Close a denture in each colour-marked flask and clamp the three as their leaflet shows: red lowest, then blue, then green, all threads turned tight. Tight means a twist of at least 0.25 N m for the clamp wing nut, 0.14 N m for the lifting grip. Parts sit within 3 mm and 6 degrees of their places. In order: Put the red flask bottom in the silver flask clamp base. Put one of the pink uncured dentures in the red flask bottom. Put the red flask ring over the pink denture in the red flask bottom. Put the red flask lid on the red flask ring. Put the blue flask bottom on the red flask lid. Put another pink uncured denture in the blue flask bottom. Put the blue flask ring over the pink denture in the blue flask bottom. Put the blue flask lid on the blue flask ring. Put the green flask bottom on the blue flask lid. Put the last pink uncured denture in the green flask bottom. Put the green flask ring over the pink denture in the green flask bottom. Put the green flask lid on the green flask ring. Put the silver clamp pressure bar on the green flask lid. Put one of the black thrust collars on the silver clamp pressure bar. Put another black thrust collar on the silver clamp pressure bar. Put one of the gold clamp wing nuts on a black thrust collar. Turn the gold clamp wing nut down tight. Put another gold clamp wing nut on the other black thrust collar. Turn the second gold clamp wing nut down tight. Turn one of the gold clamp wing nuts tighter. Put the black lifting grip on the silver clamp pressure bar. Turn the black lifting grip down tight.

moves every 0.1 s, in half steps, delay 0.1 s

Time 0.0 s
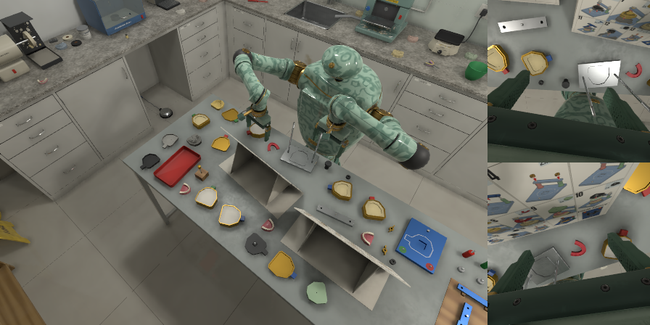C554 R513727461500600501435500576110e497675532 L582705422500600501434500575110e640673386

hold
R502492501 L502492501
R502476501e509472503 L503476503e509472510
R502458501e514454506 L503460503e513452515
R503450503e516446506 L503452503e513444515
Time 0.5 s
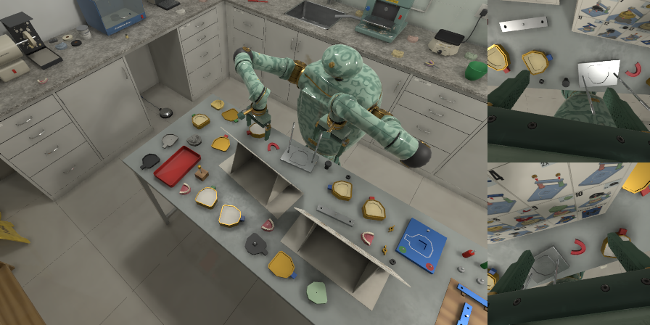C554 R513722461500600500435500576110e499670532 L582701422500600501434500575110e642668387

R503460503e514452504 L502460501e512450511
R498476499e509462502 L499474498e509460508
L497490497e503482503
Le501496502
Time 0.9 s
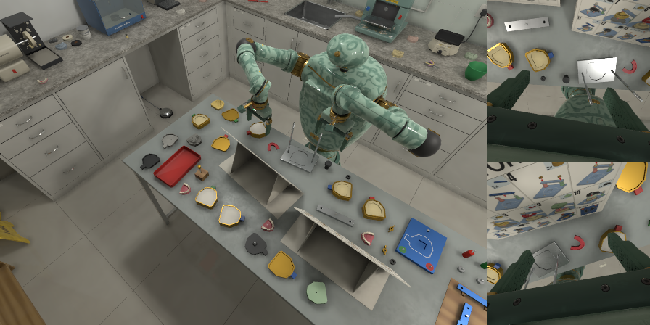C554 R514716462501600500435500576110e501662533 L582695422500600501434500575110e643660389

hold
R500496500
L501498502
R500494506499502502500
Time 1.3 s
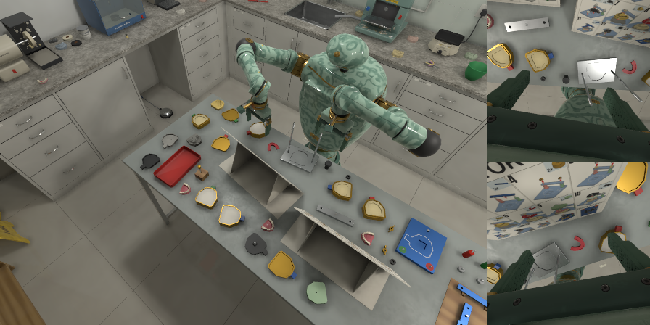C554 R513716462501600501435500576110e501663532 L582695422500600501434500575110e643660389

R498478521497506505500
R494462543496512507500
R488454570493516511500
R481458591491520513500
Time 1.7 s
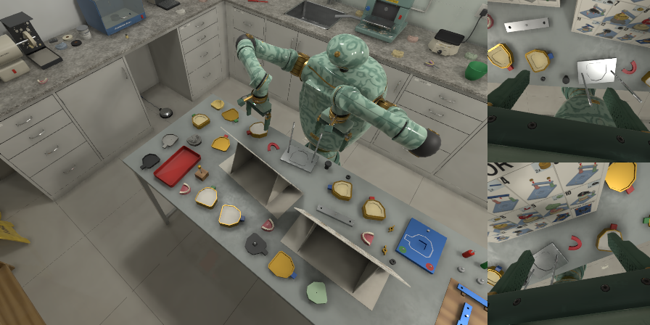C554 R512710470495600497441499581110e500660542 L582695422500600501434499575110e643660389

R473468600489526514500
R467478601488530516500
R466486602486530517500
R466488604486526515500
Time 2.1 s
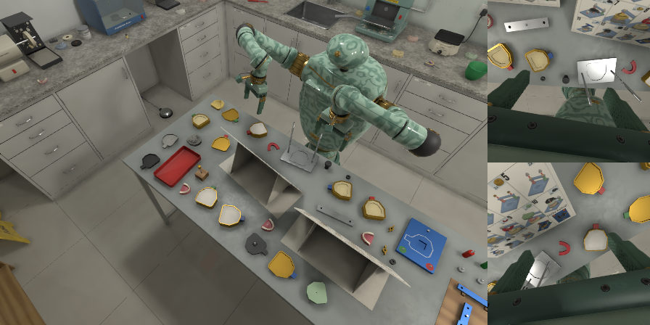C554 R506705490483598490458502591110e501661566 L582695422500600501434499575110e643660389

R471490607489522512500
R475492599491520511500
R482494578494516508500
R489496553497510505500
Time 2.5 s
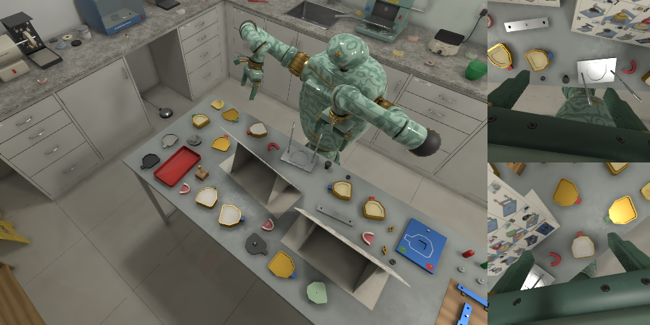C554 R501703510474595485471507595110e505670587 L582695422500600501434500575110e643660389

R495498526
hold
hold
R500498500500500500500
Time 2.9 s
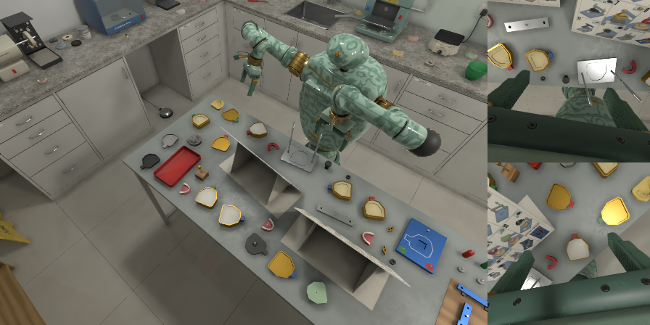C554 R500703513472595485472507596110e506672590 L582695422500600501434500575110e643660389

B497502499
B491505498
B483510496
B475516495
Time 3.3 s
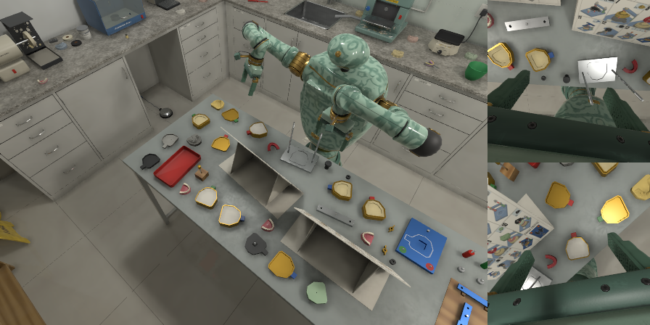C554 R503703515473595485473507596110e511672592 L585695423500600501435500576110e647660390

B467521493
B462524491
B457527490
R501500502 B452530489
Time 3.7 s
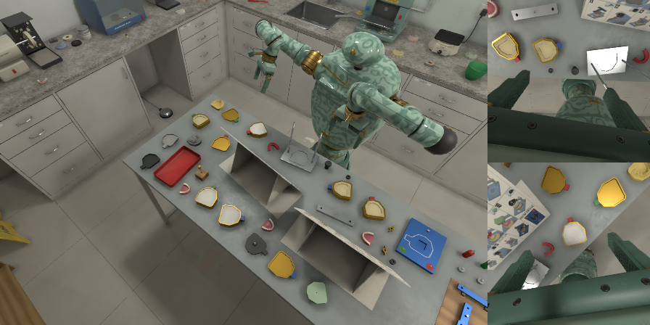C554 R522703520472595486475507597110e531672597 L601695426500600501437500577110e662660392

B450531489
B449532488
B451531489
B453530489
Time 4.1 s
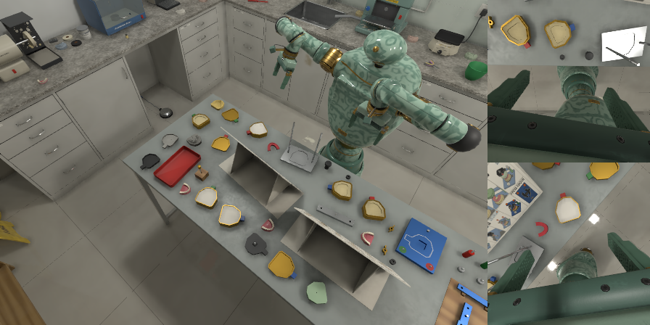C554 R547703527472595487478507597110e558672604 L623695431500600501439500579110e682660394

B457527490
B462524491
B468520493
B475515495
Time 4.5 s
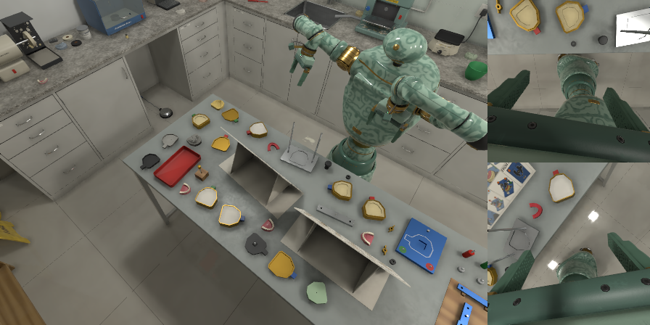C554 R566703532471595488481507598110e579672608 L640695434500600501441499581110e697660396

B484510497
B492505498
hold
hold
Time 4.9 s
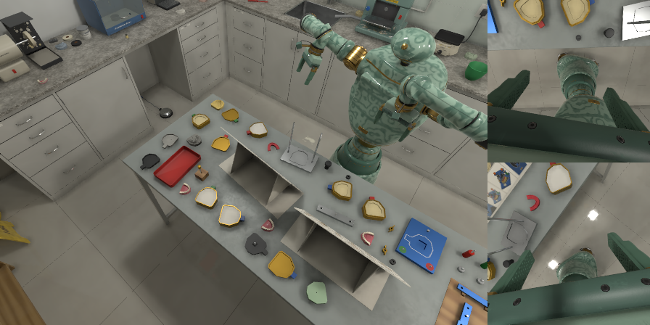C554 R571703533471595488481507598110e584672609 L644695434500600501442499581110e702660396

hold
hold
L505522488498492501500
L507548475496482501500
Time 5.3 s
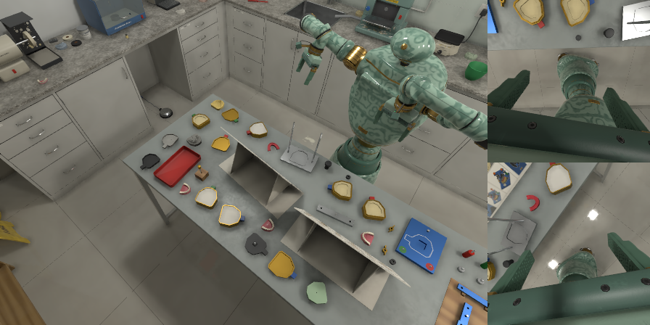C554 R571703533471595488481507598110e584672609 L644696434500600500440500580110e702661395

L511574461494472502500
L514588454490466503500
L514594450490464503500
L514592448491464505484
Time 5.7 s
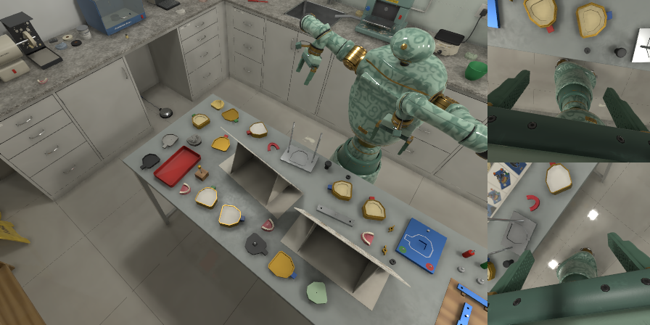C554 R571703533471595488481507598110e584672609 L646714424499600495424503565110e707671391

L515592445491464505500
L515592444491466505469
L513592444493468504500
L511594447493470504482
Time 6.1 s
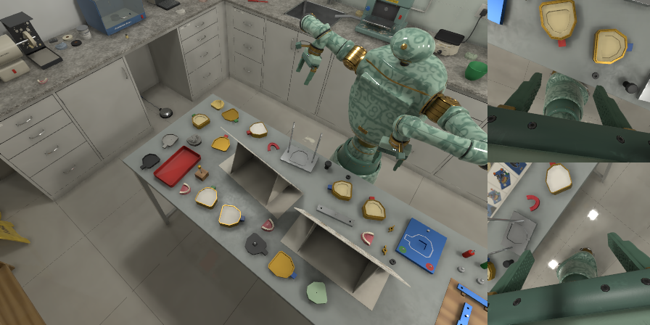C554 R571703533471595488481507598110e584672609 L649736411498599488409503541063e714682388

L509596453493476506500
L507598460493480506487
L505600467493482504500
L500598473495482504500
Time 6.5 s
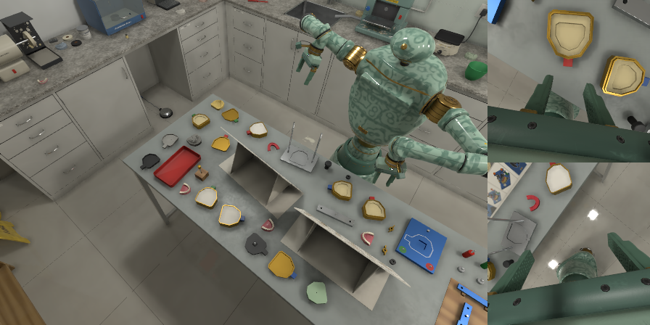C554 R571703533471595488481507598110e584672609 L650754404498599484404502528046e718691387

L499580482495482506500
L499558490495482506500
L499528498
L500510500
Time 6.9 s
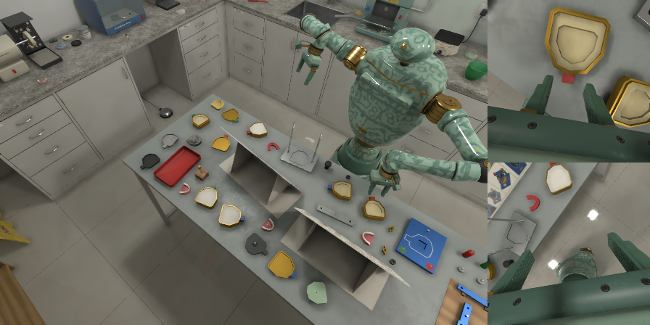C554 R571703533471595488481507598110e584672609 L650767401497598481401500517046e717697386

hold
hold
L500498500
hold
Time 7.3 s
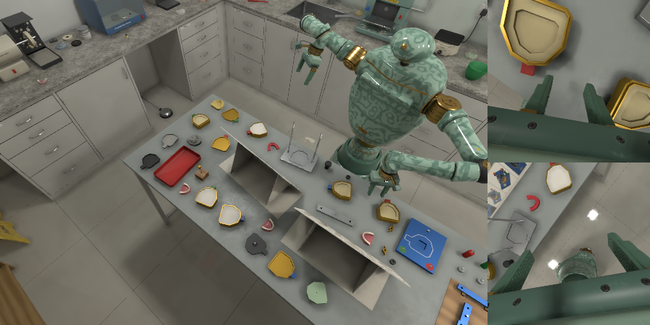C554 R571703533471595488481507598110e584672609 L650767401497598481401500517046e717697387

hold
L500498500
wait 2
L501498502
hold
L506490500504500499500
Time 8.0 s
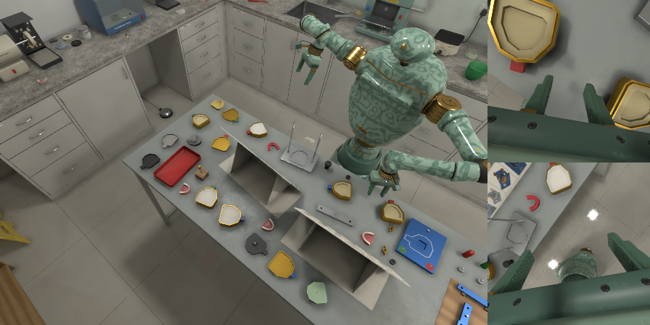C554 R571703533471595488481507598110e584672609 L650767401497598481401500517046e717697386

L518476497510504499500
L539464492516508497500
L566460489519510494500
L579478485517508495500
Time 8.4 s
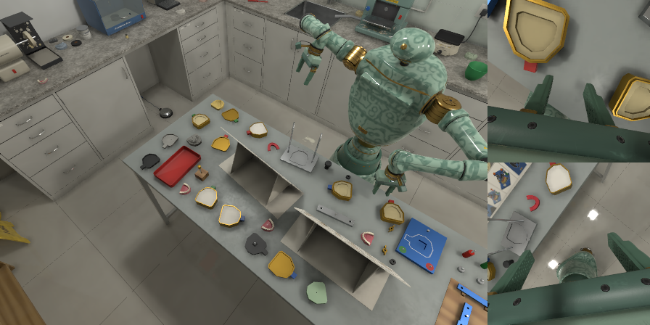C554 R570703533471595488481507598110e584672609 L657761400498600491402500521046e727695388

L582512482515508495500
L566536485512506497500
L541540490
L518530497504502499500
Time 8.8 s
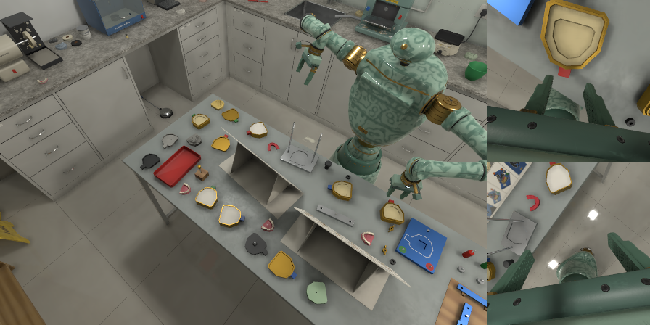C554 R571703533471595488481507598110e584672609 L671766397500600500403500526046e741697391

L506514498
L502502499500500500500
hold
hold
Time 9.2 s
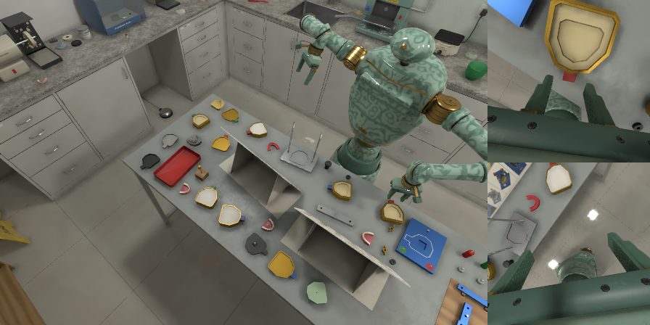C554 R571703533471595488481507598110e584672609 L671767397500600500403500526046e742697392

L498516501
L498534501
L500548500
L500548500
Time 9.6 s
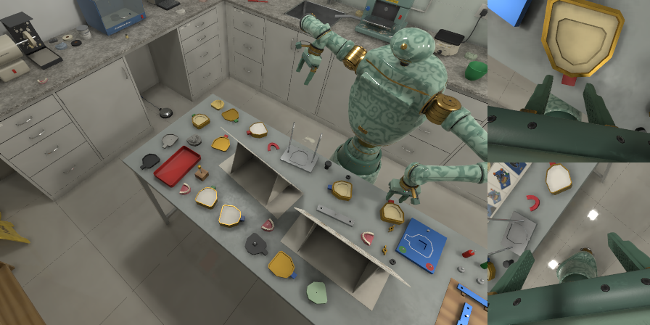C554 R570703533471595488481507598110e584672609 L671773397500600500403500526046e740699391

L501540502
L501528502
hold
L500504500
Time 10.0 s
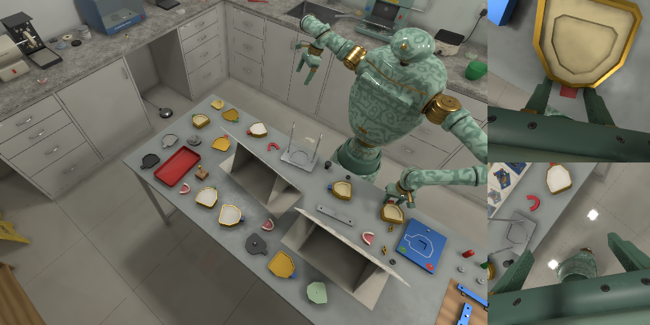C554 R571703533471595488481507598110e584672609 L671780397500600500403500526046e738700391

hold
L500500500500500500460
L500498500500500500460
L500498500500500500460
L501498502500500500479
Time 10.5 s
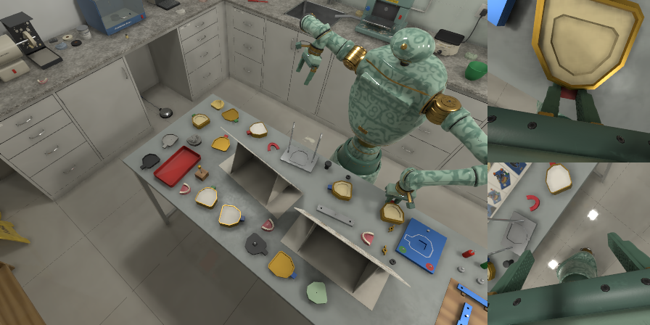C554 R571703533471595488481507598110e584672609 L671780397500600500403500526022e738700391

hold
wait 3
L500472500
L497444503498502501500
L486414508495506504500
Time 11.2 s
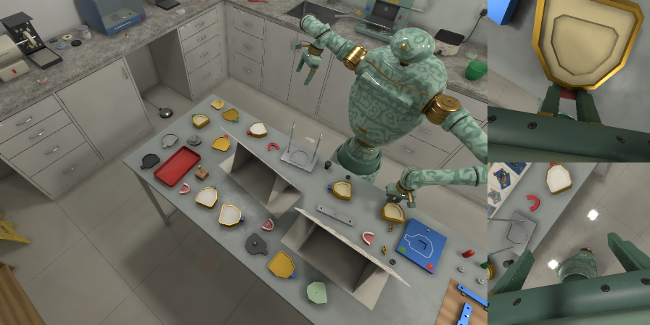C554 R570703533471595488481507598110e584672609 L670775397500600500403500526022e739699391

L477396519495510504500
L467390529497510503500
L464396534497508503500e470466490
L462398534497508503500
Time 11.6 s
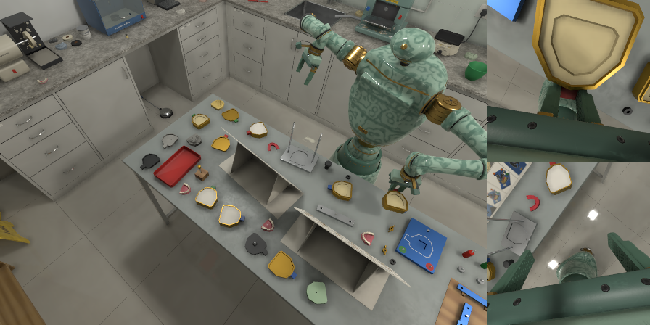C554 R570703533471595488481507598110e584672609 L665754402498600498405498532022e737694390

L463394536497508503500
L463394536497506503500
L463394536497506503500
L463396536495508504500
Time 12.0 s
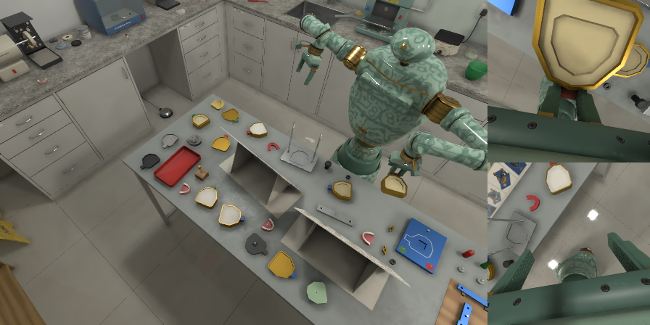C554 R570703533471595488481507598110e584672609 L658733409496600497407497536022e728686388

L462396534495510504500
L459396531495512504500
L457402530493514504500
L463422522493514504500
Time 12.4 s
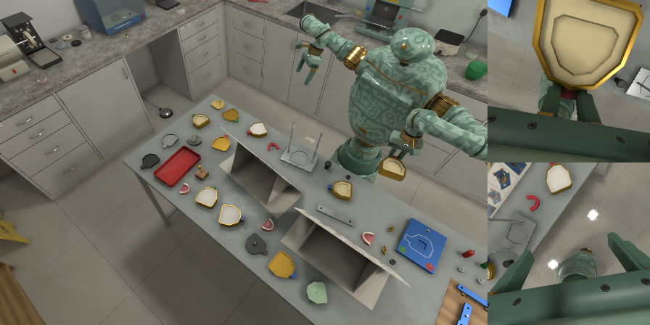C554 R570703533471595488481507598110e584672609 L649713416494600494410497544022e716675389

L471444515493514504500
L485470506
L497488503497504503500
hold
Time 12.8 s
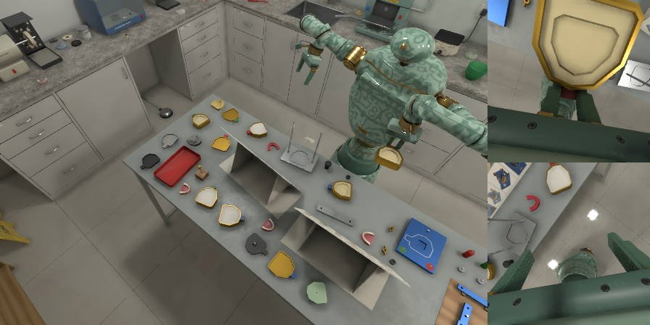C554 R570703533471595488481507598110e584672609 L645706418492599492414497550022e712670391

hold
L500496500
hold
B500499500
L502496501496500501500 B501494502
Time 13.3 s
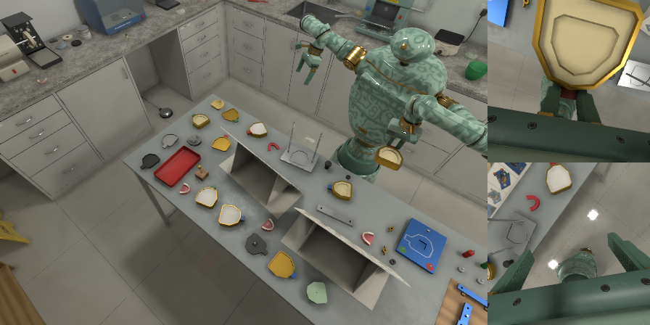C554 R570703533471595488481507598110e584672609 L645706418492599492414497550022e712670391

L501496502 B502487504
B503479507
B504472509
B505465511
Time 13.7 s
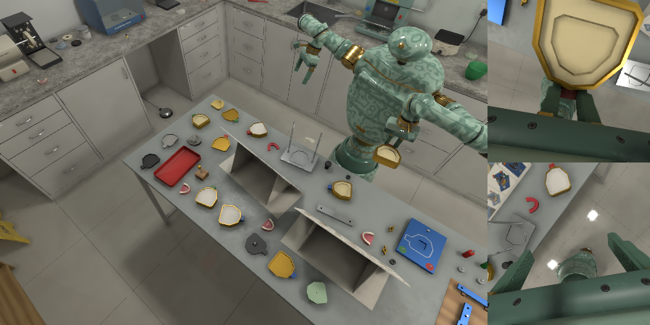C554 R566703536471595488480507598110e577672613 L643706422492599491413497549022e709670397

B506460512
B507454514
B508448516
B509444518
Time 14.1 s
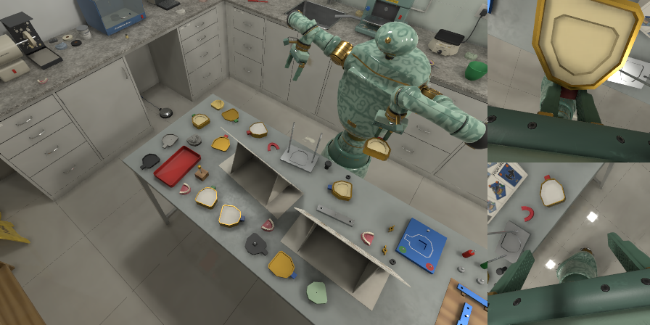C554 R553703544472595487476507597110e561672622 L634706433492599491411497546022e700670411

B510440519
B510437519
B511434520
B511433521
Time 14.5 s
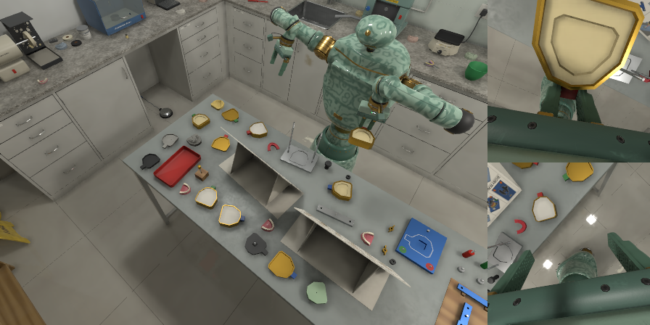C554 R534703554473595485471507596110e537672633 L621706448492599491409497541022e688670430

B511433521
B511433521
B511433521
B510435520
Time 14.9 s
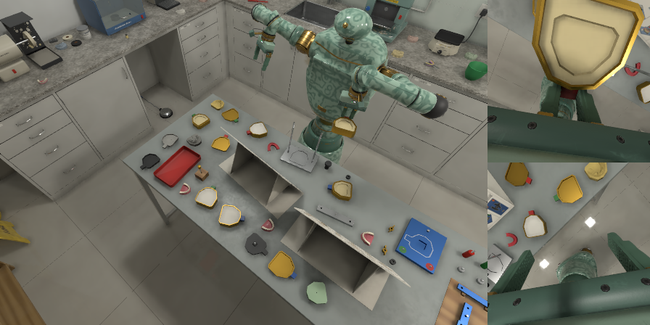C554 R513703564474595483465507594110e510672643 L606706463493599490406497535022e674670450

B510438519
B509442518
B508446517
B508451515
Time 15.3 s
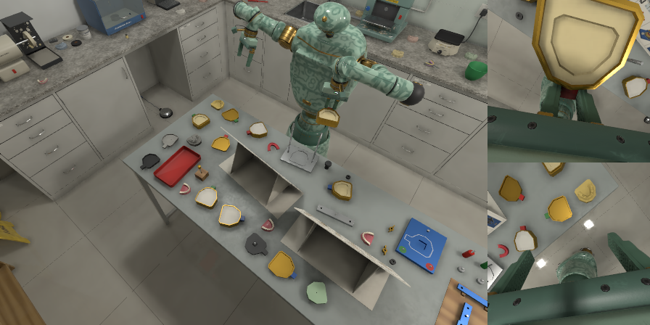C554 R492703573475595482460507592110e487672651 L591706477494599490405497530022e660670467

B507457513
B506462511
B505469510
B504476508
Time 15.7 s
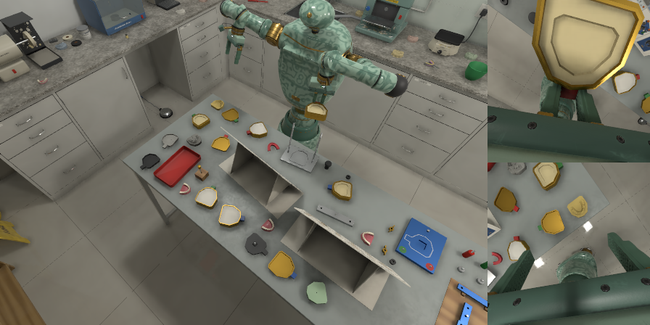C554 R478703578475595481457507590110e471672655 L580706486494599489404497527022e651670477

B502483505
B501490503
hold
hold
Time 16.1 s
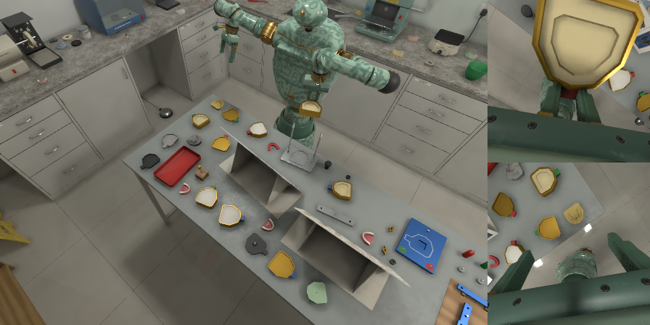C554 R473703579476595481456507589110e466672656 L576706489494599489403497525022e648670480

hold
hold
hold
L504486486492512502500
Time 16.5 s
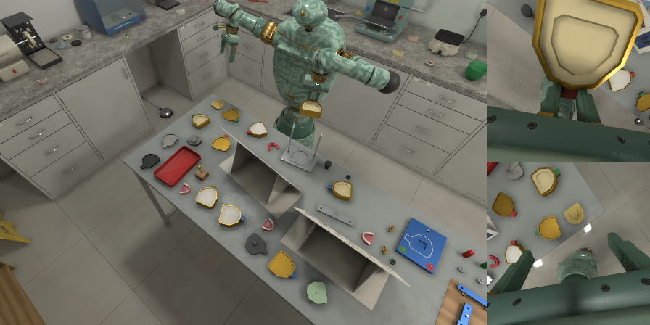C554 R474703579476595481456507589110e466672656 L577706488494599489403497525022e648670480

L511482467486526502500
L524506453482532503500
L531542451482532501500
L525574463486524502500
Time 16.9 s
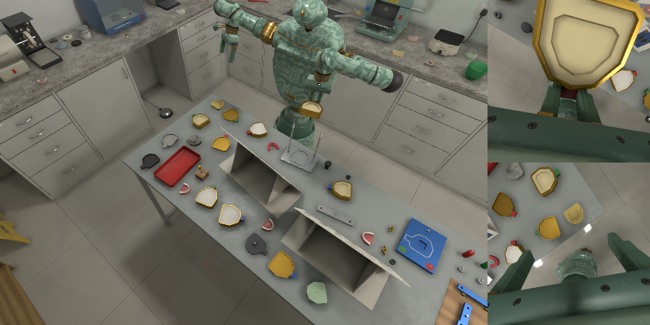C554 R474703579476595481456507589110e467672656 L580707481490598482409498542022e656673482

L509592481492512500500
L496600495496504499500
L492602500496502501500
L492602502
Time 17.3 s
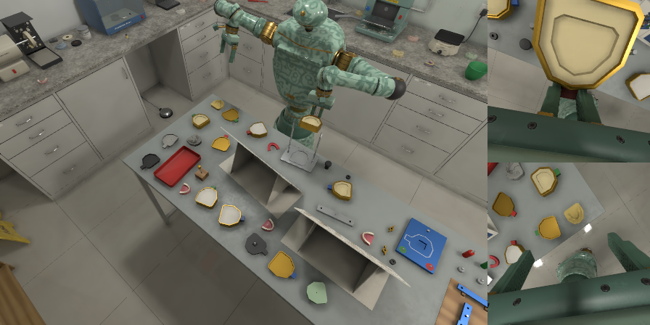C554 R474703579476595481456507589110e467672656 L581727477489597479414501550022e658682480

L494600502
L496602499
L496600499
L498600501
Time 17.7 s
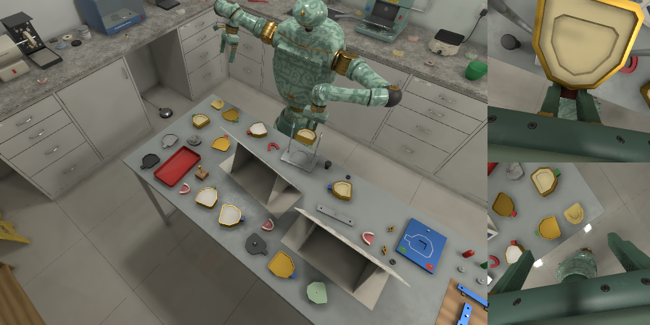C554 R474703579476595481456507589110e467672656 L580748477488597479414501550022e657691479

L499592502
L499570502
L499546502
L500520500
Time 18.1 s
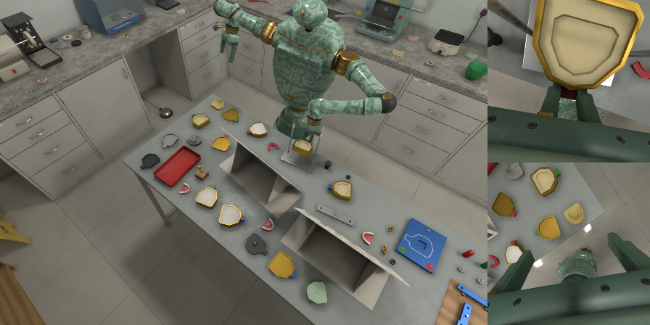C554 R474703579476595481456507589110e467672656 L579766477488597479414501550022e656698478

hold
L500496500
hold
L501498502500500500500
L500506500511502495500
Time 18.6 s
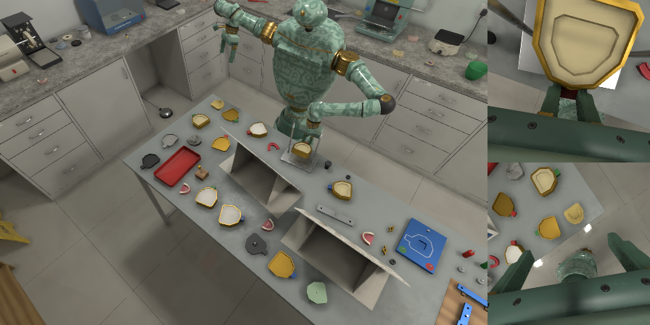C554 R474703579476595481456507589110e467672656 L580768477488597479413500550022e655698478

L498514499522502489500
L498522499527500486500
L498524501523498487500
L500522500514500492500
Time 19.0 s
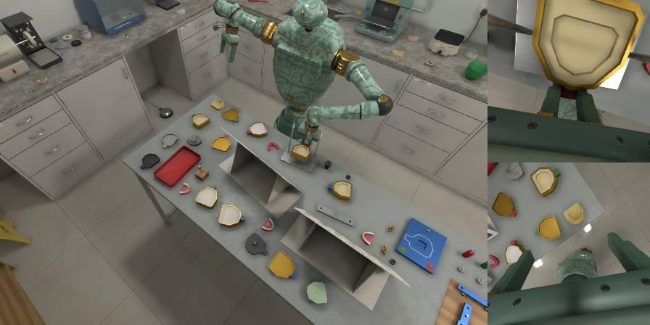C554 R474703579476595481456507589110e467672656 L579772476497600496414499551022e650700476

L500518500505500496512
L501510502
L501504502
hold
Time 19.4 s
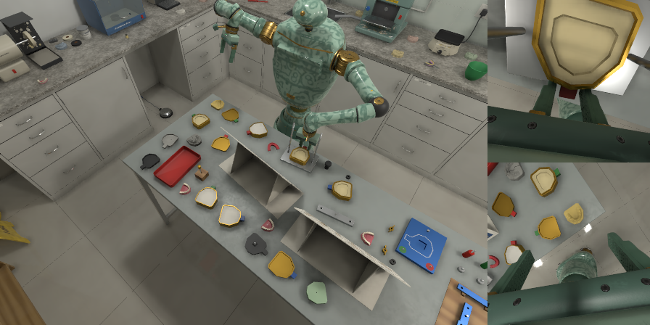C554 R474703579475595481456507589110e467672656 L579776477500600500414500551034e648701476

hold
hold
hold
L505482509
L511464516
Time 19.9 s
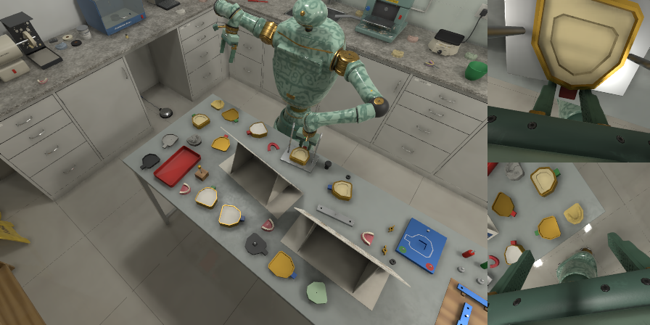C554 R474703579476595481456507589110e467672656 L579775477500600500414500551034e649700476

L525448520500494500500
L541440519499486498500
L563436500496478495500
L579438479496470493500
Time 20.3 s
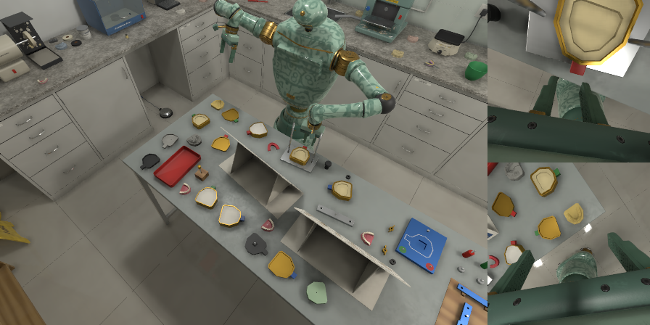C554 R474703579476595481456507589110e467672656 L587763480501600498410501543034e658695479

L586440460496468495500
L585442450496468495500
L579440441496468493500
L568438434493466492512
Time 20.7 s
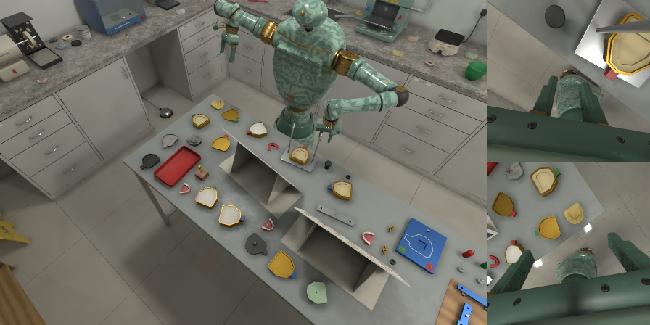C554 R474703579476595481456507589110e467672656 L604751470505600496402505521034e672693486

L542436425491464492500
L517436416492462494512
L483450409492460494500
L459470406489458493512e425468460
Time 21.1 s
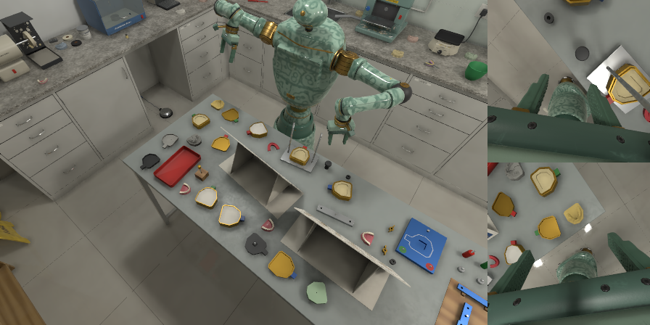C554 R474703579475595481456507589110e467672656 L608739453510599493401509495058e669689485

L449498405488456493500
L451520404486456494506
L456542409484454494500
L462552415482452497500
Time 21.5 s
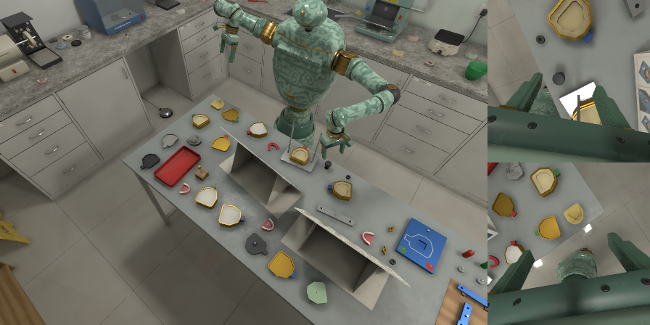C554 R474703579475595481456507589110e467672656 L598742434517598490408512463076e650687477

L474550439483460499500
L485542463487472498500
L495524483491484498500
L498508494
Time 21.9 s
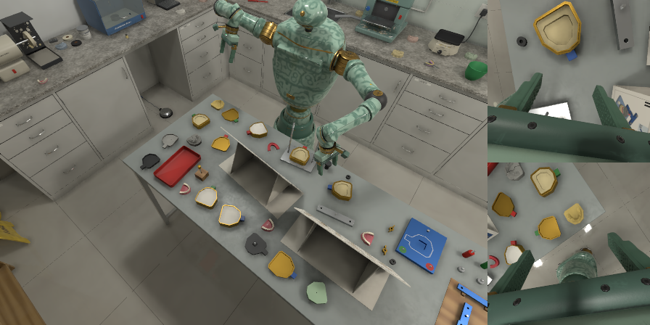C554 R474703579475595481456507589110e467672656 L594750425522597486419510442076e641691474

hold
hold
L500500500
B502506500
B505517500
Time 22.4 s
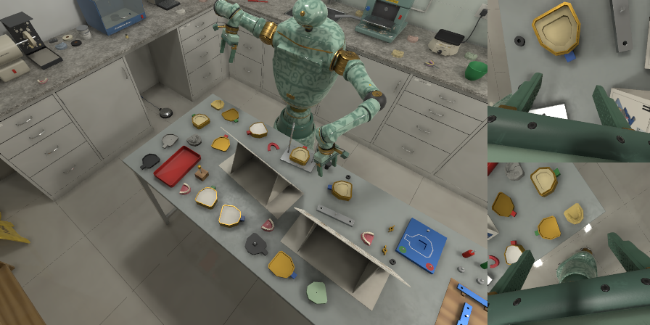C554 R474703579476595481456507589110e467672655 L594751425522597486419510442076e641691474

B508530500
B511542500
B514551499
B516558499
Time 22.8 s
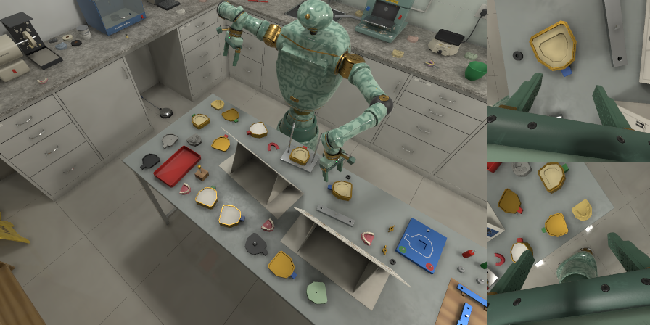C554 R482703568476595480456507589110e477672642 L603750413522596485419510442076e651691460

B517562499
B518564499
B518563499
B517559499
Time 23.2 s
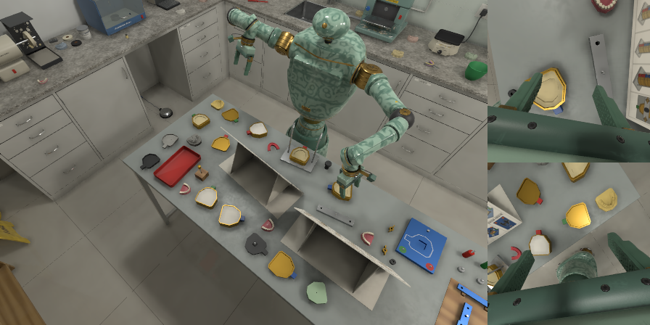C554 R498703546475595481456507590110e492672620 L618751391522597485419509442076e666691438

B514552499
B511542500
B509532500
B506520500
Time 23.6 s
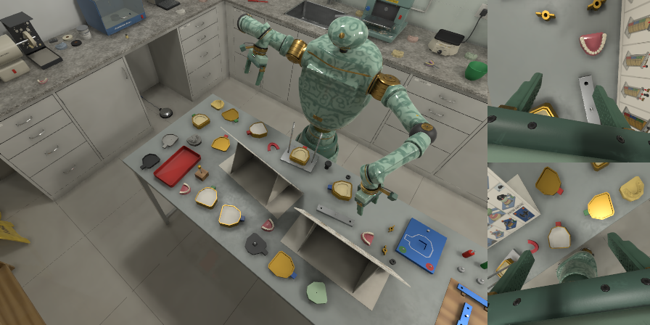C554 R510703529475595481456507590110e503672605 L630751374521597486419510443076e677691423

hold
hold
hold
hold
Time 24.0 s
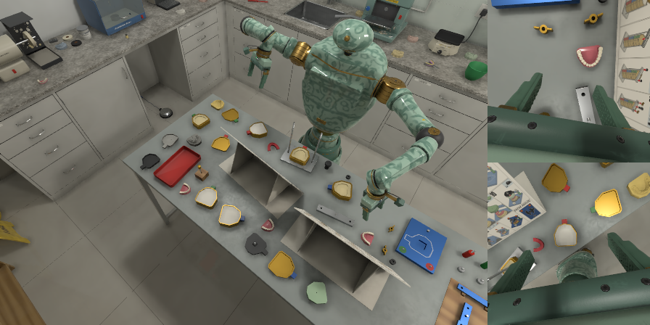C554 R511703527475595481456507590110e505672603 L631750372522597485419510443076e678691421

hold
L508502483498492499500
L513504467494482500500
L516518447492476500500
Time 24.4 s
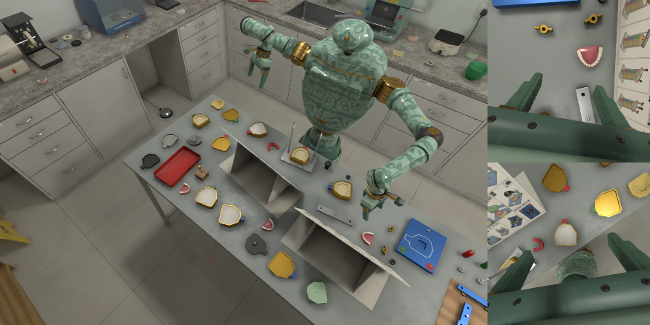C554 R511703527475595481456507590110e505672603 L632751369523596485421509439076e676692421

L516536435489474499500
L513552438487472500500
L508558450485472500500
L507550469487476500500
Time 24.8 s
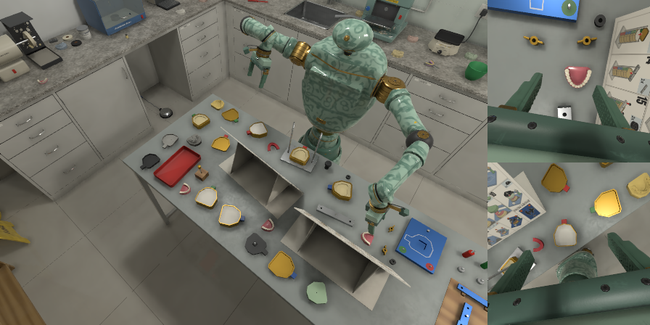C554 R511703526475595481456507590110e505672603 L635759357526595483434505425076e666698420

L505536482489480499500
L502518493
hold
L500500500498500501500
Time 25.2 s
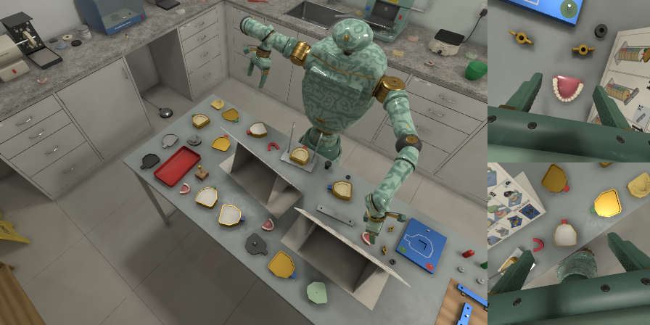C554 R511703526475595481456507590110e505672603 L635766353528594481444501417076e663702420

hold
hold
L500522500
L498546501
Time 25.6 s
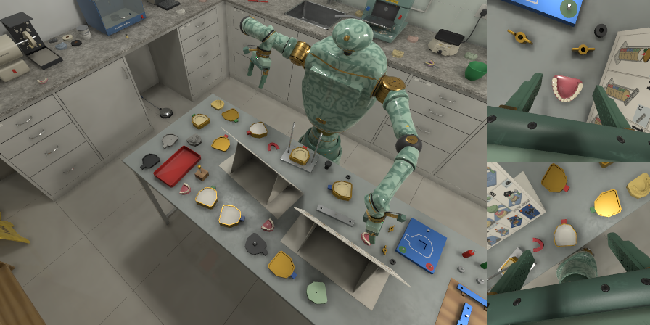C554 R511703527475595481456507590110e505672603 L635766353528594481444500417076e663703420

L496558501
L498552499
L498532501
hold
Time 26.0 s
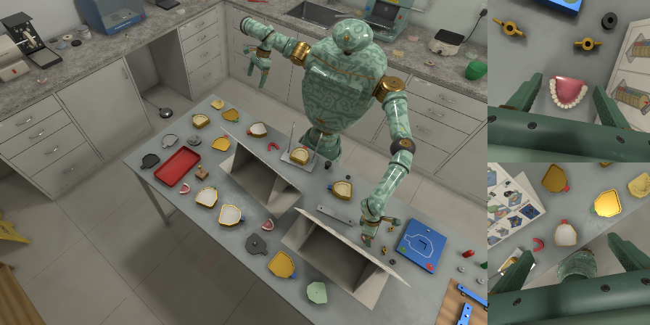C554 R511703526475595481456507590110e505672603 L635777353528594481444500417076e659708421

hold
L502498499500500500479
hold
hold
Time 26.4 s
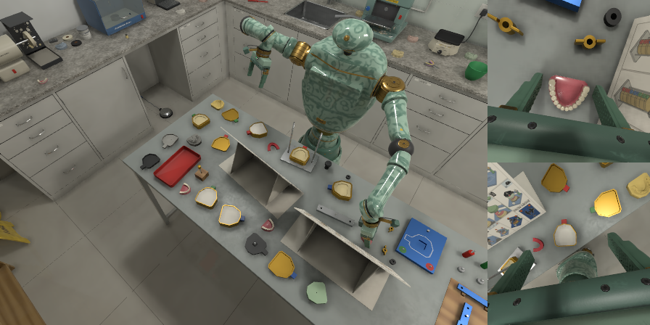C554 R511703527475595481456507590110e505672603 L635778353528594481444500417059e659708421

hold
hold
L501498502500500500495
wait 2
L498476501500504500500
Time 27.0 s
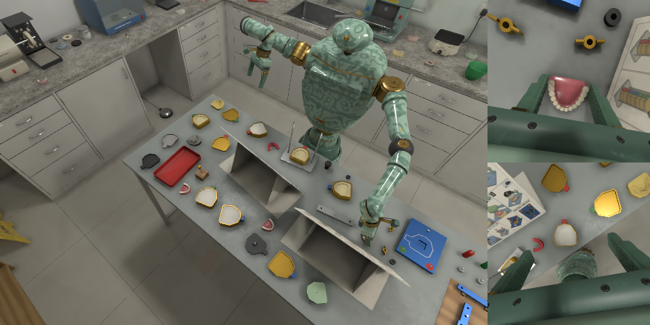C554 R511703527475595481456507590110e505672603 L635778353528594481444500417059e659708421

L497448505502510501500
L494422516505522503500
L490412530507534504500
L491408540507536504500
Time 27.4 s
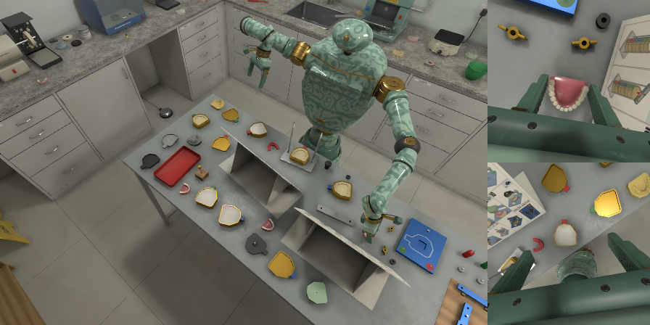C554 R511703526475595481456507590110e505672603 L634766355525595479435501424059e669700420

L493414546507532502500
L489440539507526502500
L484468530505520503500
L488490516502512501500
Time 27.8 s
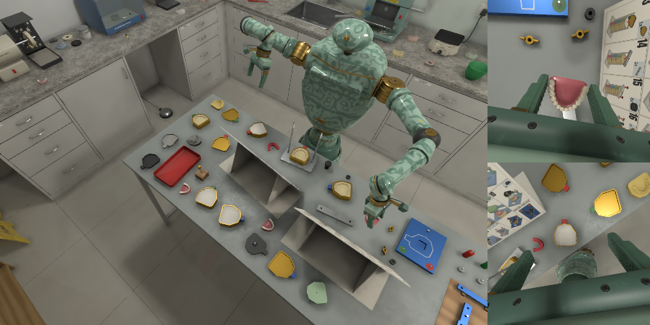C554 R511703527475595481456507590110e505672603 L631751363518596478420501440059e677692421

hold
hold
L498498501
hold
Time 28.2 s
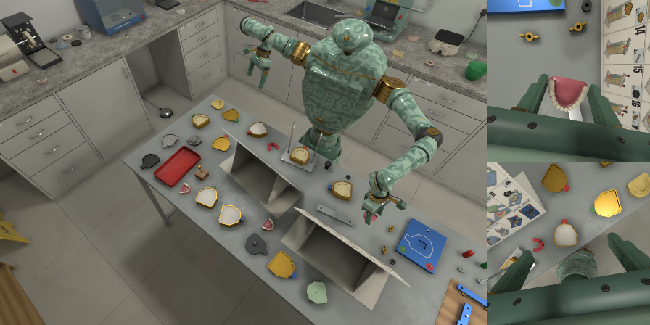C554 R511703527475595481456507590110e505672603 L630751365517596478418502443059e678692421

B499496500
B497490500
B496482500
L499496504 B494474499
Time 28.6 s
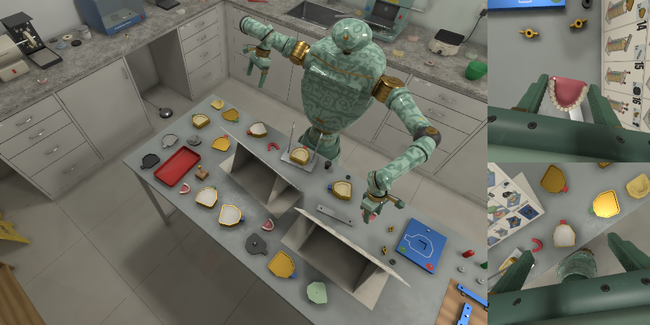C554 R509703529475595481456507590110e502672607 L628751368517596478418501443059e675692424

B492466499
B490460499
B489455499
B488451499
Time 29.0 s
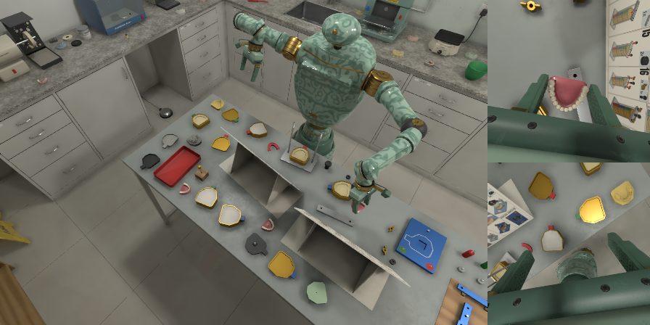C554 R499703543475595481456507590110e493672620 L617751381517596478417502444059e665692437

B487447500
B487446500
B487445499
B487447499
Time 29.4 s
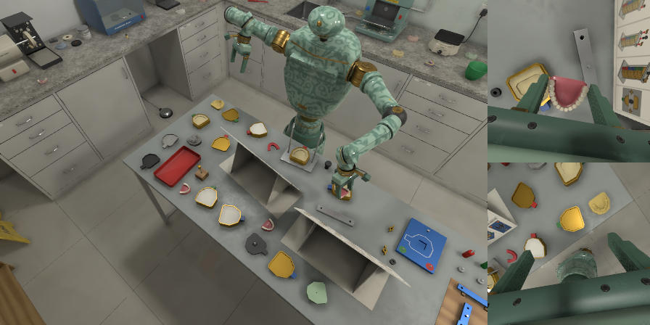C554 R485703562475595481457507590110e479672639 L603751399517596478417501444059e651692455

B487448499
B488451499
B489456499
B490461499
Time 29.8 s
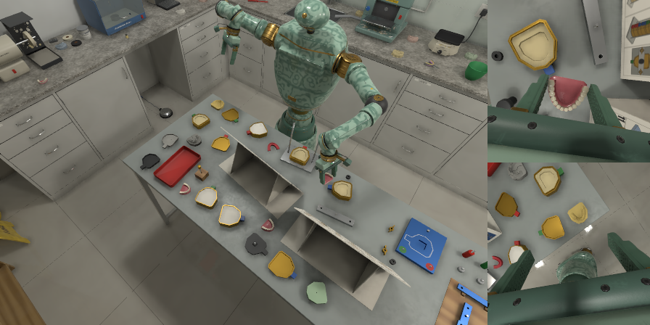C554 R472703579475595481457507590110e467672656 L590750416517596478417502444059e638692472

B492468500
B494475500
B496482500
B498491500
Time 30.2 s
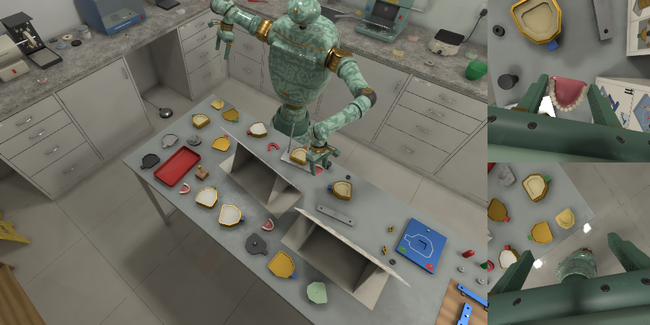C554 R466703588475595481457507590110e460672665 L583751425517596478417502444059e631692481

hold
hold
hold
hold
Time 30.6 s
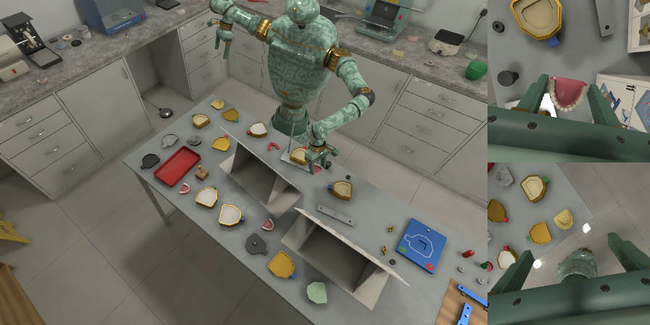C554 R466703588475595481457507590110e459672665 L583751426517596478417502444059e631692481

hold
hold
L504496501500502500500
L515482508501512502500
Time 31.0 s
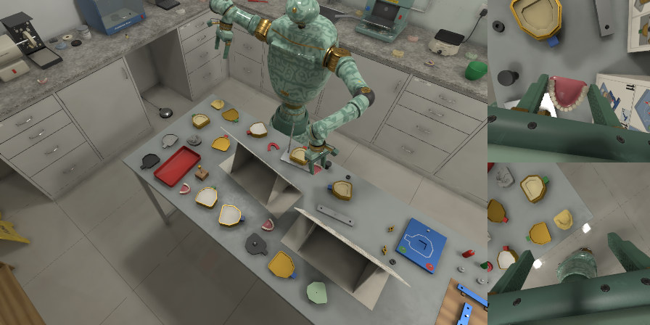C554 R466703588475595481457507590110e459672665 L583751426517596478417502444059e631692481

L532466518502522501500
L556452527502530501500
L572448537503534503500
L576448546503538503500
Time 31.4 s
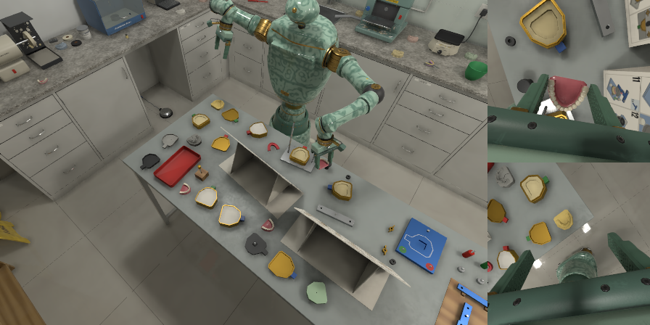C554 R466703588475595481457507590110e459672665 L595741432509597475406500465059e647689485

L571454558502540501500
L558466575502540499500
L539482589500540500500
L510504597501540502500
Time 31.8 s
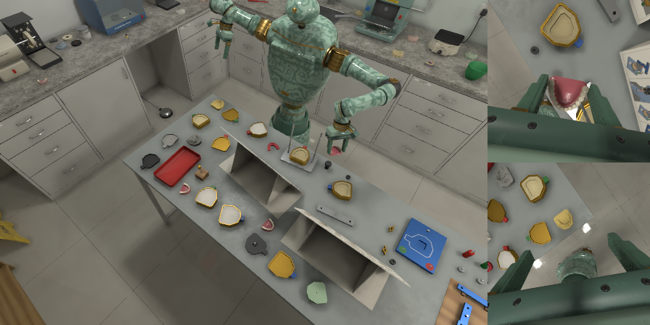C554 R466703588475595481457507590110e459672665 L605735445502596473400499490059e666690495

L485522598501538502500
L462534590500534500500
L445540583498534501500
L431544570496536501500
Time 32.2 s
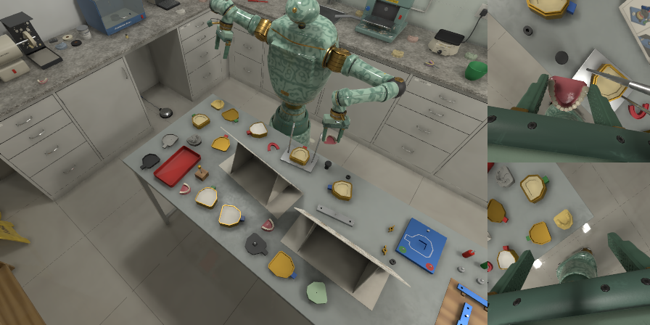C554 R466703589475595481457507590110e459672665 L599741464495596472401499516059e671693499

L421548557496538501500
L412550532494540502500
L408550506494538502500
L415548475495530504500e432498462
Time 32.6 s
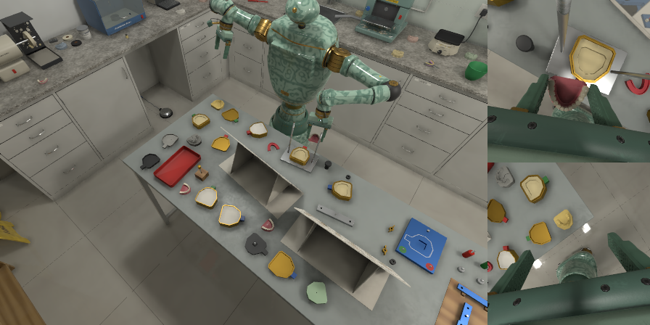C554 R466703589475595481457507590110e459672665 L582751471487595471409500541059e661693492

L429544452497522503500
L454534449498512501500
L472526462498506501500
L486514479
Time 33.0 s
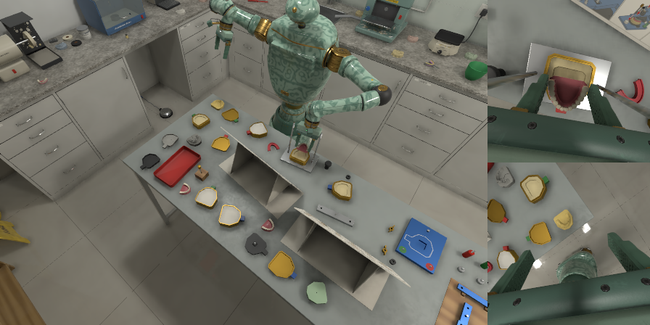C554 R466703588475595481457507590110e459672665 L571759462483594471414500551059e651693487

hold
hold
L500500500
L500502500
L501514502
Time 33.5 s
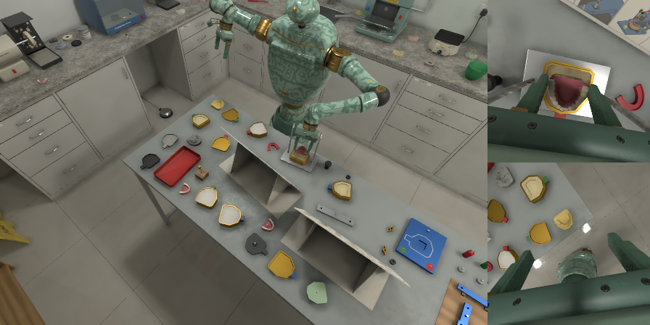C554 R466703589475595481457507590110e459672665 L570759461483594471414500551059e650694486

L499528502
L499532502501502502500
L501526502
L502522501
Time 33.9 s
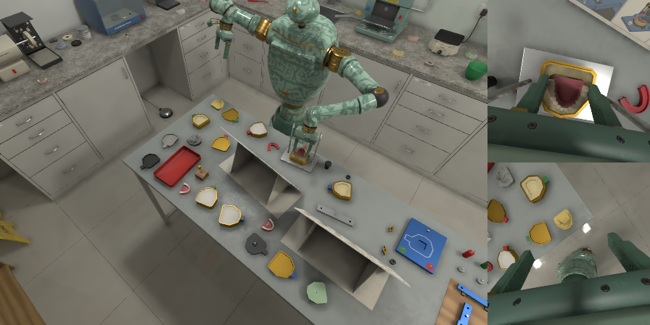C554 R466703588475595481457507590110e459672665 L570765461482594471414499552059e649696486

L501516502500500500510
L501508502500500500509
hold
hold
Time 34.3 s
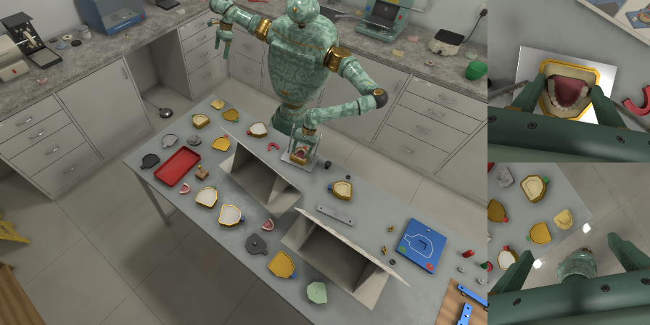C554 R466703589475595481457507590110e459672665 L570767461482594471414499552069e649697486

hold
hold
L504482507502498499500
L509460522502492501500
L512452553509470503500
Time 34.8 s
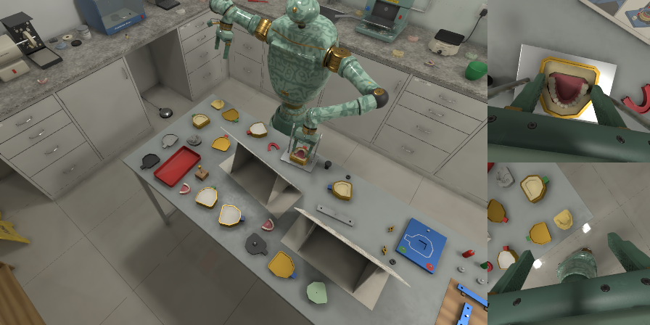C554 R466703588475595481457507590110e459672665 L571764463482594471413498550068e651696486

L511462580516448506500
L499476588519434507500
L485484584521430506500
L471488577521426506500
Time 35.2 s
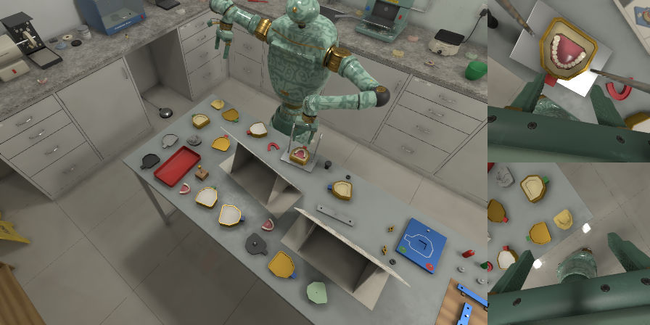C554 R466703589475595481457507590110e459672665 L571758480489597477401491509068e648694486

L459490573518424505497
L446490564518424503500e412498478
L432488553515426502496
L419486545513426500500
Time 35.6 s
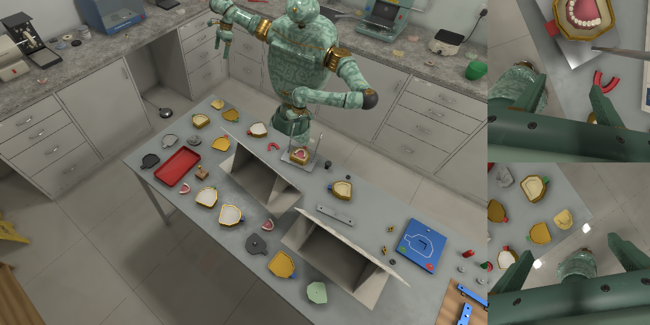C554 R466703589475595481457507590110e459672665 L560755493497599485411491455061e631694481

L409486539512426499496
L401490533510428499500
L395494531508428498495
L392502530505430496500
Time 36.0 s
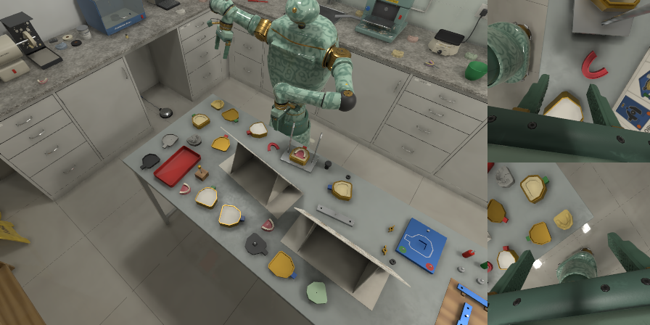C554 R466703588475595481457507590110e459672665 L540753500506600493447497416052e606697482

L390510529505430494495
L391518528502432493500
L395526527500436494500
L404538527498436492500
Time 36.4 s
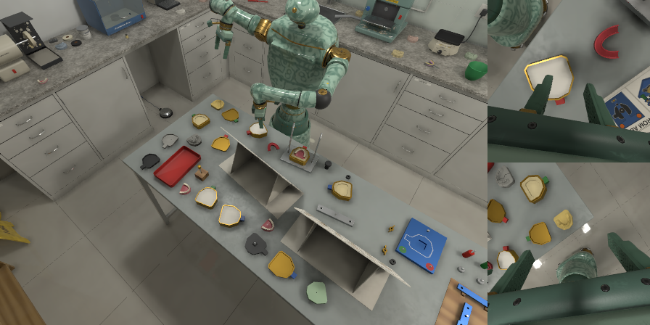C554 R466703588475595481457507590110e459672665 L518757506513599501493502400047e581701492

L415546523498436492500
L444548516498450494500
L475542505497468497500
L493526498498484499500
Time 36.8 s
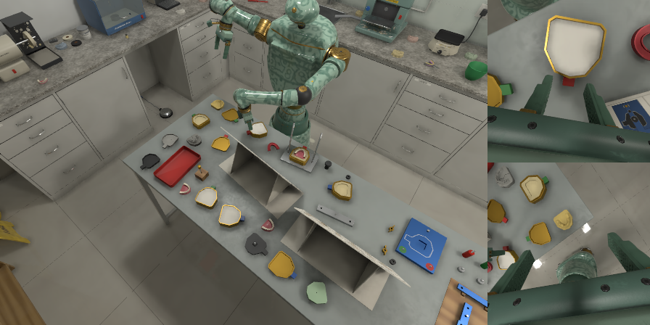C554 R465703589475595481457507590110e459672665 L505766510518598506529501404047e567707504

hold
hold
hold
L499516498
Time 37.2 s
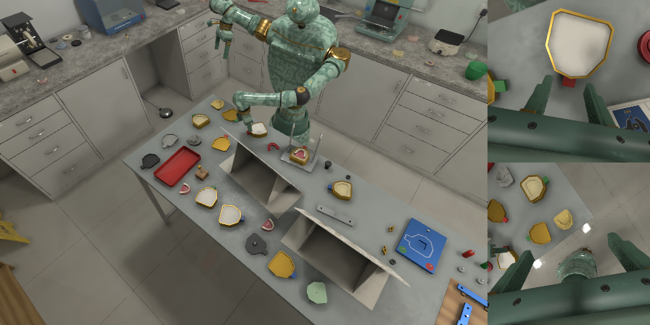C554 R466703589475595481457507590110e459672665 L505767510518598506532500405047e566707504

L499534496
L499546496
L501548496
L501540498
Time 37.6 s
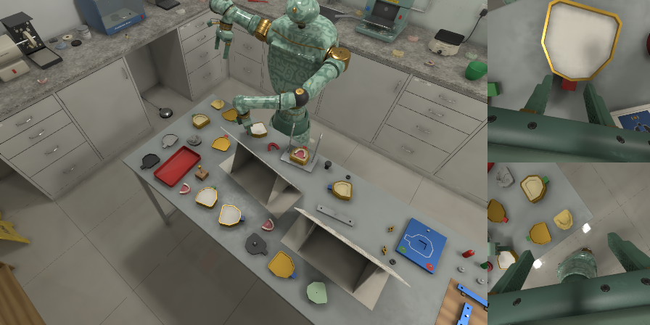C554 R465703589475595481457507590110e459672665 L504776509518598506532500405047e566712506

L502528499e500524508
hold
L501504502
hold
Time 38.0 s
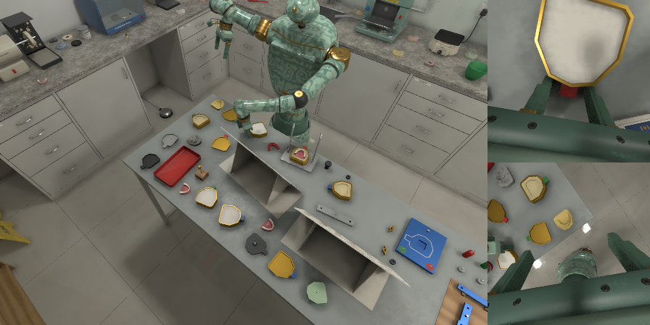C554 R466703589475595481457507590110e459672665 L504779509518598506531500405047e566715507

L500500500500502500460
L500498500500502500460
L501498502500500500460
L502498501500500500490
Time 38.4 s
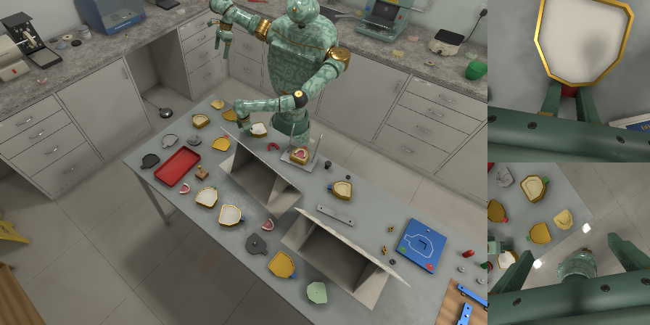C554 R466703588475595481457507590110e459672665 L504780509518598506531500405022e566715507

L502498501500500500490
L500498500500500500490
L500498500
hold
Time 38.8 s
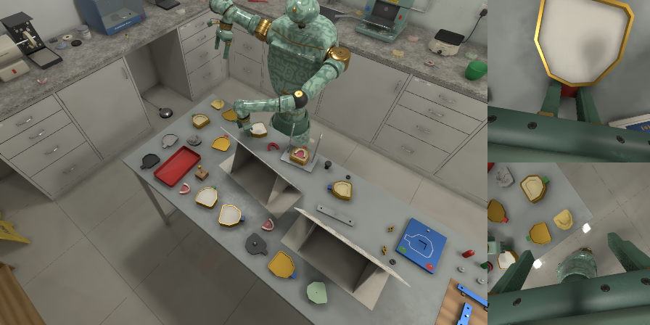C554 R466703588475595481457507590110e459672665 L504780509518598506531500405022e566715507

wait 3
L502472499
L502442499
L506410498500506500500
L516396499501514502500
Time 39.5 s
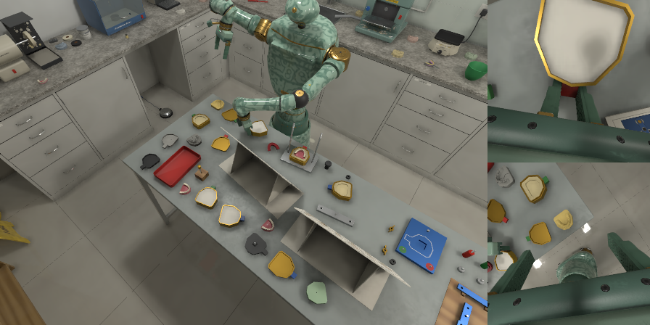C554 R465703588475595481457507590110e459672665 L505770509517598505529500404022e567709504

L546410495503532503500
L580438487504550505500
L602470486504560507500
L612488490504564507500e609496438
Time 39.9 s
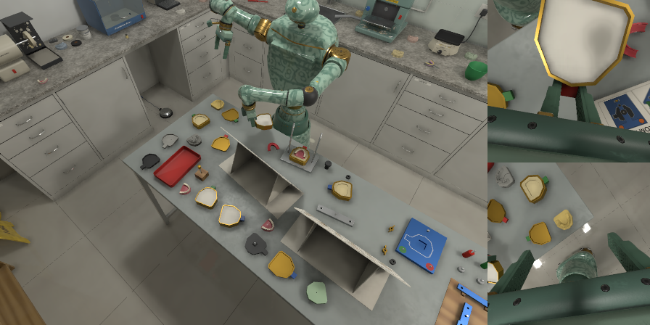C554 R465703589475595481457507590110e459672666 L516757507514599502503501400022e582701491

L616494497503564503500
L615490499501564504500
L616486499499568504500
L616486497499570502500
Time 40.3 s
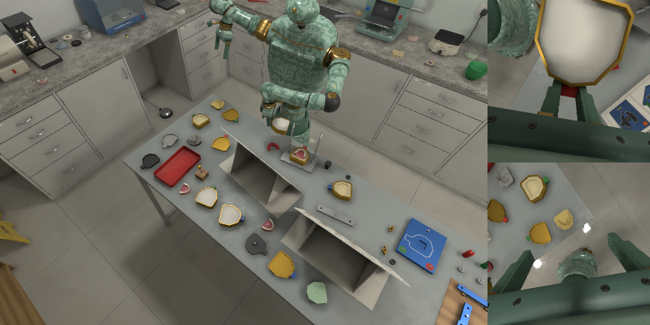C554 R465703588475595481457507590110e459672666 L539755506507600497458500409022e606699482

L612486492496572501500
L607488487496574499500
L596490478494576500500
L583494471491576498500
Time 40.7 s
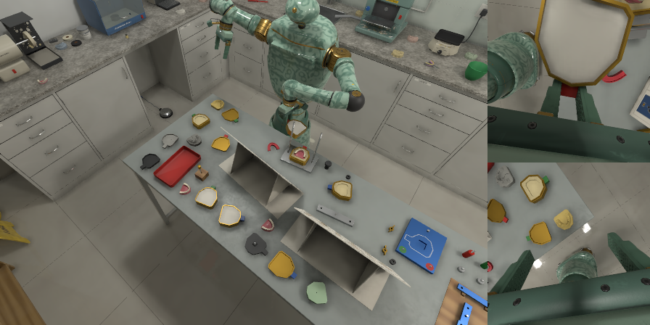C554 R466703588475595481457507590110e459672665 L561753504501600492418496443022e630694481

L570498461489574497500
L559502453489574497500
L547506447489574497500
L539510441486574496500
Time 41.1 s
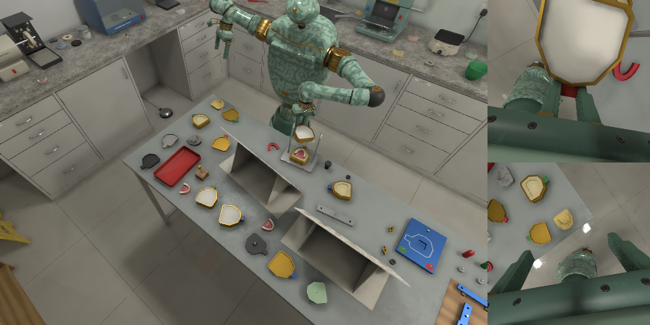C554 R466703588475595481457507590110e459672665 L575754495494599486400494494022e649692486

L530516431484572494500
L518518426482566495500
L503522434486548496500
L494520452491526497500
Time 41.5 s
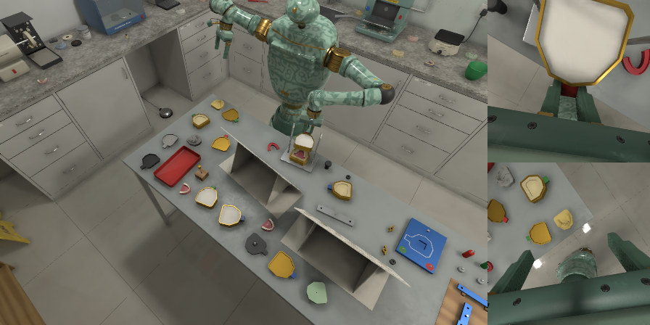C554 R466703588475595481457507590110e459672665 L580758481489597481410498543022e657694490

L492512473
L497502490496504501500
hold
hold
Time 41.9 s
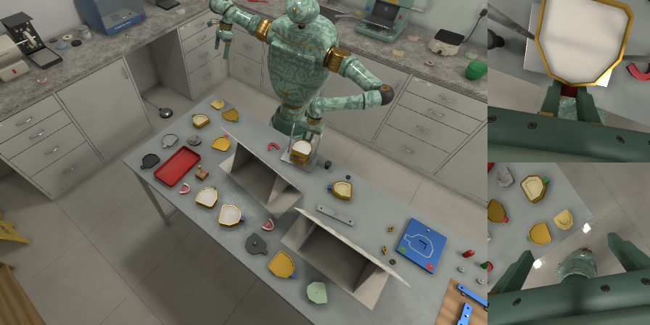C554 R466703588475595481457507590110e459672665 L579761476488597480414500550022e656694489

hold
hold
L499496502
L499496502
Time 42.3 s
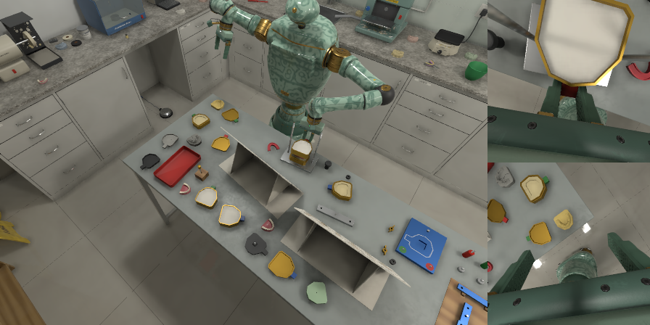C554 R466703588475595481457507590110e459672665 L579761476488597479414500550022e656694489

hold
hold
L501512502502500499500
L501526502505500496500
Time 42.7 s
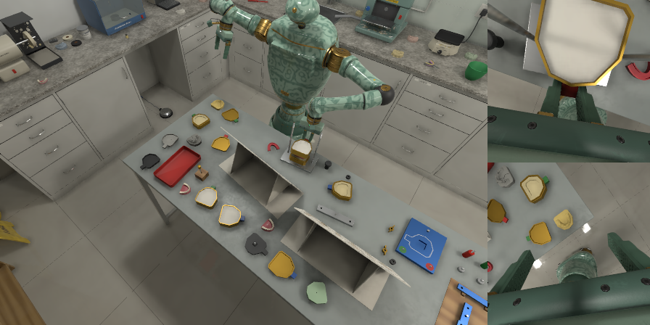C554 R466703588475595481457507590110e459672665 L578761476488597480414500550022e656694489

L502530501505500496500
L501524502
L501518502
L501514502500500500512
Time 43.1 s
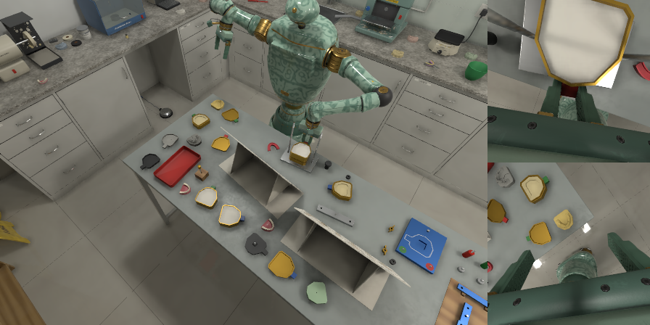C554 R466703588475595481457507590110e459672665 L579767476490598483414500550022e654696488

L500508500
hold
hold
hold
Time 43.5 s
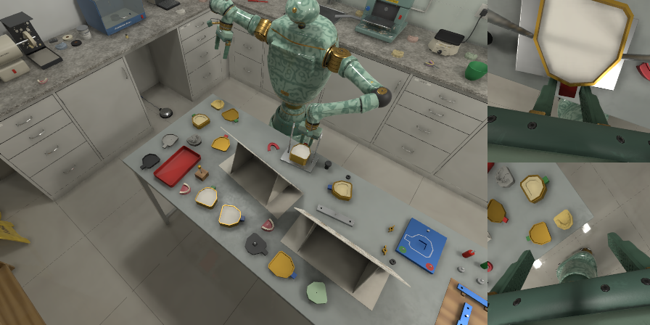C554 R466703588475595481457507590110e459672665 L578769476490598483414500550034e654697488

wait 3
L502498501
hold
L502500499
hold
hold
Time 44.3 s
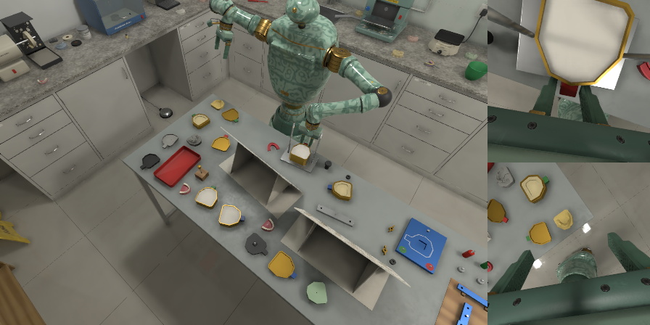C554 R466703589475595481457507590110e459672665 L579769476490598483414500550034e654697488

L504484507
L506468513500498500500
L505452517500496500500
L498444521502490499505
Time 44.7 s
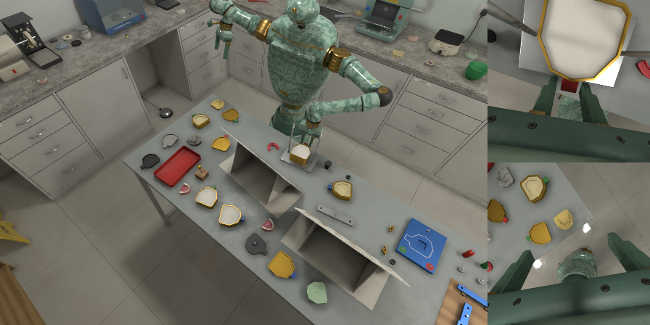C554 R466703588475595481457507590110e459672665 L580765478490598483413500550034e656695489

L473442529502478499500
L448448536500466500510
L431462543500460500500
L431476548500460500500
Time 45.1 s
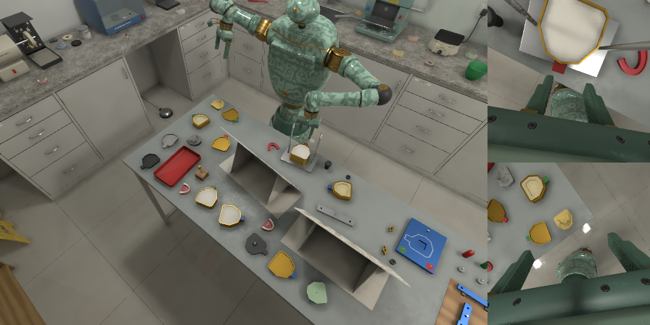C554 R466703589475595481457507590110e459672665 L573753484494598482406500533045e645691485

L446486543500470500500
L465492531500480500500
L484498517501490502500
hold
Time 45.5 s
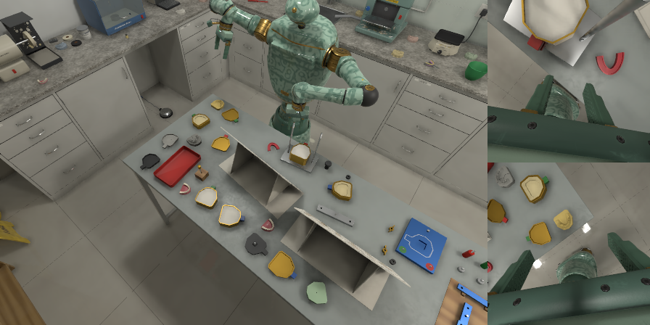C554 R466703589475595481457507590110e459672665 L563751492498598481401501514045e633690482

hold
L500498500
hold
hold
B501497498
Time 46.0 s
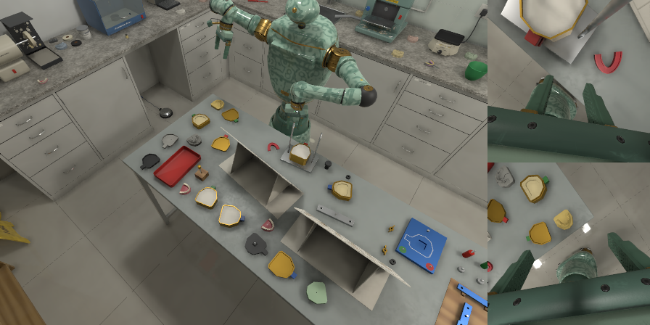C554 R466703589475595481457507590110e459672665 L562751492497598481401500513045e633690482

B505489491
B511477482
B516465473
B520455465
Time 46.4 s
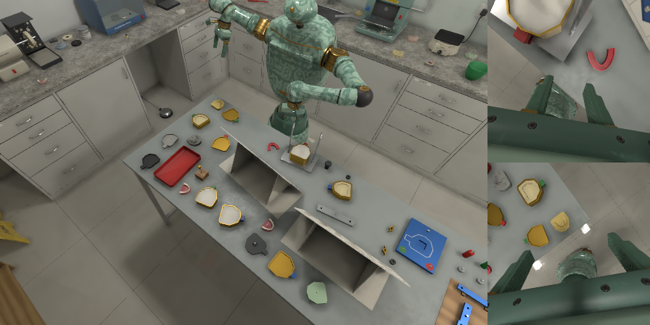C554 R459703594474595482460506591110e453672674 L552751495496598481401499517045e617690482

B522449460
B524444457
B524444456
B523447458
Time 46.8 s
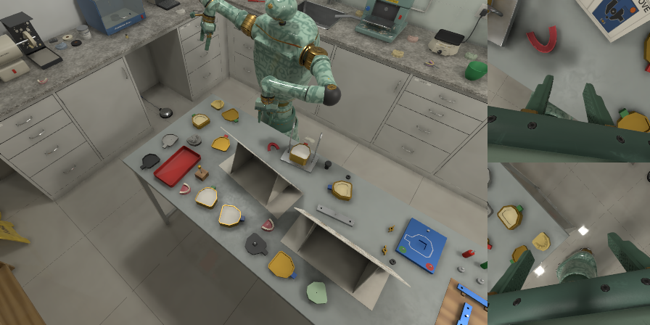C554 R435703617473595485471507595110e438672697 L516751507494598482404500528045e579690487

B521452462
B518461470
B514471478
B508484487
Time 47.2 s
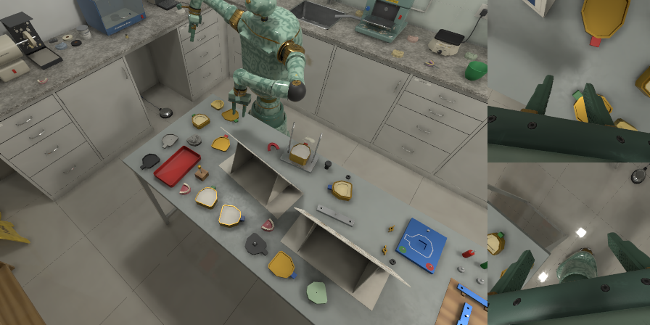C554 R416704638472595487481507598110e429672715 L486751521493598482407500538045e550690493

hold
hold
hold
hold
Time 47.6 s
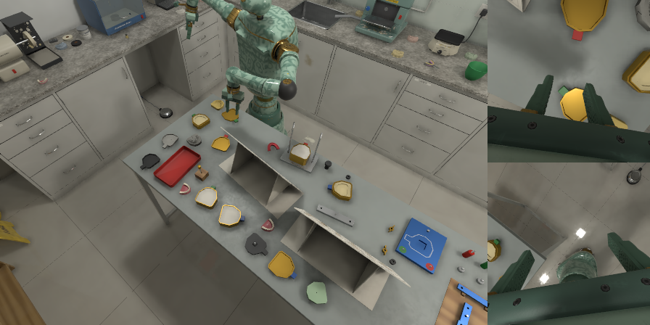C554 R415703641471595488482507598110e429672717 L482751522492598483408500539045e547690494

hold
hold
hold
hold
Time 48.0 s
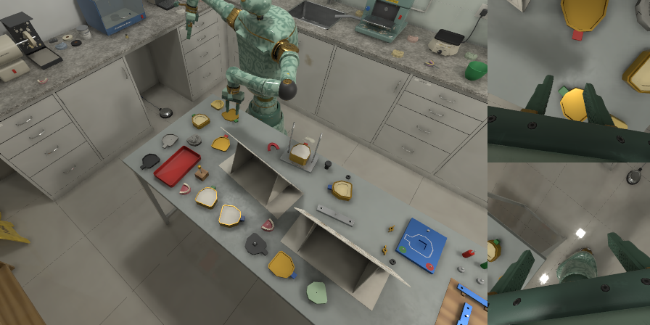C554 R414703641471595488482507598110e429672717 L482751522492598483408500539045e547690494

hold
L493506483
L487516462
L480534446
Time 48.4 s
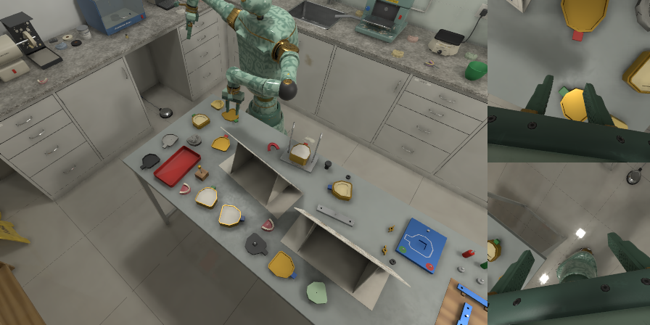C554 R414703641471595488482507598110e429672717 L481752519492598483408500539045e548691494

L474548441
L468554441
L466554448
L472546462498500501500
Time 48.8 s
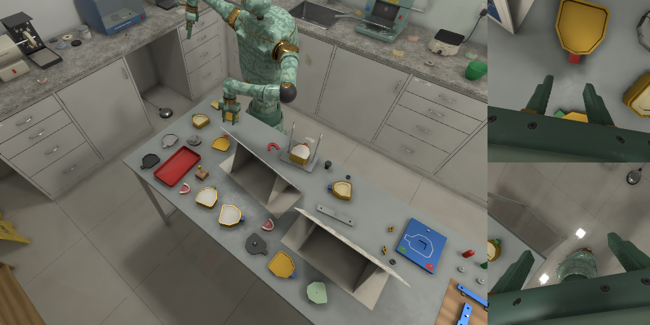C554 R414703641471595488482507598110e429672717 L475761508493598483408500539045e546696494

L483534478
L493518490
hold
hold
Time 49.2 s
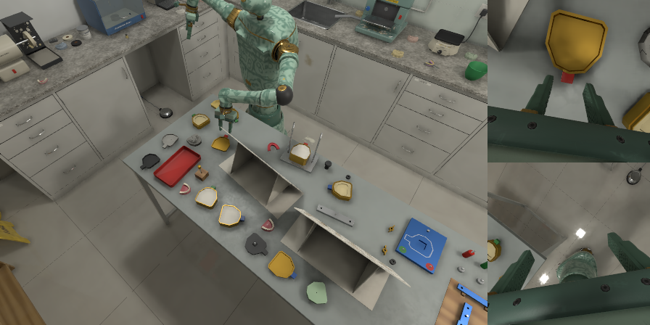C554 R414703641471595488482507598110e429672717 L472768504493598482408500539045e544698494

hold
L500516500
L501534498
L501548498
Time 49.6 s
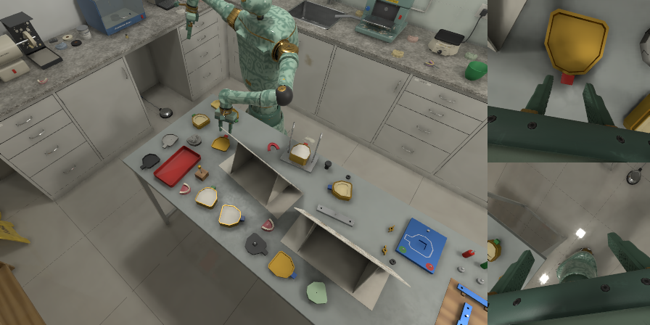C554 R414703641471595488482507598110e429672717 L472771503492598482408500539045e543700494

L502552499
L500542500
L500526500
L502512499
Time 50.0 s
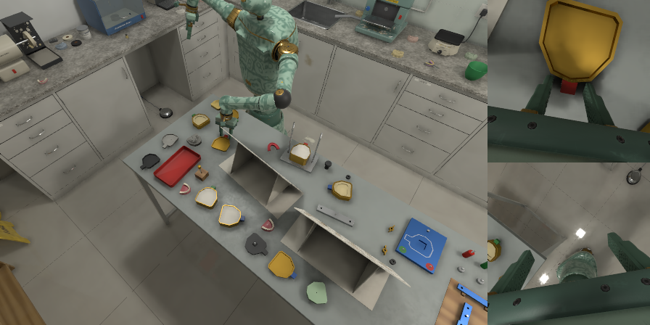C554 R414703641471595488482507598110e429672717 L472780503493598482408500539045e542704495

L502504499
hold
L502504499500498500460
L502504499500498500460
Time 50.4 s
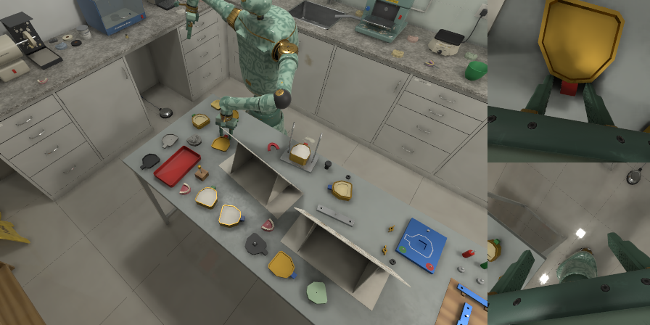C554 R414703641471595488482507598110e429672717 L472780503492598482408500538032e542704495

L500504500500500500468
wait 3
L500480500
L500452500
L499416502500502500500
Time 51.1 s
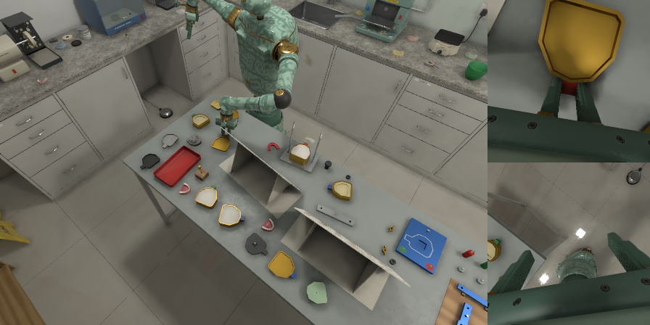C554 R414703641471595488482507598110e429672717 L472778503492598483408500538022e543702494

L500396508
L501388518498504501500
L503392524498506501500
L505392532500508500500
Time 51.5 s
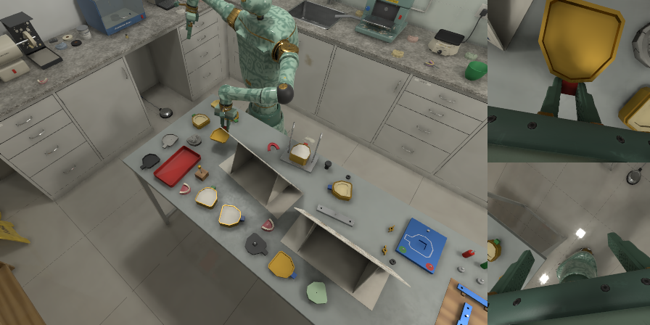C554 R414703641471595488482507598110e429672717 L472758506492598483409500541022e545692494

L505394538500510500500
L506396542498512501500
L508396541498514501500
L513396538498518501500
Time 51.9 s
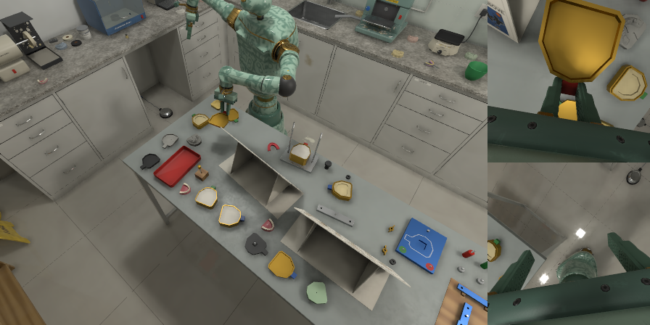C554 R414703641471595488482507598110e429672717 L473736513490598483412499547022e545681495

L518394532498522501500
L522392525498522501500
L525398520500520500500
L521416515499518502500
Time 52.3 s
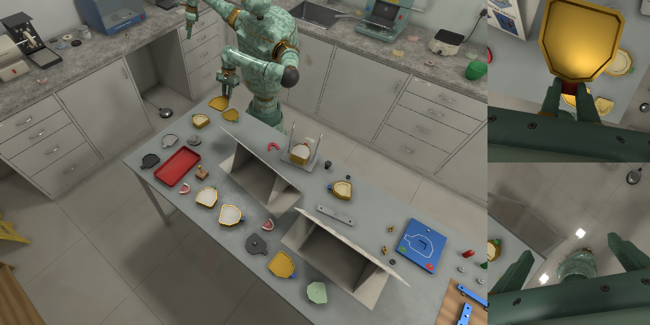C554 R414703641471595488482507598110e429672717 L478713520488598485421499561022e549671497

L515440510499514502500
L507470504498508501500
hold
hold
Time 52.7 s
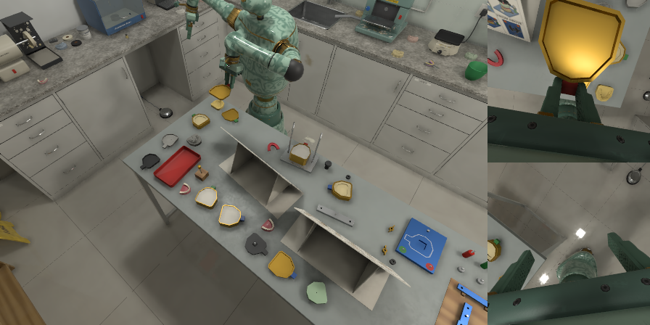C554 R414703641471595488482507598110e429672717 L480706521486598485425499566022e551667498

L501496502
hold
hold
B500502503
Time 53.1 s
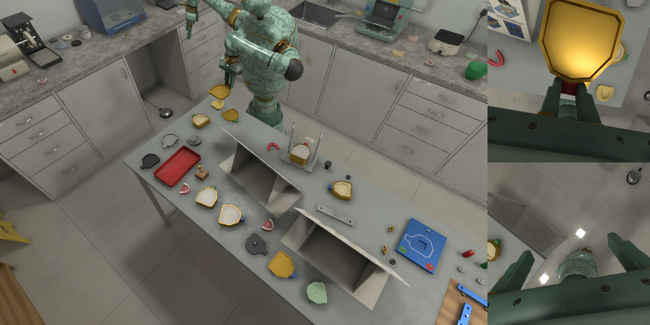C554 R414703641471595488482507598110e429672717 L480706521486598485425499566022e551667499

B500509513
B500520528
B500530543
B499538555
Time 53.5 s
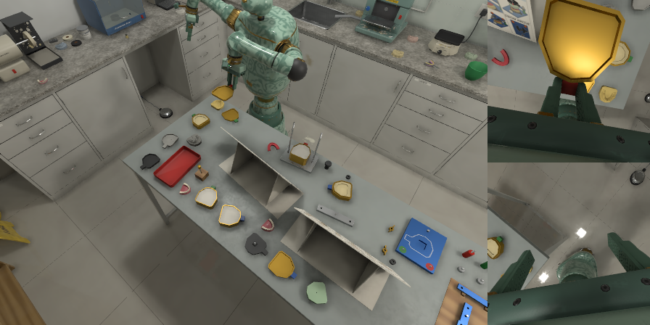C554 R416704630472595486477507597110e427672703 L488705514487598484422500562022e565667494

B498546565
L502498501499500502500 B498551571
B498554576
B498553576
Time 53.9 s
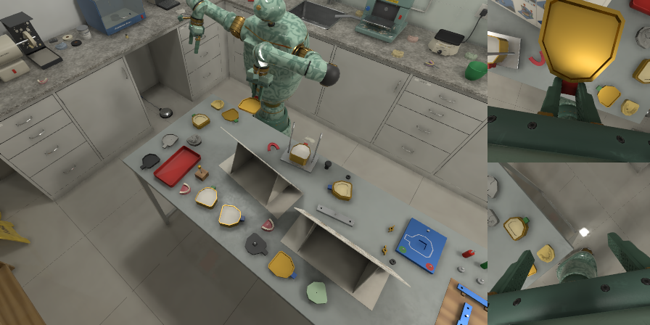C554 R431703592475595481459507591110e428672664 L524706492490598482411499546022e604667487

B498552574
L501494504 B498547567
B498541558
B499533547
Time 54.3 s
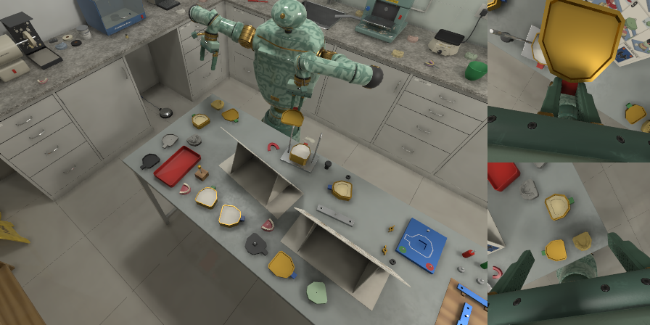C554 R455703555479595477441507581110e436672627 L566706476493598481404499527022e644667488

B500523533
B500512517
L493496504
hold
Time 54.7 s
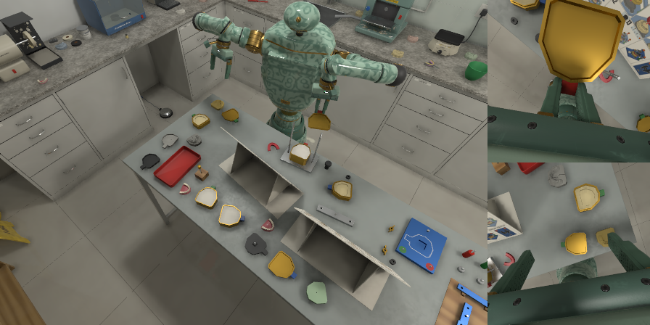C554 R467703542481595475435506576110e440672615 L584706472495598480402499519022e656667489

hold
hold
hold
hold
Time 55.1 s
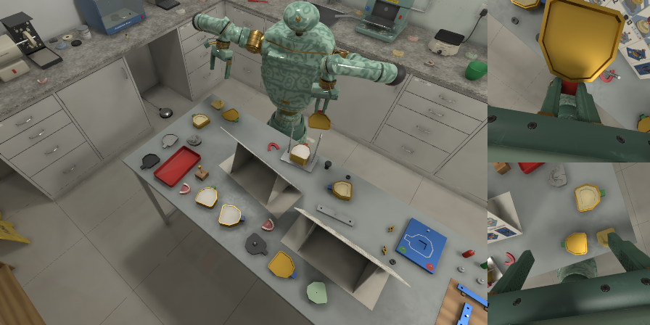C554 R466703542481595475435507576110e440672615 L584706473495598480402499519022e656667489

L499494504
L503478512498502501500
L511464522498508501500
L523474549496520501500
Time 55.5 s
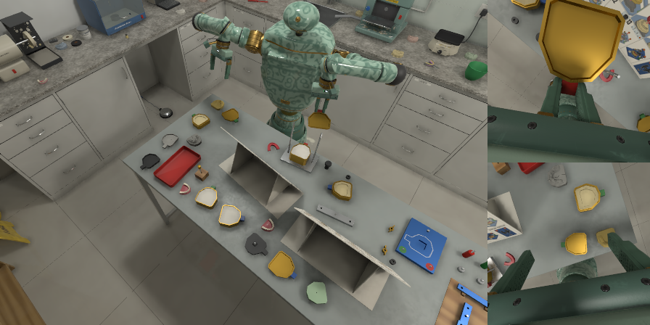C554 R466703543481595475435507576110e440672615 L584703474495598480402499520022e657666490

L530498573496532499500
L521536565496540499500
L506566540496538499500
L490590515498524501500
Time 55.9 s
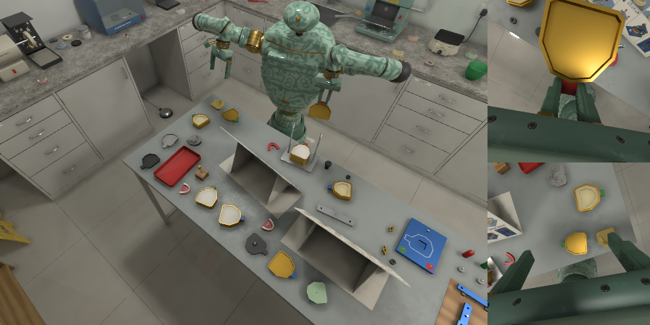C554 R466703543481595475435507576110e440672615 L588706486490597479410500543022e664670493

L479596498
L475596485498502501500
L474596476498502501500
L477596471
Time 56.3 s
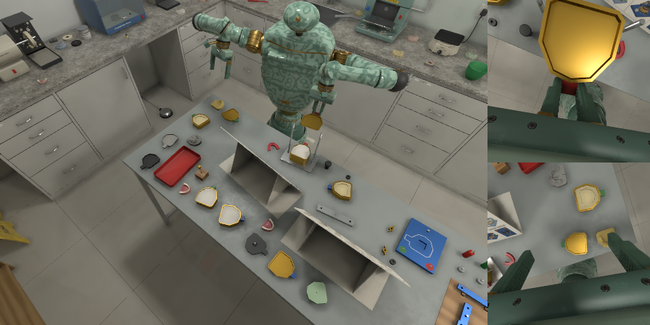C554 R466703543481595475435507576110e440672615 L584726485489597479413501549022e661679488

L478594469
L481590470499502502500
L484584474
L490566480
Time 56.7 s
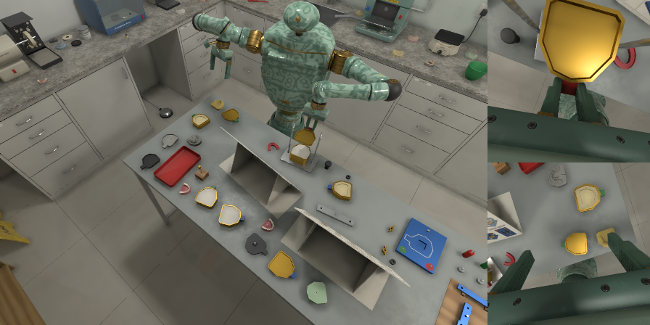C554 R466703543481595475435507576110e440672615 L579746478488597480414500550022e657688484

L494544487
L496520495
L499504498
L500498500
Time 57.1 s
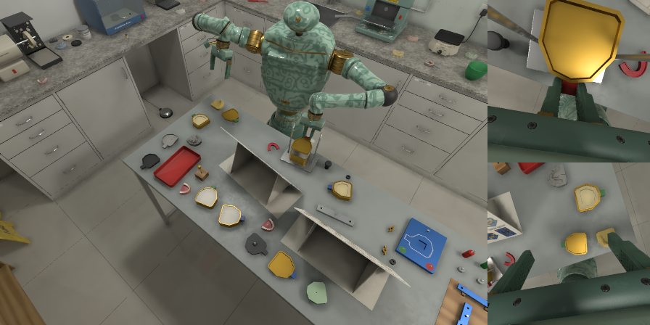C554 R466703543481595475435507576110e440672615 L578754476488597479414500550022e656691484

L500498500498500501500
hold
L501500502
L502512501502500499500
L504526501503500497500
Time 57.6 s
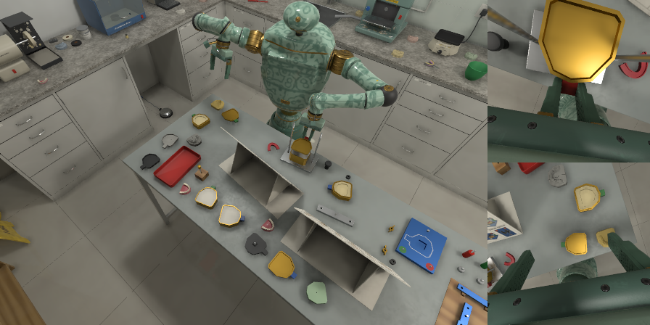C554 R466703543481595475435507576110e440672615 L578755476488597480414500550022e656692484

L504530501503500497500
L504526501
L502520501
L501516502500502500512
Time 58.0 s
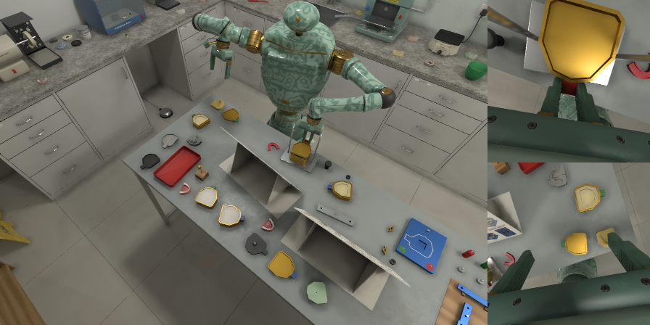C554 R466703543481595475435507576110e440672615 L579762476490598482414500550027e655694483

L500508500
L501504502500500500500
hold
hold
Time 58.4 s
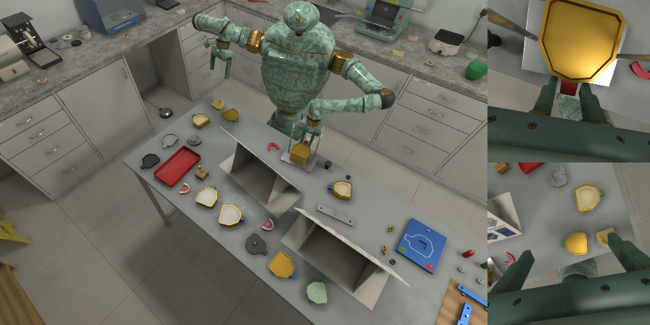C554 R466703543481595475435507576110e440672615 L579763476490598482414500551034e655695483

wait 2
L502498499
hold
L502498499
hold
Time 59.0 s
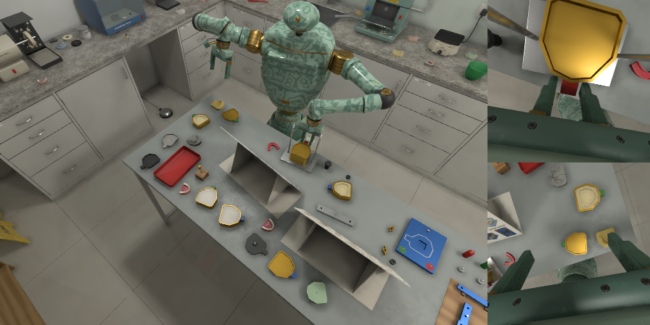C554 R466703543481595475435507576110e440672615 L579763476490598482414500551034e655695483

hold
hold
L505484509
L513464515500496500500
L527446507504482501500
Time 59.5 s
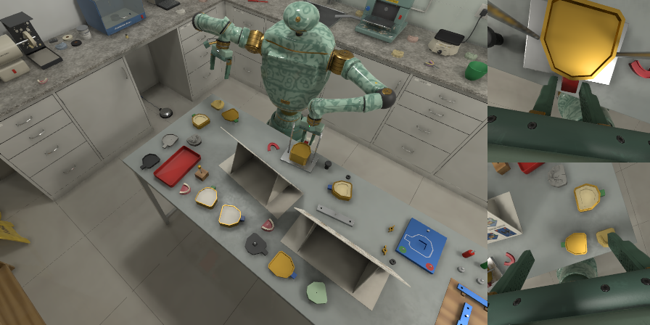C554 R466703543481595475435507576110e440672615 L580759477490598482413500550034e657693484

L540436488506466500500
L554438465506454500500
L566444447506450500500
L572448435506450500500
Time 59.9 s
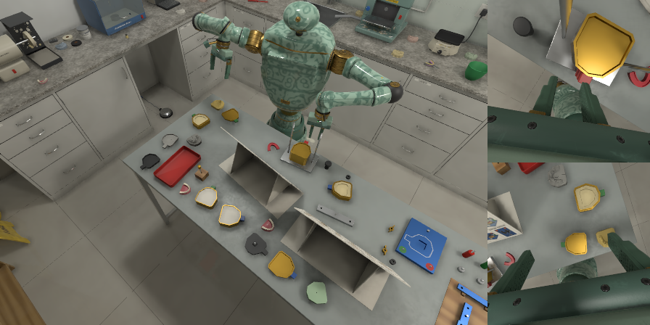C554 R466703543481595475435507576110e440672615 L591747471494598484403498523034e665689489

L571452429506450498500
L563454425506444498500
L553458420503440497504
L535470421503434497500
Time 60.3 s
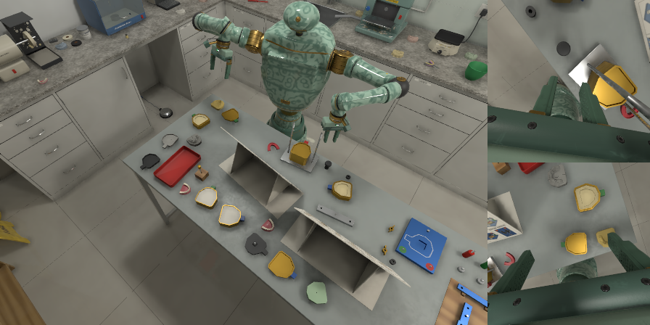C554 R466703543481595475435507576110e440672615 L604738456500599487401498484038e669686492

L513484423501432498503
L492504423499428496500
L480522425498428494503
L480540425496430495500
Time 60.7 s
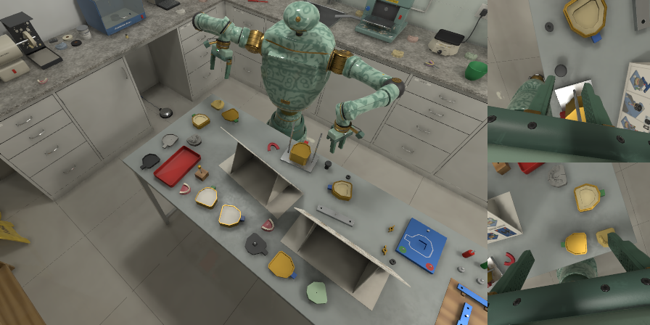C554 R466703543481595475435507576110e440672615 L603738440508599491421501439044e658685485

L489554422496432495500
L498566421494438495500
L503574424492444494500
L507584438492454494500
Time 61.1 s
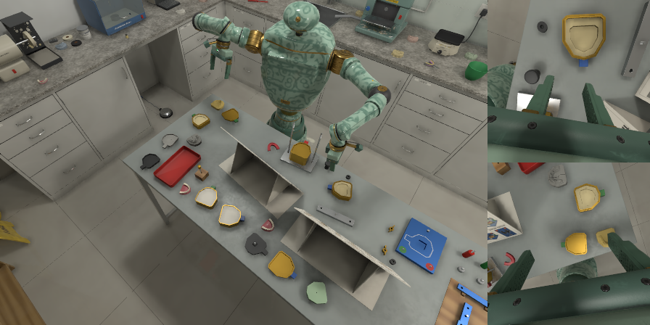C554 R466703543481595475435507576110e440672615 L602750424515599494456502410044e643692479

L505588455494466495503
L503574476495480497500
L502554491
L499530498
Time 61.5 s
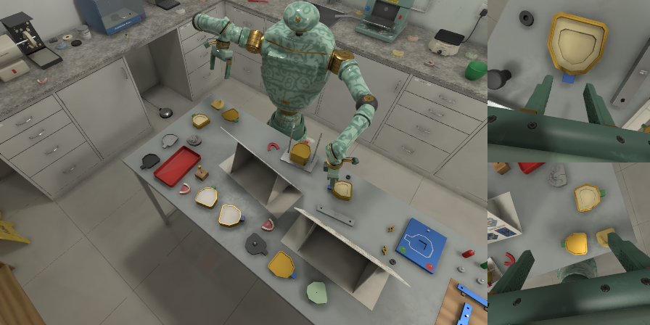C554 R466703543481595475435507576110e440672615 L603765418519598495472501404047e635700478

hold
hold
hold
hold
hold
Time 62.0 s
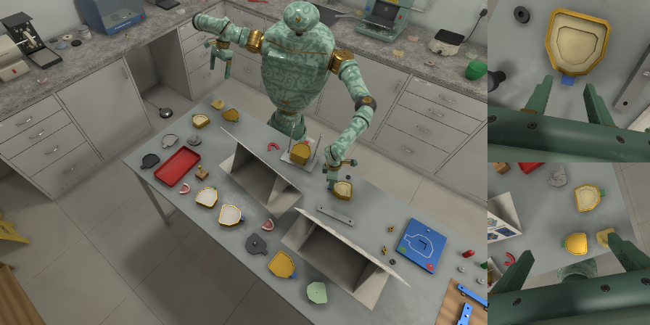C554 R466703543481595475435507576110e440672615 L603767418519598494472500404047e635701478

L502516499
L502534499
L501548502
L500552500
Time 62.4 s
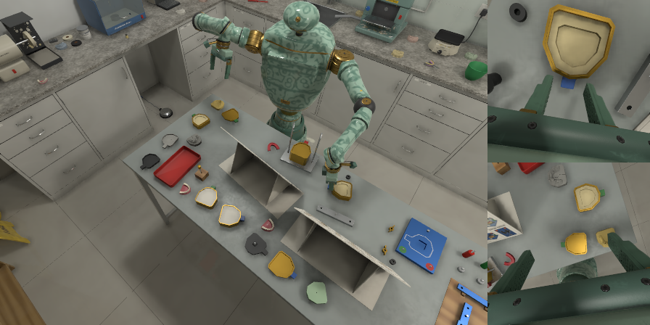C554 R466703543481595475435507576110e440672615 L603773418519598495472500404047e634704478

L500544500
L501528502
L501512502
hold
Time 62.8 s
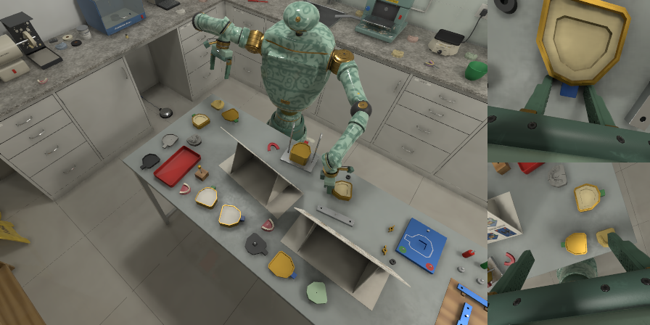C554 R466703543481595475435507576110e440672615 L603780418519598495472500404047e633708478

hold
L500498500500500500460
L500498500500500500460
L500498500500500500460
L500498500500500500478
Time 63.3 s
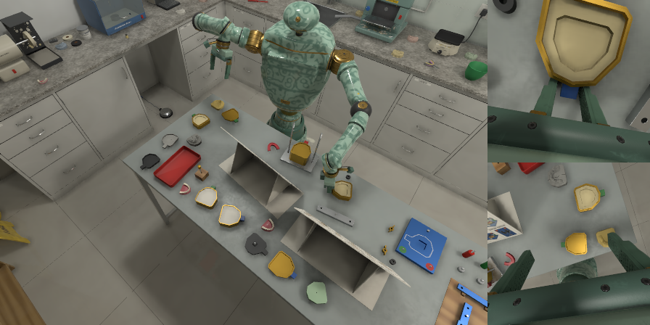C554 R466703543481595475435507576110e440672615 L603780418519598495472500404022e633708478

hold
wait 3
L500472500
L500444500
L500408500500502500500
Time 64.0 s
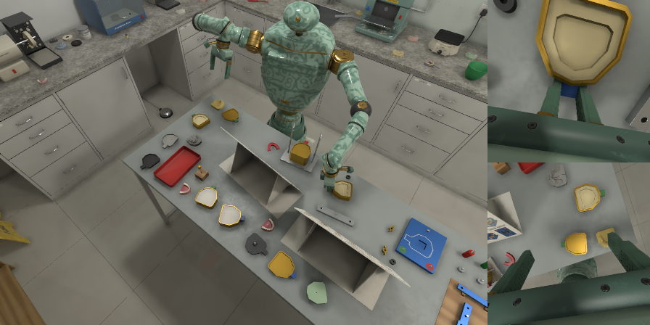C554 R466703542481595475435507576110e440672615 L603777417518598495472500404022e634705478

L501386502500504500500
L498376501500506500500
L494378502500508500500
L490380503502514499500
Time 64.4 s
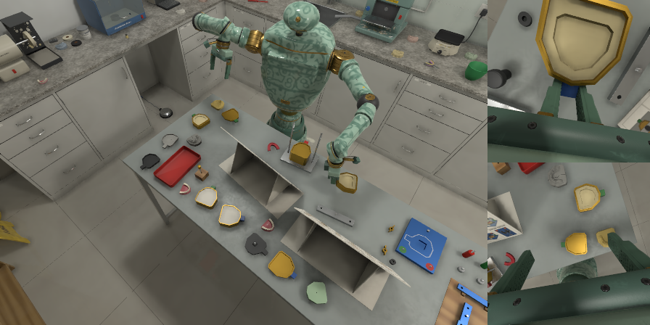C554 R466703543481595475435507576110e440672615 L602755417517598494469500405022e637692478

L485380505502518499500
L473382508502524499500
L462384513500530500500
L452396529501538502500
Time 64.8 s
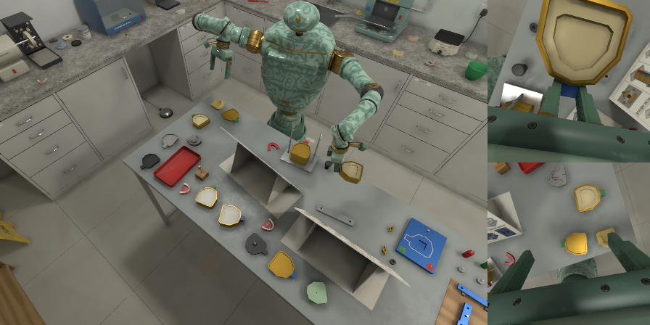C554 R466703543481595475435507576110e440672615 L598731419515599493455501411022e635679479

L447408547503548503500
L450426571503556503500
L458442592501560502500
L471460605499560502500
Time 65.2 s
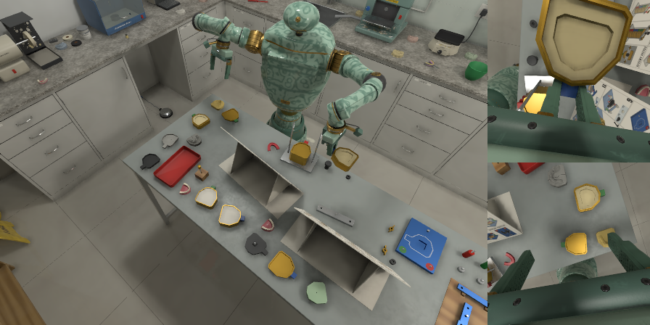C554 R466703543481595475435507576110e440672615 L588714430509599490426500433022e639670482

L478468609499560502500e555494517
L484476613498560501500e551498516
L486482615498560501500e544498516
L488488614496564501500e541496517
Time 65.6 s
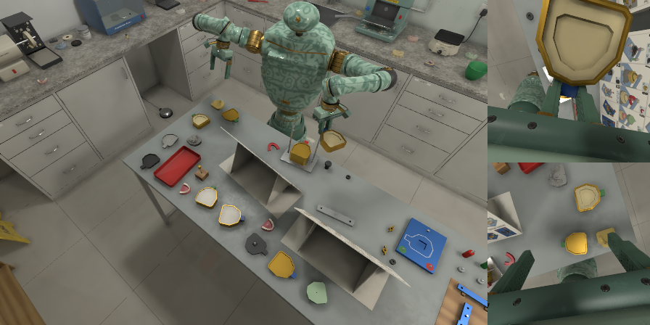C554 R466703543481595475435507576110e440672615 L583708455501599485403497476022e649669486

L490494614494568500500
L492510598491570498500
L493530581489572499500
L494564550489564499500
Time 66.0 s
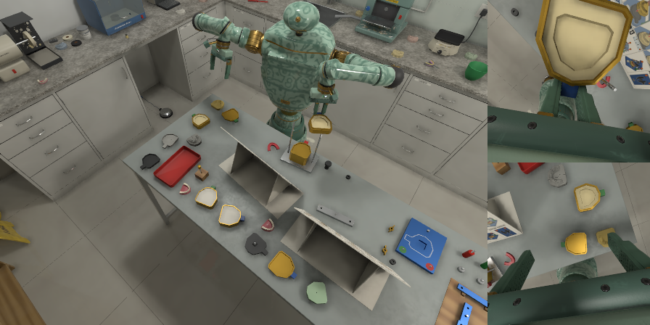C554 R466703543481595475435507576110e440672615 L582710474494598482402498519022e656670488

L496592520491550498500
L494608500494530500500
L494614493496516501500
L493612492
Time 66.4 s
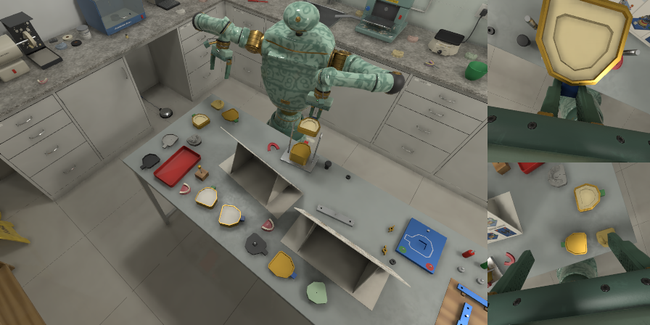C554 R466703543481595475435507576110e440672615 L580729478489597480413500549022e658681486

L496606493499502502500
L496582495
L499554496
L498526499
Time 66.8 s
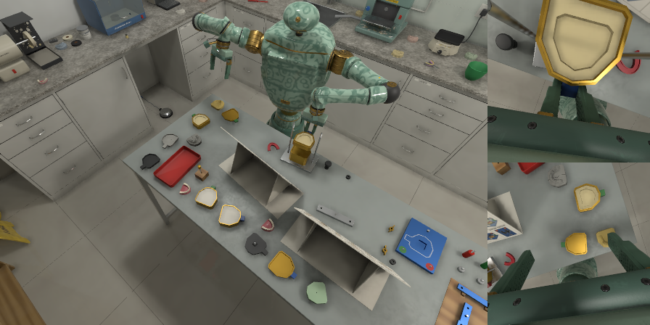C554 R466703543481595475435507576110e440672615 L579750476488597480414500551022e657689484

hold
L500498500
L502496501496500501500
hold
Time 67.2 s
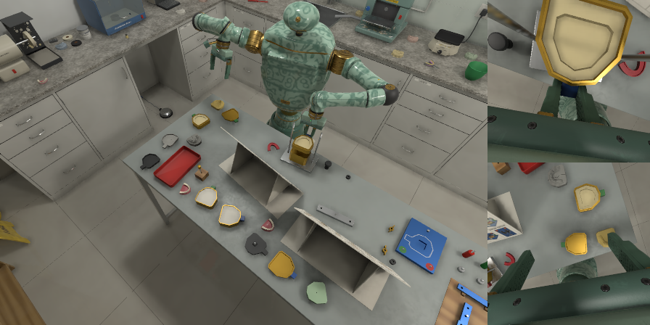C554 R466703543481595475435507576110e440672615 L579752476488597480414500550022e657690484

L500496500
L498500501
L499512502502500499500
L499524502504500499500
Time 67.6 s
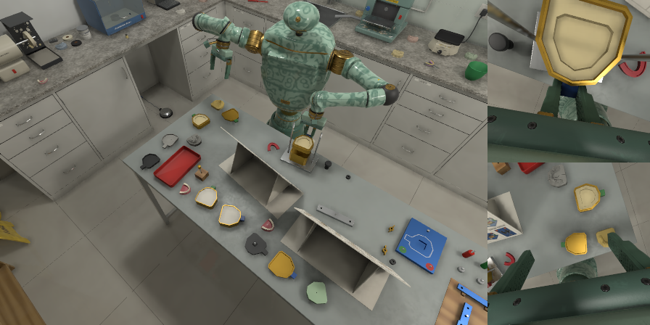C554 R466703543481595475435507576110e440672615 L579753476488597480414500550022e657691484

L499528502504500499500
L499524502502500499500
L501518502
L501516502500500500512
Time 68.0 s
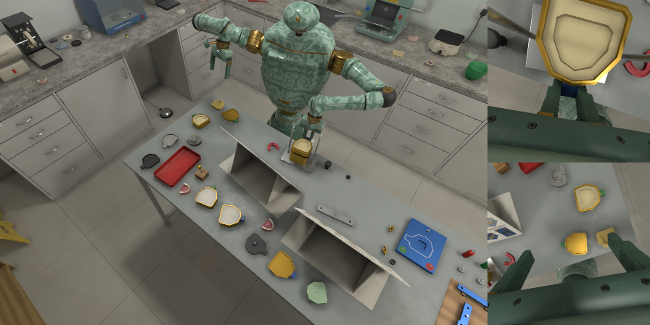C554 R466703543481595475435507576110e440672615 L579758476490598483414500550022e656693483

hold
hold
hold
hold
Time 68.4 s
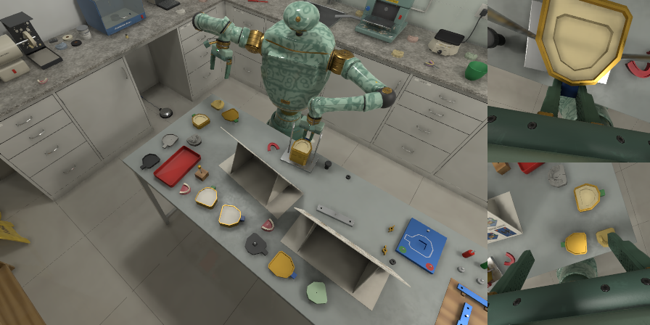C554 R466703543481595475435507576110e440672615 L579759476490598483414500550022e655694483

L502506499
hold
hold
hold
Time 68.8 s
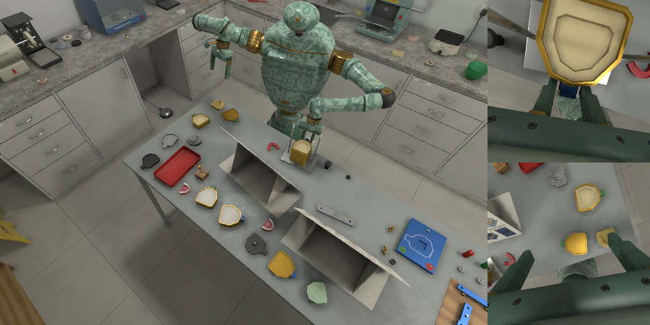C554 R466703543481595475435507576110e440672615 L579760476490598483414500550034e656694483

L504482507
L508466514
L513448523
L517438528500496500500
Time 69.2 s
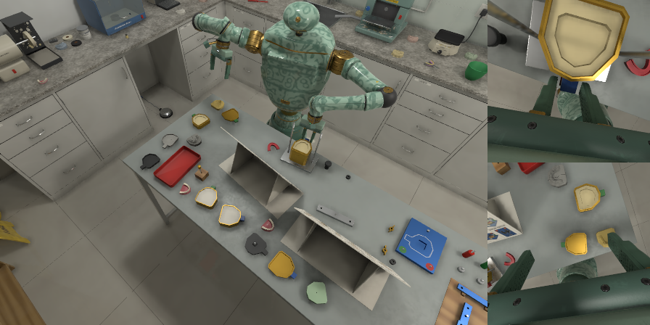C554 R466703543481595475435507576110e440672615 L580755478490598483414500550034e658691484

L514418521498492501500
L513404509498488501500
L513396494498486501500
L518398484498484501500
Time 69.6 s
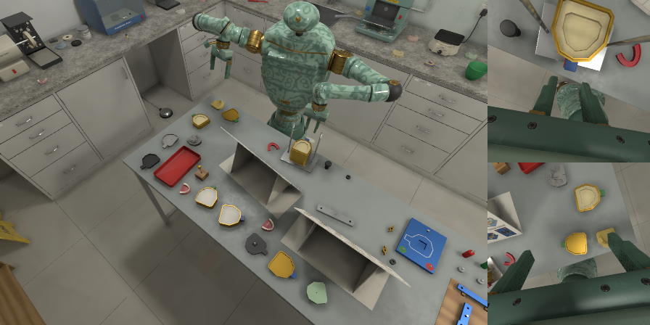C554 R466703543481595475435507576110e440672615 L583738481490598481411500545034e661683487

L532404476498484501500
L547412469496484501500
L561418474496484501500
L570422481496482501500
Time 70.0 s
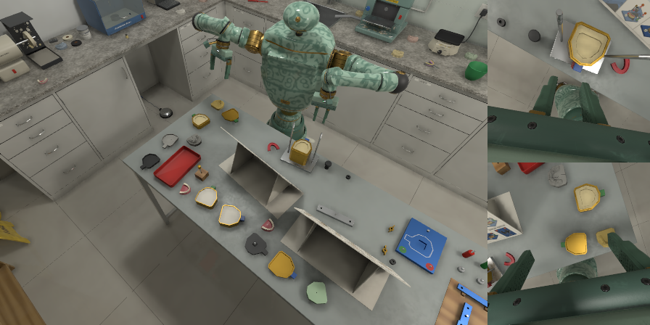C554 R466703543481595475435507576110e440672615 L590719476491597477406499535034e668677493

L573430501495478504500
L570438517495474504500
L554454520495472504500
L531474514495474504500
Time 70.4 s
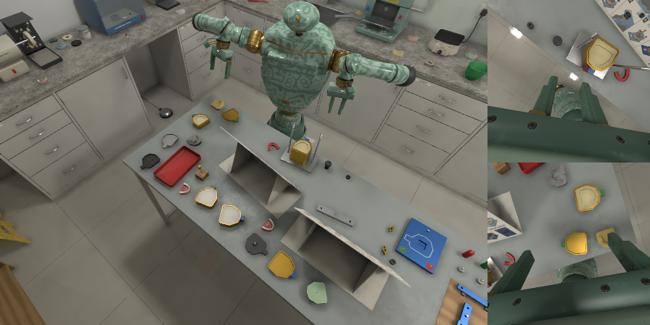C554 R466703543481595475435507576110e440672615 L605705477492596473402497520034e677676501

L512490505496482501500
L504496501498492501500
hold
hold
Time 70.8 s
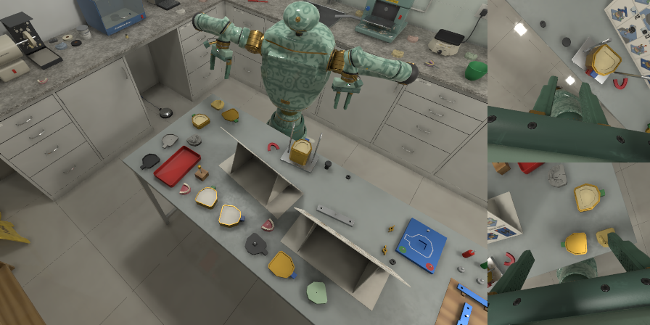C554 R466703543481595475435507576110e440672615 L607703478493595470401496510034e678676502

B500500501
B501499506
B502496516
B504493527
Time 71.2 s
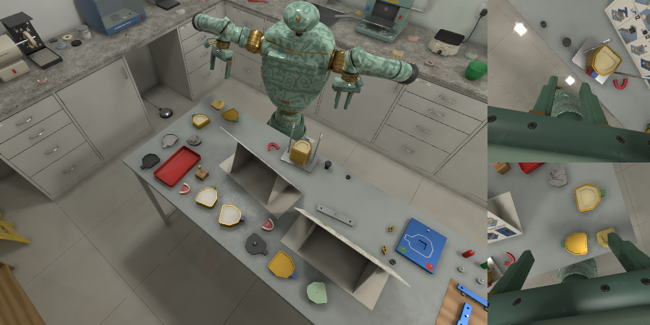C554 R466703541481595475434507575110e439672612 L608703478494595470400496508034e679676504

B506490538
B508487549
B510484558
B511482567
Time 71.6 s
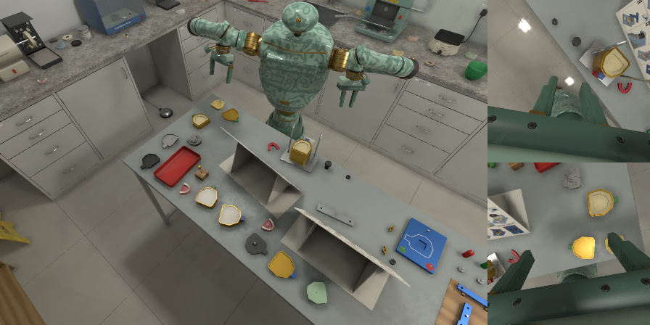C554 R468703528485595473425507566110e432672593 L617703482497595469400496496034e685676518

B512481572
B513480578
B514479581
B514479583
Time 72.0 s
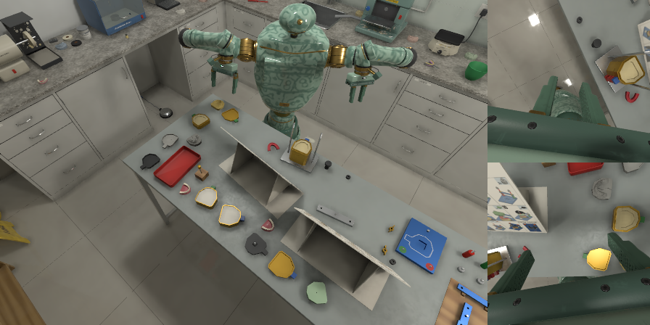C554 R476703505491595470413507549110e426672560 L631703492504595469403496475034e690676542

B514479583
B513479580
B513480576
B512481570
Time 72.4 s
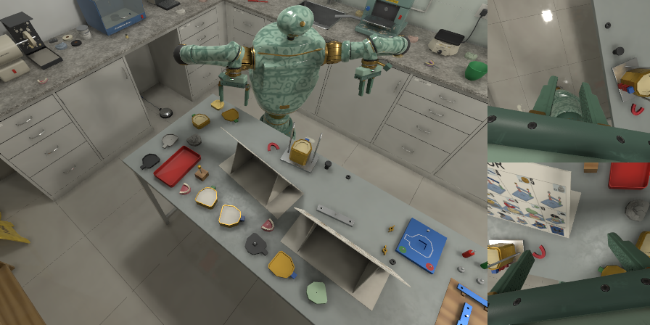C554 R490703482498595469404507527110e429672524 L644703505511595471412496453034e689676567

B510483563
B509486554
B507488545
B505491534
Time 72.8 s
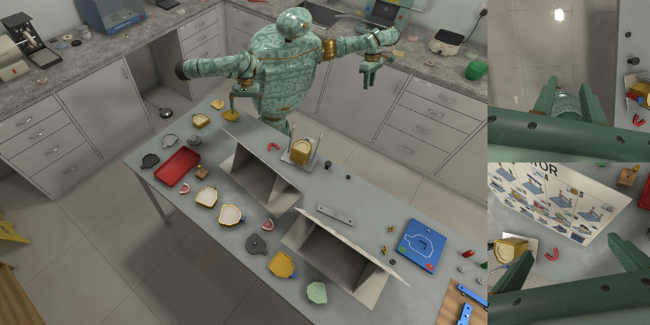C554 R503703467503595469401507510110e435672500 L651703517516595473421496439034e685676585

B504494523
B502497511
hold
hold
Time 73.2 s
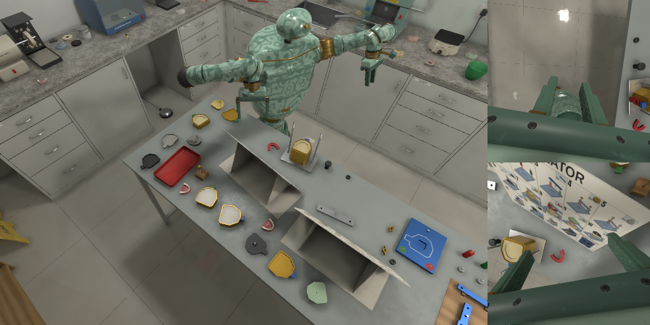C554 R508703463505595469400507505110e438672494 L653703521517595474425496434034e683676589

hold
hold
R480492489503512497500
R455486476507526496500
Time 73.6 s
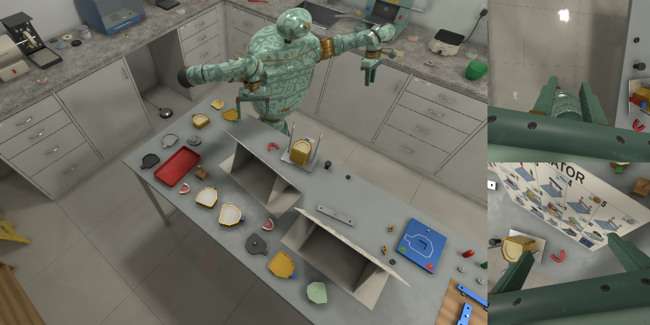C554 R508703463505595469400507505110e437672495 L652703521517595474425496434034e683676589

R430488460508536493500
R414496450508540493500
R406504449508544493500
R404510449509546495500
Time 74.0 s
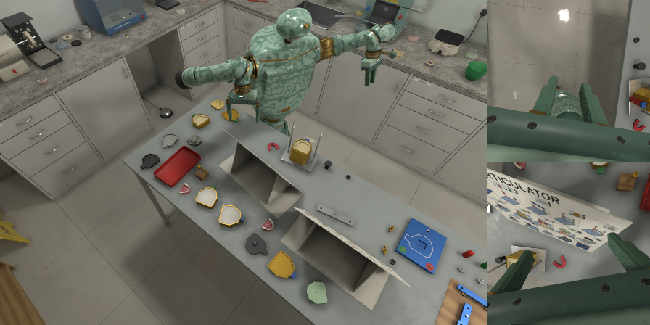C554 R493702454503597474406511531110e432679499 L652703521517595474425496434034e683676589

R402518452510544497500
R401526454510544497494
R404536458508546498500
R405546461508546498495
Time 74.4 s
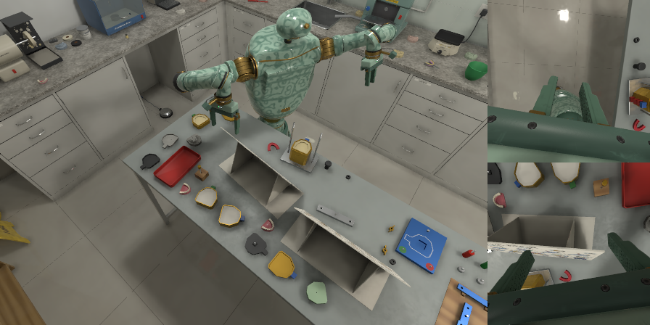C554 R473706445499598481421511560104e428686502 L652703521517595474425496434034e683676589

R409554467506544500500
R411560468506544500494
R416564469506546500500
R420568469504546501495
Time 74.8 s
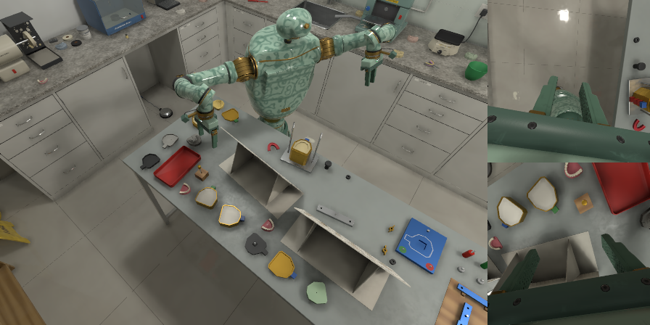C554 R454717438496599488444508583093e427691504 L652703521517595474425496434034e683676589

R426576468505546503500
R430580467505546503495
R435582465503546503500
R441584461503546503493
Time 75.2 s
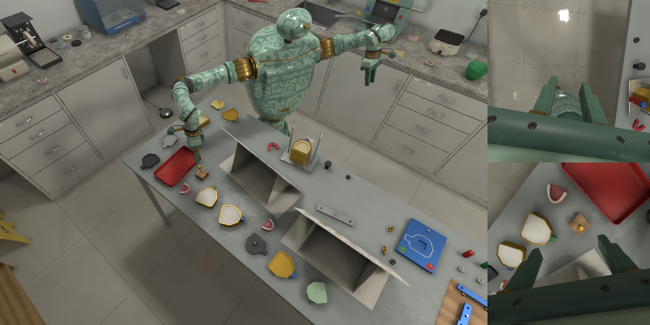C554 R437736430491599495478503598083e427692503 L652703521517595474425496434034e683676589

R447586462504546505500
R451588460502548506500
R455590459502546506500
R460588462500542506500
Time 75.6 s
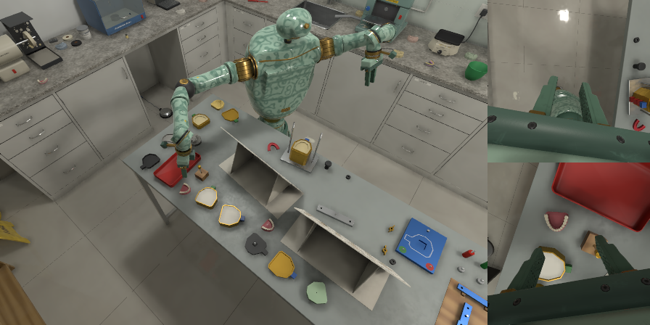C554 R426754422487599502511499599076e434691493 L652703521517595474425496434034e683676589

R473574471499532504500
R482556482499520502500
R493530492
hold
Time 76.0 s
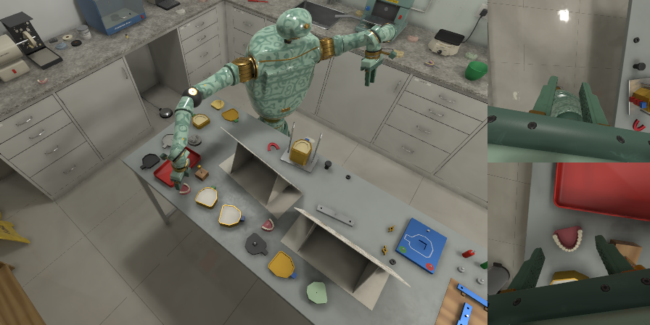C554 R422766418486599505527499596076e441694485 L652703521517595474425496434034e683676589

hold
hold
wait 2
R500498500
hold
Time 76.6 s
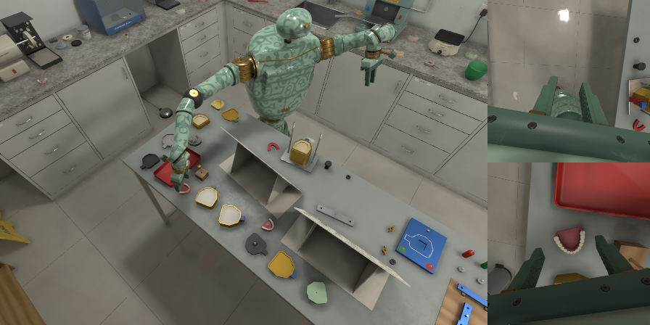C554 R422766418485599504527500596076e440694485 L652703521517595474425496434034e683676589

hold
hold
R496526501
R495552504500502500500
R493562504
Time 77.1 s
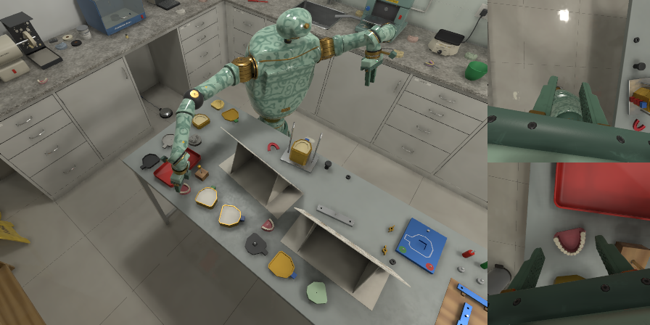C554 R422771418485599505527500596076e441696484 L652703521517595474425496434034e683676589

R494556502
R498532501
R499512502
hold
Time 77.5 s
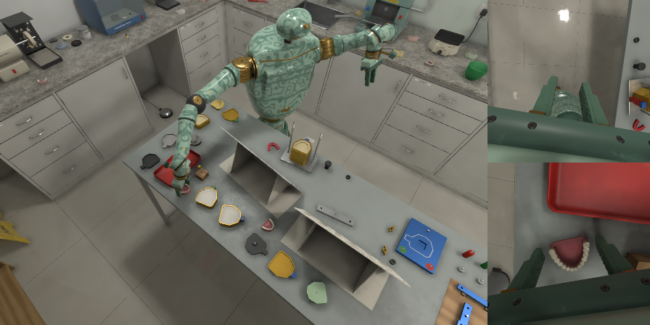C554 R421779419485599505528500596076e443700483 L652703521517595474425496434034e683676589

R500498500500500500479
R500498500
hold
hold
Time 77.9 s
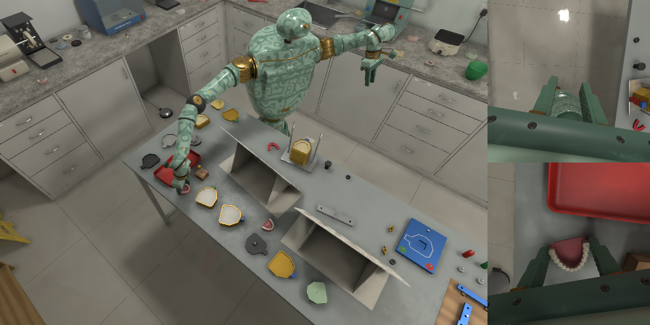C554 R421779419485599505528500596059e443700483 L652703521517595474425496434034e683676589

hold
R500498500500500500495
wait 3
R500472500
R502440501
R509410502500498500500
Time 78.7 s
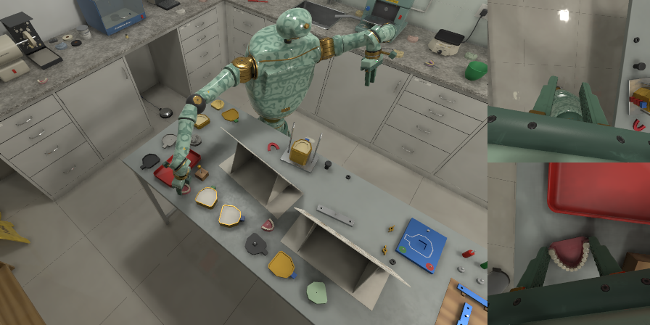C554 R421775418485599505528500596059e441697484 L652703521517595474425496434034e683676589

R518394499500496500500
R530388495500494500500
R538390493500494500500
R544394493502492499500
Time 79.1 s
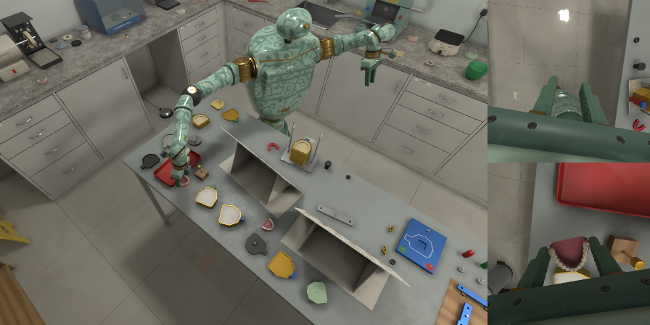C554 R426754417485599503525501597059e438689488 L652703521517595474425496434034e683676589

R550394492502490499500
R556396492500488500500
R561396494500486500500
R564400498500486500500
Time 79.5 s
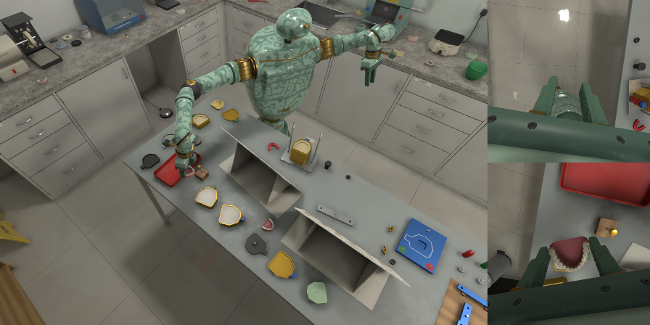C554 R436732415486599501517501598059e441681487 L652703521517595475425496434034e683676589

R570404498500484500500
R575408501500482500500
R581414505500478500500
R589424513500476500500
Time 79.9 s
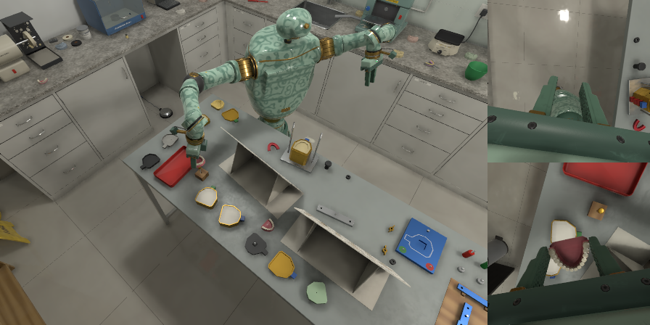C554 R451713415485599499505502600059e446671485 L652703521517595474425496434034e683676589

R596436520500474500500
R602450526500470500500
R605464531500468500500
R607478537500466500500
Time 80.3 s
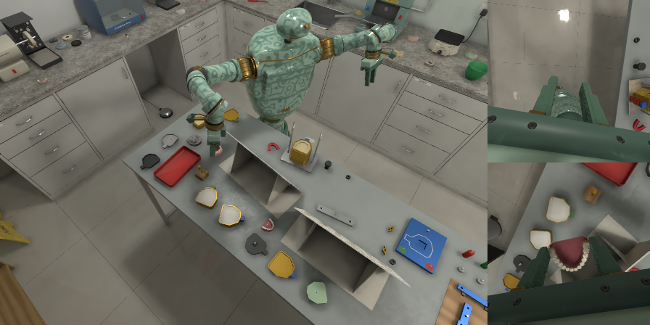C554 R471700419485599496485502599059e451664485 L652703521517595474425496434034e683676589

R606490542498468501500
R607500545498468501500
R607506545500468500500
R608510547500468500500
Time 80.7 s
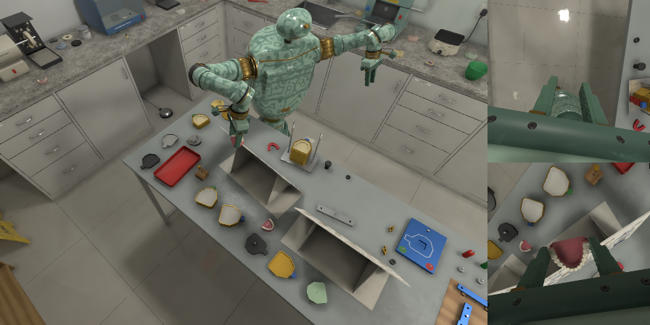C554 R494699427485599491462503593059e455662483 L652703521517595474425496434034e683676589

R606516548500468500500
R606518548498470501500
R606518548499472502500
R606520548499474502500
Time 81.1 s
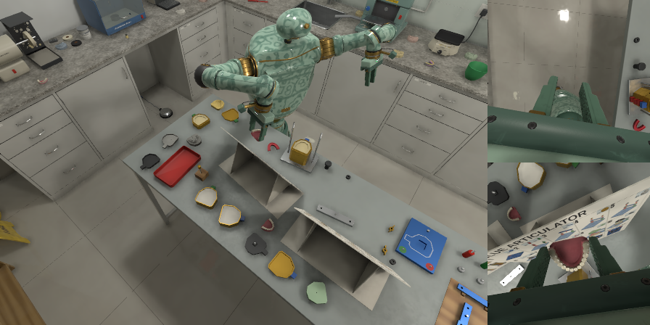C554 R516702437486598487443503582059e463660479 L652703521517595474425496434034e683676589

R606522548500474500500
R604522548500474500500
R604524548501476502500
R604530548499476502500
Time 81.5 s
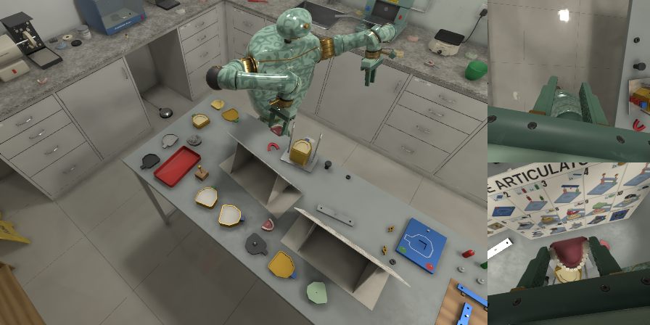C554 R537706447486598484429502570059e477659474 L652703521517595474425496434034e683676589

R604536548498478501500
R601542545498480501500
R594552541500480500500
R582572536501482502500
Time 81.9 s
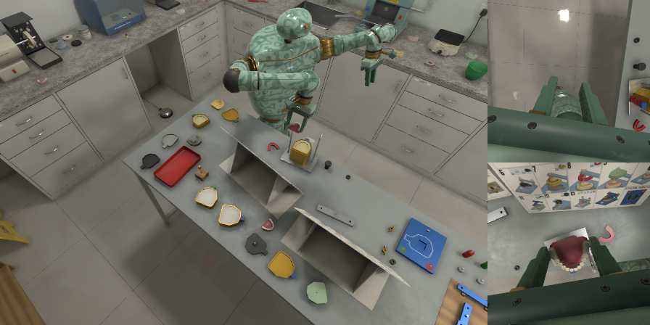C554 R558713456487597480419501558059e495661470 L652703521517595474425496434034e683676589

R565590529500486500500
R541602517500492500500
R521604508499496498500
R509588503
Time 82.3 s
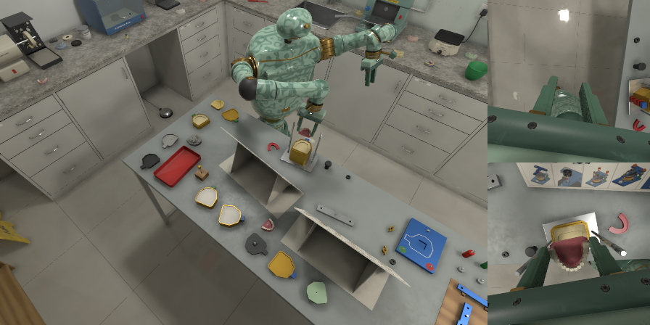C554 R570732461487597479414499551059e506672467 L653703521517595474425496434034e683676589

R502562501
R498530501
R498510501
hold
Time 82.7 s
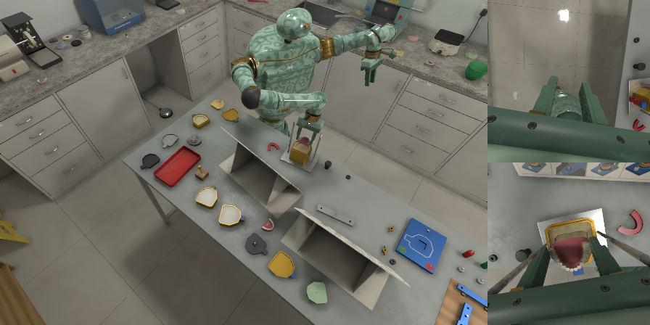C554 R570743461488597479414500551059e506677466 L653703521517595474425496434034e683676589

hold
R498516499507502496500
R496532499512502492500
R495538497510502493500
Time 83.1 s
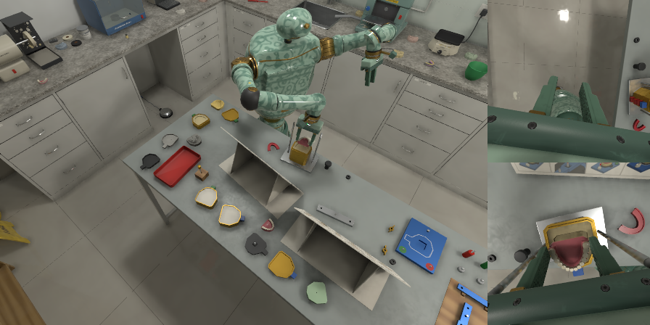C554 R570747461490598483414500551059e504680465 L653703521517595474425496434034e683676589

R496532499507502496500e489536493
R498526501e494528495
R501518502502500499510
R501510502500500500509
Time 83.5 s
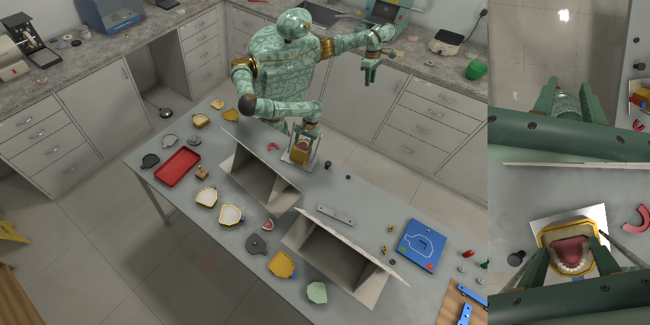C554 R570752461492599487415500552069e503686464 L652703521517595474425496434034e683676589

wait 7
R498498501
hold
hold
hold
R502476508499504498500
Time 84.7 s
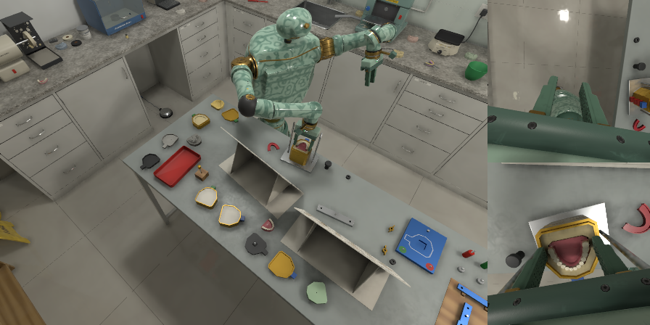C554 R570753461492599487415500552068e503686464 L652703521517595474425496434034e683676589

R506448513501514498500
R505422509500536494500
R501408502501554489500
R485400486501560489500
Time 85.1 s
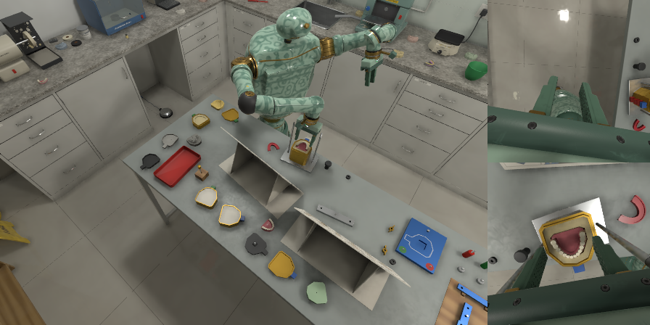C554 R571741463493599488425503566068e502679465 L653703521517595474425496434034e683676589

R469396474502558491494
R455400467503558491500
R444408466503560491494
R437416462503568491500
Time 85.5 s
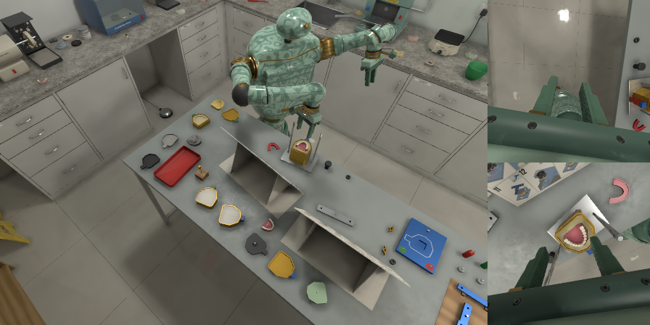C554 R564720457496600492460506592056e492670467 L653703521517595474425496434034e683676589

R436428461504572493494
R444446452506574492500
R455464447507574494496
R465478439507574494500
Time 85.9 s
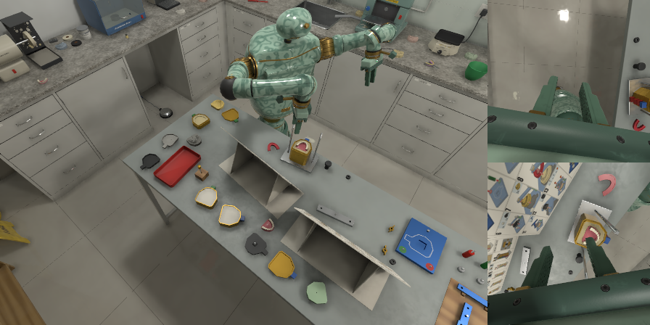C554 R551707448500600497512503599046e483667469 L652703521517595474425496434034e683676589

R474488441505570496500
R482500453503556497500e504516493
R489508470502538499500
R496508487502520499500
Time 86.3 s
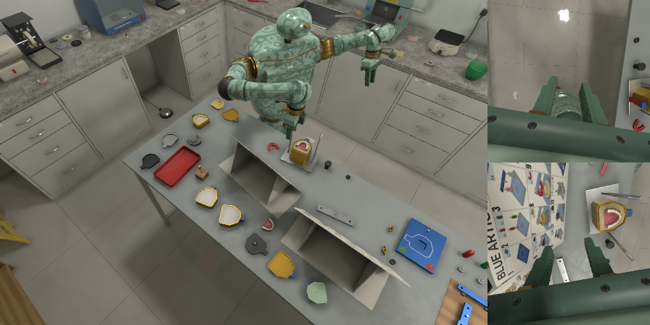C554 R546705437502600501557498582046e483669468 L652703521517595474425496434034e683676589

R499502496
hold
hold
hold
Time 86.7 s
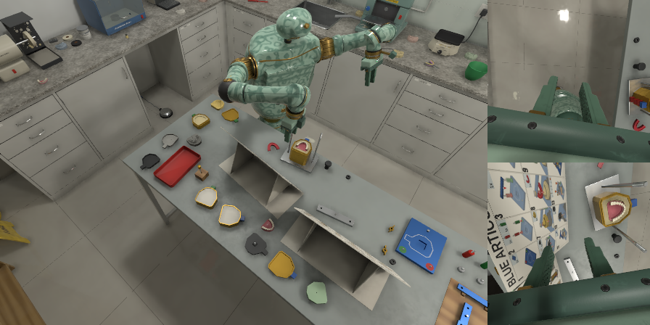C554 R546706436502600501559498580046e483670468 L652703521517595474425496434034e683676589

B495501503
B487502506
B477504510
B468505514
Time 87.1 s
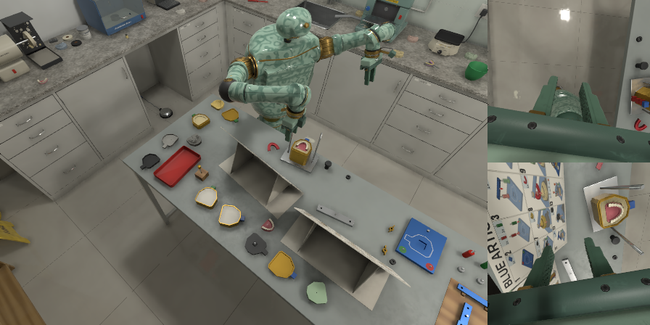C554 R547706440502600501558498582046e484670472 L652704527518595475426496433034e682676597

B459506518
B451508522
B443509525
B438510527
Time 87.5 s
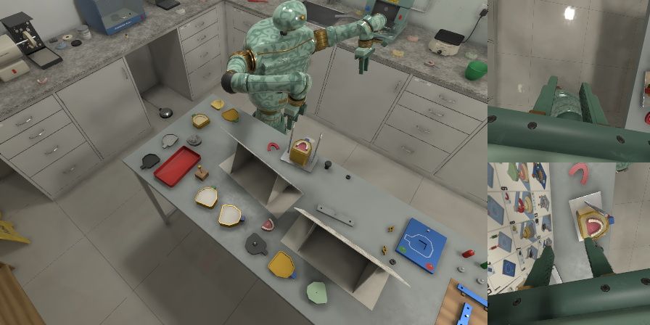C554 R551706460502600502553498585046e486670488 L651704553519595476430496429034e676676624

B434510529
B430510531
B428510531
B428511531
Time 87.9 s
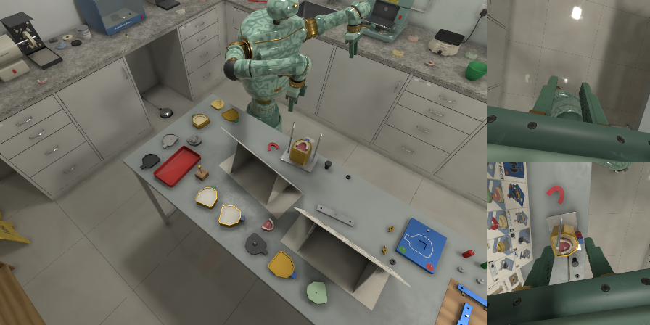C554 R554706489502600502545498589046e487670511 L645703591521595478436496423034e665676663

B430511531
R500500500 B433510530
B438510527
B443509525
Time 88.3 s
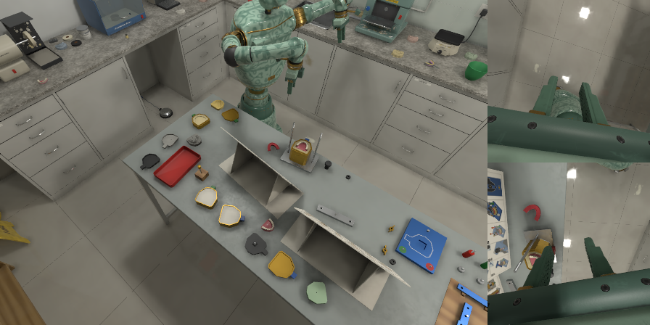C554 R555706518502600501537498593046e486670534 L637703627523595479443496418034e650676701

B449508522
B456507519
B466506515
B475504511
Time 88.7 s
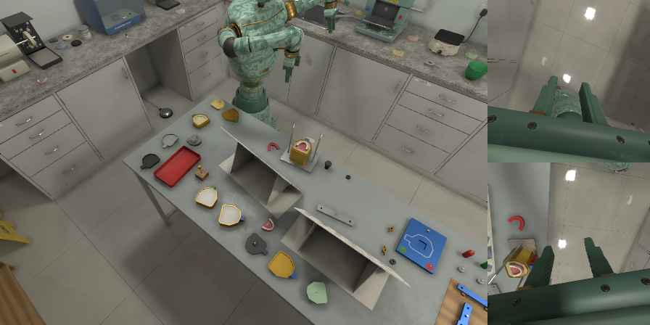C554 R554705538502600501532498595046e484670549 L629703651524595481448496415034e639676725

B485502507
B493500503
B495497504
B491494507
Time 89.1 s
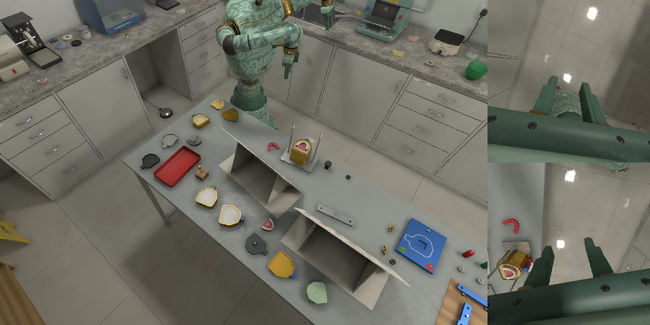C554 R554706541502600502531498595046e483670552 L628703656525595481449496414034e635676730

B484489513
B478484518
B472480523
B467477526
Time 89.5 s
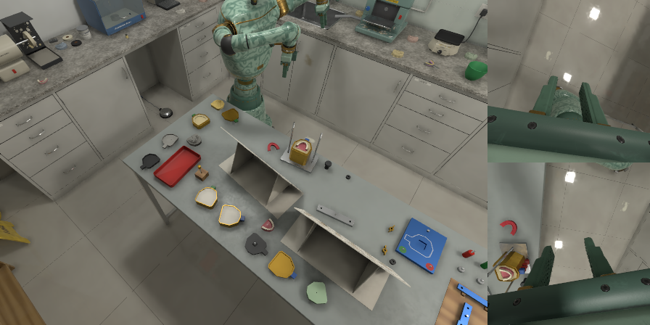C554 R550706546502600502526498597046e479670554 L618703664525595482454496412034e622676739

B462473530
B458470534
B455467537
B452465539
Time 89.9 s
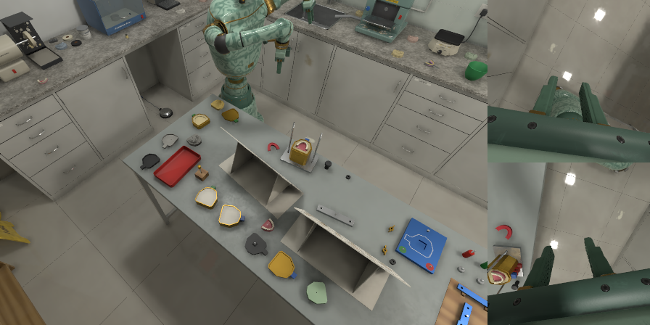C554 R542706556501600502516498599046e471670556 L598703680527595485462496407034e595676755

B450464540
B449463541
B450463541
B451464540
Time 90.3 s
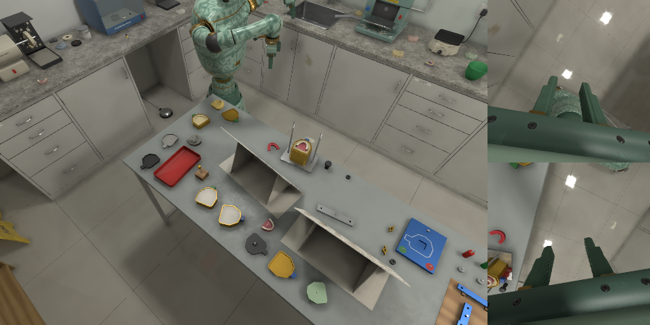C554 R530706567501600502505498600046e460670558 L572703696529595488473496404034e560676770

B451465539
B454467537
B457469535
B461472531
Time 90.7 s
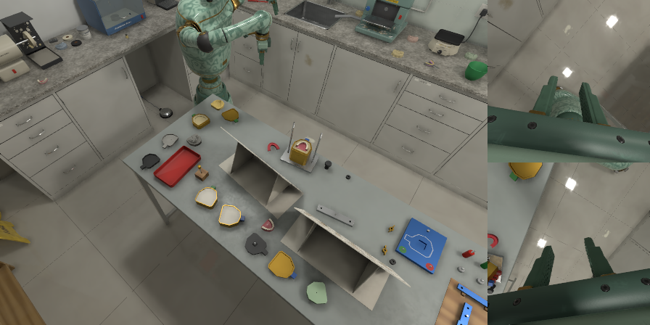C554 R519706575501600502494498600046e450670559 L546703708530595491484496401034e526676780

B465476527
B470479524
B476483520
B481487515
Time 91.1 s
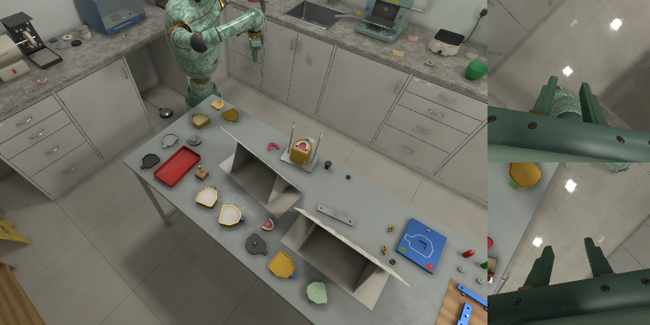C554 R511706580501600502487498599046e444670559 L529703715530595494491496400034e504676785

B488492509
B494496504
B498498501
B499497501
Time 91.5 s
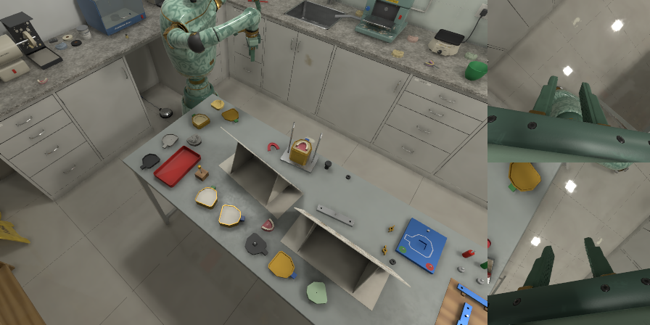C554 R509706581501600502485498599046e442670559 L524703716530595494493496400034e498676786

B498494501
B495490502
B494487502
B493485503
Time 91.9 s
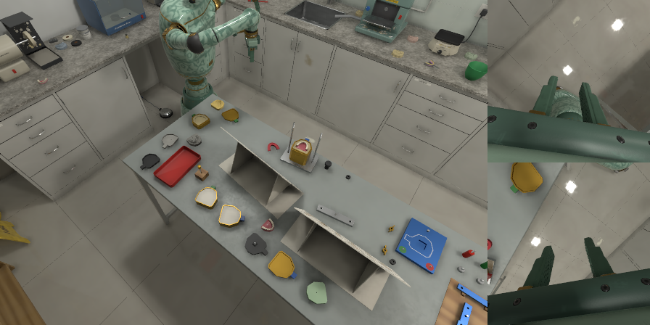C554 R506706578501600502485498599046e439670556 L521703714530595494493496400034e495676784

B491483503
B490480504
B489476505
B487474505
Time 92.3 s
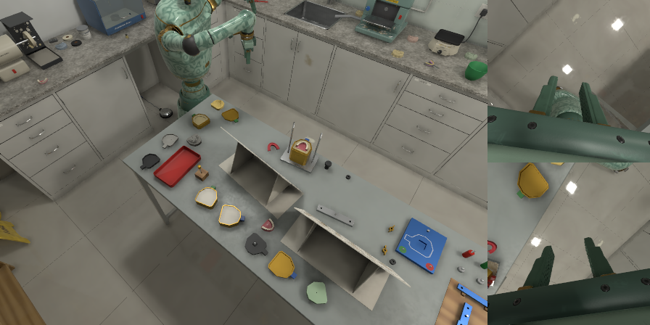C554 R501706574501600502483498599046e434670551 L514703709530595495494496400034e487676779

B485471506
B485469506
B484466507
B482464507
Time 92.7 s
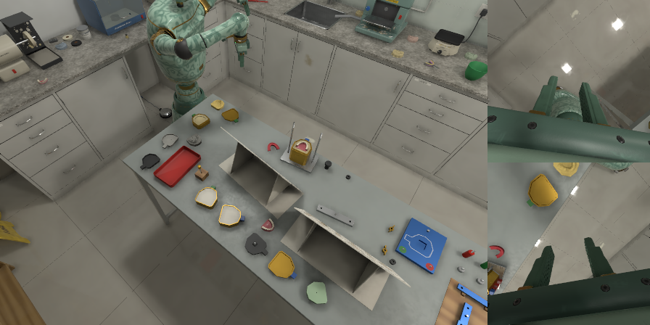C554 R492706566501600502482498598046e425670542 L503703702531595495496496400034e474676771

B481462508
B480460508
B480458508
B479456508
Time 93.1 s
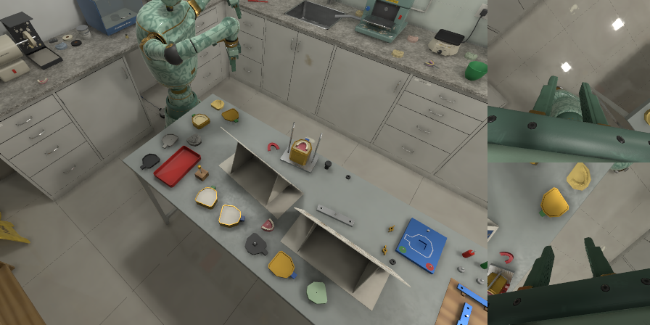C554 R480706556501600502479498598046e415670530 L488703692531595496499496400034e458676760

B478454509
B477453510
B476452510
B475450510
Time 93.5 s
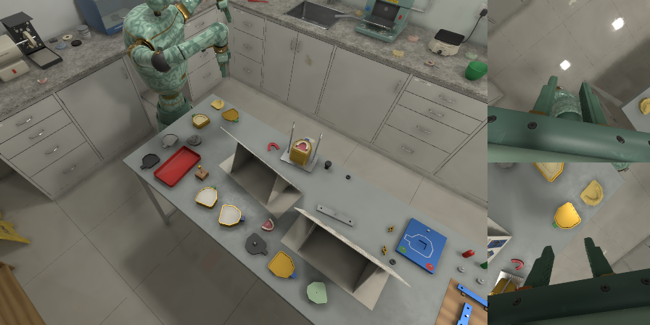C554 R468706544501600502477498597046e402670516 L471703680531595497501496400034e439676747

B475449510
B474447510
B474447510
B474446511
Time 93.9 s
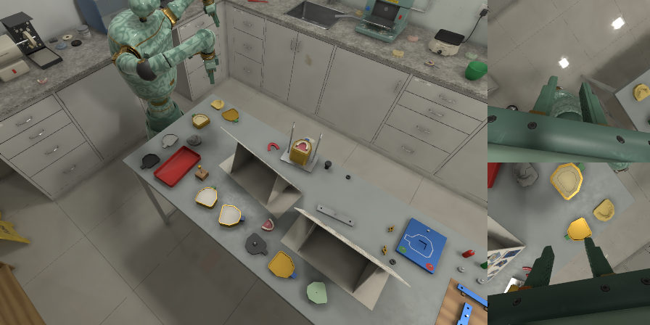C554 R453706529500600502474498597046e389670500 L453703666531595498504496400034e419676732

B474446511
B473445511
B473446511
B473445511
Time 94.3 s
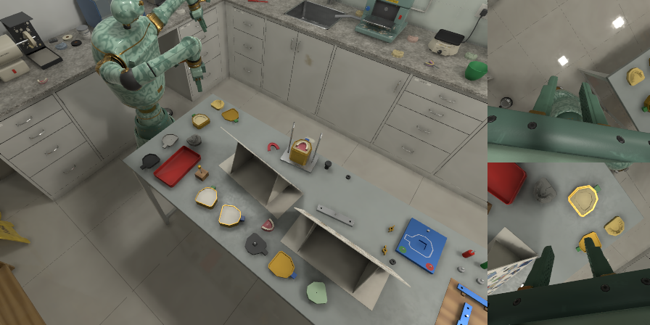C554 R439706514500600502471498596046e375670483 L434703650531595499507496400034e398676716

B474445511
B474445511
B474446510
B474447510
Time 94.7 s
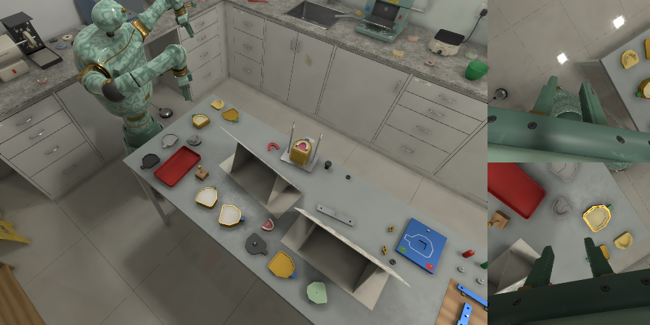C554 R425706499500600502468498595046e363670466 L416703634531595500510496401034e378676699

B474447511
B474447511
B475449510
B475450510
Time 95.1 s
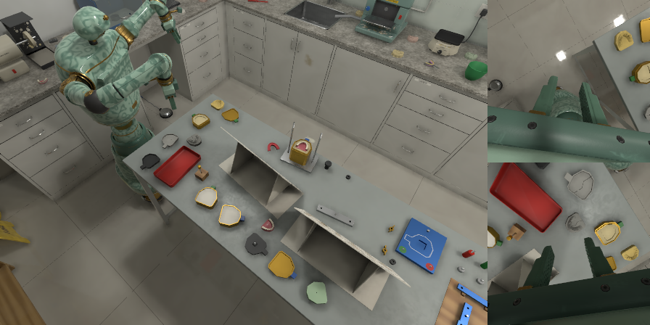C554 R412706483500600502465498594046e351670448 L399703619531595501514496401034e359676682

B476451510
B477453509
B478454509
B479456509
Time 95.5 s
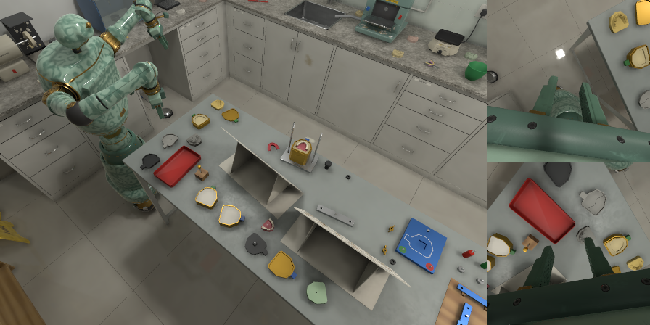C554 R401706469500600502462498593046e341670432 L384703604531595501516496401034e343676666

B479457509
B480460508
B481462507
B482463507
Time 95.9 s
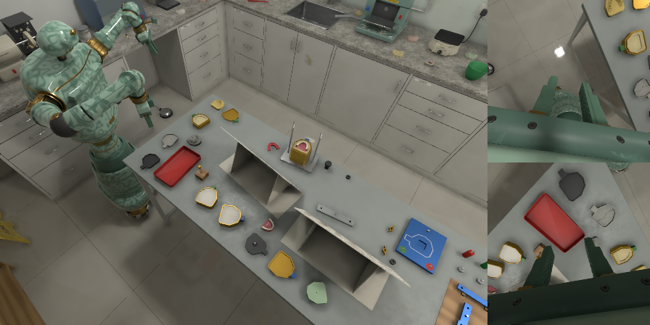C554 R392706457500600502460498592046e332670418 L372703591531595502519496402034e329676652

B483466507
B485469506
B485471506
B487474505
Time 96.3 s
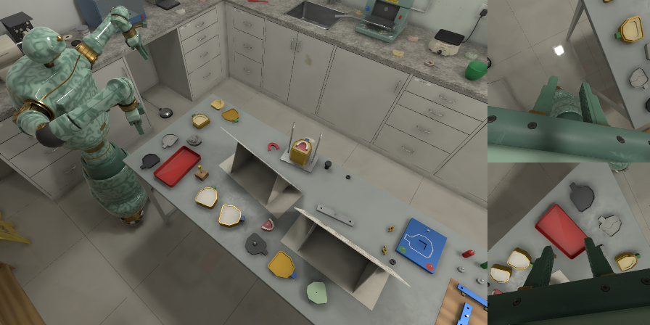C554 R385706447500600502459498591046e326670407 L362703581531595503520496402034e318676641

B488476505
B490478504
B491482504
B492485503
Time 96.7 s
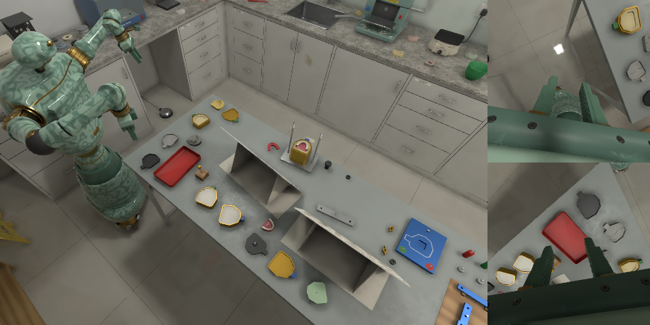C554 R380706439500600503457498590046e322670400 L356703573531595503522496402034e311676634

B494487502
B495490502
B496493502
hold
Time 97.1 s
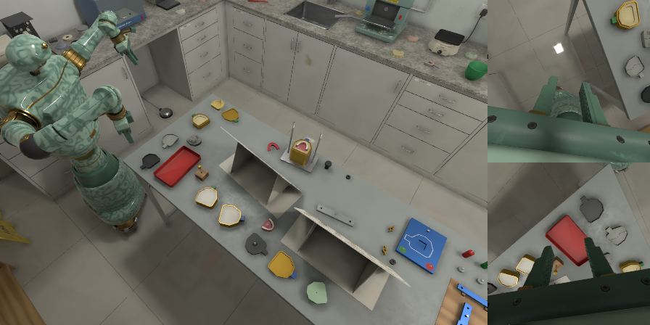C554 R378706436500600503457498590046e320670396 L353703570531595503522496403034e307676630

B500498501
B500495504
B499490511
B499484518
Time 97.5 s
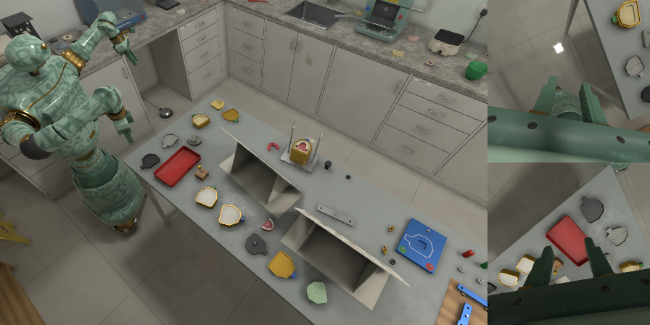C554 R378706436500600502455498590046e321670395 L351704570531595504524496403034e305676628

B499478525
B499473531
B499468537
B499462543
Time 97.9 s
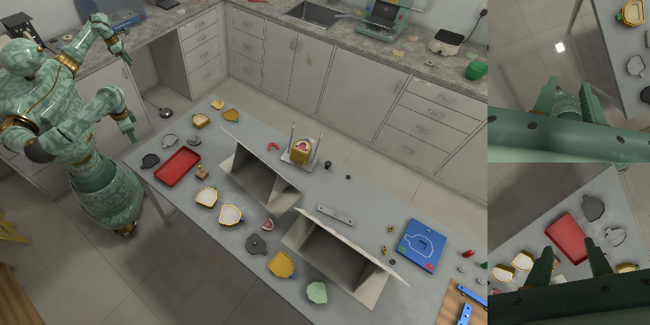C554 R382706437500600502448498585046e328670391 L344703568530595506532496405034e292676622

B498457548
B498452554
B499448559
B499445563
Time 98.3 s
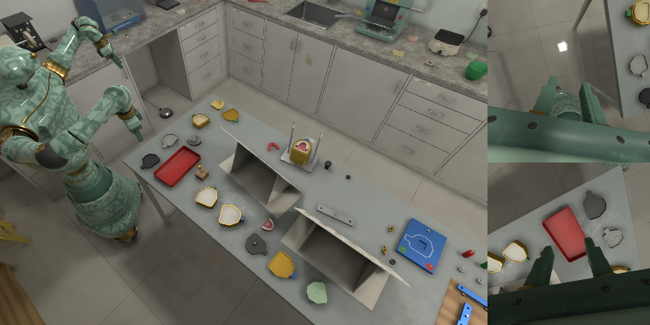C554 R388706438500600502435498576046e342670385 L330703562529595511546496411034e271676608

B499443565
B499439569
B499437570
B499435573
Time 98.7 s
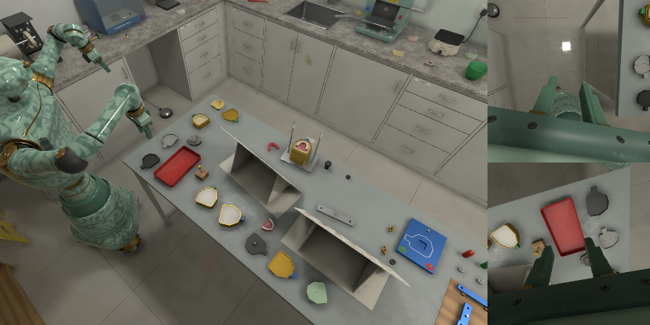C554 R396706442499600502422498562046e362670380 L315703551526595516563496422034e248676585

B500436573
B500434574
B500436572
B499436573
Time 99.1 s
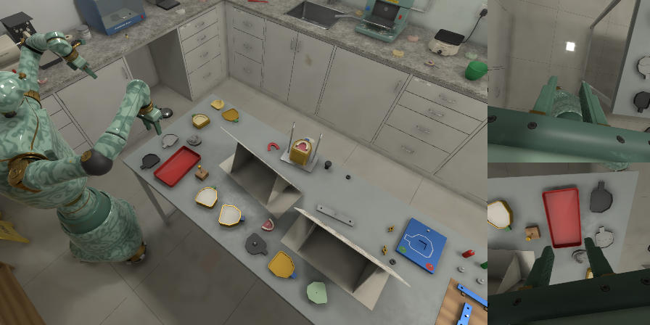C554 R404706447499600502410498544046e383670380 L302703537522595521578496437034e229676556

B499438571
B499440568
B499442565
B499444563
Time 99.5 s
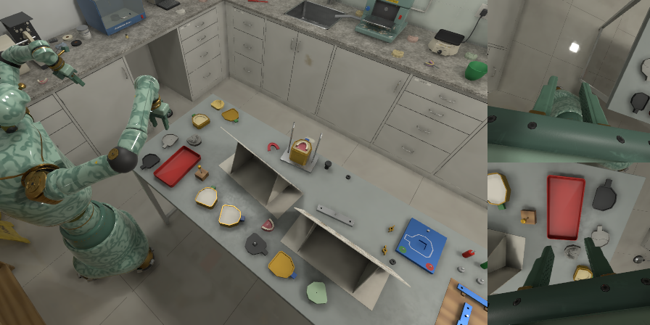C554 R410706454498600502403498526046e403670383 L292703522518595525589496454034e217676526

B499448558
B499453553
B499457548
B499462544
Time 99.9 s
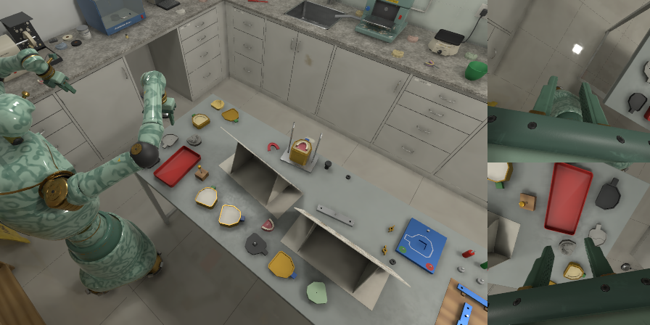C554 R414706459498600501401498510046e418670389 L286703508513595528595496468034e212676500

B499467537
B498472531
B498478524
B499485518
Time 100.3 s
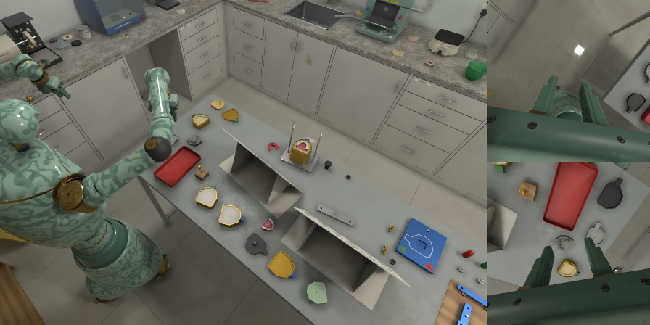C554 R416706463498600501400498501046e426670393 L284703499511595529597496477034e211676485

B500491511
hold
hold
hold
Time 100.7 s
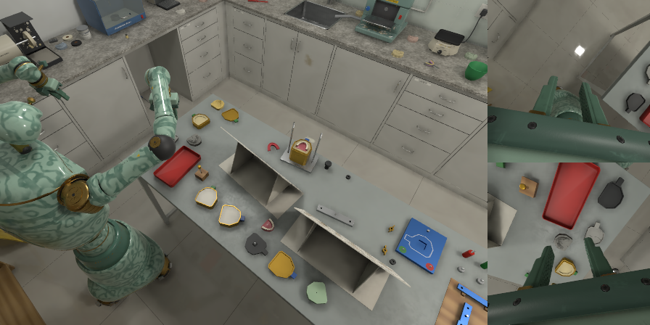C554 R416706464498600501400498499046e428670394 L284703498510595529598496479034e211676482

hold
hold
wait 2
B500499499
B502496495
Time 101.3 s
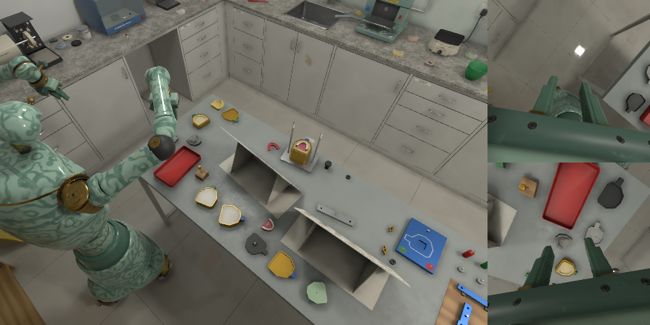C554 R416706464498600501400498499046e428670394 L284703498510595529598496479034e211676482

B506489487
B509481477
B512474468
B515467459
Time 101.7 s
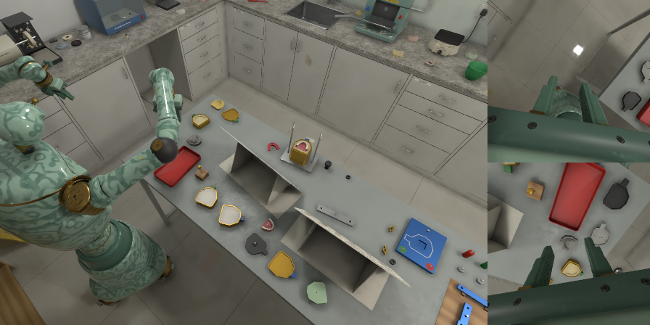C554 R426706458498600501400498504046e436670386 L295703498512595529597496474034e225676486

B518460451
B521455445
B522451440
B523447436
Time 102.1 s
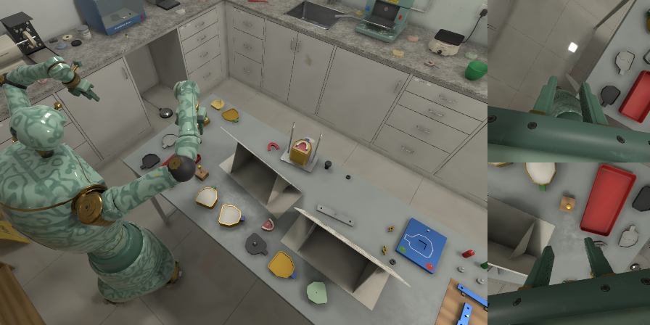C554 R455706436498600501402498518046e456670362 L332703495516595527592496461034e263676494

B524445434
B525444432
B524445433
B523446435
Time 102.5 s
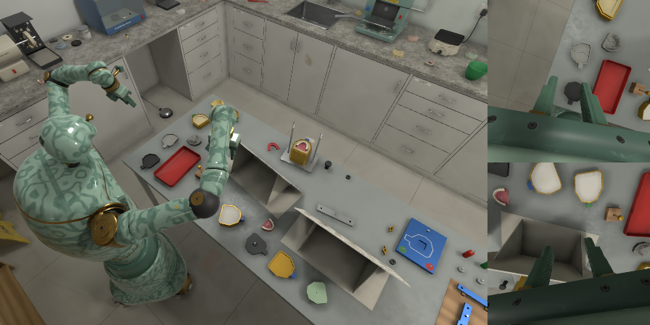C554 R488706402498600502407498537046e475670328 L379703483520595523583496444034e311676495

B522449439
B521454444
B519459449
B516464456
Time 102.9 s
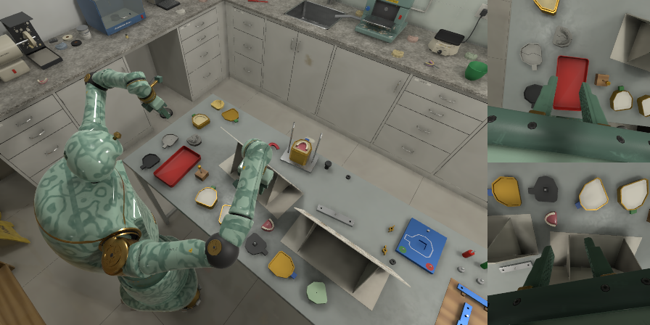C554 R512706365499600502415498552046e485670297 L418703464524595520572496430034e351676488

B514470464
B511478474
B507485482
hold
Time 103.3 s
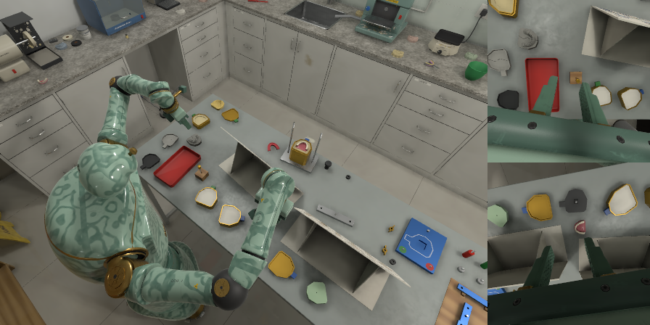C554 R522706343499600502420497560046e489670280 L438703450526595517565496424034e371676482

hold
hold
hold
hold
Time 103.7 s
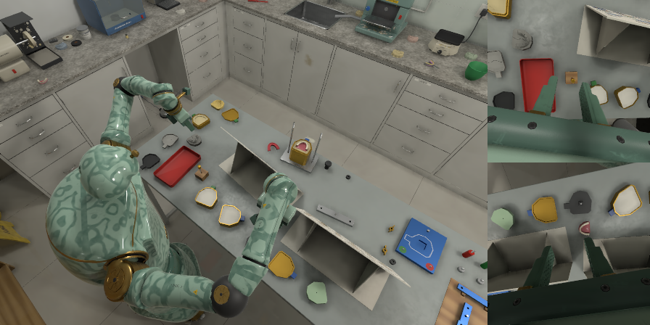C554 R522706342499600502421498561046e489670279 L439703450526595517564496423034e372676482

hold
hold
R507512489501516502500
R518530478501534504500
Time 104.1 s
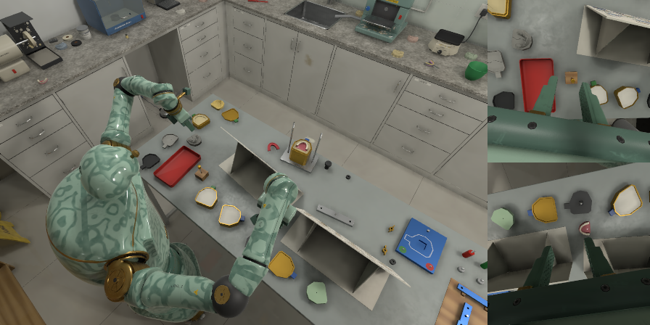C554 R522706342499600502421498561046e489670279 L439703450526595517564496423034e372676482

R529550464502552506500
R534562459504564507500
R533574457502570508500
R534582459500570508500
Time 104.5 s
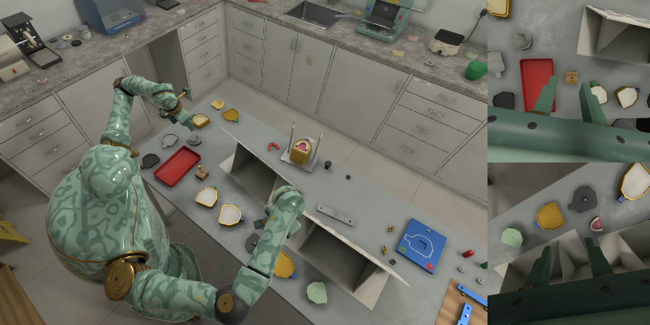C554 R528717334495600505451493587046e490680273 L439703450526595517564496423034e371676482

R530588462501568510500
R530594466501568510500
R533596465499570511500
R538590466499570511500
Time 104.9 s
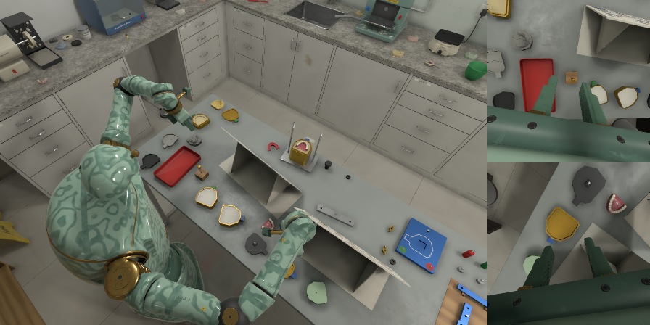C554 R536739326491599508506492599046e491692270 L439703450526595517564496423034e371676482

R545582462497570511500
R550576458497570511500
R542578467497564511500
R529584479497556509500
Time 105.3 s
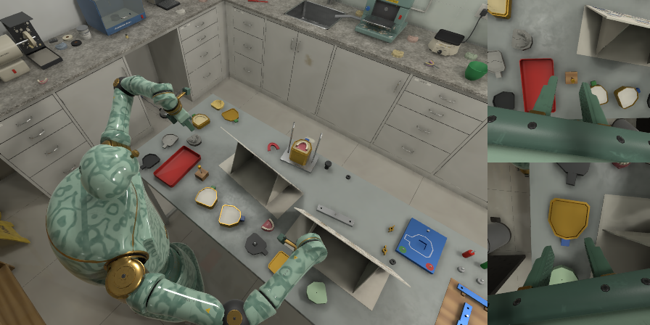C554 R544754318487598512549496587046e491702272 L439703450526595517564496423034e371676482

R514572490497536505500
R505552496499518502500
R502528499
hold
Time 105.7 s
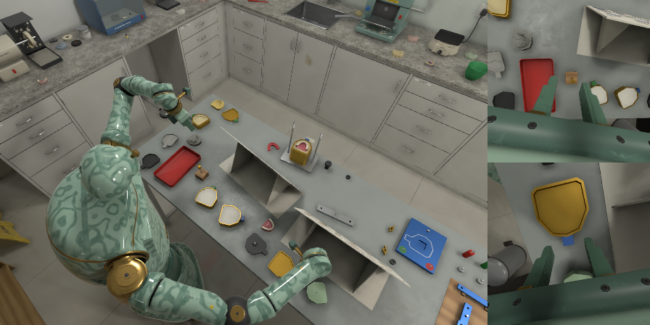C554 R547767316485598513568500574046e491708275 L439703450526595517564496423034e372676482

hold
hold
hold
hold
R498516499
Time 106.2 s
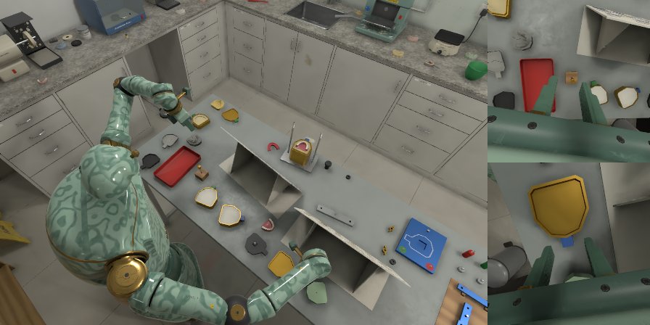C554 R547768316486598513567500574046e491708275 L439703450526595517564496423034e372676482

R497534497
R494550495500502500500
R496554495
R497544497
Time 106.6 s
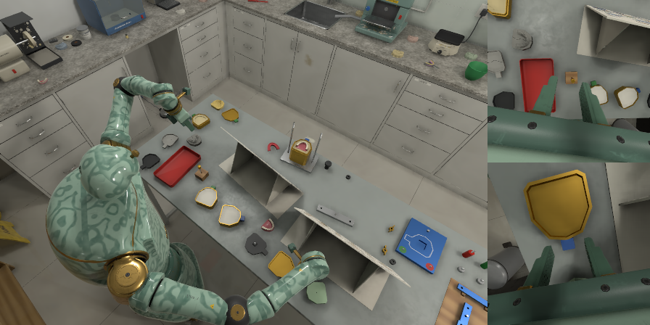C554 R546776316486598513568500573046e491712275 L439703450526595517564496423034e372676482

R498528499
R500514500
hold
R500498500
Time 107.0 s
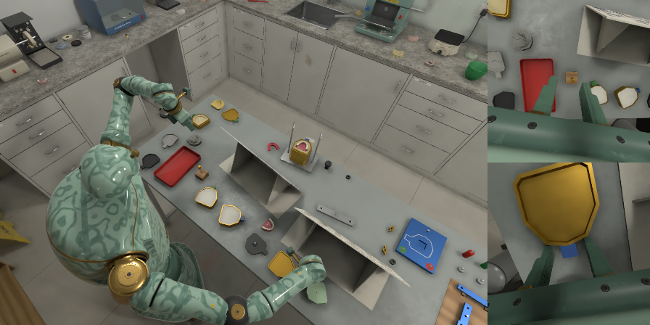C554 R546781315486598513568500573046e490714276 L439703450526595517564496423034e372676482

R498498501500500500460
R500498500500500500460
R500498500500500500460
R500498500499500498478
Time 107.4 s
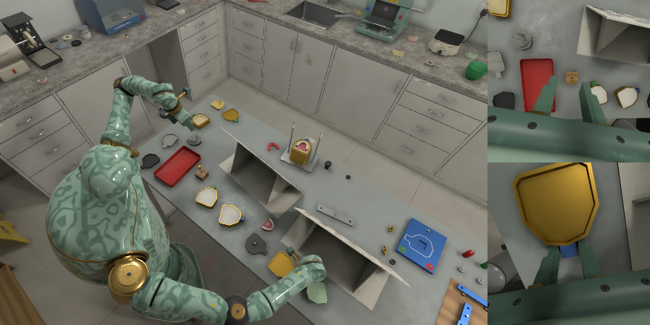C554 R546781315486598513568500573022e490714276 L439703450526595517564496423034e372676482

hold
R498500499500500500500
hold
hold
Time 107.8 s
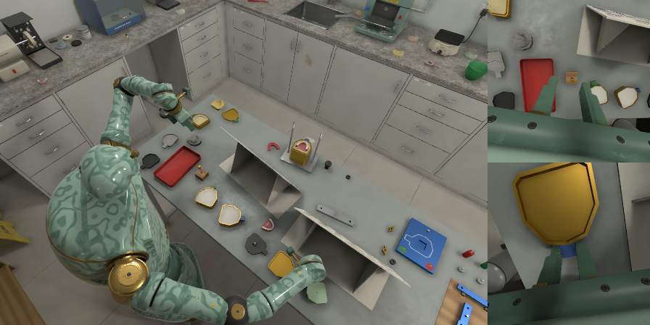C554 R546781315486598513568500573022e490714276 L439703450526595517564496423034e372676482

hold
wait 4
R499472498 L516502476496486499500
R499442498 L534508452490470501500
R493410498499506498500 L552512430486454502500
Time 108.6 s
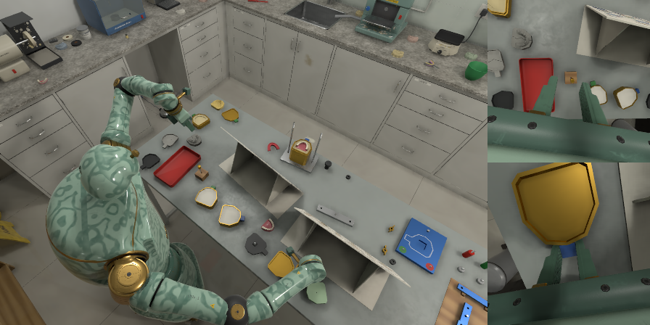C554 R546778315487598512568500573022e490712274 L441704447525595517569494428034e378673481

R483392499499510498500 L561516417484442503500
R468386497498518494500 L564522412484436501500
R455390497498524492500e482466441 L563530410484432501503
R445394498497528490500 L560538413484430503500
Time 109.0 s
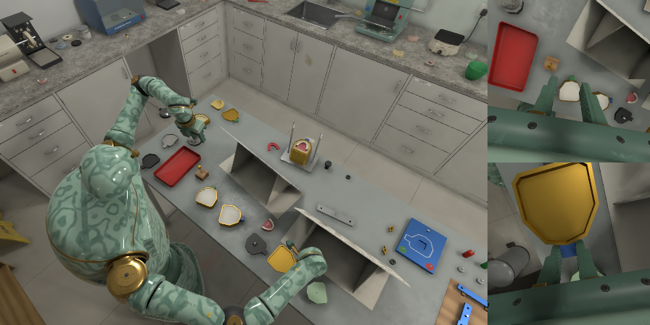C554 R542757315492599512575498567022e488703263 L454708430516598515593491463034e403670474

R442398501498528492500 L555544417485428505500
R444394508498522494500 L550556423487426504500
R450394513499516496500 L548564429490428503504
R450390515499514496500 L548572431493428504500
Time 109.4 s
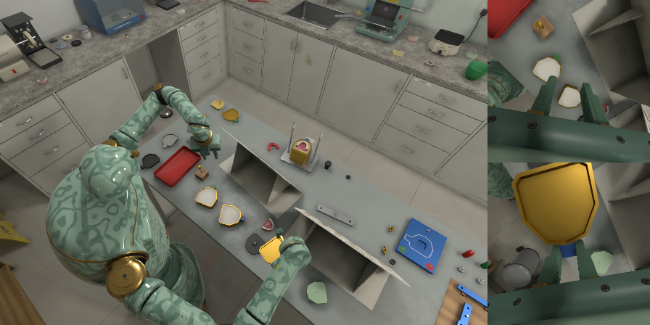C554 R531736316501599510585494553022e485695256 L465718414505599511599494515041e423676464

R447394512499516496500 L548576431495430504500
R437402498500522494500 L549578433495432506500
R428412484502528491500 L550578437497436505504
R418422470502534487500 L550578437499440504500
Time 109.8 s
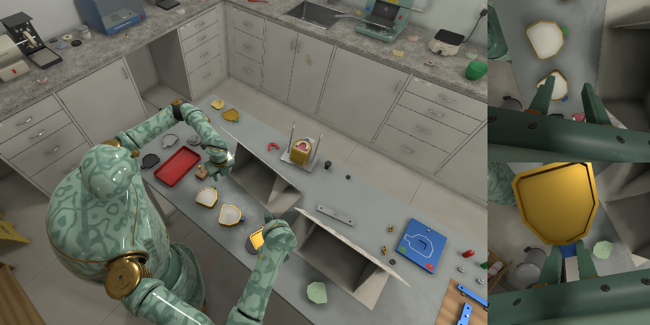C554 R520715317507599508591490541022e482687252 L476733400494600508579499561045e437689451

R413434461502538485500 L551578439501442504500e547568428
R411442453504544484500 L551578441502444506500
R415448454506544484500e456478450 L551580441504446505500
R432460462508540483500e461480461 L552580443506448505500
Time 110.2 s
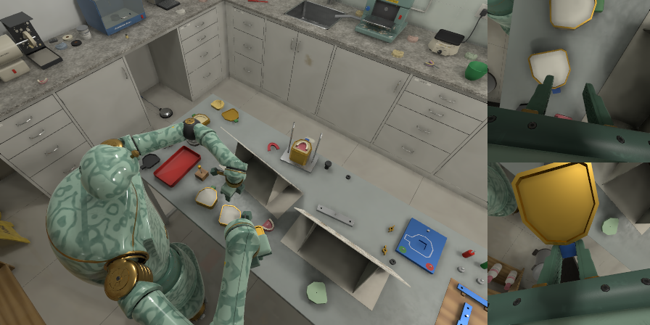C554 R500701307524597505597476510022e474682242 L488752385485599505544502590045e446701434

R453472474506532486500e472482475 L545580449506452505500
R475486487504520493500 L533570465503466503500
L520554484502482499500
L509530495
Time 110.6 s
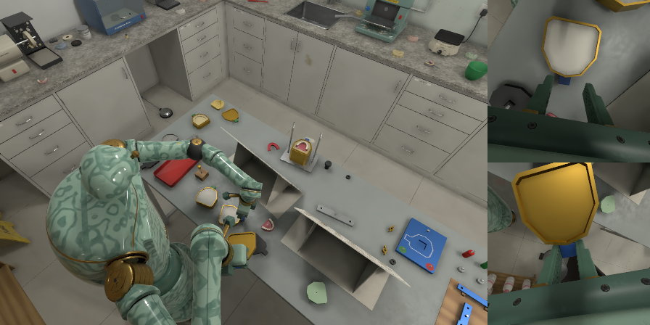C554 R494698304531595503595469495022e470680239 L495765377480598504521500598045e449710420

hold
R498496501
R498496501502500499500
hold
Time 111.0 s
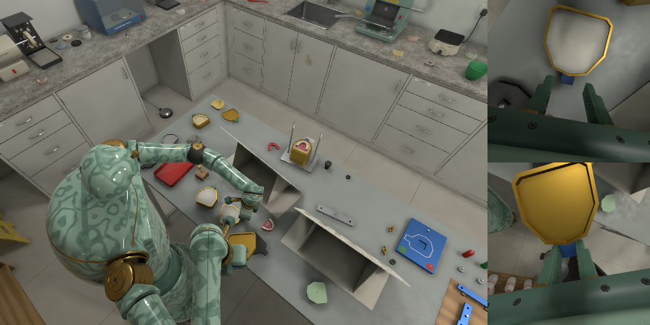C554 R494698304531595504595470494022e470680239 L495767377481598504519500598045e449711420

L498500501
R498496501
hold
hold
R498496501
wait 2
L498514501
L498532499
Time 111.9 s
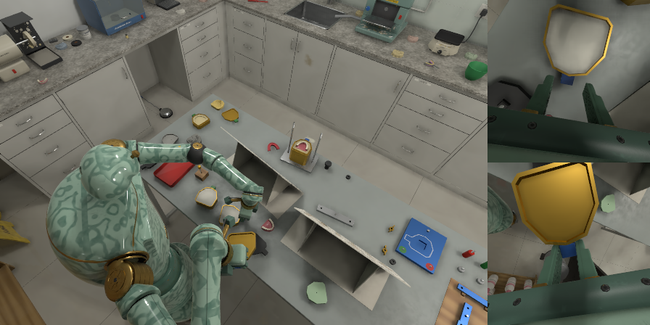C554 R494698304531595504595470494022e470680239 L495768377481598504519500598045e449711420

L498544499
L498546499
L496538501
L496526501
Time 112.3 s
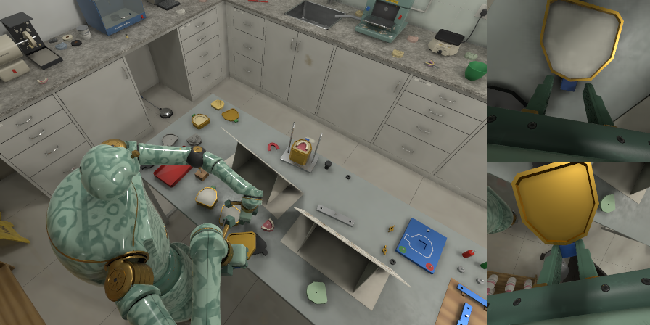C554 R494698304531595504595470494022e470680239 L495777377481598504519500598045e448716418

L498512501
R498496501502500499500 L500504500
hold
R498498501 L500498500500500500460
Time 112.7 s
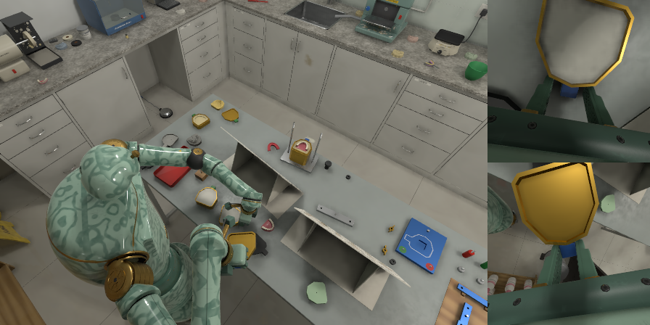C554 R494698304531595504595470494022e470680239 L495779377481598504519500598045e448717418

L498498501500500500460
L498498501500500500460
L498500501500500500490
L498500501500500500490
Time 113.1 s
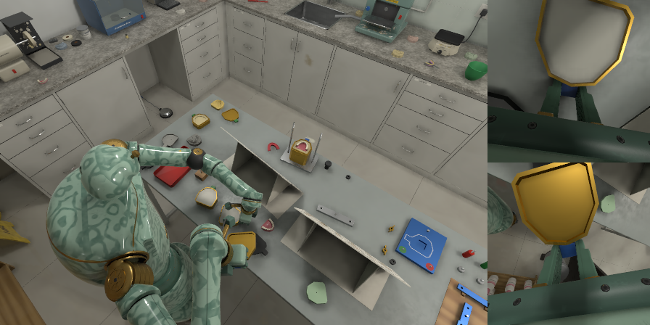C554 R494698304531595504595470494022e470680239 L495779377481598504519500598022e448717418

L498500501500500500490
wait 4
L498474501500502500500
L499446502500504500500
L496414507496518499500
L489398512493534498500e503444537
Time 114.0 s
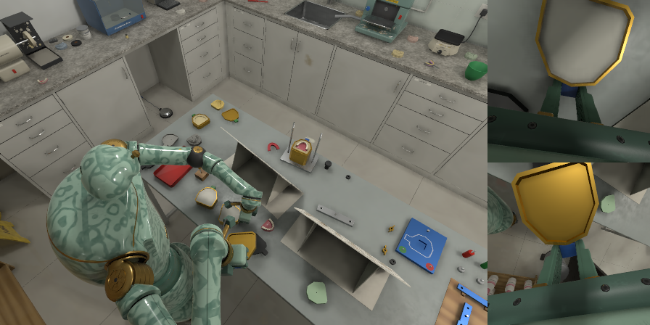C554 R494698304531595504595470494022e470680239 L495770378483598504525501597022e448712421

L485390521493552496500e497438547
L485394525492564494500
L485400525492570494500
L486402523494572493500
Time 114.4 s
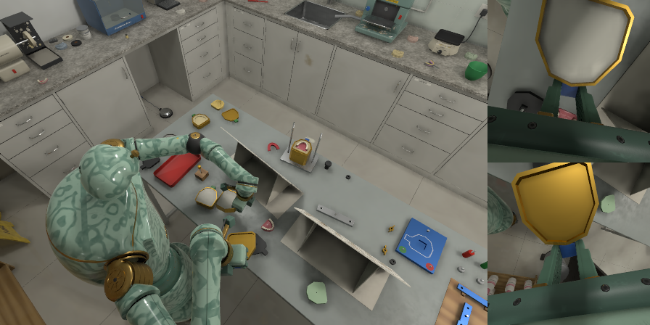C554 R494698304531595504595470494022e470680239 L492751382489599504558503582022e447699432

L488404522496572495500
L490402522496572495500
L492400521498572494500
L493398519500572494500
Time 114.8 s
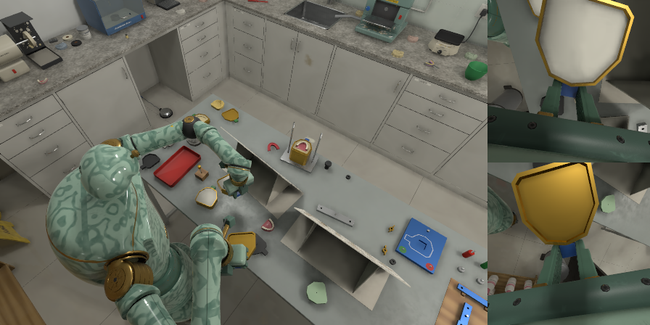C554 R494698304531595504595470494022e470680239 L490732386497600504591501542022e444683438

L492396521503572495500e475426514
L490396524503570495500
L488396531505568494500
L487400539507566494500
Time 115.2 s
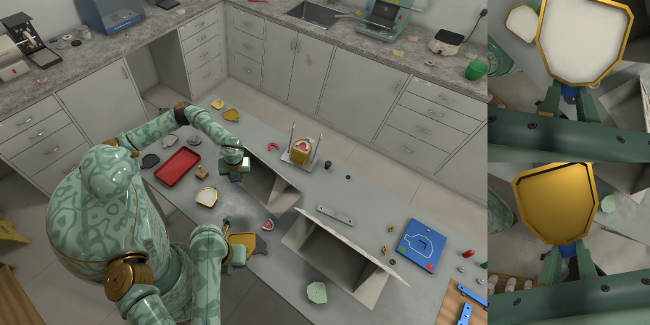C554 R494698304531595504595470494022e470680239 L489711391504600504600496491022e438668441

L479418550507564494500
L476442553507558494500
L482468539507546496500
L493486519507534496500
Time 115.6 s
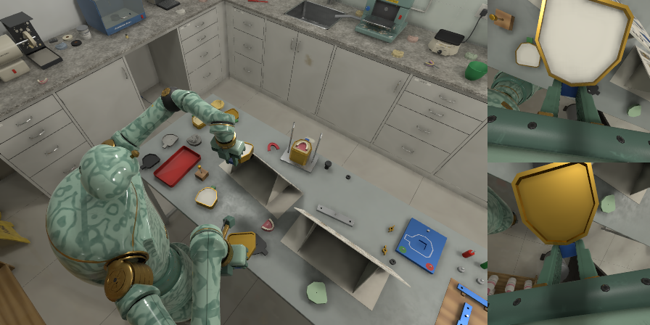C554 R494698304531595504595470494022e470680239 L485696401511599504586492449022e429660448

L499496504506520498500
hold
L498496499
hold
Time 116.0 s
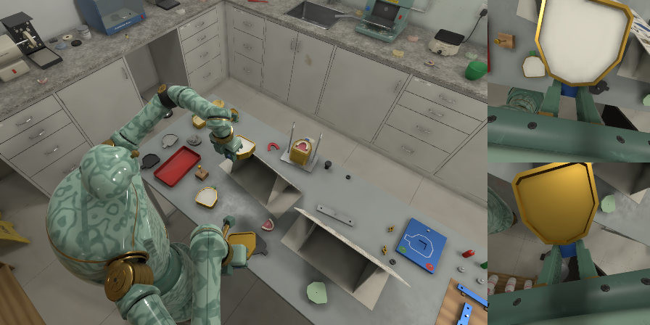C554 R494698304531595504595470494022e470680239 L485696402512599505579493439022e428659448

hold
L498496501501500498500
B499500499
B496502496
L498496499 B492505493
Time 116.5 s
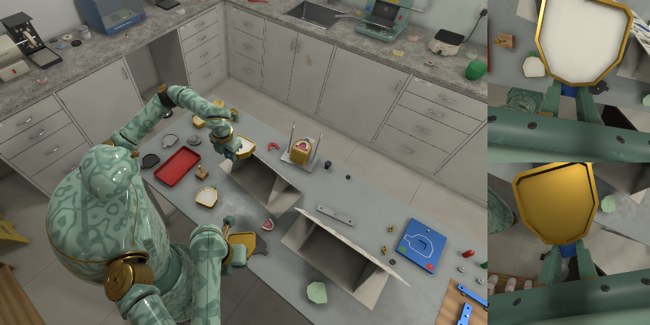C554 R494698304531595504595470494022e469680238 L485696402513599505579493439022e428659448

B487508489
B483510485
B478513481
B474516477
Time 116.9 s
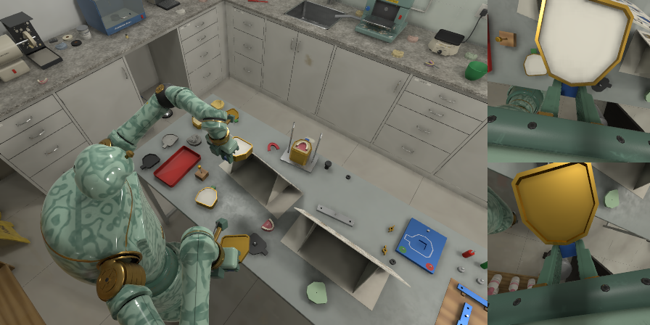C554 R486698301531595503595470491022e457680236 L480696399513599505577493436022e424659448

B469519473
B466521470
B462523467
B459526464
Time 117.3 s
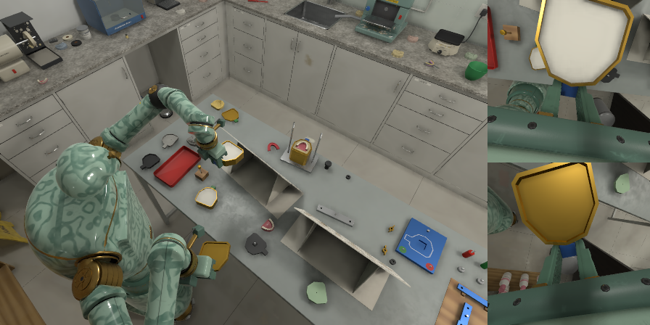C554 R467698296531595500594470483022e432680233 L469696394513599504571493430022e417659447

B455528461
B452530459
L496496501 B450532457
B448533454
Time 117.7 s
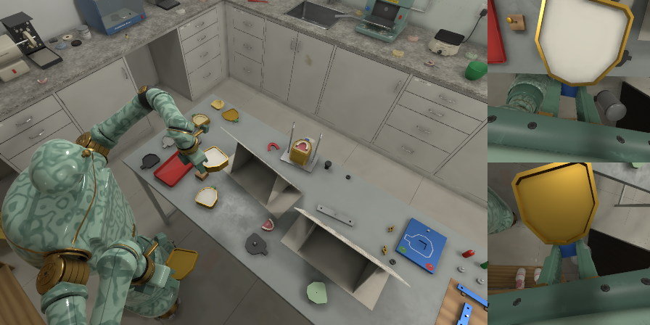C554 R439698291531595497591470473022e396680233 L452696388514599502563493422022e406659446

B446534452
B444535451
B442537449
B442538449
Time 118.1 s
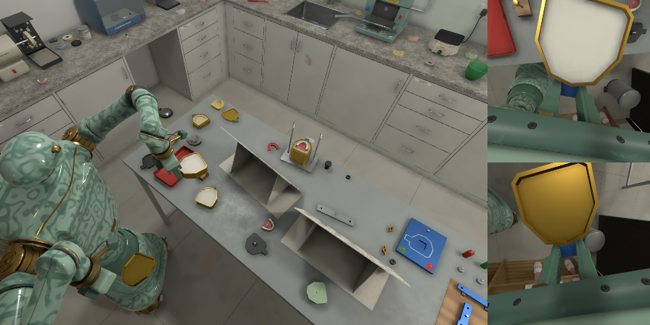C554 R404698289530595493586470460022e353680238 L431696383514599500551493414022e394659447

B440539448
B440539447
B440538448
B441538448
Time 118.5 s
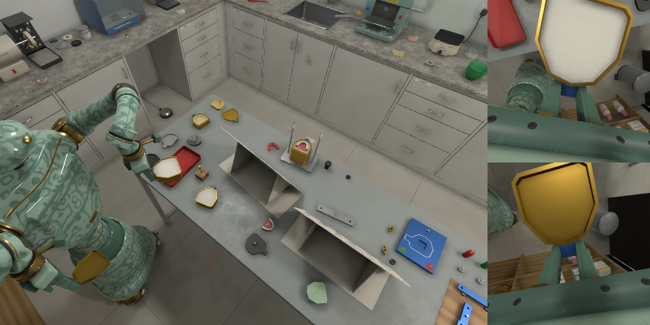C554 R367698293529595488579469447022e308680250 L408696382514599498538493408022e381659451

B442537449
B443537449
B444536451
B444535452
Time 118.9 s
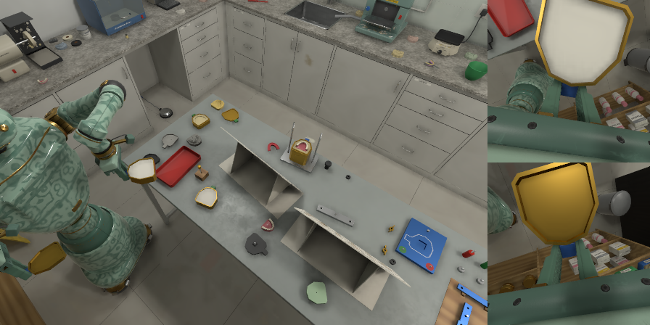C554 R332698301526595484571470436022e267680268 L386696384513599496523493403022e369659456

B447533454
B449533455
B452531457
B455528461
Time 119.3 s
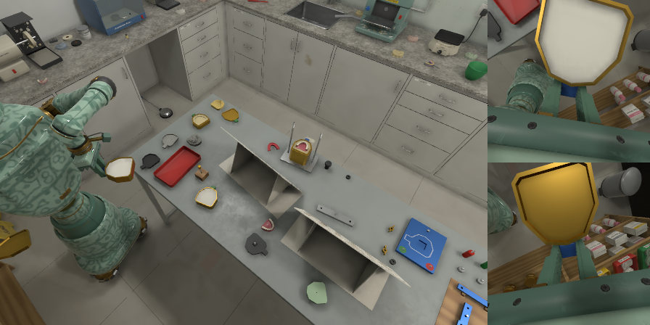C554 R298698316524595480560469426022e234680289 L363696389513599494509493401022e359659462

B458526464
B461524466
B465522469
B468519473
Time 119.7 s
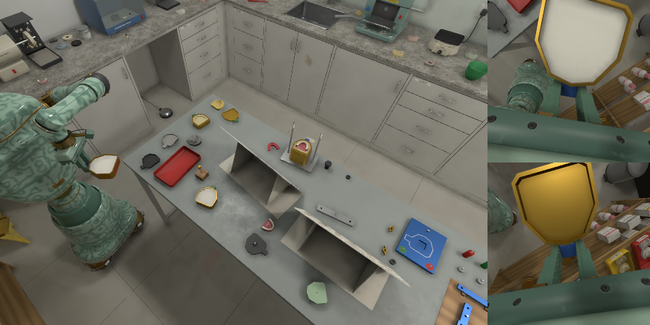C554 R279698326522595478554470421022e210680307 L350696394512599493500493400022e352659467

B473517477
B477514480
B481511483
B486508488
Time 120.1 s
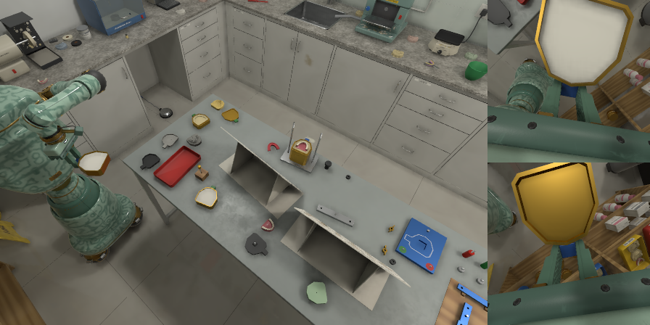C554 R265698336521595477548469418022e197680320 L341696398511599492494493400022e348659471

B490506492
B495503496
B498502498
B500503499
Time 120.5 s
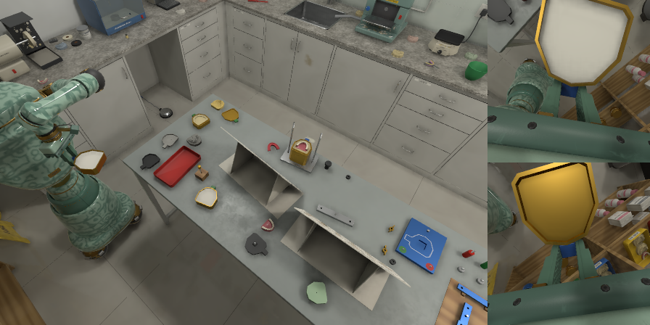C554 R261698339520595476547469417022e194680323 L338696400511599492491493401022e347659472

B499505499
B498508498
B497511497
B497515496
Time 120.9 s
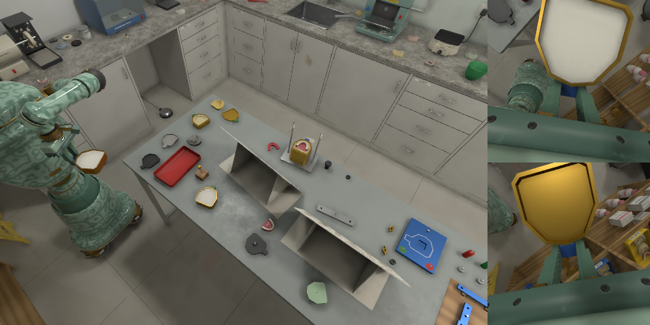C554 R262698341520595476546470417022e194680327 L339696401511599492491493401022e348659475

B496517496
B496520495
B495523494
B494526493
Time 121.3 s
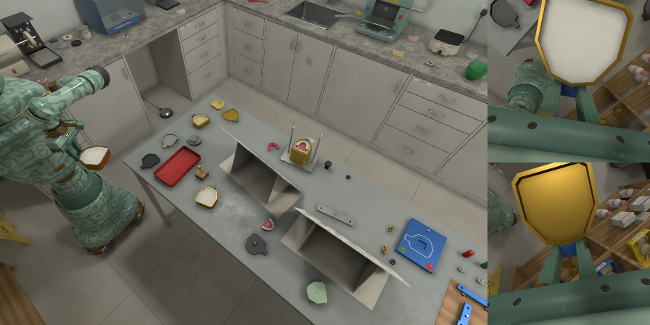C554 R263698347520595476545470416022e196680335 L342696407511599492490493401022e352659480

B493529492
B493531492
B493534491
B492536491
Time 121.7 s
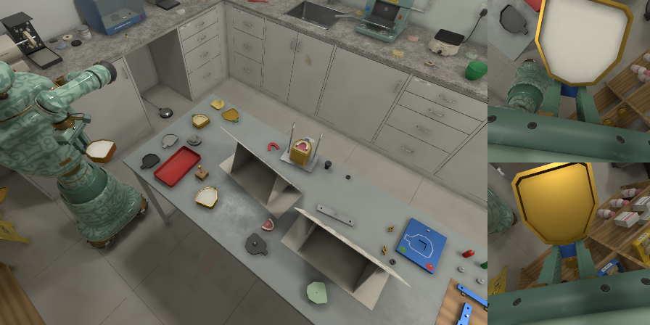C554 R266698358519595476543470415022e198680348 L346696416511599491487493401022e358659490

B491538490
B490541489
B490543489
B490546488
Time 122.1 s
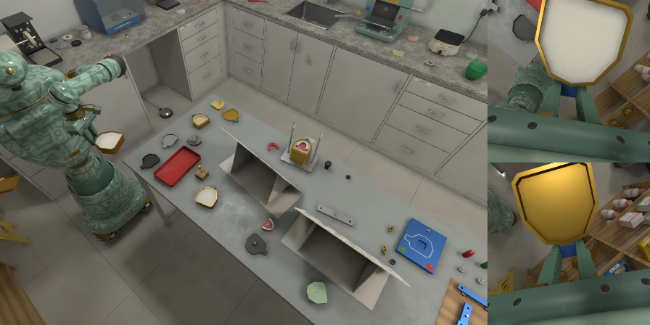C554 R269698373518595475541470414022e202680365 L351696428511599491484493401022e366659502

B490547488
B489549487
B488552487
B488553486
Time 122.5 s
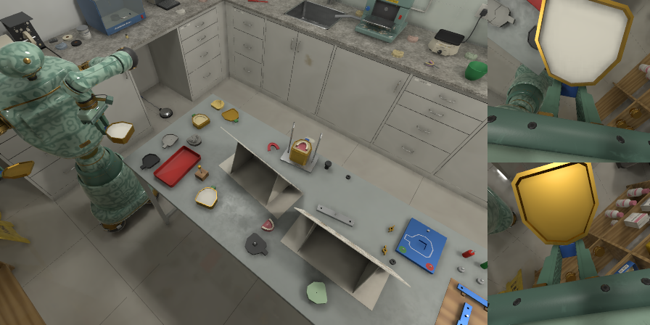C554 R275698390517595474538470412022e207680385 L358696442510599491481493402022e376659516

B488555486
B488556485
B487558485
B487558485
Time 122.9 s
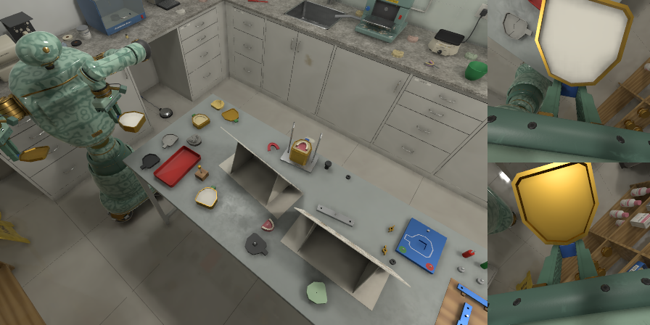C554 R282698410516595474534470411022e214680408 L367696458510599490477493403022e388659531

B487560484
B487562484
B486562484
B486563484
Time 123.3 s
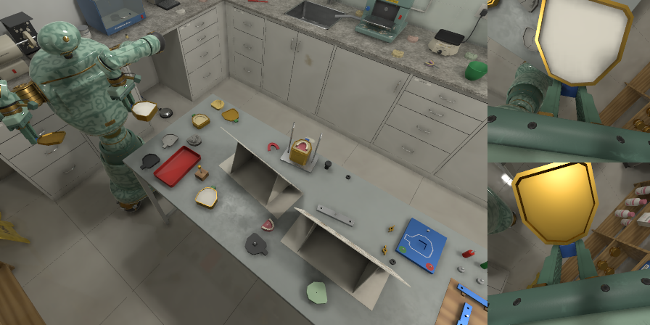C554 R292698434515595473529470409022e222680432 L380696478509599490472493404022e402659548

B486564483
B486564483
B486564483
B486565483
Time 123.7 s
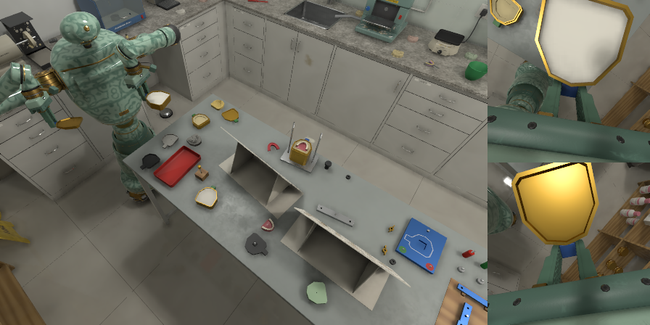C554 R300698453514595472525470408022e232680458 L390696493509599489468493406022e418659564

B486565483
B486565483
B486565483
B485565484
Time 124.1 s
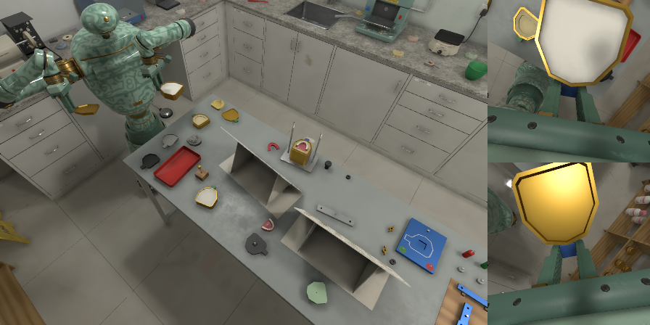C554 R312698475512595472521470407022e244680483 L403696511508599489463493407022e434659580

B485565484
B486563483
B487563483
B487563484
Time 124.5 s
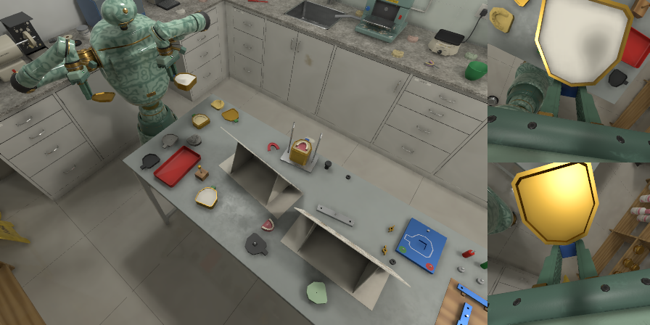C554 R324698496511595471516469406022e256680507 L417696527508599489459493409022e451659595

B486561484
B486560484
B487559485
B488558485
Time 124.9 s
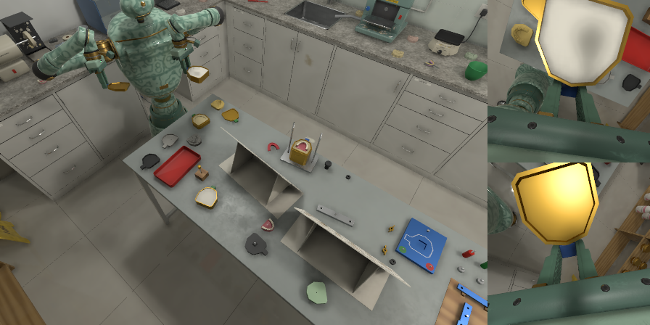C554 R338698518509595470511469405022e269680529 L432696544507599488454493411022e468659608

B488556486
B488555486
B488553486
B488551486
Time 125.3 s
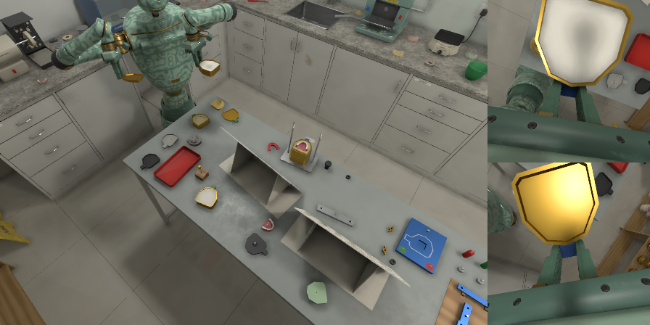C554 R349698533508595470508470405022e282680549 L444696556507599488451493413022e484659620

B489549487
B490547488
B490546488
B490543489
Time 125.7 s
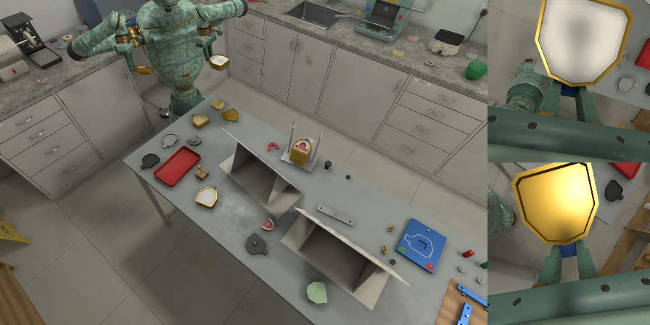C554 R360698547507595470504470405022e294680566 L456696567506599488448493415022e498659629

B491541489
B491538490
B492536491
B492533492
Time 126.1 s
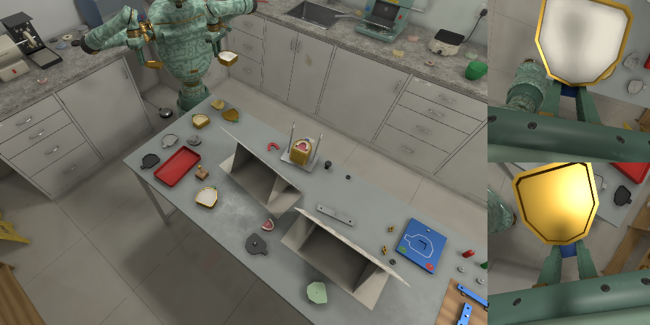C554 R369698559506595470502470405022e304680579 L466696576506599488445493417022e510659636

B493531492
B494528492
B494526493
B495523494
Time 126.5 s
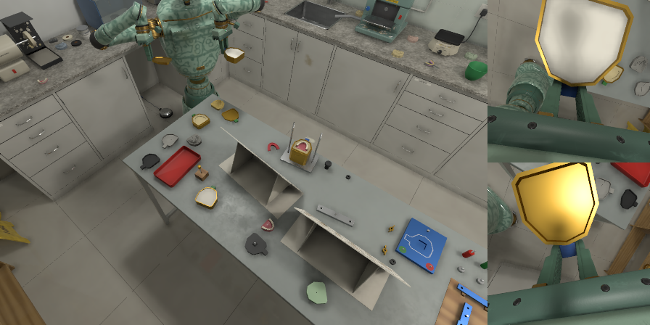C554 R378698568505595470499470405022e311680589 L475696583506599487443493418022e519659641

B495520495
B496517496
B497514496
B498511497
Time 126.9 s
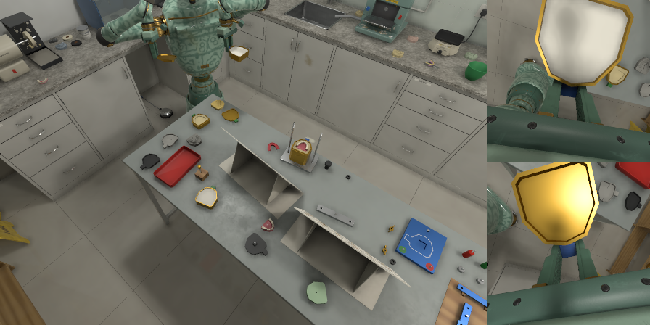C554 R382698573505595469498469405022e316680595 L479696586505599487442493419022e524659645

B498509498
B498506499
hold
hold
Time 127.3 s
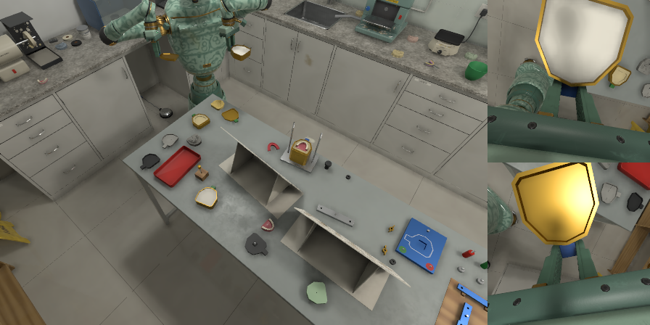C554 R384698575505595469497470405022e318680597 L482696588505599487442493419022e526659646

hold
hold
hold
hold
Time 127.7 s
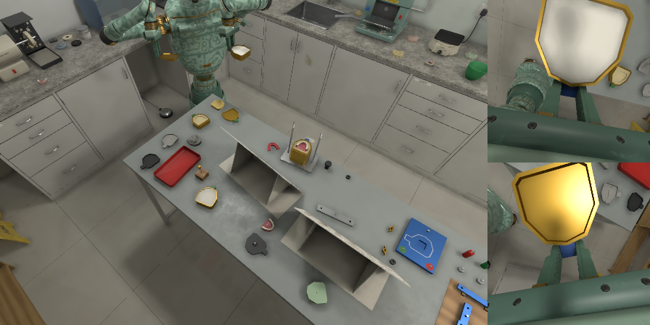C554 R384698575505595469497470405022e318680597 L481696588505599487442493419022e526659646

hold
hold
B501501499
B502504497
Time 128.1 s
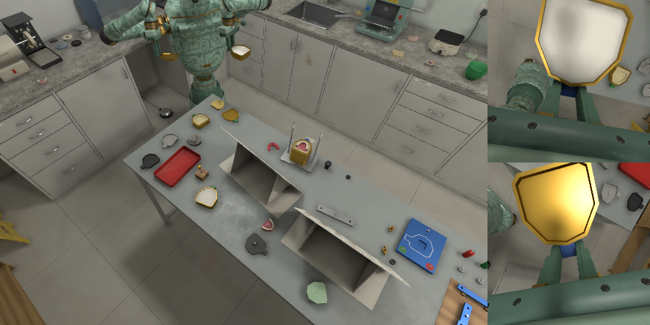C554 R384698575505595469497470405022e318680597 L481696588505599487442493419022e526659646

B504508495
B506512493
B508516490
B510520488
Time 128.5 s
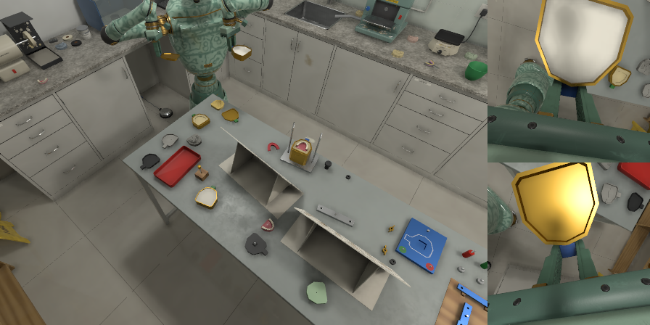C554 R386698575505595469496470405022e321680598 L484696586505599487440493420022e530659643

B512524485
B514527483
B516530481
B518534479
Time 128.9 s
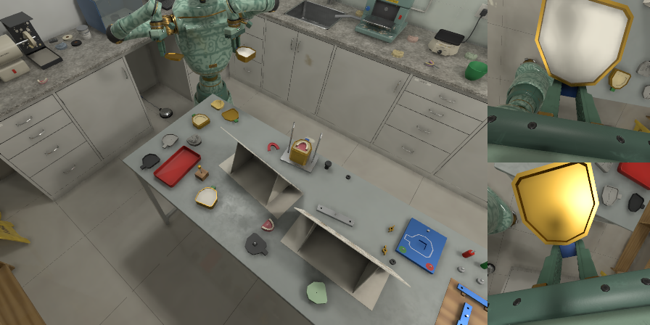C554 R392698576503595469492470405022e329680602 L490696583505599487437493423022e540659637

B520537477
B522540475
B523542474
B524545472
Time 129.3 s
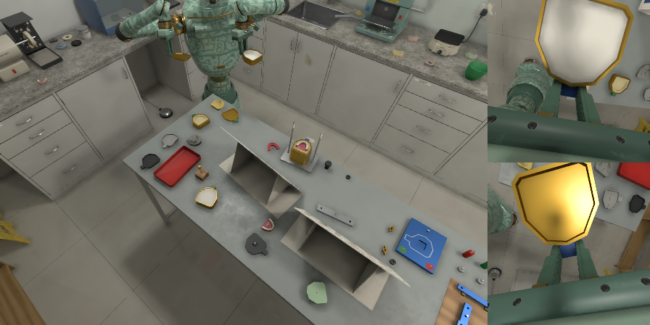C554 R402698576501595469485470406022e341680607 L500696576504599487432493427022e554659626

B525547471
B527551469
B528552468
B529554466
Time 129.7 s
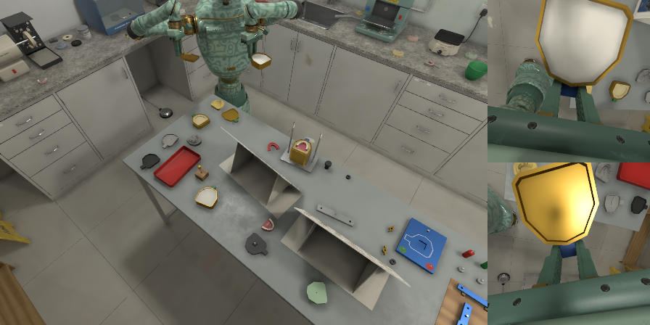C554 R415698576498595469477469408022e357680611 L513696567503599486426493433022e571659612

B530555465
B531556465
B531557465
B532558463
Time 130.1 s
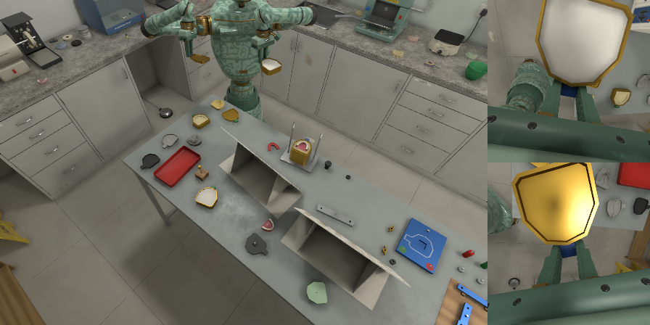C554 R429698573495595469468469410022e376680615 L526696555501599486419493441022e588659594

B533559462
B533560463
B532560463
B532558463
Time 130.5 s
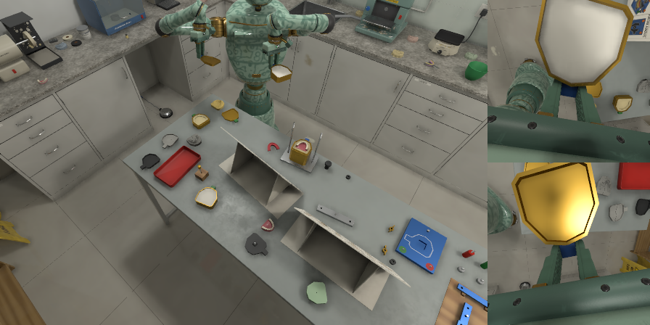C554 R444698569492595470458470414022e396680616 L538696541500599486413493450022e605659573

B532558463
B532558464
B531557465
B531557464
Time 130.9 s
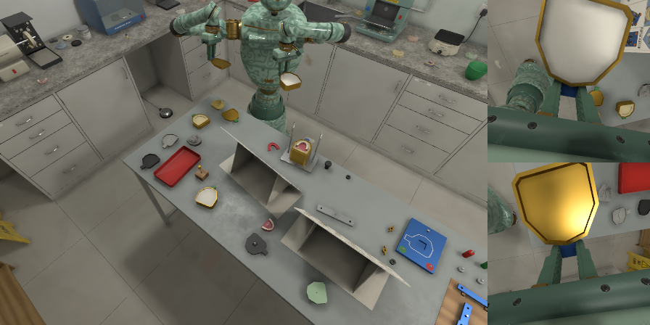C554 R459698564489595471450470419022e415680616 L549696526498599486409493460022e619659550

B529554466
B529553467
B528551468
B527550469
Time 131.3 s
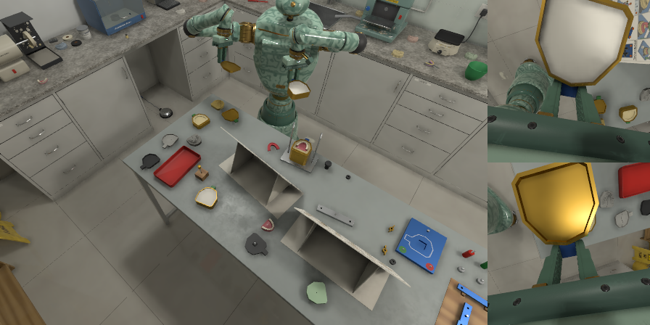C554 R473698557486595472441469425022e433680614 L558696509497599487405493470022e629659528

B525547471
B524545472
B522542474
B521539476
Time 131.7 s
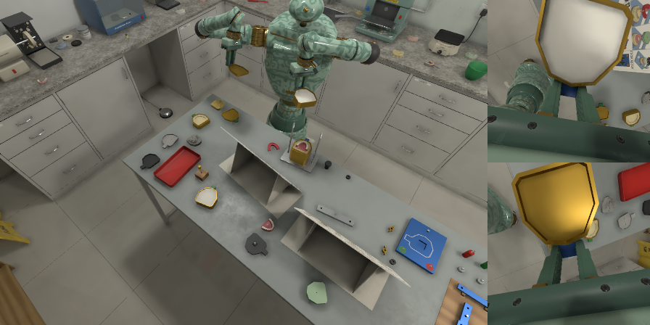C554 R482698551484595474436469430022e448680611 L564696497496599487403493477022e636659509

B519536477
B517533479
B516529482
B514526484
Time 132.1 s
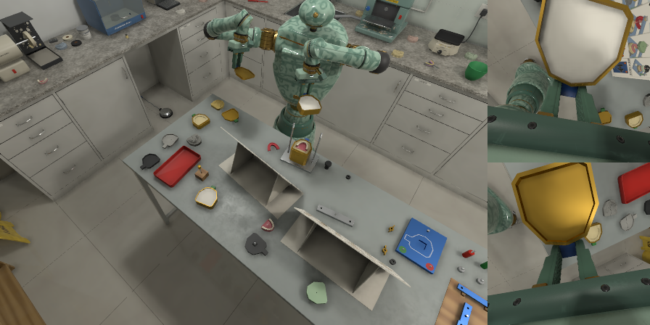C554 R489698546482595475431470434022e458680607 L567696486495599487402493484022e640659495

B512523486
B510519488
B508515491
B506512493
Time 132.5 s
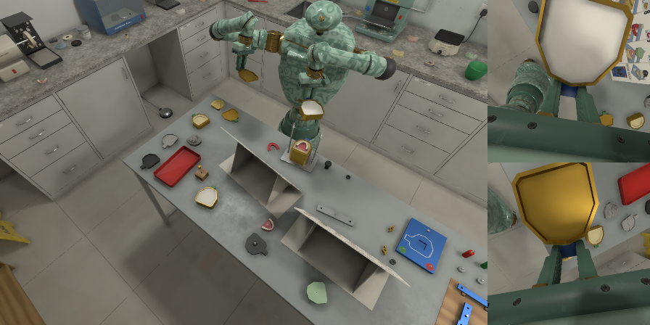C554 R494698542481595476429470437022e465680605 L569696480494599487401493487022e642659486

B504508495
hold
hold
hold
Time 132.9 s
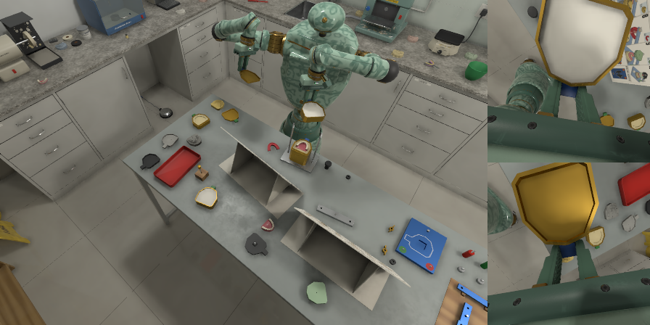C554 R495698541481595476428470438022e466680604 L570696478494599488401493488022e643659484

L511512503496514499500
L523530501494526500500
L529558498493536498500
L526580496491540497500
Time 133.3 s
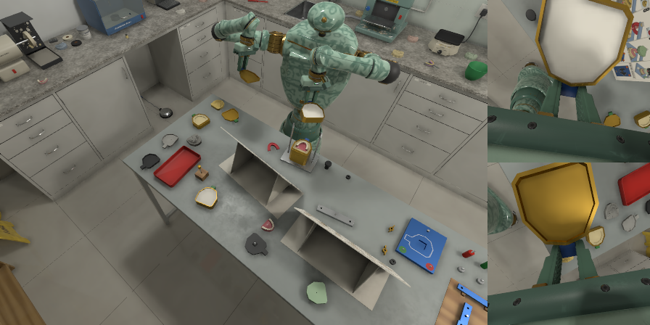C554 R495698541481595476428470438022e466680605 L573700478493599486400493501022e648663482

L518594497491540497500
L512596497491538498500
L512596497491536497500
L513594496491536497500
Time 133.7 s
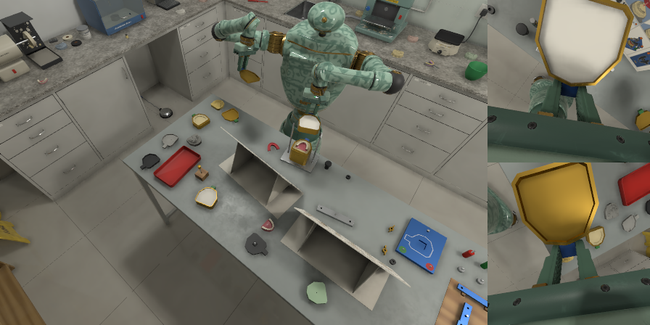C554 R495698541481595476428470438022e466680605 L576721477490598483405496530022e653674478

L514592498491532497500e519558486
L514588498491528498500e516556489
L508570500494518500500e508542493
L504546499496510499500e503524497
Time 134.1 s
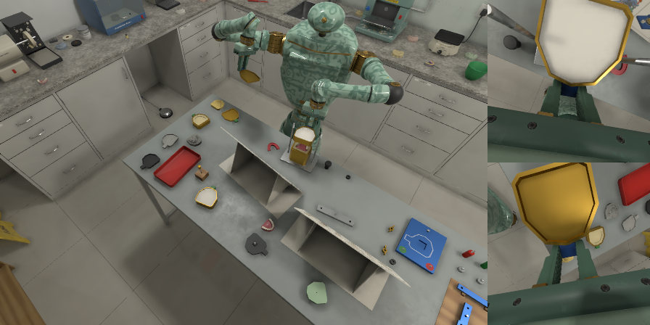C554 R495698541481595476428470438022e466680605 L578740476488597479414500551022e656684475

L502522499e499514498
Le502502499
L501498502
hold
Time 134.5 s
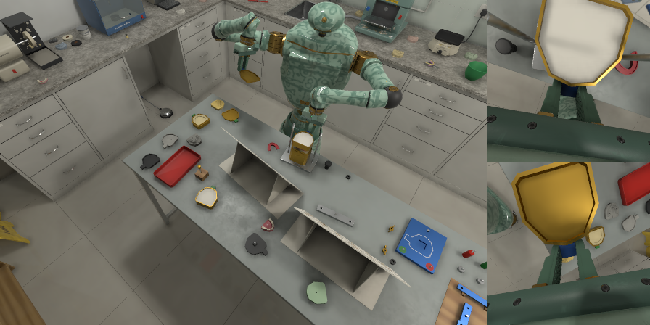C554 R495698541481595476428470438022e466680605 L578745475488597479415501553022e656686475

L501500504501500502500
L503514503506498500500
L506530505510496499500
L506532505508496498500
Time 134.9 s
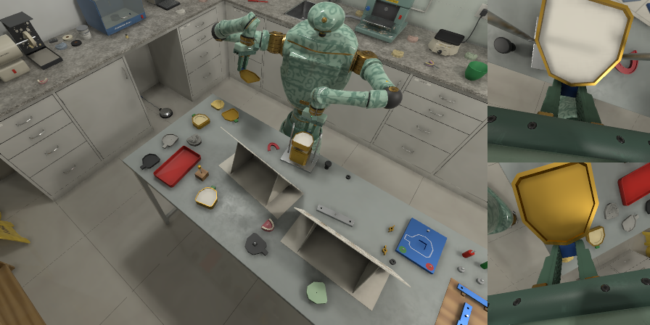C554 R495698541481595476428470438022e466680605 L579748476488598482415499552022e656688475

L503526503504498499512
L501512502
hold
L502498499498500501500
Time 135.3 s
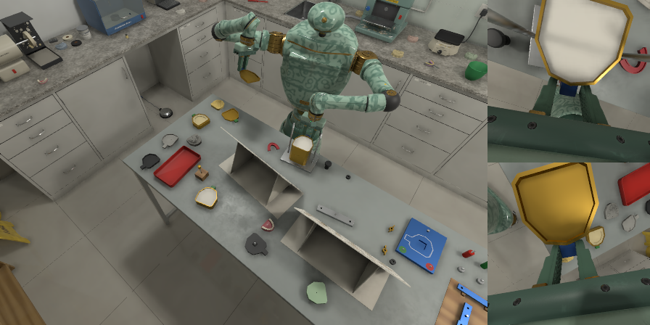C554 R495698541481595476428470438022e466680605 L579752476489598485414498551034e656690475

hold
hold
hold
L505482509
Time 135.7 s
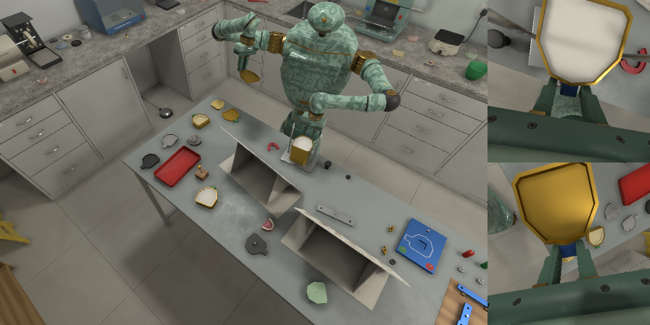C554 R495698541481595476428470438022e466680605 L579752476489598485414499551034e656690475

L513464515
L531450514498494501500
L552446506498490501500
L574444495498486501500
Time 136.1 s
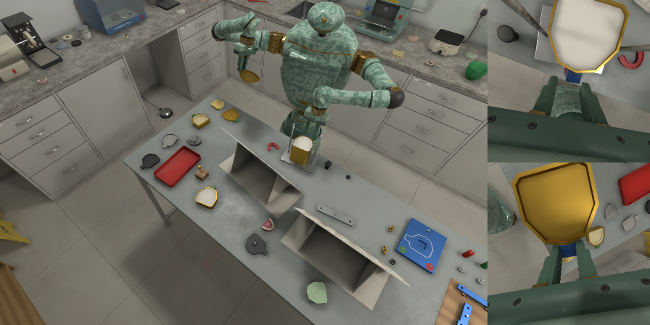C554 R495698541481595476428470438022e466680605 L585743478489598483412499548034e662685476

L590444486498486501500
L595438484496484501500
L593432489494480502500
L588426495494476500500
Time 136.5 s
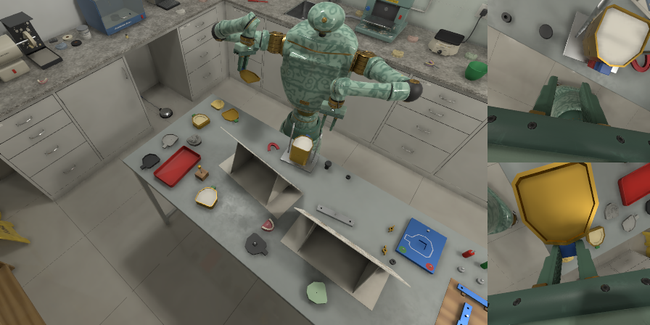C554 R495698541481595476428470438022e466680605 L606729475490597478406498535034e681679481

L584422500494476500500
L584420502494476502500
L585422504494478502500
L588426503496480501500
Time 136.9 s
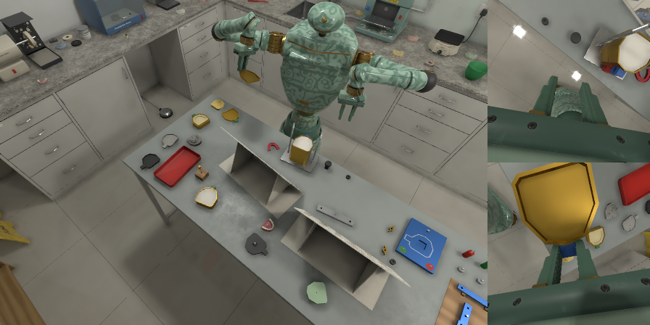C554 R495698541481595476428470438022e466680605 L621715476492596473402498522034e696675491

L588434501496484501500
L575450501496486501500
R501498502500498500500 L554464501496488501500
R502498499503484503500 L529482500500492500500
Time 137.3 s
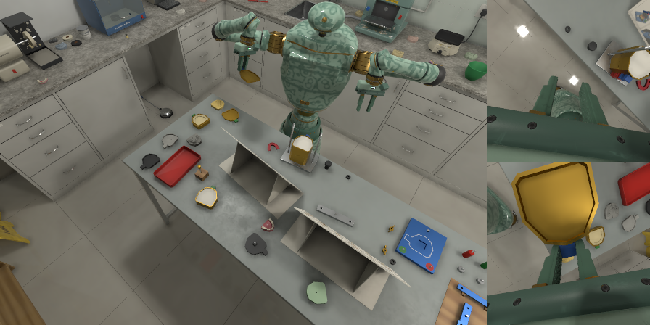C554 R495698542481595476429470436022e466680605 L636703476493595469401496511034e707676500

R501496496507466508500
R501496489508448512500 L502500499499498498500
R504498484511436516500
R504498480511430517500
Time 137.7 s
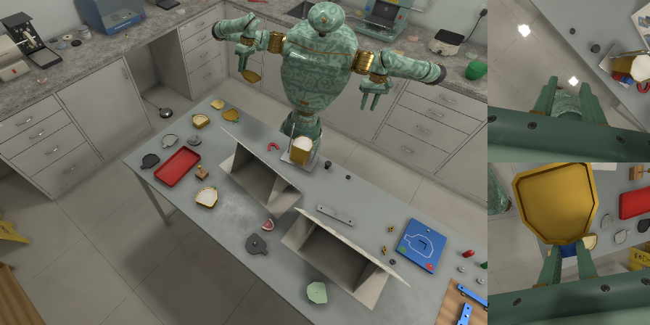C554 R495698539481595476457470415022e466679603 L637703476494595469401497510034e707676500

R505498475513430517500
R505498469513428517500
R506498465511428517500
R510498464511428517500
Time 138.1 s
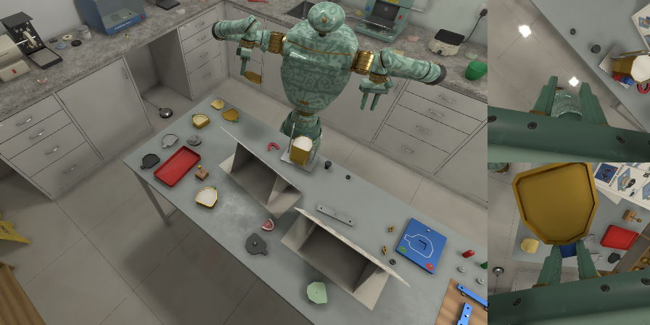C554 R496698533482595476509478403022e467676599 L637703476494595469401497510034e707676500

R511498461513428517500
R513500459513428517500
R514502456511428517500
R519502457511428516500
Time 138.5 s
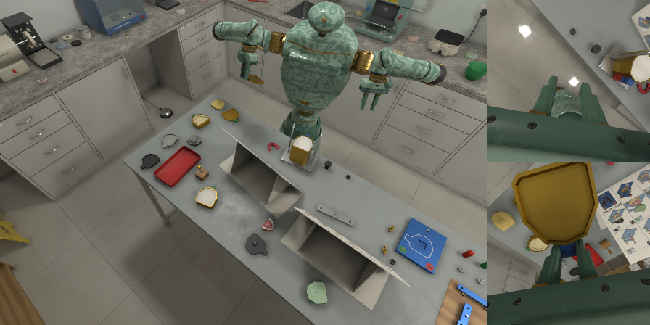C554 R498699524482596476559491420022e469673592 L637703476494595469401497510034e707676500

R523502458513428515500
R527504459513428517500
R534506459513428517500 L502498499
R540510459513428515500
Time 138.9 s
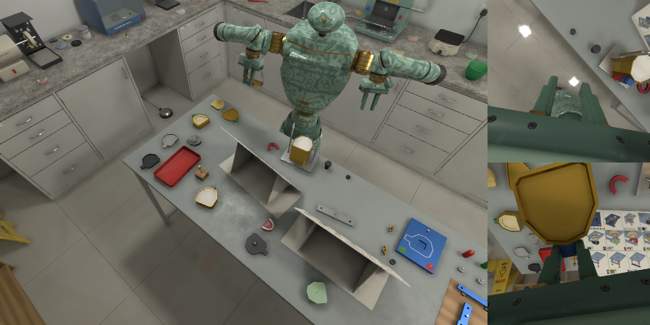C554 R504700515483596477592507461022e472669583 L637703476494595469401497510034e707676500

R547512461511428516500
R556516465511426517500
R566518468513426517500
R575520472513428517500 L501500502
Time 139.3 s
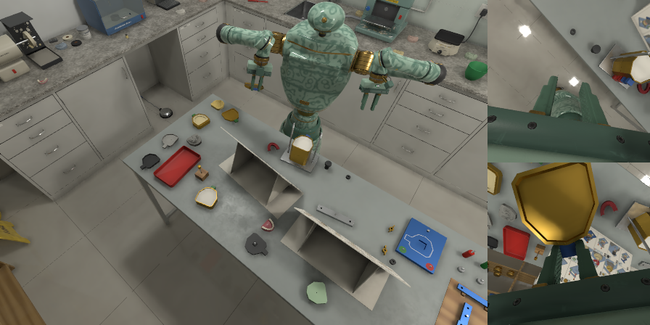C554 R515704507484596477597519513022e477667573 L637703476494595469401497510034e707676500

R581524476513428515500
R586526481513428515500
R593528483513426515500
R597528488511428517500
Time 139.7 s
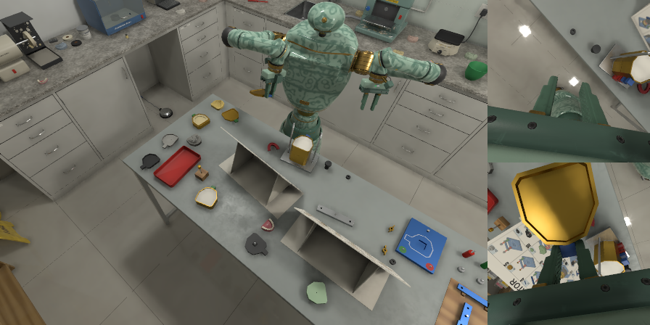C554 R533710502485596477574526562022e485665560 L637703476494595469401497510034e707676500

R598528492511428517500
R598528494511428516500
R599528496511426516500
R595528497511428516500
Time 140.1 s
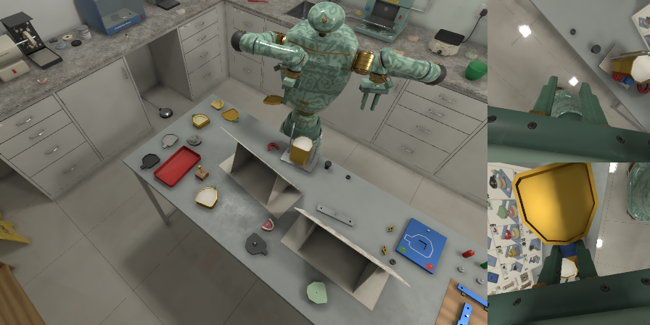C554 R553716500486596477528526592022e498663548 L637703476494595469401497510034e707676500

R593528496511428517500
R590528494511428517500
R586528493511428516500
R580530487509428516500
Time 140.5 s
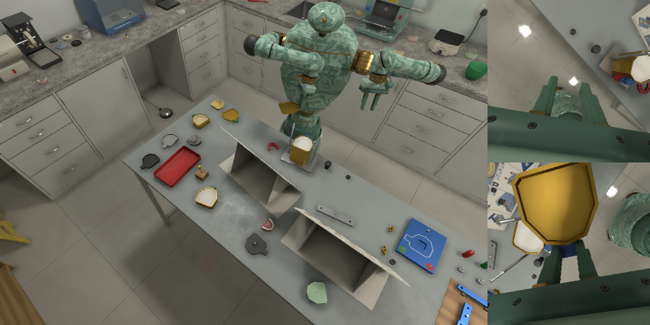C554 R572723498487597478475518595022e513663539 L637703476494595469401497510034e707676500

R571532479509428516500
R554532465509428516500
R537536447509428516500
R506538427506440513500
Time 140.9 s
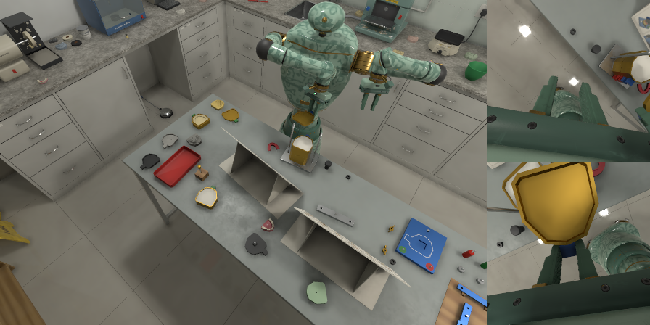C554 R584731491488597479428506569022e526666533 L637703476494595469401497510034e707676500

R481538416505454509500
R470532426502472506500
R473520450499488504500
R482508476
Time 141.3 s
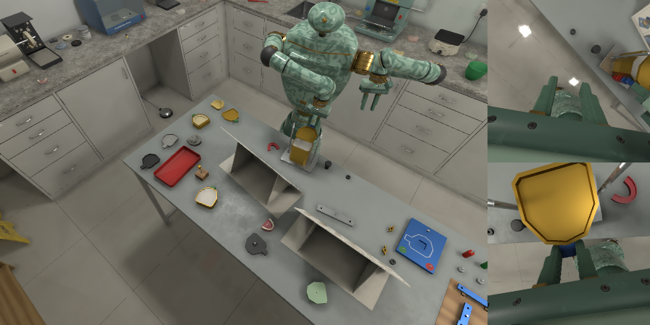C554 R580738477489597480414500550022e529671530 L637703475494595469401497510034e707676500

hold
R498496499
R498496499498500501500
hold
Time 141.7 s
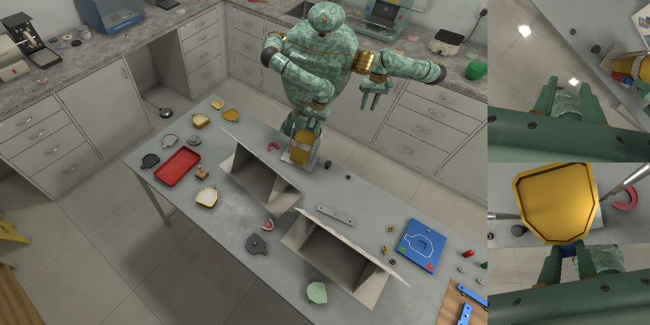C554 R579739476488597479414500550022e529672530 L637703476494595469401497510034e707676500

R498500501
R498512501502500499500
R496526499506502498500e498528492
R496532499506502498500e497534490
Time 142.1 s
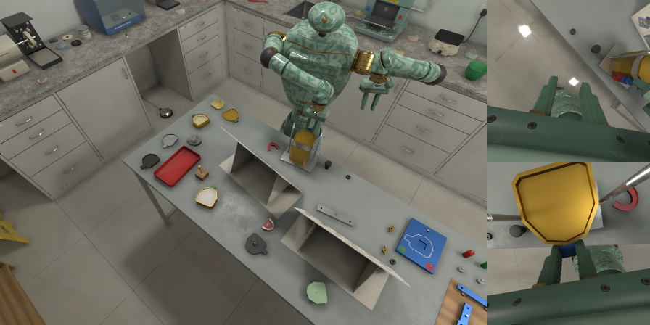C554 R579742476489598482414500551022e528675529 L637703476494595469401497510034e707676500

R498530499504500499500e496526495
R498524501e503514495
R501516502500500500512
R501508502
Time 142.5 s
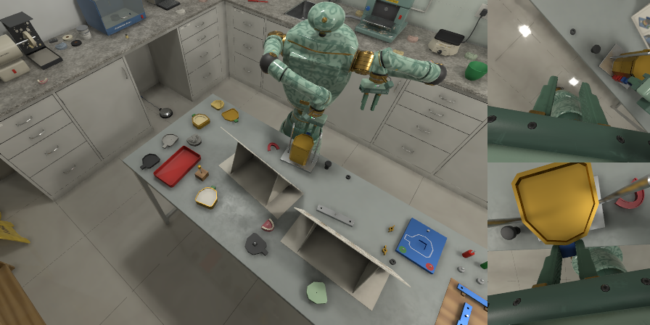C554 R578747475490598483414499551033e528678528 L637703476494595469401497510034e707676500

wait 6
R498500501
hold
hold
R500500500
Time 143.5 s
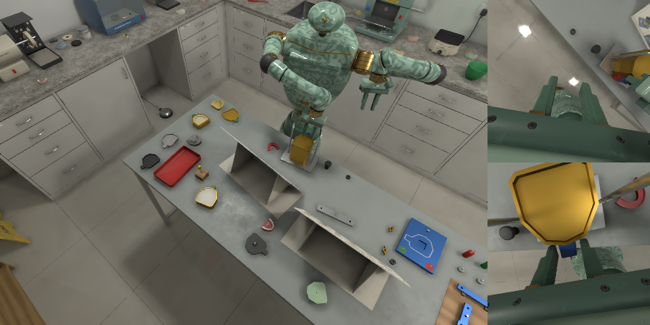C554 R578748475490598484414499551034e528679528 L637703476494595469401497510034e707676500

hold
R501496502
R505482509
R510464520499504498500
R503458530498526494500
R488462537497550488500
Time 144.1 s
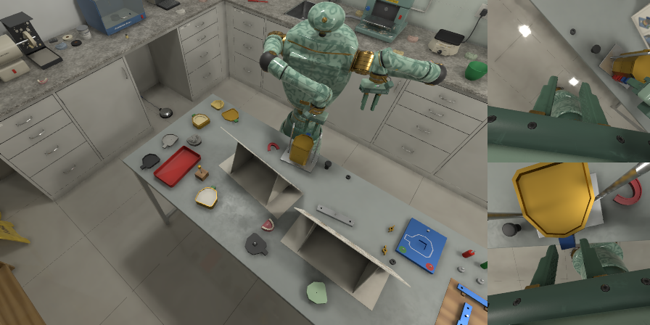C554 R579742479490598484418501557034e527675530 L637703476494595469401497510034e707676500

R463472538494566485500
R443478540494572485500
R427484542495574485500
R419486543497574484500
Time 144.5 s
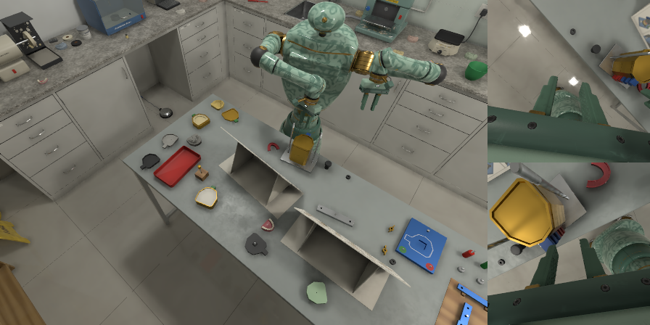C554 R569737487492598483455512589034e513673535 L637703476494595469401497510034e707676500

R413488543497576482500
R406488542497576484500
R400488542497576484500e412514562
R400488542497574484500e414520569
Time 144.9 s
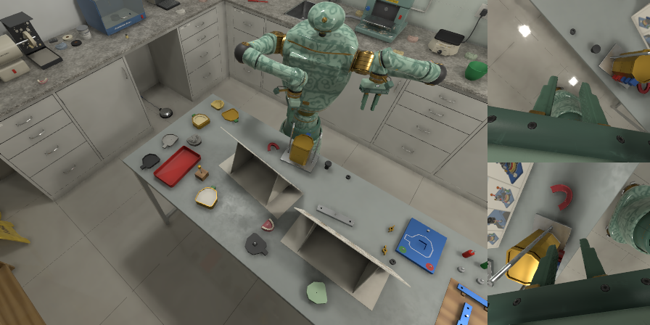C554 R550735496495599484509517598034e494675546 L637703476494595469401497510034e707676500

R397488541499574484500
R395488540500574485500
R395492540500574485500
R394490536500576485500
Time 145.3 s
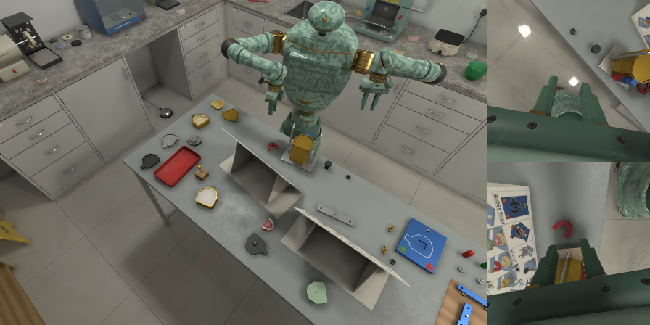C554 R529732504498599484560514579034e478679563 L637703476494595469401497510034e708675501

R391490534500576485500
R393490532502576485503
R393492527502574485500
R391494526502576485503
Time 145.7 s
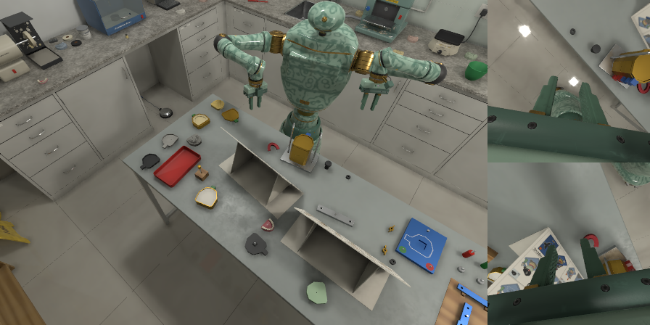C554 R506730511501599485593505536037e469683581 L637703476494595469401497510034e708675501

R394498523502574487500
R397500524502574487500
R399504524502574487500
R399506524502574485503
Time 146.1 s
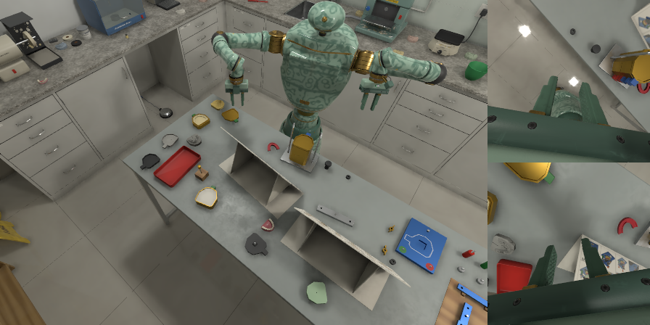C554 R484731516503599485598494483038e466686594 L637703476494595469401497510034e708675501

R403512525504574486500
R408518527504574486500
R410524529504574486500
R414528532504574486500
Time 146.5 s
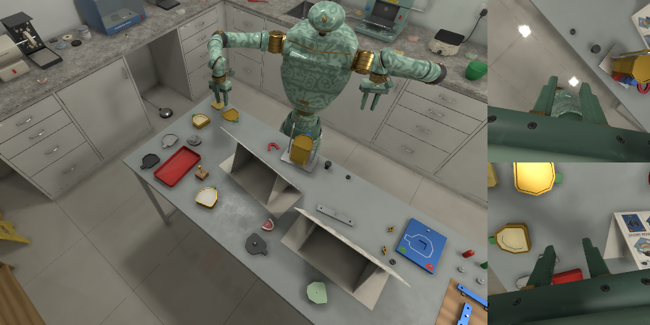C554 R465734521506599485574486434041e465690601 L637703476494595469401497510034e708675501

R417532535504574486500
R419536537506576486504
R423540537507574488500
R424544539507574488505
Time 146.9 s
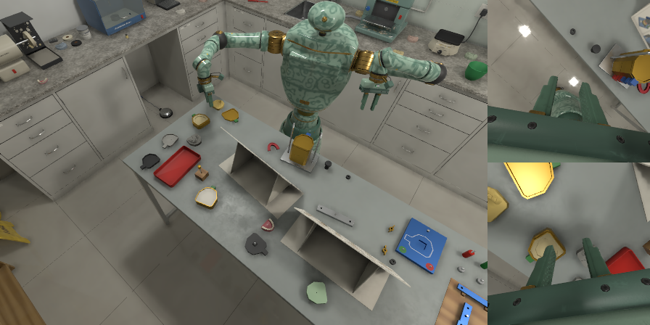C554 R448742529509599486527484405045e465693606 L637703476494595469401497510034e708675501

R428546540507572488500
R428548540506574486500
R433550541508574485500
R437552540509574487500
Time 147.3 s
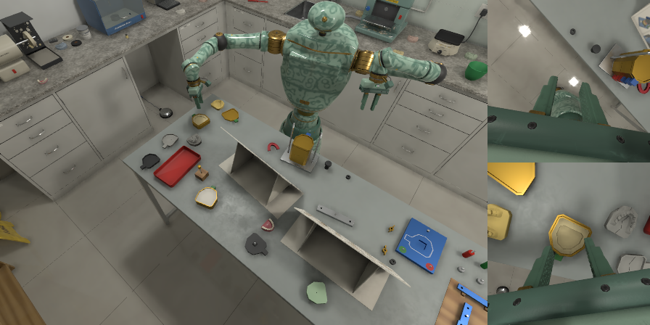C554 R433752537511598486473489404046e465697607 L637703476494595469401497510034e708675501

R444554535509574487500
R452556529509568489500
R468554520508552491500
R484546509505532494500
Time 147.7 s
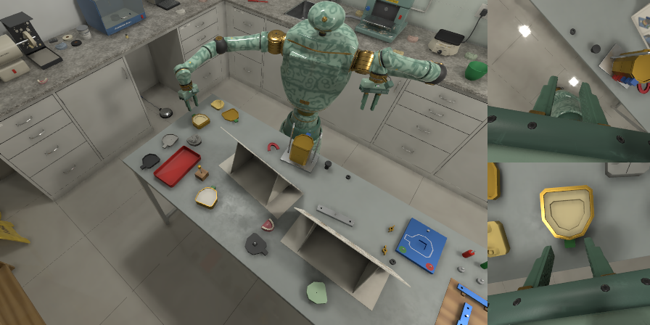C554 R423764544513598486432499427046e465701604 L637703476494595469401497510034e708675501

R495526504502514499500
hold
R501500502
R500500500500500500500
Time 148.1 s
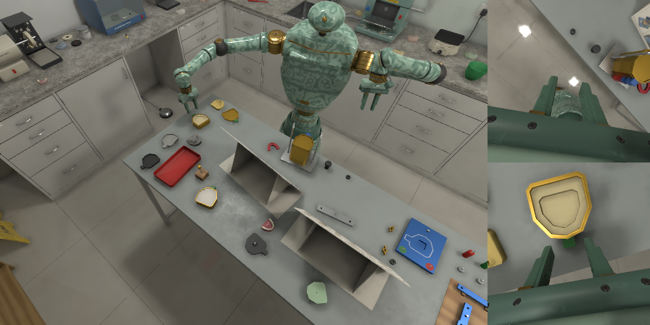C554 R422767544513598486427500431046e465702603 L637703476494595469401497510034e708675501

R500500500
hold
R501500502
R502516501
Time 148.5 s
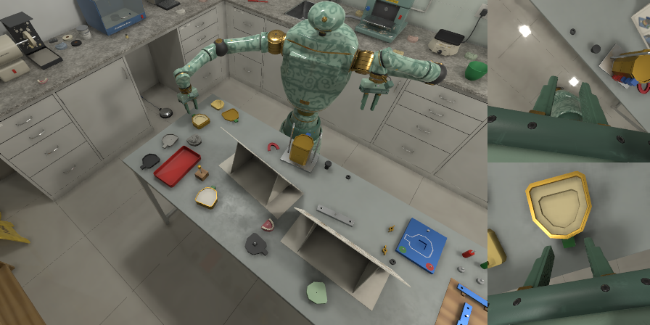C554 R422767544513598486427500432046e465702603 L637703476494595469401497510034e708675501

R502534501
R502548501
R502552501500502500500
R502542501e500510492
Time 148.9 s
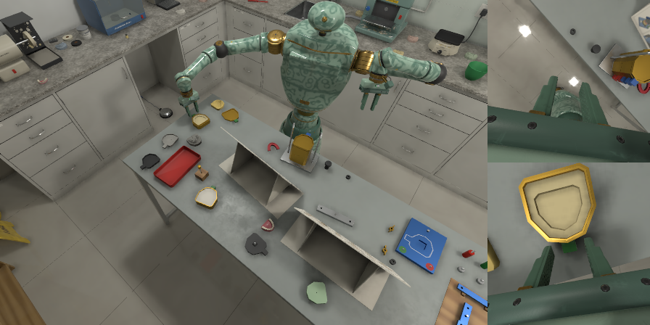C554 R423776544513598486427500432046e465706602 L637703476494595469401497510034e708675501

R502528499
R500512500
hold
hold
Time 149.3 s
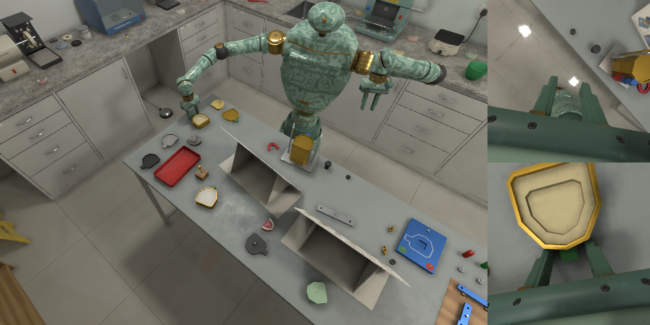C554 R423780544513598486427500432046e465706601 L637703476494595469401497510034e707676500

R501500502500500500460
R500500500500500500460
R500498500500500500460
hold
hold
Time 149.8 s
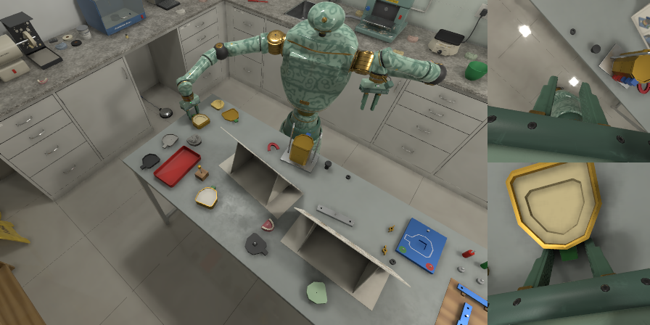C554 R423780544513598486427500432023e465706601 L637703476494595469401497510034e707676500

R501500502500500500477
hold
hold
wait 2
R500472500500498500500
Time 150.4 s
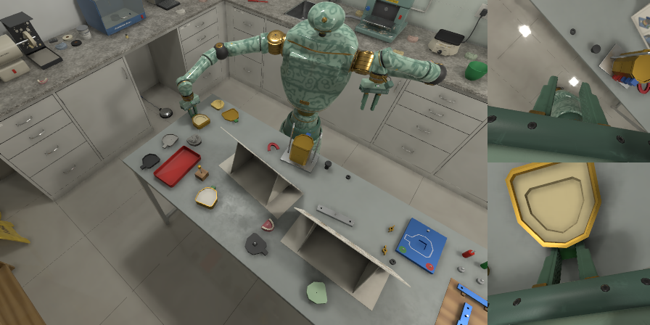C554 R423780544513598486427500432022e465706601 L637703476494595469401497510034e707676500

R504442499498492501500
R513408494495478504500
R526390490493464506500
R546390480490448509500
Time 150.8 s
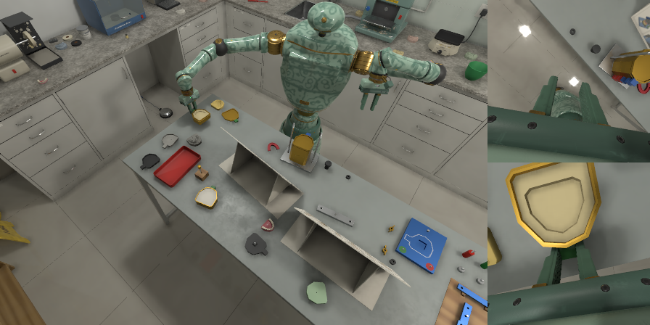C554 R425765544511598487438497422022e465700606 L637703476494595469401497510034e707676500

R565404472489436512500
R582422465489430512500
R593432462491428511500
R600444458491426513500
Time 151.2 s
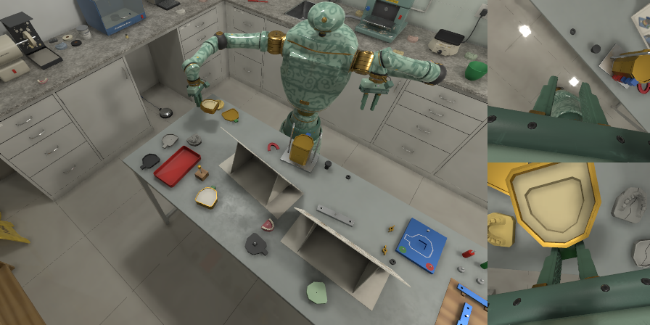C554 R440749537509599486482488402022e465695611 L637703476494595469401497510034e707676500

R604452457491426513500
R606460458491426513500
R609466459493426512500
R611472459493424512500
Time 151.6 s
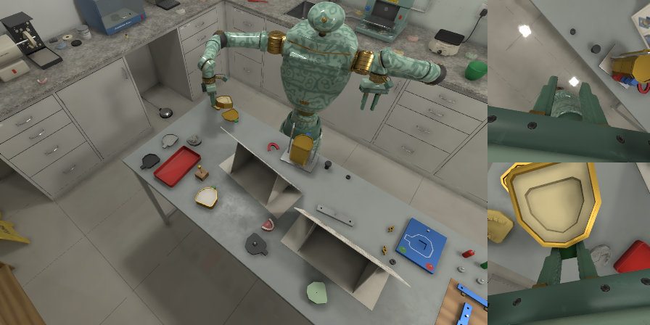C554 R461741528505599485535484408022e465694608 L637703476494595469401497510034e707676500

R608478457495424512500e500482456
R607484460496424514500
R608488462496424514500
R606492464496426514500
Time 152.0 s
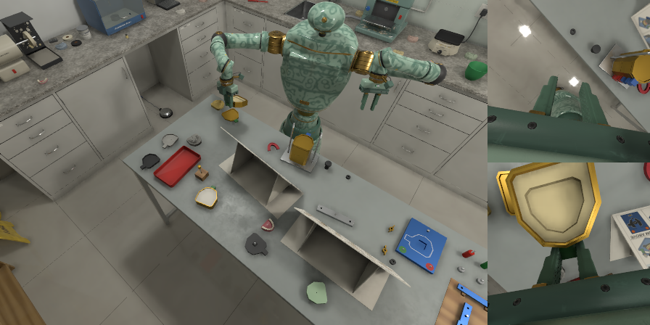C554 R483738519503599484580488441022e465691598 L637703476494595469401497510034e707676500

R606492462496426514500
R602494465498426515500
R601496468498426515500
R602498470500426515500
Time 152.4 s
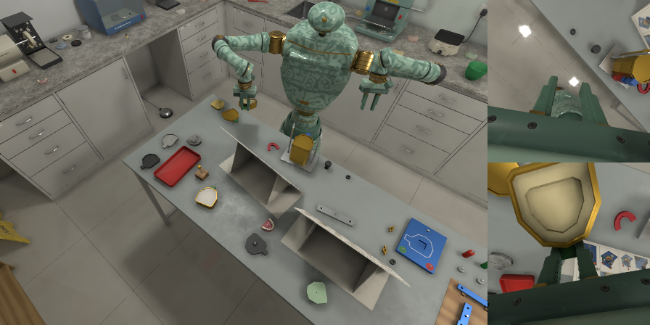C554 R505738512501598482600498492022e468688583 L637703476494595469401497510034e707676500

R600500470501428516500
R600500472501426516500
R596498473501426516500
R593498477501426516500
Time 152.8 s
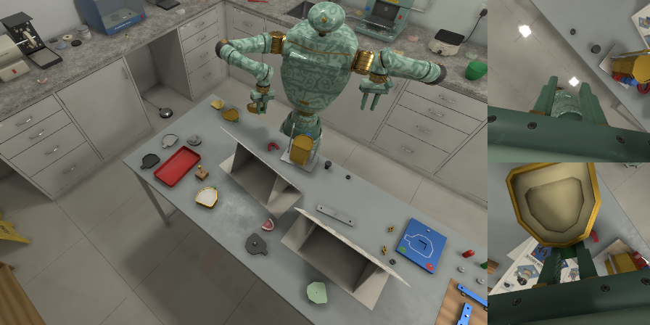C554 R525738505498598482589509544022e475685566 L637703476494595469401497510034e707676500

R594498478501428518500
R591498483501428518500
R589498484503426518500
R586496487503426518500
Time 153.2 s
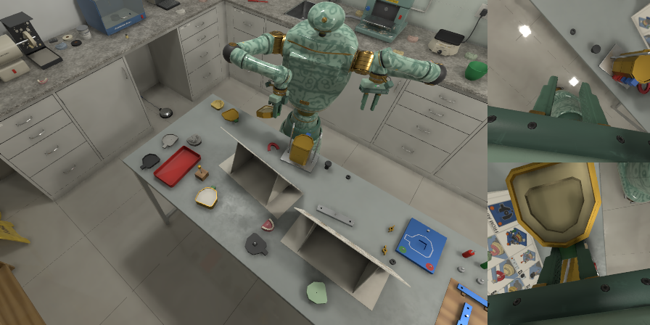C554 R544739501496598481552518583022e487680551 L637703476494595469401497510034e707676500

R585494490504428520500
R583494490504428520500
R581492491504426520500
R577492492504426520500
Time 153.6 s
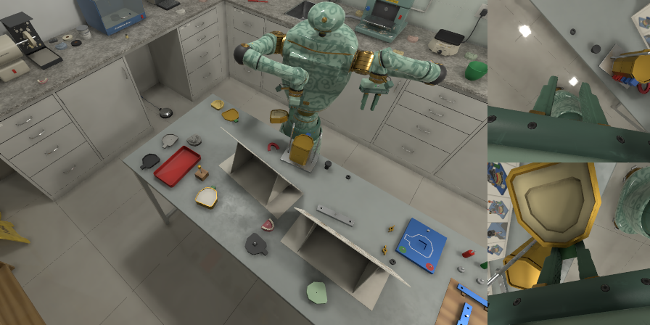C554 R562738498493598481500519598022e501674541 L637703476494595469401497510034e707676500

R575492492504426520500
R570492490506428519500
R567490486506426521500
R558490477504426522500
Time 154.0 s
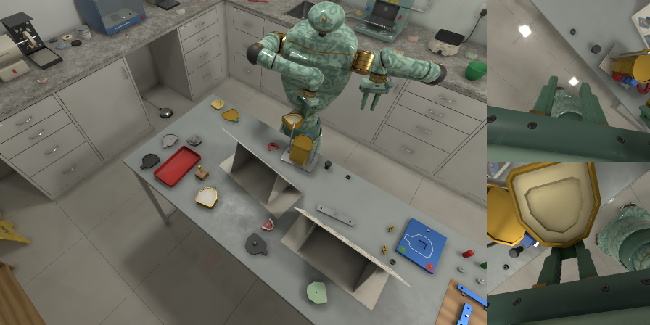C554 R576737495491598481447512584022e516669534 L637703476494595469401497510034e707676500

R547490463504430520500
R521492436505442517500
R493494414502456514500
R477496421500476508500
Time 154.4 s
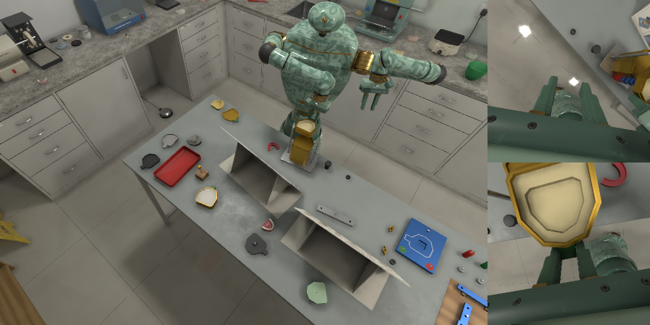C554 R582737483488597481416501554022e528668531 L637703476494595469401497510034e707676500

R473496445
R481494470496498501500
hold
hold
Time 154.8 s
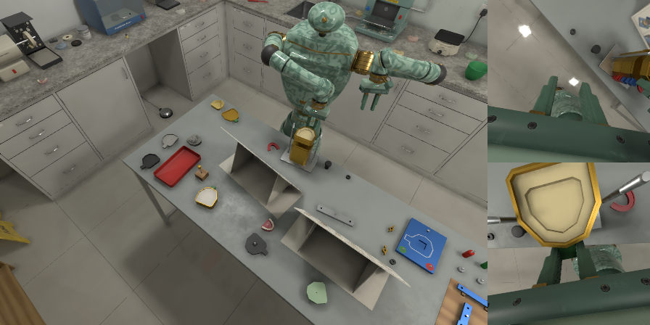C554 R578737475488597480413500550022e529670531 L637703476494595469401497510034e707676500

hold
R499510502500502500500
R501524502503502497500
R501530502503502497500
R500524500502502499500
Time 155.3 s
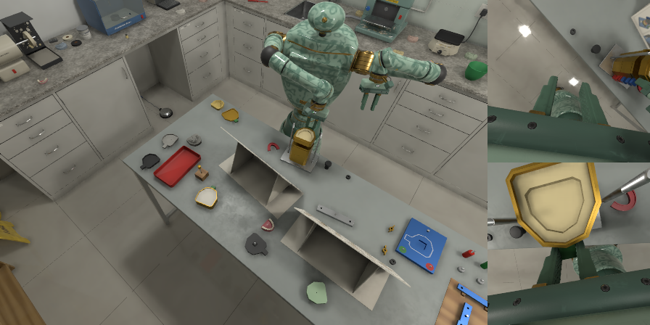C554 R578740475490598482414500551022e529673530 L637703476494595469401497510034e707676500

R501516502
R501514502500500500512
hold
hold
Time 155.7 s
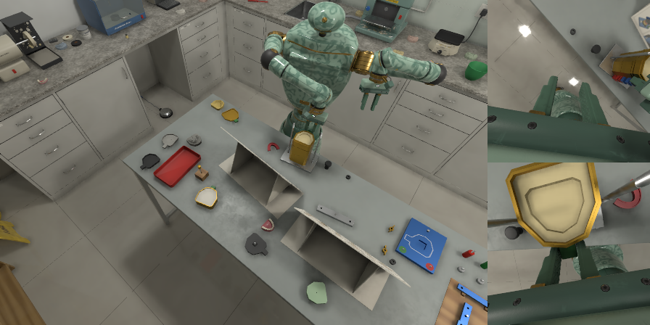C554 R578744475490598483414500552034e529675529 L637703476494595469401497510034e707676500

hold
R500500500
hold
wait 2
R505482509
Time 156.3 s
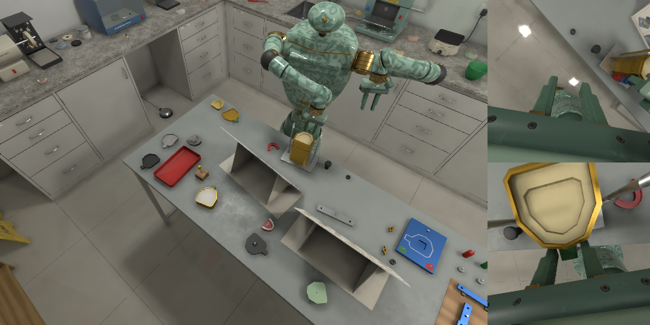C554 R578745475490598483414500552034e529675529 L637703476494595469401497510034e707676500

R510464518500502500500
R512448528499512498500
R510446535498528494500
R499442532498548492500
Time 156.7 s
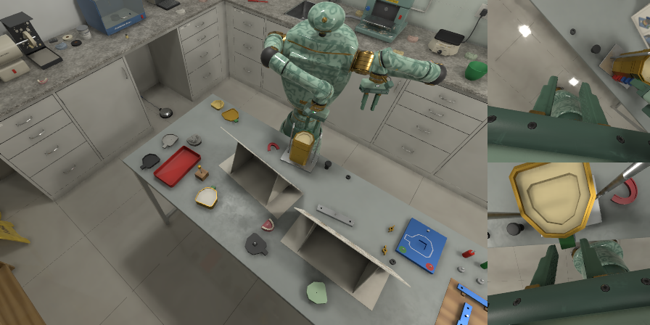C554 R580737479490598484418501557034e528669531 L637703476494595469401497510034e707676500

R485440525497562490500
R469438515497570488500
R459438510497572488503e464480519
R447442505495572489500e460482520
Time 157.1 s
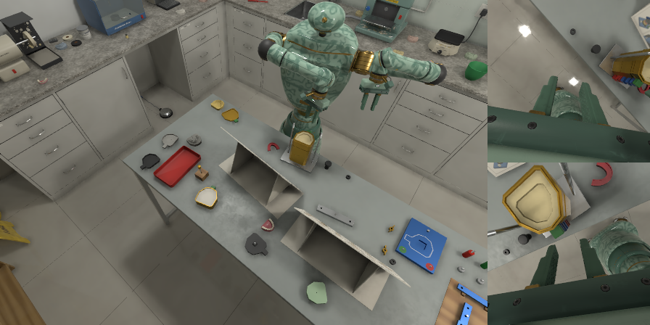C554 R576725483490598485451508587034e523663535 L637703476494595469401497510034e707676500

R438450502495572489513
R426460497495572491500
R414472492497570490512
R403486489497572490500
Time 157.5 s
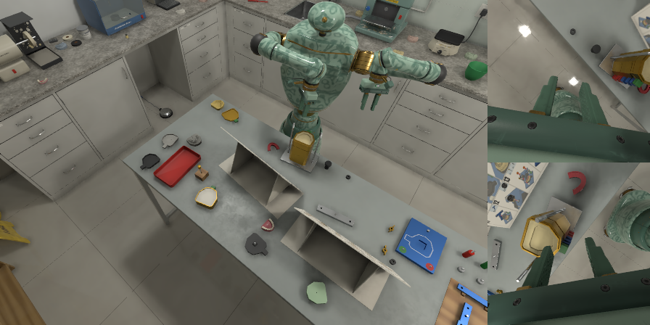C554 R562715483490599487501513599060e513660540 L637703476494595469401497510034e708676501

R402500492495572491514
R403516495496572493500
R410528500496570493500
R427536501496570493500
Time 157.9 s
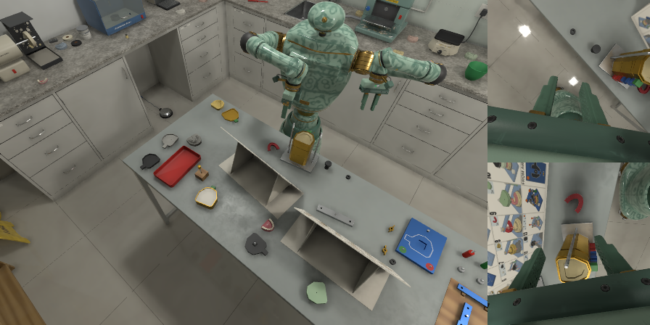C554 R542716482491599490551514585074e501664545 L637703476494595469401497510034e708676501

R447534503496566493500
R468528503498554494500
R486516502499536498503
R496508501500520500500
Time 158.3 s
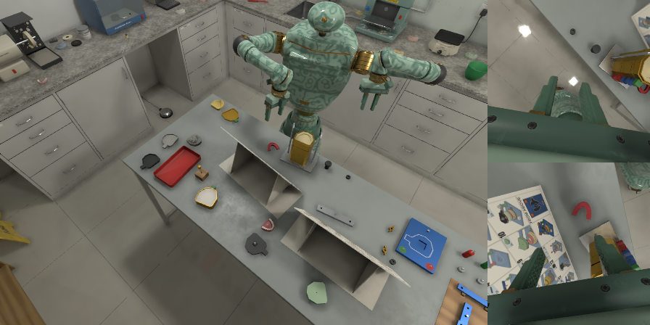C554 R532723482491599491582512555074e496668547 L637703476494595469401497510034e708676501

hold
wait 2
R501498502
hold
hold
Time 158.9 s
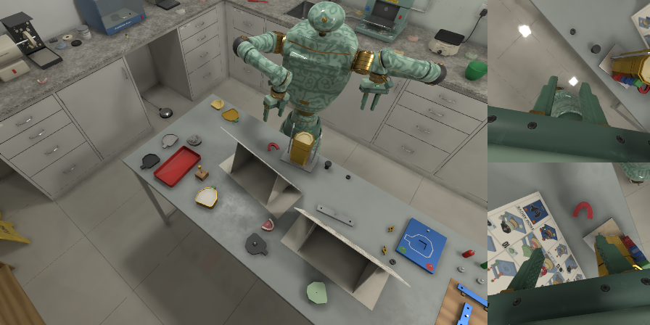C554 R532724482490599492585512551077e496668547 L637703476494595469401497510034e707676500

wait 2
B499497501
B497493502
B496489504
B494485505
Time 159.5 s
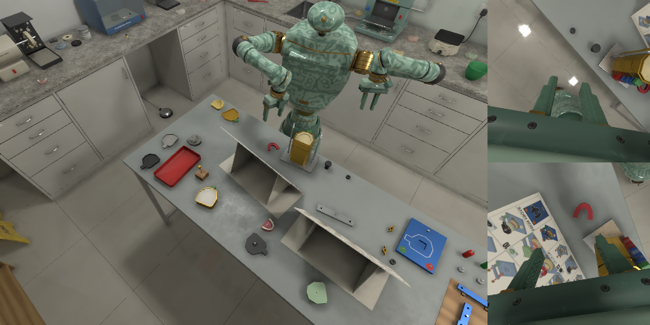C554 R531724484490599492585512551077e495668548 L636703478494595469400497509034e706676503

B493481507
B492477508
B490473509
B489470510
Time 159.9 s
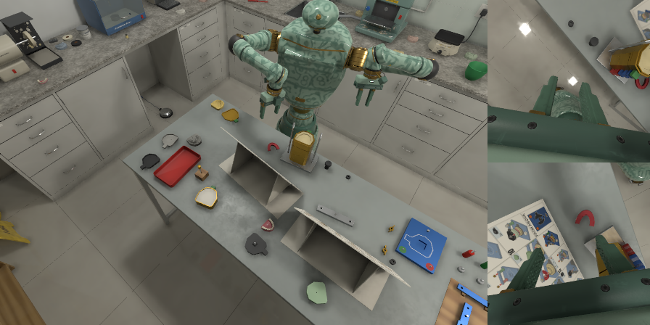C554 R526724489491599492584512553077e489668552 L631703485495595469400497507034e701676512

B488466511
B487463513
B485460514
B484458514
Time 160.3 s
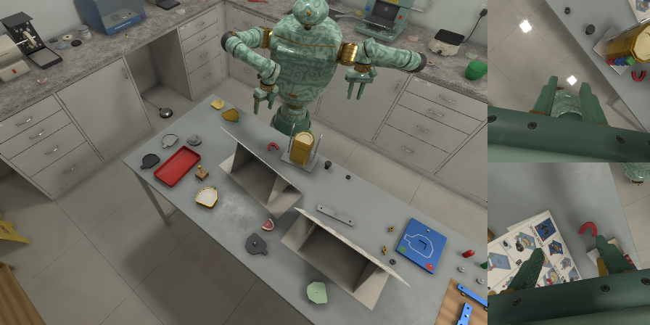C554 R517724499491599491582512557077e479668560 L623703499496595469400497503034e693676527

B483455515
B483452517
B482449517
B481448517
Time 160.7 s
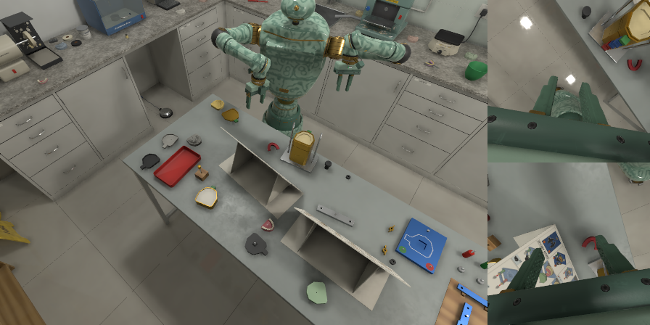C554 R508724508491599491579512560077e466668568 L613703513497595469400497499034e681676546

B480446518
B480444519
B480442520
B480442520
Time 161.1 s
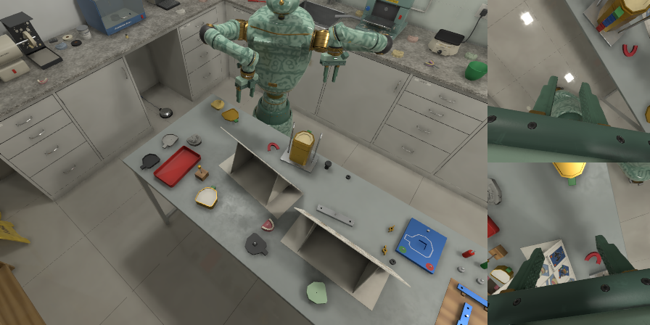C554 R495723520492599490576512564077e449668578 L600703531499595469400497494034e665676567

B479441520
B478440520
B478441520
B479441520
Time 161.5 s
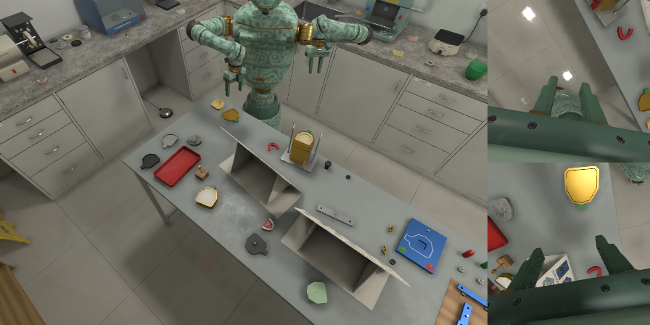C554 R481723533492599490572512568077e432668587 L585703549501595469401497488034e648676589

B479440520
B479440520
B479441520
B479443519
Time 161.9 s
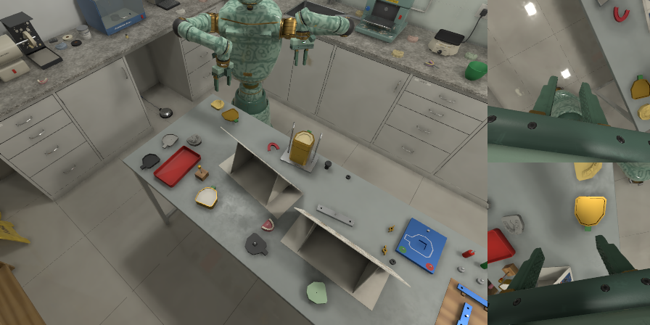C554 R465723543493599490568512572077e413668595 L568703566503595469402497482034e629676609

B480444519
B481446518
B481447518
B482450517
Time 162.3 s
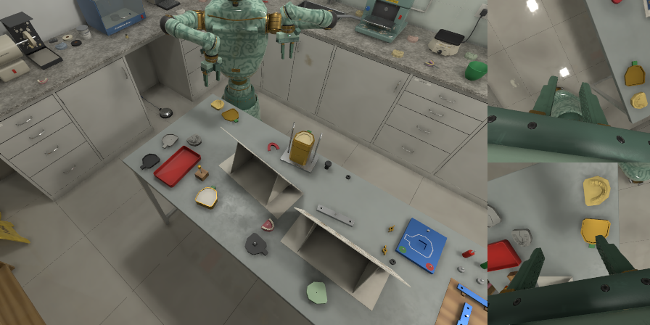C554 R449724554494599489563512576077e396668602 L550703583505595469403497476034e611676628

B483452516
B483455516
B484457515
B486460513
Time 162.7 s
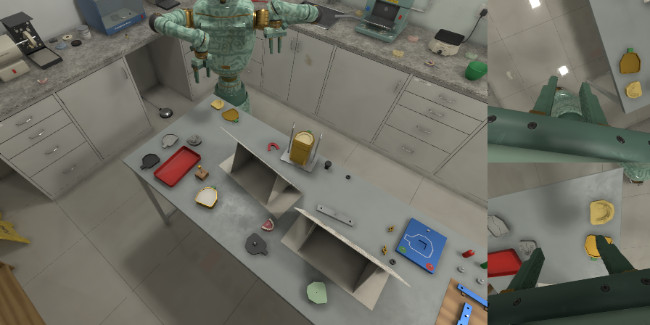C554 R438724560494599489560512579077e382668606 L538703593506595469404497472034e595676642

B487463512
B487466512
B489470510
B490474509
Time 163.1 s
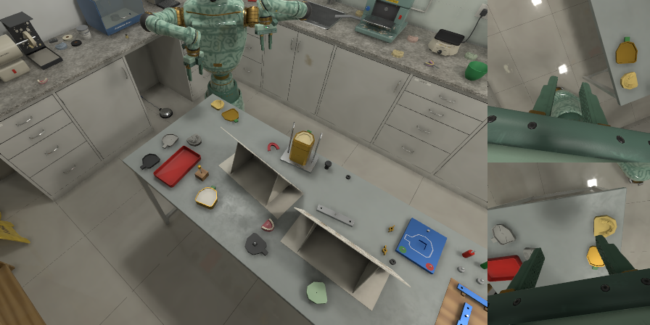C554 R429723565494599489558512581077e370668610 L528703601507595470405497469034e582676652

B491477508
B493480507
B495485505
B496489504
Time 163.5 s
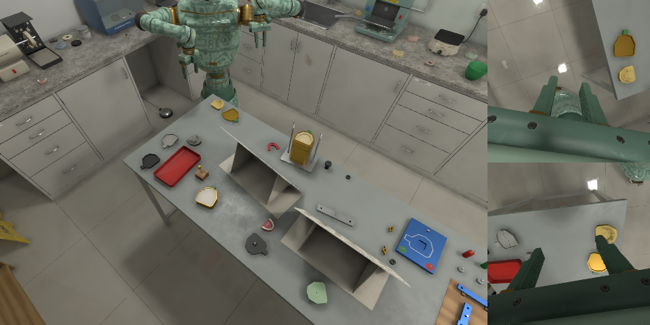C554 R423723568495599489556512582077e364668611 L521703606508595470406497467034e575676658

B497493503
B498496501
B500497500
B502495502
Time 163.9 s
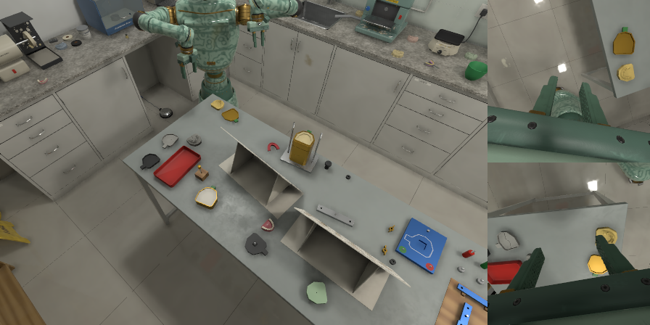C554 R422723569495599489556512582077e362668612 L520703607508595470406497467034e573676660

B505491504
B507486505
B508482506
B510478508
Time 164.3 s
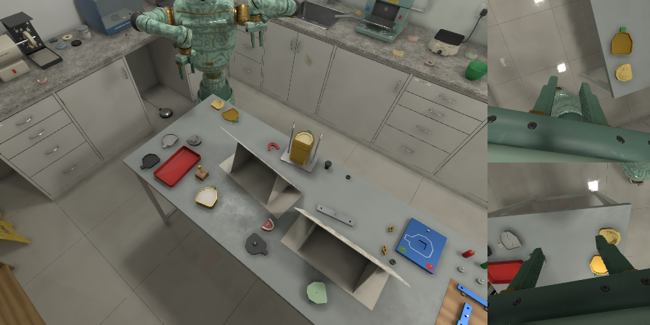C554 R418724566495599489554512583077e358668608 L516703606508595470406497465034e568676659

B512473510
B514469512
B516465513
B518462514
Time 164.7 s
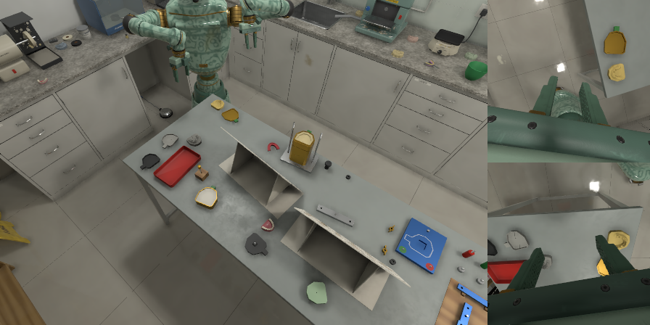C554 R410723559495599488552512585077e348668599 L506703602509595470407497462034e557676657

B519458515
B521454517
B523451518
B524449519
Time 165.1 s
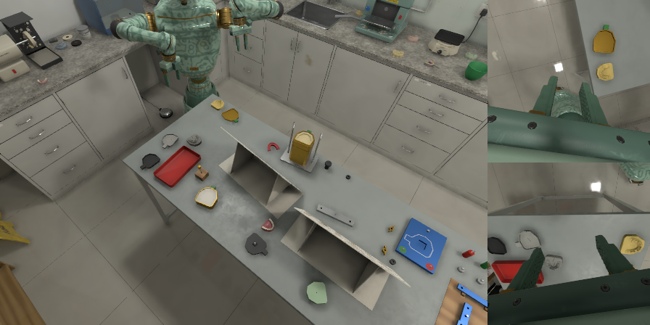C554 R398723549496599488548512587077e335668586 L492703597510595471409497458034e540676654

B525446520
B526443521
B528440522
B528439522
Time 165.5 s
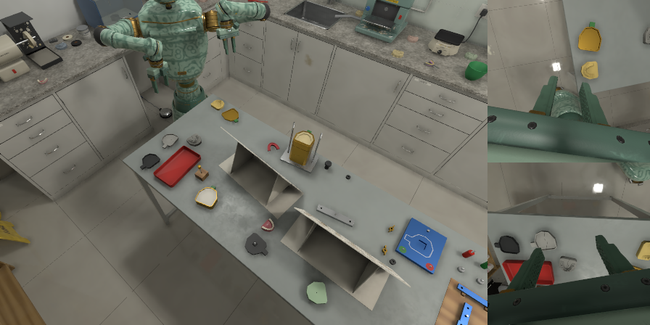C554 R384723536496599488542512590077e319668569 L475703589512595471412497453034e519676649

B529438523
B530436524
B531435524
B531434524
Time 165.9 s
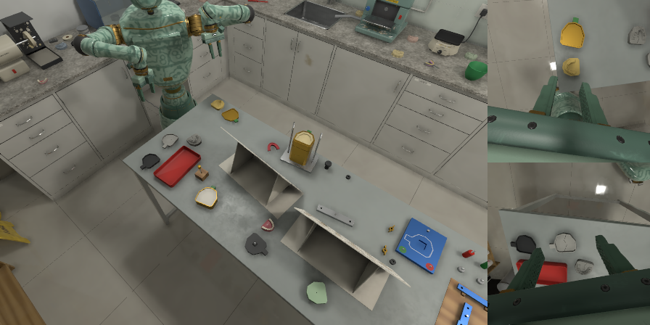C554 R369723519497599488536512592077e302668548 L456703578514595472415497447034e497676641

B531433525
B531433525
B532433525
B531434524
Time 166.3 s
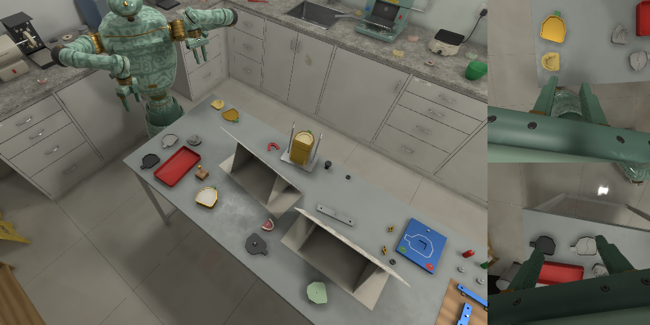C554 R355723501498599487529512595077e285668524 L437703566516595473420497441034e473676632

B530435524
B530435524
B530437523
B529439522
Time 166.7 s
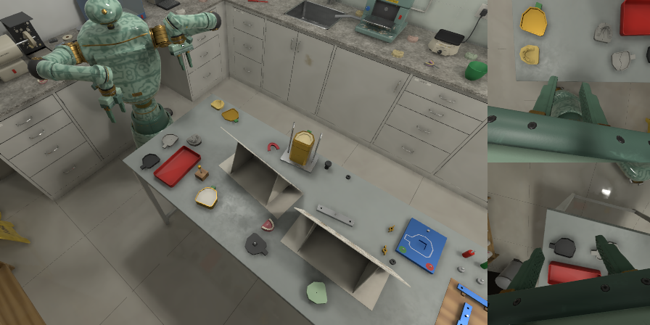C554 R342723482499599487523512597077e271668501 L420703553518595474424497435034e451676621

B528440522
B527442521
B526445521
B524447520
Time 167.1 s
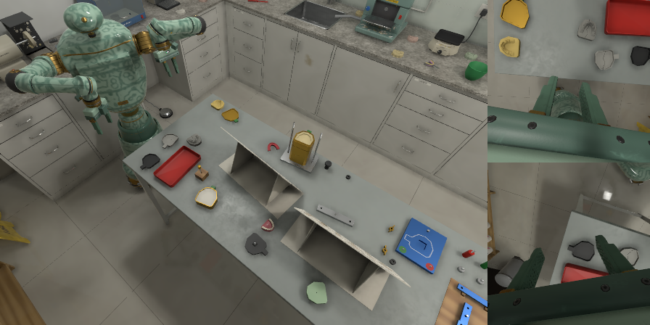C554 R332724464500599487516512598077e260668479 L405703540520595476428497431034e432676610

B523450518
B522452517
B520456516
B519459515
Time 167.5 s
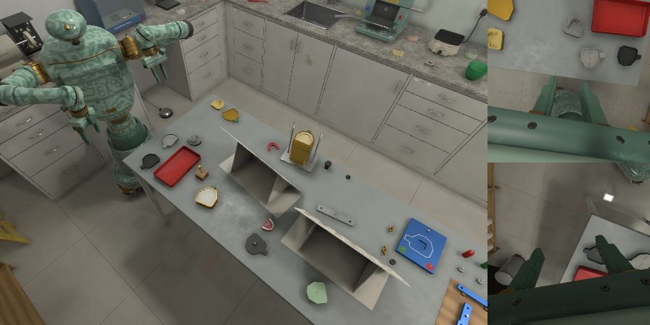C554 R323724448501599488511512599077e252668460 L392703527521595477432497427034e417676600

B517463514
B515467512
B513471511
B512475509
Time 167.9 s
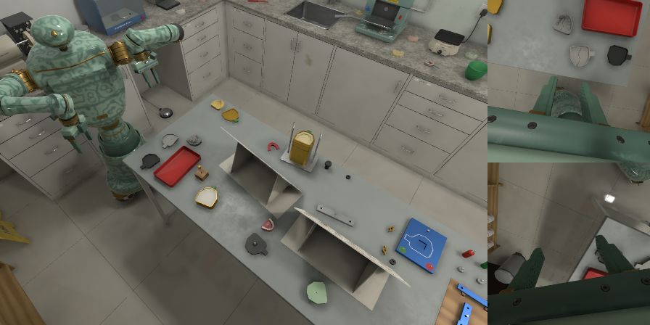C554 R319724439501599488508512599077e247668447 L386703521522595478434497425034e406676593

B510479508
B507484506
B505488504
B503492502
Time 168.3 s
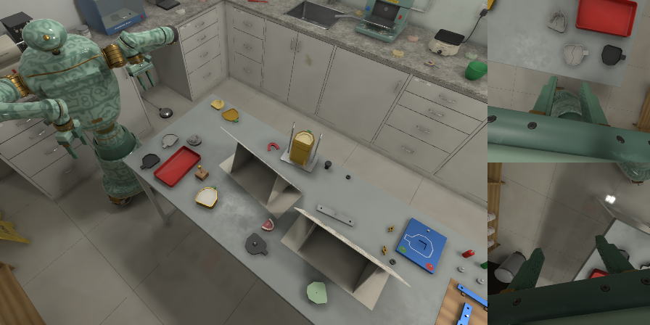C554 R317724433501599488506512599077e244668440 L382703516522595478436497423034e401676589

B502496502
B501498502
B503495505
B505491509
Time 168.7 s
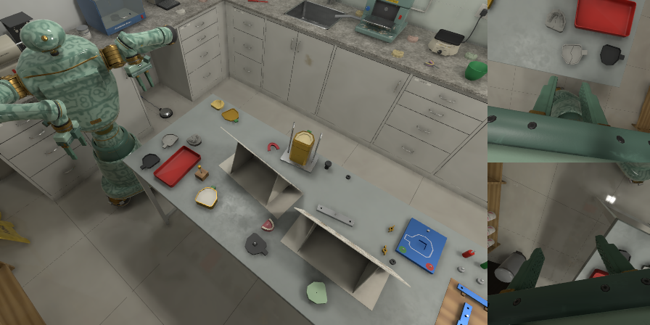C554 R317723432501599487505513599077e244668438 L381703516522595478436497423034e400676588

B507487513
B509484516
B511480520
B513476524
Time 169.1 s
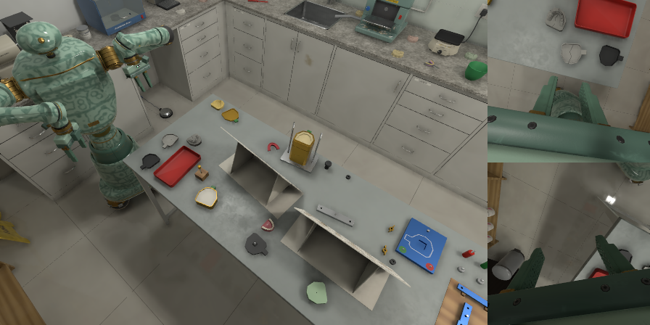C554 R319723428502599488501512599077e246668431 L379703515523595479440497420034e394676588

B516473527
B518470530
B519466533
B521463537
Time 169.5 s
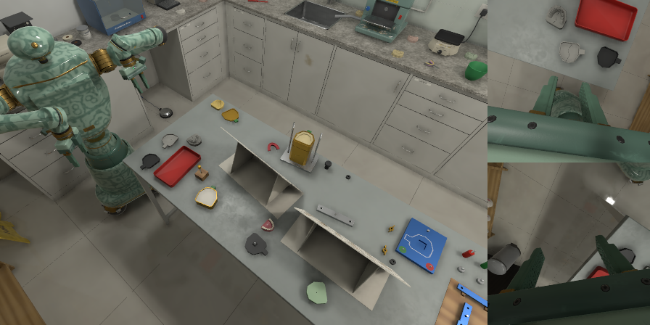C554 R323724421503599488492512599077e250668417 L376703512525595481447497415034e384676586

B523461540
B525458542
B526456544
B528454547
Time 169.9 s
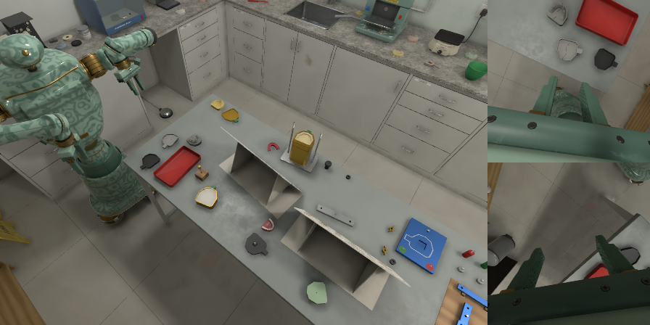C554 R330724411504599488480512597077e257668398 L371703508527595484458497409034e371676582

B528452548
B530450550
B531449551
B531448552
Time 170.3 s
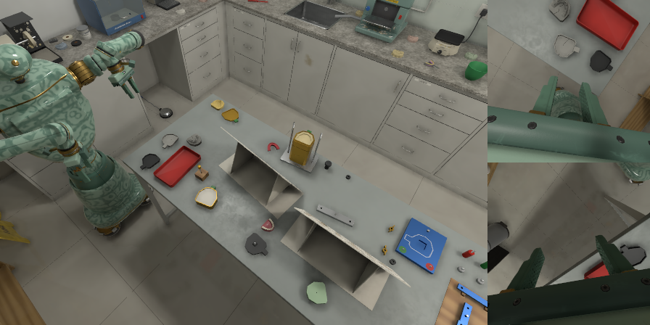C554 R339723400506599489467512593077e269668378 L366703502529595488471497404034e356676576

B532447553
B532447554
B532446555
B532446554
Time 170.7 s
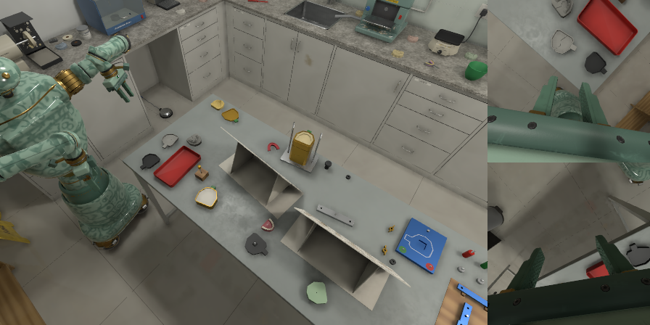C554 R351723390508599490452512587077e286668357 L362703495530595493486497401034e340676566

B532446553
B532447553
B532448553
B531449551
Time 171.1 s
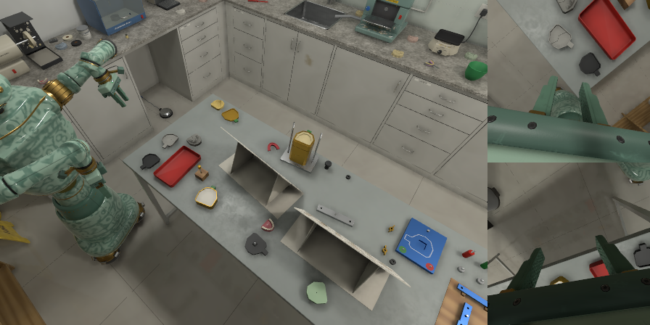C554 R364723382509599491440512579077e305668339 L359703487531595498502497400034e326676554

B529451549
B528452548
B527454546
B526455545
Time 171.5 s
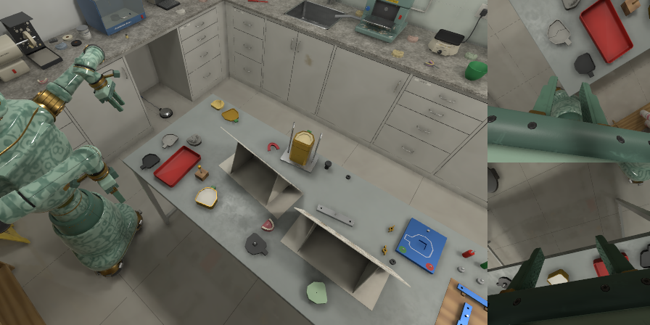C554 R377723377510599493429512569077e324668326 L357703480531595502516497401034e315676542

B525458542
B524460540
B522463537
B519467533
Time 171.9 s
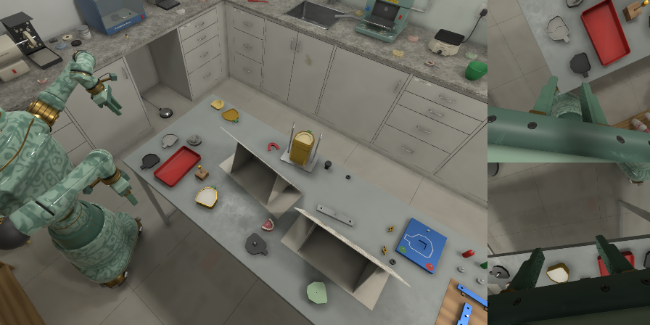C554 R389724374511599494422512561077e342668317 L357703474531595506527497404034e308676531

B518469531
B515473527
B514476524
B511480520
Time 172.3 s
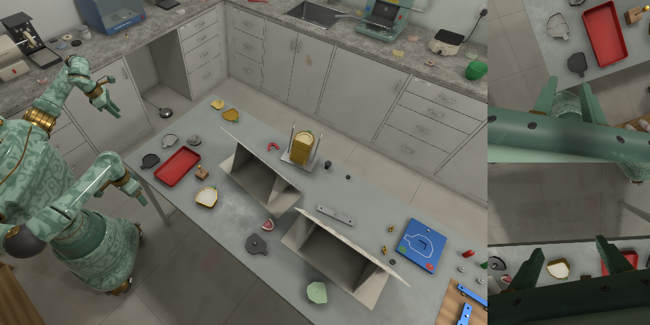C554 R397724372511599495417512554077e355668312 L357703470530595508535497406034e303676522

B510483517
B507487513
B505490509
B503494505
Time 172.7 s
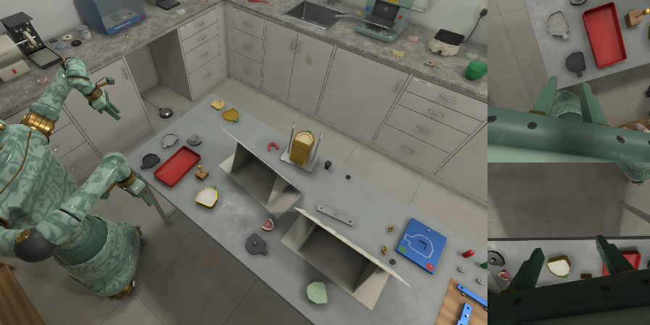C554 R401724372512599495415512551077e361668310 L357703468530595509539497408034e301676518

hold
hold
hold
hold
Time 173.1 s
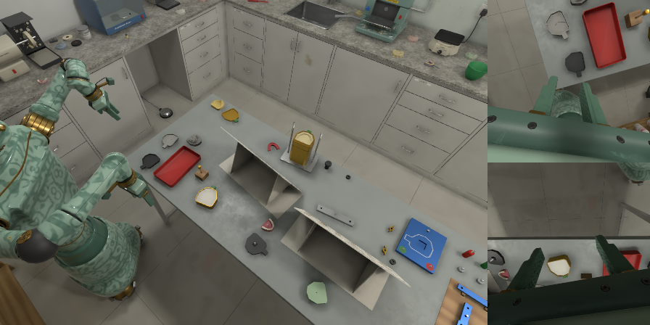C554 R401724372512599495415512551077e362668310 L357703468530595509539497408034e301676518

hold
hold
B501500501
B504499502
B506498503
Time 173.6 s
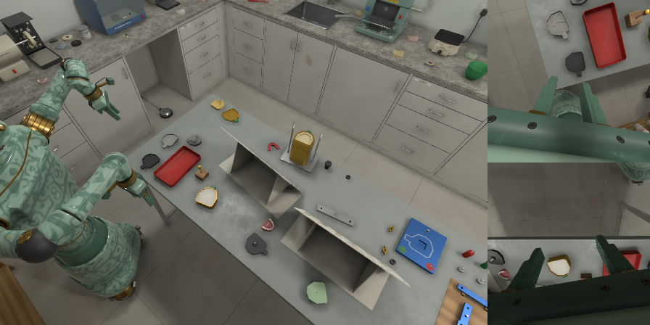C554 R401723372512599495414513550077e362668310 L357703468530595509539497408034e301676518

B508498503
B509497504
B511497506
B513496507
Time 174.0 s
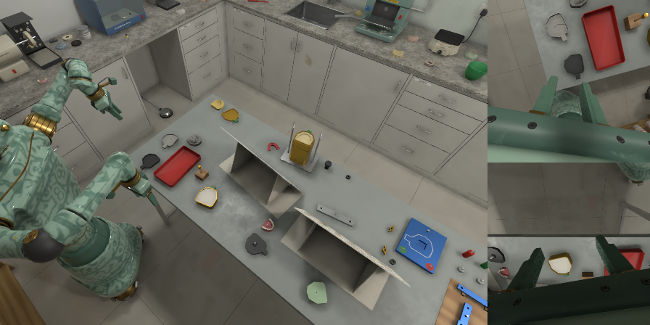C554 R405723373512599496414512549077e367668311 L360703468530595510540497409034e303676517

B516496507
B518495508
B519494509
B520494510
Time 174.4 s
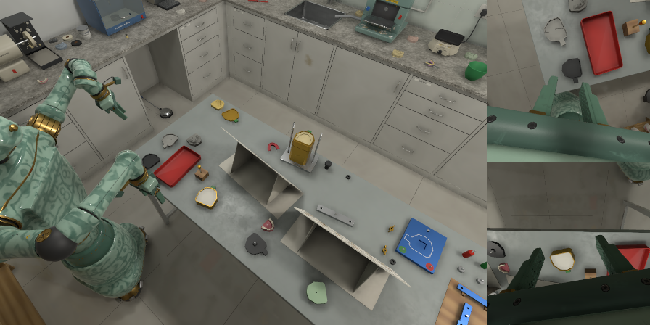C554 R414724375512599496413512547077e376668311 L366703469529595511543497410034e308676516

B522494511
B524494511
B525493512
B526493513
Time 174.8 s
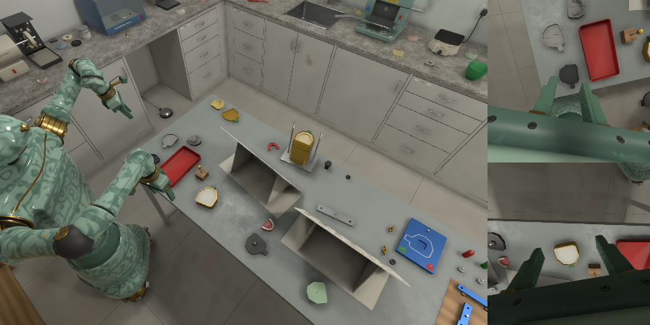C554 R423724378512599496411512544077e388668313 L372703470529595511545497411034e313676516

B527492513
B527492513
B528492514
B530492514
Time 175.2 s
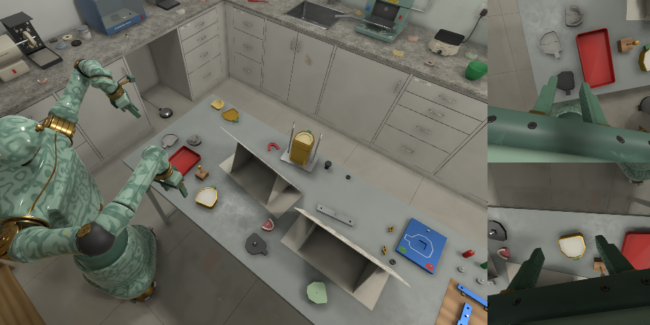C554 R434724381512599497410512541077e402668315 L380703471529595513549497413034e319676515

B530492514
B530492514
B530492515
B530491515
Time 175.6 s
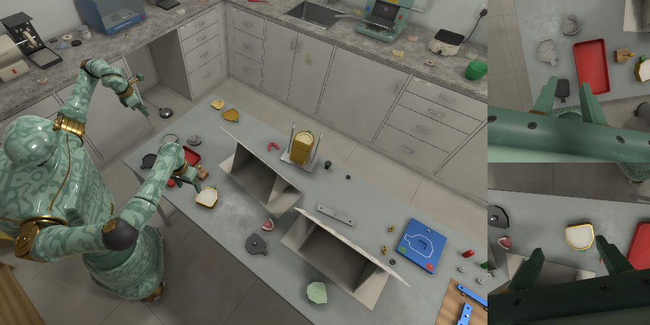C554 R447723386512599497408512537077e418668319 L389703473528595514552497415034e327676515

B530491514
B530492514
B529492514
B529492514
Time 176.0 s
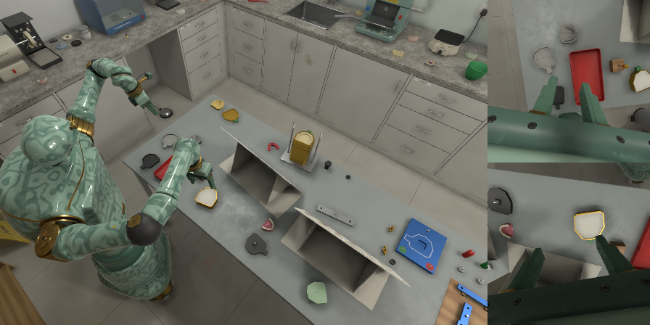C554 R460724391512599498406512533077e433668322 L398703476527595515556497417034e334676514

B528492513
B527493513
B526493513
B525493512
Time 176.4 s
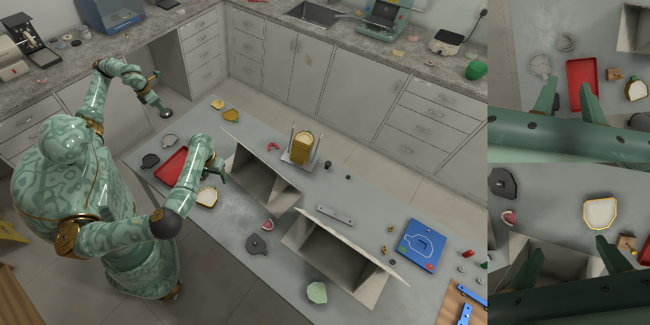C554 R472724396512599498405512529077e447668326 L407703479527595516559497420034e340676514

B524493511
B523494511
B521494510
B519494509
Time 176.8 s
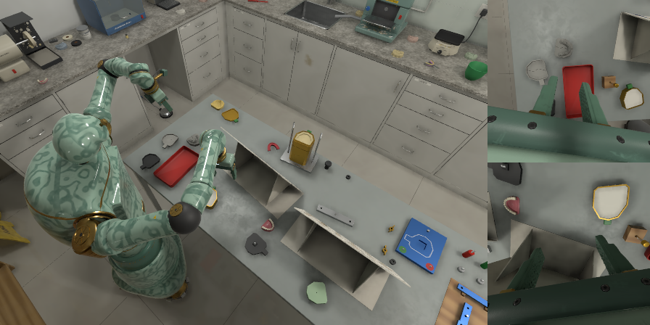C554 R480724400512599499404512527077e458668330 L413703481526595517561497421034e346676515

B518495509
B516496508
B514496507
B512496506
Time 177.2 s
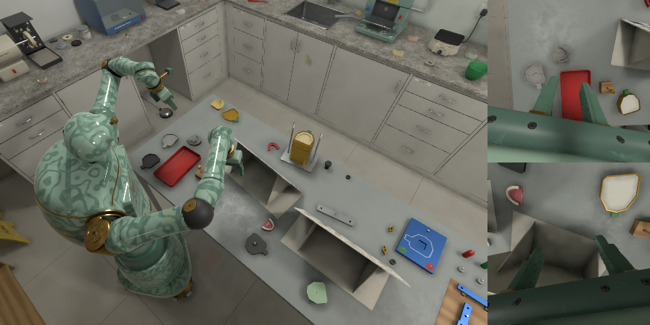C554 R487724404512599499404512524077e466668333 L417703483526595517563497423034e350676515

B511497505
B509498504
B506498503
B504499502
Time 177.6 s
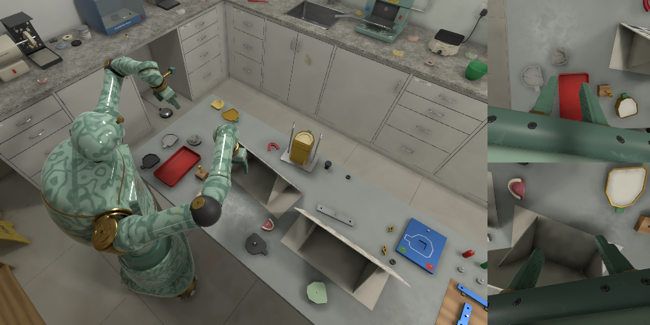C554 R490724406512599499403512523077e471668335 L420703484526595518564497423034e352676515

hold
hold
hold
hold
R502498493502516499500
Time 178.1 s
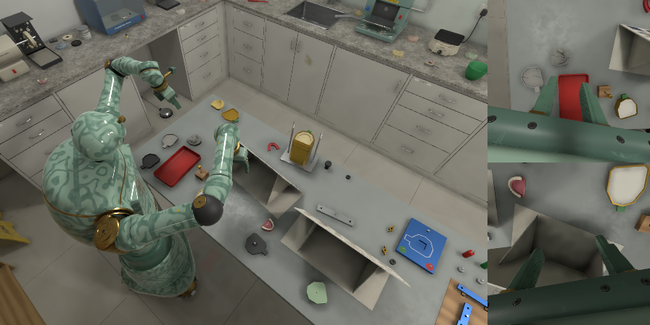C554 R490724406513599499403512523077e471668335 L420703484526595518564497423034e352676515

R508496485504532501500
R521492465504548501500
R532490445506560500500
R535496429507568502500
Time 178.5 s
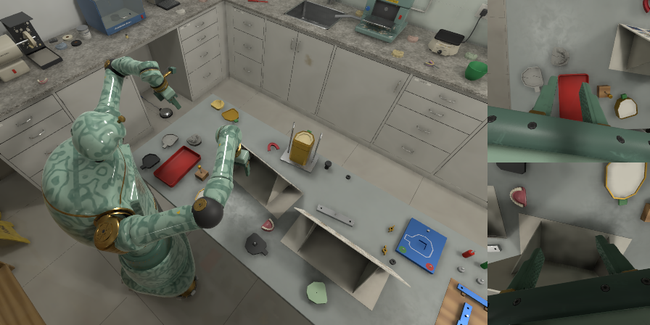C554 R493723401512599498413511547077e472669329 L420703484526595518564497423034e352676515

R530508424507570502500
R523520429504570501500
R516530435504570501500
R511538440504570501500
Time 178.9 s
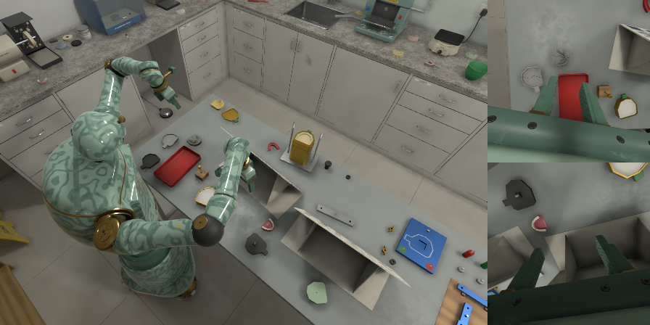C554 R499725386510599497447508585077e472673317 L420703484526595518564497423034e352676515

R511542445504570499500
R512546449504570499500
R515548454506568500500
R521554458506568500500
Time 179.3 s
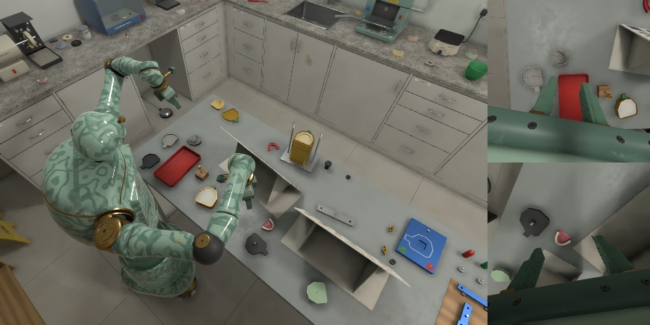C554 R502734375509600496495505600077e473680308 L420703484526595518564497423034e352676515

R528562462504570499500
R541570469502570499500
R551578476504566499500
R554582486503556497500
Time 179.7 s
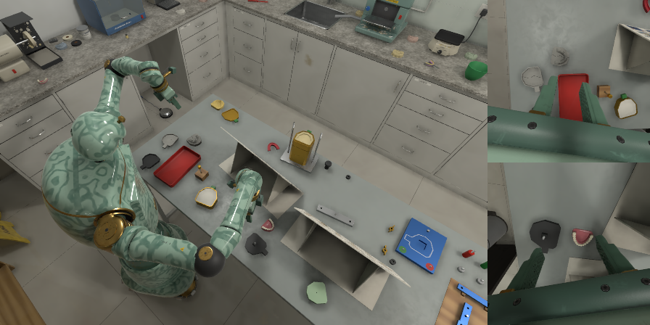C554 R510750367506600495549501587077e473690306 L420703484526595518564497423034e352676515

R548582492501546498500
R530570497501528498500
R515552500501512498500
R504526501
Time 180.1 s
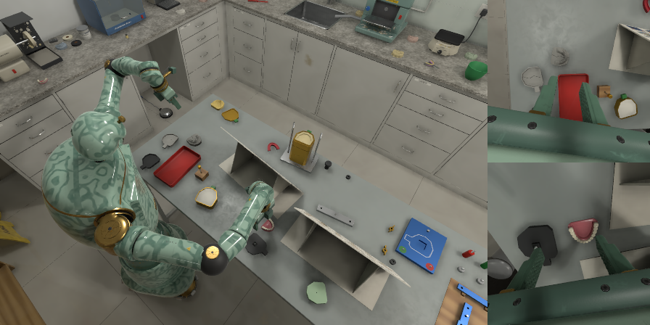C554 R517764366506600494567500574077e474699309 L420703484526595518564497423034e352676515

hold
R498498501500500500500
R498498501
R501500502
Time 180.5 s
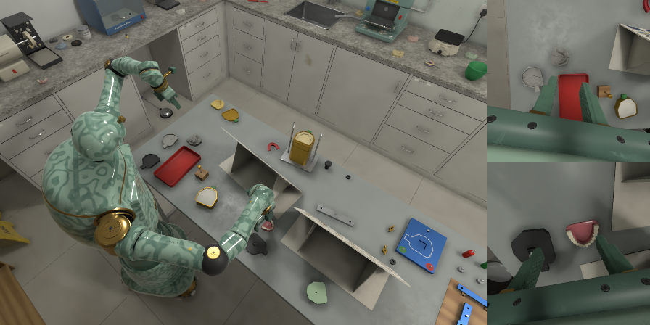C554 R517766366506600494567500574077e474699309 L420703484526595518564497423034e352676515

R506512505
R512524511
R515532514
R517532516
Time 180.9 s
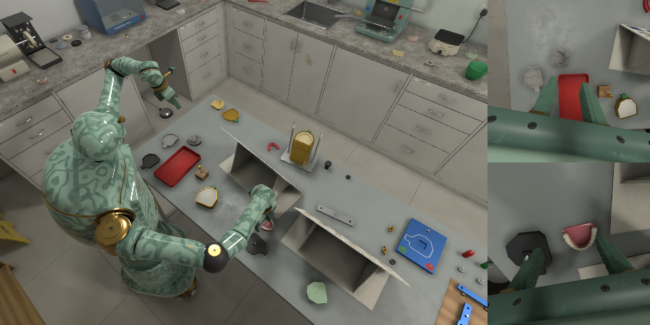C554 R520770368506600494567500574077e475702313 L420703484526595518564497423034e352676515

R517532514
R514532512
R506530507
R502524501
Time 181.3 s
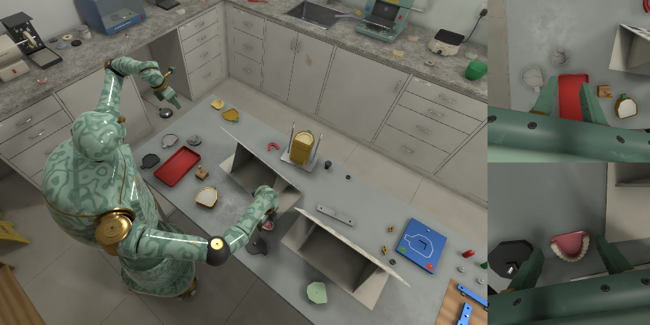C554 R522777370506600494567500574077e475706318 L420703484526595518564497423034e352676515

R500514500
hold
hold
R500500500500502500478
hold
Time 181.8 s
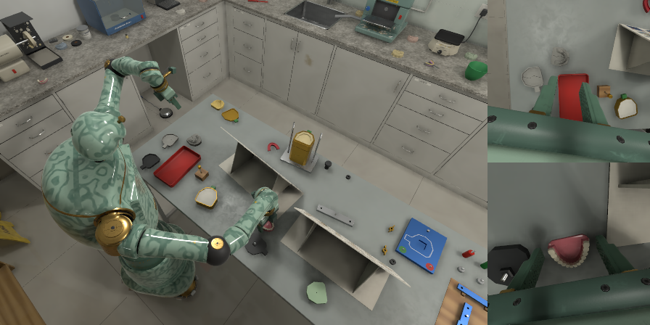C554 R522779370506600494567500574077e475707318 L420703484526595518564497423034e352676515

R498500501500500500500
hold
hold
R499498498500500500495
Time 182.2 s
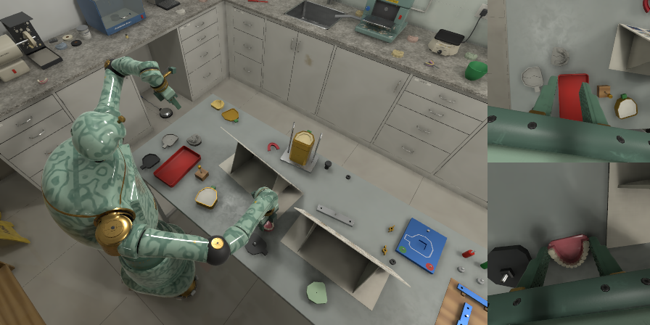C554 R522779370506600494568500574059e475707318 L420703484526595518564497423034e352676515

hold
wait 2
R497480497 L501502498495484497500
R492462494 L502504493488464495500
R483454486 L506510484484446494500
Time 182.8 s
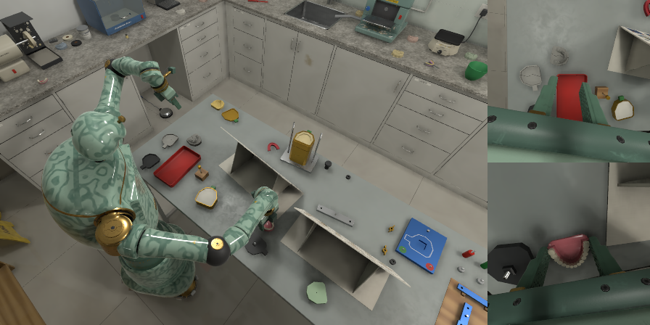C554 R522776370507600494568500574059e475705317 L420704483525595517573493432034e353676515

R477458480 L512518476481434493500
R475454478 L519526467479428494500
R475450480500500500500 L524530462479428494500
R470432484503500495500 L528536454479428494500
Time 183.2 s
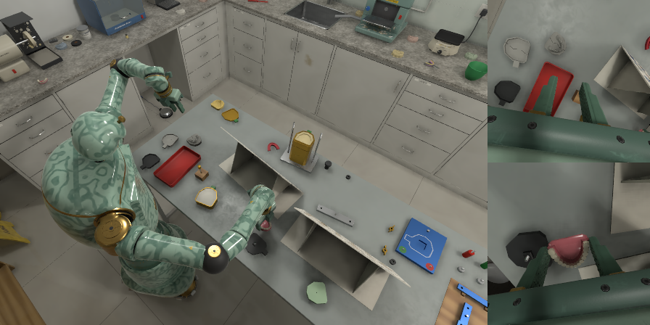C554 R517766366507600494568499574059e474699309 L424709477520597515596483477034e361676515

R462416486503500491500 L528538448481426493500
R451410483505500488500 L529540441481424493500
R444412479505500490500 L529540437481426493500
R438414475504500493500 L528540433482426495500
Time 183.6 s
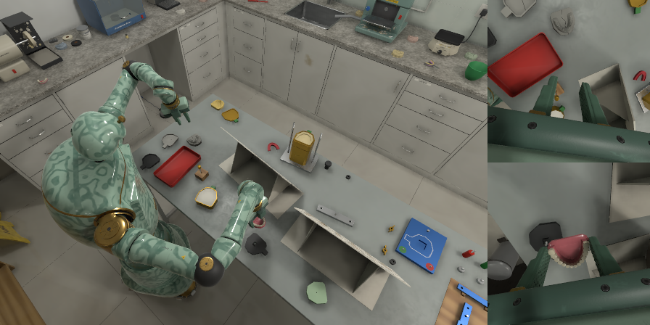C554 R508748362515599498567491573059e471691297 L430717466517598512593480531034e376678513

R440416472502500493500 L525540430482424495503
R438418466 L523540424484424496500
R438420460 L520538421484424496500
R441420455500500500500 L519538417484424496500
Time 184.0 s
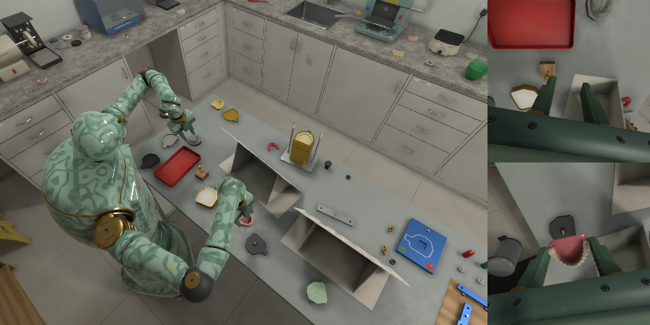C554 R495731356519598499567487573059e465684287 L435726450513599510562484577037e393684507

R444420452 L519538417487424498500
R448418451501500496500 L517538418487424500500
R450418450502498493500 L518540420487424498504
R452418452503498491500 L519544423487424500500
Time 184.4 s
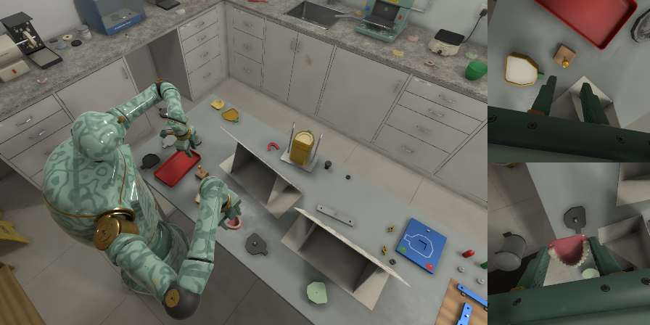C554 R485715346523597501566484573059e456679277 L439734433509599507512492599041e409693496

R455422453505500488500 L521548431489424499500
R464436463505500490500 L527552442492424500500e540550451
R473454473504500493500 L534560452492422500504e529548456
R487474485501500496500 L540568467492424502500e518546468
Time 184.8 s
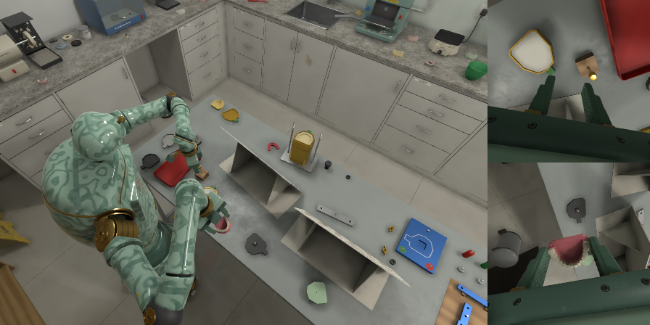C554 R477701338530595505564476573059e449677270 L445745421505600504458498591045e418704485

L546574478492424502500e510548472
L551580489494426502500e506544477
L551580497494428502500e501540483
R498500501 L540568503496442501500e499530488
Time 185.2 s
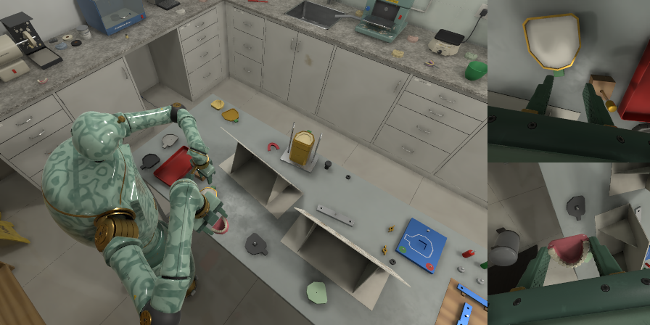C554 R477700337531595504564476573059e448676269 L455761417500600501418500557045e420713479

L528550504498460501500e498526492
L514526504498480499500e497516497
hold
hold
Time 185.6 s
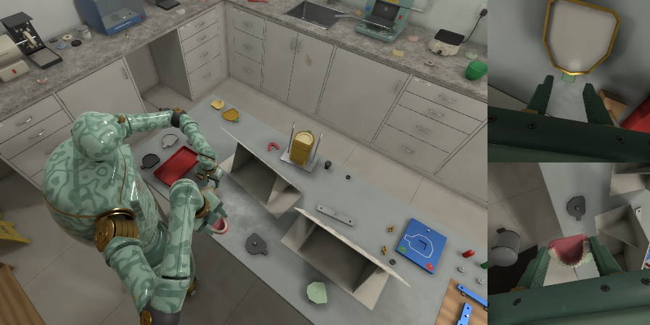C554 R477700337531595504564476573059e448676269 L459768418500600500408500540045e420717478

hold
L500516500
L499532498
L498546499e497518497
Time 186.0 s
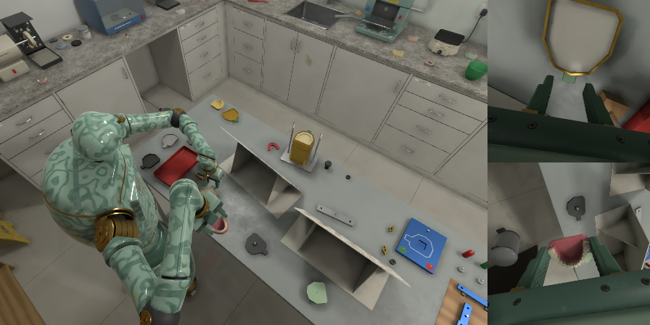C554 R477700337531595504564476573059e448676269 L459771418500600500408500540045e419719478

L498546499e497512497
L498538501e497512497
L498526499
L498514501
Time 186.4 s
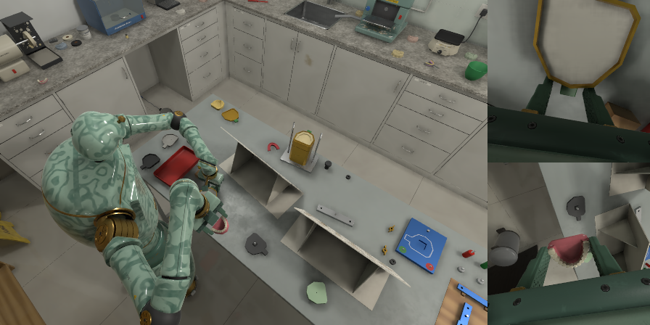C554 R477700337531595504564476573059e448676269 L459779417500600500408500540045e419721477

hold
hold
L500498500500500500460
L500498500500500500460
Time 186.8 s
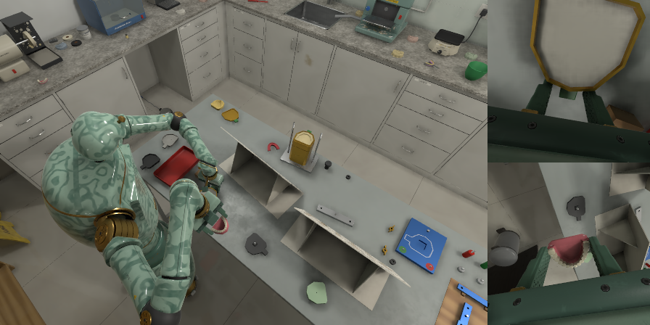C554 R477700337531595504564476573059e448676269 L459780418500600500408500540040e418722477

L500498500500500500460
hold
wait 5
L497474503500498500500
L492446509502496499500
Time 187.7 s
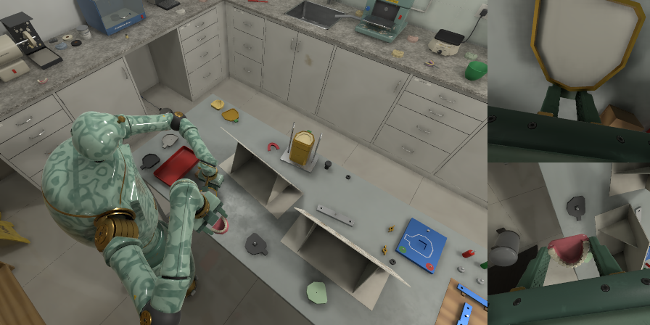C554 R477700337531595504564476573059e448676269 L459780418500600500408500540022e419721478

L485416519501494498500
L476400530499492498500
L470396540499488498500
L467400543501486498500
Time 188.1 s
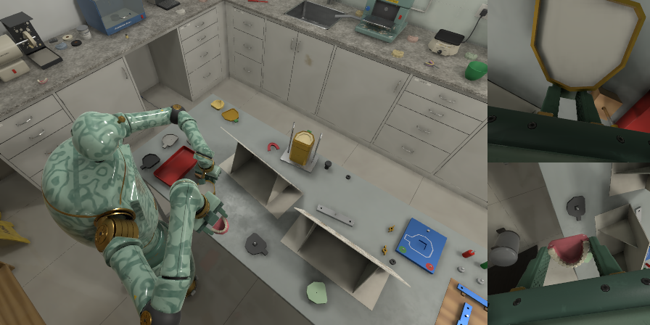C554 R477700337531595504564476573059e448676269 L455763422502600501407502536022e417710485

L466402546501486498500
L464402548501486498500
L461402551501484498500
L459406552503482495500
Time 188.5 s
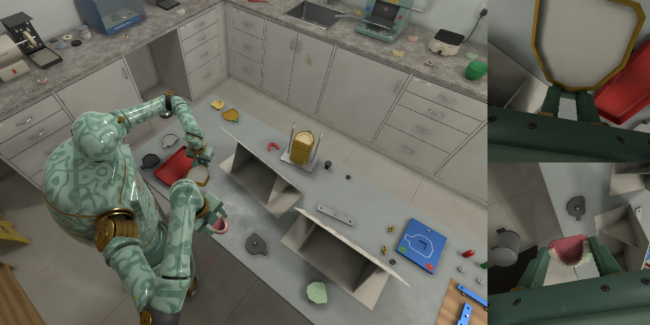C554 R477700337531595504564476573059e448676269 L448743432505600503404504526022e411698494

L458406554502480493500
L454412555502478493500
L451414558502474493500
L450418563502472491500
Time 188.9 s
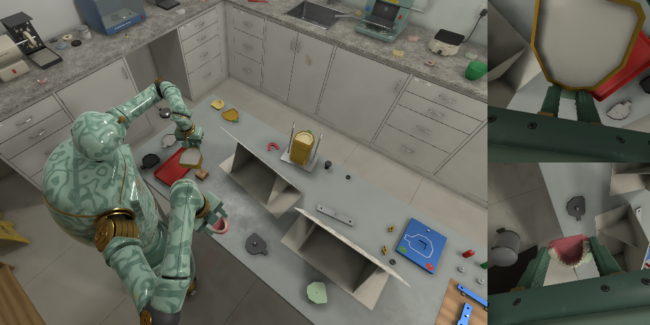C554 R477700337531595504564476573059e448676269 L439725444510599506401509512022e400687503

L450424569501470489500
L449430576501468489500
L452438583500466487500
L456446590502464485500
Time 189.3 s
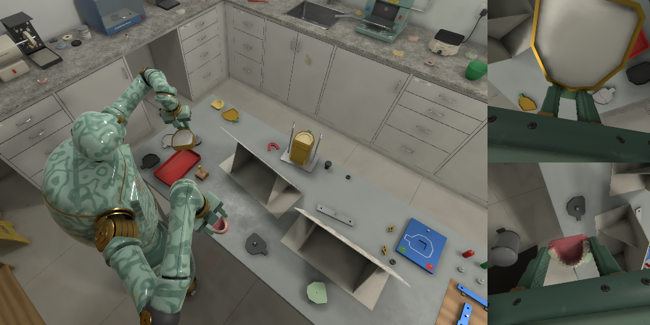C554 R477700337531595504564476573059e448676269 L429710458516598510402516491022e382680511

L462452597500462485500
L470458596500462485500
L478468582500466485500
L486478558500474487500
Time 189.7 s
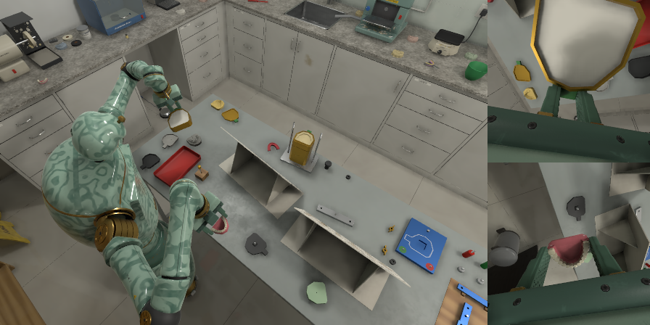C554 R476700337531595504564476573059e448676269 L422701478523596515410527466022e363680516

L495488531500486492500
L499492511499494496500
hold
hold
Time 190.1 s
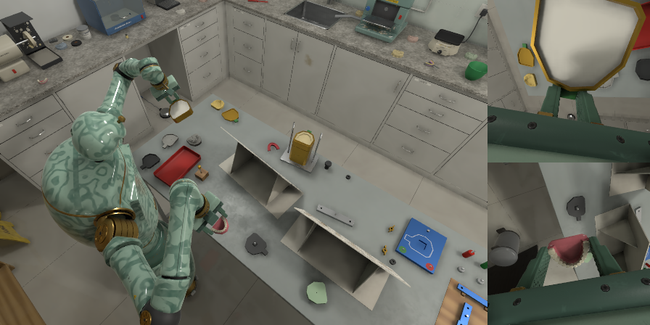C554 R477700337531595504564476573059e448676269 L421700483525595517415531458022e359681516

hold
hold
L498498499498500499500 B498501499
B492502495
B482504488
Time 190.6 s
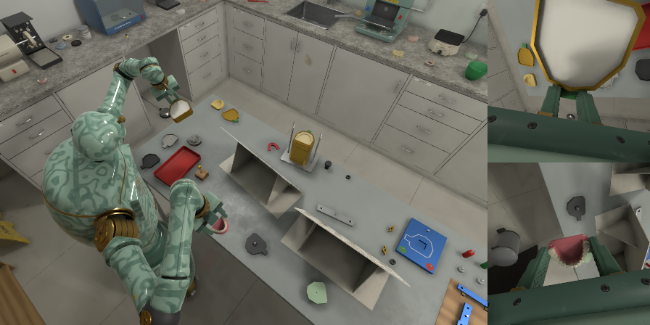C554 R476701337531595504564476573059e446676269 L421700483525595517414530458022e359681516

B472507482
B463510477
B455513472
B448515467
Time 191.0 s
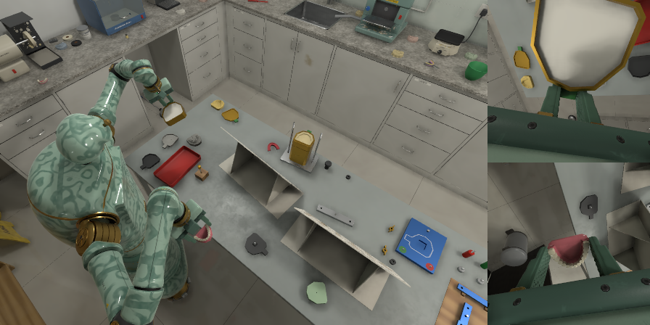C554 R457700328531595502569476568059e424676262 L412700477527595515412530464022e353681515

B442517463
L498496499 B437519459
B433520457
B431520456
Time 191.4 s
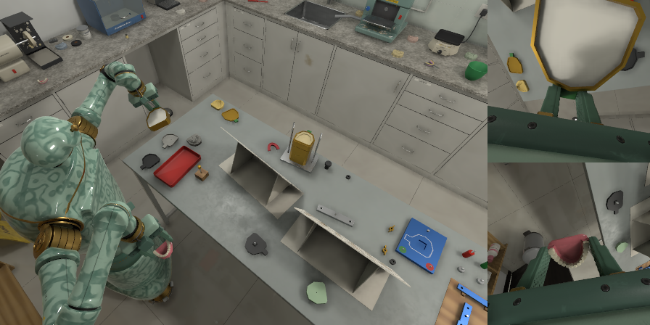C554 R424700315531595499576476560059e384676254 L397700469528595512408530474022e342681513

B431520456
B433520457
B435519459
B438518461
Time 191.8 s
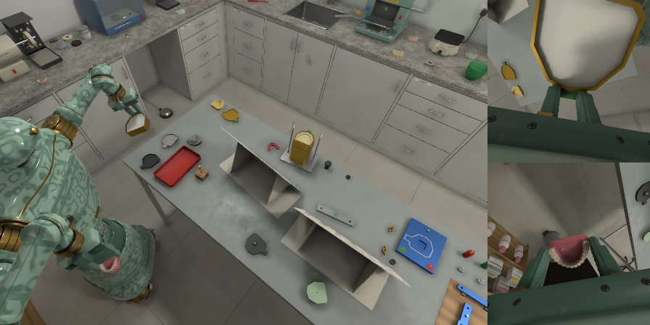C554 R387700306531595495583476550059e339676250 L379700462530595508406530486022e330681513

B445516465
B451515468
B458512473
B467509479
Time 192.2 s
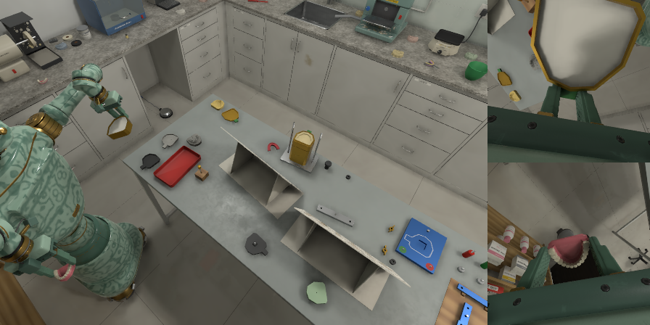C554 R356700303530595492588476541059e305676251 L363700459530595505405531495022e321681513

B476506485
B486504491
hold
B498502498
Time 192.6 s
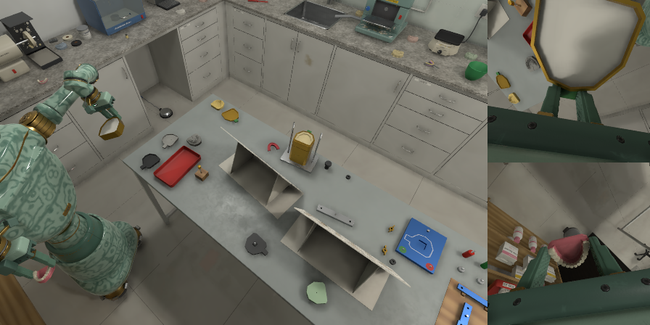C554 R349700302530595491589476539059e295676252 L360700458531595505405531498022e318681514

B498504496
B496507493
B495510491
B493513488
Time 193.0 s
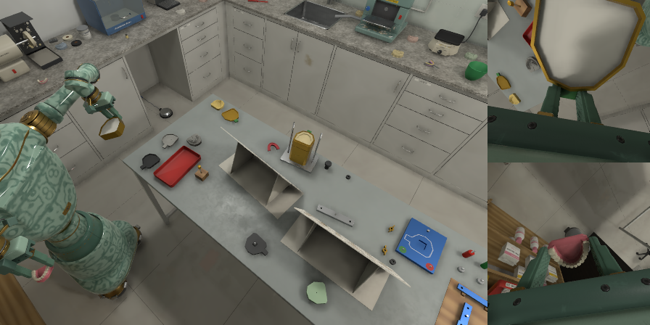C554 R346700303530595491589476538059e291676255 L360700459531595504405531499022e319681516

B492516485
B491519483
B489522481
B487524478
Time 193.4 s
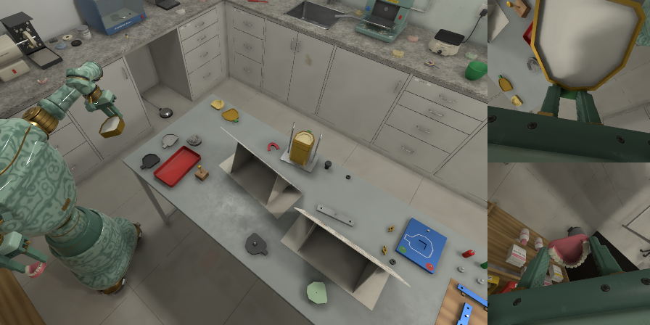C554 R339700307529595489591476533059e281676261 L360700462531595503405530504022e322681521

B486526475
B485529473
B484531471
B483534469
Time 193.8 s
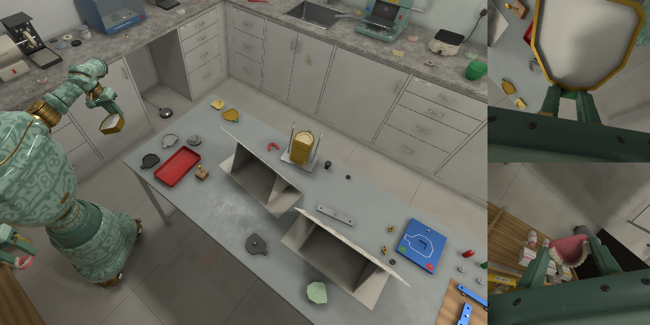C554 R327700313528595487593476526059e266676272 L360700466531595500405530511022e327681528

B482536467
B481538465
B480540463
B479541462
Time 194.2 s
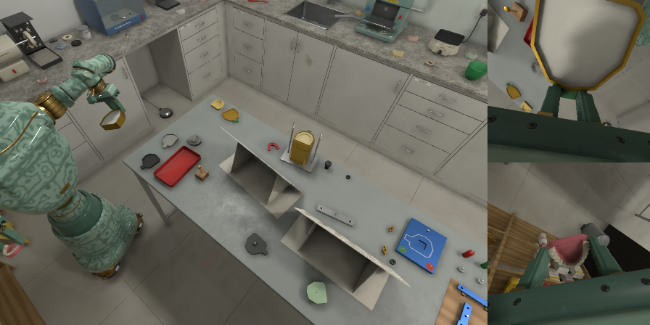C554 R313700323527595484596476517059e248676288 L361700472531595497407531521022e334681537

B478543460
B478545460
B477547458
B476547457
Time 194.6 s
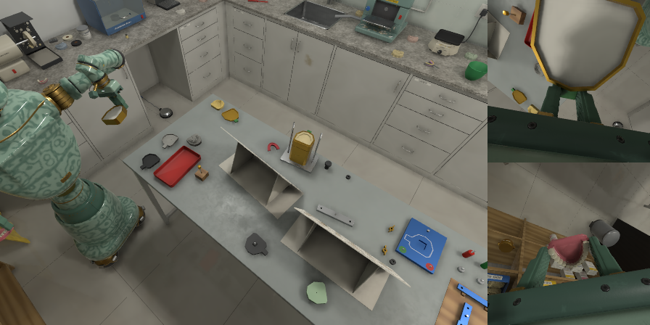C554 R298700337525595481597476505059e229676310 L363700479530595494410531531022e343681546

B475548455
B476549455
B476550455
B475551454
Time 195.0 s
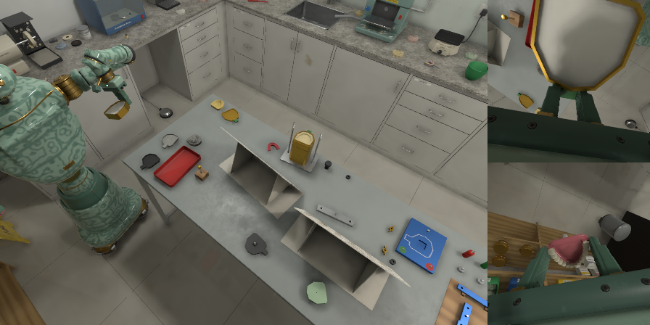C554 R283700354522595478597476493059e211676336 L366700486529595490415531543022e355681555

B475551453
B475551453
B474551453
B474551453
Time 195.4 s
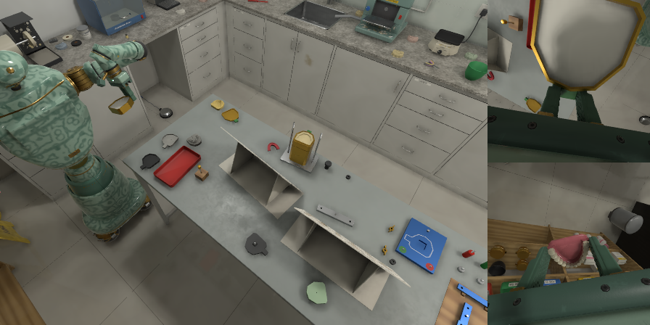C554 R269700373519595475595476480059e196676365 L370700493527595486422530554022e369681563

B475550454
B475551454
B476550455
B476549455
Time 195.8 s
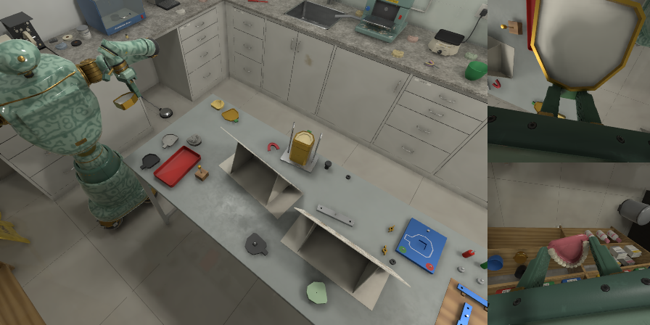C554 R259700394515595473591476467059e185676396 L375700499525595482429531564022e383681569

B476548455
B476547457
B477545459
B478544460
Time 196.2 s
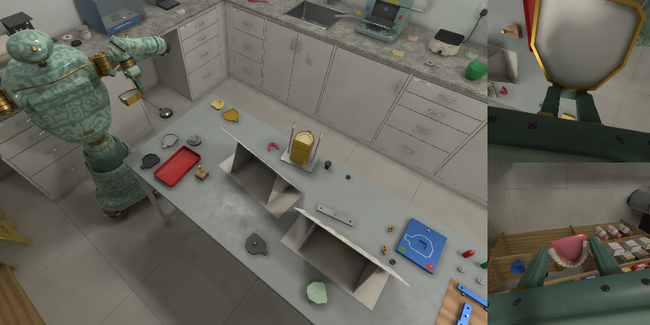C554 R252700415512595471587476456059e179676425 L380700505523595479438531572022e396681572

B479543460
B480541463
B480539464
B481537466
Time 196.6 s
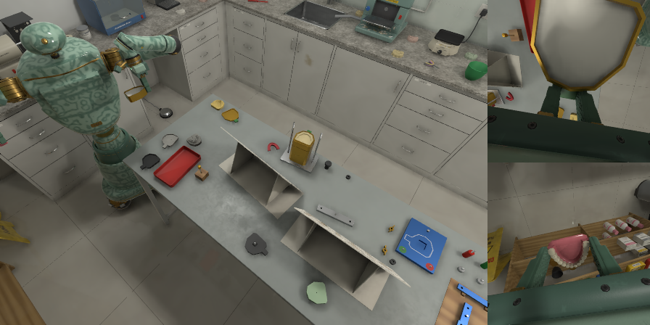C554 R248700433509595470581476447059e177676452 L385700508520595477446530579022e409681574

B482535468
B483533470
B485530472
B486528474
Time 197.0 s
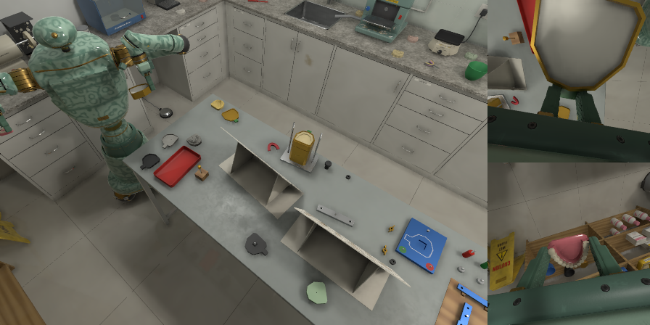C554 R246700449506595469576476440059e177676473 L389700511518595475454531583022e419681574

B487525477
B488523479
B489520481
B491518483
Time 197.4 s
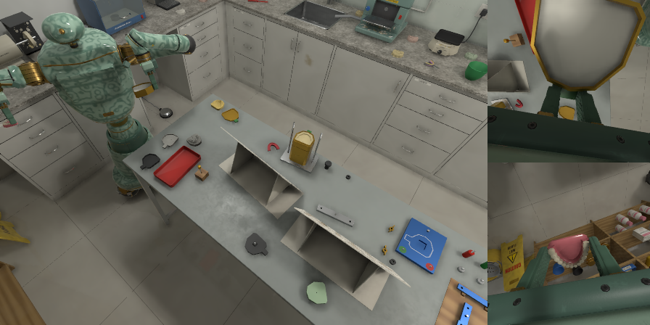C554 R246700459504595469572476435059e178676489 L393700513517595474459531586022e426681574

B492515486
B493512489
B495509492
B497506494
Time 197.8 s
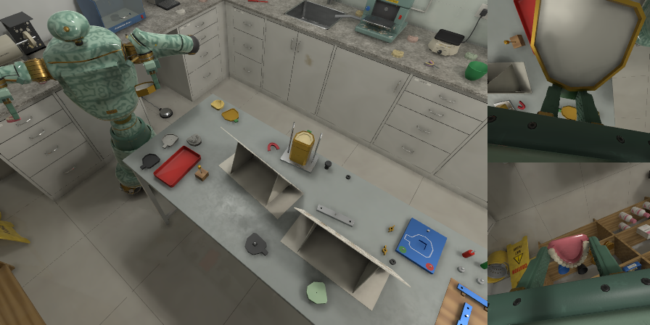C554 R246700465503595469570476433059e179676497 L394700514516595474462531587022e430681574

B498503497
hold
B499503499
B497505497
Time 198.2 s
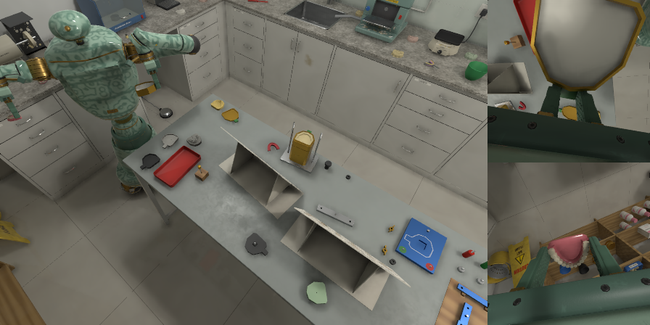C554 R246700466503595469569476432059e180676498 L394700514516595474463531588022e431681574

B495508496
B494510495
B492513494
B490516493
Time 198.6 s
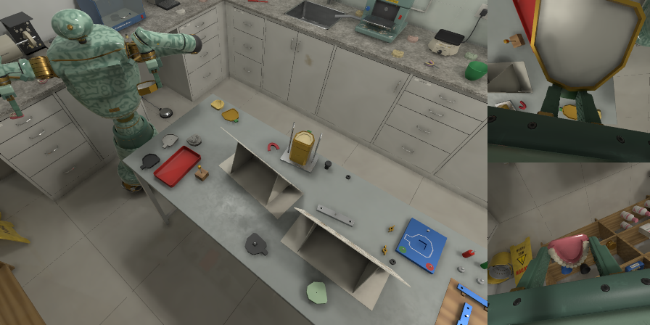C554 R247700471502595469568476431059e182676504 L397700516515595473464531588022e434681576

B489519492
B487522490
B486524489
B484526488
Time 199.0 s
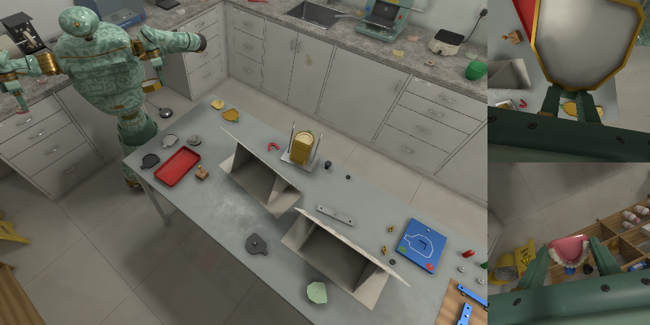C554 R251700480501595469567476429059e186676514 L402700521514595473466531589022e441681579

B483529487
B482531485
B480533484
B479535484
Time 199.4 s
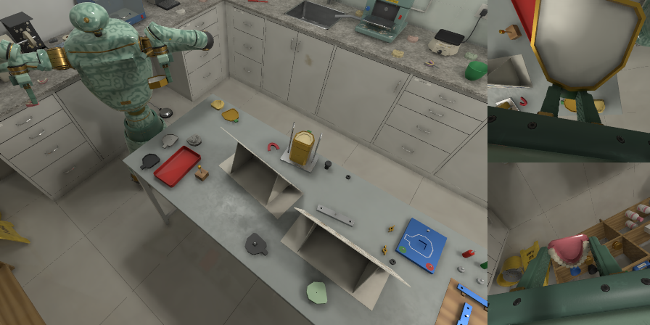C554 R257700492500595469564476427059e194676530 L409700527513595472470530590022e450681584

B478537483
B477538482
B476540481
B475543481
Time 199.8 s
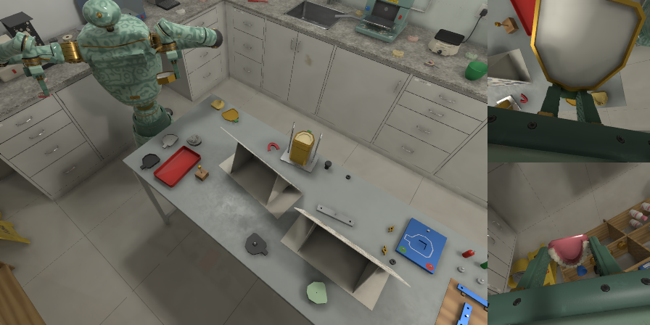C554 R265700508499595469560476423059e203676549 L418700535512595472475530592022e463681590

B474544480
B474545480
B473546479
B473547478
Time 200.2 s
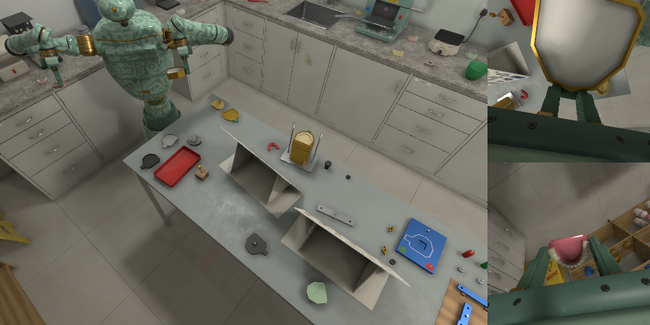C554 R275700526497595469555476420059e216676570 L430700544510595471480530593022e478681596

B472548478
B472548478
B471550477
B471549477
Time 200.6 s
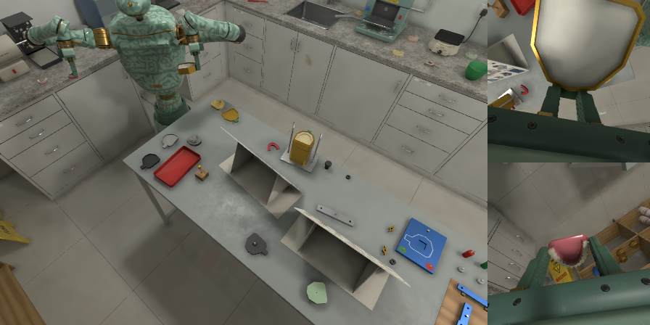C554 R288700544495595469550476417059e232676592 L444700552508595470486531594022e494681601

B471550477
B472548478
B471549477
B471549478
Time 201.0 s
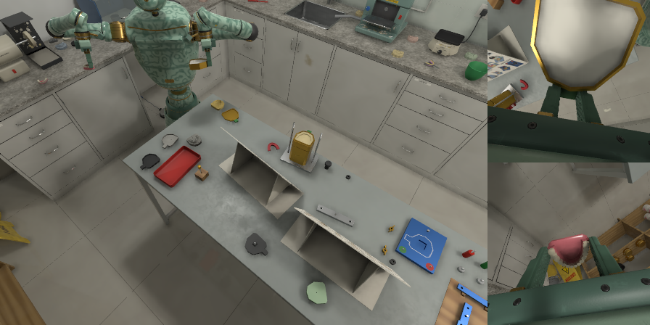C554 R301700562493595470544476414059e248676614 L457700560506595470492530595022e511681605

B471549478
B472548478
B473547478
B473546479
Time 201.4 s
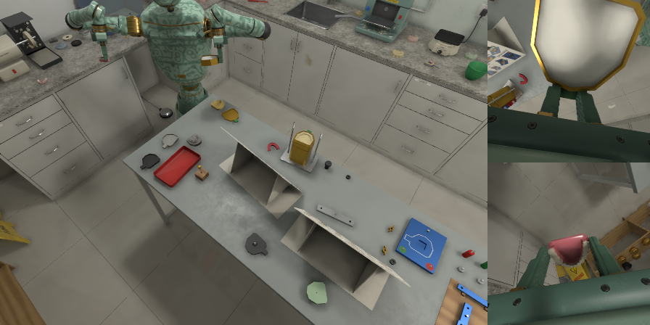C554 R316700579491595470539476411059e267676633 L471700566504595469498531595022e528681608

B474545479
B474544480
B475542481
B476540481
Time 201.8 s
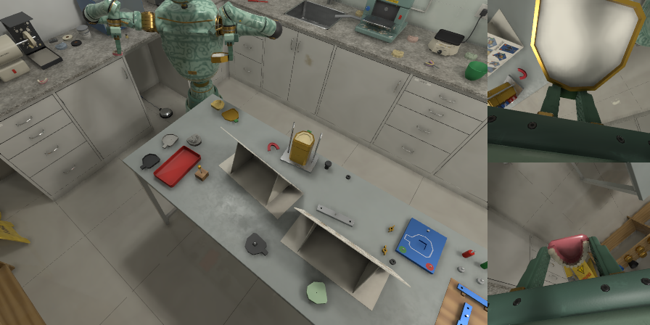C554 R330700593489595471533476409059e284676650 L485700571502595469504531595022e543681610

B477539482
B478537483
B479535484
B481533485
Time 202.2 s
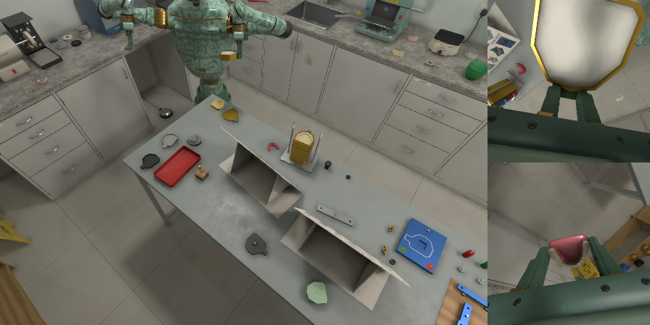C554 R344700606487595472528476407059e300676664 L497700576501595469509531595022e557681610

B482531486
B483528487
B484526488
B486524489
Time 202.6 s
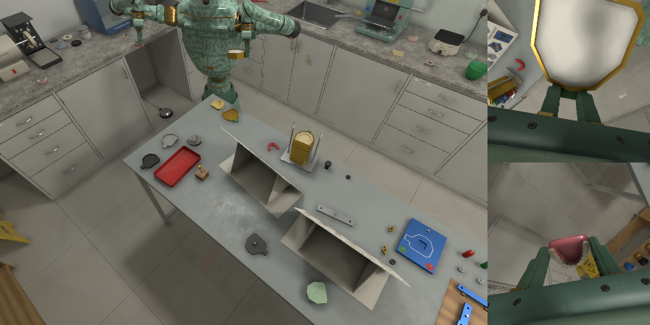C554 R353700613486595472525476406059e312676674 L505700578500595469513531594022e567681611

B487521490
B489518491
B491516493
B492514494
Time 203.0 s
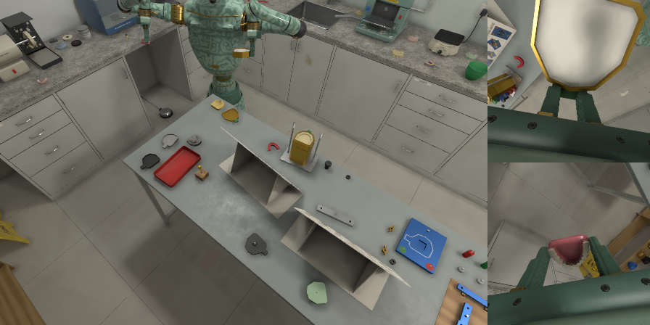C554 R360700618486595472522476406059e321676681 L511700579499595469515531594022e574681610

B493511495
B495508496
B497505498
hold
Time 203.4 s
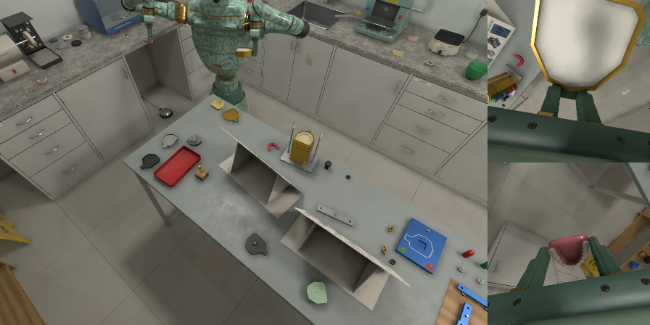C554 R363700621485595472521476405059e325676684 L514700580499595469516531594022e577681610

hold
hold
hold
hold
B501503500
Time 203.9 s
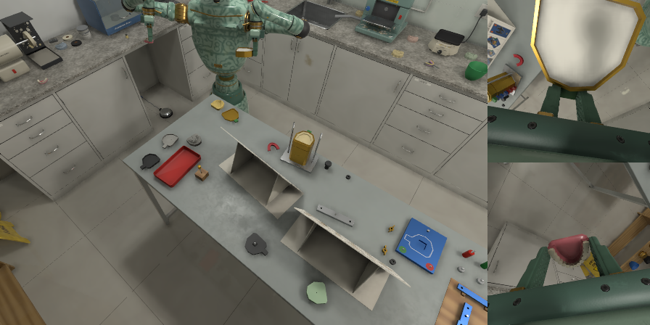C554 R363700621485595473521476405059e325676684 L514700580499595469516531594022e577681610

B502507499
B504513498
B505519497
B507526496
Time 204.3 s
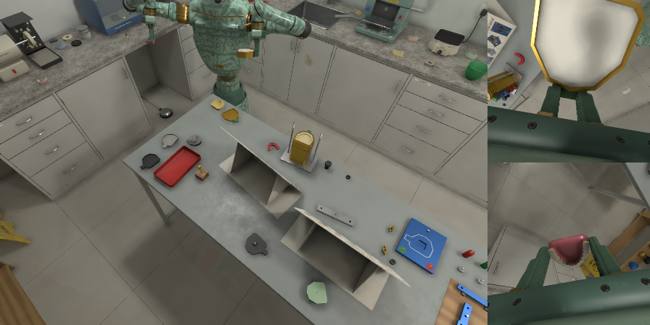C554 R367700619485595473521476405059e329676682 L517700577499595469517531594022e581681607

B509531495
B510536495
B511541495
B513547493
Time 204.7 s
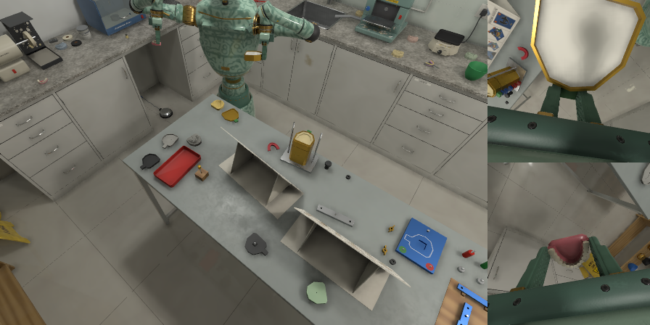C554 R379700612485595473520476405059e342676676 L529700569498595469518531594022e593681598

B515551492
B516556492
B517560492
B518564491
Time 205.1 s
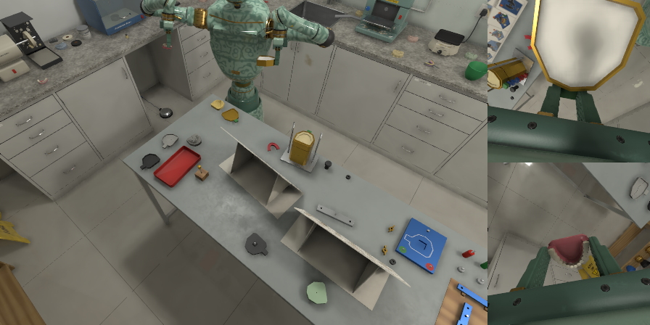C554 R398700602484595473517476405059e362676667 L546700555497595469520530593022e611681583

B519567491
B519569490
B520570490
B521571490
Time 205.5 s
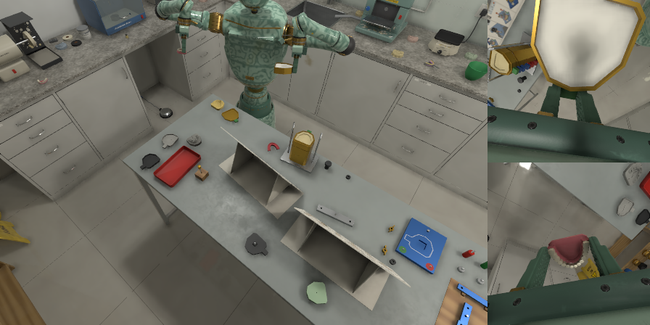C554 R421700589483595474515476404059e387676654 L568700537496595470523530593022e633681563

B521574490
B521574489
B521574489
B521573490
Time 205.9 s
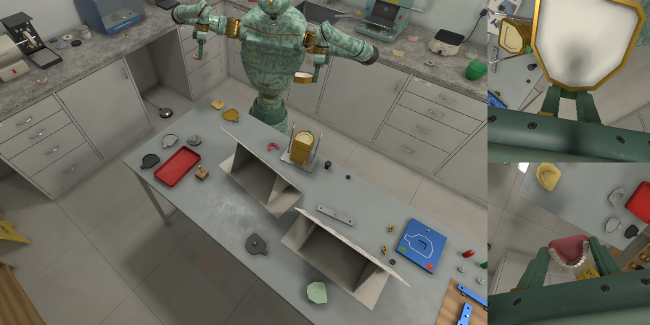C554 R445700573483595474512476404059e413676640 L591700517495595470525531592022e657681541

B521572490
B521572490
B520569490
B519568490
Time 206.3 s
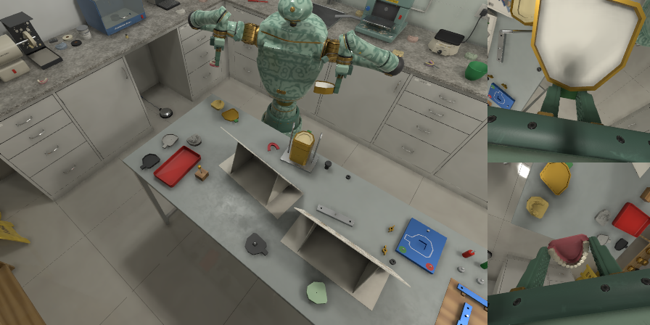C554 R468700558482595475509476403059e438676625 L612700497495595470528530591022e678681520

B518565491
B517561492
B517558492
B515554492
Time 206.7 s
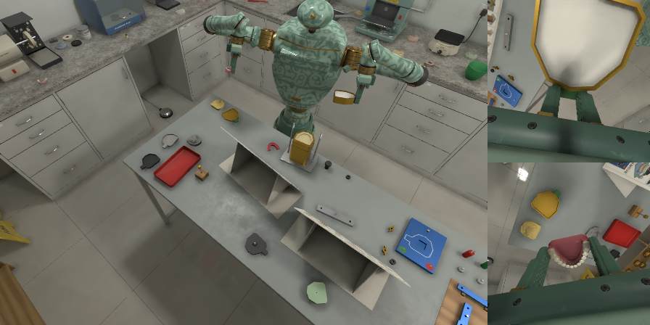C554 R488700544481595475507476403059e459676612 L630700480494595470530531590022e697681501

B514550493
B513545493
B511539494
B509533495
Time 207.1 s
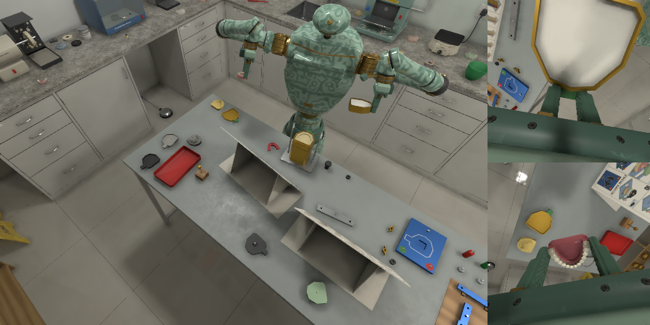C554 R502700533481595476505476403059e475676602 L643700466493595470532530590022e710681486

B508529496
B507523497
B505517498
B503511499
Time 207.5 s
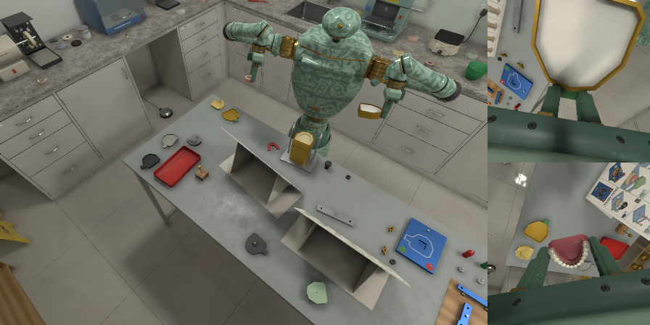C554 R510700527480595476504476403059e483676596 L650700459493595470533530589022e717681478

hold
hold
hold
hold
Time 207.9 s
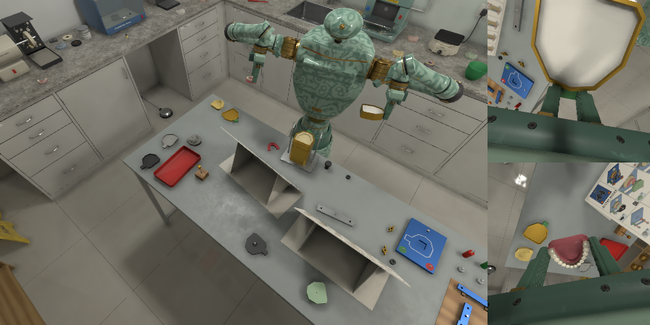C554 R510700527481595476504476403059e484676596 L650700459493595470533531589022e718681477

hold
R504498499503484503500
R505496494507464508500
R511490486510446514500
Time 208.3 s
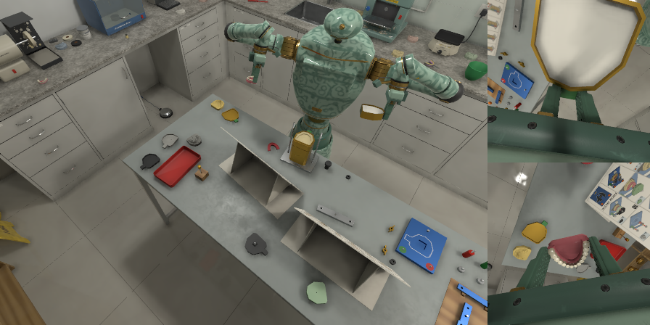C554 R510700526481595476516478404059e484676595 L650700459493595470533531589022e718681477

R517486478513436517500
R524482468516430518500
R527482463513428517500
R532482459513428517500
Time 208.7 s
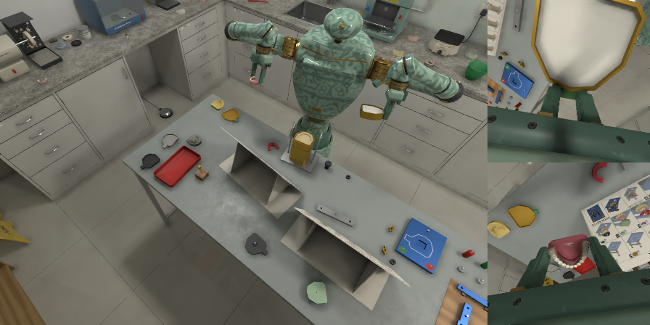C554 R515697520482595477562493422059e485670588 L650700459493595470533531589022e718681477

R535484456513426517500
R538488453513426517500
R542492450513426517500
R545498449513426517500
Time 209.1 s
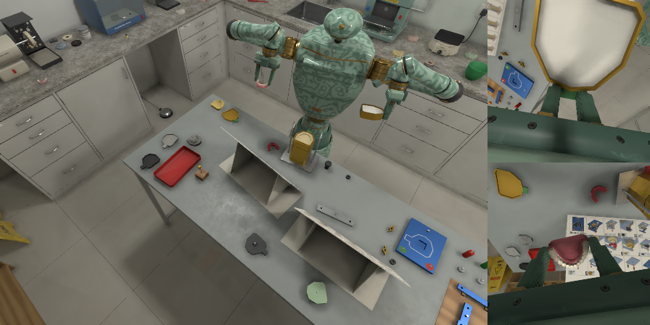C554 R522695510482596477593508464059e489664576 L650700459493595470533531589022e718681477

R547504448513428517500
R551510445511428516500
R554514444511428516500
R555520446513428515500
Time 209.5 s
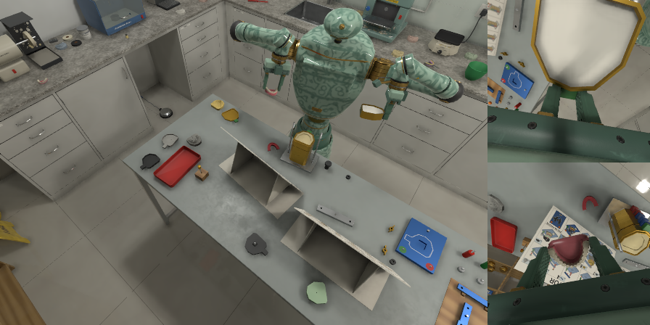C554 R533697498483596477596521517059e495659563 L650700459493595470533531589022e718681477

R557524446513426515500
R558528443511426516500
R558530443511428516500
R559534445511426516500
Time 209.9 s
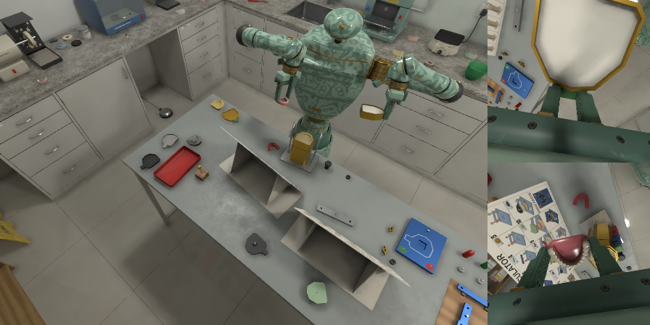C554 R545702486484596478571526565059e503658549 L650700459493595470533531589022e718681477

R559536447511426516500
R558538449511426516500
R556540450511426516500
R553542453510426514500
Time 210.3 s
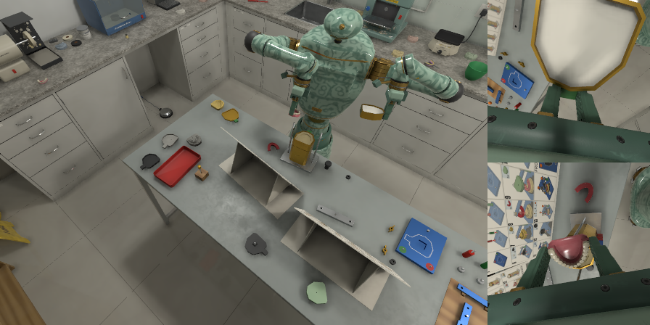C554 R557710475485597479524524594059e513659537 L650700459493595470533531589022e718681477

R550544458510428514500
R546542464508426514500
R540540467509426516500
R530534474511426516500
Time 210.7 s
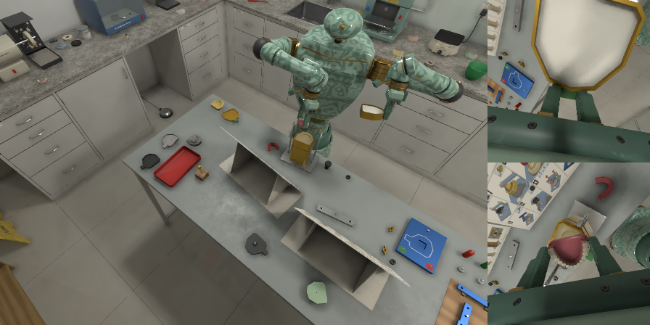C554 R566720467486597479470516594059e522662529 L650700459493595470533531589022e718681477

R523528481510426514500
R517524487510426514500
R512518490508430514500
R507512494508444512500
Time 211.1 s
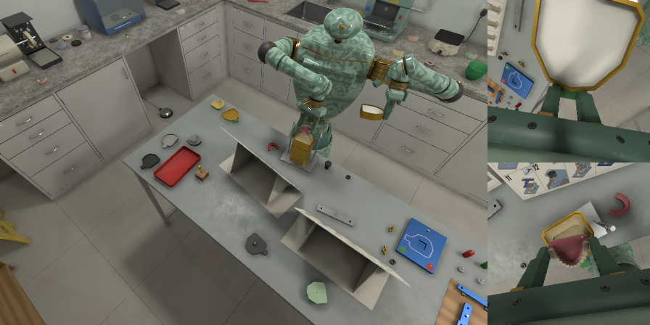C554 R570725463487597479426505567059e526663525 L650700459493595470533531589022e718681477

R503508497505462509500
R499502498503480503500
R498500501
hold
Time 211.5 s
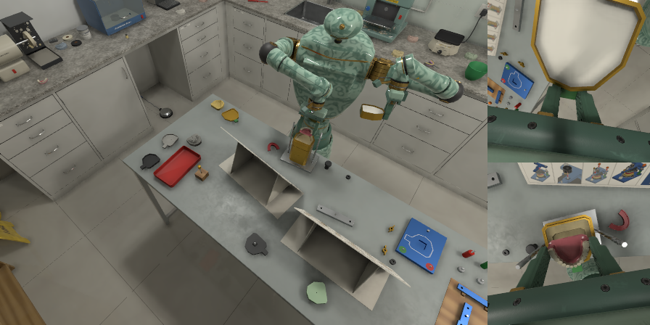C554 R570726462488597480415500552059e526664525 L650700459493595470533531589022e718681477

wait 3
R501498502
hold
R501498504
hold
R501498502
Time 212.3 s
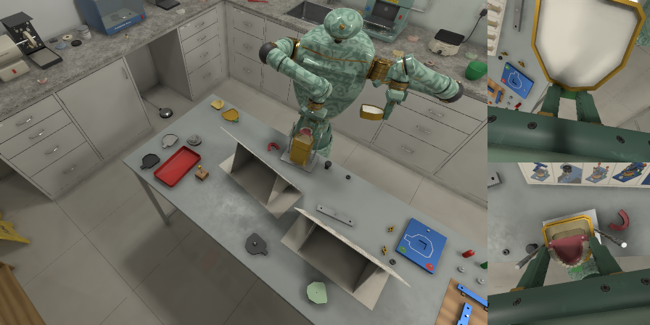C554 R570726463488597480415500552059e526663525 L650700459493595470533531589022e718681477

hold
R500504500506498498500
R499514498514500492500
R497524497525500484500
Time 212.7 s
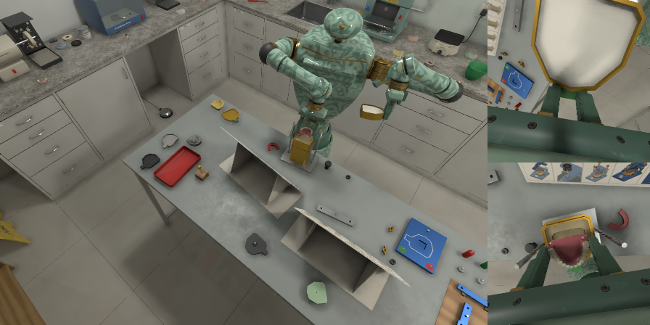C554 R571728462491599486415500552059e527665524 L650700459493595470533531589022e718681477

R496528495530500483500
R496530495528500483500
R499532496525502486500
R499530498518500490500
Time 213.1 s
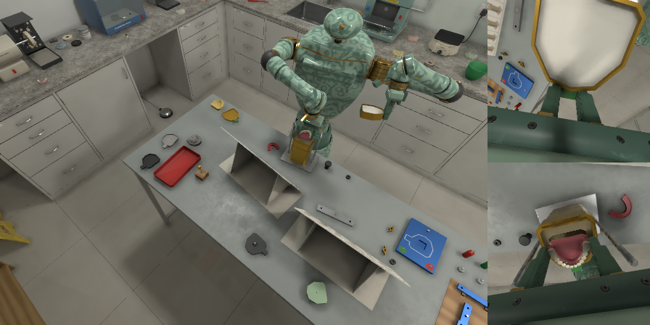C554 R570734461502600504415499552059e530672520 L650700459493595470533531589022e718681477

R500522500
R499514502501500498510
R499508502500500500509
hold
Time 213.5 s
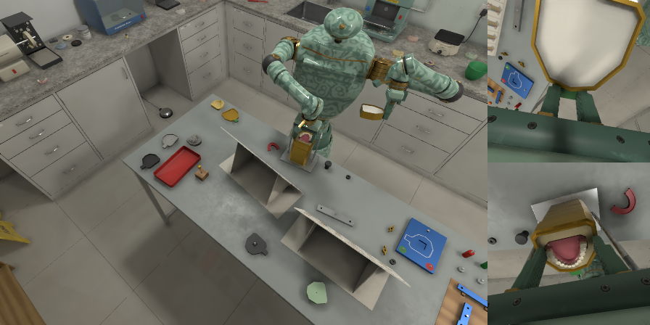C554 R570737461504600508414499552069e530674519 L650700459493595470533531589022e718681477

hold
hold
hold
R506490515500502500500 L480486487499514496500
R509472531 L459474473498532492500
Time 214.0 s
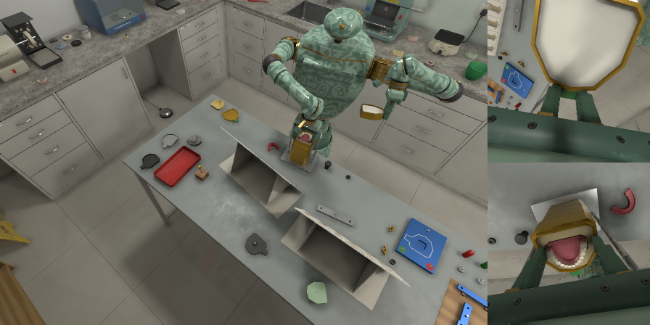C554 R570736462504600508415499552068e530674519 L649699458493595470537530588022e717680476

R496458556498502501500 L436468459498548486500
R476454574496504501500 L420466449495560485500
R449456576495506504500 L411466445495566483500
R428460567495508506500 L410468443494568481500
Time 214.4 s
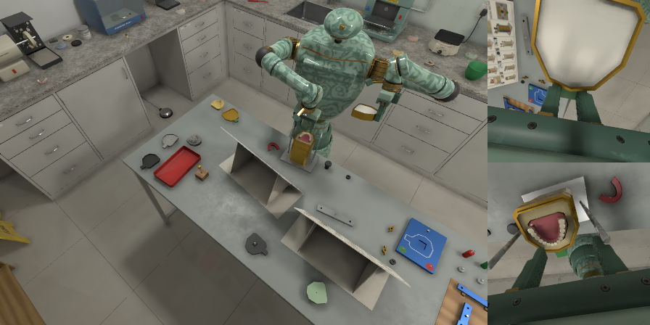C554 R566728475503600505416500555068e519667528 L634693448492596472571525565022e702672469

R418460562493512506500 L411472445494570481500
R418458562492514507500 L414472450494570481500
R422456567488516510500 L419474457495572483500
R427454572488518510500 L423478465495572483500
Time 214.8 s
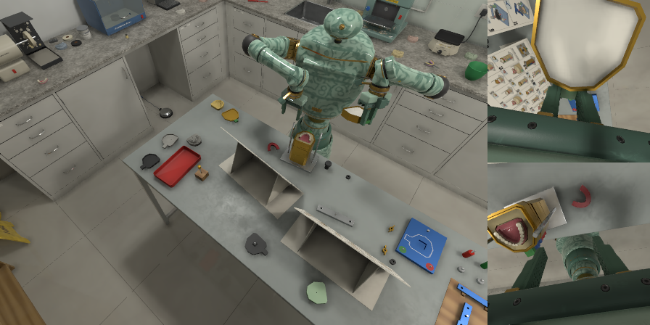C554 R550719488498600498422500562068e505661544 L616688437493596473597514521022e685664466

R432454572486518510500 L428482469495572483500
R432456574486518510500 L434484474493570483500
R432460574486520508500 L438488481495570483500
R431462577486520508500 L442492488494570481500
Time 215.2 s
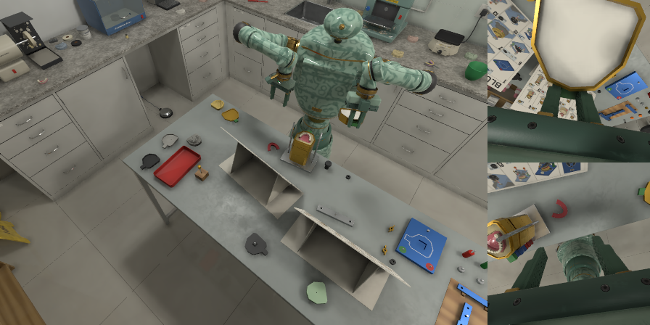C554 R536711502491599488430502572068e495658565 L602685431491596473596501470022e670659467

R427466576486518508500 L447496497494572481500
R422472575488514508500 L451500504495572483500
R422480573489512505500 L457502511495570483500
R422488567491512505500 L463506515496570480500
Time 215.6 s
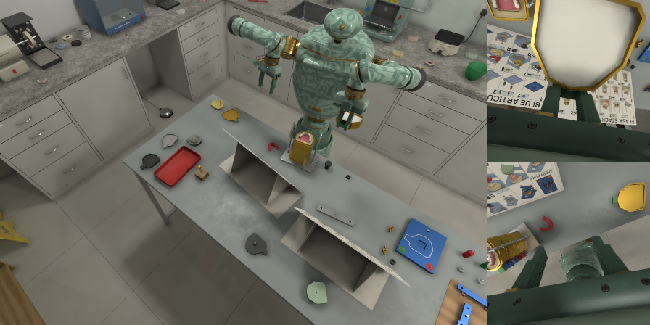C554 R520705518485597480438507578068e488663588 L591685431490596473567487427022e661657468

R436492552491512505500 L466508520496570480500
R453496537491510505500 L469510524494570481500
R475496520495506504500 L473514529495570483500
R492498509 L478516532497570482500
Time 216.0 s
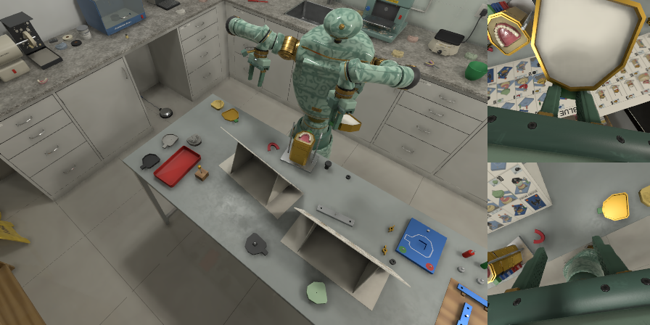C554 R510704526482595475443510582068e486671600 L584688436489596474521477405022e657656469

R501498502501502502500 L482518537496570480500
L482518539494570481500
L484520544494570481500e496504499
L487522548495570483500e495504497
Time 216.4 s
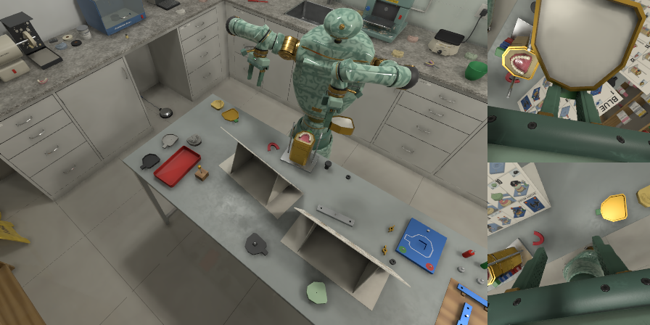C554 R510704526481595476444510582068e486670600 L580693443489596476468474409022e655657469

L489524547495570483500e499504498
L491526548493570483500e499502498
L493526552492570481500e498502499
L496528556492570481500
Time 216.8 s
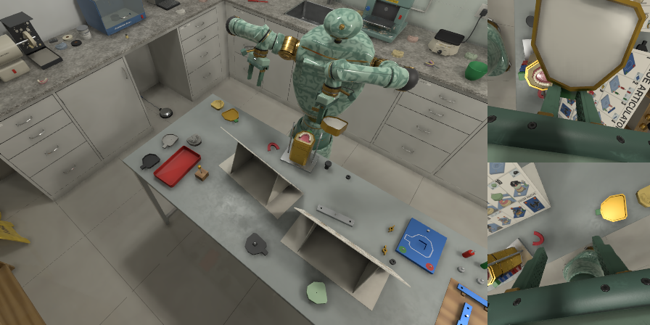C554 R510704526481595476444510582068e486670600 L578699453488597477425476438022e656658469

L498530555493570483500
L499534554493570483500
L501536554493570483500
L502538556493570483500
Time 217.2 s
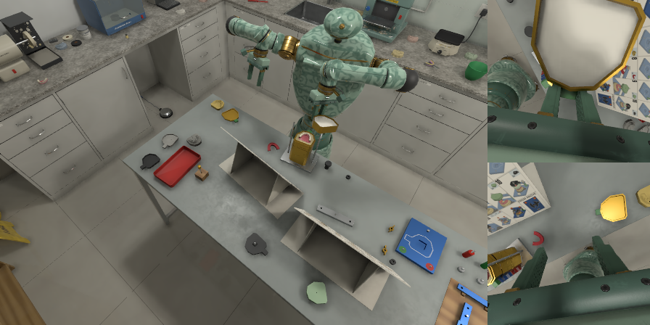C554 R510704526481595476444510582068e486670600 L578706465488597478402484485022e656659468

L503544553493570483500
L504554549492570486500
L503570537492564486500
L501580525492556488500
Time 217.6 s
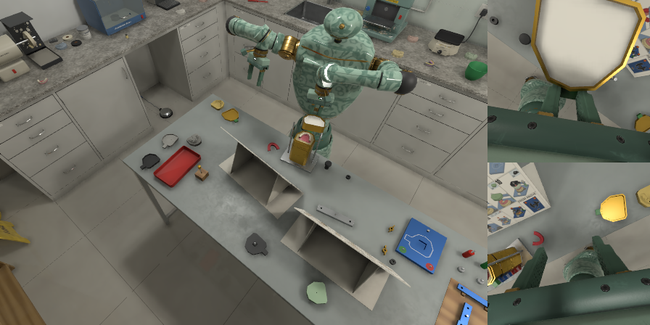C554 R510704526481595476444510582068e486670600 L578718474488597479406496535022e655662467

L500570513496536493500
L499552504498516499500
L500526500498504501500
hold
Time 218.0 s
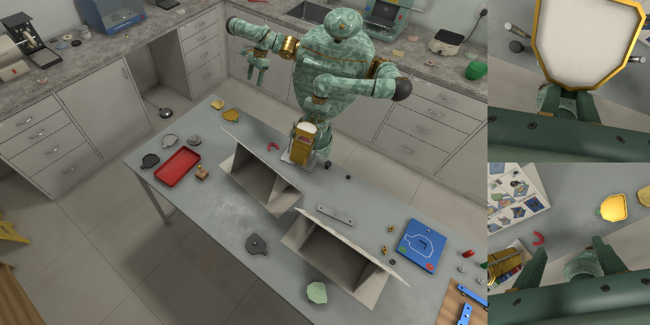C554 R510704526481595476444510582068e486670600 L578731476488597480414500551022e653668465

hold
hold
hold
L505504503508498493500
L507512504519498488500
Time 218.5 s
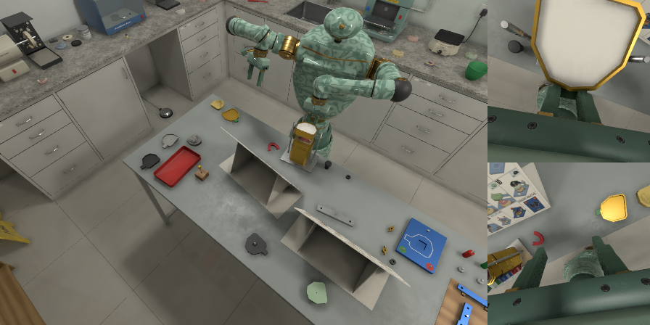C554 R510704526481595476444510582068e486670600 L578731476489598482413500550022e652668465

L507520502523498487500
L506522500519498488500
L504514501
hold
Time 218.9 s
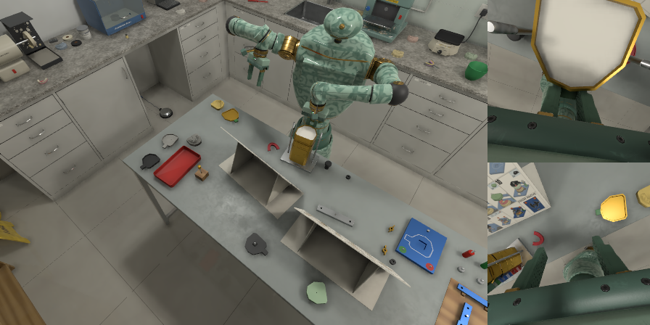C554 R510704526481595476444510582068e486670600 L579735476498600496413500549022e651672464

hold
L501496502
L501498502
L501506502
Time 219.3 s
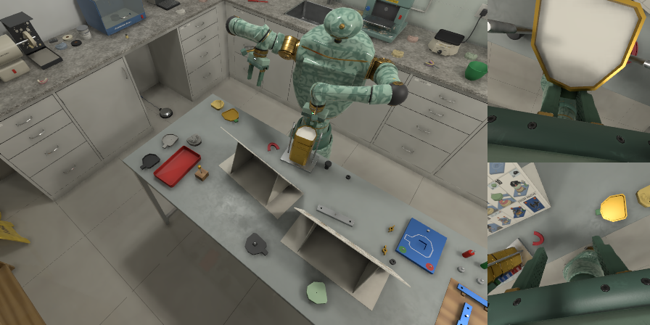C554 R510704526481595476444510582068e486670600 L580735476498600495413500549022e651672464

L501514502500500500512
L500510500
L500502500
hold
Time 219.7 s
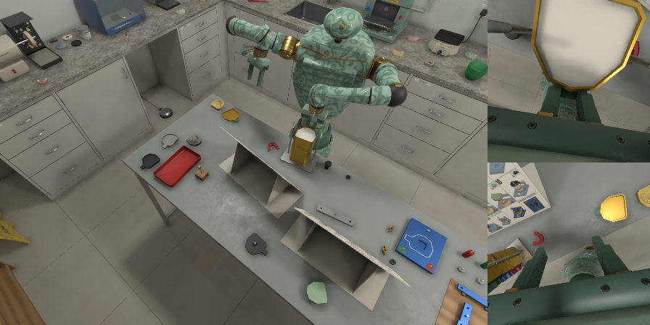C554 R510704526481595476444510582068e486670600 L579737476498600496413500549022e650673463

hold
hold
hold
hold
L500512500491500505500
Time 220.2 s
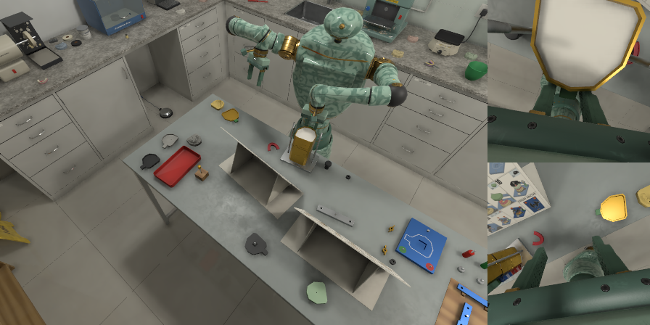C554 R510704526481595476444510582068e486670600 L579738476498600496413500549034e650673463

L500524500483500511500
L500530500479500513500
L500530500481500512500
L500528500488500508500
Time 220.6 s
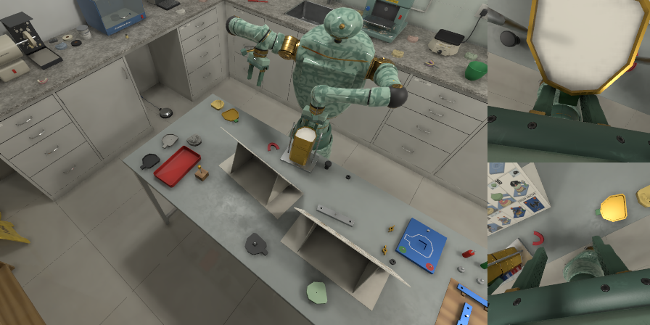C554 R510704526481595476444510582068e486670600 L579743476490598482413500549034e651675463

L499522498
L502514499
L500504500
hold
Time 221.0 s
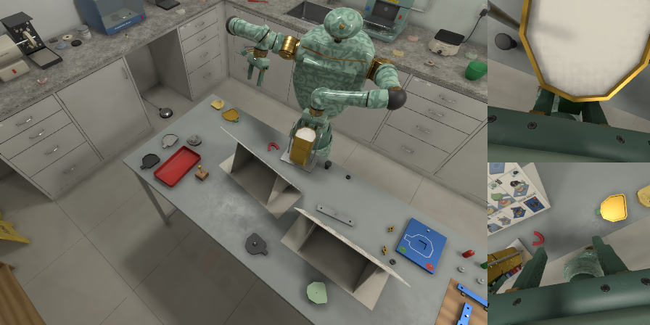C554 R510704526481595476444510582068e486670600 L579747476489597480413500549034e651676462

L500498500500500500466
hold
hold
hold
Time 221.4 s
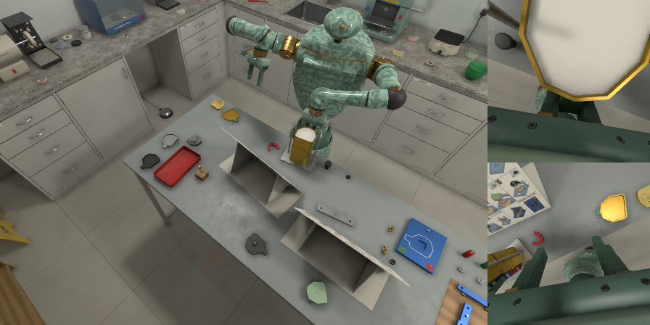C554 R510704526481595476444510582068e486670600 L579747476489597480413500549022e651676462

hold
L501498502500502500500
L502498501500504500500
hold
L501496504
hold
L501496502501502502500
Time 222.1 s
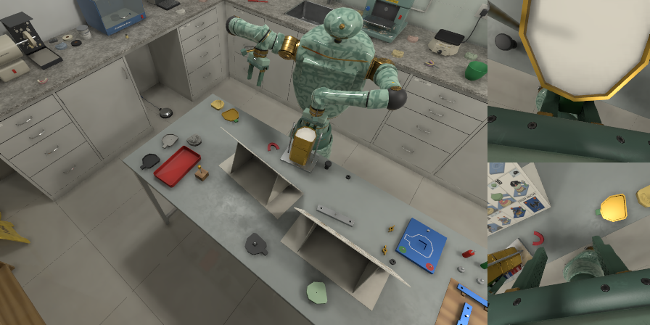C554 R510704526481595476444510582068e486670600 L579747476488597481413500550022e651676462

hold
hold
hold
hold
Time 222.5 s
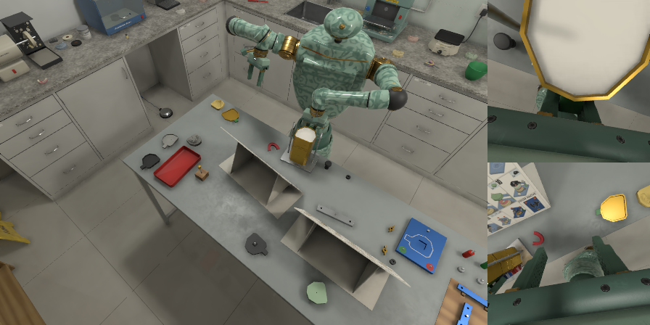C554 R510704526481595476444510582068e486670600 L579747476489598482414499551022e652676462

L498496501
hold
L498494501
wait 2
L498494501498500501500
L498496501500500500500
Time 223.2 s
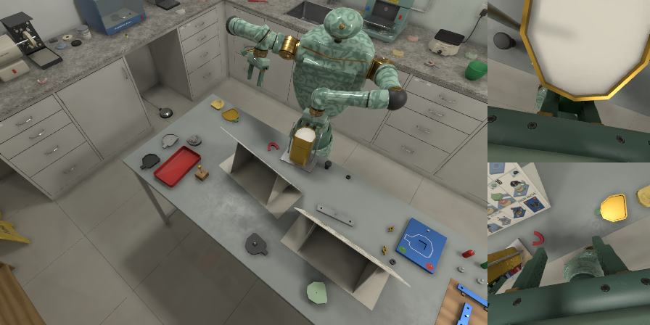C554 R510704526481595476444510582068e486670600 L579747476489598483414499551022e651676462

L500496500500500500500
L500496500500500500512
L500496500500500500500
hold
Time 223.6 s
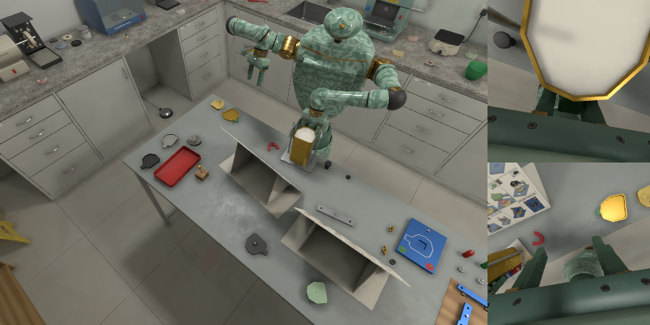C554 R510704526481595476444510582068e486670600 L579746476490598484414500551034e651676462

hold
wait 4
L502502501e503508497
hold
hold
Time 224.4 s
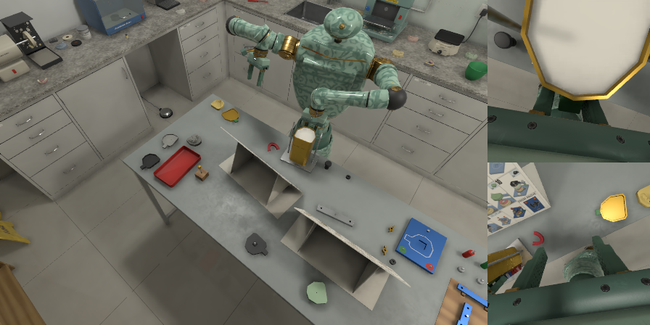C554 R510704526481595476444510582068e486670600 L579747476490598484414499551034e651677462

L500498500
hold
R501502502500502500500 L501496502
R498514513501514496500 L507484510
R493532525502528491500 L513468521
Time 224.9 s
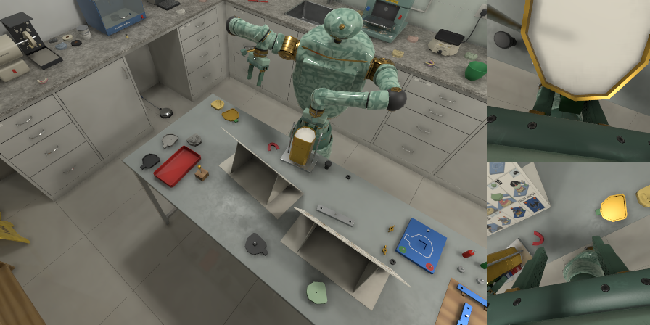C554 R510705526481595476445510583068e486671601 L580746476490598484414500551034e652676462

R482556530504546486500 L519454523
R469574530506558486496 L528446519
R459586523506562486500 L554442499
R454588514505562488496 L577440479500498500500
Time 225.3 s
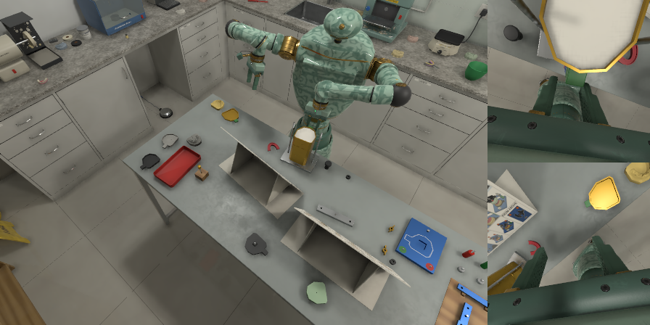C554 R505717532483597485478511597064e484680605 L585737480490598483414499551034e658670463

R450586508506562492500 L593436468500496500500
R449586505507562494495 L595434468500494500500
R449590503507562494500 L593430468499490498500
R452590502505562496495 L590428471498486499500
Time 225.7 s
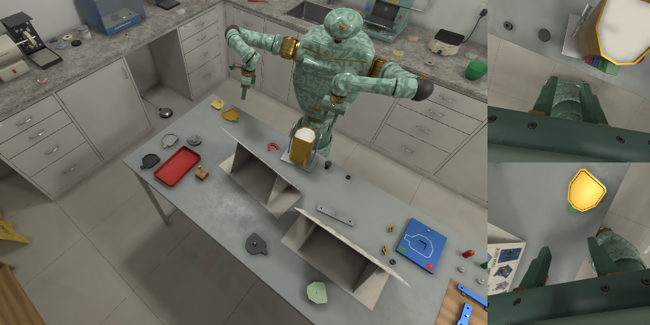C554 R495736534486599497523506597055e483687605 L603723474489598483412499548034e681664466

R459590502506564498500 L593430470496482501500
R467590501506566500496 L599438469494478502500
R480586502507566502500 L607450466494474502500
R488580501507562504500 L609460466494472502500
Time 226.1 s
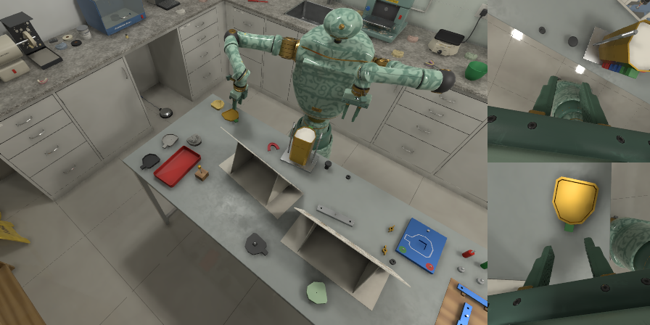C554 R487755535488599509564501577046e482690599 L622710468490597478407499536034e702662474

R496566501505546503500e496504464 L613468465494472502500
R500546500503526503500e498500478 L607476466492472502500
R500522500501512502500 L590484471492474502500
R500508500 L567490480494478502500
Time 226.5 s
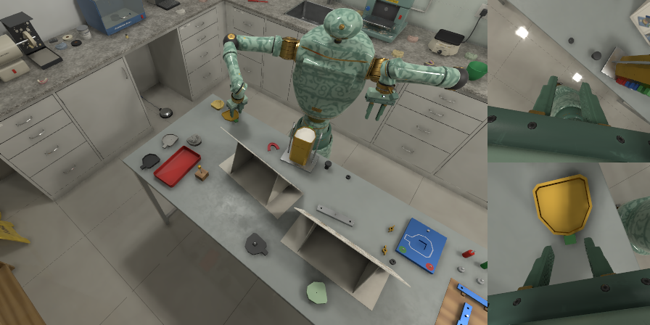C554 R486768535490598516584500555046e481690594 L644704461492596472402497518034e720669483

L536496489498488501500
L513498496
hold
hold
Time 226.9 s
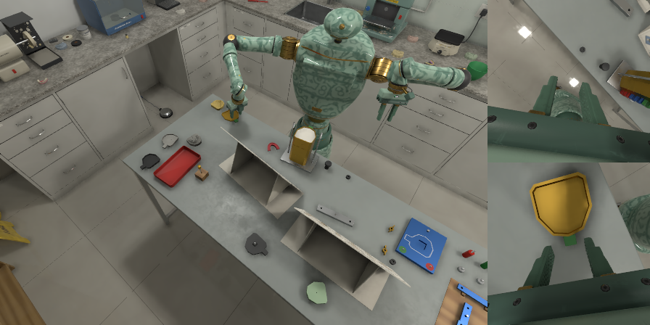C554 R486768535490598516584500554046e481691594 L651703459493595470401496511034e723671485

R501516502
R501534502
R501548502 L500500500
R501550502
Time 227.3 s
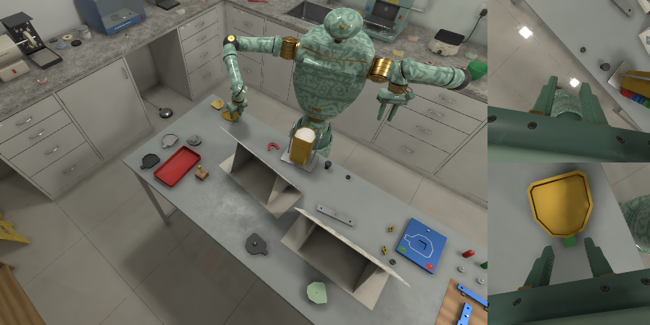C554 R486773535490598516584500554046e481692592 L651703459493595470401496510034e723671485

R501542502
R501528502
R500514500
hold
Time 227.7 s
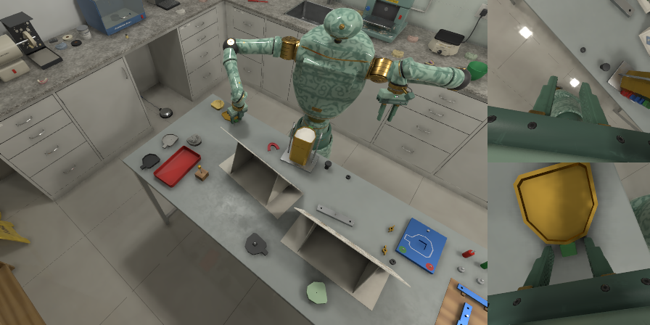C554 R486781535490598516584500554046e481694590 L651703459493595470401496510034e723671485

hold
R500498500500500500460
R501498502500500500460
R501498502500500500462
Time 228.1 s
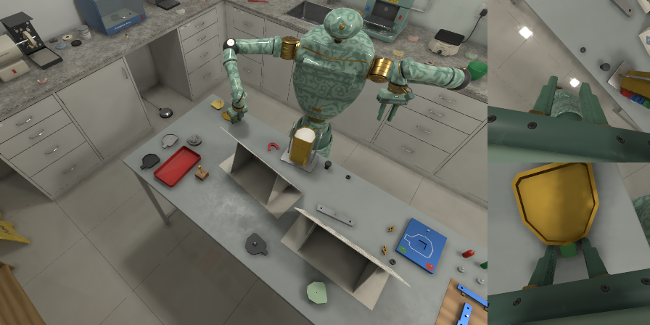C554 R486781535490598516584500554022e481694590 L651703459493595470401496510034e723671485

hold
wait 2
R502474499
R504444499
R511414495500496500500
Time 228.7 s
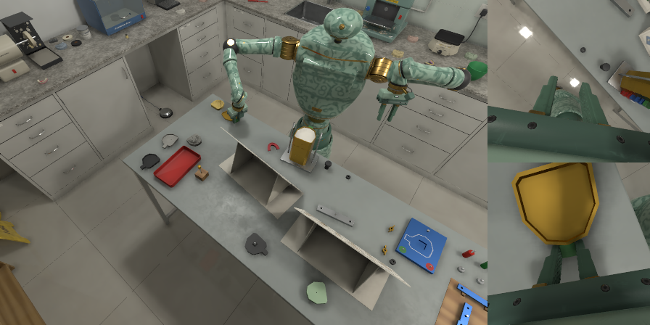C554 R486778535490598516584500554022e481693592 L650703458493595470401496510034e723671485

R522398489500492500500
R537394483500490500500
R548400478500486500500
R556406471501482498500
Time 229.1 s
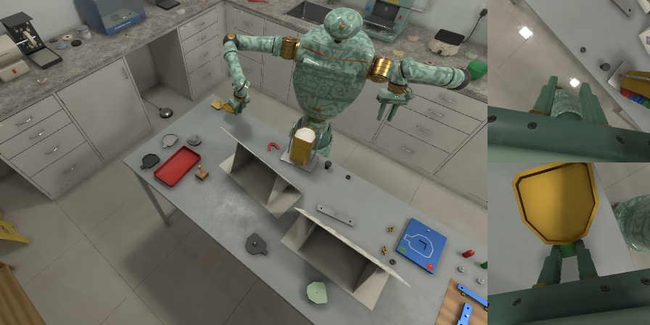C554 R491758532489598514581500559022e482687593 L650703459493595470401496510034e723671485

R563410467501480498500e505452461
R566414462499478498500e510448449
R569416457499474498500e513448444
R568424448499470496500e519448436
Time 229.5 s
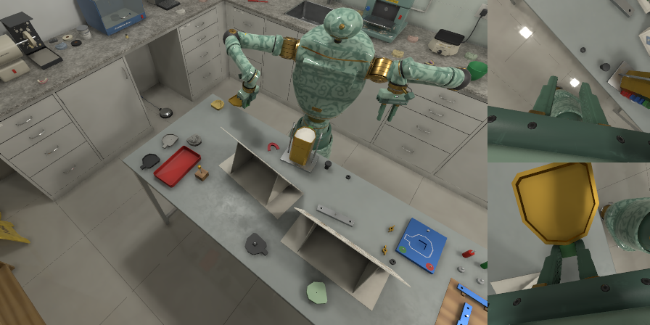C554 R504740525489599512571499570022e483677584 L650703459493595470401496510034e723671485

R566428441499466496500
R565436431497460497500
R565446422497454497500
R565456418495446497500
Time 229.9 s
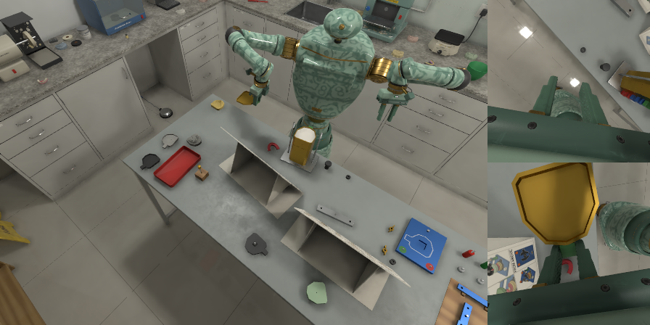C554 R517726512489599508551499586022e489668569 L650703458493595470401496510034e723671485

R571464416496440499500
R579470420496436499500
R587474428494432502500
R595476441495430504500
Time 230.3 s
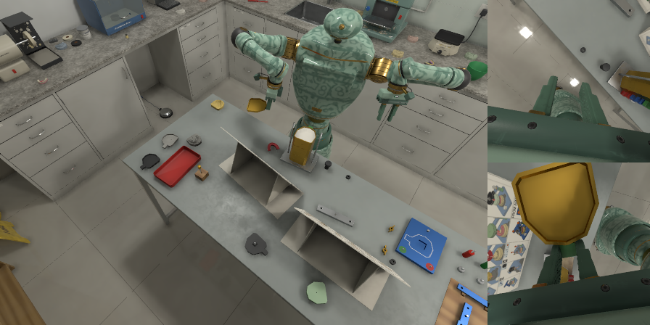C554 R532719495489599500510501600022e498662553 L651703458493595470401496510034e723671485

R602478449495430504500
R603480455495430506500
R606484458494430508500
R610486461494428508500
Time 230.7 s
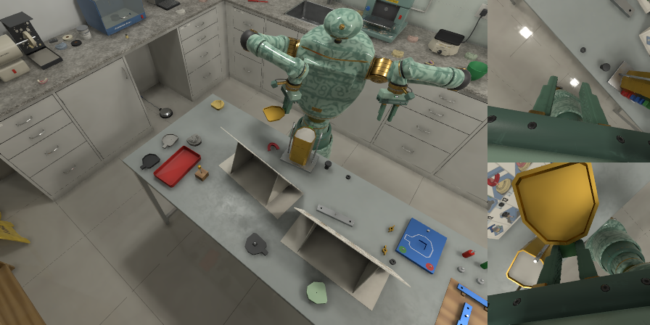C554 R553715484488599492460503592022e511658540 L651703458493595470401496510034e723671485

R607494468495430510500
R600514470493432512500
R583534471493438512500
R551546481496458507500
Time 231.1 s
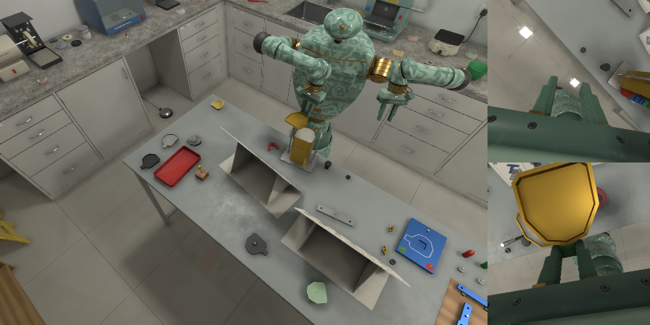C554 R574717477487598482421501562022e524657530 L651703458493595470401496510034e723671485

R521544492499482502500
R504528499
hold
hold
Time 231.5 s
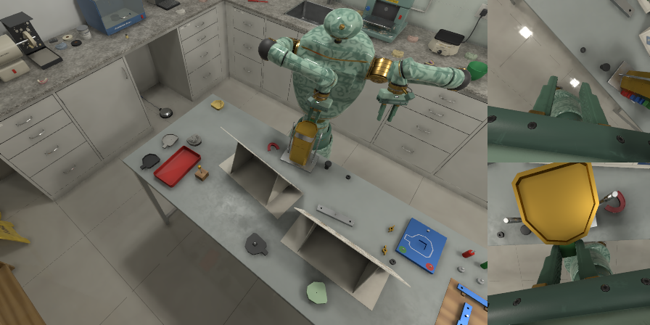C554 R578724475488597480414500551022e526660527 L650703458493595470401496510034e723671485

hold
R500510500500500500500
R502524501503500497500
R502528501503500497500
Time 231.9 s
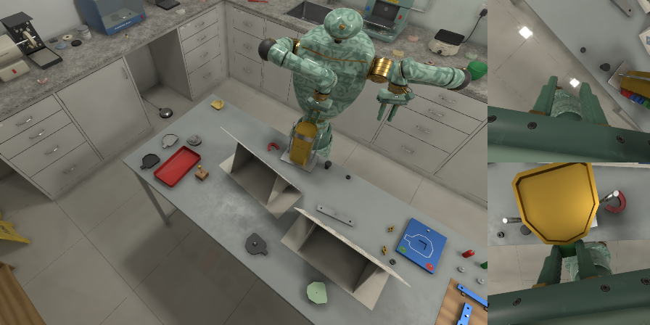C554 R578726475488598481414500551022e525662526 L651703459493595470401496510034e723671485

R502524501
R501518502500500500500
R501514502500500500512
R501508502
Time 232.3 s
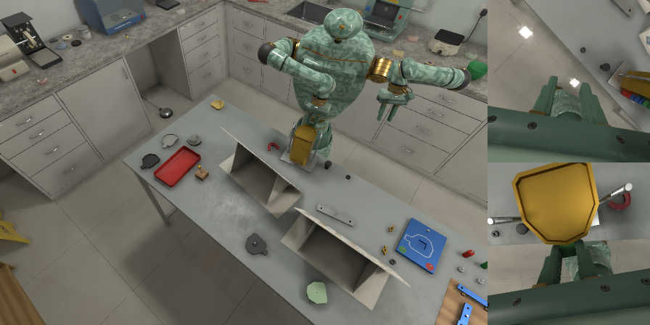C554 R579731476490598483414500551034e525665525 L651703458493595470401496510034e723671485

R501502502500500500500
hold
hold
hold
R505484509
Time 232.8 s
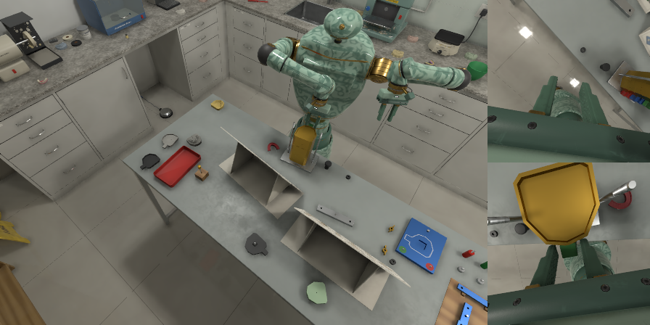C554 R579732476490598483414500551034e525665525 L651703458493595470401496510034e723671485

R506466521
R494448537498506501500
R474442547496512501500
R451442552496516499500
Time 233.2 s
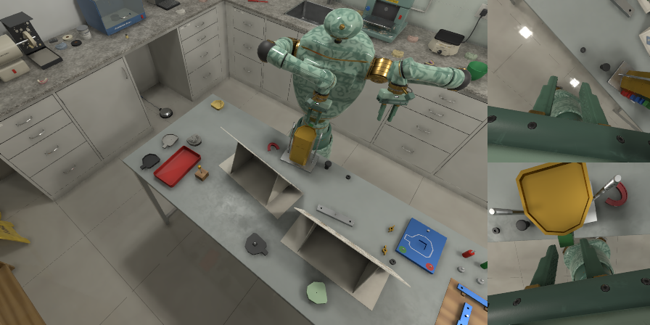C554 R578724481489598482415500553034e522659530 L651703458493595470401496510034e723671485

R431446556496516501500
R418452555498514501500
R414458555498512501500
R411466551498510501500
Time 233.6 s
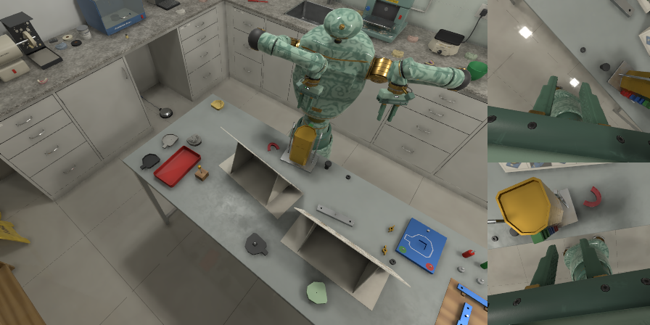C554 R564713492488597480421503561034e509654545 L651703458493595470401496510034e723671485

R408468550498508501500
R407472551501506502500
R405476551501506502500
R405478551501506502500
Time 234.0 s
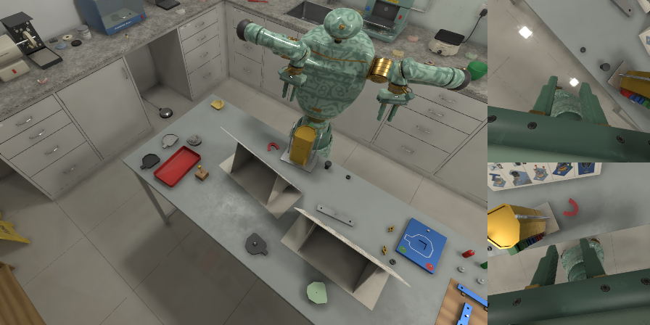C554 R545707502486597479424503565034e497655564 L651703459493595470401496510034e723671485

R407478551500506500500
R407480553498508501500
R408484556496512501500
R414488561496520501500
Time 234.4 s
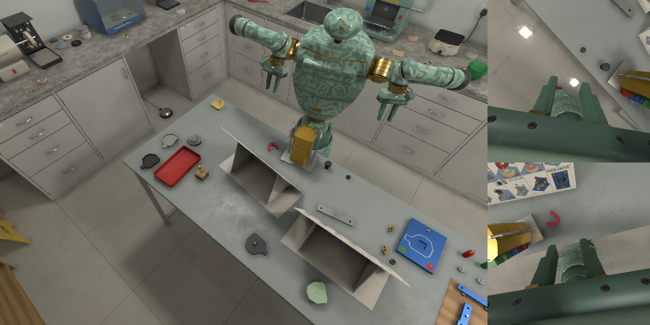C554 R526703513486597478428505569034e489661584 L651703458493595470401496510034e723671485

R420494561494524502500
R438502552494524502500
R459510539494522502500
R482508522
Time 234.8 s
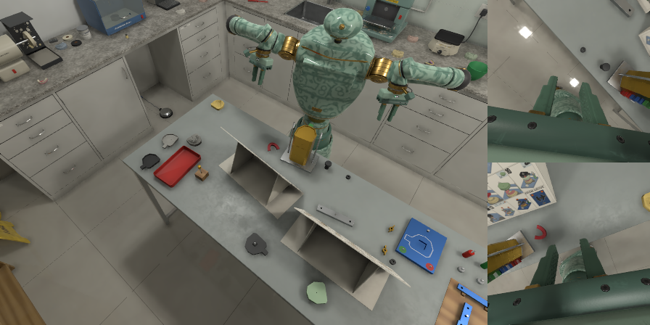C554 R511702524482595476439509579034e486669599 L650703459493595470401496510034e723671485

hold
hold
hold
B500501499
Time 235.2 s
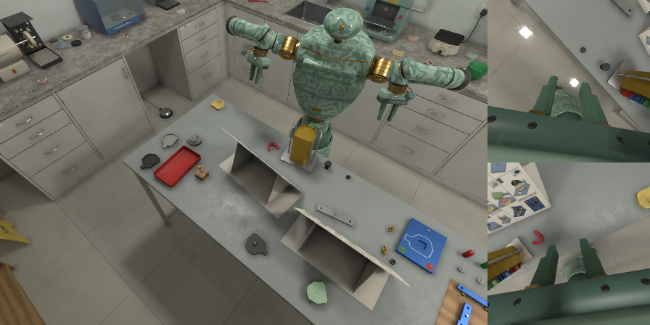C554 R510703526481595476442509581034e486670600 L651703458493595470401496510034e723671485

B502506492
B504515479
B507526464
B511535451
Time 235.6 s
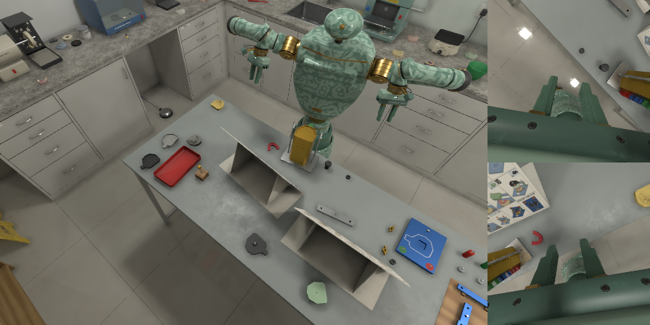C554 R511703528480595477446509583034e492670603 L649703455492595470401496514034e722671476

B514543439
B516548432
B518553426
B518553425
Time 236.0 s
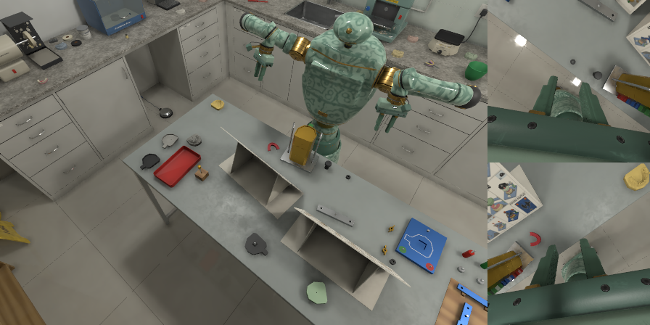C554 R517703535476595481461509592034e513670613 L640703438487595472405496532034e715671444

B517552427
B516548432
B514543441
B510534454
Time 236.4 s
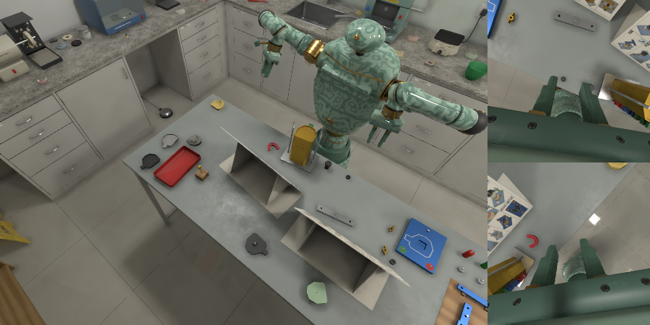C554 R527703541472595487483509598034e537670618 L625703420481595476415496552034e701671413

B507524467
B504513482
hold
hold
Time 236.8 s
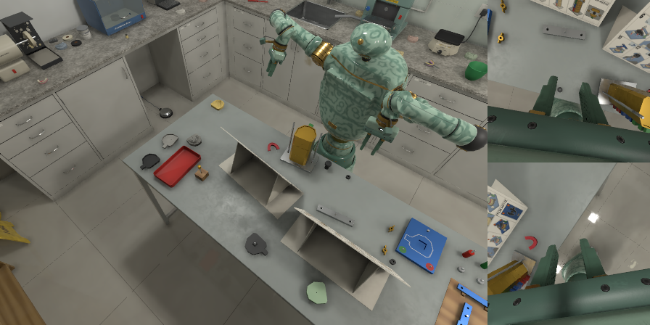C554 R530703542472595489489509599034e545670618 L620703415480595477418496557034e696671403

hold
hold
hold
hold
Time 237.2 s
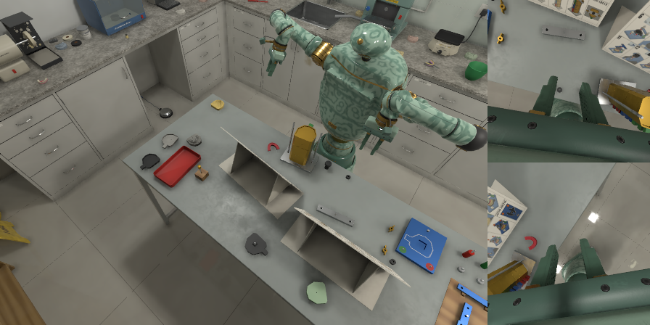C554 R530703542472595488489509599034e545670618 L620703415480595477418496557034e696671404

hold
hold
L500498500500498500500
L499496498503484503500
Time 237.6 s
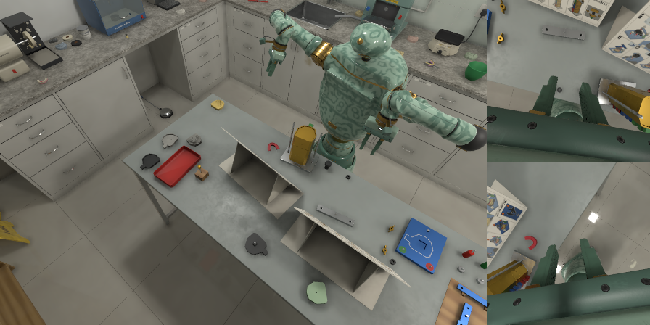C554 R530703542472595488489509599034e545670618 L620703415480595477418496557034e696671404

L499492496508468506500
L498492494514450511500
L496494495516438512500
L496496493516432512500
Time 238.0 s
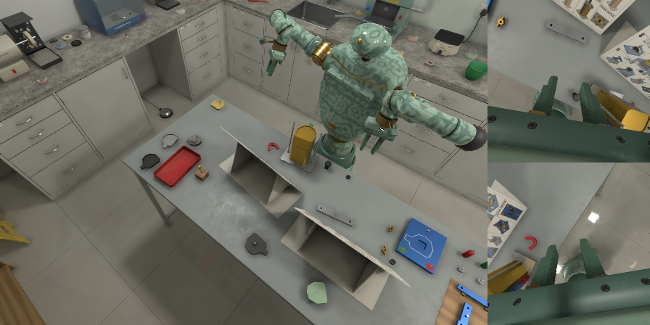C554 R530703542472595488489509599034e545670618 L619702414481596479404487527034e695671403

L496496493516430512500
L498498492516428512500
L497498490516428512500
L495500491516428512500
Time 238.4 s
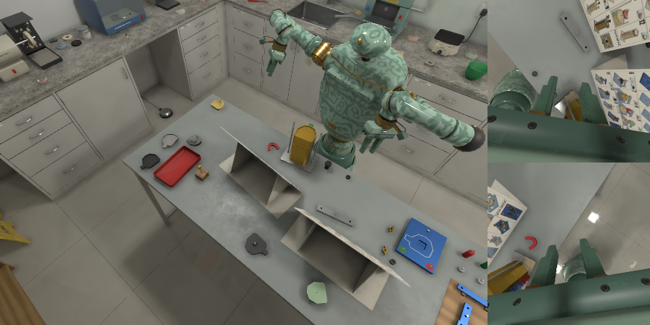C554 R530703542472595488489509599034e545670618 L618701412484597481406479474034e693671403

L495502491516428512500
L497504488514428511500
L497504488514430511500e496500499
L497506488514428511500
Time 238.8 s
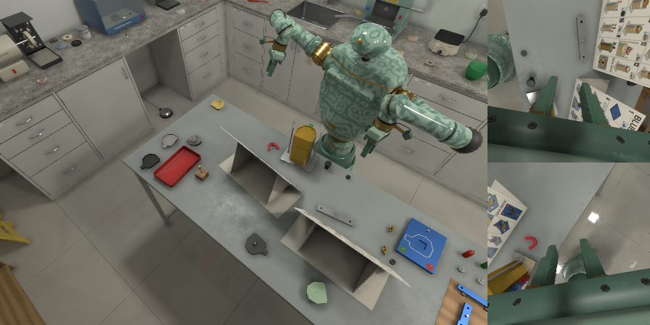C554 R530703542472595488489509599034e545670618 L617702410486598484433479429034e691672402

L496508487513428509500
L497512484512428507500
L497516482512428507500
L496520478511428509500
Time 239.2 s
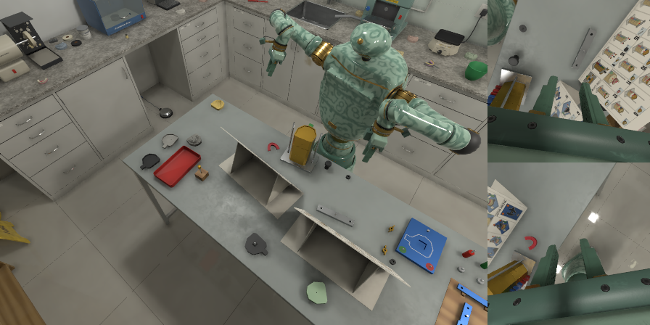C554 R530703542472595488489509599034e545670618 L616705407488598487479484403034e690674401

L497526476511426507503
L496534474511428507500
L495542470511428507503
L494552464510428505500
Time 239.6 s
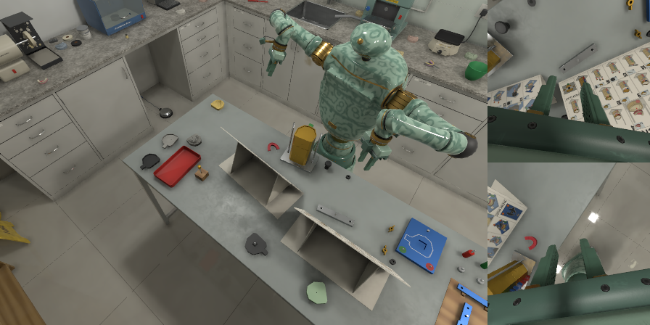C554 R530703542472595488489509599034e545670618 L615712401490599489532493406040e689679400

L493562462510426505500
L491572461510426505500
L488576460509426503504
L484578461507426504500e488522493
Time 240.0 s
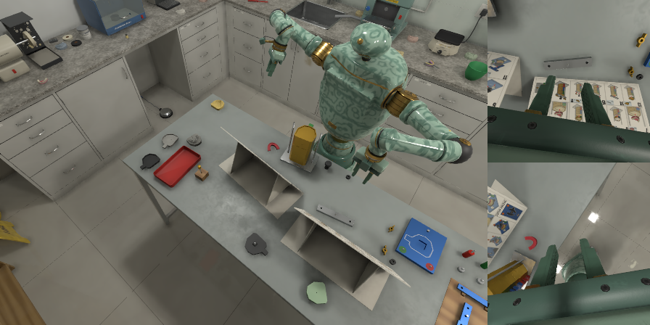C554 R530703542472595488489509599034e545670618 L613726393493599492576501435044e688685398

L482578466507428504500
L479576471507426502500
L478572475507426502504
L477568478505428503500
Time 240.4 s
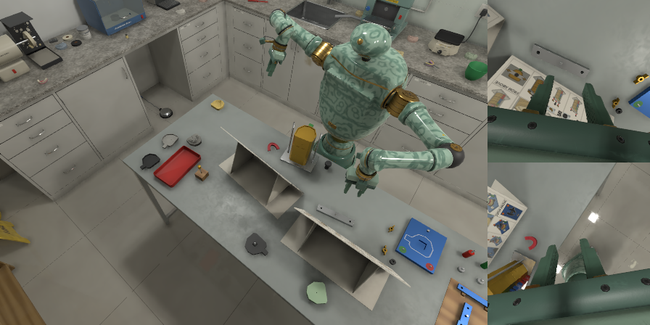C554 R530703542472595488489509599034e545670618 L609742386495600495599504483048e683690397

L478566482505428503500
L479560485504426501500
L481554487504426501500
L485548490504426501500
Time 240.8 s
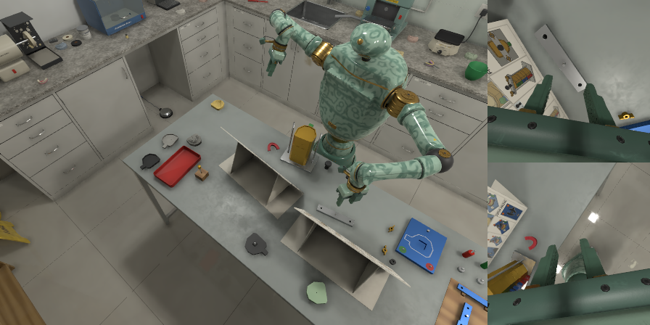C554 R530703542472595488489509599034e545670618 L604755383498600497593503536048e677696396

L489544493504426501500
L492540494504428499500
L494538495502432499500
L498534499502448499500
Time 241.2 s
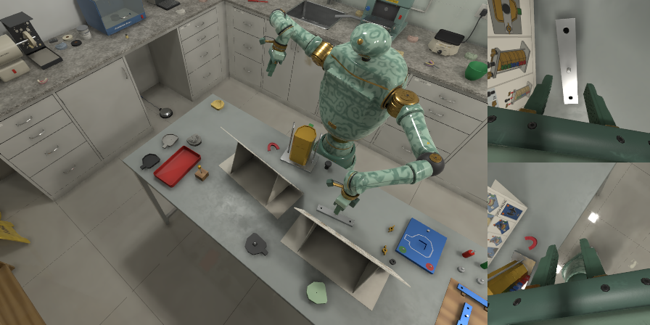C554 R530703542472595488489509599034e545670618 L602764381500600499563501578048e673701396

L498532501502464499500
L500518500500482500500
hold
hold
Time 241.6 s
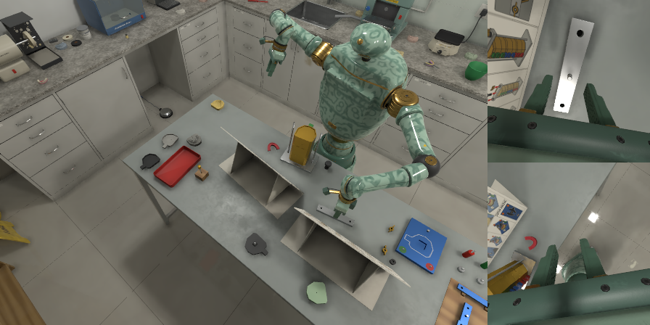C554 R530703542472595488489509599034e545670618 L602768381500600500549500587048e672704397

L501498502500500500500
hold
L500512500
L501536502
L499554504e492516502
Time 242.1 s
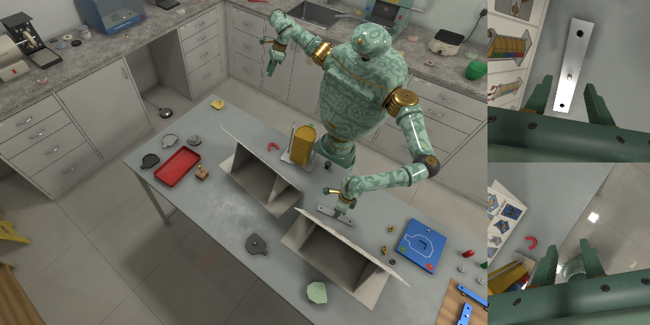C554 R530703542472595488489509599034e545670618 L602770381500600500549500587048e671705397

L499556504
L499540502
L502520501
L502504499
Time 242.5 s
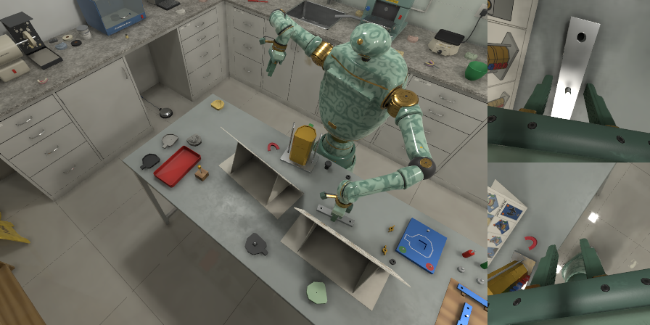C554 R530703542472595488489509599034e545670618 L602780382500600500549500587048e670708397

hold
L500500500500500500460
L500500500500500500460
L500500500500500500463
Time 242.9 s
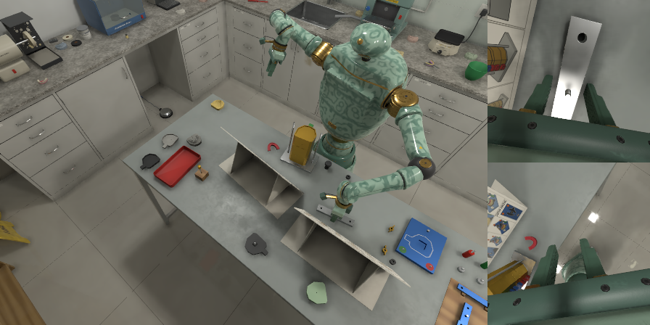C554 R530703542472595488489509599034e545670618 L602780382500600500549500587032e670708397

hold
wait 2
L500474500498502501500
L500444500498506501500
L498408501500518500500
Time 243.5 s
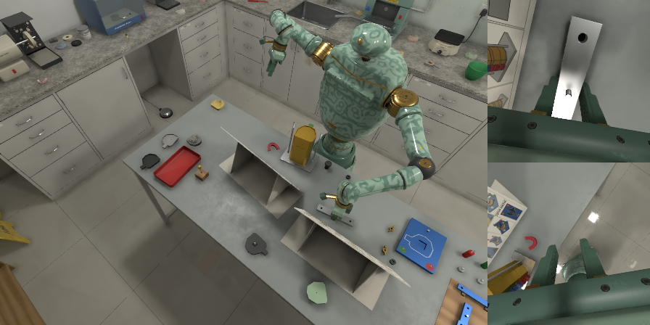C554 R529703542472595489489509599034e545670618 L602778382500600500550500587032e671706397

L496390507500532500500
L487386520500550500500
L481398535500562500500
L471414557502570499500
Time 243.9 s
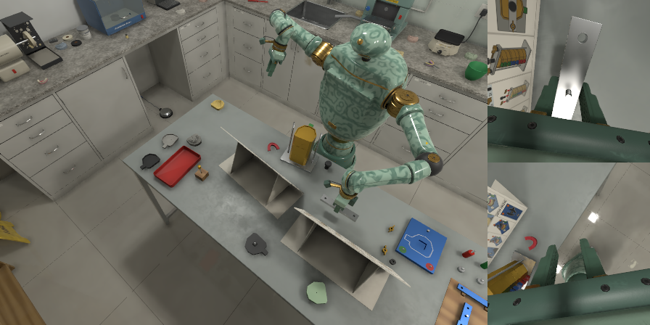C554 R530703542472595489489509599034e545670618 L601757384500600500572500570032e671697396

L465422577500574500500
L463424586500574500500
L465420586500574500500
L466420583502572499500
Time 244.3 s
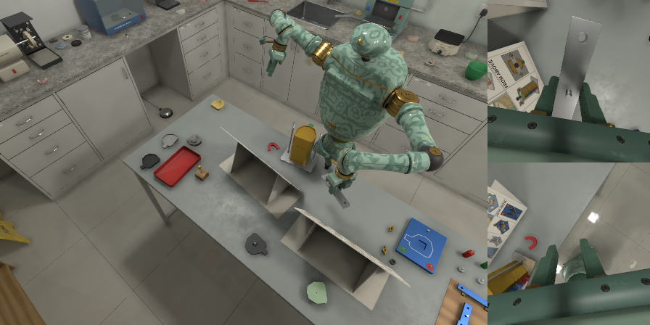C554 R530703542472595489489509599034e545670618 L594742399500600500597500525032e665689397

L468420582502572499500
L469422586500574500500
L469424586500574500500
L470428588500574500500
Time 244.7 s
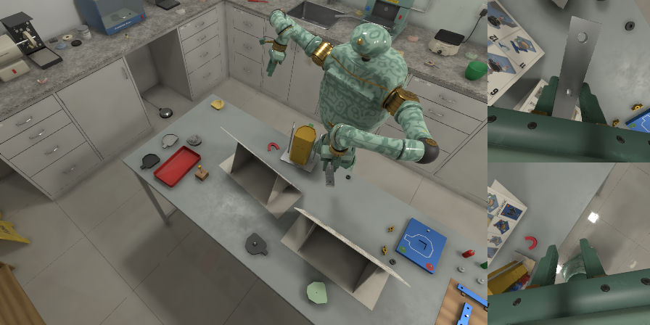C554 R530703542472595489489509599034e545670618 L588727416500600500596499472032e656679400

L470430588502574501500
L470438590501572502500
L472444594500574500500
L473458598500574500500
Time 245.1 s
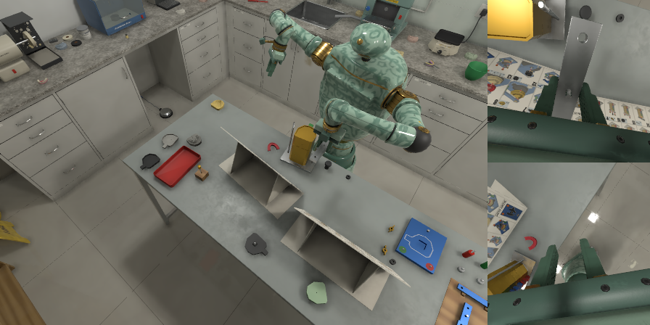C554 R530703542472595489489509599034e545670618 L581714435500600500568500427032e645669406

L472468604500574500500
L473484606500572500500
L474494610502572499500
L478510609502566501500
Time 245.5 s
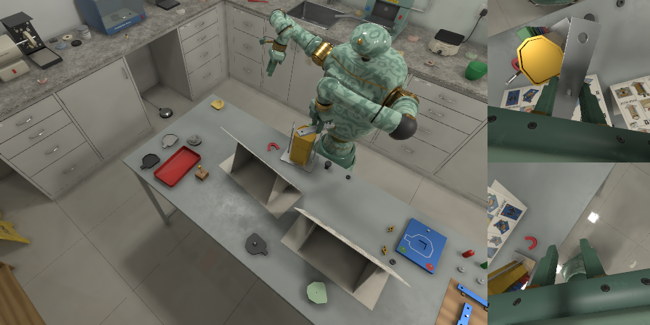C554 R530703542472595489489509599034e545670618 L576709456501600499521499402032e631664416

L481520604501562502500
L485522582501548502500
L490520557502532499500
L496512528502516499500
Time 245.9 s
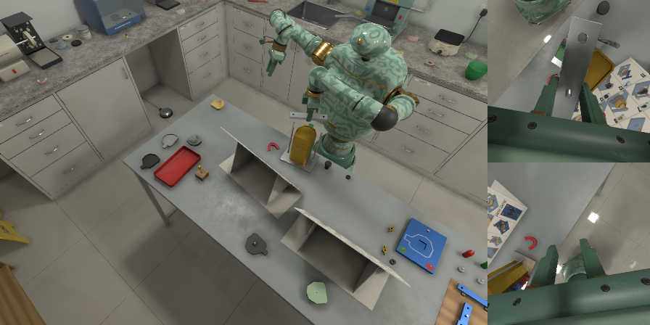C554 R529703542472595489489509599034e545670618 L572713475500600499481499402032e621666424

hold
hold
L500496500
L499496498
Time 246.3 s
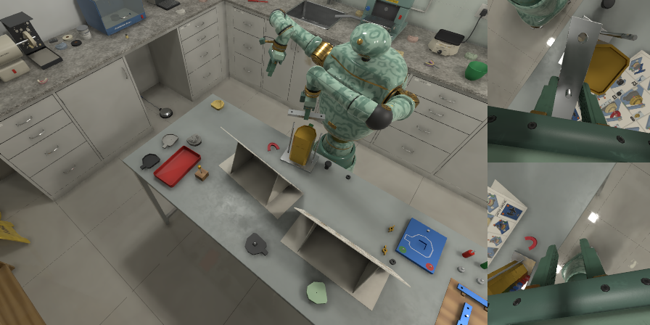C554 R530703542472595488489509599034e545670618 L572715477500600500476500403032e620666425

L501498483500510500500
L504500465501520502500
L507500454501526502500
L506502450500530500500
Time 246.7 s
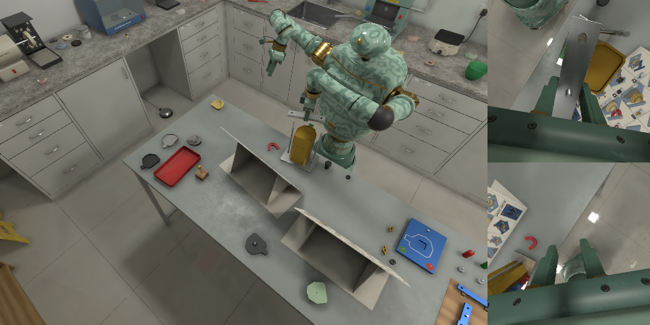C554 R529703542472595488489509599034e545670618 L572715473500600500467500406032e624667421

L505504453500528500500
L503508462500522500500
L504510478500514500500
L502512491
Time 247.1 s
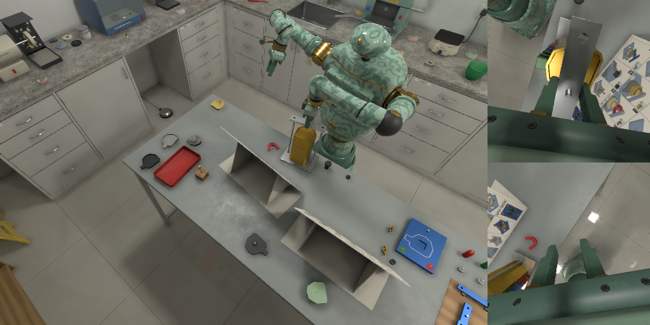C554 R529703542472595488489509599034e545670618 L572717464500600501450501413032e628668417

L502512499
L501510502
L501504502
hold
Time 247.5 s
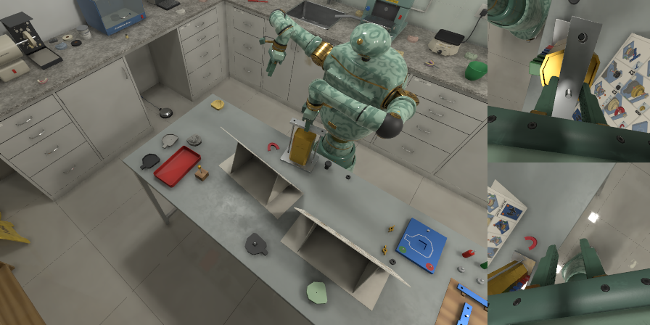C554 R529703542472595488489509599034e545670618 L572720463500600501449501414032e627669417

L502496501
hold
L502498499
L502510499
L501526502
L501532502
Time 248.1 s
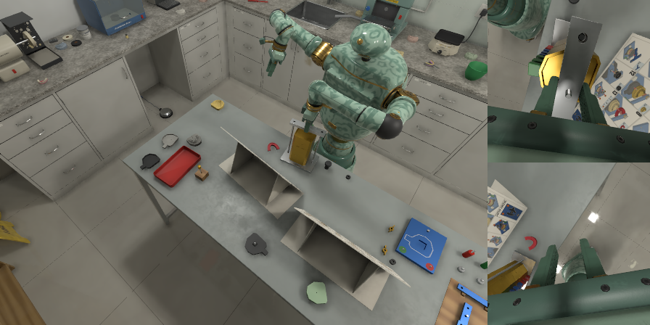C554 R530703542472595488489509599034e545670618 L572723463500600501449501414032e627671416

L501532502500500500512
L502518499
hold
hold
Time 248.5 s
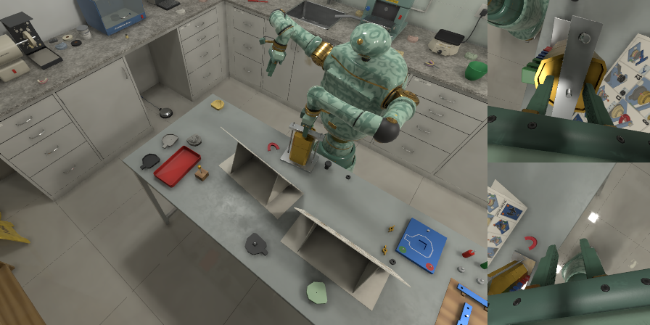C554 R530703542472595488489509599034e545670618 L572728463500600501450501414044e627673416

hold
hold
L502482501
L502462501
L502446499
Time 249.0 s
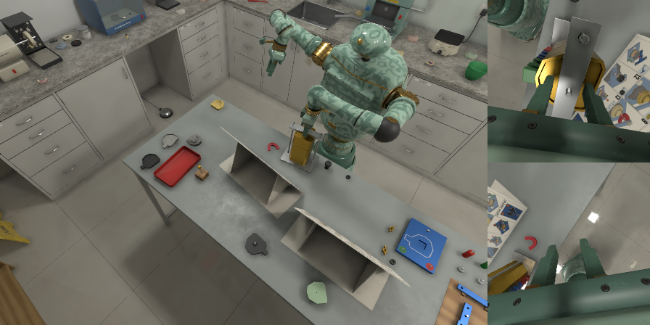C554 R530703542472595488489509599034e545670618 L573724463500600501450501414044e627671416

L506446492500494500500
L528460467499470502500
L548480438499446502500
L564490421499432502500
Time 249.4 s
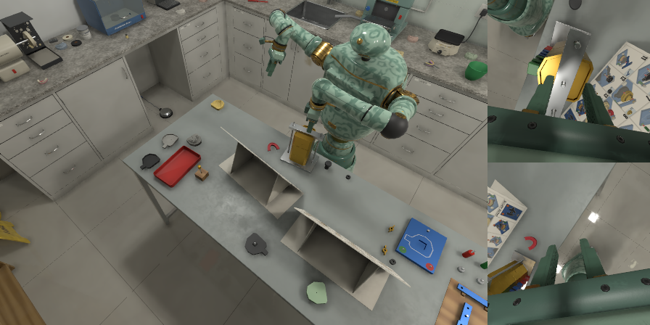C554 R529703543472595488489509599034e545670618 L577716457498600500468500405044e635668412

L567494416499428502500
L567496416499426502500
L568498413499424502500
L568502411501424502500
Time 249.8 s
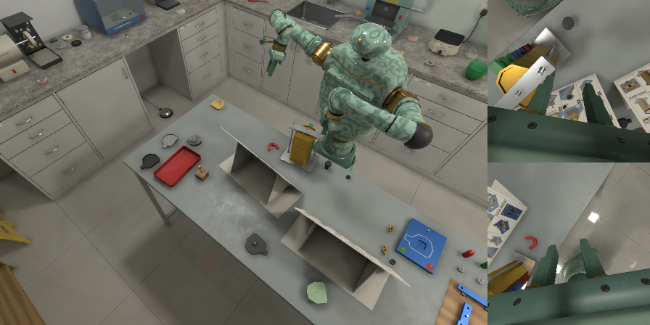C554 R530703542472595488489509599034e545670619 L593716437496600498526499404044e654670403

L565506410501424502500
L563510408499426502500
L561514409499426504500
L559518410501426504500
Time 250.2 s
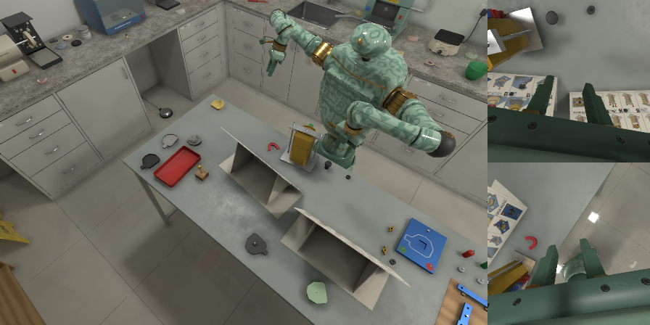C554 R530703542472595488489509599034e545670619 L604717421495600497567501426044e673676399

L558522408501424504500
L555528404499424504500
L553532405499426504497
L554534407502426506497
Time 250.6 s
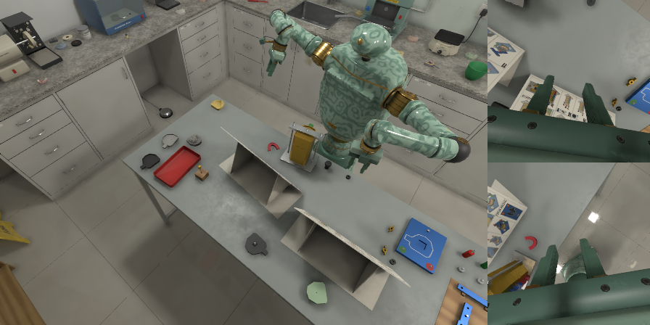C554 R530703542472595488489509599034e545670619 L615723401493600495596505471041e689683399

L553538405502426506500
L549540406502426506500
L548542409502426506500
L546544409502426508500
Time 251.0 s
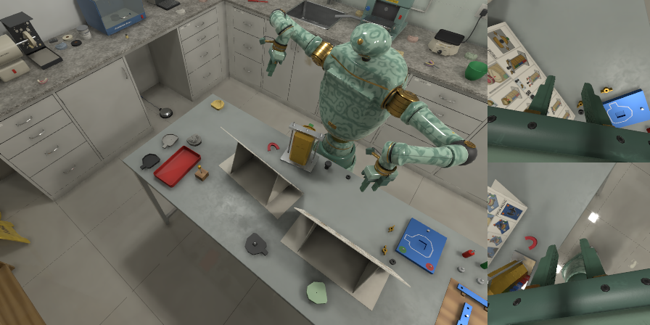C554 R530703542472595488489509599034e545670618 L625731382491599494597510524041e699690401

L545544412502426508500
L543546414502426508500
L543546414503426510497
L541546419503426510500
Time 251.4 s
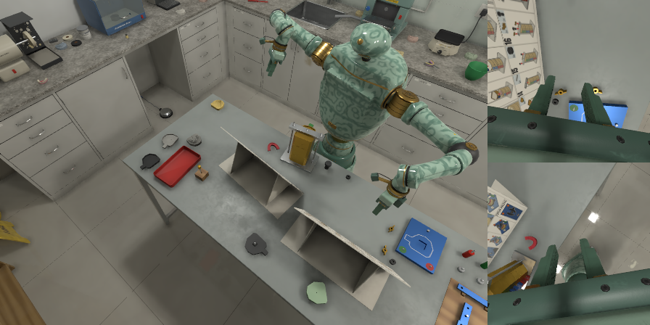C554 R530703542472595488489509599034e545670618 L634740364489599492570513570041e703693402

L539546422503426510500
L537546427505428509500
L535546429505426509496
L535546433505426511500e488502493
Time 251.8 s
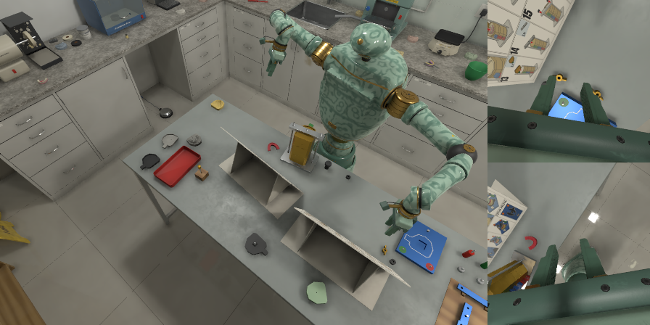C554 R530703542472595488489509599034e545670618 L641750348488599490524512596037e702695402

L531544436505426511500
L530542439503426512500
L528544446505428511500
L525544451505428511500
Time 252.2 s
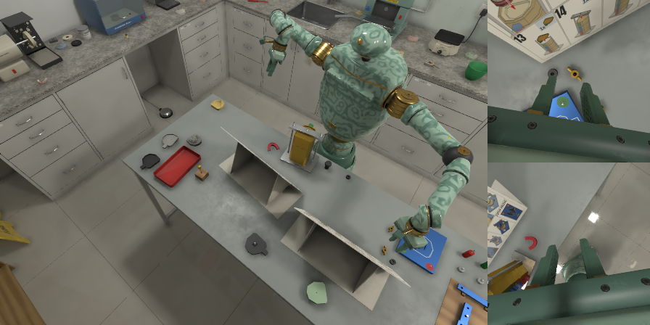C554 R530703542472595488489509599034e545670618 L647759336486598489471507596037e697696400

L522544456505432511500
L516540468505446509500
L507532481502464506500
L502518493501480504500
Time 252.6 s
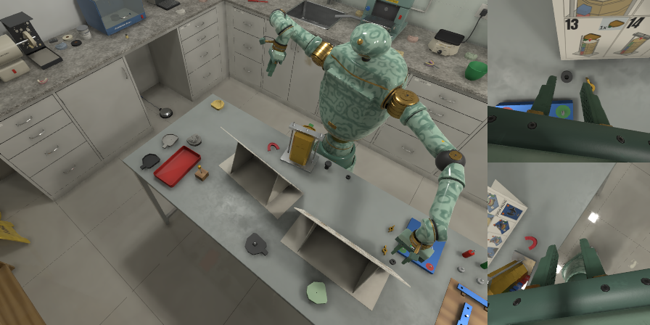C554 R530703542472595488489509599034e545670618 L651767329485598487437500577037e692700399

hold
L500500500
hold
L500504500
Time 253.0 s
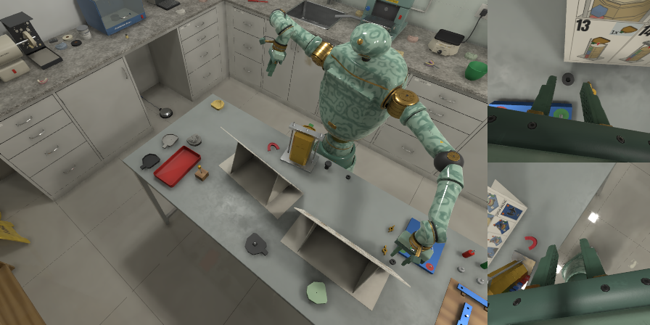C554 R530703542472595488489509599034e545670618 L651768329484598487434500575037e692700399

L500524500
L498546501
L498556501
L498550501
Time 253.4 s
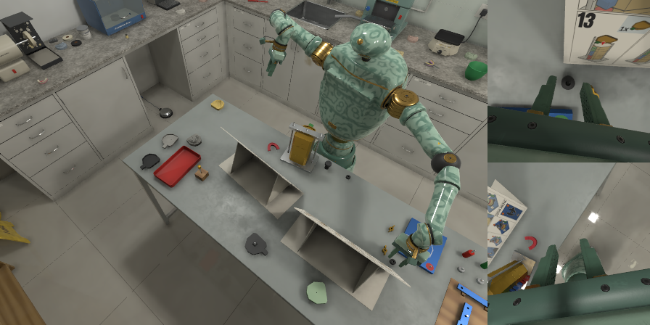C554 R530703542472595488489509599034e545670618 L650776328484598487434500575037e690703398

L500532500
hold
hold
L500504500499500498479
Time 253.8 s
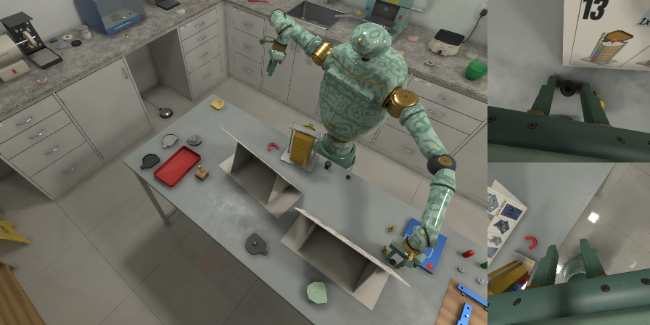C554 R530703542472595488489509599034e545670618 L650780328484598487434499575037e688705398

hold
hold
hold
hold
L503504497498500501493
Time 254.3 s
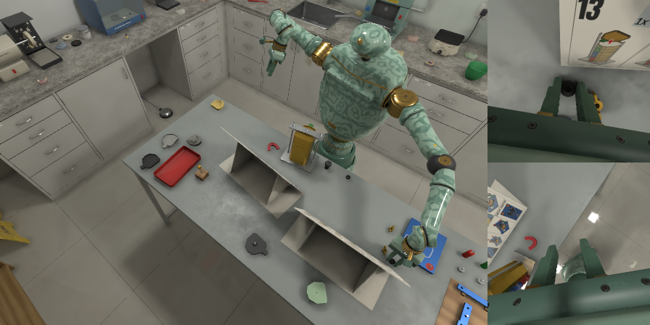C554 R530703543472595488489509599034e545670618 L650780329484598487434499575022e688705398

hold
L504504499499500498500
L504504499499500498504
hold
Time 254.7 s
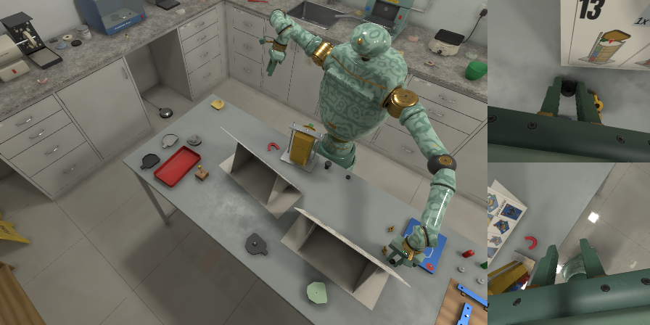C554 R530703542472595488489509599034e545670618 L650780329484598487434499575022e688705398

L503500497
L503480497499502498500
L500452500
L493424512499508498500
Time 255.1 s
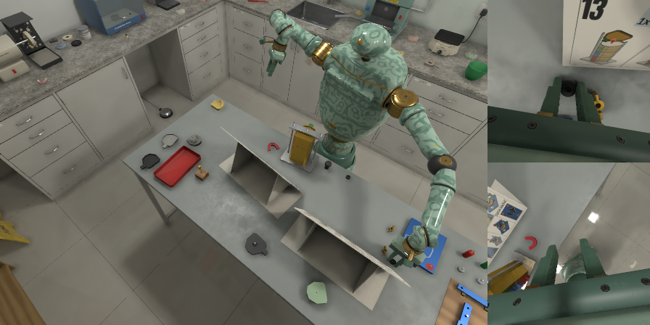C554 R530703542472595489489509599034e545670618 L650777328484598486435500576022e690703398

L485410527501514498500
L471420548501520498500
L459436566503524497500
L453450581503524495500
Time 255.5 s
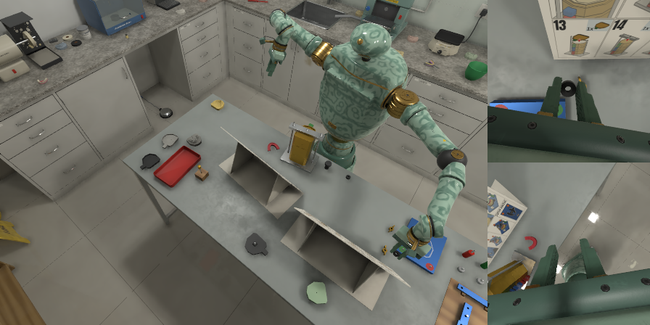C554 R530703542472595489489509599034e545670618 L646761336484598488444501583022e698697400

L449460588503522497500
L448468593501518498500
L451474594502516499500
L453478595502514499500
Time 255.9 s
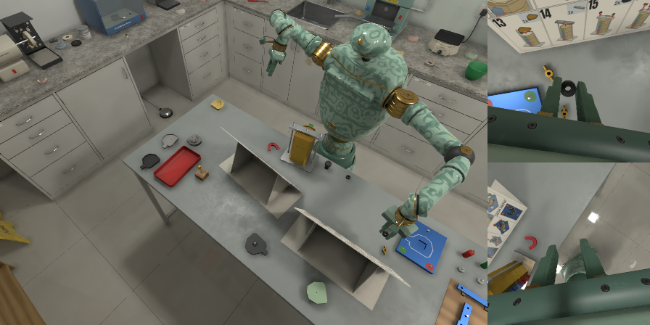C554 R530703542472595489489509599034e545670618 L636753354485598490456503590022e702696402

L454482597504516499500
L454486599504520499500e497490497
L455492601503524497500
L457496600501530498500
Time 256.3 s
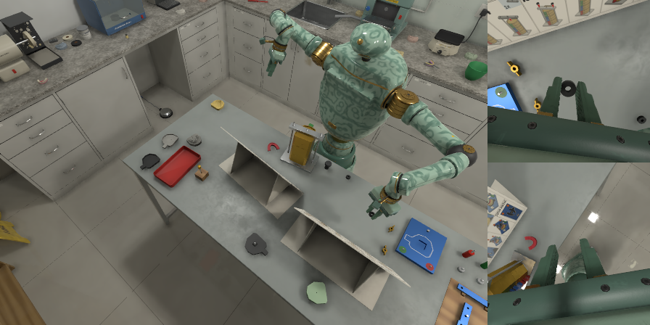C554 R530703542472595489489509599034e545670618 L626750374485599493468502595022e702694402

L457502602503538497500
L459504602503546497500
L463506594506550498500
L473506571504544499500
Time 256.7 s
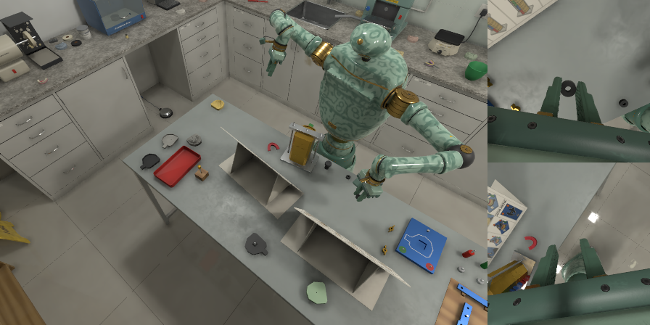C554 R530703542472595489489509599034e545670618 L618750394486599498496502600022e697694400

L483506542504534499500
L494502521502520499500
L498500507
hold
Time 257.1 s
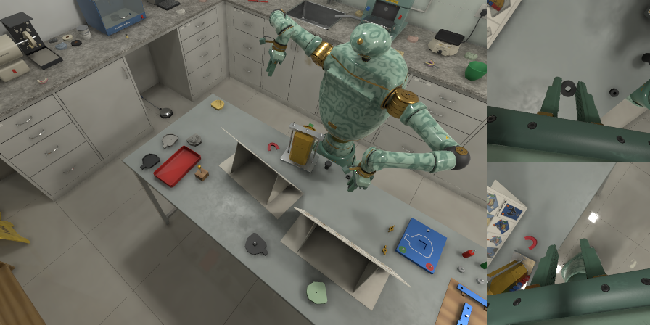C554 R530703542472595488489509599034e545670618 L615751402487599502516500599022e694694399

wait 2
L500498500
R502488501e495500497 L501488502e501500502
R502470501e493492496 L501470502e503496503
R503454503e492482494 L502456501e502492506
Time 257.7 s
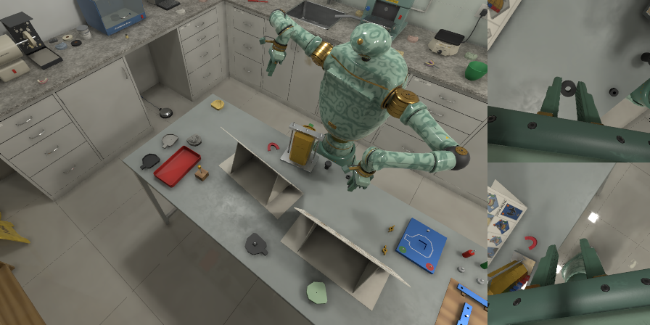C554 R530701542472595488489509599034e544669618 L615749402487599502516500599022e694694399

R502448501e494472493 L502448501e502486506
R500450500e496468493 L501450502e500484506
R499460498e496470495 L498462501e497484505
R498476499e498480499 L498478501e498490507
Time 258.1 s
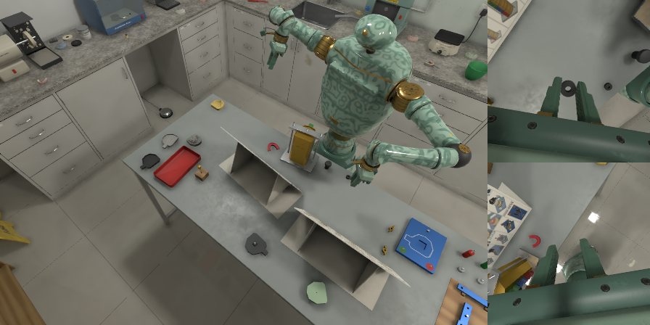C554 R530691543472595488489509599034e543663616 L615739402487599502516500599022e694691401

R498492499e498494499 L500492500e497500505
Le501506502
hold
hold
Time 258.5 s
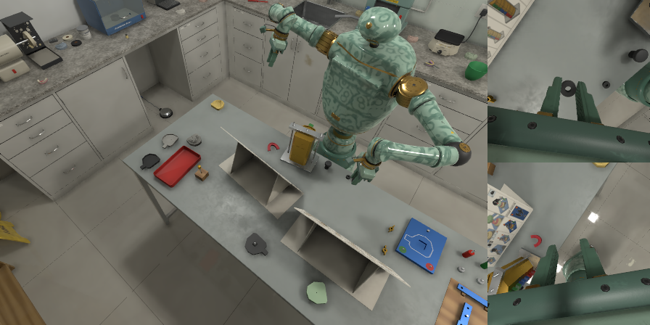C554 R530690542472595489489509599034e542662616 L615737402487599502516500599022e694691401

hold
L493478511500506500500
L482460524502516499500
R501500502 L466450548502530501500
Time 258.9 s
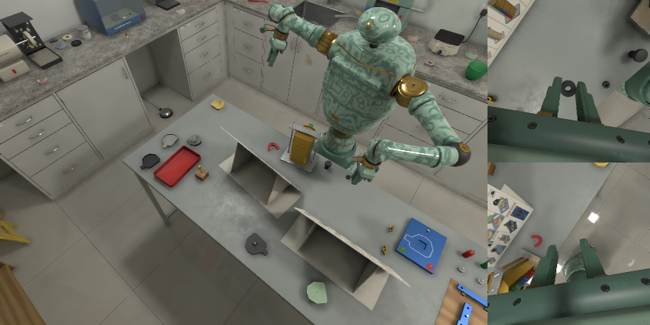C554 R530689542472595489489509599034e542662616 L614734404487599502519500598022e691690400

L452450569502540501500
L445452581502542501500
L444456585502540501500
L446458587502534501500
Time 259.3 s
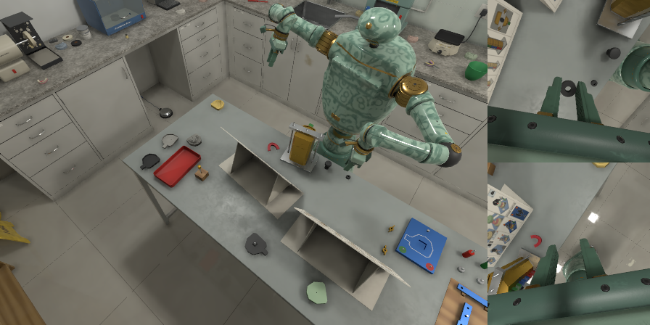C554 R530689542472595489489509599034e542662616 L604725418488599507545499589022e677689399

L451458588502528501500
L453462589503528503500
L454466593503532503500
L459474595506540505500
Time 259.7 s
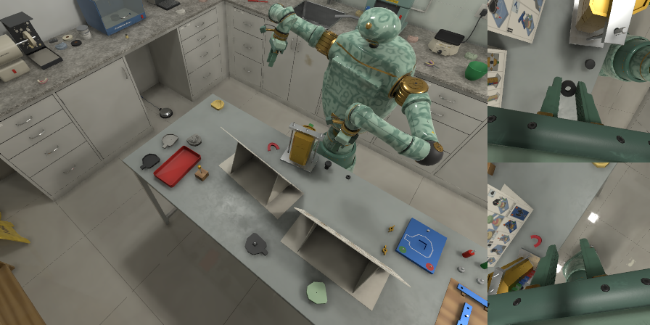C554 R530689542472595489489509599034e542662616 L594717436489599511564499577022e659686401

L465480594506546507500
L475486576504544507500
L483492555504534505500
L492496529503518503500
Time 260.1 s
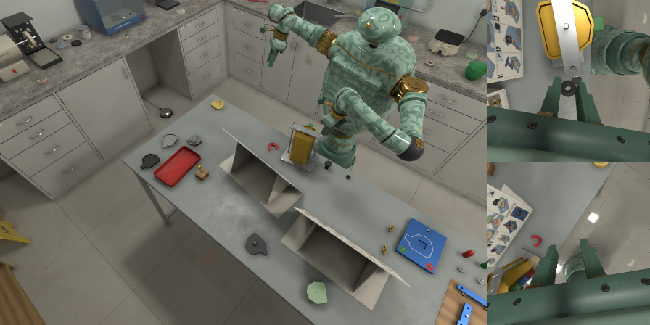C554 R530689542472595489489509599034e542662616 L587713454490598517585500552022e647685404

hold
hold
hold
L498514501498502499500
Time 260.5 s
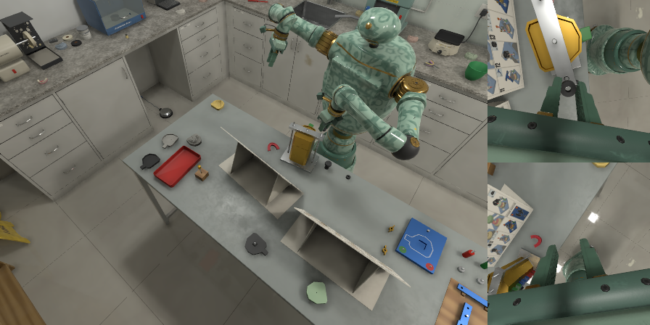C554 R530689542472595489489509599034e542662616 L587713456489598519587500550022e646686405

L497528503
L499530502
L501522502
L502516499
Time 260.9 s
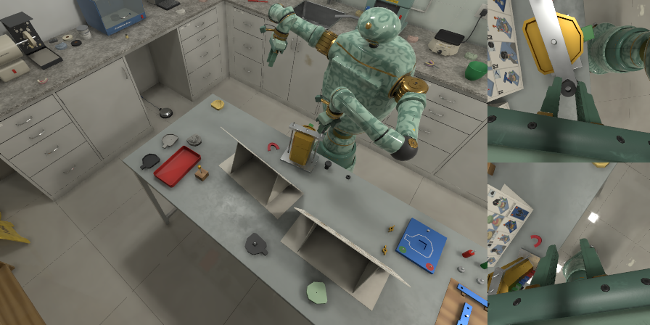C554 R530689542472595489489509599034e542662616 L586718456490598518587500549022e646688405

L500514500
L500508500
hold
hold
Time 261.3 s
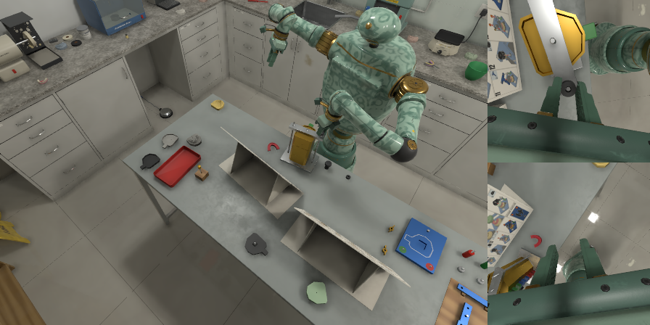C554 R530689542472595489489509599034e542662616 L586720456490598518587500549022e646689405

L502508501500502500500
L502516501
L502520499500500500500
L500516500500500500512
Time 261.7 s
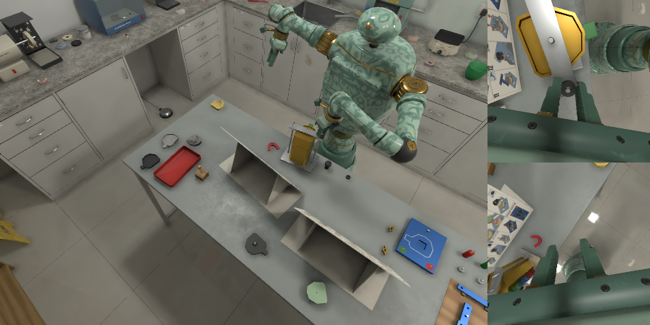C554 R530689542472595488489509599034e542662616 L586723456490598518587500549022e647691405

L500510500
hold
hold
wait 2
L500482500
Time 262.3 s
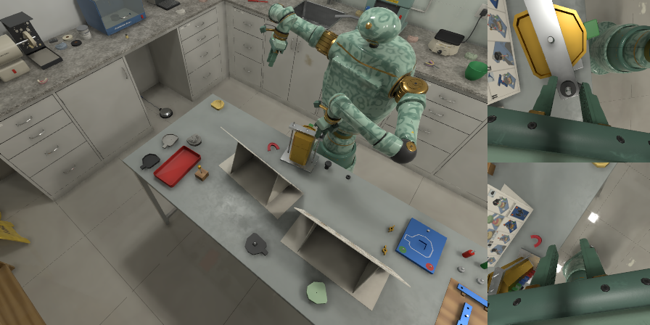C554 R530689542472595488489509599034e542662616 L586724456491598518587500549034e647692405

L504466499500502500500
L523462493498514501500
L544472485496530501500
L568490476494548500500
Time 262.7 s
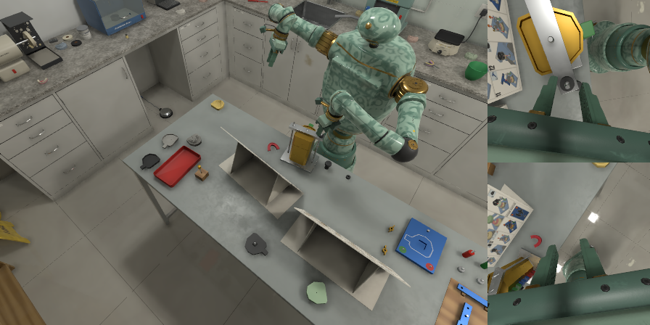C554 R529689542472595488489509599034e542662616 L589718455492598517590500543034e649687403

L583506469492562500500
L579524470492568500500
L564536477493570498500
L551546481494572495500
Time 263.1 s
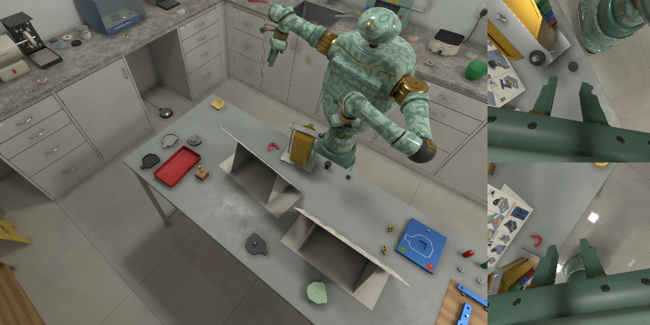C554 R530689542472595488489509599034e542662616 L604721449498599514600502500034e663685400

L541554484495572497500
L539562482497570497500
L540566482499570496500
L541570477501570496500
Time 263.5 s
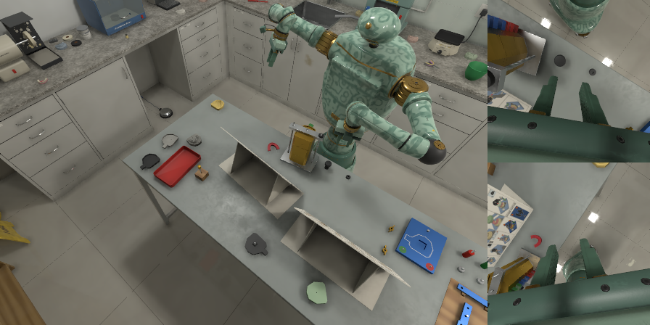C554 R530689542472595488489509599034e542662616 L613733445507599511587500451034e669686399

L545576474501570496500
L548584471503570495500
L551586468505568494500
L550588466505564494500
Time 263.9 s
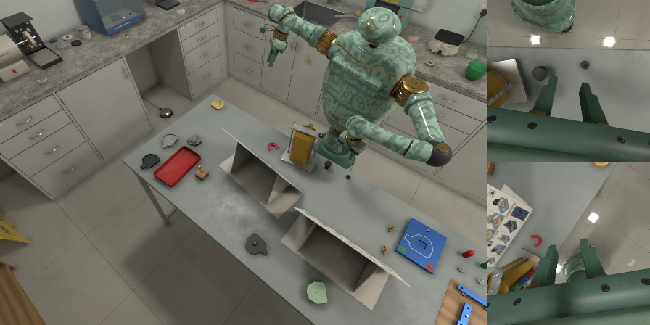C554 R530689542472595488489509599034e542662616 L622749440515599508552499415034e677690399

L545584470505556494500
L532570480503538495500
L516550491501518498500
L505526496500506500500
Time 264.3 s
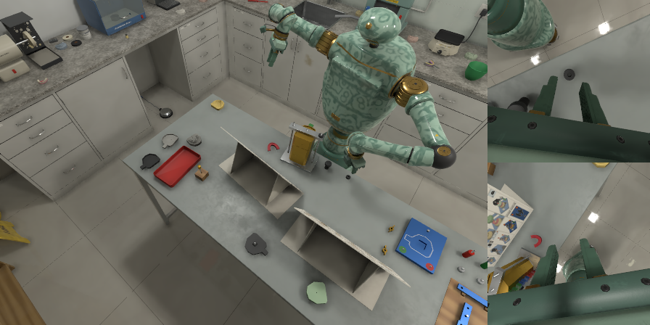C554 R530689542472595488489509599034e542662616 L630766434521598505521500402034e680693400

L502508499
L500500500
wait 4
L498498501
hold
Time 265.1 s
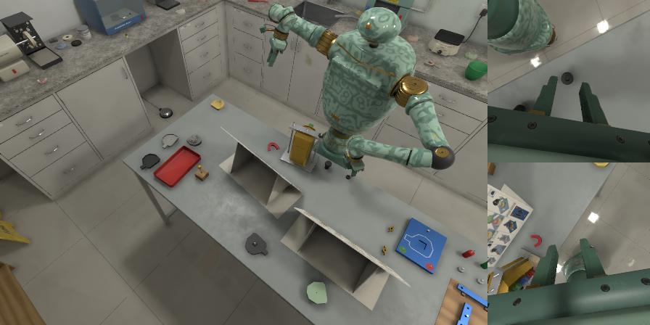C554 R530689542472595489489509599034e542662616 L630768434520598504520500402034e680694400

hold
hold
L502526501
L505550503
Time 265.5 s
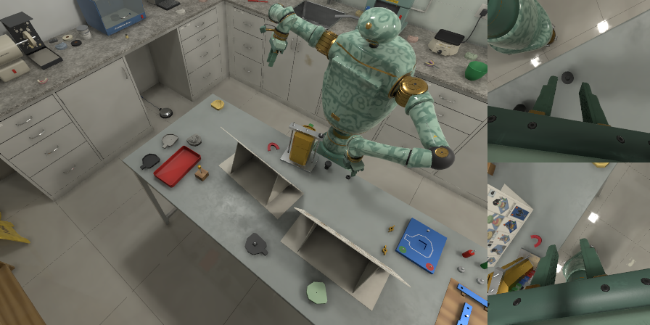C554 R530689542472595488489509599034e542662616 L630769434520598504520500402034e680695400

L507560504
L505552503
L504534501
hold
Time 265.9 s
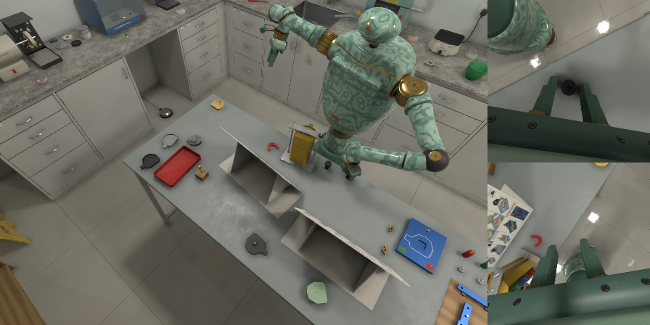C554 R530689542472595489489509599034e542662616 L631780435521598505520500402034e679700401

L502504499500500500482
hold
hold
hold
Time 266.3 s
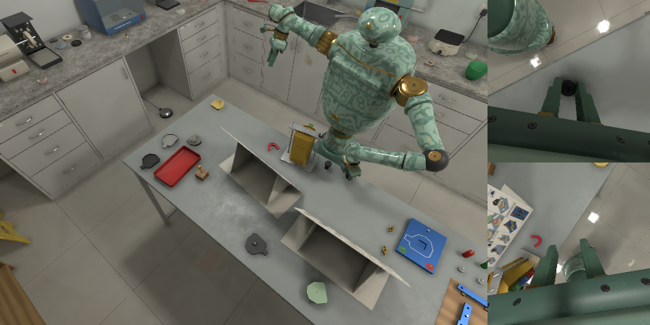C554 R530689543472595488489509599034e542662616 L631780435520598505520501402021e679700401

hold
L502504499500500500494
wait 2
L500476500
L499444502
L490412507500498500500
L479396514500494500500
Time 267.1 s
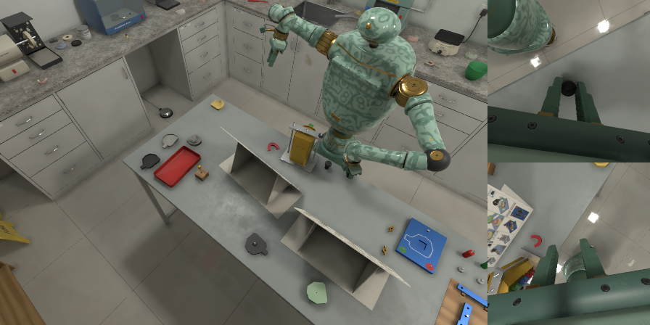C554 R530689542472595489489509599034e542662616 L631772435520598505520501402021e680695400

L465392523500494500500
L456394528499494498500
L448398530
L445402533502496499500e434454501
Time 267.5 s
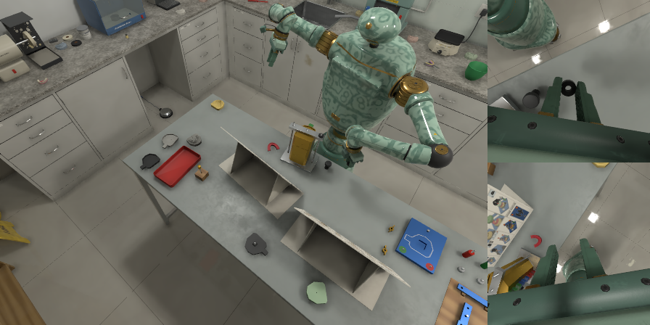C554 R530689542472595489489509599034e542662616 L623751439520598505524500403021e671688399

L442402536502494499500
L440404537500494500500
L438408537500492500500
L433410541500490500500
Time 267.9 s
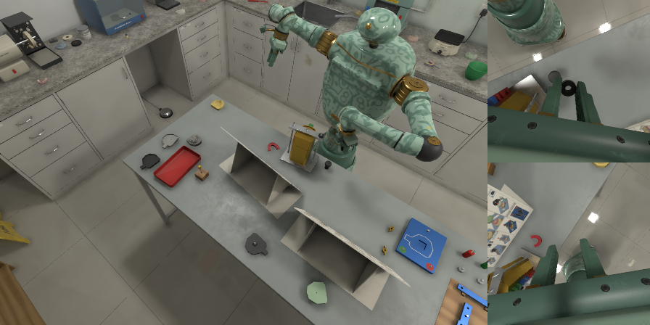C554 R530689542472595489489509599034e542662616 L611731446520598505527500404021e656678401

L427418542500488500500
L419430543500486500500
L409450546500486500500
L402468548501486502500
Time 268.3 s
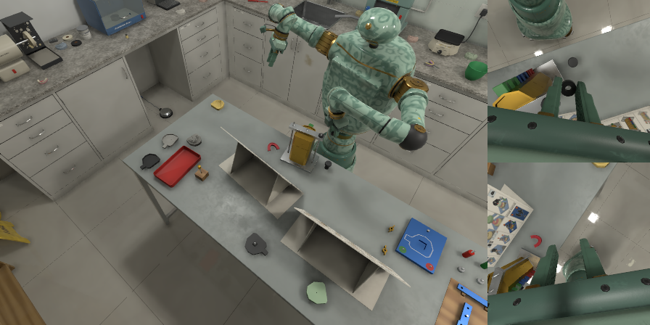C554 R530689542472595489489509599034e542662616 L595715455520598507536500407021e639669409

L398486551501488502500
L394494552501492502500
L396500552499494502500
L402504548499494502500
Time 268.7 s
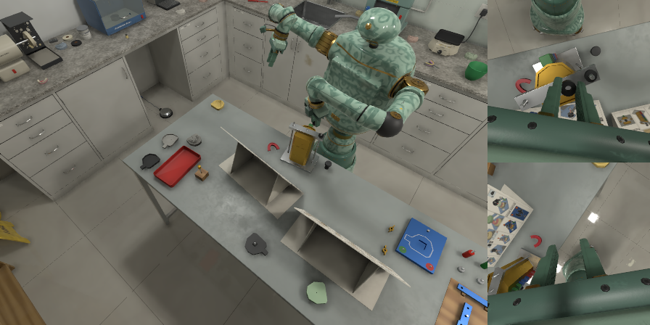C554 R530689542472595489489508599034e542662616 L574712466520598509542500409021e621667424

L420508538499492502500
L443512527501490502500
L471510515501492502500
hold
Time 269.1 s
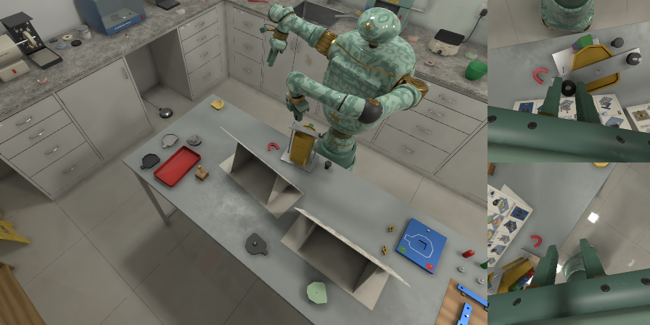C554 R529689543472595489489509599034e542662616 L559714473519598510548500412021e612667435

hold
hold
L501510496501500502500
L500520492501498502500
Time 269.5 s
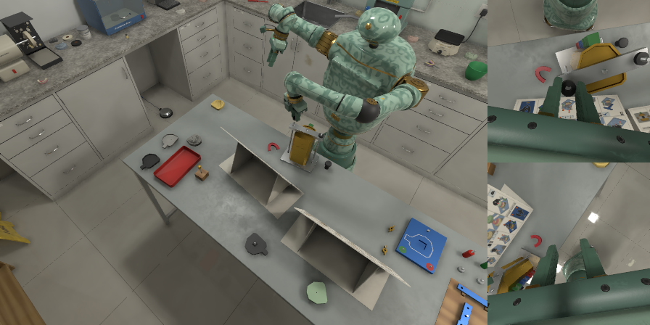C554 R530689542472595488489509599034e542662616 L558714474518598510548500413021e612668434

L500522494
L499518498
L501514502
L501512502
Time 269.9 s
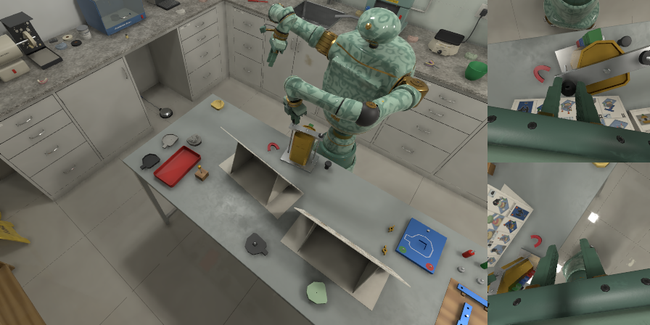C554 R530689542472595488489509599034e542662616 L558719473518598510549500413021e612671433

L502508499
L502504499502500499500
hold
hold
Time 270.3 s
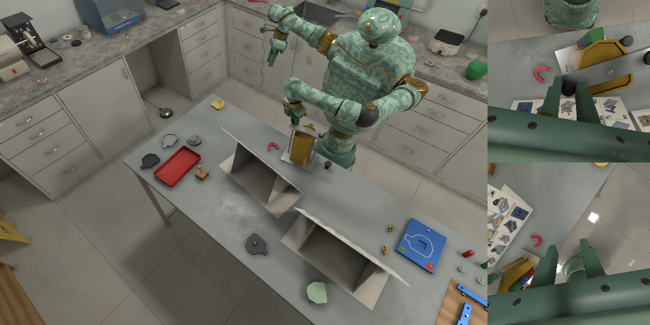C554 R530689542472595488489509599034e542662616 L558720473518598511549501413021e612672433

L500506500
L500516500
L500520500
L502516499500500500513
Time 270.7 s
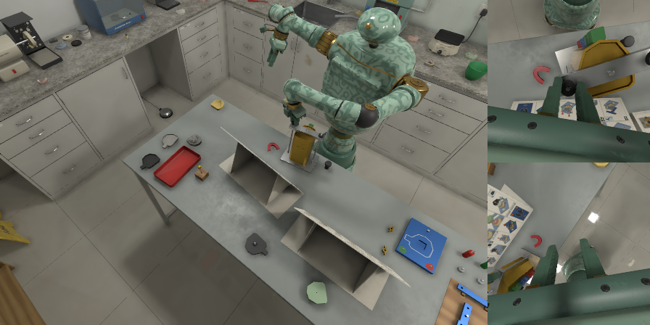C554 R530689542472595488489509599034e542662616 L558722473518598511549501413021e612673433

L502508499
hold
hold
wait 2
L501480502
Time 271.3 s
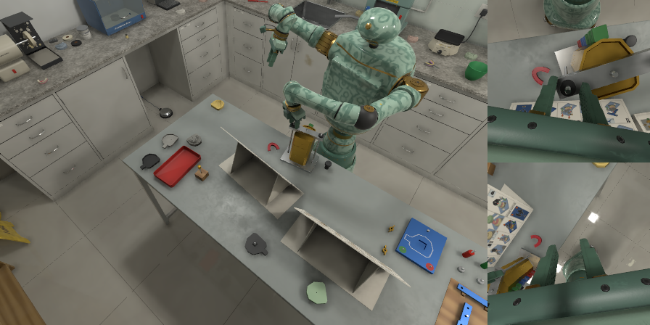C554 R530689542472595488489509599034e542662616 L558724472518598511549501413034e612674433

L504462499
L516452483497498503500e518476482
L532454461495494506500e532478461
L550468437494492508500e553486438
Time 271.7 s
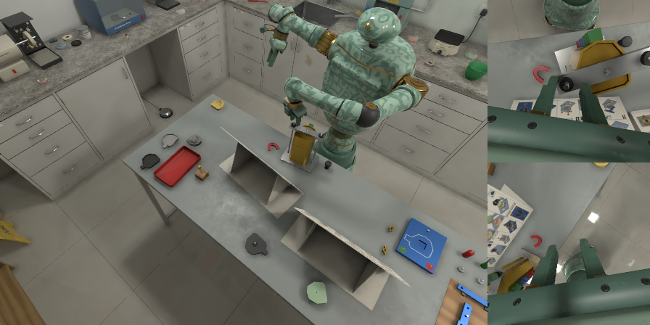C554 R529689543472595488489509599034e542662616 L560716470516598510550500414034e616670429

L565484422493492506500e570494427
L573498416495494506500
L575506415497494503500
L573514416496496501500
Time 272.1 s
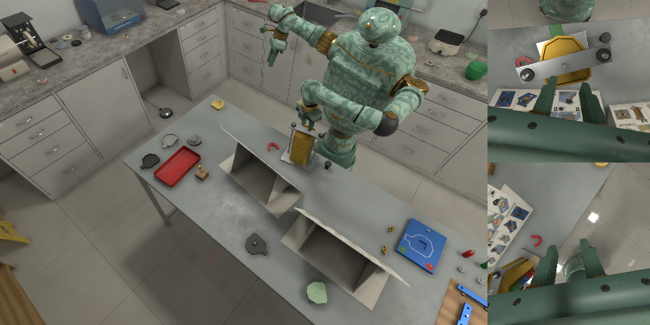C554 R530689542472595488489509599034e542662616 L573714454511599507555500416034e632670414

L573520416498496501500
L574528418498498501500
L576532419498498501500
L575536422498498501500
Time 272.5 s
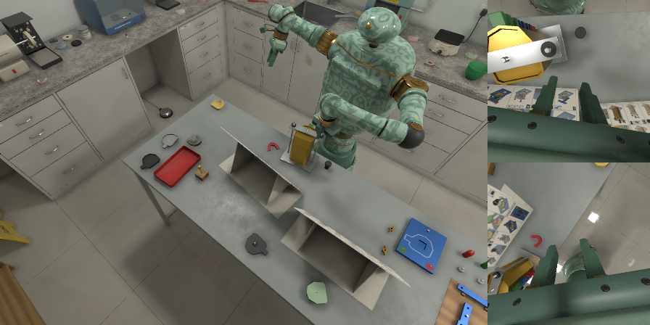C554 R530689542472595488489509599034e542662616 L590719435509599506557500418034e651672403

L573538422
L571540423
L571540423498498501500
L573542424
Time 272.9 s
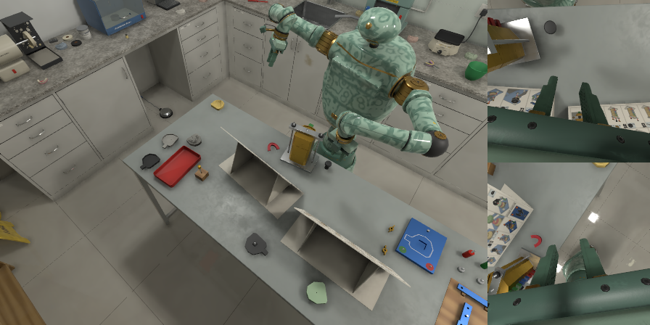C554 R530689542472595488489509599034e542662616 L603727421508600506558500418034e670676399

L572544426
L570544427
L572544425498500501500
L570546427498498501500
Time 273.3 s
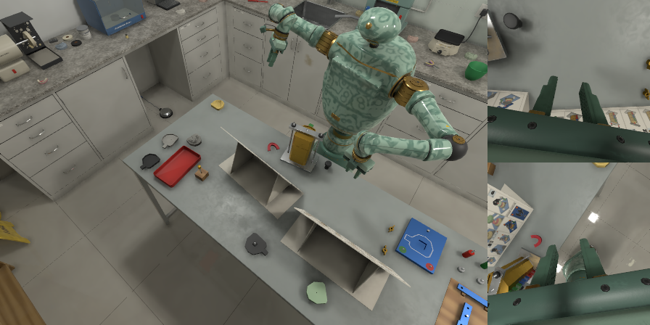C554 R530689542472595488489509599034e542662616 L617736405507600505558500419034e687680399

L572546426
L571546429498498501500
L571548431496498501500
L573548430497498503500
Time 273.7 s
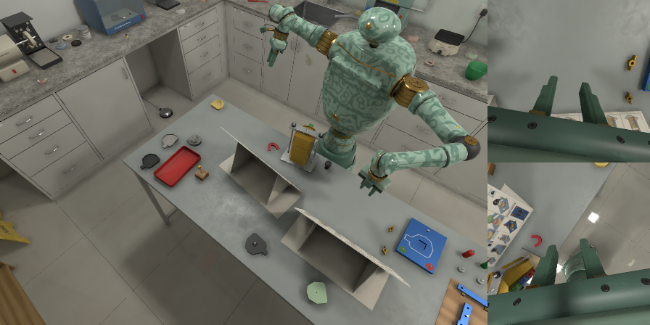C554 R530689542472595488489509599034e542662616 L632746390506600504559500420034e700683402

L574548432497496503500
L574548432497496503500
L572550435495496504500
L574552439495494506500
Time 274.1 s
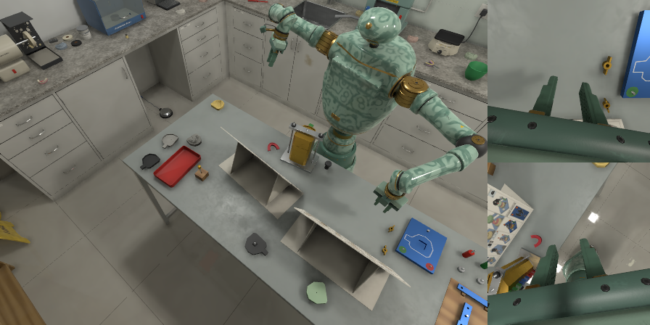C554 R530689542472595488489509599034e542662616 L647756375504600503561500421034e708684405

L571552444495494506500
L554546457495494506500
L536538473
L516522489
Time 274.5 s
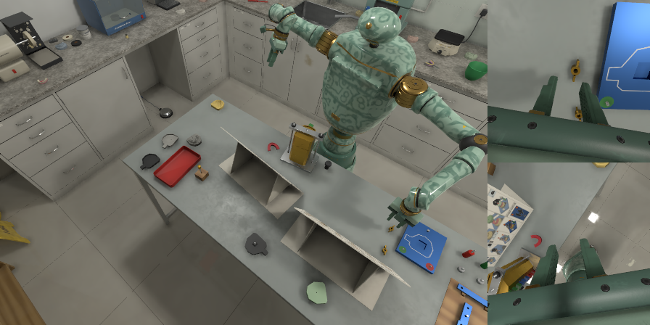C554 R530689542472595488489509599034e542662616 L660767365500600501565500424034e711685407

hold
L500498500
hold
L500502500
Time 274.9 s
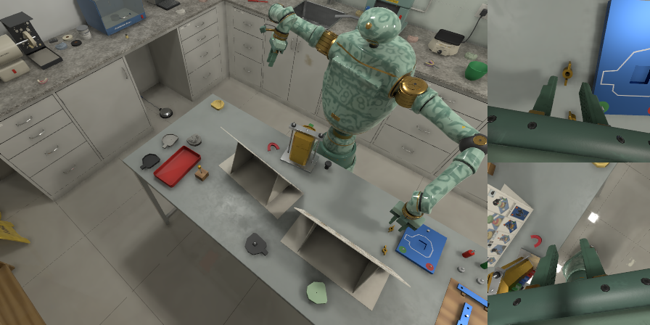C554 R530689542472595488489509599034e542662616 L661769364500600500565500424034e711686407

L499524504500498500500
L500546508
L502556508
L502552506
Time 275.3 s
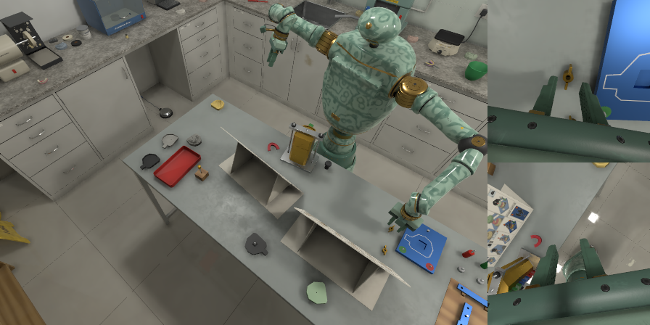C554 R530689542472595488489509599034e542662616 L661775365500600500566500424034e709688406

L501532502
hold
L500502500498500501466
hold
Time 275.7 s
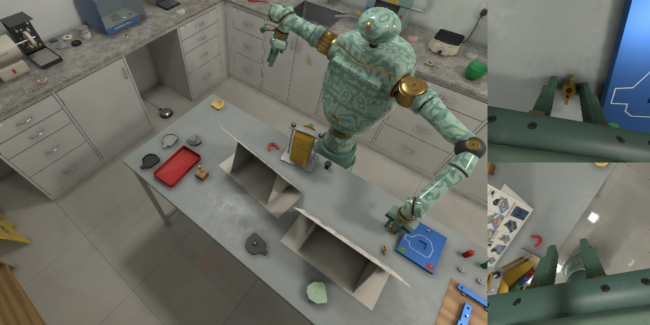C554 R530689543472595488489509599034e542662616 L661780365500600500566500425032e708689406

hold
L504502499500500500500
hold
hold
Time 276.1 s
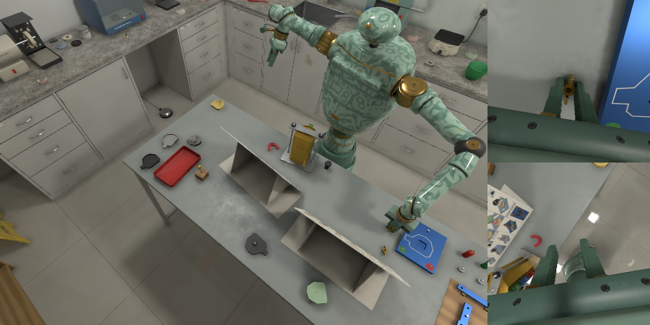C554 R530689542472595488489509599034e542662616 L661780365499600500566501425017e708689406

L502478499
L499450502500504500500
L488420514500516500500
L480408531500530500500
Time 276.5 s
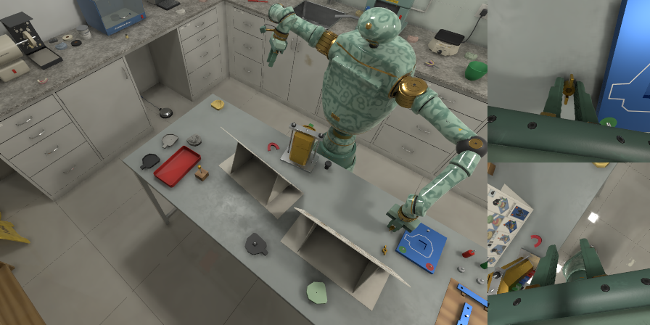C554 R530689542472595489489509599034e542662616 L661774366499600500564500423017e712686407

L466406546500544500500
L458416554502554499500
L449424561501560498500
L443428563501562498500
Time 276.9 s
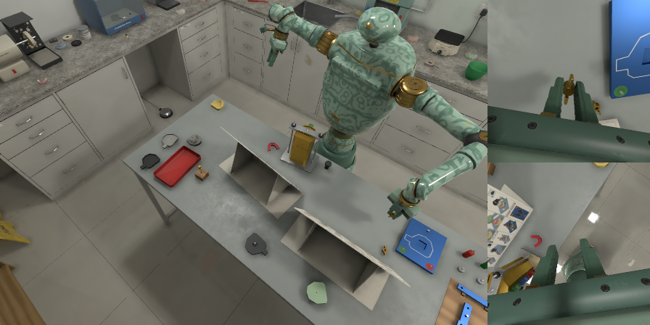C554 R530689542472595489489509599034e542662616 L653755375499600499535499406017e715683409

L440434566502562499500
L439438568502562499500
L435442569502562499500
L433442568502560499500e453490476
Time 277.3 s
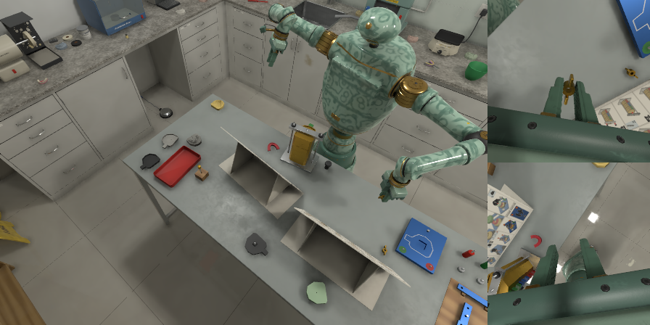C554 R530689542472595489489509599034e542662616 L641742389499600499492499400017e710683406

L429444569502560499500e445484475
L431446570500560500500
L430450573500562500500
L429452571500562500500
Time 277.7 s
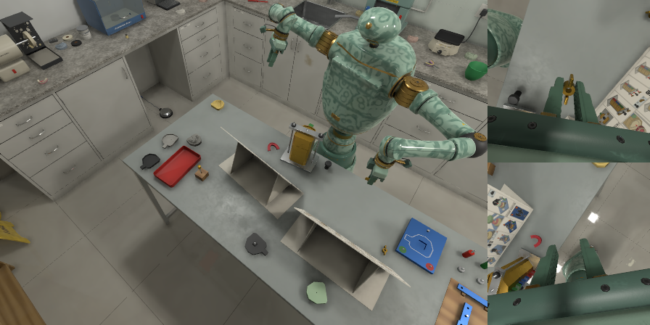C554 R530689542472595489489509599034e542662616 L627731403499600499450499413017e697679401

L430454573502562499500
L432456574502562499500
L431456577500566500500
L432460579500568500500
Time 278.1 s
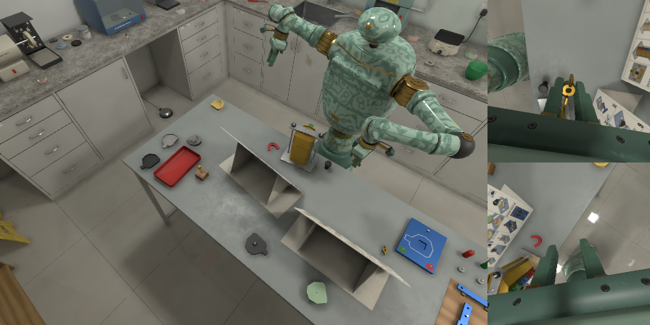C554 R530689542472595489489509599034e542662616 L613722418500600500417500444017e679674399

L436464579502568499500
L440470580500570500500
L446476579501570502500
L450480577501570502500
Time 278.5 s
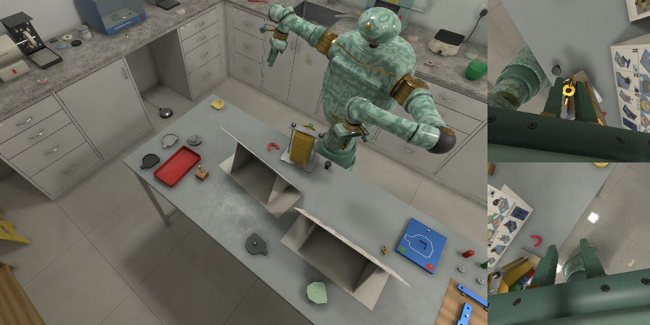C554 R530689542472595489489509599034e542662616 L600715435500600499400500492017e660668401

L454484576502570499500
L459488573502566499500
L467492558500554500500
L478496540501536502500
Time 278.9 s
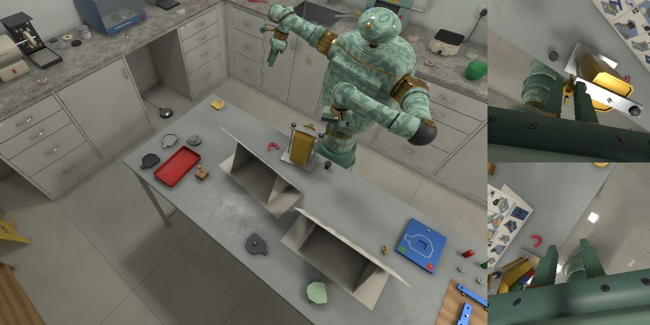C554 R529689542472595489489509599034e542662616 L590712450500600500408500539017e646664407

L489498520501520502500
L500498506
hold
hold
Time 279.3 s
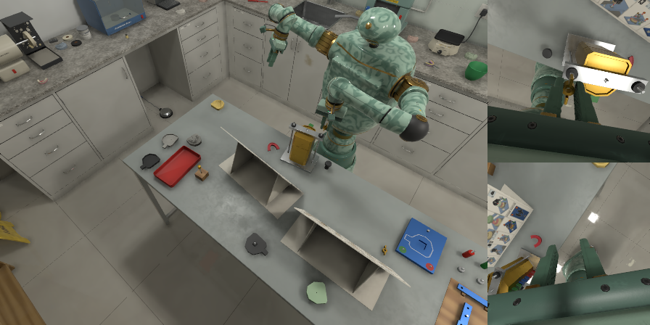C554 R530689542472595489489509599034e542662616 L588711454499600500414500551017e644663408

L494518502501500498500
L488534503
L491536505502498499500
L497526503
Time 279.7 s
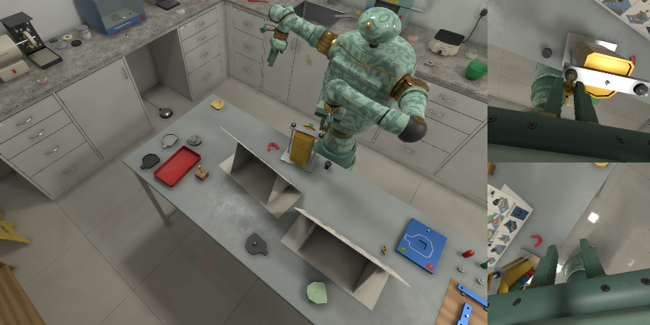C554 R529689542472595489489509599034e542662616 L587717455500600501414500551017e642666408

L501520502500500500500
L502516499
L500516500
L500516500
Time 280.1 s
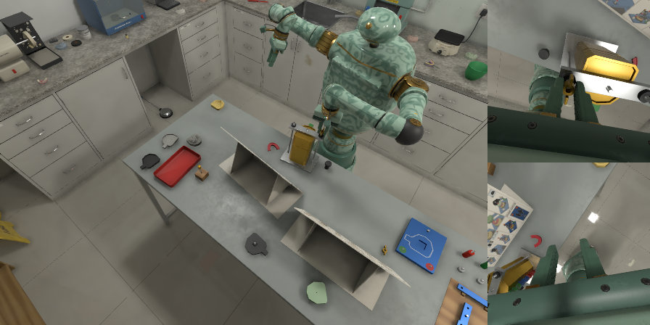C554 R530689542472595488489509599034e542662616 L587721455501600501414500551017e641669408

hold
L502504499
hold
hold
L502504499500500500535
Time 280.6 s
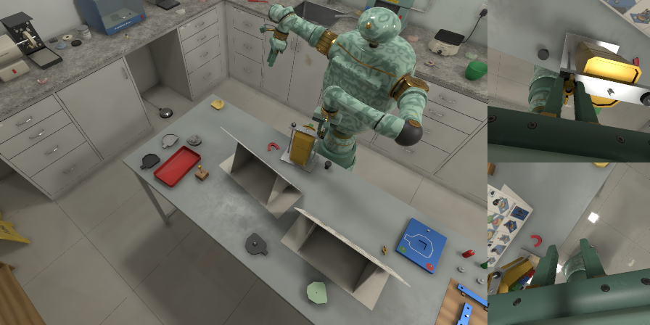C554 R530689542472595488489509599034e542662616 L587721455500600501414500551017e641669408

hold
hold
hold
L489496499
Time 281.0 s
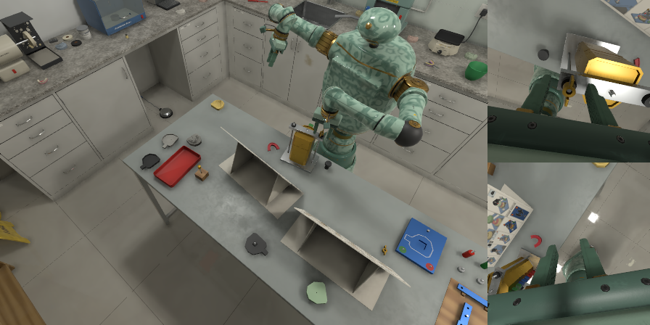C554 R530689542472595489489509599034e542662616 L587722455501600501414500551052e641669408

L471494492499500502500
L457494490
L457496494
L462498507498500501500
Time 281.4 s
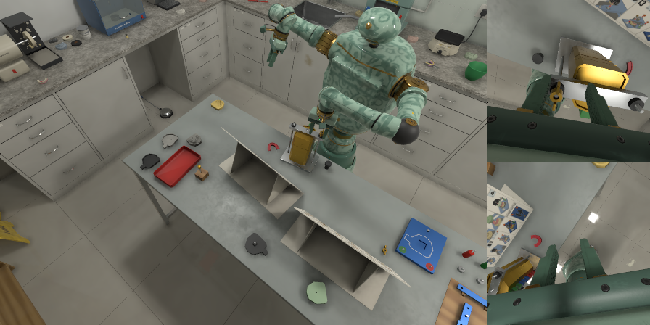C554 R530689542472595489489509599034e542662616 L579721453500600500414500551052e637668410

L470500519
L480500531
L493500540
L509498543
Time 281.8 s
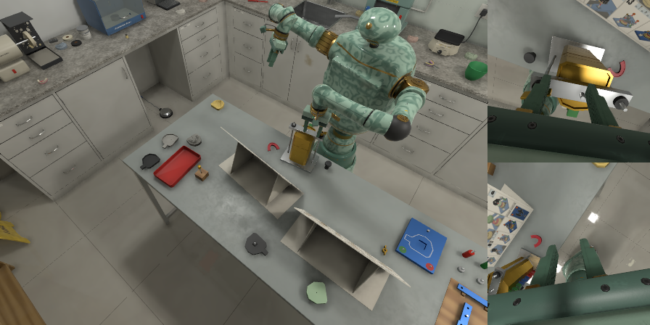C554 R530689542472595489489509599034e542662616 L575721458500600499414500551052e632668414

L525498541
L534498532
L540500515
L538500495
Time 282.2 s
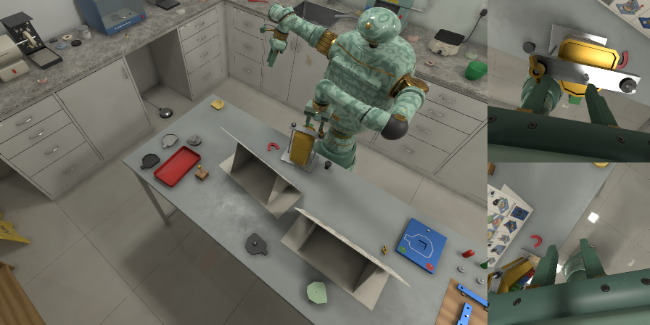C554 R530689543472595488489509599034e542662616 L581721464499600499414500551052e632668414

L534500480
L524500468
L509500460
L491498457
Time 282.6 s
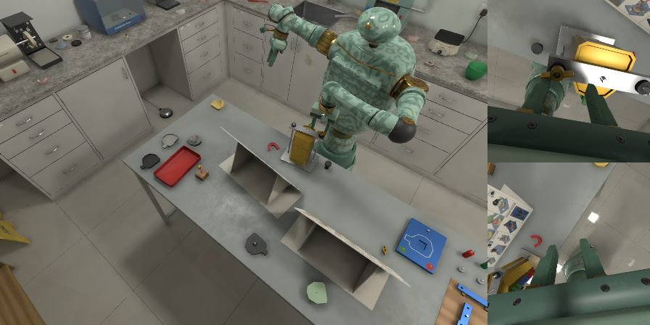C554 R530689543472595488489509599034e542662616 L585721459499600500414499551051e638668410

L475498459
L464500471
L462500490
L465498508
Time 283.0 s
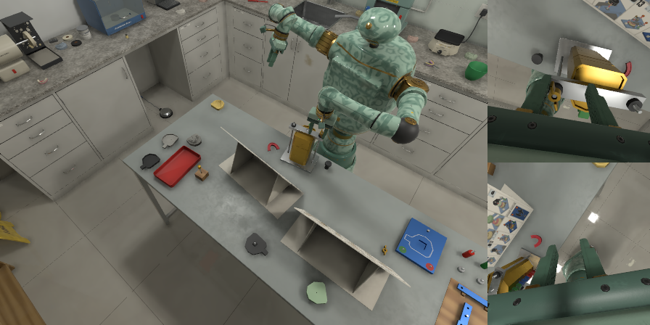C554 R530689542472595489489509599034e542662616 L579721453500600500414500550052e637668411

L471498523
L483498534
L498500542e479508513
L515500544e489510505
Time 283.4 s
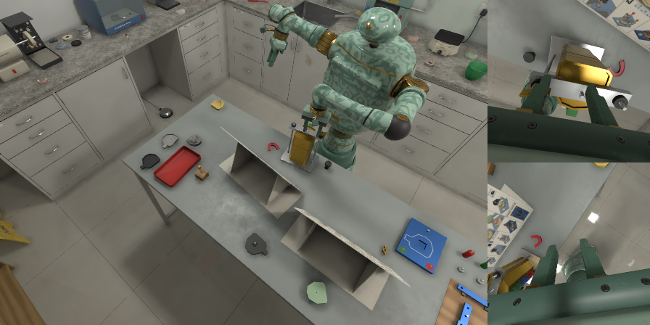C554 R530689542472595489489509599034e542662616 L575721459500600499414500551052e631668414

L528500538
L535498527
L540498509
L536498489
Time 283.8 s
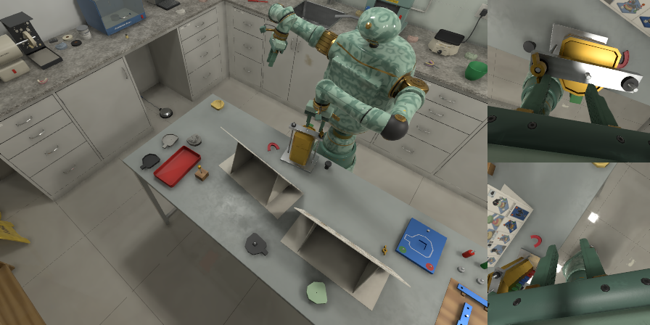C554 R530689543472595488489509599034e542662616 L581721464499600499414500551051e632669413

L530500474
L519500465
L504500457
L485498456
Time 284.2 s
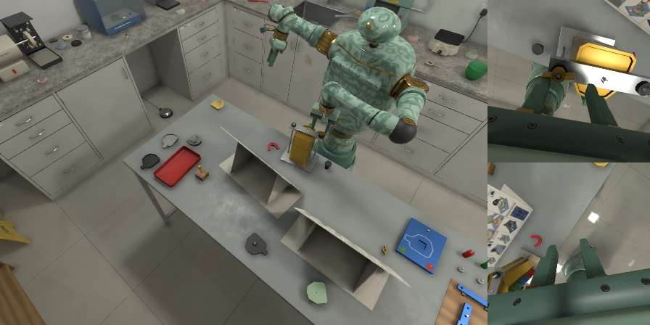C554 R530689543472595488489509599034e542662616 L585721458499600500414500551052e638669410

L472498462
L464500477
L462500497
L467500514
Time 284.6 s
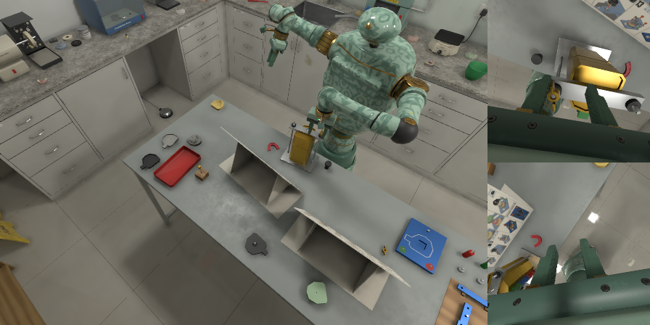C554 R530689542472595489489509599034e542662616 L578721454500600500414500550053e636668411

L474498526
L486498538
L502498543
L519500542
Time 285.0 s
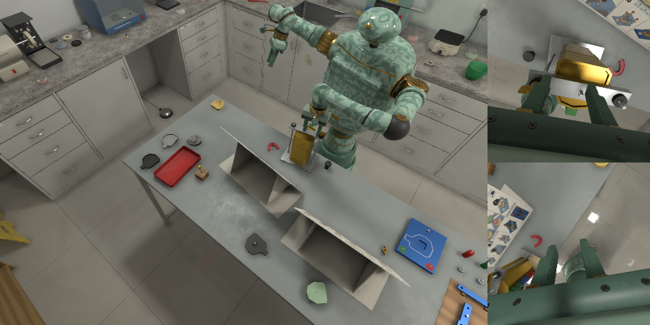C554 R529689542472595489489509599034e542662616 L575721460500600499414500551052e631668414

L531500535
L538500522
L540498503
L535498485e529508479
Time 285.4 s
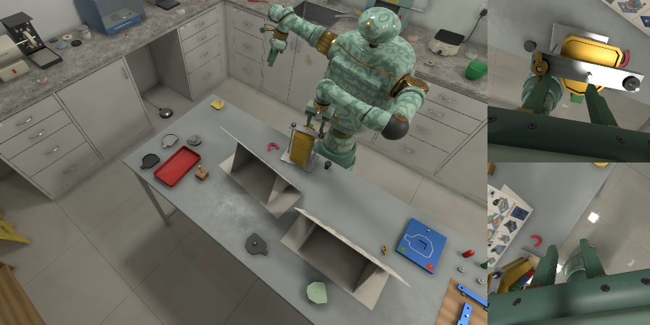C554 R529689543472595488489509599034e542662616 L582721464499600499414500551051e633668413

L527498471
L514500462
L498500457
L482500460
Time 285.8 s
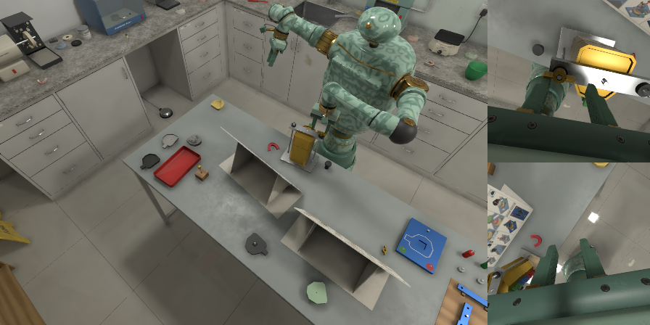C554 R530689543472595488489509599034e542662616 L585721458499600500414499551052e638669409

L469500465
L463498482
L463498501
L470498517
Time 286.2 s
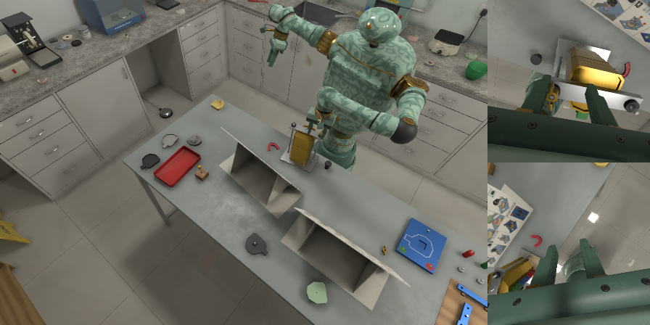C554 R530689542472595489489509599034e542662616 L578721454500600500414500550053e636668411

L477498530
L490500538
L507500544
L523500541
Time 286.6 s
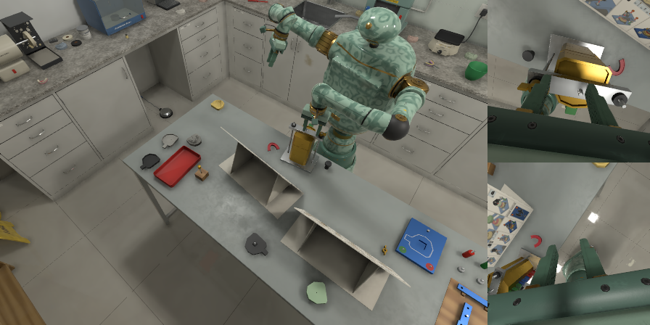C554 R529689542472595489489509599034e542662616 L576721460500600499414500551052e631668414

L535498533
L539498518
L539498499
L532500480
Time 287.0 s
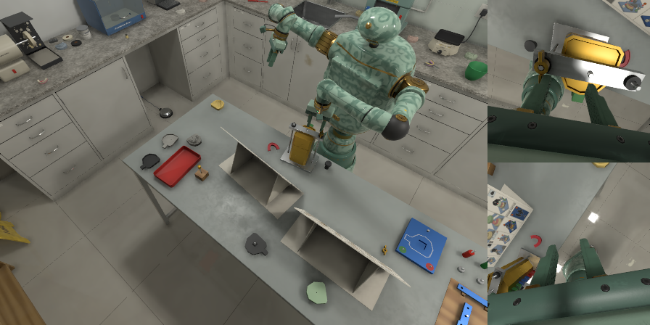C554 R529689543472595488489509599034e542662616 L582721464499600499414500551051e633668413

L524500468
L511500459
L493500456
L477500459e505504496
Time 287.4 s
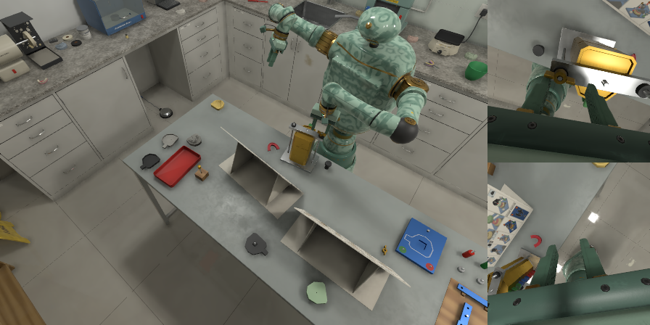C554 R530689543472595488489509599034e542662616 L585721457499600500414500551052e639668409

L466498468
L475500480
L500498492
L526490503
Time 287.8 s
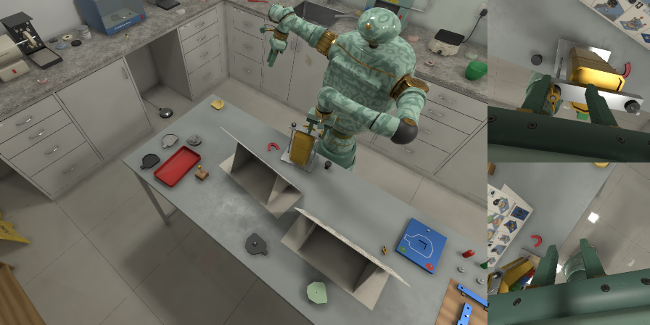C554 R529689542472595488489509599034e542662616 L580721452500600500414500551052e638669409

L541474513
L536472516
L520484511
hold
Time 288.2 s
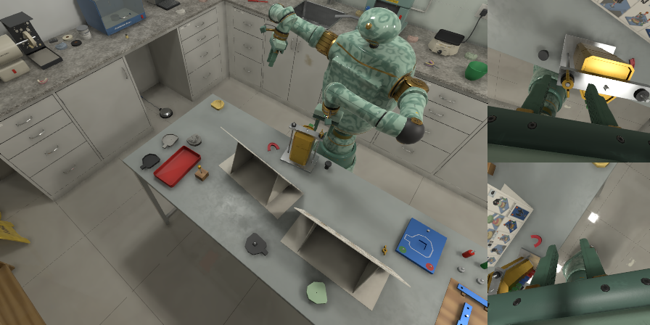C554 R530689542472595488489509599034e542662616 L587717455499600499414500551052e642666408

hold
hold
L508478491500492500500
L516460476500482500500
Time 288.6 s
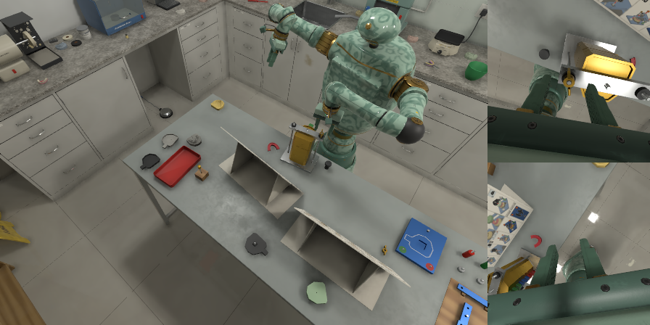C554 R530689542472595489489509599034e542662616 L587716454500600499413500549052e642666408

L537470449500460500500
L557494425502440499500
L568510411502430499500
L567516409500428500500
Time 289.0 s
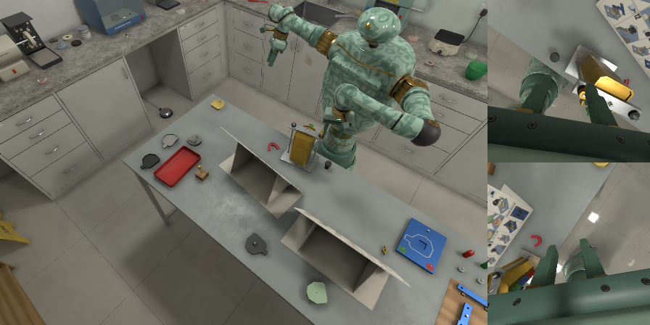C554 R530689542472595488489509599034e542662616 L597713440499600500401499513052e658666402

L568522411498428501500
L565524410500428500500
L564528408500428500500
L562530407499428498500
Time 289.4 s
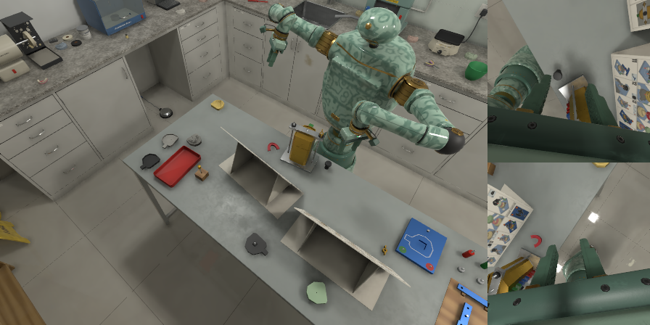C554 R530689542472595488489509599034e542662616 L610718422499600500407499462052e679672399

L557536410499428498500
L552538409499426498495
L549544406498426501500
L544548408498428501496
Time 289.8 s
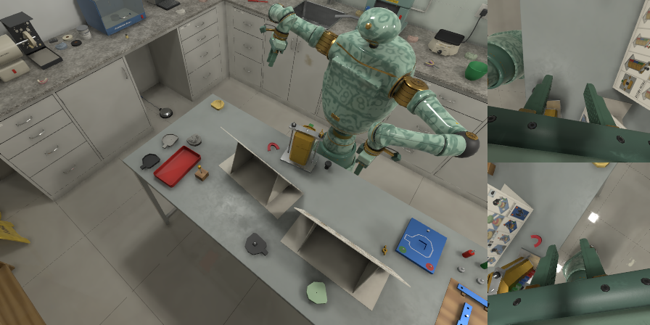C554 R530689542472595488489509599034e542662616 L621726403499600501439500421047e693677400

L539554407498426501500
L535556406498426499497
L533556407498426499500
L532556409498426501496
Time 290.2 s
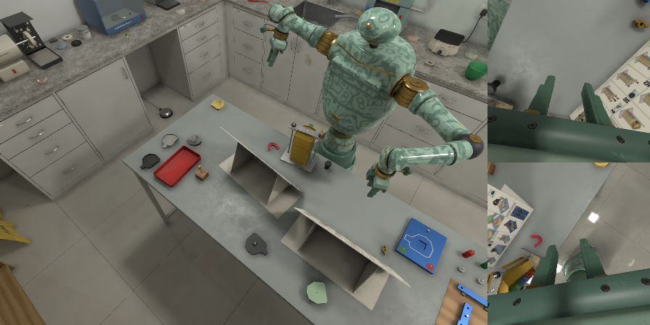C554 R530689542472595488489509599034e542662616 L629737383500600500488500401041e698682402

L532554411498428501500
L534552411498428501497
L535550413498426501500
L535548413498426501500
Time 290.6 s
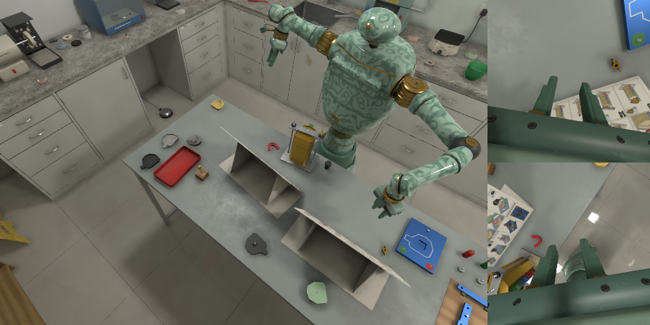C554 R530689542472595488489509599034e542662616 L636748365500600501541501409034e697685401

L535548414498428501500
L536550416498428501500
L535554421498428501500
L531556428496432501497
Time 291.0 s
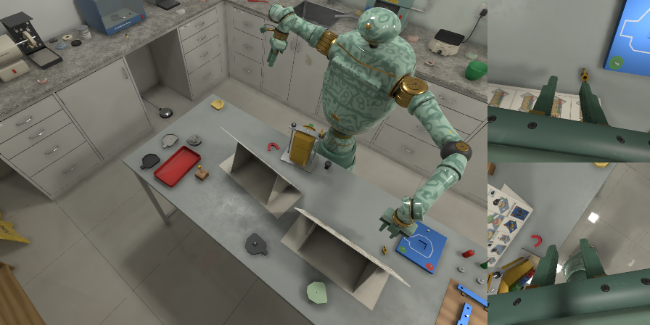C554 R530689542472595488489509599034e542662616 L644760345499600501585501447032e690690400

L519554451496452499497
L509548474498472499500
L502528491
L499510498498498501500
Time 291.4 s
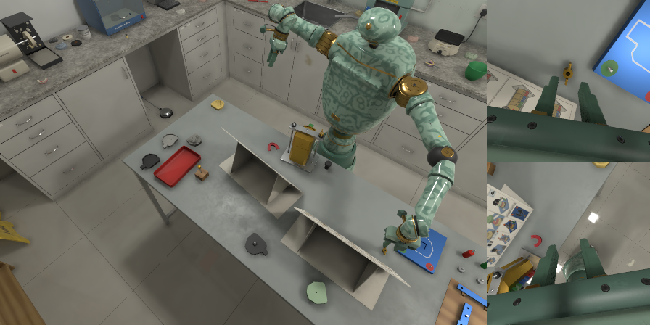C554 R530689542472595489489509599034e542662616 L646768340500600501593500463031e682695400

L498500501498500501500
hold
hold
L499524502
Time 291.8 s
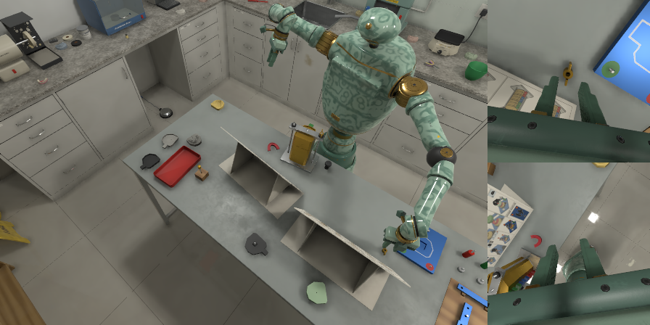C554 R530689542472595489489509599034e542662616 L646768340500600500593500463031e683695400

L497550505
L497560505
L499552502500498500500
L501532502
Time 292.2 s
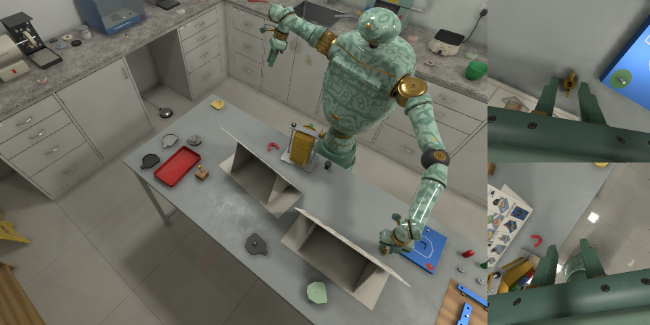C554 R530689542472595489489509599034e542662616 L645779341500600500593500464031e678701401

hold
L502502501500500500469
hold
hold
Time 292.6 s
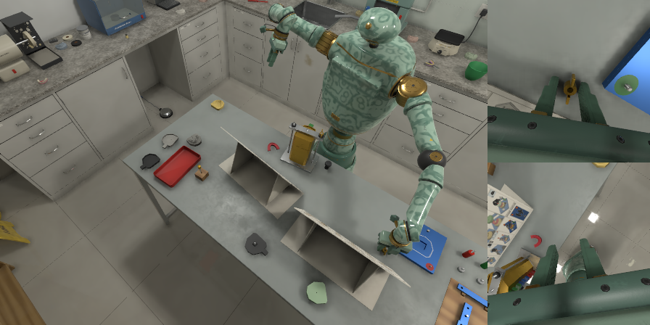C554 R530689542472595488489509599034e542662616 L645780341499600500593501464031e678701401

hold
hold
hold
L502504499
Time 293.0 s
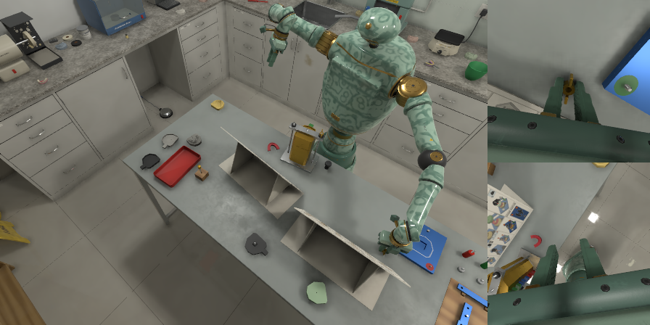C554 R530689543472595488489509599034e542662616 L645780341499600500593501464017e678701401

hold
hold
L500476500500498500500
L497446505500496500500
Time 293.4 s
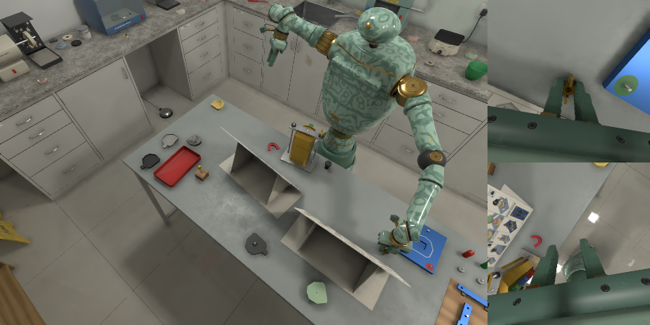C554 R530690542472595489489509599034e542662616 L645779341499600500594501465017e679700401

L485418519498490501500
L472408540500486500500
L458408556500484500500
L450416565502484499500
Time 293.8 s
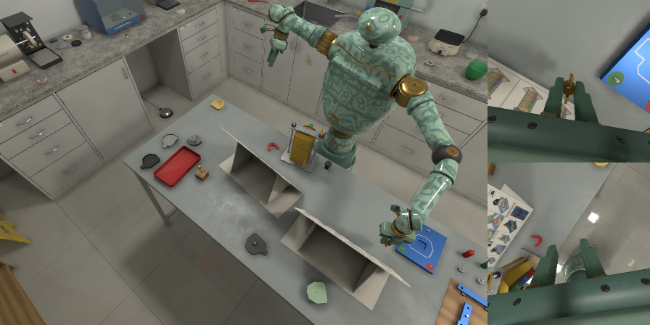C554 R530689542472595489489509599034e542662616 L640761348499600499596500473017e689691400

L444426573502484499500
L441432576502486499500
L440436578502488501500e495476497
L438440581502488501500
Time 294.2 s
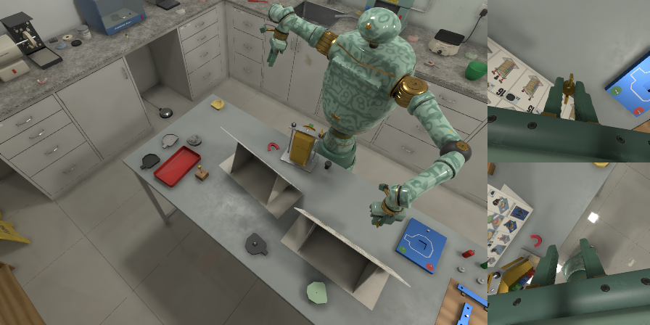C554 R530689542472595489489509599034e542662616 L629747363500600499598500483017e691686400

L437444583502488499500
L436450586502488499500
L434452586500488500500
L432456589501488502500
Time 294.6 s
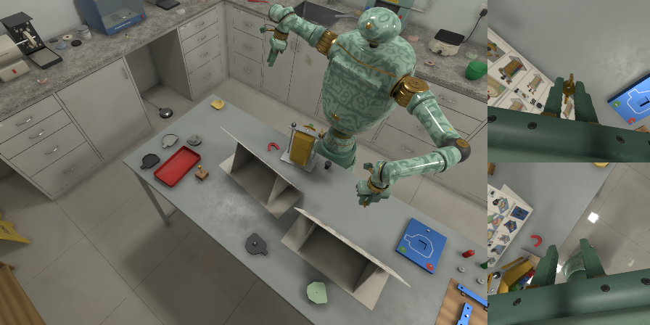C554 R530689542472595489489509599034e542662616 L614735383500600499600500492017e686683399

L434458588502490501500
L434462593502490499500
L433466591502490499500
L433468591500490500500
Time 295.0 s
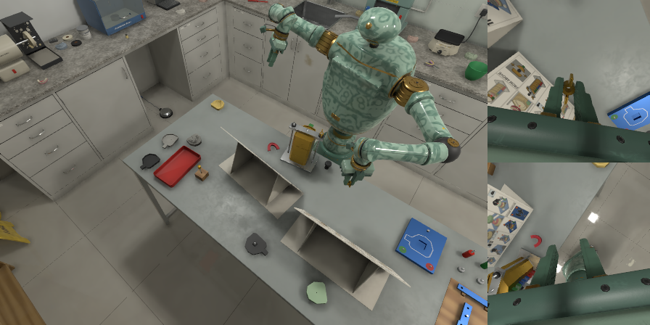C554 R530689542472595489489509599034e542662616 L602728399500600499600500499017e674681399

L434470593501488502500
L436472592501488502500
L434474595502488501500
L434476595502488499500
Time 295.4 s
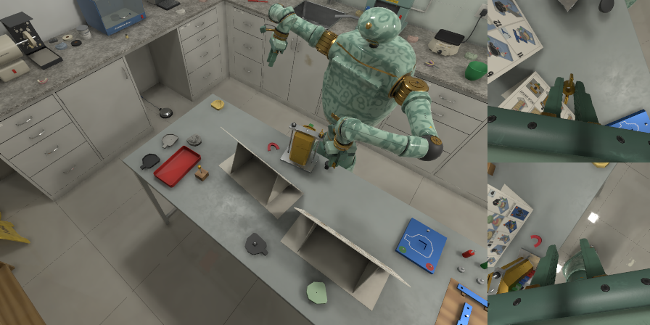C554 R530689542472595489489509599034e542662616 L588723419500600499600500508017e657680401

L436476594500488500500
L436478594501486502500
L437478596501484502500
L439480595500482500500
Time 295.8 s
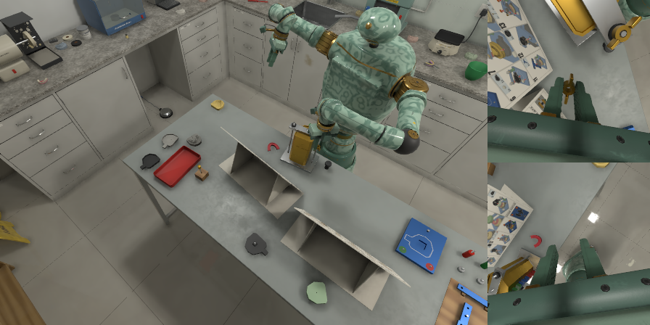C554 R530689542472595489489509599034e542662616 L575718438500600499598500518017e639678408

L439480597500480500500
L442482599501476502500
L444484600501472502500
L449486596501470502500
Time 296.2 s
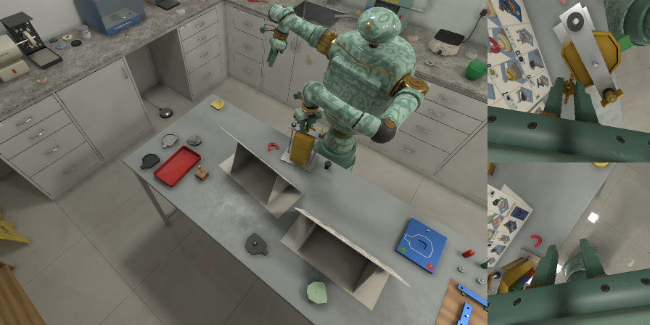C554 R530689542472595489489509599034e542662616 L563715459501600499594499535017e621676421

L459488581501472502500
L471492559501478502500
L486496531501486502500
hold
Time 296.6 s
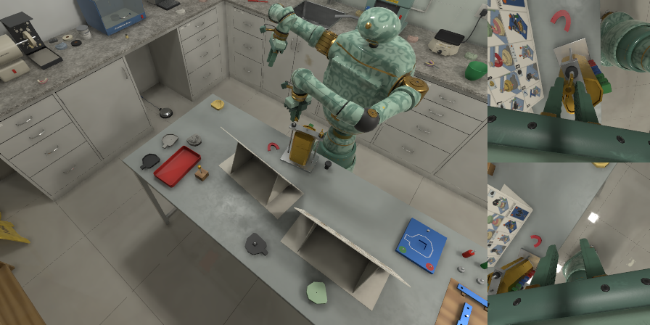C554 R529689543472595489489509599034e542662616 L556713472501600499587500549017e613676431

hold
hold
L502514501500502500500
L506528505501504502500
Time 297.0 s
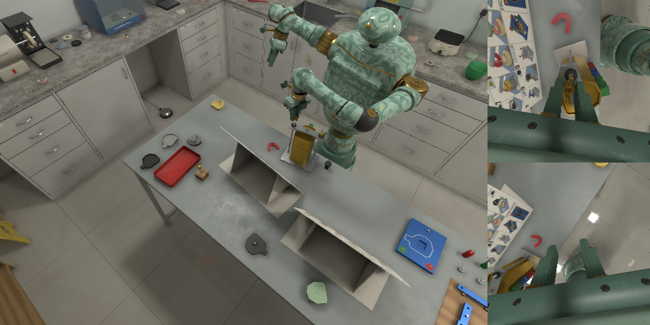C554 R530689542472595488489509599034e542662616 L556714472500600500587500549017e613676431

L505528503
L504520501
L502516501
L502516501
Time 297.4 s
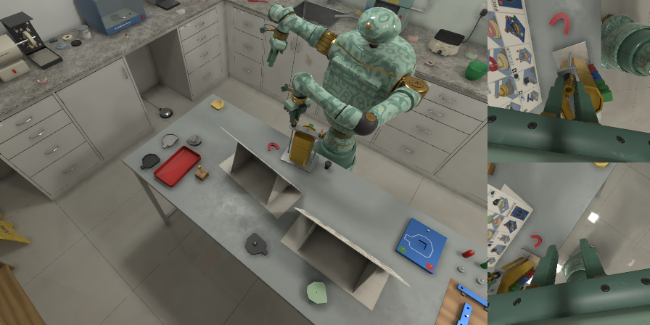C554 R530689542472595488489509599034e542662616 L557719472499600500588501548017e613680430

L500514500
L500512500
L500508500
hold
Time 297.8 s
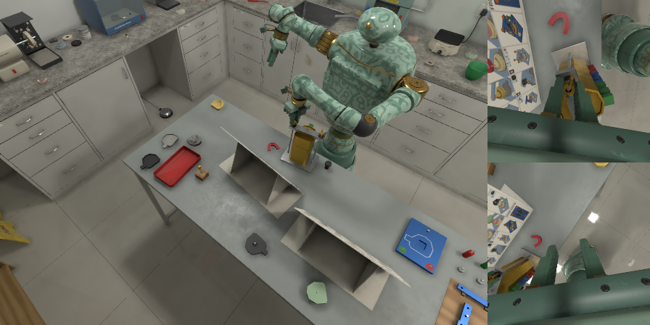C554 R530689542472595488489509599034e542662616 L557721472500600500588500548017e613682430

hold
L500506500500500500535
hold
hold
hold
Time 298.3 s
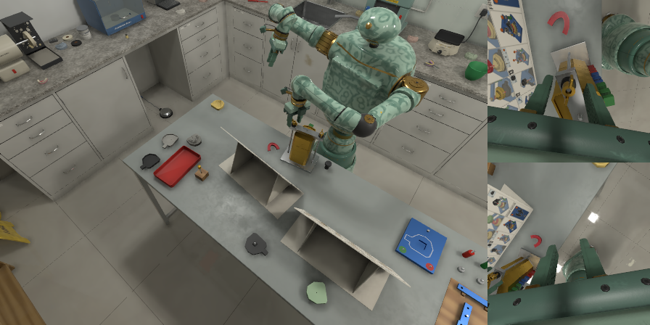C554 R529690542472595489489509599034e542662616 L557722472500600500588500548052e613682430

L505496511
L509492531
L515492544
L519496542
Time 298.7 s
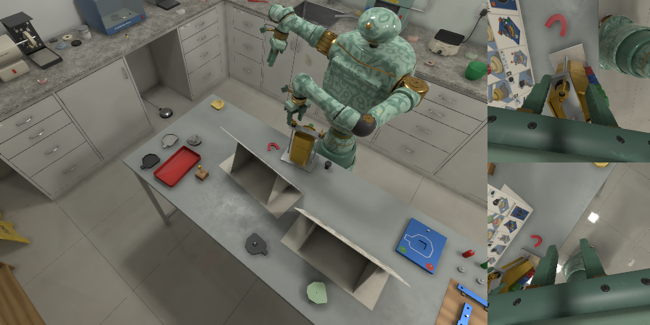C554 R530689542472595489489509599034e542662616 L559721477500600500588500548052e612682432

L526500530
L532500518
L538498503
L540498486
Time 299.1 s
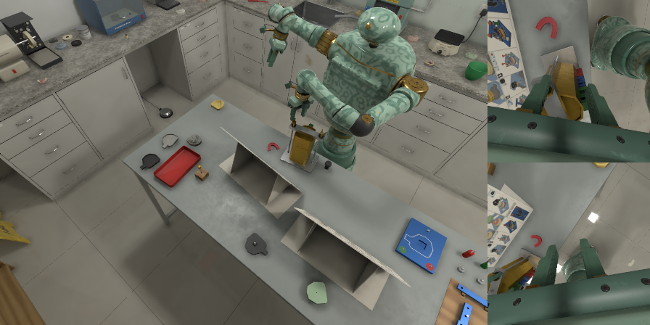C554 R529690542472595488489509599034e542662616 L564721481499600500588501548052e613683431

L533498471
L523500460
L508500458
L492500459
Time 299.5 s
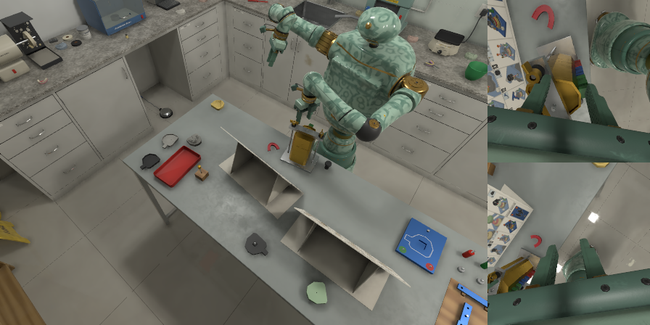C554 R530689542472595488489509599034e542662616 L569721474499600500588500548052e618684424

L476498469499500498500
L466500483
L462500499
L463500515
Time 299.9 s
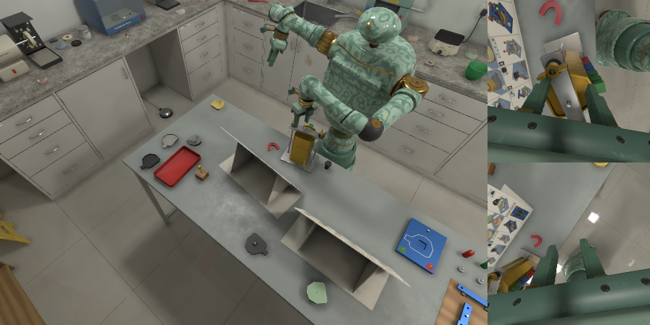C554 R530689542472595489489509599034e542662616 L563721471501600500588499548052e617682426

L470498532
L479498542
L495498545
L511500538
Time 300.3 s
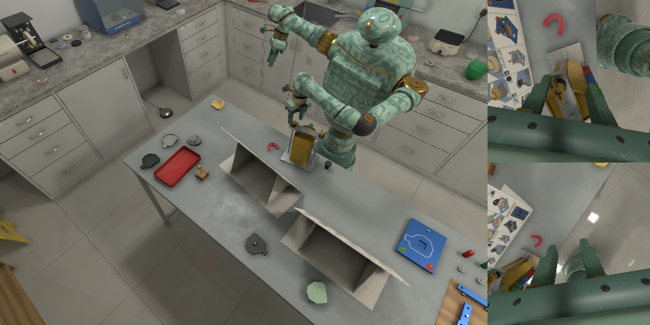C554 R529689542472595489489509599034e542662616 L559721478501600500588500548052e612681432

L527500527
L538498514e507516489
L539498499
L539498482
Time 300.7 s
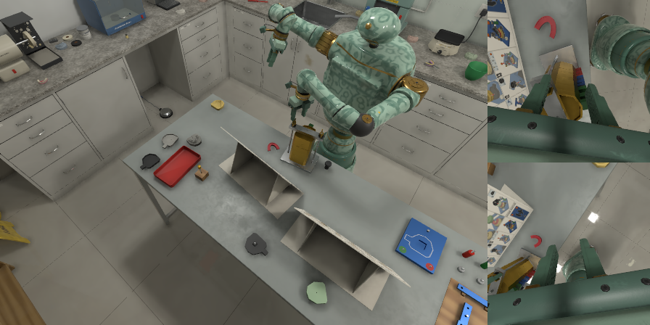C554 R529690542472595488489509599034e542662616 L565721481500600500588500548052e613684430

L532500468
L521500458
L504500457
L487500462
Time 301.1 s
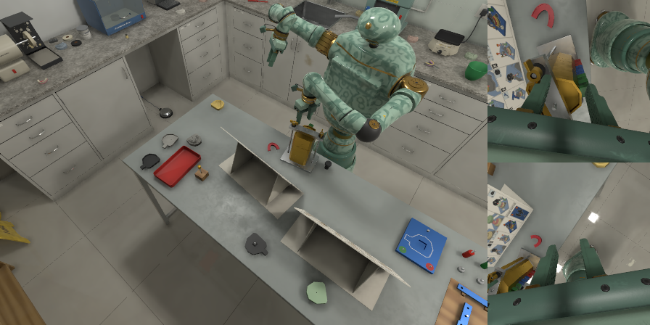C554 R530689542472595488489509599034e542662616 L569721474500600500588500548052e618684424

L474500474
L465500487
L461500501
L462498520
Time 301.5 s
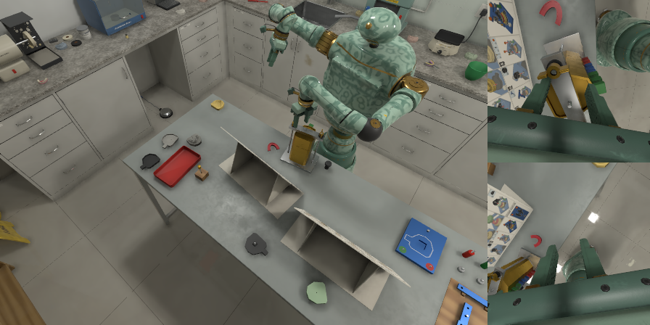C554 R530689542472595489489509599034e542662616 L563721471501600500588499548052e616683426

L473498535
L484498544
L500498544
L517500537
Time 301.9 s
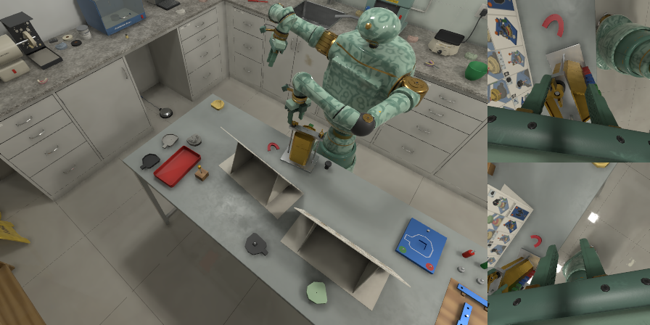C554 R529689542472595489489509599034e542662616 L559721479501600500588500548052e612682432

L530500523
L538500510
L540498494
L537498477
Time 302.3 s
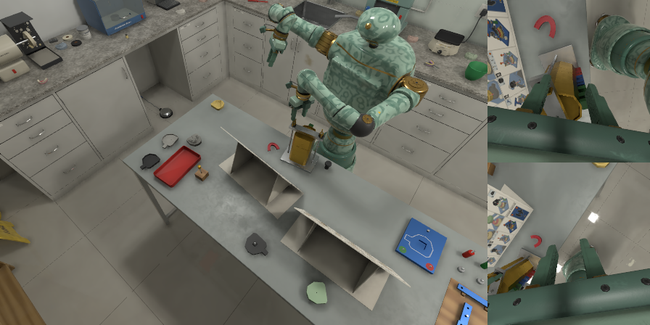C554 R529689543472595488489509599034e542662616 L565721481500600500588500548052e614684430

L527498463
L514500456
L500500458
L485500465
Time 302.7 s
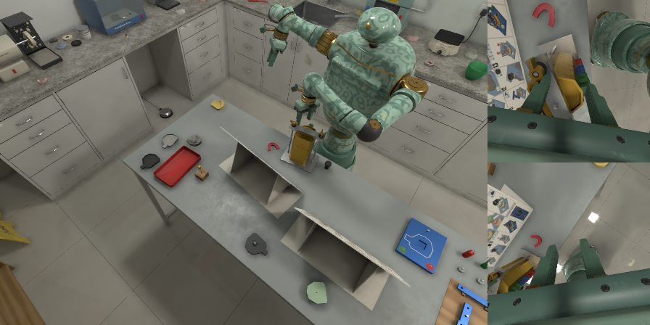C554 R530689542472595488489509599034e542662616 L569721473500600500588500548052e618684424

L470500477
L462500492
L461498508
L466498525
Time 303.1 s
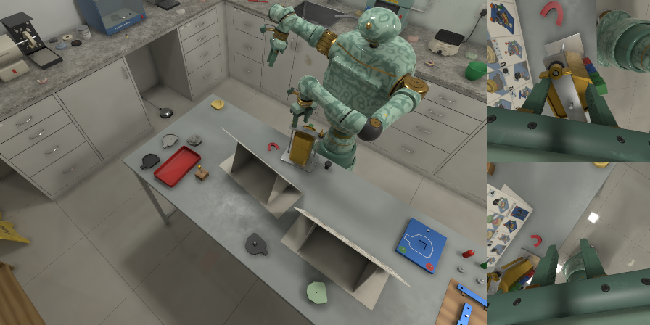C554 R530689542472595489489509599034e542662616 L561721472501600500588499548051e616682427

L478498538
L491500547
L505500544
L520500534
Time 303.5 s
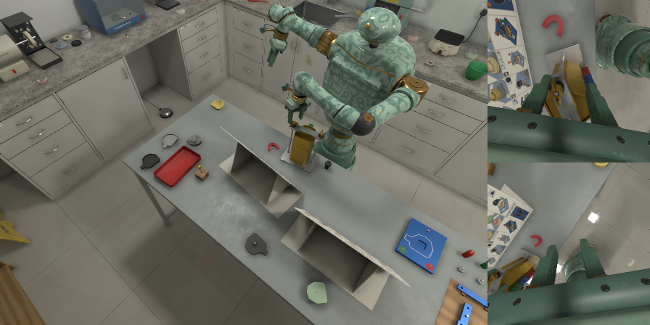C554 R529689542472595489489509599034e542662616 L559721479501600500588500548052e612682432

L532498518
L539498505
L541498490
L536498473e524512470
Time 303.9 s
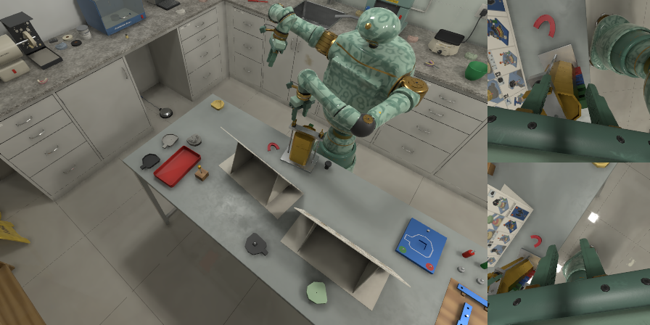C554 R529689543472595488489509599034e542662616 L566721481500600500588500548052e614683429

L524498462
L510500455
L494500460
L478500469
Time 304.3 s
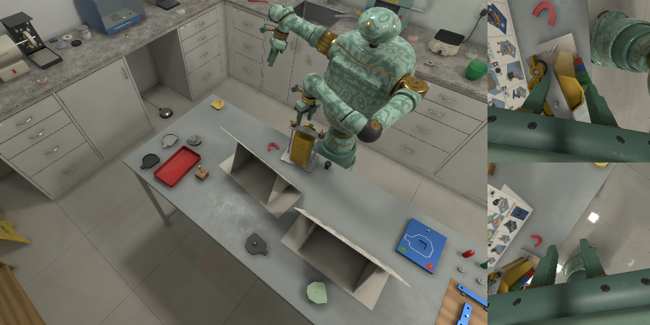C554 R530689542472595488489509599034e542662616 L569721473500600500588500548052e619684424

L468500482
L462500497
L462500511
L467500531
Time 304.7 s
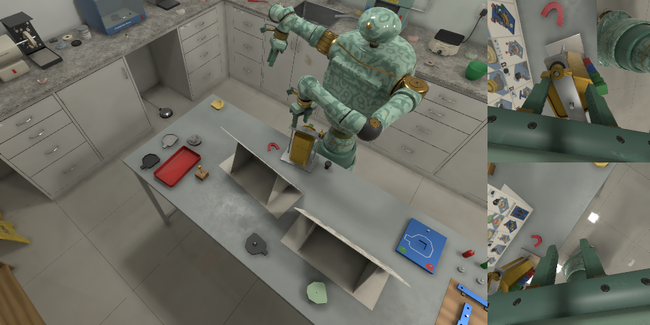C554 R530689542472595489489509599034e542662616 L562721471501600500588499548051e616682427

L477498542
L491498548
L498498534
L493500506
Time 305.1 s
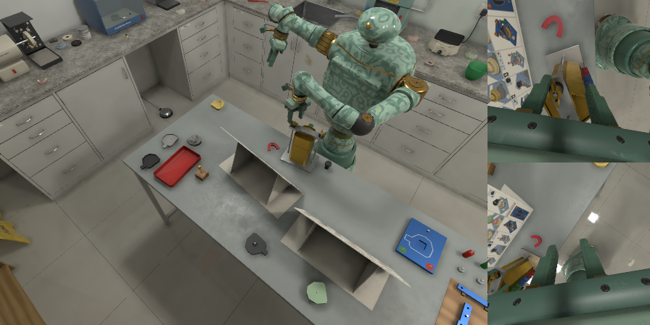C554 R529689543472595489489509599034e542662616 L559721479500600499588500548052e611682433

L489500478
L492500459
L497500461
L501500477
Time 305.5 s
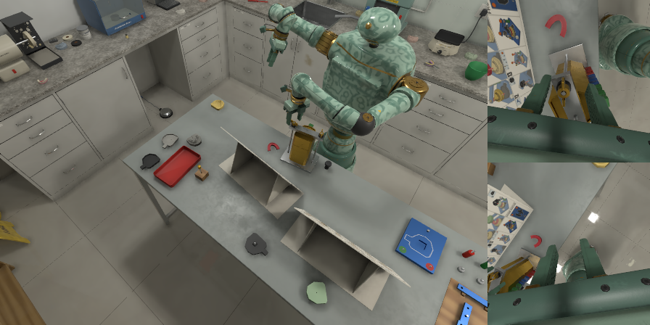C554 R530689542472595489489509599034e542662616 L557721473500600500588500548052e613682431

hold
hold
L501498502
hold
L500498500500498500500
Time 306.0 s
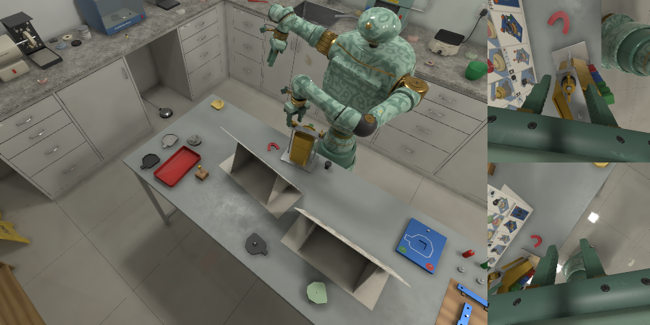C554 R530689542472595489489509599034e542662616 L557721472500600500588500548052e613682430

L500500500500488500500
L501500502500474500500
L502502501500454500500e500504500
L502504499500438500500
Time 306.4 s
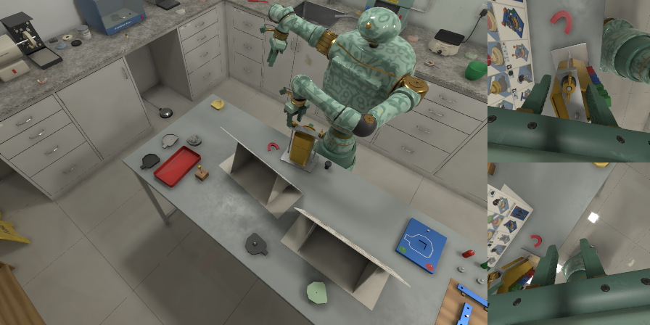C554 R530689542472595488489509599034e542662616 L557721472500600500577500563052e613682430

L502504499501436502500
L501502502501444502500
L501500502500460500500
L500500500500476500460
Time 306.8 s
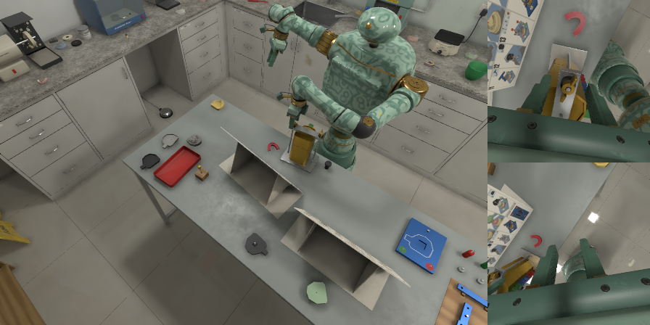C554 R530689542472595489489509599034e542662616 L557722472500600500545500590051e613685431

L500500500500490500460
L502500499500498500463
hold
L502500501500504500500
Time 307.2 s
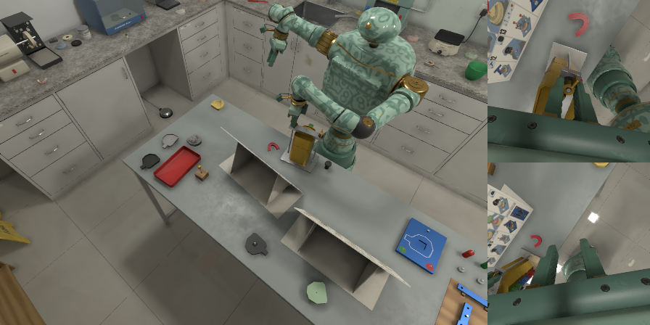C554 R529689542472595488489509599034e542662616 L557722472500600500542500591016e613685431

L502500501500522500500
L502500501500544500500
L502500501500570500500
L502500499500592500500
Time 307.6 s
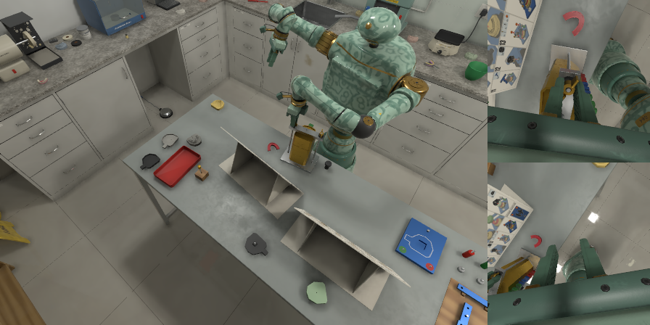C554 R530689542472595489489509599034e542662616 L557722472500600501572500569016e614683430

L502500499499602498500
L502500499498602499500
L500500500498604501500
L499500498500604500500
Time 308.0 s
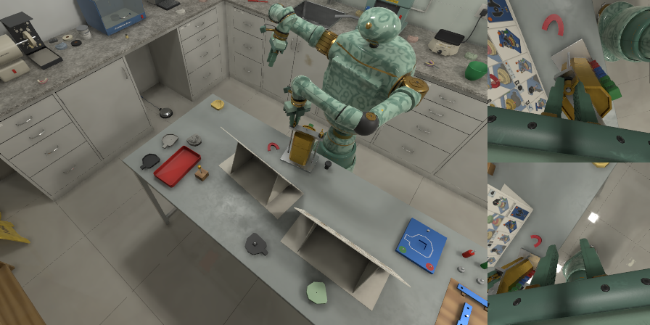C554 R530689542472595489489509599034e542662616 L557722472500600500600500502016e614678429

L499498498500604500500
L499498498498604501500
L498498499498604501500
L498498499498602501500e501486502
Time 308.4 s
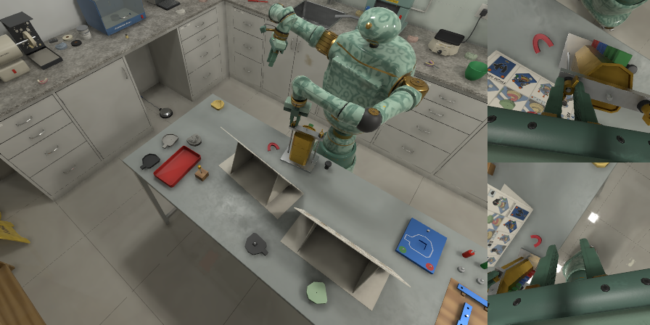C554 R530689542472595489489509599034e542662616 L558722472501600500581500442016e615673429

L498498499498584501500
L498498499500560500500
L498498499500534500500
hold
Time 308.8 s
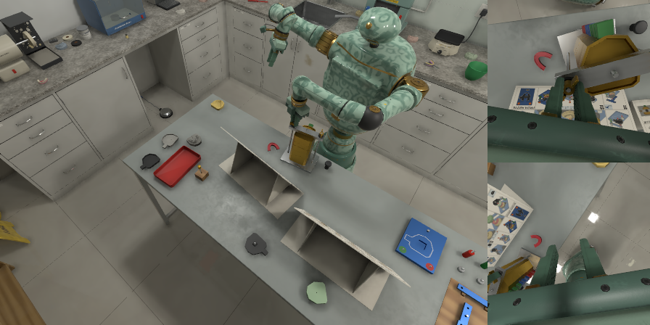C554 R530689542472595488489509599034e542662616 L558722472501600500547500412016e615671429

hold
L496498499499518502500
L496498499499540502500
L496498499501562502500
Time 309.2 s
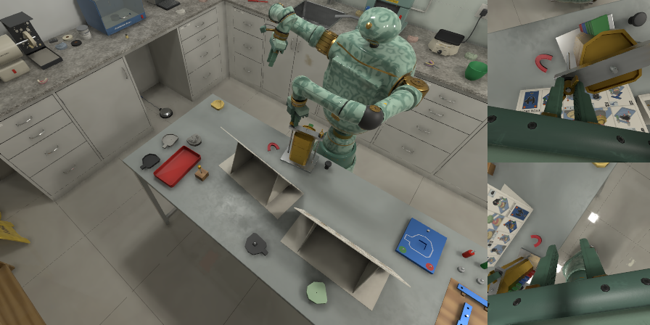C554 R530689542472595489489509599034e542662616 L558722472501600500535500406016e615671429

L496498501500578500500
L496498501498586501500
L498498501501586502500
L501498502500572500500
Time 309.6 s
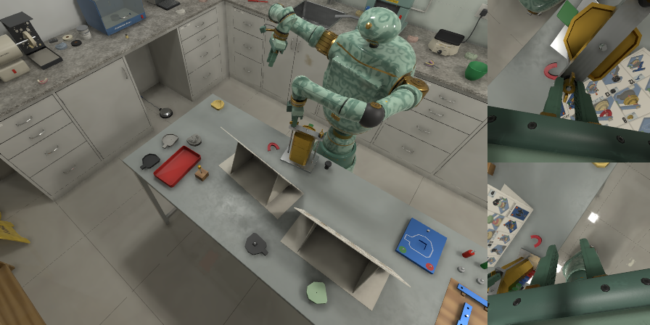C554 R529689542472595489489509599034e542662616 L557722472500600500478500403017e615668430

L502498501500552500500
L500498500500528500500
L500498500500510500500
hold
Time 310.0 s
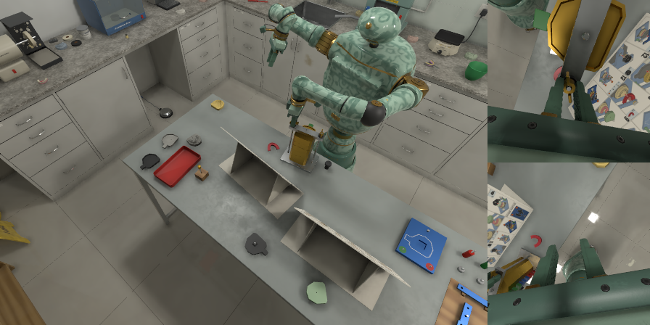C554 R530689542472595489489509599034e542662616 L557722472500600500455501411016e615666430

hold
L500498500500514500500
L500498500500528500500
L502498499498534501500
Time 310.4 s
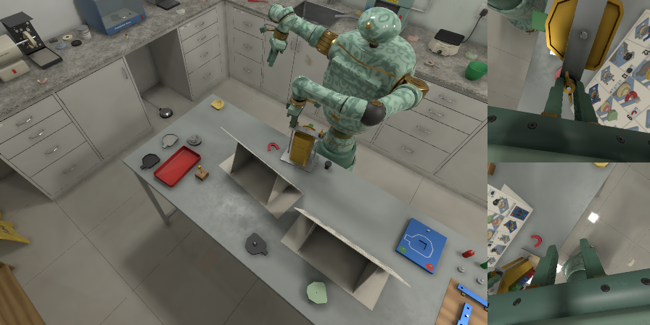C554 R530689542472595488489509599034e542662616 L557722472501600500447501415016e615666430

L502498499498534501500
L502498499500524500500
hold
hold
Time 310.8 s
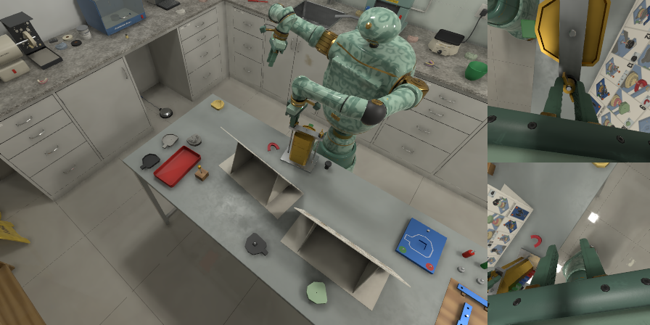C554 R530689542472595489489509599034e542662616 L557722472500600501435501424017e616665430

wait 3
L502498499
hold
hold
L502498499498508501500
L502498499498512501500
L502498499498512501500
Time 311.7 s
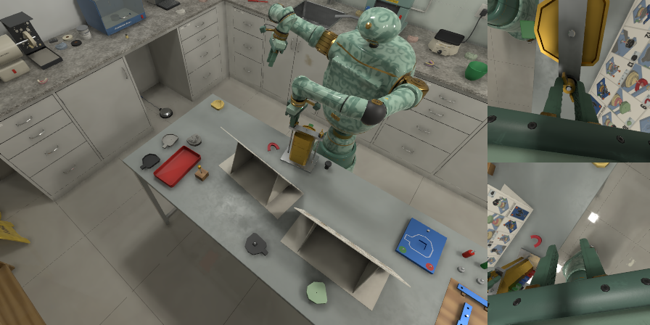C554 R530689542472595488489509599034e542662616 L557722472500600500434501425017e616665430

L502498499500512500500
hold
hold
L502498499498508501520
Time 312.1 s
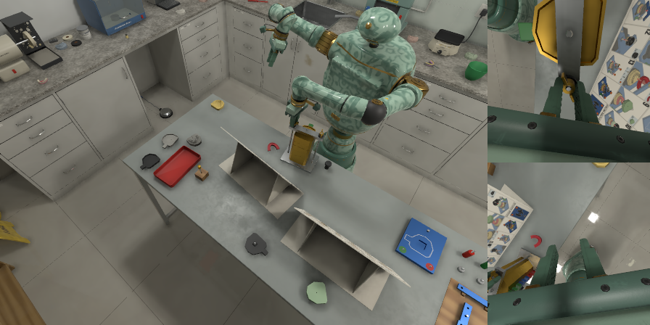C554 R530689542472595488489509599034e542662616 L557722472500600501432501427018e616665430

hold
hold
hold
L502496501
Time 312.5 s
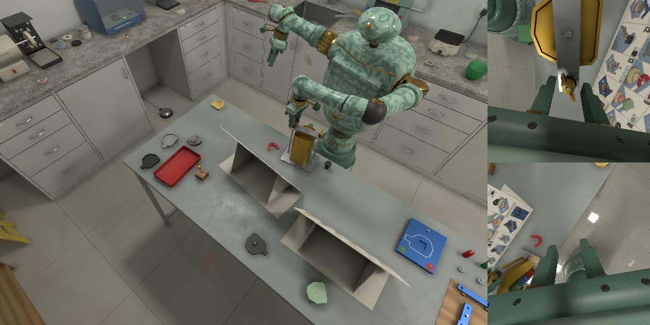C554 R530689542472595488489509599034e542662616 L557722472500600500430500429038e616665430

L502480501
L504462499500496500500
L508458493500478500500
L514466490500458500500e511494488
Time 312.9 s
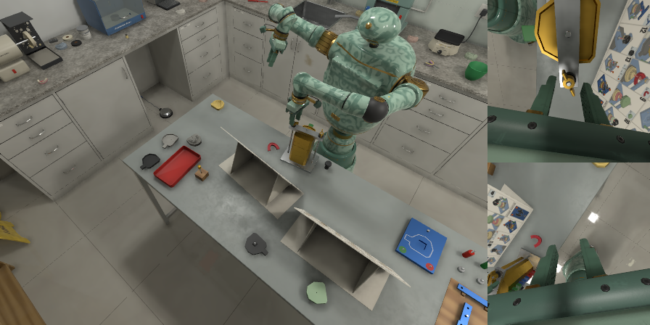C554 R530689542472595488489509599034e542662616 L558716472500600500434500425038e617661430

L519476486500440500500e514500483
L522482483500430500500
L526484482500426500500
L531486478500426500500
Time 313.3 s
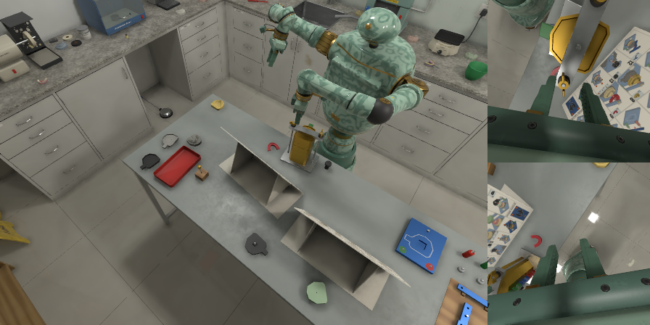C554 R530689542472595488489509599034e542662616 L562712468500600500475500403038e620661426

L538490474500426500500
L547492469500426500500
L560498463500426500500
L568504461500426500500
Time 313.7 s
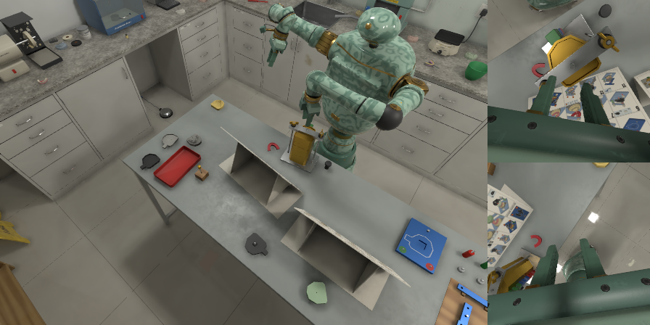C554 R530689542472595488489509599034e542662616 L572711462500600500528500404038e628663418

L563510467500426500500
L549512477502428499500
L535514485502426499500
L526512490499426498500
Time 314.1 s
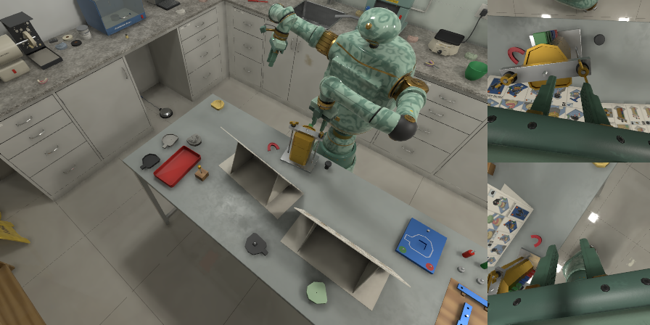C554 R530689542472595488489509599034e542662616 L582713456499600501573501432038e637668410

L519510492499426498500
L517510495500426500500e508528491
L513510496500428500500
L512508497500432500500
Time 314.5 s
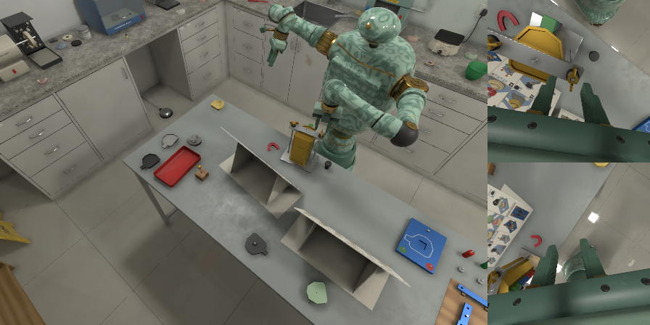C554 R530689542472595488489509599034e542662616 L586715455500600500598500478038e639673408

L508506498500444500500
L504504501500460500500
L502500499500480500500
hold
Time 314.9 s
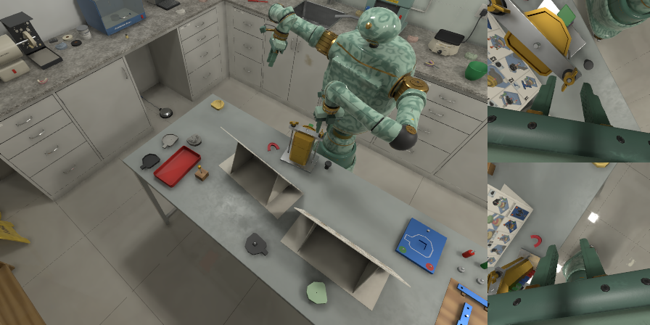C554 R530689542472595489489509599034e542662616 L587716455500600500600500509038e640675408

hold
L501500502500500500500
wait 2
L500506500
L502514501500498500500
L502520501
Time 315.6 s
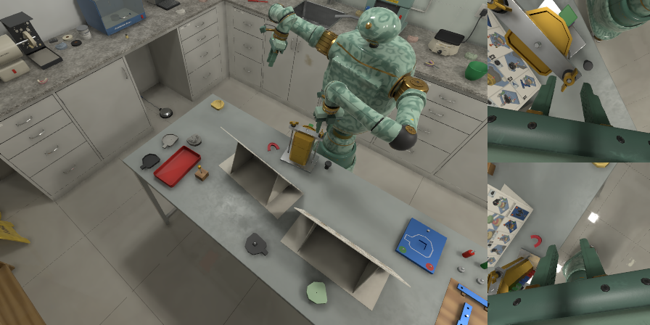C554 R530689542472595488489509599034e542662616 L587717455500600500600500509038e640676408

L501520502
L501518502
L501516502500498500462
hold
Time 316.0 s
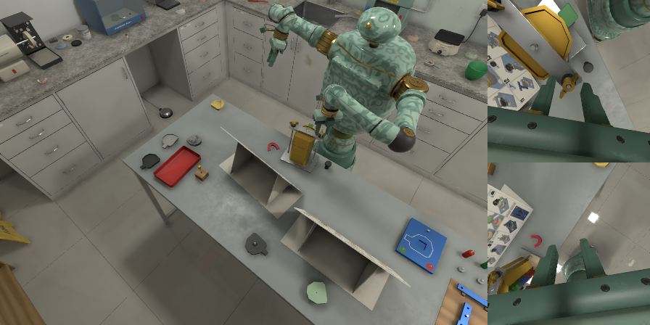C554 R530689542472595488489509599034e542662616 L587721455500600500599500510038e640679408

hold
hold
L502500499500504500500
L502500499500522500500
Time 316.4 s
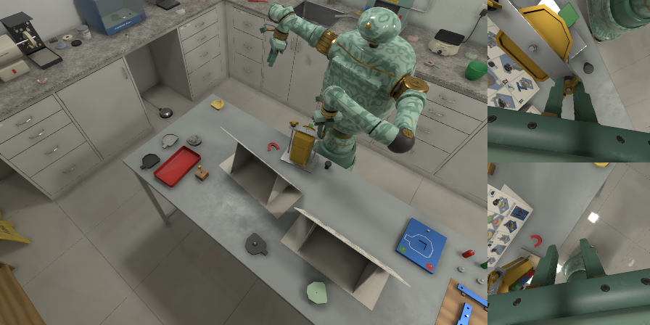C554 R530689542472595488489509599034e542662616 L587722455500600500599500511016e640679408

L502500499500544500500
L502500499500574500500
L500500500499596498500
L500500500499606498500
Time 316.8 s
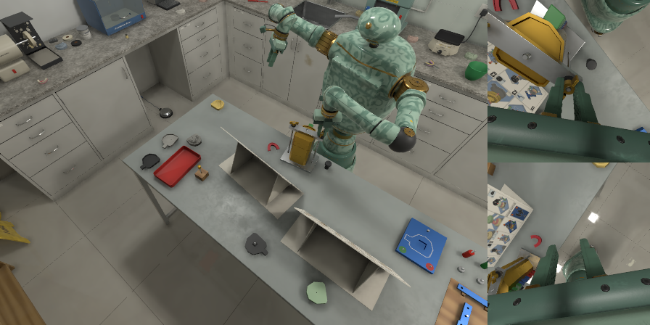C554 R530689542472595488489509599034e542662616 L587722455500600500596500473016e640676408

L500500500500608500500
L500500500500608500500
L500500500498608501500
L500500500498608501500
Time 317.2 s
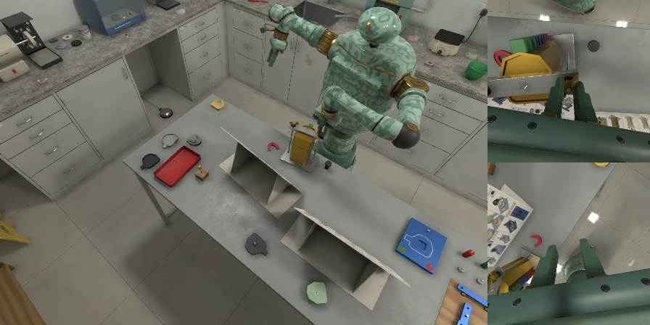C554 R530689542472595489489509599034e542662616 L587722455500600500542500409016e641671408

L500500500500608500500
L500500500500606500500
L498500501500608500500
L498500501500608500500
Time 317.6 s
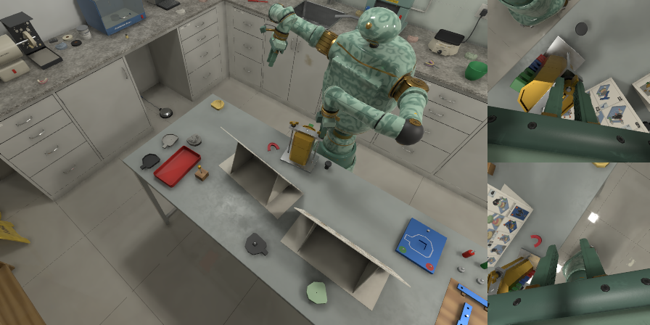C554 R530689542472595489489509599034e542662616 L587722455500600500477500403016e642666408

L499500502500608500500
L499500502500608500500
L501500502500608500500
L501500502500608500500e502490501
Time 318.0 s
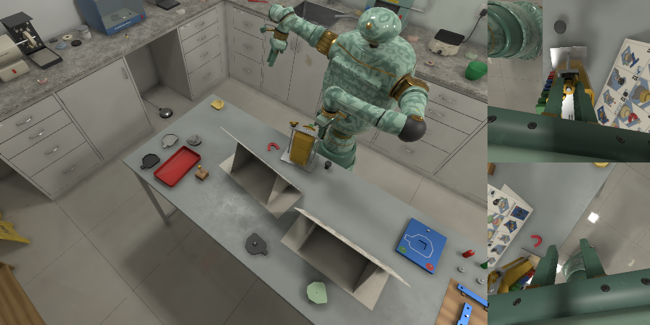C554 R530689542472595489489509599034e542662616 L587722455500600500416500446016e642663409

L501500502500606500500
L501500502500588500500
L500500500500564500500
L500500500500534500500
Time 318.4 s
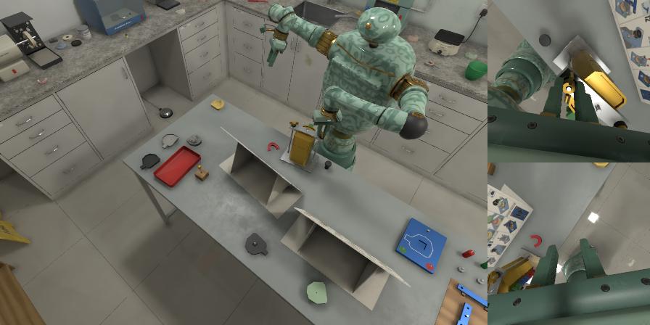C554 R530689542472595488489509599034e542662616 L587722455500600500401500510017e642661409

L500500500500514500500
hold
hold
L500500500500518500500
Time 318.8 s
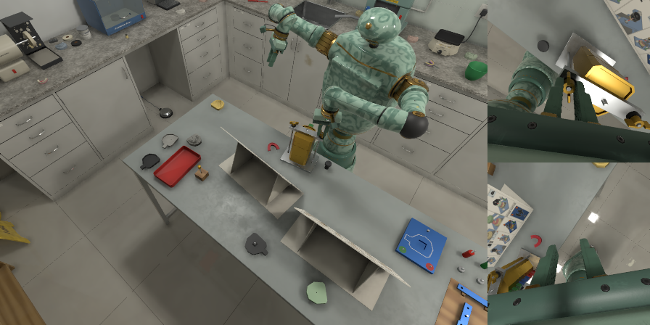C554 R530689542472595488489509599034e542662616 L587722455500600500402500521016e642661409

L500500500498536501500
L500500500498546501500
L500500500500544500500
L500498500500530500500
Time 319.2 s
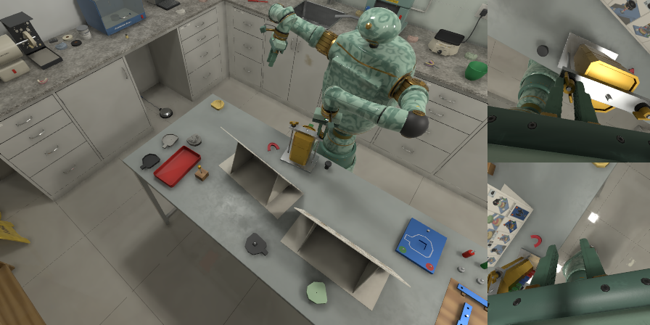C554 R530689542472595488489509599034e542662616 L587722455500600500410500544016e642660410

L500498500500514500500
hold
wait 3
L500498500500506500500
L500498500500510500500
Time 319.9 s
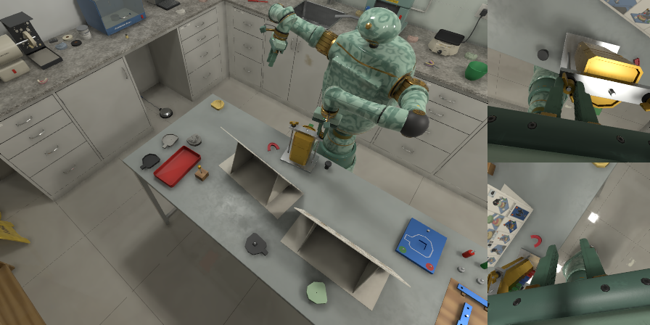C554 R530689542472595488489509599034e542662616 L587722455500600500414500551017e642659410

L500498500500512500500
L500498500500514500500
hold
hold
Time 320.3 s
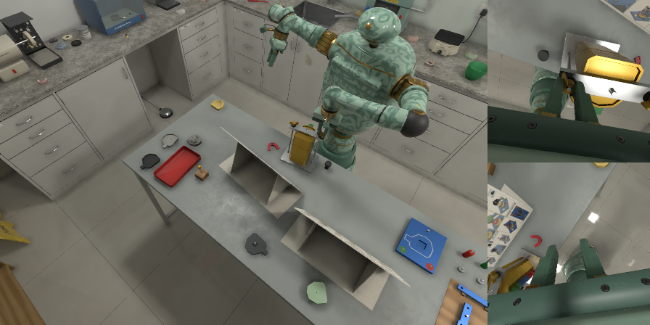C554 R530689542472595488489509599034e542662616 L587722455500600500416500554017e642659410

L500498500500508500521
hold
hold
L502500501500506500500
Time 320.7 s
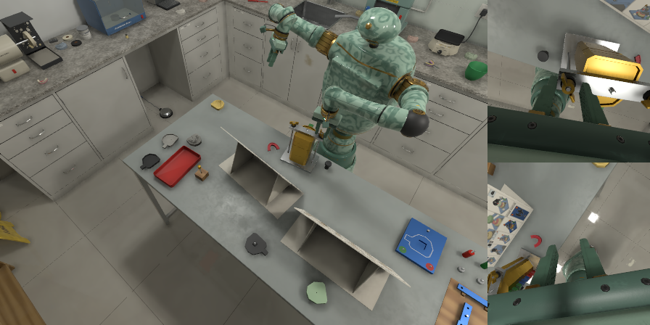C554 R530689542472595489489509599034e542662616 L587722455500600500417500555038e642659410

L502498501
L502480499
L502462499500496500500
L502460499501476502500
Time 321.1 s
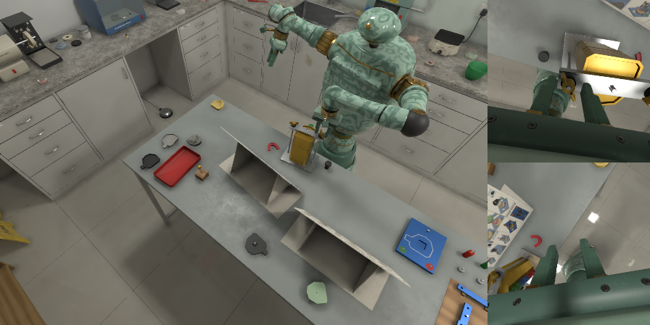C554 R530689542472595489489509599034e542662616 L587720455500600500418500557038e643657410

L504470499502454501500
L508484498504436501500
L510490497505428503500
L514494498505424503500
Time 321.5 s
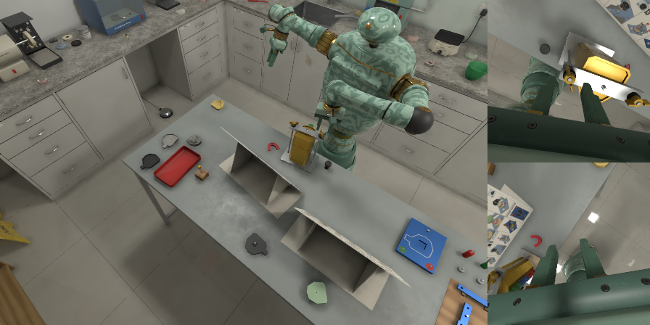C554 R530689542472595488489509599034e542662616 L588714455499600502403499525038e646657409

L516494497504424501500
L520494496506422500500
L519496494506424500500
L521496494506424500500
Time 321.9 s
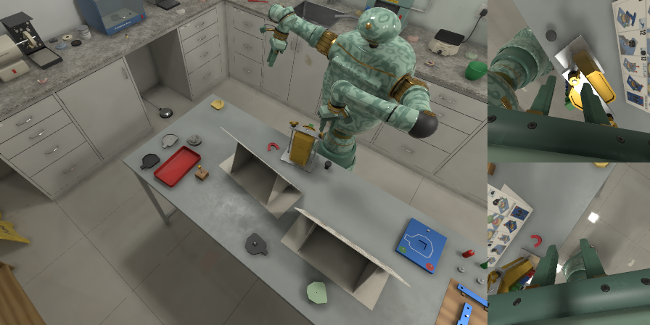C554 R530689542472595488489509599034e542662616 L591713454496600504405498470038e650659406

L523498493506424498500
L524500491508424498500
L526504490508424498500
L528508488508422498500
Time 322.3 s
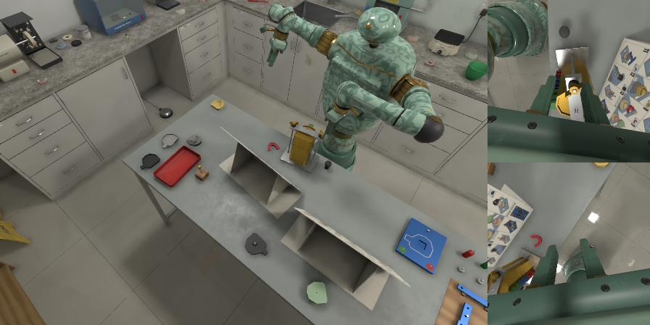C554 R530689542472595488489509599034e542662616 L596713452495600507434501425038e656663404

L530512487508422498503
L530518483510426497500
L530528481510426497500
L529538479509424495500
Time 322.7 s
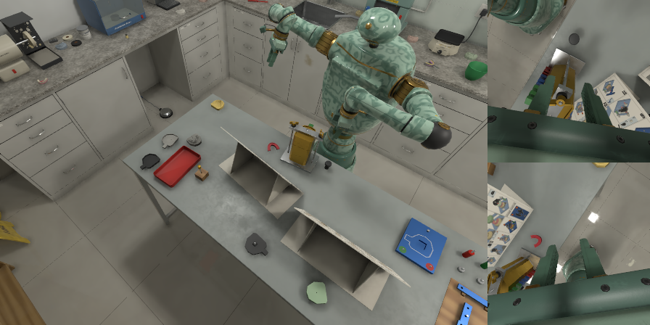C554 R530689542472595488489509599034e542662616 L602716449492599509484508402041e665669400

L526546482509424495504
L521550486511426495500
L516552491511424495500
L509550495511424495500
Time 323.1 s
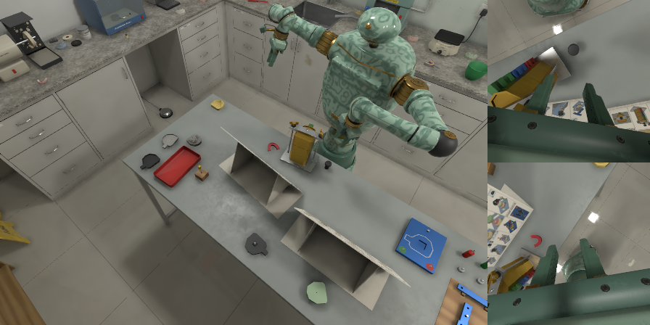C554 R530689542472595488489509599034e542662616 L606726445490599512538515409045e672677399

L504548501511426495503
L501546504512426492500
L502546506512424492500
L500544506512424492500
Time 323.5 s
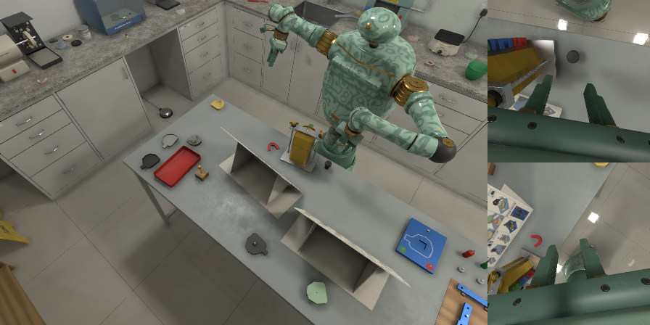C554 R530689542472595488489509599034e542662616 L607736445488598514580518443048e674685399

L498544509512424492500e504528501
L497542509514426492500
L497542509514426492503
L497542509514426492500
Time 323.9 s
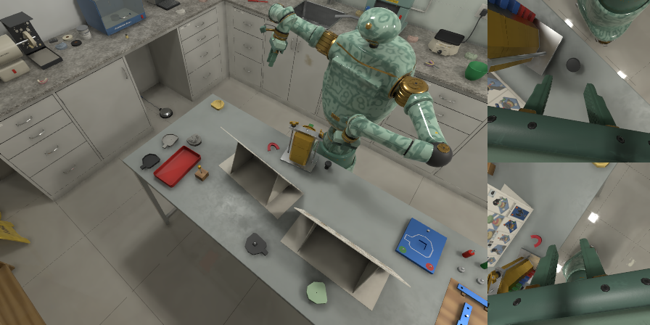C554 R530689542472595488489509599034e542662616 L606747447486598517599514501051e675691399

L497544509514426490500
L496542507514428490500
L496544507514430492500
L499542504512444492500
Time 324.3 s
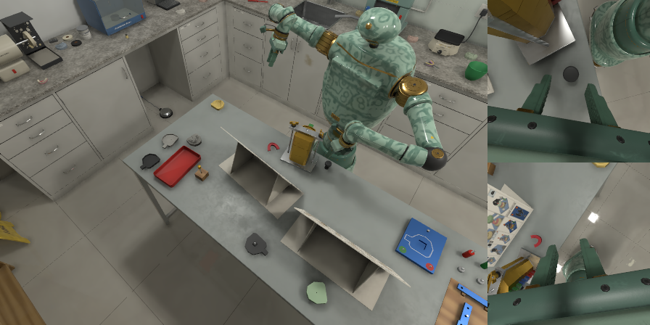C554 R530689542472595488489509599034e542662616 L606755449484597518588505546051e676699401

L501538504509464495500
L501522502503484497500
L500508500
L500500500500500500500
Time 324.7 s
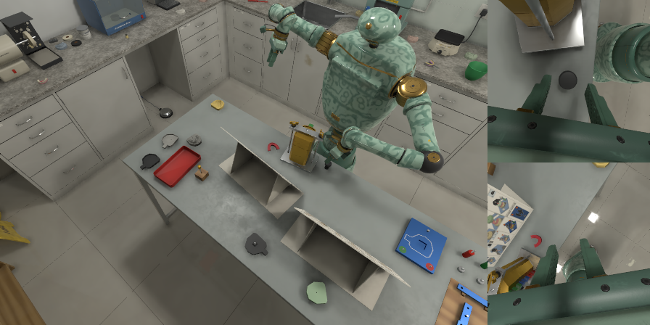C554 R530689542472595489489509599034e542662616 L605761449483597520576500565051e676703401

hold
L502502499
L502524501e499506502
L501548504e497514505
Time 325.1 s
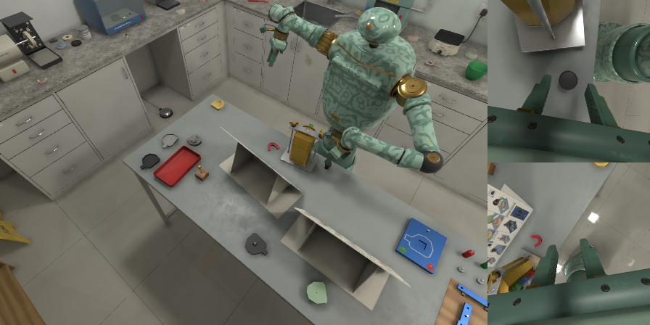C554 R530689542472595488489509599034e542662616 L605763449483597520576500565051e676703402

L501558504
L501552502
L501530502
hold
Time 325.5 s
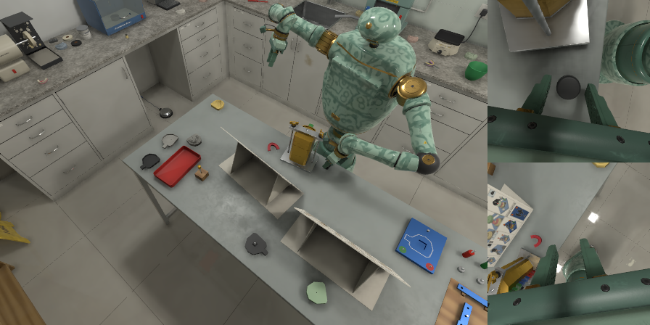C554 R530689542472595489489509599034e542662616 L605773450484597520576499565051e676707403

L502500501
L502500501500500500460
L500500500500500500460
L500500500500500500466
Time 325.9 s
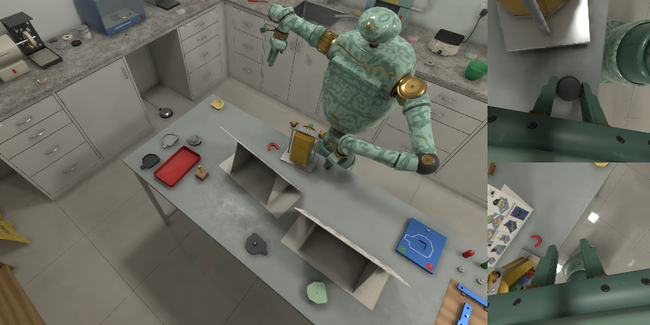C554 R530689542472595488489509599034e542662616 L605774450483597520576499565032e676708403

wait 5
L500500500
hold
hold
L500474500
L500444500
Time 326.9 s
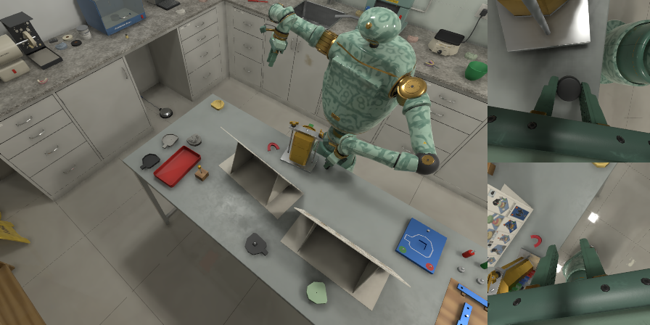C554 R530689542472595489489509599034e542662616 L605772450483597520576500565032e676707403

L498412499
L498394499500502500500
L495384497500504500500
L493382496500506500500
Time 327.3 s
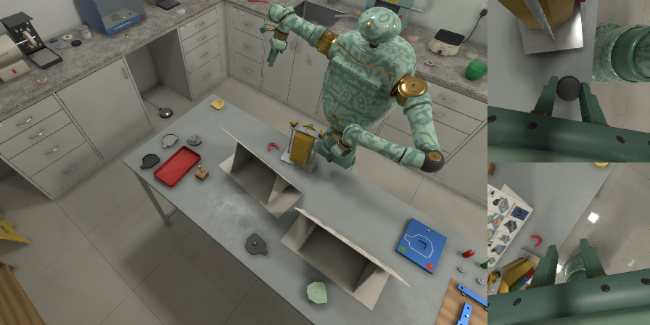C554 R530689542472595489489509599034e542662616 L605752449483597520576500564032e676698400

L490382495500508500500e479442492
L486382496499510498500e474440491
L480384497501510498500e465442496
L473386500502512499500
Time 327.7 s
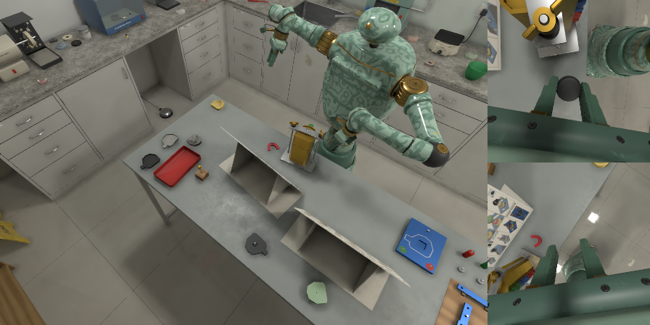C554 R530689542472595489489509599034e542662616 L602728448485597520580500560032e671687399

L462390507500514500500
L452398514500514500500
L434418530500512500500
L417444543500510500500
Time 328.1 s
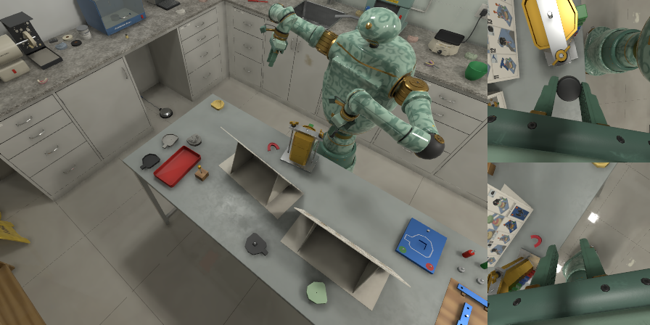C554 R530689542471595489489509599034e542662616 L592707451487597522586499552032e657676401

L408476554
L408498556501502502500
L428516546
L453524531
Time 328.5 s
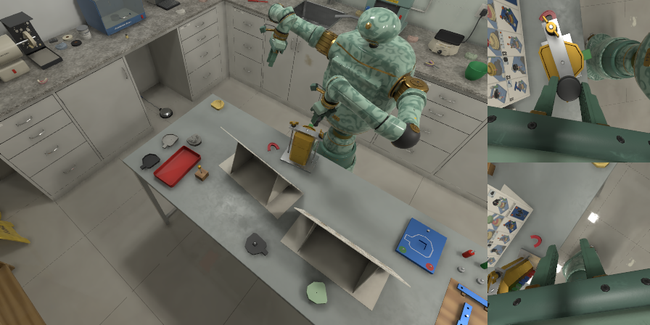C554 R529690542472595489489509599034e542662616 L575705462489597523587499549032e637673409

L477520513
hold
hold
hold
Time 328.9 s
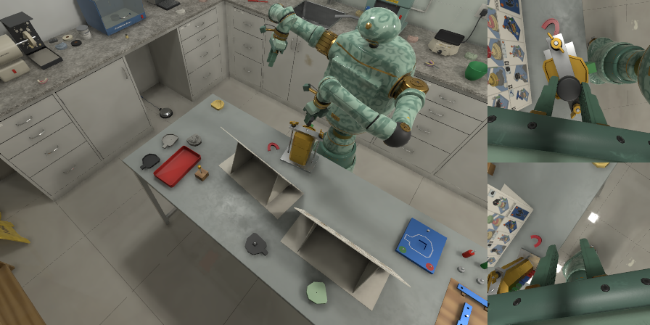C554 R530689542472595489489509599034e542662616 L572707464488597523587500549032e635674411

L501516502499500502500
L501532504
L503534503
L502526501
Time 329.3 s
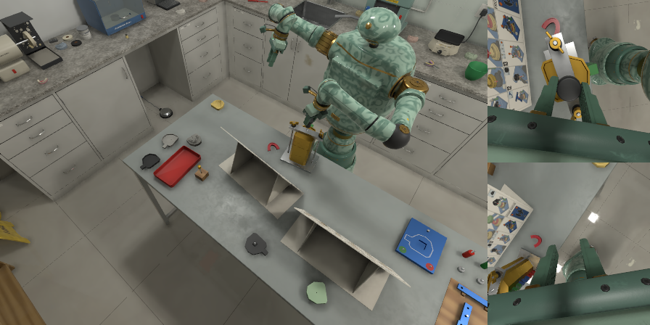C554 R530689542472595489489509599034e542662616 L572712464487597522587501549032e635677410

L500520500
L500516500
L500514500
L502514499
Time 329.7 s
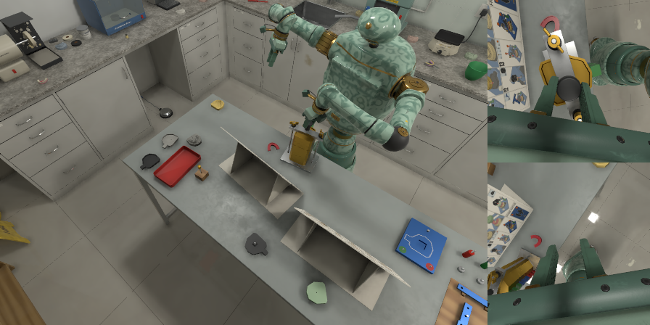C554 R530689542472595488489509599034e542662616 L572716464487597522587501549032e636680410

L502510499
hold
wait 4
L502504501500500500510
hold
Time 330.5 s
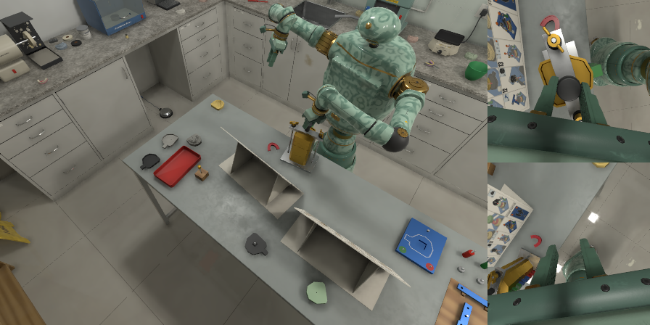C554 R530689542472595488489509599034e542662616 L572717464486596523587501549032e636680410

hold
hold
L500498500495502497500
L500498500488500493500
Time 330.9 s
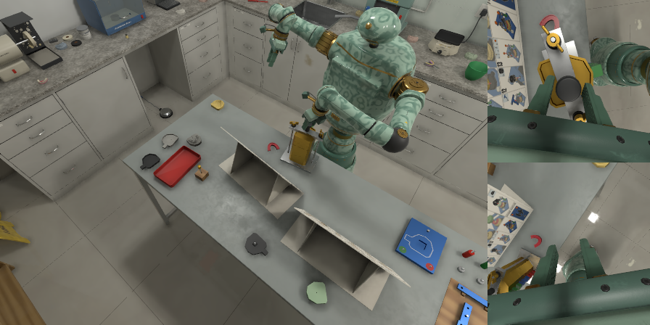C554 R530689542472595488489509599034e542662616 L572718464487597522587501549042e635680410

L500500500480500489500
L501500502475500485500
L500498500475500485500
L502498499480500487500
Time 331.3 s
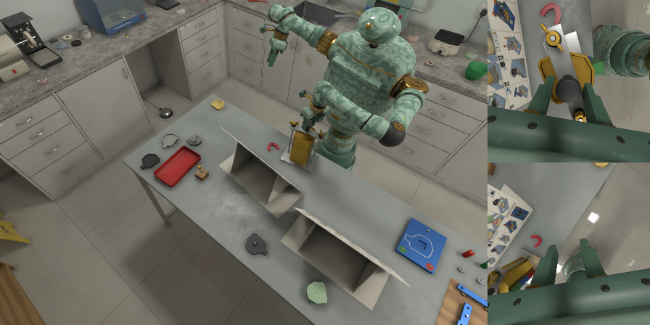C554 R530689542472595489489509599034e542662616 L572718464495600508587500549042e629672415

L502498499488500493500
L502498499493500498500
hold
L500500500500500500500
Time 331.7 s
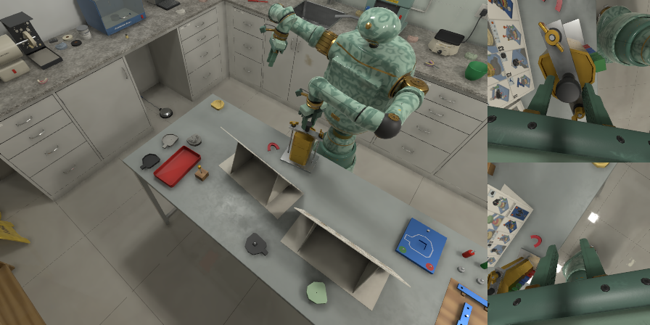C554 R530689542472595489489509599034e542662616 L572717464500600500587500549042e627670417

hold
L502500499500500500495
hold
L501498502
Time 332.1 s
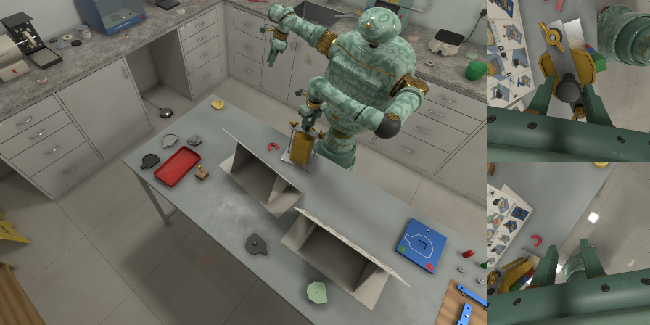C554 R530689542472595489489509599034e542662616 L572718464500600500587500549037e627670417

hold
L501500502500500500486
L502500499
hold
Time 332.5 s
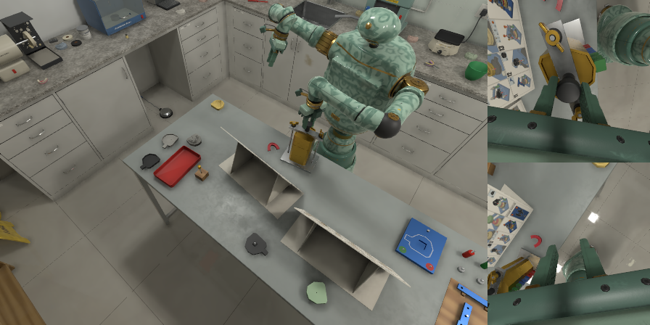C554 R530689542472595488489509599034e542662616 L572717464500600500587500549032e626670418

hold
L502500499500512500500
L502500499500534500500
L502500499500562500500
L502500499499588498500
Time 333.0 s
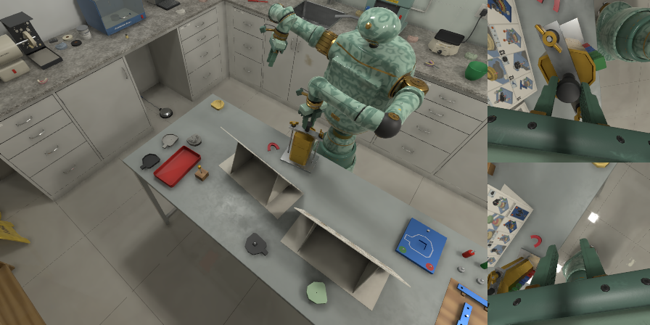C554 R530689542472595488489509599034e542662616 L572717464500600500596500527032e627668418

L502500499499604498500
L499500498499610498500
L499500498499612498500
L499500498499612498500
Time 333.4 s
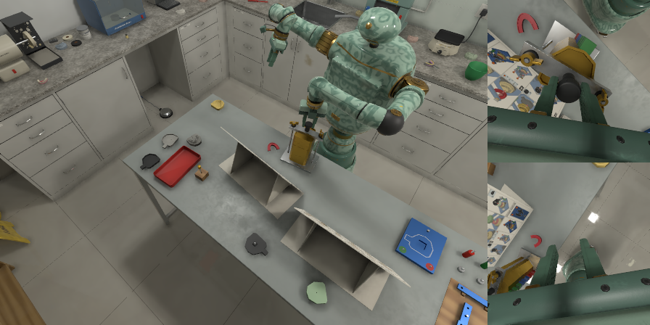C554 R530689542472595488489509599034e542662616 L572718464500600501592500461032e628664418

L498500499498612499500
L498500499498612501500
L498500499498610501500
L496500501498612501500
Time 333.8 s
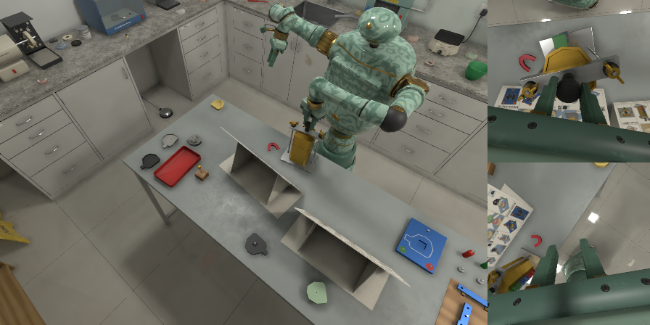C554 R530689542472595489489509599034e542662616 L572718464500600501536501407032e628661418

L496500501498612501500
L496500501498612501500
L496500501498612501500
L497500503498612501500
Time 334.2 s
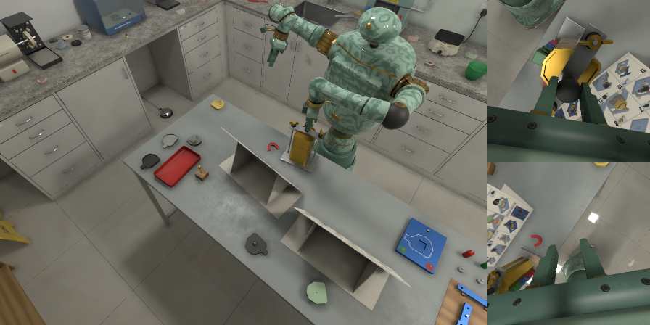C554 R530689542472595489489509599034e542662616 L572718463501600501458501409032e629658419

L497500503498612501500
L497500505498612501500
L497500505501612502500
L497500505501612502500
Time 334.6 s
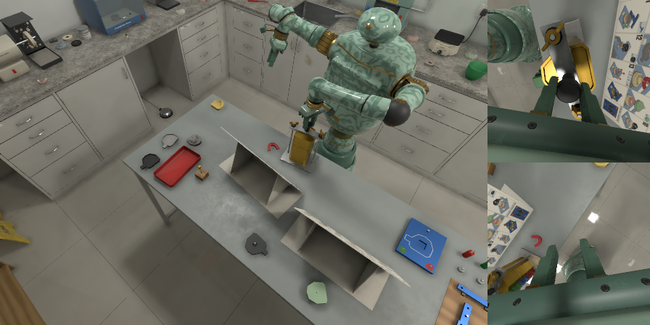C554 R530689542472595489489509599034e542662616 L572718463501600500405501468032e629655420

L499500504500612500500
L500500506500612500500
L500500506500612500500
L502500506500612500500
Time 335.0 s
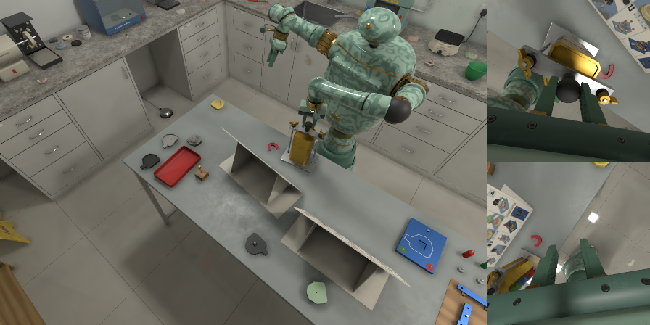C554 R530689542472595489489509599034e542662616 L572718463500600500411500546032e629653421

L502500506500612500500
L501500504499610498500
L503500503499600498500
L503500503499580498500
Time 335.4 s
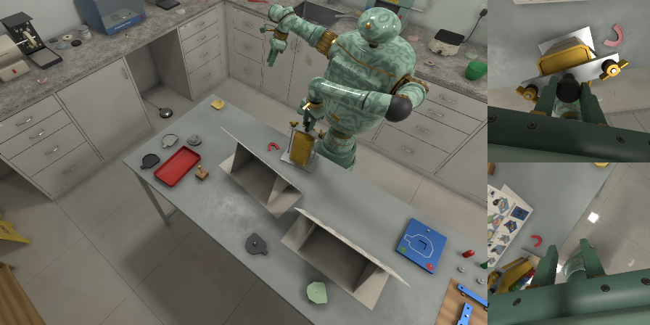C554 R530689542472595489489509599034e542662616 L572718464500600500471500596032e629652422

L503500503499552498500
hold
hold
L502500501500500500500
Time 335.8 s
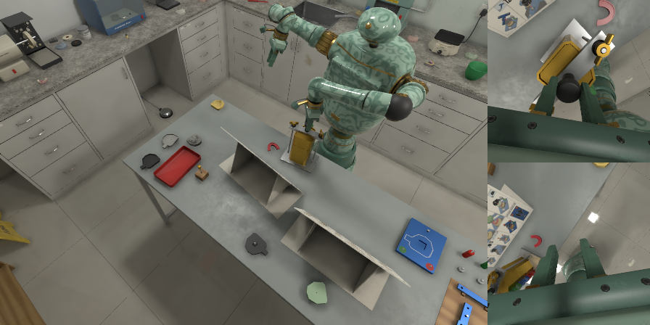C554 R530689542472595489489509599034e542662616 L572718464500600500502500600032e629651422

hold
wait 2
L502500501499500498510
hold
hold
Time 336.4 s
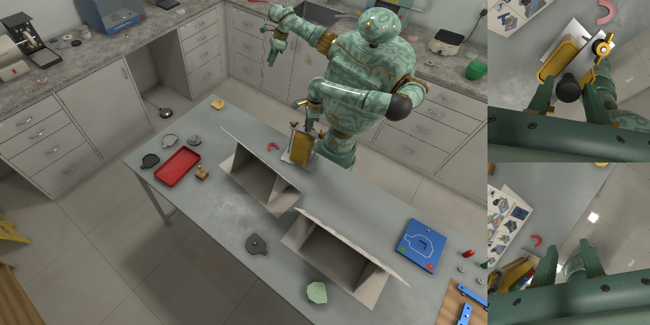C554 R530689542472595489489509599034e542662616 L572718464501600500502500600042e629652422

hold
L502498499501486502500
L502498501501466502500
L502500501500440500500
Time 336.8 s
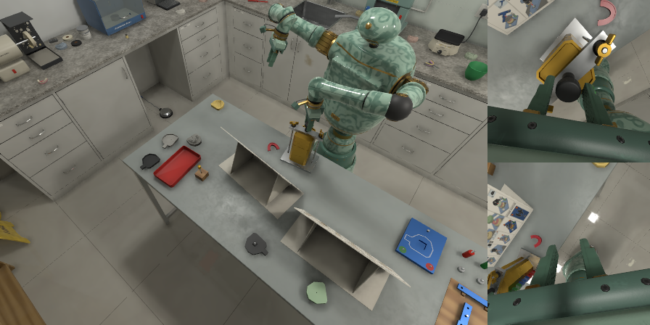C554 R530689542472595488489509599034e542662616 L572718464500600500491500600042e629652422

L501500502500412500500
L500500500500394500500
L500498500501390502500
L502498499501390502500
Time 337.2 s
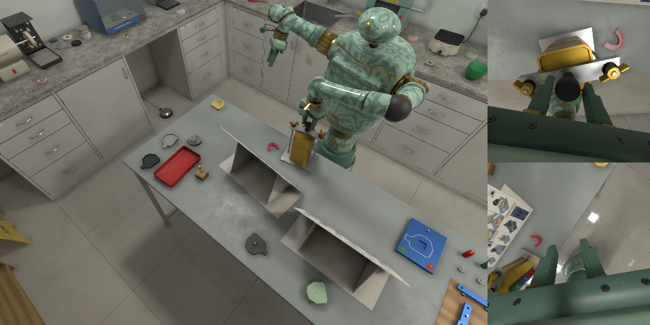C554 R530689542472595488489509599034e542662616 L572718464500600500429500570042e629653421

L502500501500390500500
L501500502500388500500e496518495
L501500502501390502500
L502500499501390502500
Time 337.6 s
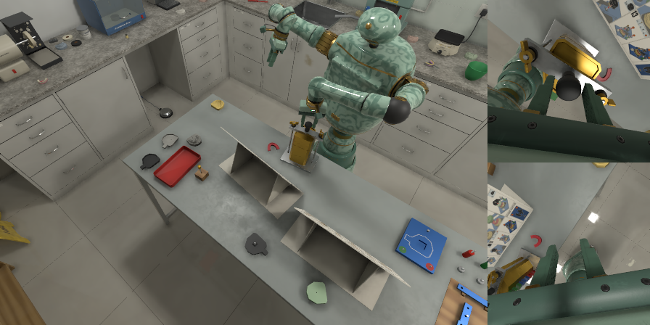C554 R530690542472595488489509599034e542663616 L572718464500600500400500499042e629656420

L502498499501388502500
L500498500500388500500
L501500502500388500500
R500500500 L501500502500390500500
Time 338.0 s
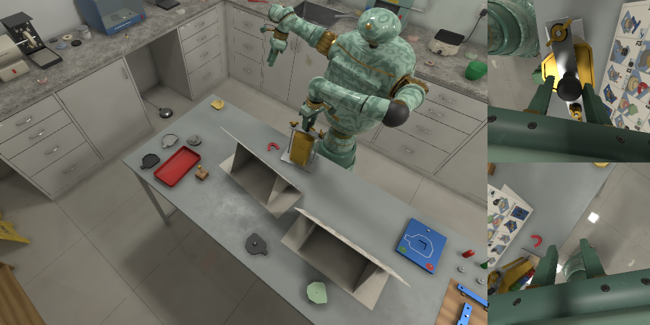C554 R530689542472595488489509599034e542663616 L572718464500600500432500427042e628658420

L502500499501390502500
L502500499501390502500
L502500501500388500500
L501500502500388500500
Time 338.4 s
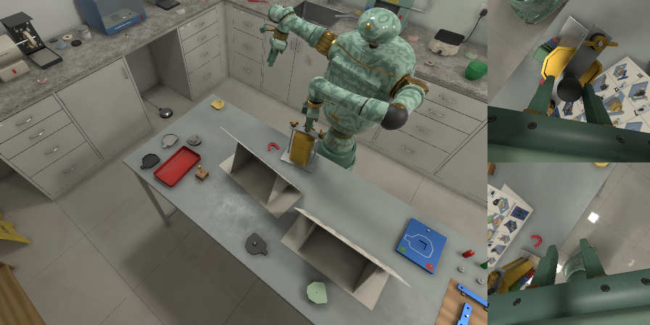C554 R530689542472595489489509599034e542663616 L572718464500600500515500401042e628660419

L501498502500390500500
L502498501501390502500
L502500499500388500500
L500500500500390500500
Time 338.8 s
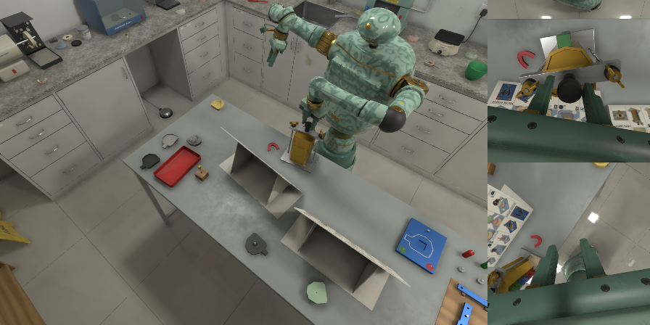C554 R530689542472595488489509599034e542663616 L572718464500600500575500434042e628663418

L501500502500390500500
L501498502500400500500
L502500501500420500500
L500500500500450500500
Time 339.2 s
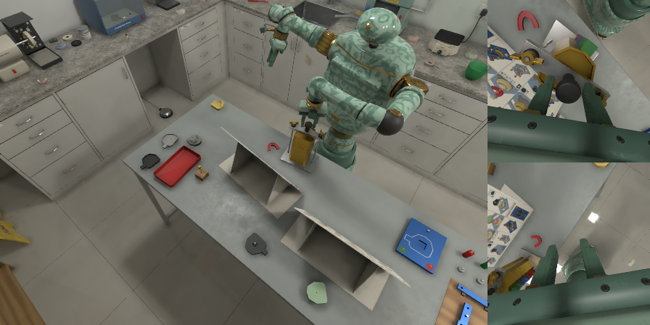C554 R530689542472595488489509599034e542663616 L572718464500600500600500498042e627666418

L502500499500478500500
hold
hold
hold
L500498500500500500495
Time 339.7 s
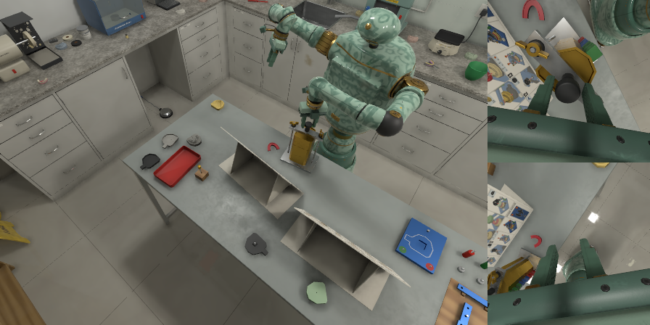C554 R530689542472595488489509599034e542663616 L572718464500600500600500508042e627667418

L498498501500500500481
hold
L500500500500504500500
L500500500500524500500
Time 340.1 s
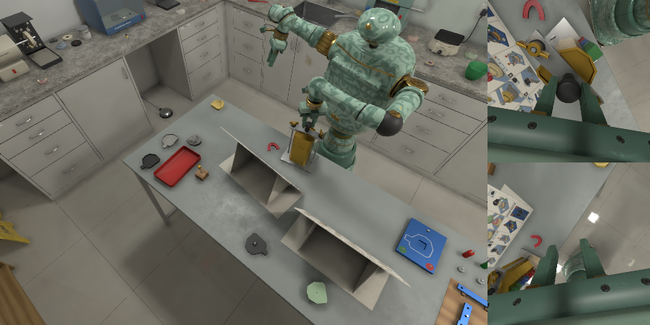C554 R530689542472595489489509599034e542663616 L572718464500600500600500508032e627667418

L500500500500548500500
L500500500500576500500
L500500500498596501500
L500500500498606501500
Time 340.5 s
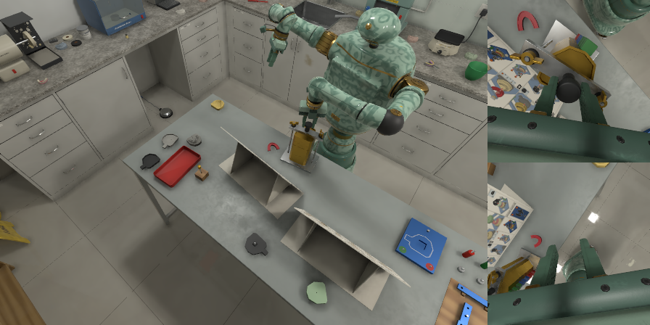C554 R530689542472595489489509599034e542663616 L572718464500600501594500467032e627664418

L498500499500610500500
L498500499500612500500
L498500501498612501500
L496500501498610501500
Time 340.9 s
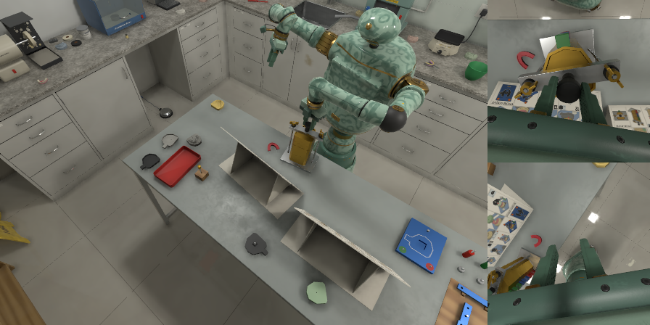C554 R530689542472595489489509599034e542663616 L572718464500600501543500410032e628661419

L496500501498610501500
L496500501498610501500
L496500501498612501500
L496500501500612500500
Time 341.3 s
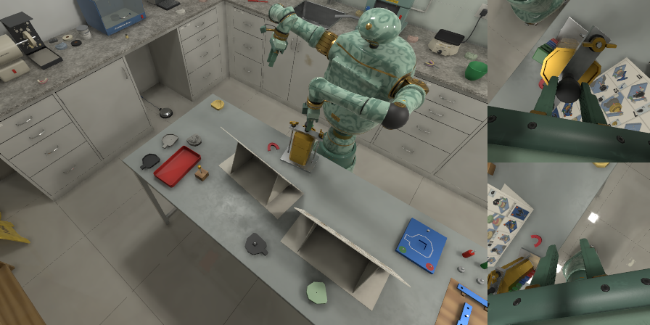C554 R530689542472595489489509599034e542663616 L572718464500600500466501406032e629658419

L497500503500612500500
L497500503500612500500
L497500503500610500500
L497500505500610500500
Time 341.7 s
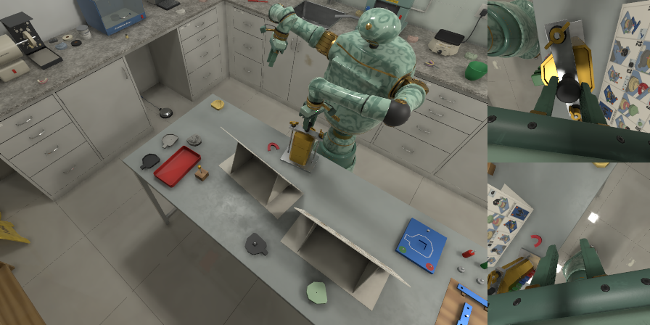C554 R530689542472595489489509599034e542663616 L572718463501600500408501460032e629655420

L497500505500612500500
L497500505500612500500
L499500504500612500500
L499500504500612500500
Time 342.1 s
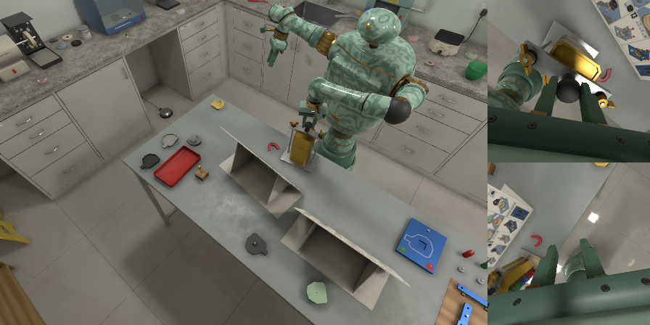C554 R530689542472595489489509599034e542663616 L572718463500600500407500537032e629654421

L501500504499612498500
L501500504499610498500
L501500504499606498500
L501500502499588498500
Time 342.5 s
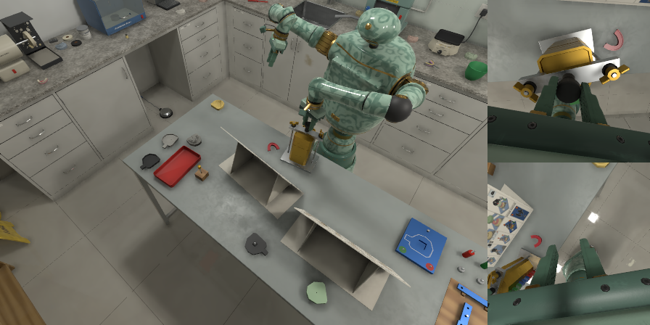C554 R530689542472595489489509599034e542663616 L572718464500600500462500593032e629652422

L502500501499564498500
L502500501500536500500
L502500499500514500500
hold
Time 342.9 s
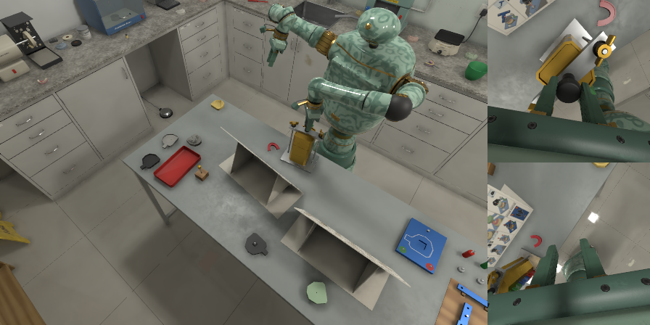C554 R529689542472595489489509599034e542663616 L572718464500600501501499600032e629652422

hold
L502500499498500501510
hold
hold
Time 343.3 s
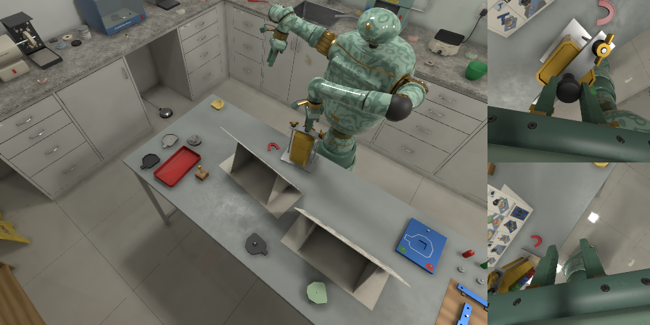C554 R529689542472595488489509599034e542663616 L572718464500600500502500600042e629652422

L501498502
L501498502500496500500
L500498500500476500500
L502498499500454500500
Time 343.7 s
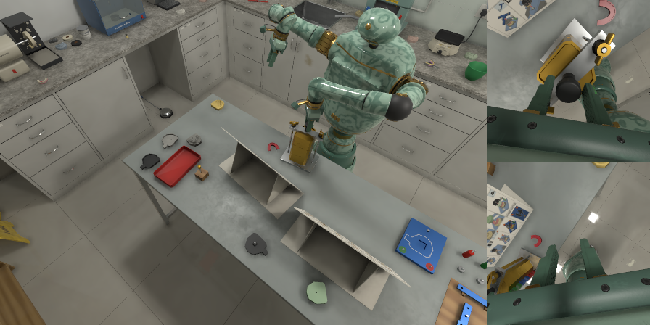C554 R530689542472595488489509599034e542663616 L572718464500600500499500600042e629652422

L502500501502426499500
L501500502502404499500
L500500500500392500500
L500498500501388502500
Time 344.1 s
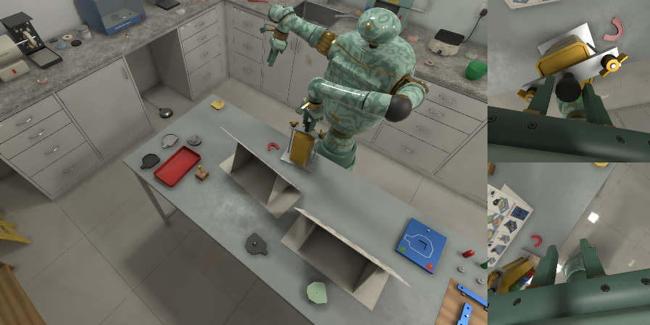C554 R530689542472595489489509599034e542663616 L572718464501600500445500583042e629653422

L502500501501390502500
L502500501500390500500
L502500501500390500500
L500498500501390502500
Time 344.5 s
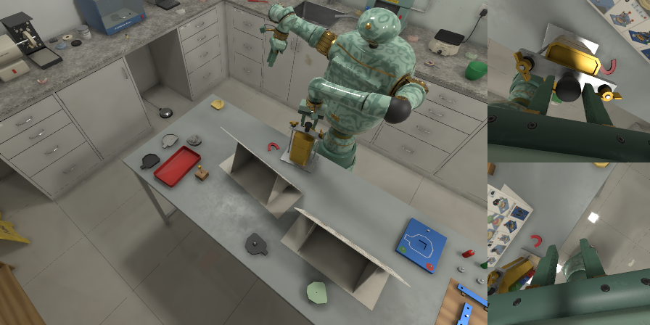C554 R530689542472595489489509599034e542663616 L572718464501600500402500518042e629654421

L500498500501390502500e498514494
L502500499500390500500
L502500501500388500500
L501500502500388500500
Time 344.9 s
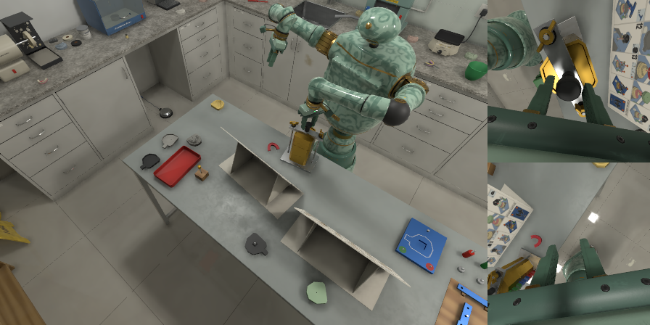C554 R530689542472595489489509599034e542662616 L572718464500600500418500442042e628657420

L501500502501390502500
L502498501501390502500
L502498499500390500500
L500500500500392500500
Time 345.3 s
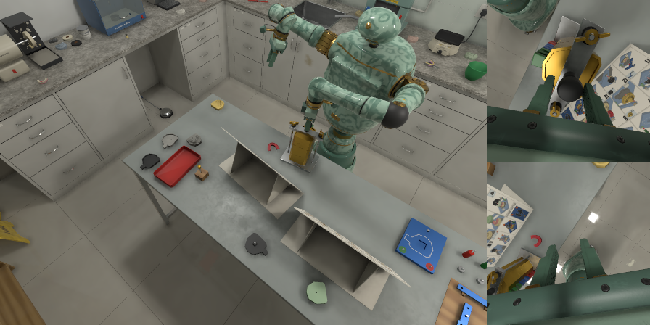C554 R530689542472595489489509599034e542662616 L572718464500600500484500401042e628659419

L501500502500390500500
L501500502500390500500
L502500501500390500500
L502500499500390500500
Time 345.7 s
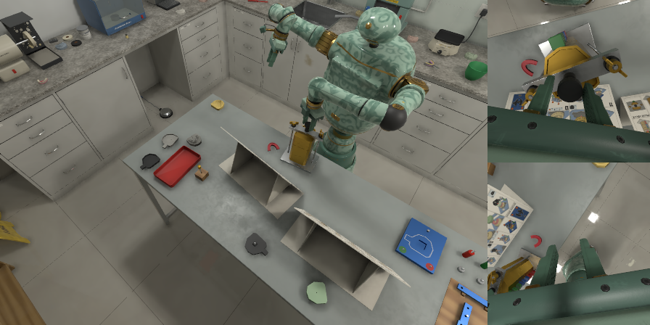C554 R530689542472595488489509599034e542662616 L572718464500600500567500425042e628662419

L502500501500390500500
L501500502500394500500
L501498502500412500500
L500498500500436500500
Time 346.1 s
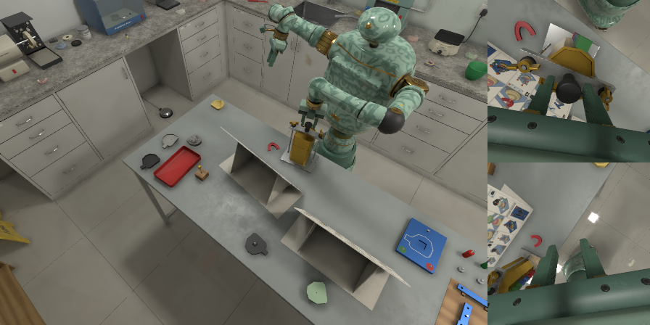C554 R530689542472595488489509599034e542662616 L572718464500600500599500484042e627665418

L502500499500466500500
L502500499498488501500
hold
L501498502
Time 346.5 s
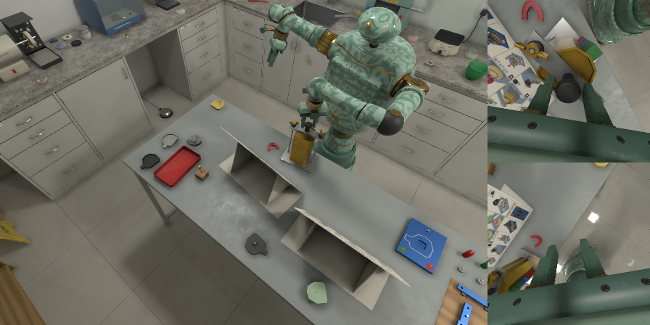C554 R530689542472595489489509599034e542662616 L572718464500600500600500506042e627666418

L501498502500500500495
hold
L500500500500500500486
hold
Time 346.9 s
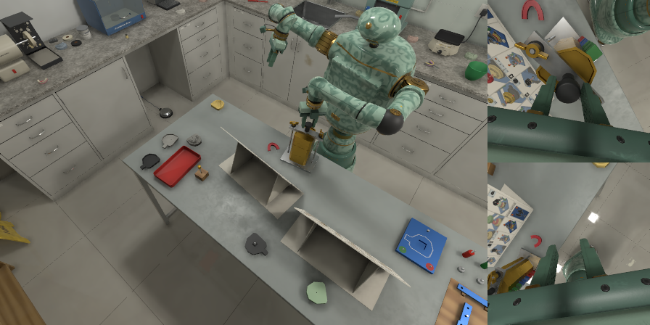C554 R530689542472595489489509599034e542662616 L572718464500600500600500506033e627666418

L500500500500504500500
L500500500500524500500
L500500500500546500500
L500500500500576500500
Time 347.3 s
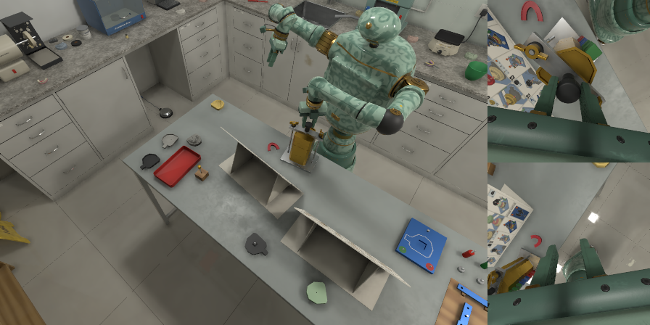C554 R530689542472595489489509599034e542662616 L572718464500600500600500495032e627665418

L499500498500598500500
L499500498500610500500
L498500499500610500500
L498500499500612500500
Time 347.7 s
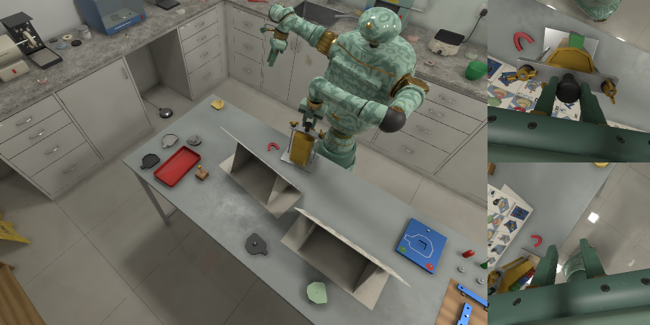C554 R530689542472595488489509599034e542662616 L572718464500600500573500432032e628662418

L496500499500610500500
L496500499500612500500e499490504
L494500502498612501500
L494500502498612501500
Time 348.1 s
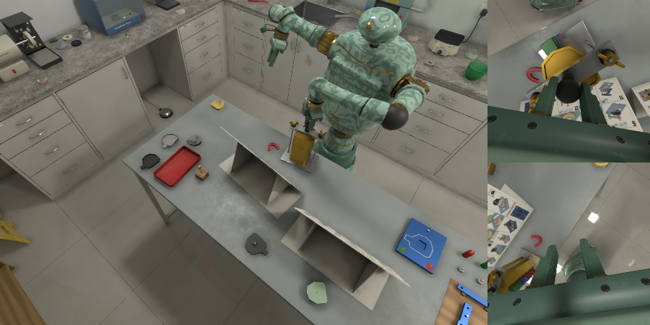C554 R530689542472595489489509599034e542662616 L573718464500600500503500400032e628659419

L494500502500612500500
L495500504500612500500
L495500504500610500500
L495500504500612500500
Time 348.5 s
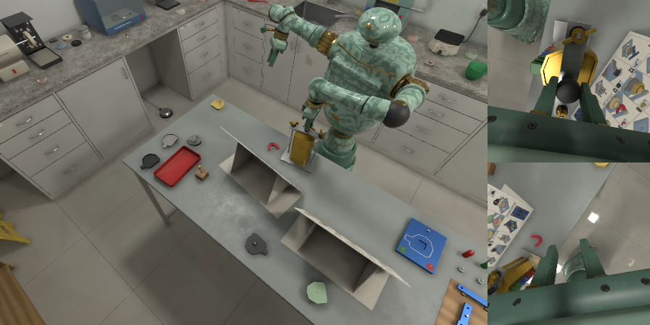C554 R530689542472595489489509599034e542662616 L572718463501600500431501428032e629656420

L495500506500612500500
L495500506500612500500
L497500505500612500500
L498500507500610500500
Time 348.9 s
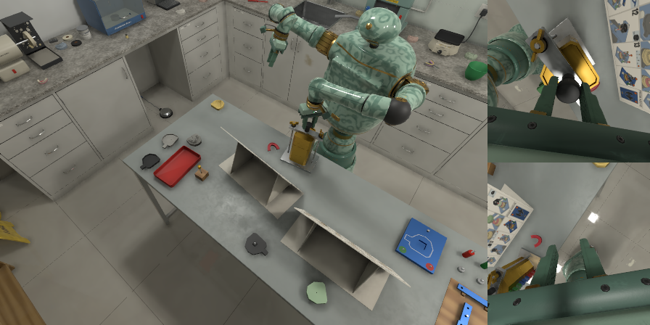C554 R530689542472595489489509599034e542662616 L572718463500600500400500500032e629654421

L498500507500610500500
L500500506500612500500
L499500504499610498500
L501500504499612498500
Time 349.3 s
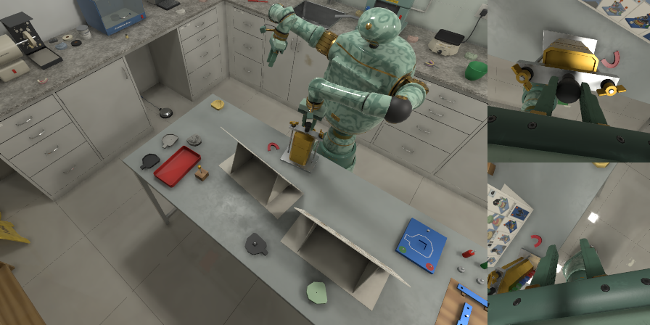C554 R530689542472595489489509599034e542662616 L572718463499600500430500571032e629653421

L501500504499608498500
L501500504499588498500
L502500501499566498500
L502500501499536498500
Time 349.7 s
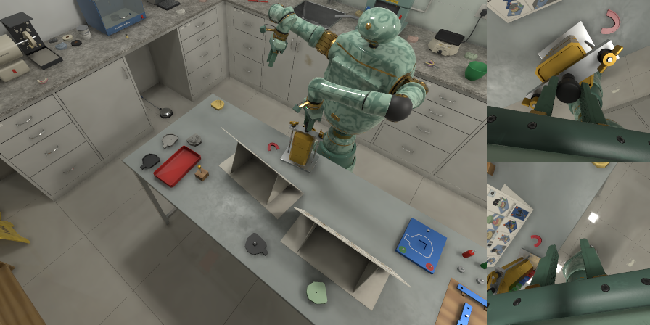C554 R530689542472595489489509599034e542662616 L571718464500600501492499600032e629652422

hold
hold
L502500501498500501510
hold
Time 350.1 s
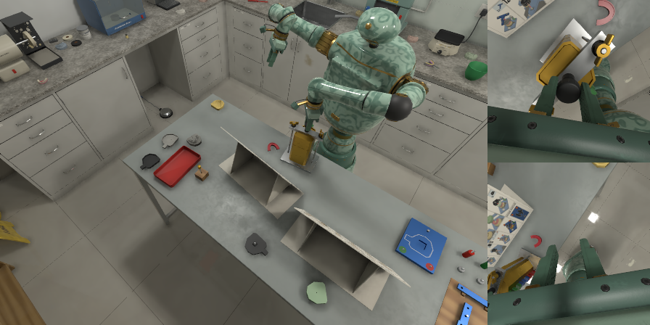C554 R529689542472595489489509599034e542662616 L571718464500600501502499600032e629652422

hold
hold
L500498500500496500500
L500498500500478500500
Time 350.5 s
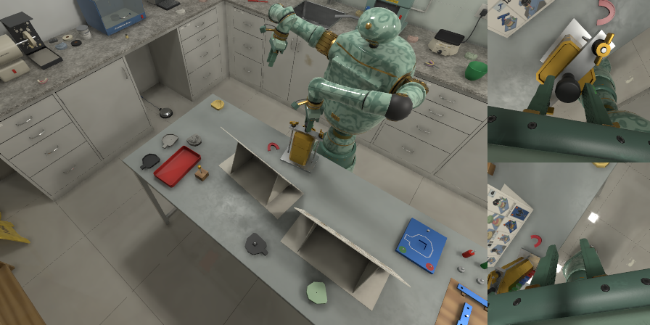C554 R530689542472595488489509599034e542662616 L572718464500600500502500600042e629652422

L502498499500454500500
L502500499500426500500
L502500499500404500500
L501500502501392502500
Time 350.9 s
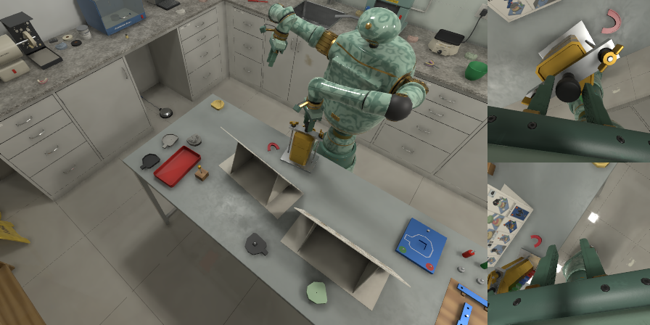C554 R530689542472595488489509599034e542662616 L572718464500600500462500593042e629652422

L501498502501390502500
L502498501502392501500
L502500499502390499500
L502500499500390500500
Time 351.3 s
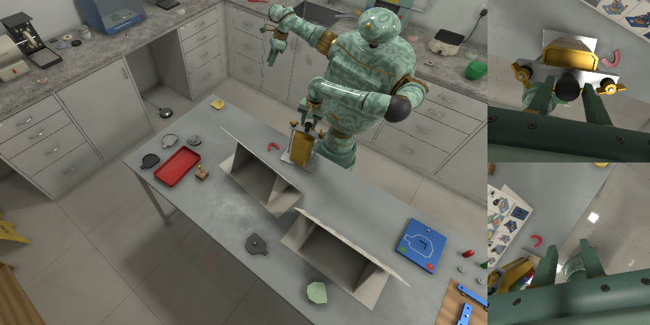C554 R530689542472595488489509599034e542662616 L572718464500600500408500539042e629654421

L501500502500390500500
L501498502501390502500e498516494
L500500500501390502500
L502500499500388500500
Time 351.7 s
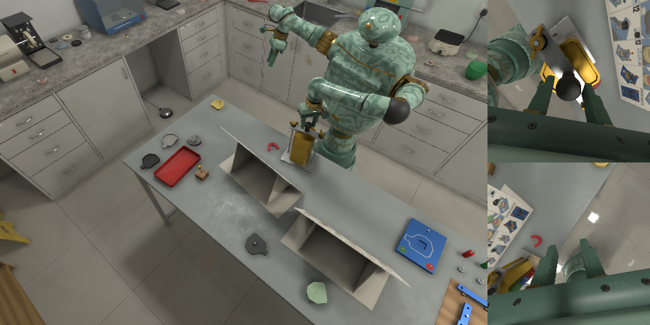C554 R530689542472595488489509599034e542663616 L572718464500600500408500461042e629657420

L502498501500390500500
L502500501500390500500
L501500502500392500500
L500500500500392500500
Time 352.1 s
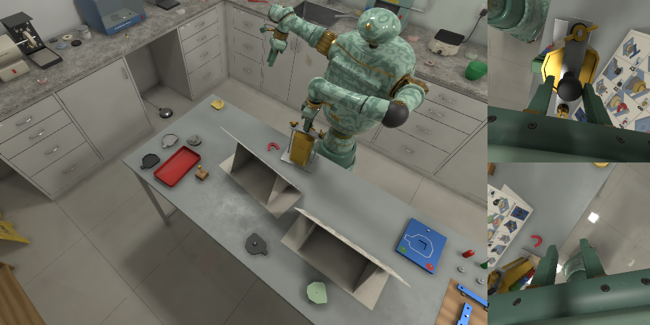C554 R530689542472595488489509599034e542663616 L572718464501600500463501407042e628659419

L500500500499390502500
L502498501499388502500
L502498501500390500500
L502500501500390500500
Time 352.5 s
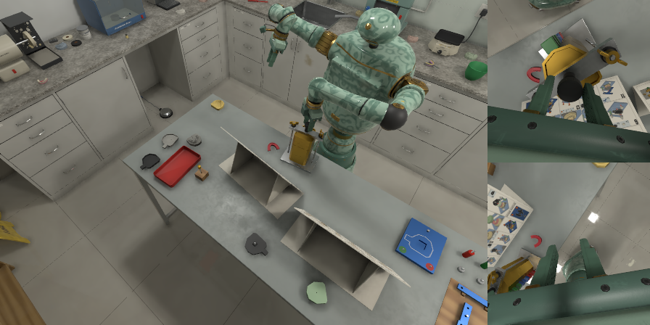C554 R530689542472595488489509599034e542663616 L572718464500600500540500408042e628661419

L501500502500390500500
L501500502500390500500
L501500502500392500500
L502500501500390500500
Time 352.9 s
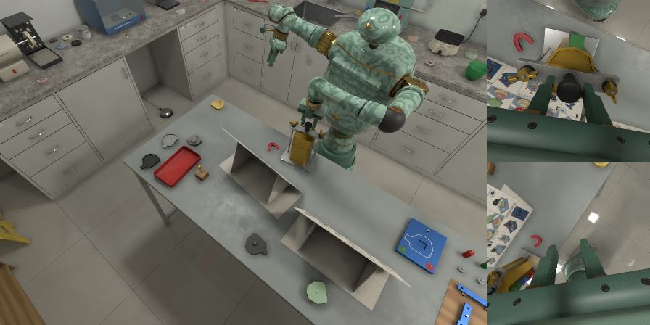C554 R530689542472595488489509599034e542663616 L572718464500600500594500465042e627664418

L502498499501394502500
L502500499500414500500
L501500502500438500500
L501500502500466500500
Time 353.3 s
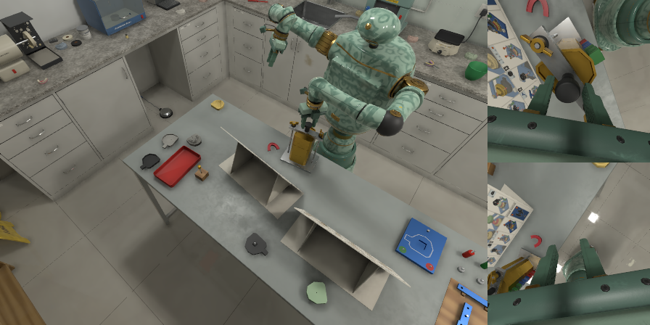C554 R530689542472595489489509599034e542663616 L572718464500600500593500536042e627667418

hold
L502498499500498500500
hold
hold
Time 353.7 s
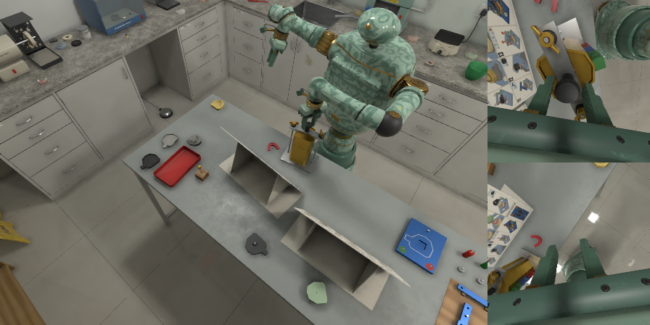C554 R530689542472595488489509599034e542663616 L572718464500600500591500542042e627668418

L500500500500500500495
L499500498500500500481
L499500498
hold
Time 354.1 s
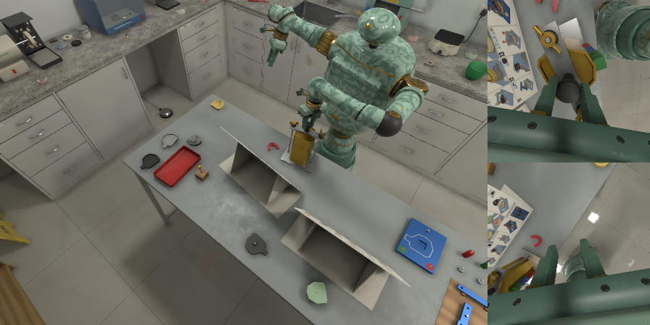C554 R529689542472595488489509599034e542663616 L572718464500600500591500542032e627668418

hold
L502500499500504500500
L502500499500522500500
L502500499500546500500
L502500499500574500500
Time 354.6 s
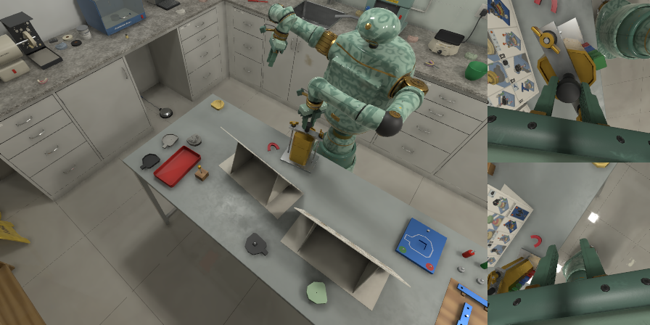C554 R530689542472595488489509599034e542663616 L572718464500600500595500532032e627667418

L501500498499594498500
L499500498499604498500
L499500498499606498500
L499500498498606499500
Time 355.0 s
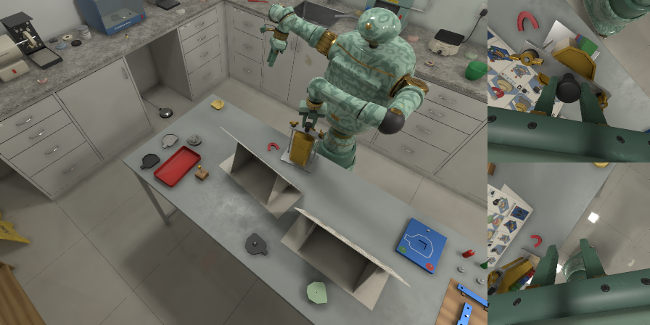C554 R530689542472595488489509599034e542663616 L572718464500600501594500466032e628664418

L497500497498608501500
L497500497498608501500
L495500497498606501500
L495500497498608501500
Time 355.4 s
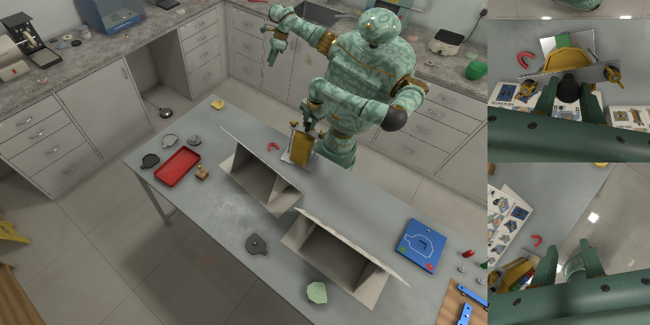C554 R530689542472595488489509599034e542663616 L572718464500600501543501410032e628660419

L496500499498608501500
L494500500498608501500
L494500500498606501500
L494500500498606501500
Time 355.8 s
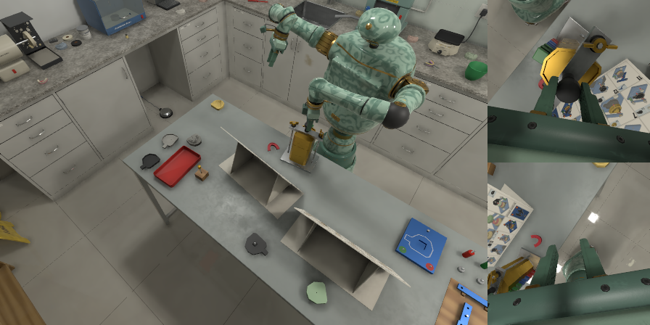C554 R530689542472595489489509599034e542663616 L573718464501600501468501405032e629657420

L494500502499608502500
L494500502499608502500
L494500502501606502500
L494500502501608502500
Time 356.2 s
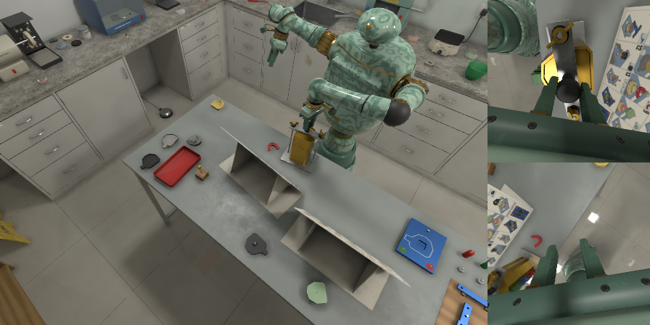C554 R530689542472595489489509599034e542663616 L572718463501600500411501454032e629655420

L496500501501608502500
L497500503500608500500
L497500503500606500500
L497500503500608500500
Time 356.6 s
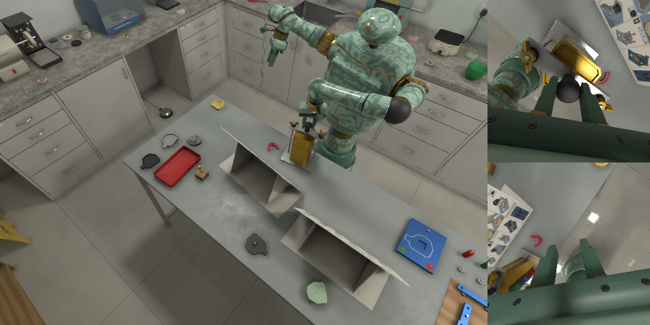C554 R530689542472595489489509599034e542663616 L572718463501600500404501529032e629654421

L499500502500606500500
L498500501500590500500
L498500499501568502500
L498500501500538500500
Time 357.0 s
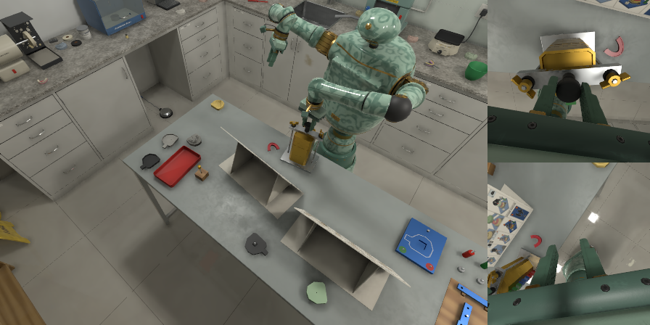C554 R530689542472595488489509599034e542663616 L572718463501600500442500582033e629653422

hold
L502498501500506500500
hold
hold
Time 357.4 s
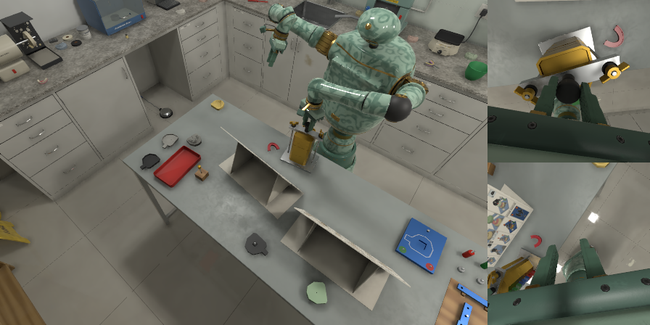C554 R529689542472595489489509599034e542663616 L571719463500600500451500587032e629652422

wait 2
L502498501500516500500
L502498501500530500500
L502498499500544500500
L500498500500554500500
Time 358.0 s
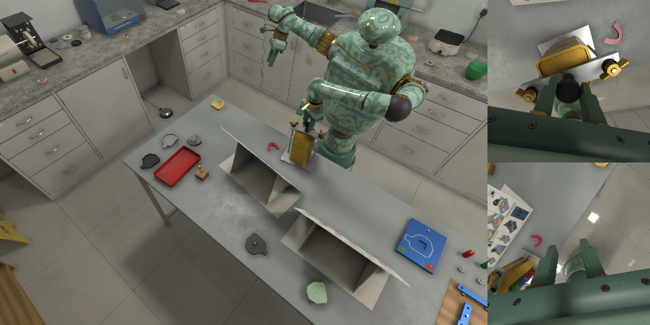C554 R530689542472595488489509599034e542663616 L571719464500600500462500592033e629652422

L500498500500552500500
L502498499498542501500
L504500499498524501500
hold
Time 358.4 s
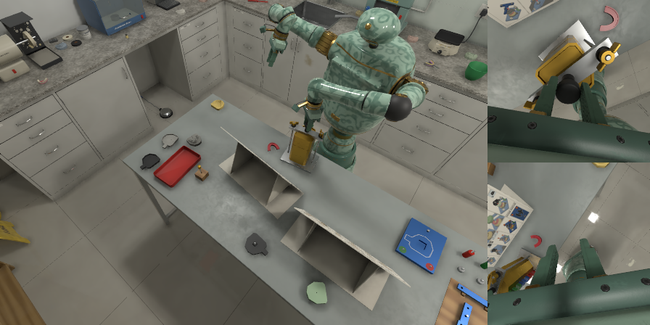C554 R529689542472595488489509599034e542663616 L571718464500600500491500600033e629652422

hold
L501500498499504498518
hold
L502500499500502500500
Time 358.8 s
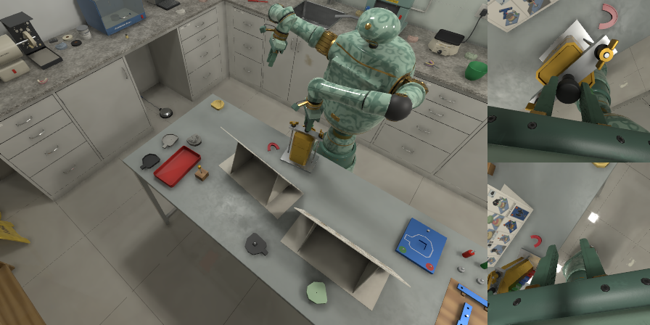C554 R530689542472595488489509599034e542663616 L571719463500600500493500600050e629652422

L502498499
L502494499
L502478499
L503460497500498500500
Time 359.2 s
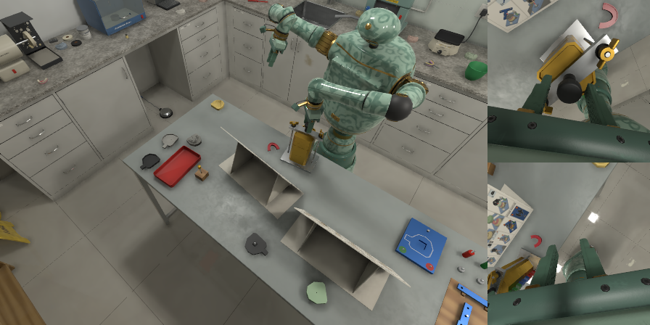C554 R530689542472595488489509599034e542663616 L571718463500600500494500600050e630651422

L516446483497488503500
L535442463493474506500
L553444440491462511500
L566450428491458511508
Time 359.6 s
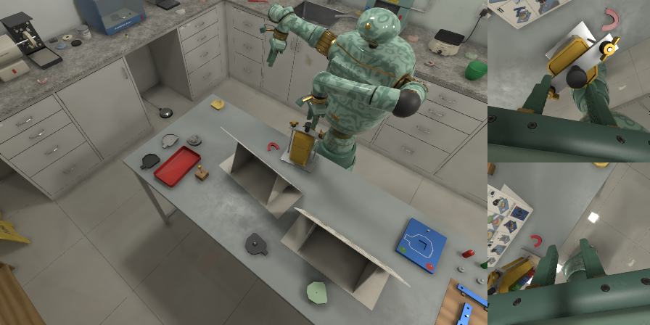C554 R529689542472595488489509599034e542663616 L576707458497600497481502598050e640644418

L573458422491460511500
L575464423493464511515
L579470422495470510500
L584474423496474507517
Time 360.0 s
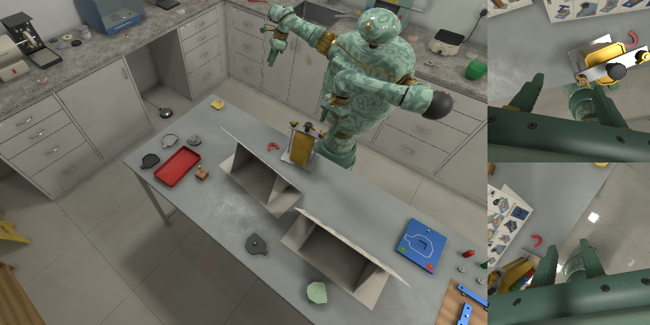C554 R529689542472595488489509599034e542663616 L591699442490599490455505589073e662642411

L586478424496474507500
L587478426495470510520
L585476427495464512500
L581474430494458516500
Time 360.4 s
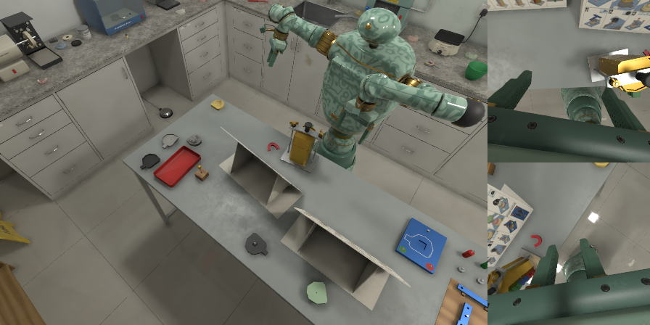C554 R530689542472595488489509599034e542663616 L608694427484598484438503579110e685648407

L566478443496460516500
L549484461497468511500
L525492480497482505500
L508496493
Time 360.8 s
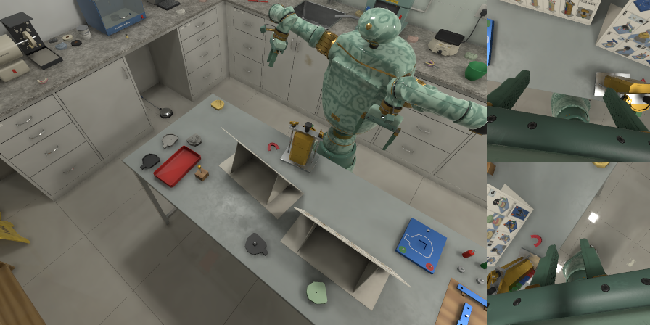C554 R530689542472595488489509599034e542663616 L620690416479595478421496561110e699654407

hold
hold
hold
hold
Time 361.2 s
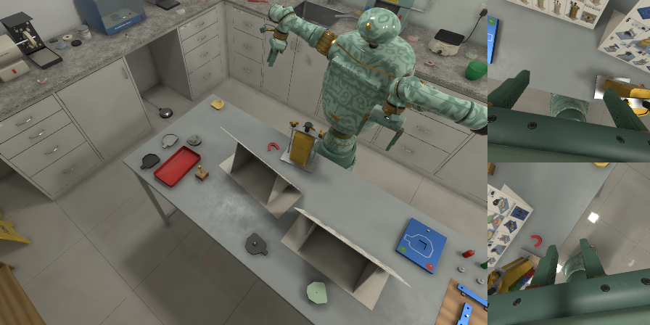C554 R530689542472595488489509599034e542663616 L620690416479595477420497560110e699654407

hold
hold
hold
hold
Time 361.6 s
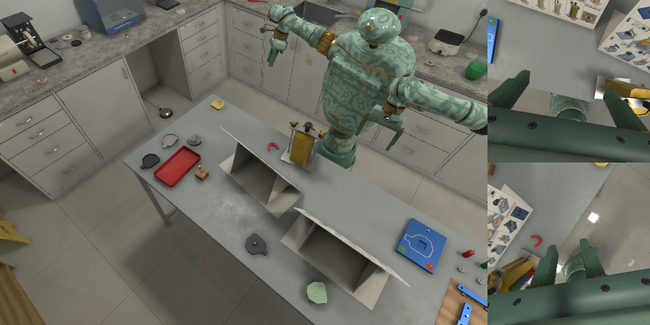C554 R530689542472595488489509599034e542663616 L620690416479595477420497560110e698654407

hold
hold
hold
hold
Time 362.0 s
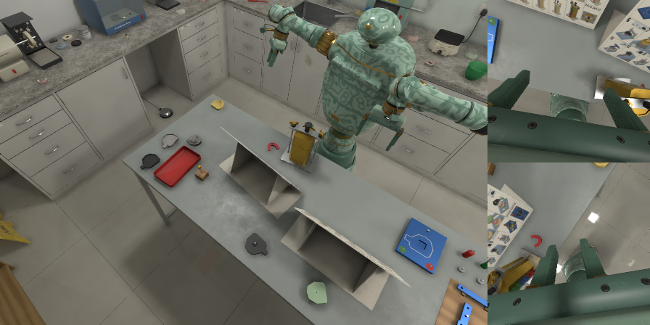C554 R530689542472595489489509599034e542663616 L620690416479595477420497560110e698654407

done
